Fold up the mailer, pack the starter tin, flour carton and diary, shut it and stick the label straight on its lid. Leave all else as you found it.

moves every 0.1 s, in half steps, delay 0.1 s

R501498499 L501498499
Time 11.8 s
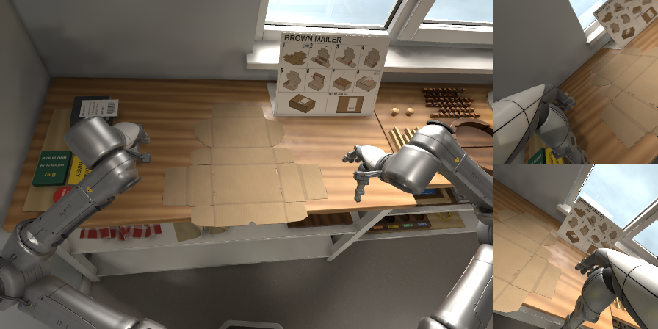C555 R591668358500600500504500600104t509490633i525612635m507613635r489613631e669648313 L449670362500600500496500400104t509510633i525388635m507387635r489387631e401676287

R501496499 L501494499
R501488499e499492501 L503486497e501490504
R501476496e500480500 L501476496e501480501
R501466496e500470500 L501466496e501470501
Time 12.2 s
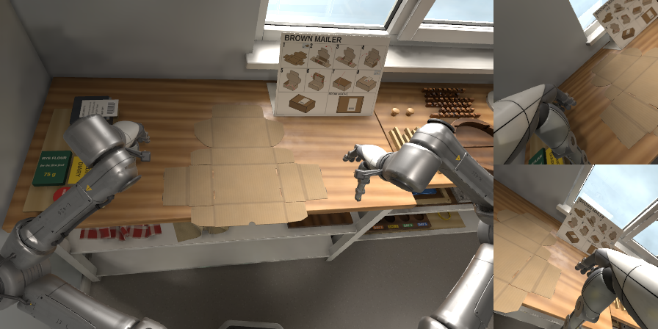C555 R591666358500600500504500600104t509490633i525612635m507613635r489613631e669646313 L449667362500600500496500400104t509510633i525388635m507387635r489387631e401673287

R501458496e499464501 L500456497e503462506
R501450499e497460503 L501450499e504456507
R501454499e497460503 L501454499e503460506
R501460499e500462503 L501458499e501462504
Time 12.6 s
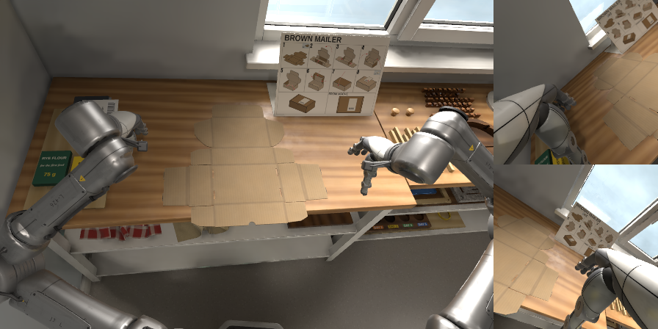C555 R591656358500600500504500600104t509490633i525612635m507613635r489613631e669637313 L449658362500600500496500400104t509510633i525388635m507387635r489387631e401665287

R501458499e501460501 L503456497e500458503
R501456499e500458500 L503454497e501456501
R503458497e499462501 L501456496e501462504
R503460497e500464503 L500460497e501464504
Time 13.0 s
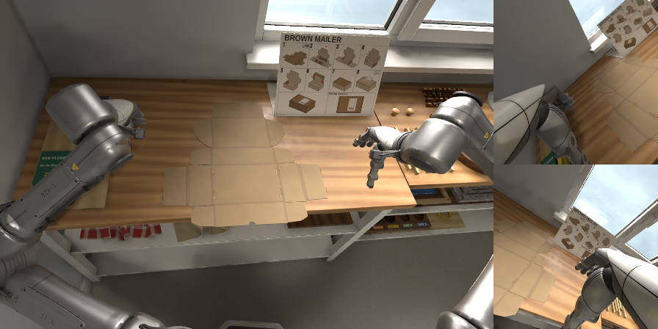C555 R591649358500600500504500600104t509490633i525612635m507613635r489613631e669630313 L449650362500600500496500400104t509510633i525388635m507387635r489387631e401658287

R501454499e499458501 L501456499e501458504
R500456497e499458501 L501456499e501458504
R501460496e500462503 L501458496e500460503
R503456497e500460503 L503454497e501458504
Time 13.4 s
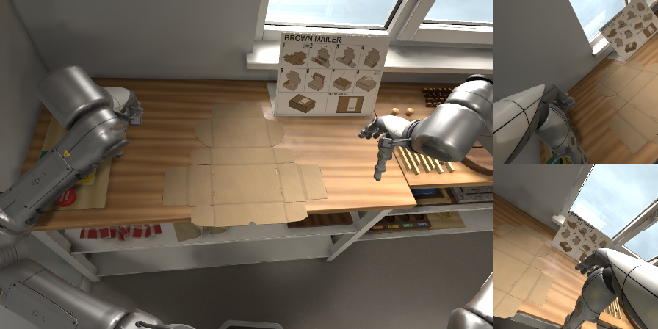C555 R591639358500600500504500600104t509490633i525612635m507613635r489613631e669620313 L449640362500600500496500400104t509510633i525388635m507387635r489387631e401647287

R503452497e499456501 L503452497e501454504
R501454499e499456501 L501452499e501456504
R500454497e499458501 L500454497e501458504
R501456499e499460501 L500456497e501460504
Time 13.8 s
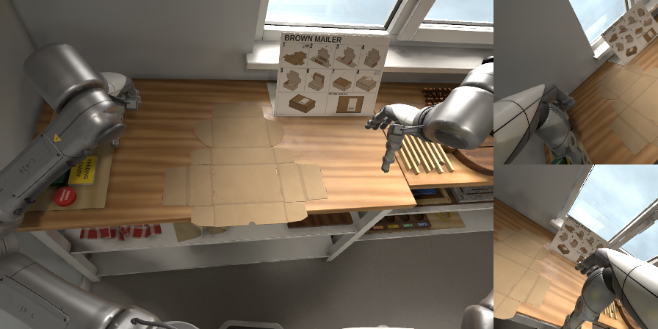C555 R591630358500600500504500600104t509490633i525612635m507613635r489613631e669612313 L449632362500600500496500400104t509510633i525388635m507387635r489387631e401640287

R503460497e501464501 L501460496e500462503
R503458497e501460501 L503456497e501458504
R501454496e499456501 L503452497e501456504
R501458496e499460501 L503456497e501460504
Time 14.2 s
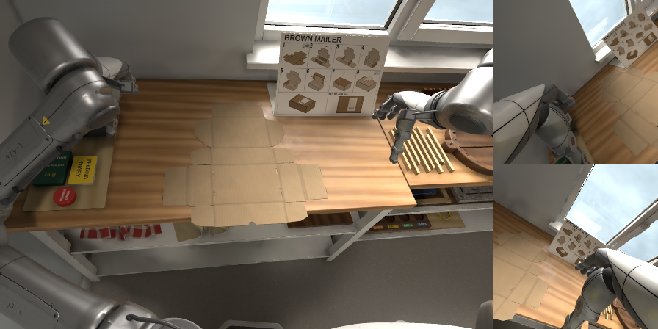C555 R591620358500600500504500600104t509490633i525612635m507613635r489613631e669601313 L449622362500600500496500400104t509510633i525388635m507387635r489387631e401628287

R501466499e501466501 L500466497e501466501
R501476499e501474501 L501476499e500476500
hold
R503496497
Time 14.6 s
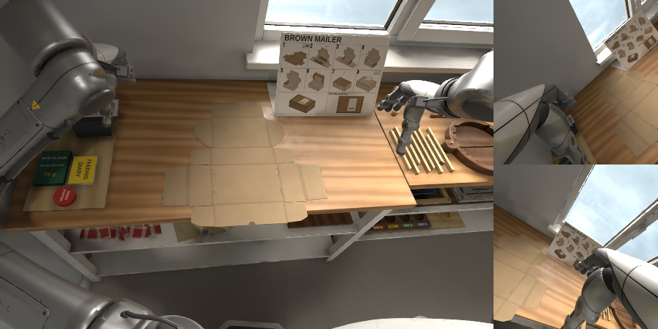C555 R591615358500600500504500600104t509490633i525612635m507613635r489613631e669596313 L449617362500600500496500400104t509510633i525388635m507387635r489387631e401623287

hold
hold
hold
L501496496 B498498502
B491491511
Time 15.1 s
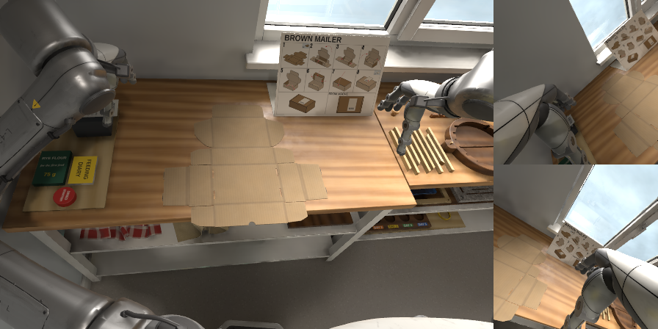C555 R591615358500600500504500600104t509490633i525612635m507613635r489613631e670595312 L449617362500600500496500400104t509510633i525388635m507387635r489387631e401623286

B481479525
B471468538
B465462545
B464460547
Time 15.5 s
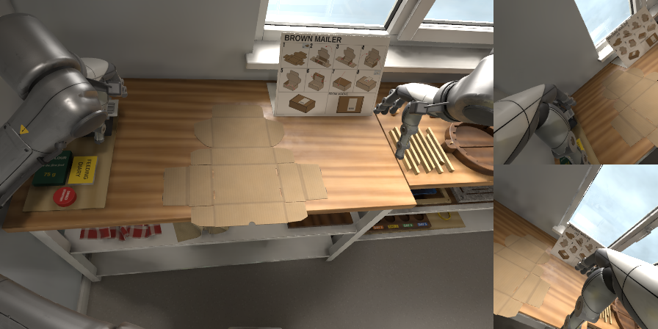C555 R589616354500600500498500600104t509490633i525612635m507613635r489613631e671595312 L447618348501600499502499400104t509510633i525388635m507387635r489387631e405623270

B468464542
B475473532
B486485518
hold
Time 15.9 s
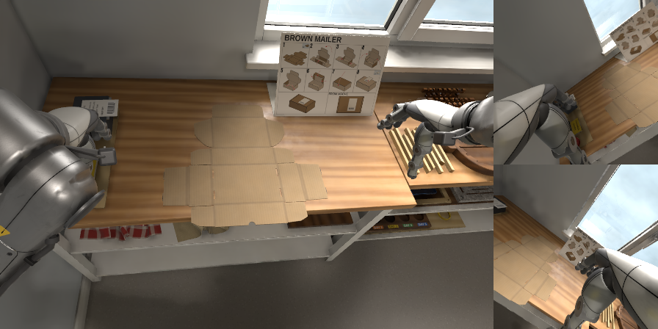C555 R590615342500600500485500599104t509490633i525612635m507613635r489613631e674596314 L449616319500600500515500401104t509510633i525388635m507387635r489387631e416623237

hold
hold
hold
hold
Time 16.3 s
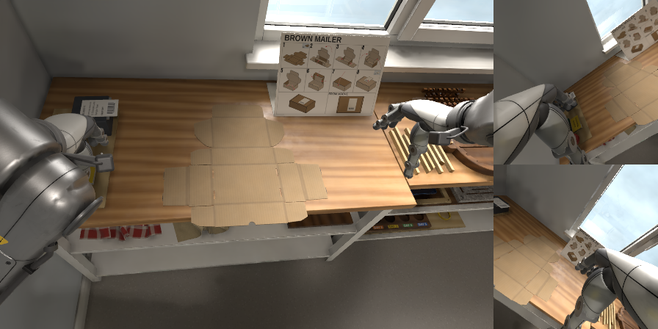C555 R588616344500600500485500599104t509490633i525612635m507613635r489613631e674595314 L448617320501600499515499401104t509510633i525388635m507387635r489387631e416623236

hold
hold
hold
hold
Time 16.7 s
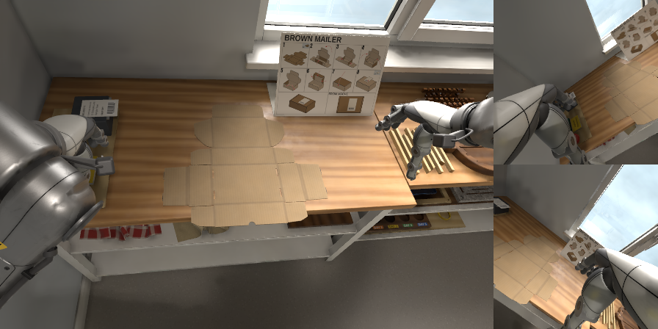C555 R589615343500600500485500599104t509490633i525612635m507613635r489613631e674595314 L448617319500600500515500401104t509510633i525388635m507387635r489387631e416623236

hold
Ri500501500
Rt502515504i501507497m500504500r500501500
Rt507547504i502524487m500515497r499510497
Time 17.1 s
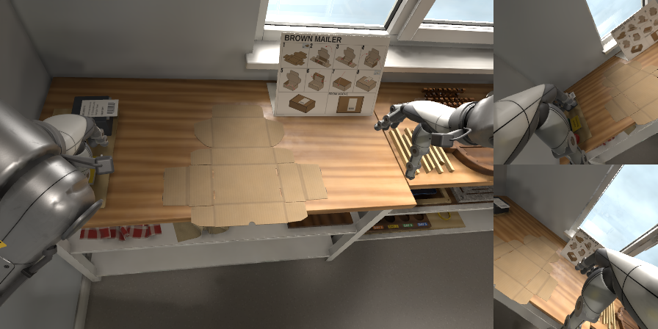C555 R589615343500600500485500599104t509491633i525612635m507613635r489613631e674595314 L448617319500600500515500401104t509510633i525388635m507387635r489387631e416623236

Rt514581491i503535478m499531492r497518493
Rt518591469i503535473m498540483r494533482
Rt514566465m498533479r494526483
Rt508533475i501510489m499513489r496515489
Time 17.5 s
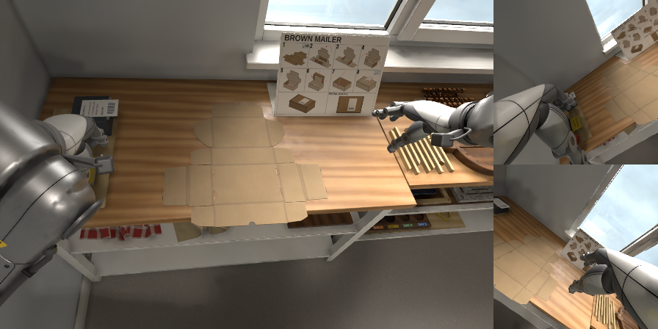C555 R589615343500600500485500599059t522571627i528644616m506647627r485635623e674595314 L448617319500600500515500401104t509510633i525388635m507387635r489387631e416623236

Rm500508492r498510491
Rt501504496
Rr500504495 Li500499500
Rm500500499 Lt502485504i501493497m500495500r500499500
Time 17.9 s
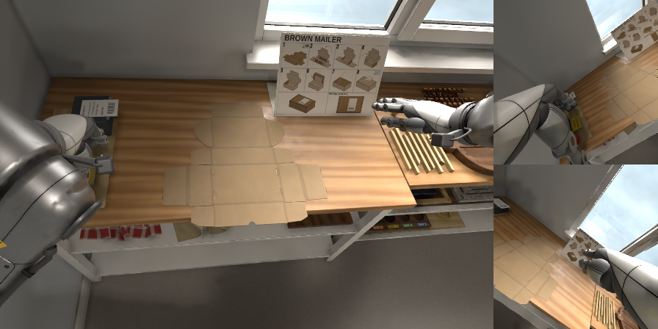C555 R589615343500600500485500599039t530603602i528651610m505665611r481655607e674595314 L448617319500600500515500401104t509510633i525388635m507387635r489387631e416623236

Rm500501499 Lt507453504i502476488m500485497r499490497
Rm500500499 Lt514419491i503465478m499469492r497482494
Lt518409470i503466473m498461483r494467482
Lt514434465m498467479r494471480
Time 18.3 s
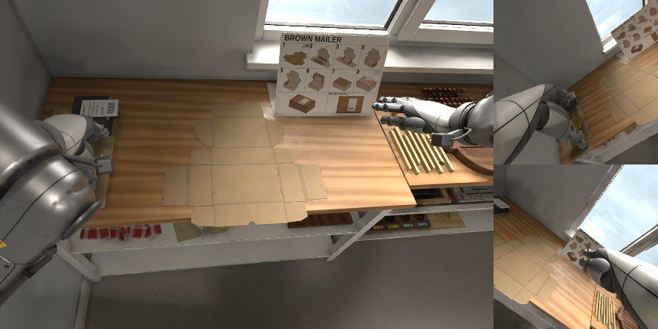C555 R589615343500600500485500599038t530605601i528651610m505666610r481656605e674595314 L448617319500600500515500401079t516463637i527366624m506369632r487376628e416623236

Lt508466474i501491490m499487490r496483486
Lm500492492r498491491
Li500496495r499495495
hold
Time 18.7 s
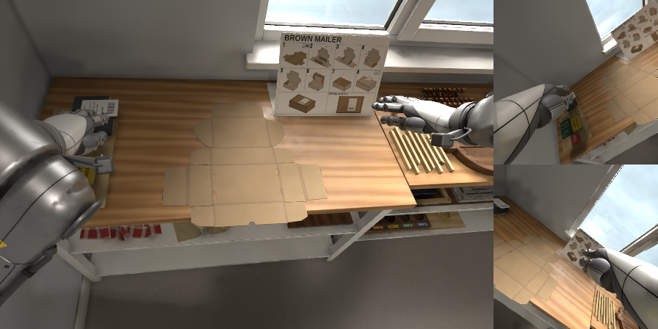C555 R589615343500600500485500599038t530605601i528651610m505665610r481656605e674595314 L448617319500600500515500401037t530397603i528349610m505338614r481346608e416623236

R500502497497500503500
R493508496493502507500 Li501497496
R485518493486504514500
R476526487477508522500
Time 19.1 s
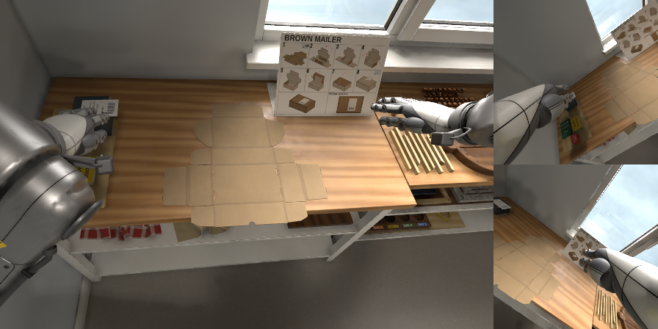C555 R588616342498600498485502599038t530605601i528651610m505665610r481656605e674596314 L448617319500600500515500401038t530396602i528348609m505335611r481344605e416623236

R468532484466512531500e500540511
R461534480456516538500e501544510
R454534478447522543500e500554511
R448530478437528547500e497570514
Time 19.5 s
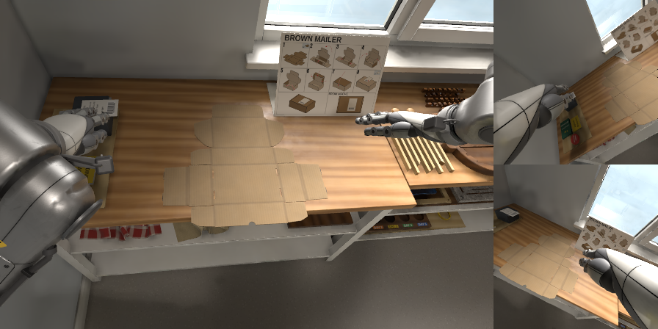C555 R580622339477594476491523597038t530605601i528651610m505665610r481656605e674603316 L448617319500600500515500401038t530396602i529348609m505335611r481344605e416623236

R445522484424536551500e494582514
R446514494412544556500e497594508
R452506508400552555500e501604501
R461498529386558555500e503610494
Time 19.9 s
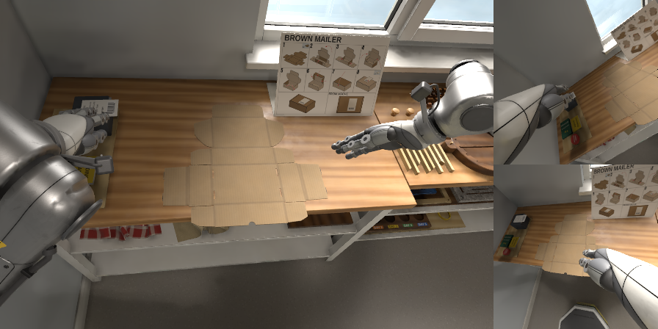C555 R565626335433549444497573568038t530605601i528651610m505665610r481656605e673624319 L448617319500600500515500401038t530396602i529348609m505335611r481344605e416623236

R477496559371564554500
R498504592357568551500
R521524625344568549500
R542542649335566552500e500628458
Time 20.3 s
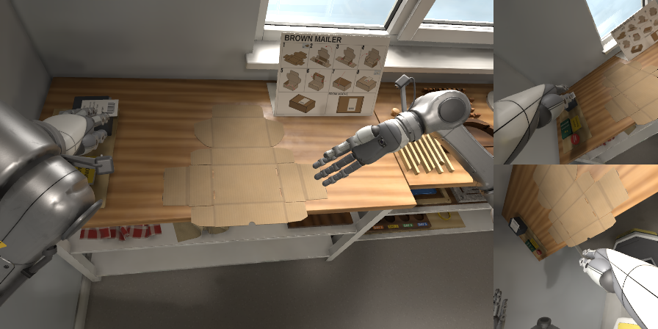C555 R560623351407474475477596485038t530604601i528651610m505665610r481656605e673649314 L448617319500600500515500401038t530396602i529348609m505335611r481344605e416623236

R542542646342562553500e499604459
R517514615372552547500e493566473
R486482575403542538500e487530493
R467464546422536532500e487506504
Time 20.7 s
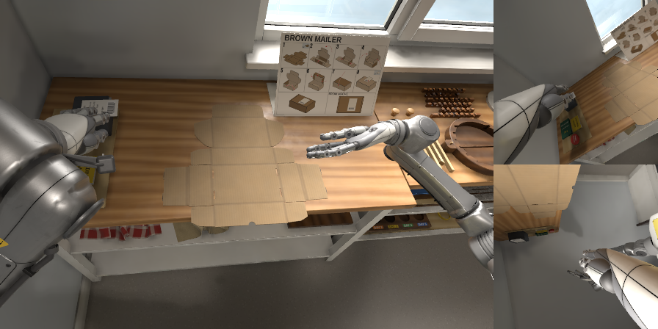C555 R566627381426457552434531431038t530604601i528651609m505665610r481656605e673663309 L449617319500600500515500401038t530396602i529348609m505335611r481344605e416623236

R463470531426532527500e487498510
R466484522426528525500e486496511
R470498515428528520500
R470502507433528515500
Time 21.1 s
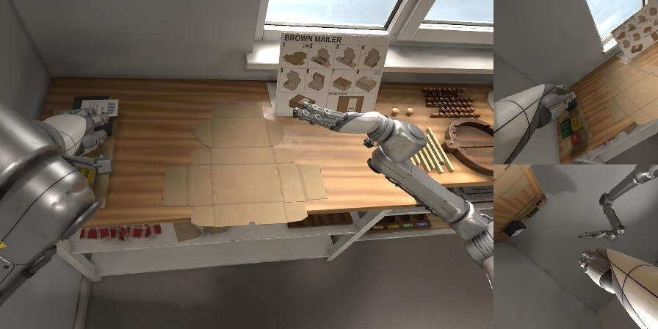C555 R559624390447483583419482444038t530604601i528651609m505665610r481656605e670662311 L448617319500600500515500401038t530396602i529348609m505335611r481344605e416623236

R472502497442530509500
R479500490448530506500e473484521
R487502490448530506500e467490521
R499508496442532512500e463494519
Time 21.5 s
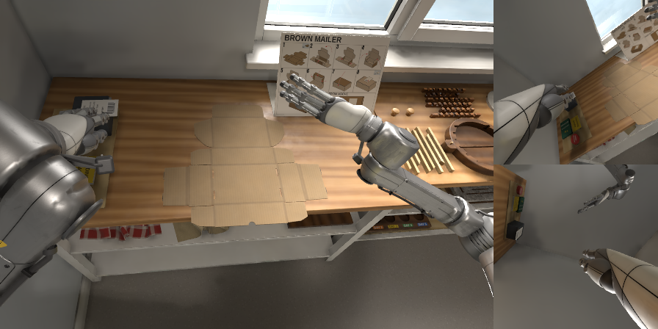C555 R554626391466517592413458476038t530604601i528651609m505665610r481656605e665659315 L448617319500600500515500401038t530396602i529348609m505335611r481344605e416623236

R511514506432534522500e455504516
R521524513420536533500e448518512
R530542516413538537500e445526509
R531568512412538533500e449528505
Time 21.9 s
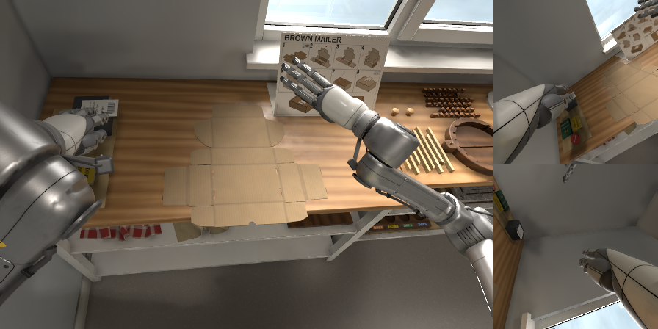C555 R557633393480559578422442524038t530604601i528651609m505665610r481656605e655662318 L448617319500600500515500401038t530396602i529348609m505335611r481344605e416623236

R534594503413538523500e459526501
R537614495419538509500
R540622483428536498500
R546622475435534488500 L503498497
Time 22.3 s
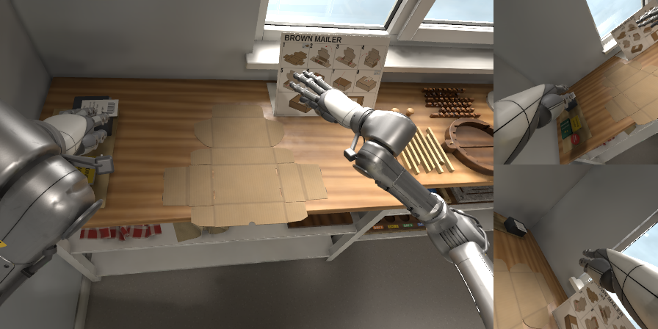C555 R564656392486592536443463573038t530604601i528651609m505665610r481656605e649667317 L448617319500600500515500401038t530396602i529348609m505335611r481344605e416623236

R546612469442530484500
R544596468451526484500
R541580468459522484500e499504499
R537562469468518484500
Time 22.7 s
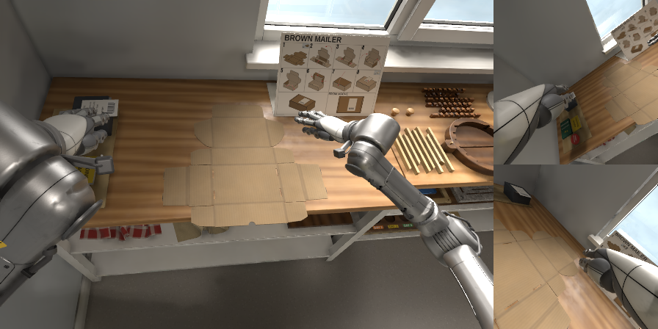C555 R574679384499600498458501591038t530604601i528651609m505665610r481656605e649670316 L448617319500600500515500401038t530396602i529348609m505335611r481344605e416623236

R529544475475514486500
R520530480482510490500
R513516487489506494500
hold
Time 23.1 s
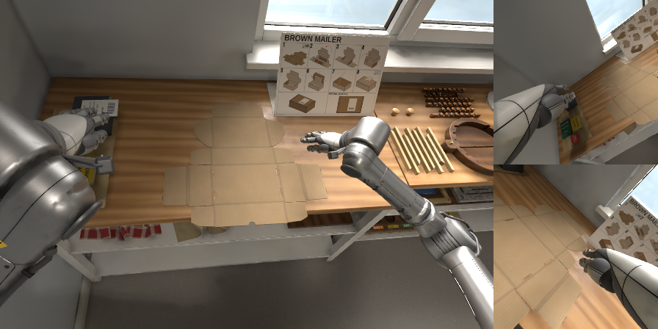C555 R579688379506598482467519593038t530604601i528651609m505665610r481656605e648671316 L448617319500600500515500401038t530396602i529348609m505335611r481344605e416623236

hold
hold
hold
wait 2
R504498496
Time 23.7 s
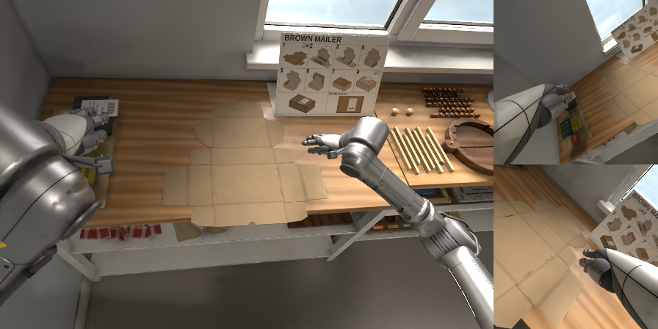C555 R579689378507598480469521593038t530604601i528651609m505665610r481656605e648671316 L448617319500600500515500401038t530396602i529348609m505335611r481344605e416623236

hold
hold
hold
R503498500 L503500500
L501510510499500499500
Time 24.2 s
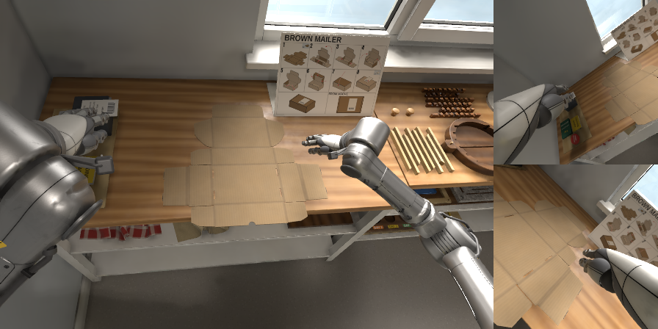C555 R580689378507598480469521593038t530604601i528651609m505665610r481656605e648671315 L448617319500600500515500401038t530396602i529348609m505335611r481344605e416623236

L500530534499502496500e508530534
Re500496503 L502560562496502493500e515552553
R501498499 L507592588493504490500e523570567
L517620603492506491500e537586581
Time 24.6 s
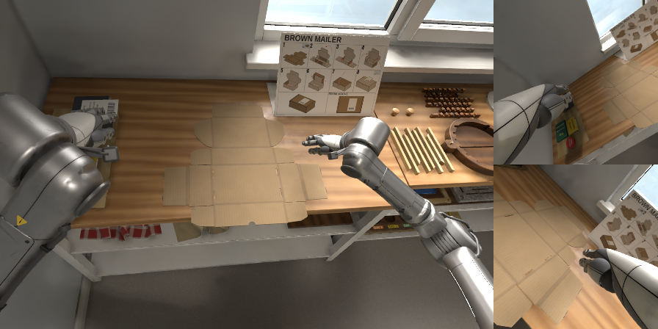C555 R580688378507598480469521593038t530604601i528651609m505665610r481656605e649670316 L449629331506600496513495401038t530396602i529348609m505335611r481344605e418632246

L534648612489508494500e550598588
L554664612487508498500e564600591
L572668603489510503500e574600584
L585660584490514507500e578592574
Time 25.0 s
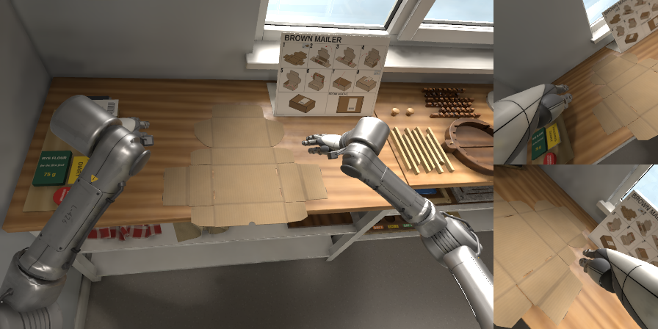C555 R580688378507598480469521593038t530604601i528651609m505665610r481656605e649670316 L456657352509599486508486401038t530396602i529348609m505335611r481343605e427647259

L587642566493514510500e577578562
L579614546496512510500e566560547
L560580528497510508500e551542532
L535542513500506506500e529524519
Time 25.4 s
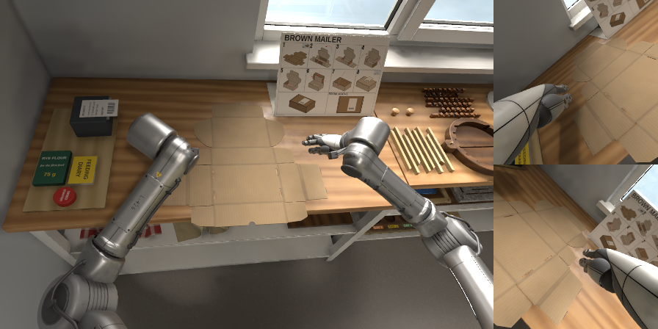C555 R580688378507598480469521593038t530604601i528651609m505665610r481656605e649670316 L472685365502598479500479402038t530396602i529348609m505335611r481343605e442663272

L514514503
hold
hold
hold
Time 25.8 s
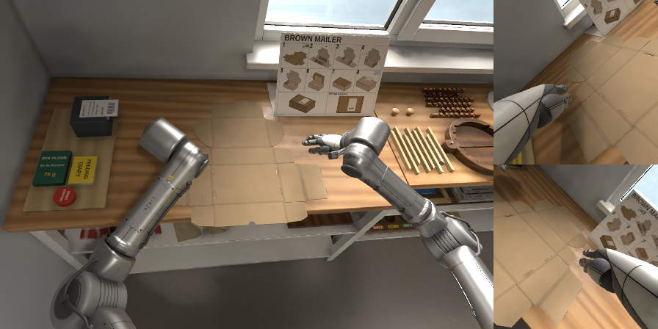C555 R580688378507598480469521593038t530604601i528651609m505665610r481656605e649670316 L475689366500598479498479402038t530396602i529348609m505335611r481343605e445666274

hold
hold
L503496497
hold
L501496496
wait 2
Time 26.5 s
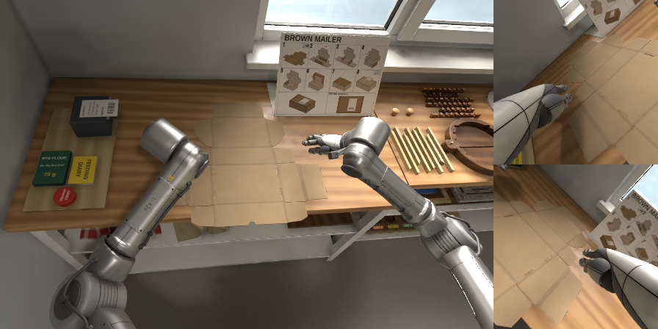C555 R580688378507598480469521593038t530604601i528651609m505665610r481656605e649670316 L475688365500598479498479402038t530396602i529348609m505335611r481343605e445666274

R501536499 L501536499500502500500
R501574499 L503572497
R503590497 L503588497
R501578499 L501578499500500500500
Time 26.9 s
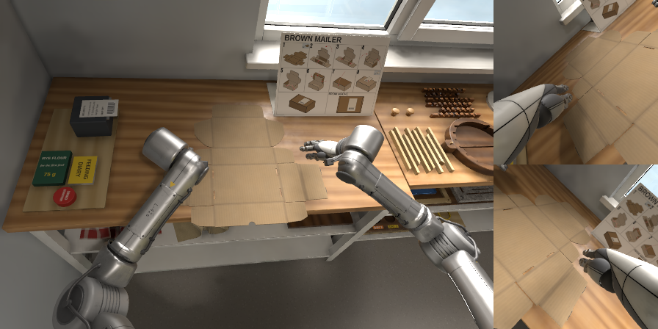C555 R580698378507598480468521592038t530604601i528651609m505665610r481656605e649674313 L475698365500598479497479402038t530396601i529348609m505335610r481343605e446669272

R503564497 L503566497
R503550497 L501550496
R500536497 L500534497
R500526497 L501524499
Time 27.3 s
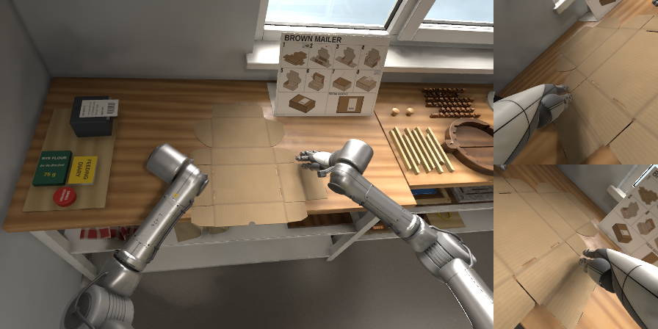C555 R580712378507598480469521592038t530604601i528651609m505665610r481656605e649681309 L475712365500598479497479402038t530396601i529348609m505335610r481343605e448676269

R501520499 L501520499
R501518499 L501518499
R501510499 L501510499
Rm500499501
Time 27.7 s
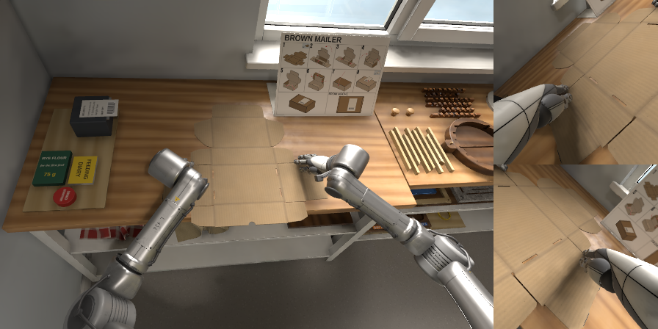C555 R580716378507598480468521593038t530604601i528651609m505666609r481656605e649682308 L475716365500598479498479402038t530396601i529348609m505334610r481343605e449678268

Rm500499502
Ri501504495
R501500496 L503498497
R496500490i501504494m500499501 L509498492
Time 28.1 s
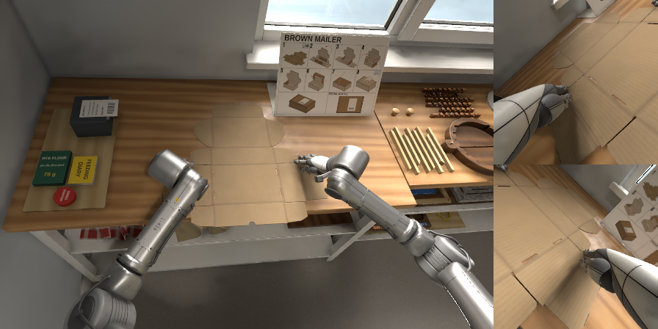C555 R580716378507598481468520593038t530605601i529652608m505666610r481656605e650683307 L475716365499598479498479402038t530396601i529348609m505334610r481343605e449678268

R492498483i500503496 L514498486
R489498480i500503496 L516498482
R489498477 L517496480
R495498472 L513498473
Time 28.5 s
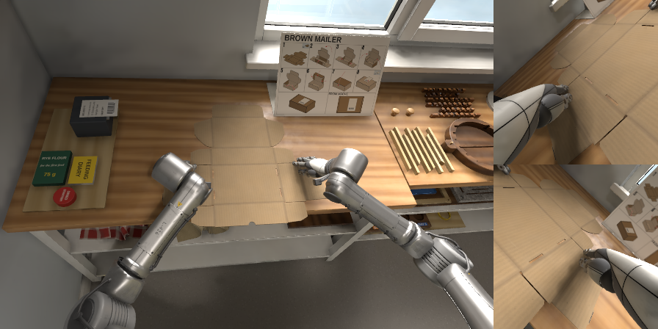C555 R578716375507598481469520593039t530605601i529653608m504666610r481656605e649684307 L478716363499598479498479402038t530396601i529348609m505334610r481343605e448679267

R503498463 L510498465
R512498449 L513498448
R521500438m501498502 L521498432
R532500435 L532498430
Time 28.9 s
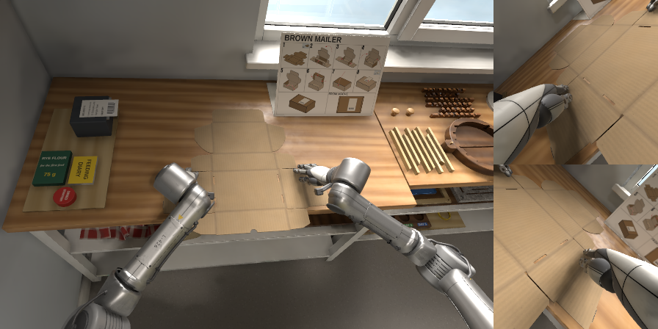C555 R579715367507598481469520593039t530605601i529653608m504666610r481656605e652686303 L481716354499598480498480402039t530396601i529348609m504334609r481343605e446681262

R543500438 L542498437
R554500450e554504467 L554500450m501502501
R561500463m500499501 L560500461
R550500474 L548500472
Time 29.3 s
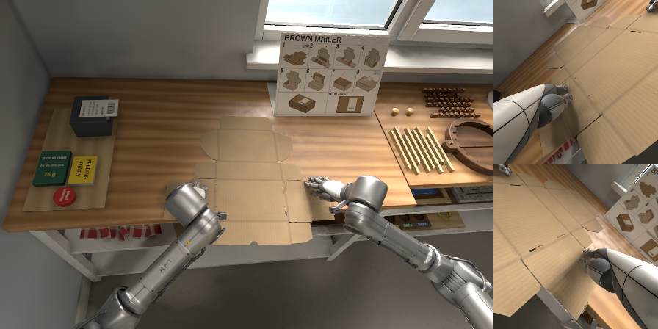C555 R590715354506598481468520593038t530605601i529653608m505665610r481656605e665690294 L491715341499598480498480402038t530396601i529348609m505335610r481343605e447687254

R529500481 L530500482m500502502
R510498490 L513500490
Rm499499502
hold
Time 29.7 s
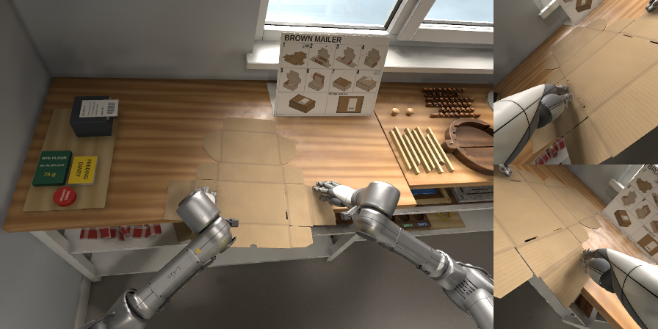C555 R594716352506598481468520593038t530605601i529653608m505666610r481656605e668690291 L495716339499598480498480402038t530396601i529348609m504335609r481343605e448688254

hold
Rm499499501 L493476504m501501503
R501500499m499500500 L483456514
L464462535m501500500
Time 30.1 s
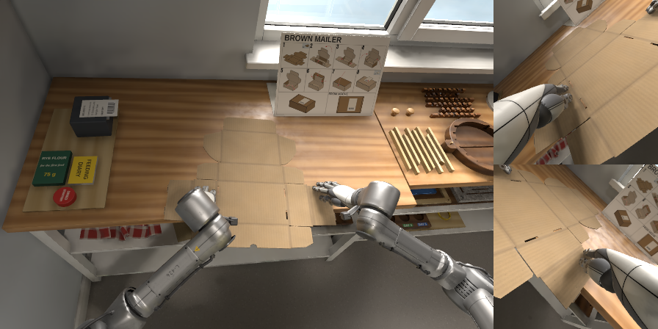C555 R594715352507598481468520593039t530605601i529653608m505666610r481656605e668690291 L494711340499598479498479402038t530396601i529348609m505335611r481343605e447686256

L451482553m500499498
Rm499500500 L447498557m500499498
L453506549
L470518529
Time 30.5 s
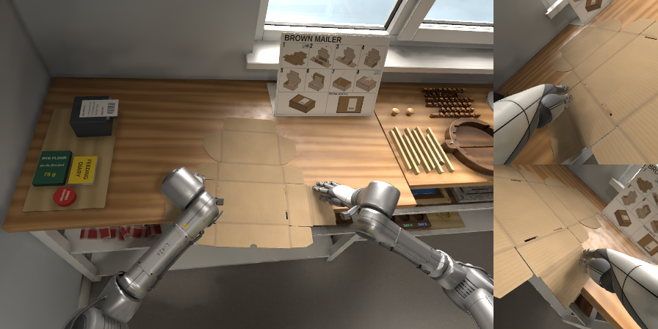C555 R594716352507598481468521593039t530605601i529653608m505666610r481656605e668690291 L485710350500598478497478402038t530396601i529348609m505335610r481343605e446682260

L487528510
L499530496
L504522490
L509510489
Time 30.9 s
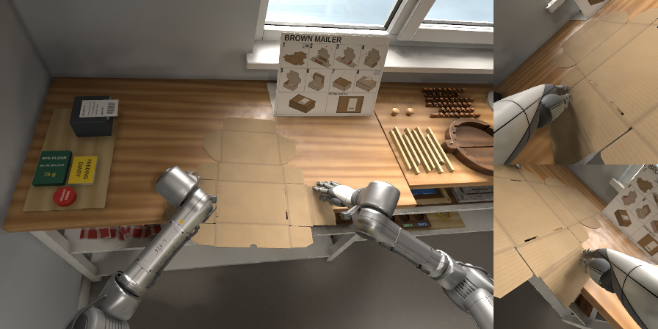C555 R594716352507598480468521593039t530605601i529653608m505667609r481656605e668690291 L482716352500598479498479402038t530396601i529348609m505334610r481343605e446683260

L513502487
R501502499 L514500486i500497496
L514500483
R501502499m500499501 L516500482i500497495m500501502
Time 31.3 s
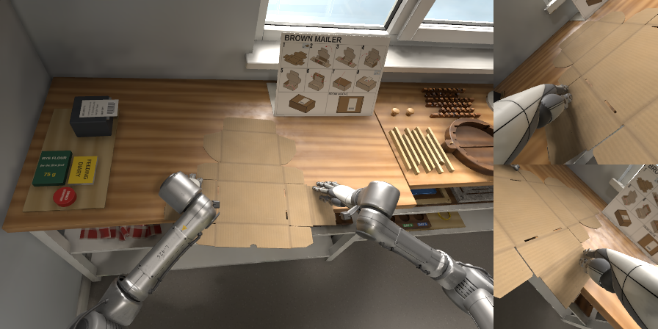C555 R594716352507598481468520593039t530605601i529653608m505667609r481656605e668690291 L485716350500598480498480402039t530396601i528348608m505334609r481343605e447684258

L520500480i501496495
Rm500498501 L526500475
Ri500501498m499497502 L531500469i501497497m502501501
Ri501502496m499497503 L533500465
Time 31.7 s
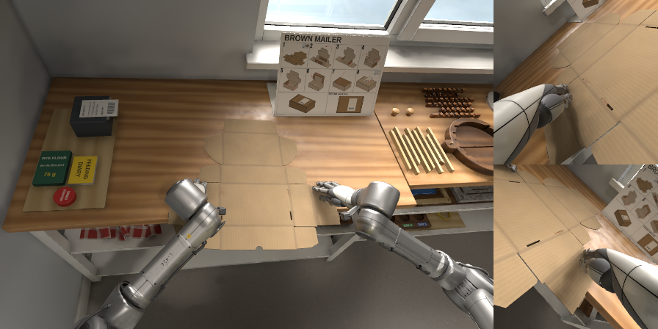C555 R594716352507598481468520593039t530605601i528652608m505666608r481656605e668690291 L489716345499598480498480402040t530396601i529346606m503333608r481343605e447686256

Ri501503496m499497503 L532498466m503501501
Ri501503495m500497503 L527498473m503502503
Ri501503495m500497504 L520500480m503503503
R500500497i501503494 L511500489i500500499m503502502
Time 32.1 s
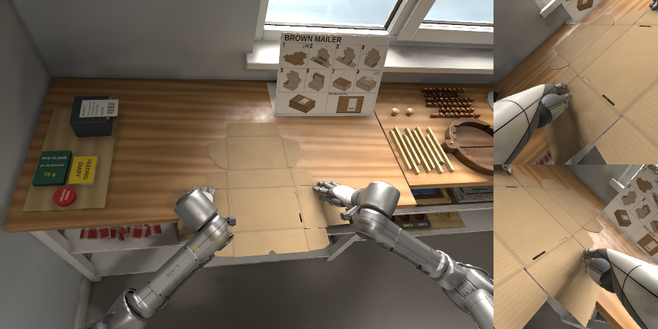C555 R594716352507598481468520593039t530605601i528653608m505666609r481656605e668690291 L494716340499598480498480402041t530396601i529345605m504333609r481343605e448688254

Ri501503495m500497504 Lm503501501
Ri500501499m500497503 Li499500500m503503503
L501498499m503504504
R501496501 L501494499i500500501
R506474511i500501498m500496504 L501470499
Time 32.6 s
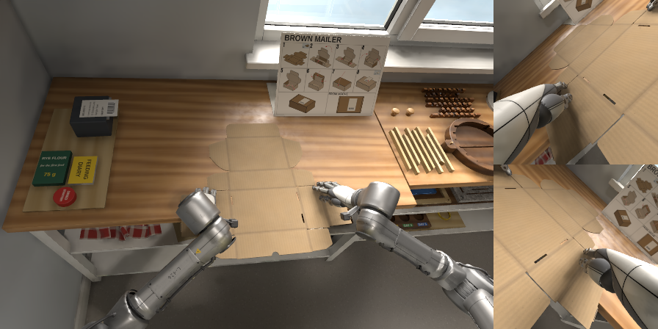C555 R594716352507598481469520593039t530604601i529654607m504666609r481656605e668690291 L495716339500598480498480402040t530396601i528345604m504334610r481343605e448689254

R511454523500498500500i500501498m501498503 L503446497m503503504
R519458534506490506500i500501499m501501500 L510434496500502500500i500499498m500499500
R526480541513478513500i500501499m500503498 L521438493501506499500m498498498
R536510551521462521500m500502498 L545450486504514496500
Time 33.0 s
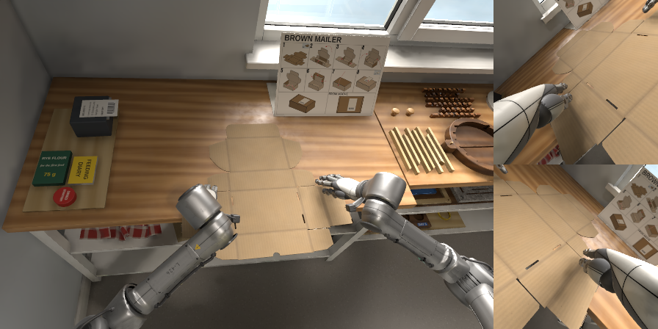C555 R596709358505598483463517591038t530604601i529653607m505664612r481656605e672685293 L497706339500598480497480402039t530396601i529345605m507336612r481343605e448685259

R542530563528452529500i500501498 L565464481510522493500i500499498
R543542573532448533500m500501499 L577474475511526492500i500499498
R540546578534448534500i500501499m500500499 L581478474511528492500i500498497m500499499
R532548584532450533500i500501499 L581478477511528492500
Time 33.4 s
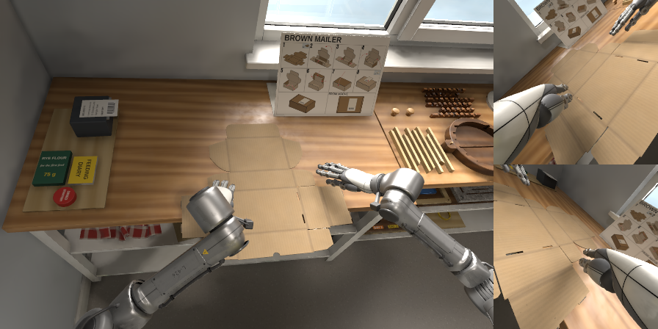C555 R603716372488599501433491573039t530604601i528652609m505666610r481656605e682684287 L510699335501599487480487403038t530396601i528348608m505335611r481343605e451687261

R527546588531452531500e484484532 L577480478511526492500i501497496
R520540587529456530500i500501498 L550488485507518493500
R512532581527462527500 L518494493
R502524565522468523500i500502497
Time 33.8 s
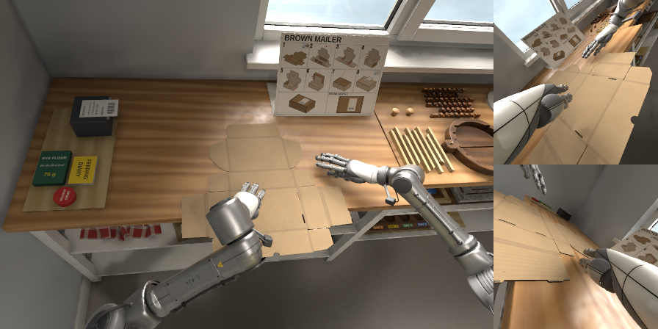C555 R608725391464593513417463542038t530604601i528652608m505665610r481656605e674681296 L524695332504600493465495406039t530396601i529348608m505334610r481343605e454688262

R497512534514480511500i500501499
R497502508506494503500i500501499
Ri500501498
Ri501502498
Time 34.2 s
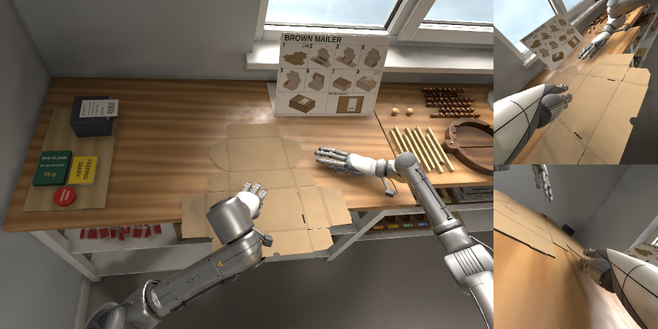C555 R607727398455588515417453529038t530604601i528652608m505665610r481656605e667680301 L524695332505600493465495406039t530396601i529348608m505334610r481343605e454688262

Ri501503496
hold
R496498499 L497502500
R496498499
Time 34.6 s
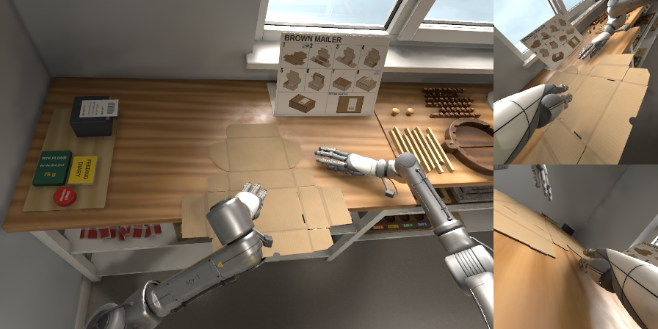C555 R607728398456588515417453529038t530604601i529652608m505665610r481656605e667680301 L524695332505600493465495406039t530396601i529348608m505334610r481343605e454688262

hold
hold
hold
Lt499505505i499500500m500501502
Lt493529523i499511510m500509509r501504504
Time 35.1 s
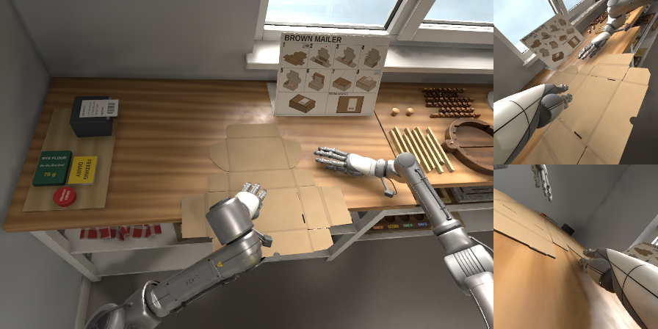C555 R607728398456588515417453529038t530604601i529652608m505665610r481656605e667680301 L523696332505600493465495406039t530397602i529348609m505334610r481343605e454688262

Lt486565535i497526520m501526519r503513512
Lt482597526i497533521m501541521r506530521
Lt486583508m501536513r506531519
L499498499i499511505m501522506r504520510
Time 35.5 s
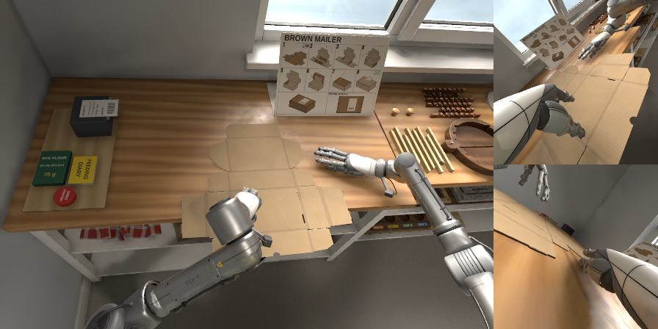C555 R607728398456588515417453529038t530604601i529652608m505665610r481656605e667680301 L523696332505600493465495406095t512490637i525383633m506376634r487372626e454688262

Lt497520496m500512502r502515505
hold
Lt500501500i500502501
L514500497506510497500t501496501i500506501m500505500r500505500
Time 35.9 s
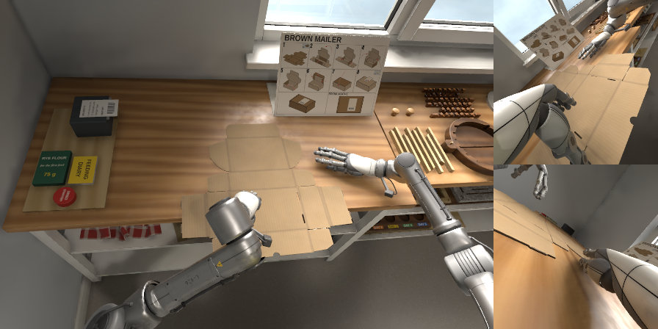C555 R607728398456588515417453529038t530604601i529652608m505665610r481656605e667680301 L523696332505600493465495406104t509509633i525388635m506387636r489386631e454688262

L533504496514526492500t501492501i500509501m500508500r500508500
L544508496517536489500t502490500i500508499m500510499r500510500
L548508498519540487500t501493500m500510500r500510500
L548508498519540487500i500501497m500510500r500510500
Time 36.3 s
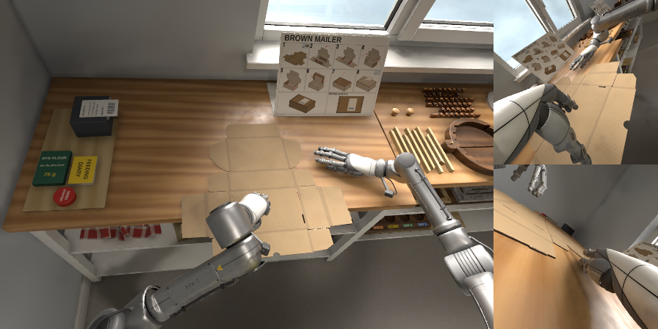C555 R607728398456588515417453529038t530604601i529652608m505665610r481656605e667680301 L532697332510599502445507417082t511498635i524400636m506399635r489398631e454690259

L548510498519540487500t501497499i500503499m500510500r500510500
L547508499519540487500t501494500i500507500m500511500r500510500
L547508499519540485500t501491500i500510500m500505500r500505500
L545512498519538485500t502490500i500506500m500504500r500504500
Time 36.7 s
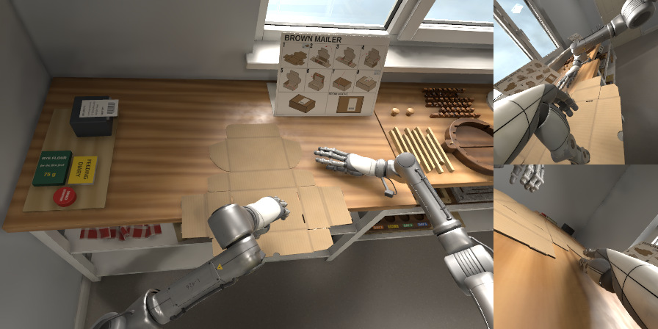C555 R607728398456588515417453529038t530604601i529652608m505665610r481656605e667680301 L542699333520597510425522438067t512492634i524407635m506411635r489410631e454692258

L542516498517538486500t500497500i500506500
L533522499514530489500t500497500r500502500
L521528499510518490500i500501500
L511538497506508492500t501489499i500505500m500503500
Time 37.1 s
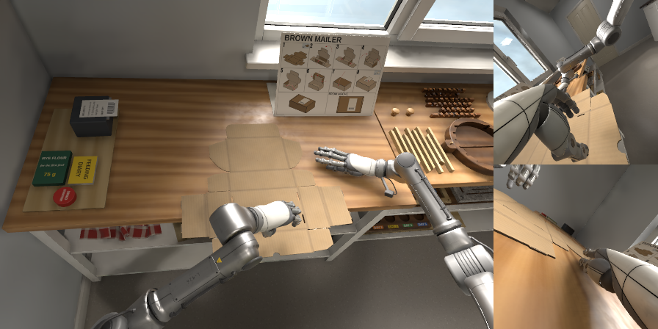C555 R607728398456588515417453529038t530604601i529652608m505665610r481656605e667680301 L550704333531594514416534458058t512487634i524412635m506413635r489412631e455692257

L503544497504504493500t500499500i500501500m500501500
L500542497503500494500t500501500
L497530497504500496500
L497524497504500496500
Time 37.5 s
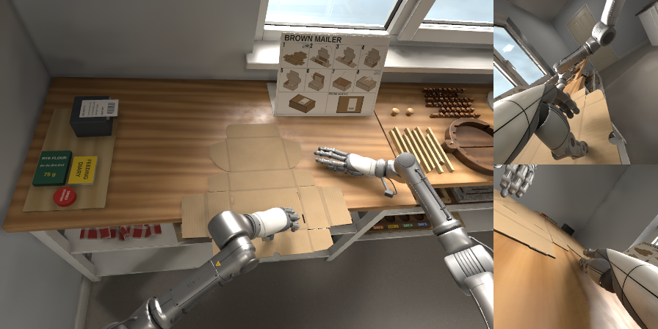C555 R607728398456588515417453529038t530604601i529652608m505665610r481656605e667680301 L550712333535592516417538460054t513484634i524414635m506414635r489412631e455696252

L499522499501500496500
R474498505 L499516499
R439498518 Lt500501500
R415496524
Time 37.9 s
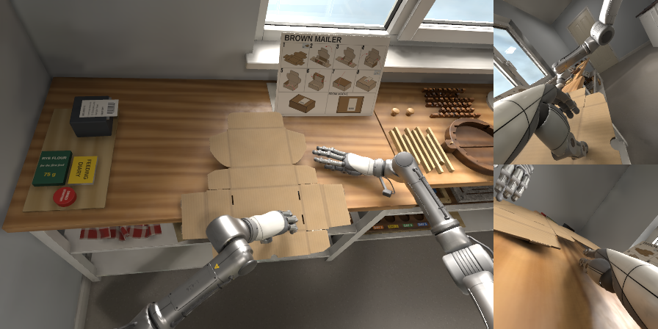C555 R603728399456588515417453529038t530604601i529652608m505665610r481656605e665680302 L550716333536592517417540460054t513484634i524414635m506414635r489412631e456697251

R409496524 Lt500502500
R409496524
R412496524m500499501 Lt500501500
R438496516m500500501 L501484499500500503500
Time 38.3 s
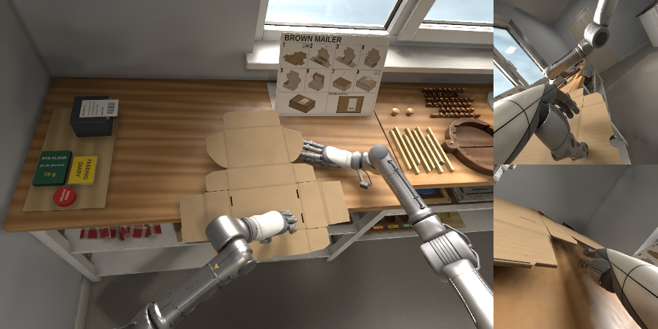C555 R583728406455588515417453529038t530604601i529652608m505665610r481656605e648678311 L550716333536592517417540460056t513486634i524414635m506414635r489412631e455697251

R472496505m500501500 L501466499497500508500
L503454503494500511500
L503454509494500514500
L494470528491500520500
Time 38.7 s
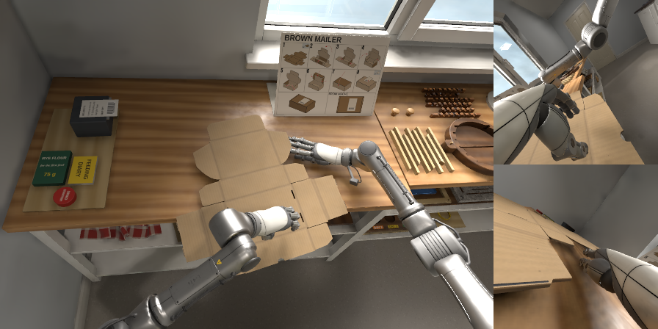C555 R579728407456588515417453529038t530604601i529652608m505666610r481656605e645678312 L550708334529595514415533459056t513486634i524414635m506414635r489412631e455693258

L481488552488500525500
L474500570486500528500
L469504577485500531500
L474506568487500527500
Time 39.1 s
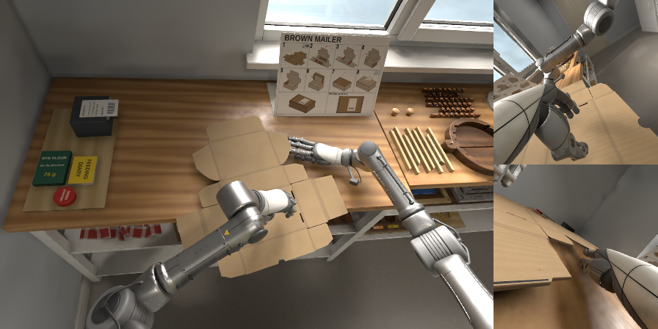C555 R579728407456588515417453529038t530604601i529652608m505666610r481656605e645678312 L545708345513599506411514457056t513486634i524414635m506414635r489412631e456684270

L481506546491500520500
L488516525496500513500
L494524511
L497530503
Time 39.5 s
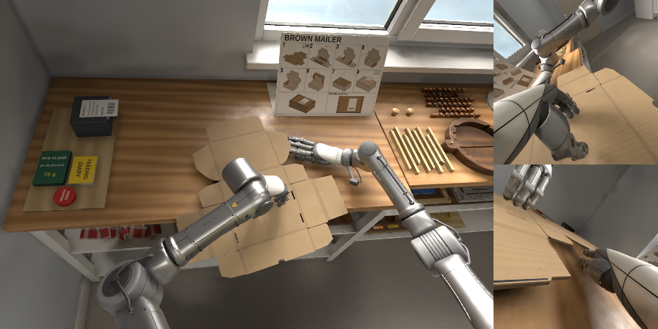C555 R579728407456588515417453529038t530604601i529652608m505666610r481656605e645678312 L541711354500600499410500457056t513486634i524414635m506414635r489412631e460676281

L499530499
Rm500501498 L499522499
Rm500501498 Lm501499501
Lt500499500
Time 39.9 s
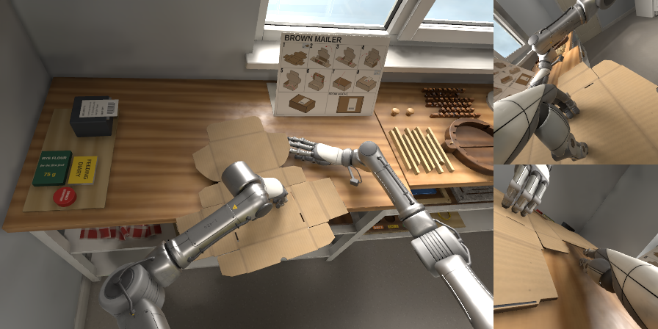C555 R579728407456588515417453529038t530604601i529652608m504664612r481656605e645678312 L541714355501600500410501457055t513486634i524414635m506415634r489412631e461678280

Lm501498502
Li501499501
Rm500502497 Lm501497502
Rm501503497 L500512500499504501500
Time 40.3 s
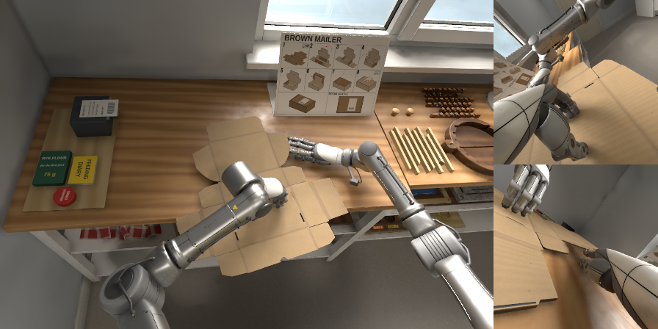C555 R579728407456588515417453529037t530604601i529652608m504664612r481656605e645678312 L541714355501600501410501457055t513486634i525414636m507415635r489412631e461678280

Rm501503497 L501514504499510501500t500499500
L504512507499514501500i500498500m500496502
Rm501502497 L504514510499516501500t500498500
L507514513499516501500m500493502
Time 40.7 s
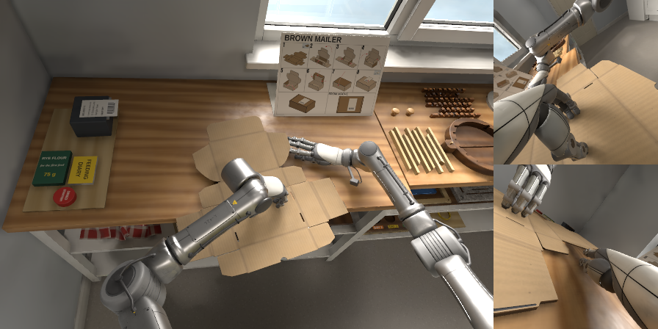C555 R579728407456588515417453529038t530604601i529652608m504665611r481656605e645678312 L542714356501600500406501465054t513486634i525415635m507416635r489412631e463676283

L507512513499516501500i499496500
L506512511499516501500m500492501
L504512510500514500500
L504512507500510500500t500498500i499496500m500491501
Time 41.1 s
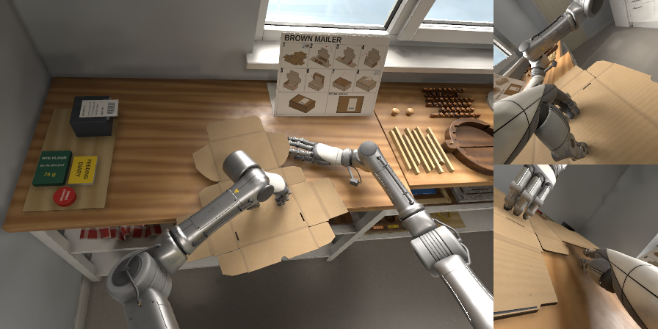C555 R579728407456588515417453529038t530604601i529652608m504665610r481656605e645678312 L543714359501600500403501475055t513486634i525414635m507414635r489412631e465673286

Rm501502498 L503498503i500496500
L501480499t500497500
L496476490500490500500t500499500i500499500m499495502
Rm502501499 L489484477501478501500t500501500i500502500
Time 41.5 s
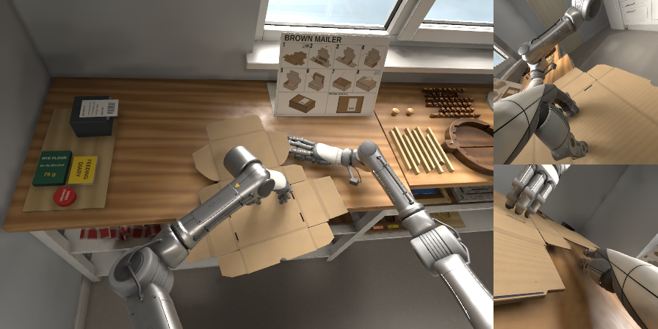C555 R579728407456588515417453529039t530604601i529652608m505667608r481656605e645678312 L543712359500600499403500475058t513484634i525410635m507408636r489412631e465672287

Rm501500501 L486496472501472501500i500503500m500503500
Rm500499502 L489506474500474500500m500506499
Rm499498502 L493518484500482500500
L497528491
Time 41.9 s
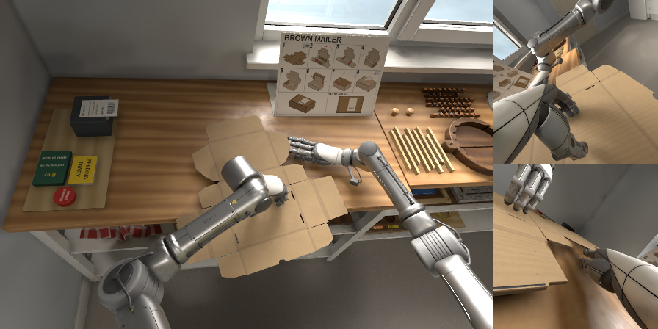C555 R579728407456588515417453529038t530604601i529652608m505666611r481656605e645678312 L541713355500600500409500458056t513485634i525413635m506412636r489412631e461676281

Rm500499501 L499524496
Rm500502498 L499516496
Rm500502498 Lm501501500
Ri500504494m500502497
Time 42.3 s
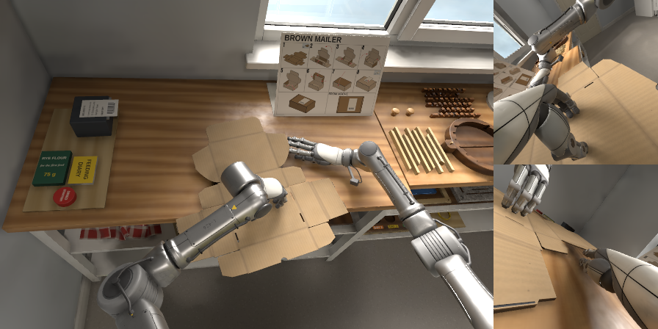C555 R579728407456588515417453529038t530604601i529651609m504665611r481656605e645678312 L541714355500600501409501457056t513485634i525413635m506413635r489412631e461677280

Ri500504494
Ri500504493 Lm501501501
R501496501503496506500i501503495m501501498
R501496507504492513500
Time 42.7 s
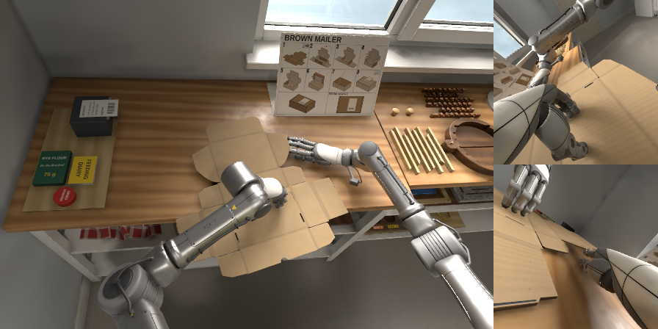C555 R579728407454588515417452528039t530604601i528653608m504666610r481656605e644677312 L541714355500600501410501457056t513485634i525413635m506413635r489412631e461677280

R496490507507488518500
R490484504507486521500i500504494m501500500 Li501500501
R476482493504486518500i500504493 Lm501501502
R462484481501488510500i500505492
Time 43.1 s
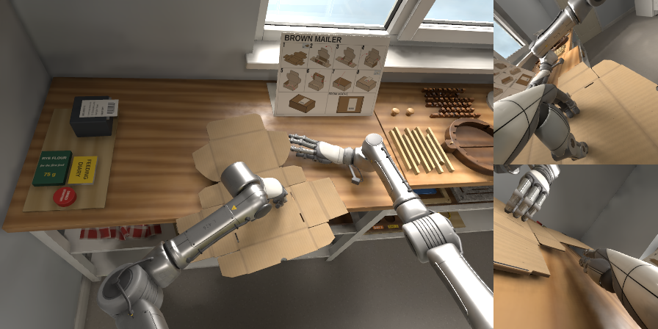C555 R578726409443581515422441520038t530604601i528652609m505666609r481656605e636671318 L541714355501600501410501457055t513485634i525414636m507413635r489412631e461677280

R458486477500488503500i502505492m499499502 Li500499500
R455486474500488500500i503505491m499500500e453492507
R452488471501486499500i504505491m499500500e445476512 Lm500499502
R452494468499484496500i504505491e455478505 Li500498500
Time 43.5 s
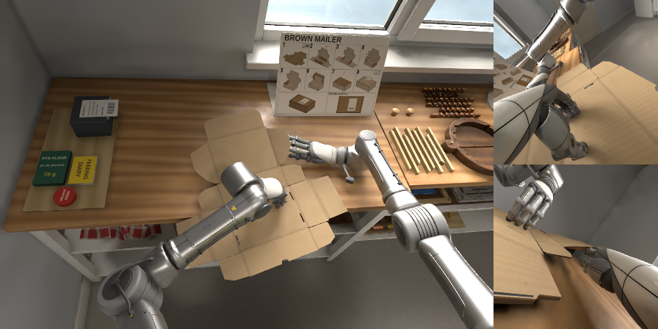C555 R568724404439578510422438512039t530604601i527654604m505665610r481656605e623663322 L541714355501600502409502458054t513485634i525414636m507416634r489412631e460677280

R466494477i504503493e476492504 Lm499496503
R485496487i505503494 Li499500500m499495503
R497494491501498499500i504502497 Lm499495503
Lm499494503
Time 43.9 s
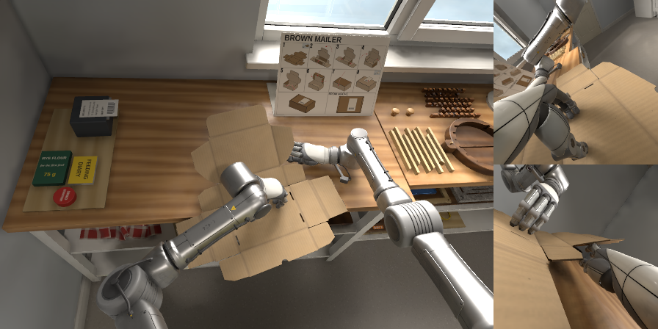C555 R563724402439579506421439509040t530604601i529657598m504665610r481656605e620662322 L541714354501600502409502458054t513485634i525413636m507416634r489412631e460677280

Ri504501500
Ri504501501 Li501500499m499493503
Ri504500501
Lm499492504
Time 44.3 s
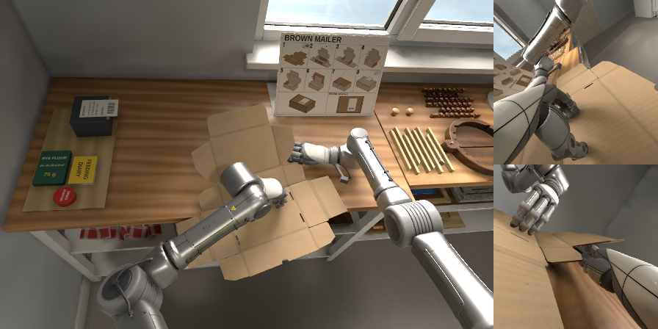C555 R563724402439579506421439509041t530604601i529658600m504665610r481656605e620662323 L541714354501600502409502458054t513485634i525413635m507415634r489412631e460677280

Ri503500500 Li500500501
R500480489503492497500i502500500e514538483 L496516499m499492504
R500458475501482496500i502500501 Lm499491503
R506448463501474496500i501500501 L497518500
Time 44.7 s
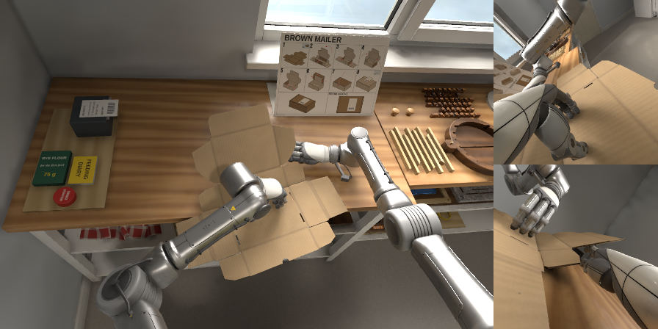C555 R563720400440580502420440504040t530604601i530656603m504665610r481656605e623668320 L541714354501600502409502458054t513485634i525413636m507415635r489412631e460677280

R515454458501470499500i501500501 L499518499501500504500m499491503
R517466455501472499500i501499501 L499518499506500506500m499490503
R520476449500480500500 L497518497507498507500
R522486445500488500500 L499520499506498506500i499501499
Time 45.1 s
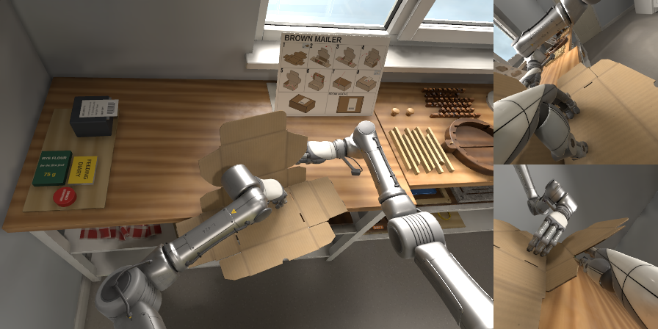C555 R566712391442581492420442489039t530604601i529655605m504665610r481656605e628673317 L541714354499600506409502458055t513484634i526413636m506414636r489412631e460678279

R523492447i502500500 L500520497506500506500t500501500m499491502
R522498451 L500518497504500507500
R519504456 L499518499
R510508482 Lt500501501
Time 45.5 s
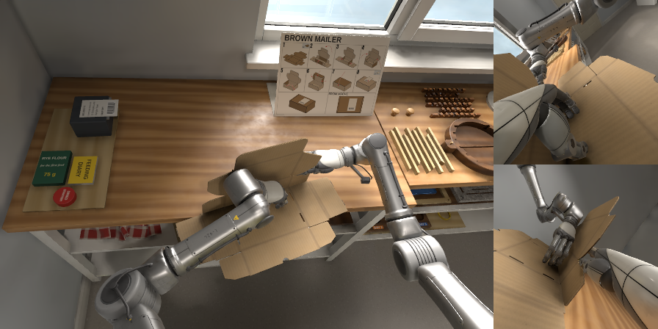C555 R571712381443581491420442487040t530604602i530655604m504665610r481656605e635687307 L541714354497599510409501458056t513485634i525413635m506413636r489412631e460679278

R495514524t500501499i500500501 Lt500501501i500501501m500492501
R487520558
R495528564500504497500i501500501 L497516500497500500500
R522540560502518490500i501497503 L496518501494500500500m501497500
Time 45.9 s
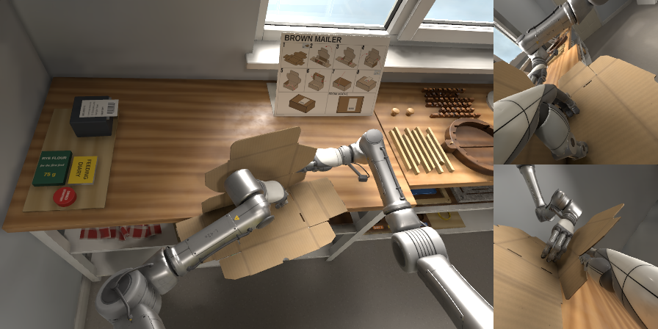C555 R569715389442581490420441488035t532609596i528655605m504665610r481656605e629673317 L541714354497599510409502458058t513485634i525414635m506407637r489412631e460679278

R555542553503526483500t499495506i501496504 L497518500492500500500m501496499
R586526545505522476500t498492510i502501498 L497518500490500498500t500495500i500503500m501502499
R607502538505514470500t498492510i503505494 L497518500489502497500t501490499i500506500m500505499
R618476532505506468500t499496504i501506493 L497518500490502498500t501483497i499509499m500508498
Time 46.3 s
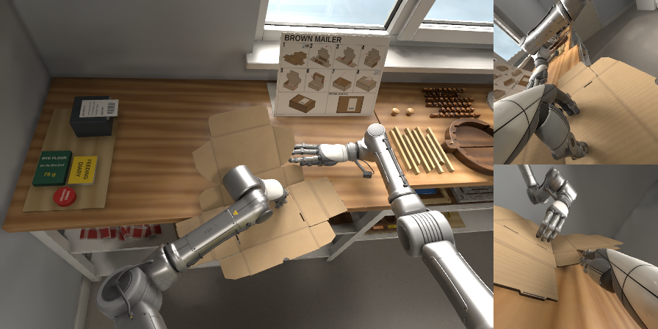C555 R583721399451587498413451499037t530605601i529650610m504665610r481656605e631668319 L541714355499600505410501457058t513485634i525414635m507407636r489412631e460678279

R604466524503500472500t500500499 L497516497492500497500t501481497i499510499m500506499
R561476511500500483500t500502498i499500499 L497516497t500489498i499508499
Ri499500499 Lt498512502i501500501m500502501r500503500
Ri499500499 Lt497517502i501497501m500499501r500501500
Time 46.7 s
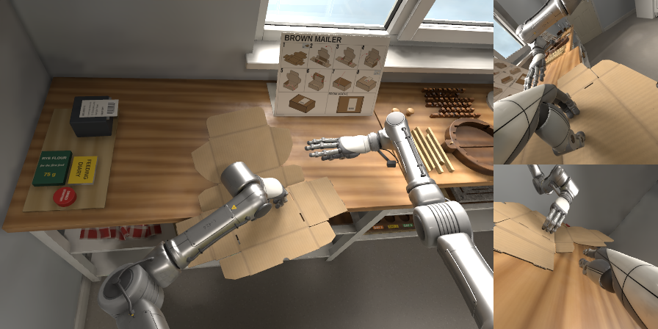C555 R601717403465594500406465500038t530604602i529651609m504665610r481656605e638661323 L541715355502600500410502457037t516469632i524416635m507415634r489413631e461677280

Ri500504495 Lt497519502i501496501
R499498496 Lt497518501r500499500
Lt497517501i501496500m500499501r500499500
R502496487499504493500 Lt497515501
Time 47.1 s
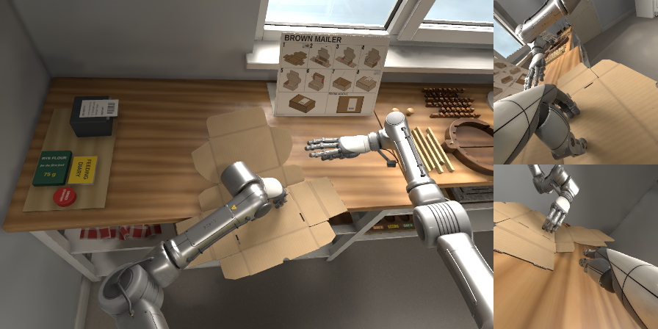C555 R601717404466594500406466500038t530604601i528651609m504665610r481656605e638660323 L541714355501600500410501457052t513483633i525415635m507413635r489413631e461677280

R506494472496512487500 Lt498513500i501496500
R508490462496518484500 Lt498513500
R508488462496518484500 Lt498512500
R507490465496518484500 Lm499498501
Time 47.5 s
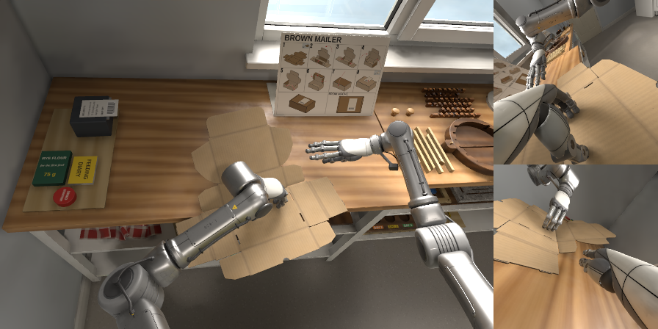C555 R602715398475597501404475509038t530604601i528651609m504665610r481656605e645674314 L541714355501600500410501457063t512492634i525412635m507414635r489413631e461677280

R507490465495520483500 Lt500502501
R506486446490530473500 Lt500500501
R505478425488544462500 Lt500499501i500501501
R500478417488550456500 Lt500498500
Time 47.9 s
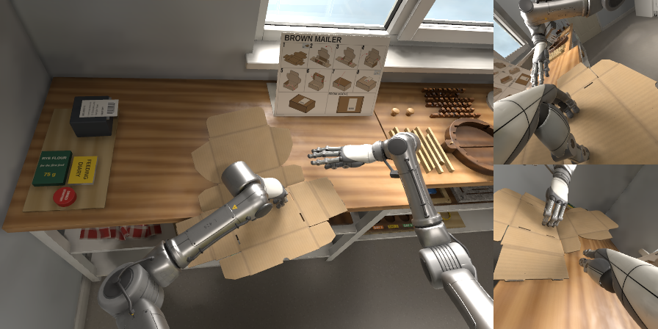C555 R605713389492600499405493529038t530604601i528651609m504665610r481656605e651684305 L541714355500600500410500457063t512492634i525412635m506413635r489413631e461677280

R494484422488546459500 Lt501497500
R496508442490528473500 L497514497496500507500t501496500i500502500
R505530462494510489500 L499508499493500515500t501495500
R509536477 L500506500490500521500t501496499i500504499
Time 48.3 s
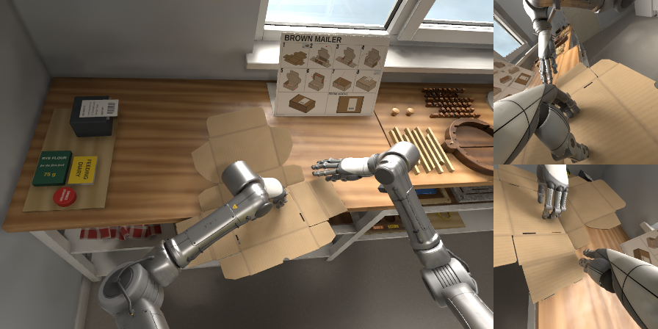C555 R606713373515599491417517553038t530604601i528652609m504665610r481656605e655693295 L541714355497600499410497457060t512488635i525410636m506412635r489413631e462675282

R509528486 L500504500488500522500
R506514483 L497506497491500517500t500499500i499505500
R507504476500500500500m500500501 L496508496496500510500
R512500472i501503496m501499502 L493508496i499505500m500500501
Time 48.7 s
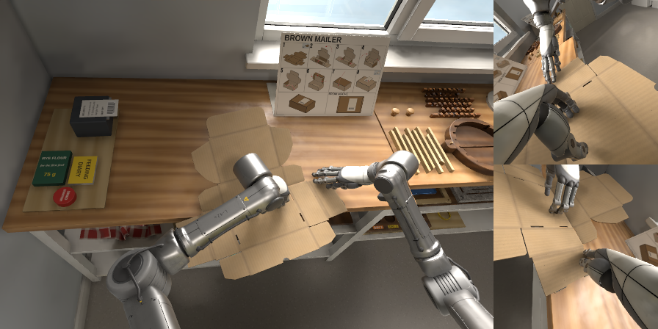C555 R608717370514599491417517553039t530604601i528652608m504667609r481656605e657696291 L541713355488599494410486458058t513486634i525411635m506412635r489413631e464672286

R514500475i501503495 Li499506500m501501500
R516502476i501503495m501499501
R517500472i501503495 Li500501500
R519500468i500500499 L497508497i500499500m500500501
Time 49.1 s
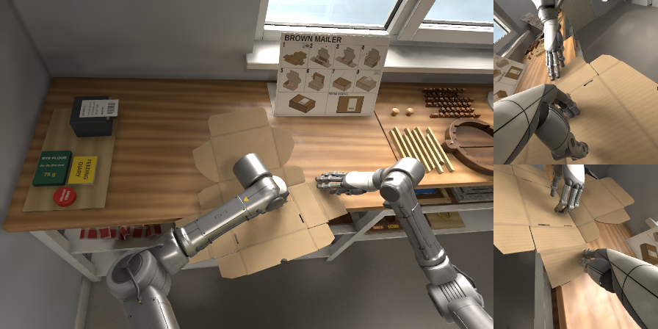C555 R611717365514599491417516553040t530605601i529653607m504669606r481656605e661698287 L541713355487599494411486458054t513485634i524417635m507413635r489413631e464672286

R516500468m502496505 Li500498500
R514502472i500500499m502495505 Li500497501
R510498479i501504495m502495506
R506478492m501494506 L496512496501502496500i501496501
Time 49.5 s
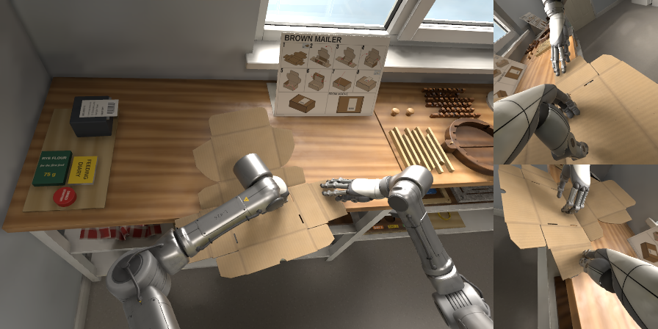C555 R614717360514599492417516553038t530605601i528651610m505668608r481656605e663699283 L541713355487599494411486458054t513486634i524417635m507414635r489413631e464672286

R503454509497498500500i501504494m501495506 L494516497506502486500i501495500
R502458542506490511500m500498502 L493518496507500482500i501494500
R505482574514480526500i500503496m499502498 L496518496507500485500i501493500
R506504598518474536500m499503497 L497516497503500492500i501493500m499498501
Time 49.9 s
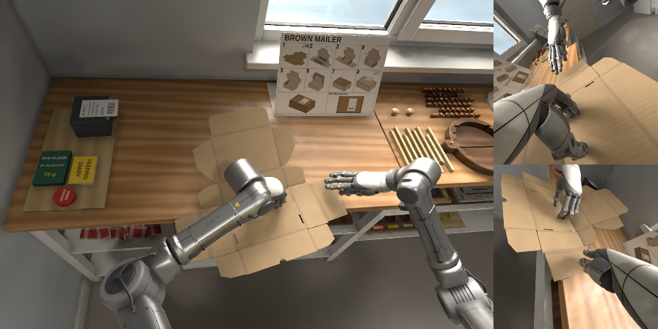C555 R614710365509599495414510549037t530605601i529652608m506663613r481656605e665696286 L541714355498600499410498457054t513486634i525416635m507414635r489413631e462675282

R504510608519472540500e477476545
R502508574514482528500 Li499500500
R500502531 Lt500499500i499503500m500497501
R499498504504500501500 Lt500498500m500496501
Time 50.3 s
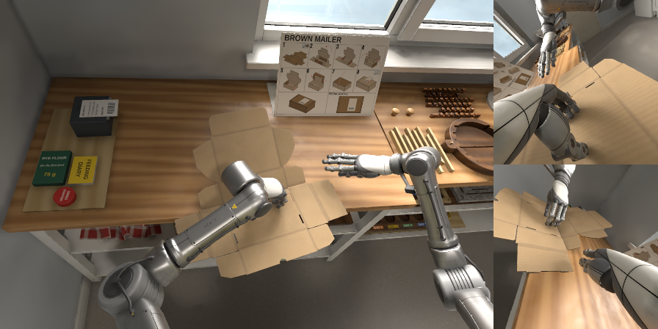C555 R614712383487599504407486535038t530605601i529652608m505666610r481656605e662692294 L541714355500600500409500458057t512487634i525411635m506416635r489413631e461677281

Li499503500m500495501
R497502503501498501500 Lt500497500
R481514529500482503500 Li499504501
R463528562501462507500 Lm500495502
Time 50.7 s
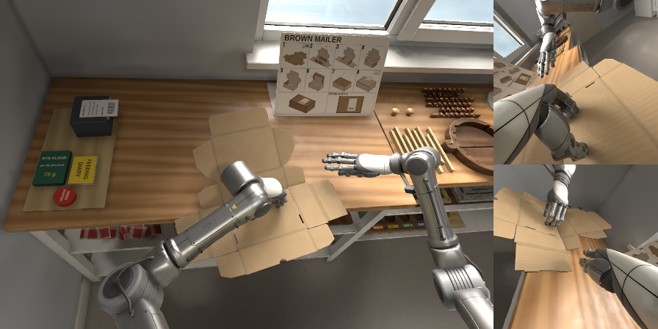C555 R613713385485599504406485530038t530605601i529652608m505666610r481656605e660690296 L541714355500600500409500457057t513486634i525411635m506414635r489413631e461677281

R450536577503452509500 Li500505500
R448544562504460507500 L497514497m500496501
R450546538503472506500 Li500505500
R456536509501486501500 Lt501497500i500503500
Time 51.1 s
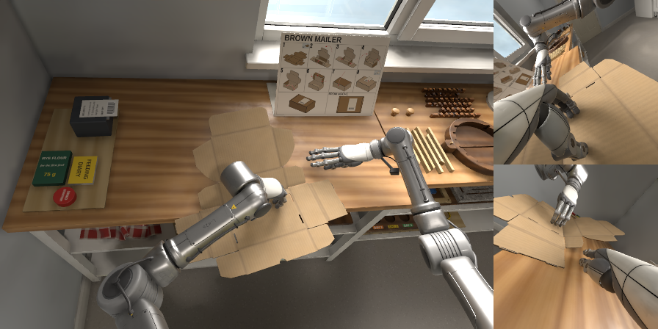C555 R604721397479598500402479504038t530605601i529652608m505666610r481656605e649677312 L541714355501600500410501457056t513486634i525414636m506413635r489413631e461677280

R458520491 Lm500496501
R459510481
R459500478 Li500502500
R475484471
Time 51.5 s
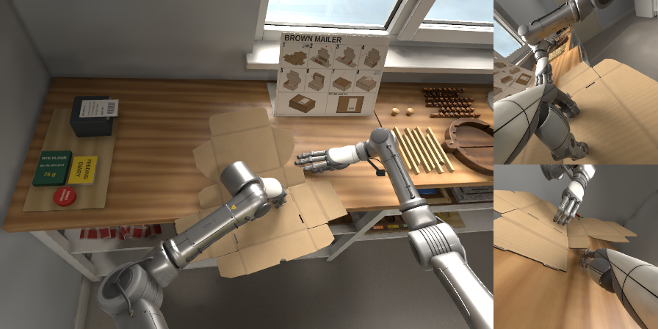C555 R594725395479598500402479500038t530605601i528652609m505666610r481656605e641677313 L541714355501600500410501457056t513485634i525414636m506413635r489413631e461677280

R492472460
R498462455 Li500502499
R492460455i501504495
R482466459i502504494 Lt501497500
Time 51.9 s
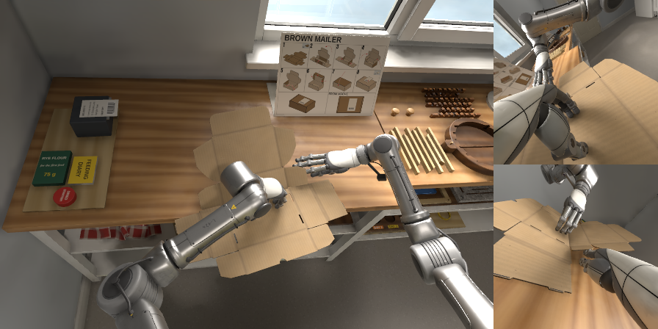C555 R592718387480598501402480500038t530605601i528652609m505666610r481656605e647685306 L541714355500600500410500457055t513485634i525416635m507413635r489413631e461677280

R475476463i502504493 Li500498501
R473484470i502504493
R476490476i502504492
R486494486i502504492 Li500498500
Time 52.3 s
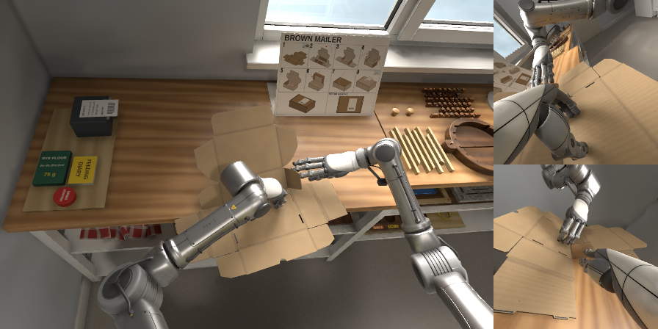C555 R587714380479598500402479501039t530605601i529655605m503665611r481656605e647689303 L541714355500600500410500457055t513485634i525415635m507412635r489413631e461677280

R493498493i501502497 Li500497500m500498501
Ri500498503m503501498
R499500499i499498504m503502498 Li500497500
hold
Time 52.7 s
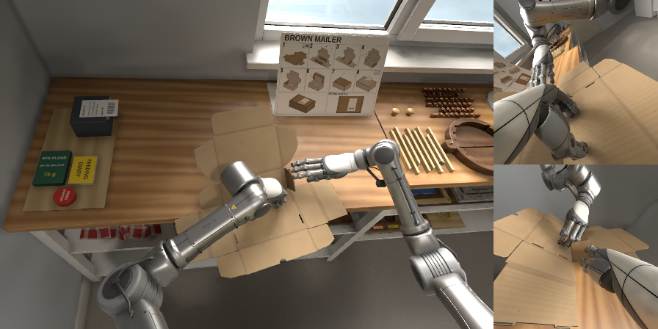C555 R586714380479598500402479501039t530605601i529655604m503664611r481656605e647689302 L541714355500600500410500457055t513485634i525415635m507412635r489413631e461677280

R507498499m503502498 Li500497500
R541490496 Li500497500
R576482492m503502497
R589482480m501501499
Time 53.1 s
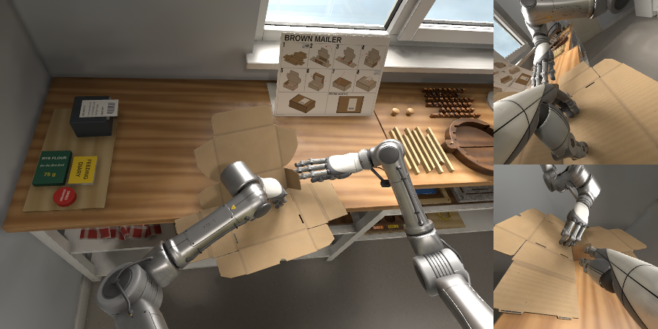C555 R594712379479598500402479500040t530605601i529655605m506667609r481656605e652689301 L541714355500600500410500457057t513485634i525412635m507412635r489413631e461677280

R581488463500500503500m499499501 Lm500499502
R550500431500504506500e543538438 Li500500501
R522512400500506508500m498499501e534560408
R501520378500506511500m499500500e527570390 Li500501500
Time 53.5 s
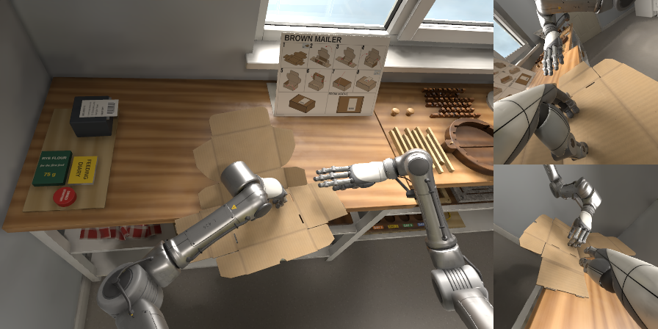C555 R606712366476597502403475503039t530605601i529655605m505666610r481656605e662696288 L541714355501600500410501457056t513485634i525412636m507413636r489413631e461677280

R494524368498506513500e523568380
R492526366498506513500e517562371 Li500501500
R490524364498506513500e510554364 Li500501500
R490524364498506513500e503546360
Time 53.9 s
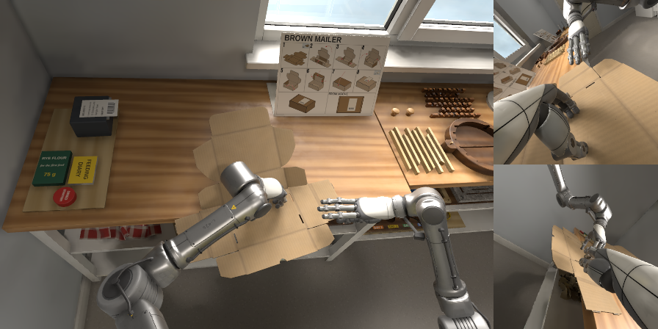C555 R604716338468594504406467507040t530605601i529655605m505666610r481656605e667709261 L541714355501600501410501457056t513485634i525413636m506413636r489413631e461677280

R490524364497506514500e497538354 Lm500498501
R490526367498506516500e492528351
R486528377500506514500e485516356
R476540404498504510500e474510382
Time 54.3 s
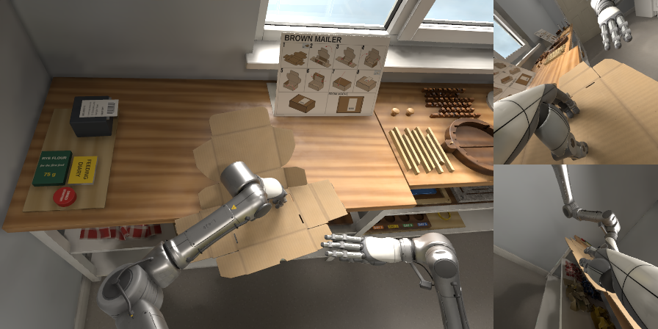C555 R602722311459591507410458511040t530605601i529655605m505666610r481656605e665715229 L541714355500600500410501457056t513485634i525413636m506413635r489413631e461677280

R464554432497502506500e464508415
R455570463e458510449 Lt500498500
R452576482e457512470
R453570495500500500500 Li500501500
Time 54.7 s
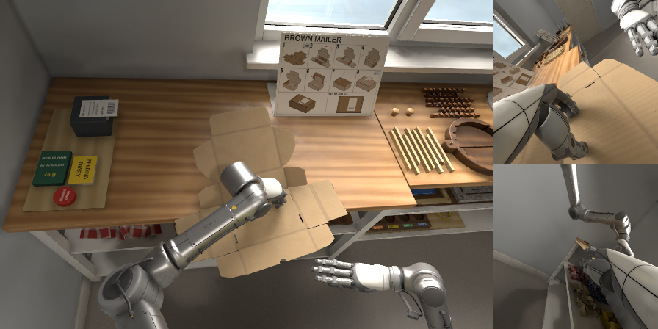C555 R593735302456590506411456513040t530605601i529655605m505666610r481656605e657717216 L541714355500600500410501457056t513485634i525413636m506413635r489413631e461677280

R456558504
R464536524
R473514544
R478502552e481510555
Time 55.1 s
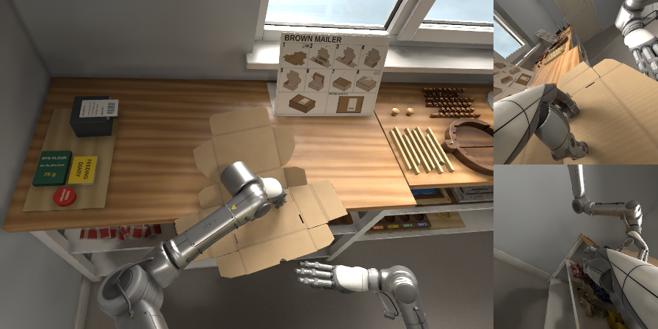C555 R586744305456590506411456513040t530605601i529655605m505666610r481656605e652719217 L541714355500600500410501457056t513485634i525413636m507413635r489413631e461677280

R481494549e481508552 Li500502499
R488474528e491504534
R499452504e503500514 Li500501500
R503442497r500499501e506498511 Li500499501
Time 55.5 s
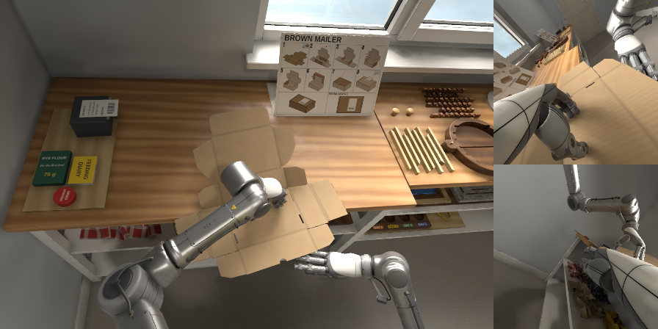C555 R583739313457590506411456513040t530605601i529655605m505666610r481656606e649720227 L541714355500600500410500457055t513485634i525415635m507413635r489413631e461677280

R500442503e504498518
R497448508e503500525 Lt500499500i500499500
R494454511r500503497e501500527
R494458517r500504496e500500531 Lm500499500
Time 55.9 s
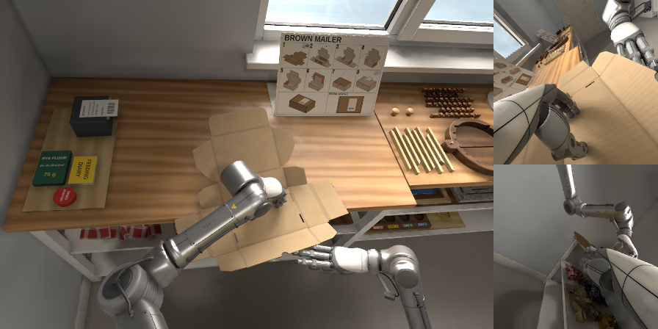C555 R583730314457590506411457513040t530605601i529655605m505666610r481653608e650720230 L541714355501600500410501457055t513485634i525414635m507413636r489413631e461677281

R494462520e497498534 Li500498500
R491466525r498505495 Li500498501
R488470528r497506494
R488476531r495509490 Lt500499501
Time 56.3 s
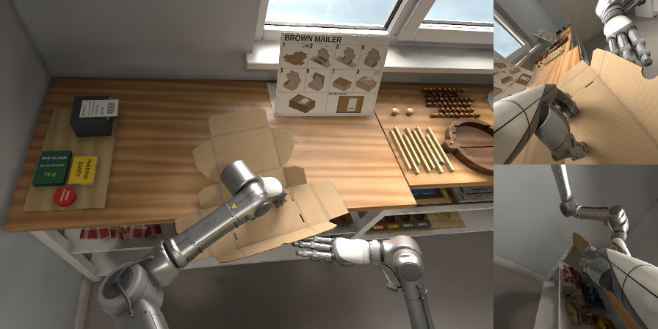C555 R581723318457590506411457513040t530605601i529655605m505666610r485651612e650720237 L541713355500600500410500457055t513485634i525414635m507413636r489413631e461676281

R488482531r494511486
R488486531 Li501497501m500501500
R494494525r493506491 Li501498500m500501500
R523514503500494503500r492505492
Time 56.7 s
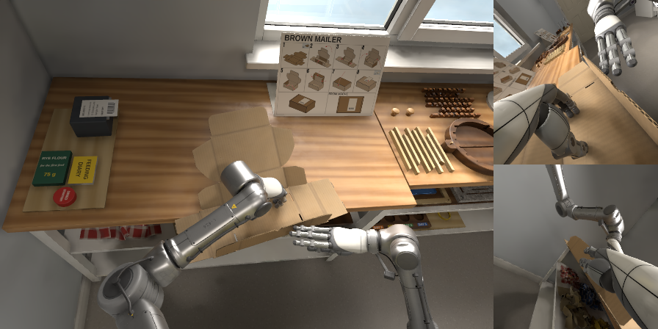C555 R579720324457590506411456512040t530605601i529655605m505666610r485657606e649719246 L541714355500600500410500457055t513484635i524414636m506412635r489413631e461677281

R554536478499486504500e536496476 Lm500502500
R573548463499484504500r493501498 Lt500501500i501498500
R570548463499484504500r495500498 Lm500502500
R544530476
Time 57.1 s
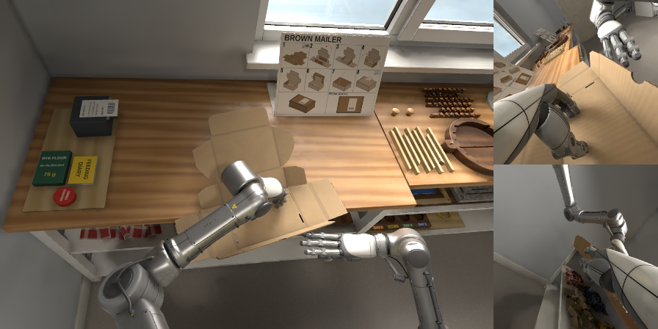C555 R591728319454589502411454501040t530605601i529655605m505666610r477657605e658717240 L541714355500600500410500457055t513484634i525413636m506413635r489413631e461677281

R517512492499496501500r502501498 Lm500502500
Rr504501499 Lt500501499
Rr504500500
R500500497r502500500
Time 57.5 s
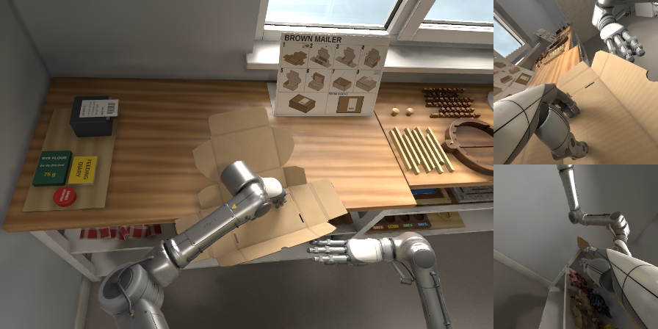C555 R593729318453588501412453500040t530605601i529655605m505666610r480655607e659717239 L541714355500600500410500457056t513485634i525413635m506413635r489413631e461677281

Rr501500499 Lm500502500
R500500497r500500499 Li500498500
R500500497 Lt500500501
Rr500505494
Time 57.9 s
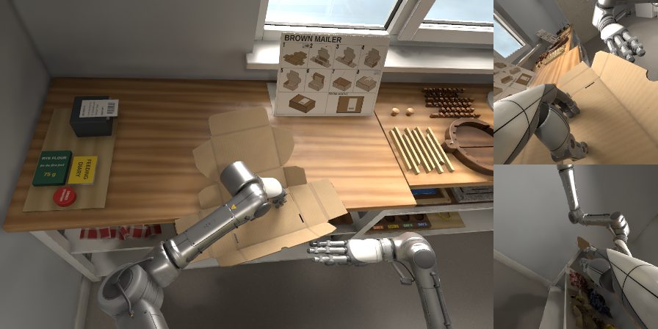C555 R594729317453588500412453500040t530605601i529655605m505666610r481651612e659717239 L541714355501600500410501457056t513485633i525413635m506413635r489413631e461677280

R501500499
hold
hold
R527504516 Lt500501500
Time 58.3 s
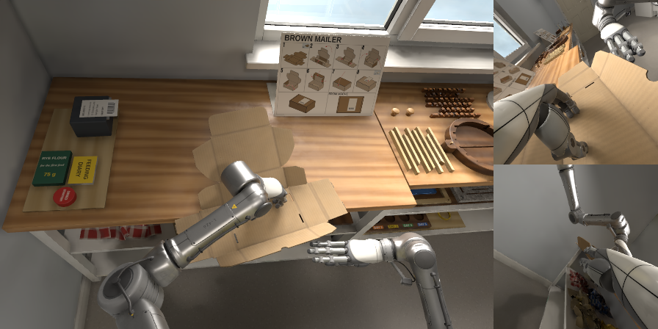C555 R594729317453588500412453500040t530605601i529655605m505666610r482654609e659717239 L541714355500600500410500457055t513485634i525413635m506413635r489413631e461677281

R556508532
R569506542500498500500e529484536
R562504543 Lm500502501
R538498550
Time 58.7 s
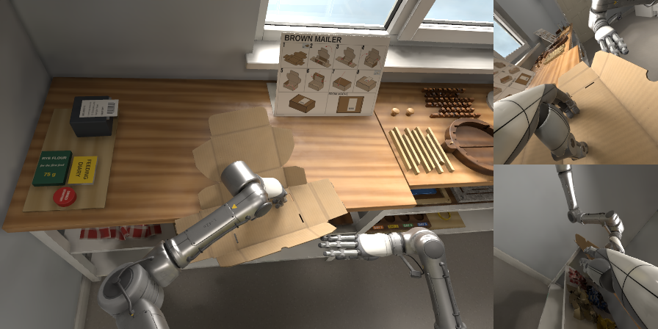C555 R606731325452588500412452499040t530605601i529655605m505666610r482654609e665714245 L541714355500600500410500457055t513485634i525413635m506414635r489413631e461677281

R516494554 Lm500501501
R506490555
R502490554
R485480545r498503496 Lt500501501
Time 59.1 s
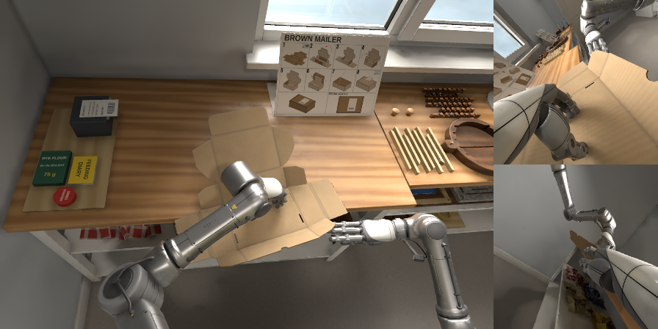C555 R609730335453588499412453499040t530605601i529655605m505666610r483654609e666712253 L541714355500600500410500457055t513485634i525413635m506414635r489413631e461677280

R468470534r498504495 Lm500500501
R459472521
R456478512r499503496 Lm501499501
R455484502r500500499e473506512 Li500500501
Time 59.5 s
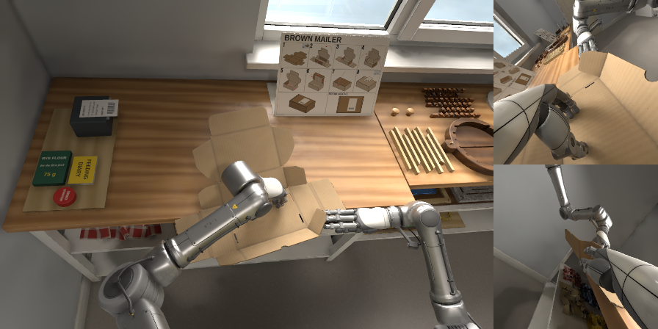C555 R602724342453588500412453499039t530605601i529655605m506665611r481655608e662710263 L541714355500600500410500457056t513485635i525412635m506414635r489413631e461677281

R459488495e473508504
R475494494m498502498r500500499 Lm501498501
Rr500504495 Lt500501500i500501500
R499498499 Lt500501499m500498500
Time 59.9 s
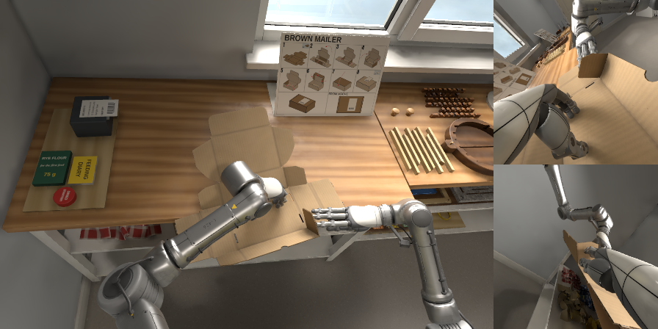C555 R596723342453588500412453499040t530605601i529655605m504666610r481651612e659711263 L541714355500600500410500457056t513485635i525412636m507414636r489413631e461677280

Rm500501499
Rm501501499
Rm501501498 Li499502500
R497500500m501502498
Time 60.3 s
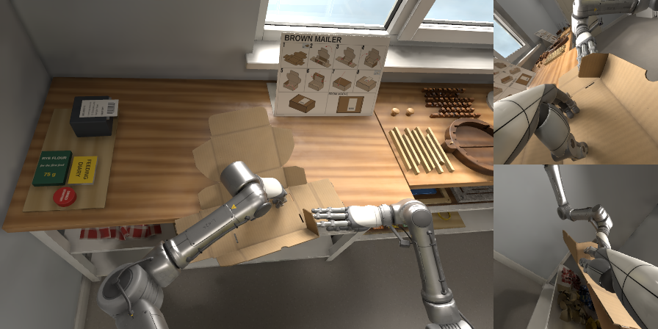C555 R596723342453588500412453499040t530605601i529655605m504667609r482653610e659711263 L541714355501600500410501457056t513485634i525412636m507414635r489413631e461677280

Rm501500499
R499498501m501499501 Li500503499
Rm501499501 Lm500497500
Rm501499502 Lt500500501m500497501
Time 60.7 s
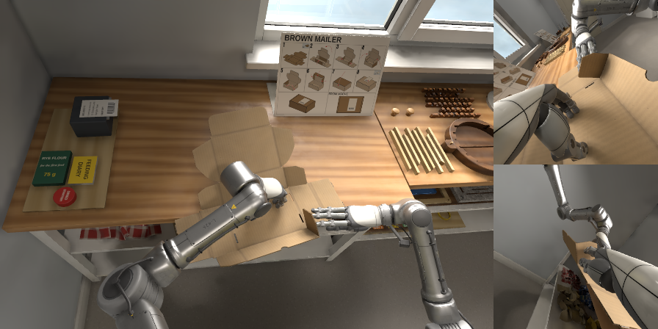C555 R596723342453588500412453499040t530605601i529655605m505667608r482653610e659711263 L541714355501600500410501457056t513485633i525413635m507414635r489413631e461677280

Rm500499502 Li500502500
R514504492500502503500
R545512481500506506500m500500499 Li500500501
R571518473501510510500m500499501 Li500499500
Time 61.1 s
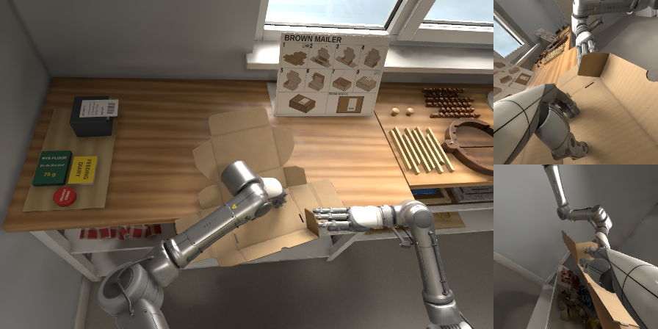C555 R598723341451587500413451500040t530605601i529655605m504666610r482653610e659711263 L541714355500600500410500457054t513485634i525415635m507413635r489413631e461677281

R578518468501510513500m500499500 Li500498500
R568528473500508511500
R553546479499506507500 Lt500501500
R537564486m500501499
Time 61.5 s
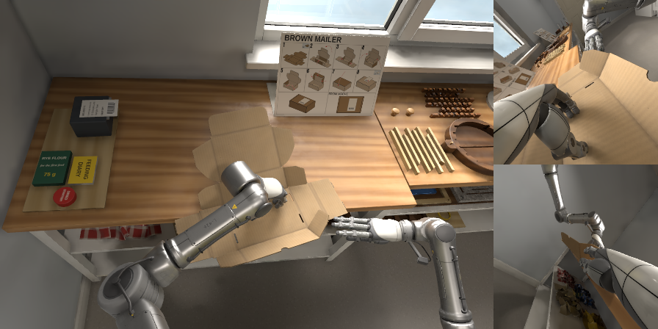C555 R614730335444583505417444506039t530605601i529655605m505665610r482653610e666713249 L541714355500600500410500457055t513485634i525414635m507413635r489413631e461677281

R524574490e492508489 Li500499501
R506564500
R481542518 Lt500501500
R460518533 Li500498500
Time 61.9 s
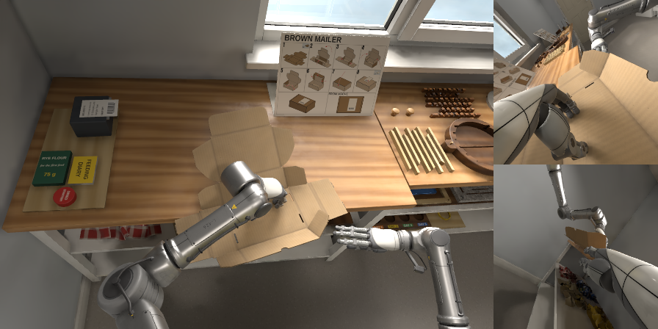C555 R616743335444583504418444507040t530605601i529655605m505666610r482653610e664714249 L541714355500600500410500457055t513485634i525414636m506413635r489413631e461677280

R447504540 Lt500502500m500497501
R456486532
R477466517
R494456506
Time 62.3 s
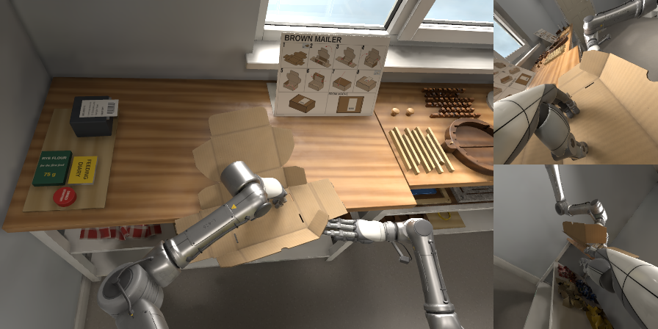C555 R608742342444583504417444507040t530605601i529655605m505666610r482653610e660714255 L541714355500600500409500457055t513485634i525414635m506413635r489413631e461677280

R497456500 Li501497500
R493460501
R486462503
R479462504
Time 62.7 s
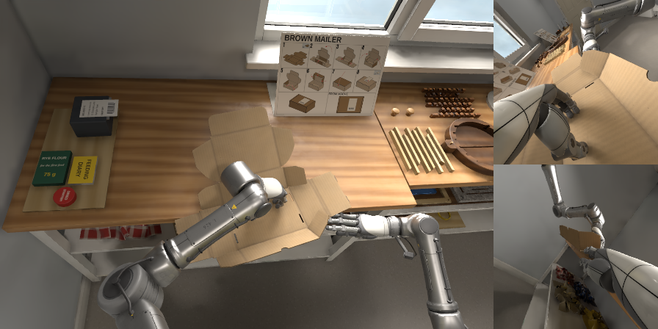C555 R607734342445583504417445507038t530605601i529655605m506663613r482653610e661713256 L541714355500600500410500457056t513485634i525413635m506414635r489413631e461677280

R472464502
R496472504m498504496
R545486509m498506494 Li500499500
R582486509500500500500m499506494e535480510
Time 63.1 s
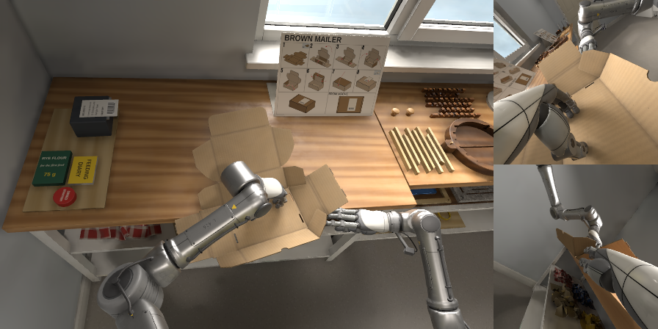C555 R607727344445583504417445507039t530605601i529655605m503664612r482653610e663712258 L541714355500600500410500457056t513485634i525412635m507413635r489413631e461677280

R590474504500500497500m500504495e542476509 Li499499501
R579438495500498483500m501504495e558466513 Lm500496502
R565392484498494463500m501502497e575450528
R553356477496492450500m501502497
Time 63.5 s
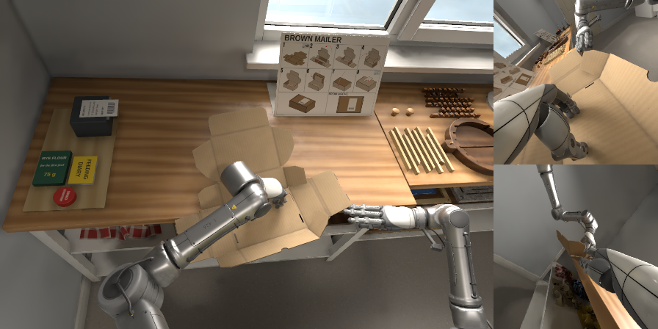C555 R623719344452588504413452506041t530604601i529655605m504668607r482653610e670708259 L541714355501600500410501457056t513485634i525413636m506414635r489413631e461677280

R543340475496494448500m501499501r499504494e595402563
R530372479496496459500m500497504e590396555
R513436487497498480500e551434529 Li499499500m501496501
Rr500503496
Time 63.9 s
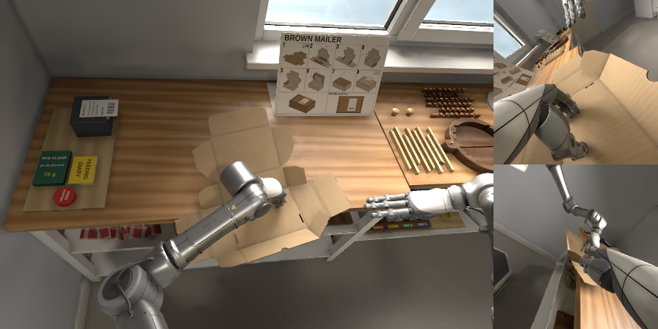C555 R633691339483599501402483503040t530605601i529655605m504667609r481654609e691687270 L541714355501600500409501457056t513485634i525413636m506413636r489413631e461677280

R499498499 Lt500501501i500499499
hold
Rt499498503i500498502m500499501r500501498
Rt495478519i499489511m501494505 Li500501500
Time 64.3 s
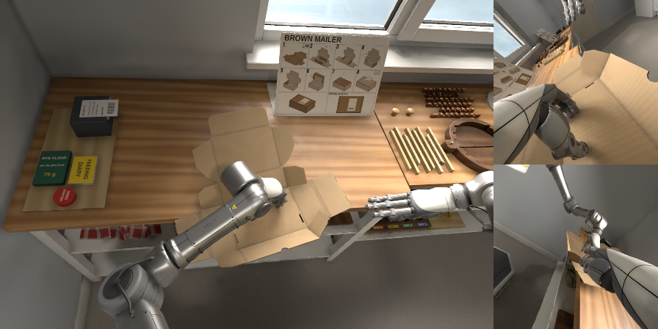C555 R633691339482598501402482503040t530604602i529654605m504666611r481653610e691687270 L541714355500600500410500457056t513485635i525412635m506414635r489413631e461677280

Rt487442534i498477520m501477517r502495504
Rt482408529i497470522m502462521r505478514
Rt484411511i498472517m501463514r506471516
Rt491443498m501472507r504471512 Lt500502500
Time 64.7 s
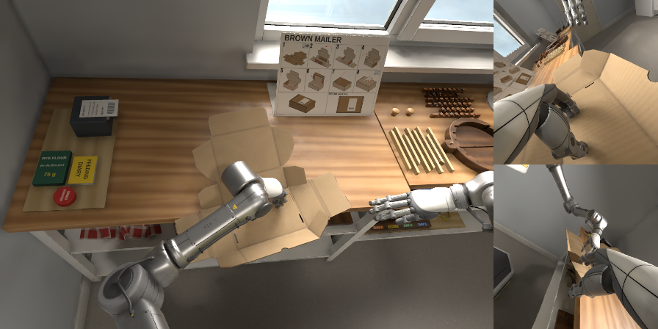C555 R633691339482598501402482503093t512516638i526622631m506627633r487630626e691687270 L541714355500600500410500457056t513485635i525413635m507413635r489413631e461677280

Rt496474495i499490504r502484505
Rr501492502 Lt500501499m500495501
hold
R472498505500498497500t500503500i500493501m500496500r500496500 L497490497
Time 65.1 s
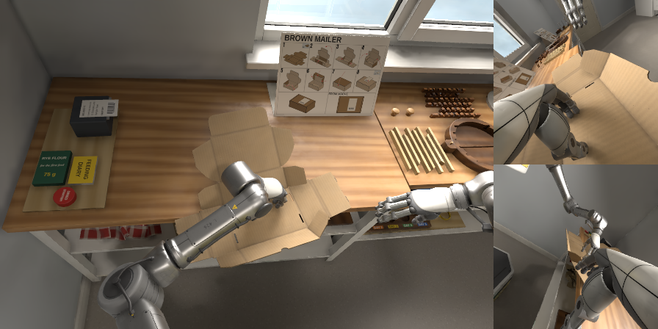C555 R633691339482598501402482503104t509490633i525613634m507613635r489614631e691687270 L541714355500600500410500457056t513485634i525413635m506414635r489413631e461677280

R421494516499496493500t501507501i500490501m500492500r500493500 L496450496t500501500
R381490524500496492500t501509500i500489500m500490500r500491500 L483424494501500499500t499504500i500497500m500495500r500496500
R370488524502496490500t502510500i500490500m500490500r500490500e430502583 L458430483503496497500t499506500i500493500m500496499r500493500
R370488521502496490500t502510500i500491500m500490500r500490500e420502581 L428460469503494494500t499509500i500490500m500494499r500490500
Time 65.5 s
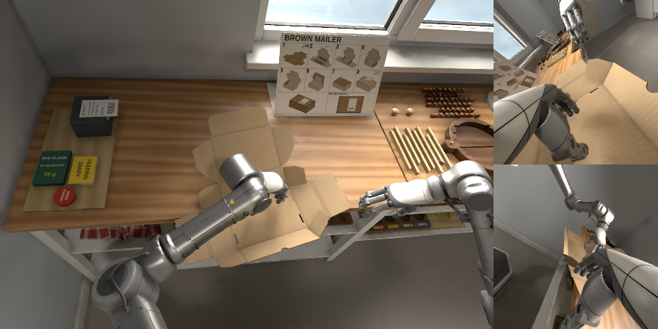C555 R613690344488599499401488501084t510501634i525599635m507602635r489603631e682687283 L537703353501600501410501456065t512489634i525410635m506406636r489409631e456672280

R368488523502496490500t502510500i500490500m500490500r500490500e414496581 L400490458503490492500t498510500i500489500m500493499r500489500
R368488523503498492500t502510500i500495500m500489500r500489500e410490577 L382508453503488492500t498510500i500490500m500491500r500489500
R368490525503498492500t501505500i500495500m500495500r500495500e404488574 L376514450504488493500t498510500i500491500m500490500r500490500
R370492524503496492500t501504500i500496500m500495500r500495500e400484567 L378514452506488492500t498510500i500490500m500490500r500491500
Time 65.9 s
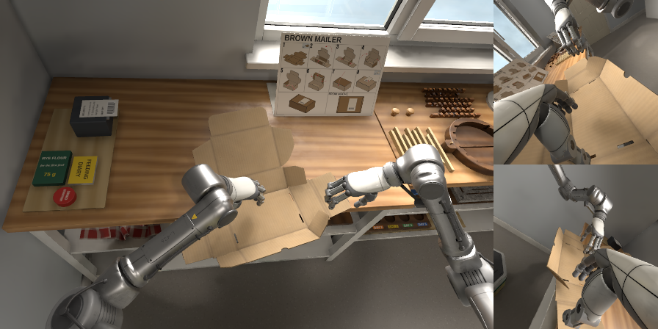C555 R589688348495600499400495498063t512512634i525590635m507590635r489591631e668686296 L518702346506600504414507450087t510501634i525397635m507397635r489396631e443672267

R371496523501496493500t500503500i500497500m500499500e396482560 L378516452504486490500t499508499i500495500m500492500r500492500
R373504515501498496500t501514499i500493500m500496500 L379516453503486492500i500496499
R374516511t500501500i501500500m500498500 L380514452504488493500e455482399
R381524507503500500500i500501500m500499500 L380512452504488493500e462480401
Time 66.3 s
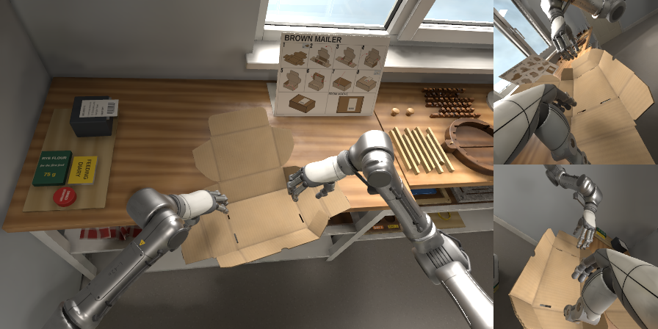C555 R559689353500600499400500496048t514521633i525584635m506586635r489588631e642682310 L489706335512599510420516442104t509510633i525388635m507388635r489387631e427669238

R388530503i500503500 L380514452506488492500
R411542500 L408510464504490493500
R443560502 L456504481
R475574503 L493500496
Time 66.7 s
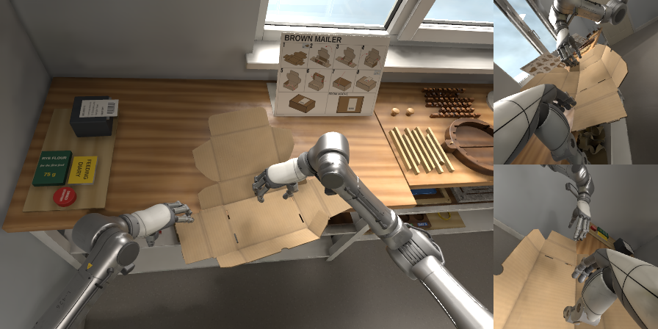C555 R541696354501600499400501496055t513515634i525586635m506587635r489588631e630682311 L470708328517598514425522437104t509510633i525388635m507388635r489387631e422665223

R494578500
R501566499
R501544496
R500528497
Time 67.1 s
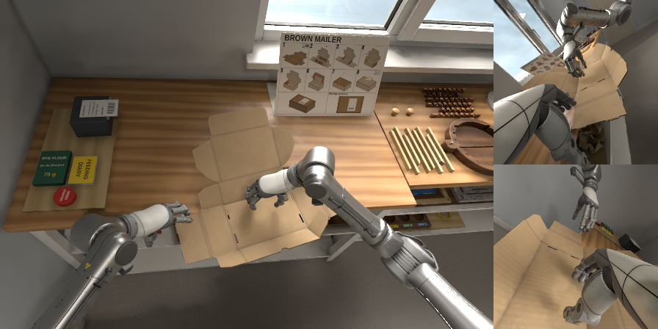C555 R539712354501600500400500496056t513515634i525587635m506587635r489588631e628688307 L470708328516598513425521437104t509510633i525388635m507388635r489387631e422664222

R501524499
R501518499
R504514499
hold
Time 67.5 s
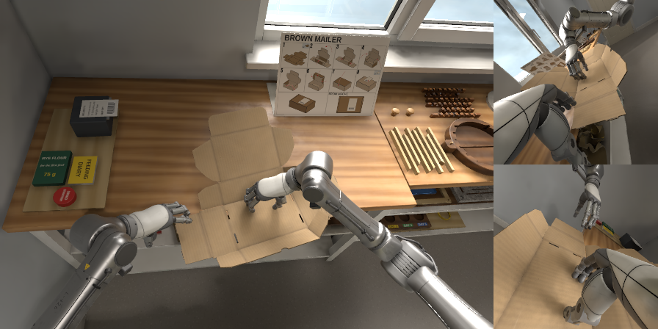C555 R539714354500600500400500496055t513515634i525586635m506586635r489588631e628689306 L470708328516598513425521437104t509510633i525388635m507388635r489387631e422665223

Rm500501501
hold
Rt500500501
L503498500
L506498500
R504514499
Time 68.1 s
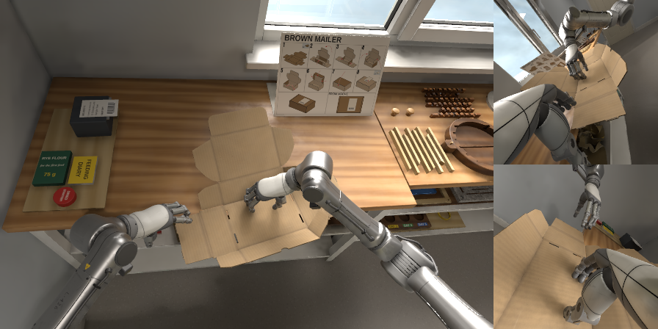C555 R539714354500600500400500496055t513515634i525586635m507586635r489588631e628689306 L470708328516598513425521437104t509510633i525388635m507388635r489387631e422665223

Ri500501500
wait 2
Rm500502501 Lt500496501i500497499m500499500
Ri499502501 Lt504475505i501487495m500491499r500497499
Lt510437501i503471483m499476495r498487496
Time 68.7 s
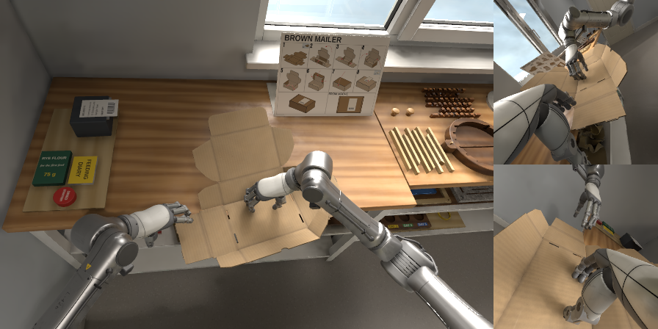C555 R539714354500600501400500496055t513515634i525586635m507586635r489588631e628689306 L471708328516598513425521437103t510502635i525382633m507385635r489386631e422665223

Lt517409481i503466475m499460485r496477490
Lt516418467i502475479m498465482r494466480
Rt500499500 Li501487487m499476482r494472479
Ri500502500 Li501494493m499488489
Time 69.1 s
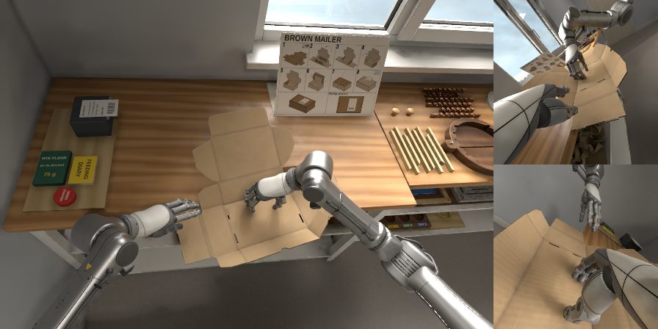C555 R539714354500600500400500496055t513515634i525586636m506586635r489588631e628689306 L471708328516598513425521437043t528405610i528351612m505341616r482350612e422665223

Li501496495m500494494r499494494
Lt501495495r500498498
L490510518t501495495i501495494
Rt500499500 L467530552
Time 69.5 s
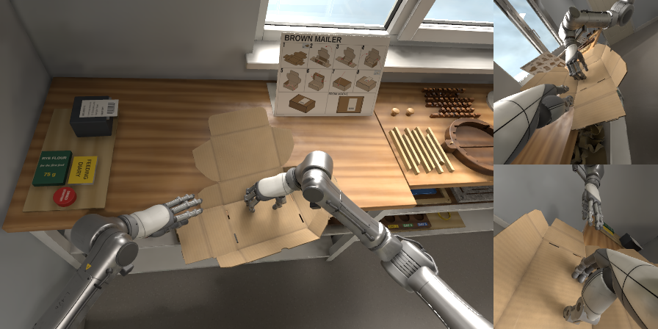C555 R539714354500600500400500496055t513515634i525586636m506586635r489588631e628689306 L470708328516598513425521437039t530398604i529350611m505335610r481344606e422665223

L452546577
Rt500499499 L451550581
L468552565
L495552541i500497496
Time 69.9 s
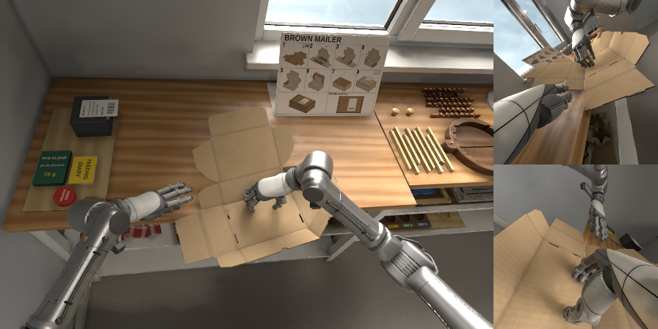C555 R539714354499600500400499496055t513515634i525586635m507586635r489588631e628689306 L461718343517598513425521437038t530395601i529348609m505335610r481344605e426670235

Ri499503500m500503501 L520542523
L534522515
Rt500500501 L541504513
L542498512
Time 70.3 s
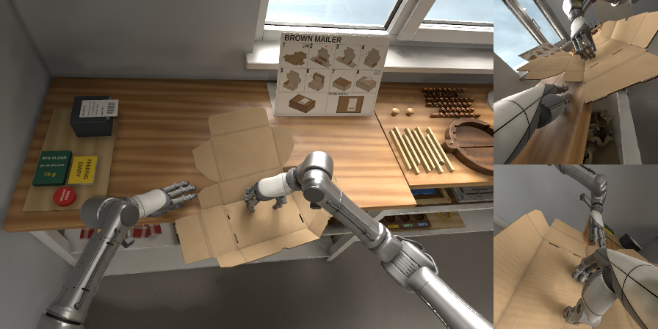C555 R539714354499600500400499496056t513515633i525587635m506587635r489588631e629689306 L466725349516598513425521437038t531395601i529348609m505335610r481344605e431675242

L540490500
Ri500502500 L533478482
L530466471i501496495
L534460469i501496494
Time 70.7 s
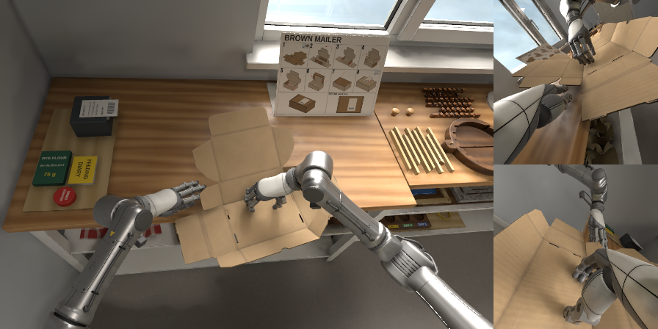C555 R539714354500600500400500496055t513515634i524587635m507587635r489588631e628689306 L472722347516598513425521437037t531395601i528349609m505335610r481344605e431675241

L538464476i501496493
Rm500503501 L544470485i502496493
Rt500499501i501502500 L543478492i502496493
L538486496i503495492
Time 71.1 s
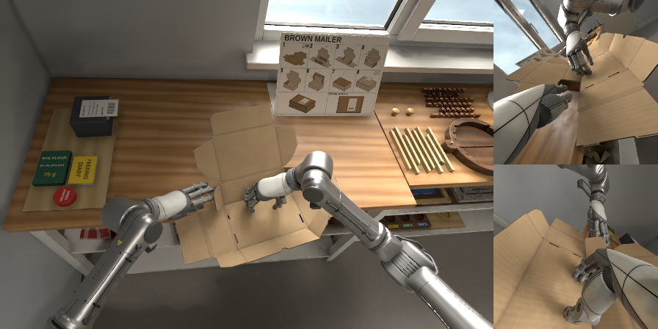C555 R539714354500600501400500496056t513515634i525587635m507587635r489588631e628689306 L481715343516598513425521437038t531395601i528347608m505335610r481344605e430674238

L528492498i503496492
Li500499498
Ri500500501 Li499501500m503498498
hold
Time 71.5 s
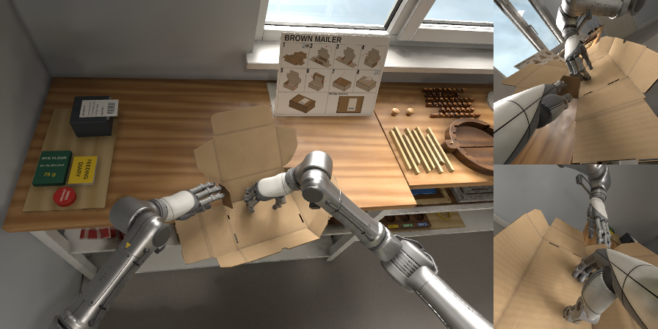C555 R539714354500600501400500496056t513515635i525588635m507587635r489588631e628689306 L485714342516598513425521437039t531395601i530345603m503336612r481344605e430675239

Ri500499500 Li500500501m503498497
Rt500498500 Li500500501m503498497
Rt500498499
L485496484m502499499
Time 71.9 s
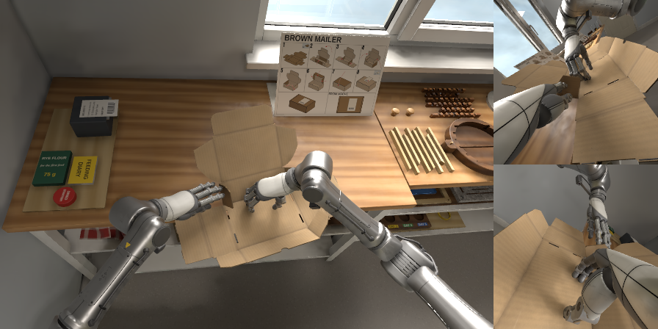C555 R539714354500600501400500496056t513515634i525588635m507587635r489588631e628689306 L484714343516598513425521437039t531395601i529345605m505335610r481344605e430675239

L452492460
Rt500499500i499499500 L433490437
L430490426m499500500
Ri499498500 L456498415500500497500
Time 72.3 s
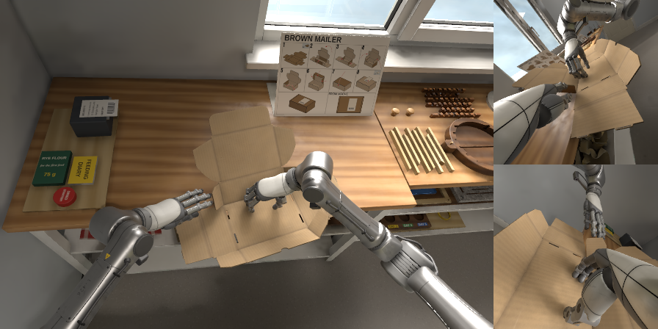C555 R539714354499600501400499496057t513514633i525588635m506587635r489588631e628689306 L473712331516598514425521437039t531395601i529345605m506334609r481344605e424669226

L495512404506500492500m499500501
Rt500500501 L527524393509500489500m499500501
L544528387510500487500
Ri500498501 L551528383510500485500
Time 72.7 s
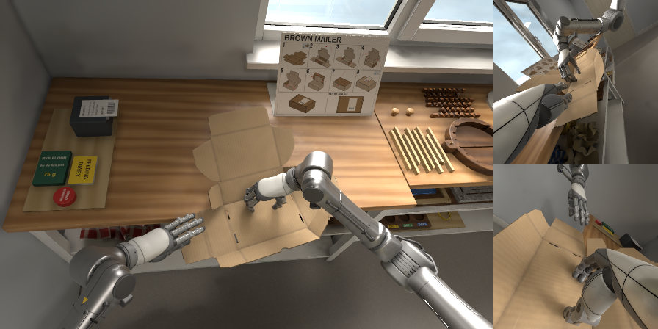C555 R539714354500600501400500496056t513515634i525587635m506587635r489588631e628689306 L474715313522596519427529438040t531395601i529345605m505334610r481344605e422667209

L554528380510500485500
L554530380510500485500
Ri500498500 L554530383510502487500
Rm500502501 L549536410509502489500
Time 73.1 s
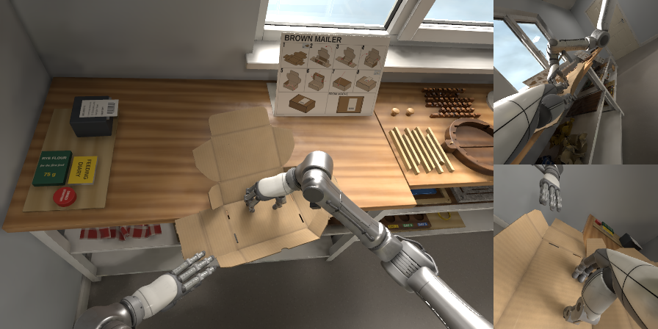C555 R539714354499600500400499496056t513515634i525587636m506587636r489588631e628689306 L485721289531591527431542441039t531395601i529345605m505334610r481344605e427667183

L542548454506500492500
L538550493
L541536519
Rm500502501 L548518532
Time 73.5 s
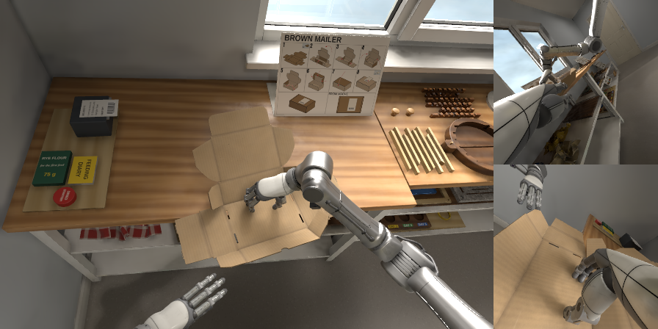C555 R539714354500600500400500496056t513515634i525587636m506587636r489588631e628689306 L495731282536588531433547443039t531395601i529345605m505334610r481344605e435675174

L555502536
Rm500502501 L539492537
L501488538
Rt500500499i501498499 L470488538
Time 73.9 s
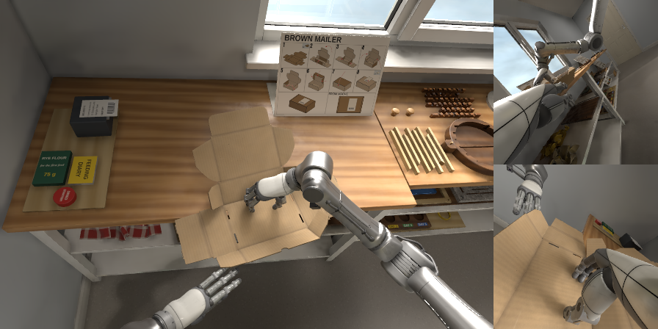C555 R539714354499600501400499496056t513515634i525587636m506587636r489588631e628689306 L501730290535589530432546443039t531395601i529345605m505334610r481344606e437683181

L460490539
Rm500501501 L470484541r499499499
L491474542
L511468543
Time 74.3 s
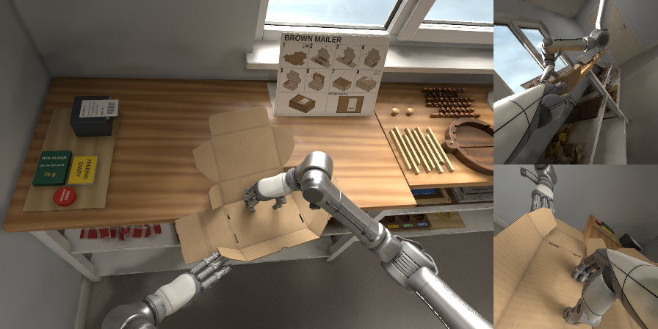C555 R539714354499600501400499496056t513514633i525585635m506587635r489588631e628689306 L495728297536588530432547443039t531395601i529345605m505334610r482344606e434680187

Rt500501501i499501501 L524472538m499501500
Ri499502501 L528480531m499501500
Rm500501501 L534486526m499499498
L529492519
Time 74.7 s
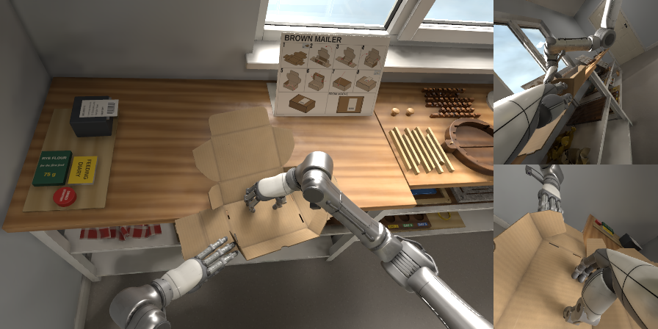C555 R539714354499600501400499496055t513515634i525585636m506587635r489588631e628689306 L501723305536588530432547443038t531395601i529345605m505337613r481343605e435685196

Ri500502500 L517496509m499496496
Ri500503500
Li500499498m500499499
Rm500500501 Lm500501501
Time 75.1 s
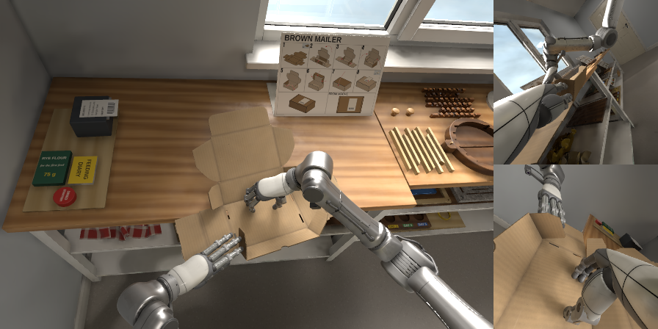C555 R539714354500600501400500496055t513515634i525586635m506588635r489588631e628689306 L502722306536588530433547443040t531395601i529346605m504333609r481343605e436687197

hold
Li500499499
Ri500503500 L493504484501498499500
L476512456506494494500e499480442
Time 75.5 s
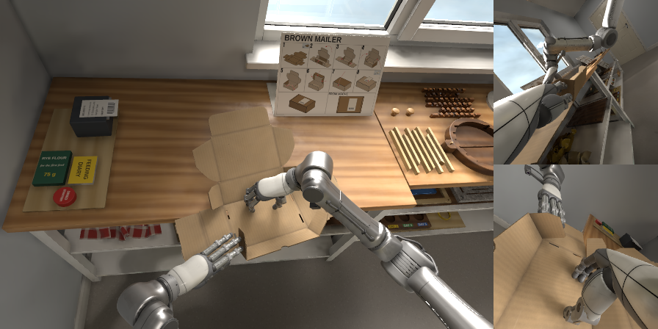C555 R539714354500600501400500496056t513515634i525587635m506587635r489588631e628689306 L502723305536588531433548443040t531395601i529345604m504334610r481343605e436686195

L465518433507492493500m501500500e498466415
Rt500501500m500500501 L463520427509490492500i500501501e498458412
L467530437506492492500e505468428
Ri499500500 L472548452503494494500
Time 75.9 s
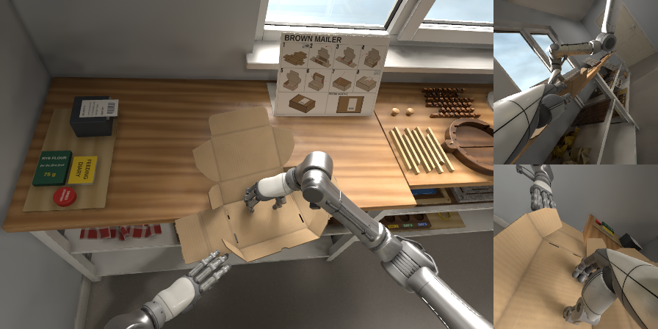C555 R539714354500600501400500496057t513515634i525588635m506587635r489588631e628689306 L494727292539584538440555442039t531395601i529345604m505334610r481343605e436679178

Rm500499500 L481566466
L486576477
Ri500499500 L492564500500500500500
L497540528
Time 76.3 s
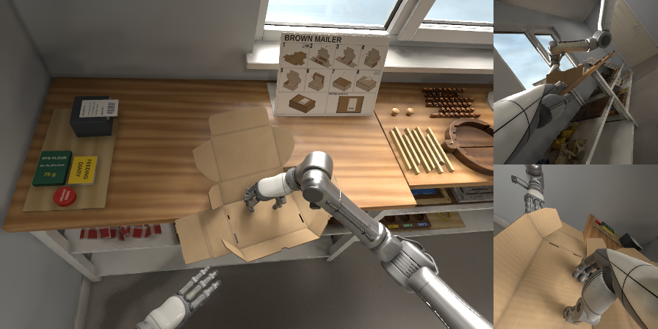C555 R539714354500600501400500496057t513515634i524588635m506587635r489588631e628689306 L491741287540583540442556441039t531395601i529345605m505334610r481343605e443685174

Ri500498500 L498518552
Rm501499501 L498506566
L499500571
Ri501498500 L501496572
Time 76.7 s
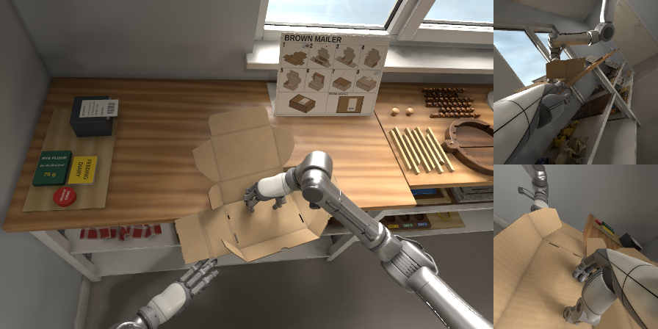C555 R539714354500600501400500496057t513514634i524588635m507587635r489588631e628689306 L490744300540583539442556441039t531395601i529345605m505334610r481343605e443690185

Rm500499501 L501486555
Ri500497500 L500466528e478486527
L500454508
Ri500498501m500499501 L501456504
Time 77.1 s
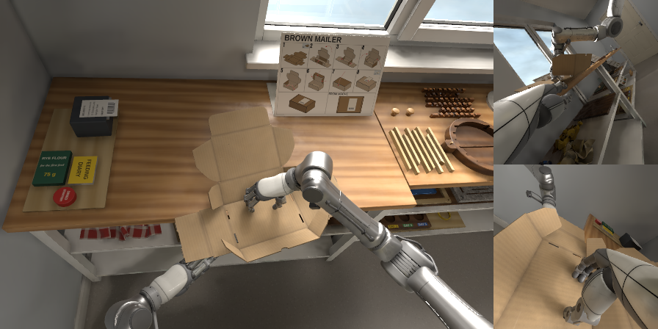C555 R539714354500600501400500496056t513514634i525587635m507587635r489588631e628689306 L490738308540583539441556441039t531395601i529345605m505335611r481343605e439689192

L506460509
Rt500502500 L511460511m499498498
Rt500503500 L517462514
L520464520m498497496
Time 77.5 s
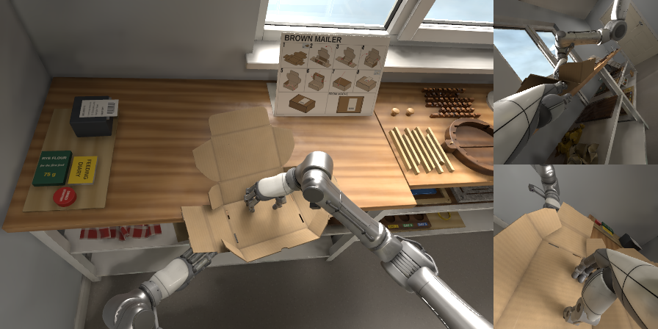C555 R539714354499600500400499496056t513514634i525586636m507587636r489588631e628689306 L491732310539583539441555441037t531395601i529346606m505337613r481343605e436686193

L522466529m499496495
Ri500499499 L526470538m499495494
Rm500499500 L531478540
L536486534i500499499
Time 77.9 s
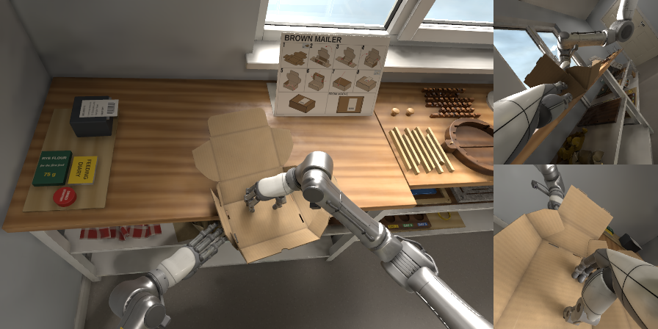C555 R539714354499600501400499496056t513514634i525586635m507587636r489588631e628689306 L496725316540583539442556441038t531395601i529346605m504336611r481343605e436687199

Ri500501500 L515490513
L475492480m501497497
L441496454
Rt500503500 L430494445m502499499
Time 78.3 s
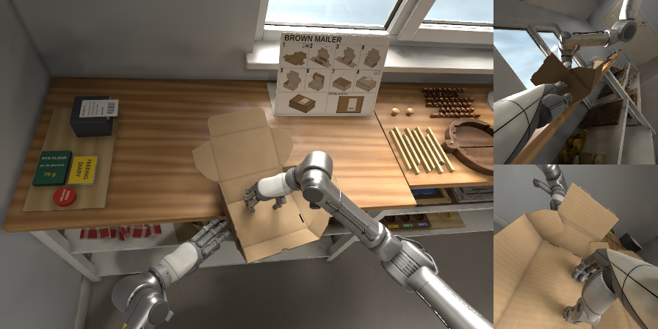C555 R539714354500600501400500496056t513515634i525586635m507587635r489588631e628689306 L493723315540583540442556441041t531395601i529345604m503332608r481343605e434684198

Ri500501500 L426490447m502500500
L421482451
R504500499i500502501 L421470457499500501500m500502502
R504476499 L423454464494498503500
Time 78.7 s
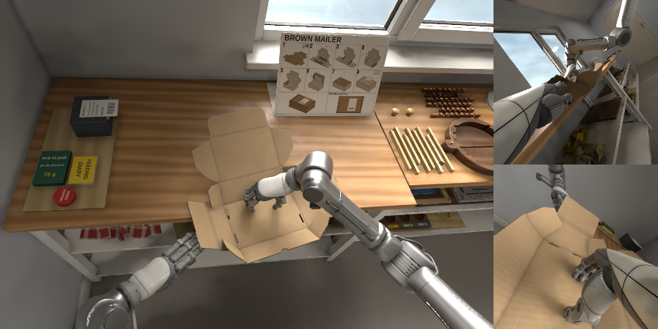C555 R539714354500600500400500496055t513516634i525587635m506588635r489588631e628689306 L476720305539583540442556441040t531395601i529345604m505333608r481343605e431676187

R504454499500508500500t500501500 L432426471489494508500
R503440497501520501500t500498500i500499500 L451394481480488517500
R504442496501530501500m500501500 L476400490481488518500
R504444499501534501500i500499499e490504496 L494446497490494510500e469408514
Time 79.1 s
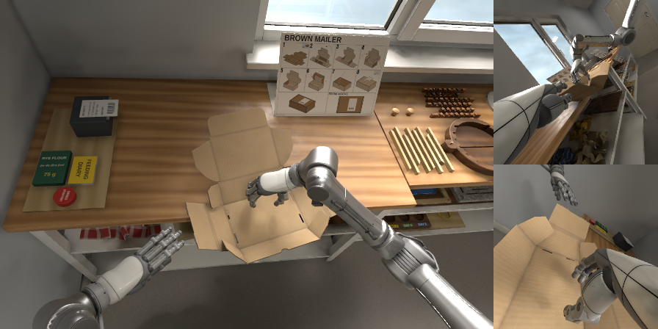C555 R539703354499600501400499509054t513516634i525587636m507586636r489588631e629687307 L465702300529590533442544432039t531395601i529345604m505334610r481343605e421650184

R501458499499528501500 L501486499497498503500e491474508
R499478499499514501500 Le499498504
hold
hold
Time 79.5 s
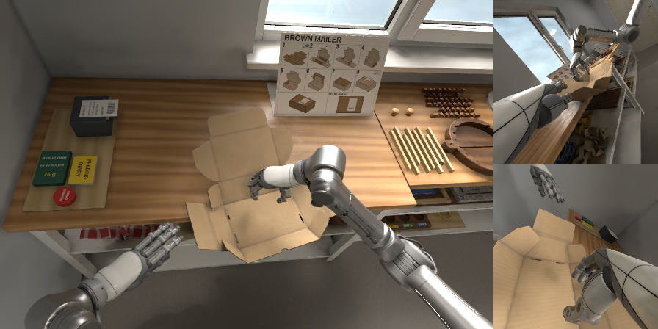C555 R539698354499600500402499521055t513515634i525587635m507587636r489588631e627688306 L465700300527591532442542430039t531395601i529345604m505334610r481343605e419646184

hold
L501498499
hold
R504498499
hold
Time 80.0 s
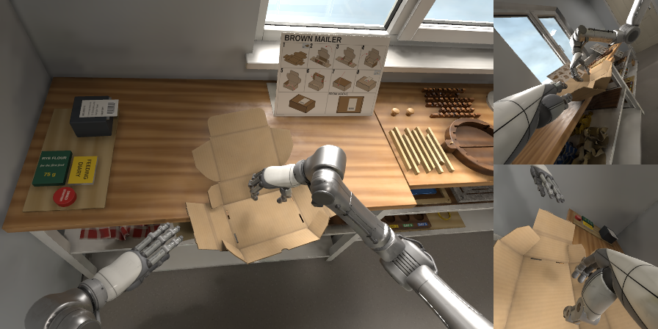C555 R539698354499600500402499521055t513515634i525587635m507587636r489588631e628688306 L465700300527591532442542430039t531395601i529345604m505334610r481343605e419646184

hold
R503500497
hold
hold
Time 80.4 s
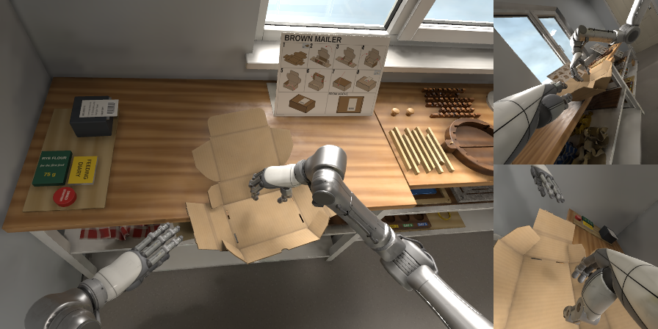C555 R539698354499600500402499521055t513515634i525587635m507587636r489588631e628688306 L465700300527591532442542430039t531395601i529345604m505334610r481343605e419646184

Lt497513513i499502502m500501501
Lt489551533i498506505m500505503r502502501
Lt482594532i497509506m501514504r504503501
R501498499 Lt480619503i497509505m502519503r506509502
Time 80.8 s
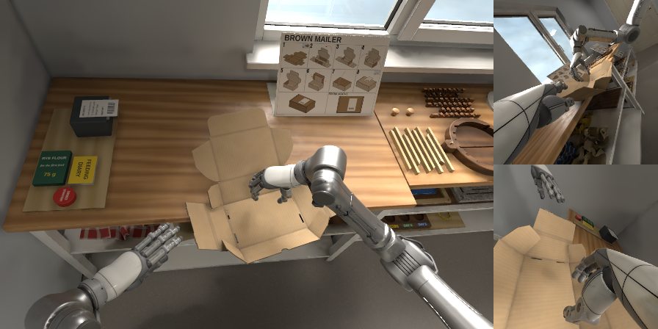C555 R539698354499600501402499521055t513515634i525587635m507587636r489588631e628688306 L465700300527591532442542430067t523427626i527350608m505339613r482345606e419646184

Lt487591483i498506502m501515498r505508501
Lt494549479
Lt498519488i500501500m500502498r502503500
Lr501503501
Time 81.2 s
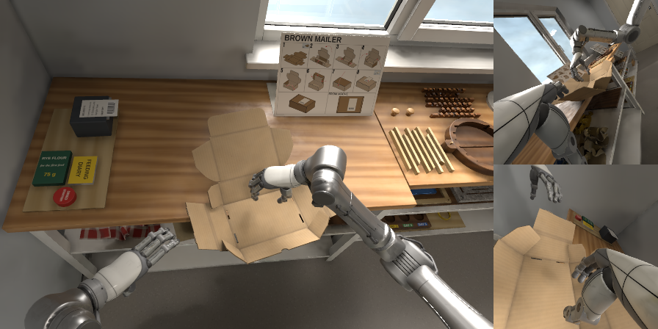C555 R539698354499600501402499521055t513515634i525587635m507587636r489588631e628688306 L465700300527591532442542430104t506533619i525357612m506357613r488354608e419646184

B501500500
Lr500501500 B508500500
B518500500
B523500500
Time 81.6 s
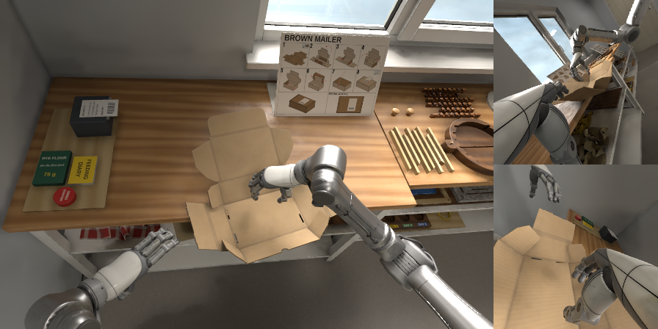C555 R539698355499600501402499521055t513515634i525587635m507587636r489588631e628688307 L464700301527591532442542431104t506539615i525358612m506357612r489357608e419646185

B518500500
hold
hold
R504490487503500500500
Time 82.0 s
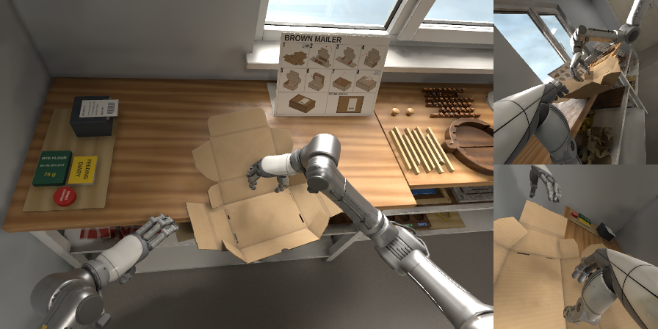C555 R538699364499600500402499521055t513515634i525587635m507587636r489588631e627688314 L463701310527591532442542430104t506539615i525358612m506357612r489357608e418646192

hold
hold
hold
hold
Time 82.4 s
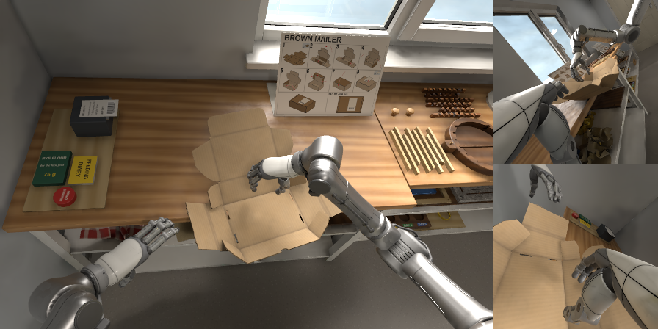C555 R538698362499600501402499521055t513515634i525587635m507587636r489588631e627688314 L463701309527591532442542430104t506539615i525358612m506357612r489357608e418646192

hold
hold
hold
R516498465501526501500t500499500i500501500m500501500r500501500
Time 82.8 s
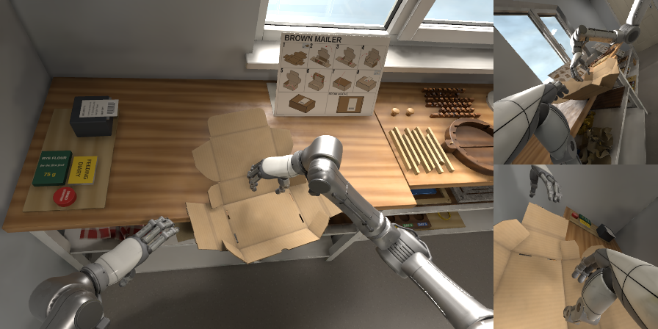C555 R538698362499600501402499521055t513515634i525587635m507587636r489588631e627688314 L463700308527591532442542431104t506539615i525358612m506357612r489357608e418646192

R531494431501554501500t499495500i500505500m500505500r500504500
R539494411501566501500t499494500i500506500m500506500r500505500
R538494413501566501500r500504500e494562428
R536496414500566503500e496548442
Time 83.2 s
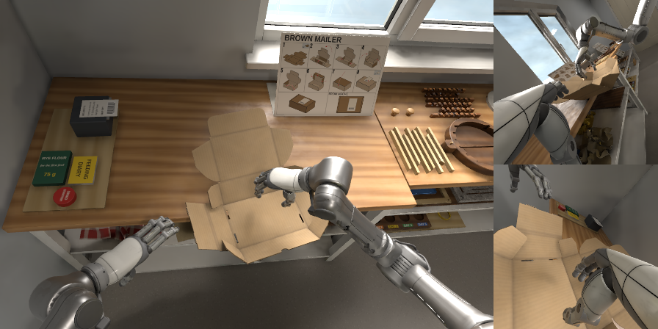C555 R543697351498600502413497549063t512511634i525591635m507591636r489591631e629697305 L463700308527591532442542431104t506539615i525358612m506357612r489357608e418646192

R535496416500566503500e499532456
R536498417500566500500e499520473
R533502423500562500500e490514479
R526520441500544500500e497518475
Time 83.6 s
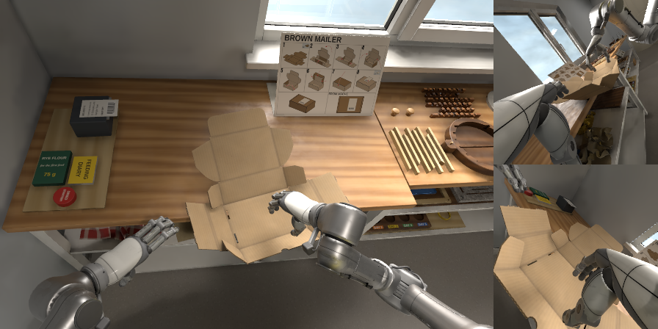C555 R551697332497600505450494587067t512509634i525593635m507593636r489593631e629706293 L463700308527591532442542430104t506539615i525358612m506357612r489357608e418646192

R516538462499524499500e507520468
R510556479499510499500e516524456
R504560490t500502500i500497500m500498500r500498500e519524454
R503546497t501505500i500495500m500495500r500495500e516516468
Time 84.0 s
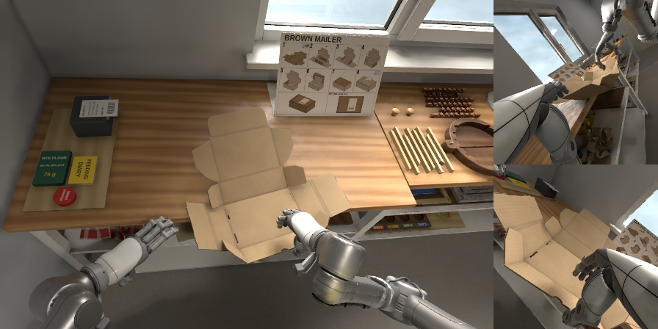C555 R554704325498600505465494594067t512509634i525593635m507593636r489593631e631710287 L463700308527591532442542430104t506539615i525358612m506357612r489357608e418646192

R501528501t500508500m500498500r500494500 L501498501i500501502m500501502r500501501
R500518503t500501500i500499500m500499500r500499500 L500496517496496493500t500497501i500502501m500501500
R500516506t500501500i500497500m500497499r500498500 L500494537492494489500t500500499i500501501m500501501r500501501
R499508507t501504500i500493500m500493500r500495500 L497492548489492486500t500501499
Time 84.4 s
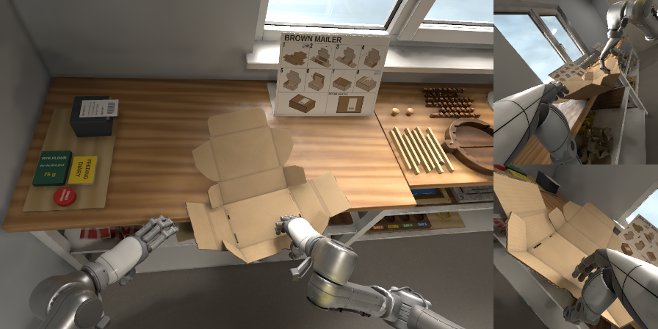C555 R554712326498600505465495594058t513514634i525588635m506590636r489588631e634712282 L463700311530590531444543429104t506537616i525359613m506358613r489358609e418648196

R499502507500500500500t501507500i500490500m500490500r500493500 L497492548489492486500
R499498507t501509500i500490500m500489500r500492500 L497492545490490484500
R498496510t502510500i500490500m500489500r500491500 L497492545490490484500
R498496510t500497500i500490500m500490500r500490500 L498492547489492486500
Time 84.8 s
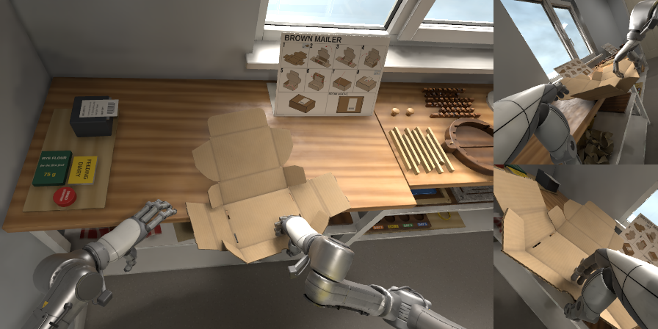C555 R553713328498600505465495594038t514522634i525576635m506577635r489579631e634712283 L462699321538589525454542422104t506539615i525359613m506358614r489358609e416651206

R498498510t500505499i500497499m500498499 L498492547489492486500
R498500510t500508498i499499499r500495500 L498492547492490486500
R497498508t501511498i499498499m500500499r500496500 L497492545492490486500e501514544
R497498508t500507499i500496500m500498500 L497494545490492487500e501512547
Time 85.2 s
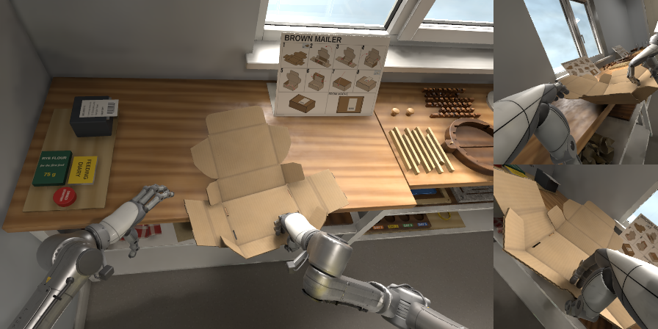C555 R552713330498600505465495594029t515527633i525571634m506573635r489571631e633712284 L462698330545587521462540417104t506539615i525359613m506358614r489358609e416654213

R498500510t499504500i500494499m500497500 L497494542490492487500
R499500507t499505500i500494499m500497500r500499500 L500494528494494491500
Rt499507499i499494499m500497500r500498500
Rt499509498i499494499m500496499r500497500
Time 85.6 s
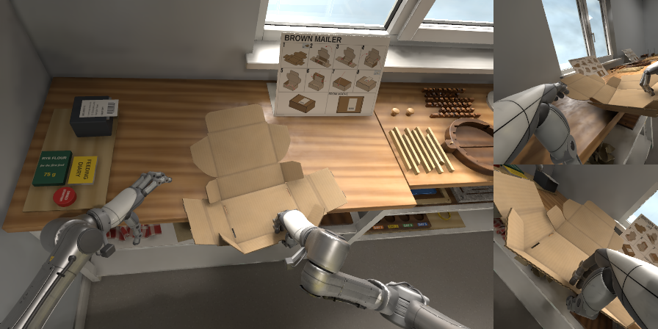C555 R551713332498600505465495594020t516532633i525567634m506570634r489568631e632711285 L461697338552583518470538412104t506539615i525359613m506358614r489358609e417656222

Rt499509498i499493498m500496499r500497500
Rt498508498i499490497m500495499r500497500
Rt498507498i499490497m500495499
Rt497507498i499490497m500495499r500498500
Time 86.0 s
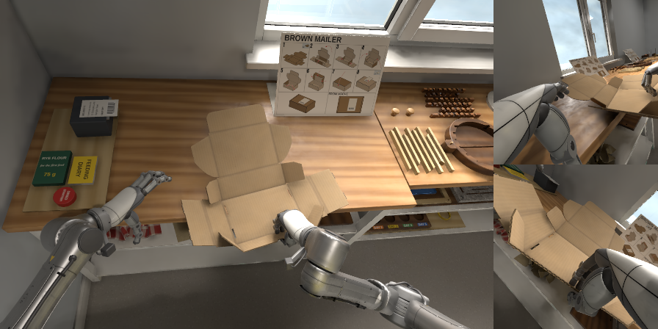C555 R551713332498600505465494594009t517540632i524564634m506566634r489564631e632711285 L461697338552583518470538412104t506539615i525359613m506358614r489358609e417656221

Rt497507498i499491497r500498500
Rt496508498m500497499r500498500
Rt496509497i499491497m500496499r500498500
Rt496510497i499490497r500498500 L501498510496498496500
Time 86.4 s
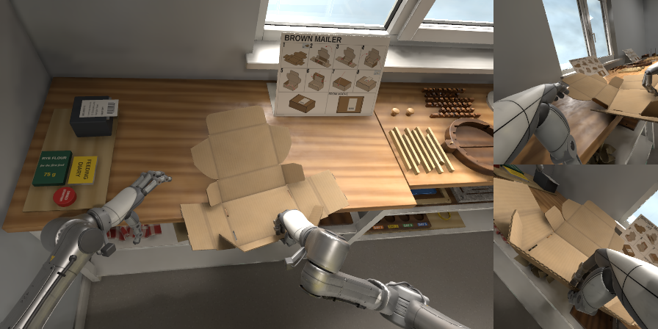C555 R551713332498600505465494594003t517542631i524560633m507562633r489562631e632711285 L461697338552583518470538412104t506539615i525359613m506358614r489358609e417656221

Rt496511496i499489496m500495499 L498496530493494490500
R500500508500502500500t496513495i499488495m499495498r500498500 L498494544492492486500
R495500524500506500500t496515494m499494498r500498500 L497492548489492486500
R488500548499510499500t496517493i498488495r500498500 L498494547489492486500
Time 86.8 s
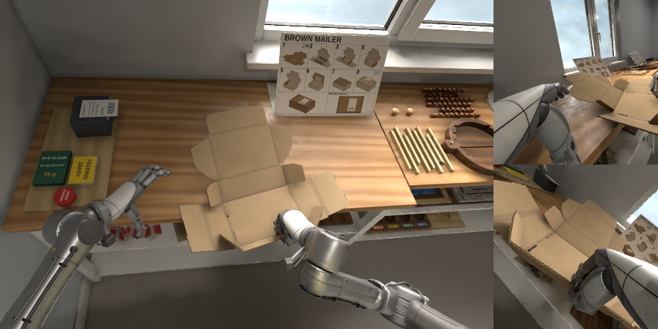C555 R551713333498600506466494594001t517542632i524558633m506560633r489560632e631711286 L461697345558580516476535409104t506539615i525359613m506358614r489358609e418660229

R482500568499514499500t496518493r500495498e474474542 L497492545489490486500
R478500580500516500500t496519492i498488495m500494498r500494498e484458563 L497494545490490484500
R478500586500518500500t495521492i498487495e479458562 L495492547492492486500
R481502575500516500500t495522491i498486494m500494498r500497499e480466551 L499496545490492487500
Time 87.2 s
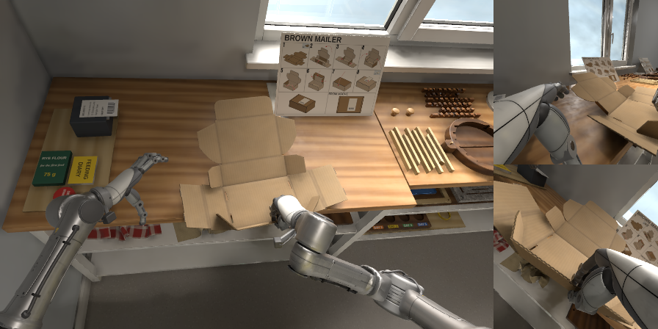C555 R547712345499600505474495597000t517542632i524558633m506558633r489557631e628706293 L460696354565575514485530406104t506539615i525359613m506358614r489358609e420661236

R485502556500512503500t495523490e491468545 L498494547489490486500
R493506532501506501500t495523490i499486494e502476531 L497494545489490486500
R498512513t494523490i499485494e504490513 L498494547490490487500
R501514501t494523490i499486494 L498492547490492487500
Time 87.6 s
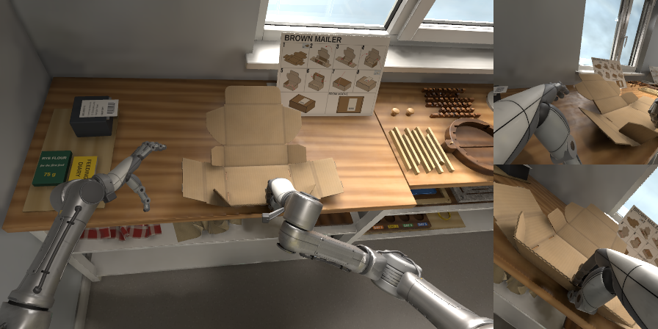C555 R544712358499600506483494598000t517542632i524557633m506557633r489556631e625699303 L460695365573568512494523403104t506539615i525359613m506358614r489358609e424663248

Rt494524490i498487494 L497494545489492486500
Rt493524490 L498496547490490484500
R501514499497500500500t493524490 L498496547492490486500
Rt493524489 L497494548490490487500
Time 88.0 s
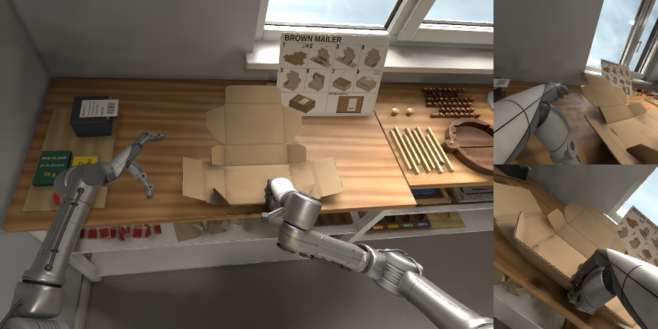C555 R544712358499600506483494598000t517541632i524556633m506557633r489555630e626699303 L459694375579560511502515401104t506539615i525359613m506358614r489358609e428665258

Rt492524489 L498494547489490486500
Rt492524489 L498498547489490486500
Rt492524489 L499502545489492486500
Rt491524489 L501508538492492489500
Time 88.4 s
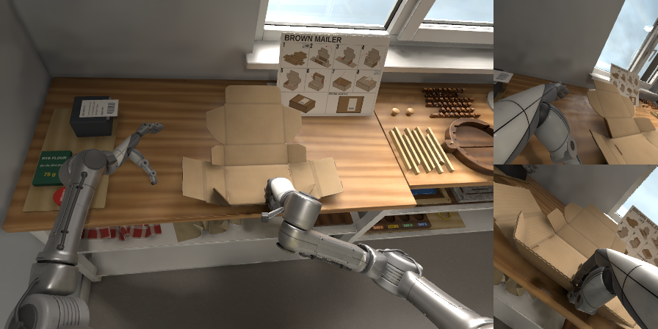C555 R544712358499600506483494598000t517541632i524556633m506557633r489555630e625699303 L459693385585552512510506401104t506539615i525359613m506358614r489358609e433664269

Rt491524490 L504516530494492491500e521498533
Rt491524490 L508528520496496496500
Rt491524490 L510538513499498499500
Rt491524490 L514548506
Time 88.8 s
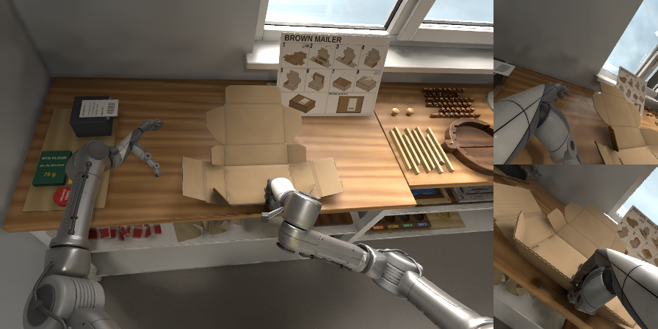C555 R544712358499600506483494598000t517541632i524556633m506557633r489555630e626699303 L460697390587547512513501401104t506539615i525359613m506358614r489358609e437666274

Rt491524490i498488495 L514552503
Rt491524490 L513540502
Rt491524490 L508520500
Rt490524489
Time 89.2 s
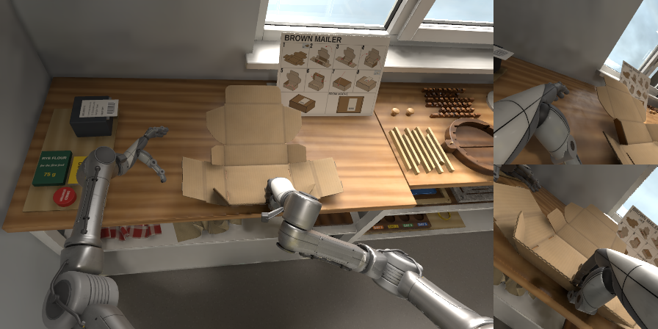C555 R544712358499600506483494598000t517541632i523556633m506557633r489555630e625699303 L462707391587547513514501401104t506539615i525359613m506358614r489358609e441669276

Rt490524489
Rt490524489
Rt490524489 Le510508504
Rt490524489 Le523528506
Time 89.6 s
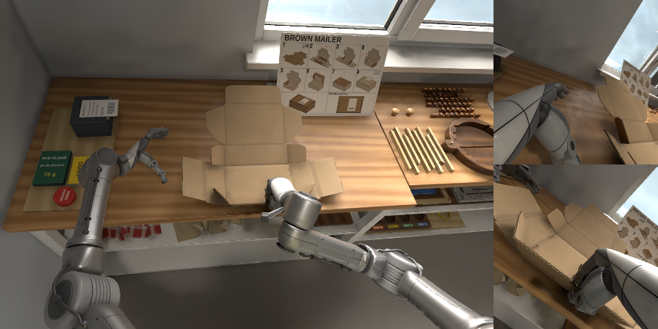C555 R544712358499600506483494598000t517541632i523556633m506557633r489555630e626699303 L462707391587547513514502401104t506539615i525359613m506358614r489358609e441669276

Rt490524489 L503498500e537540509
Rt490524489 Le542542512
Rt490524489 Le546540516
Rt490524490 Le551536520
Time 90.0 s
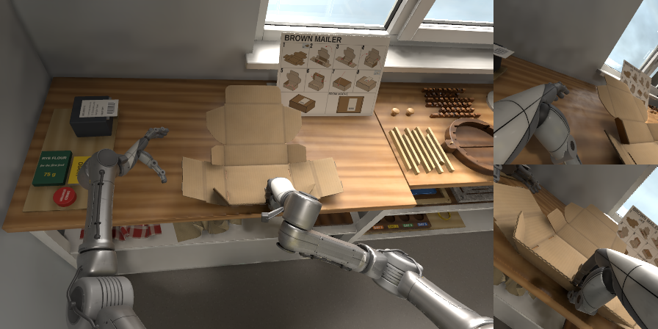C555 R544712358499600506483494598000t517541632i523556633m506557633r489555630e625699303 L462707391587547513514501401104t506539615i525359613m506358614r489358609e449679277

Rt490524490 L503498500e553530523
Rt490524489 Le555522528
Rt490524489r500498499 L503498500e556516532
Rt490524489 Le546508530
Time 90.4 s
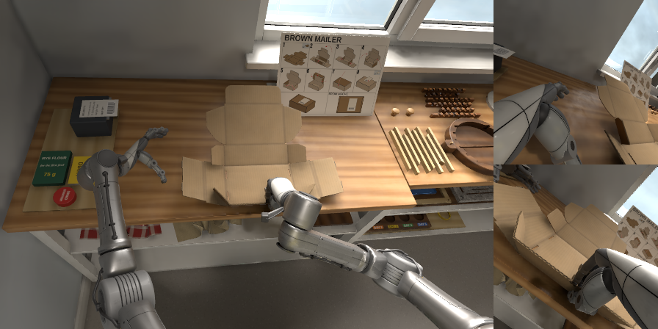C555 R544712358499600506483494598000t517541632i523556633m506557633r489555630e625699303 L462707391587547513514501401104t506539615i525359613m506358614r489358609e457684280

Rt490524489 L504498499
Rt490524489
Rt490524489
Rt490524489
Rt490524489 L503498500
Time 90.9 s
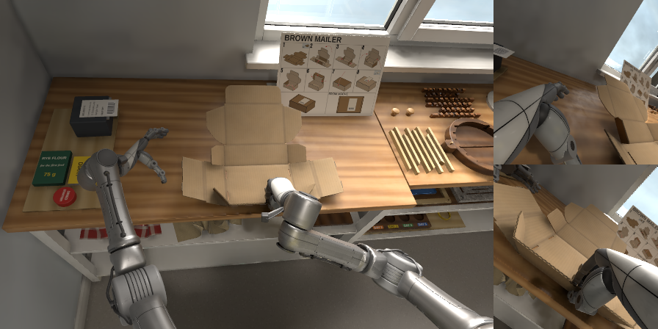C555 R544712358499600506483494598000t517541632i523556633m506557633r489555630e625699303 L462707391587547513514501401104t506539615i525359613m506358614r489358609e463686283

R503512497t490524489 L516502504500502500500
Rt490524489 L537510515500504500500
R503510497t490524489 L552514519500506500500
Rt490524489 L556514520500506500500
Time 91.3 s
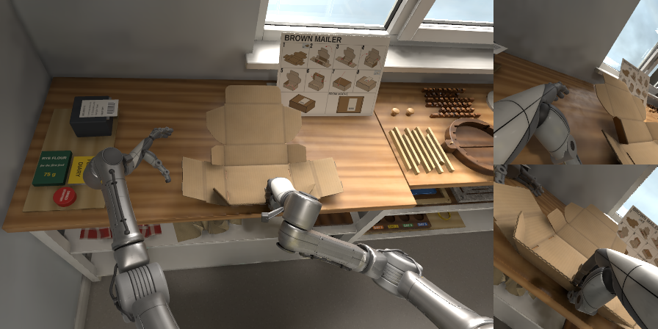C555 R544712358499600506483494598000t517541632i523556633m506557633r489555630e625699303 L468709394588547510511501401104t506539615i525359613m506358614r489358609e466685285

Rt490524489 L563512519500506500500
Rt490524489 L576510518503504497500
Rt490524489 L585508515504502496500
Rt490524489 L589508514503502494500
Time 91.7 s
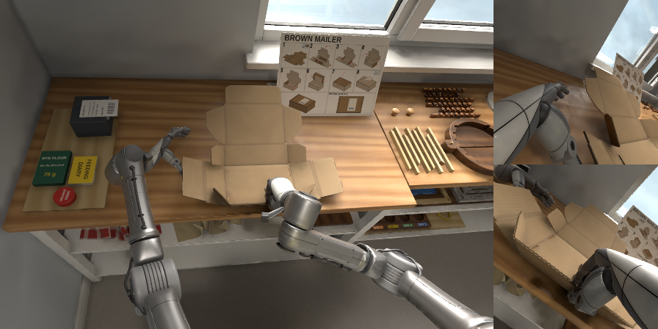C555 R544712358499600506483494598000t517541632i523556633m506557633r489555630e625699303 L483711398589545508508503400104t506539615i525359613m506358614r489358609e473688287

Rt490524489 L583498514497502491500
Rt490524489i499487494 L578486514490502487500m500501500
Rt490524489 L568476512483504483500t500499501i500501501r500502502
Rt490524490i499488495 L558472511478506477500t499495504i500503502m500502501r500501501
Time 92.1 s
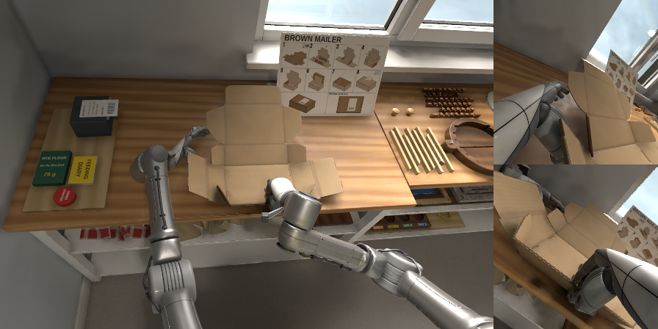C555 R544712358499600506483494598000t517541632i524556633m506557633r489555630e625699303 L499709400593537504506496400104t506539615i525359613m506359614r489358610e481689290

R501510499t490524489i498489495 L548472509478508477500t499492506i500505503m500502501r500501501
Rt490524489i498490495 L541472508479510481500t499489507i500506504m500503502
Rt490524489 L528480503485510490500t499494504
Rt490524490i498489495 L514488500t499498501i500501501m500501501
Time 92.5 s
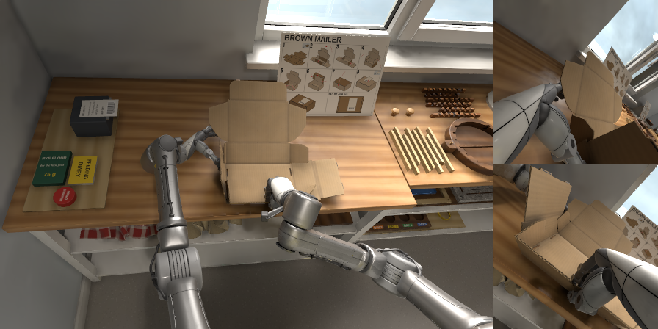C555 R544712359499600506484494598000t517541632i525557633m506557633r489554630e625699303 L507704402597524493497481402104t506531621i524365617m506362616r489359611e483683296

Rt490524490 Lt499502498i501498499m500499500
Rt490524489 Lt499503497i501497498
Rt490524489 Lt499504497
Rt490524490 Li500498499m500499499
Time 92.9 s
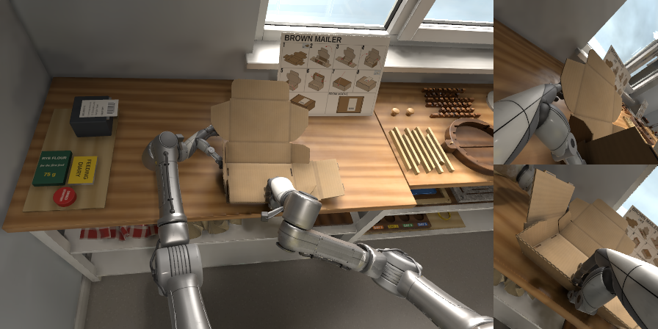C555 R544712359499600506484494598000t517542632i525557633m506557633r489554630e625699303 L507704402597524492497480402104t506535618i525362616m506361616r489359611e483683296

Rt490524490
Rt490524490 L503498497500500500500t500502499
Rt490524489i497488495 Lt500497502i500504504m500503504r500504504
R501510496494498500500t490524489 L506498506500504500500t499491505i500507505m500505504
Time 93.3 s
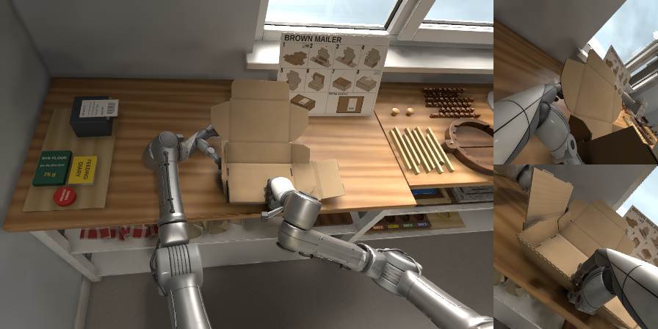C555 R544712359499600506484494598000t517542632i524557633m506557633r489554630e625699303 L507704402597523492497480402104t506537617i524362616m506361616r489360612e483683296

R501510499487498498500t490524489 L514496514500510500500t499483510i500511507m500508505r500507506
R501510501484500498500t490523490i498486494r500499500 L513494510501508499500t498475513i500514507m500509504
R501510501483500500500t490523490 L506494500t498475512i500513506m500508504r500506506
R501510499483498500500t490523490m500496498r500499500e496490510 L499496490500500500500t497479508i500510504m500506503
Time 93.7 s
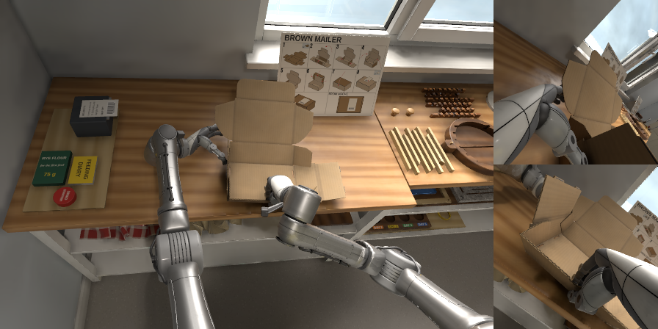C555 R544712359499600498484502599000t517542632i523558634m506557633r489554630e623698305 L509703403597522487491481402104t508516629i524378625m506372622r489368619e482676301

R500512497482498498500t490523490r500498499e498484516 L499494487t497484505i500506503m500504502r500504503
R501512499482498498500t490523490e497486514 L500494489501502499500t496487504i500504502r500503502
R501512499482498498500t490523490e493492510 L500496489t496488503i500503502m500503502r500503502
R501512499483498500500t490523490e494490511 L499496490t497488501i500504502m500504502r500503502
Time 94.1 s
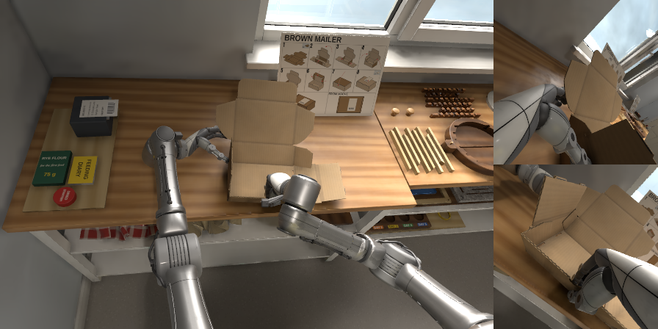C555 R544712360500599489483511598000t517542632i523558634m506557633r489553630e623695307 L508703401597521486490481402104t510504634i524384628m506376624r489372622e482677300

R501512499483500500500t490523490e500486514 L499496490501500499500t497486500i500508504m500508505r500503502
R501512499482500498500t490523490e497486514 L500494489t498481498i500512506m500511507r500506504
R501512499482498498500t490523490 L500494489501502499500t498485498r500508505
R500512497483498500500t490523490m500496499 L500496489501502499500t498487500i500511505m500512506r500509505
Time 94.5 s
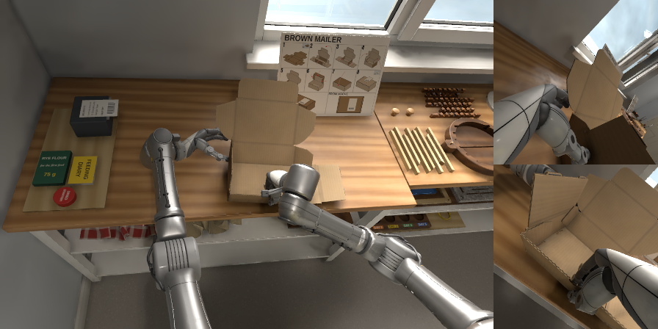C555 R544712360501598479484521596000t517542632i523558634m506557633r489553630e622692310 L507702399597521485489482402085t512491635i523393633m506386631r489378626e481679299

R501512496483498500500t490523490e497486511 L500496489503502497500t497494502i501508504m500507504r500509504
R501512496482498498500t490523490e498482516 L502496487t497492501i500509503m500506502r499509503
R501512499483500497500t490524490 L502496487501502499500t496501501i500502501m500500501
R501512499487500498500t490524489 L503498486501504499500t496506500i500499500m500499500
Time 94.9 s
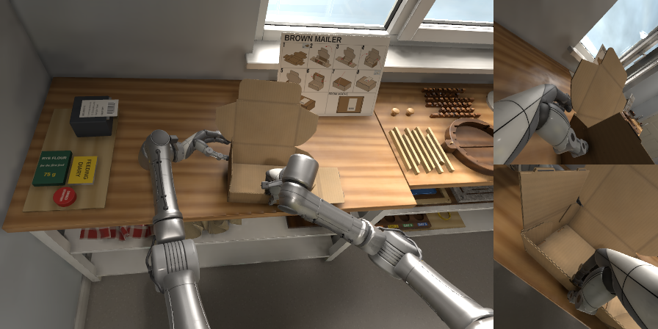C555 R544712360501595468484531594000t517541632i523557633m506557633r489553629e621689313 L506702398597520484487483402067t513481636i524401637m506395635r489389631e481680298

Rt490524489 L506498486500504500500t497517498i501491498m500501500
Rt490524489 L506500486497504500500t497517498i501494499m501500500r500503500
Rt490524489 L506500486496506501500t498498499i500504501m500503500r500507500
Rt490524489 L503498486496506501500t500478499i500515502m500507500
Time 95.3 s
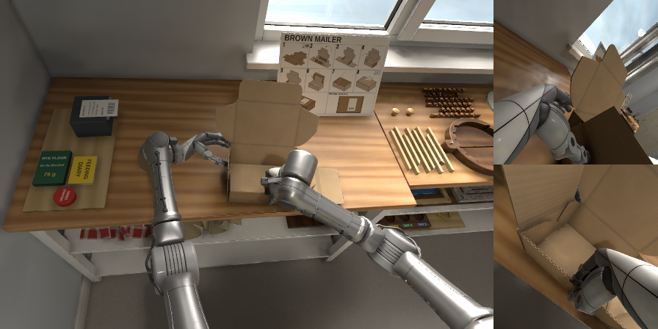C555 R544712361501594465484534593000t517541632i523557633m506556633r489553629e620688314 L507702395596519480483482403087t511497635i524393636m507395636r488394632e480681297

Rt490524489 L503498486496506501500t501469498i499519502m500509500
Rt490525489 L504500487497508500500t500477498
Rt490524490 L506500486497508500500t501477493i499522497m500516498r500503500
Rt490524489 L506500486496508501500t500486494m500516498r500507500
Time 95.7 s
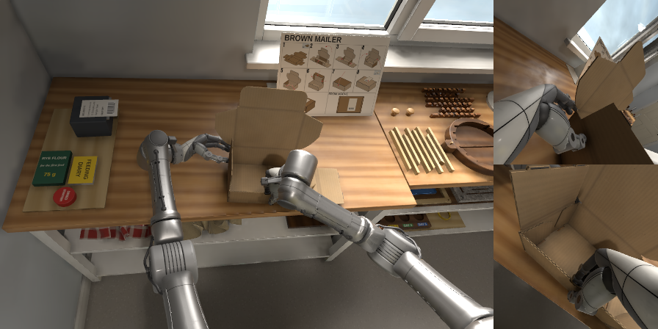C555 R544712361501594465484534593000t517541632i523556633m506556633r489553629e620688314 L507702393595519475479480404049t515470634i524407638m506405635r488398632e480680297

Rt490525489 L506500486494510503500t499496498i500513497m500511499r500509500
Rt490525489 L504498490t498502501i500509498m500508500r500510500
Rt490525489i499488495m500498499 Lt498508503i500504500m500505501r500510500
Rt490525489 Lt498508503i500502500r500511500
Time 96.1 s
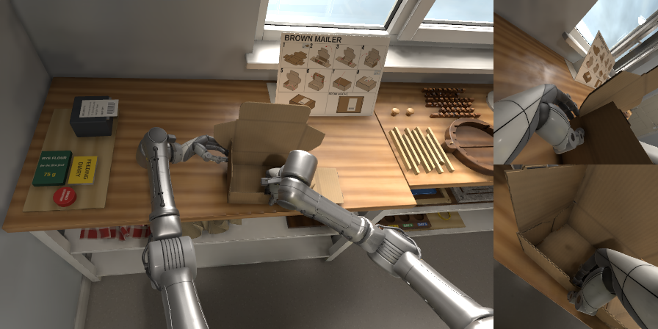C555 R544712360501594465484534592000t517540632i523556633m506556633r489552629e620688314 L507702391594519470475477406028t516464631i525421635m506419635r488411632e479678298

Rt490526489i499489495 Lt498508502i500499500m500502500r500511500
Rt490526489 Lt498506501r500509500
Rt490526489i498490495 L510490493493502501500t499506500i500498500m500500501r500503500
Rt490526489i498490496 L514480492480506503500i500501500m500501500
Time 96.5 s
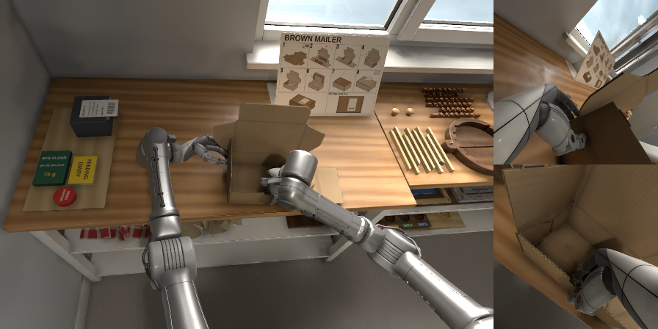C555 R544713360502594465484535592000t517540632i524555633m506555633r489552629e620688314 L507701391593519470474476406038t515473634i525419635m506419635r488420632e479678298

Rt491526489 L516472493475506503500t499507500i500498500m500498500r500497500
Rt491526489 L513468496473502504500t498510500i500494500m500495500r500495500
Rt490526489 L513472496479490504500t498514500i500490500m500491500r501492499
R500510497t491526489 L516476496484476504500t497516500i500489500m500488500r501491499
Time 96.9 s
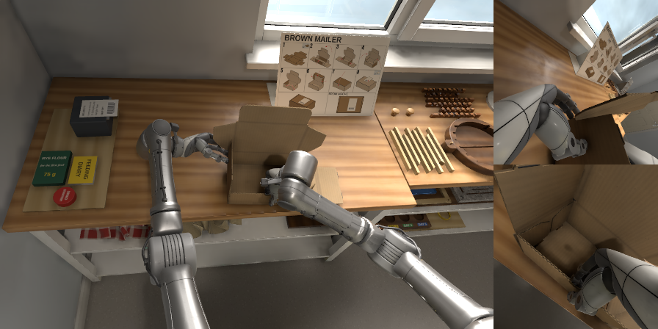C555 R544713360501594466484534593000t517540632i524555633m506555633r489552629e620688314 L508696390593516466474461412052t513483634i525415635m507414635r488411632e479675300

Rt491526489 L518490490491464503500t498515499i500491500m500487499r501491499
Rt490526489 L521496490499458501500t498511499m500490499r501494500e538588435
Rt490526489 L518510490503464494500t499506500m500497500e535574441
Rt490526489m500499500 L517524492506476486500t500497501i500503500m500501501r500500501e516550451
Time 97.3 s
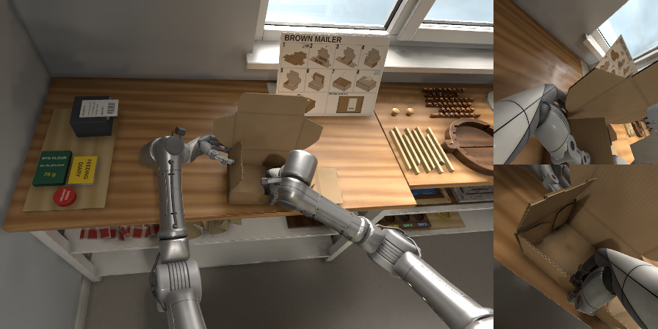C555 R544713360502594465484535592000t517540632i524555633m506555633r489552629e620688314 L511695390598518489498457410082t510501633i525404635m507399634r489398631e483690289

Rt490525489 L513532493510488485500t501482501i500509500m500506500r499503501e500530466
Rt490525489 L506530494511496489500t502469499i499516500m500509500r499504501e495514480
Rt490525489m500499499 L501526496509500489500t503461496i499519499m500511499r500505500e497508491
Rt490525489 L500524497506498489500t501472497i499513499m500507500r500504500e503506494
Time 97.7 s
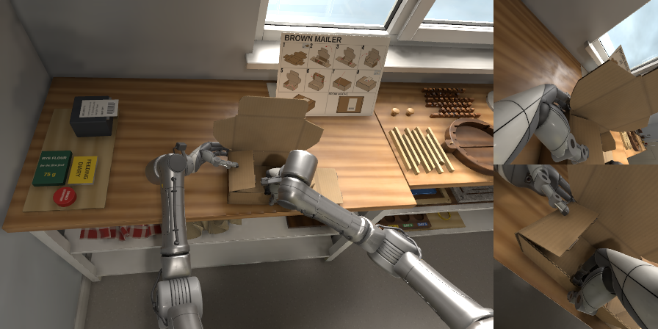C555 R544712360501594465484535592000t517540632i524556633m507556633r489552629e620688314 L513700389600508497500463407051t514480634i525417635m507409635r489402632e484698281

Rt490525489 L500520497503498492500t501482496i499513498m500511499e507506496
Rt490525489 Lt500489498i499508499r500502500e504502499
Rt490525489 Lt500494499i500505500m500506500
Rt490525489m500499500r500499500 Lt500497500i500503500m500504500
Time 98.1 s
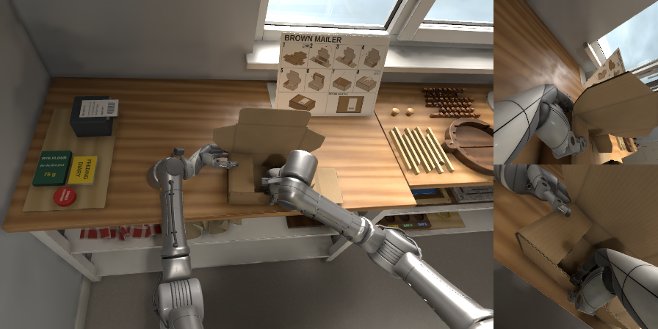C555 R544712360501594465484535592000t517541632i524556633m507556633r489553629e620688314 L513701389600504498499464407043t514478634i525423635m507415635r489405631e484698281

Rt490525489 Lt500497500i500501500m500503500
Rt490525489r500498499 L496508499508490503500t499499500i499499500m499501500e493514479
Rt490525489 L489504497520476509500t500499500i500498500m499502500r500507500e493532453
Rt490525489 L482504490520458512500t499504500i500493500m500499500r500508500e497552422
Rt490525489 L479506481513442510500t500501500i500496500m500502500r500510500e503562400
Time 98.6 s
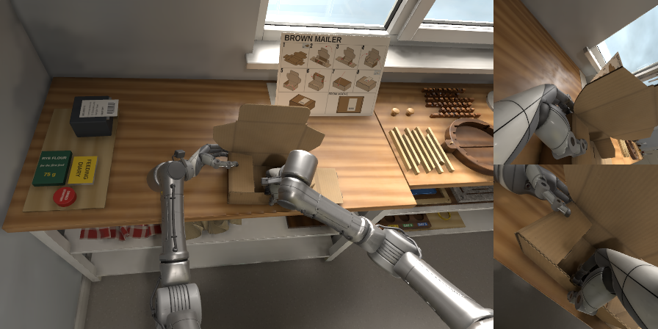C555 R544712360501594465484535592000t517540632i524556633m507556633r489552629e620688314 L512700390600507505507469405047t513481634i525420635m506415635r489407631e483701277

Rt490525489 L478506474508432509500t499503500i500494500m500499500r500503500e521562396
Rt490525489 L479506473508432506500t500502500i500499500m500501500r500504500e555556407
Rt490525489 L488504476507448501500t499504500i500496500m500497500r500498500e564540437
Rt490525489 L499504482504472499500t500503500i500501500m500500499r499500500e547522465
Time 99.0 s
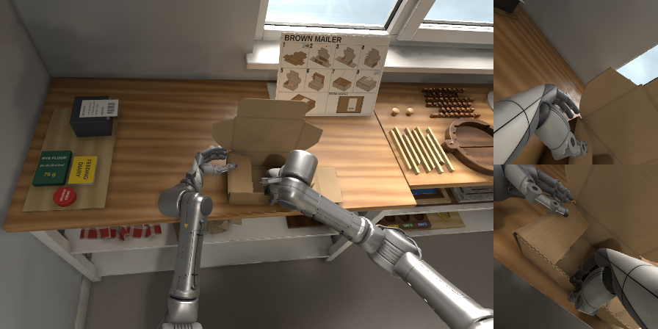C555 R544712360501594465484535592000t517540632i524556633m507556633r489552629e620688314 L507700388587512548550476417053t513483634i525414635m506414636r489414632e488713258

Rt490525489 L502506487500484497500t499506500i500498500m500498500r500497500e529512481
Rt490525489r500498499 L503506486499488496500t500503500i500501500m500501500r500501500e524510485
Rt490525489 L504506484497488497500t500502500i500501500m500501500e527510485
Rt490525489 L506504486496488496500t500500499i500501500m500501500r500501500e531508486
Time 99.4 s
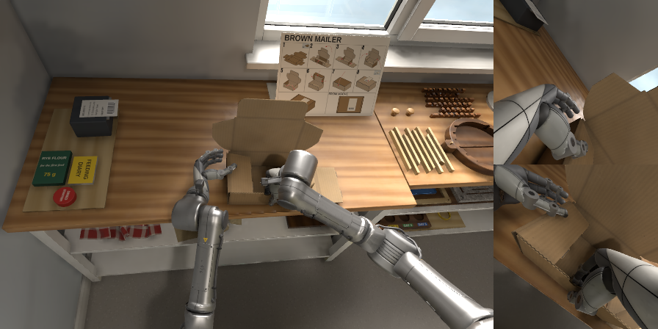C555 R544713360502594465484535592000t517540632i524555633m507556633r489552629e620688314 L507700386578511562562475426054t513483634i525413635m506413635r489412632e496717252

Rt490525489 L504504487496486496500t500498500i500504500m500503500r500503500e536506488
Rt497522492i498491496 L503504486496484496500i500501500m500501500r500506500e541506488
R500506497t495510497i499496499m500499500r500499500 L504504487494488494500t500491499i499506499m500503499e527504490
R500500497t500500499i501500500m500501500r500501500 L507504490493496493500t501481496i499511498m500506499r500505500e501502496
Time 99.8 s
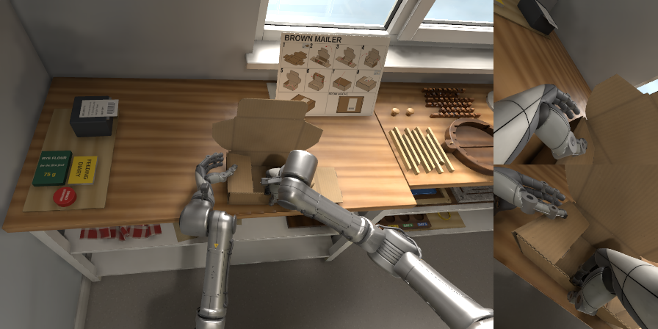C555 R544712360501594465484535592000t517540632i524556633m507556633r489552629e620688314 L507700383571511570569469435046t514478634i525416635m506415635r489418632e505718250

R501498496t500500499i501500500 L507502490490500493500t502478495i499514498m500508499e484500498
Rt500500499i500501500m500501500r500501500 L504502490489502491500t502473491i499515497m500510498r500504500e476498501
Ri500501500m500501500r500501500 L503502492492502494500t501478493r500504500e479498501
Rt500499500i500502500m500502500r500502500 L503504494t501485496i500509499m500509499r500505499
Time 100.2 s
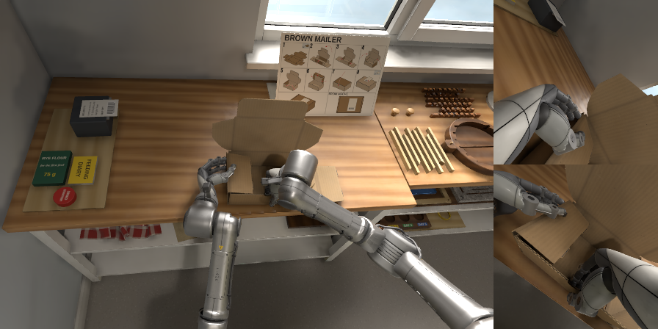C555 R544712360502594465484535592004t517537632i524557634m507557633r489553629e620688314 L509700382571511569567461437025t516465632i524427634m507420634r489421632e502718249

Rt499496500i500508500m500507500r500507501 L503504497499502499500t500485496i499510498m499509499r500506498
R500498500t499497501i500509501m500507501r500508501 Lt501483494i499510497m499510498
R500472497507504499500t499494501i500508501m500508501r500510501 Lt501481493i499510497m499510498
R501434493518510499500t499492501i500507501m500508501r500510501 Lt501484494i500507498m500509498r500501500
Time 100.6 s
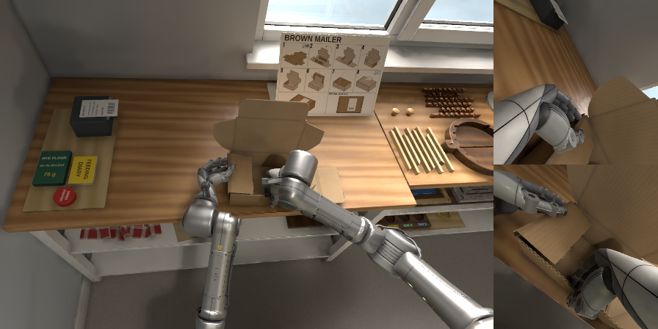C555 R544712360502594465484535592014t516533633i524564634m507563633r489559630e620688314 L509700382571512569567459438022t516465632i524430634m507422635r489424631e502718250

R500410492527516499500t499493501m500506501r500509501e500470525 Lt500487496i500504499m500507498
R499408493528516498500m500504501r500506501e504454535 Lt500491498i500502500m500506499
R486428514525514509500t500500501e503466525 Lt499495499i500499501m500504499
R468458539522510529500t500503500e506492506 Lt499498499i500497501m500503499
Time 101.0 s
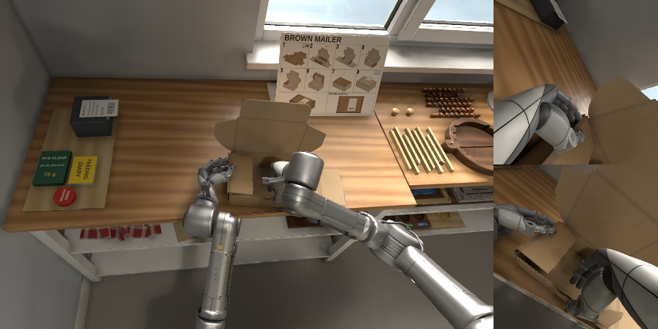C555 R544697359500598481493519598030t514525634i524571635m507571635r489571631e620683318 L509700382572512569567459438021t516465633i524432634m507424635r489425631e502718250

R455484560519506543500t501504500 Lt499500500i500496501m500503500
R451496570518504550500t501504499 Lt499501500m500502500r500499500
R463500553514502540500t500502500 Lt499502500
Rt500501500 Lm500501500
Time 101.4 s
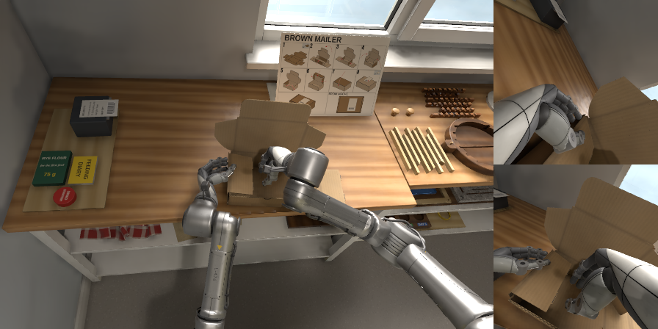C555 R534691371474596496496504600027t515528634i524571635m507572635r489572631e621683318 L509700382572512569567459437024t516466633i524428635m507424635r489425631e501718250

R497500503 L501504496
Lt500499500i500501500
Lt500496500i500502500
Lt500494499i500503499
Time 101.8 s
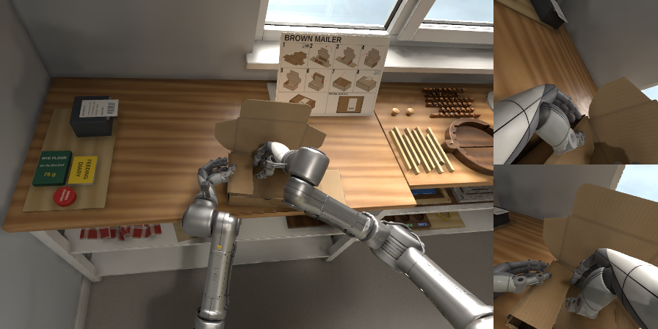C555 R532691375466594499496500600026t515529634i524571635m507572635r489572631e621685316 L509700382572511569566459437025t516467633i524428635m507424635r489424631e501718249

Lt500496499i500501499
R499500499 Lt500499500i500499500
Lt500501500i500497501
hold
Lt500501500
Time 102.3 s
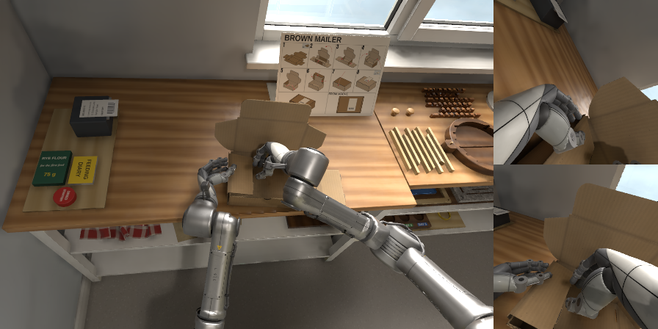C555 R531691374466594499496500600026t515529634i524571635m507572635r489572631e621685316 L509700382572511569566459437025t516467633i524428635m507424635r489424631e501718249

hold
R496502499500502500500
R479516498500504500500e484500501
R467530501500506500500e483496503
R477540503e492502497
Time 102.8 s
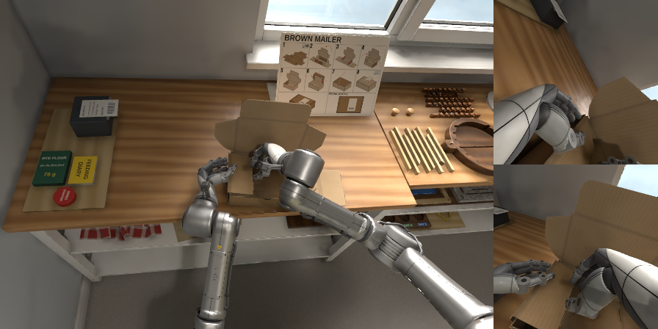C555 R527695375466594499499500600026t515529634i524571635m507572635r489572631e619685316 L509700382572511569566459437025t516468633i524427635m507425635r489424631e501718250

R493542504e503506494
R499540504e510504499
R496534507e506500500
R490532510e494502497 L500500494499500501500e490498501
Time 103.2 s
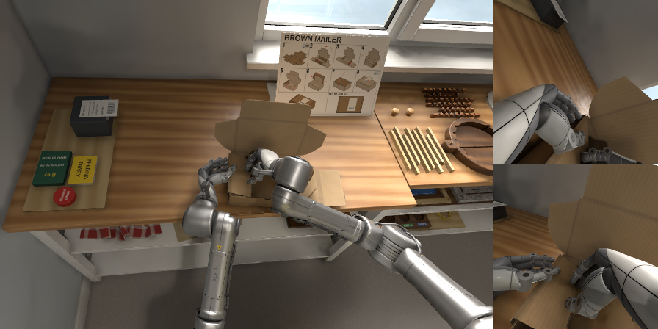C555 R526703376466594500499500600025t515529634i524570634m507572635r489572631e620686316 L509701382572512569566459437026t516468633i524427635m507425635r489424631e501718249

R486530508i501502501e487504496 L499500493496500501500e480498500
R482526507i501504501e483502497 L499498493496500501500t500499500i500501500m499502500e476498501
R479520507i501504501 L500496494496500501500e479498501
R479518507i500505502 L500498494e487498501
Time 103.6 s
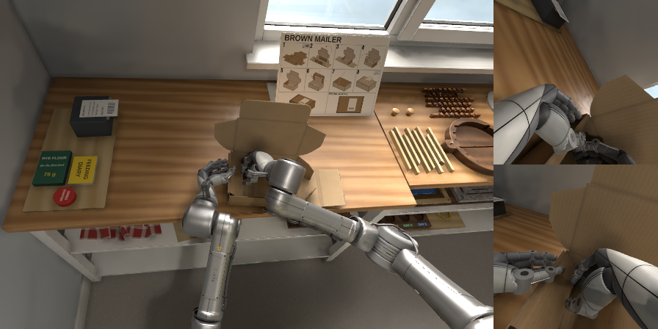C555 R522708378466594499499500600025t515529634i525570635m507572635r489572631e617686315 L509701381572515568567458439025t516468633i524428635m506425636r489424631e497718249

R480514505 L500494497500502500500t500501500i500499500m500501499r500499500e480496503
R484506501 L501484499500512500500e445488509
R484500498 L499476499500518500500t499504501m500502500r500502501e426482513
R483498497i501502500 L497482497500516500500m500504500e442484512
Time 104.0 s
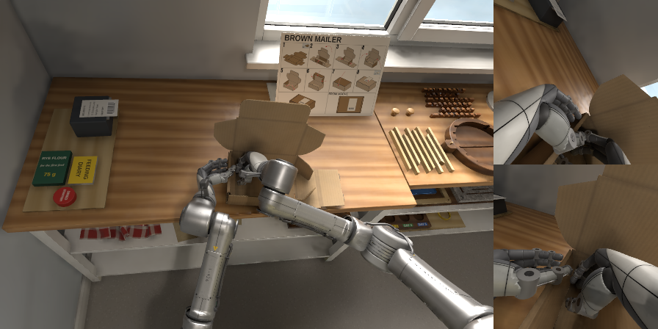C555 R518711379466594499499500600027t515529634i524573636m507572635r489572631e613686315 L509699380576515564563458435028t515469634i524427635m506423636r489424631e488716250

R483496497 L499492496500512500500m500505500r500502500e466490505
R483496497 Lm500506499e484494504
R483498497i502502500 Lm500507498r500502499
R486498497i502502500 Lm500508498
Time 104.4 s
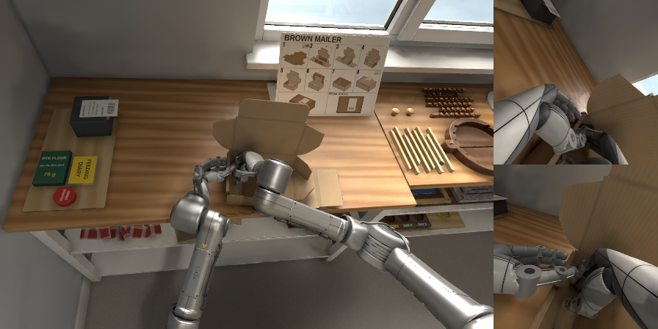C555 R515710379466594500500500600026t515529634i524572635m507572635r489572631e611685315 L507698380579515560560458432031t515471634i524427635m507422636r489425631e483715250

R487498496 L508502500m500509498
R492500497 L508510500
Ri503502501 L510516499m499509498
R499500499 L510518499
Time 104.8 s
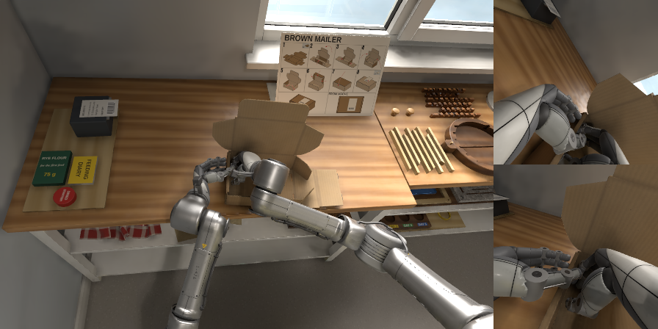C555 R514711379466594500500500600026t515529634i524571635m507572635r489572631e609685315 L507699380579515560560458432029t515472634i524427635m507426635r489427631e484715250

R501500499 L510516499r500499501
R503500497i502503501 L510516499
R506502497 L510514499
R506504497i501503501 L510512499
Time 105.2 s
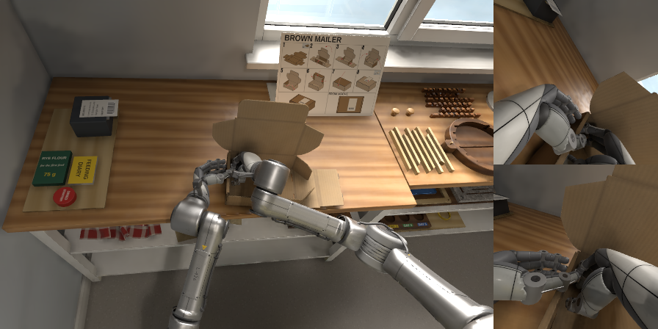C555 R515711379466594500500500600026t515529634i526572636m507572635r489572631e610685315 L507701380579515560560458432030t515473635i524427635m507428634r489426632e484715249

R506502500 L510512499m499505500
hold
Ri500502500 Lm499504500
Lt501496499
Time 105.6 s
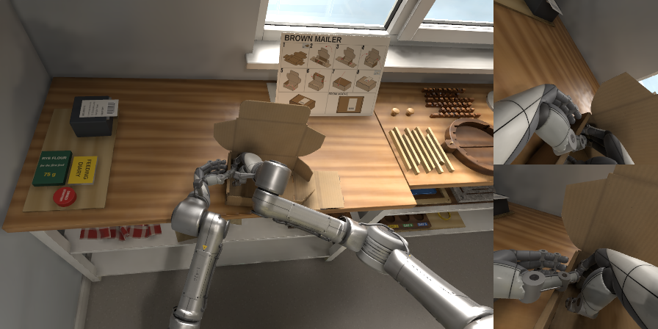C555 R515712379466594500499500600026t515529634i526572636m507572635r489572631e611685315 L507702380579515560560458432031t514475635i524427635m507428635r489426632e484715249

Lm499503500
Lt501495499
R504498499 L507508496499494499500m499502500e510504496
R509494494501502501500i500502500 L504506490499476499500t501495499e545516484
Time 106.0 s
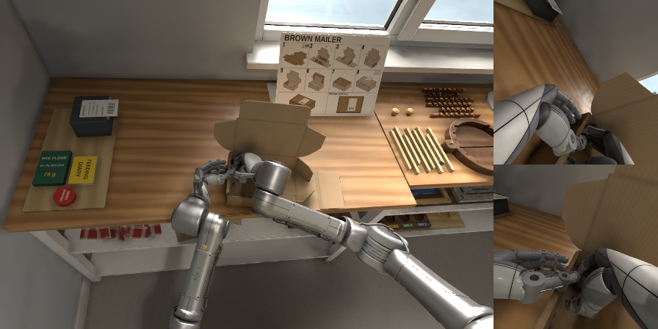C555 R515712379466594500499500600027t515529634i525572636m507572635r489572631e611685315 L508702380578515561561458433030t515474634i524427635m506428635r489426632e485716249

R513486490500504500500i500501500 L502500484501464499500t501495499m499501500e564520480
R517472489i499499500 L500486489501472499500t501495499e528508489
R517458489500500500500e524476521 L499474493m501497500e480494503
R511446486i500498500e525464531 L493466496t500499500e459488509
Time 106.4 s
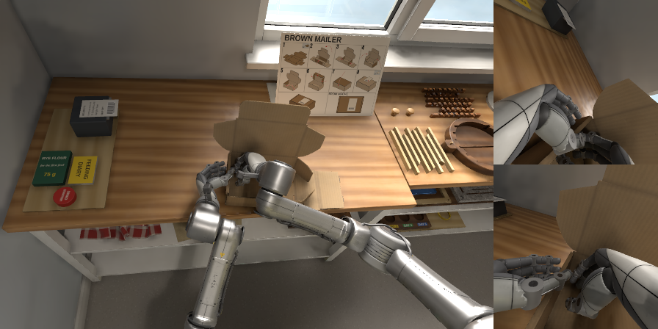C555 R518707377466594501501500600027t515529634i525573636m507572635r489572631e614684316 L507699379566515574572457445025t515469633i524427635m506429635r489426632e490717247

R507440485e512468527 L485466493t499505501i500497500m501495500r500498500e460490508
R502438482e496474518 L472470488t498509501i500494500m500493500r500495500
R495442483e488474517 L459476484t498511500i500491500m500491500r500492500
R480462486e486466520 L451478481t498511500i500490500m500490500r500490500
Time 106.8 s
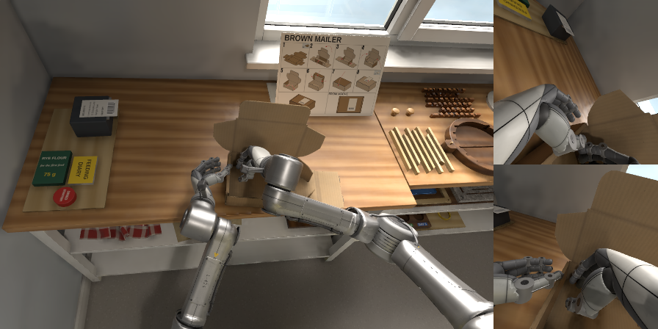C555 R519696374466594501501500600026t515529634i525571636m507572635r489572631e616680320 L503694377566515574572457445037t514475634i524423635m506422635r489422632e484716247

R473482490e486466520 L456482484t498511500i500489500m500490500r500489500
R483494494e491478514 L475488491t498511500i500489500m500490500r500489499
Lt498511500i500489500m500489500r500489499
Lt498511500i500490500m500489500r500490500
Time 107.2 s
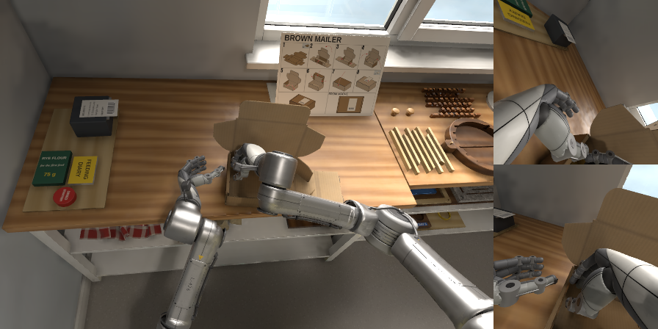C555 R515693373466594500501500600026t515529634i525571636m507572635r489572631e613674323 L495691375566514574572457445068t512491634i524406635m506407635r489406631e476714245

Lt498511500i500490500m500489500r500490500
Lt498510499i500490500m500490500r500490500
Lt498510499i500493501m500490500r500490500
L500498497t499509499i500495500m500491500r500491500
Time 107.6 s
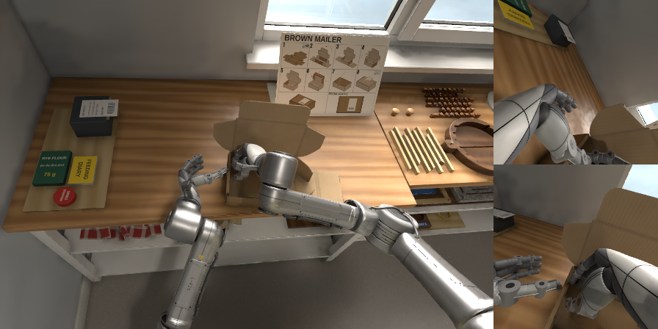C555 R515693373466594500501500600026t515529634i525571636m507572635r489572631e613674323 L495691375566514574572457445093t510503634i525394635m507395635r489394631e477714245

L501498496i500495500
Li500496499
hold
R501498499 L501498499i500499500
L501498499500500503500
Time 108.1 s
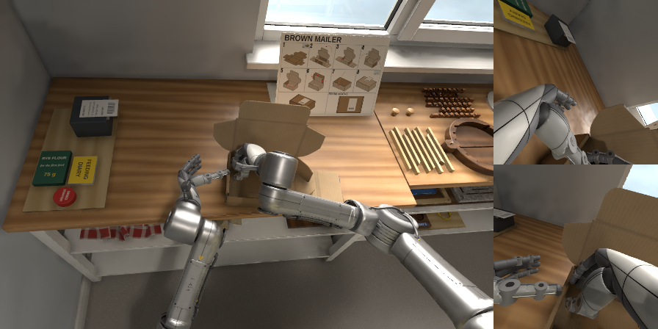C555 R515693373466594500501500600026t515529634i525571636m507572635r489572631e613674323 L495691375566514574572457445104t509511633i525388635m507387635r489387631e476714245

R497504497 L496494496500512520500
R490510496 L487486493501528544500
R489516497 L480480491502536559500
R493520499 L479480490501538564500
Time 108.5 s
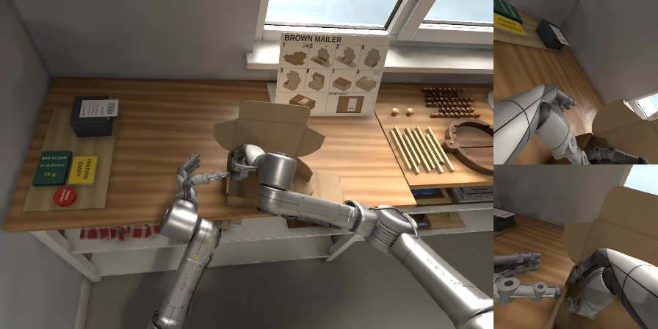C555 R513694373466594500501500600026t515529634i525571636m507572635r489572631e612675323 L493690374570528566572472436104t509511633i525387635m507387635r489387631e461707245

R501520499 L482480490501540564500e378402516
R506518497 L483478491502540565500e387394518
R506524497 L483480491502540565500
R504530499i499501500 L483482491499540565500
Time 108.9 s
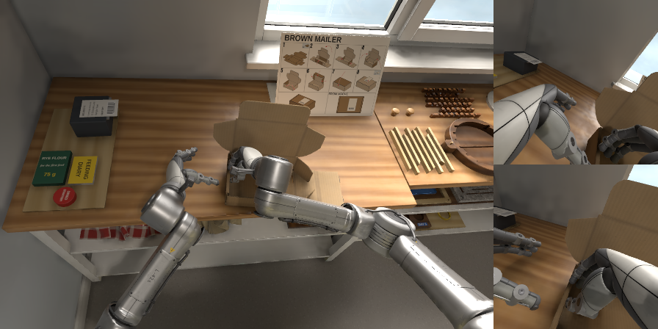C555 R513696373465594502501499600026t515529634i526571635m507572635r489572631e612676322 L489688371565559547557504418104t509511633i525388635m507387635r489387631e439687249

R504532499 L486482491499540565500
R504534499i498501501 L486482491501540564500
L486484491501540564500
Ri498502502 L487484490501540564500
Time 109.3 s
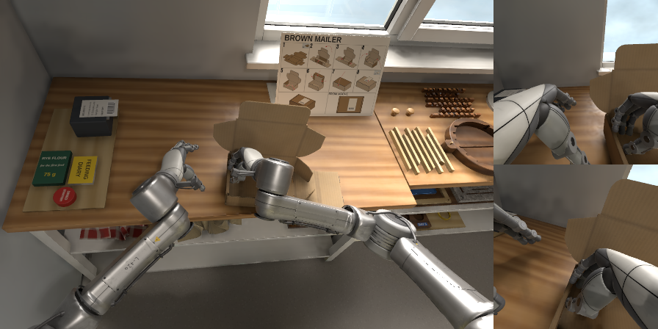C555 R513697373464593503501497600026t515529634i526571634m507572635r489572631e613677321 L485686368542585532524524406104t509511633i525388635m507387635r489387631e426666253

Ri498502502 L487486490501540564500
L490486490501538564500
Ri498503502 L493490493499526545500
L497494497500512520500
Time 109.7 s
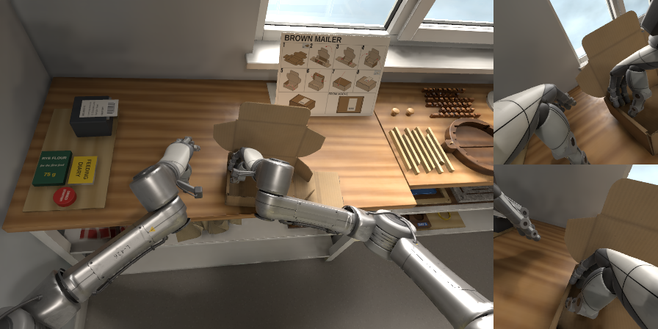C555 R513697373464593503501497600025t515529634i525570635m507572635r489572631e613677321 L481683366508596526486527405104t509511633i525388635m507387635r489387631e422652257

Ri498504502
hold
Ri498504502
hold
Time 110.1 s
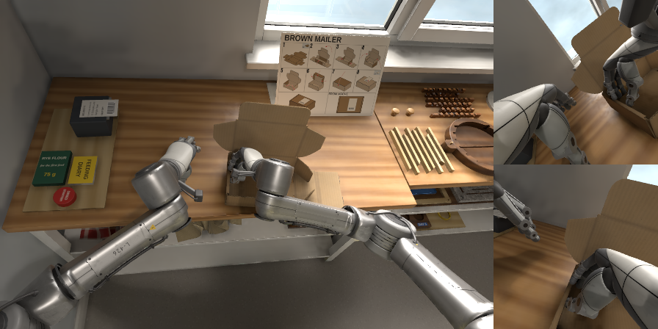C555 R513697373464593503501497600025t515529634i525570635m507572635r489572631e613677321 L481683366505596526482526405104t509511633i525388635m507387635r489387631e422651257

Ri498505502 L503500503
L504500504
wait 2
Ri498506502
hold
R504528499i499506502
R504508499
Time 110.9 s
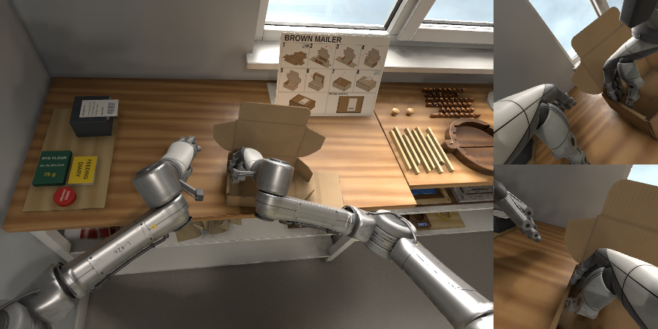C555 R513697373464593503501497600026t515529634i524571636m507572635r489572631e613677322 L481683366505596526482526405104t509511633i525388635m507387635r489387631e422651258

R510486496t500498500i499509501m500502500r500503500
R524462490t499495500i499513500m500506500r500506500e513482513
R545444481t499492500i500510499m500509500r500509500 L513492496497510503500
R575450474t498490500i501506499m500510500r500510500 L545482486489538508500
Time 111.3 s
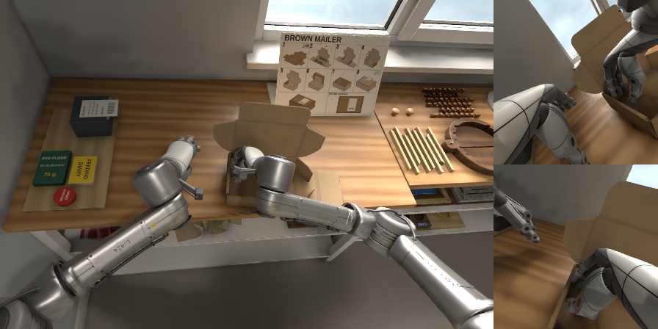C555 R515694372466594501501499600034t515527634i523580637m507574635r489575631e614676323 L481684367505597525482526405104t509511633i525388635m507387635r489387631e422651258

R599464476t498489500i501505499m500510500r500510500 L578476483479564512500
R615474483499500501500t498489500i501507500m500510500r500510500e595510494 L592472483473576515500
R620482486500500508500t498489500i501509500m500511500r500511500e611516481 L595476486476574512500
R626492489501502524500t498490499i500510500m500511500r500511500e632538452 L598482488484566504500
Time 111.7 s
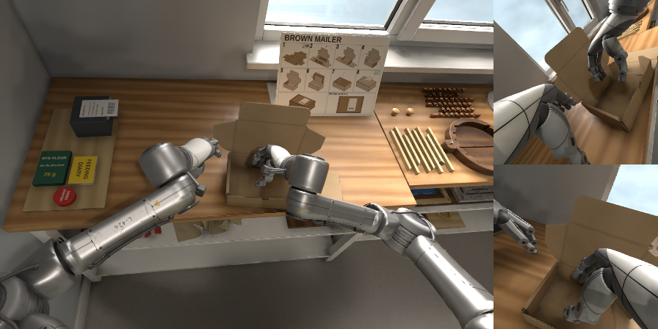C555 R536685367464593501501499600061t512512634i525590636m507589635r489590632e635678321 L496680363503600509440509420104t509511633i525388635m507387635r489387631e425635272

R629502492504504538500t498490499i500510499m500511500r500511500e644558418 L602490493494556494500
R632508494505504545500t498490500i500510500m500510500r500510500e645562394 L606502497504544484500
R632510497508504548500t499493500i500506500e639556376 L609510503512534478500
R630512499508506548500e626546366 L607516504512530475500
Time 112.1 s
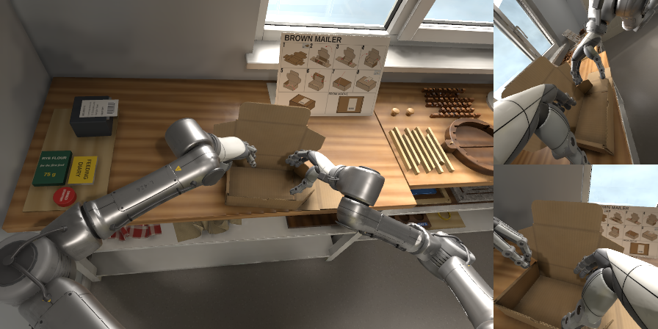C555 R561685367440580505504497600089t510499634i525604635m507603635r489604632e665689301 L518679362511599505416512448104t509511633i525388635m507387635r489387631e433638283

R624514499507506547500e603536365 L606516505513530473500
R605522501505504542500e575528379 L603518508513530473500
R578532505505504534500e545522406 L592526508514528472500
R542550515503502520500 L568548509515520466500
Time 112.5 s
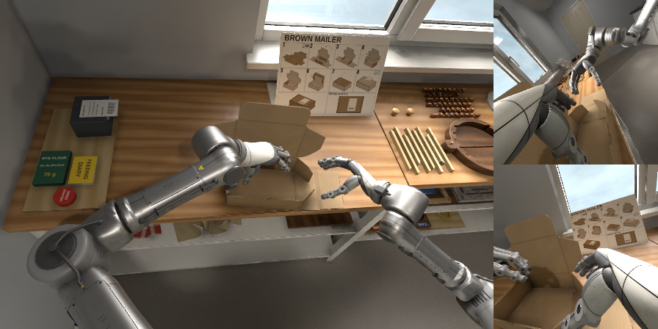C555 R584688367419558510508494599091t510498634i525604635m507605635r489605632e682695277 L541682364530595509410532469104t509511633i525388635m506387635r489387631e444650290

R515564521 L541568513513512459500
R497570525 L521584516512506455500
R493562521 L513578513510504459500
R494534511501502501500 L506546506507502476500
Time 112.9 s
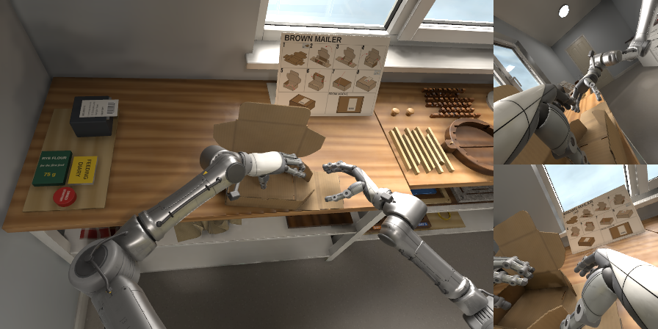C555 R586701372416553511509494599091t510498634i525604635m507605635r489605632e680699273 L550697367557581514422559480104t509511633i525388635m507387635r489387631e453674285

L503514500
R501498496
hold
hold
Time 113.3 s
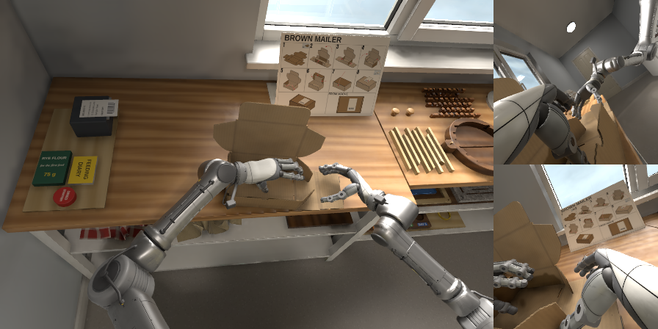C555 R586704373416552512510494599091t510498634i525604635m507605635r489605632e679700273 L551700368563577515426564482104t509511633i525388635m506387635r489387631e455677284

hold
R497498500 L497498497
L496496496
R499496499
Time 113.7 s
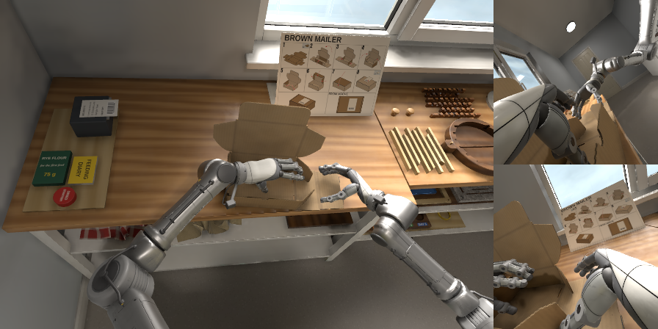C555 R586704373416552512510494599091t510498634i525604635m507605635r489605632e678700273 L551700368562577515425564482104t509511633i525388635m506387635r489387631e455677284

hold
hold
hold
L499514499
L500526500
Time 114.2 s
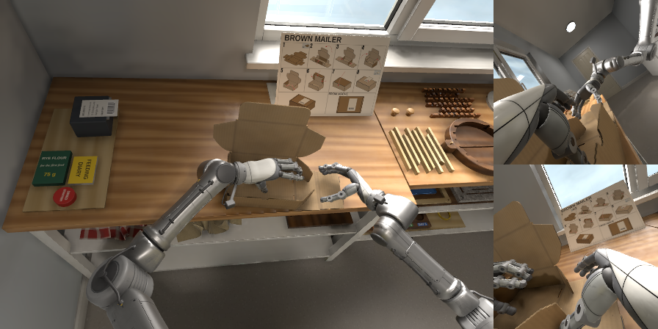C555 R586704373416552512510494599091t510498634i525604635m507605635r489605632e678700273 L550700368562577515425564482104t509511633i525388635m506387635r489387631e455677284

R500498500 L501528499
R494500500t500501500r500499500 L500522497
R472506500i500499500m500499500 L500518497
R446512499t500501500i500498500m500498500 L500522497
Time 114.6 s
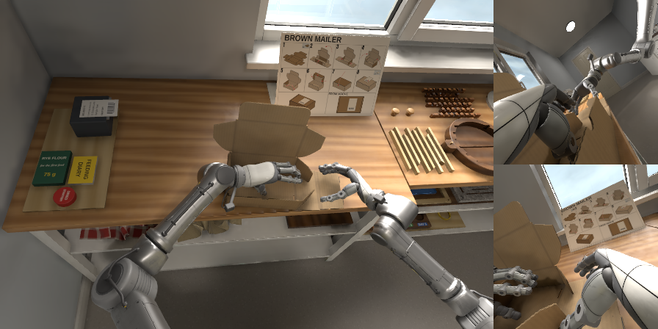C555 R585704373416552512510494599090t510498634i525604635m507605635r489605632e676701274 L550705368562577515425564482104t509509633i525388635m506387635r489387631e456679283

R439516504504500499500t500501500m499500500r500496500 L500522497
R446516505506502500500t500508501i500496501m500498500
R460512502506502500500t500501500i500499500r500500499 Lt499506498
R470506501t500498500i500501500m500495500r500499500 Lt499507498
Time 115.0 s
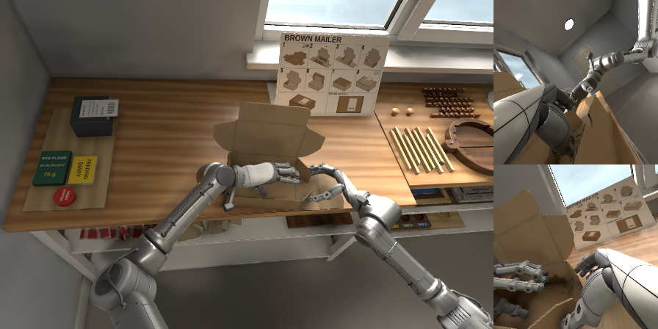C555 R573707374416552513510491599084t511502634i524601636m506603635r489601632e665707274 L550706368560578515424562482102t509505634i525388635m506387635r489387631e456679284

R473504501t500505500i500498500m500499500r500496500 Lt499508497
R475504500t500508500i500496500m500499500r500497500 L507518499499500496500t499509497
R482502498t500510500i500495500 L511522500496500504500t499509497
Rt500509500i500493500m500497500r500501500 L517524500494500514500t499510497e507480524
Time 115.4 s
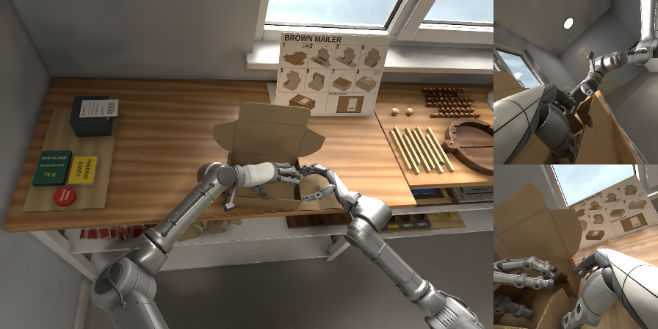C555 R569708374416552514511490599078t511506634i524600636m507601635r489599631e660709275 L550706368559580515423561481103t509506634i525388635m506387635r489387631e456677285

Rt500509500i500492500m500495500 L524526502494500523500
Rt500508500m500495500 L528528503493500524500t499510497
Rt499506500 L528530503493500524500t499509497
Rt499499500i501500500m500500499 L525530503494502520500t499506497
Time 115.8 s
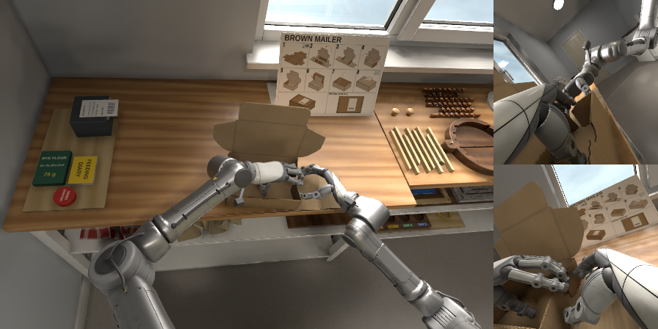C555 R568708374416552514511490599062t513516634i524593635m507595635r489600631e660709275 L554708369542590510412543478104t508512632i525388635m506387635r489387631e457666294

Rt498495500i501502500m500502500 L514526500498502510500t500503498
Rt498493500i501503500 L504520499t500498500
Rt498493499i500504500 Lt501494502
Rt499493499m500501500 Lt501491503
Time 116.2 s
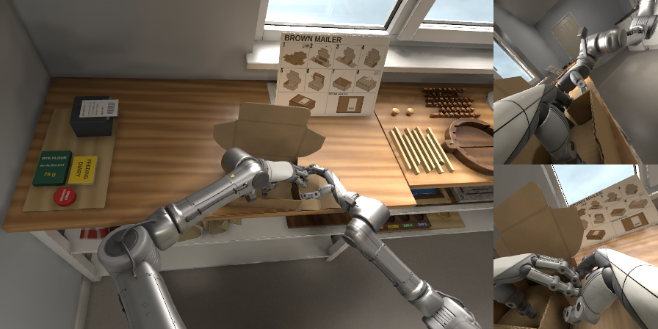C555 R568708374416552514511490599066t512513635i524593635m507597635r489600631e660709275 L556710370532595508408533477104t508517629i525388635m506387635r489387631e459664297

Ri500503500 Lt501489504
Rt499495500m500501500 Lt502488504
Ri501503500m500501500 Lt502488504
R517494500500500503500
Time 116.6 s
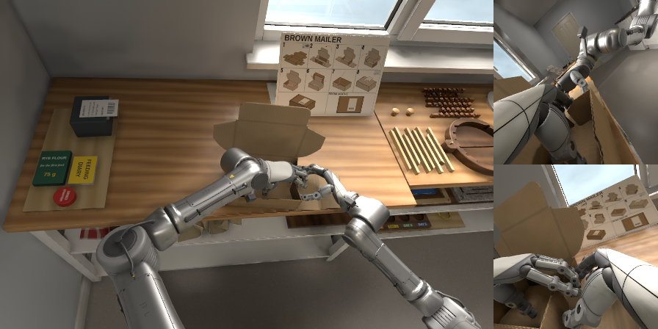C555 R568708374416552514511490599073t512508634i524596636m507598635r489600631e660709275 L556710369531595508408532477104t508515631i525388635m506387635r489387631e459664297

R555482502500498506500
R583474505500498508500e588456498 Lt501490503
R588476515501494507500t500498500i500501500m500501500e595442508 Lt501490502
R580480519500492506500e589434517 L504516499500502492500t501491502
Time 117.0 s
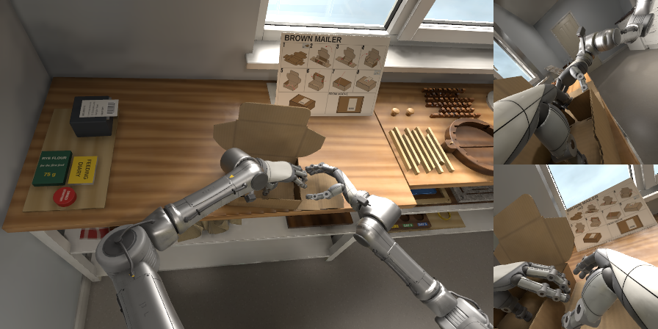C555 R580704375414549513510490599077t511505634i525598636m507598635r489600631e675702274 L556710369531595508408532477104t508514632i525387635m506387635r489387631e459664297

R576482524499492504500e585424521
R573484526500492503500 Lt501491502
R572490531503494503500 L503516497
R572496533504494501500
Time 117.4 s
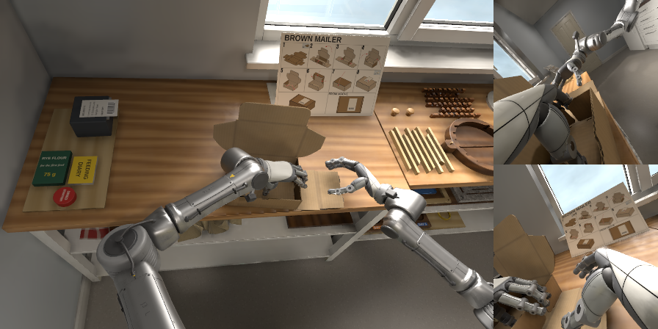C555 R596700380412546508504490599079t511504634i525599636m507599635r489600631e691685278 L556710370531595508408532477104t508514631i525387635m506387635r489386631e459664297

R570498535504494501500 Li500501500r499501500
R558516530510498499500
R532554519524502496500
R490568507527502496500
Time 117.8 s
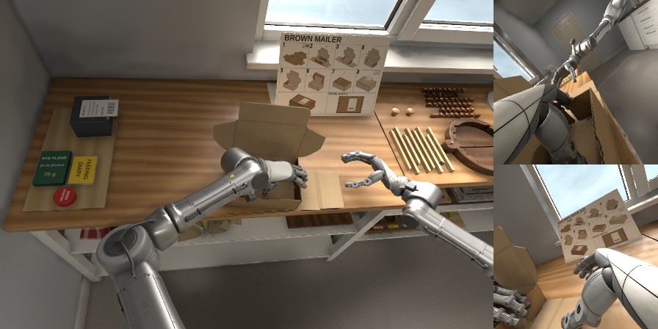C555 R609703386411545509501484599079t511503634i525599636m507599635r489600631e698673283 L556710370531595508408532477104t508513632i525388635m506387635r488387631e459663297

R443542502516500499500
R426504502503502503500
R448480501494508503500 Lr500500501
R477472497487516504500
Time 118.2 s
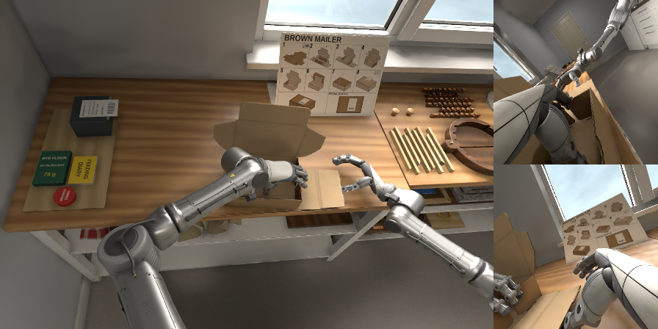C555 R600710387411544513502474597079t511503634i525599636m507599635r489600631e690685281 L556710370531595508408532477104t509512632i525388635m506387635r488387631e459663297

R494472497480524508500 Lr500501501
R500478497477530514500
R500478497477532517500t500499500 Lr500502500
R499480496479532518500 Li500502500
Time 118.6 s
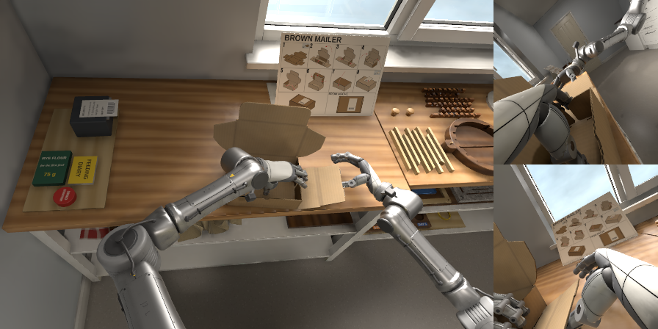C555 R598704387411540523521489597079t511503634i525599636m507599635r489600631e671705271 L556710370531595508408532477104t509512632i525388635m506387635r489386632e459664297

R494482494479532521500 Li500503501
R490484493481532524500 Li500505501
R489484491483532525500 Li500506502
R487486490484532527500e400536472 L501514496503502486500i500506502
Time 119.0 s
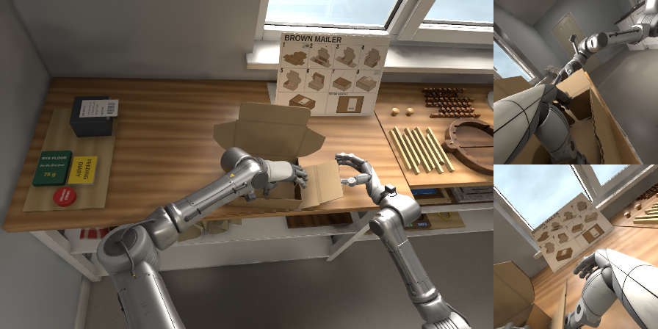C555 R598700387413532536540506591081t511502634i525599636m507599635r489600631e657714266 L556710370531595508408532477104t509512632i525390635m506387635r489387631e459664297

R483486488487536530500e407528473 L497510494505502473500i500506502
R479486487490536530500t500501500e417520475 L493506493508502462500i500503501
R475486488491530525500e428512481 L489504491509502458500i500501500
R473484493496520518500e452506494 L487506493510498459500
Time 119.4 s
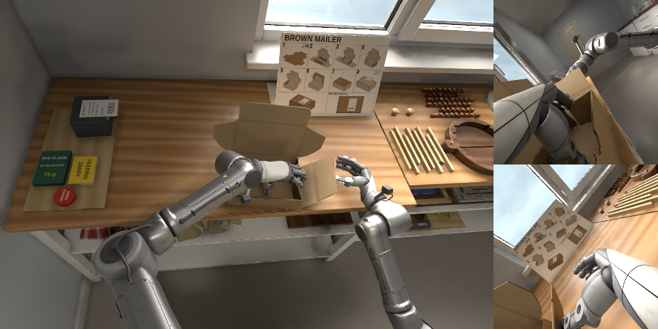C555 R595696385420519557560526576080t511503634i525599636m507599635r489600631e634720259 L554708369544589511413545479103t509511632i524396637m507387635r489387631e457670291

R470482498e483500508 L490508496508492462500i500499499
R467480501e505496520 L494512500506484469500r500499500
R467482501e515492524 L500516506503474480500i500497500
R467484498e514492523 L503518509502466490500i500494499
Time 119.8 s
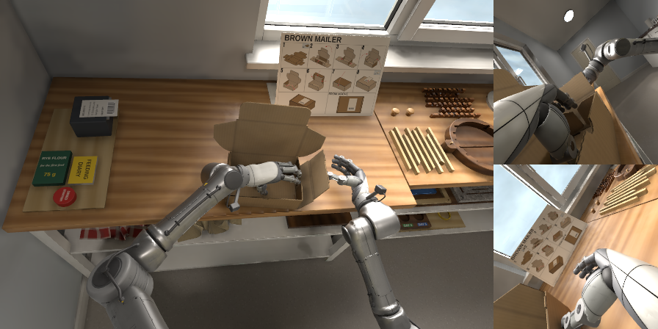C555 R590693384423515561563531572079t511504634i525599636m507599635r489600631e633720260 L551706369557580518423560477099t509507633i525395636m506387635r489387632e455676285

R469486500t500498500e511492523 L503516509501466493500i500495499
R467490501e510494524 L504514507503468492500i500497499e500534472
R466492502e510494524 L508512506503470492500
R465492501t500498499e511492526 L510510502503470492500i500498499
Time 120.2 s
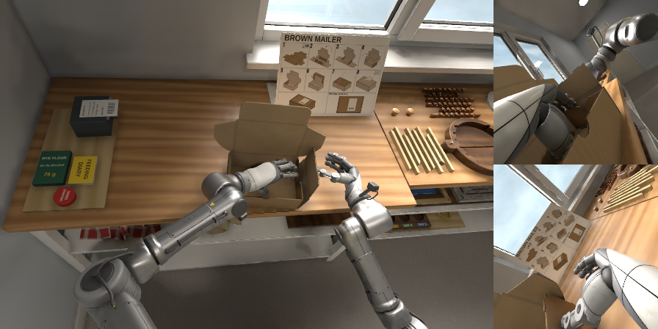C555 R582690384422515561563531572079t511503634i525599636m507599635r489600631e636718266 L550706373552579533433561458096t510501634i525390635m507387635r489387632e453682278

R467494498e514490526 L508510503504472493500
R470496498e514490526 L504512501503476494500
R483498500e510492518 L503512500503484494500
Re503496509
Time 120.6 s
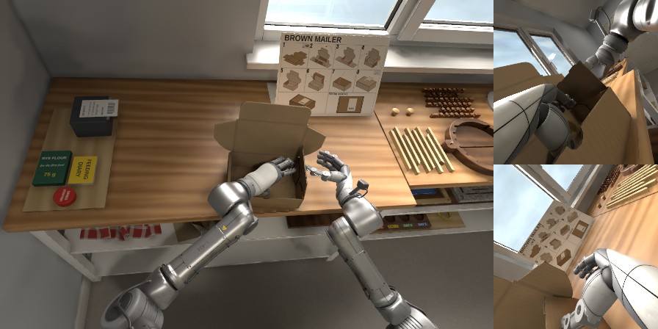C555 R575689385422515561563531572080t511503633i525599636m507599635r489600631e638717270 L550706374546578542442562448096t510502634i524392636m507387635r489387632e463697269

R497500500t500498500
L506512500
Rt500498501
hold
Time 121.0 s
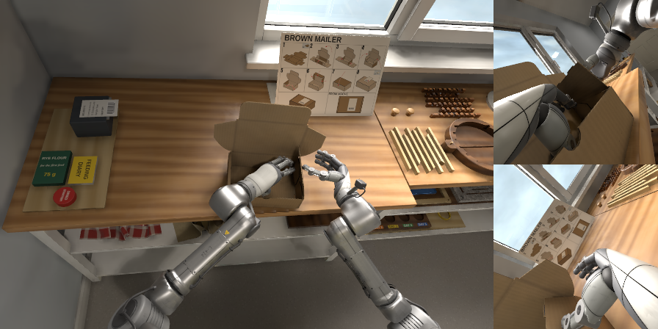C555 R575689385422515561562531572080t511503633i525599636m507599635r489600631e638717270 L550706374545578544443563447096t510501634i524392636m507387635r489387632e464698269

hold
hold
hold
hold
Rt500497499
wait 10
R531502503
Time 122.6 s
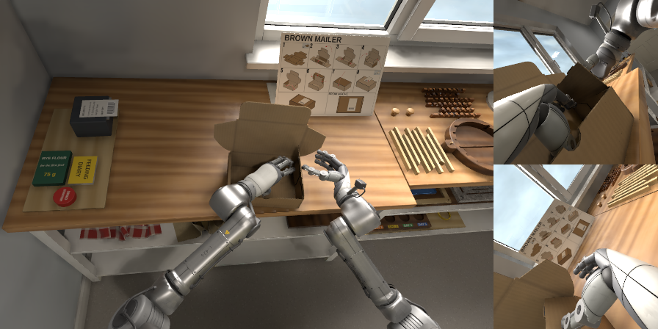C555 R575689385422515561562531572080t511503634i525599636m507599635r489600631e638717270 L550706374545578544443563447096t510502634i524392636m507387635r489387632e464698269

R562508506e555492494
R583520505
R585530504500496497500
R571532509507478482500
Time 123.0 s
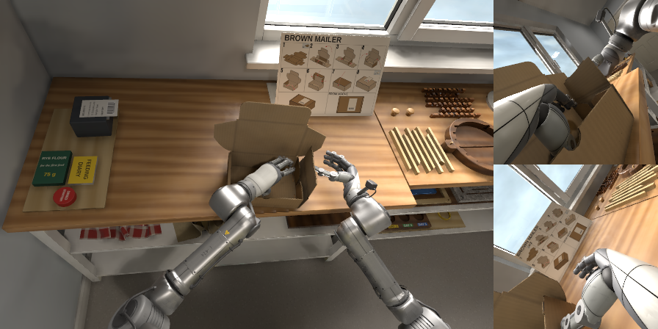C555 R587692386422515561562531572082t511501633i525599636m507599635r489600631e651715267 L550706374545578544443563447096t510502634i524392636m507387635r489387632e464698269

R555530516513458465500t500501501 L506510500
R541528519519448456500e659400551 L506494506497492497500
R527522516523448458500t501503500i500499500m500498500r500498500 L504478510492484500500
R516514504514468475500t500502500m500499500r500497500 L500474511490480501500
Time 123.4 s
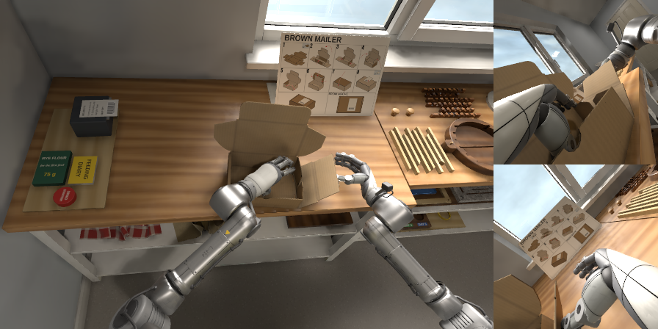C555 R597700388413530539543509590081t511502634i525599636m507599635r489600631e680698275 L550706375544579543445561444098t510504633i524392636m507387635r489387632e468700269

R506502492504492493500t500511500i500494500m500497500r500494500 L494482511489480503500t500499501i501497499m500502500r500502500
R499500484497504503500t500501500i500498500m500497500r500498500 L490496507487480504500t500500501i501500499m500505500r500505500
R497500489496508504500t500502500i500496500m500495500r500496500 L489504506486480505500t500492501i500498499m500501500r500506500
R499504490494508506500t500503500i500496500m500495500r500496500 L489508506484480507500t500499500i500495499m500501500r500500499
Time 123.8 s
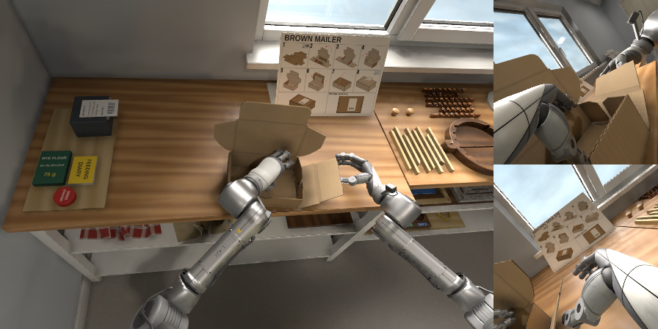C555 R598701387412533534537504593071t512508634i525595636m507596635r489595631e681697273 L549704377536584541452554431096t509505634i525395637m506391635r489390632e476704269

R499502490496508507500t501503500m500495500r500495500 L490508504483480505500t500498499i500497498m500503500r500501500
R499502490496508507500t501503500i500496500m500495500r500495500 L489508503482480504500t500499499i500502499m500507500r500505500
R497502489496510507500t501503500i500495500m500495500r500495500 L487508501482480504500t501496500i500508500m500510500r500509500
R497502489496510507500t501504500m500495500r500495500 L487508501482480504500t501494500i500509500m500510500r500510500
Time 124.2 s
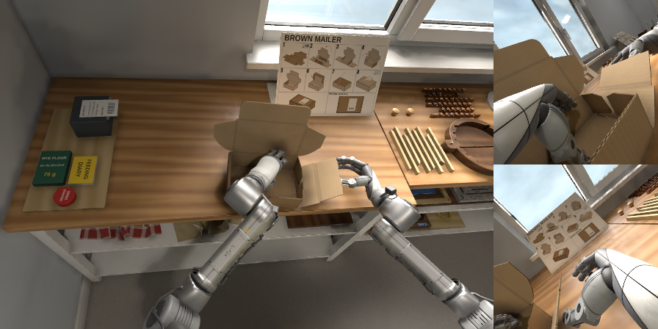C555 R599702385413531538543509590062t512511634i525590636m506589635r489589631e678702270 L546706378527590534461542418089t510500634i524395636m506395635r489395631e482705271

R497502489494512508500t501505500i500495500m500495500r500495500 L487508501482480504500t501493500i500510500m500511500r500510500
R497502489493512510500i500495500m500495500r500495500 L489508500480480503500t501492500i500510500m500510500r500510500
R497504489493514510500t501504500i500495500m500495500r500495500 L489506500479480501500t501491500i500510500m500510500r500510500
R499502487494516511500t501504500i500495500m500495500r500496500 L489506497480480500500t502490500i500510500m500510500r500510500
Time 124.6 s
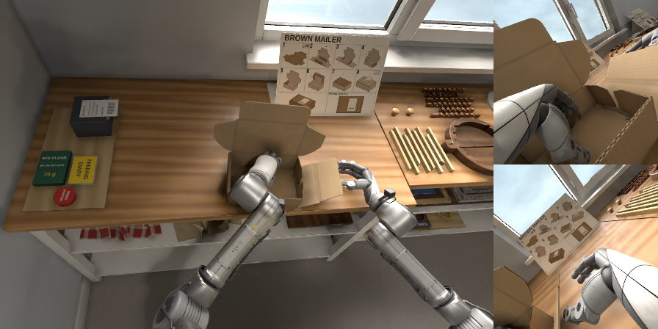C555 R599702384414527544549516585051t513516634i525583636m506582635r489582631e672707265 L544708378522595524473529408067t512492634i524408636m506409635r489408631e487704274

R499502487494516511500t501504500i500495500m500495500r500496500 L487506496480480500500t502489500i500510500m500505500r500505500
R497502489491518511500t501504500i500495500m500496500r500496500 L489506494479480498500t502490500i500510500m500505500r500505500e503484523
R496502487490520513500t501504500i500495500m500496500r500496500 L489504497479480498500t502490501i500505500m500506500r500506500e488476528
R496502487490522513500t501504500i500496500m500497500r500497500 L489504497479478498500t501491501i500506500m500509500r500509500e495480527
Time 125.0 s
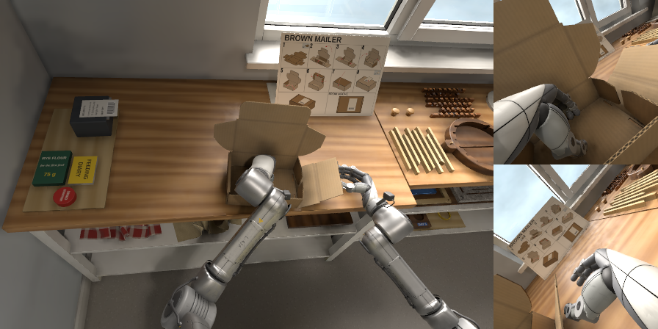C555 R599703382418523553558526578039t514521634i525577636m506576635r489577631e662713260 L541710378520597512488515402043t514479634i524421636m506418635r489417631e488702278

R496502487490522513500t501504500r500498500 L492506494480480497500t500497500i500506500m500505500r500505500
R496500493494514508500t501504500m500499500 L494510494487488498500t501497500i500506500m500505500r500505500
R497498497499506504500t500505499i500497499m500498499 L497520497t501493498i500504499m500502499r500504500
R499498499t501512497i499493498m500496499 L499528499t501485497i500507498m500504499
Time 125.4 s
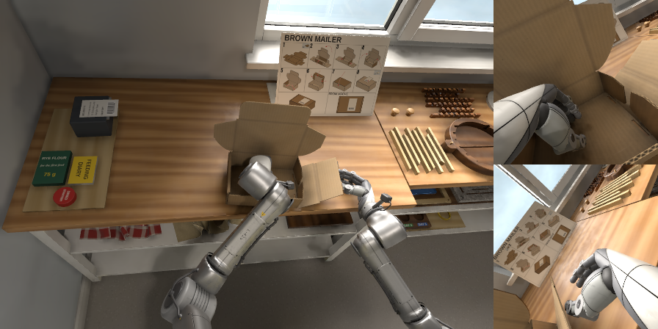C555 R598703381424520562564534568032t515526634i525574636m506574635r489574631e654717257 L540712377521598503499503400029t515472634i524428636m506426635r489425631e490701279

Rt500501500i500501500m500500501 L499528499t500501500i501500500m501500500
Rt500503500i500499500m500500501 L499522496t500498499i500503499m500501500
Rt499495502i501504501m500502501 Lt499507502i500497501m500500502
Rm500501500 Lt499508502
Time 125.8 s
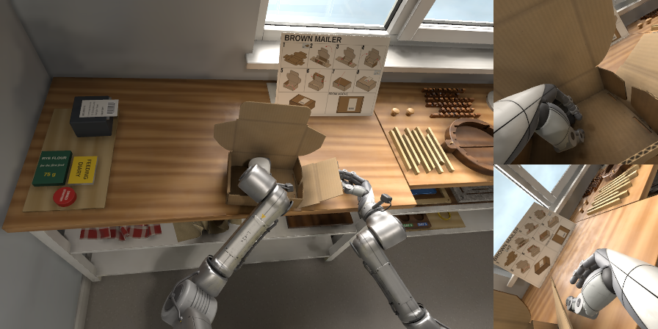C555 R598703380424519562564535568025t515531633i524571635m506572636r489574631e654717257 L540714377520598505499505400018t516464633i525431635m507428634r489428630e490702279

Lt498509502
R497498500t500499500 Lt498510502r499499501
R487486501499502507500e491500511 Lt498511502m500500502
R474472505498504513500 Lt498512503m500499503r499498502
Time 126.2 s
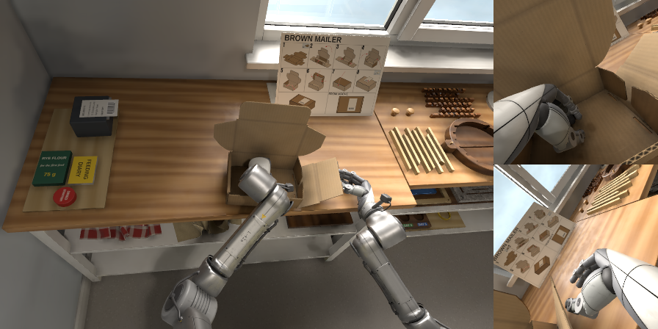C555 R598703380424519562564535568029t515528634i525573635m506573636r489574631e653717258 L540714377520598505499505400020t516465633i525429636m507429634r489429631e490702279

R456462504498506510500 Lt498513503
R443456499499508504500 Lt498513502
R435454496500510503500e429508527 Lt498514502r500497501
R435456496500510500500e444500535 Lt498514502
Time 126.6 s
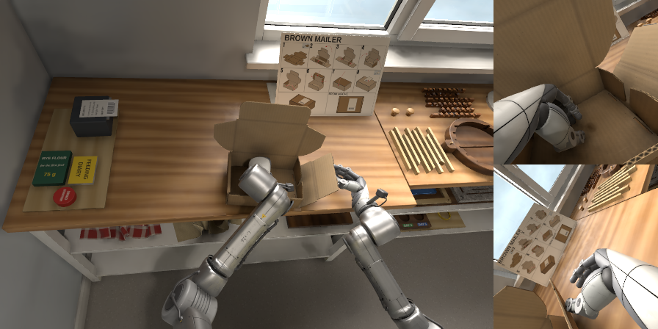C555 R589695381426515566565540564029t515528634i525573635m506573636r489574631e641719262 L540714377520598505499505400022t516467634i525429636m506429635r488429632e490701279

R441468496500510500500e464494535 Lt498514502m500498503
R449482497500512500500t500499500e478492532 Lt497515502m500497503r500497501
R455490497500512500500e480494528 Lm500497502r500496501
R455492497500512500500e463498519 Lt498514501r500497500
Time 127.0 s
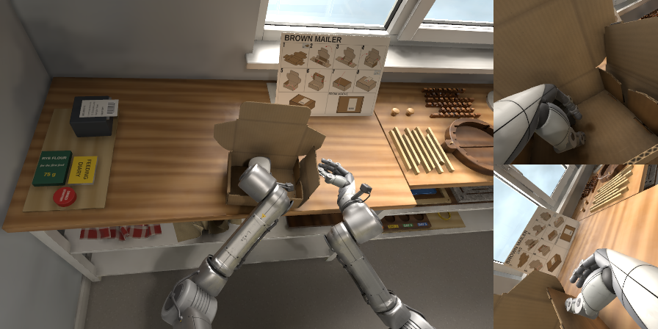C555 R579690381431515571570540559029t515528634i525573635m506573636r489574631e636718268 L540714377520598505499505400023t515469634i525429636m507430635r488428632e490701279

R453504495499518504500e433504503 Lt497515501m500496502
R455516494497524506500e418504491
R463528494499518504500t500498500e441504485
R476536498e475502486 Lr500499500
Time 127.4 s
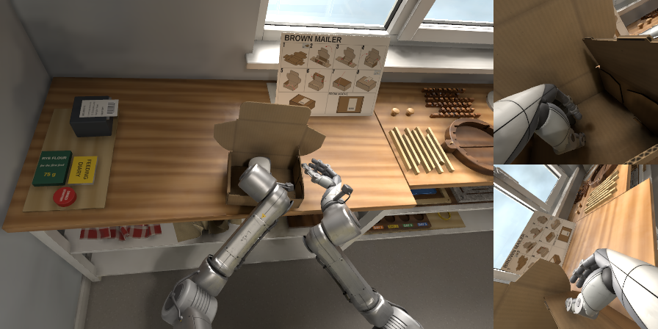C555 R569691380442514580577542548028t515530634i525573635m506573636r489574631e622718268 L540714377520598505499505400025t515471634i525429636m507429635r488426632e490701279

R490540501e497504489 Lm499496502
R500538503t499497501e506504489 Lr500501500
R504534501499500499500t500499501e509504492 Lt498513502
R504526501 Lt499503501i500502500m500499501
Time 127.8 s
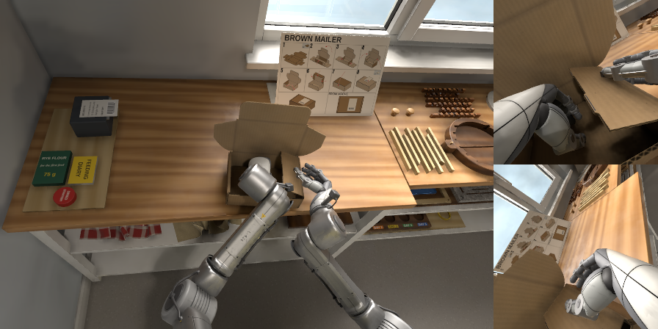C555 R567697380443514581577543547032t514525634i525573635m506573636r489574631e621719266 L540714377520598504499505400026t515471634i525429636m506429635r488426632e490701279

R503518500t500503500 Lt500495499i500504499m500501500r500502500
Rt501504499 Lt501490498i499506498m500503499
R503506500t501505499 Lt500492498i500503498
Rt501505499 Lt500495499i500501500m500503500
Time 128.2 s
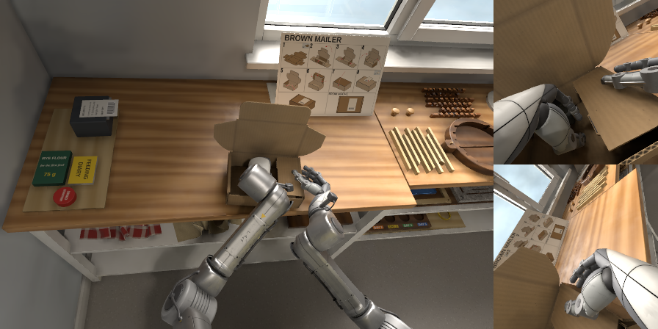C555 R567700380443514581577543547033t514524635i525573635m506573636r489574631e622719265 L540714377520598504499505400021t516468633i524433634m507428635r489426631e490701279

Rt501505499 Lt499507502i501494502m500499502
hold
Rt501505500
Rt501504500 Lt499507502m499498502
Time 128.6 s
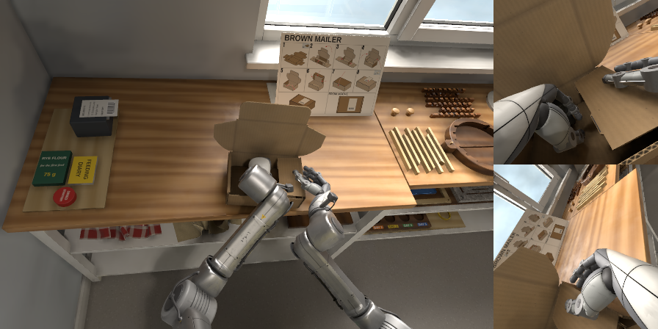C555 R568700380443514581577543547030t515527634i525573635m506573636r489574631e622719265 L540714377519598505499506400019t516465633i525430635m507429634r489427631e490702279

Lt498508502
Rt501504499 Lt498509502r500502500
L499516496494498494500t498512502i500498500m500496502r500501500
L493490496492498486500t497515502i500497500m500494502r500499500
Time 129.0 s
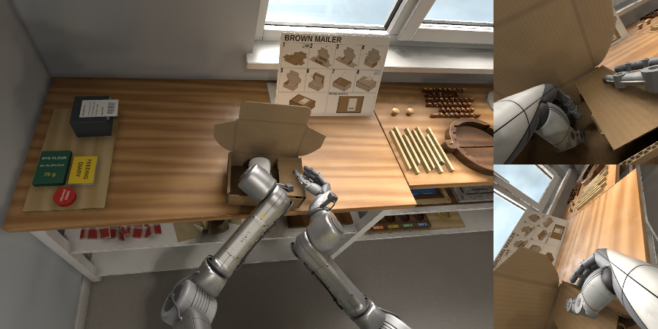C555 R568700380443514581577543547030t515528634i525573635m506573636r489574631e622719265 L540714377520598505499505400021t516465633i525428636m506429635r489427631e490702279

L487462496490498479500t498512501i500501500m500497502r500502500
L487432496495500480500t500503500i500502500
L490418490497500486500t501494499m500503499r500501500
L496416487499500493500t501493500
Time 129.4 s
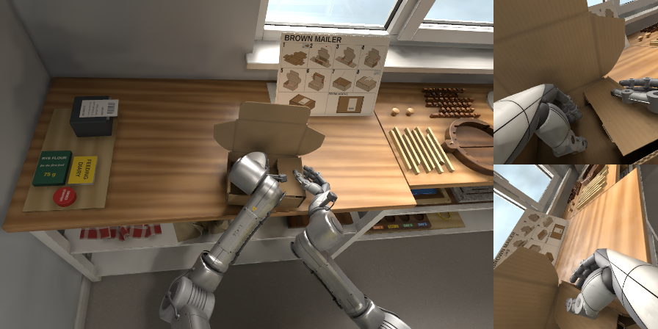C555 R567700380443514581577543547029t515528634i525573635m506574636r489575631e622719265 L538703376533594501500501400032t514476635i525429636m506426636r489428631e488700281

L509424486t501495500m500502499
Rr499499500 L533448488e502476528
L551474489e495476524
Rm500499499 L535490493e493484515
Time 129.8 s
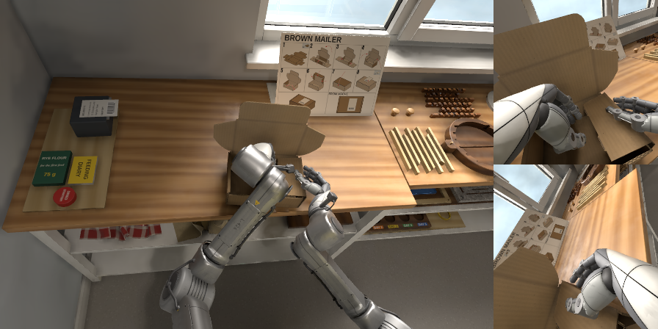C555 R568700380443514581577543547029t515529634i525573635m506574636r488575632e622719265 L543692374534594500500500400027t515471635i525429636m506428635r489428631e488695286

Rt500502500r500498500 L513496496e497494506
Le499498501
Rr501498499
Rt500502500
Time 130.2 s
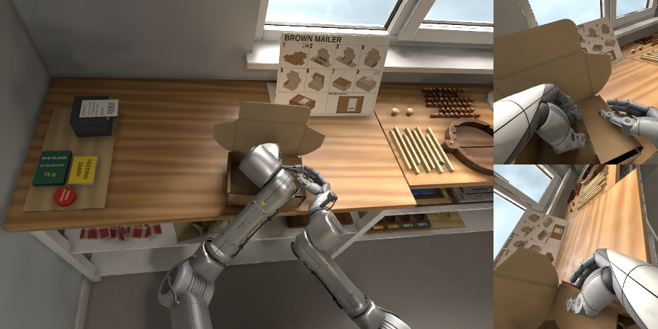C555 R568700380443514581578543547029t515528634i525573635m506573635r488574632e622719265 L545691373534594500500500400027t515471635i525429636m506428635r489428631e488694287

Rm500500501 L504504501
L520516509500498500500
Rr500499500 L531530515
Rt500501500 L525540512e504502499
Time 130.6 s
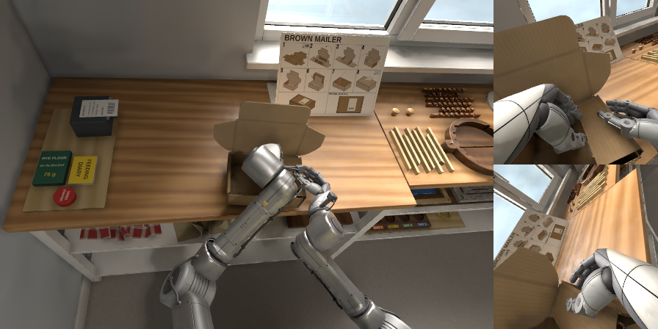C555 R568700380443514581578543547029t515528634i525573635m506573636r489574631e622719265 L548695375534594500501500400026t515471635i525429636m506428635r489428631e490695287

L510542507e492504494
L503538506e492506491
R501502499500496500500t500502499 L507536507e493502496
R503500503500486500500t500501499r499500500 L511534509t500499499e497500497
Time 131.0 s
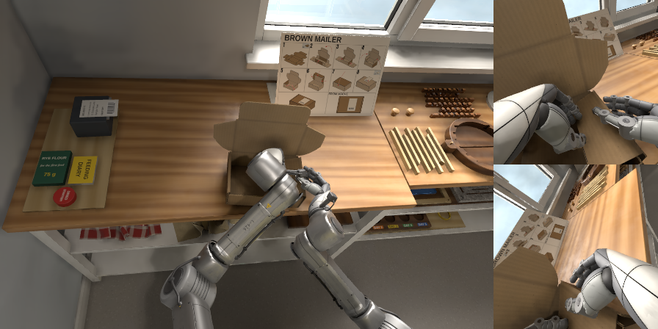C555 R568701380443514581577543547028t515529634i525573635m506573636r489573631e623719265 L550703377534594500501500400026t515471635i525430635m506428635r489428631e488695286

R503498509500476500500t500499500 L515532510e507502499
R503498511500472500500 L520528509i500497501
R503498509500474500500 L523522509i500496500
R501498501500484500500r501500500 L523516506i500496500e510498507
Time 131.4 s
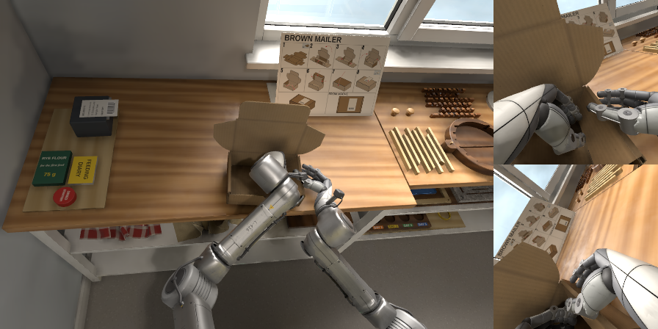C555 R567701382431514571569543559029t515528634i525573635m506574636r488574631e630718267 L553708379534594500501500400025t515470634i525430635m506428635r489428631e490695286

R501494499500492500500m500500499 L521512504e501492510
R499486499500488500500m500499499 L516506502e494488511
R501478499500482500500 L513500499i501497501e496488510
R504482499500482500500m500497499 L517498497i501497501e503494509
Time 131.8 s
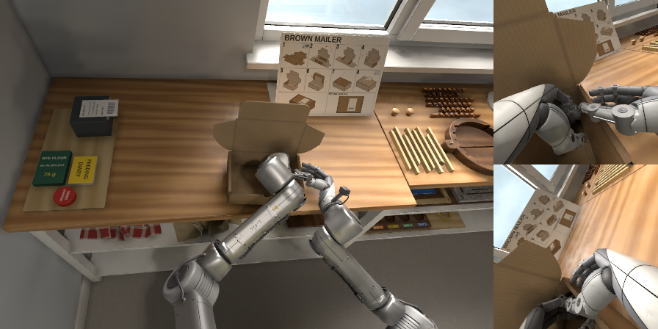C555 R568699382423515562562543566031t515528634i525573635m507576636r489575631e639716271 L557710380534594501501500400026t515470634i524428635m506428635r489428631e490694288

R503490497500488500500 L521498496
Rm500495499 L523500497
R492496497m500493499r499497500 L523500497
Rm500492499 L521500496i502497502e506492509
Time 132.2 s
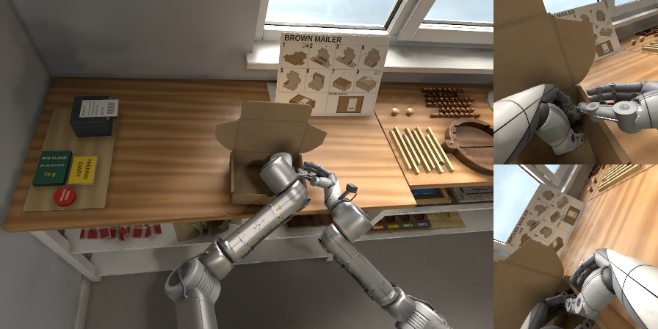C555 R569698382421516559559542568032t515528634i525573635m507579636r489577632e643715272 L560710381533594501502500400026t515470634i523429635m506428635r489428631e492694289

R489500497m500490498r499495499 L520502495e498490510
R487506498m500489498r499494499 L516502496
R487514498m499488498r500494499 Li503497501
R487518498m499488498r500494499 L507506496
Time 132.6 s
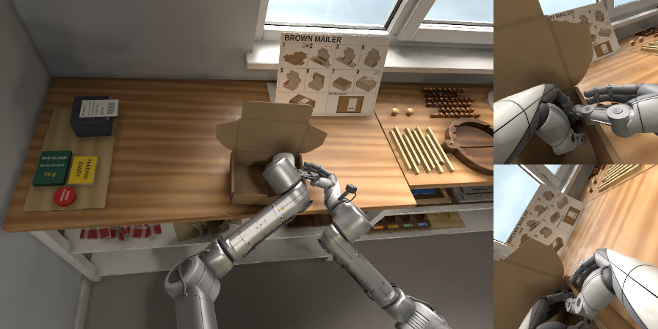C555 R569699382421516559560542569031t515528634i525573635m508577636r488576632e643715272 L561710380533594501502501400025t515470634i523429636m506428635r489428631e491692290

R487520498r500495499 L503506497i504496501
R486516497m498490497 L500508497i504496500
R487514498 L500508497
Rm498491498 L500508497499502499500
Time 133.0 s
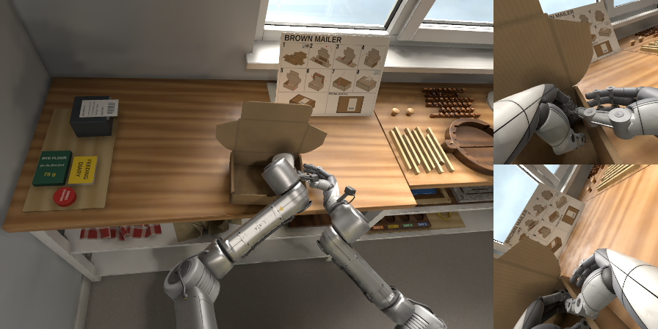C555 R569701382421515559559542569030t515527634i525573635m507573635r489572631e643716270 L561711380533594501502501400026t515470634i525429635m506428635r489428631e490693289

R487512498r500499500
L501504499
Rr499500500
Rt501503499m499493499
Rr500501500 Li501497501
R489510497501502501500t501504499 L503500500
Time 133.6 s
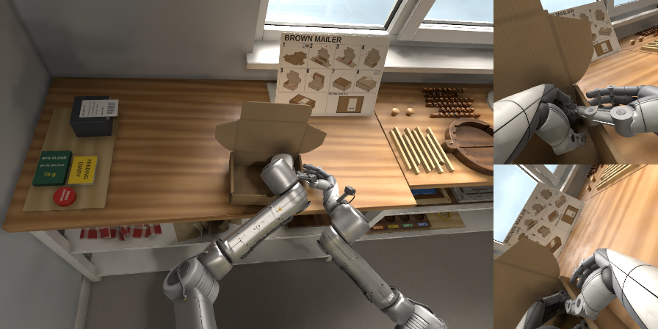C555 R569701382421515559559542569031t514526634i525573635m506573635r488572631e643716270 L560712380534594501502500400026t515470634i526428635m506428635r489428631e490693289

R493508499501520501500t501504500r500502501e454512484 L501496501499498499500
R499502499500532503500i500498500m500498500r500498501 L497490503499494499500i500496502
R499490499500526503500t501508498i499496499r500495500 L490474498
R500478500t500508498i499496499 L483460491i499500500
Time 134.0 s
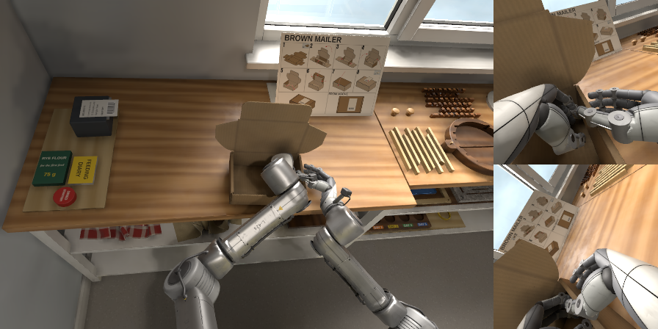C555 R570701382430515570568543559027t515528634i525572635m506570635r488572632e633718267 L560710381534594501505500400027t515470634i526425637m506428635r489428631e490693290

R507466499t500506499i500497499m500499500r500498499 L489446486i499503499
R516464493t499499500i500501500m500502500r500504500 L496438484i499503499
R530470488t499493502i500504501m500503501r500505500 L500436483
R543478486i500504501e537496498 L506442483
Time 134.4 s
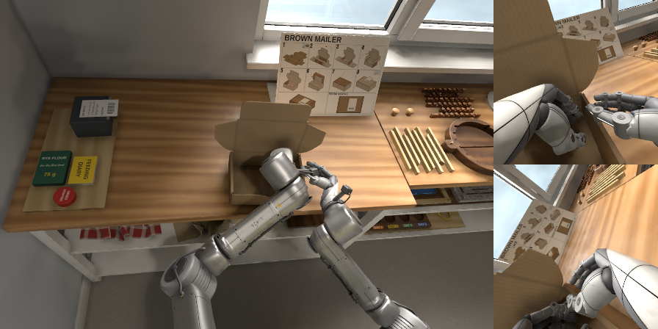C555 R572695382432514572569543558021t516533633i524570634m506571635r488571631e633718268 L558699379534594502505500400026t515470634i525428636m506428635r489428631e489690292

R550480485e544496496 L519460485
R547480485t500499500 L528482489
R527488490 L520496495
R509494497
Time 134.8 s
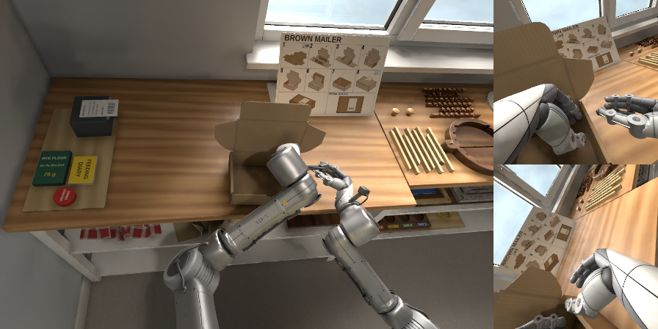C555 R582691379432514572569543558029t515528634i525573635m506573636r488574631e641718267 L562693376534594501505500400026t515470634i525428636m506428635r489428631e491688294

R499498499
hold
L500498497
hold
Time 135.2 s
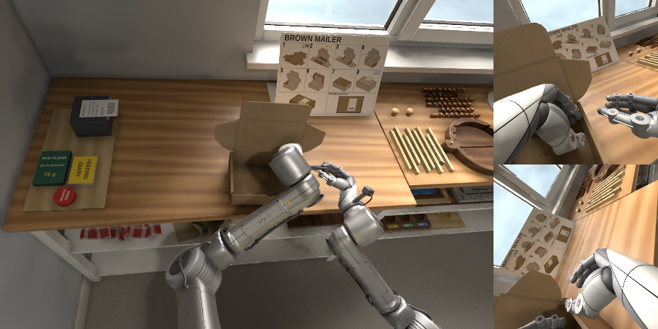C555 R582691379432514572569543558029t515528634i525573635m506573636r488574631e641718267 L562693376534594501505500400026t515470634i525428636m506428635r489428631e491688294

R501500496 L501498496
hold
hold
R507496496 L501500499
R538486479 L506506500
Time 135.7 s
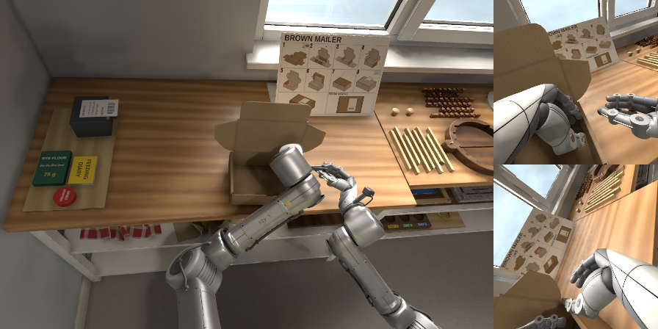C555 R582691379432514572569543558029t515528634i525573635m506573636r488574631e641718266 L562693376534594501505500400026t515470634i525428636m506428635r489428631e491688294

R570478463500500497500e564494474 L508512500501498501500
R575476460502496490500 L507516499
R565480470504492479500 L504520499
R557482478508484462500e603464500 L500520500
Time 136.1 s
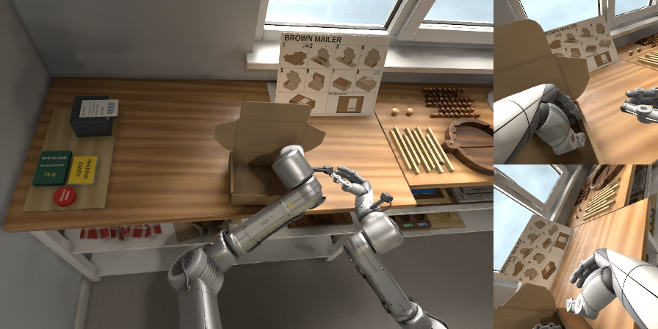C555 R593688373432516571570541558029t515528634i525573635m506573636r488574631e651716262 L564695376534594502505500400026t515470634i525428636m506428635r489428631e493689294

R555482482512478446500e623444511 L497518500
R553484485513474439500e626432514 L497522497
R548486489513474437500e616424515 L497528497497500500500
R543488492513474437500e604418515 L497530497
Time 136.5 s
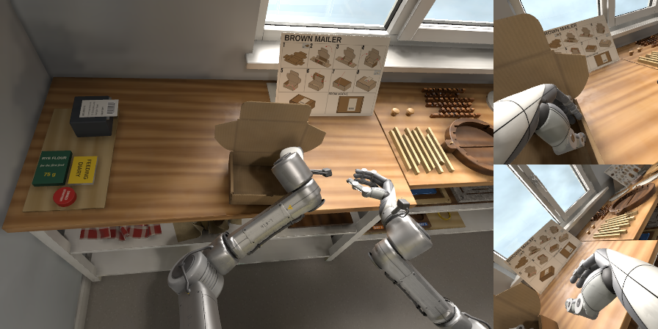C555 R605685369431535563570511570029t515528634i525573635m506573636r488574631e675706262 L564697377534594503506502400025t515470634i525429635m506428635r489428631e492690292

R538488493513474437500e597412514 L497530497
R537490492513474437500e589408514 Li499498501
R537490492513474437500 L499530496
R537490492512474438500 Li498497502
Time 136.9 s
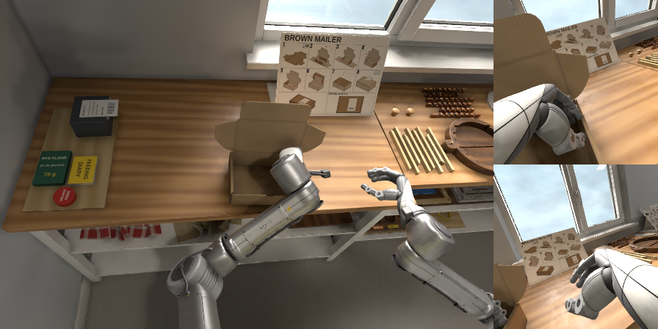C555 R616684366445562556549470582029t515528634i525573635m506573636r488574631e699683265 L564697377535593505506503400025t515470634i526430634m506428635r489428631e492691292

R535490491511474436500
R535490491512474435500e558392508
R535490491513474437500e549392505 Li498496502
R535492491512474438500
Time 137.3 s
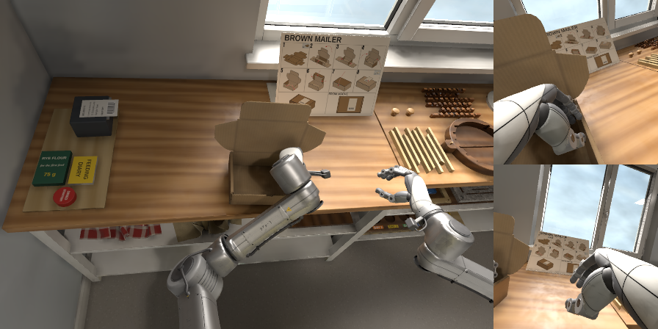C555 R623683364465577554518449584029t515528634i525573635m506573636r488574631e709668266 L564697377536593505505503400025t515470634i525430635m506428635r489428631e492691292

R531494492511476442500
R520496495506484463500 Li498495502
hold
hold
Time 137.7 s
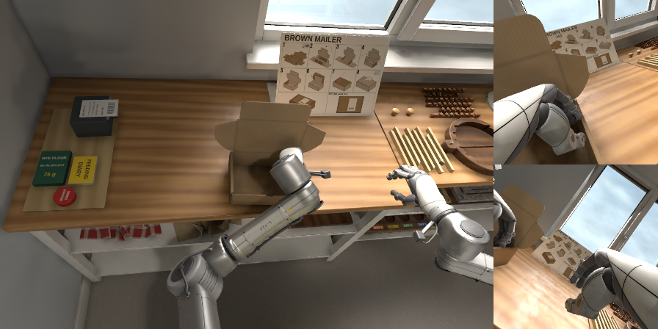C555 R631682362488582556482442580029t515528634i525573635m506573636r488574631e715650266 L564697377536593505505503400025t515470634i525430635m506428635r489428631e492691292

R497498500500500500500 Li498495502
hold
L497528497i498494502
R499500501 L497510497
L493488496t500502501i498491502m500498500r500498500e497482514
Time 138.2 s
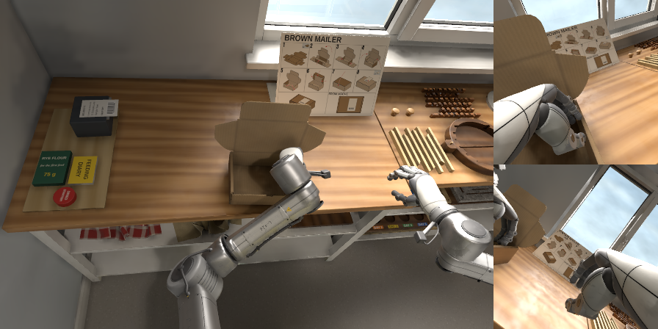C555 R631682362488582556482442580029t515528634i525573635m506573636r488574631e715650266 L564697377536593505505503400025t515470634i525430635m506428635r489428631e492691292

L478466488t499506500i499487501m500494500r500494500e484478515
L458446480497500506500t499509500i500488499m500491500r500491500
L434450472497500517500t498510500i501494499m500490500r500490500
L411462472497500528500t498510500i502495499m500490500r500490500
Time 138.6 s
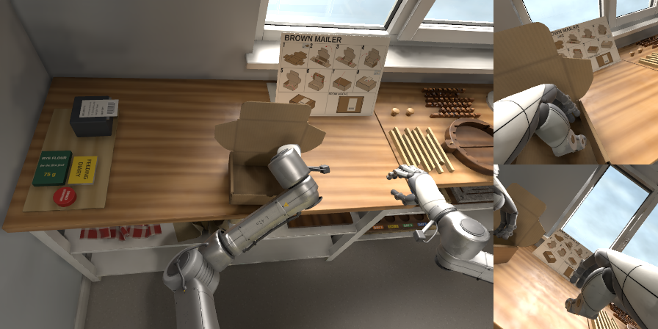C555 R631682363487582556482443580029t515528634i525573635m506573636r488574631e716650266 L559691375533594502506500400040t514476634i523417636m506422635r489422631e489688293

L394474472498500527500t498510500i501494500m500489500r500490500
L383480472498500521500t498511500i501491500m500489500r500489500
L376486467498500516500t499509500i500492500m500491500r500491500
L372488466497500511500e410488459
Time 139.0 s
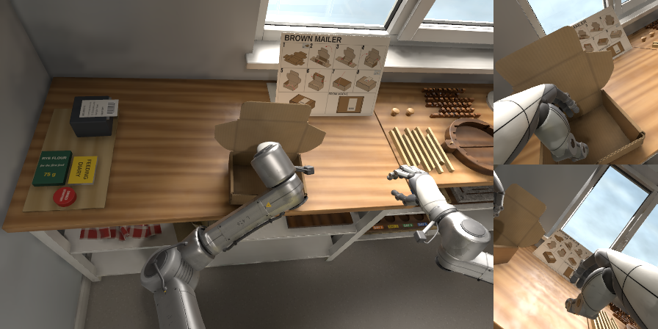C555 R631682363487582556482443580029t515528634i525573635m506573636r488574631e716650266 L538686369517599502506501400064t512489634i525408636m507408635r489408631e476684292

L370490465498502510500
L372490466498500510500
L375488466497500508500
L375488466497500508500
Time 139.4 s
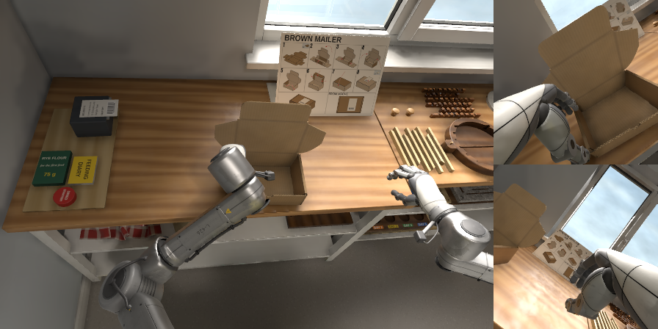C555 R631682363487582556482443580029t515528634i525573635m506573636r488574631e716650266 L512684363510600501506501400074t511494634i525404636m507403635r489403631e457682282

L372490466500500508500
L372490466500500508500
L372490466498500510500
L383490469498500510500
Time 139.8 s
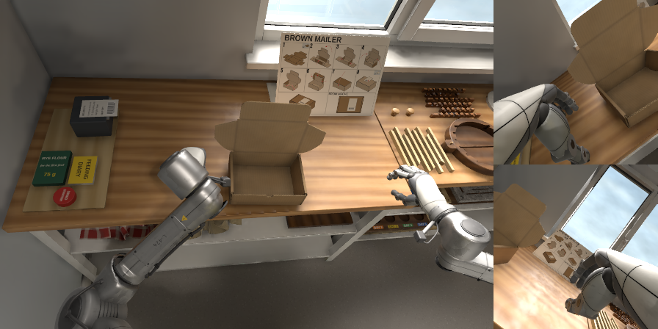C555 R631682363487582556482443580029t515528634i525573635m506573636r488574631e716650266 L481681355503600500505500400074t511494634i525404636m507403635r489403631e438677264

L427494479
L472496491
hold
hold
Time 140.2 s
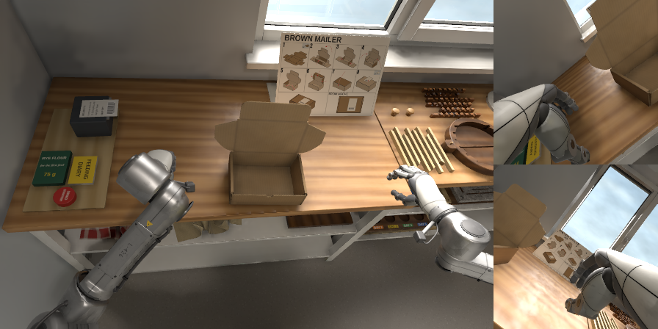C555 R631682363488582556482443580029t515528634i525573635m506573636r488574631e716650266 L468681352500600500505500400075t511494634i525404636m507403635r489403631e434675259

hold
hold
R456498509492472489500t499497500i500504500m500504500r500504500
R412500522482444479500t499496500r500505500
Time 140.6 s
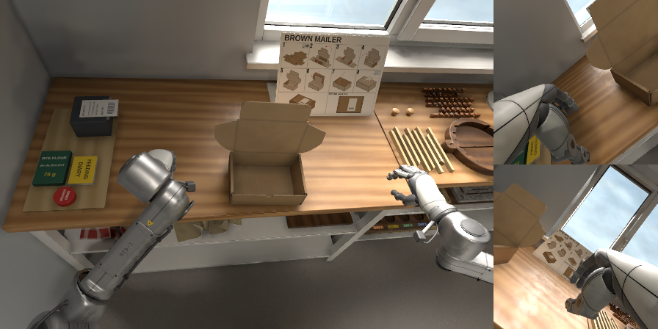C555 R631682363487582556482443580029t515528634i525573635m506573636r488574631e716650266 L468680352500600500505500400075t511494634i525404636m507403635r489403631e434675259

R391498528479430473500
R389496527479430473500e456430615
R395492524479432476500i500501500e446436614
R398492521479434476500e434438615
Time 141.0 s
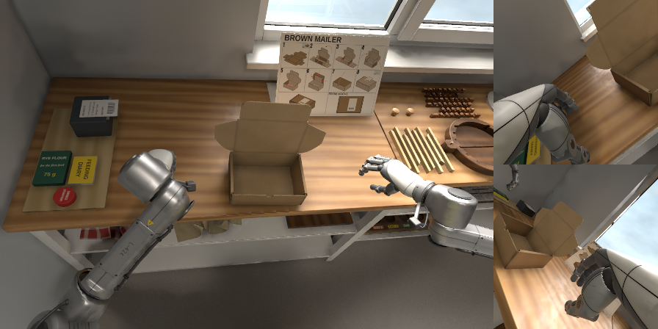C555 R608683368483592534435463566037t514524634i525577635m506577636r488578631e707635292 L468681352500600500505500400075t511494634i525404636m507403635r489403631e434674259

R399496520479434476500e417424621 Le500500503
R401496521479436476500e398414619 Le500496503
R405500520482442479500
R406508519485450481500
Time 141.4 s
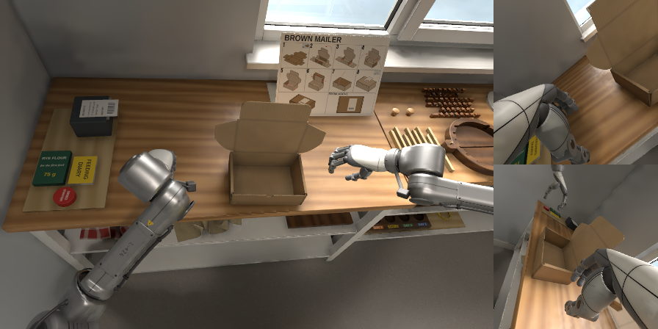C555 R590684372487598515409482537038t514524634i525578635m506577636r488579631e693624310 L469680352499600500505500400075t511494634i525404636m507403635r489403631e434674259

R414520517486456483500
R423528516487460484500t500501500
R442538509492470489500i500499500r500499500
R465548504497484494500
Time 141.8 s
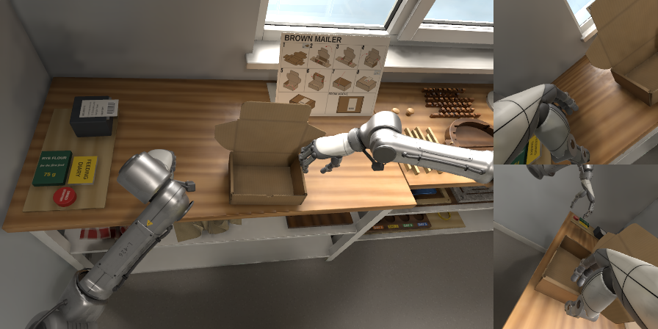C555 R571689376498600501400498503037t514524634i525578635m506577636r488579631e666624329 L468681352500600500505500400075t511494634i525404636m507403635r489403631e434674259

R489558500499494499500
R500564497m500499500e483536505
R503562497t500503500i500497500m500497500r500497500
R501552499t500505499i500498500m500498499
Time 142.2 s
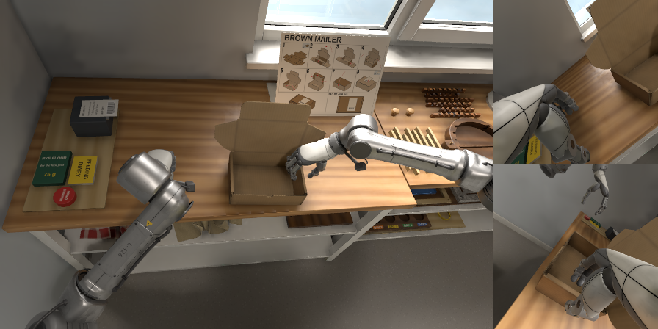C555 R568702377500600499400500498036t514525634i525577635m506577636r488577631e662631331 L468681352500600500505500400075t511494634i525404636m507403635r489403631e433674259

R501544499t501515496i500492498m500495498
R501536499t500499500i501500500m500499500r500499500
R501526499t500504500i500497500m500498500r500496500
Rt499494502i500502501m500500501r500499500
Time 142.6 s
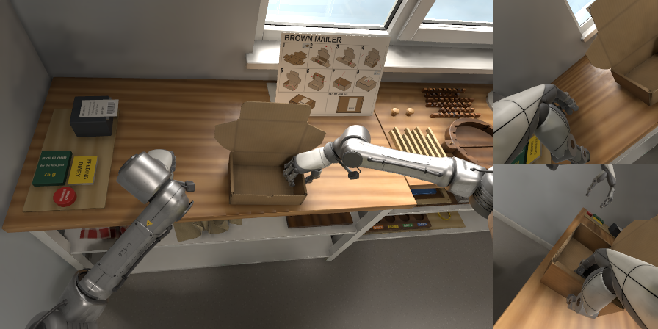C555 R568711377500600499400500498025t516532633i525572635m506573635r488574631e661636331 L468681352500600500505500400075t511494634i525404636m507403635r489403631e433674259

R500500497t500501501i500497500m500496500r500497500
Rt500502501i500496500m500496500r500496500
Rm500495500
Rt501504500i500496500m500501500r500496500
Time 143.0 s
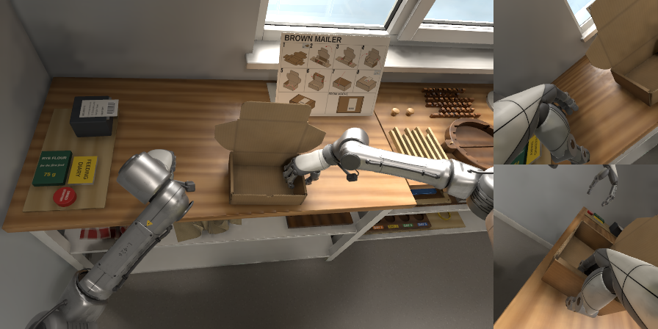C555 R567712377500600500400500498022t515532635i525569635m506570635r488570631e661636331 L468681352500600500505500400075t511494634i525404636m507403635r489403631e433674259

Rt500500499i500496500m500501500r500495500
Rt500503499i500501500m500499500r500495500
Rt501515496i499495498m500495499r500498499
Rt503527491i498488496m500492497r500496499
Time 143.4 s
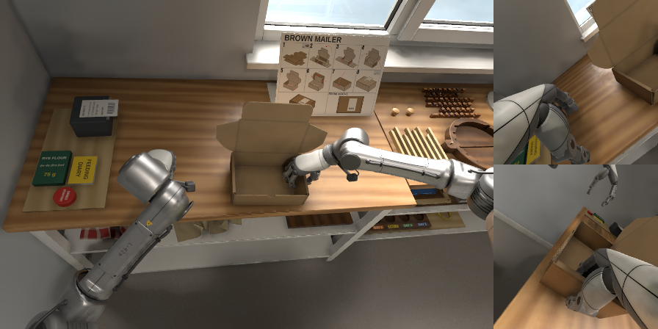C555 R567712377500600500400500498020t516532634i525567635m506569635r488566632e661636331 L468681352500600500505500400075t511494634i525404636m507403635r489403631e433674259

Rt504532487i498484494m500491496r500494498
Rt503528488i498484494
Rt501523490i498485494m500494498
Rt501521491i498484494m500494498r500496499
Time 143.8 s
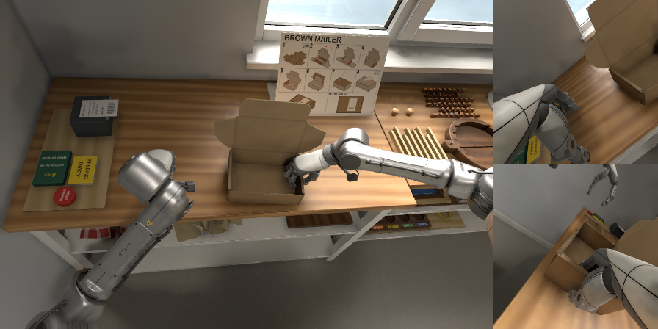C555 R567712377500600500400500498004t518544632i524563634m506564633r488564631e661636331 L468681352500600500505500400075t511494634i525404636m507403635r489403631e433674259

Rt501521491m500493498
Rt501523490m499493497
Rt501524489i498483493m499492497r501496499
R501500499t501524489
R501504499t500524489
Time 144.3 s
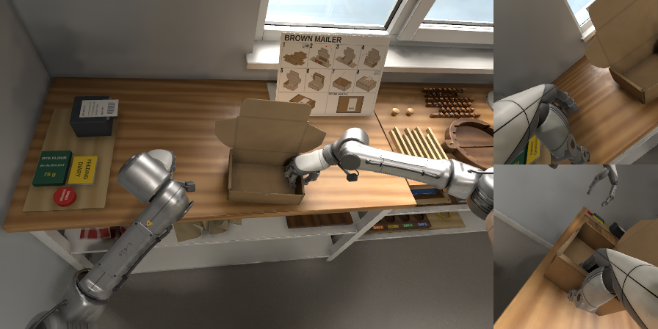C555 R567712377500600500400500498004t517543632i524563634m506563634r488563631e661636331 L468681352500600500505500400075t511494634i525404636m507403635r489403631e433674259

R501508499t500524489r500495498
R501508499t500524490
R501510499t500524490i498484494
Rt500524490
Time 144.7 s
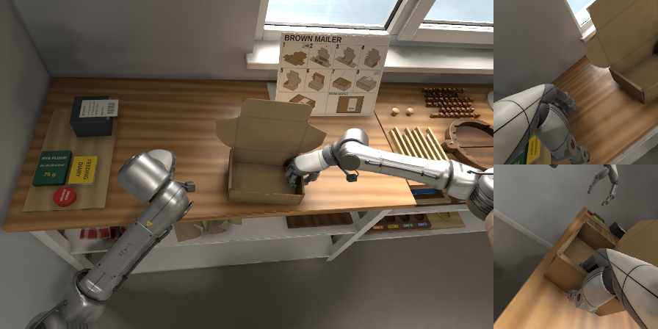C555 R567713377499600500400499498004t517543632i524562634m506562634r489562631e660637331 L468680352500600500505500400075t511494634i525404636m507403635r489403631e434674259

Rt500524489r500496499
Rt499524489
Rt499523490i498486494
R503508497t499511496i499493498m500497499r500498499
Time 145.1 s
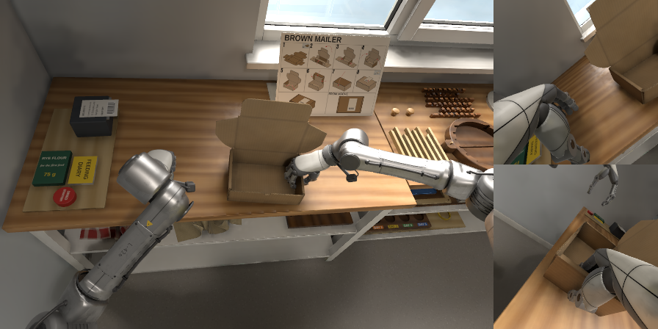C555 R567713377499600500400499498004t517542633i524562634m506562634r489562631e660637331 L468681352500600500505500400075t511494634i525404636m507403635r489403631e434674259

R503506497t500499500i501500500m500501500r500500499
Ri500501500r500501500
Rm500501500r500501500
R503502497t500500499i500501500m500501500r500501500
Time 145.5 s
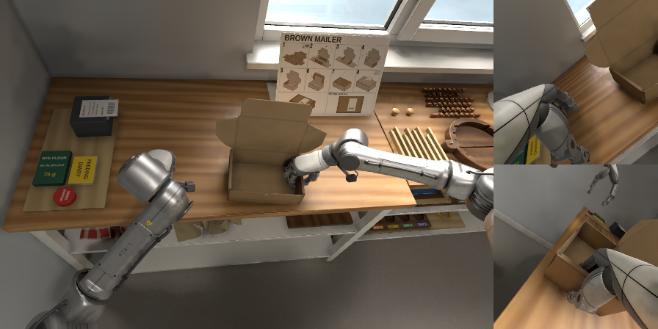C555 R567713377500600500400500498007t517540633i524564635m506564634r489563631e660637331 L468681352500600500505500400075t511494634i525404636m507403635r489403631e434674259

Rt500499500i500501500m500502500r500502500
Rt499493500i500506500m500506500r500506500
Rt498488501i500510500m500509501r500510500
Rt498490501
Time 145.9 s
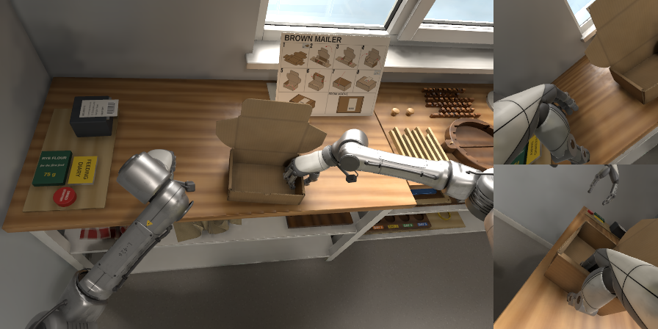C555 R568714377500600500400500498016t516536633i524568635m506568634r489568631e661637331 L468681352500600500505500400075t511494634i525404636m507403635r489403631e433674259

Ri501503501
hold
hold
R501476499
R501444499e501466504 Li500499500
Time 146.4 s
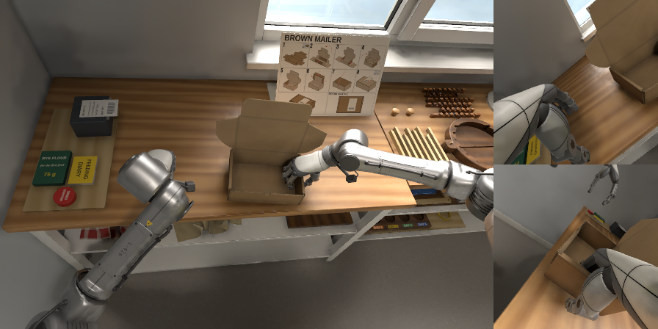C555 R568714377500600500400500498029t515528634i525573636m506574635r489574631e661637331 L468681352500600500505500400075t511494634i525404636m507403635r489403631e433674259

R500420497 L531498506500500497500t500497500i500502500m500504500r500504500
R500414497 L572498519500500492500t501494500i500506500m500507500r500507500
R513418496501506501500 L601496529500502489500t502491500i500509500m500510500r500510500
R530426490504516504500 L611496534502502487500t502490500i500510500m500510500r500510500
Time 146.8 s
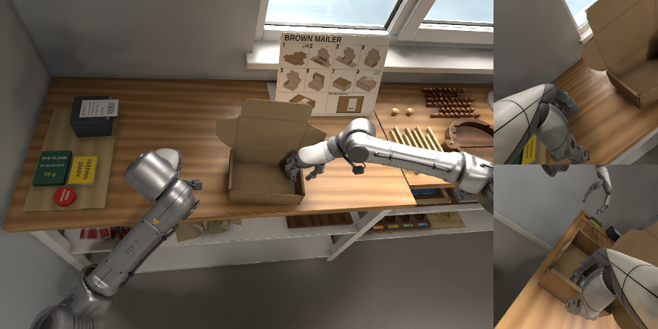C555 R567697376499600500400499498029t515528634i525573636m506574635r489574631e664626330 L478681355504600500505500400066t512490634i525408636m506409635r489408631e439676267

R560438481510530510500 L611496531502502487500t502490500i500510500m500511500r500510500
R588448470514546517500 L610496530502502487500t502490500i500511500m500511500r500511500
R604462463517556523500 L604498527502502487500t502491500i500511500m500511500r500511500
R605472459518560524500e626540391 L597504525502502487500t501492500i500506500m500505500r500505500
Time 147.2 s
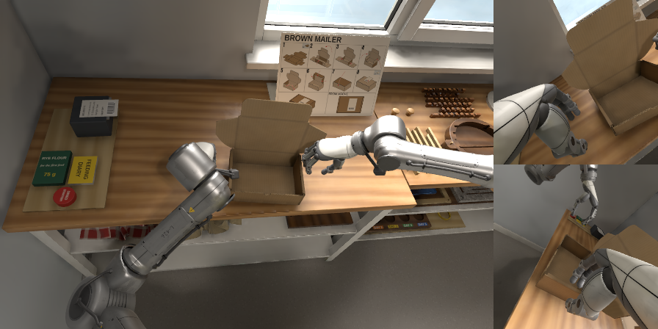C555 R581685373492599510403490524029t515528634i525573636m506574635r489574631e687620316 L501680362513599500504499400039t514477634i525422636m506423636r489422631e452680279

R601484460518562524500e610572384 L586510525500502486500t500497500i500505500m500503500r500503500e534510526
R598496466520564526500e590582384 L579516524500502486500t501497500e552518525
R595502469521566527500e573574386 L573518523502502487500t500495499i500506499m500503499
R597506470521568527500 L573522521502502487500t500499500i500501500m500501500r500501500
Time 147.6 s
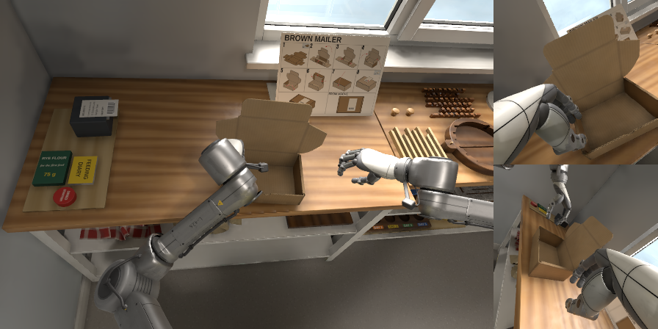C555 R599681367484595526423472557029t515528634i525573636m506574635r489574631e704630297 L518682367521598500503499400028t515472634i525428636m506428636r489427631e459681284

R597506470522568526500 L570520521503502486500i500499500
R602506470522572526500 L572522522503502486500t500501500
R601506471522570526500 L568522521502502487500
R565504481515546516500 L545514512502502490500
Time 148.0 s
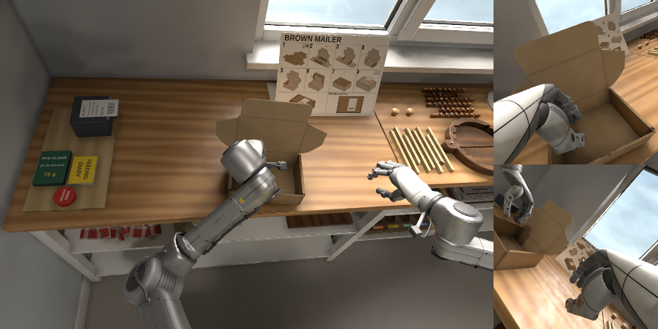C555 R623681361486585550472448580029t515528634i525573636m506574635r489574631e714650269 L536688372531595500500499400026t515471634i525429636m506428635r489428631e473687288

R526502492507520504500
hold
hold
hold
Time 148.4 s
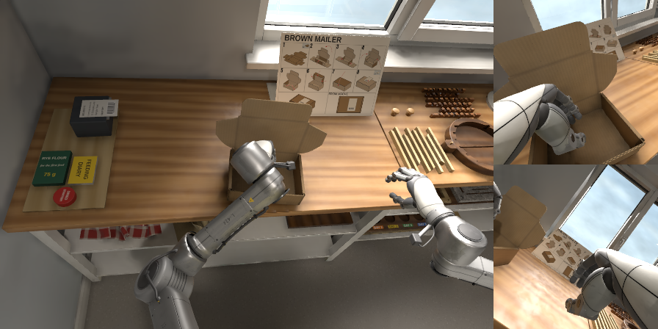C555 R629682360489582556486443581029t515528634i525573636m506574635r489574631e714653267 L540689373534594500500500400026t515470634i525428636m506428636r489428631e475688288

hold
R500500497
L496498499
hold
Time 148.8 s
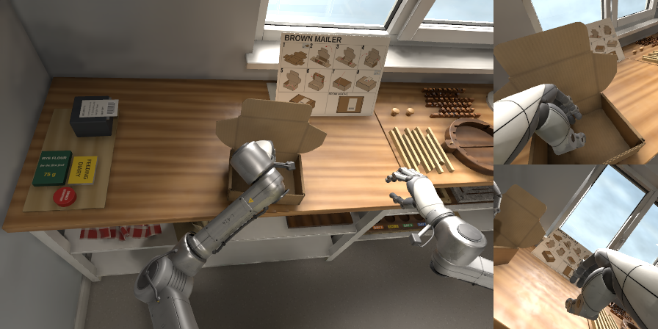C555 R629682360490582556486443581029t515528634i525573636m506574635r489574631e714653267 L540689373534594500500500400026t515470634i525428636m506428636r489428631e475688288

hold
hold
L532502505
L566506511
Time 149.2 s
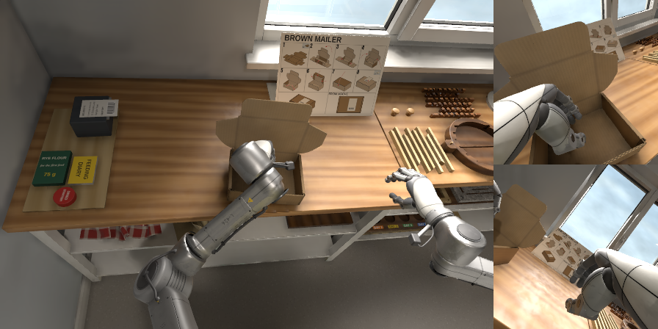C555 R629682360490582556486443581029t515528634i525573636m506574635r489574631e714653267 L540689374534594500500500400026t515470634i525428636m506428636r489428631e476688289

L583510514
L578510511
L564510505
L550510499
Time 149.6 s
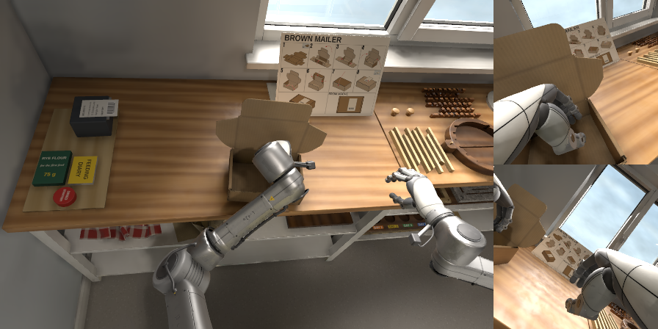C555 R629682360490582556486443581029t515528634i525573636m506574635r489574631e714653267 L557691377534594500500500400026t515470634i525428636m506428636r489428631e488687294

L531514498
L520516497
L509518497
L503518497
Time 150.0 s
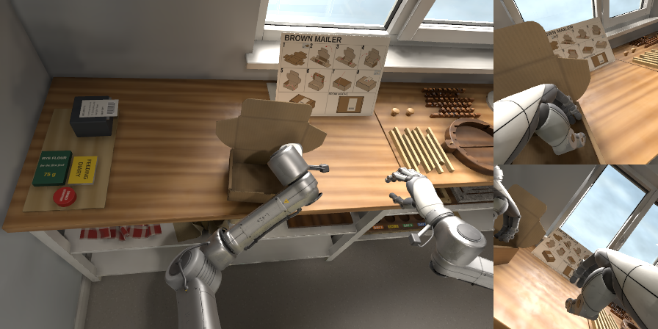C555 R629682360490582556486443581029t515528634i525573636m506574635r489574631e714654267 L563695377534594500500500400026t515470634i525428636m506428636r489428631e491689294

L499518499
L497518497
L497520497
L497526497
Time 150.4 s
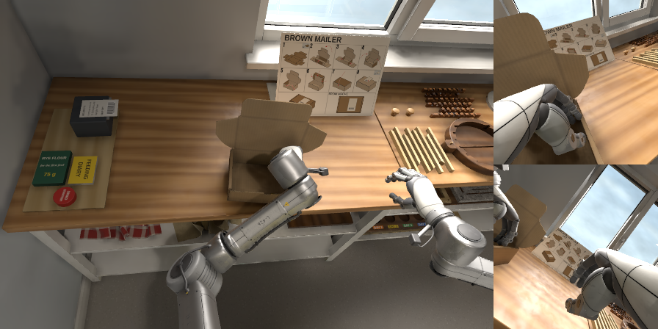C555 R629682360490582556486443581029t515528634i525573636m506574635r489574631e714654267 L563697377535594501500501400026t515470634i525429635m506428636r489428631e491690292

L497528497
L497526497
Li499498501
hold
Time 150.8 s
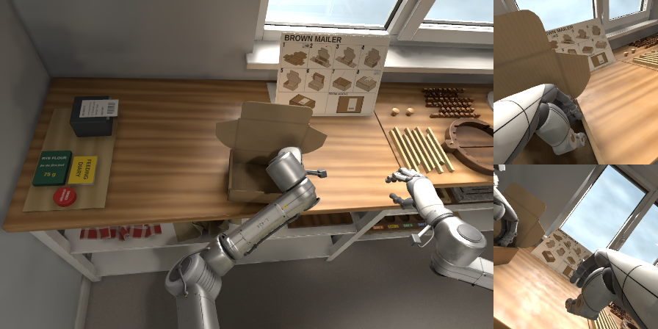C555 R629682360490582556486443581029t515528634i525573636m506574635r489574631e714654267 L563698377535593502500503400025t515470634i525430635m506428636r489428631e491691292

hold
L499528496i499497502
L499526496
L499506496i499496502
L494484494t500502501i498493502m500498500r500498500e497480517
L480460488t499506501i498489501m500494500r500494500
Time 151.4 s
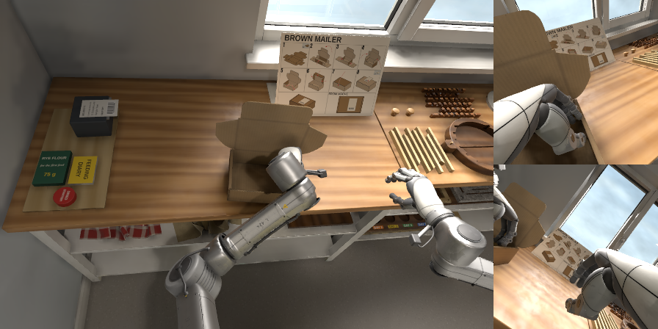C555 R629682360490582556486443581029t515528634i525573636m506574635r489574631e714654267 L563697377535594501500501400027t515471634i524427636m506428636r489427631e491690292

L459442481497500506500t499508500i499489499m500491500r500491500
L430448477498500518500t498510500i501492499m500490500r500490500
L408462478500500528500t498511499i501493499m500489500r500490500
L391474480498500527500t498511500i501492500m500489500r500489500
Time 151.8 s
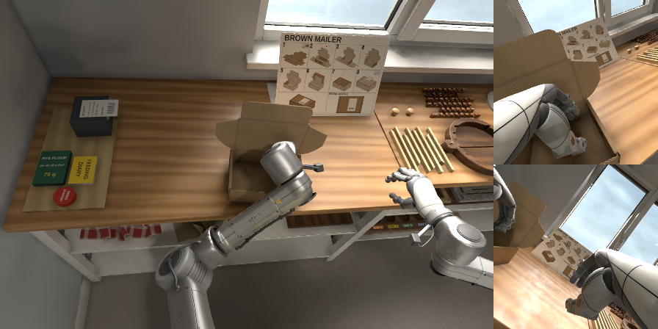C555 R629682360490582556486443581029t515528634i525573636m506574635r489574631e714653267 L549687373524597501500501400051t513482634i524414636m507416636r489415631e482685294

L381482479498500521500t498511500i501491500m500489500r500489500
L373486476498502516500t499509500i500492500m500491500r500491500
L372488474500502511500m500495500e411486461
L370488473500500508500
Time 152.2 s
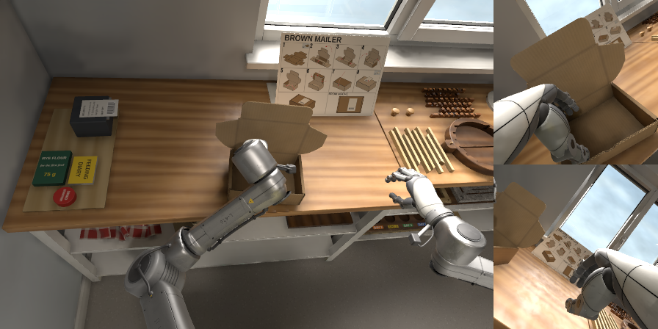C555 R629682360490582556486443581029t515528634i525573636m506574635r489574631e714653267 L527685369513599500500500400073t511493634i525405636m507404636r489404632e470682290

L370488473500500508500i500499500
L373490473497500508500
L373490473497500508500
L373488473500500508500
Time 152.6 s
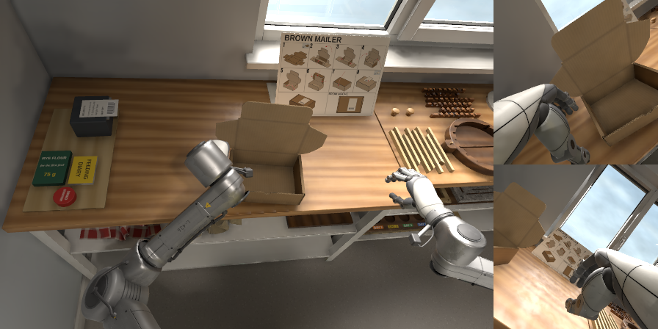C555 R629682360490582556486443581029t515528634i525573636m506574635r489574631e714653267 L497683363507600500500500400075t511495634i525404636m507403636r489403632e449679277

L373488473500500508500
L373490473498500510500
L380492475500500508500
L425494484500498506500
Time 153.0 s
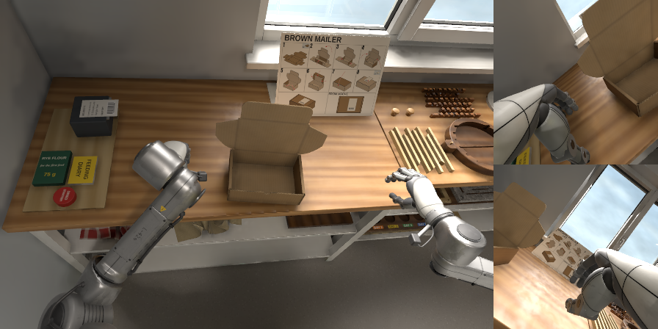C555 R629682360490582556486443581029t515528634i525573636m506574635r489574631e714653267 L470681358501600500499500400075t511495634i525404636m507403636r489403632e436674264

L472496494
hold
hold
hold
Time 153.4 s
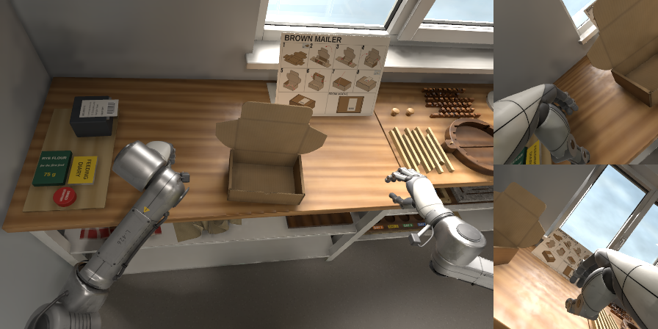C555 R629682360490582556486443581029t515528634i525573636m506574635r489574631e714653267 L467680358500600500500500400075t511495634i525404636m507403636r489403632e434673262

hold
hold
L500500497
hold
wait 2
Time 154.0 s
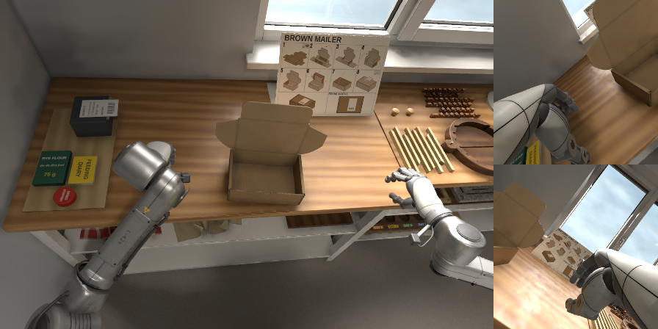C555 R629682360490582556486443581029t515528634i525573636m506574635r489574631e714653267 L467681358500600500500500400075t511495634i525404636m507403636r489403632e434673262

B504502500
B514509500
B527518500
B535524500
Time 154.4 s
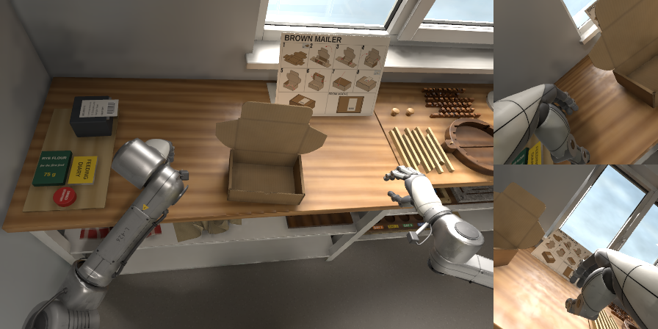C555 R625682364489582557486442580029t515528634i525573636m506574635r489574631e710654272 L463680362499600500500500400075t511495634i525404636m507403636r489403632e430673267

B536525501
L499500499 B529520501
B517511500
hold
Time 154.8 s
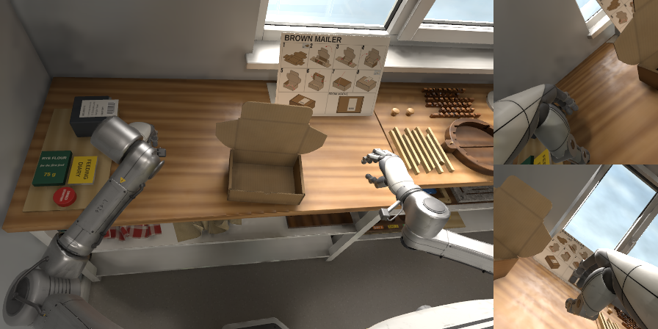C555 R613682377490582556485443581029t515528634i525573636m506574635r489574631e700653282 L451682374500600499500499400075t511495634i525404636m507403636r489403632e420673277

hold
hold
hold
hold
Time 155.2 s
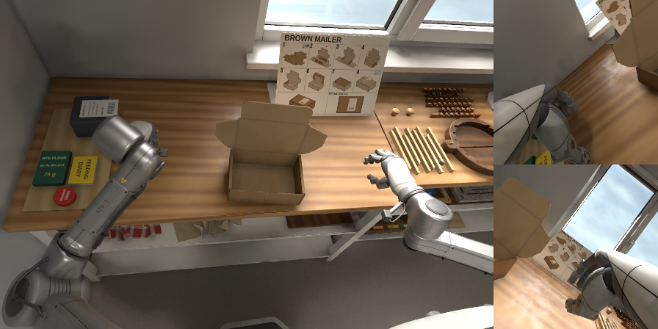C555 R615682376490582556486443581029t515528634i525573636m506574635r489574631e700653282 L453680373500600500500500400075t511495634i525404636m507403636r489403632e420673278

hold
hold
hold
hold
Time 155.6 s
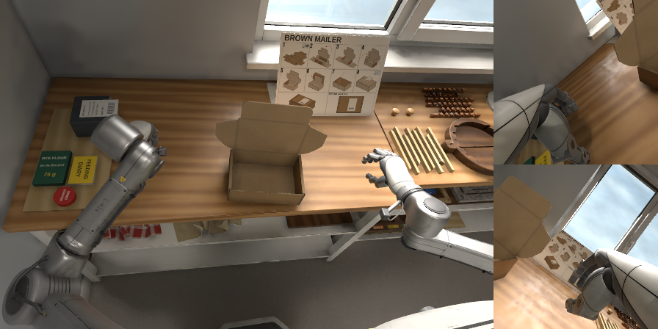C555 R614682376490582556486443581029t515528634i525573636m506574635r489574631e700653283 L452681373500600500500500400075t511495634i525404636m507403636r489403632e420673278

hold
L446508482500464500500
L393518465500426500500
L368522456501408499500
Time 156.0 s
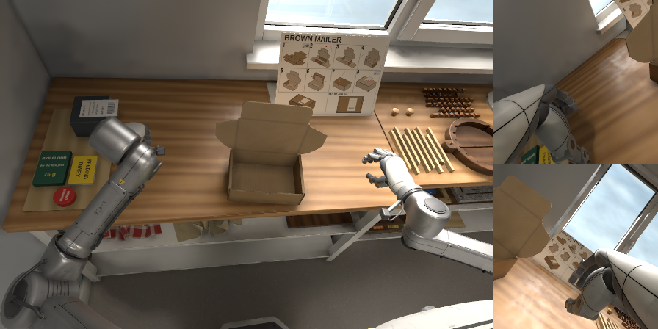C555 R614682376490582556486443581029t515528634i525573636m506574635r489574631e700653283 L442683370500600500525500403075t511495634i525404636m507403636r489403632e419674273

L368522456501408501500
L366520457500408503500
L369518457499408501500
L373520459499410501500
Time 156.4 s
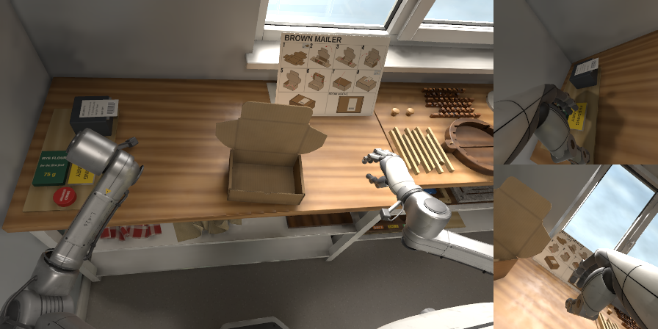C555 R614682376490582556486443581029t515528634i525573636m506574635r489574631e700653282 L418687363501600500574499433075t511495634i525404636m507403636r489403632e418677268

L382526462499412501500
L404540468499420504500
L427550474499434504500e514508517
L459536484499462504500
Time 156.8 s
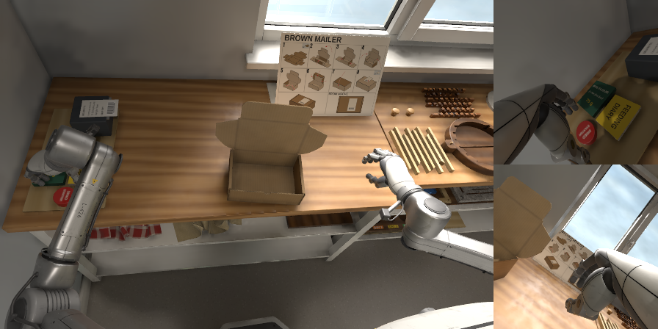C555 R614682376490582556486443581029t515528634i525573636m506574635r489574631e700653282 L395694355501600500599499486075t511495634i525404636m507403636r489403632e421679270

L485514493500484503500
hold
hold
hold
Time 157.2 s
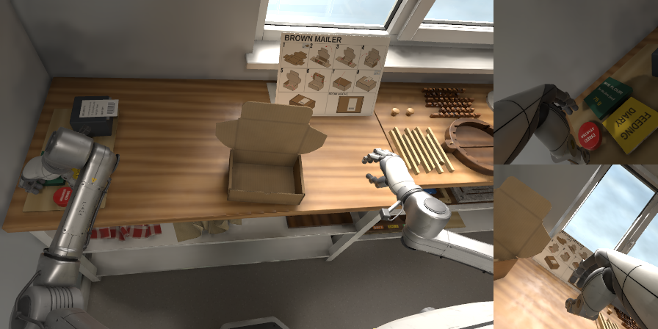C555 R614682376490582556486443581029t515528634i525573636m506574635r489574631e700653282 L392697354500600500600500498075t511495634i525404636m507403636r489403632e422680271

hold
L500496500
L500496500
hold
hold
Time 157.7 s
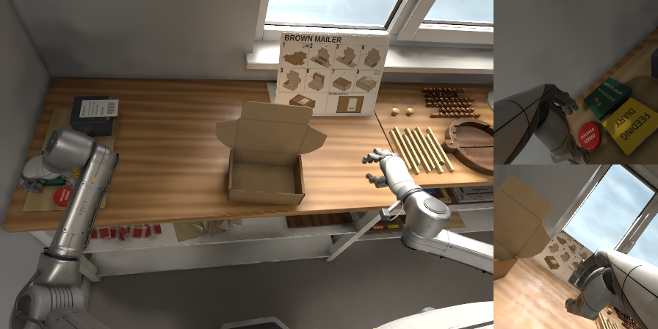C555 R614682376490582556486443581029t515528634i525573636m506574635r489574631e700653282 L392697355500600500600500498075t511495634i525404636m507403636r489403632e422680271

L497522500
L497546503
L497558503
L499554501
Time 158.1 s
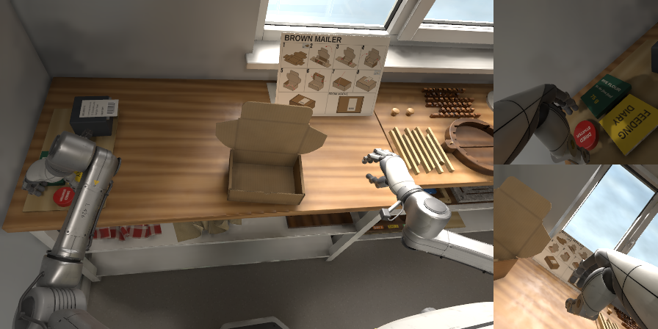C555 R614682376490582556486443581029t515528634i525573636m506574635r489574631e700653282 L391705355500600500600500498075t511495634i525404636m507403636r489403632e423682271

L499546499
L500532497
L501516499
L501506499
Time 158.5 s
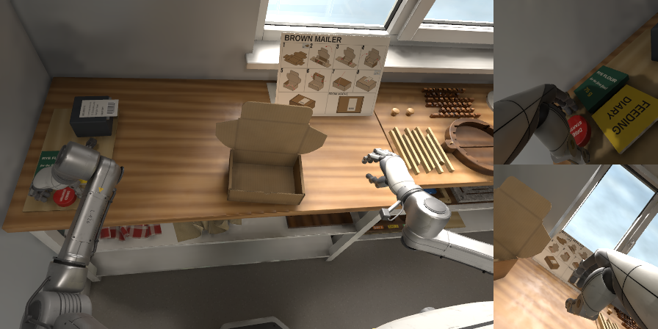C555 R614682376490582556486443581029t515528634i525573636m506574635r489574631e700653282 L391712355500600500600500498075t511495634i525404636m507403636r489403632e425685269

hold
Lt500499500i500501500m500502500r500501500
Lt501495500i500505500m500505500r500504500
Lt501492500i500504500
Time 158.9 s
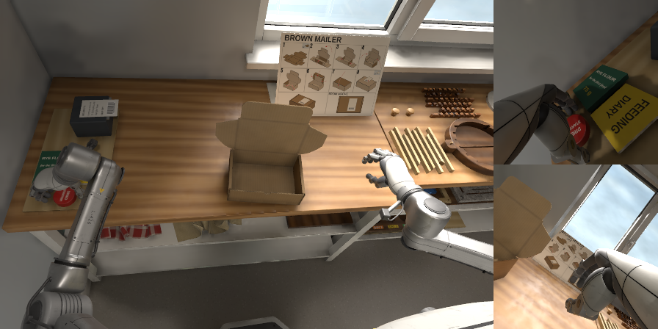C555 R614682376490582556486443581029t515528634i525573636m506574635r489574631e700653282 L391713355500600500600500498072t511493634i525405636m507406636r489404632e425685269

Lt501496500i500504500m500505500r500505500
Lt501496500i500504500m500505500r500505500
Lt501497500i500505500r500505500
Li500501500m500501500
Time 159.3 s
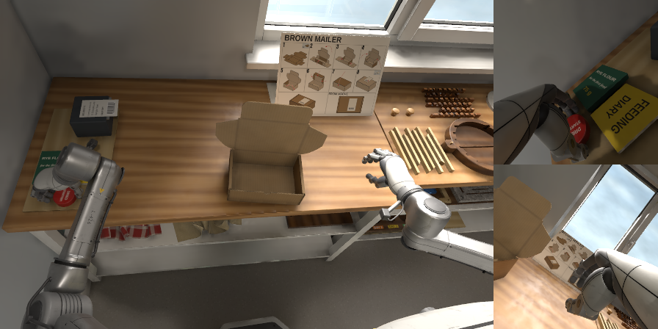C555 R614682376490582556486443581029t515528634i525573636m506574635r489574631e700653282 L391713355500600500600500498059t512487634i525411636m506412636r489411632e425685269

Lt500492499i500504499m500503499
Lt500499500i500503500m500503500r500502500
Lt500497500i500505500m500505500r500505500
Lt500501500i500505500m500501500r500505500
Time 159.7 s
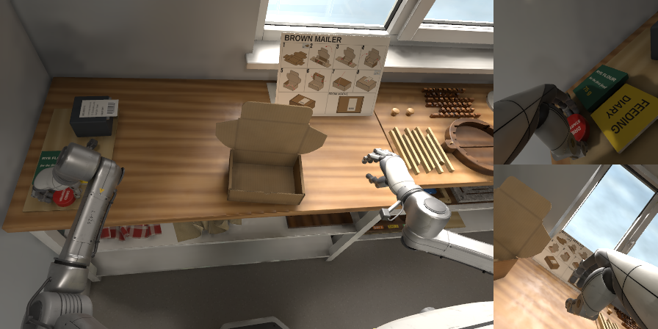C555 R614682376490582556486443581029t515528634i525573636m506574635r489574631e700653282 L391713355500600500600500498054t513484634i525415635m506414636r489414632e425685269

Li500505500m500499500r500505500
Lt500499500i501500500m500501500r500505500
Lt501492500i500502500m500504500
Lt501485498i499506499m500506499
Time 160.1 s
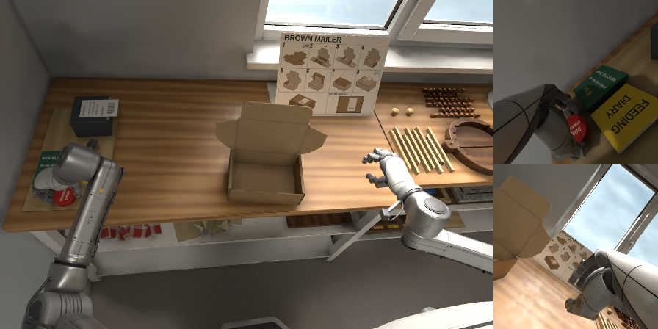C555 R614682376490582556486443581029t515528634i525573636m506574635r489574631e700653282 L391713355500600500600500498052t513484634i525418635m506414636r489420632e425685269

Lt501482498i499508499r500503499
Lt501483498m500506499r500504499
Lt501482497i500509498m500508498
Lt501482497
Lt501482497i499509499
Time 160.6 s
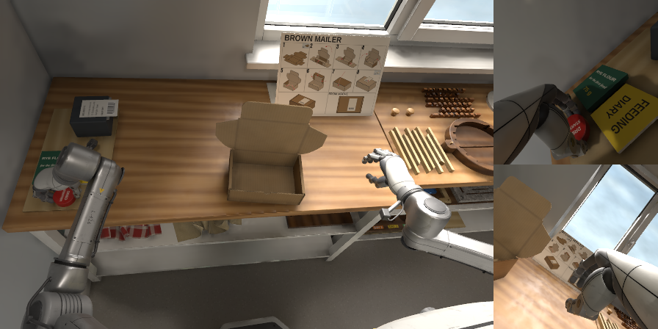C555 R614682376490582556486443581029t515528634i525573636m506574635r489574631e700653282 L391713355500600500600500498049t513482634i525420635m507415635r489421631e425685269

Lt501482497i499508499
L501496499t501482497
L501480499t501482497
L500460497t501482497e489482508
L500432497t501482497
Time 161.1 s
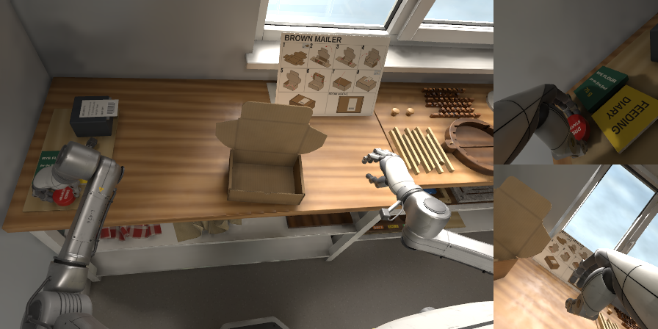C555 R614682376490582556486443581029t515528634i525573636m506574635r489574631e700653282 L391710355500600500600500498049t513482634i525420635m507415635r489421631e425685269

L504412499500502500500t501482497
L520410500500504500500t501482497
L541424505500508500500t501482497e477458517
L573448509500520500500t500482497e462444501
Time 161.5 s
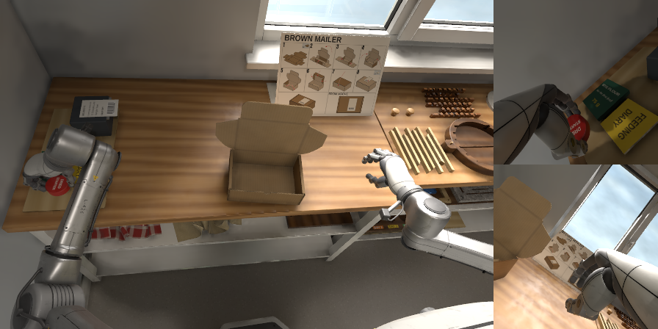C555 R614682376490582556486443581029t515528634i525573636m506574635r489574631e700653282 L395692356500600501600500495049t513482634i525420635m507415635r489421631e420677273

L602470512499530499500t500482497e462444495
L621482513499534499500t500482497e474452505
L630486516499534499500t500482497e486458520
L631488517499536499500t500482497e495466530
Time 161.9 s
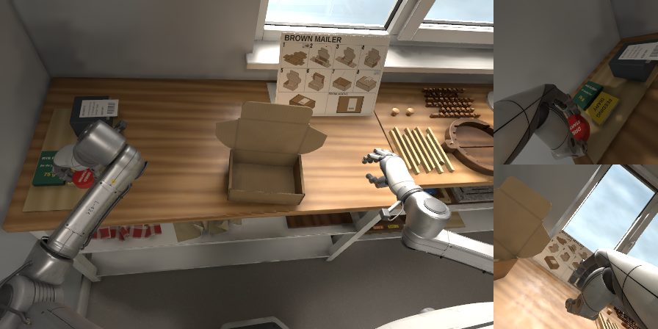C555 R614682376490582556486443581029t515528634i525573636m506574635r489574631e700653282 L415688359499600500597501476049t513482634i525420635m507415635r489421631e415669272

L631488517500536497500t500482497e505472540
L631490517499536496500t500482497e512478547
L633492516499536496500t500482497e512464552
L634496517500536497500t500482497e509444558
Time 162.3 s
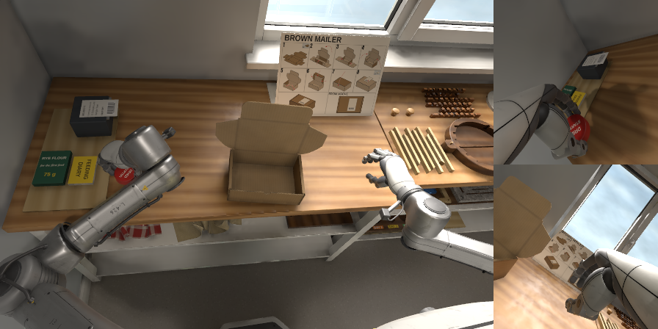C555 R614682376490582556486443581029t515528634i525573636m506574635r489574631e700654283 L446686363499600500586501449049t513482634i525420635m507415635r489421631e416661283

L633496519500536497500t500482497e509426564
L631498517500536497500t500482497e519422571
L630498516500536497500t500482497e529426572
L629500514499536496500t500482497e540454570
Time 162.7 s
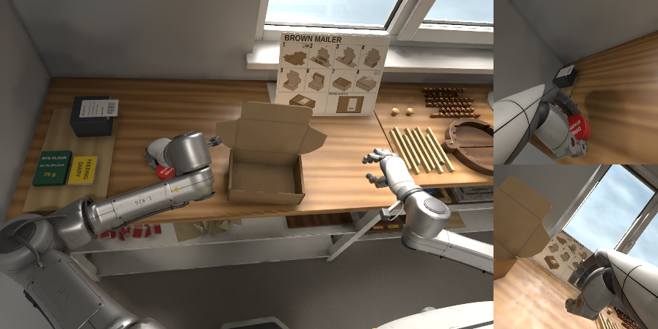C555 R614682376490582556486443581029t515528634i525573636m506574635r489574631e700654282 L470686367498600500573501432049t513482634i525420635m507415635r489421631e418649293

L627500516499534496500t500482497e554490567
L626502514500534497500t500482497e561508563
L623502514500534497500t500482497
L619504513500532497500t500482497
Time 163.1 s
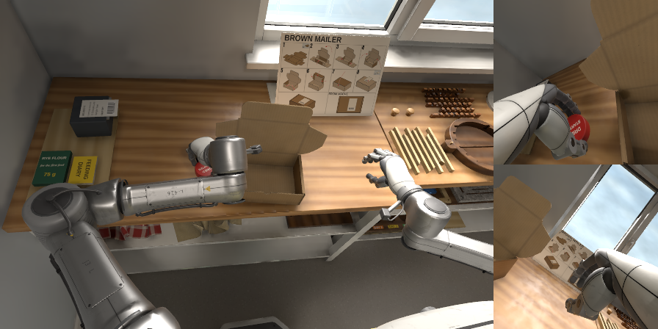C555 R614682376490582556486443581029t515528634i525573636m506574635r489574631e700653283 L497686370499600500554500416049t513482634i525420635m507415635r489421631e429645307

L619504513501532499500t500482497
L616504513501530499500t500482497e573506549
L617504511501530499500t500482497e573500546
L616504513501532499500t500482497e574500542
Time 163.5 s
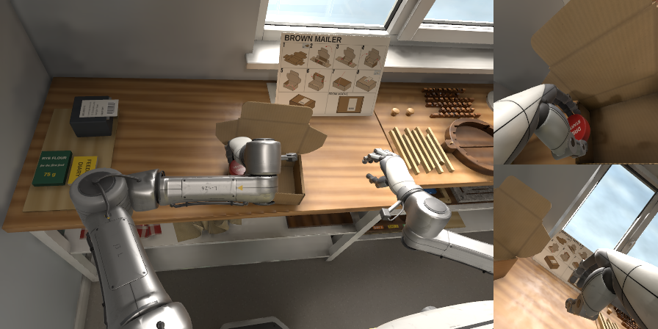C555 R615682376490582556486443581029t515528634i525573636m506574635r489574631e700653282 L525687374499600500531500405049t513482634i525420635m507415635r489421631e448646321

L614504511501532499500t500482497e576502538
L610504513500532497500t499482497e575500533
L605506513500530497500t499482497e572500528
L590510510501526499500t499482497e565504521
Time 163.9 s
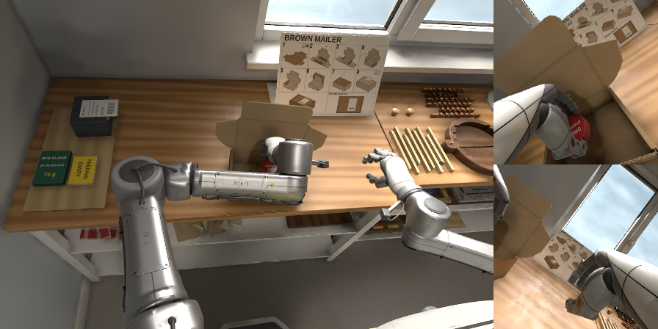C555 R615682376490582556486443581029t515528634i525573636m506574635r489574631e700654283 L548689377499600499509499400049t513482634i525420635m507415635r489421631e464646329

L573514507501520499500t499482497e554506515
L542510503t499482497
L514504500503504497500t499482497
Lt499482497
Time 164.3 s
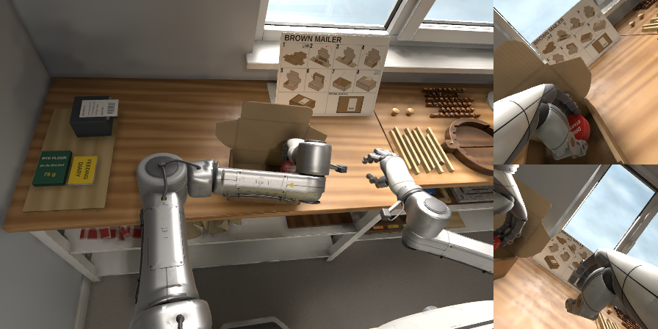C555 R615682376490582556486443581029t515528634i525573636m506574635r489574631e700654283 L559691378499600500500500400049t513482634i525420635m507415635r489421631e472647331

Lt499482497
Lt499482497
Lt499482497
L499508499t499482497
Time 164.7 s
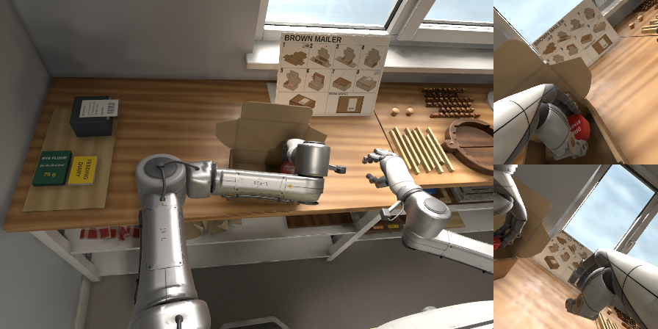C555 R615682376490582556486443581029t515528634i525573636m506574635r489574631e700654283 L559691378500600500499500400049t513482634i525420635m507415635r489421631e471647330

L496528499t499482497
L496546499t499482497
L496556499t499482497
L497558497t499482497
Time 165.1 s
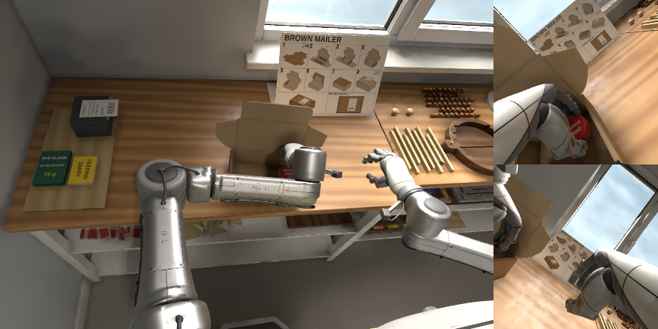C555 R615682376490582556486443581029t515528634i525573636m506574635r489574631e700654283 L558700378500600500499500400049t513482634i525420635m507415635r489421631e471652329

L500558497t499482497e504530490
L500550497t499482497e504522493
L500536497t499482497
L497524497t499482497
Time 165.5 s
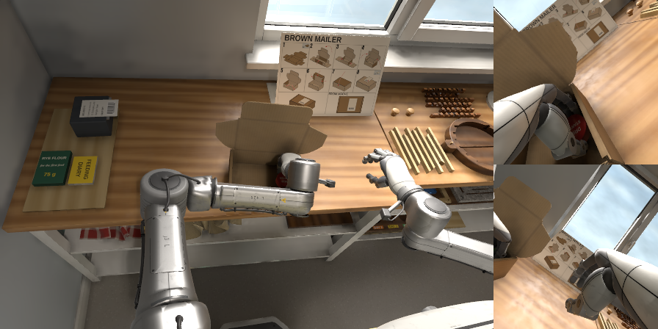C555 R615682376490582556486443581029t515528634i525573636m506574635r489574631e700654283 L558711378500600500499500400049t513482634i525420635m507415635r489421631e472658327

L497518497t499482497
L497514497500500500500t499491499i500504500m500504500r500501500
Lt500501500i500501500m500501500r500501500
Li500499500m500499500r500499500
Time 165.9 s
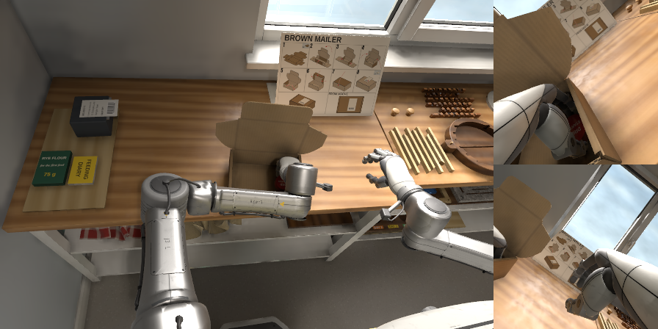C555 R615682376490582556486443581029t515528634i525573636m506574635r489574631e700654283 L558714378500600500499500400050t513483634i525420636m507415636r489420632e472660326

hold
Lt500499500i500499500m500499500r500498500
Lt500501500i500498500m500499500
Lt499504500i500495500m500495500r500495500
Lt499508500i500490500m500492500r500488500
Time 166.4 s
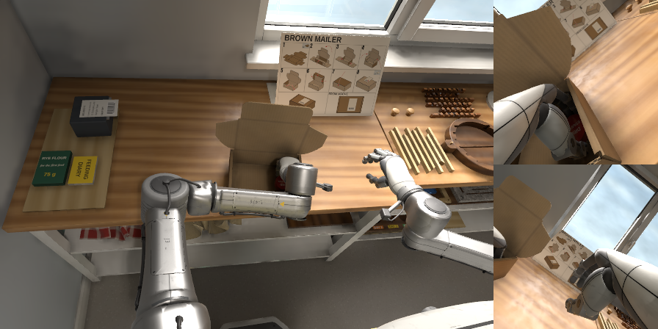C555 R615682376490582556486443581029t515528634i525573636m506574635r489574631e700654283 L558714378500600500499500400056t513486634i525417635m507412636r489417632e472660326

L499498499t499506500i500491500
Lm500498500
hold
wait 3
L499458496
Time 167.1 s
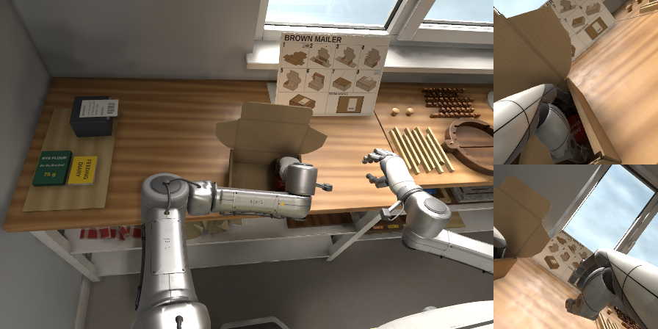C555 R615682376490582556486443581029t515528634i525573636m506574635r489574631e700654283 L558714378500600500499500400069t512492634i525408635m507406636r489407631e472660326

L497418494
L494398494t500499500e493444518
L487402493t500501500i500497500m500498500r500498500e487442515
L453426490t499505500i500494500m500495500r500494500e459456501
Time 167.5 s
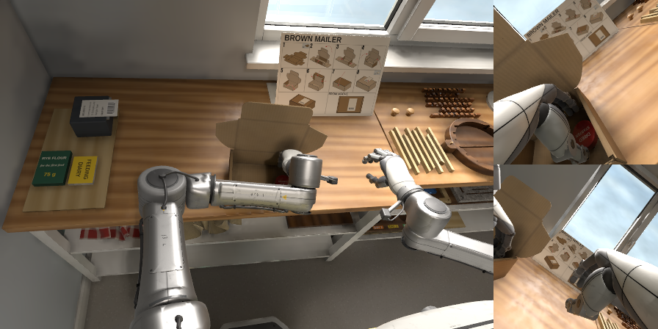C555 R615682376490582556486443581029t515528634i525573636m506574635r489574631e700654283 L558699377500600500499500400068t512492634i525408635m507406636r489407631e470650329

L415452488t499508500i500491500m500492500r500491500e424472482
L383472486t498510500i499490500m500490500r500490500e394482463
L366482483t498511499i499492500m500490499r500490500e383484449
L360486483t498510499i500491500m500490500r500490500e383484438
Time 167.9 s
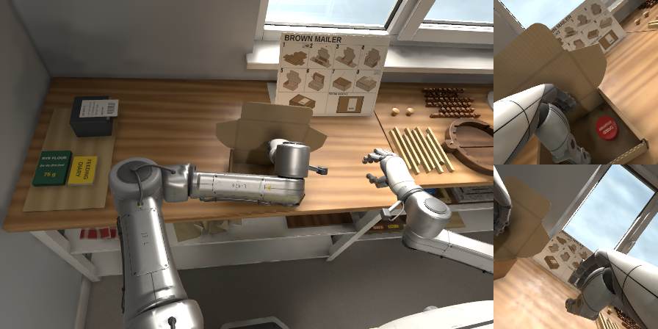C555 R615682376489582556486443581029t515528634i525573636m506574635r489574631e700654283 L543690375500600501499501400086t510500634i525398636m507398636r488397632e456646325

L362486484t499510497i500490497m500489498r500490498e386478429
L363486483t499510496i500490496m500490497r500490496e392476421
L363486483r500494497e401470415
L363488486t500503498e405464408
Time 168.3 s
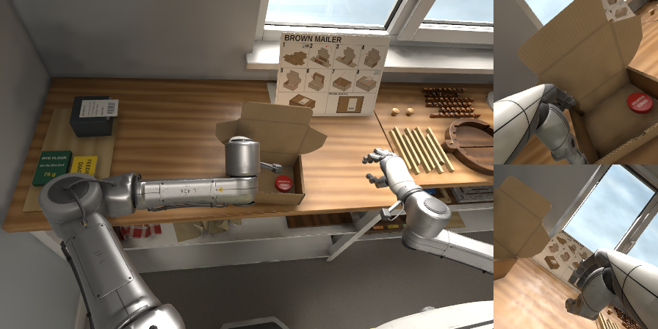C555 R615682376489582556486443581029t515528634i525573636m506574635r489574631e700653282 L511687372500600501499501400104t508515631i525384632m507383633r488382629e426641306

L363492489
L363494497500496500500
L361498504
L363500508499494501500
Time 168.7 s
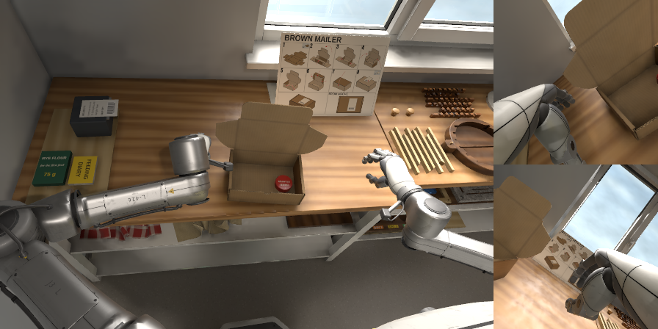C555 R614682376490582556486443581029t515528634i525573636m506574635r489574631e700653282 L482685371500600501501501400104t508516629i525382632m507381632r488381628e410634286

L363502508499494501500e464464432
L364502510500494500500e470462435
L364502510
L364502510500496500500
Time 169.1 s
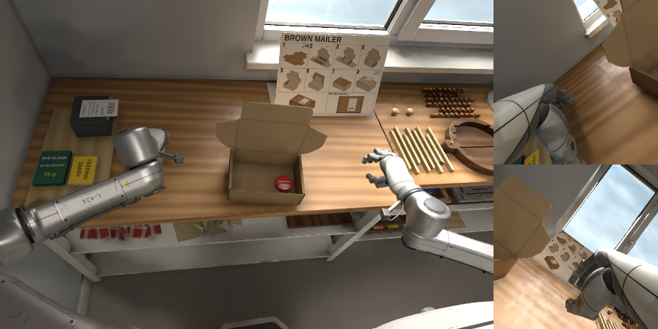C555 R614682376490582556486443581029t515528634i525573636m506574635r489574631e700654282 L457686373500600500504500400104t508516629i525382632m507381632r488381628e405628275

L364504510501494501500
L366508508501494501500
L366510508501494501500
L377516508501494501500
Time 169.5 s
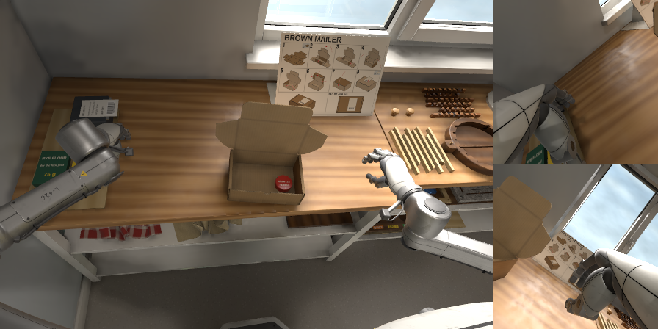C555 R614682376490582556486443581029t515528634i525573636m506574635r489574631e700654283 L428687375500600499507499400104t508516629i525382632m507381632r488381628e402623266

L390524507e500502500
L405538506500496500500e503510511
L424544505501496501500
L456534501
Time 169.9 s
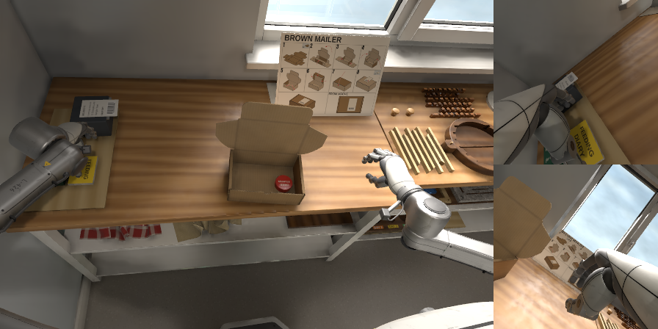C555 R614682376490582556486443581029t515528634i525573636m506574635r489574631e700653282 L402694377501600499510499400104t508516629i525382632m507381632r488381628e402625266

L486510500501498501500
L501498499
hold
hold
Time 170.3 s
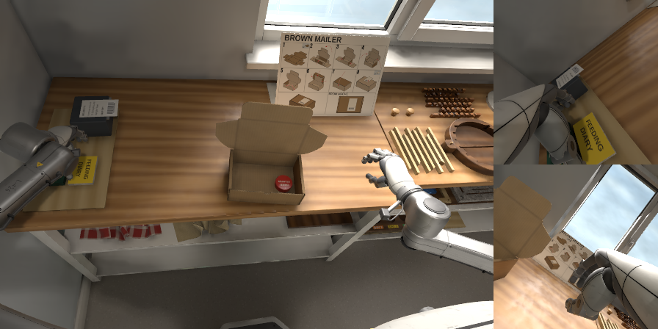C555 R614682376490582556486443581029t515528634i525573636m506574635r489574631e700653282 L398697377500600500511500401104t508516629i525382632m507381632r488381628e402625266

hold
hold
L504498499
hold
hold
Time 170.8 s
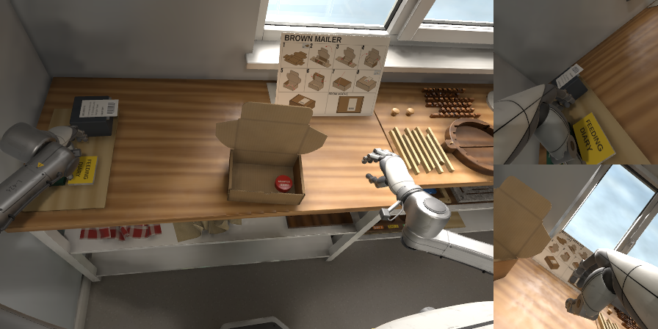C555 R614682376490582556486443581029t515528634i525573636m506574635r489574631e700653282 L398697378500600500511500401104t508516629i525382632m507381632r488381628e402626266

hold
L501524499
L501548499
L501558499
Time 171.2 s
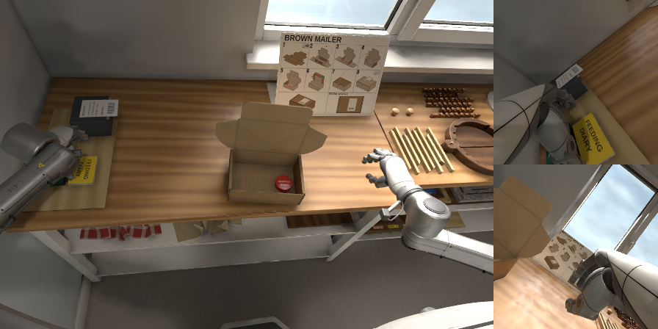C555 R614682376490582556486443581029t515528634i525573636m506574635r489574631e700653282 L399701378500600500511500401104t508516629i525382632m507381632r488381628e402628267

L500550500
L503544500
L501532499
L501518499
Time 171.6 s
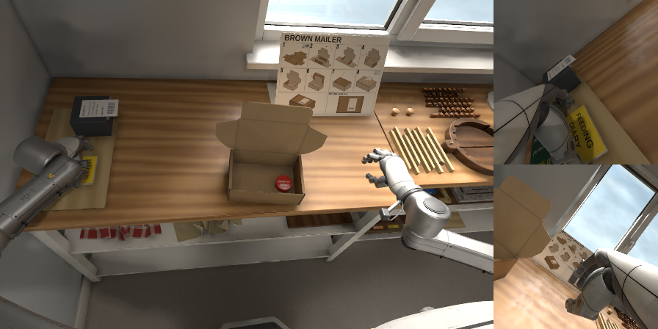C555 R614682376490582556486443581029t515528634i525573636m506574635r489574631e700653282 L399711378500600500511500401104t508516629i525382632m507381632r488381628e403634268

hold
hold
Lt500499501i500502501m500503501r500502501
Lt500496503i500505503m500506503r500505503
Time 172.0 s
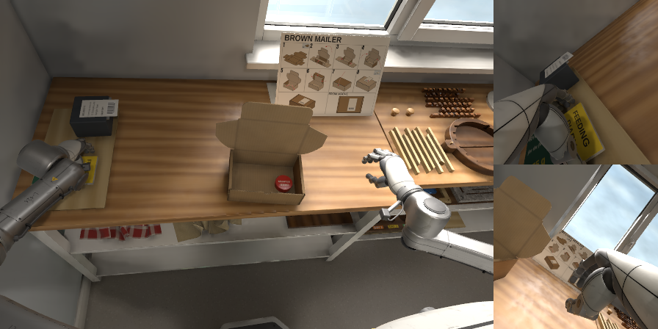C555 R614682376490582556486443581029t515528634i525573636m506574635r489574631e700653282 L399713378500600500511500401104t508516629i525382632m507381632r488381628e403635268

Lt501494503i500505503
Lt501494503i500506503m500505502r500505502
Lt500497501i500504501m500501500r500505501
Lt500495501i500503501m500501500r500504500
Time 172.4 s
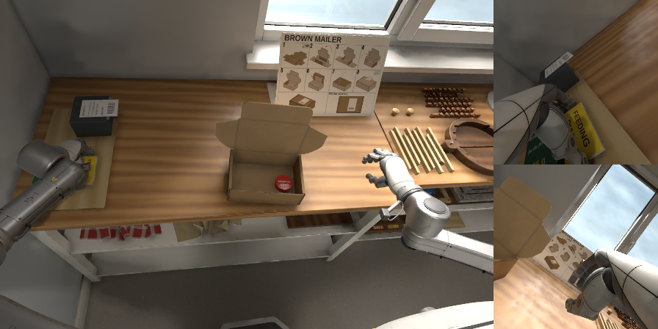C555 R614682376490582556486443581029t515528634i525573636m506574635r489574631e700653282 L399713378500600500511500401104t509510633i525389635m507388635r489388631e403635268

Lt500499500m500501500r500501500
Lt500501499i500501500m500501500r500501500
Lt500494502i500506501m500504500r500504500
Lt500487503i500509501m500506500r500507500
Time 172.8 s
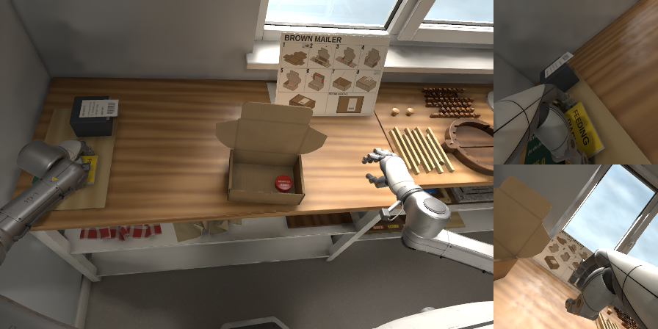C555 R614682376490582556486443581029t515528634i525573636m506574635r489574631e700653282 L399713378500600500511500401103t509509633i525391636m507389635r489390631e403635268

Lt500481503i500511501m500507500
Lt500482503r500502500
Lt500483503r500503501
Lt499483503i499510502
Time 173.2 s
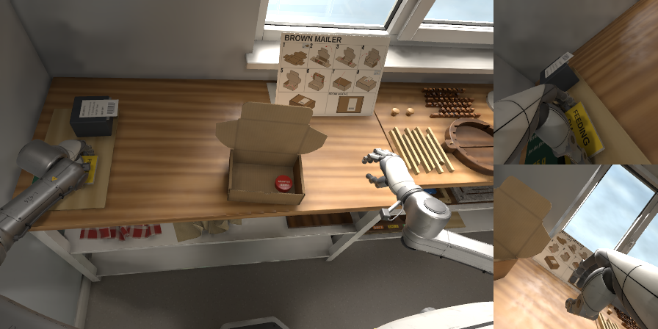C555 R614682376490582556486443581029t515528634i525573636m506574635r489574631e700653282 L399713378500600500511500401096t509506634i525394635m507393635r489394631e403634268

Lt499483503
Lt499483503r500502500
Lt499483503
L500496497t499483503
L500482497t499483503r500503500
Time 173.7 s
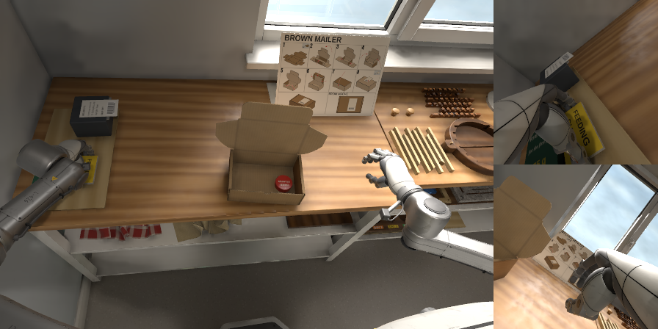C555 R614682376490582556486443581029t515528634i525573636m506574635r489574631e700653282 L399713378500600500511500401096t509506634i525394636m507393635r489393631e403634268

L501464499t499484503
L501436499t499484503
L506418497500502500500t499484503r500504501
L516414496t499483503
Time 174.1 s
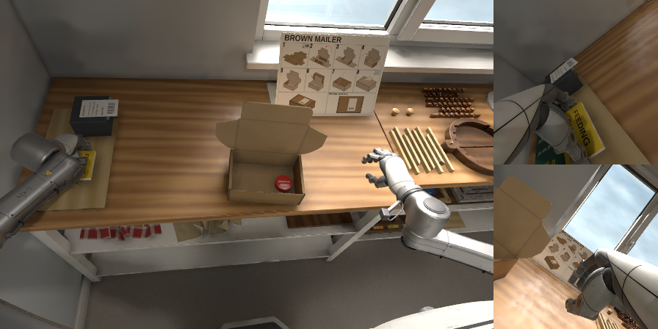C555 R614682376490582556486443581029t515528634i525573636m506574635r489574631e700653282 L398704378500600500511500401096t509506634i525394636m507393635r489394631e402631267

Re500502503 L534424495500506500500t499484503e497458494
L562444492500522500500t499484503r500503500
L591464490499536499500t499484503
L612478489499544499500t499484503
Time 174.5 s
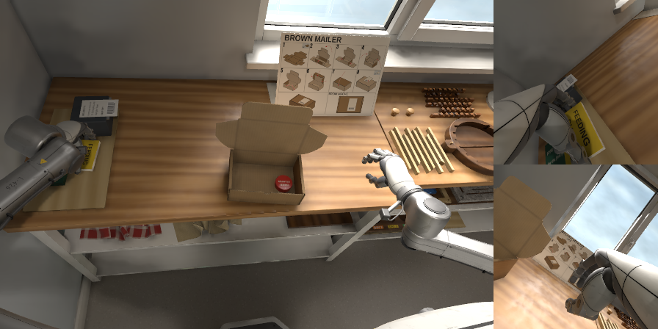C555 R614682376490582556486443581029t515528634i525573636m506574635r489574631e700654283 L408690377500600500500500400096t509506634i525394636m507393635r489394631e401622265

L619484487500546500500t499484503
L626486486500546500500t499484503
L626488486499546499500t499484503r500504501
L627490487499546499500t499484503e510502533
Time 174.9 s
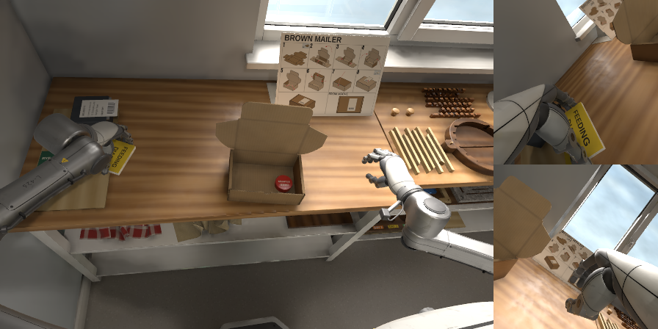C555 R614682376490582556486443581029t515528634i525573636m506574635r489574631e700653283 L436687374499600500464500407096t509506634i525394636m507393635r489394631e402621267

L627492487499546499500t499484503e512504538
L629496486499546499500t499484503r500503500e516512548
L626498486499546499500t498484503e519514551
L626496486500544497500t498484503
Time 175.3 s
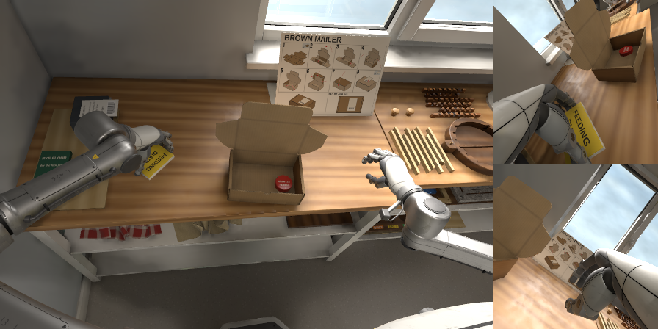C555 R614682376490582556486443581029t515528634i525573636m506574635r489574631e700653283 L462686372499600500436500423096t509506634i525394636m507393635r489394631e405622276

L626500486499544499500t498484503m500503501
L625500490499546499500t498484502
L620500497499544499500t498484502r500504501
L617502506501542499500t498484502
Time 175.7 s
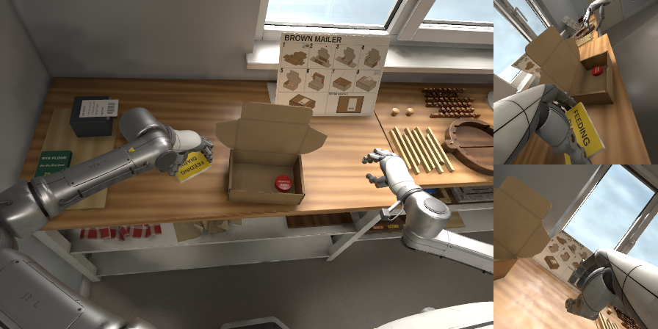C555 R614682376490582556486443581029t515528634i525573636m506574635r489574631e700653283 L485686370499600500417499445096t509506634i525394636m507393636r489394631e410625286

L613506513501540499500t498484502e561522586
L610506518500540500500t498484502r500503500e570520586
L607506521500540500500t498484502e578520586
L603508520501538499500t498484502e580518579
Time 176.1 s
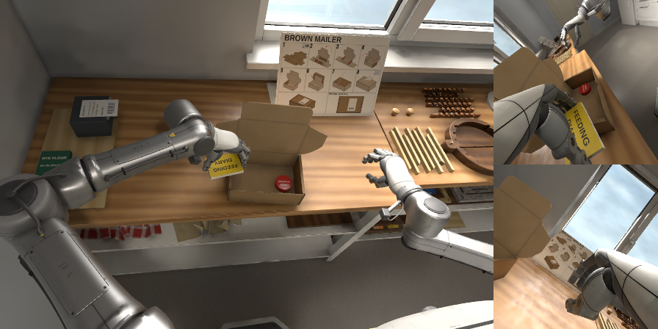C555 R614682376490582556486443581029t515528634i525573636m506574635r489574631e700653282 L509687373499600500404499472096t509506634i525394636m507394636r489394631e422630303

L597510517501536499500t498484503
L586510514500532500500t498484503
L569514508500526500500t498484502
L540510503501514499500t498484502i500509501
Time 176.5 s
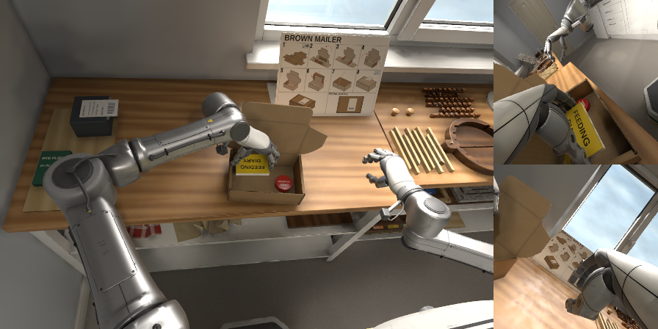C555 R615682376490582556486443581029t515528634i525573636m506574635r489574631e700653283 L530691377499600500400499499096t509506634i525394636m507394636r489394631e442635320

L511502500501504499500t498484502
Lt498484502r500504501
Lt498484503
Lt498484503
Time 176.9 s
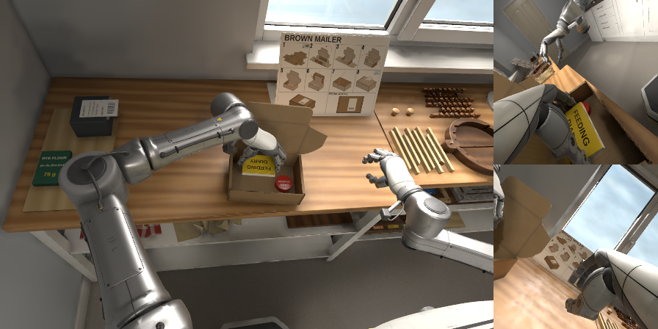C555 R614682376490582556486443581029t515528634i525573636m506574635r489574631e700654283 L532691378500600500400500501096t509506634i525395636m507394636r489394631e443635321

Lt498483503r500502500
L497498497t498484503
Lt498484503
Lt498484503r501503501
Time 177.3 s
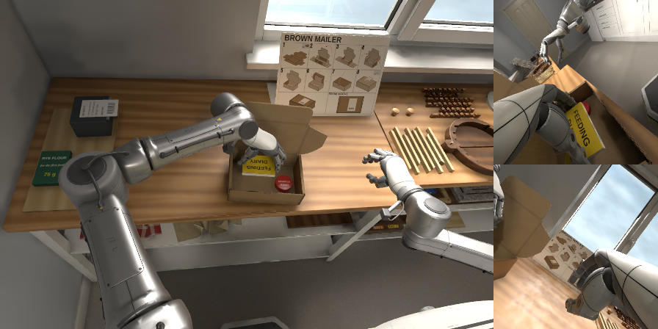C555 R615682376490582556486443581029t515528634i525573636m506574635r489574631e700654283 L532691378500600500400500500096t509506634i525395636m507394636r489394631e443635321

L497496497t498484503
Lt498484503
Lt498484503r500502500
L497510497500504500500t498484503
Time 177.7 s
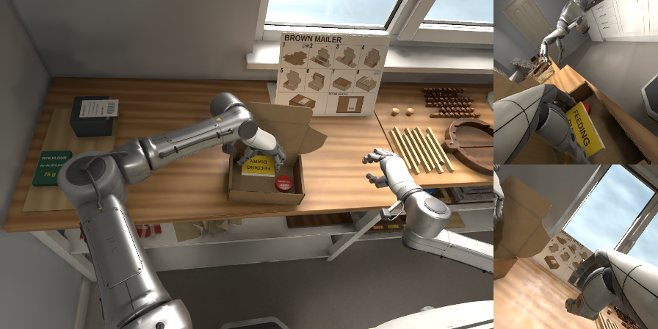C555 R615682376490582556486443581029t515528634i525573636m506574635r489574631e700654283 L532691378500600500400500500096t509506634i525395636m507394636r489394632e443635321

L499530496500508500500t498484503
L499546496500508500500t498484503
L499556496500506500500t498484503
L497558497t498484503
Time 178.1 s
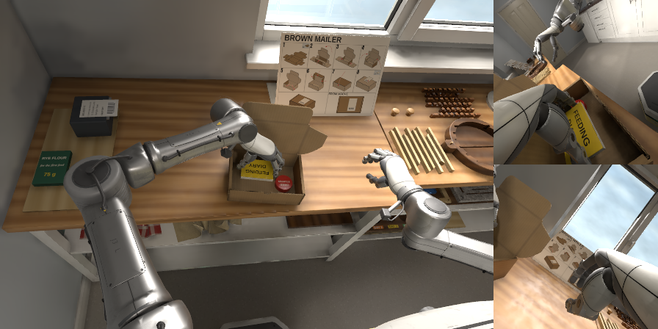C555 R615682376490582556486443581029t515528634i525573636m506574635r489574631e700654283 L531698377500600500400500505096t509506634i525395636m507394636r489394632e444639321

L497558497t498484503e510528499
L499548496t498484503
L497534497t498485503
L500524497t498485503
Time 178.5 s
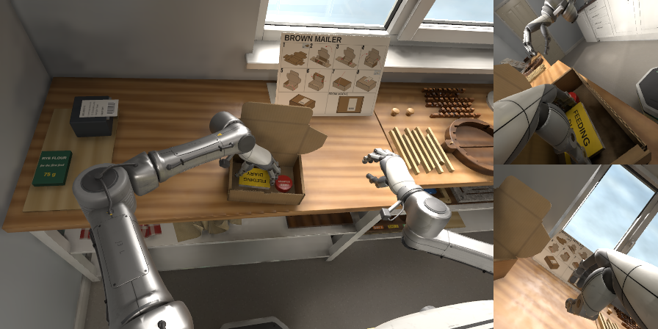C555 R615682376490582556486443581029t515528634i525573636m506574635r489574631e700653282 L531711377500600500400500506096t509506634i525395636m507394636r489394632e446646320

L499520499t498485503
L499514499t499492502i499505501m500501500r500501500
Lt500500501i500500501m500500501r500499500
Lt500501500i500499500m500499500
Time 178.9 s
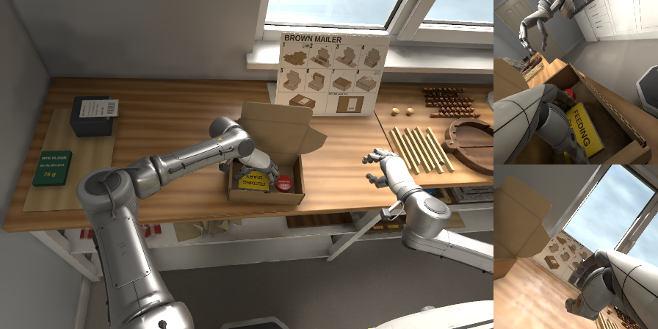C555 R615682376490582556486443581029t515528634i525573636m506574635r489574631e700653282 L531714377500600500400500506097t509507634i525394636m507393636r489394631e447648320

Lr500499500
Lt500501500i500499500m500499500r500499500
Lm500498500r500498500
Lt500502499i500498500m500496500r500497500
hold
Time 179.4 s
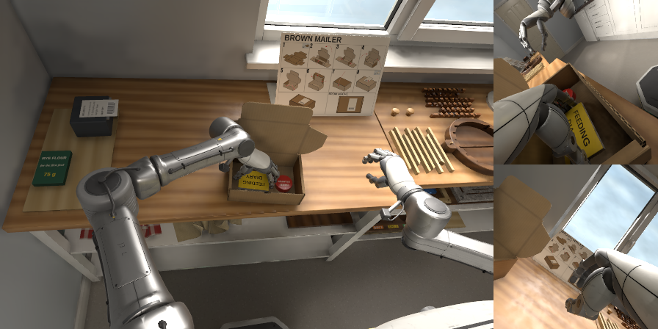C555 R615682376490582556486443581029t515528634i525573636m506574635r489574631e700653282 L531714377500600500400500506101t509509633i525392636m507392636r489392632e447648320

Li500499500
Lt500499500
Lt500498501
Lt500498501
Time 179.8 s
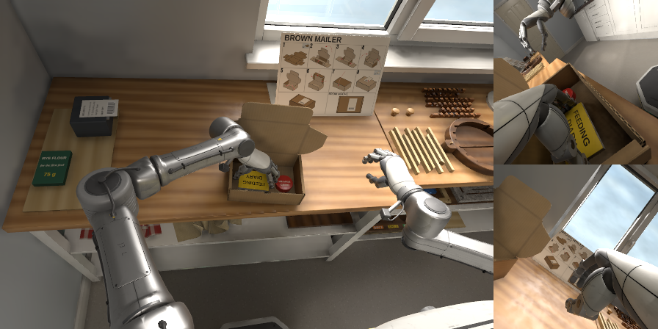C555 R615682376490582556486443581029t515528634i525573636m506574635r489574631e700653282 L531714377500600500400500506104t509510633i525390636m507389636r489390632e447648320

hold
hold
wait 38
L499458496
L499418493
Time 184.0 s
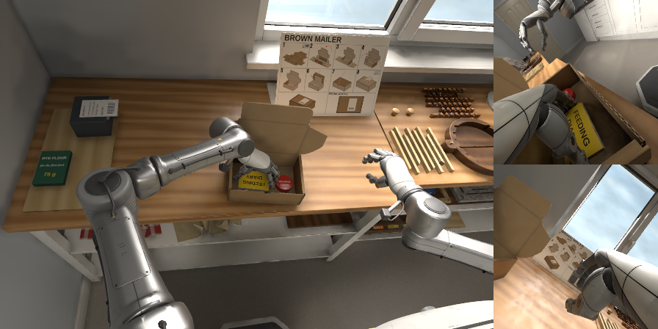C555 R615682376490582556486443581029t515528634i525573636m506574635r489574631e700653282 L531714377500600500400500506103t509508634i525390636m507389636r489390632e446647320

L496396493t500501500i500497499m500498499r500497500
L486402491i500499499m499500499r500499500e483446500
L452424488e463456483
L411452483m500501500e442468464
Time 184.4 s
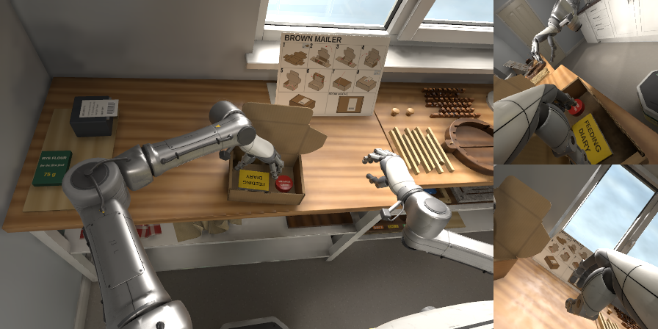C555 R615682376490582556486443581029t515528634i525573636m506574635r489574631e700653282 L530696376500600500400500506104t509509633i525390636m507388635r489388632e443638320

L381470479e428482447
L367476479e429480441
L363480480499498499500
L363484483499488501500
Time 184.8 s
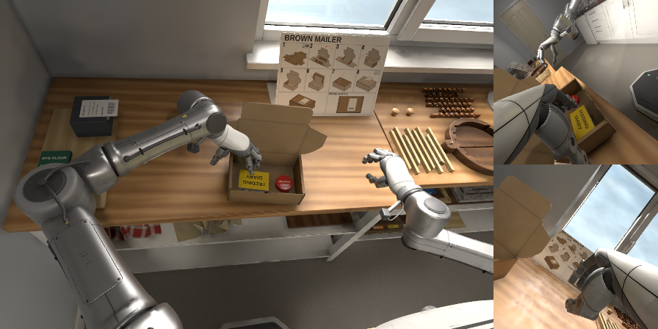C555 R614682376490582556486443581029t515528634i525573636m506574635r489574631e700653282 L505687372500600501400500506102t509509633i525394637m507389635r489389632e425631306

L364490490499452501500
L364496498499416501500e426470399
L366500503499398499500e436460397
L366500506500394500500t500499500e447462403
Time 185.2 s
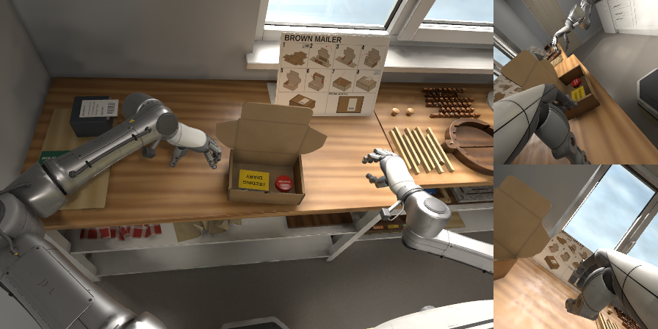C555 R614682376490582556486443581029t515528634i525573636m506574635r489574631e700653282 L477685371500600500406500465102t509509633i525394637m507389635r489389632e410625286

L368502508501394501500
L371502508501394501500
L370504507503394500500
L368504508503394500500
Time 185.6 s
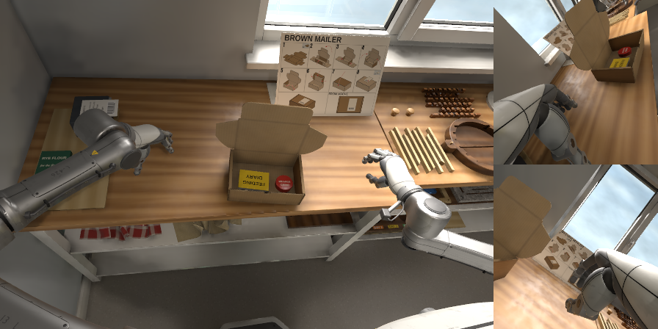C555 R614682376490582556486443581029t515528634i525573636m506574635r489574631e700653282 L449686373500600499458499409101t509508633i525394637m507389635r489389632e403621269

L368504508501394501500
L368504508501394501500
L368506508501394504500
L370508510501394504500
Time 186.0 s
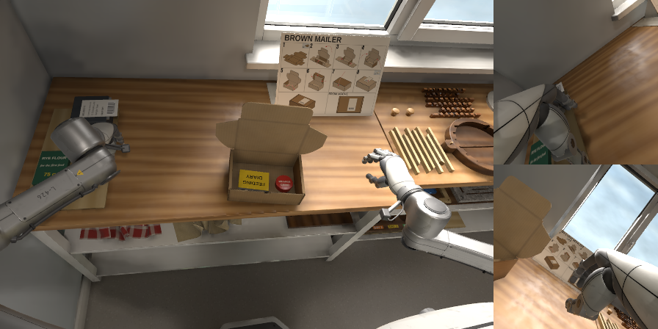C555 R614682376490582556486443581029t515528634i525573636m506574635r489574631e700653283 L425686375502600499523499403101t509508633i525394637m507389635r489389632e402623266

L370508510500392503500e516526548
L374510508500394503500e523526564
L385516509499400504500e532532572
L395526507499408504500e540540584
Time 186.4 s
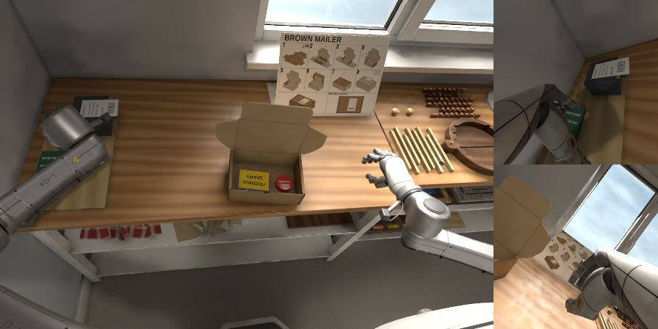C555 R614682376490582556486443581029t515528634i525573636m506574635r489574631e700654283 L398688377502600500584499446101t509508633i525394637m507389635r489389632e404628274

L405538506499414504500e550546588
L419544503499424504500e556542588
L452532502499454504500
hold
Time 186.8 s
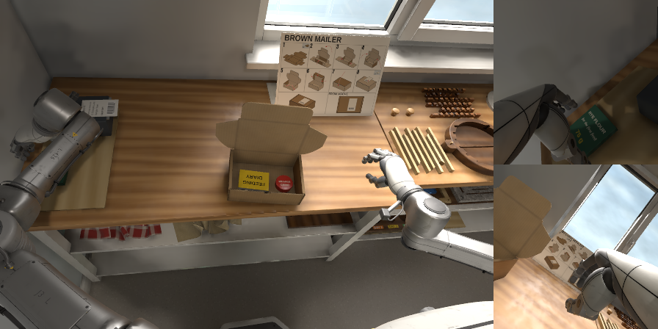C555 R614682376490582556486443581029t515528634i525573636m506574635r489574631e700653282 L377696378502600500600498505101t509508633i525394637m507389635r489389632e413636290

L501498496500498503500
hold
L501504499
L501526501
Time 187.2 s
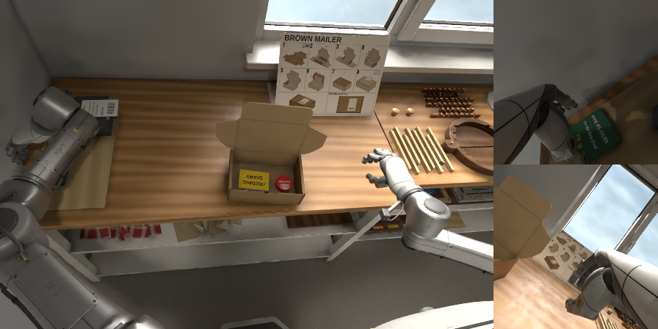C555 R614682376490582556486443581029t515528634i525573636m506574635r489574631e700653282 L375697378500600500599500513101t509508633i525394637m507389635r489389632e415637292

L500546500
L499554499501500501500
L499552499
L501544499
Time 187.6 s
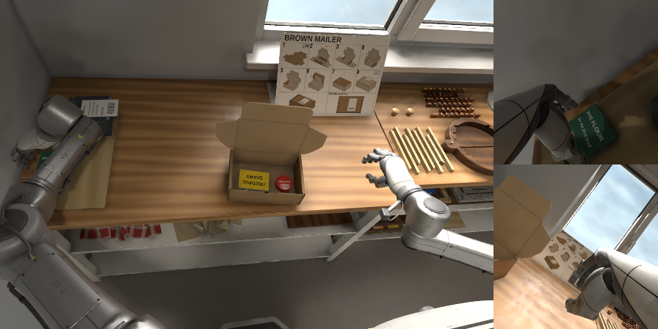C555 R614682376490582556486443581029t515528634i525573636m506574635r489574631e700653282 L375707379500600500599500513101t509508633i525394637m507389635r489389632e417643294

L501532499
L501516499
hold
hold
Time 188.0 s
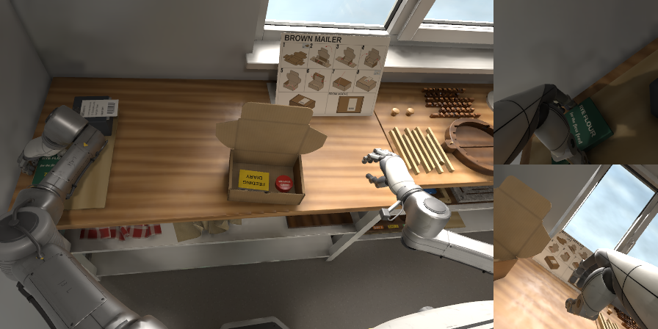C555 R614682376490582556486443581029t515528634i525573636m506574635r489574631e700653282 L375713379500600500599500512101t509508633i525394637m507389635r489389632e418646295

Lt500497500m500502500r500501500
Lt501494501i500499499m500505500r500504500
Lt501494500i500502499m500505500
Lt501495500i500502499m500505500r500504500
Li500491497m500505500r499504500
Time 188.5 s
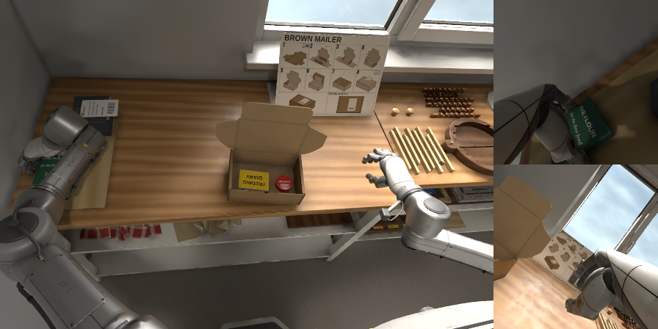C555 R614682376490582556486443581029t515528634i525573636m506574635r489574631e700653282 L375713379500600500599500512091t510503634i525397637m507393635r489392631e418646295

Lt500496501i500492498m500501500
Lt500490501i500497499m500501500
Lt501481501i500506501m500505500r500503500
Lt500484500i500506501
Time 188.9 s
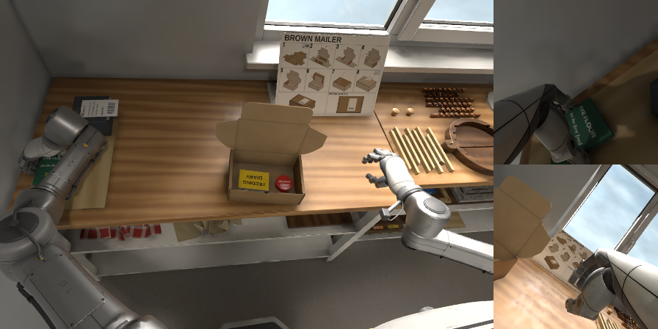C555 R614682376490582556486443581029t515528634i525573636m506574635r489574631e700653282 L375713379500600500599500512084t511497634i524396637m507397635r488396631e418646295

Lt500485500
Lt500485500i500505500r500502500
Lt500484500
Lt500484500r500501500
Lt500484500r500502500
Lt500484500
Lt500484500
Lt500484500r500502500
Lt500484500i500504500
Lt500484500
L503498497t500484500
Lt500484500
Lt500484500
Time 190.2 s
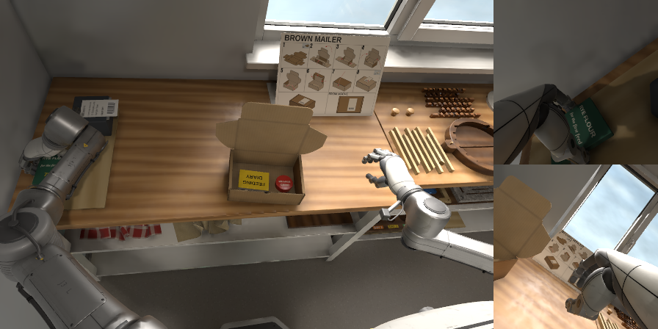C555 R614682376490582556486443581029t515528634i525573636m506574635r489574631e700653282 L375713379500600500599500513082t511496634i525397637m507399635r488399631e418646294

Lt500484500
Lt500484500
Lt500484500
L500488497t500484500r501503500
L500472497t500484500
L501446499t500484500
L503420497t500484500r500502500e490460498
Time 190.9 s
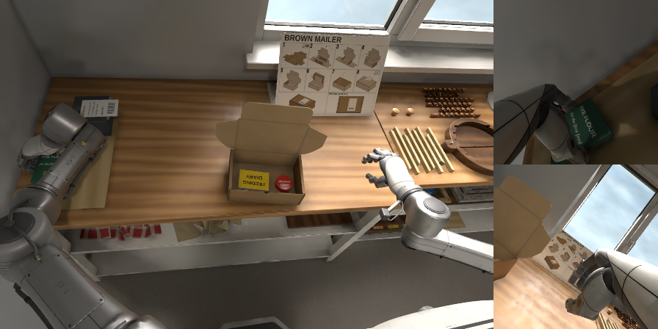C555 R614682376490582556486443581029t515528634i525573636m506574635r489574631e700653282 L375707379500600501599500513081t511496634i525397638m507399635r489399631e417643293

L513408496500504500500t500484500i499504500e485450490
L530414493500512500500t500484500i499504500
L559438492497532500500t500484500
L589462491497556500500t500484500
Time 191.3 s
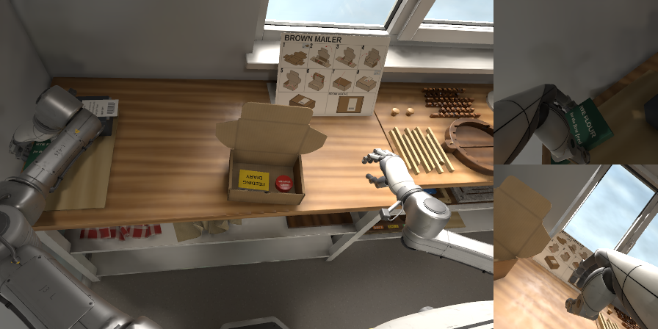C555 R614682376490582556486443581029t515528634i525573636m506574635r489574631e700653282 L381691378499600501600501502081t511496634i524397638m507399635r489399631e412634288

L615480489499572499500t500484500i500504500
L626486486499578499500t500484500i500504500e472480446
L632488486499578499500t500484500i500504500e479478456
L635490486500578497500t500484500e485480467
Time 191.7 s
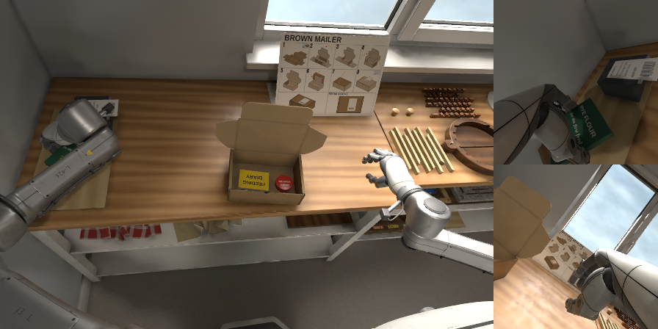C555 R614682376490582556486443581029t515528634i525573636m506574635r489574631e700653282 L403688377498600500590502456081t511496634i525397638m507399635r489399631e406631278

L635492486499580496500t500484500
L635492486497580497500t500484500
L632494486499580499500t500484500
L633496487500580497500t500484500
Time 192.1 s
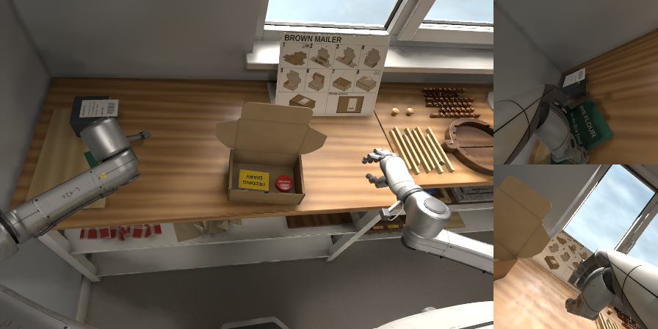C555 R614682376490582556486443581029t515528634i525573636m506574635r489574631e700653282 L430686374498600500552501415081t511496634i525397638m507399635r489399631e404627272

L633498487499580496500t500484500e503494509
L636500487497580497500t500484500
L634498489499578499500t500484500
L634498489500578497500t500484500i499503500
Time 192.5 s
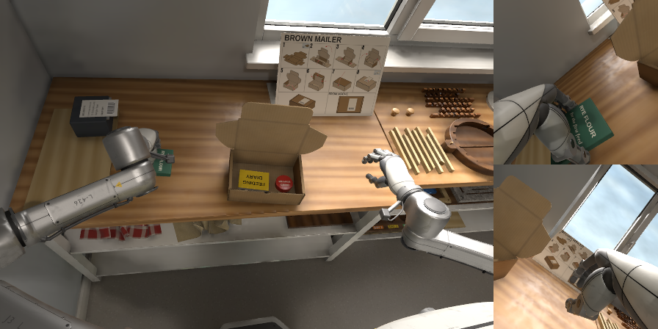C555 R614682376490582556486443581029t515528634i525573636m506574635r489574631e700653283 L461686372498600500491500400081t511496634i525397638m507399635r489399631e405627276

L633500487500580497500t500484500
L630500490500580497500t500484500
L629502497500578497500t500484500e539492574
L624504507499574499500t500484500e551494587
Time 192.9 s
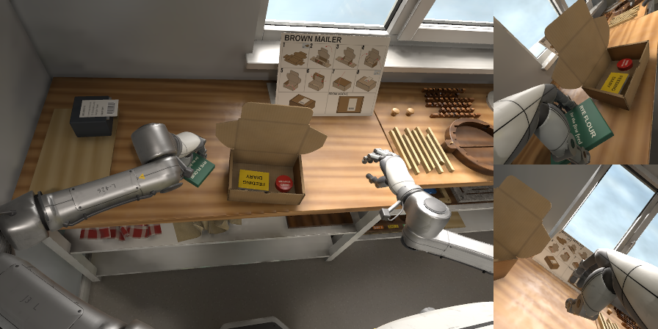C555 R614682376490582556486443581029t515528634i525573636m506574635r489574631e700653283 L488687370499600500439499421081t511496634i524397637m507399635r489399631e411627288

L620504517499572499500t500484500
L619506524499570499500t500484500
L614508525500568497500t500484500
L610510524501568499500t500484500i500503500r500502501
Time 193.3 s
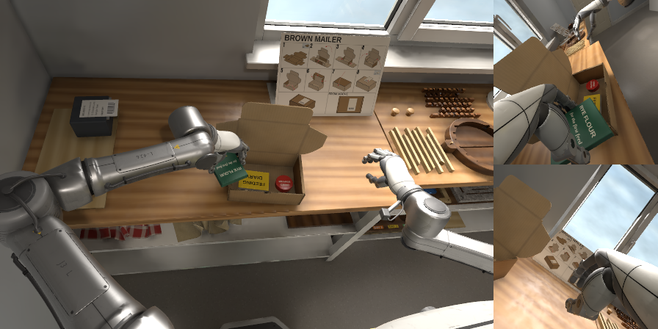C555 R614682376490582556486443581029t515528634i525573636m506574635r489574631e700653283 L510688374499600500410499456081t511496634i524397637m507399635r489399631e421627302

L599510518501562499500t500484500
L585512512500552500500t499484500
L558512505500536500500t499484500i500503500
L527506502t499484500i500503500r500501500
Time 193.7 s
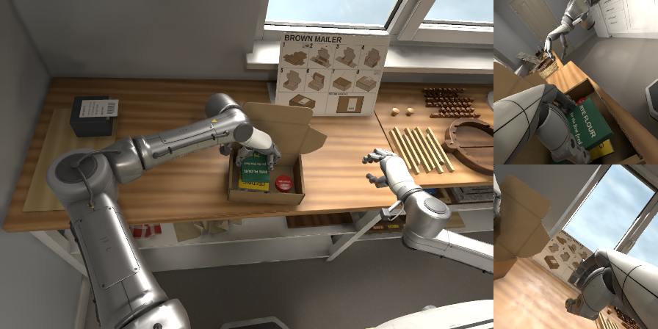C555 R615682376490582556486443581029t515528634i525573636m506574635r489574631e700653282 L530691378499600500400499497081t511496635i524397637m507399635r489399632e440631319

L504498499501504499500t499484500
Lt499484500
L497498497t499484500
Lt499484500
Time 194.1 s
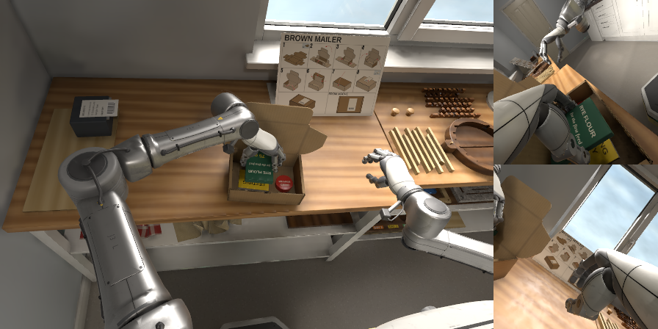C555 R614682376490582556486443581029t515528634i525573636m506574635r489574631e700653282 L532692378500600500400500501081t511496635i525397638m507399635r489399632e444633321

Lt499484500
Lt499484500
L496498499t499484500
Lt499484500
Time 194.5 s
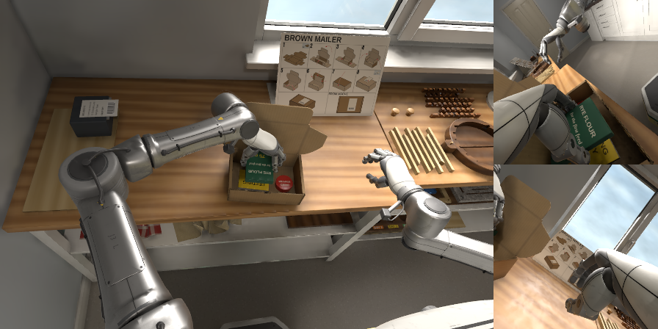C555 R615682376490582556486443581029t515528634i525573636m506574635r489574631e700653282 L532692378499600500400499501081t511496635i525397638m507399635r489399632e444633321

Lt499484500
Lt499484500
Lt499484500
L497502497t499484500
L497522497t499484500
L499546499t499484500e507520501
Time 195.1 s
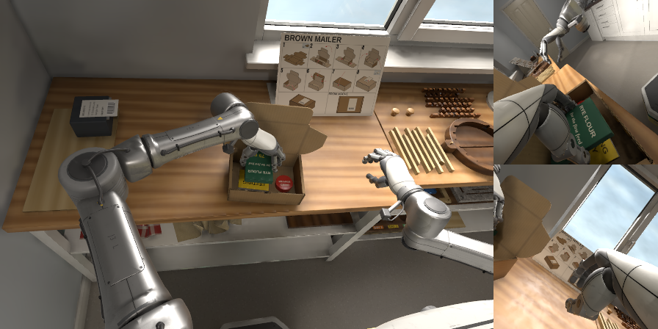C555 R615682376490582556486443581029t515528634i525573636m506574635r489574631e700653282 L532692378499600500400499501081t511496635i525397638m507399635r489399632e444633321

L499560499t499484500
L499562499t499484500
L497552497t499484500
L497540497t499484500
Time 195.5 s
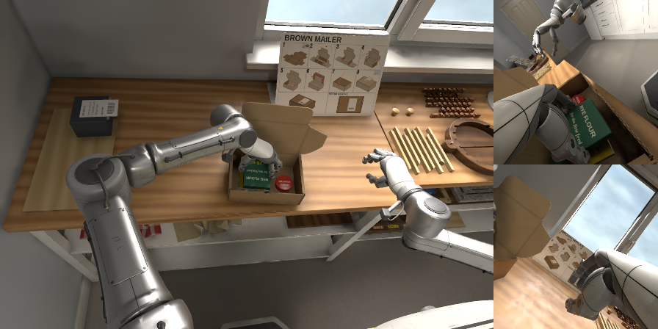C555 R615682376490582556486443581029t515528634i525573636m506574635r489574631e700653282 L532705379500600500400500501081t511496635i525397638m507399635r489399632e445641321

L499528499t499484500
L500522497t500488500i499500500
L497512497t500496500i500501500m500501500r500501500
Lt500501500i500499500m500499500r500499500
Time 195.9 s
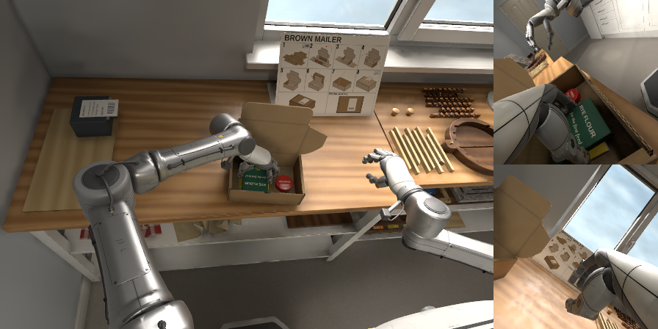C555 R615682376490582556486443581029t515528634i525573636m506574635r489574631e700653282 L532711379500600500400500501082t511496634i524397638m507399635r489399632e446643321

L497504497
Li500498499m500499500r500498500
Lt500500501m500498500
Lt500501500i500497499m500497500r500498500
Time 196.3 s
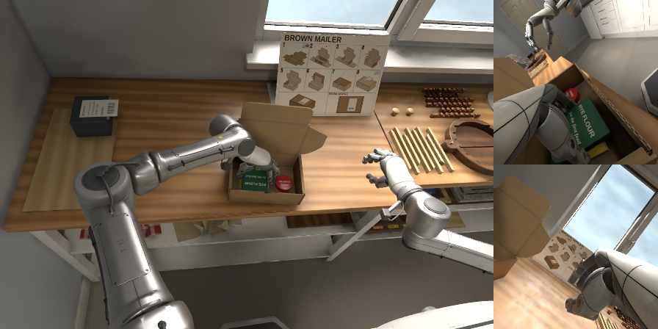C555 R615682376490582556486443581029t515528634i525573636m506574635r489574631e700654283 L532712379500600500400500500086t510499634i524396637m507398635r489397632e446644321

hold
Li501496498m500499500
Li501496498
Li501495497
hold
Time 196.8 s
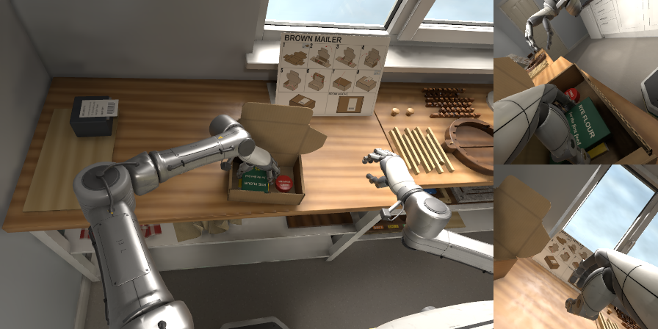C555 R615682376490582556486443581029t515528634i525573636m506574635r489574631e700653283 L531712379500600500400500501088t510499634i525395637m507395635r489396632e446644321

Li500498498
L500492497i500502501
L499460496t500501501i499507503
L497424494t500502500i500504502m500499500r500498500
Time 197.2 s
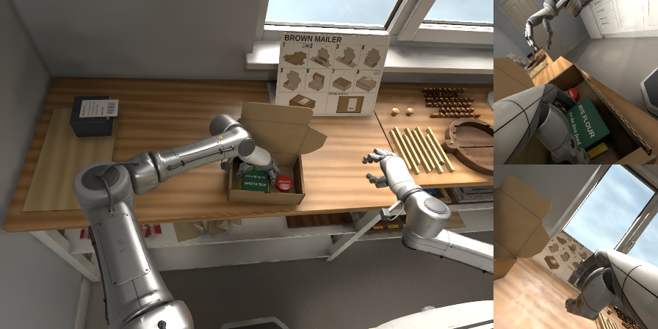C555 R615682376490582556486443581029t515528634i525573636m506574635r489574631e700653282 L531711378499600500400499501089t510499634i525393636m507395635r489396632e446644321

L493406493t499504500i500498500m500497500r500496500e484442501
L485410487t499504499i500495499e484448498
L458428483t499504499i500496499e465460481
L425450475e445468464
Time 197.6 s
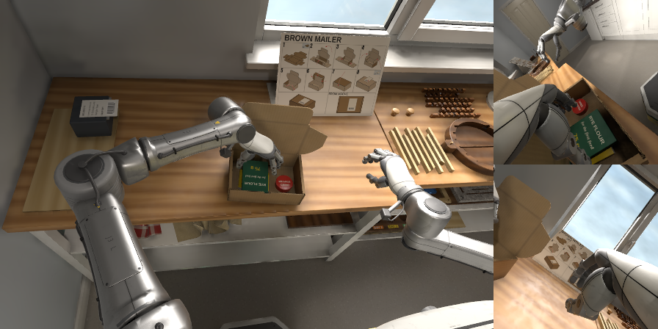C555 R615682376490582556486443581029t515528634i525573636m506574635r489574631e700653282 L529692377499600501400499501095t510504634i525392636m507393635r489392632e442633320

L403464469i500500499
L396466468i500501500
L391470466
L391470466i500501500
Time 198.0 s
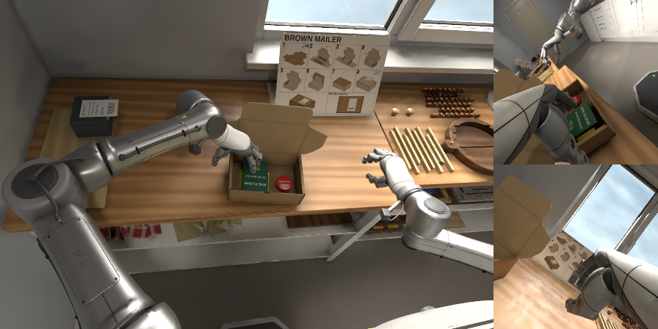C555 R614682376490582556486443581029t515528634i525573636m506574635r489574631e700653282 L510685371500600501400500500097t509505634i525392636m507393635r489392632e429628310

L391472466e446474439
L399474468
L435482479
L473492493
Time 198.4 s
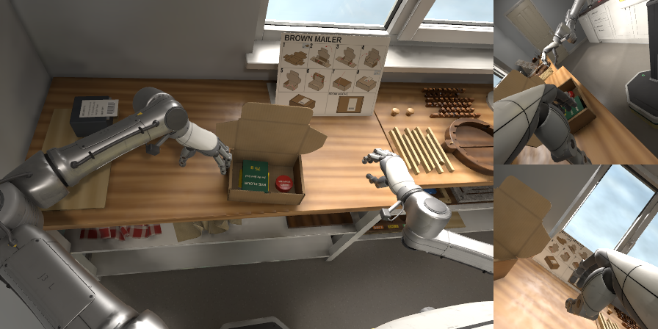C555 R614682376490582556486443581029t515528634i525573636m506574635r489574631e700653282 L488679364500600501400500501096t509505634i525393636m507393635r489392632e415622295

hold
hold
L500500497
hold
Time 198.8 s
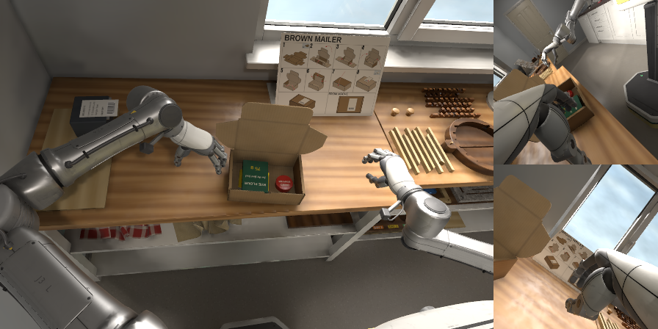C555 R614682376490582556486443581029t515528634i525573636m506574635r489574631e700653283 L487679365500600500400500501096t509505634i525393636m507393635r489392632e415622295

L499500496
L499500496
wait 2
Ri500501500
Rt499496501i499506501m500496498r500499500
Rt497485502i497519502m499482485r499487493
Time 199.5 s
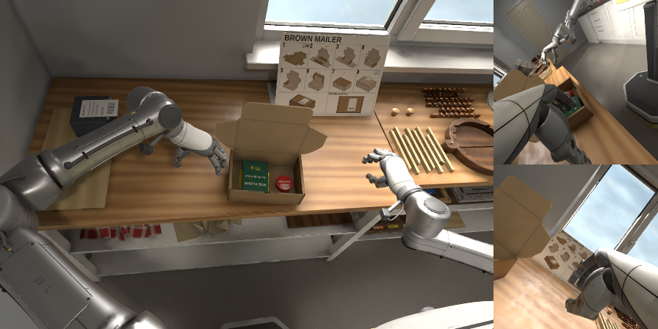C555 R614682376490582556486443581030t515528634i525574636m506574635r489574631e700653282 L487679364500600500400500501096t509505634i525393636m507393635r489392632e415622294

Rt495473502i496530501m500475467r500472474
Rt495472499i494529498m501481456r501471452
Rt497478497i494518496m501493465r502485456
Rm501498484
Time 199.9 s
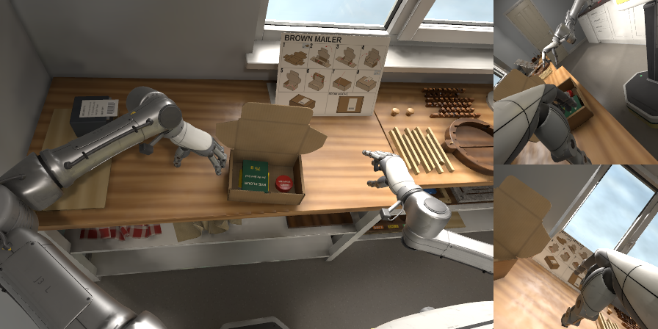C555 R614682376490582556486443581063t510498635i519607636m506547592r489542590e700653282 L487679364500600500400500501096t509505634i525393636m507393635r489392632e415622295

Rm500500494r500500491
Rm500500497r500501495
Rr500501496
Li499499500m499507500r500501500
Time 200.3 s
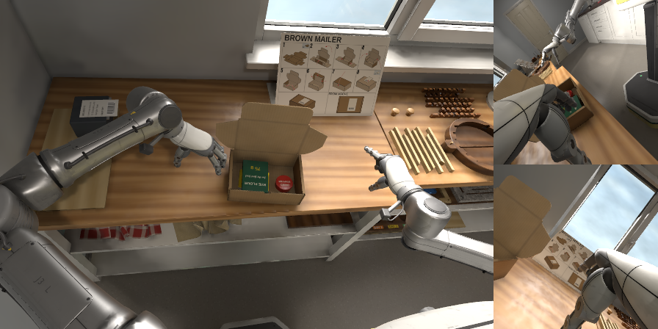C555 R614682376490582556486443581073t509490633i516612634m506547581r489543573e700653282 L487679364500600500400500501096t509505634i525393636m507393635r489392632e415622295

Lt500502500i496497500m498529493r499521498
Lt499504500i493496499m499553470r499549483
Lt499504500i493497499m501548454r500557456
Lm502525458r501537446
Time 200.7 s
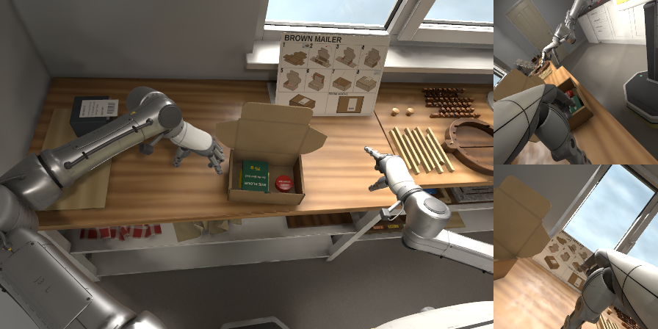C555 R614682376490582556486443581073t509490633i516612634m506547580r489543572e700653282 L487679364500600500400500501083t509508633i520389635m504428624r488420627e415622295

Lm501507481r502513461
Lm500502493
Lm500500496
Lr500500499
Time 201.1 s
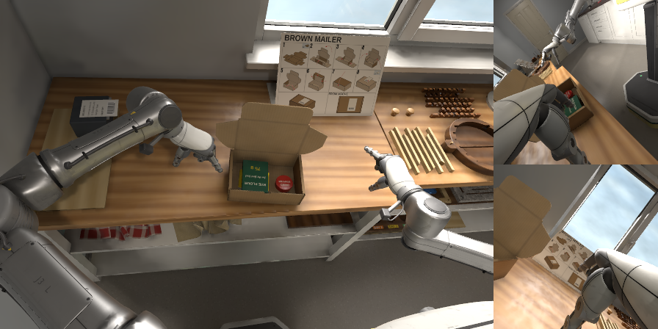C555 R614682376490582556486443581073t509490633i516612634m506547580r489543572e700653282 L487679364500600500400500501072t509510633i516389635m506454583r489457572e415622295

B493505494
B481514484
B468524473
B460530466
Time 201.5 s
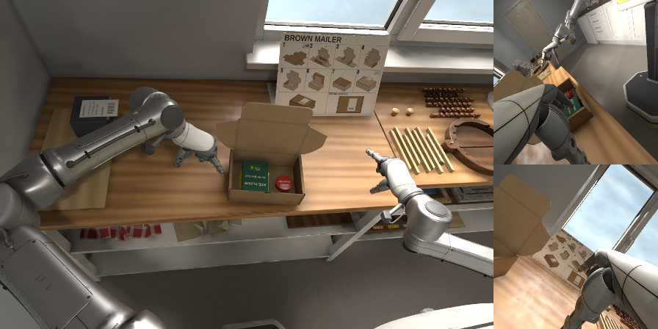C555 R616683372491582556487443581073t509490633i516612634m506547580r489543572e699653276 L489680363499600500400499503073t509510633i516389635m506453581r489457571e415622294

B457533463
B458532464
B465527469
B475519478
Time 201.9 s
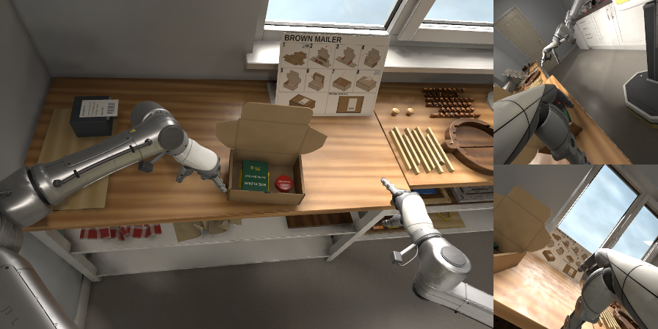C555 R619682344497582557495442582073t509490633i516612634m506547580r489543572e693653242 L491678349500600501401500513073t509510633i516389635m506453581r489457571e411622289

B488509489
hold
hold
hold
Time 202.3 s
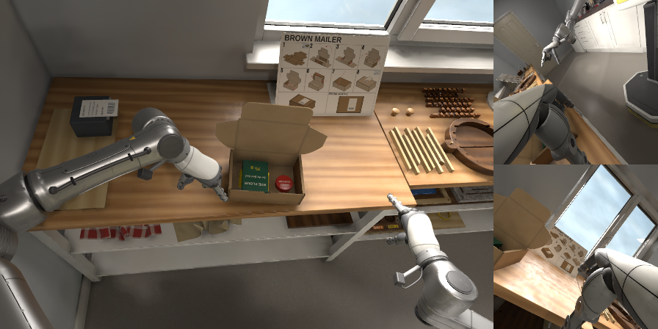C555 R620682336499582557499443582073t509490633i516612634m506547580r489543572e689654230 L493679345500600500401500517073t509510633i516389635m506453581r489457571e411622288

hold
hold
hold
hold
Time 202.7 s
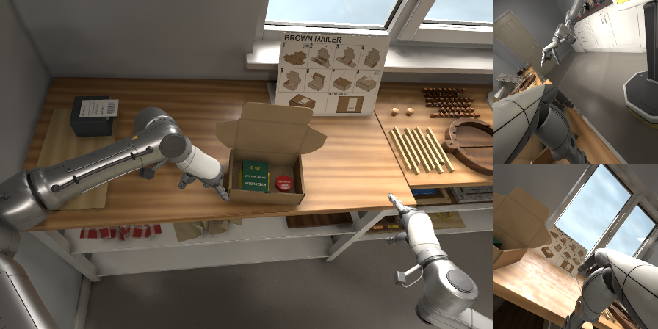C555 R620682335499582557499443582073t509490633i516612634m506547580r489543572e690653229 L493679345500600500401500517073t509510633i516389635m506453581r489457571e410622288

hold
hold
hold
hold
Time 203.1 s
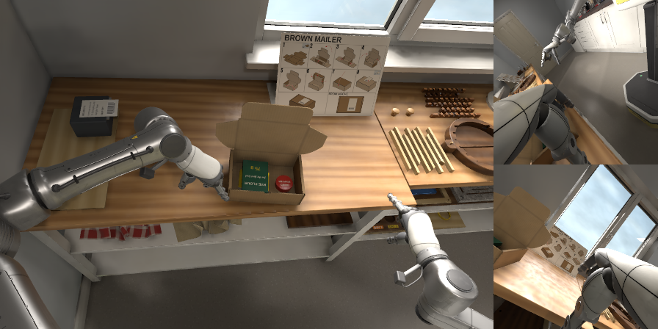C555 R620682336499582557499443582073t509490633i516612634m506547580r489543572e689653229 L493679345500600500401500517073t509510633i516389635m506453581r489457571e410622288

L499500501500496500500
L497504506499490501500
L496508510496480501500e497516500
L496510513496472501500e496524496
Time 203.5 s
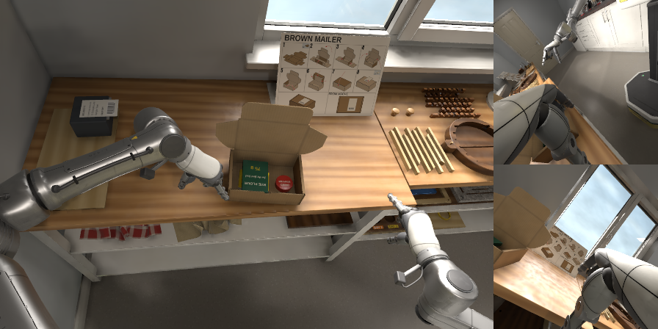C555 R620682335499582557499443582073t509490633i516612634m506547580r489543572e689654229 L492680346499600499401499512073t509510633i516389635m506453581r489457571e410623287

Re500500503 L496514518496464501500e494530494
L494516523496456499500e493534490
L494516528493450496500e493536490
L493516532493444493500e493536490
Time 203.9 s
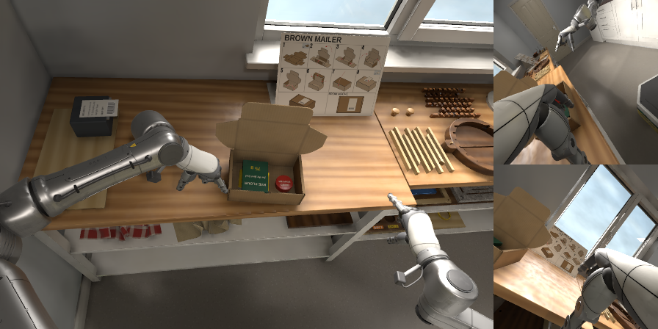C555 R620682335499582557499443582073t509490633i516612634m506547580r489543572e689653229 L492682349499600495401499488073t509510633i516389635m506453581r489457571e409628286

L493516535493438490500e492544486
L491510537493434484500e489544480
L491506537492432477500e489548477
L490504538492430474500e489552474
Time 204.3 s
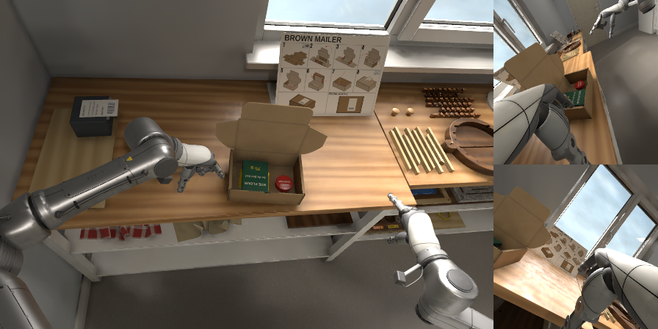C555 R620682336499582557499443582073t509490633i516612634m506547580r489543572e690653230 L491685357510599490415503447073t509510633i516389635m506453581r489457571e407636283

L488496539492430469500e489552472
L487490538493432462500e489552469
L484486532495436458500e488550464
L480480528495440455500e489550463
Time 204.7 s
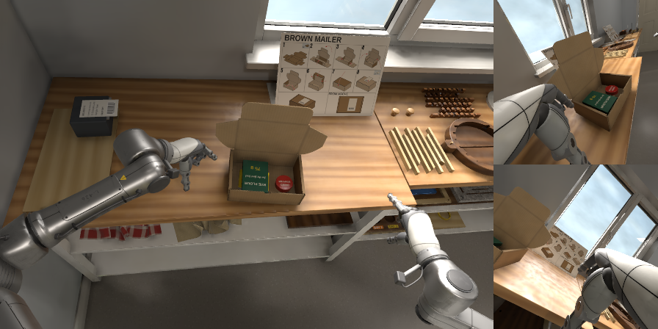C555 R620682336499582557499443582073t509490633i516612634m506547580r489543572e690653230 L489684367539592496459513410073t509510633i516389635m506453581r489457571e404648275

L479474524495444452500e491548462
L477472517495450449500e491544462
L476468510496456450500e492544460
L474468505496462450500e493542462
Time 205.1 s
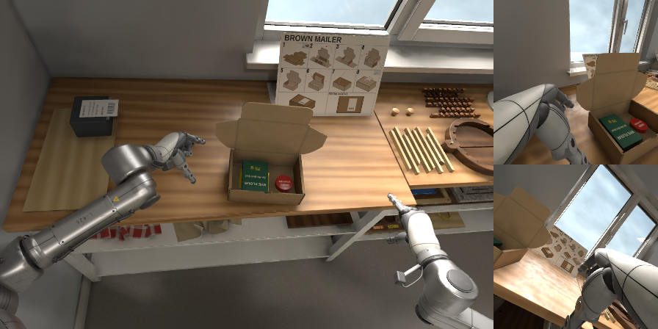C555 R620682335499582557499443582073t509490633i516612634m506547580r489543572e690653229 L486679372564576510496516401073t509510633i516389635m506453581r489457571e402654269

L477468500496468453500e495534466
L479470496499472456500e496532467
L482472493499478462500e498530469
L485476490499484465500e499526473
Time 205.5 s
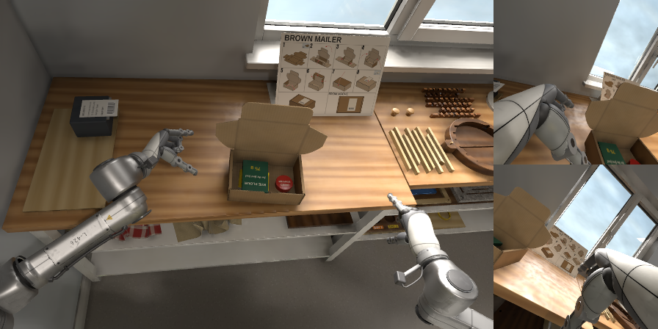C555 R620682335499582557499443582073t509490633i516612634m506547580r489543572e690653230 L481671373582550528527509404073t509510633i516389635m506453581r489457571e400662259

L486480489499488470500e497520477
L487484490499490476500e499516482
L492488491500494483500e500512489
L494492494500498489500
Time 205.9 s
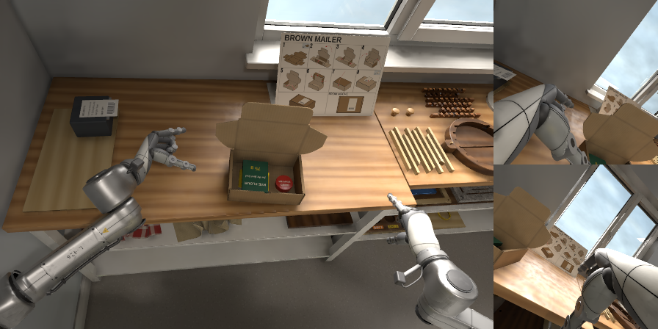C555 R620682335499582557499443582073t509490633i516612634m506547580r489543572e690653230 L478667372587534535536501407073t509510633i516389635m506453581r489457571e399665255

hold
hold
hold
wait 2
L501496499
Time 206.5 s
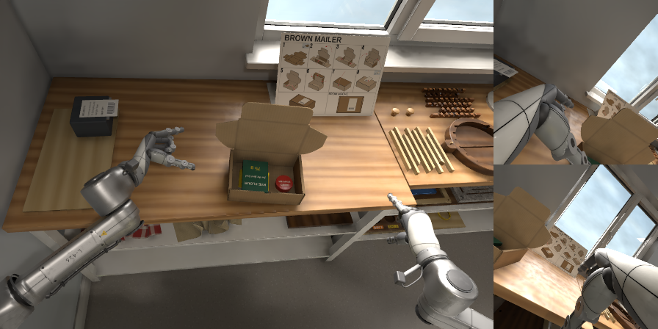C555 R620682335499582557499443582073t509490633i516612634m506547580r489543572e690653230 L478666371589531535537500407073t509510633i516389635m506453581r489457571e399666254

hold
hold
hold
R485488531495500527500t501504501i500498501 L517502531500498500500t501495501i500503501
R470476563491500554500t501508501i500494501 L532506564t501492501i500506501
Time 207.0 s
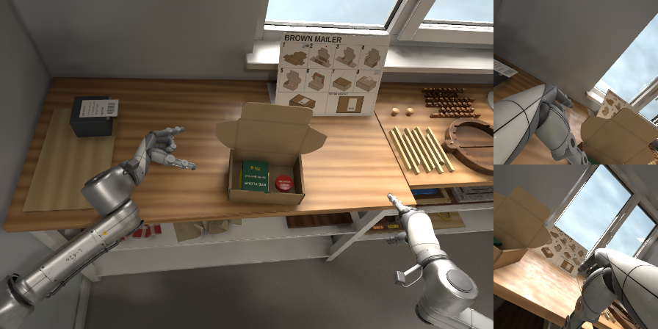C555 R620682336498582557500443582073t509490633i516612634m506547580r489543572e689654231 L478666372588531535537500407072t509510633i516389635m506453581r489457571e400667257

R464472583488500565500t502510501i500492501 L540508578t502490500i500509500
R464472583488502568500t502510500i500491500 L537506570t502490500i500509500
R462470579488502568500t502509500i500491500e470536558 L536504557t502490500i500509500
R461470575488502568500t502509500i500490500 L531502546t502490500i500510500
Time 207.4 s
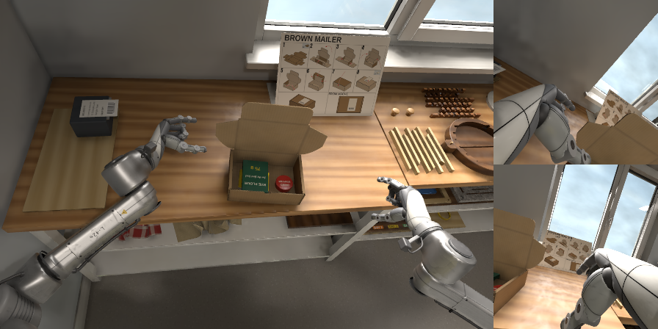C555 R611677353460577549525457587054t511503634i516601635m506547580r489543572e684662242 L486668388588531535537500407054t511497634i516401636m506453581r489457571e410669271

R461472575488502568500t502509500i500490500 L519500529t502490500i500510500
R461476577489502566500t502509500i500489500 Lt502489500i500510500
R459476579489502566500t502509500i500490500 Lt502490500i500510500
R460478576489502564500t502509500i500490500 Lt502491500i500510499
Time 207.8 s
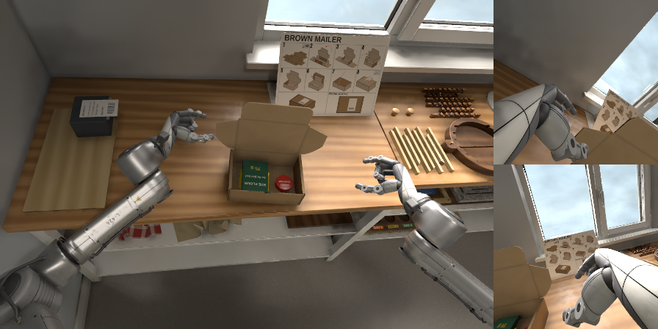C555 R602672367431558544539478589039t512513634i516589636m506547580r489543572e677669251 L490669393588531535537500407036t513485634i516413636m506453581r489457571e413669274

R461484572492502549500t502508500i500490500e443540559 Lt501493500i500511499
R461492566497502531500t501507500i500489500e444528560 Lt501493500i500510500
R461498560498502516500t501508500i499495500 Lt501493500i500504500
R465500553t501504500i500495500 Lt500498500i499504500
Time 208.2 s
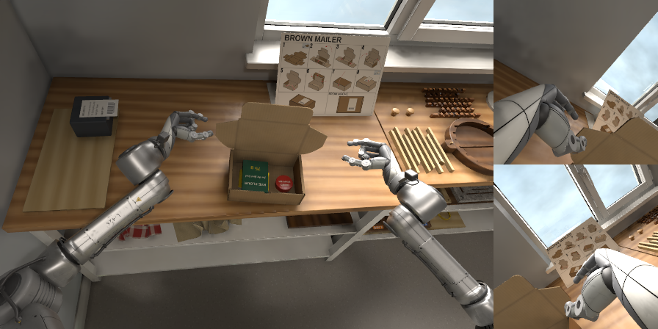C555 R592668384415532541543500590020t514524634i517574636m506547580r489543572e664677266 L490669393588531535537500407018t515474634i517427635m507453581r489457571e413669274

R478500532t500506499i501491498m500500499r500501499 Lt500497500
Rt500500499i500498500m500501500 L500498497t500499500i500502500m500500499
Rt500502500i499500500 Lt500492498i501508498m500500498r500499498
Rt501509498i501492498m500500499r500500499 Lt500499500i500501500m501500500r500499500
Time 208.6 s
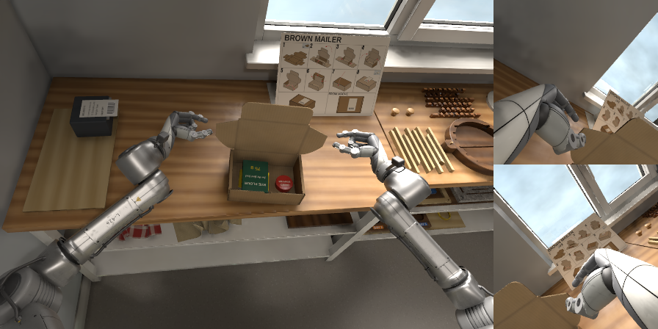C555 R589668390414531542544500590013t515529634i517570635m507547580r489544571e660678270 L490669393588531535537500407013t515470634i516429635m507453580r489457571e413669274

R494500500t500499501i499500500m500500501r500500501 L504500499t500497499i500503499m500500501
R476508510t500499500i500501500m500500501 L523508509t499503501i499498501r500500501
R455514519t499497501i499503501m500500501 L542514517500502500500t500502501i500499501
R452516522t500501500i500499500 L549516519t500501500i500499500e541516530
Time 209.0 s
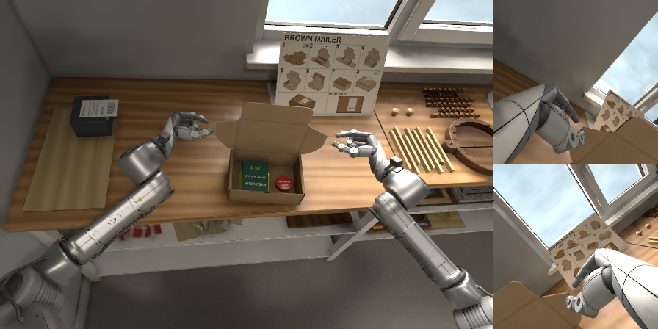C555 R585669391414531542544500590011t515531634i517568635m507547580r489544572e656680273 L493670394588531535537500407010t515468634i516431635m507453580r489456571e417671277

R457514519t501507499i501494499m500500498r500500498 L542514515t501493498i501507498m500500498r500500499e536516526
R467510512500500500500t500502500i500499500m500500499r500499500 L534508509t500497500i500503500m500499500r500501500e532516519
R476504507t500499500m500500501 L525504506t500498501m500500501e525512514
R489502503t500505499i500495499m500500499r500500499 L513500502t500500501e515506510
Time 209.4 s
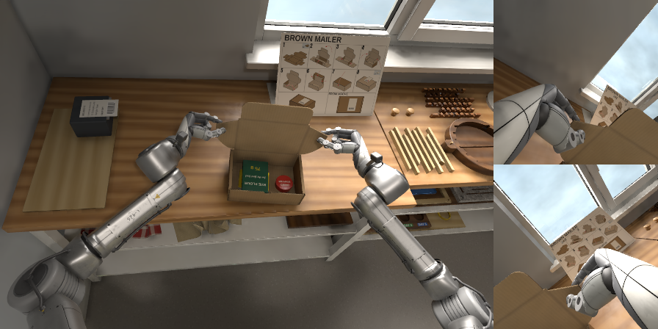C555 R577672396414531541544500590006t516534634i517566635m507547579r489543571e649683277 L501673398589531534536500407006t516465633i517434635m507453579r489457571e423674281

Rt500499501i500501501m500500501r500501500 L504500499t500495499i501506499m500500499r500500499e508502506
R500498497t500499500i500501500 Lt500500501i500501500m499500500r500499500e503500503
Rt500505499i501495499m500500499r500500499 L500498497t500498499i500502499m500500499
Rt500501500i500499500m499500500r500499500 Lt501492498i501507498m500500498r500500498
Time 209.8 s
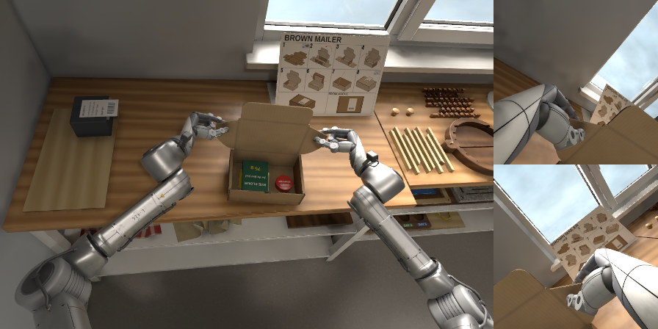C555 R576673396414531542544500590006t516534634i517566635m507547580r489544571e648683277 L502673398589531535536500407002t516463634i517437635m507453580r489457571e424675281

Rt500502501i500498501m500500501 Lt500498500i500501501m500500501r500501500
Rt500501501i500499501m500500501r500500501 Lt500499501i500500501m500500501r500500501
Rt500503500i500496500 Lt499502501i499498501
Rt501505500i500495500 Lt500491497i501509497m500500498r500499498
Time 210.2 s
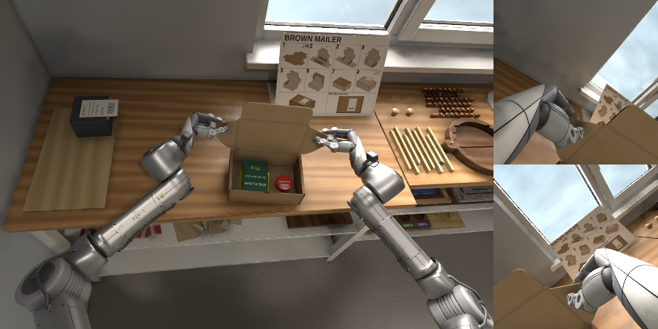C555 R576673396414531542544500590001t516538634i518562636m507547580r489543571e648683277 L502673398589531535536500407000t517461634i517439635m507453580r489457571e423675281

Ri500495500 Lt500500501i500500501m500500501r500501500
Rt501504500i501495500 Lt500503501i500499501m500500501r500500501
Rt500501500i500498499 Lt500496499i501504499m500500499r500500501
Rt501508497i502491496m500500499r500500499 Lt501485495i502515494m500500496r500500497
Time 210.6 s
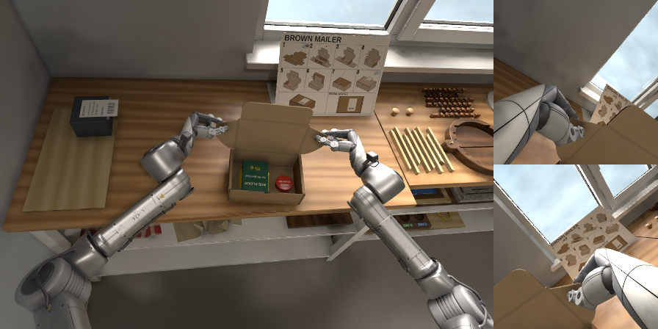C555 R576673396414531542544500590000t517541635i518558636m507547580r489543571e648683277 L502673398589531535536500407000t517461634i518440636m507453580r489457571e423675281

Rt502515494i503484493m500500496r500500497 Lt502480493i503519492r500500497
Rt502520492i504480492r500500497 Lt501482493m500500497r500500497
Rt502519493i503481492m500500497r500500497 Lt501482493m500500497r500500497
Rt502518493m500500497r500500497 Lt501483493m500500497r500500497
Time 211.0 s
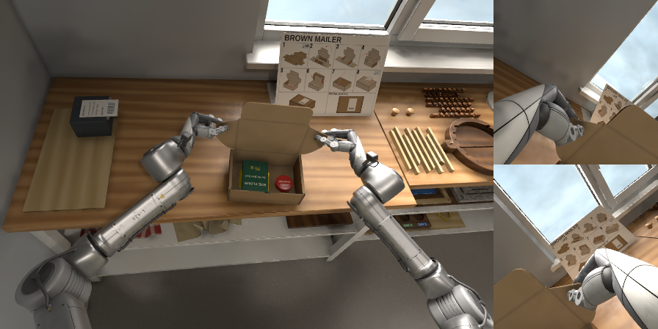C555 R576673396414531542544500590000t517543634i518556635m507547577r489544568e648683277 L502673398589531534536500407000t517457634i518443635m507453576r489456568e423675281

Rt502518493m500500497r500500497 Lt501483493m500500497r500500497
Rt502518493m500500497r500500497 Lt501483493m500500497r500499497
Rt502518493m500500497r500501497 Lt501483494m500500497r500499497
Rt502518493m500500497r500501497 Lt501483494m500500497r500499497
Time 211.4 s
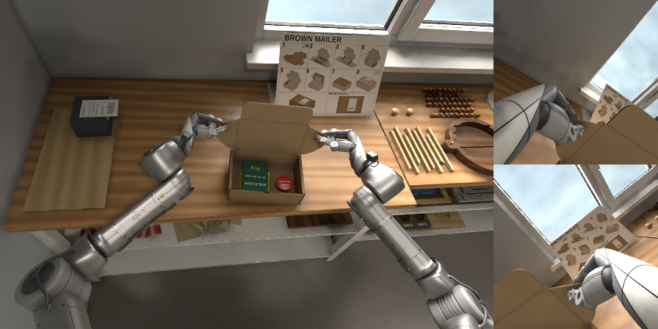C555 R576673396414531542544500590000t517543634i519556635m507547573r489544565e648683277 L502673398589531534536500407000t517457633i518443635m507453572r489456564e423675281

Rt502518493m500500497r500501497 Lt501483493m500500497
Rt502518493m500500497r500501498 Lt501483493m500499498r500499498
Rt502518493m500501498 Lt501483493m500499498
Rt502518493m500501498r500502499 Lt501483493r500498499
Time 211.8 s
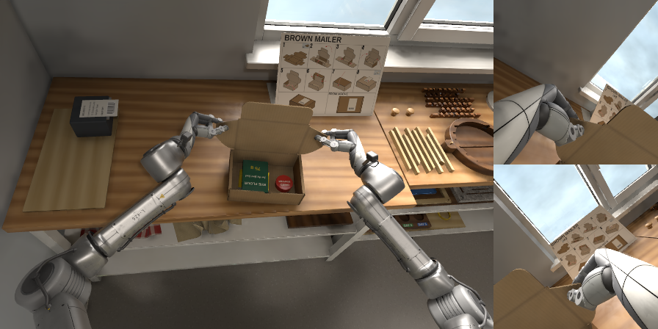C555 R576673396414531542544500590000t517543634i519556635m507548568r489546561e648683277 L502673398589531534536500407000t517457634i518443635m507451568r489454560e423675281

Rt502518493 Lt501483493
R501496496t502518493 Lt501483493
Rt502519493 Lt501483493
R497498494501504499500t503519493 L502498490500494500500t501483493
R493498487501510499500t503519493 L503498477500482500500t501483493
R488496479500518500500t503518493 L509498466501470501500t501483493
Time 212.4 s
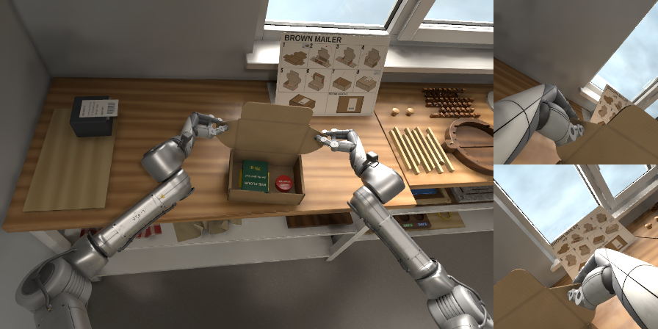C555 R576673395415531543545500589000t517543634i519556635m507548568r489547560e646686276 L502673397587531537539500408000t517457633i518443635m507451568r489453560e426679279

R482494476500524500500 L515496461503464500500t501483493
R475498474501526501500 L523498461501462499500t501484494e582580476
R468498476501526501500 L532498461501460499500t500484494e589568483
R462500476501526501500e422542495 L540500464501460499500t500485494
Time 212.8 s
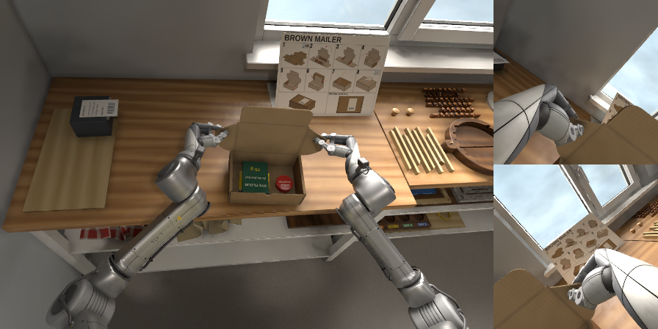C555 R574672392423531555558500581000t518544633i519557636m507548568r489547560e638694273 L503673391577532556559500419000t518455633i518442635m507451568r489453560e435692274

R458500477501526501500e419536498 L546500467501462499500t501485494
R459502478500524500500e422532498 L546502469501464499500t501485494
R458506477500520500500e429526496 L547506471501466499500t501485494
R462510476501516501500e444524491 L541512471500470500500t501484493
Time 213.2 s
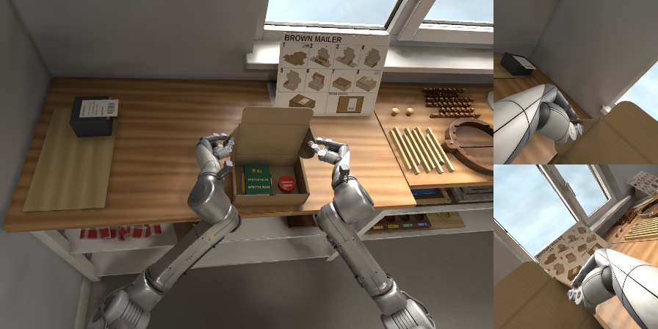C555 R569673388435531570573499568000t517544634i518559636m507548568r489547560e624702271 L508673385558531575579501439000t518455633i518441635m507451568r489453560e454703271

R468516473500512503500t502516494 L537518469499476499500t501483493
R472524469499506501500t501517493i503477490 L533524465499484499500t501484494
R479534467497498500500t501517493 L526534461499494499500t501485494e514516475
R485544467497492500500t502516493 L517544461499500499500t501485494e489514472
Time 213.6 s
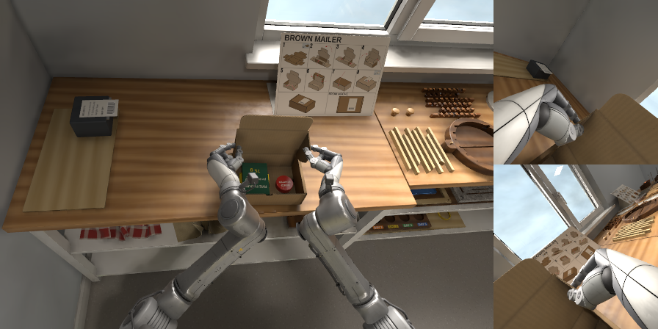C555 R566676381444530577581499559000t518544633i520562637m507548568r489547560e614708265 L513676377541530586590500457000t518456633i518438636m507451568r489453560e468709267

R489548469t501516493 L513550465t501484493e485516467
R492552472t502518493 L509554469497504500500t501483493e489518463
R496552476t502518493 L506552475t502483493e489516463
R497550480t503519493i501476490 L503552480t502483493e488514467
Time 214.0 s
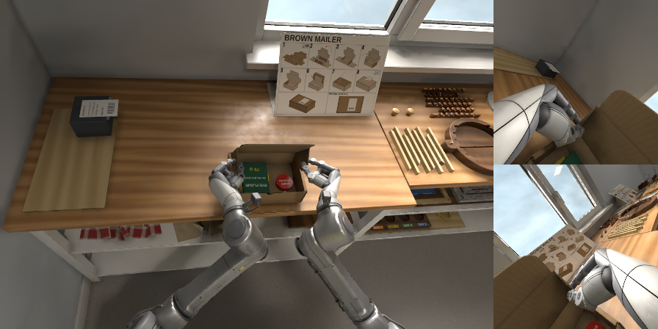C555 R566685374443530577580499560000t517542634i521561637m507548568r489547560e616713256 L514685369540530587591501458000t517457633i518439636m507452568r489453560e465713259

R502546484 L499546484t502482493e486510472
R502534490 L499534490t502482493i503520492
R500518494t503519493i504480492 L501518496t502482493i503519492
Lt502482493i502518493
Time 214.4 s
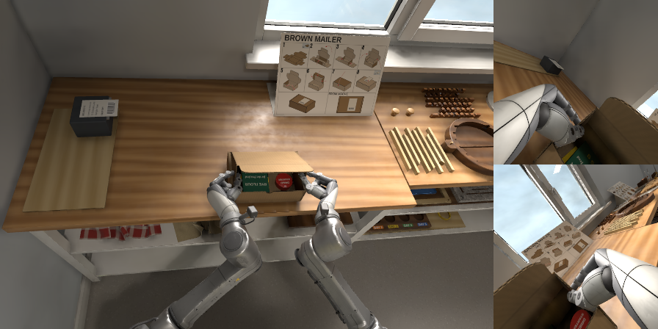C555 R567692372442530576580499561000t517541634i517558636m507548567r489547560e617714251 L513692367540530587591501458000t517458634i518441635m507452567r489453560e463714254

Lt502481493
Rt503520492
Rt502510497i501490497
Rt500500501i499500500 L503504500
Rt500499500i500501500
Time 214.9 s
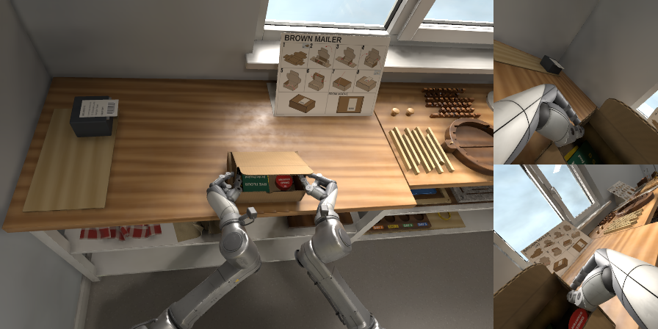C555 R567692372442531576580500561000t517540634i518559636m507548567r489547560e617714251 L513693366540530586590501457000t517458634i517441635m507452567r489453560e463714254

hold
Rt500501499i500501500
Rt500500499
Rt499496499i499505499m500500501
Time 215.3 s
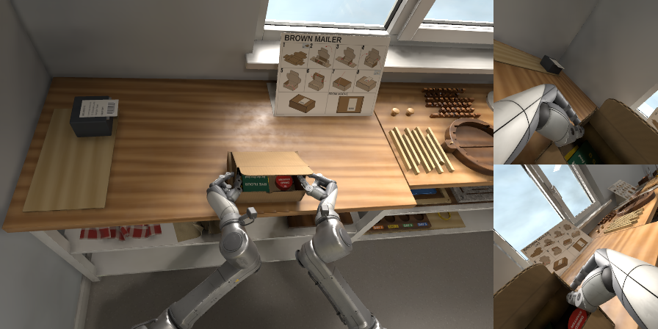C555 R567693372442531575579500561000t517538635i518561636m507548567r489547560e618714251 L513693366540530586590501457000t517458634i517441635m507452567r489453560e463714254

Rt499491499i499510498m500500502r500498505
Rt498491500i498512498m500499508
Rt499495501i498506500m500499505r500499506
Rt500500501i499501501m500497505r500499506
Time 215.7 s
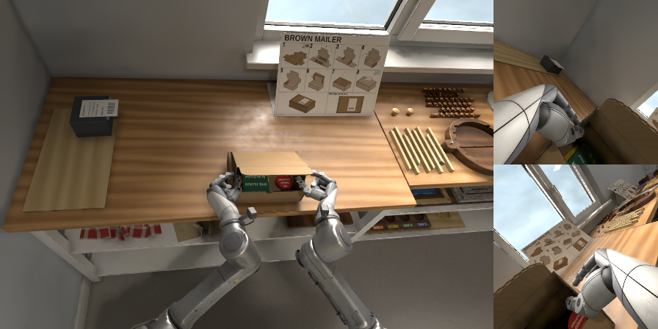C555 R567693372441531575579500562015t515529634i516573635m507547574r489545566e618714251 L513693367540530586590501457000t517458634i517441635m507452567r489453560e463714254

Rm500498504
Ri500498500r500499503 Lt503480492i503516493
hold
R503498486m500501502
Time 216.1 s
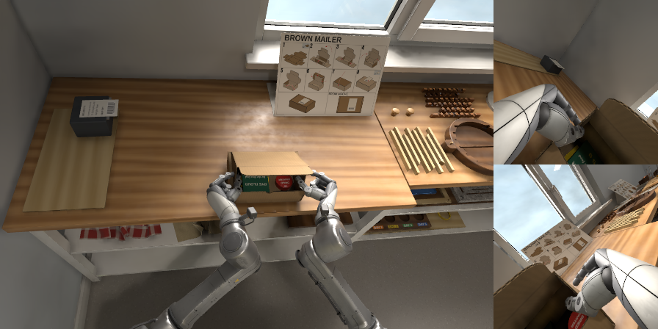C555 R567693372441531575579500562011t515531635i516572636m507545577r489544571e618714251 L513693367540530586590501457000t517458634i518441635m507452567r489453560e463714254

R507494465r500500501
R516488454500498500500e529506469
R527484456500492500500m500501501e548498472
R553478477500478500500m500501501e599474484
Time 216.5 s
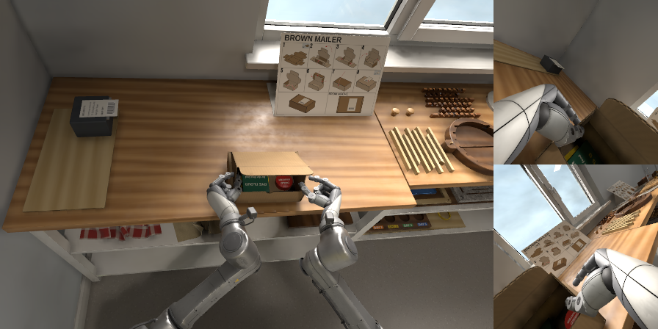C555 R570691364440531574577500563012t515531635i516571635m507546579r489544571e623715245 L513693367541530586590501457000t517458634i518441635m507452567r489453560e463714254

R585466504500458500500m500501501e667428505
R607458521500444500500m500501501e712374517
R616452527500438500500e718324522
R596458521500452500500e664334519
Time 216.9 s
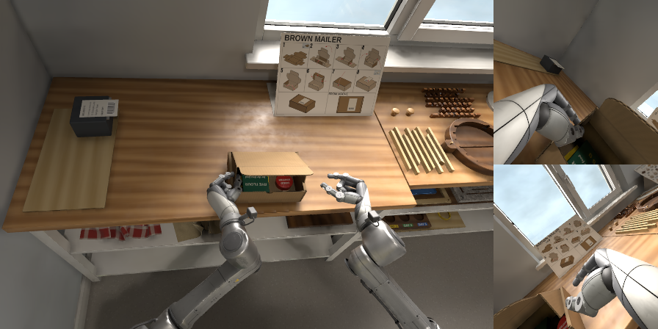C555 R588684366418531548550500586012t515531635i516571635m507547580r489544572e661693247 L513693367540530586590501457000t517458634i518441635m507452567r489453560e463714254

R554470509501476501500
R516488502 Lt503480492i503516494
hold
hold
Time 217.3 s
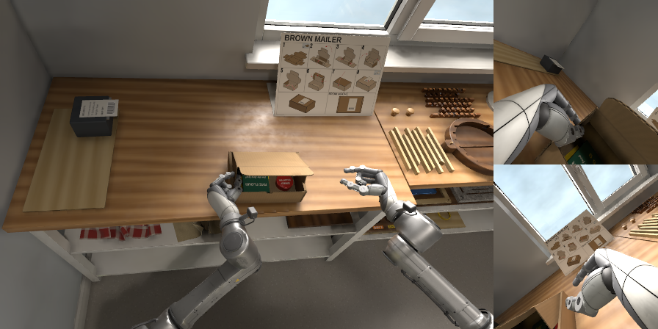C555 R595681367413530539541500591012t515531635i516571635m507547580r489544572e671681248 L513693367541530586590501457000t517457634i518440635m507452567r489453560e463714254

hold
hold
R497498500
hold
hold
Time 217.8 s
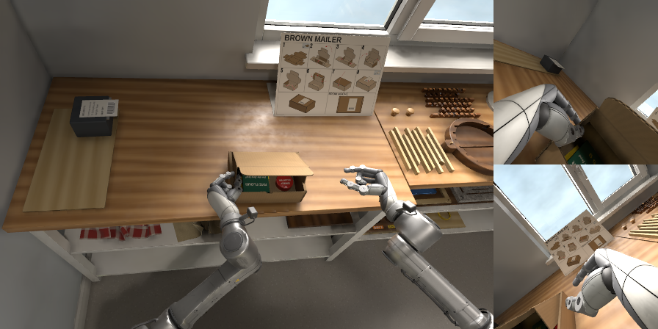C555 R595681367413530539541500591012t515531635i516571635m507547580r489544572e671681248 L513693367541530586590501457000t517457633i519440635m507452567r489453560e463714254

hold
Rt500499500i500502501m500500501
Rt498490501i500512502m499499510r500499505
Rt496476502i502525502m498513536r499501526
Rt495468500i506532500m497543550r498529553
Rt495471497i505524498m498564539r498559551
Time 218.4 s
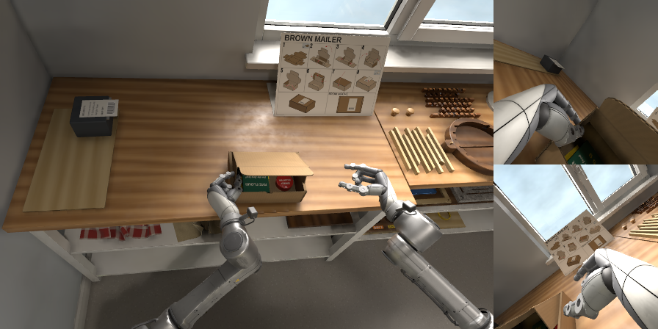C555 R595681367413530539541500591056t511507637i519597638m505562619r488547604e671681248 L513693367541530586590500457000t517457633i519440635m507452567r489453560e463714254

Ri506515497m502550516r500557528
Rt499492498r502535505
Rm502507499r501516498
Rr500510499
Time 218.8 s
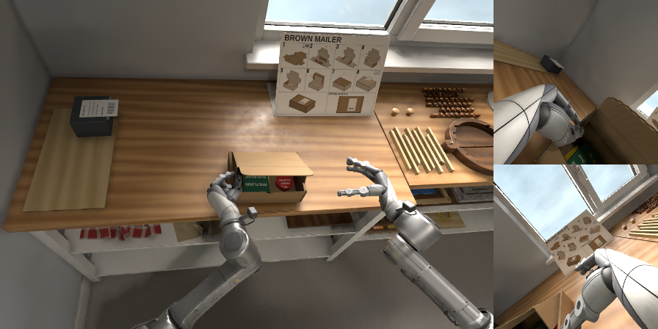C555 R595681367413530539541500591104t509490633i524610636m507611636r489605632e671681248 L513693367541530586590500457000t517457633i519440635m507452567r489453560e463714254

R486496514491492503500
R467494543474478508500
R458490563463470514500
R470488558466476511500e511346606 Lt505480492
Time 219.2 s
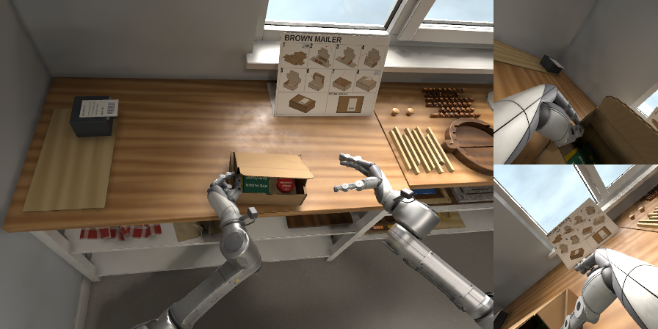C555 R589680374407529522528516595104t509490633i524610636m507613635r488613632e674663263 L513693367541530586590500457000t517457633i519440635m507452567r489453560e463714254

R484488538476484507500e499378576
R484492524482486504500e489390566
R490494527484490501500e481392563
R495494532486494500500e472418558 Lt505480492
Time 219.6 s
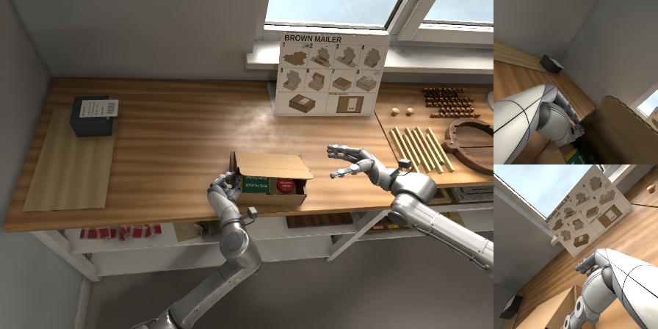C555 R585679381404526508516531594104t509490633i524610636m507613635r488613632e673639277 L513693367541530586590500457000t517456633i519440636m507452567r489453560e463714254

R488492525484492501500e471464542 Lt505480492
R479490521484488504500e467504538 Lt506481492
R470492529480482505500e451540545 Lt506481492
R454496548469474511500e414560570 Lt506480492
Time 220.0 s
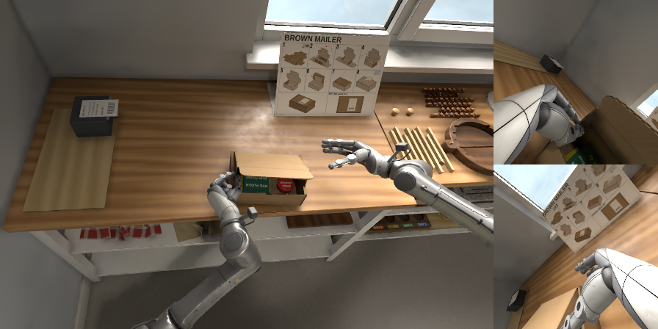C555 R582678387403523497507542590104t509490633i524610636m507613635r488613632e666638285 L513693367541530586590500457000t517456633i519440636m507452567r489453560e463714254

R433500552466472514500e386552586 Lt506480492
R416506534480484508500 Lt506480491
R414512515 Lt506481492
R421516502 Lt506481492
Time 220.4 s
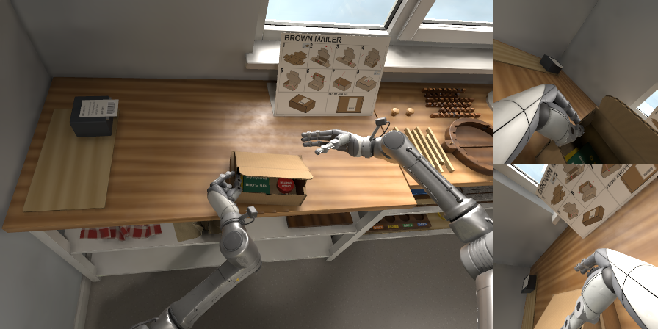C555 R566679394403514481492556582104t509490633i524610636m507613635r488613632e648646298 L513693367541530586590500457000t518456633i519440636m507452567r489453560e463714254

R435520499 Lt506481492
R460532497 Lt506480492
R480540494500500500500 Lt506480492
R493542493 Lt506480492
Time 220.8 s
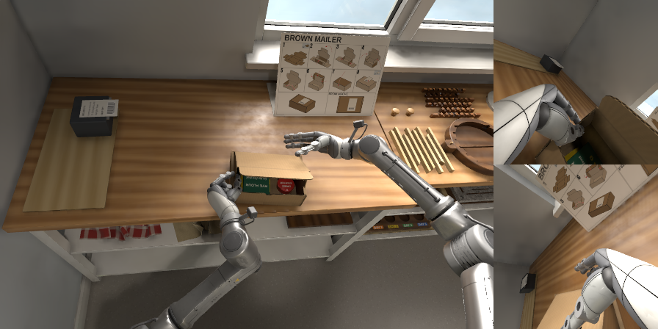C555 R557684394403515482493556583104t509490633i524610636m507613635r488613632e644648300 L513693367541530586590500457000t517456633i519440636m507452567r489453560e463714254

R497534494 Lt506480492
R500516497 Lt506481492
R500504497 Lt507480492
Lt507480491i502516494
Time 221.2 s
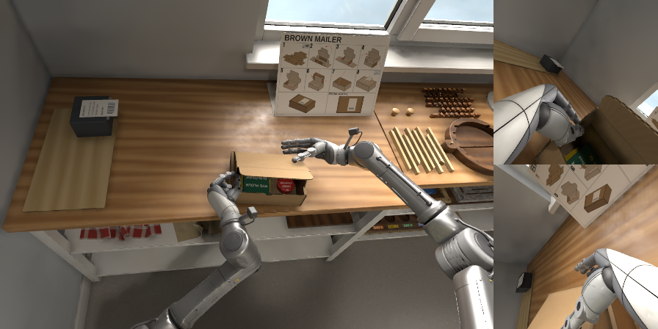C555 R557690393403515481493556583104t509490633i524610636m507613635r488613632e642653300 L513693367541530586590500457000t518456633i519440636m507452567r489453560e463714254

Lt507480491
Lt507480491
Lt507481491
R499496496 Lt507481491
Lt507481491
Lt507481492
Lt507481492
Lt507480492
Lt507483493i501514494
Lt503493498i500506498
Lt500500499i500499500
Lt500501500
Li500499500
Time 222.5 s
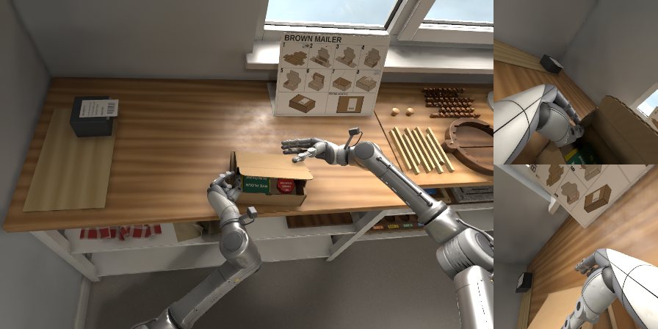C555 R557690393403515481493556583104t509490633i524610636m507613635r488613632e642653300 L513693367541531586590500457000t517458633i519438636m507452567r489453560e463714254

Lt500501500
Lt500502500i500498500
Lt499506500i499494500m500500502r500501502
Lt498509500i498490499m500501505r500503506
Li498493500m500503506r500503507
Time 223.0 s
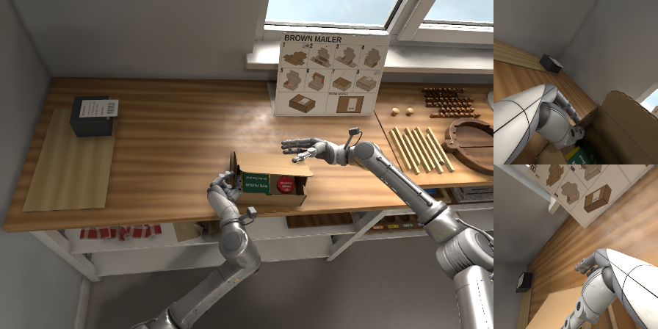C555 R557690393403515481493556582104t509490633i524610636m507613635r488613632e642653300 L514693367541531586590500456003t517462633i518434636m507452569r489454561e463714254

Lt499505501i499497500m500501507r500502507
Li499501500r500501505
Lm500499505
L497496480m500500502r500500502
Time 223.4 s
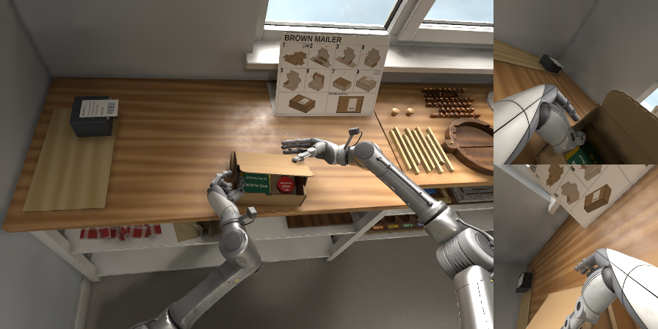C555 R557690393403515481493556582104t509490633i524610636m507613635r488613632e642653300 L514693367542531586590500456012t515469634i517428636m507453576r489457569e463714254

L495492458m500500502
L492484443499502501500m500500502e486508472
L489476440494504503500e482504479
L487458443486510508500e476496495
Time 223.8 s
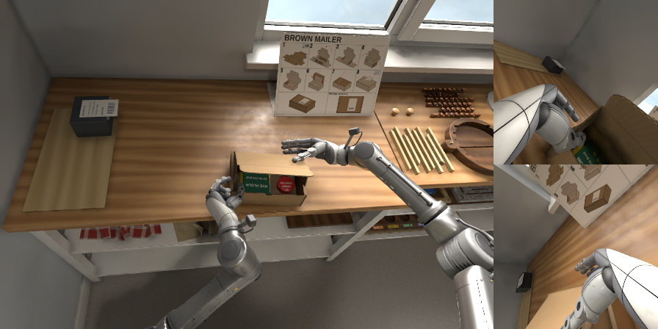C555 R557690393403515481493556582104t509490633i524610636m507613635r488613632e642653300 L512691358542532585590500455012t515469634i516429636m507454580r489457571e460716248

L485442445476520515500t500499500i500501500e471486522
L494436450477528528500t501495500i501505500e460474545
L505438459487532541500t501495500e453464557
L519440468495536552500t501495500i500506500e450454569
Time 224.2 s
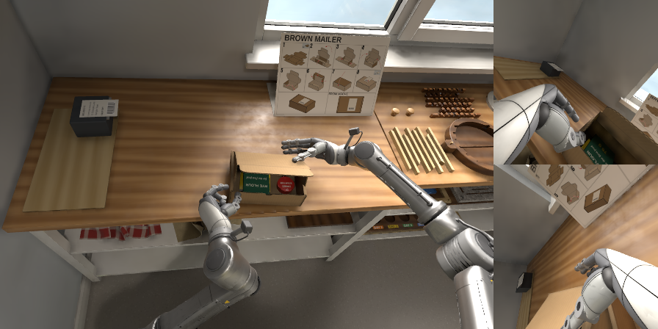C555 R557690393403515481493556582104t509490633i524610636m507613635r488613632e642653300 L511681347548549573581506442007t516466634i517432636m507453580r489457571e453712255

L530442473502540559500t501495500i500505500e451444576
L537448478508542562500i500505500e454438579
L541452482509542564500t501496500i501506500e459430582
L541454485508542562500t501496500i501506500e467424583
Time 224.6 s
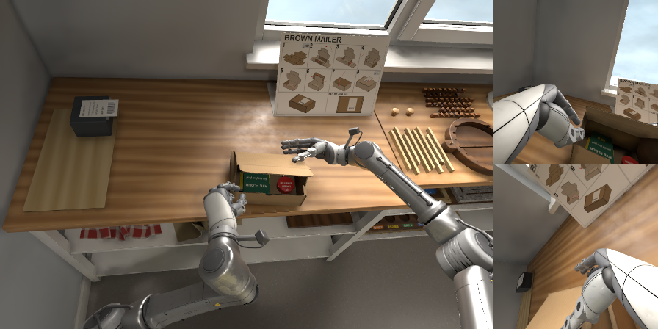C555 R557690393403514481493556582104t509490633i524610636m507613635r488613632e642653300 L516672342543565563558533426000t517461634i517438636m507453580r489457571e446703266

L544454488508542562500t501496500i501506500e475416583
L550456488509542564500t501496500e486412583
L555456491508542562500t500497499i500505498e499408585
L559462498504532552500t501491497i501510497m500500497r500500497e524416582
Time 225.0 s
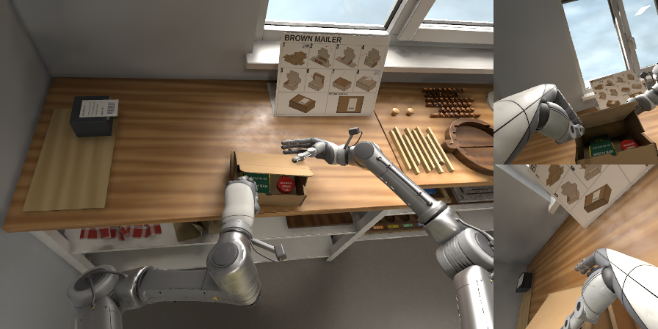C555 R557690393403515481493556582104t509490633i524610636m507613635r488613632e642653300 L526663339525579557508557418000t517458635i518444636m507453580r489457571e441682288

L562468506497518540500t500495499i500502499m500500496e556430577
L572474516490498524500i500501500m500500498e594448570
L580480525486482511500t501494498i501504498m500500499r500499499e624462561
L589484531484474504500t501494498i501505498m500500498r500499498e637468548
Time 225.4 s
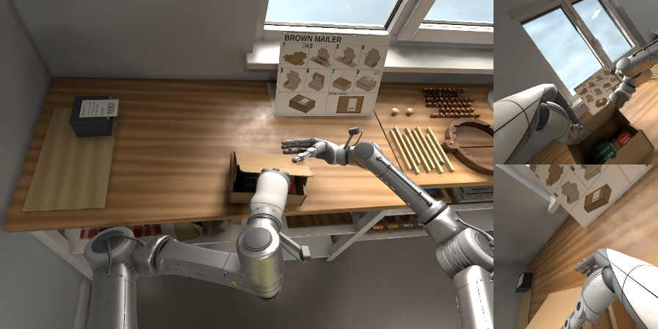C555 R557690393403515481493556582104t509490633i524610636m507613635r488613632e642653300 L539657341508585552488553416000t517456635i518444636m507453577r489457568e460670303

L589486534483472503500e635468536
L577498531489482500500m500500498r500500498
L561512525496492499500i501505499
L532512516t501496499
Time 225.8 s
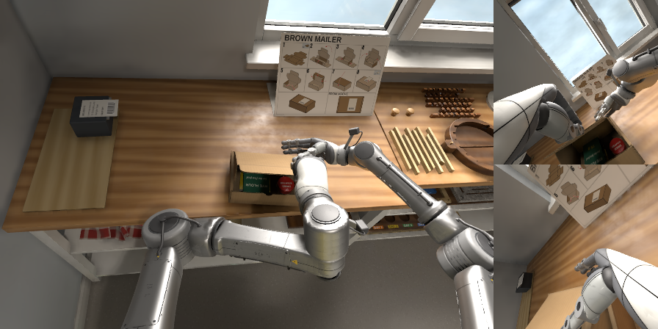C555 R557690393403514481493556582104t509490633i524610636m507613635r488613632e642652300 L555656347499590544500544410000t517456634i518444636m507453575r489456566e479666307

hold
hold
Lt501495498m500499499
L499500499
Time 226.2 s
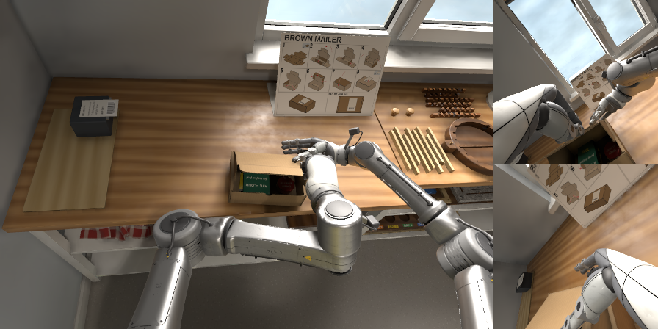C555 R557690393403515481493556582104t509490633i524610636m507613635r488613632e642652300 L559658350500590544501544410000t517457635i518444636m507453574r489456566e483666307

hold
R497498497 L499498501t501496498i501504498
Rt500499499 L498500510i501503499
L498504516i500502499
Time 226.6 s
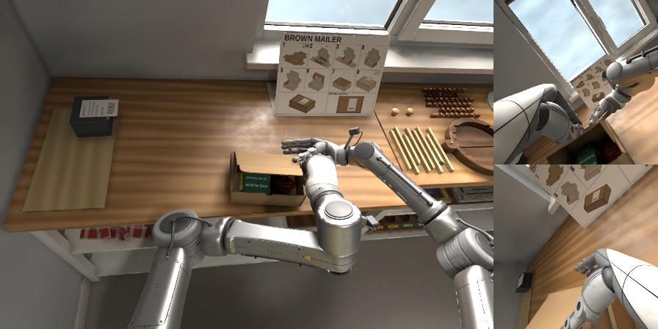C555 R557690393403514481493556582104t509490633i524610636m507613635r488613632e642652300 L559658350500590544501544410000t517457634i519445636m507452573r489456566e483666307

L498514516t501496499i499500500m500501501r500500501
L497520511i500500499m500501502
Rt500501500 L497520508
Rt500503500 L499524499503500500500t501495498e487508496
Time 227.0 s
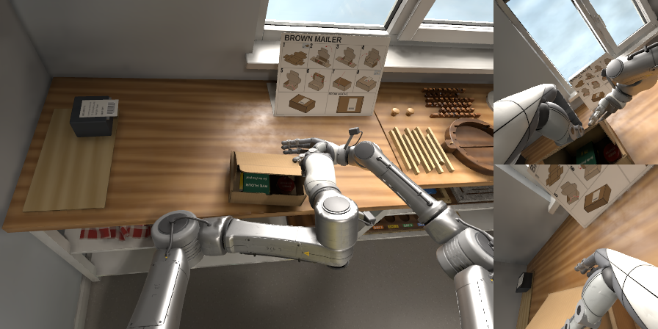C555 R557690393403514481493556582104t509489632i524610636m507613635r488613632e642652300 L559662354500590544501544410000t517458634i519446635m507453575r489456566e481668307

Rt500503501 L499544479508500500500t501496499i500499500
R500498494501502499500t501504501 L498556466511500500500r500500501
R504496487501506499500t500500501 L497552475514500500500i500499500
R507496482500510500500t500498500e528484489 L499542487518500499500t501494498i500501499r500500499
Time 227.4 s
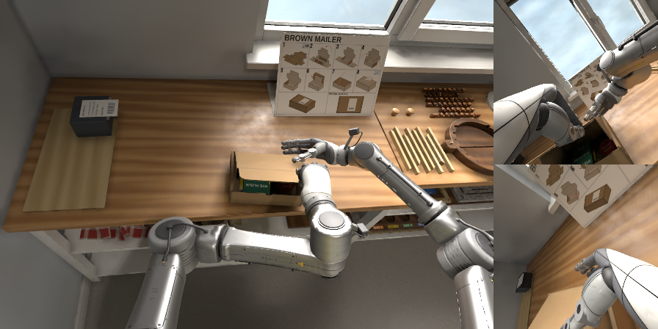C555 R557690393403515482494556583102t509493633i525610636m507613635r488613632e644652299 L560670350499587549501549413000t517458634i519448635m507453575r489456567e478673303

R509496477500512500500 L497536494525500500500t502492497i501503498r500500499
R507496479501510501500 L497536497533500502500i501504498e476514490
Rt500499500 L497536500540500500500r500500501e476512490
R497500491 L497542503545500501500t502490498e479514490
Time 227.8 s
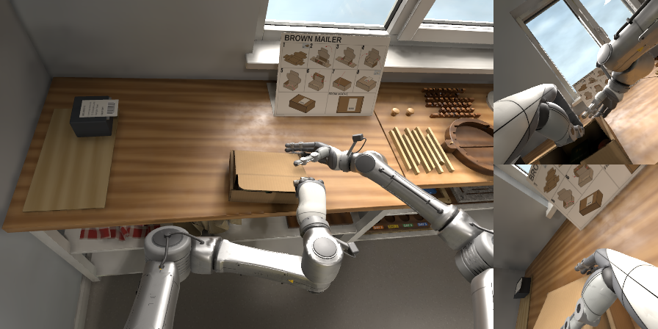C555 R559690390402515489499555583104t509491633i525610636m507613635r489617630e650648297 L560676349499578563501563422000t517459634i520450634m507453575r489456566e475676301

Rr499493502 L496546510548500501500i500503499e485516490
Rr498490503 L497546514548500501500m500500501e490514490
Rr497487504 L498542518545500501500t502487497e497512491
Rr497487504 L498530516537502500500t502490497i500505498e503508494
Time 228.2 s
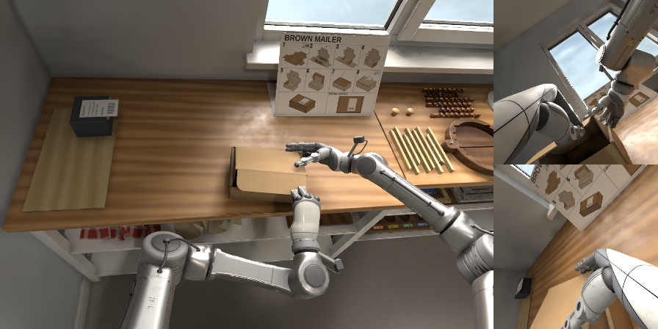C555 R559690390402515489499554584104t509490633i525610636m507613635r491620628e650649296 L560684351499550587500587450000t517458635i519449634m507453576r489456567e473680299

Rr497486505 L498514510520502500500t501490498e501502499
Rr497485505 L497502506t501489497
Rr497485505 Lt501488497
R496502493499500499500r498485504
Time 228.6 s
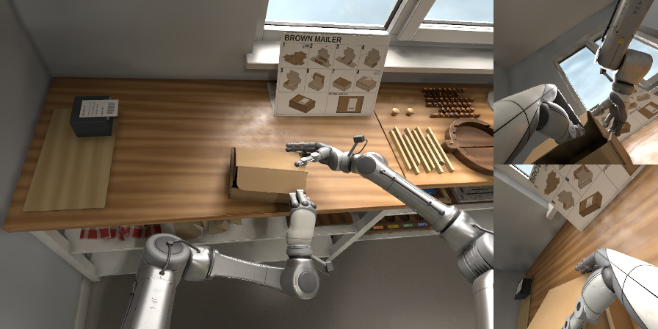C555 R559690390402515490499555584104t509488632i525610636m507613635r489617630e650648296 L560687352499539592500592461000t517460636i519452633m507453576r489456567e473681298

Rt500503501 L497498506
Rr499485503 Li500502499
hold
Rt501504501
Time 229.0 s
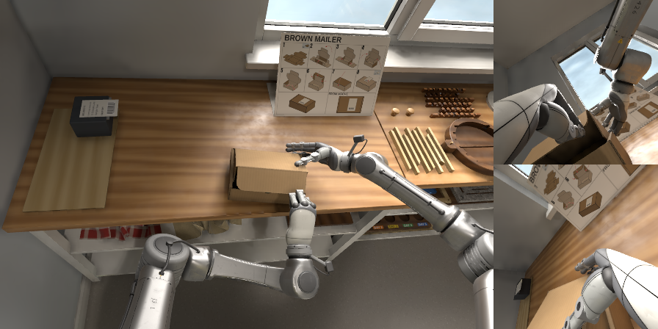C555 R559690390402515490500555584104t508488632i525610636m507613635r488615631e650648296 L560687352500539592500592461000t517460636i519453633m507453576r489456567e473681298

Rt501505501r499485503 Lt502487496
L497498506503500500500t502487496
Rt501505501 L494508508510500499500t502487496
Rt501505501r500485503 L491516514513502499500t502487496
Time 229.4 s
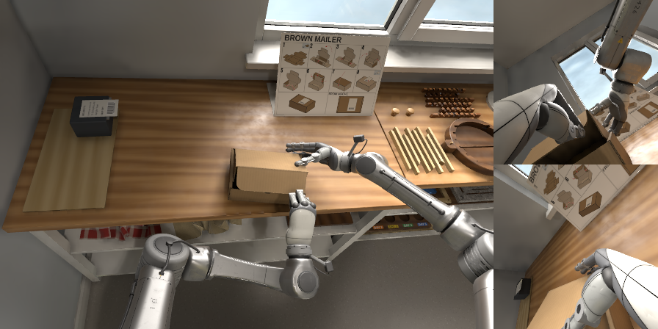C555 R559690390402515490500555583104t509489632i525610636m507613635r488614631e650648296 L560688352500538593500593462000t517461636i519453633m507453576r489456567e473681298

L493520521t502486496
R496500493t500503501 L494514525497502500500t502486496
L497506525486500500500t502486496
Rr500489501 L498500524480500500500t502485496i500502499
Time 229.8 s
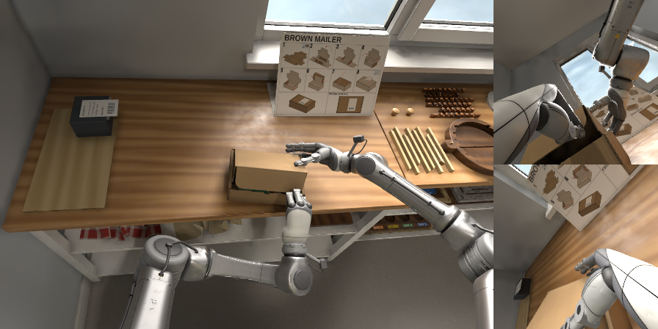C555 R559690390402515490500555583104t509491633i525610635m507613635r488610632e650648296 L559692356501536593499593464000t516461636i519453633m507453576r489456567e472681298

Rt500503500r501491501 L498498524483500500500t502484496e497488508
Rr501493501 L498498521487500498500t502484496e498486510
Rr501494501 L498498513t502491498i499492503m500500501r500500502e500492506
Rr501496501 L497498503497500500500m500500502r500501503
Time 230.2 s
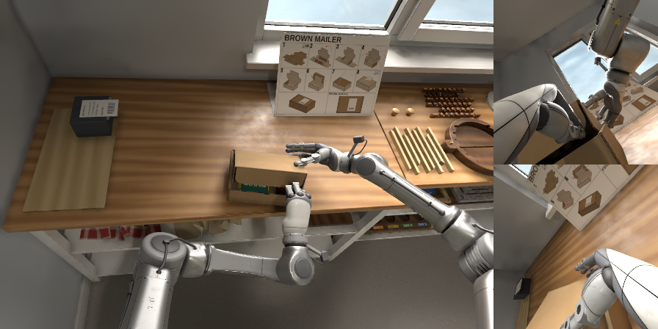C555 R559690390402515490500555583102t509493633i525610635m507613635r488608632e650648296 L559692361501546589500589454000t516462636i519452633m507453576r489456567e471679299

L497496500m500500503
Rr500497500 Lr500500502
Rr500498500
Rr500499500 Lm500500501
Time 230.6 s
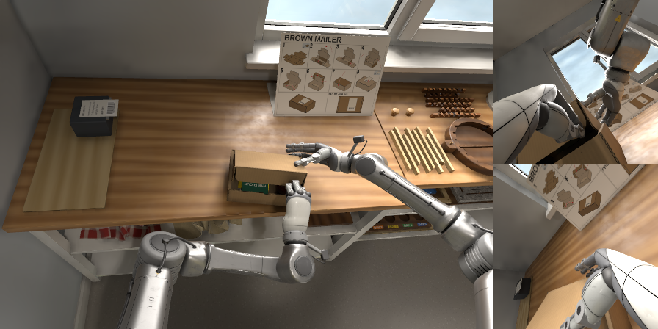C555 R559690389402515490499555583102t509494633i525610635m507613635r489609632e650648296 L559692361501547588499588453000t517461636i519448635m507453580r489456571e471679299

Rr500499500
Rr500501500
hold
Rr500501500
Rr500501500 Lt501494498
Li499496501
Rr500502499
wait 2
Lt501495498
Li500495501
hold
L497498500t501493499i499496501
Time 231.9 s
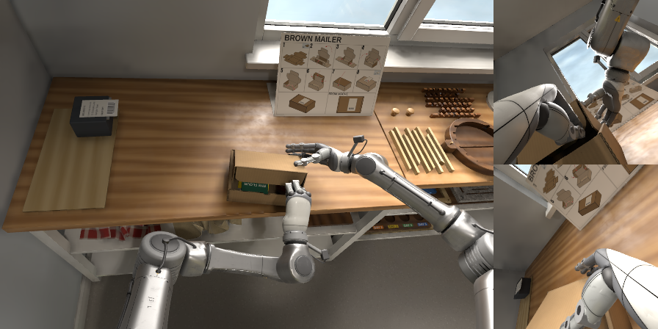C555 R559690389402515489499556583101t509495633i525610635m507613635r489613631e650648296 L559692361501547588499588453000t516461636i519449634m507453580r489456571e471679299

Li499496501
Li499495501m500500499r500500499
Lt501495498i500494501
Lm499500500r500501500
Li499493501m500500501r500500501
Lt501494498i499495501
Lt501493498m500499500
Li500495501m500500499r500500499
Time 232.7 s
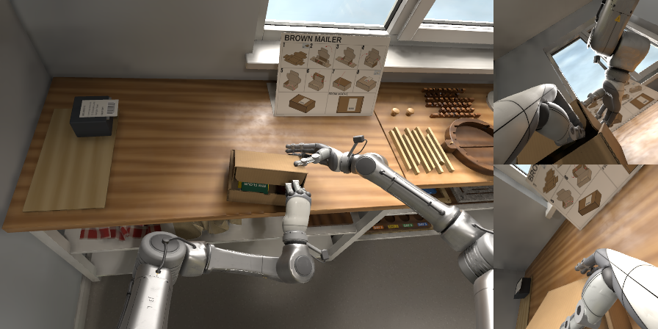C555 R559690389402515489499556583101t509494633i525610635m507613635r489613631e650648296 L559692361501547588499588453000t517461635i519449634m507453579r489456570e471679299

Li500495501
Li500495501m500500499
Lt501494498m500500499r500500499
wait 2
Lt501493498m500500499
Lr500500499
Lm500500499
Lt501494498i500495501m500500499r500500499
Li500495501
Li500495501
Li499495500m500500499r500500499
Li499495500
Li500495500m500500499r500499499
Lm500500499r500499499
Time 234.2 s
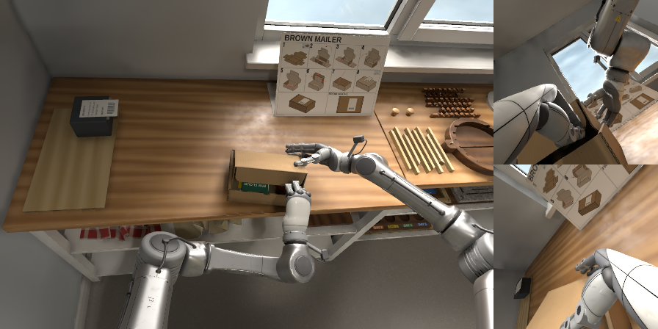C555 R559690389402515489499556583101t509494633i525610635m507613635r489613631e650648296 L559692361501547588499588453000t517461635i519449634m507453576r489456568e471679299

Lt501494498m500500499
Lm500500499r500500499
Lm500500499
R496502496504504499500 L496500493r500500499
R493506493507506499500 L492504483500502500500m500500499
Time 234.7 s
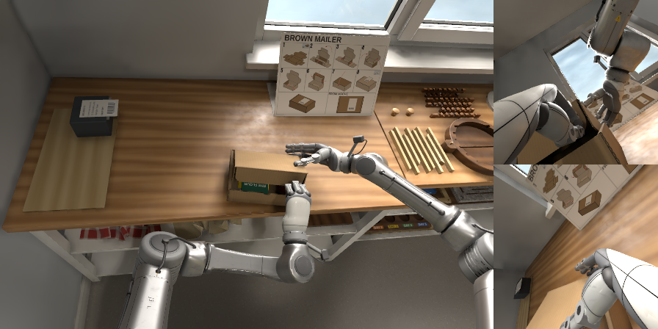C555 R559690389402515490500555583101t509494633i525610635m507613635r489613631e651647296 L559692361501547588499588453000t517459634i520446634m507453575r489456566e471680299

R493510490513506499500 L490508482
R494512489514502497500 L493508490
R496512490514500497500 L497504494
R496512490514500497500 L499502493
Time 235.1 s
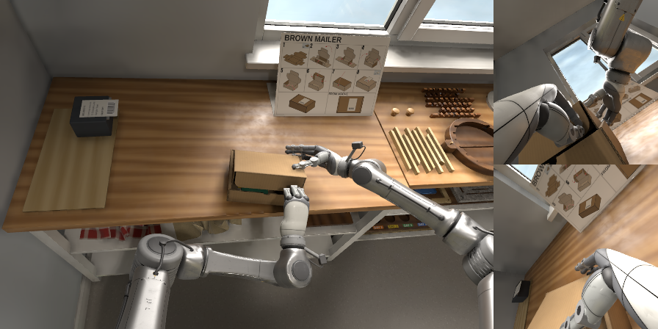C555 R559692388402517493502549587102t509494633i525610635m507613635r489613631e652648295 L558694358502547588499588453000t517458634i520446634m507453574r489455566e470681298

R496510493511500500500
hold
R497502497
hold
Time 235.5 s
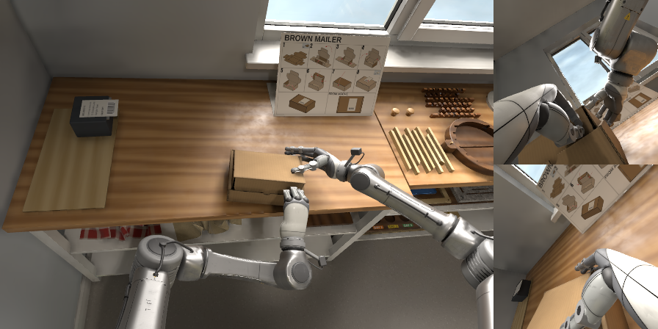C555 R559694387402517494502544590102t509494633i525610635m507613635r489613631e652650294 L558694357502547588499588453000t517459634i520446634m507453574r489455566e470681298

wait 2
Li500498501
hold
L497496494
L497492477
L498490458
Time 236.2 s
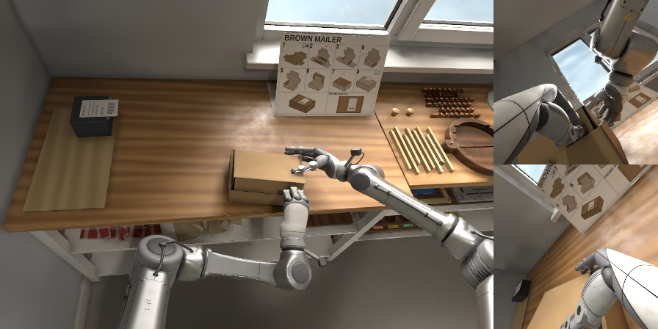C555 R559694387402517494502545590102t509494633i525610635m507613635r489613631e652650294 L557694356502547588499588453000t517458634i520444634m507453574r489455566e469682297

R497506497509500497500 L498490446t502491497i501506498e499508493
R499510496514500497500 L498490449t499504499i499496500m500500506r500501505e499506496
R497514494517500497500 L499494470t500503499i499497499m500500501r500500501
R497514491516500499500 L499498490t499504500i499496500r500500499
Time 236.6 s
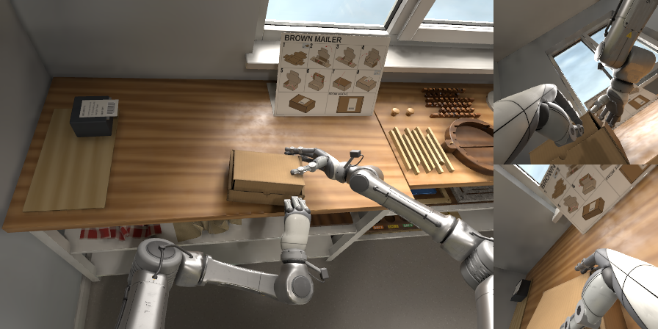C555 R559695387402518495502540592102t509493633i525610635m507613635r489613631e653652293 L557692347502547588499588453000t517458633i520442634m507453577r490456568e469683296

R497514491516500499500 Lt502490496i501510495
R496514493516500499500 Lt505477490i504522489m500500497r500499497
R497510494513500499500 Lt505475488i504524487m500500497r500500497
R497508494510502499500 Lt503485494i504514494m500500497r500499497
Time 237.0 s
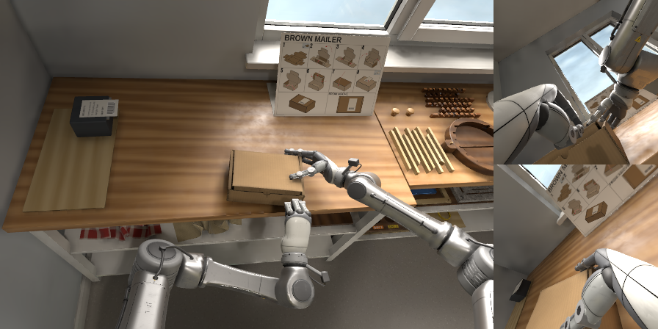C555 R558698386402519496502531595102t509493633i525610635m507613635r489613631e653656292 L557692346502547588499588453000t518456631i518445632m507453574r489456566e469683296

R497506494510502499500 Lt501494498i502506499m500500497r500499497
R497504494508500500500 Lt499503501i497497502m500500497r500499497
Lt499506502i493493502m500500497
Ri500502499 Lt499505501i497495501m500499499r499500500
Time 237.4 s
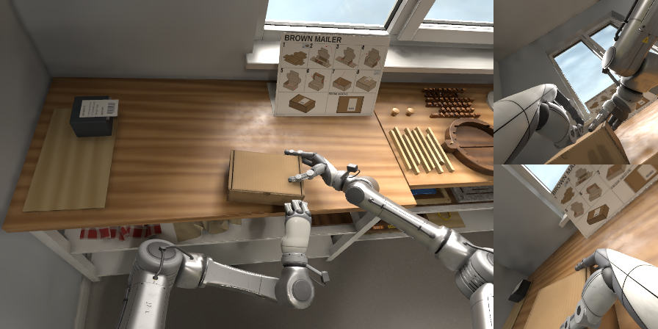C555 R559700386402520498503525597102t509494633i525611635m507613635r489613631e653659290 L557692346502547588499588453000t518456631i522444634m507453570r489454561e469683296

Lt501496499i500504498m500499502r500501503
Ri500503499 Lt503482493i502518492m500500503
Lt506473488i505527486m500500501r500500501
Ri500504498 Lt504481492i502519491m500500497r500499497
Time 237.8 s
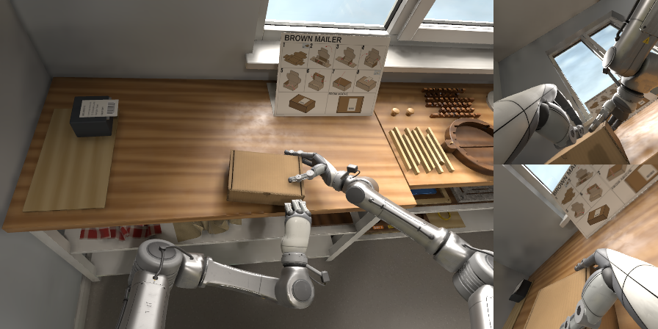C555 R559700386402520498503525597102t509494633i525611635m507613635r489613631e653660290 L557692346502547588499588453000t518455631i522445633m507452571r489455563e469683296

Ri500503499 Lt502490496i501510496
Lt500498499i501501500m500500497r500499497
Lt499505501i500495502m500499497r500499498
Ri499502499 Lm500499501r500500501
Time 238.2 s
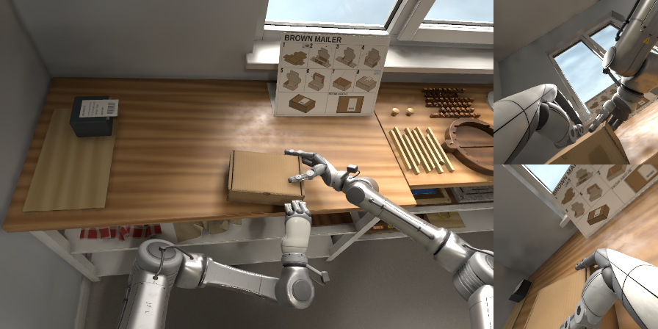C555 R559700385402520498503525597103t509494633i525613635m507613635r489613631e653660290 L557692346502547588499588453000t518456632i521444634m507452568r489454560e469683296

Lm500500504r500501503
Lt502490497i502509496m500501505r500501504
Ri500501499 Lt505477491i504521489
Lt505474488i504523486m500500499r500499500
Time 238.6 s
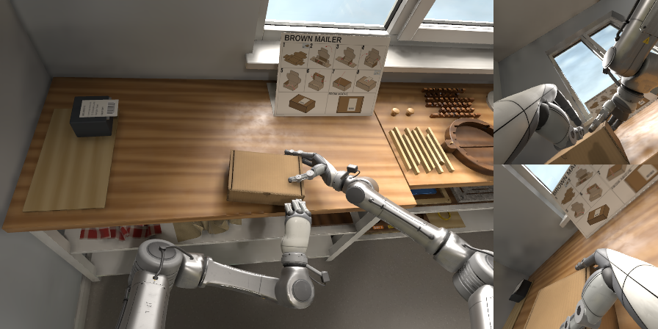C555 R559700386402520498503525597103t509494633i525612635m507613635r489613631e653660290 L557692346502547588499588453000t517458632i520443634m507452570r489455562e469683296

Lt504482492i504516492m500500497r500499497
Lt502491496i503507497
Ri500504498 Lt500500499i501499501m500500497r500499497
Lt499506501i500494503m500499497
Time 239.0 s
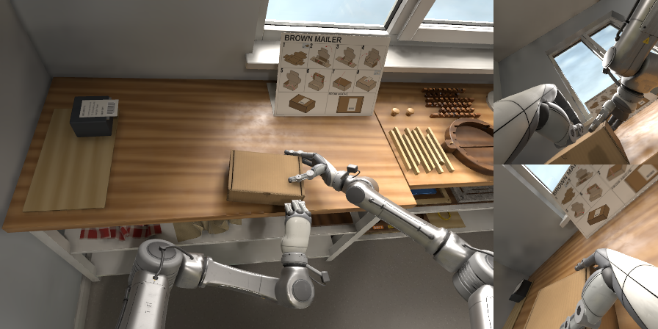C555 R559700386402520498503525597102t509494633i525611635m507613635r489613631e653660290 L557692346502547588499588453000t518455631i519444633m507452569r489454560e469683296

Ri500505498 Lm500500501r500500501
Lt499502501i499497501m500500504r500502504
Lt503487496i502512494m500501505r500502504
Lt505475490i504523487m500500502
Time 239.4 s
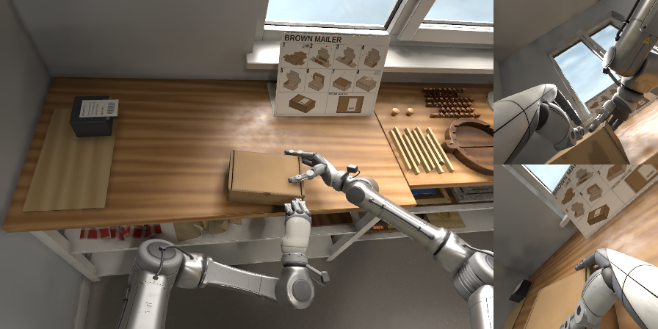C555 R559700386402520498503525597102t509494633i525612635m507613635r489613631e653660290 L557692346502547588499588453000t517460632i518439636m507452569r489454561e469683296

Lt505475489i504522487m500500499r500499499
Lt503484493i503514493m500500497r500499497
Ri500505498 Lt501493497i502506498m500500497
Lt500502500i500498501m500500497r500499497
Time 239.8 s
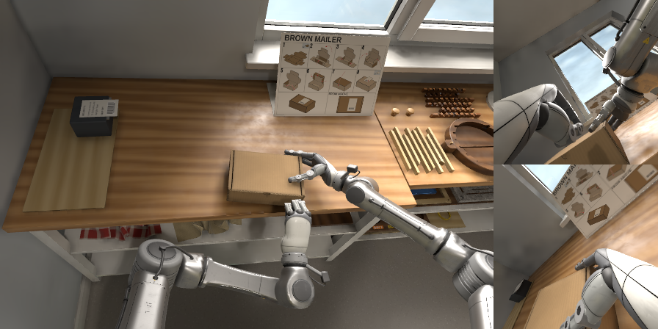C555 R559700385402520498503525597102t509494633i525612635m507613635r489613631e653660290 L557692346502547588499588453000t518453631i521443633m507452569r489454561e469683296

Lt499508502i497494503m500499498
Li498495502m500500501r500500501
Ri499505497 Lt500501500i500502499m500500504r500502504
Lt503485495i502516493m500501505r500502504
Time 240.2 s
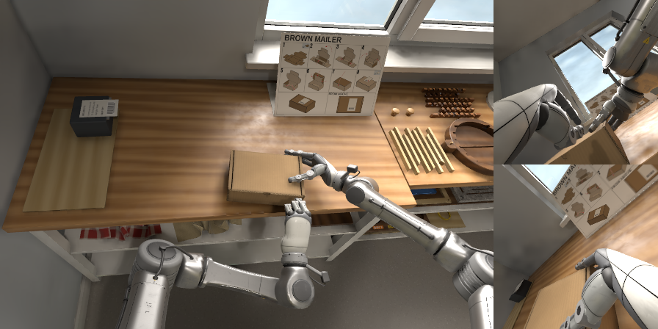C555 R559700385402520498503525597103t509494633i525613635m507613635r489613631e653660290 L557692346502547588499588453000t517459632i518437636m507452567r489453559e469683296

Lt506473488i505525486m500500502
Li504521488m500500499r500499499
Lt503484493i504514493m500500497r500499497
Ri501505497 Lt501493497i502506498m500500497
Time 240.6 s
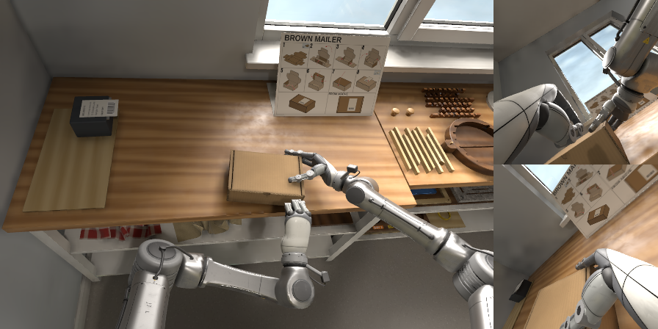C555 R559700385402520498503525597103t509494633i524614634m507613635r489613631e653660290 L557692346502547588499588453000t518454631i518444632m507452570r489454562e469683296

Lt500502500i499498501m500500497r500499497
Lt499507502i495493503m500499498
Lm500500501r500500501
Lt500500501i499502500m500500504r500501504
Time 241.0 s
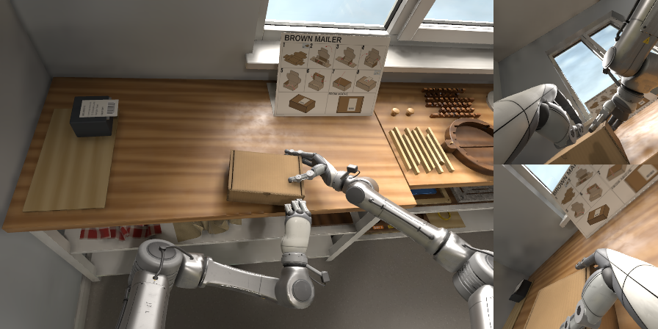C555 R559700385402520498503525597104t509494633i525614634m507613635r489613631e653660290 L557692346502547588499588453000t517457632i519438635m507452567r489453559e469683296

Lt503485495i502518493m500501505r500501505
Lt506474488i505527485m500500502r500501502
Lt505479490i504521489m500499498r500499498
Lt502488495i502511495m500500497r500499497
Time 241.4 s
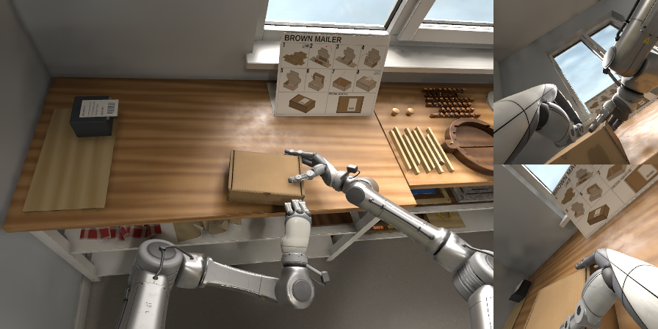C555 R559700385402520498503525597104t509494633i525614634m507613635r489613631e653660290 L557692346502547588499588453000t518454631i519444633m507452571r489455563e469683296

Lt500497498i501503499m500500497r500499497
Lt499506501i500494502m500499497r500499497
Lt499506501i499494502m500499499r499500500
Li499496502m500501502r500501503
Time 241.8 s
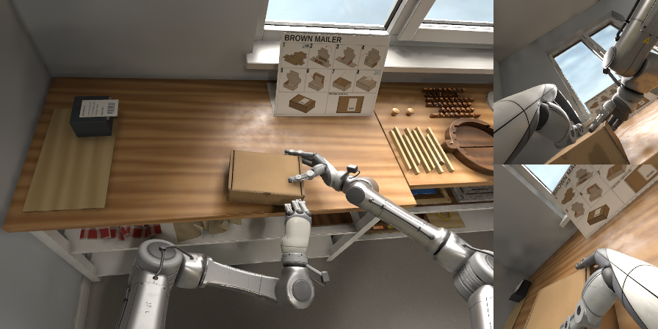C555 R559700385402520498503525597104t509494633i525615634m507613635r489613631e653660290 L557692346502547588499588453000t518457631i518440634m507451567r489453559e469683296

Lt502492497i502508497m500501505r500502505
Lt504479492i504521490r500501503
Lt505474489i505524486m499500500r500499500
Lt503485493i500514492m500500497r500499497
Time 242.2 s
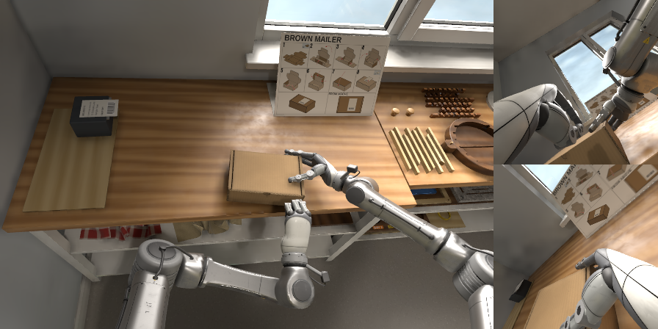C555 R559700385402520498503525597104t509494633i525615634m507613635r489613631e653660290 L557692346502547588499588453000t518454630i522443633m507452571r489455563e469683296

Lt501494498i498506498
Lt499503501i499499502m500499497r500499497
Lt498508502i496495502
Lm500500501r500500501
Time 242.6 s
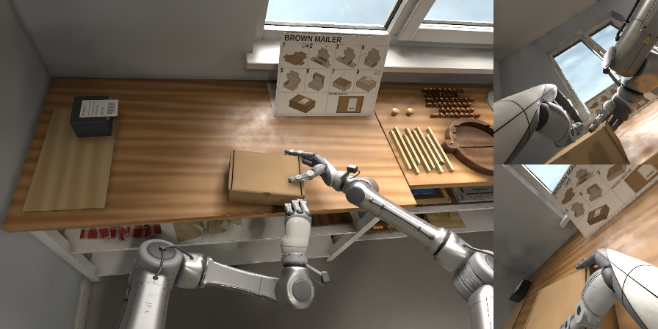C555 R559700385402520498503525597104t509494633i525615634m507613635r489613631e653660290 L557692346502547588499588453000t518453631i520441635m507452568r489453560e469683296

Lt500501500i500500499m500501504r500502504
Lt503485495i503514494m500501504r500502504
Lt505474489i505524487m500500502r500501502
Lt505477489i504521488m500500499r500499499
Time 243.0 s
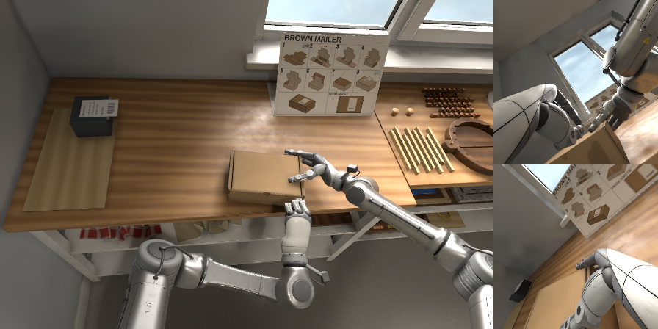C555 R559700385402520498503525597104t509494633i525615634m507613635r489613631e653660290 L557692346502547588499588453000t518453631i520442633m507452571r489455563e469683296

Lt503485493i504514493m500500497r500499497
Lt501494497i502506498
Lt500503501i500499502m500500497r500499497
Lt498508502i495495503m500499498
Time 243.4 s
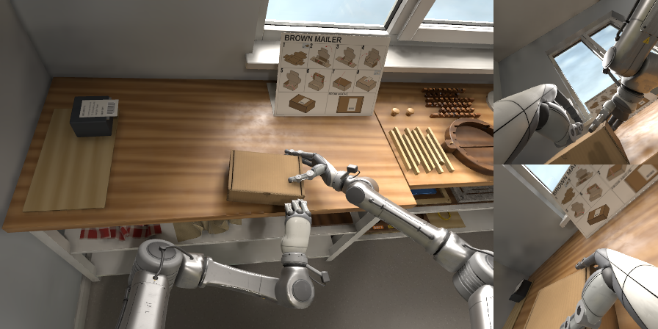C555 R559700385402520498503525597104t509494633i525615634m507613635r489613631e653660290 L557692346502547588499588453000t518453630i521441634m507452568r489454560e469683296

Lm500500501r500500501
Lt500501500i500501499m500500504r500502504
Lt503485495i503514493m500501505r500502504
Lt505474489i505524487m500500502r500500502
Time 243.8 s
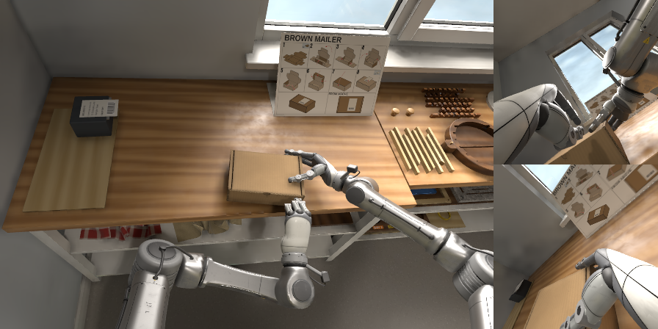C555 R559700385402520498503525597104t509494633i525615634m507613635r489613631e653660290 L557692346502547588499588453000t517459632i518438636m507452569r489454561e469683296

Lt505477489i504520488m500500499r500499499
Lt503485493i504514493m500500497r500499497
Lt501494497i502506498m500500497
Lt500503501i500499502m500500497r500499497
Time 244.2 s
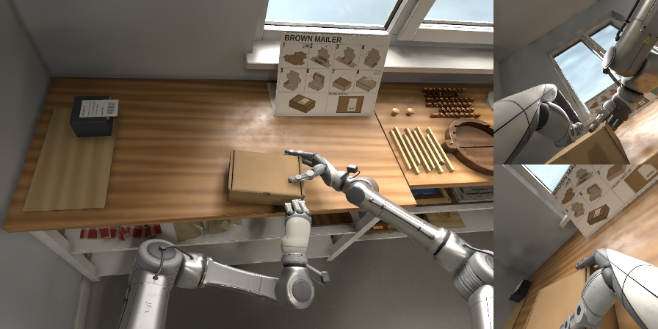C555 R559700385402520498503525597104t509494633i525615634m507613635r489613631e653660290 L557692346502547588499588453000t518452630i519442633m507452570r489454561e469683296

Lt499508502i496495503m500499498
Ri499504497 Lm500499501r500500502
Lt500501500i500502499m500500504r500502504
Lt503485495i502516493m500501504r500502504
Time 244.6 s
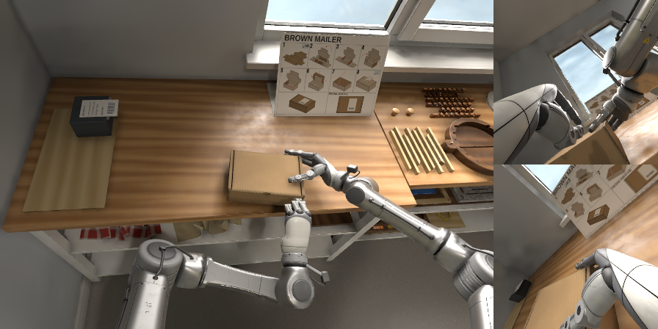C555 R559700385402520498503525597104t509494633i525615634m507613635r489613631e653660290 L557692346502547588499588453000t517459632i519438636m507451568r489454560e469683296

Lt505474489i504525486r500500501
Lt504479490i503519489m500499498r500499498
Lt502489495i502511495m500500497
Ri501504498 Lt500498499i501502500m500500497r500499497
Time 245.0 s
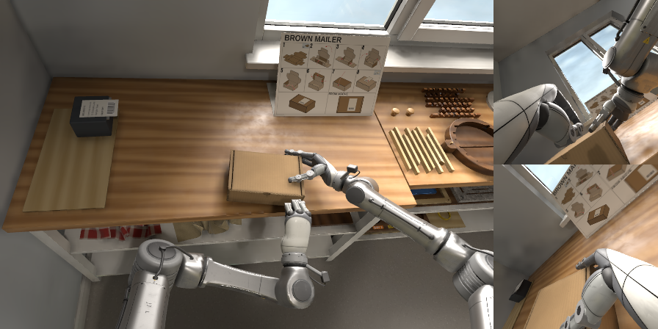C555 R559700385402520498503525597104t509494633i524615634m507613635r489613631e653660290 L557692346502547588499588453000t518453630i518443633m507452570r489454561e469683296

Lt499507502i500494503m500499497
Lt499507502m500499499r500499500
Lm500500503r500501503
Lt501492497i501508496m500501505r500502504
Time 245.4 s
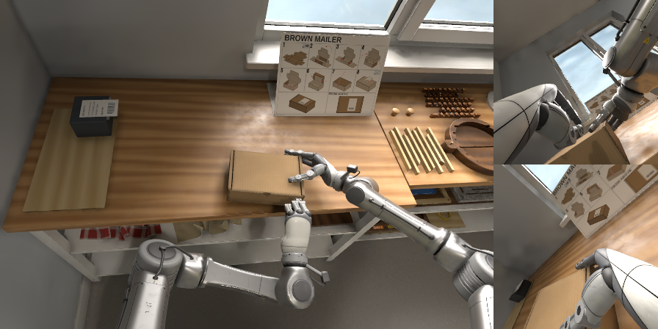C555 R559700385402520498503525597104t509494633i525614634m507613635r489613631e653660290 L557692346502547588499588453000t517459632i518437636m507451567r489453560e469683296

Lt504479492i504520490
Lt505474488i505524486m499500500r501500500
Lt504479490i501519489m500500497r500499498
Lt502489495i499511495r500499497
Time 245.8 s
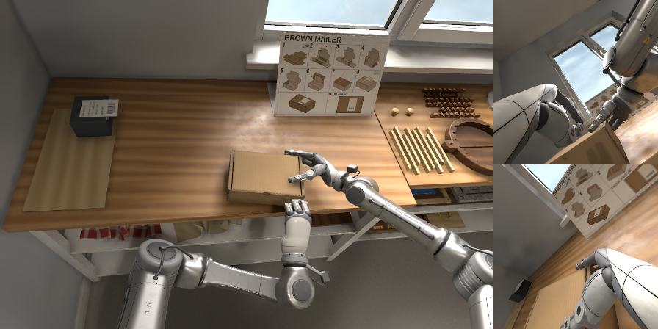C555 R559700385402520498503525597104t509494633i525614634m507613635r489613631e653660290 L557692346502547588499588453000t518452630i522443633m507452571r489455563e469683296

Lt501497498i502504499m500500497
Lt499506501i500496503m500499497r500499497
Lt498508502i498495503m500499499r500499499
Lt499505501i499497501m500500503r500501502
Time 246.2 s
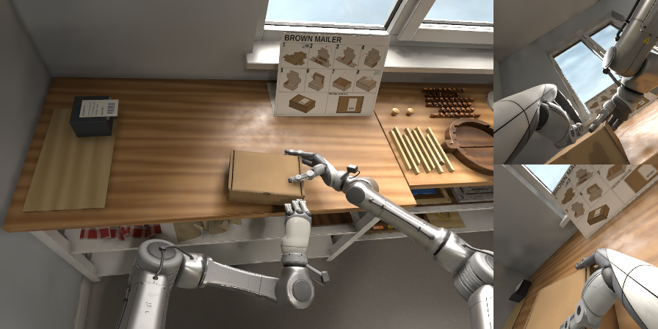C555 R559700385402520498503525597104t509494633i525614634m507613635r489613631e653660290 L557692346502547588499588453000t518454630i519441634m507451567r489454560e469683296

Lt502490497i502512495m500501505r500502504
Lt505476490i505523488m500501503r500501503
Lt505475489i504523487m500500499r500499500
Lt503484493i504515492m500500497r500499497
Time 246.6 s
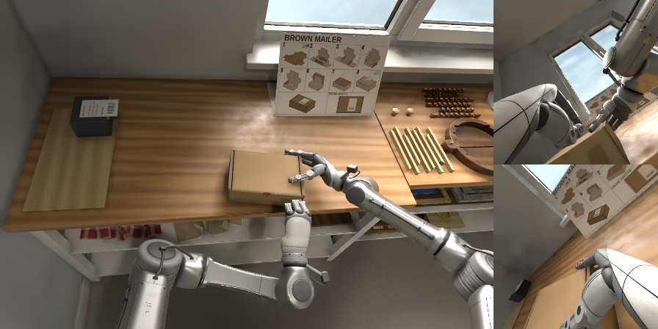C555 R559700385402520498503525597104t509494633i525614634m507613635r489613631e653660290 L557692346502547588499588453000t518453630i518443633m507452571r489455563e469683296

Lt501493497i502507497
Ri500505497 Lt499502500i498499501m500499497r500499497
Lt498508502i493493503
Lm500500501r500500502
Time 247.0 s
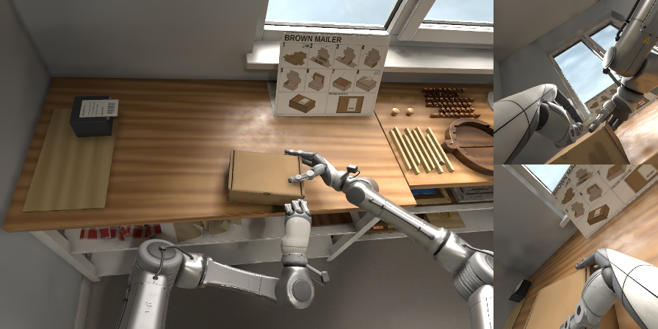C555 R559700385402520498503525597104t509494633i525615634m507613635r489613631e653660290 L557692346502547588499588453000t518454630i520441634m507451567r489453559e469683296

Lt500498500i500503499m500501505r500502505
R499488499 L479492496496504510500i501505498m500500502
R501464501 L435476491485508531500t500501500i500497500m500500502r500502505e421456516
R503442506t500499500i500502499 L398464490480512548500t498512502i498485502m500501508r500502507e384426521
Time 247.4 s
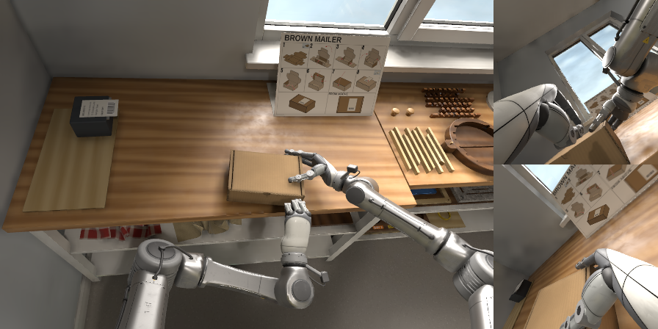C555 R559700385402520498503525597104t509494633i525615634m507613635r489613631e653659290 L556692346501548588496588452000t518455631i519441634m507452570r489455563e467683296

R504434507501500499500t499497500i500499500 L386460492477514553500t497515503i498482503m500501506r500501507e374408517
R504446504t499496500i500498501 L407468493480512545500t498511502e399416509
R501470501e500506497 L453482495490506524500i499495501m500500502r500500502
R500490497e494540489 L489494497497500508500t500501500
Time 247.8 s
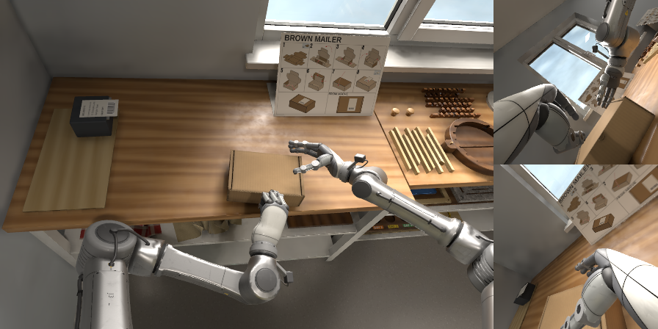C555 R560688387402520498503524597104t509491633i525611635m507613635r489613631e656649292 L535685345491559580463573442015t515469634i517423637m507453576r489457571e444666300

Re492558483 Lm500500502
R501486496504498496500t501505501i500497501m500496501r500496500e495542486 L480494503493502513500m499500502
R506466492509496486500t501508501i500494501m500493501r500492500e506504494 L436488506483508539500m499500502
R511448489513492473500t502510500i500491500m500490500r500490500e517466500 L401480510472514560500m500500502
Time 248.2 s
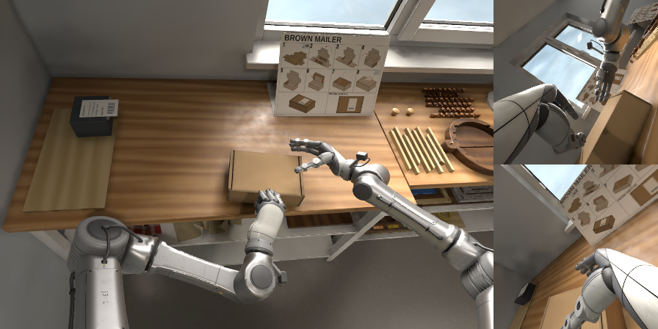C555 R561686387403523497502523597101t509493634i525610636m507611636r489610631e656656289 L531685345485562577455565439017t515470634i516422638m507453579r489457571e437658300

R514446486519488462500t502510500i500491500m500489500r500490500 L388480514469518569500
R512456483523486455500t502510500i500491500m500489500r500490500 L390480516468518570500e417354478
R509470483523486455500t502510500i500490500m500490500r500490500 L391482517467516569500t500499500e438362474
R503480483523486455500t502510500i500491500m500490500r500490500e500474508 L391484520467516569500e455370471
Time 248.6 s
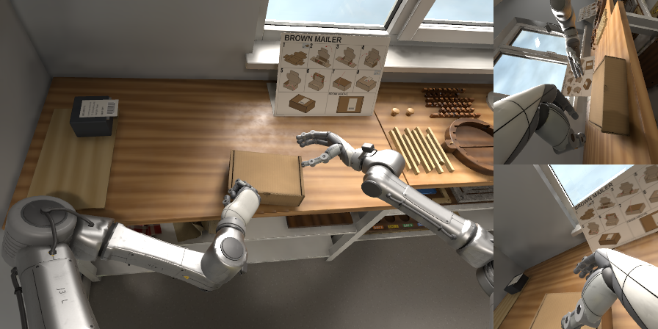C555 R564678385411546495500511599078t511505634i525599636m507598636r489598631e660648289 L510682348465564568427527437017t515470634i516422638m507453580r489457571e423636297

R500486483523486455500t502510500i500491499m500490499r500490500e500466508 L392490527467516569500
R497490480525486454500t502510500i500491499m500489499r500489500e497458514 L396494540467516569500
R495496477523484452500t502509500i500490500m500489500r500489500e494464514 L402500557468514568500
R492502477522484454500t501509500i500490500m500489500r500489500 L407508571470514563500
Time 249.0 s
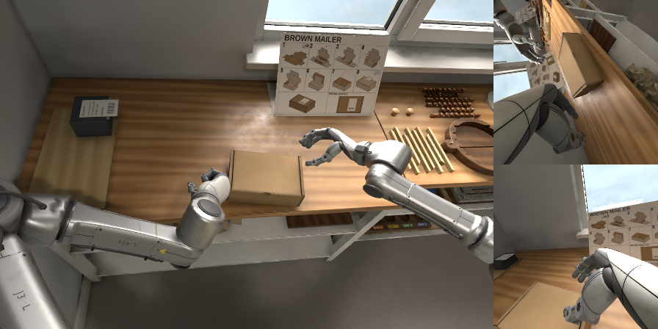C555 R565676381435576498489493599048t513519634i525585635m507583635r489583631e661639291 L483680355439553559421467449016t515469634i516422638m507453580r489457571e416608292

R490502479523486455500t501509500i500489500m500490500r500490500 L409514584470514563500
R492504480523486455500t501509500i500489500m500490500r500490500 L411518589471516565500
R492504480522486454500t501509500i500489500m500496500r500496500 L411518592471516565500
R489504480522486454500t500503500i500496500m500495500r500495500 L410518591471516565500
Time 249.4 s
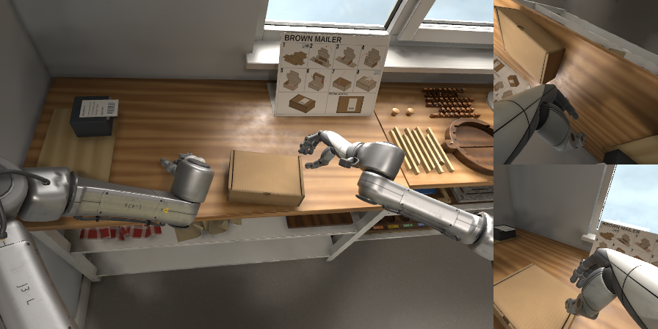C555 R565678378464593507475483595024t515530634i525571635m507570635r489569631e658635293 L463682373425533557442425468016t515469634i516422638m507453580r489457571e425602297

R488506479522484454500t500503500i500497500 L407518591471516565500e574506550
R492504483519486462500t500501500m499500500 L407518591472516566500e574526550
R496502490510494479500t501507498i500494499m500499499 L408518592472516566500e562562546
Rt500501500i500499500m500499500 L426518573477514553500
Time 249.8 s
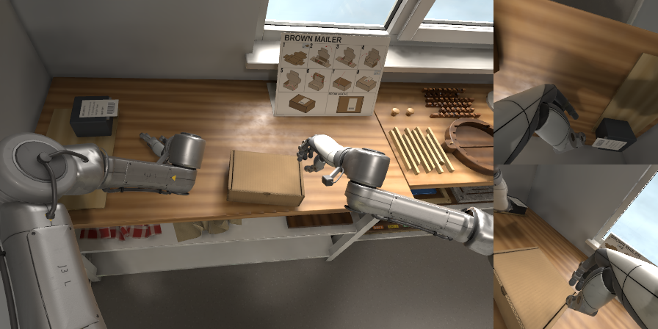C555 R564679375489598518462479590017t516534634i525566635m506567635r489566631e655633296 L445685390421512561476404489016t515469634i516422638m507453580r489457571e435603304

Rt500504499i500498499 L463510536488508528500
Rt499497501i500502501m500500501
Rt500501500i500499500
Rt500498501i500502500
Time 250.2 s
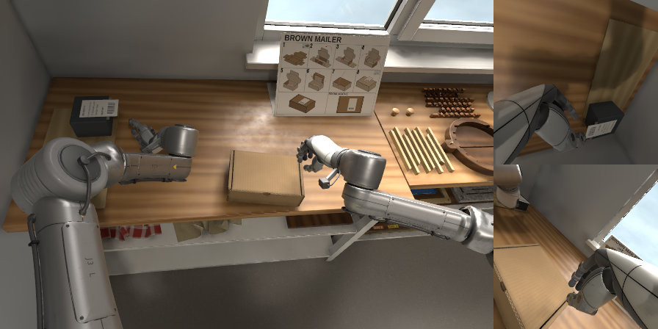C555 R564680375492598519461479590013t516536634i525565635m506566635r489566631e655633296 L436686401424500565500400500016t515469634i516422638m507453580r489457571e441610308

R501498499i500501500m500499500
hold
R501500499 L501502499
R501500499 L501502499
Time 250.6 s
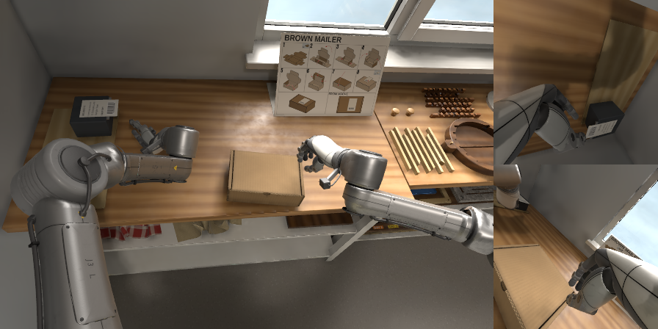C555 R564680375492598519461479590014t516535634i525566635m506566636r489566631e655633296 L436687401424500565500400500016t515469634i516422638m507453580r489457571e441611308

hold
hold
hold
B503500500
B511502500
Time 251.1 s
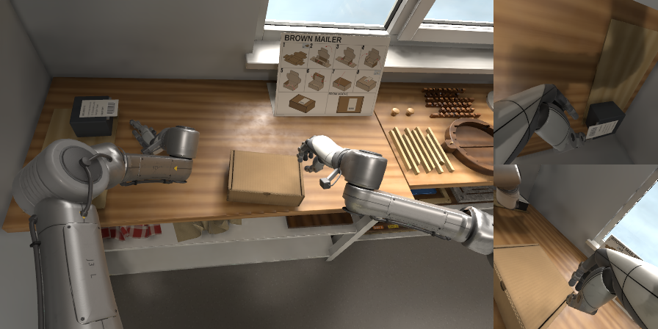C555 R564680375492598519461479590014t516535634i525566635m506566636r489566631e655633296 L436687401424500565500400500016t515469634i516422638m507453580r489457571e441611309

B520504500
B525504500
B522503500
L500496497 B513502500
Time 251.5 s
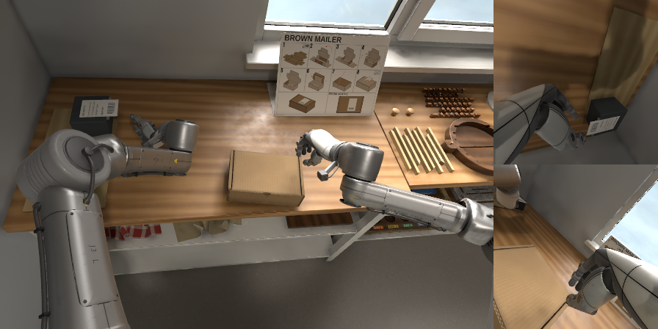C555 R563680382492598519461479590014t516535634i525566635m506565636r489566631e654633303 L435687408424500565500400500016t515469634i516422638m507453580r489457571e440611316

R503492489
hold
hold
hold
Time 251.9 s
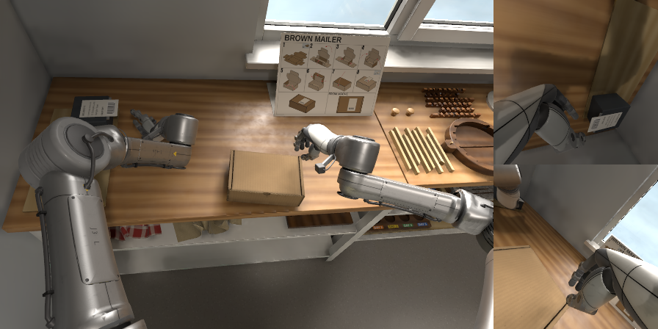C555 R563679384492598519461479590014t516535634i525566635m506565636r489566631e654633306 L434686410424500565500400499016t515469634i516422638m507453580r489457571e439611318

hold
hold
hold
hold
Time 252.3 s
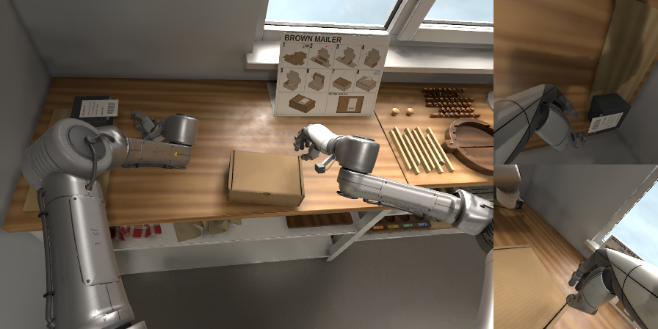C555 R563680386492598519461480590014t516535634i525566635m506565636r489566631e654633306 L434688411424500565500400500016t515469634i516422638m507453580r489457571e440611319

hold
hold
L477530517
Re499502501 L456554535e503578506
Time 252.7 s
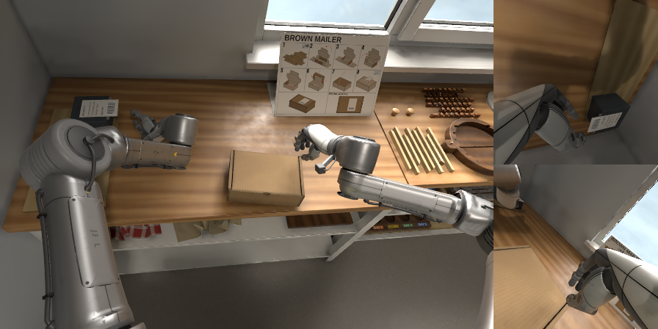C555 R563680385492598519461479590014t516535634i525566635m506565636r489566631e654633306 L434688411424500565500400500016t515469634i516422638m507453580r489457571e440613319

Re499502501 L441554546e504586504
L440534545
L462514526
L487502507
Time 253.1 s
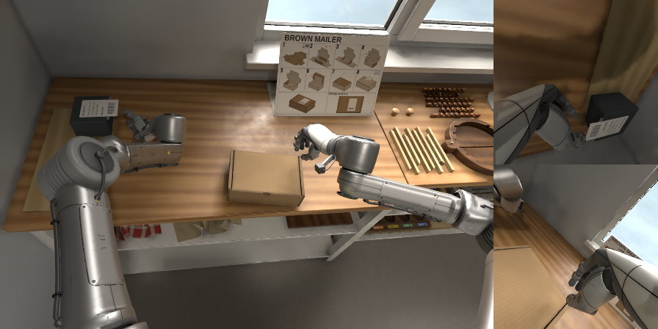C555 R563680386492598519461479590014t516535634i525566635m506565636r489566631e654633306 L424697420423500564500400500016t515469634i516422638m507453580r489457571e440625320

hold
hold
hold
hold
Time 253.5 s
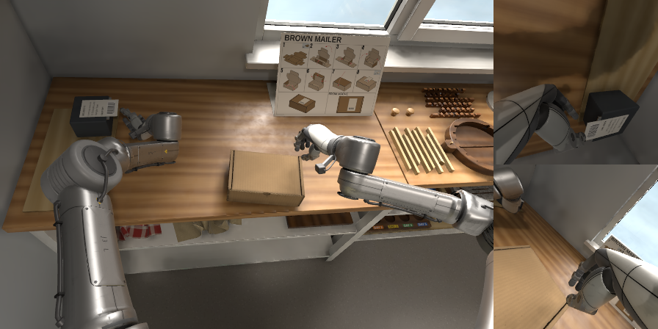C555 R563680385492598519461479590014t516535634i525566635m506565636r489566631e654633306 L422698421424500565500400500016t515469634i516422638m507453580r489457571e440626320

L499498496
L499496496
hold
hold
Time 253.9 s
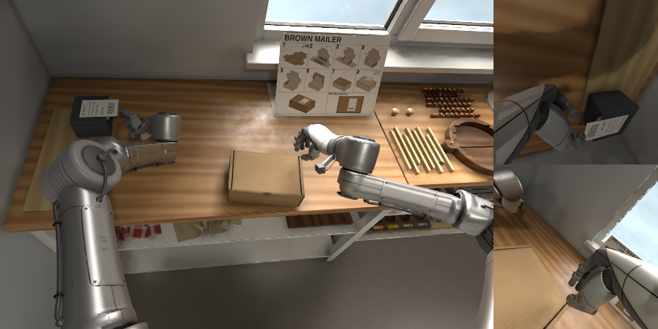C555 R563680385492598519461479590014t516535634i525566635m506565636r489566631e654633306 L422697421424500565500400500016t515469634i516422638m507453580r489457571e440626320

hold
L484498510
L471500522
L466500525
L471498522
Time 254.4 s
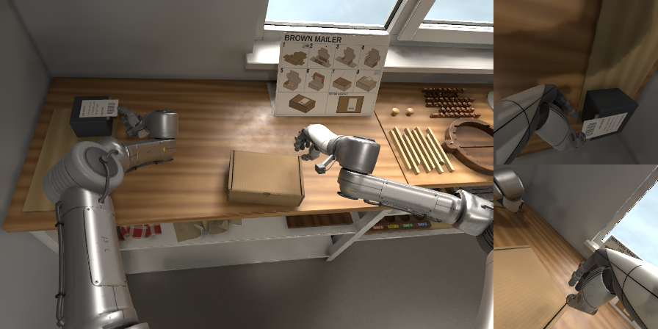C555 R563680385492598519461479590014t516535634i525566635m506565636r489566631e654633306 L419698424424500565500400500016t515469634i516422638m507453580r489457571e441628320

L477496517
L484498510
hold
L499496499
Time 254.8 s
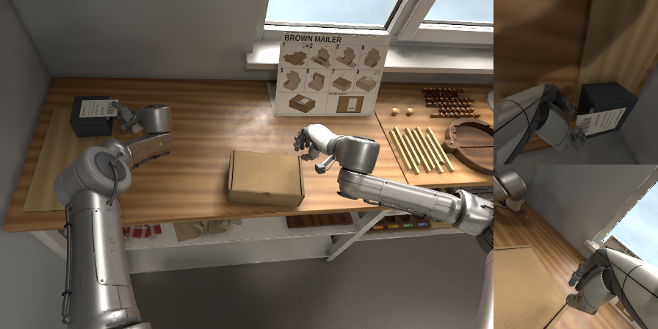C555 R563680385492598519461479590014t516535634i525566635m506565636r489566631e654633306 L413698428424500565500400500016t515469634i516422638m507453580r489457571e444632321

L500496497
Li501506500
Lt501497501i501510500
Li501509500
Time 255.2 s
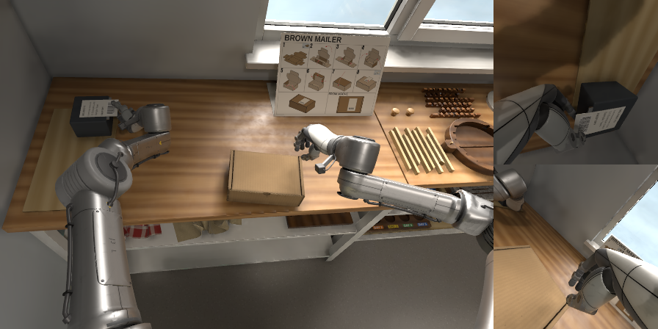C555 R563680385492598519461479590014t516535634i525566635m506565636r489566631e654633306 L413698429424500565500400500014t515469634i517425638m507453580r489457571e444632321

Lt501496500i501510499
Lt501495500i501510499
Lt501495500i500508499
Lt501495500i500505499
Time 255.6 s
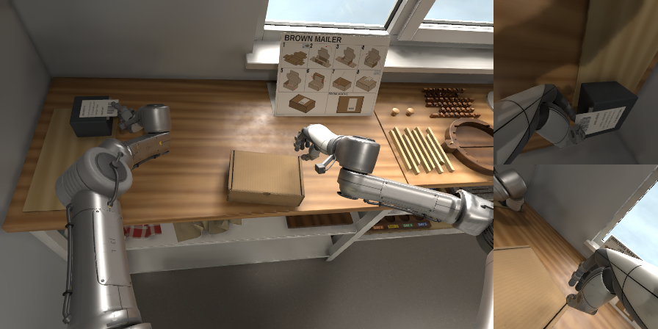C555 R563680385492598519461479590014t516535634i525566635m506565636r489566631e654633306 L413698429424500565500400500001t516463635i518439637m507453580r489457571e444632321

Lt501495500i500503499
Lt501495500i500502499
Lt501495500
Lt500499500i500501500
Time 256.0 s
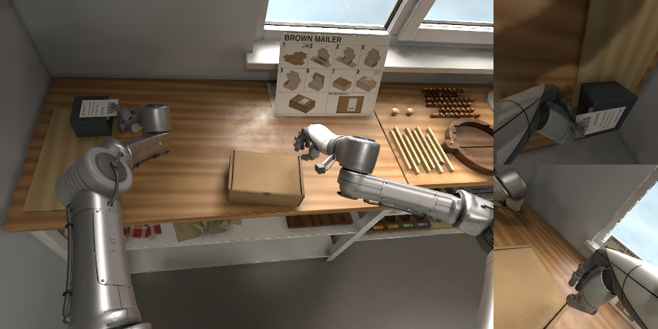C555 R563680385492598519461479590014t516535634i525566635m506565636r489566631e654633306 L413698429424500565500400500000t517458635i518442636m507453580r489457571e444632321

Lt502492497i502510497m500500499r500500499
Lt503485494i503518493m500500496r500500497
Lt504479491i504522490
Lm500500497r500500497
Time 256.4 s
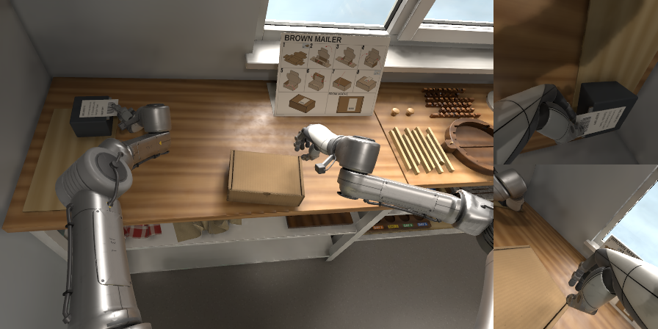C555 R563680385492598519461479590014t516535634i525566635m506565636r489566631e654633306 L413698429424500565500400500000t517457634i518444636m507453577r489457569e444632321

Lt502479491i504522490m500500497r500500497
L501494493t502480492m500500497r500500497
Lt502480492m500500497r500500497
Lt502480492m500500497r500499497
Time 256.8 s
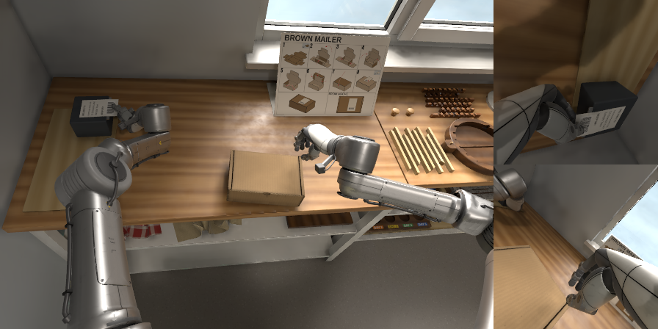C555 R563680386492598519461479590014t516535634i525566635m506565636r489566631e654633306 L413698429424500565500400500000t518456634i519445635m507453574r489457565e444632321

Lt502480492m500500497r500499497
Lt502480492m500500497r500499497
L501494493500500497500t502480492m500499497r500499498
L501488493501500493500t502480492r500499499
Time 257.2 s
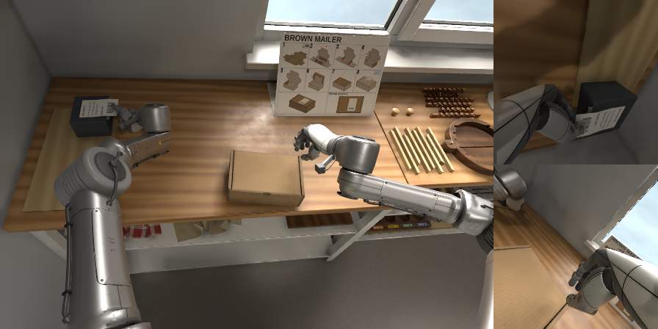C555 R563680385492598519461479590014t516535634i525566635m506565636r489566631e654633306 L413698429424500565500400500000t518456634i519445635m507453570r489455562e443632321

L503478494502500484500t502480492r500498499
L506472494505500476500t502480492
L509462497505500473500t502480492i503521491
L513458499505500476500t502480492
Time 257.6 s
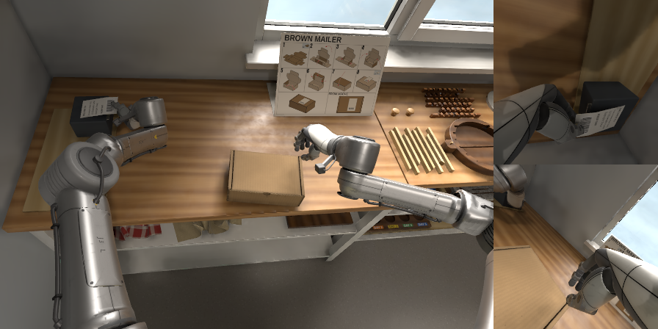C555 R563680385492598519461479590014t516535634i525566635m506565636r489566631e654633306 L414693428425510565484401497000t517456634i519445635m507452568r489453560e438625318

L520446500503500480500t502480492e493458496
L527430502502500487500t502480491
L548432489501510493500t502479491
L577462464500526497500t502479491
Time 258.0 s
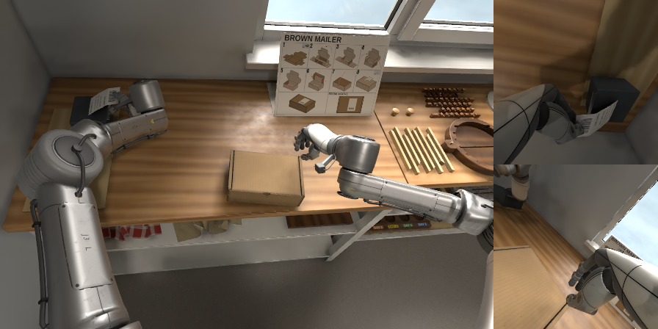C555 R563680385492598519461480590014t516535634i525566635m506565636r489566631e654633306 L421681428428517567474403496000t517456634i519446635m507452568r489453560e434614316

L595484446500538500500t502479492
L601494438500544500500t502479492
L603494439500546500500t502479492e465478473
L603496442500546500500t502479491e475478477
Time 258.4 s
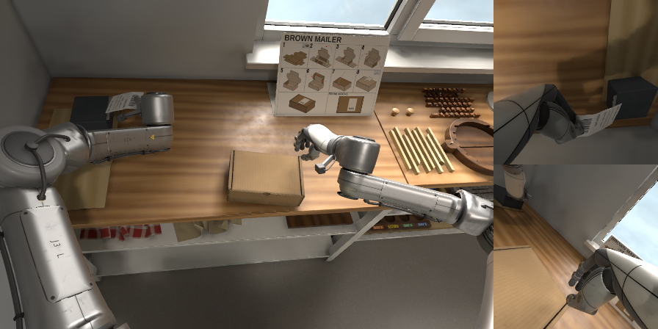C555 R563680385492598519461479590014t516535634i525566635m506565636r489566631e654633306 L442678417451517585474404504000t517456634i519445635m507452568r489453560e424606309

L604496443500546500500t502480491
L604494443500544500500t502480491
L601496443500544500500t503480491
L601496443500546500500t503479492
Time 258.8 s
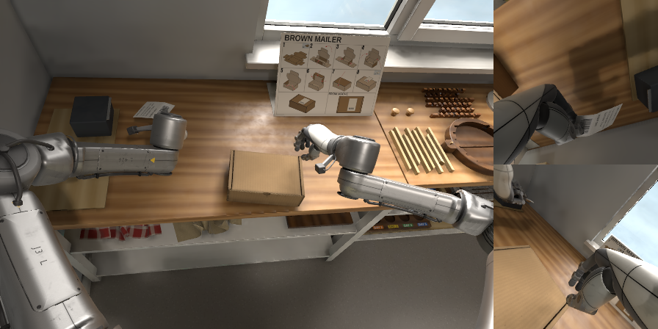C555 R563680385492598519461479590014t516535634i525566635m506565636r489566631e654633306 L465678406480516596477403511000t517456634i519446635m507452568r489453560e419603305

L601496443500546500500t503479492
L598498443500546500500t503479492
L598500443500548500500t503479491
L598502443500550500500t503479491
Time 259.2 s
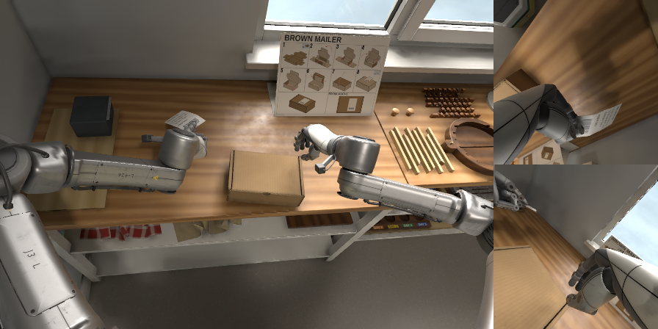C555 R563680385492598519461479590014t516535634i525566635m506565636r489566631e654633306 L484677396508517598481403518000t517456634i519445635m507452568r489453560e418603304

L597504445500550500500t503479491
L597504445500550500500t503479491
L595504446500550500500t503479491
L598504446500550500500
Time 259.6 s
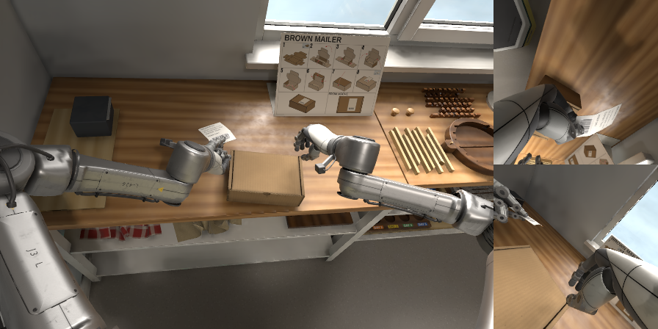C555 R563680385492598519461479590014t516535634i525566635m506565636r489566631e654633306 L508678383544517588489403524000t517456634i519445635m507452568r489453560e420603305

L598504446500550500500
L597506447500548500500
L592508452500546500500
L585510459500540500500
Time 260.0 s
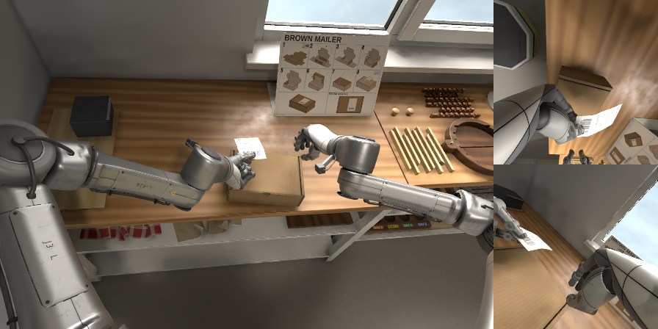C555 R563680385492598519461479590014t516535634i525566635m506565636r489566631e654633306 L527679373568516571497403526000t517456634i519445635m507452568r489453560e425602309

L574516470500530500500
L560526484
L541526491
L518514496
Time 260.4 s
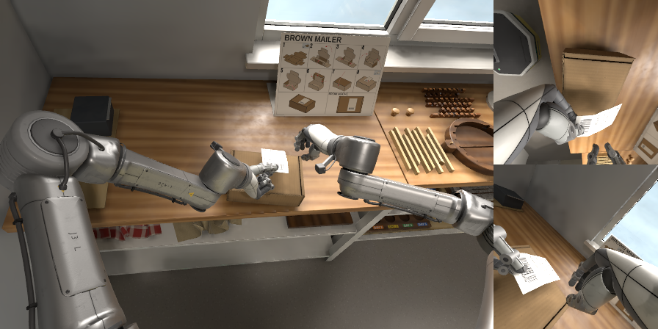C555 R563680385492598519461479590014t516535634i525566635m506565636r489566631e654633306 L542683368579517558501403526000t517456634i519445635m507452568r489453560e434603315

hold
hold
hold
hold
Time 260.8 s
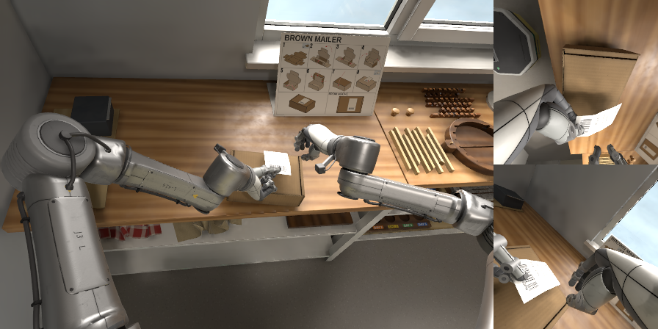C555 R563680385492598519461479590014t516535634i525566635m506565636r489566631e654633306 L543684368579516559501403526000t517456634i519445635m507452568r489453560e436605316

hold
L497500500
hold
hold
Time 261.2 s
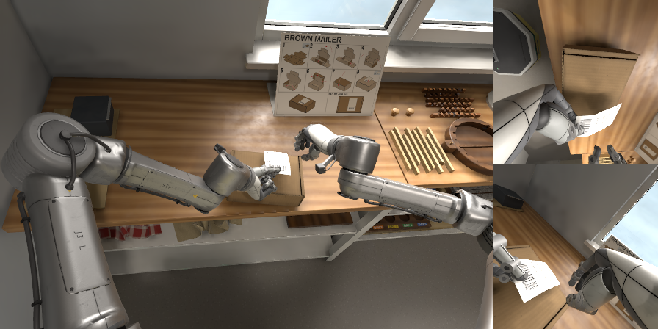C555 R563680385492598519461479590014t516535634i525566635m506565636r489566631e654633306 L543684368579516559501403526000t517456634i519445635m507452568r489453560e436606316

hold
R465510498494500497500 L499504499
R431522498489500494500 L497510497
R418530499486500494500 L494514497
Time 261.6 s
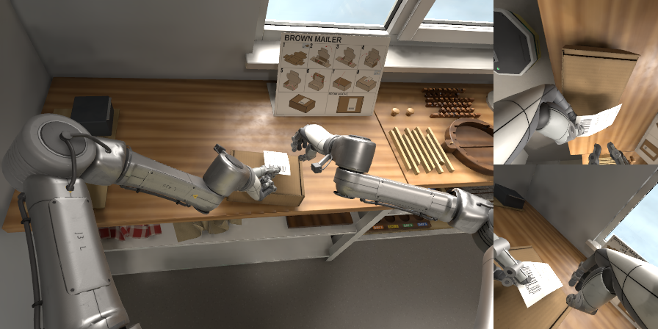C555 R556682385493599515460484590014t516535634i525566635m506565636r489566631e647634310 L543686368579517559501403526000t517456634i519445635m507452568r489453560e435607316

R425532498489500494500 L493514499
R445536495 L497516497494500500500
R462536495 L500516494489500500500
R483524497 L503512494482500501500
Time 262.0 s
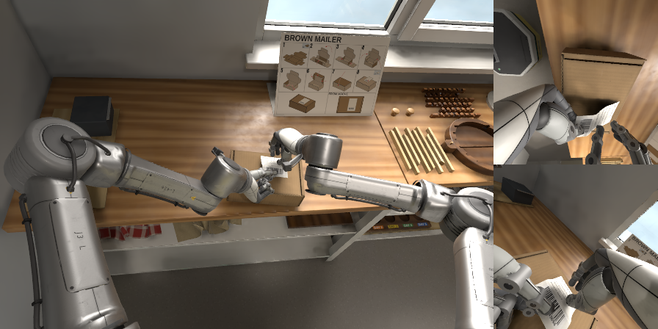C555 R544690385496599510460490591014t516535634i525566635m506565636r489566631e636638316 L542689368580519558501404530000t517456634i519445635m507452568r489453560e436608317

R494510497 L501508496477500503500
L500504497479500501500
L500506497480500503500
L500506497477500503500
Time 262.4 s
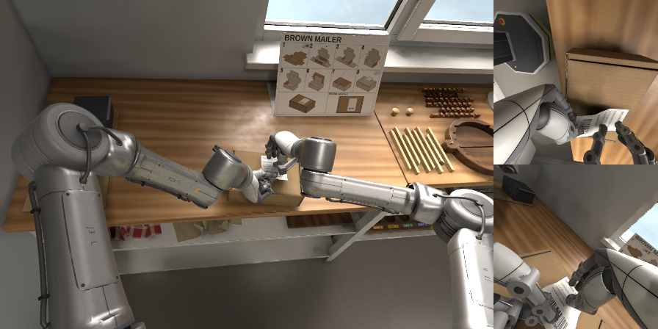C555 R543692385496599510460489591014t516535634i525566635m506565636r489566631e636639316 L542692367579528554501410544000t517456634i519445635m507452568r489453560e443599318

R500498497 L500504497475500503500
R500506497 L500504497473500501500
R500516497 L501502499476500501500
R500520497e493510501 L500500500486500503500
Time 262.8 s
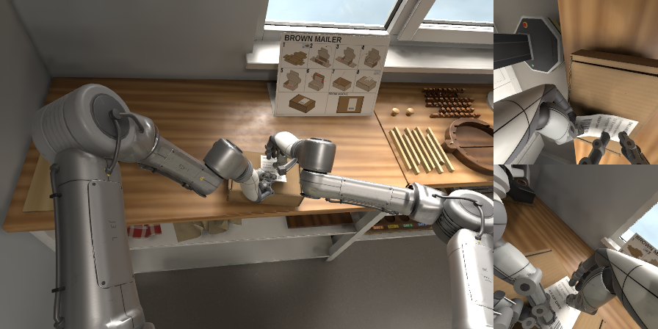C555 R543693385496599510460489591014t516535634i525566635m506565636r489566631e635641316 L542693367579538548502420559000t517456634i519445635m507452568r489453560e456589319

R500518497e497506500
R500518497
R499520499
R499520499
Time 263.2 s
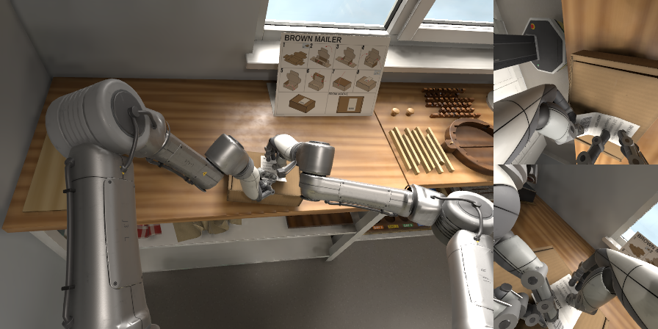C555 R543695385496599510460489591013t516536634i525566635m506565636r489566631e635641316 L542694367579540548503421561000t517456634i519445636m507452568r489453560e459587319

R500522497
hold
hold
Rt499495502
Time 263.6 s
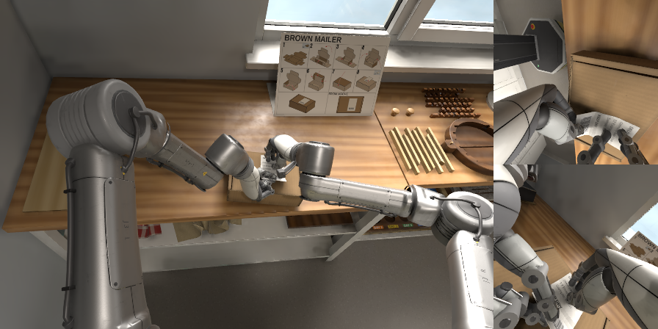C555 R543696385496599510460489591010t517539633i525566635m506565636r489566631e635641316 L542694367579540548503421561000t517456634i519445636m507452568r489453560e459587319

Rt499494502
Rt498492503
Rt498491503
R500518497t498490503 Lt504484494i502516494
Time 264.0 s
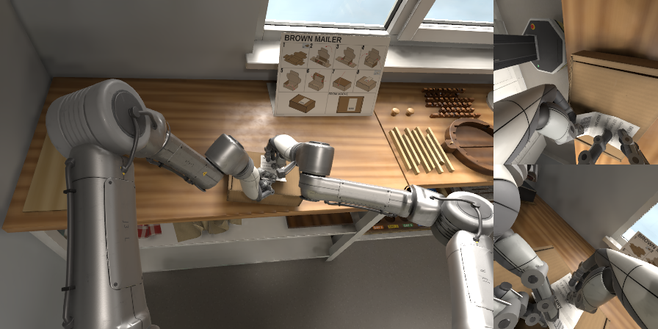C555 R543695385496599510460489591009t517540634i525566635m506565636r489566631e635641316 L542694367579540548503421561000t517456634i519445636m507452568r489453560e459587319

Rt498489502 Lt501495498i500505498
Rt498489502 Lt500501500i500499500
Rt498488502
Rt498488502 Lt500501500
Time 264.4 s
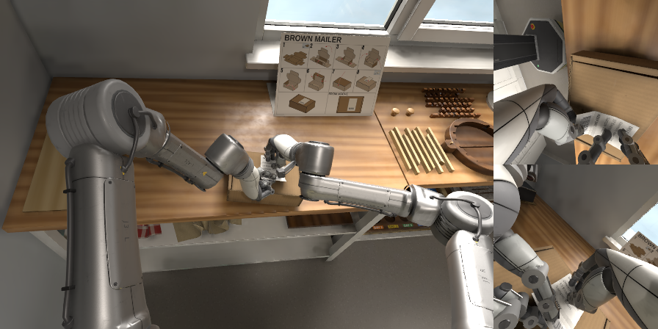C555 R543696385496599510460489591011t517539634i525566635m506565636r489566631e635641316 L542694367579540548503421561000t517457634i519443636m507452568r489453560e459587319

Rt498487503 L500496494t500501500i500501500
Lt499503500i499499500
R501518496t498487503 Lt499507500i498491500m500501503r500501503
Rt497486503 Lt498510500i497487498m500501507r500501505
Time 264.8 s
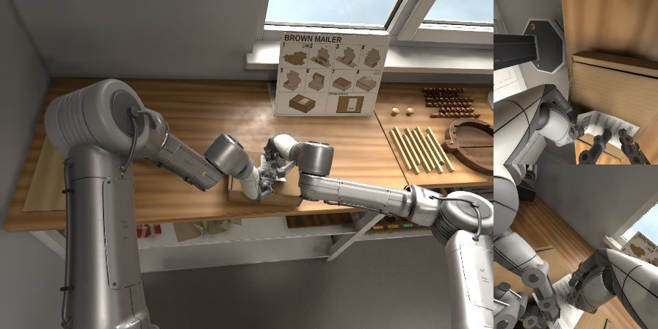C555 R543696385496599510460489591011t517538634i525566635m506565636r489566631e635641316 L542693367579539548503421561000t517460634i518441637m507452569r489454561e459587319

Rt497485503 Lt498511500i496480498m500502508r500501506
Lt499506500i497486496m500500505r500501506
Rt498487502 Li498490497m500499504r500501505
Li498493499m500500502r500502504
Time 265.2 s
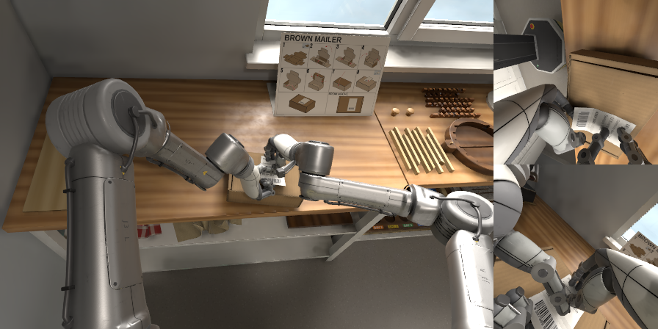C555 R543695385496599510460489591014t516535635i525566635m506565636r489566631e635641316 L542693368579539548503421561014t515470634i516426633m507453577r489455569e459587319

Li498495500m500500502
Li498496501m500500502
Rt498487501 Lt500499500i498497502
Li499497502
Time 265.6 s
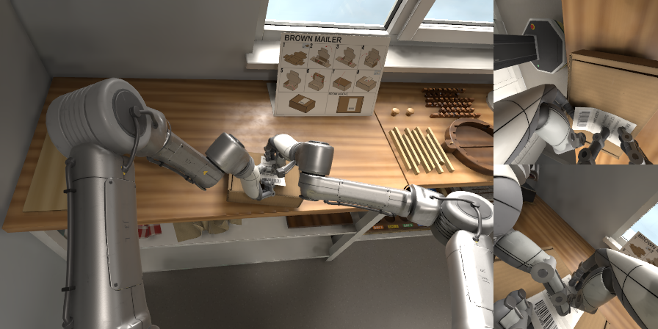C555 R543695385496599510460489591014t516536635i525566635m506565636r489566631e635641316 L542693367579540548503421561014t515470634i516426633m507453579r489457571e459587319

Li499498502
Li499499501
Rt499499500i500498499m500499499
Rt500507498i499494498m500497498 Li499500500
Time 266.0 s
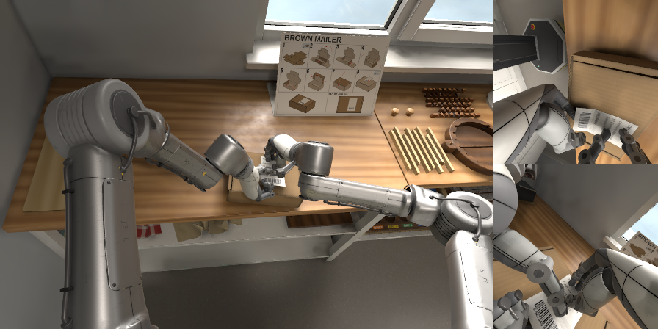C555 R543696385496599510460489591014t516535633i525565635m506565635r489566631e635641316 L542693367579540547503421561014t515469634i516425636m507453580r489457571e459587319

Rt501514496i499492497m500496498 L500500494i500501500
Rt501516495i499492497m500496498 L500498486i500502500
Rt500512496m500497499 L499498479i500503500
Rt499504499i500498500m500499501 L497498475i501503500
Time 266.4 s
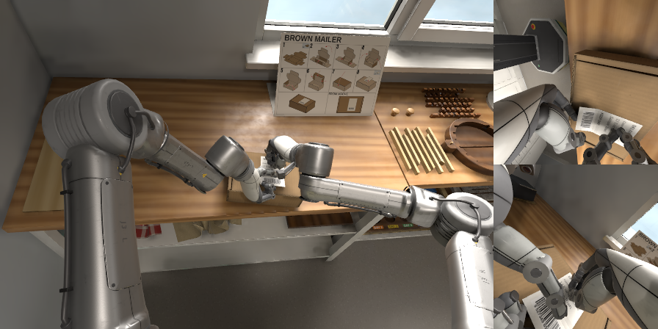C555 R543697385496599510460489591000t518547630i524558632m506560632r489566631e635642316 L542693364579539547503421561013t515469634i516427636m507453580r489457571e457587319

Rt499502500i500499500m500501501 L499498473
Rt499500501i500501501m500502501 L500496475
R500500497t498497501i500503501m500503501 L490494470
R500486497t498495502i500504501 L476488459
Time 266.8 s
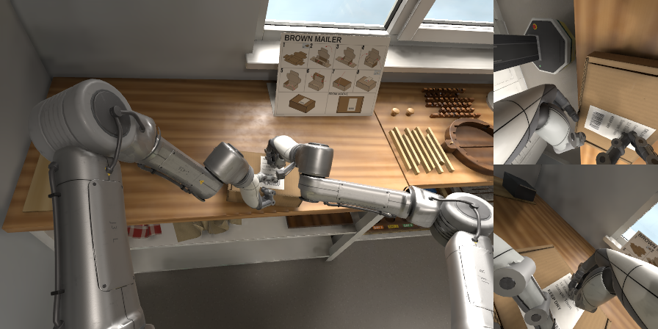C555 R543697385496599510460489591000t518547630i524558633m506561633r489566631e635642316 L542693360579539548503421561012t515469634i517429636m507453580r489457571e454587318

R493476504489502494500t498494502i500504501m500503501 L458484451503500500500t499504500i499496500
R480476511470502487500t498491503i501505502m500503502 L445480450510500499500t499507500i500493500
R476492510468500487500 L428478452520500497500t499510500i500490500
R483516503482498493500 L410478459534500498500t498511500i500490500
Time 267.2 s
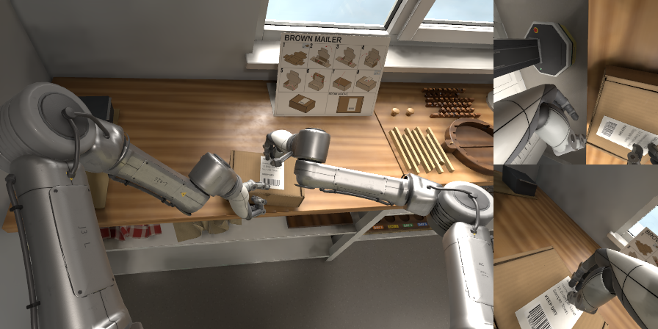C555 R541694386502600494461506592012t516537634i525565635m506565635r489566631e627634320 L530688350579535551502416555022t514476634i517422636m507453580r489457571e434589310

R496524499 L399478462542498498500t498511500i499490500
R503514497 L397476463547498499500t498511500i499490500
R504502496m500502500 L418480471538498499500t499509500i500491500e388566405
R504486496i500502500 L459490487e448540450
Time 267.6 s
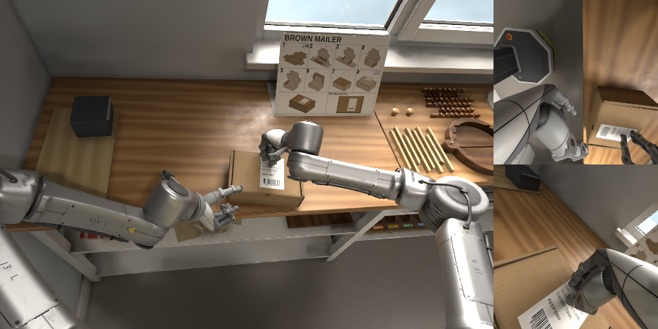C555 R540696386503600493460508591013t516536634i525564635m506565635r489566631e626635321 L511684343578520559501405530041t512488634i516410636m507453580r489457571e410599295

R524478499i500502500
R562482501i500501500e541480488
R568504495
R540522495i500499500
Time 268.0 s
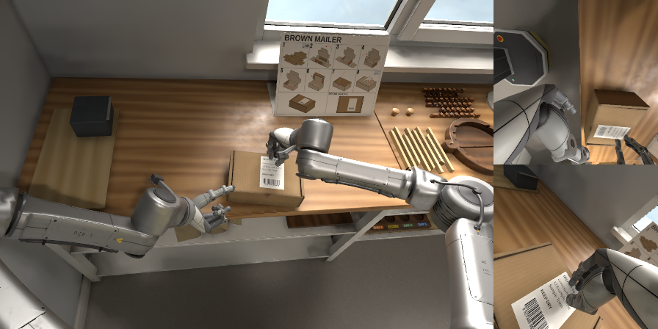C555 R548693387503600492460508591015t516536634i525566635m506566635r489566631e630632319 L508683343578517560501403526046t512492634i516406636m507453580r489457571e403604289

R510526496
R499516499
R500502497
R501484496i501502501
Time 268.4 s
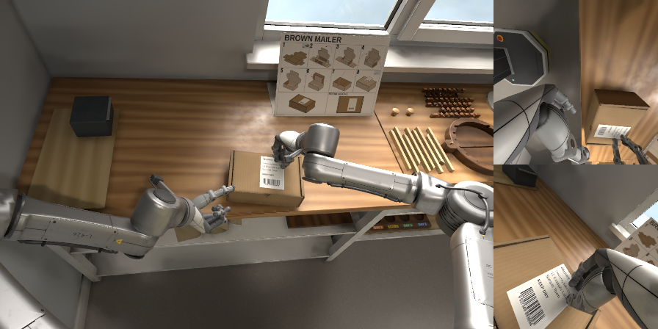C555 R550696386503600493460507591013t516536634i524564635m506565635r489566631e634633318 L508683343578517560501403526046t512492634i516406636m507453580r489457571e403604288

R502478482
R501482455
R499502448
R500524469
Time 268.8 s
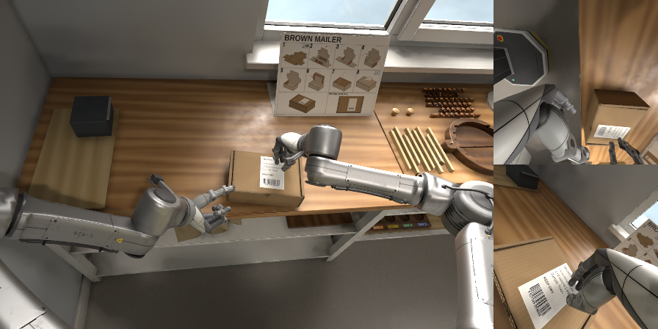C555 R550693381503600493460508591014t516536634i525566636m506566635r489566631e636632317 L508683343578517560501403526046t512492634i516406636m507453580r489457571e403604288

R502530490
hold
R503502497i500501500
R503484497i500502501m500500501
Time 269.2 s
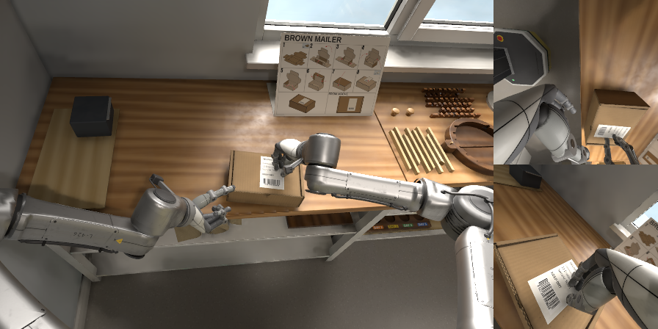C555 R550696379503600493460508591013t516536634i525564635m506566635r489566631e637634316 L508683343578517560501403526046t512492634i516406636m507453580r489457571e403604288

R482476498e479482512
R443480499e450488523
R436502498
R462524498
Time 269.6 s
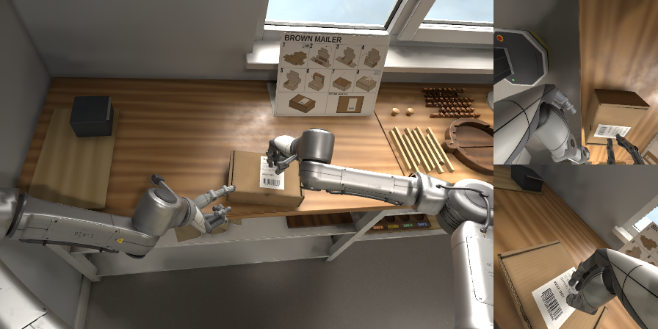C555 R541694379503600492460509591014t516536634i525566636m506566636r489566631e630633319 L508683343578517560501403526046t512492634i516406636m507453580r489457571e403604288

R493528499
hold
R507502496m500501500
R506486497i500501500
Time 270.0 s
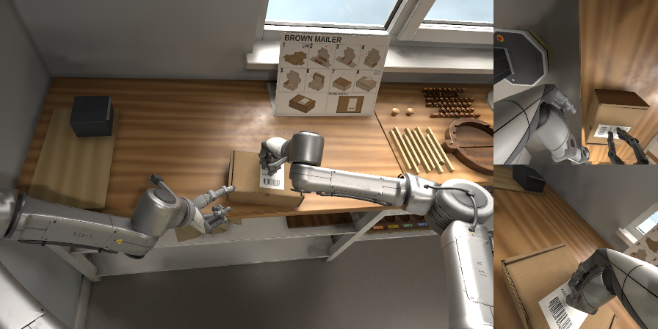C555 R540696379503600493460507591013t516536634i525565635m506565635r489566631e629635320 L508683342578517560501403526046t512492634i516406636m507453580r489457571e403604289

R504478499
hold
hold
hold
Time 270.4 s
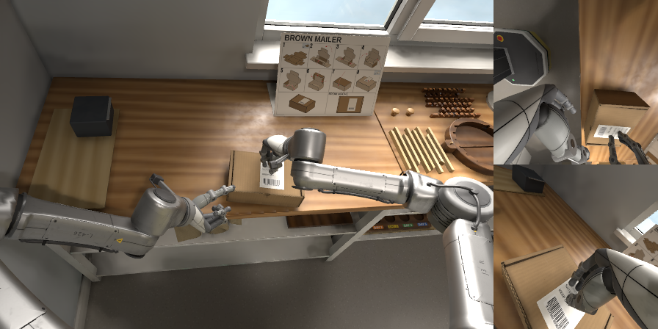C555 R540693379503600492460508591014t516536634i525566635m506566635r489566631e629633320 L508683343578517560501403526046t512492634i516406636m507453580r489457571e403604288

hold
R501498499
hold
L504500496
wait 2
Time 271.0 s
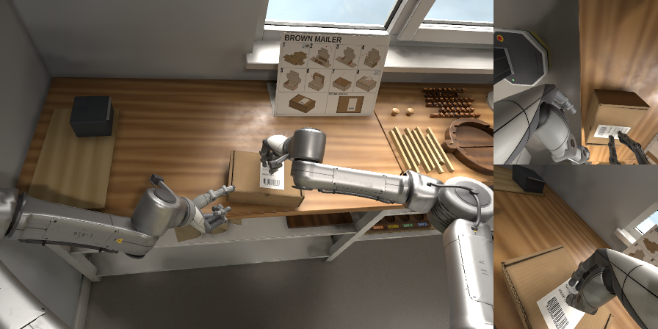C555 R540693379503600492460508591014t516536634i525566635m506566635r489566631e629633320 L509683343578517560501403526046t512492634i516406636m507453580r489457571e403604289

L501498499
hold
R501498493
R500498466500502500500
R501502443
R501516455e506508497 L503498497
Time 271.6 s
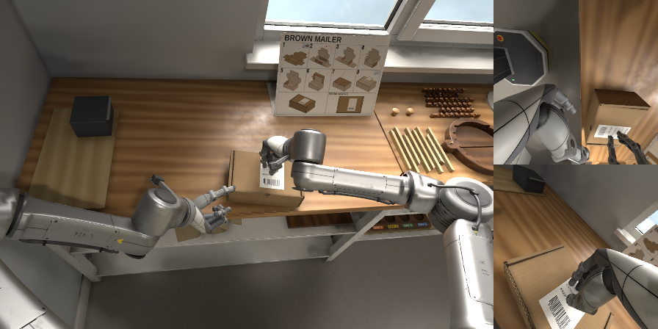C555 R540693375503600492461508592014t516536634i525566635m506566635r489566631e631634319 L509683343578517560501404526046t512492634i516406636m507453580r489457571e403604289

R502530482e499516499
R500524497
R501508499
R503492497
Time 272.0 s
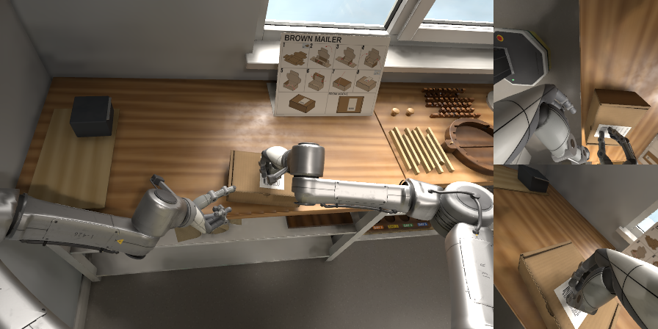C555 R539696371503600493461508592013t516536634i525564635m506564635r489566631e632635318 L509683343578517560501403526046t512492634i516406636m507453580r489457571e403604289

R510478496
R540476498
R568490495
R555514494
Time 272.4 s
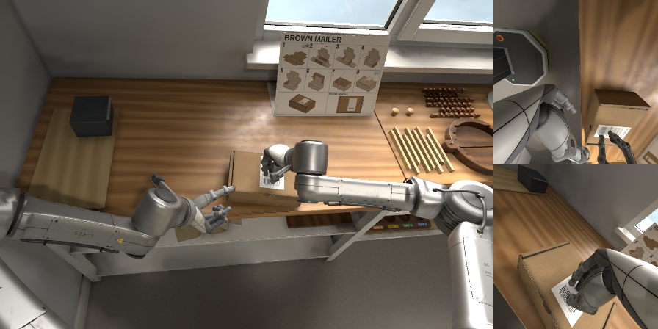C555 R545693371503600493461508592014t516536634i525566635m506565635r489566631e638633316 L509683343578517560501404526046t512492634i516406636m507453580r489457571e403604289

R524528496
R501524499
R499508499
R500492497
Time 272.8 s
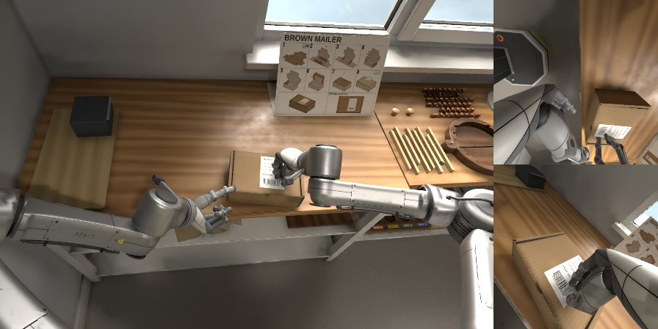C555 R549696371503600493461508592012t516536634i524563634m506564635r489566631e640635315 L509683343578517560501403526046t512492634i516406636m507453580r489457571e403604289

R501478493i501503501m501502501e500478503
R500476469
R499490445
R499514456
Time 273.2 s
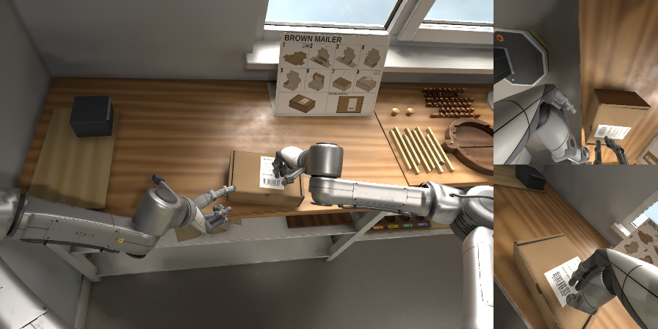C555 R549693367503600492461508592014t516536634i525566635m507566635r489566631e642633314 L509683343578517560501404526046t512492634i516406636m507453580r489457571e403604289

R500530483i500499500m499500500
R500524497
R501508499
R503492497i500502501
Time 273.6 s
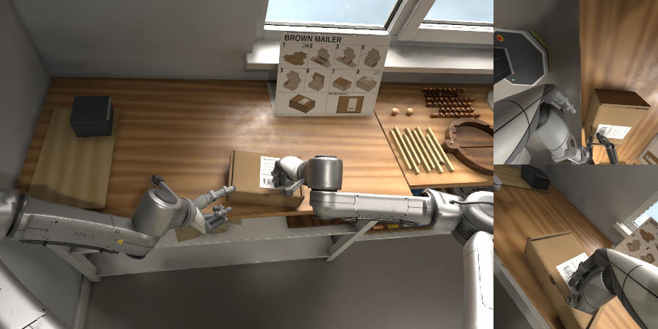C555 R549696363503600493461508592013t516535634i525564635m506565635r489566631e642635313 L509683343578517560501403526046t512492634i516406636m507453580r489457571e403604289

R497478497
R463476500
R434490501
R446514499e452510522
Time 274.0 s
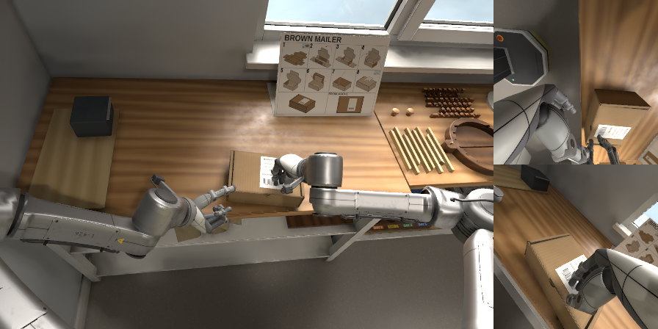C555 R546694363503600492461508592014t516535634i525566636m506566635r489566631e640634315 L509683343578517560501403526046t512492634i516406636m507453580r489457571e403604289

R479528498
R501522499
R506508494i500501500
R506494494
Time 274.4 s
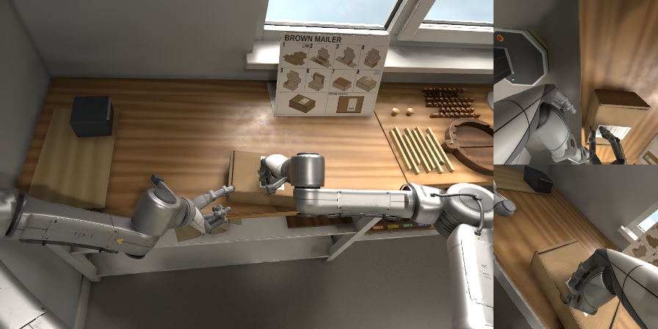C555 R539696364503600493461508592014t516535634i525565635m506566635r489566631e634636318 L509683342578517560501403526046t512492634i516406636m507453580r489457571e403604289

R507476496500502500500
R524460496510500504500
R544456491523500509500t500498500i500501500m500502500r500502500
R562460487524500510500t499495500i500505500m500505500r500506500
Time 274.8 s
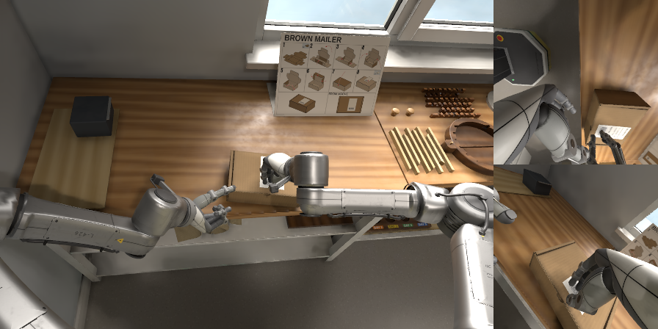C555 R542691363501600498461503592015t516535634i525566635m506566635r489566631e640634315 L509683343578517560501404526046t512492634i516406636m507453580r489457571e403604289

R574464487520500509500t499492500i500508500m500508500r500509500
R588466490511500506500t498490500i500510500m500510500r500510500e580482447
R596470490t498489500i500511500m500511500r500510500e584462440
R603472488t498489500i500511500m500511500r500511500
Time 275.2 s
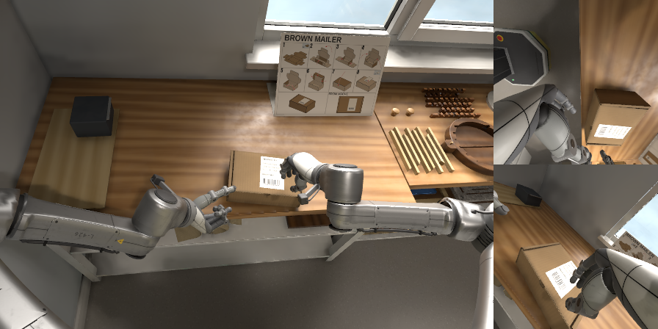C555 R555684362496599510461489592031t515527634i525574635m506574635r489575631e653633307 L509683343578517560501403526046t512492634i516406636m507453580r489457571e403604289

R606470489t498489500i500511500m500511500r500511500
R606468489t498489500i500510500m500510500r500511500
R596472490t499491500i500508500m500508500r500508500
R561482494
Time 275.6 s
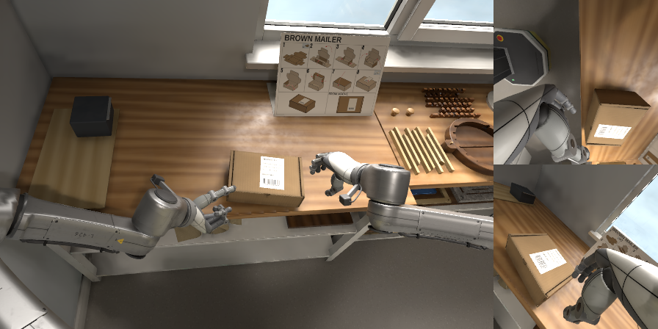C555 R577678360496599510461489592059t512513634i525589636m506589635r489589631e670624292 L509683343578517560501403526046t512492634i516406636m507453580r489457571e403604289

R523492497
hold
hold
hold
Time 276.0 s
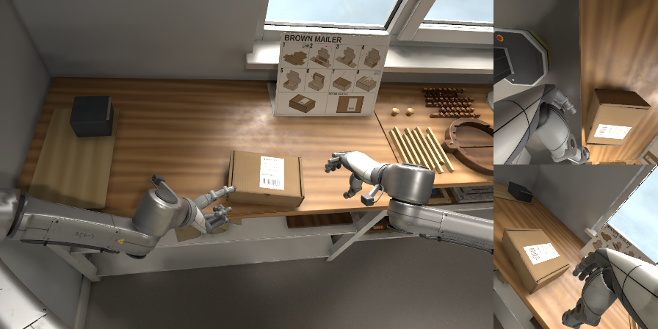C555 R585676359496599510461490592069t512508634i525593636m506593635r489594631e674621285 L509683343578517560501403526046t512492634i516406636m507453580r489457571e403604289

hold
hold
R499498496
hold
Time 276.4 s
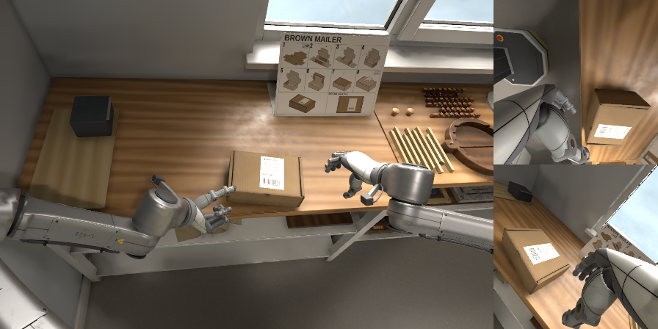C555 R585676359496599509461490592069t512508634i525593636m506593635r489594631e674621286 L509683343578517560501403526046t512492634i516406636m507453580r489457571e403604289

hold
hold
hold
hold
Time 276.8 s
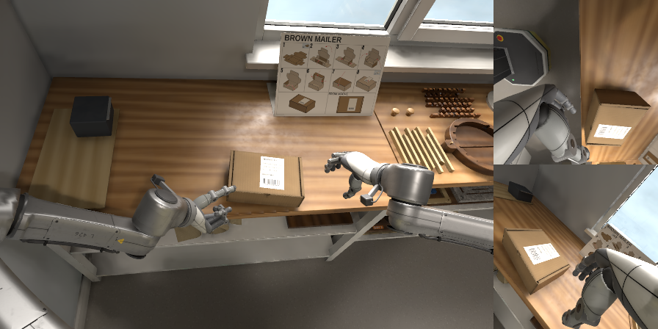C555 R585676359496599509461490592069t512508634i525593636m506593635r489594631e674621286 L509683343578517560501403526046t512492634i516406636m507453580r489457571e403604289

hold
hold
hold
hold
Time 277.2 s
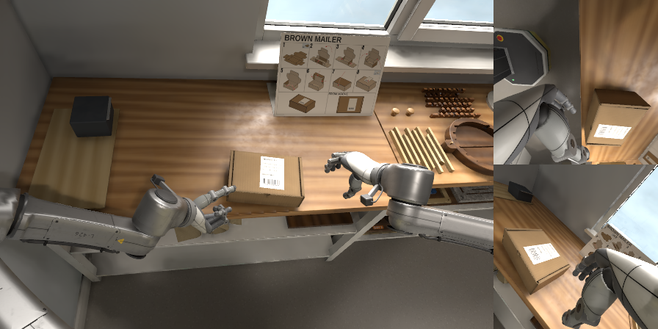C555 R585676359496599509461490592069t512508634i525593636m506593635r489594631e674621286 L509683343578517560501403526046t512492634i516406636m507453580r489457571e403604289

done
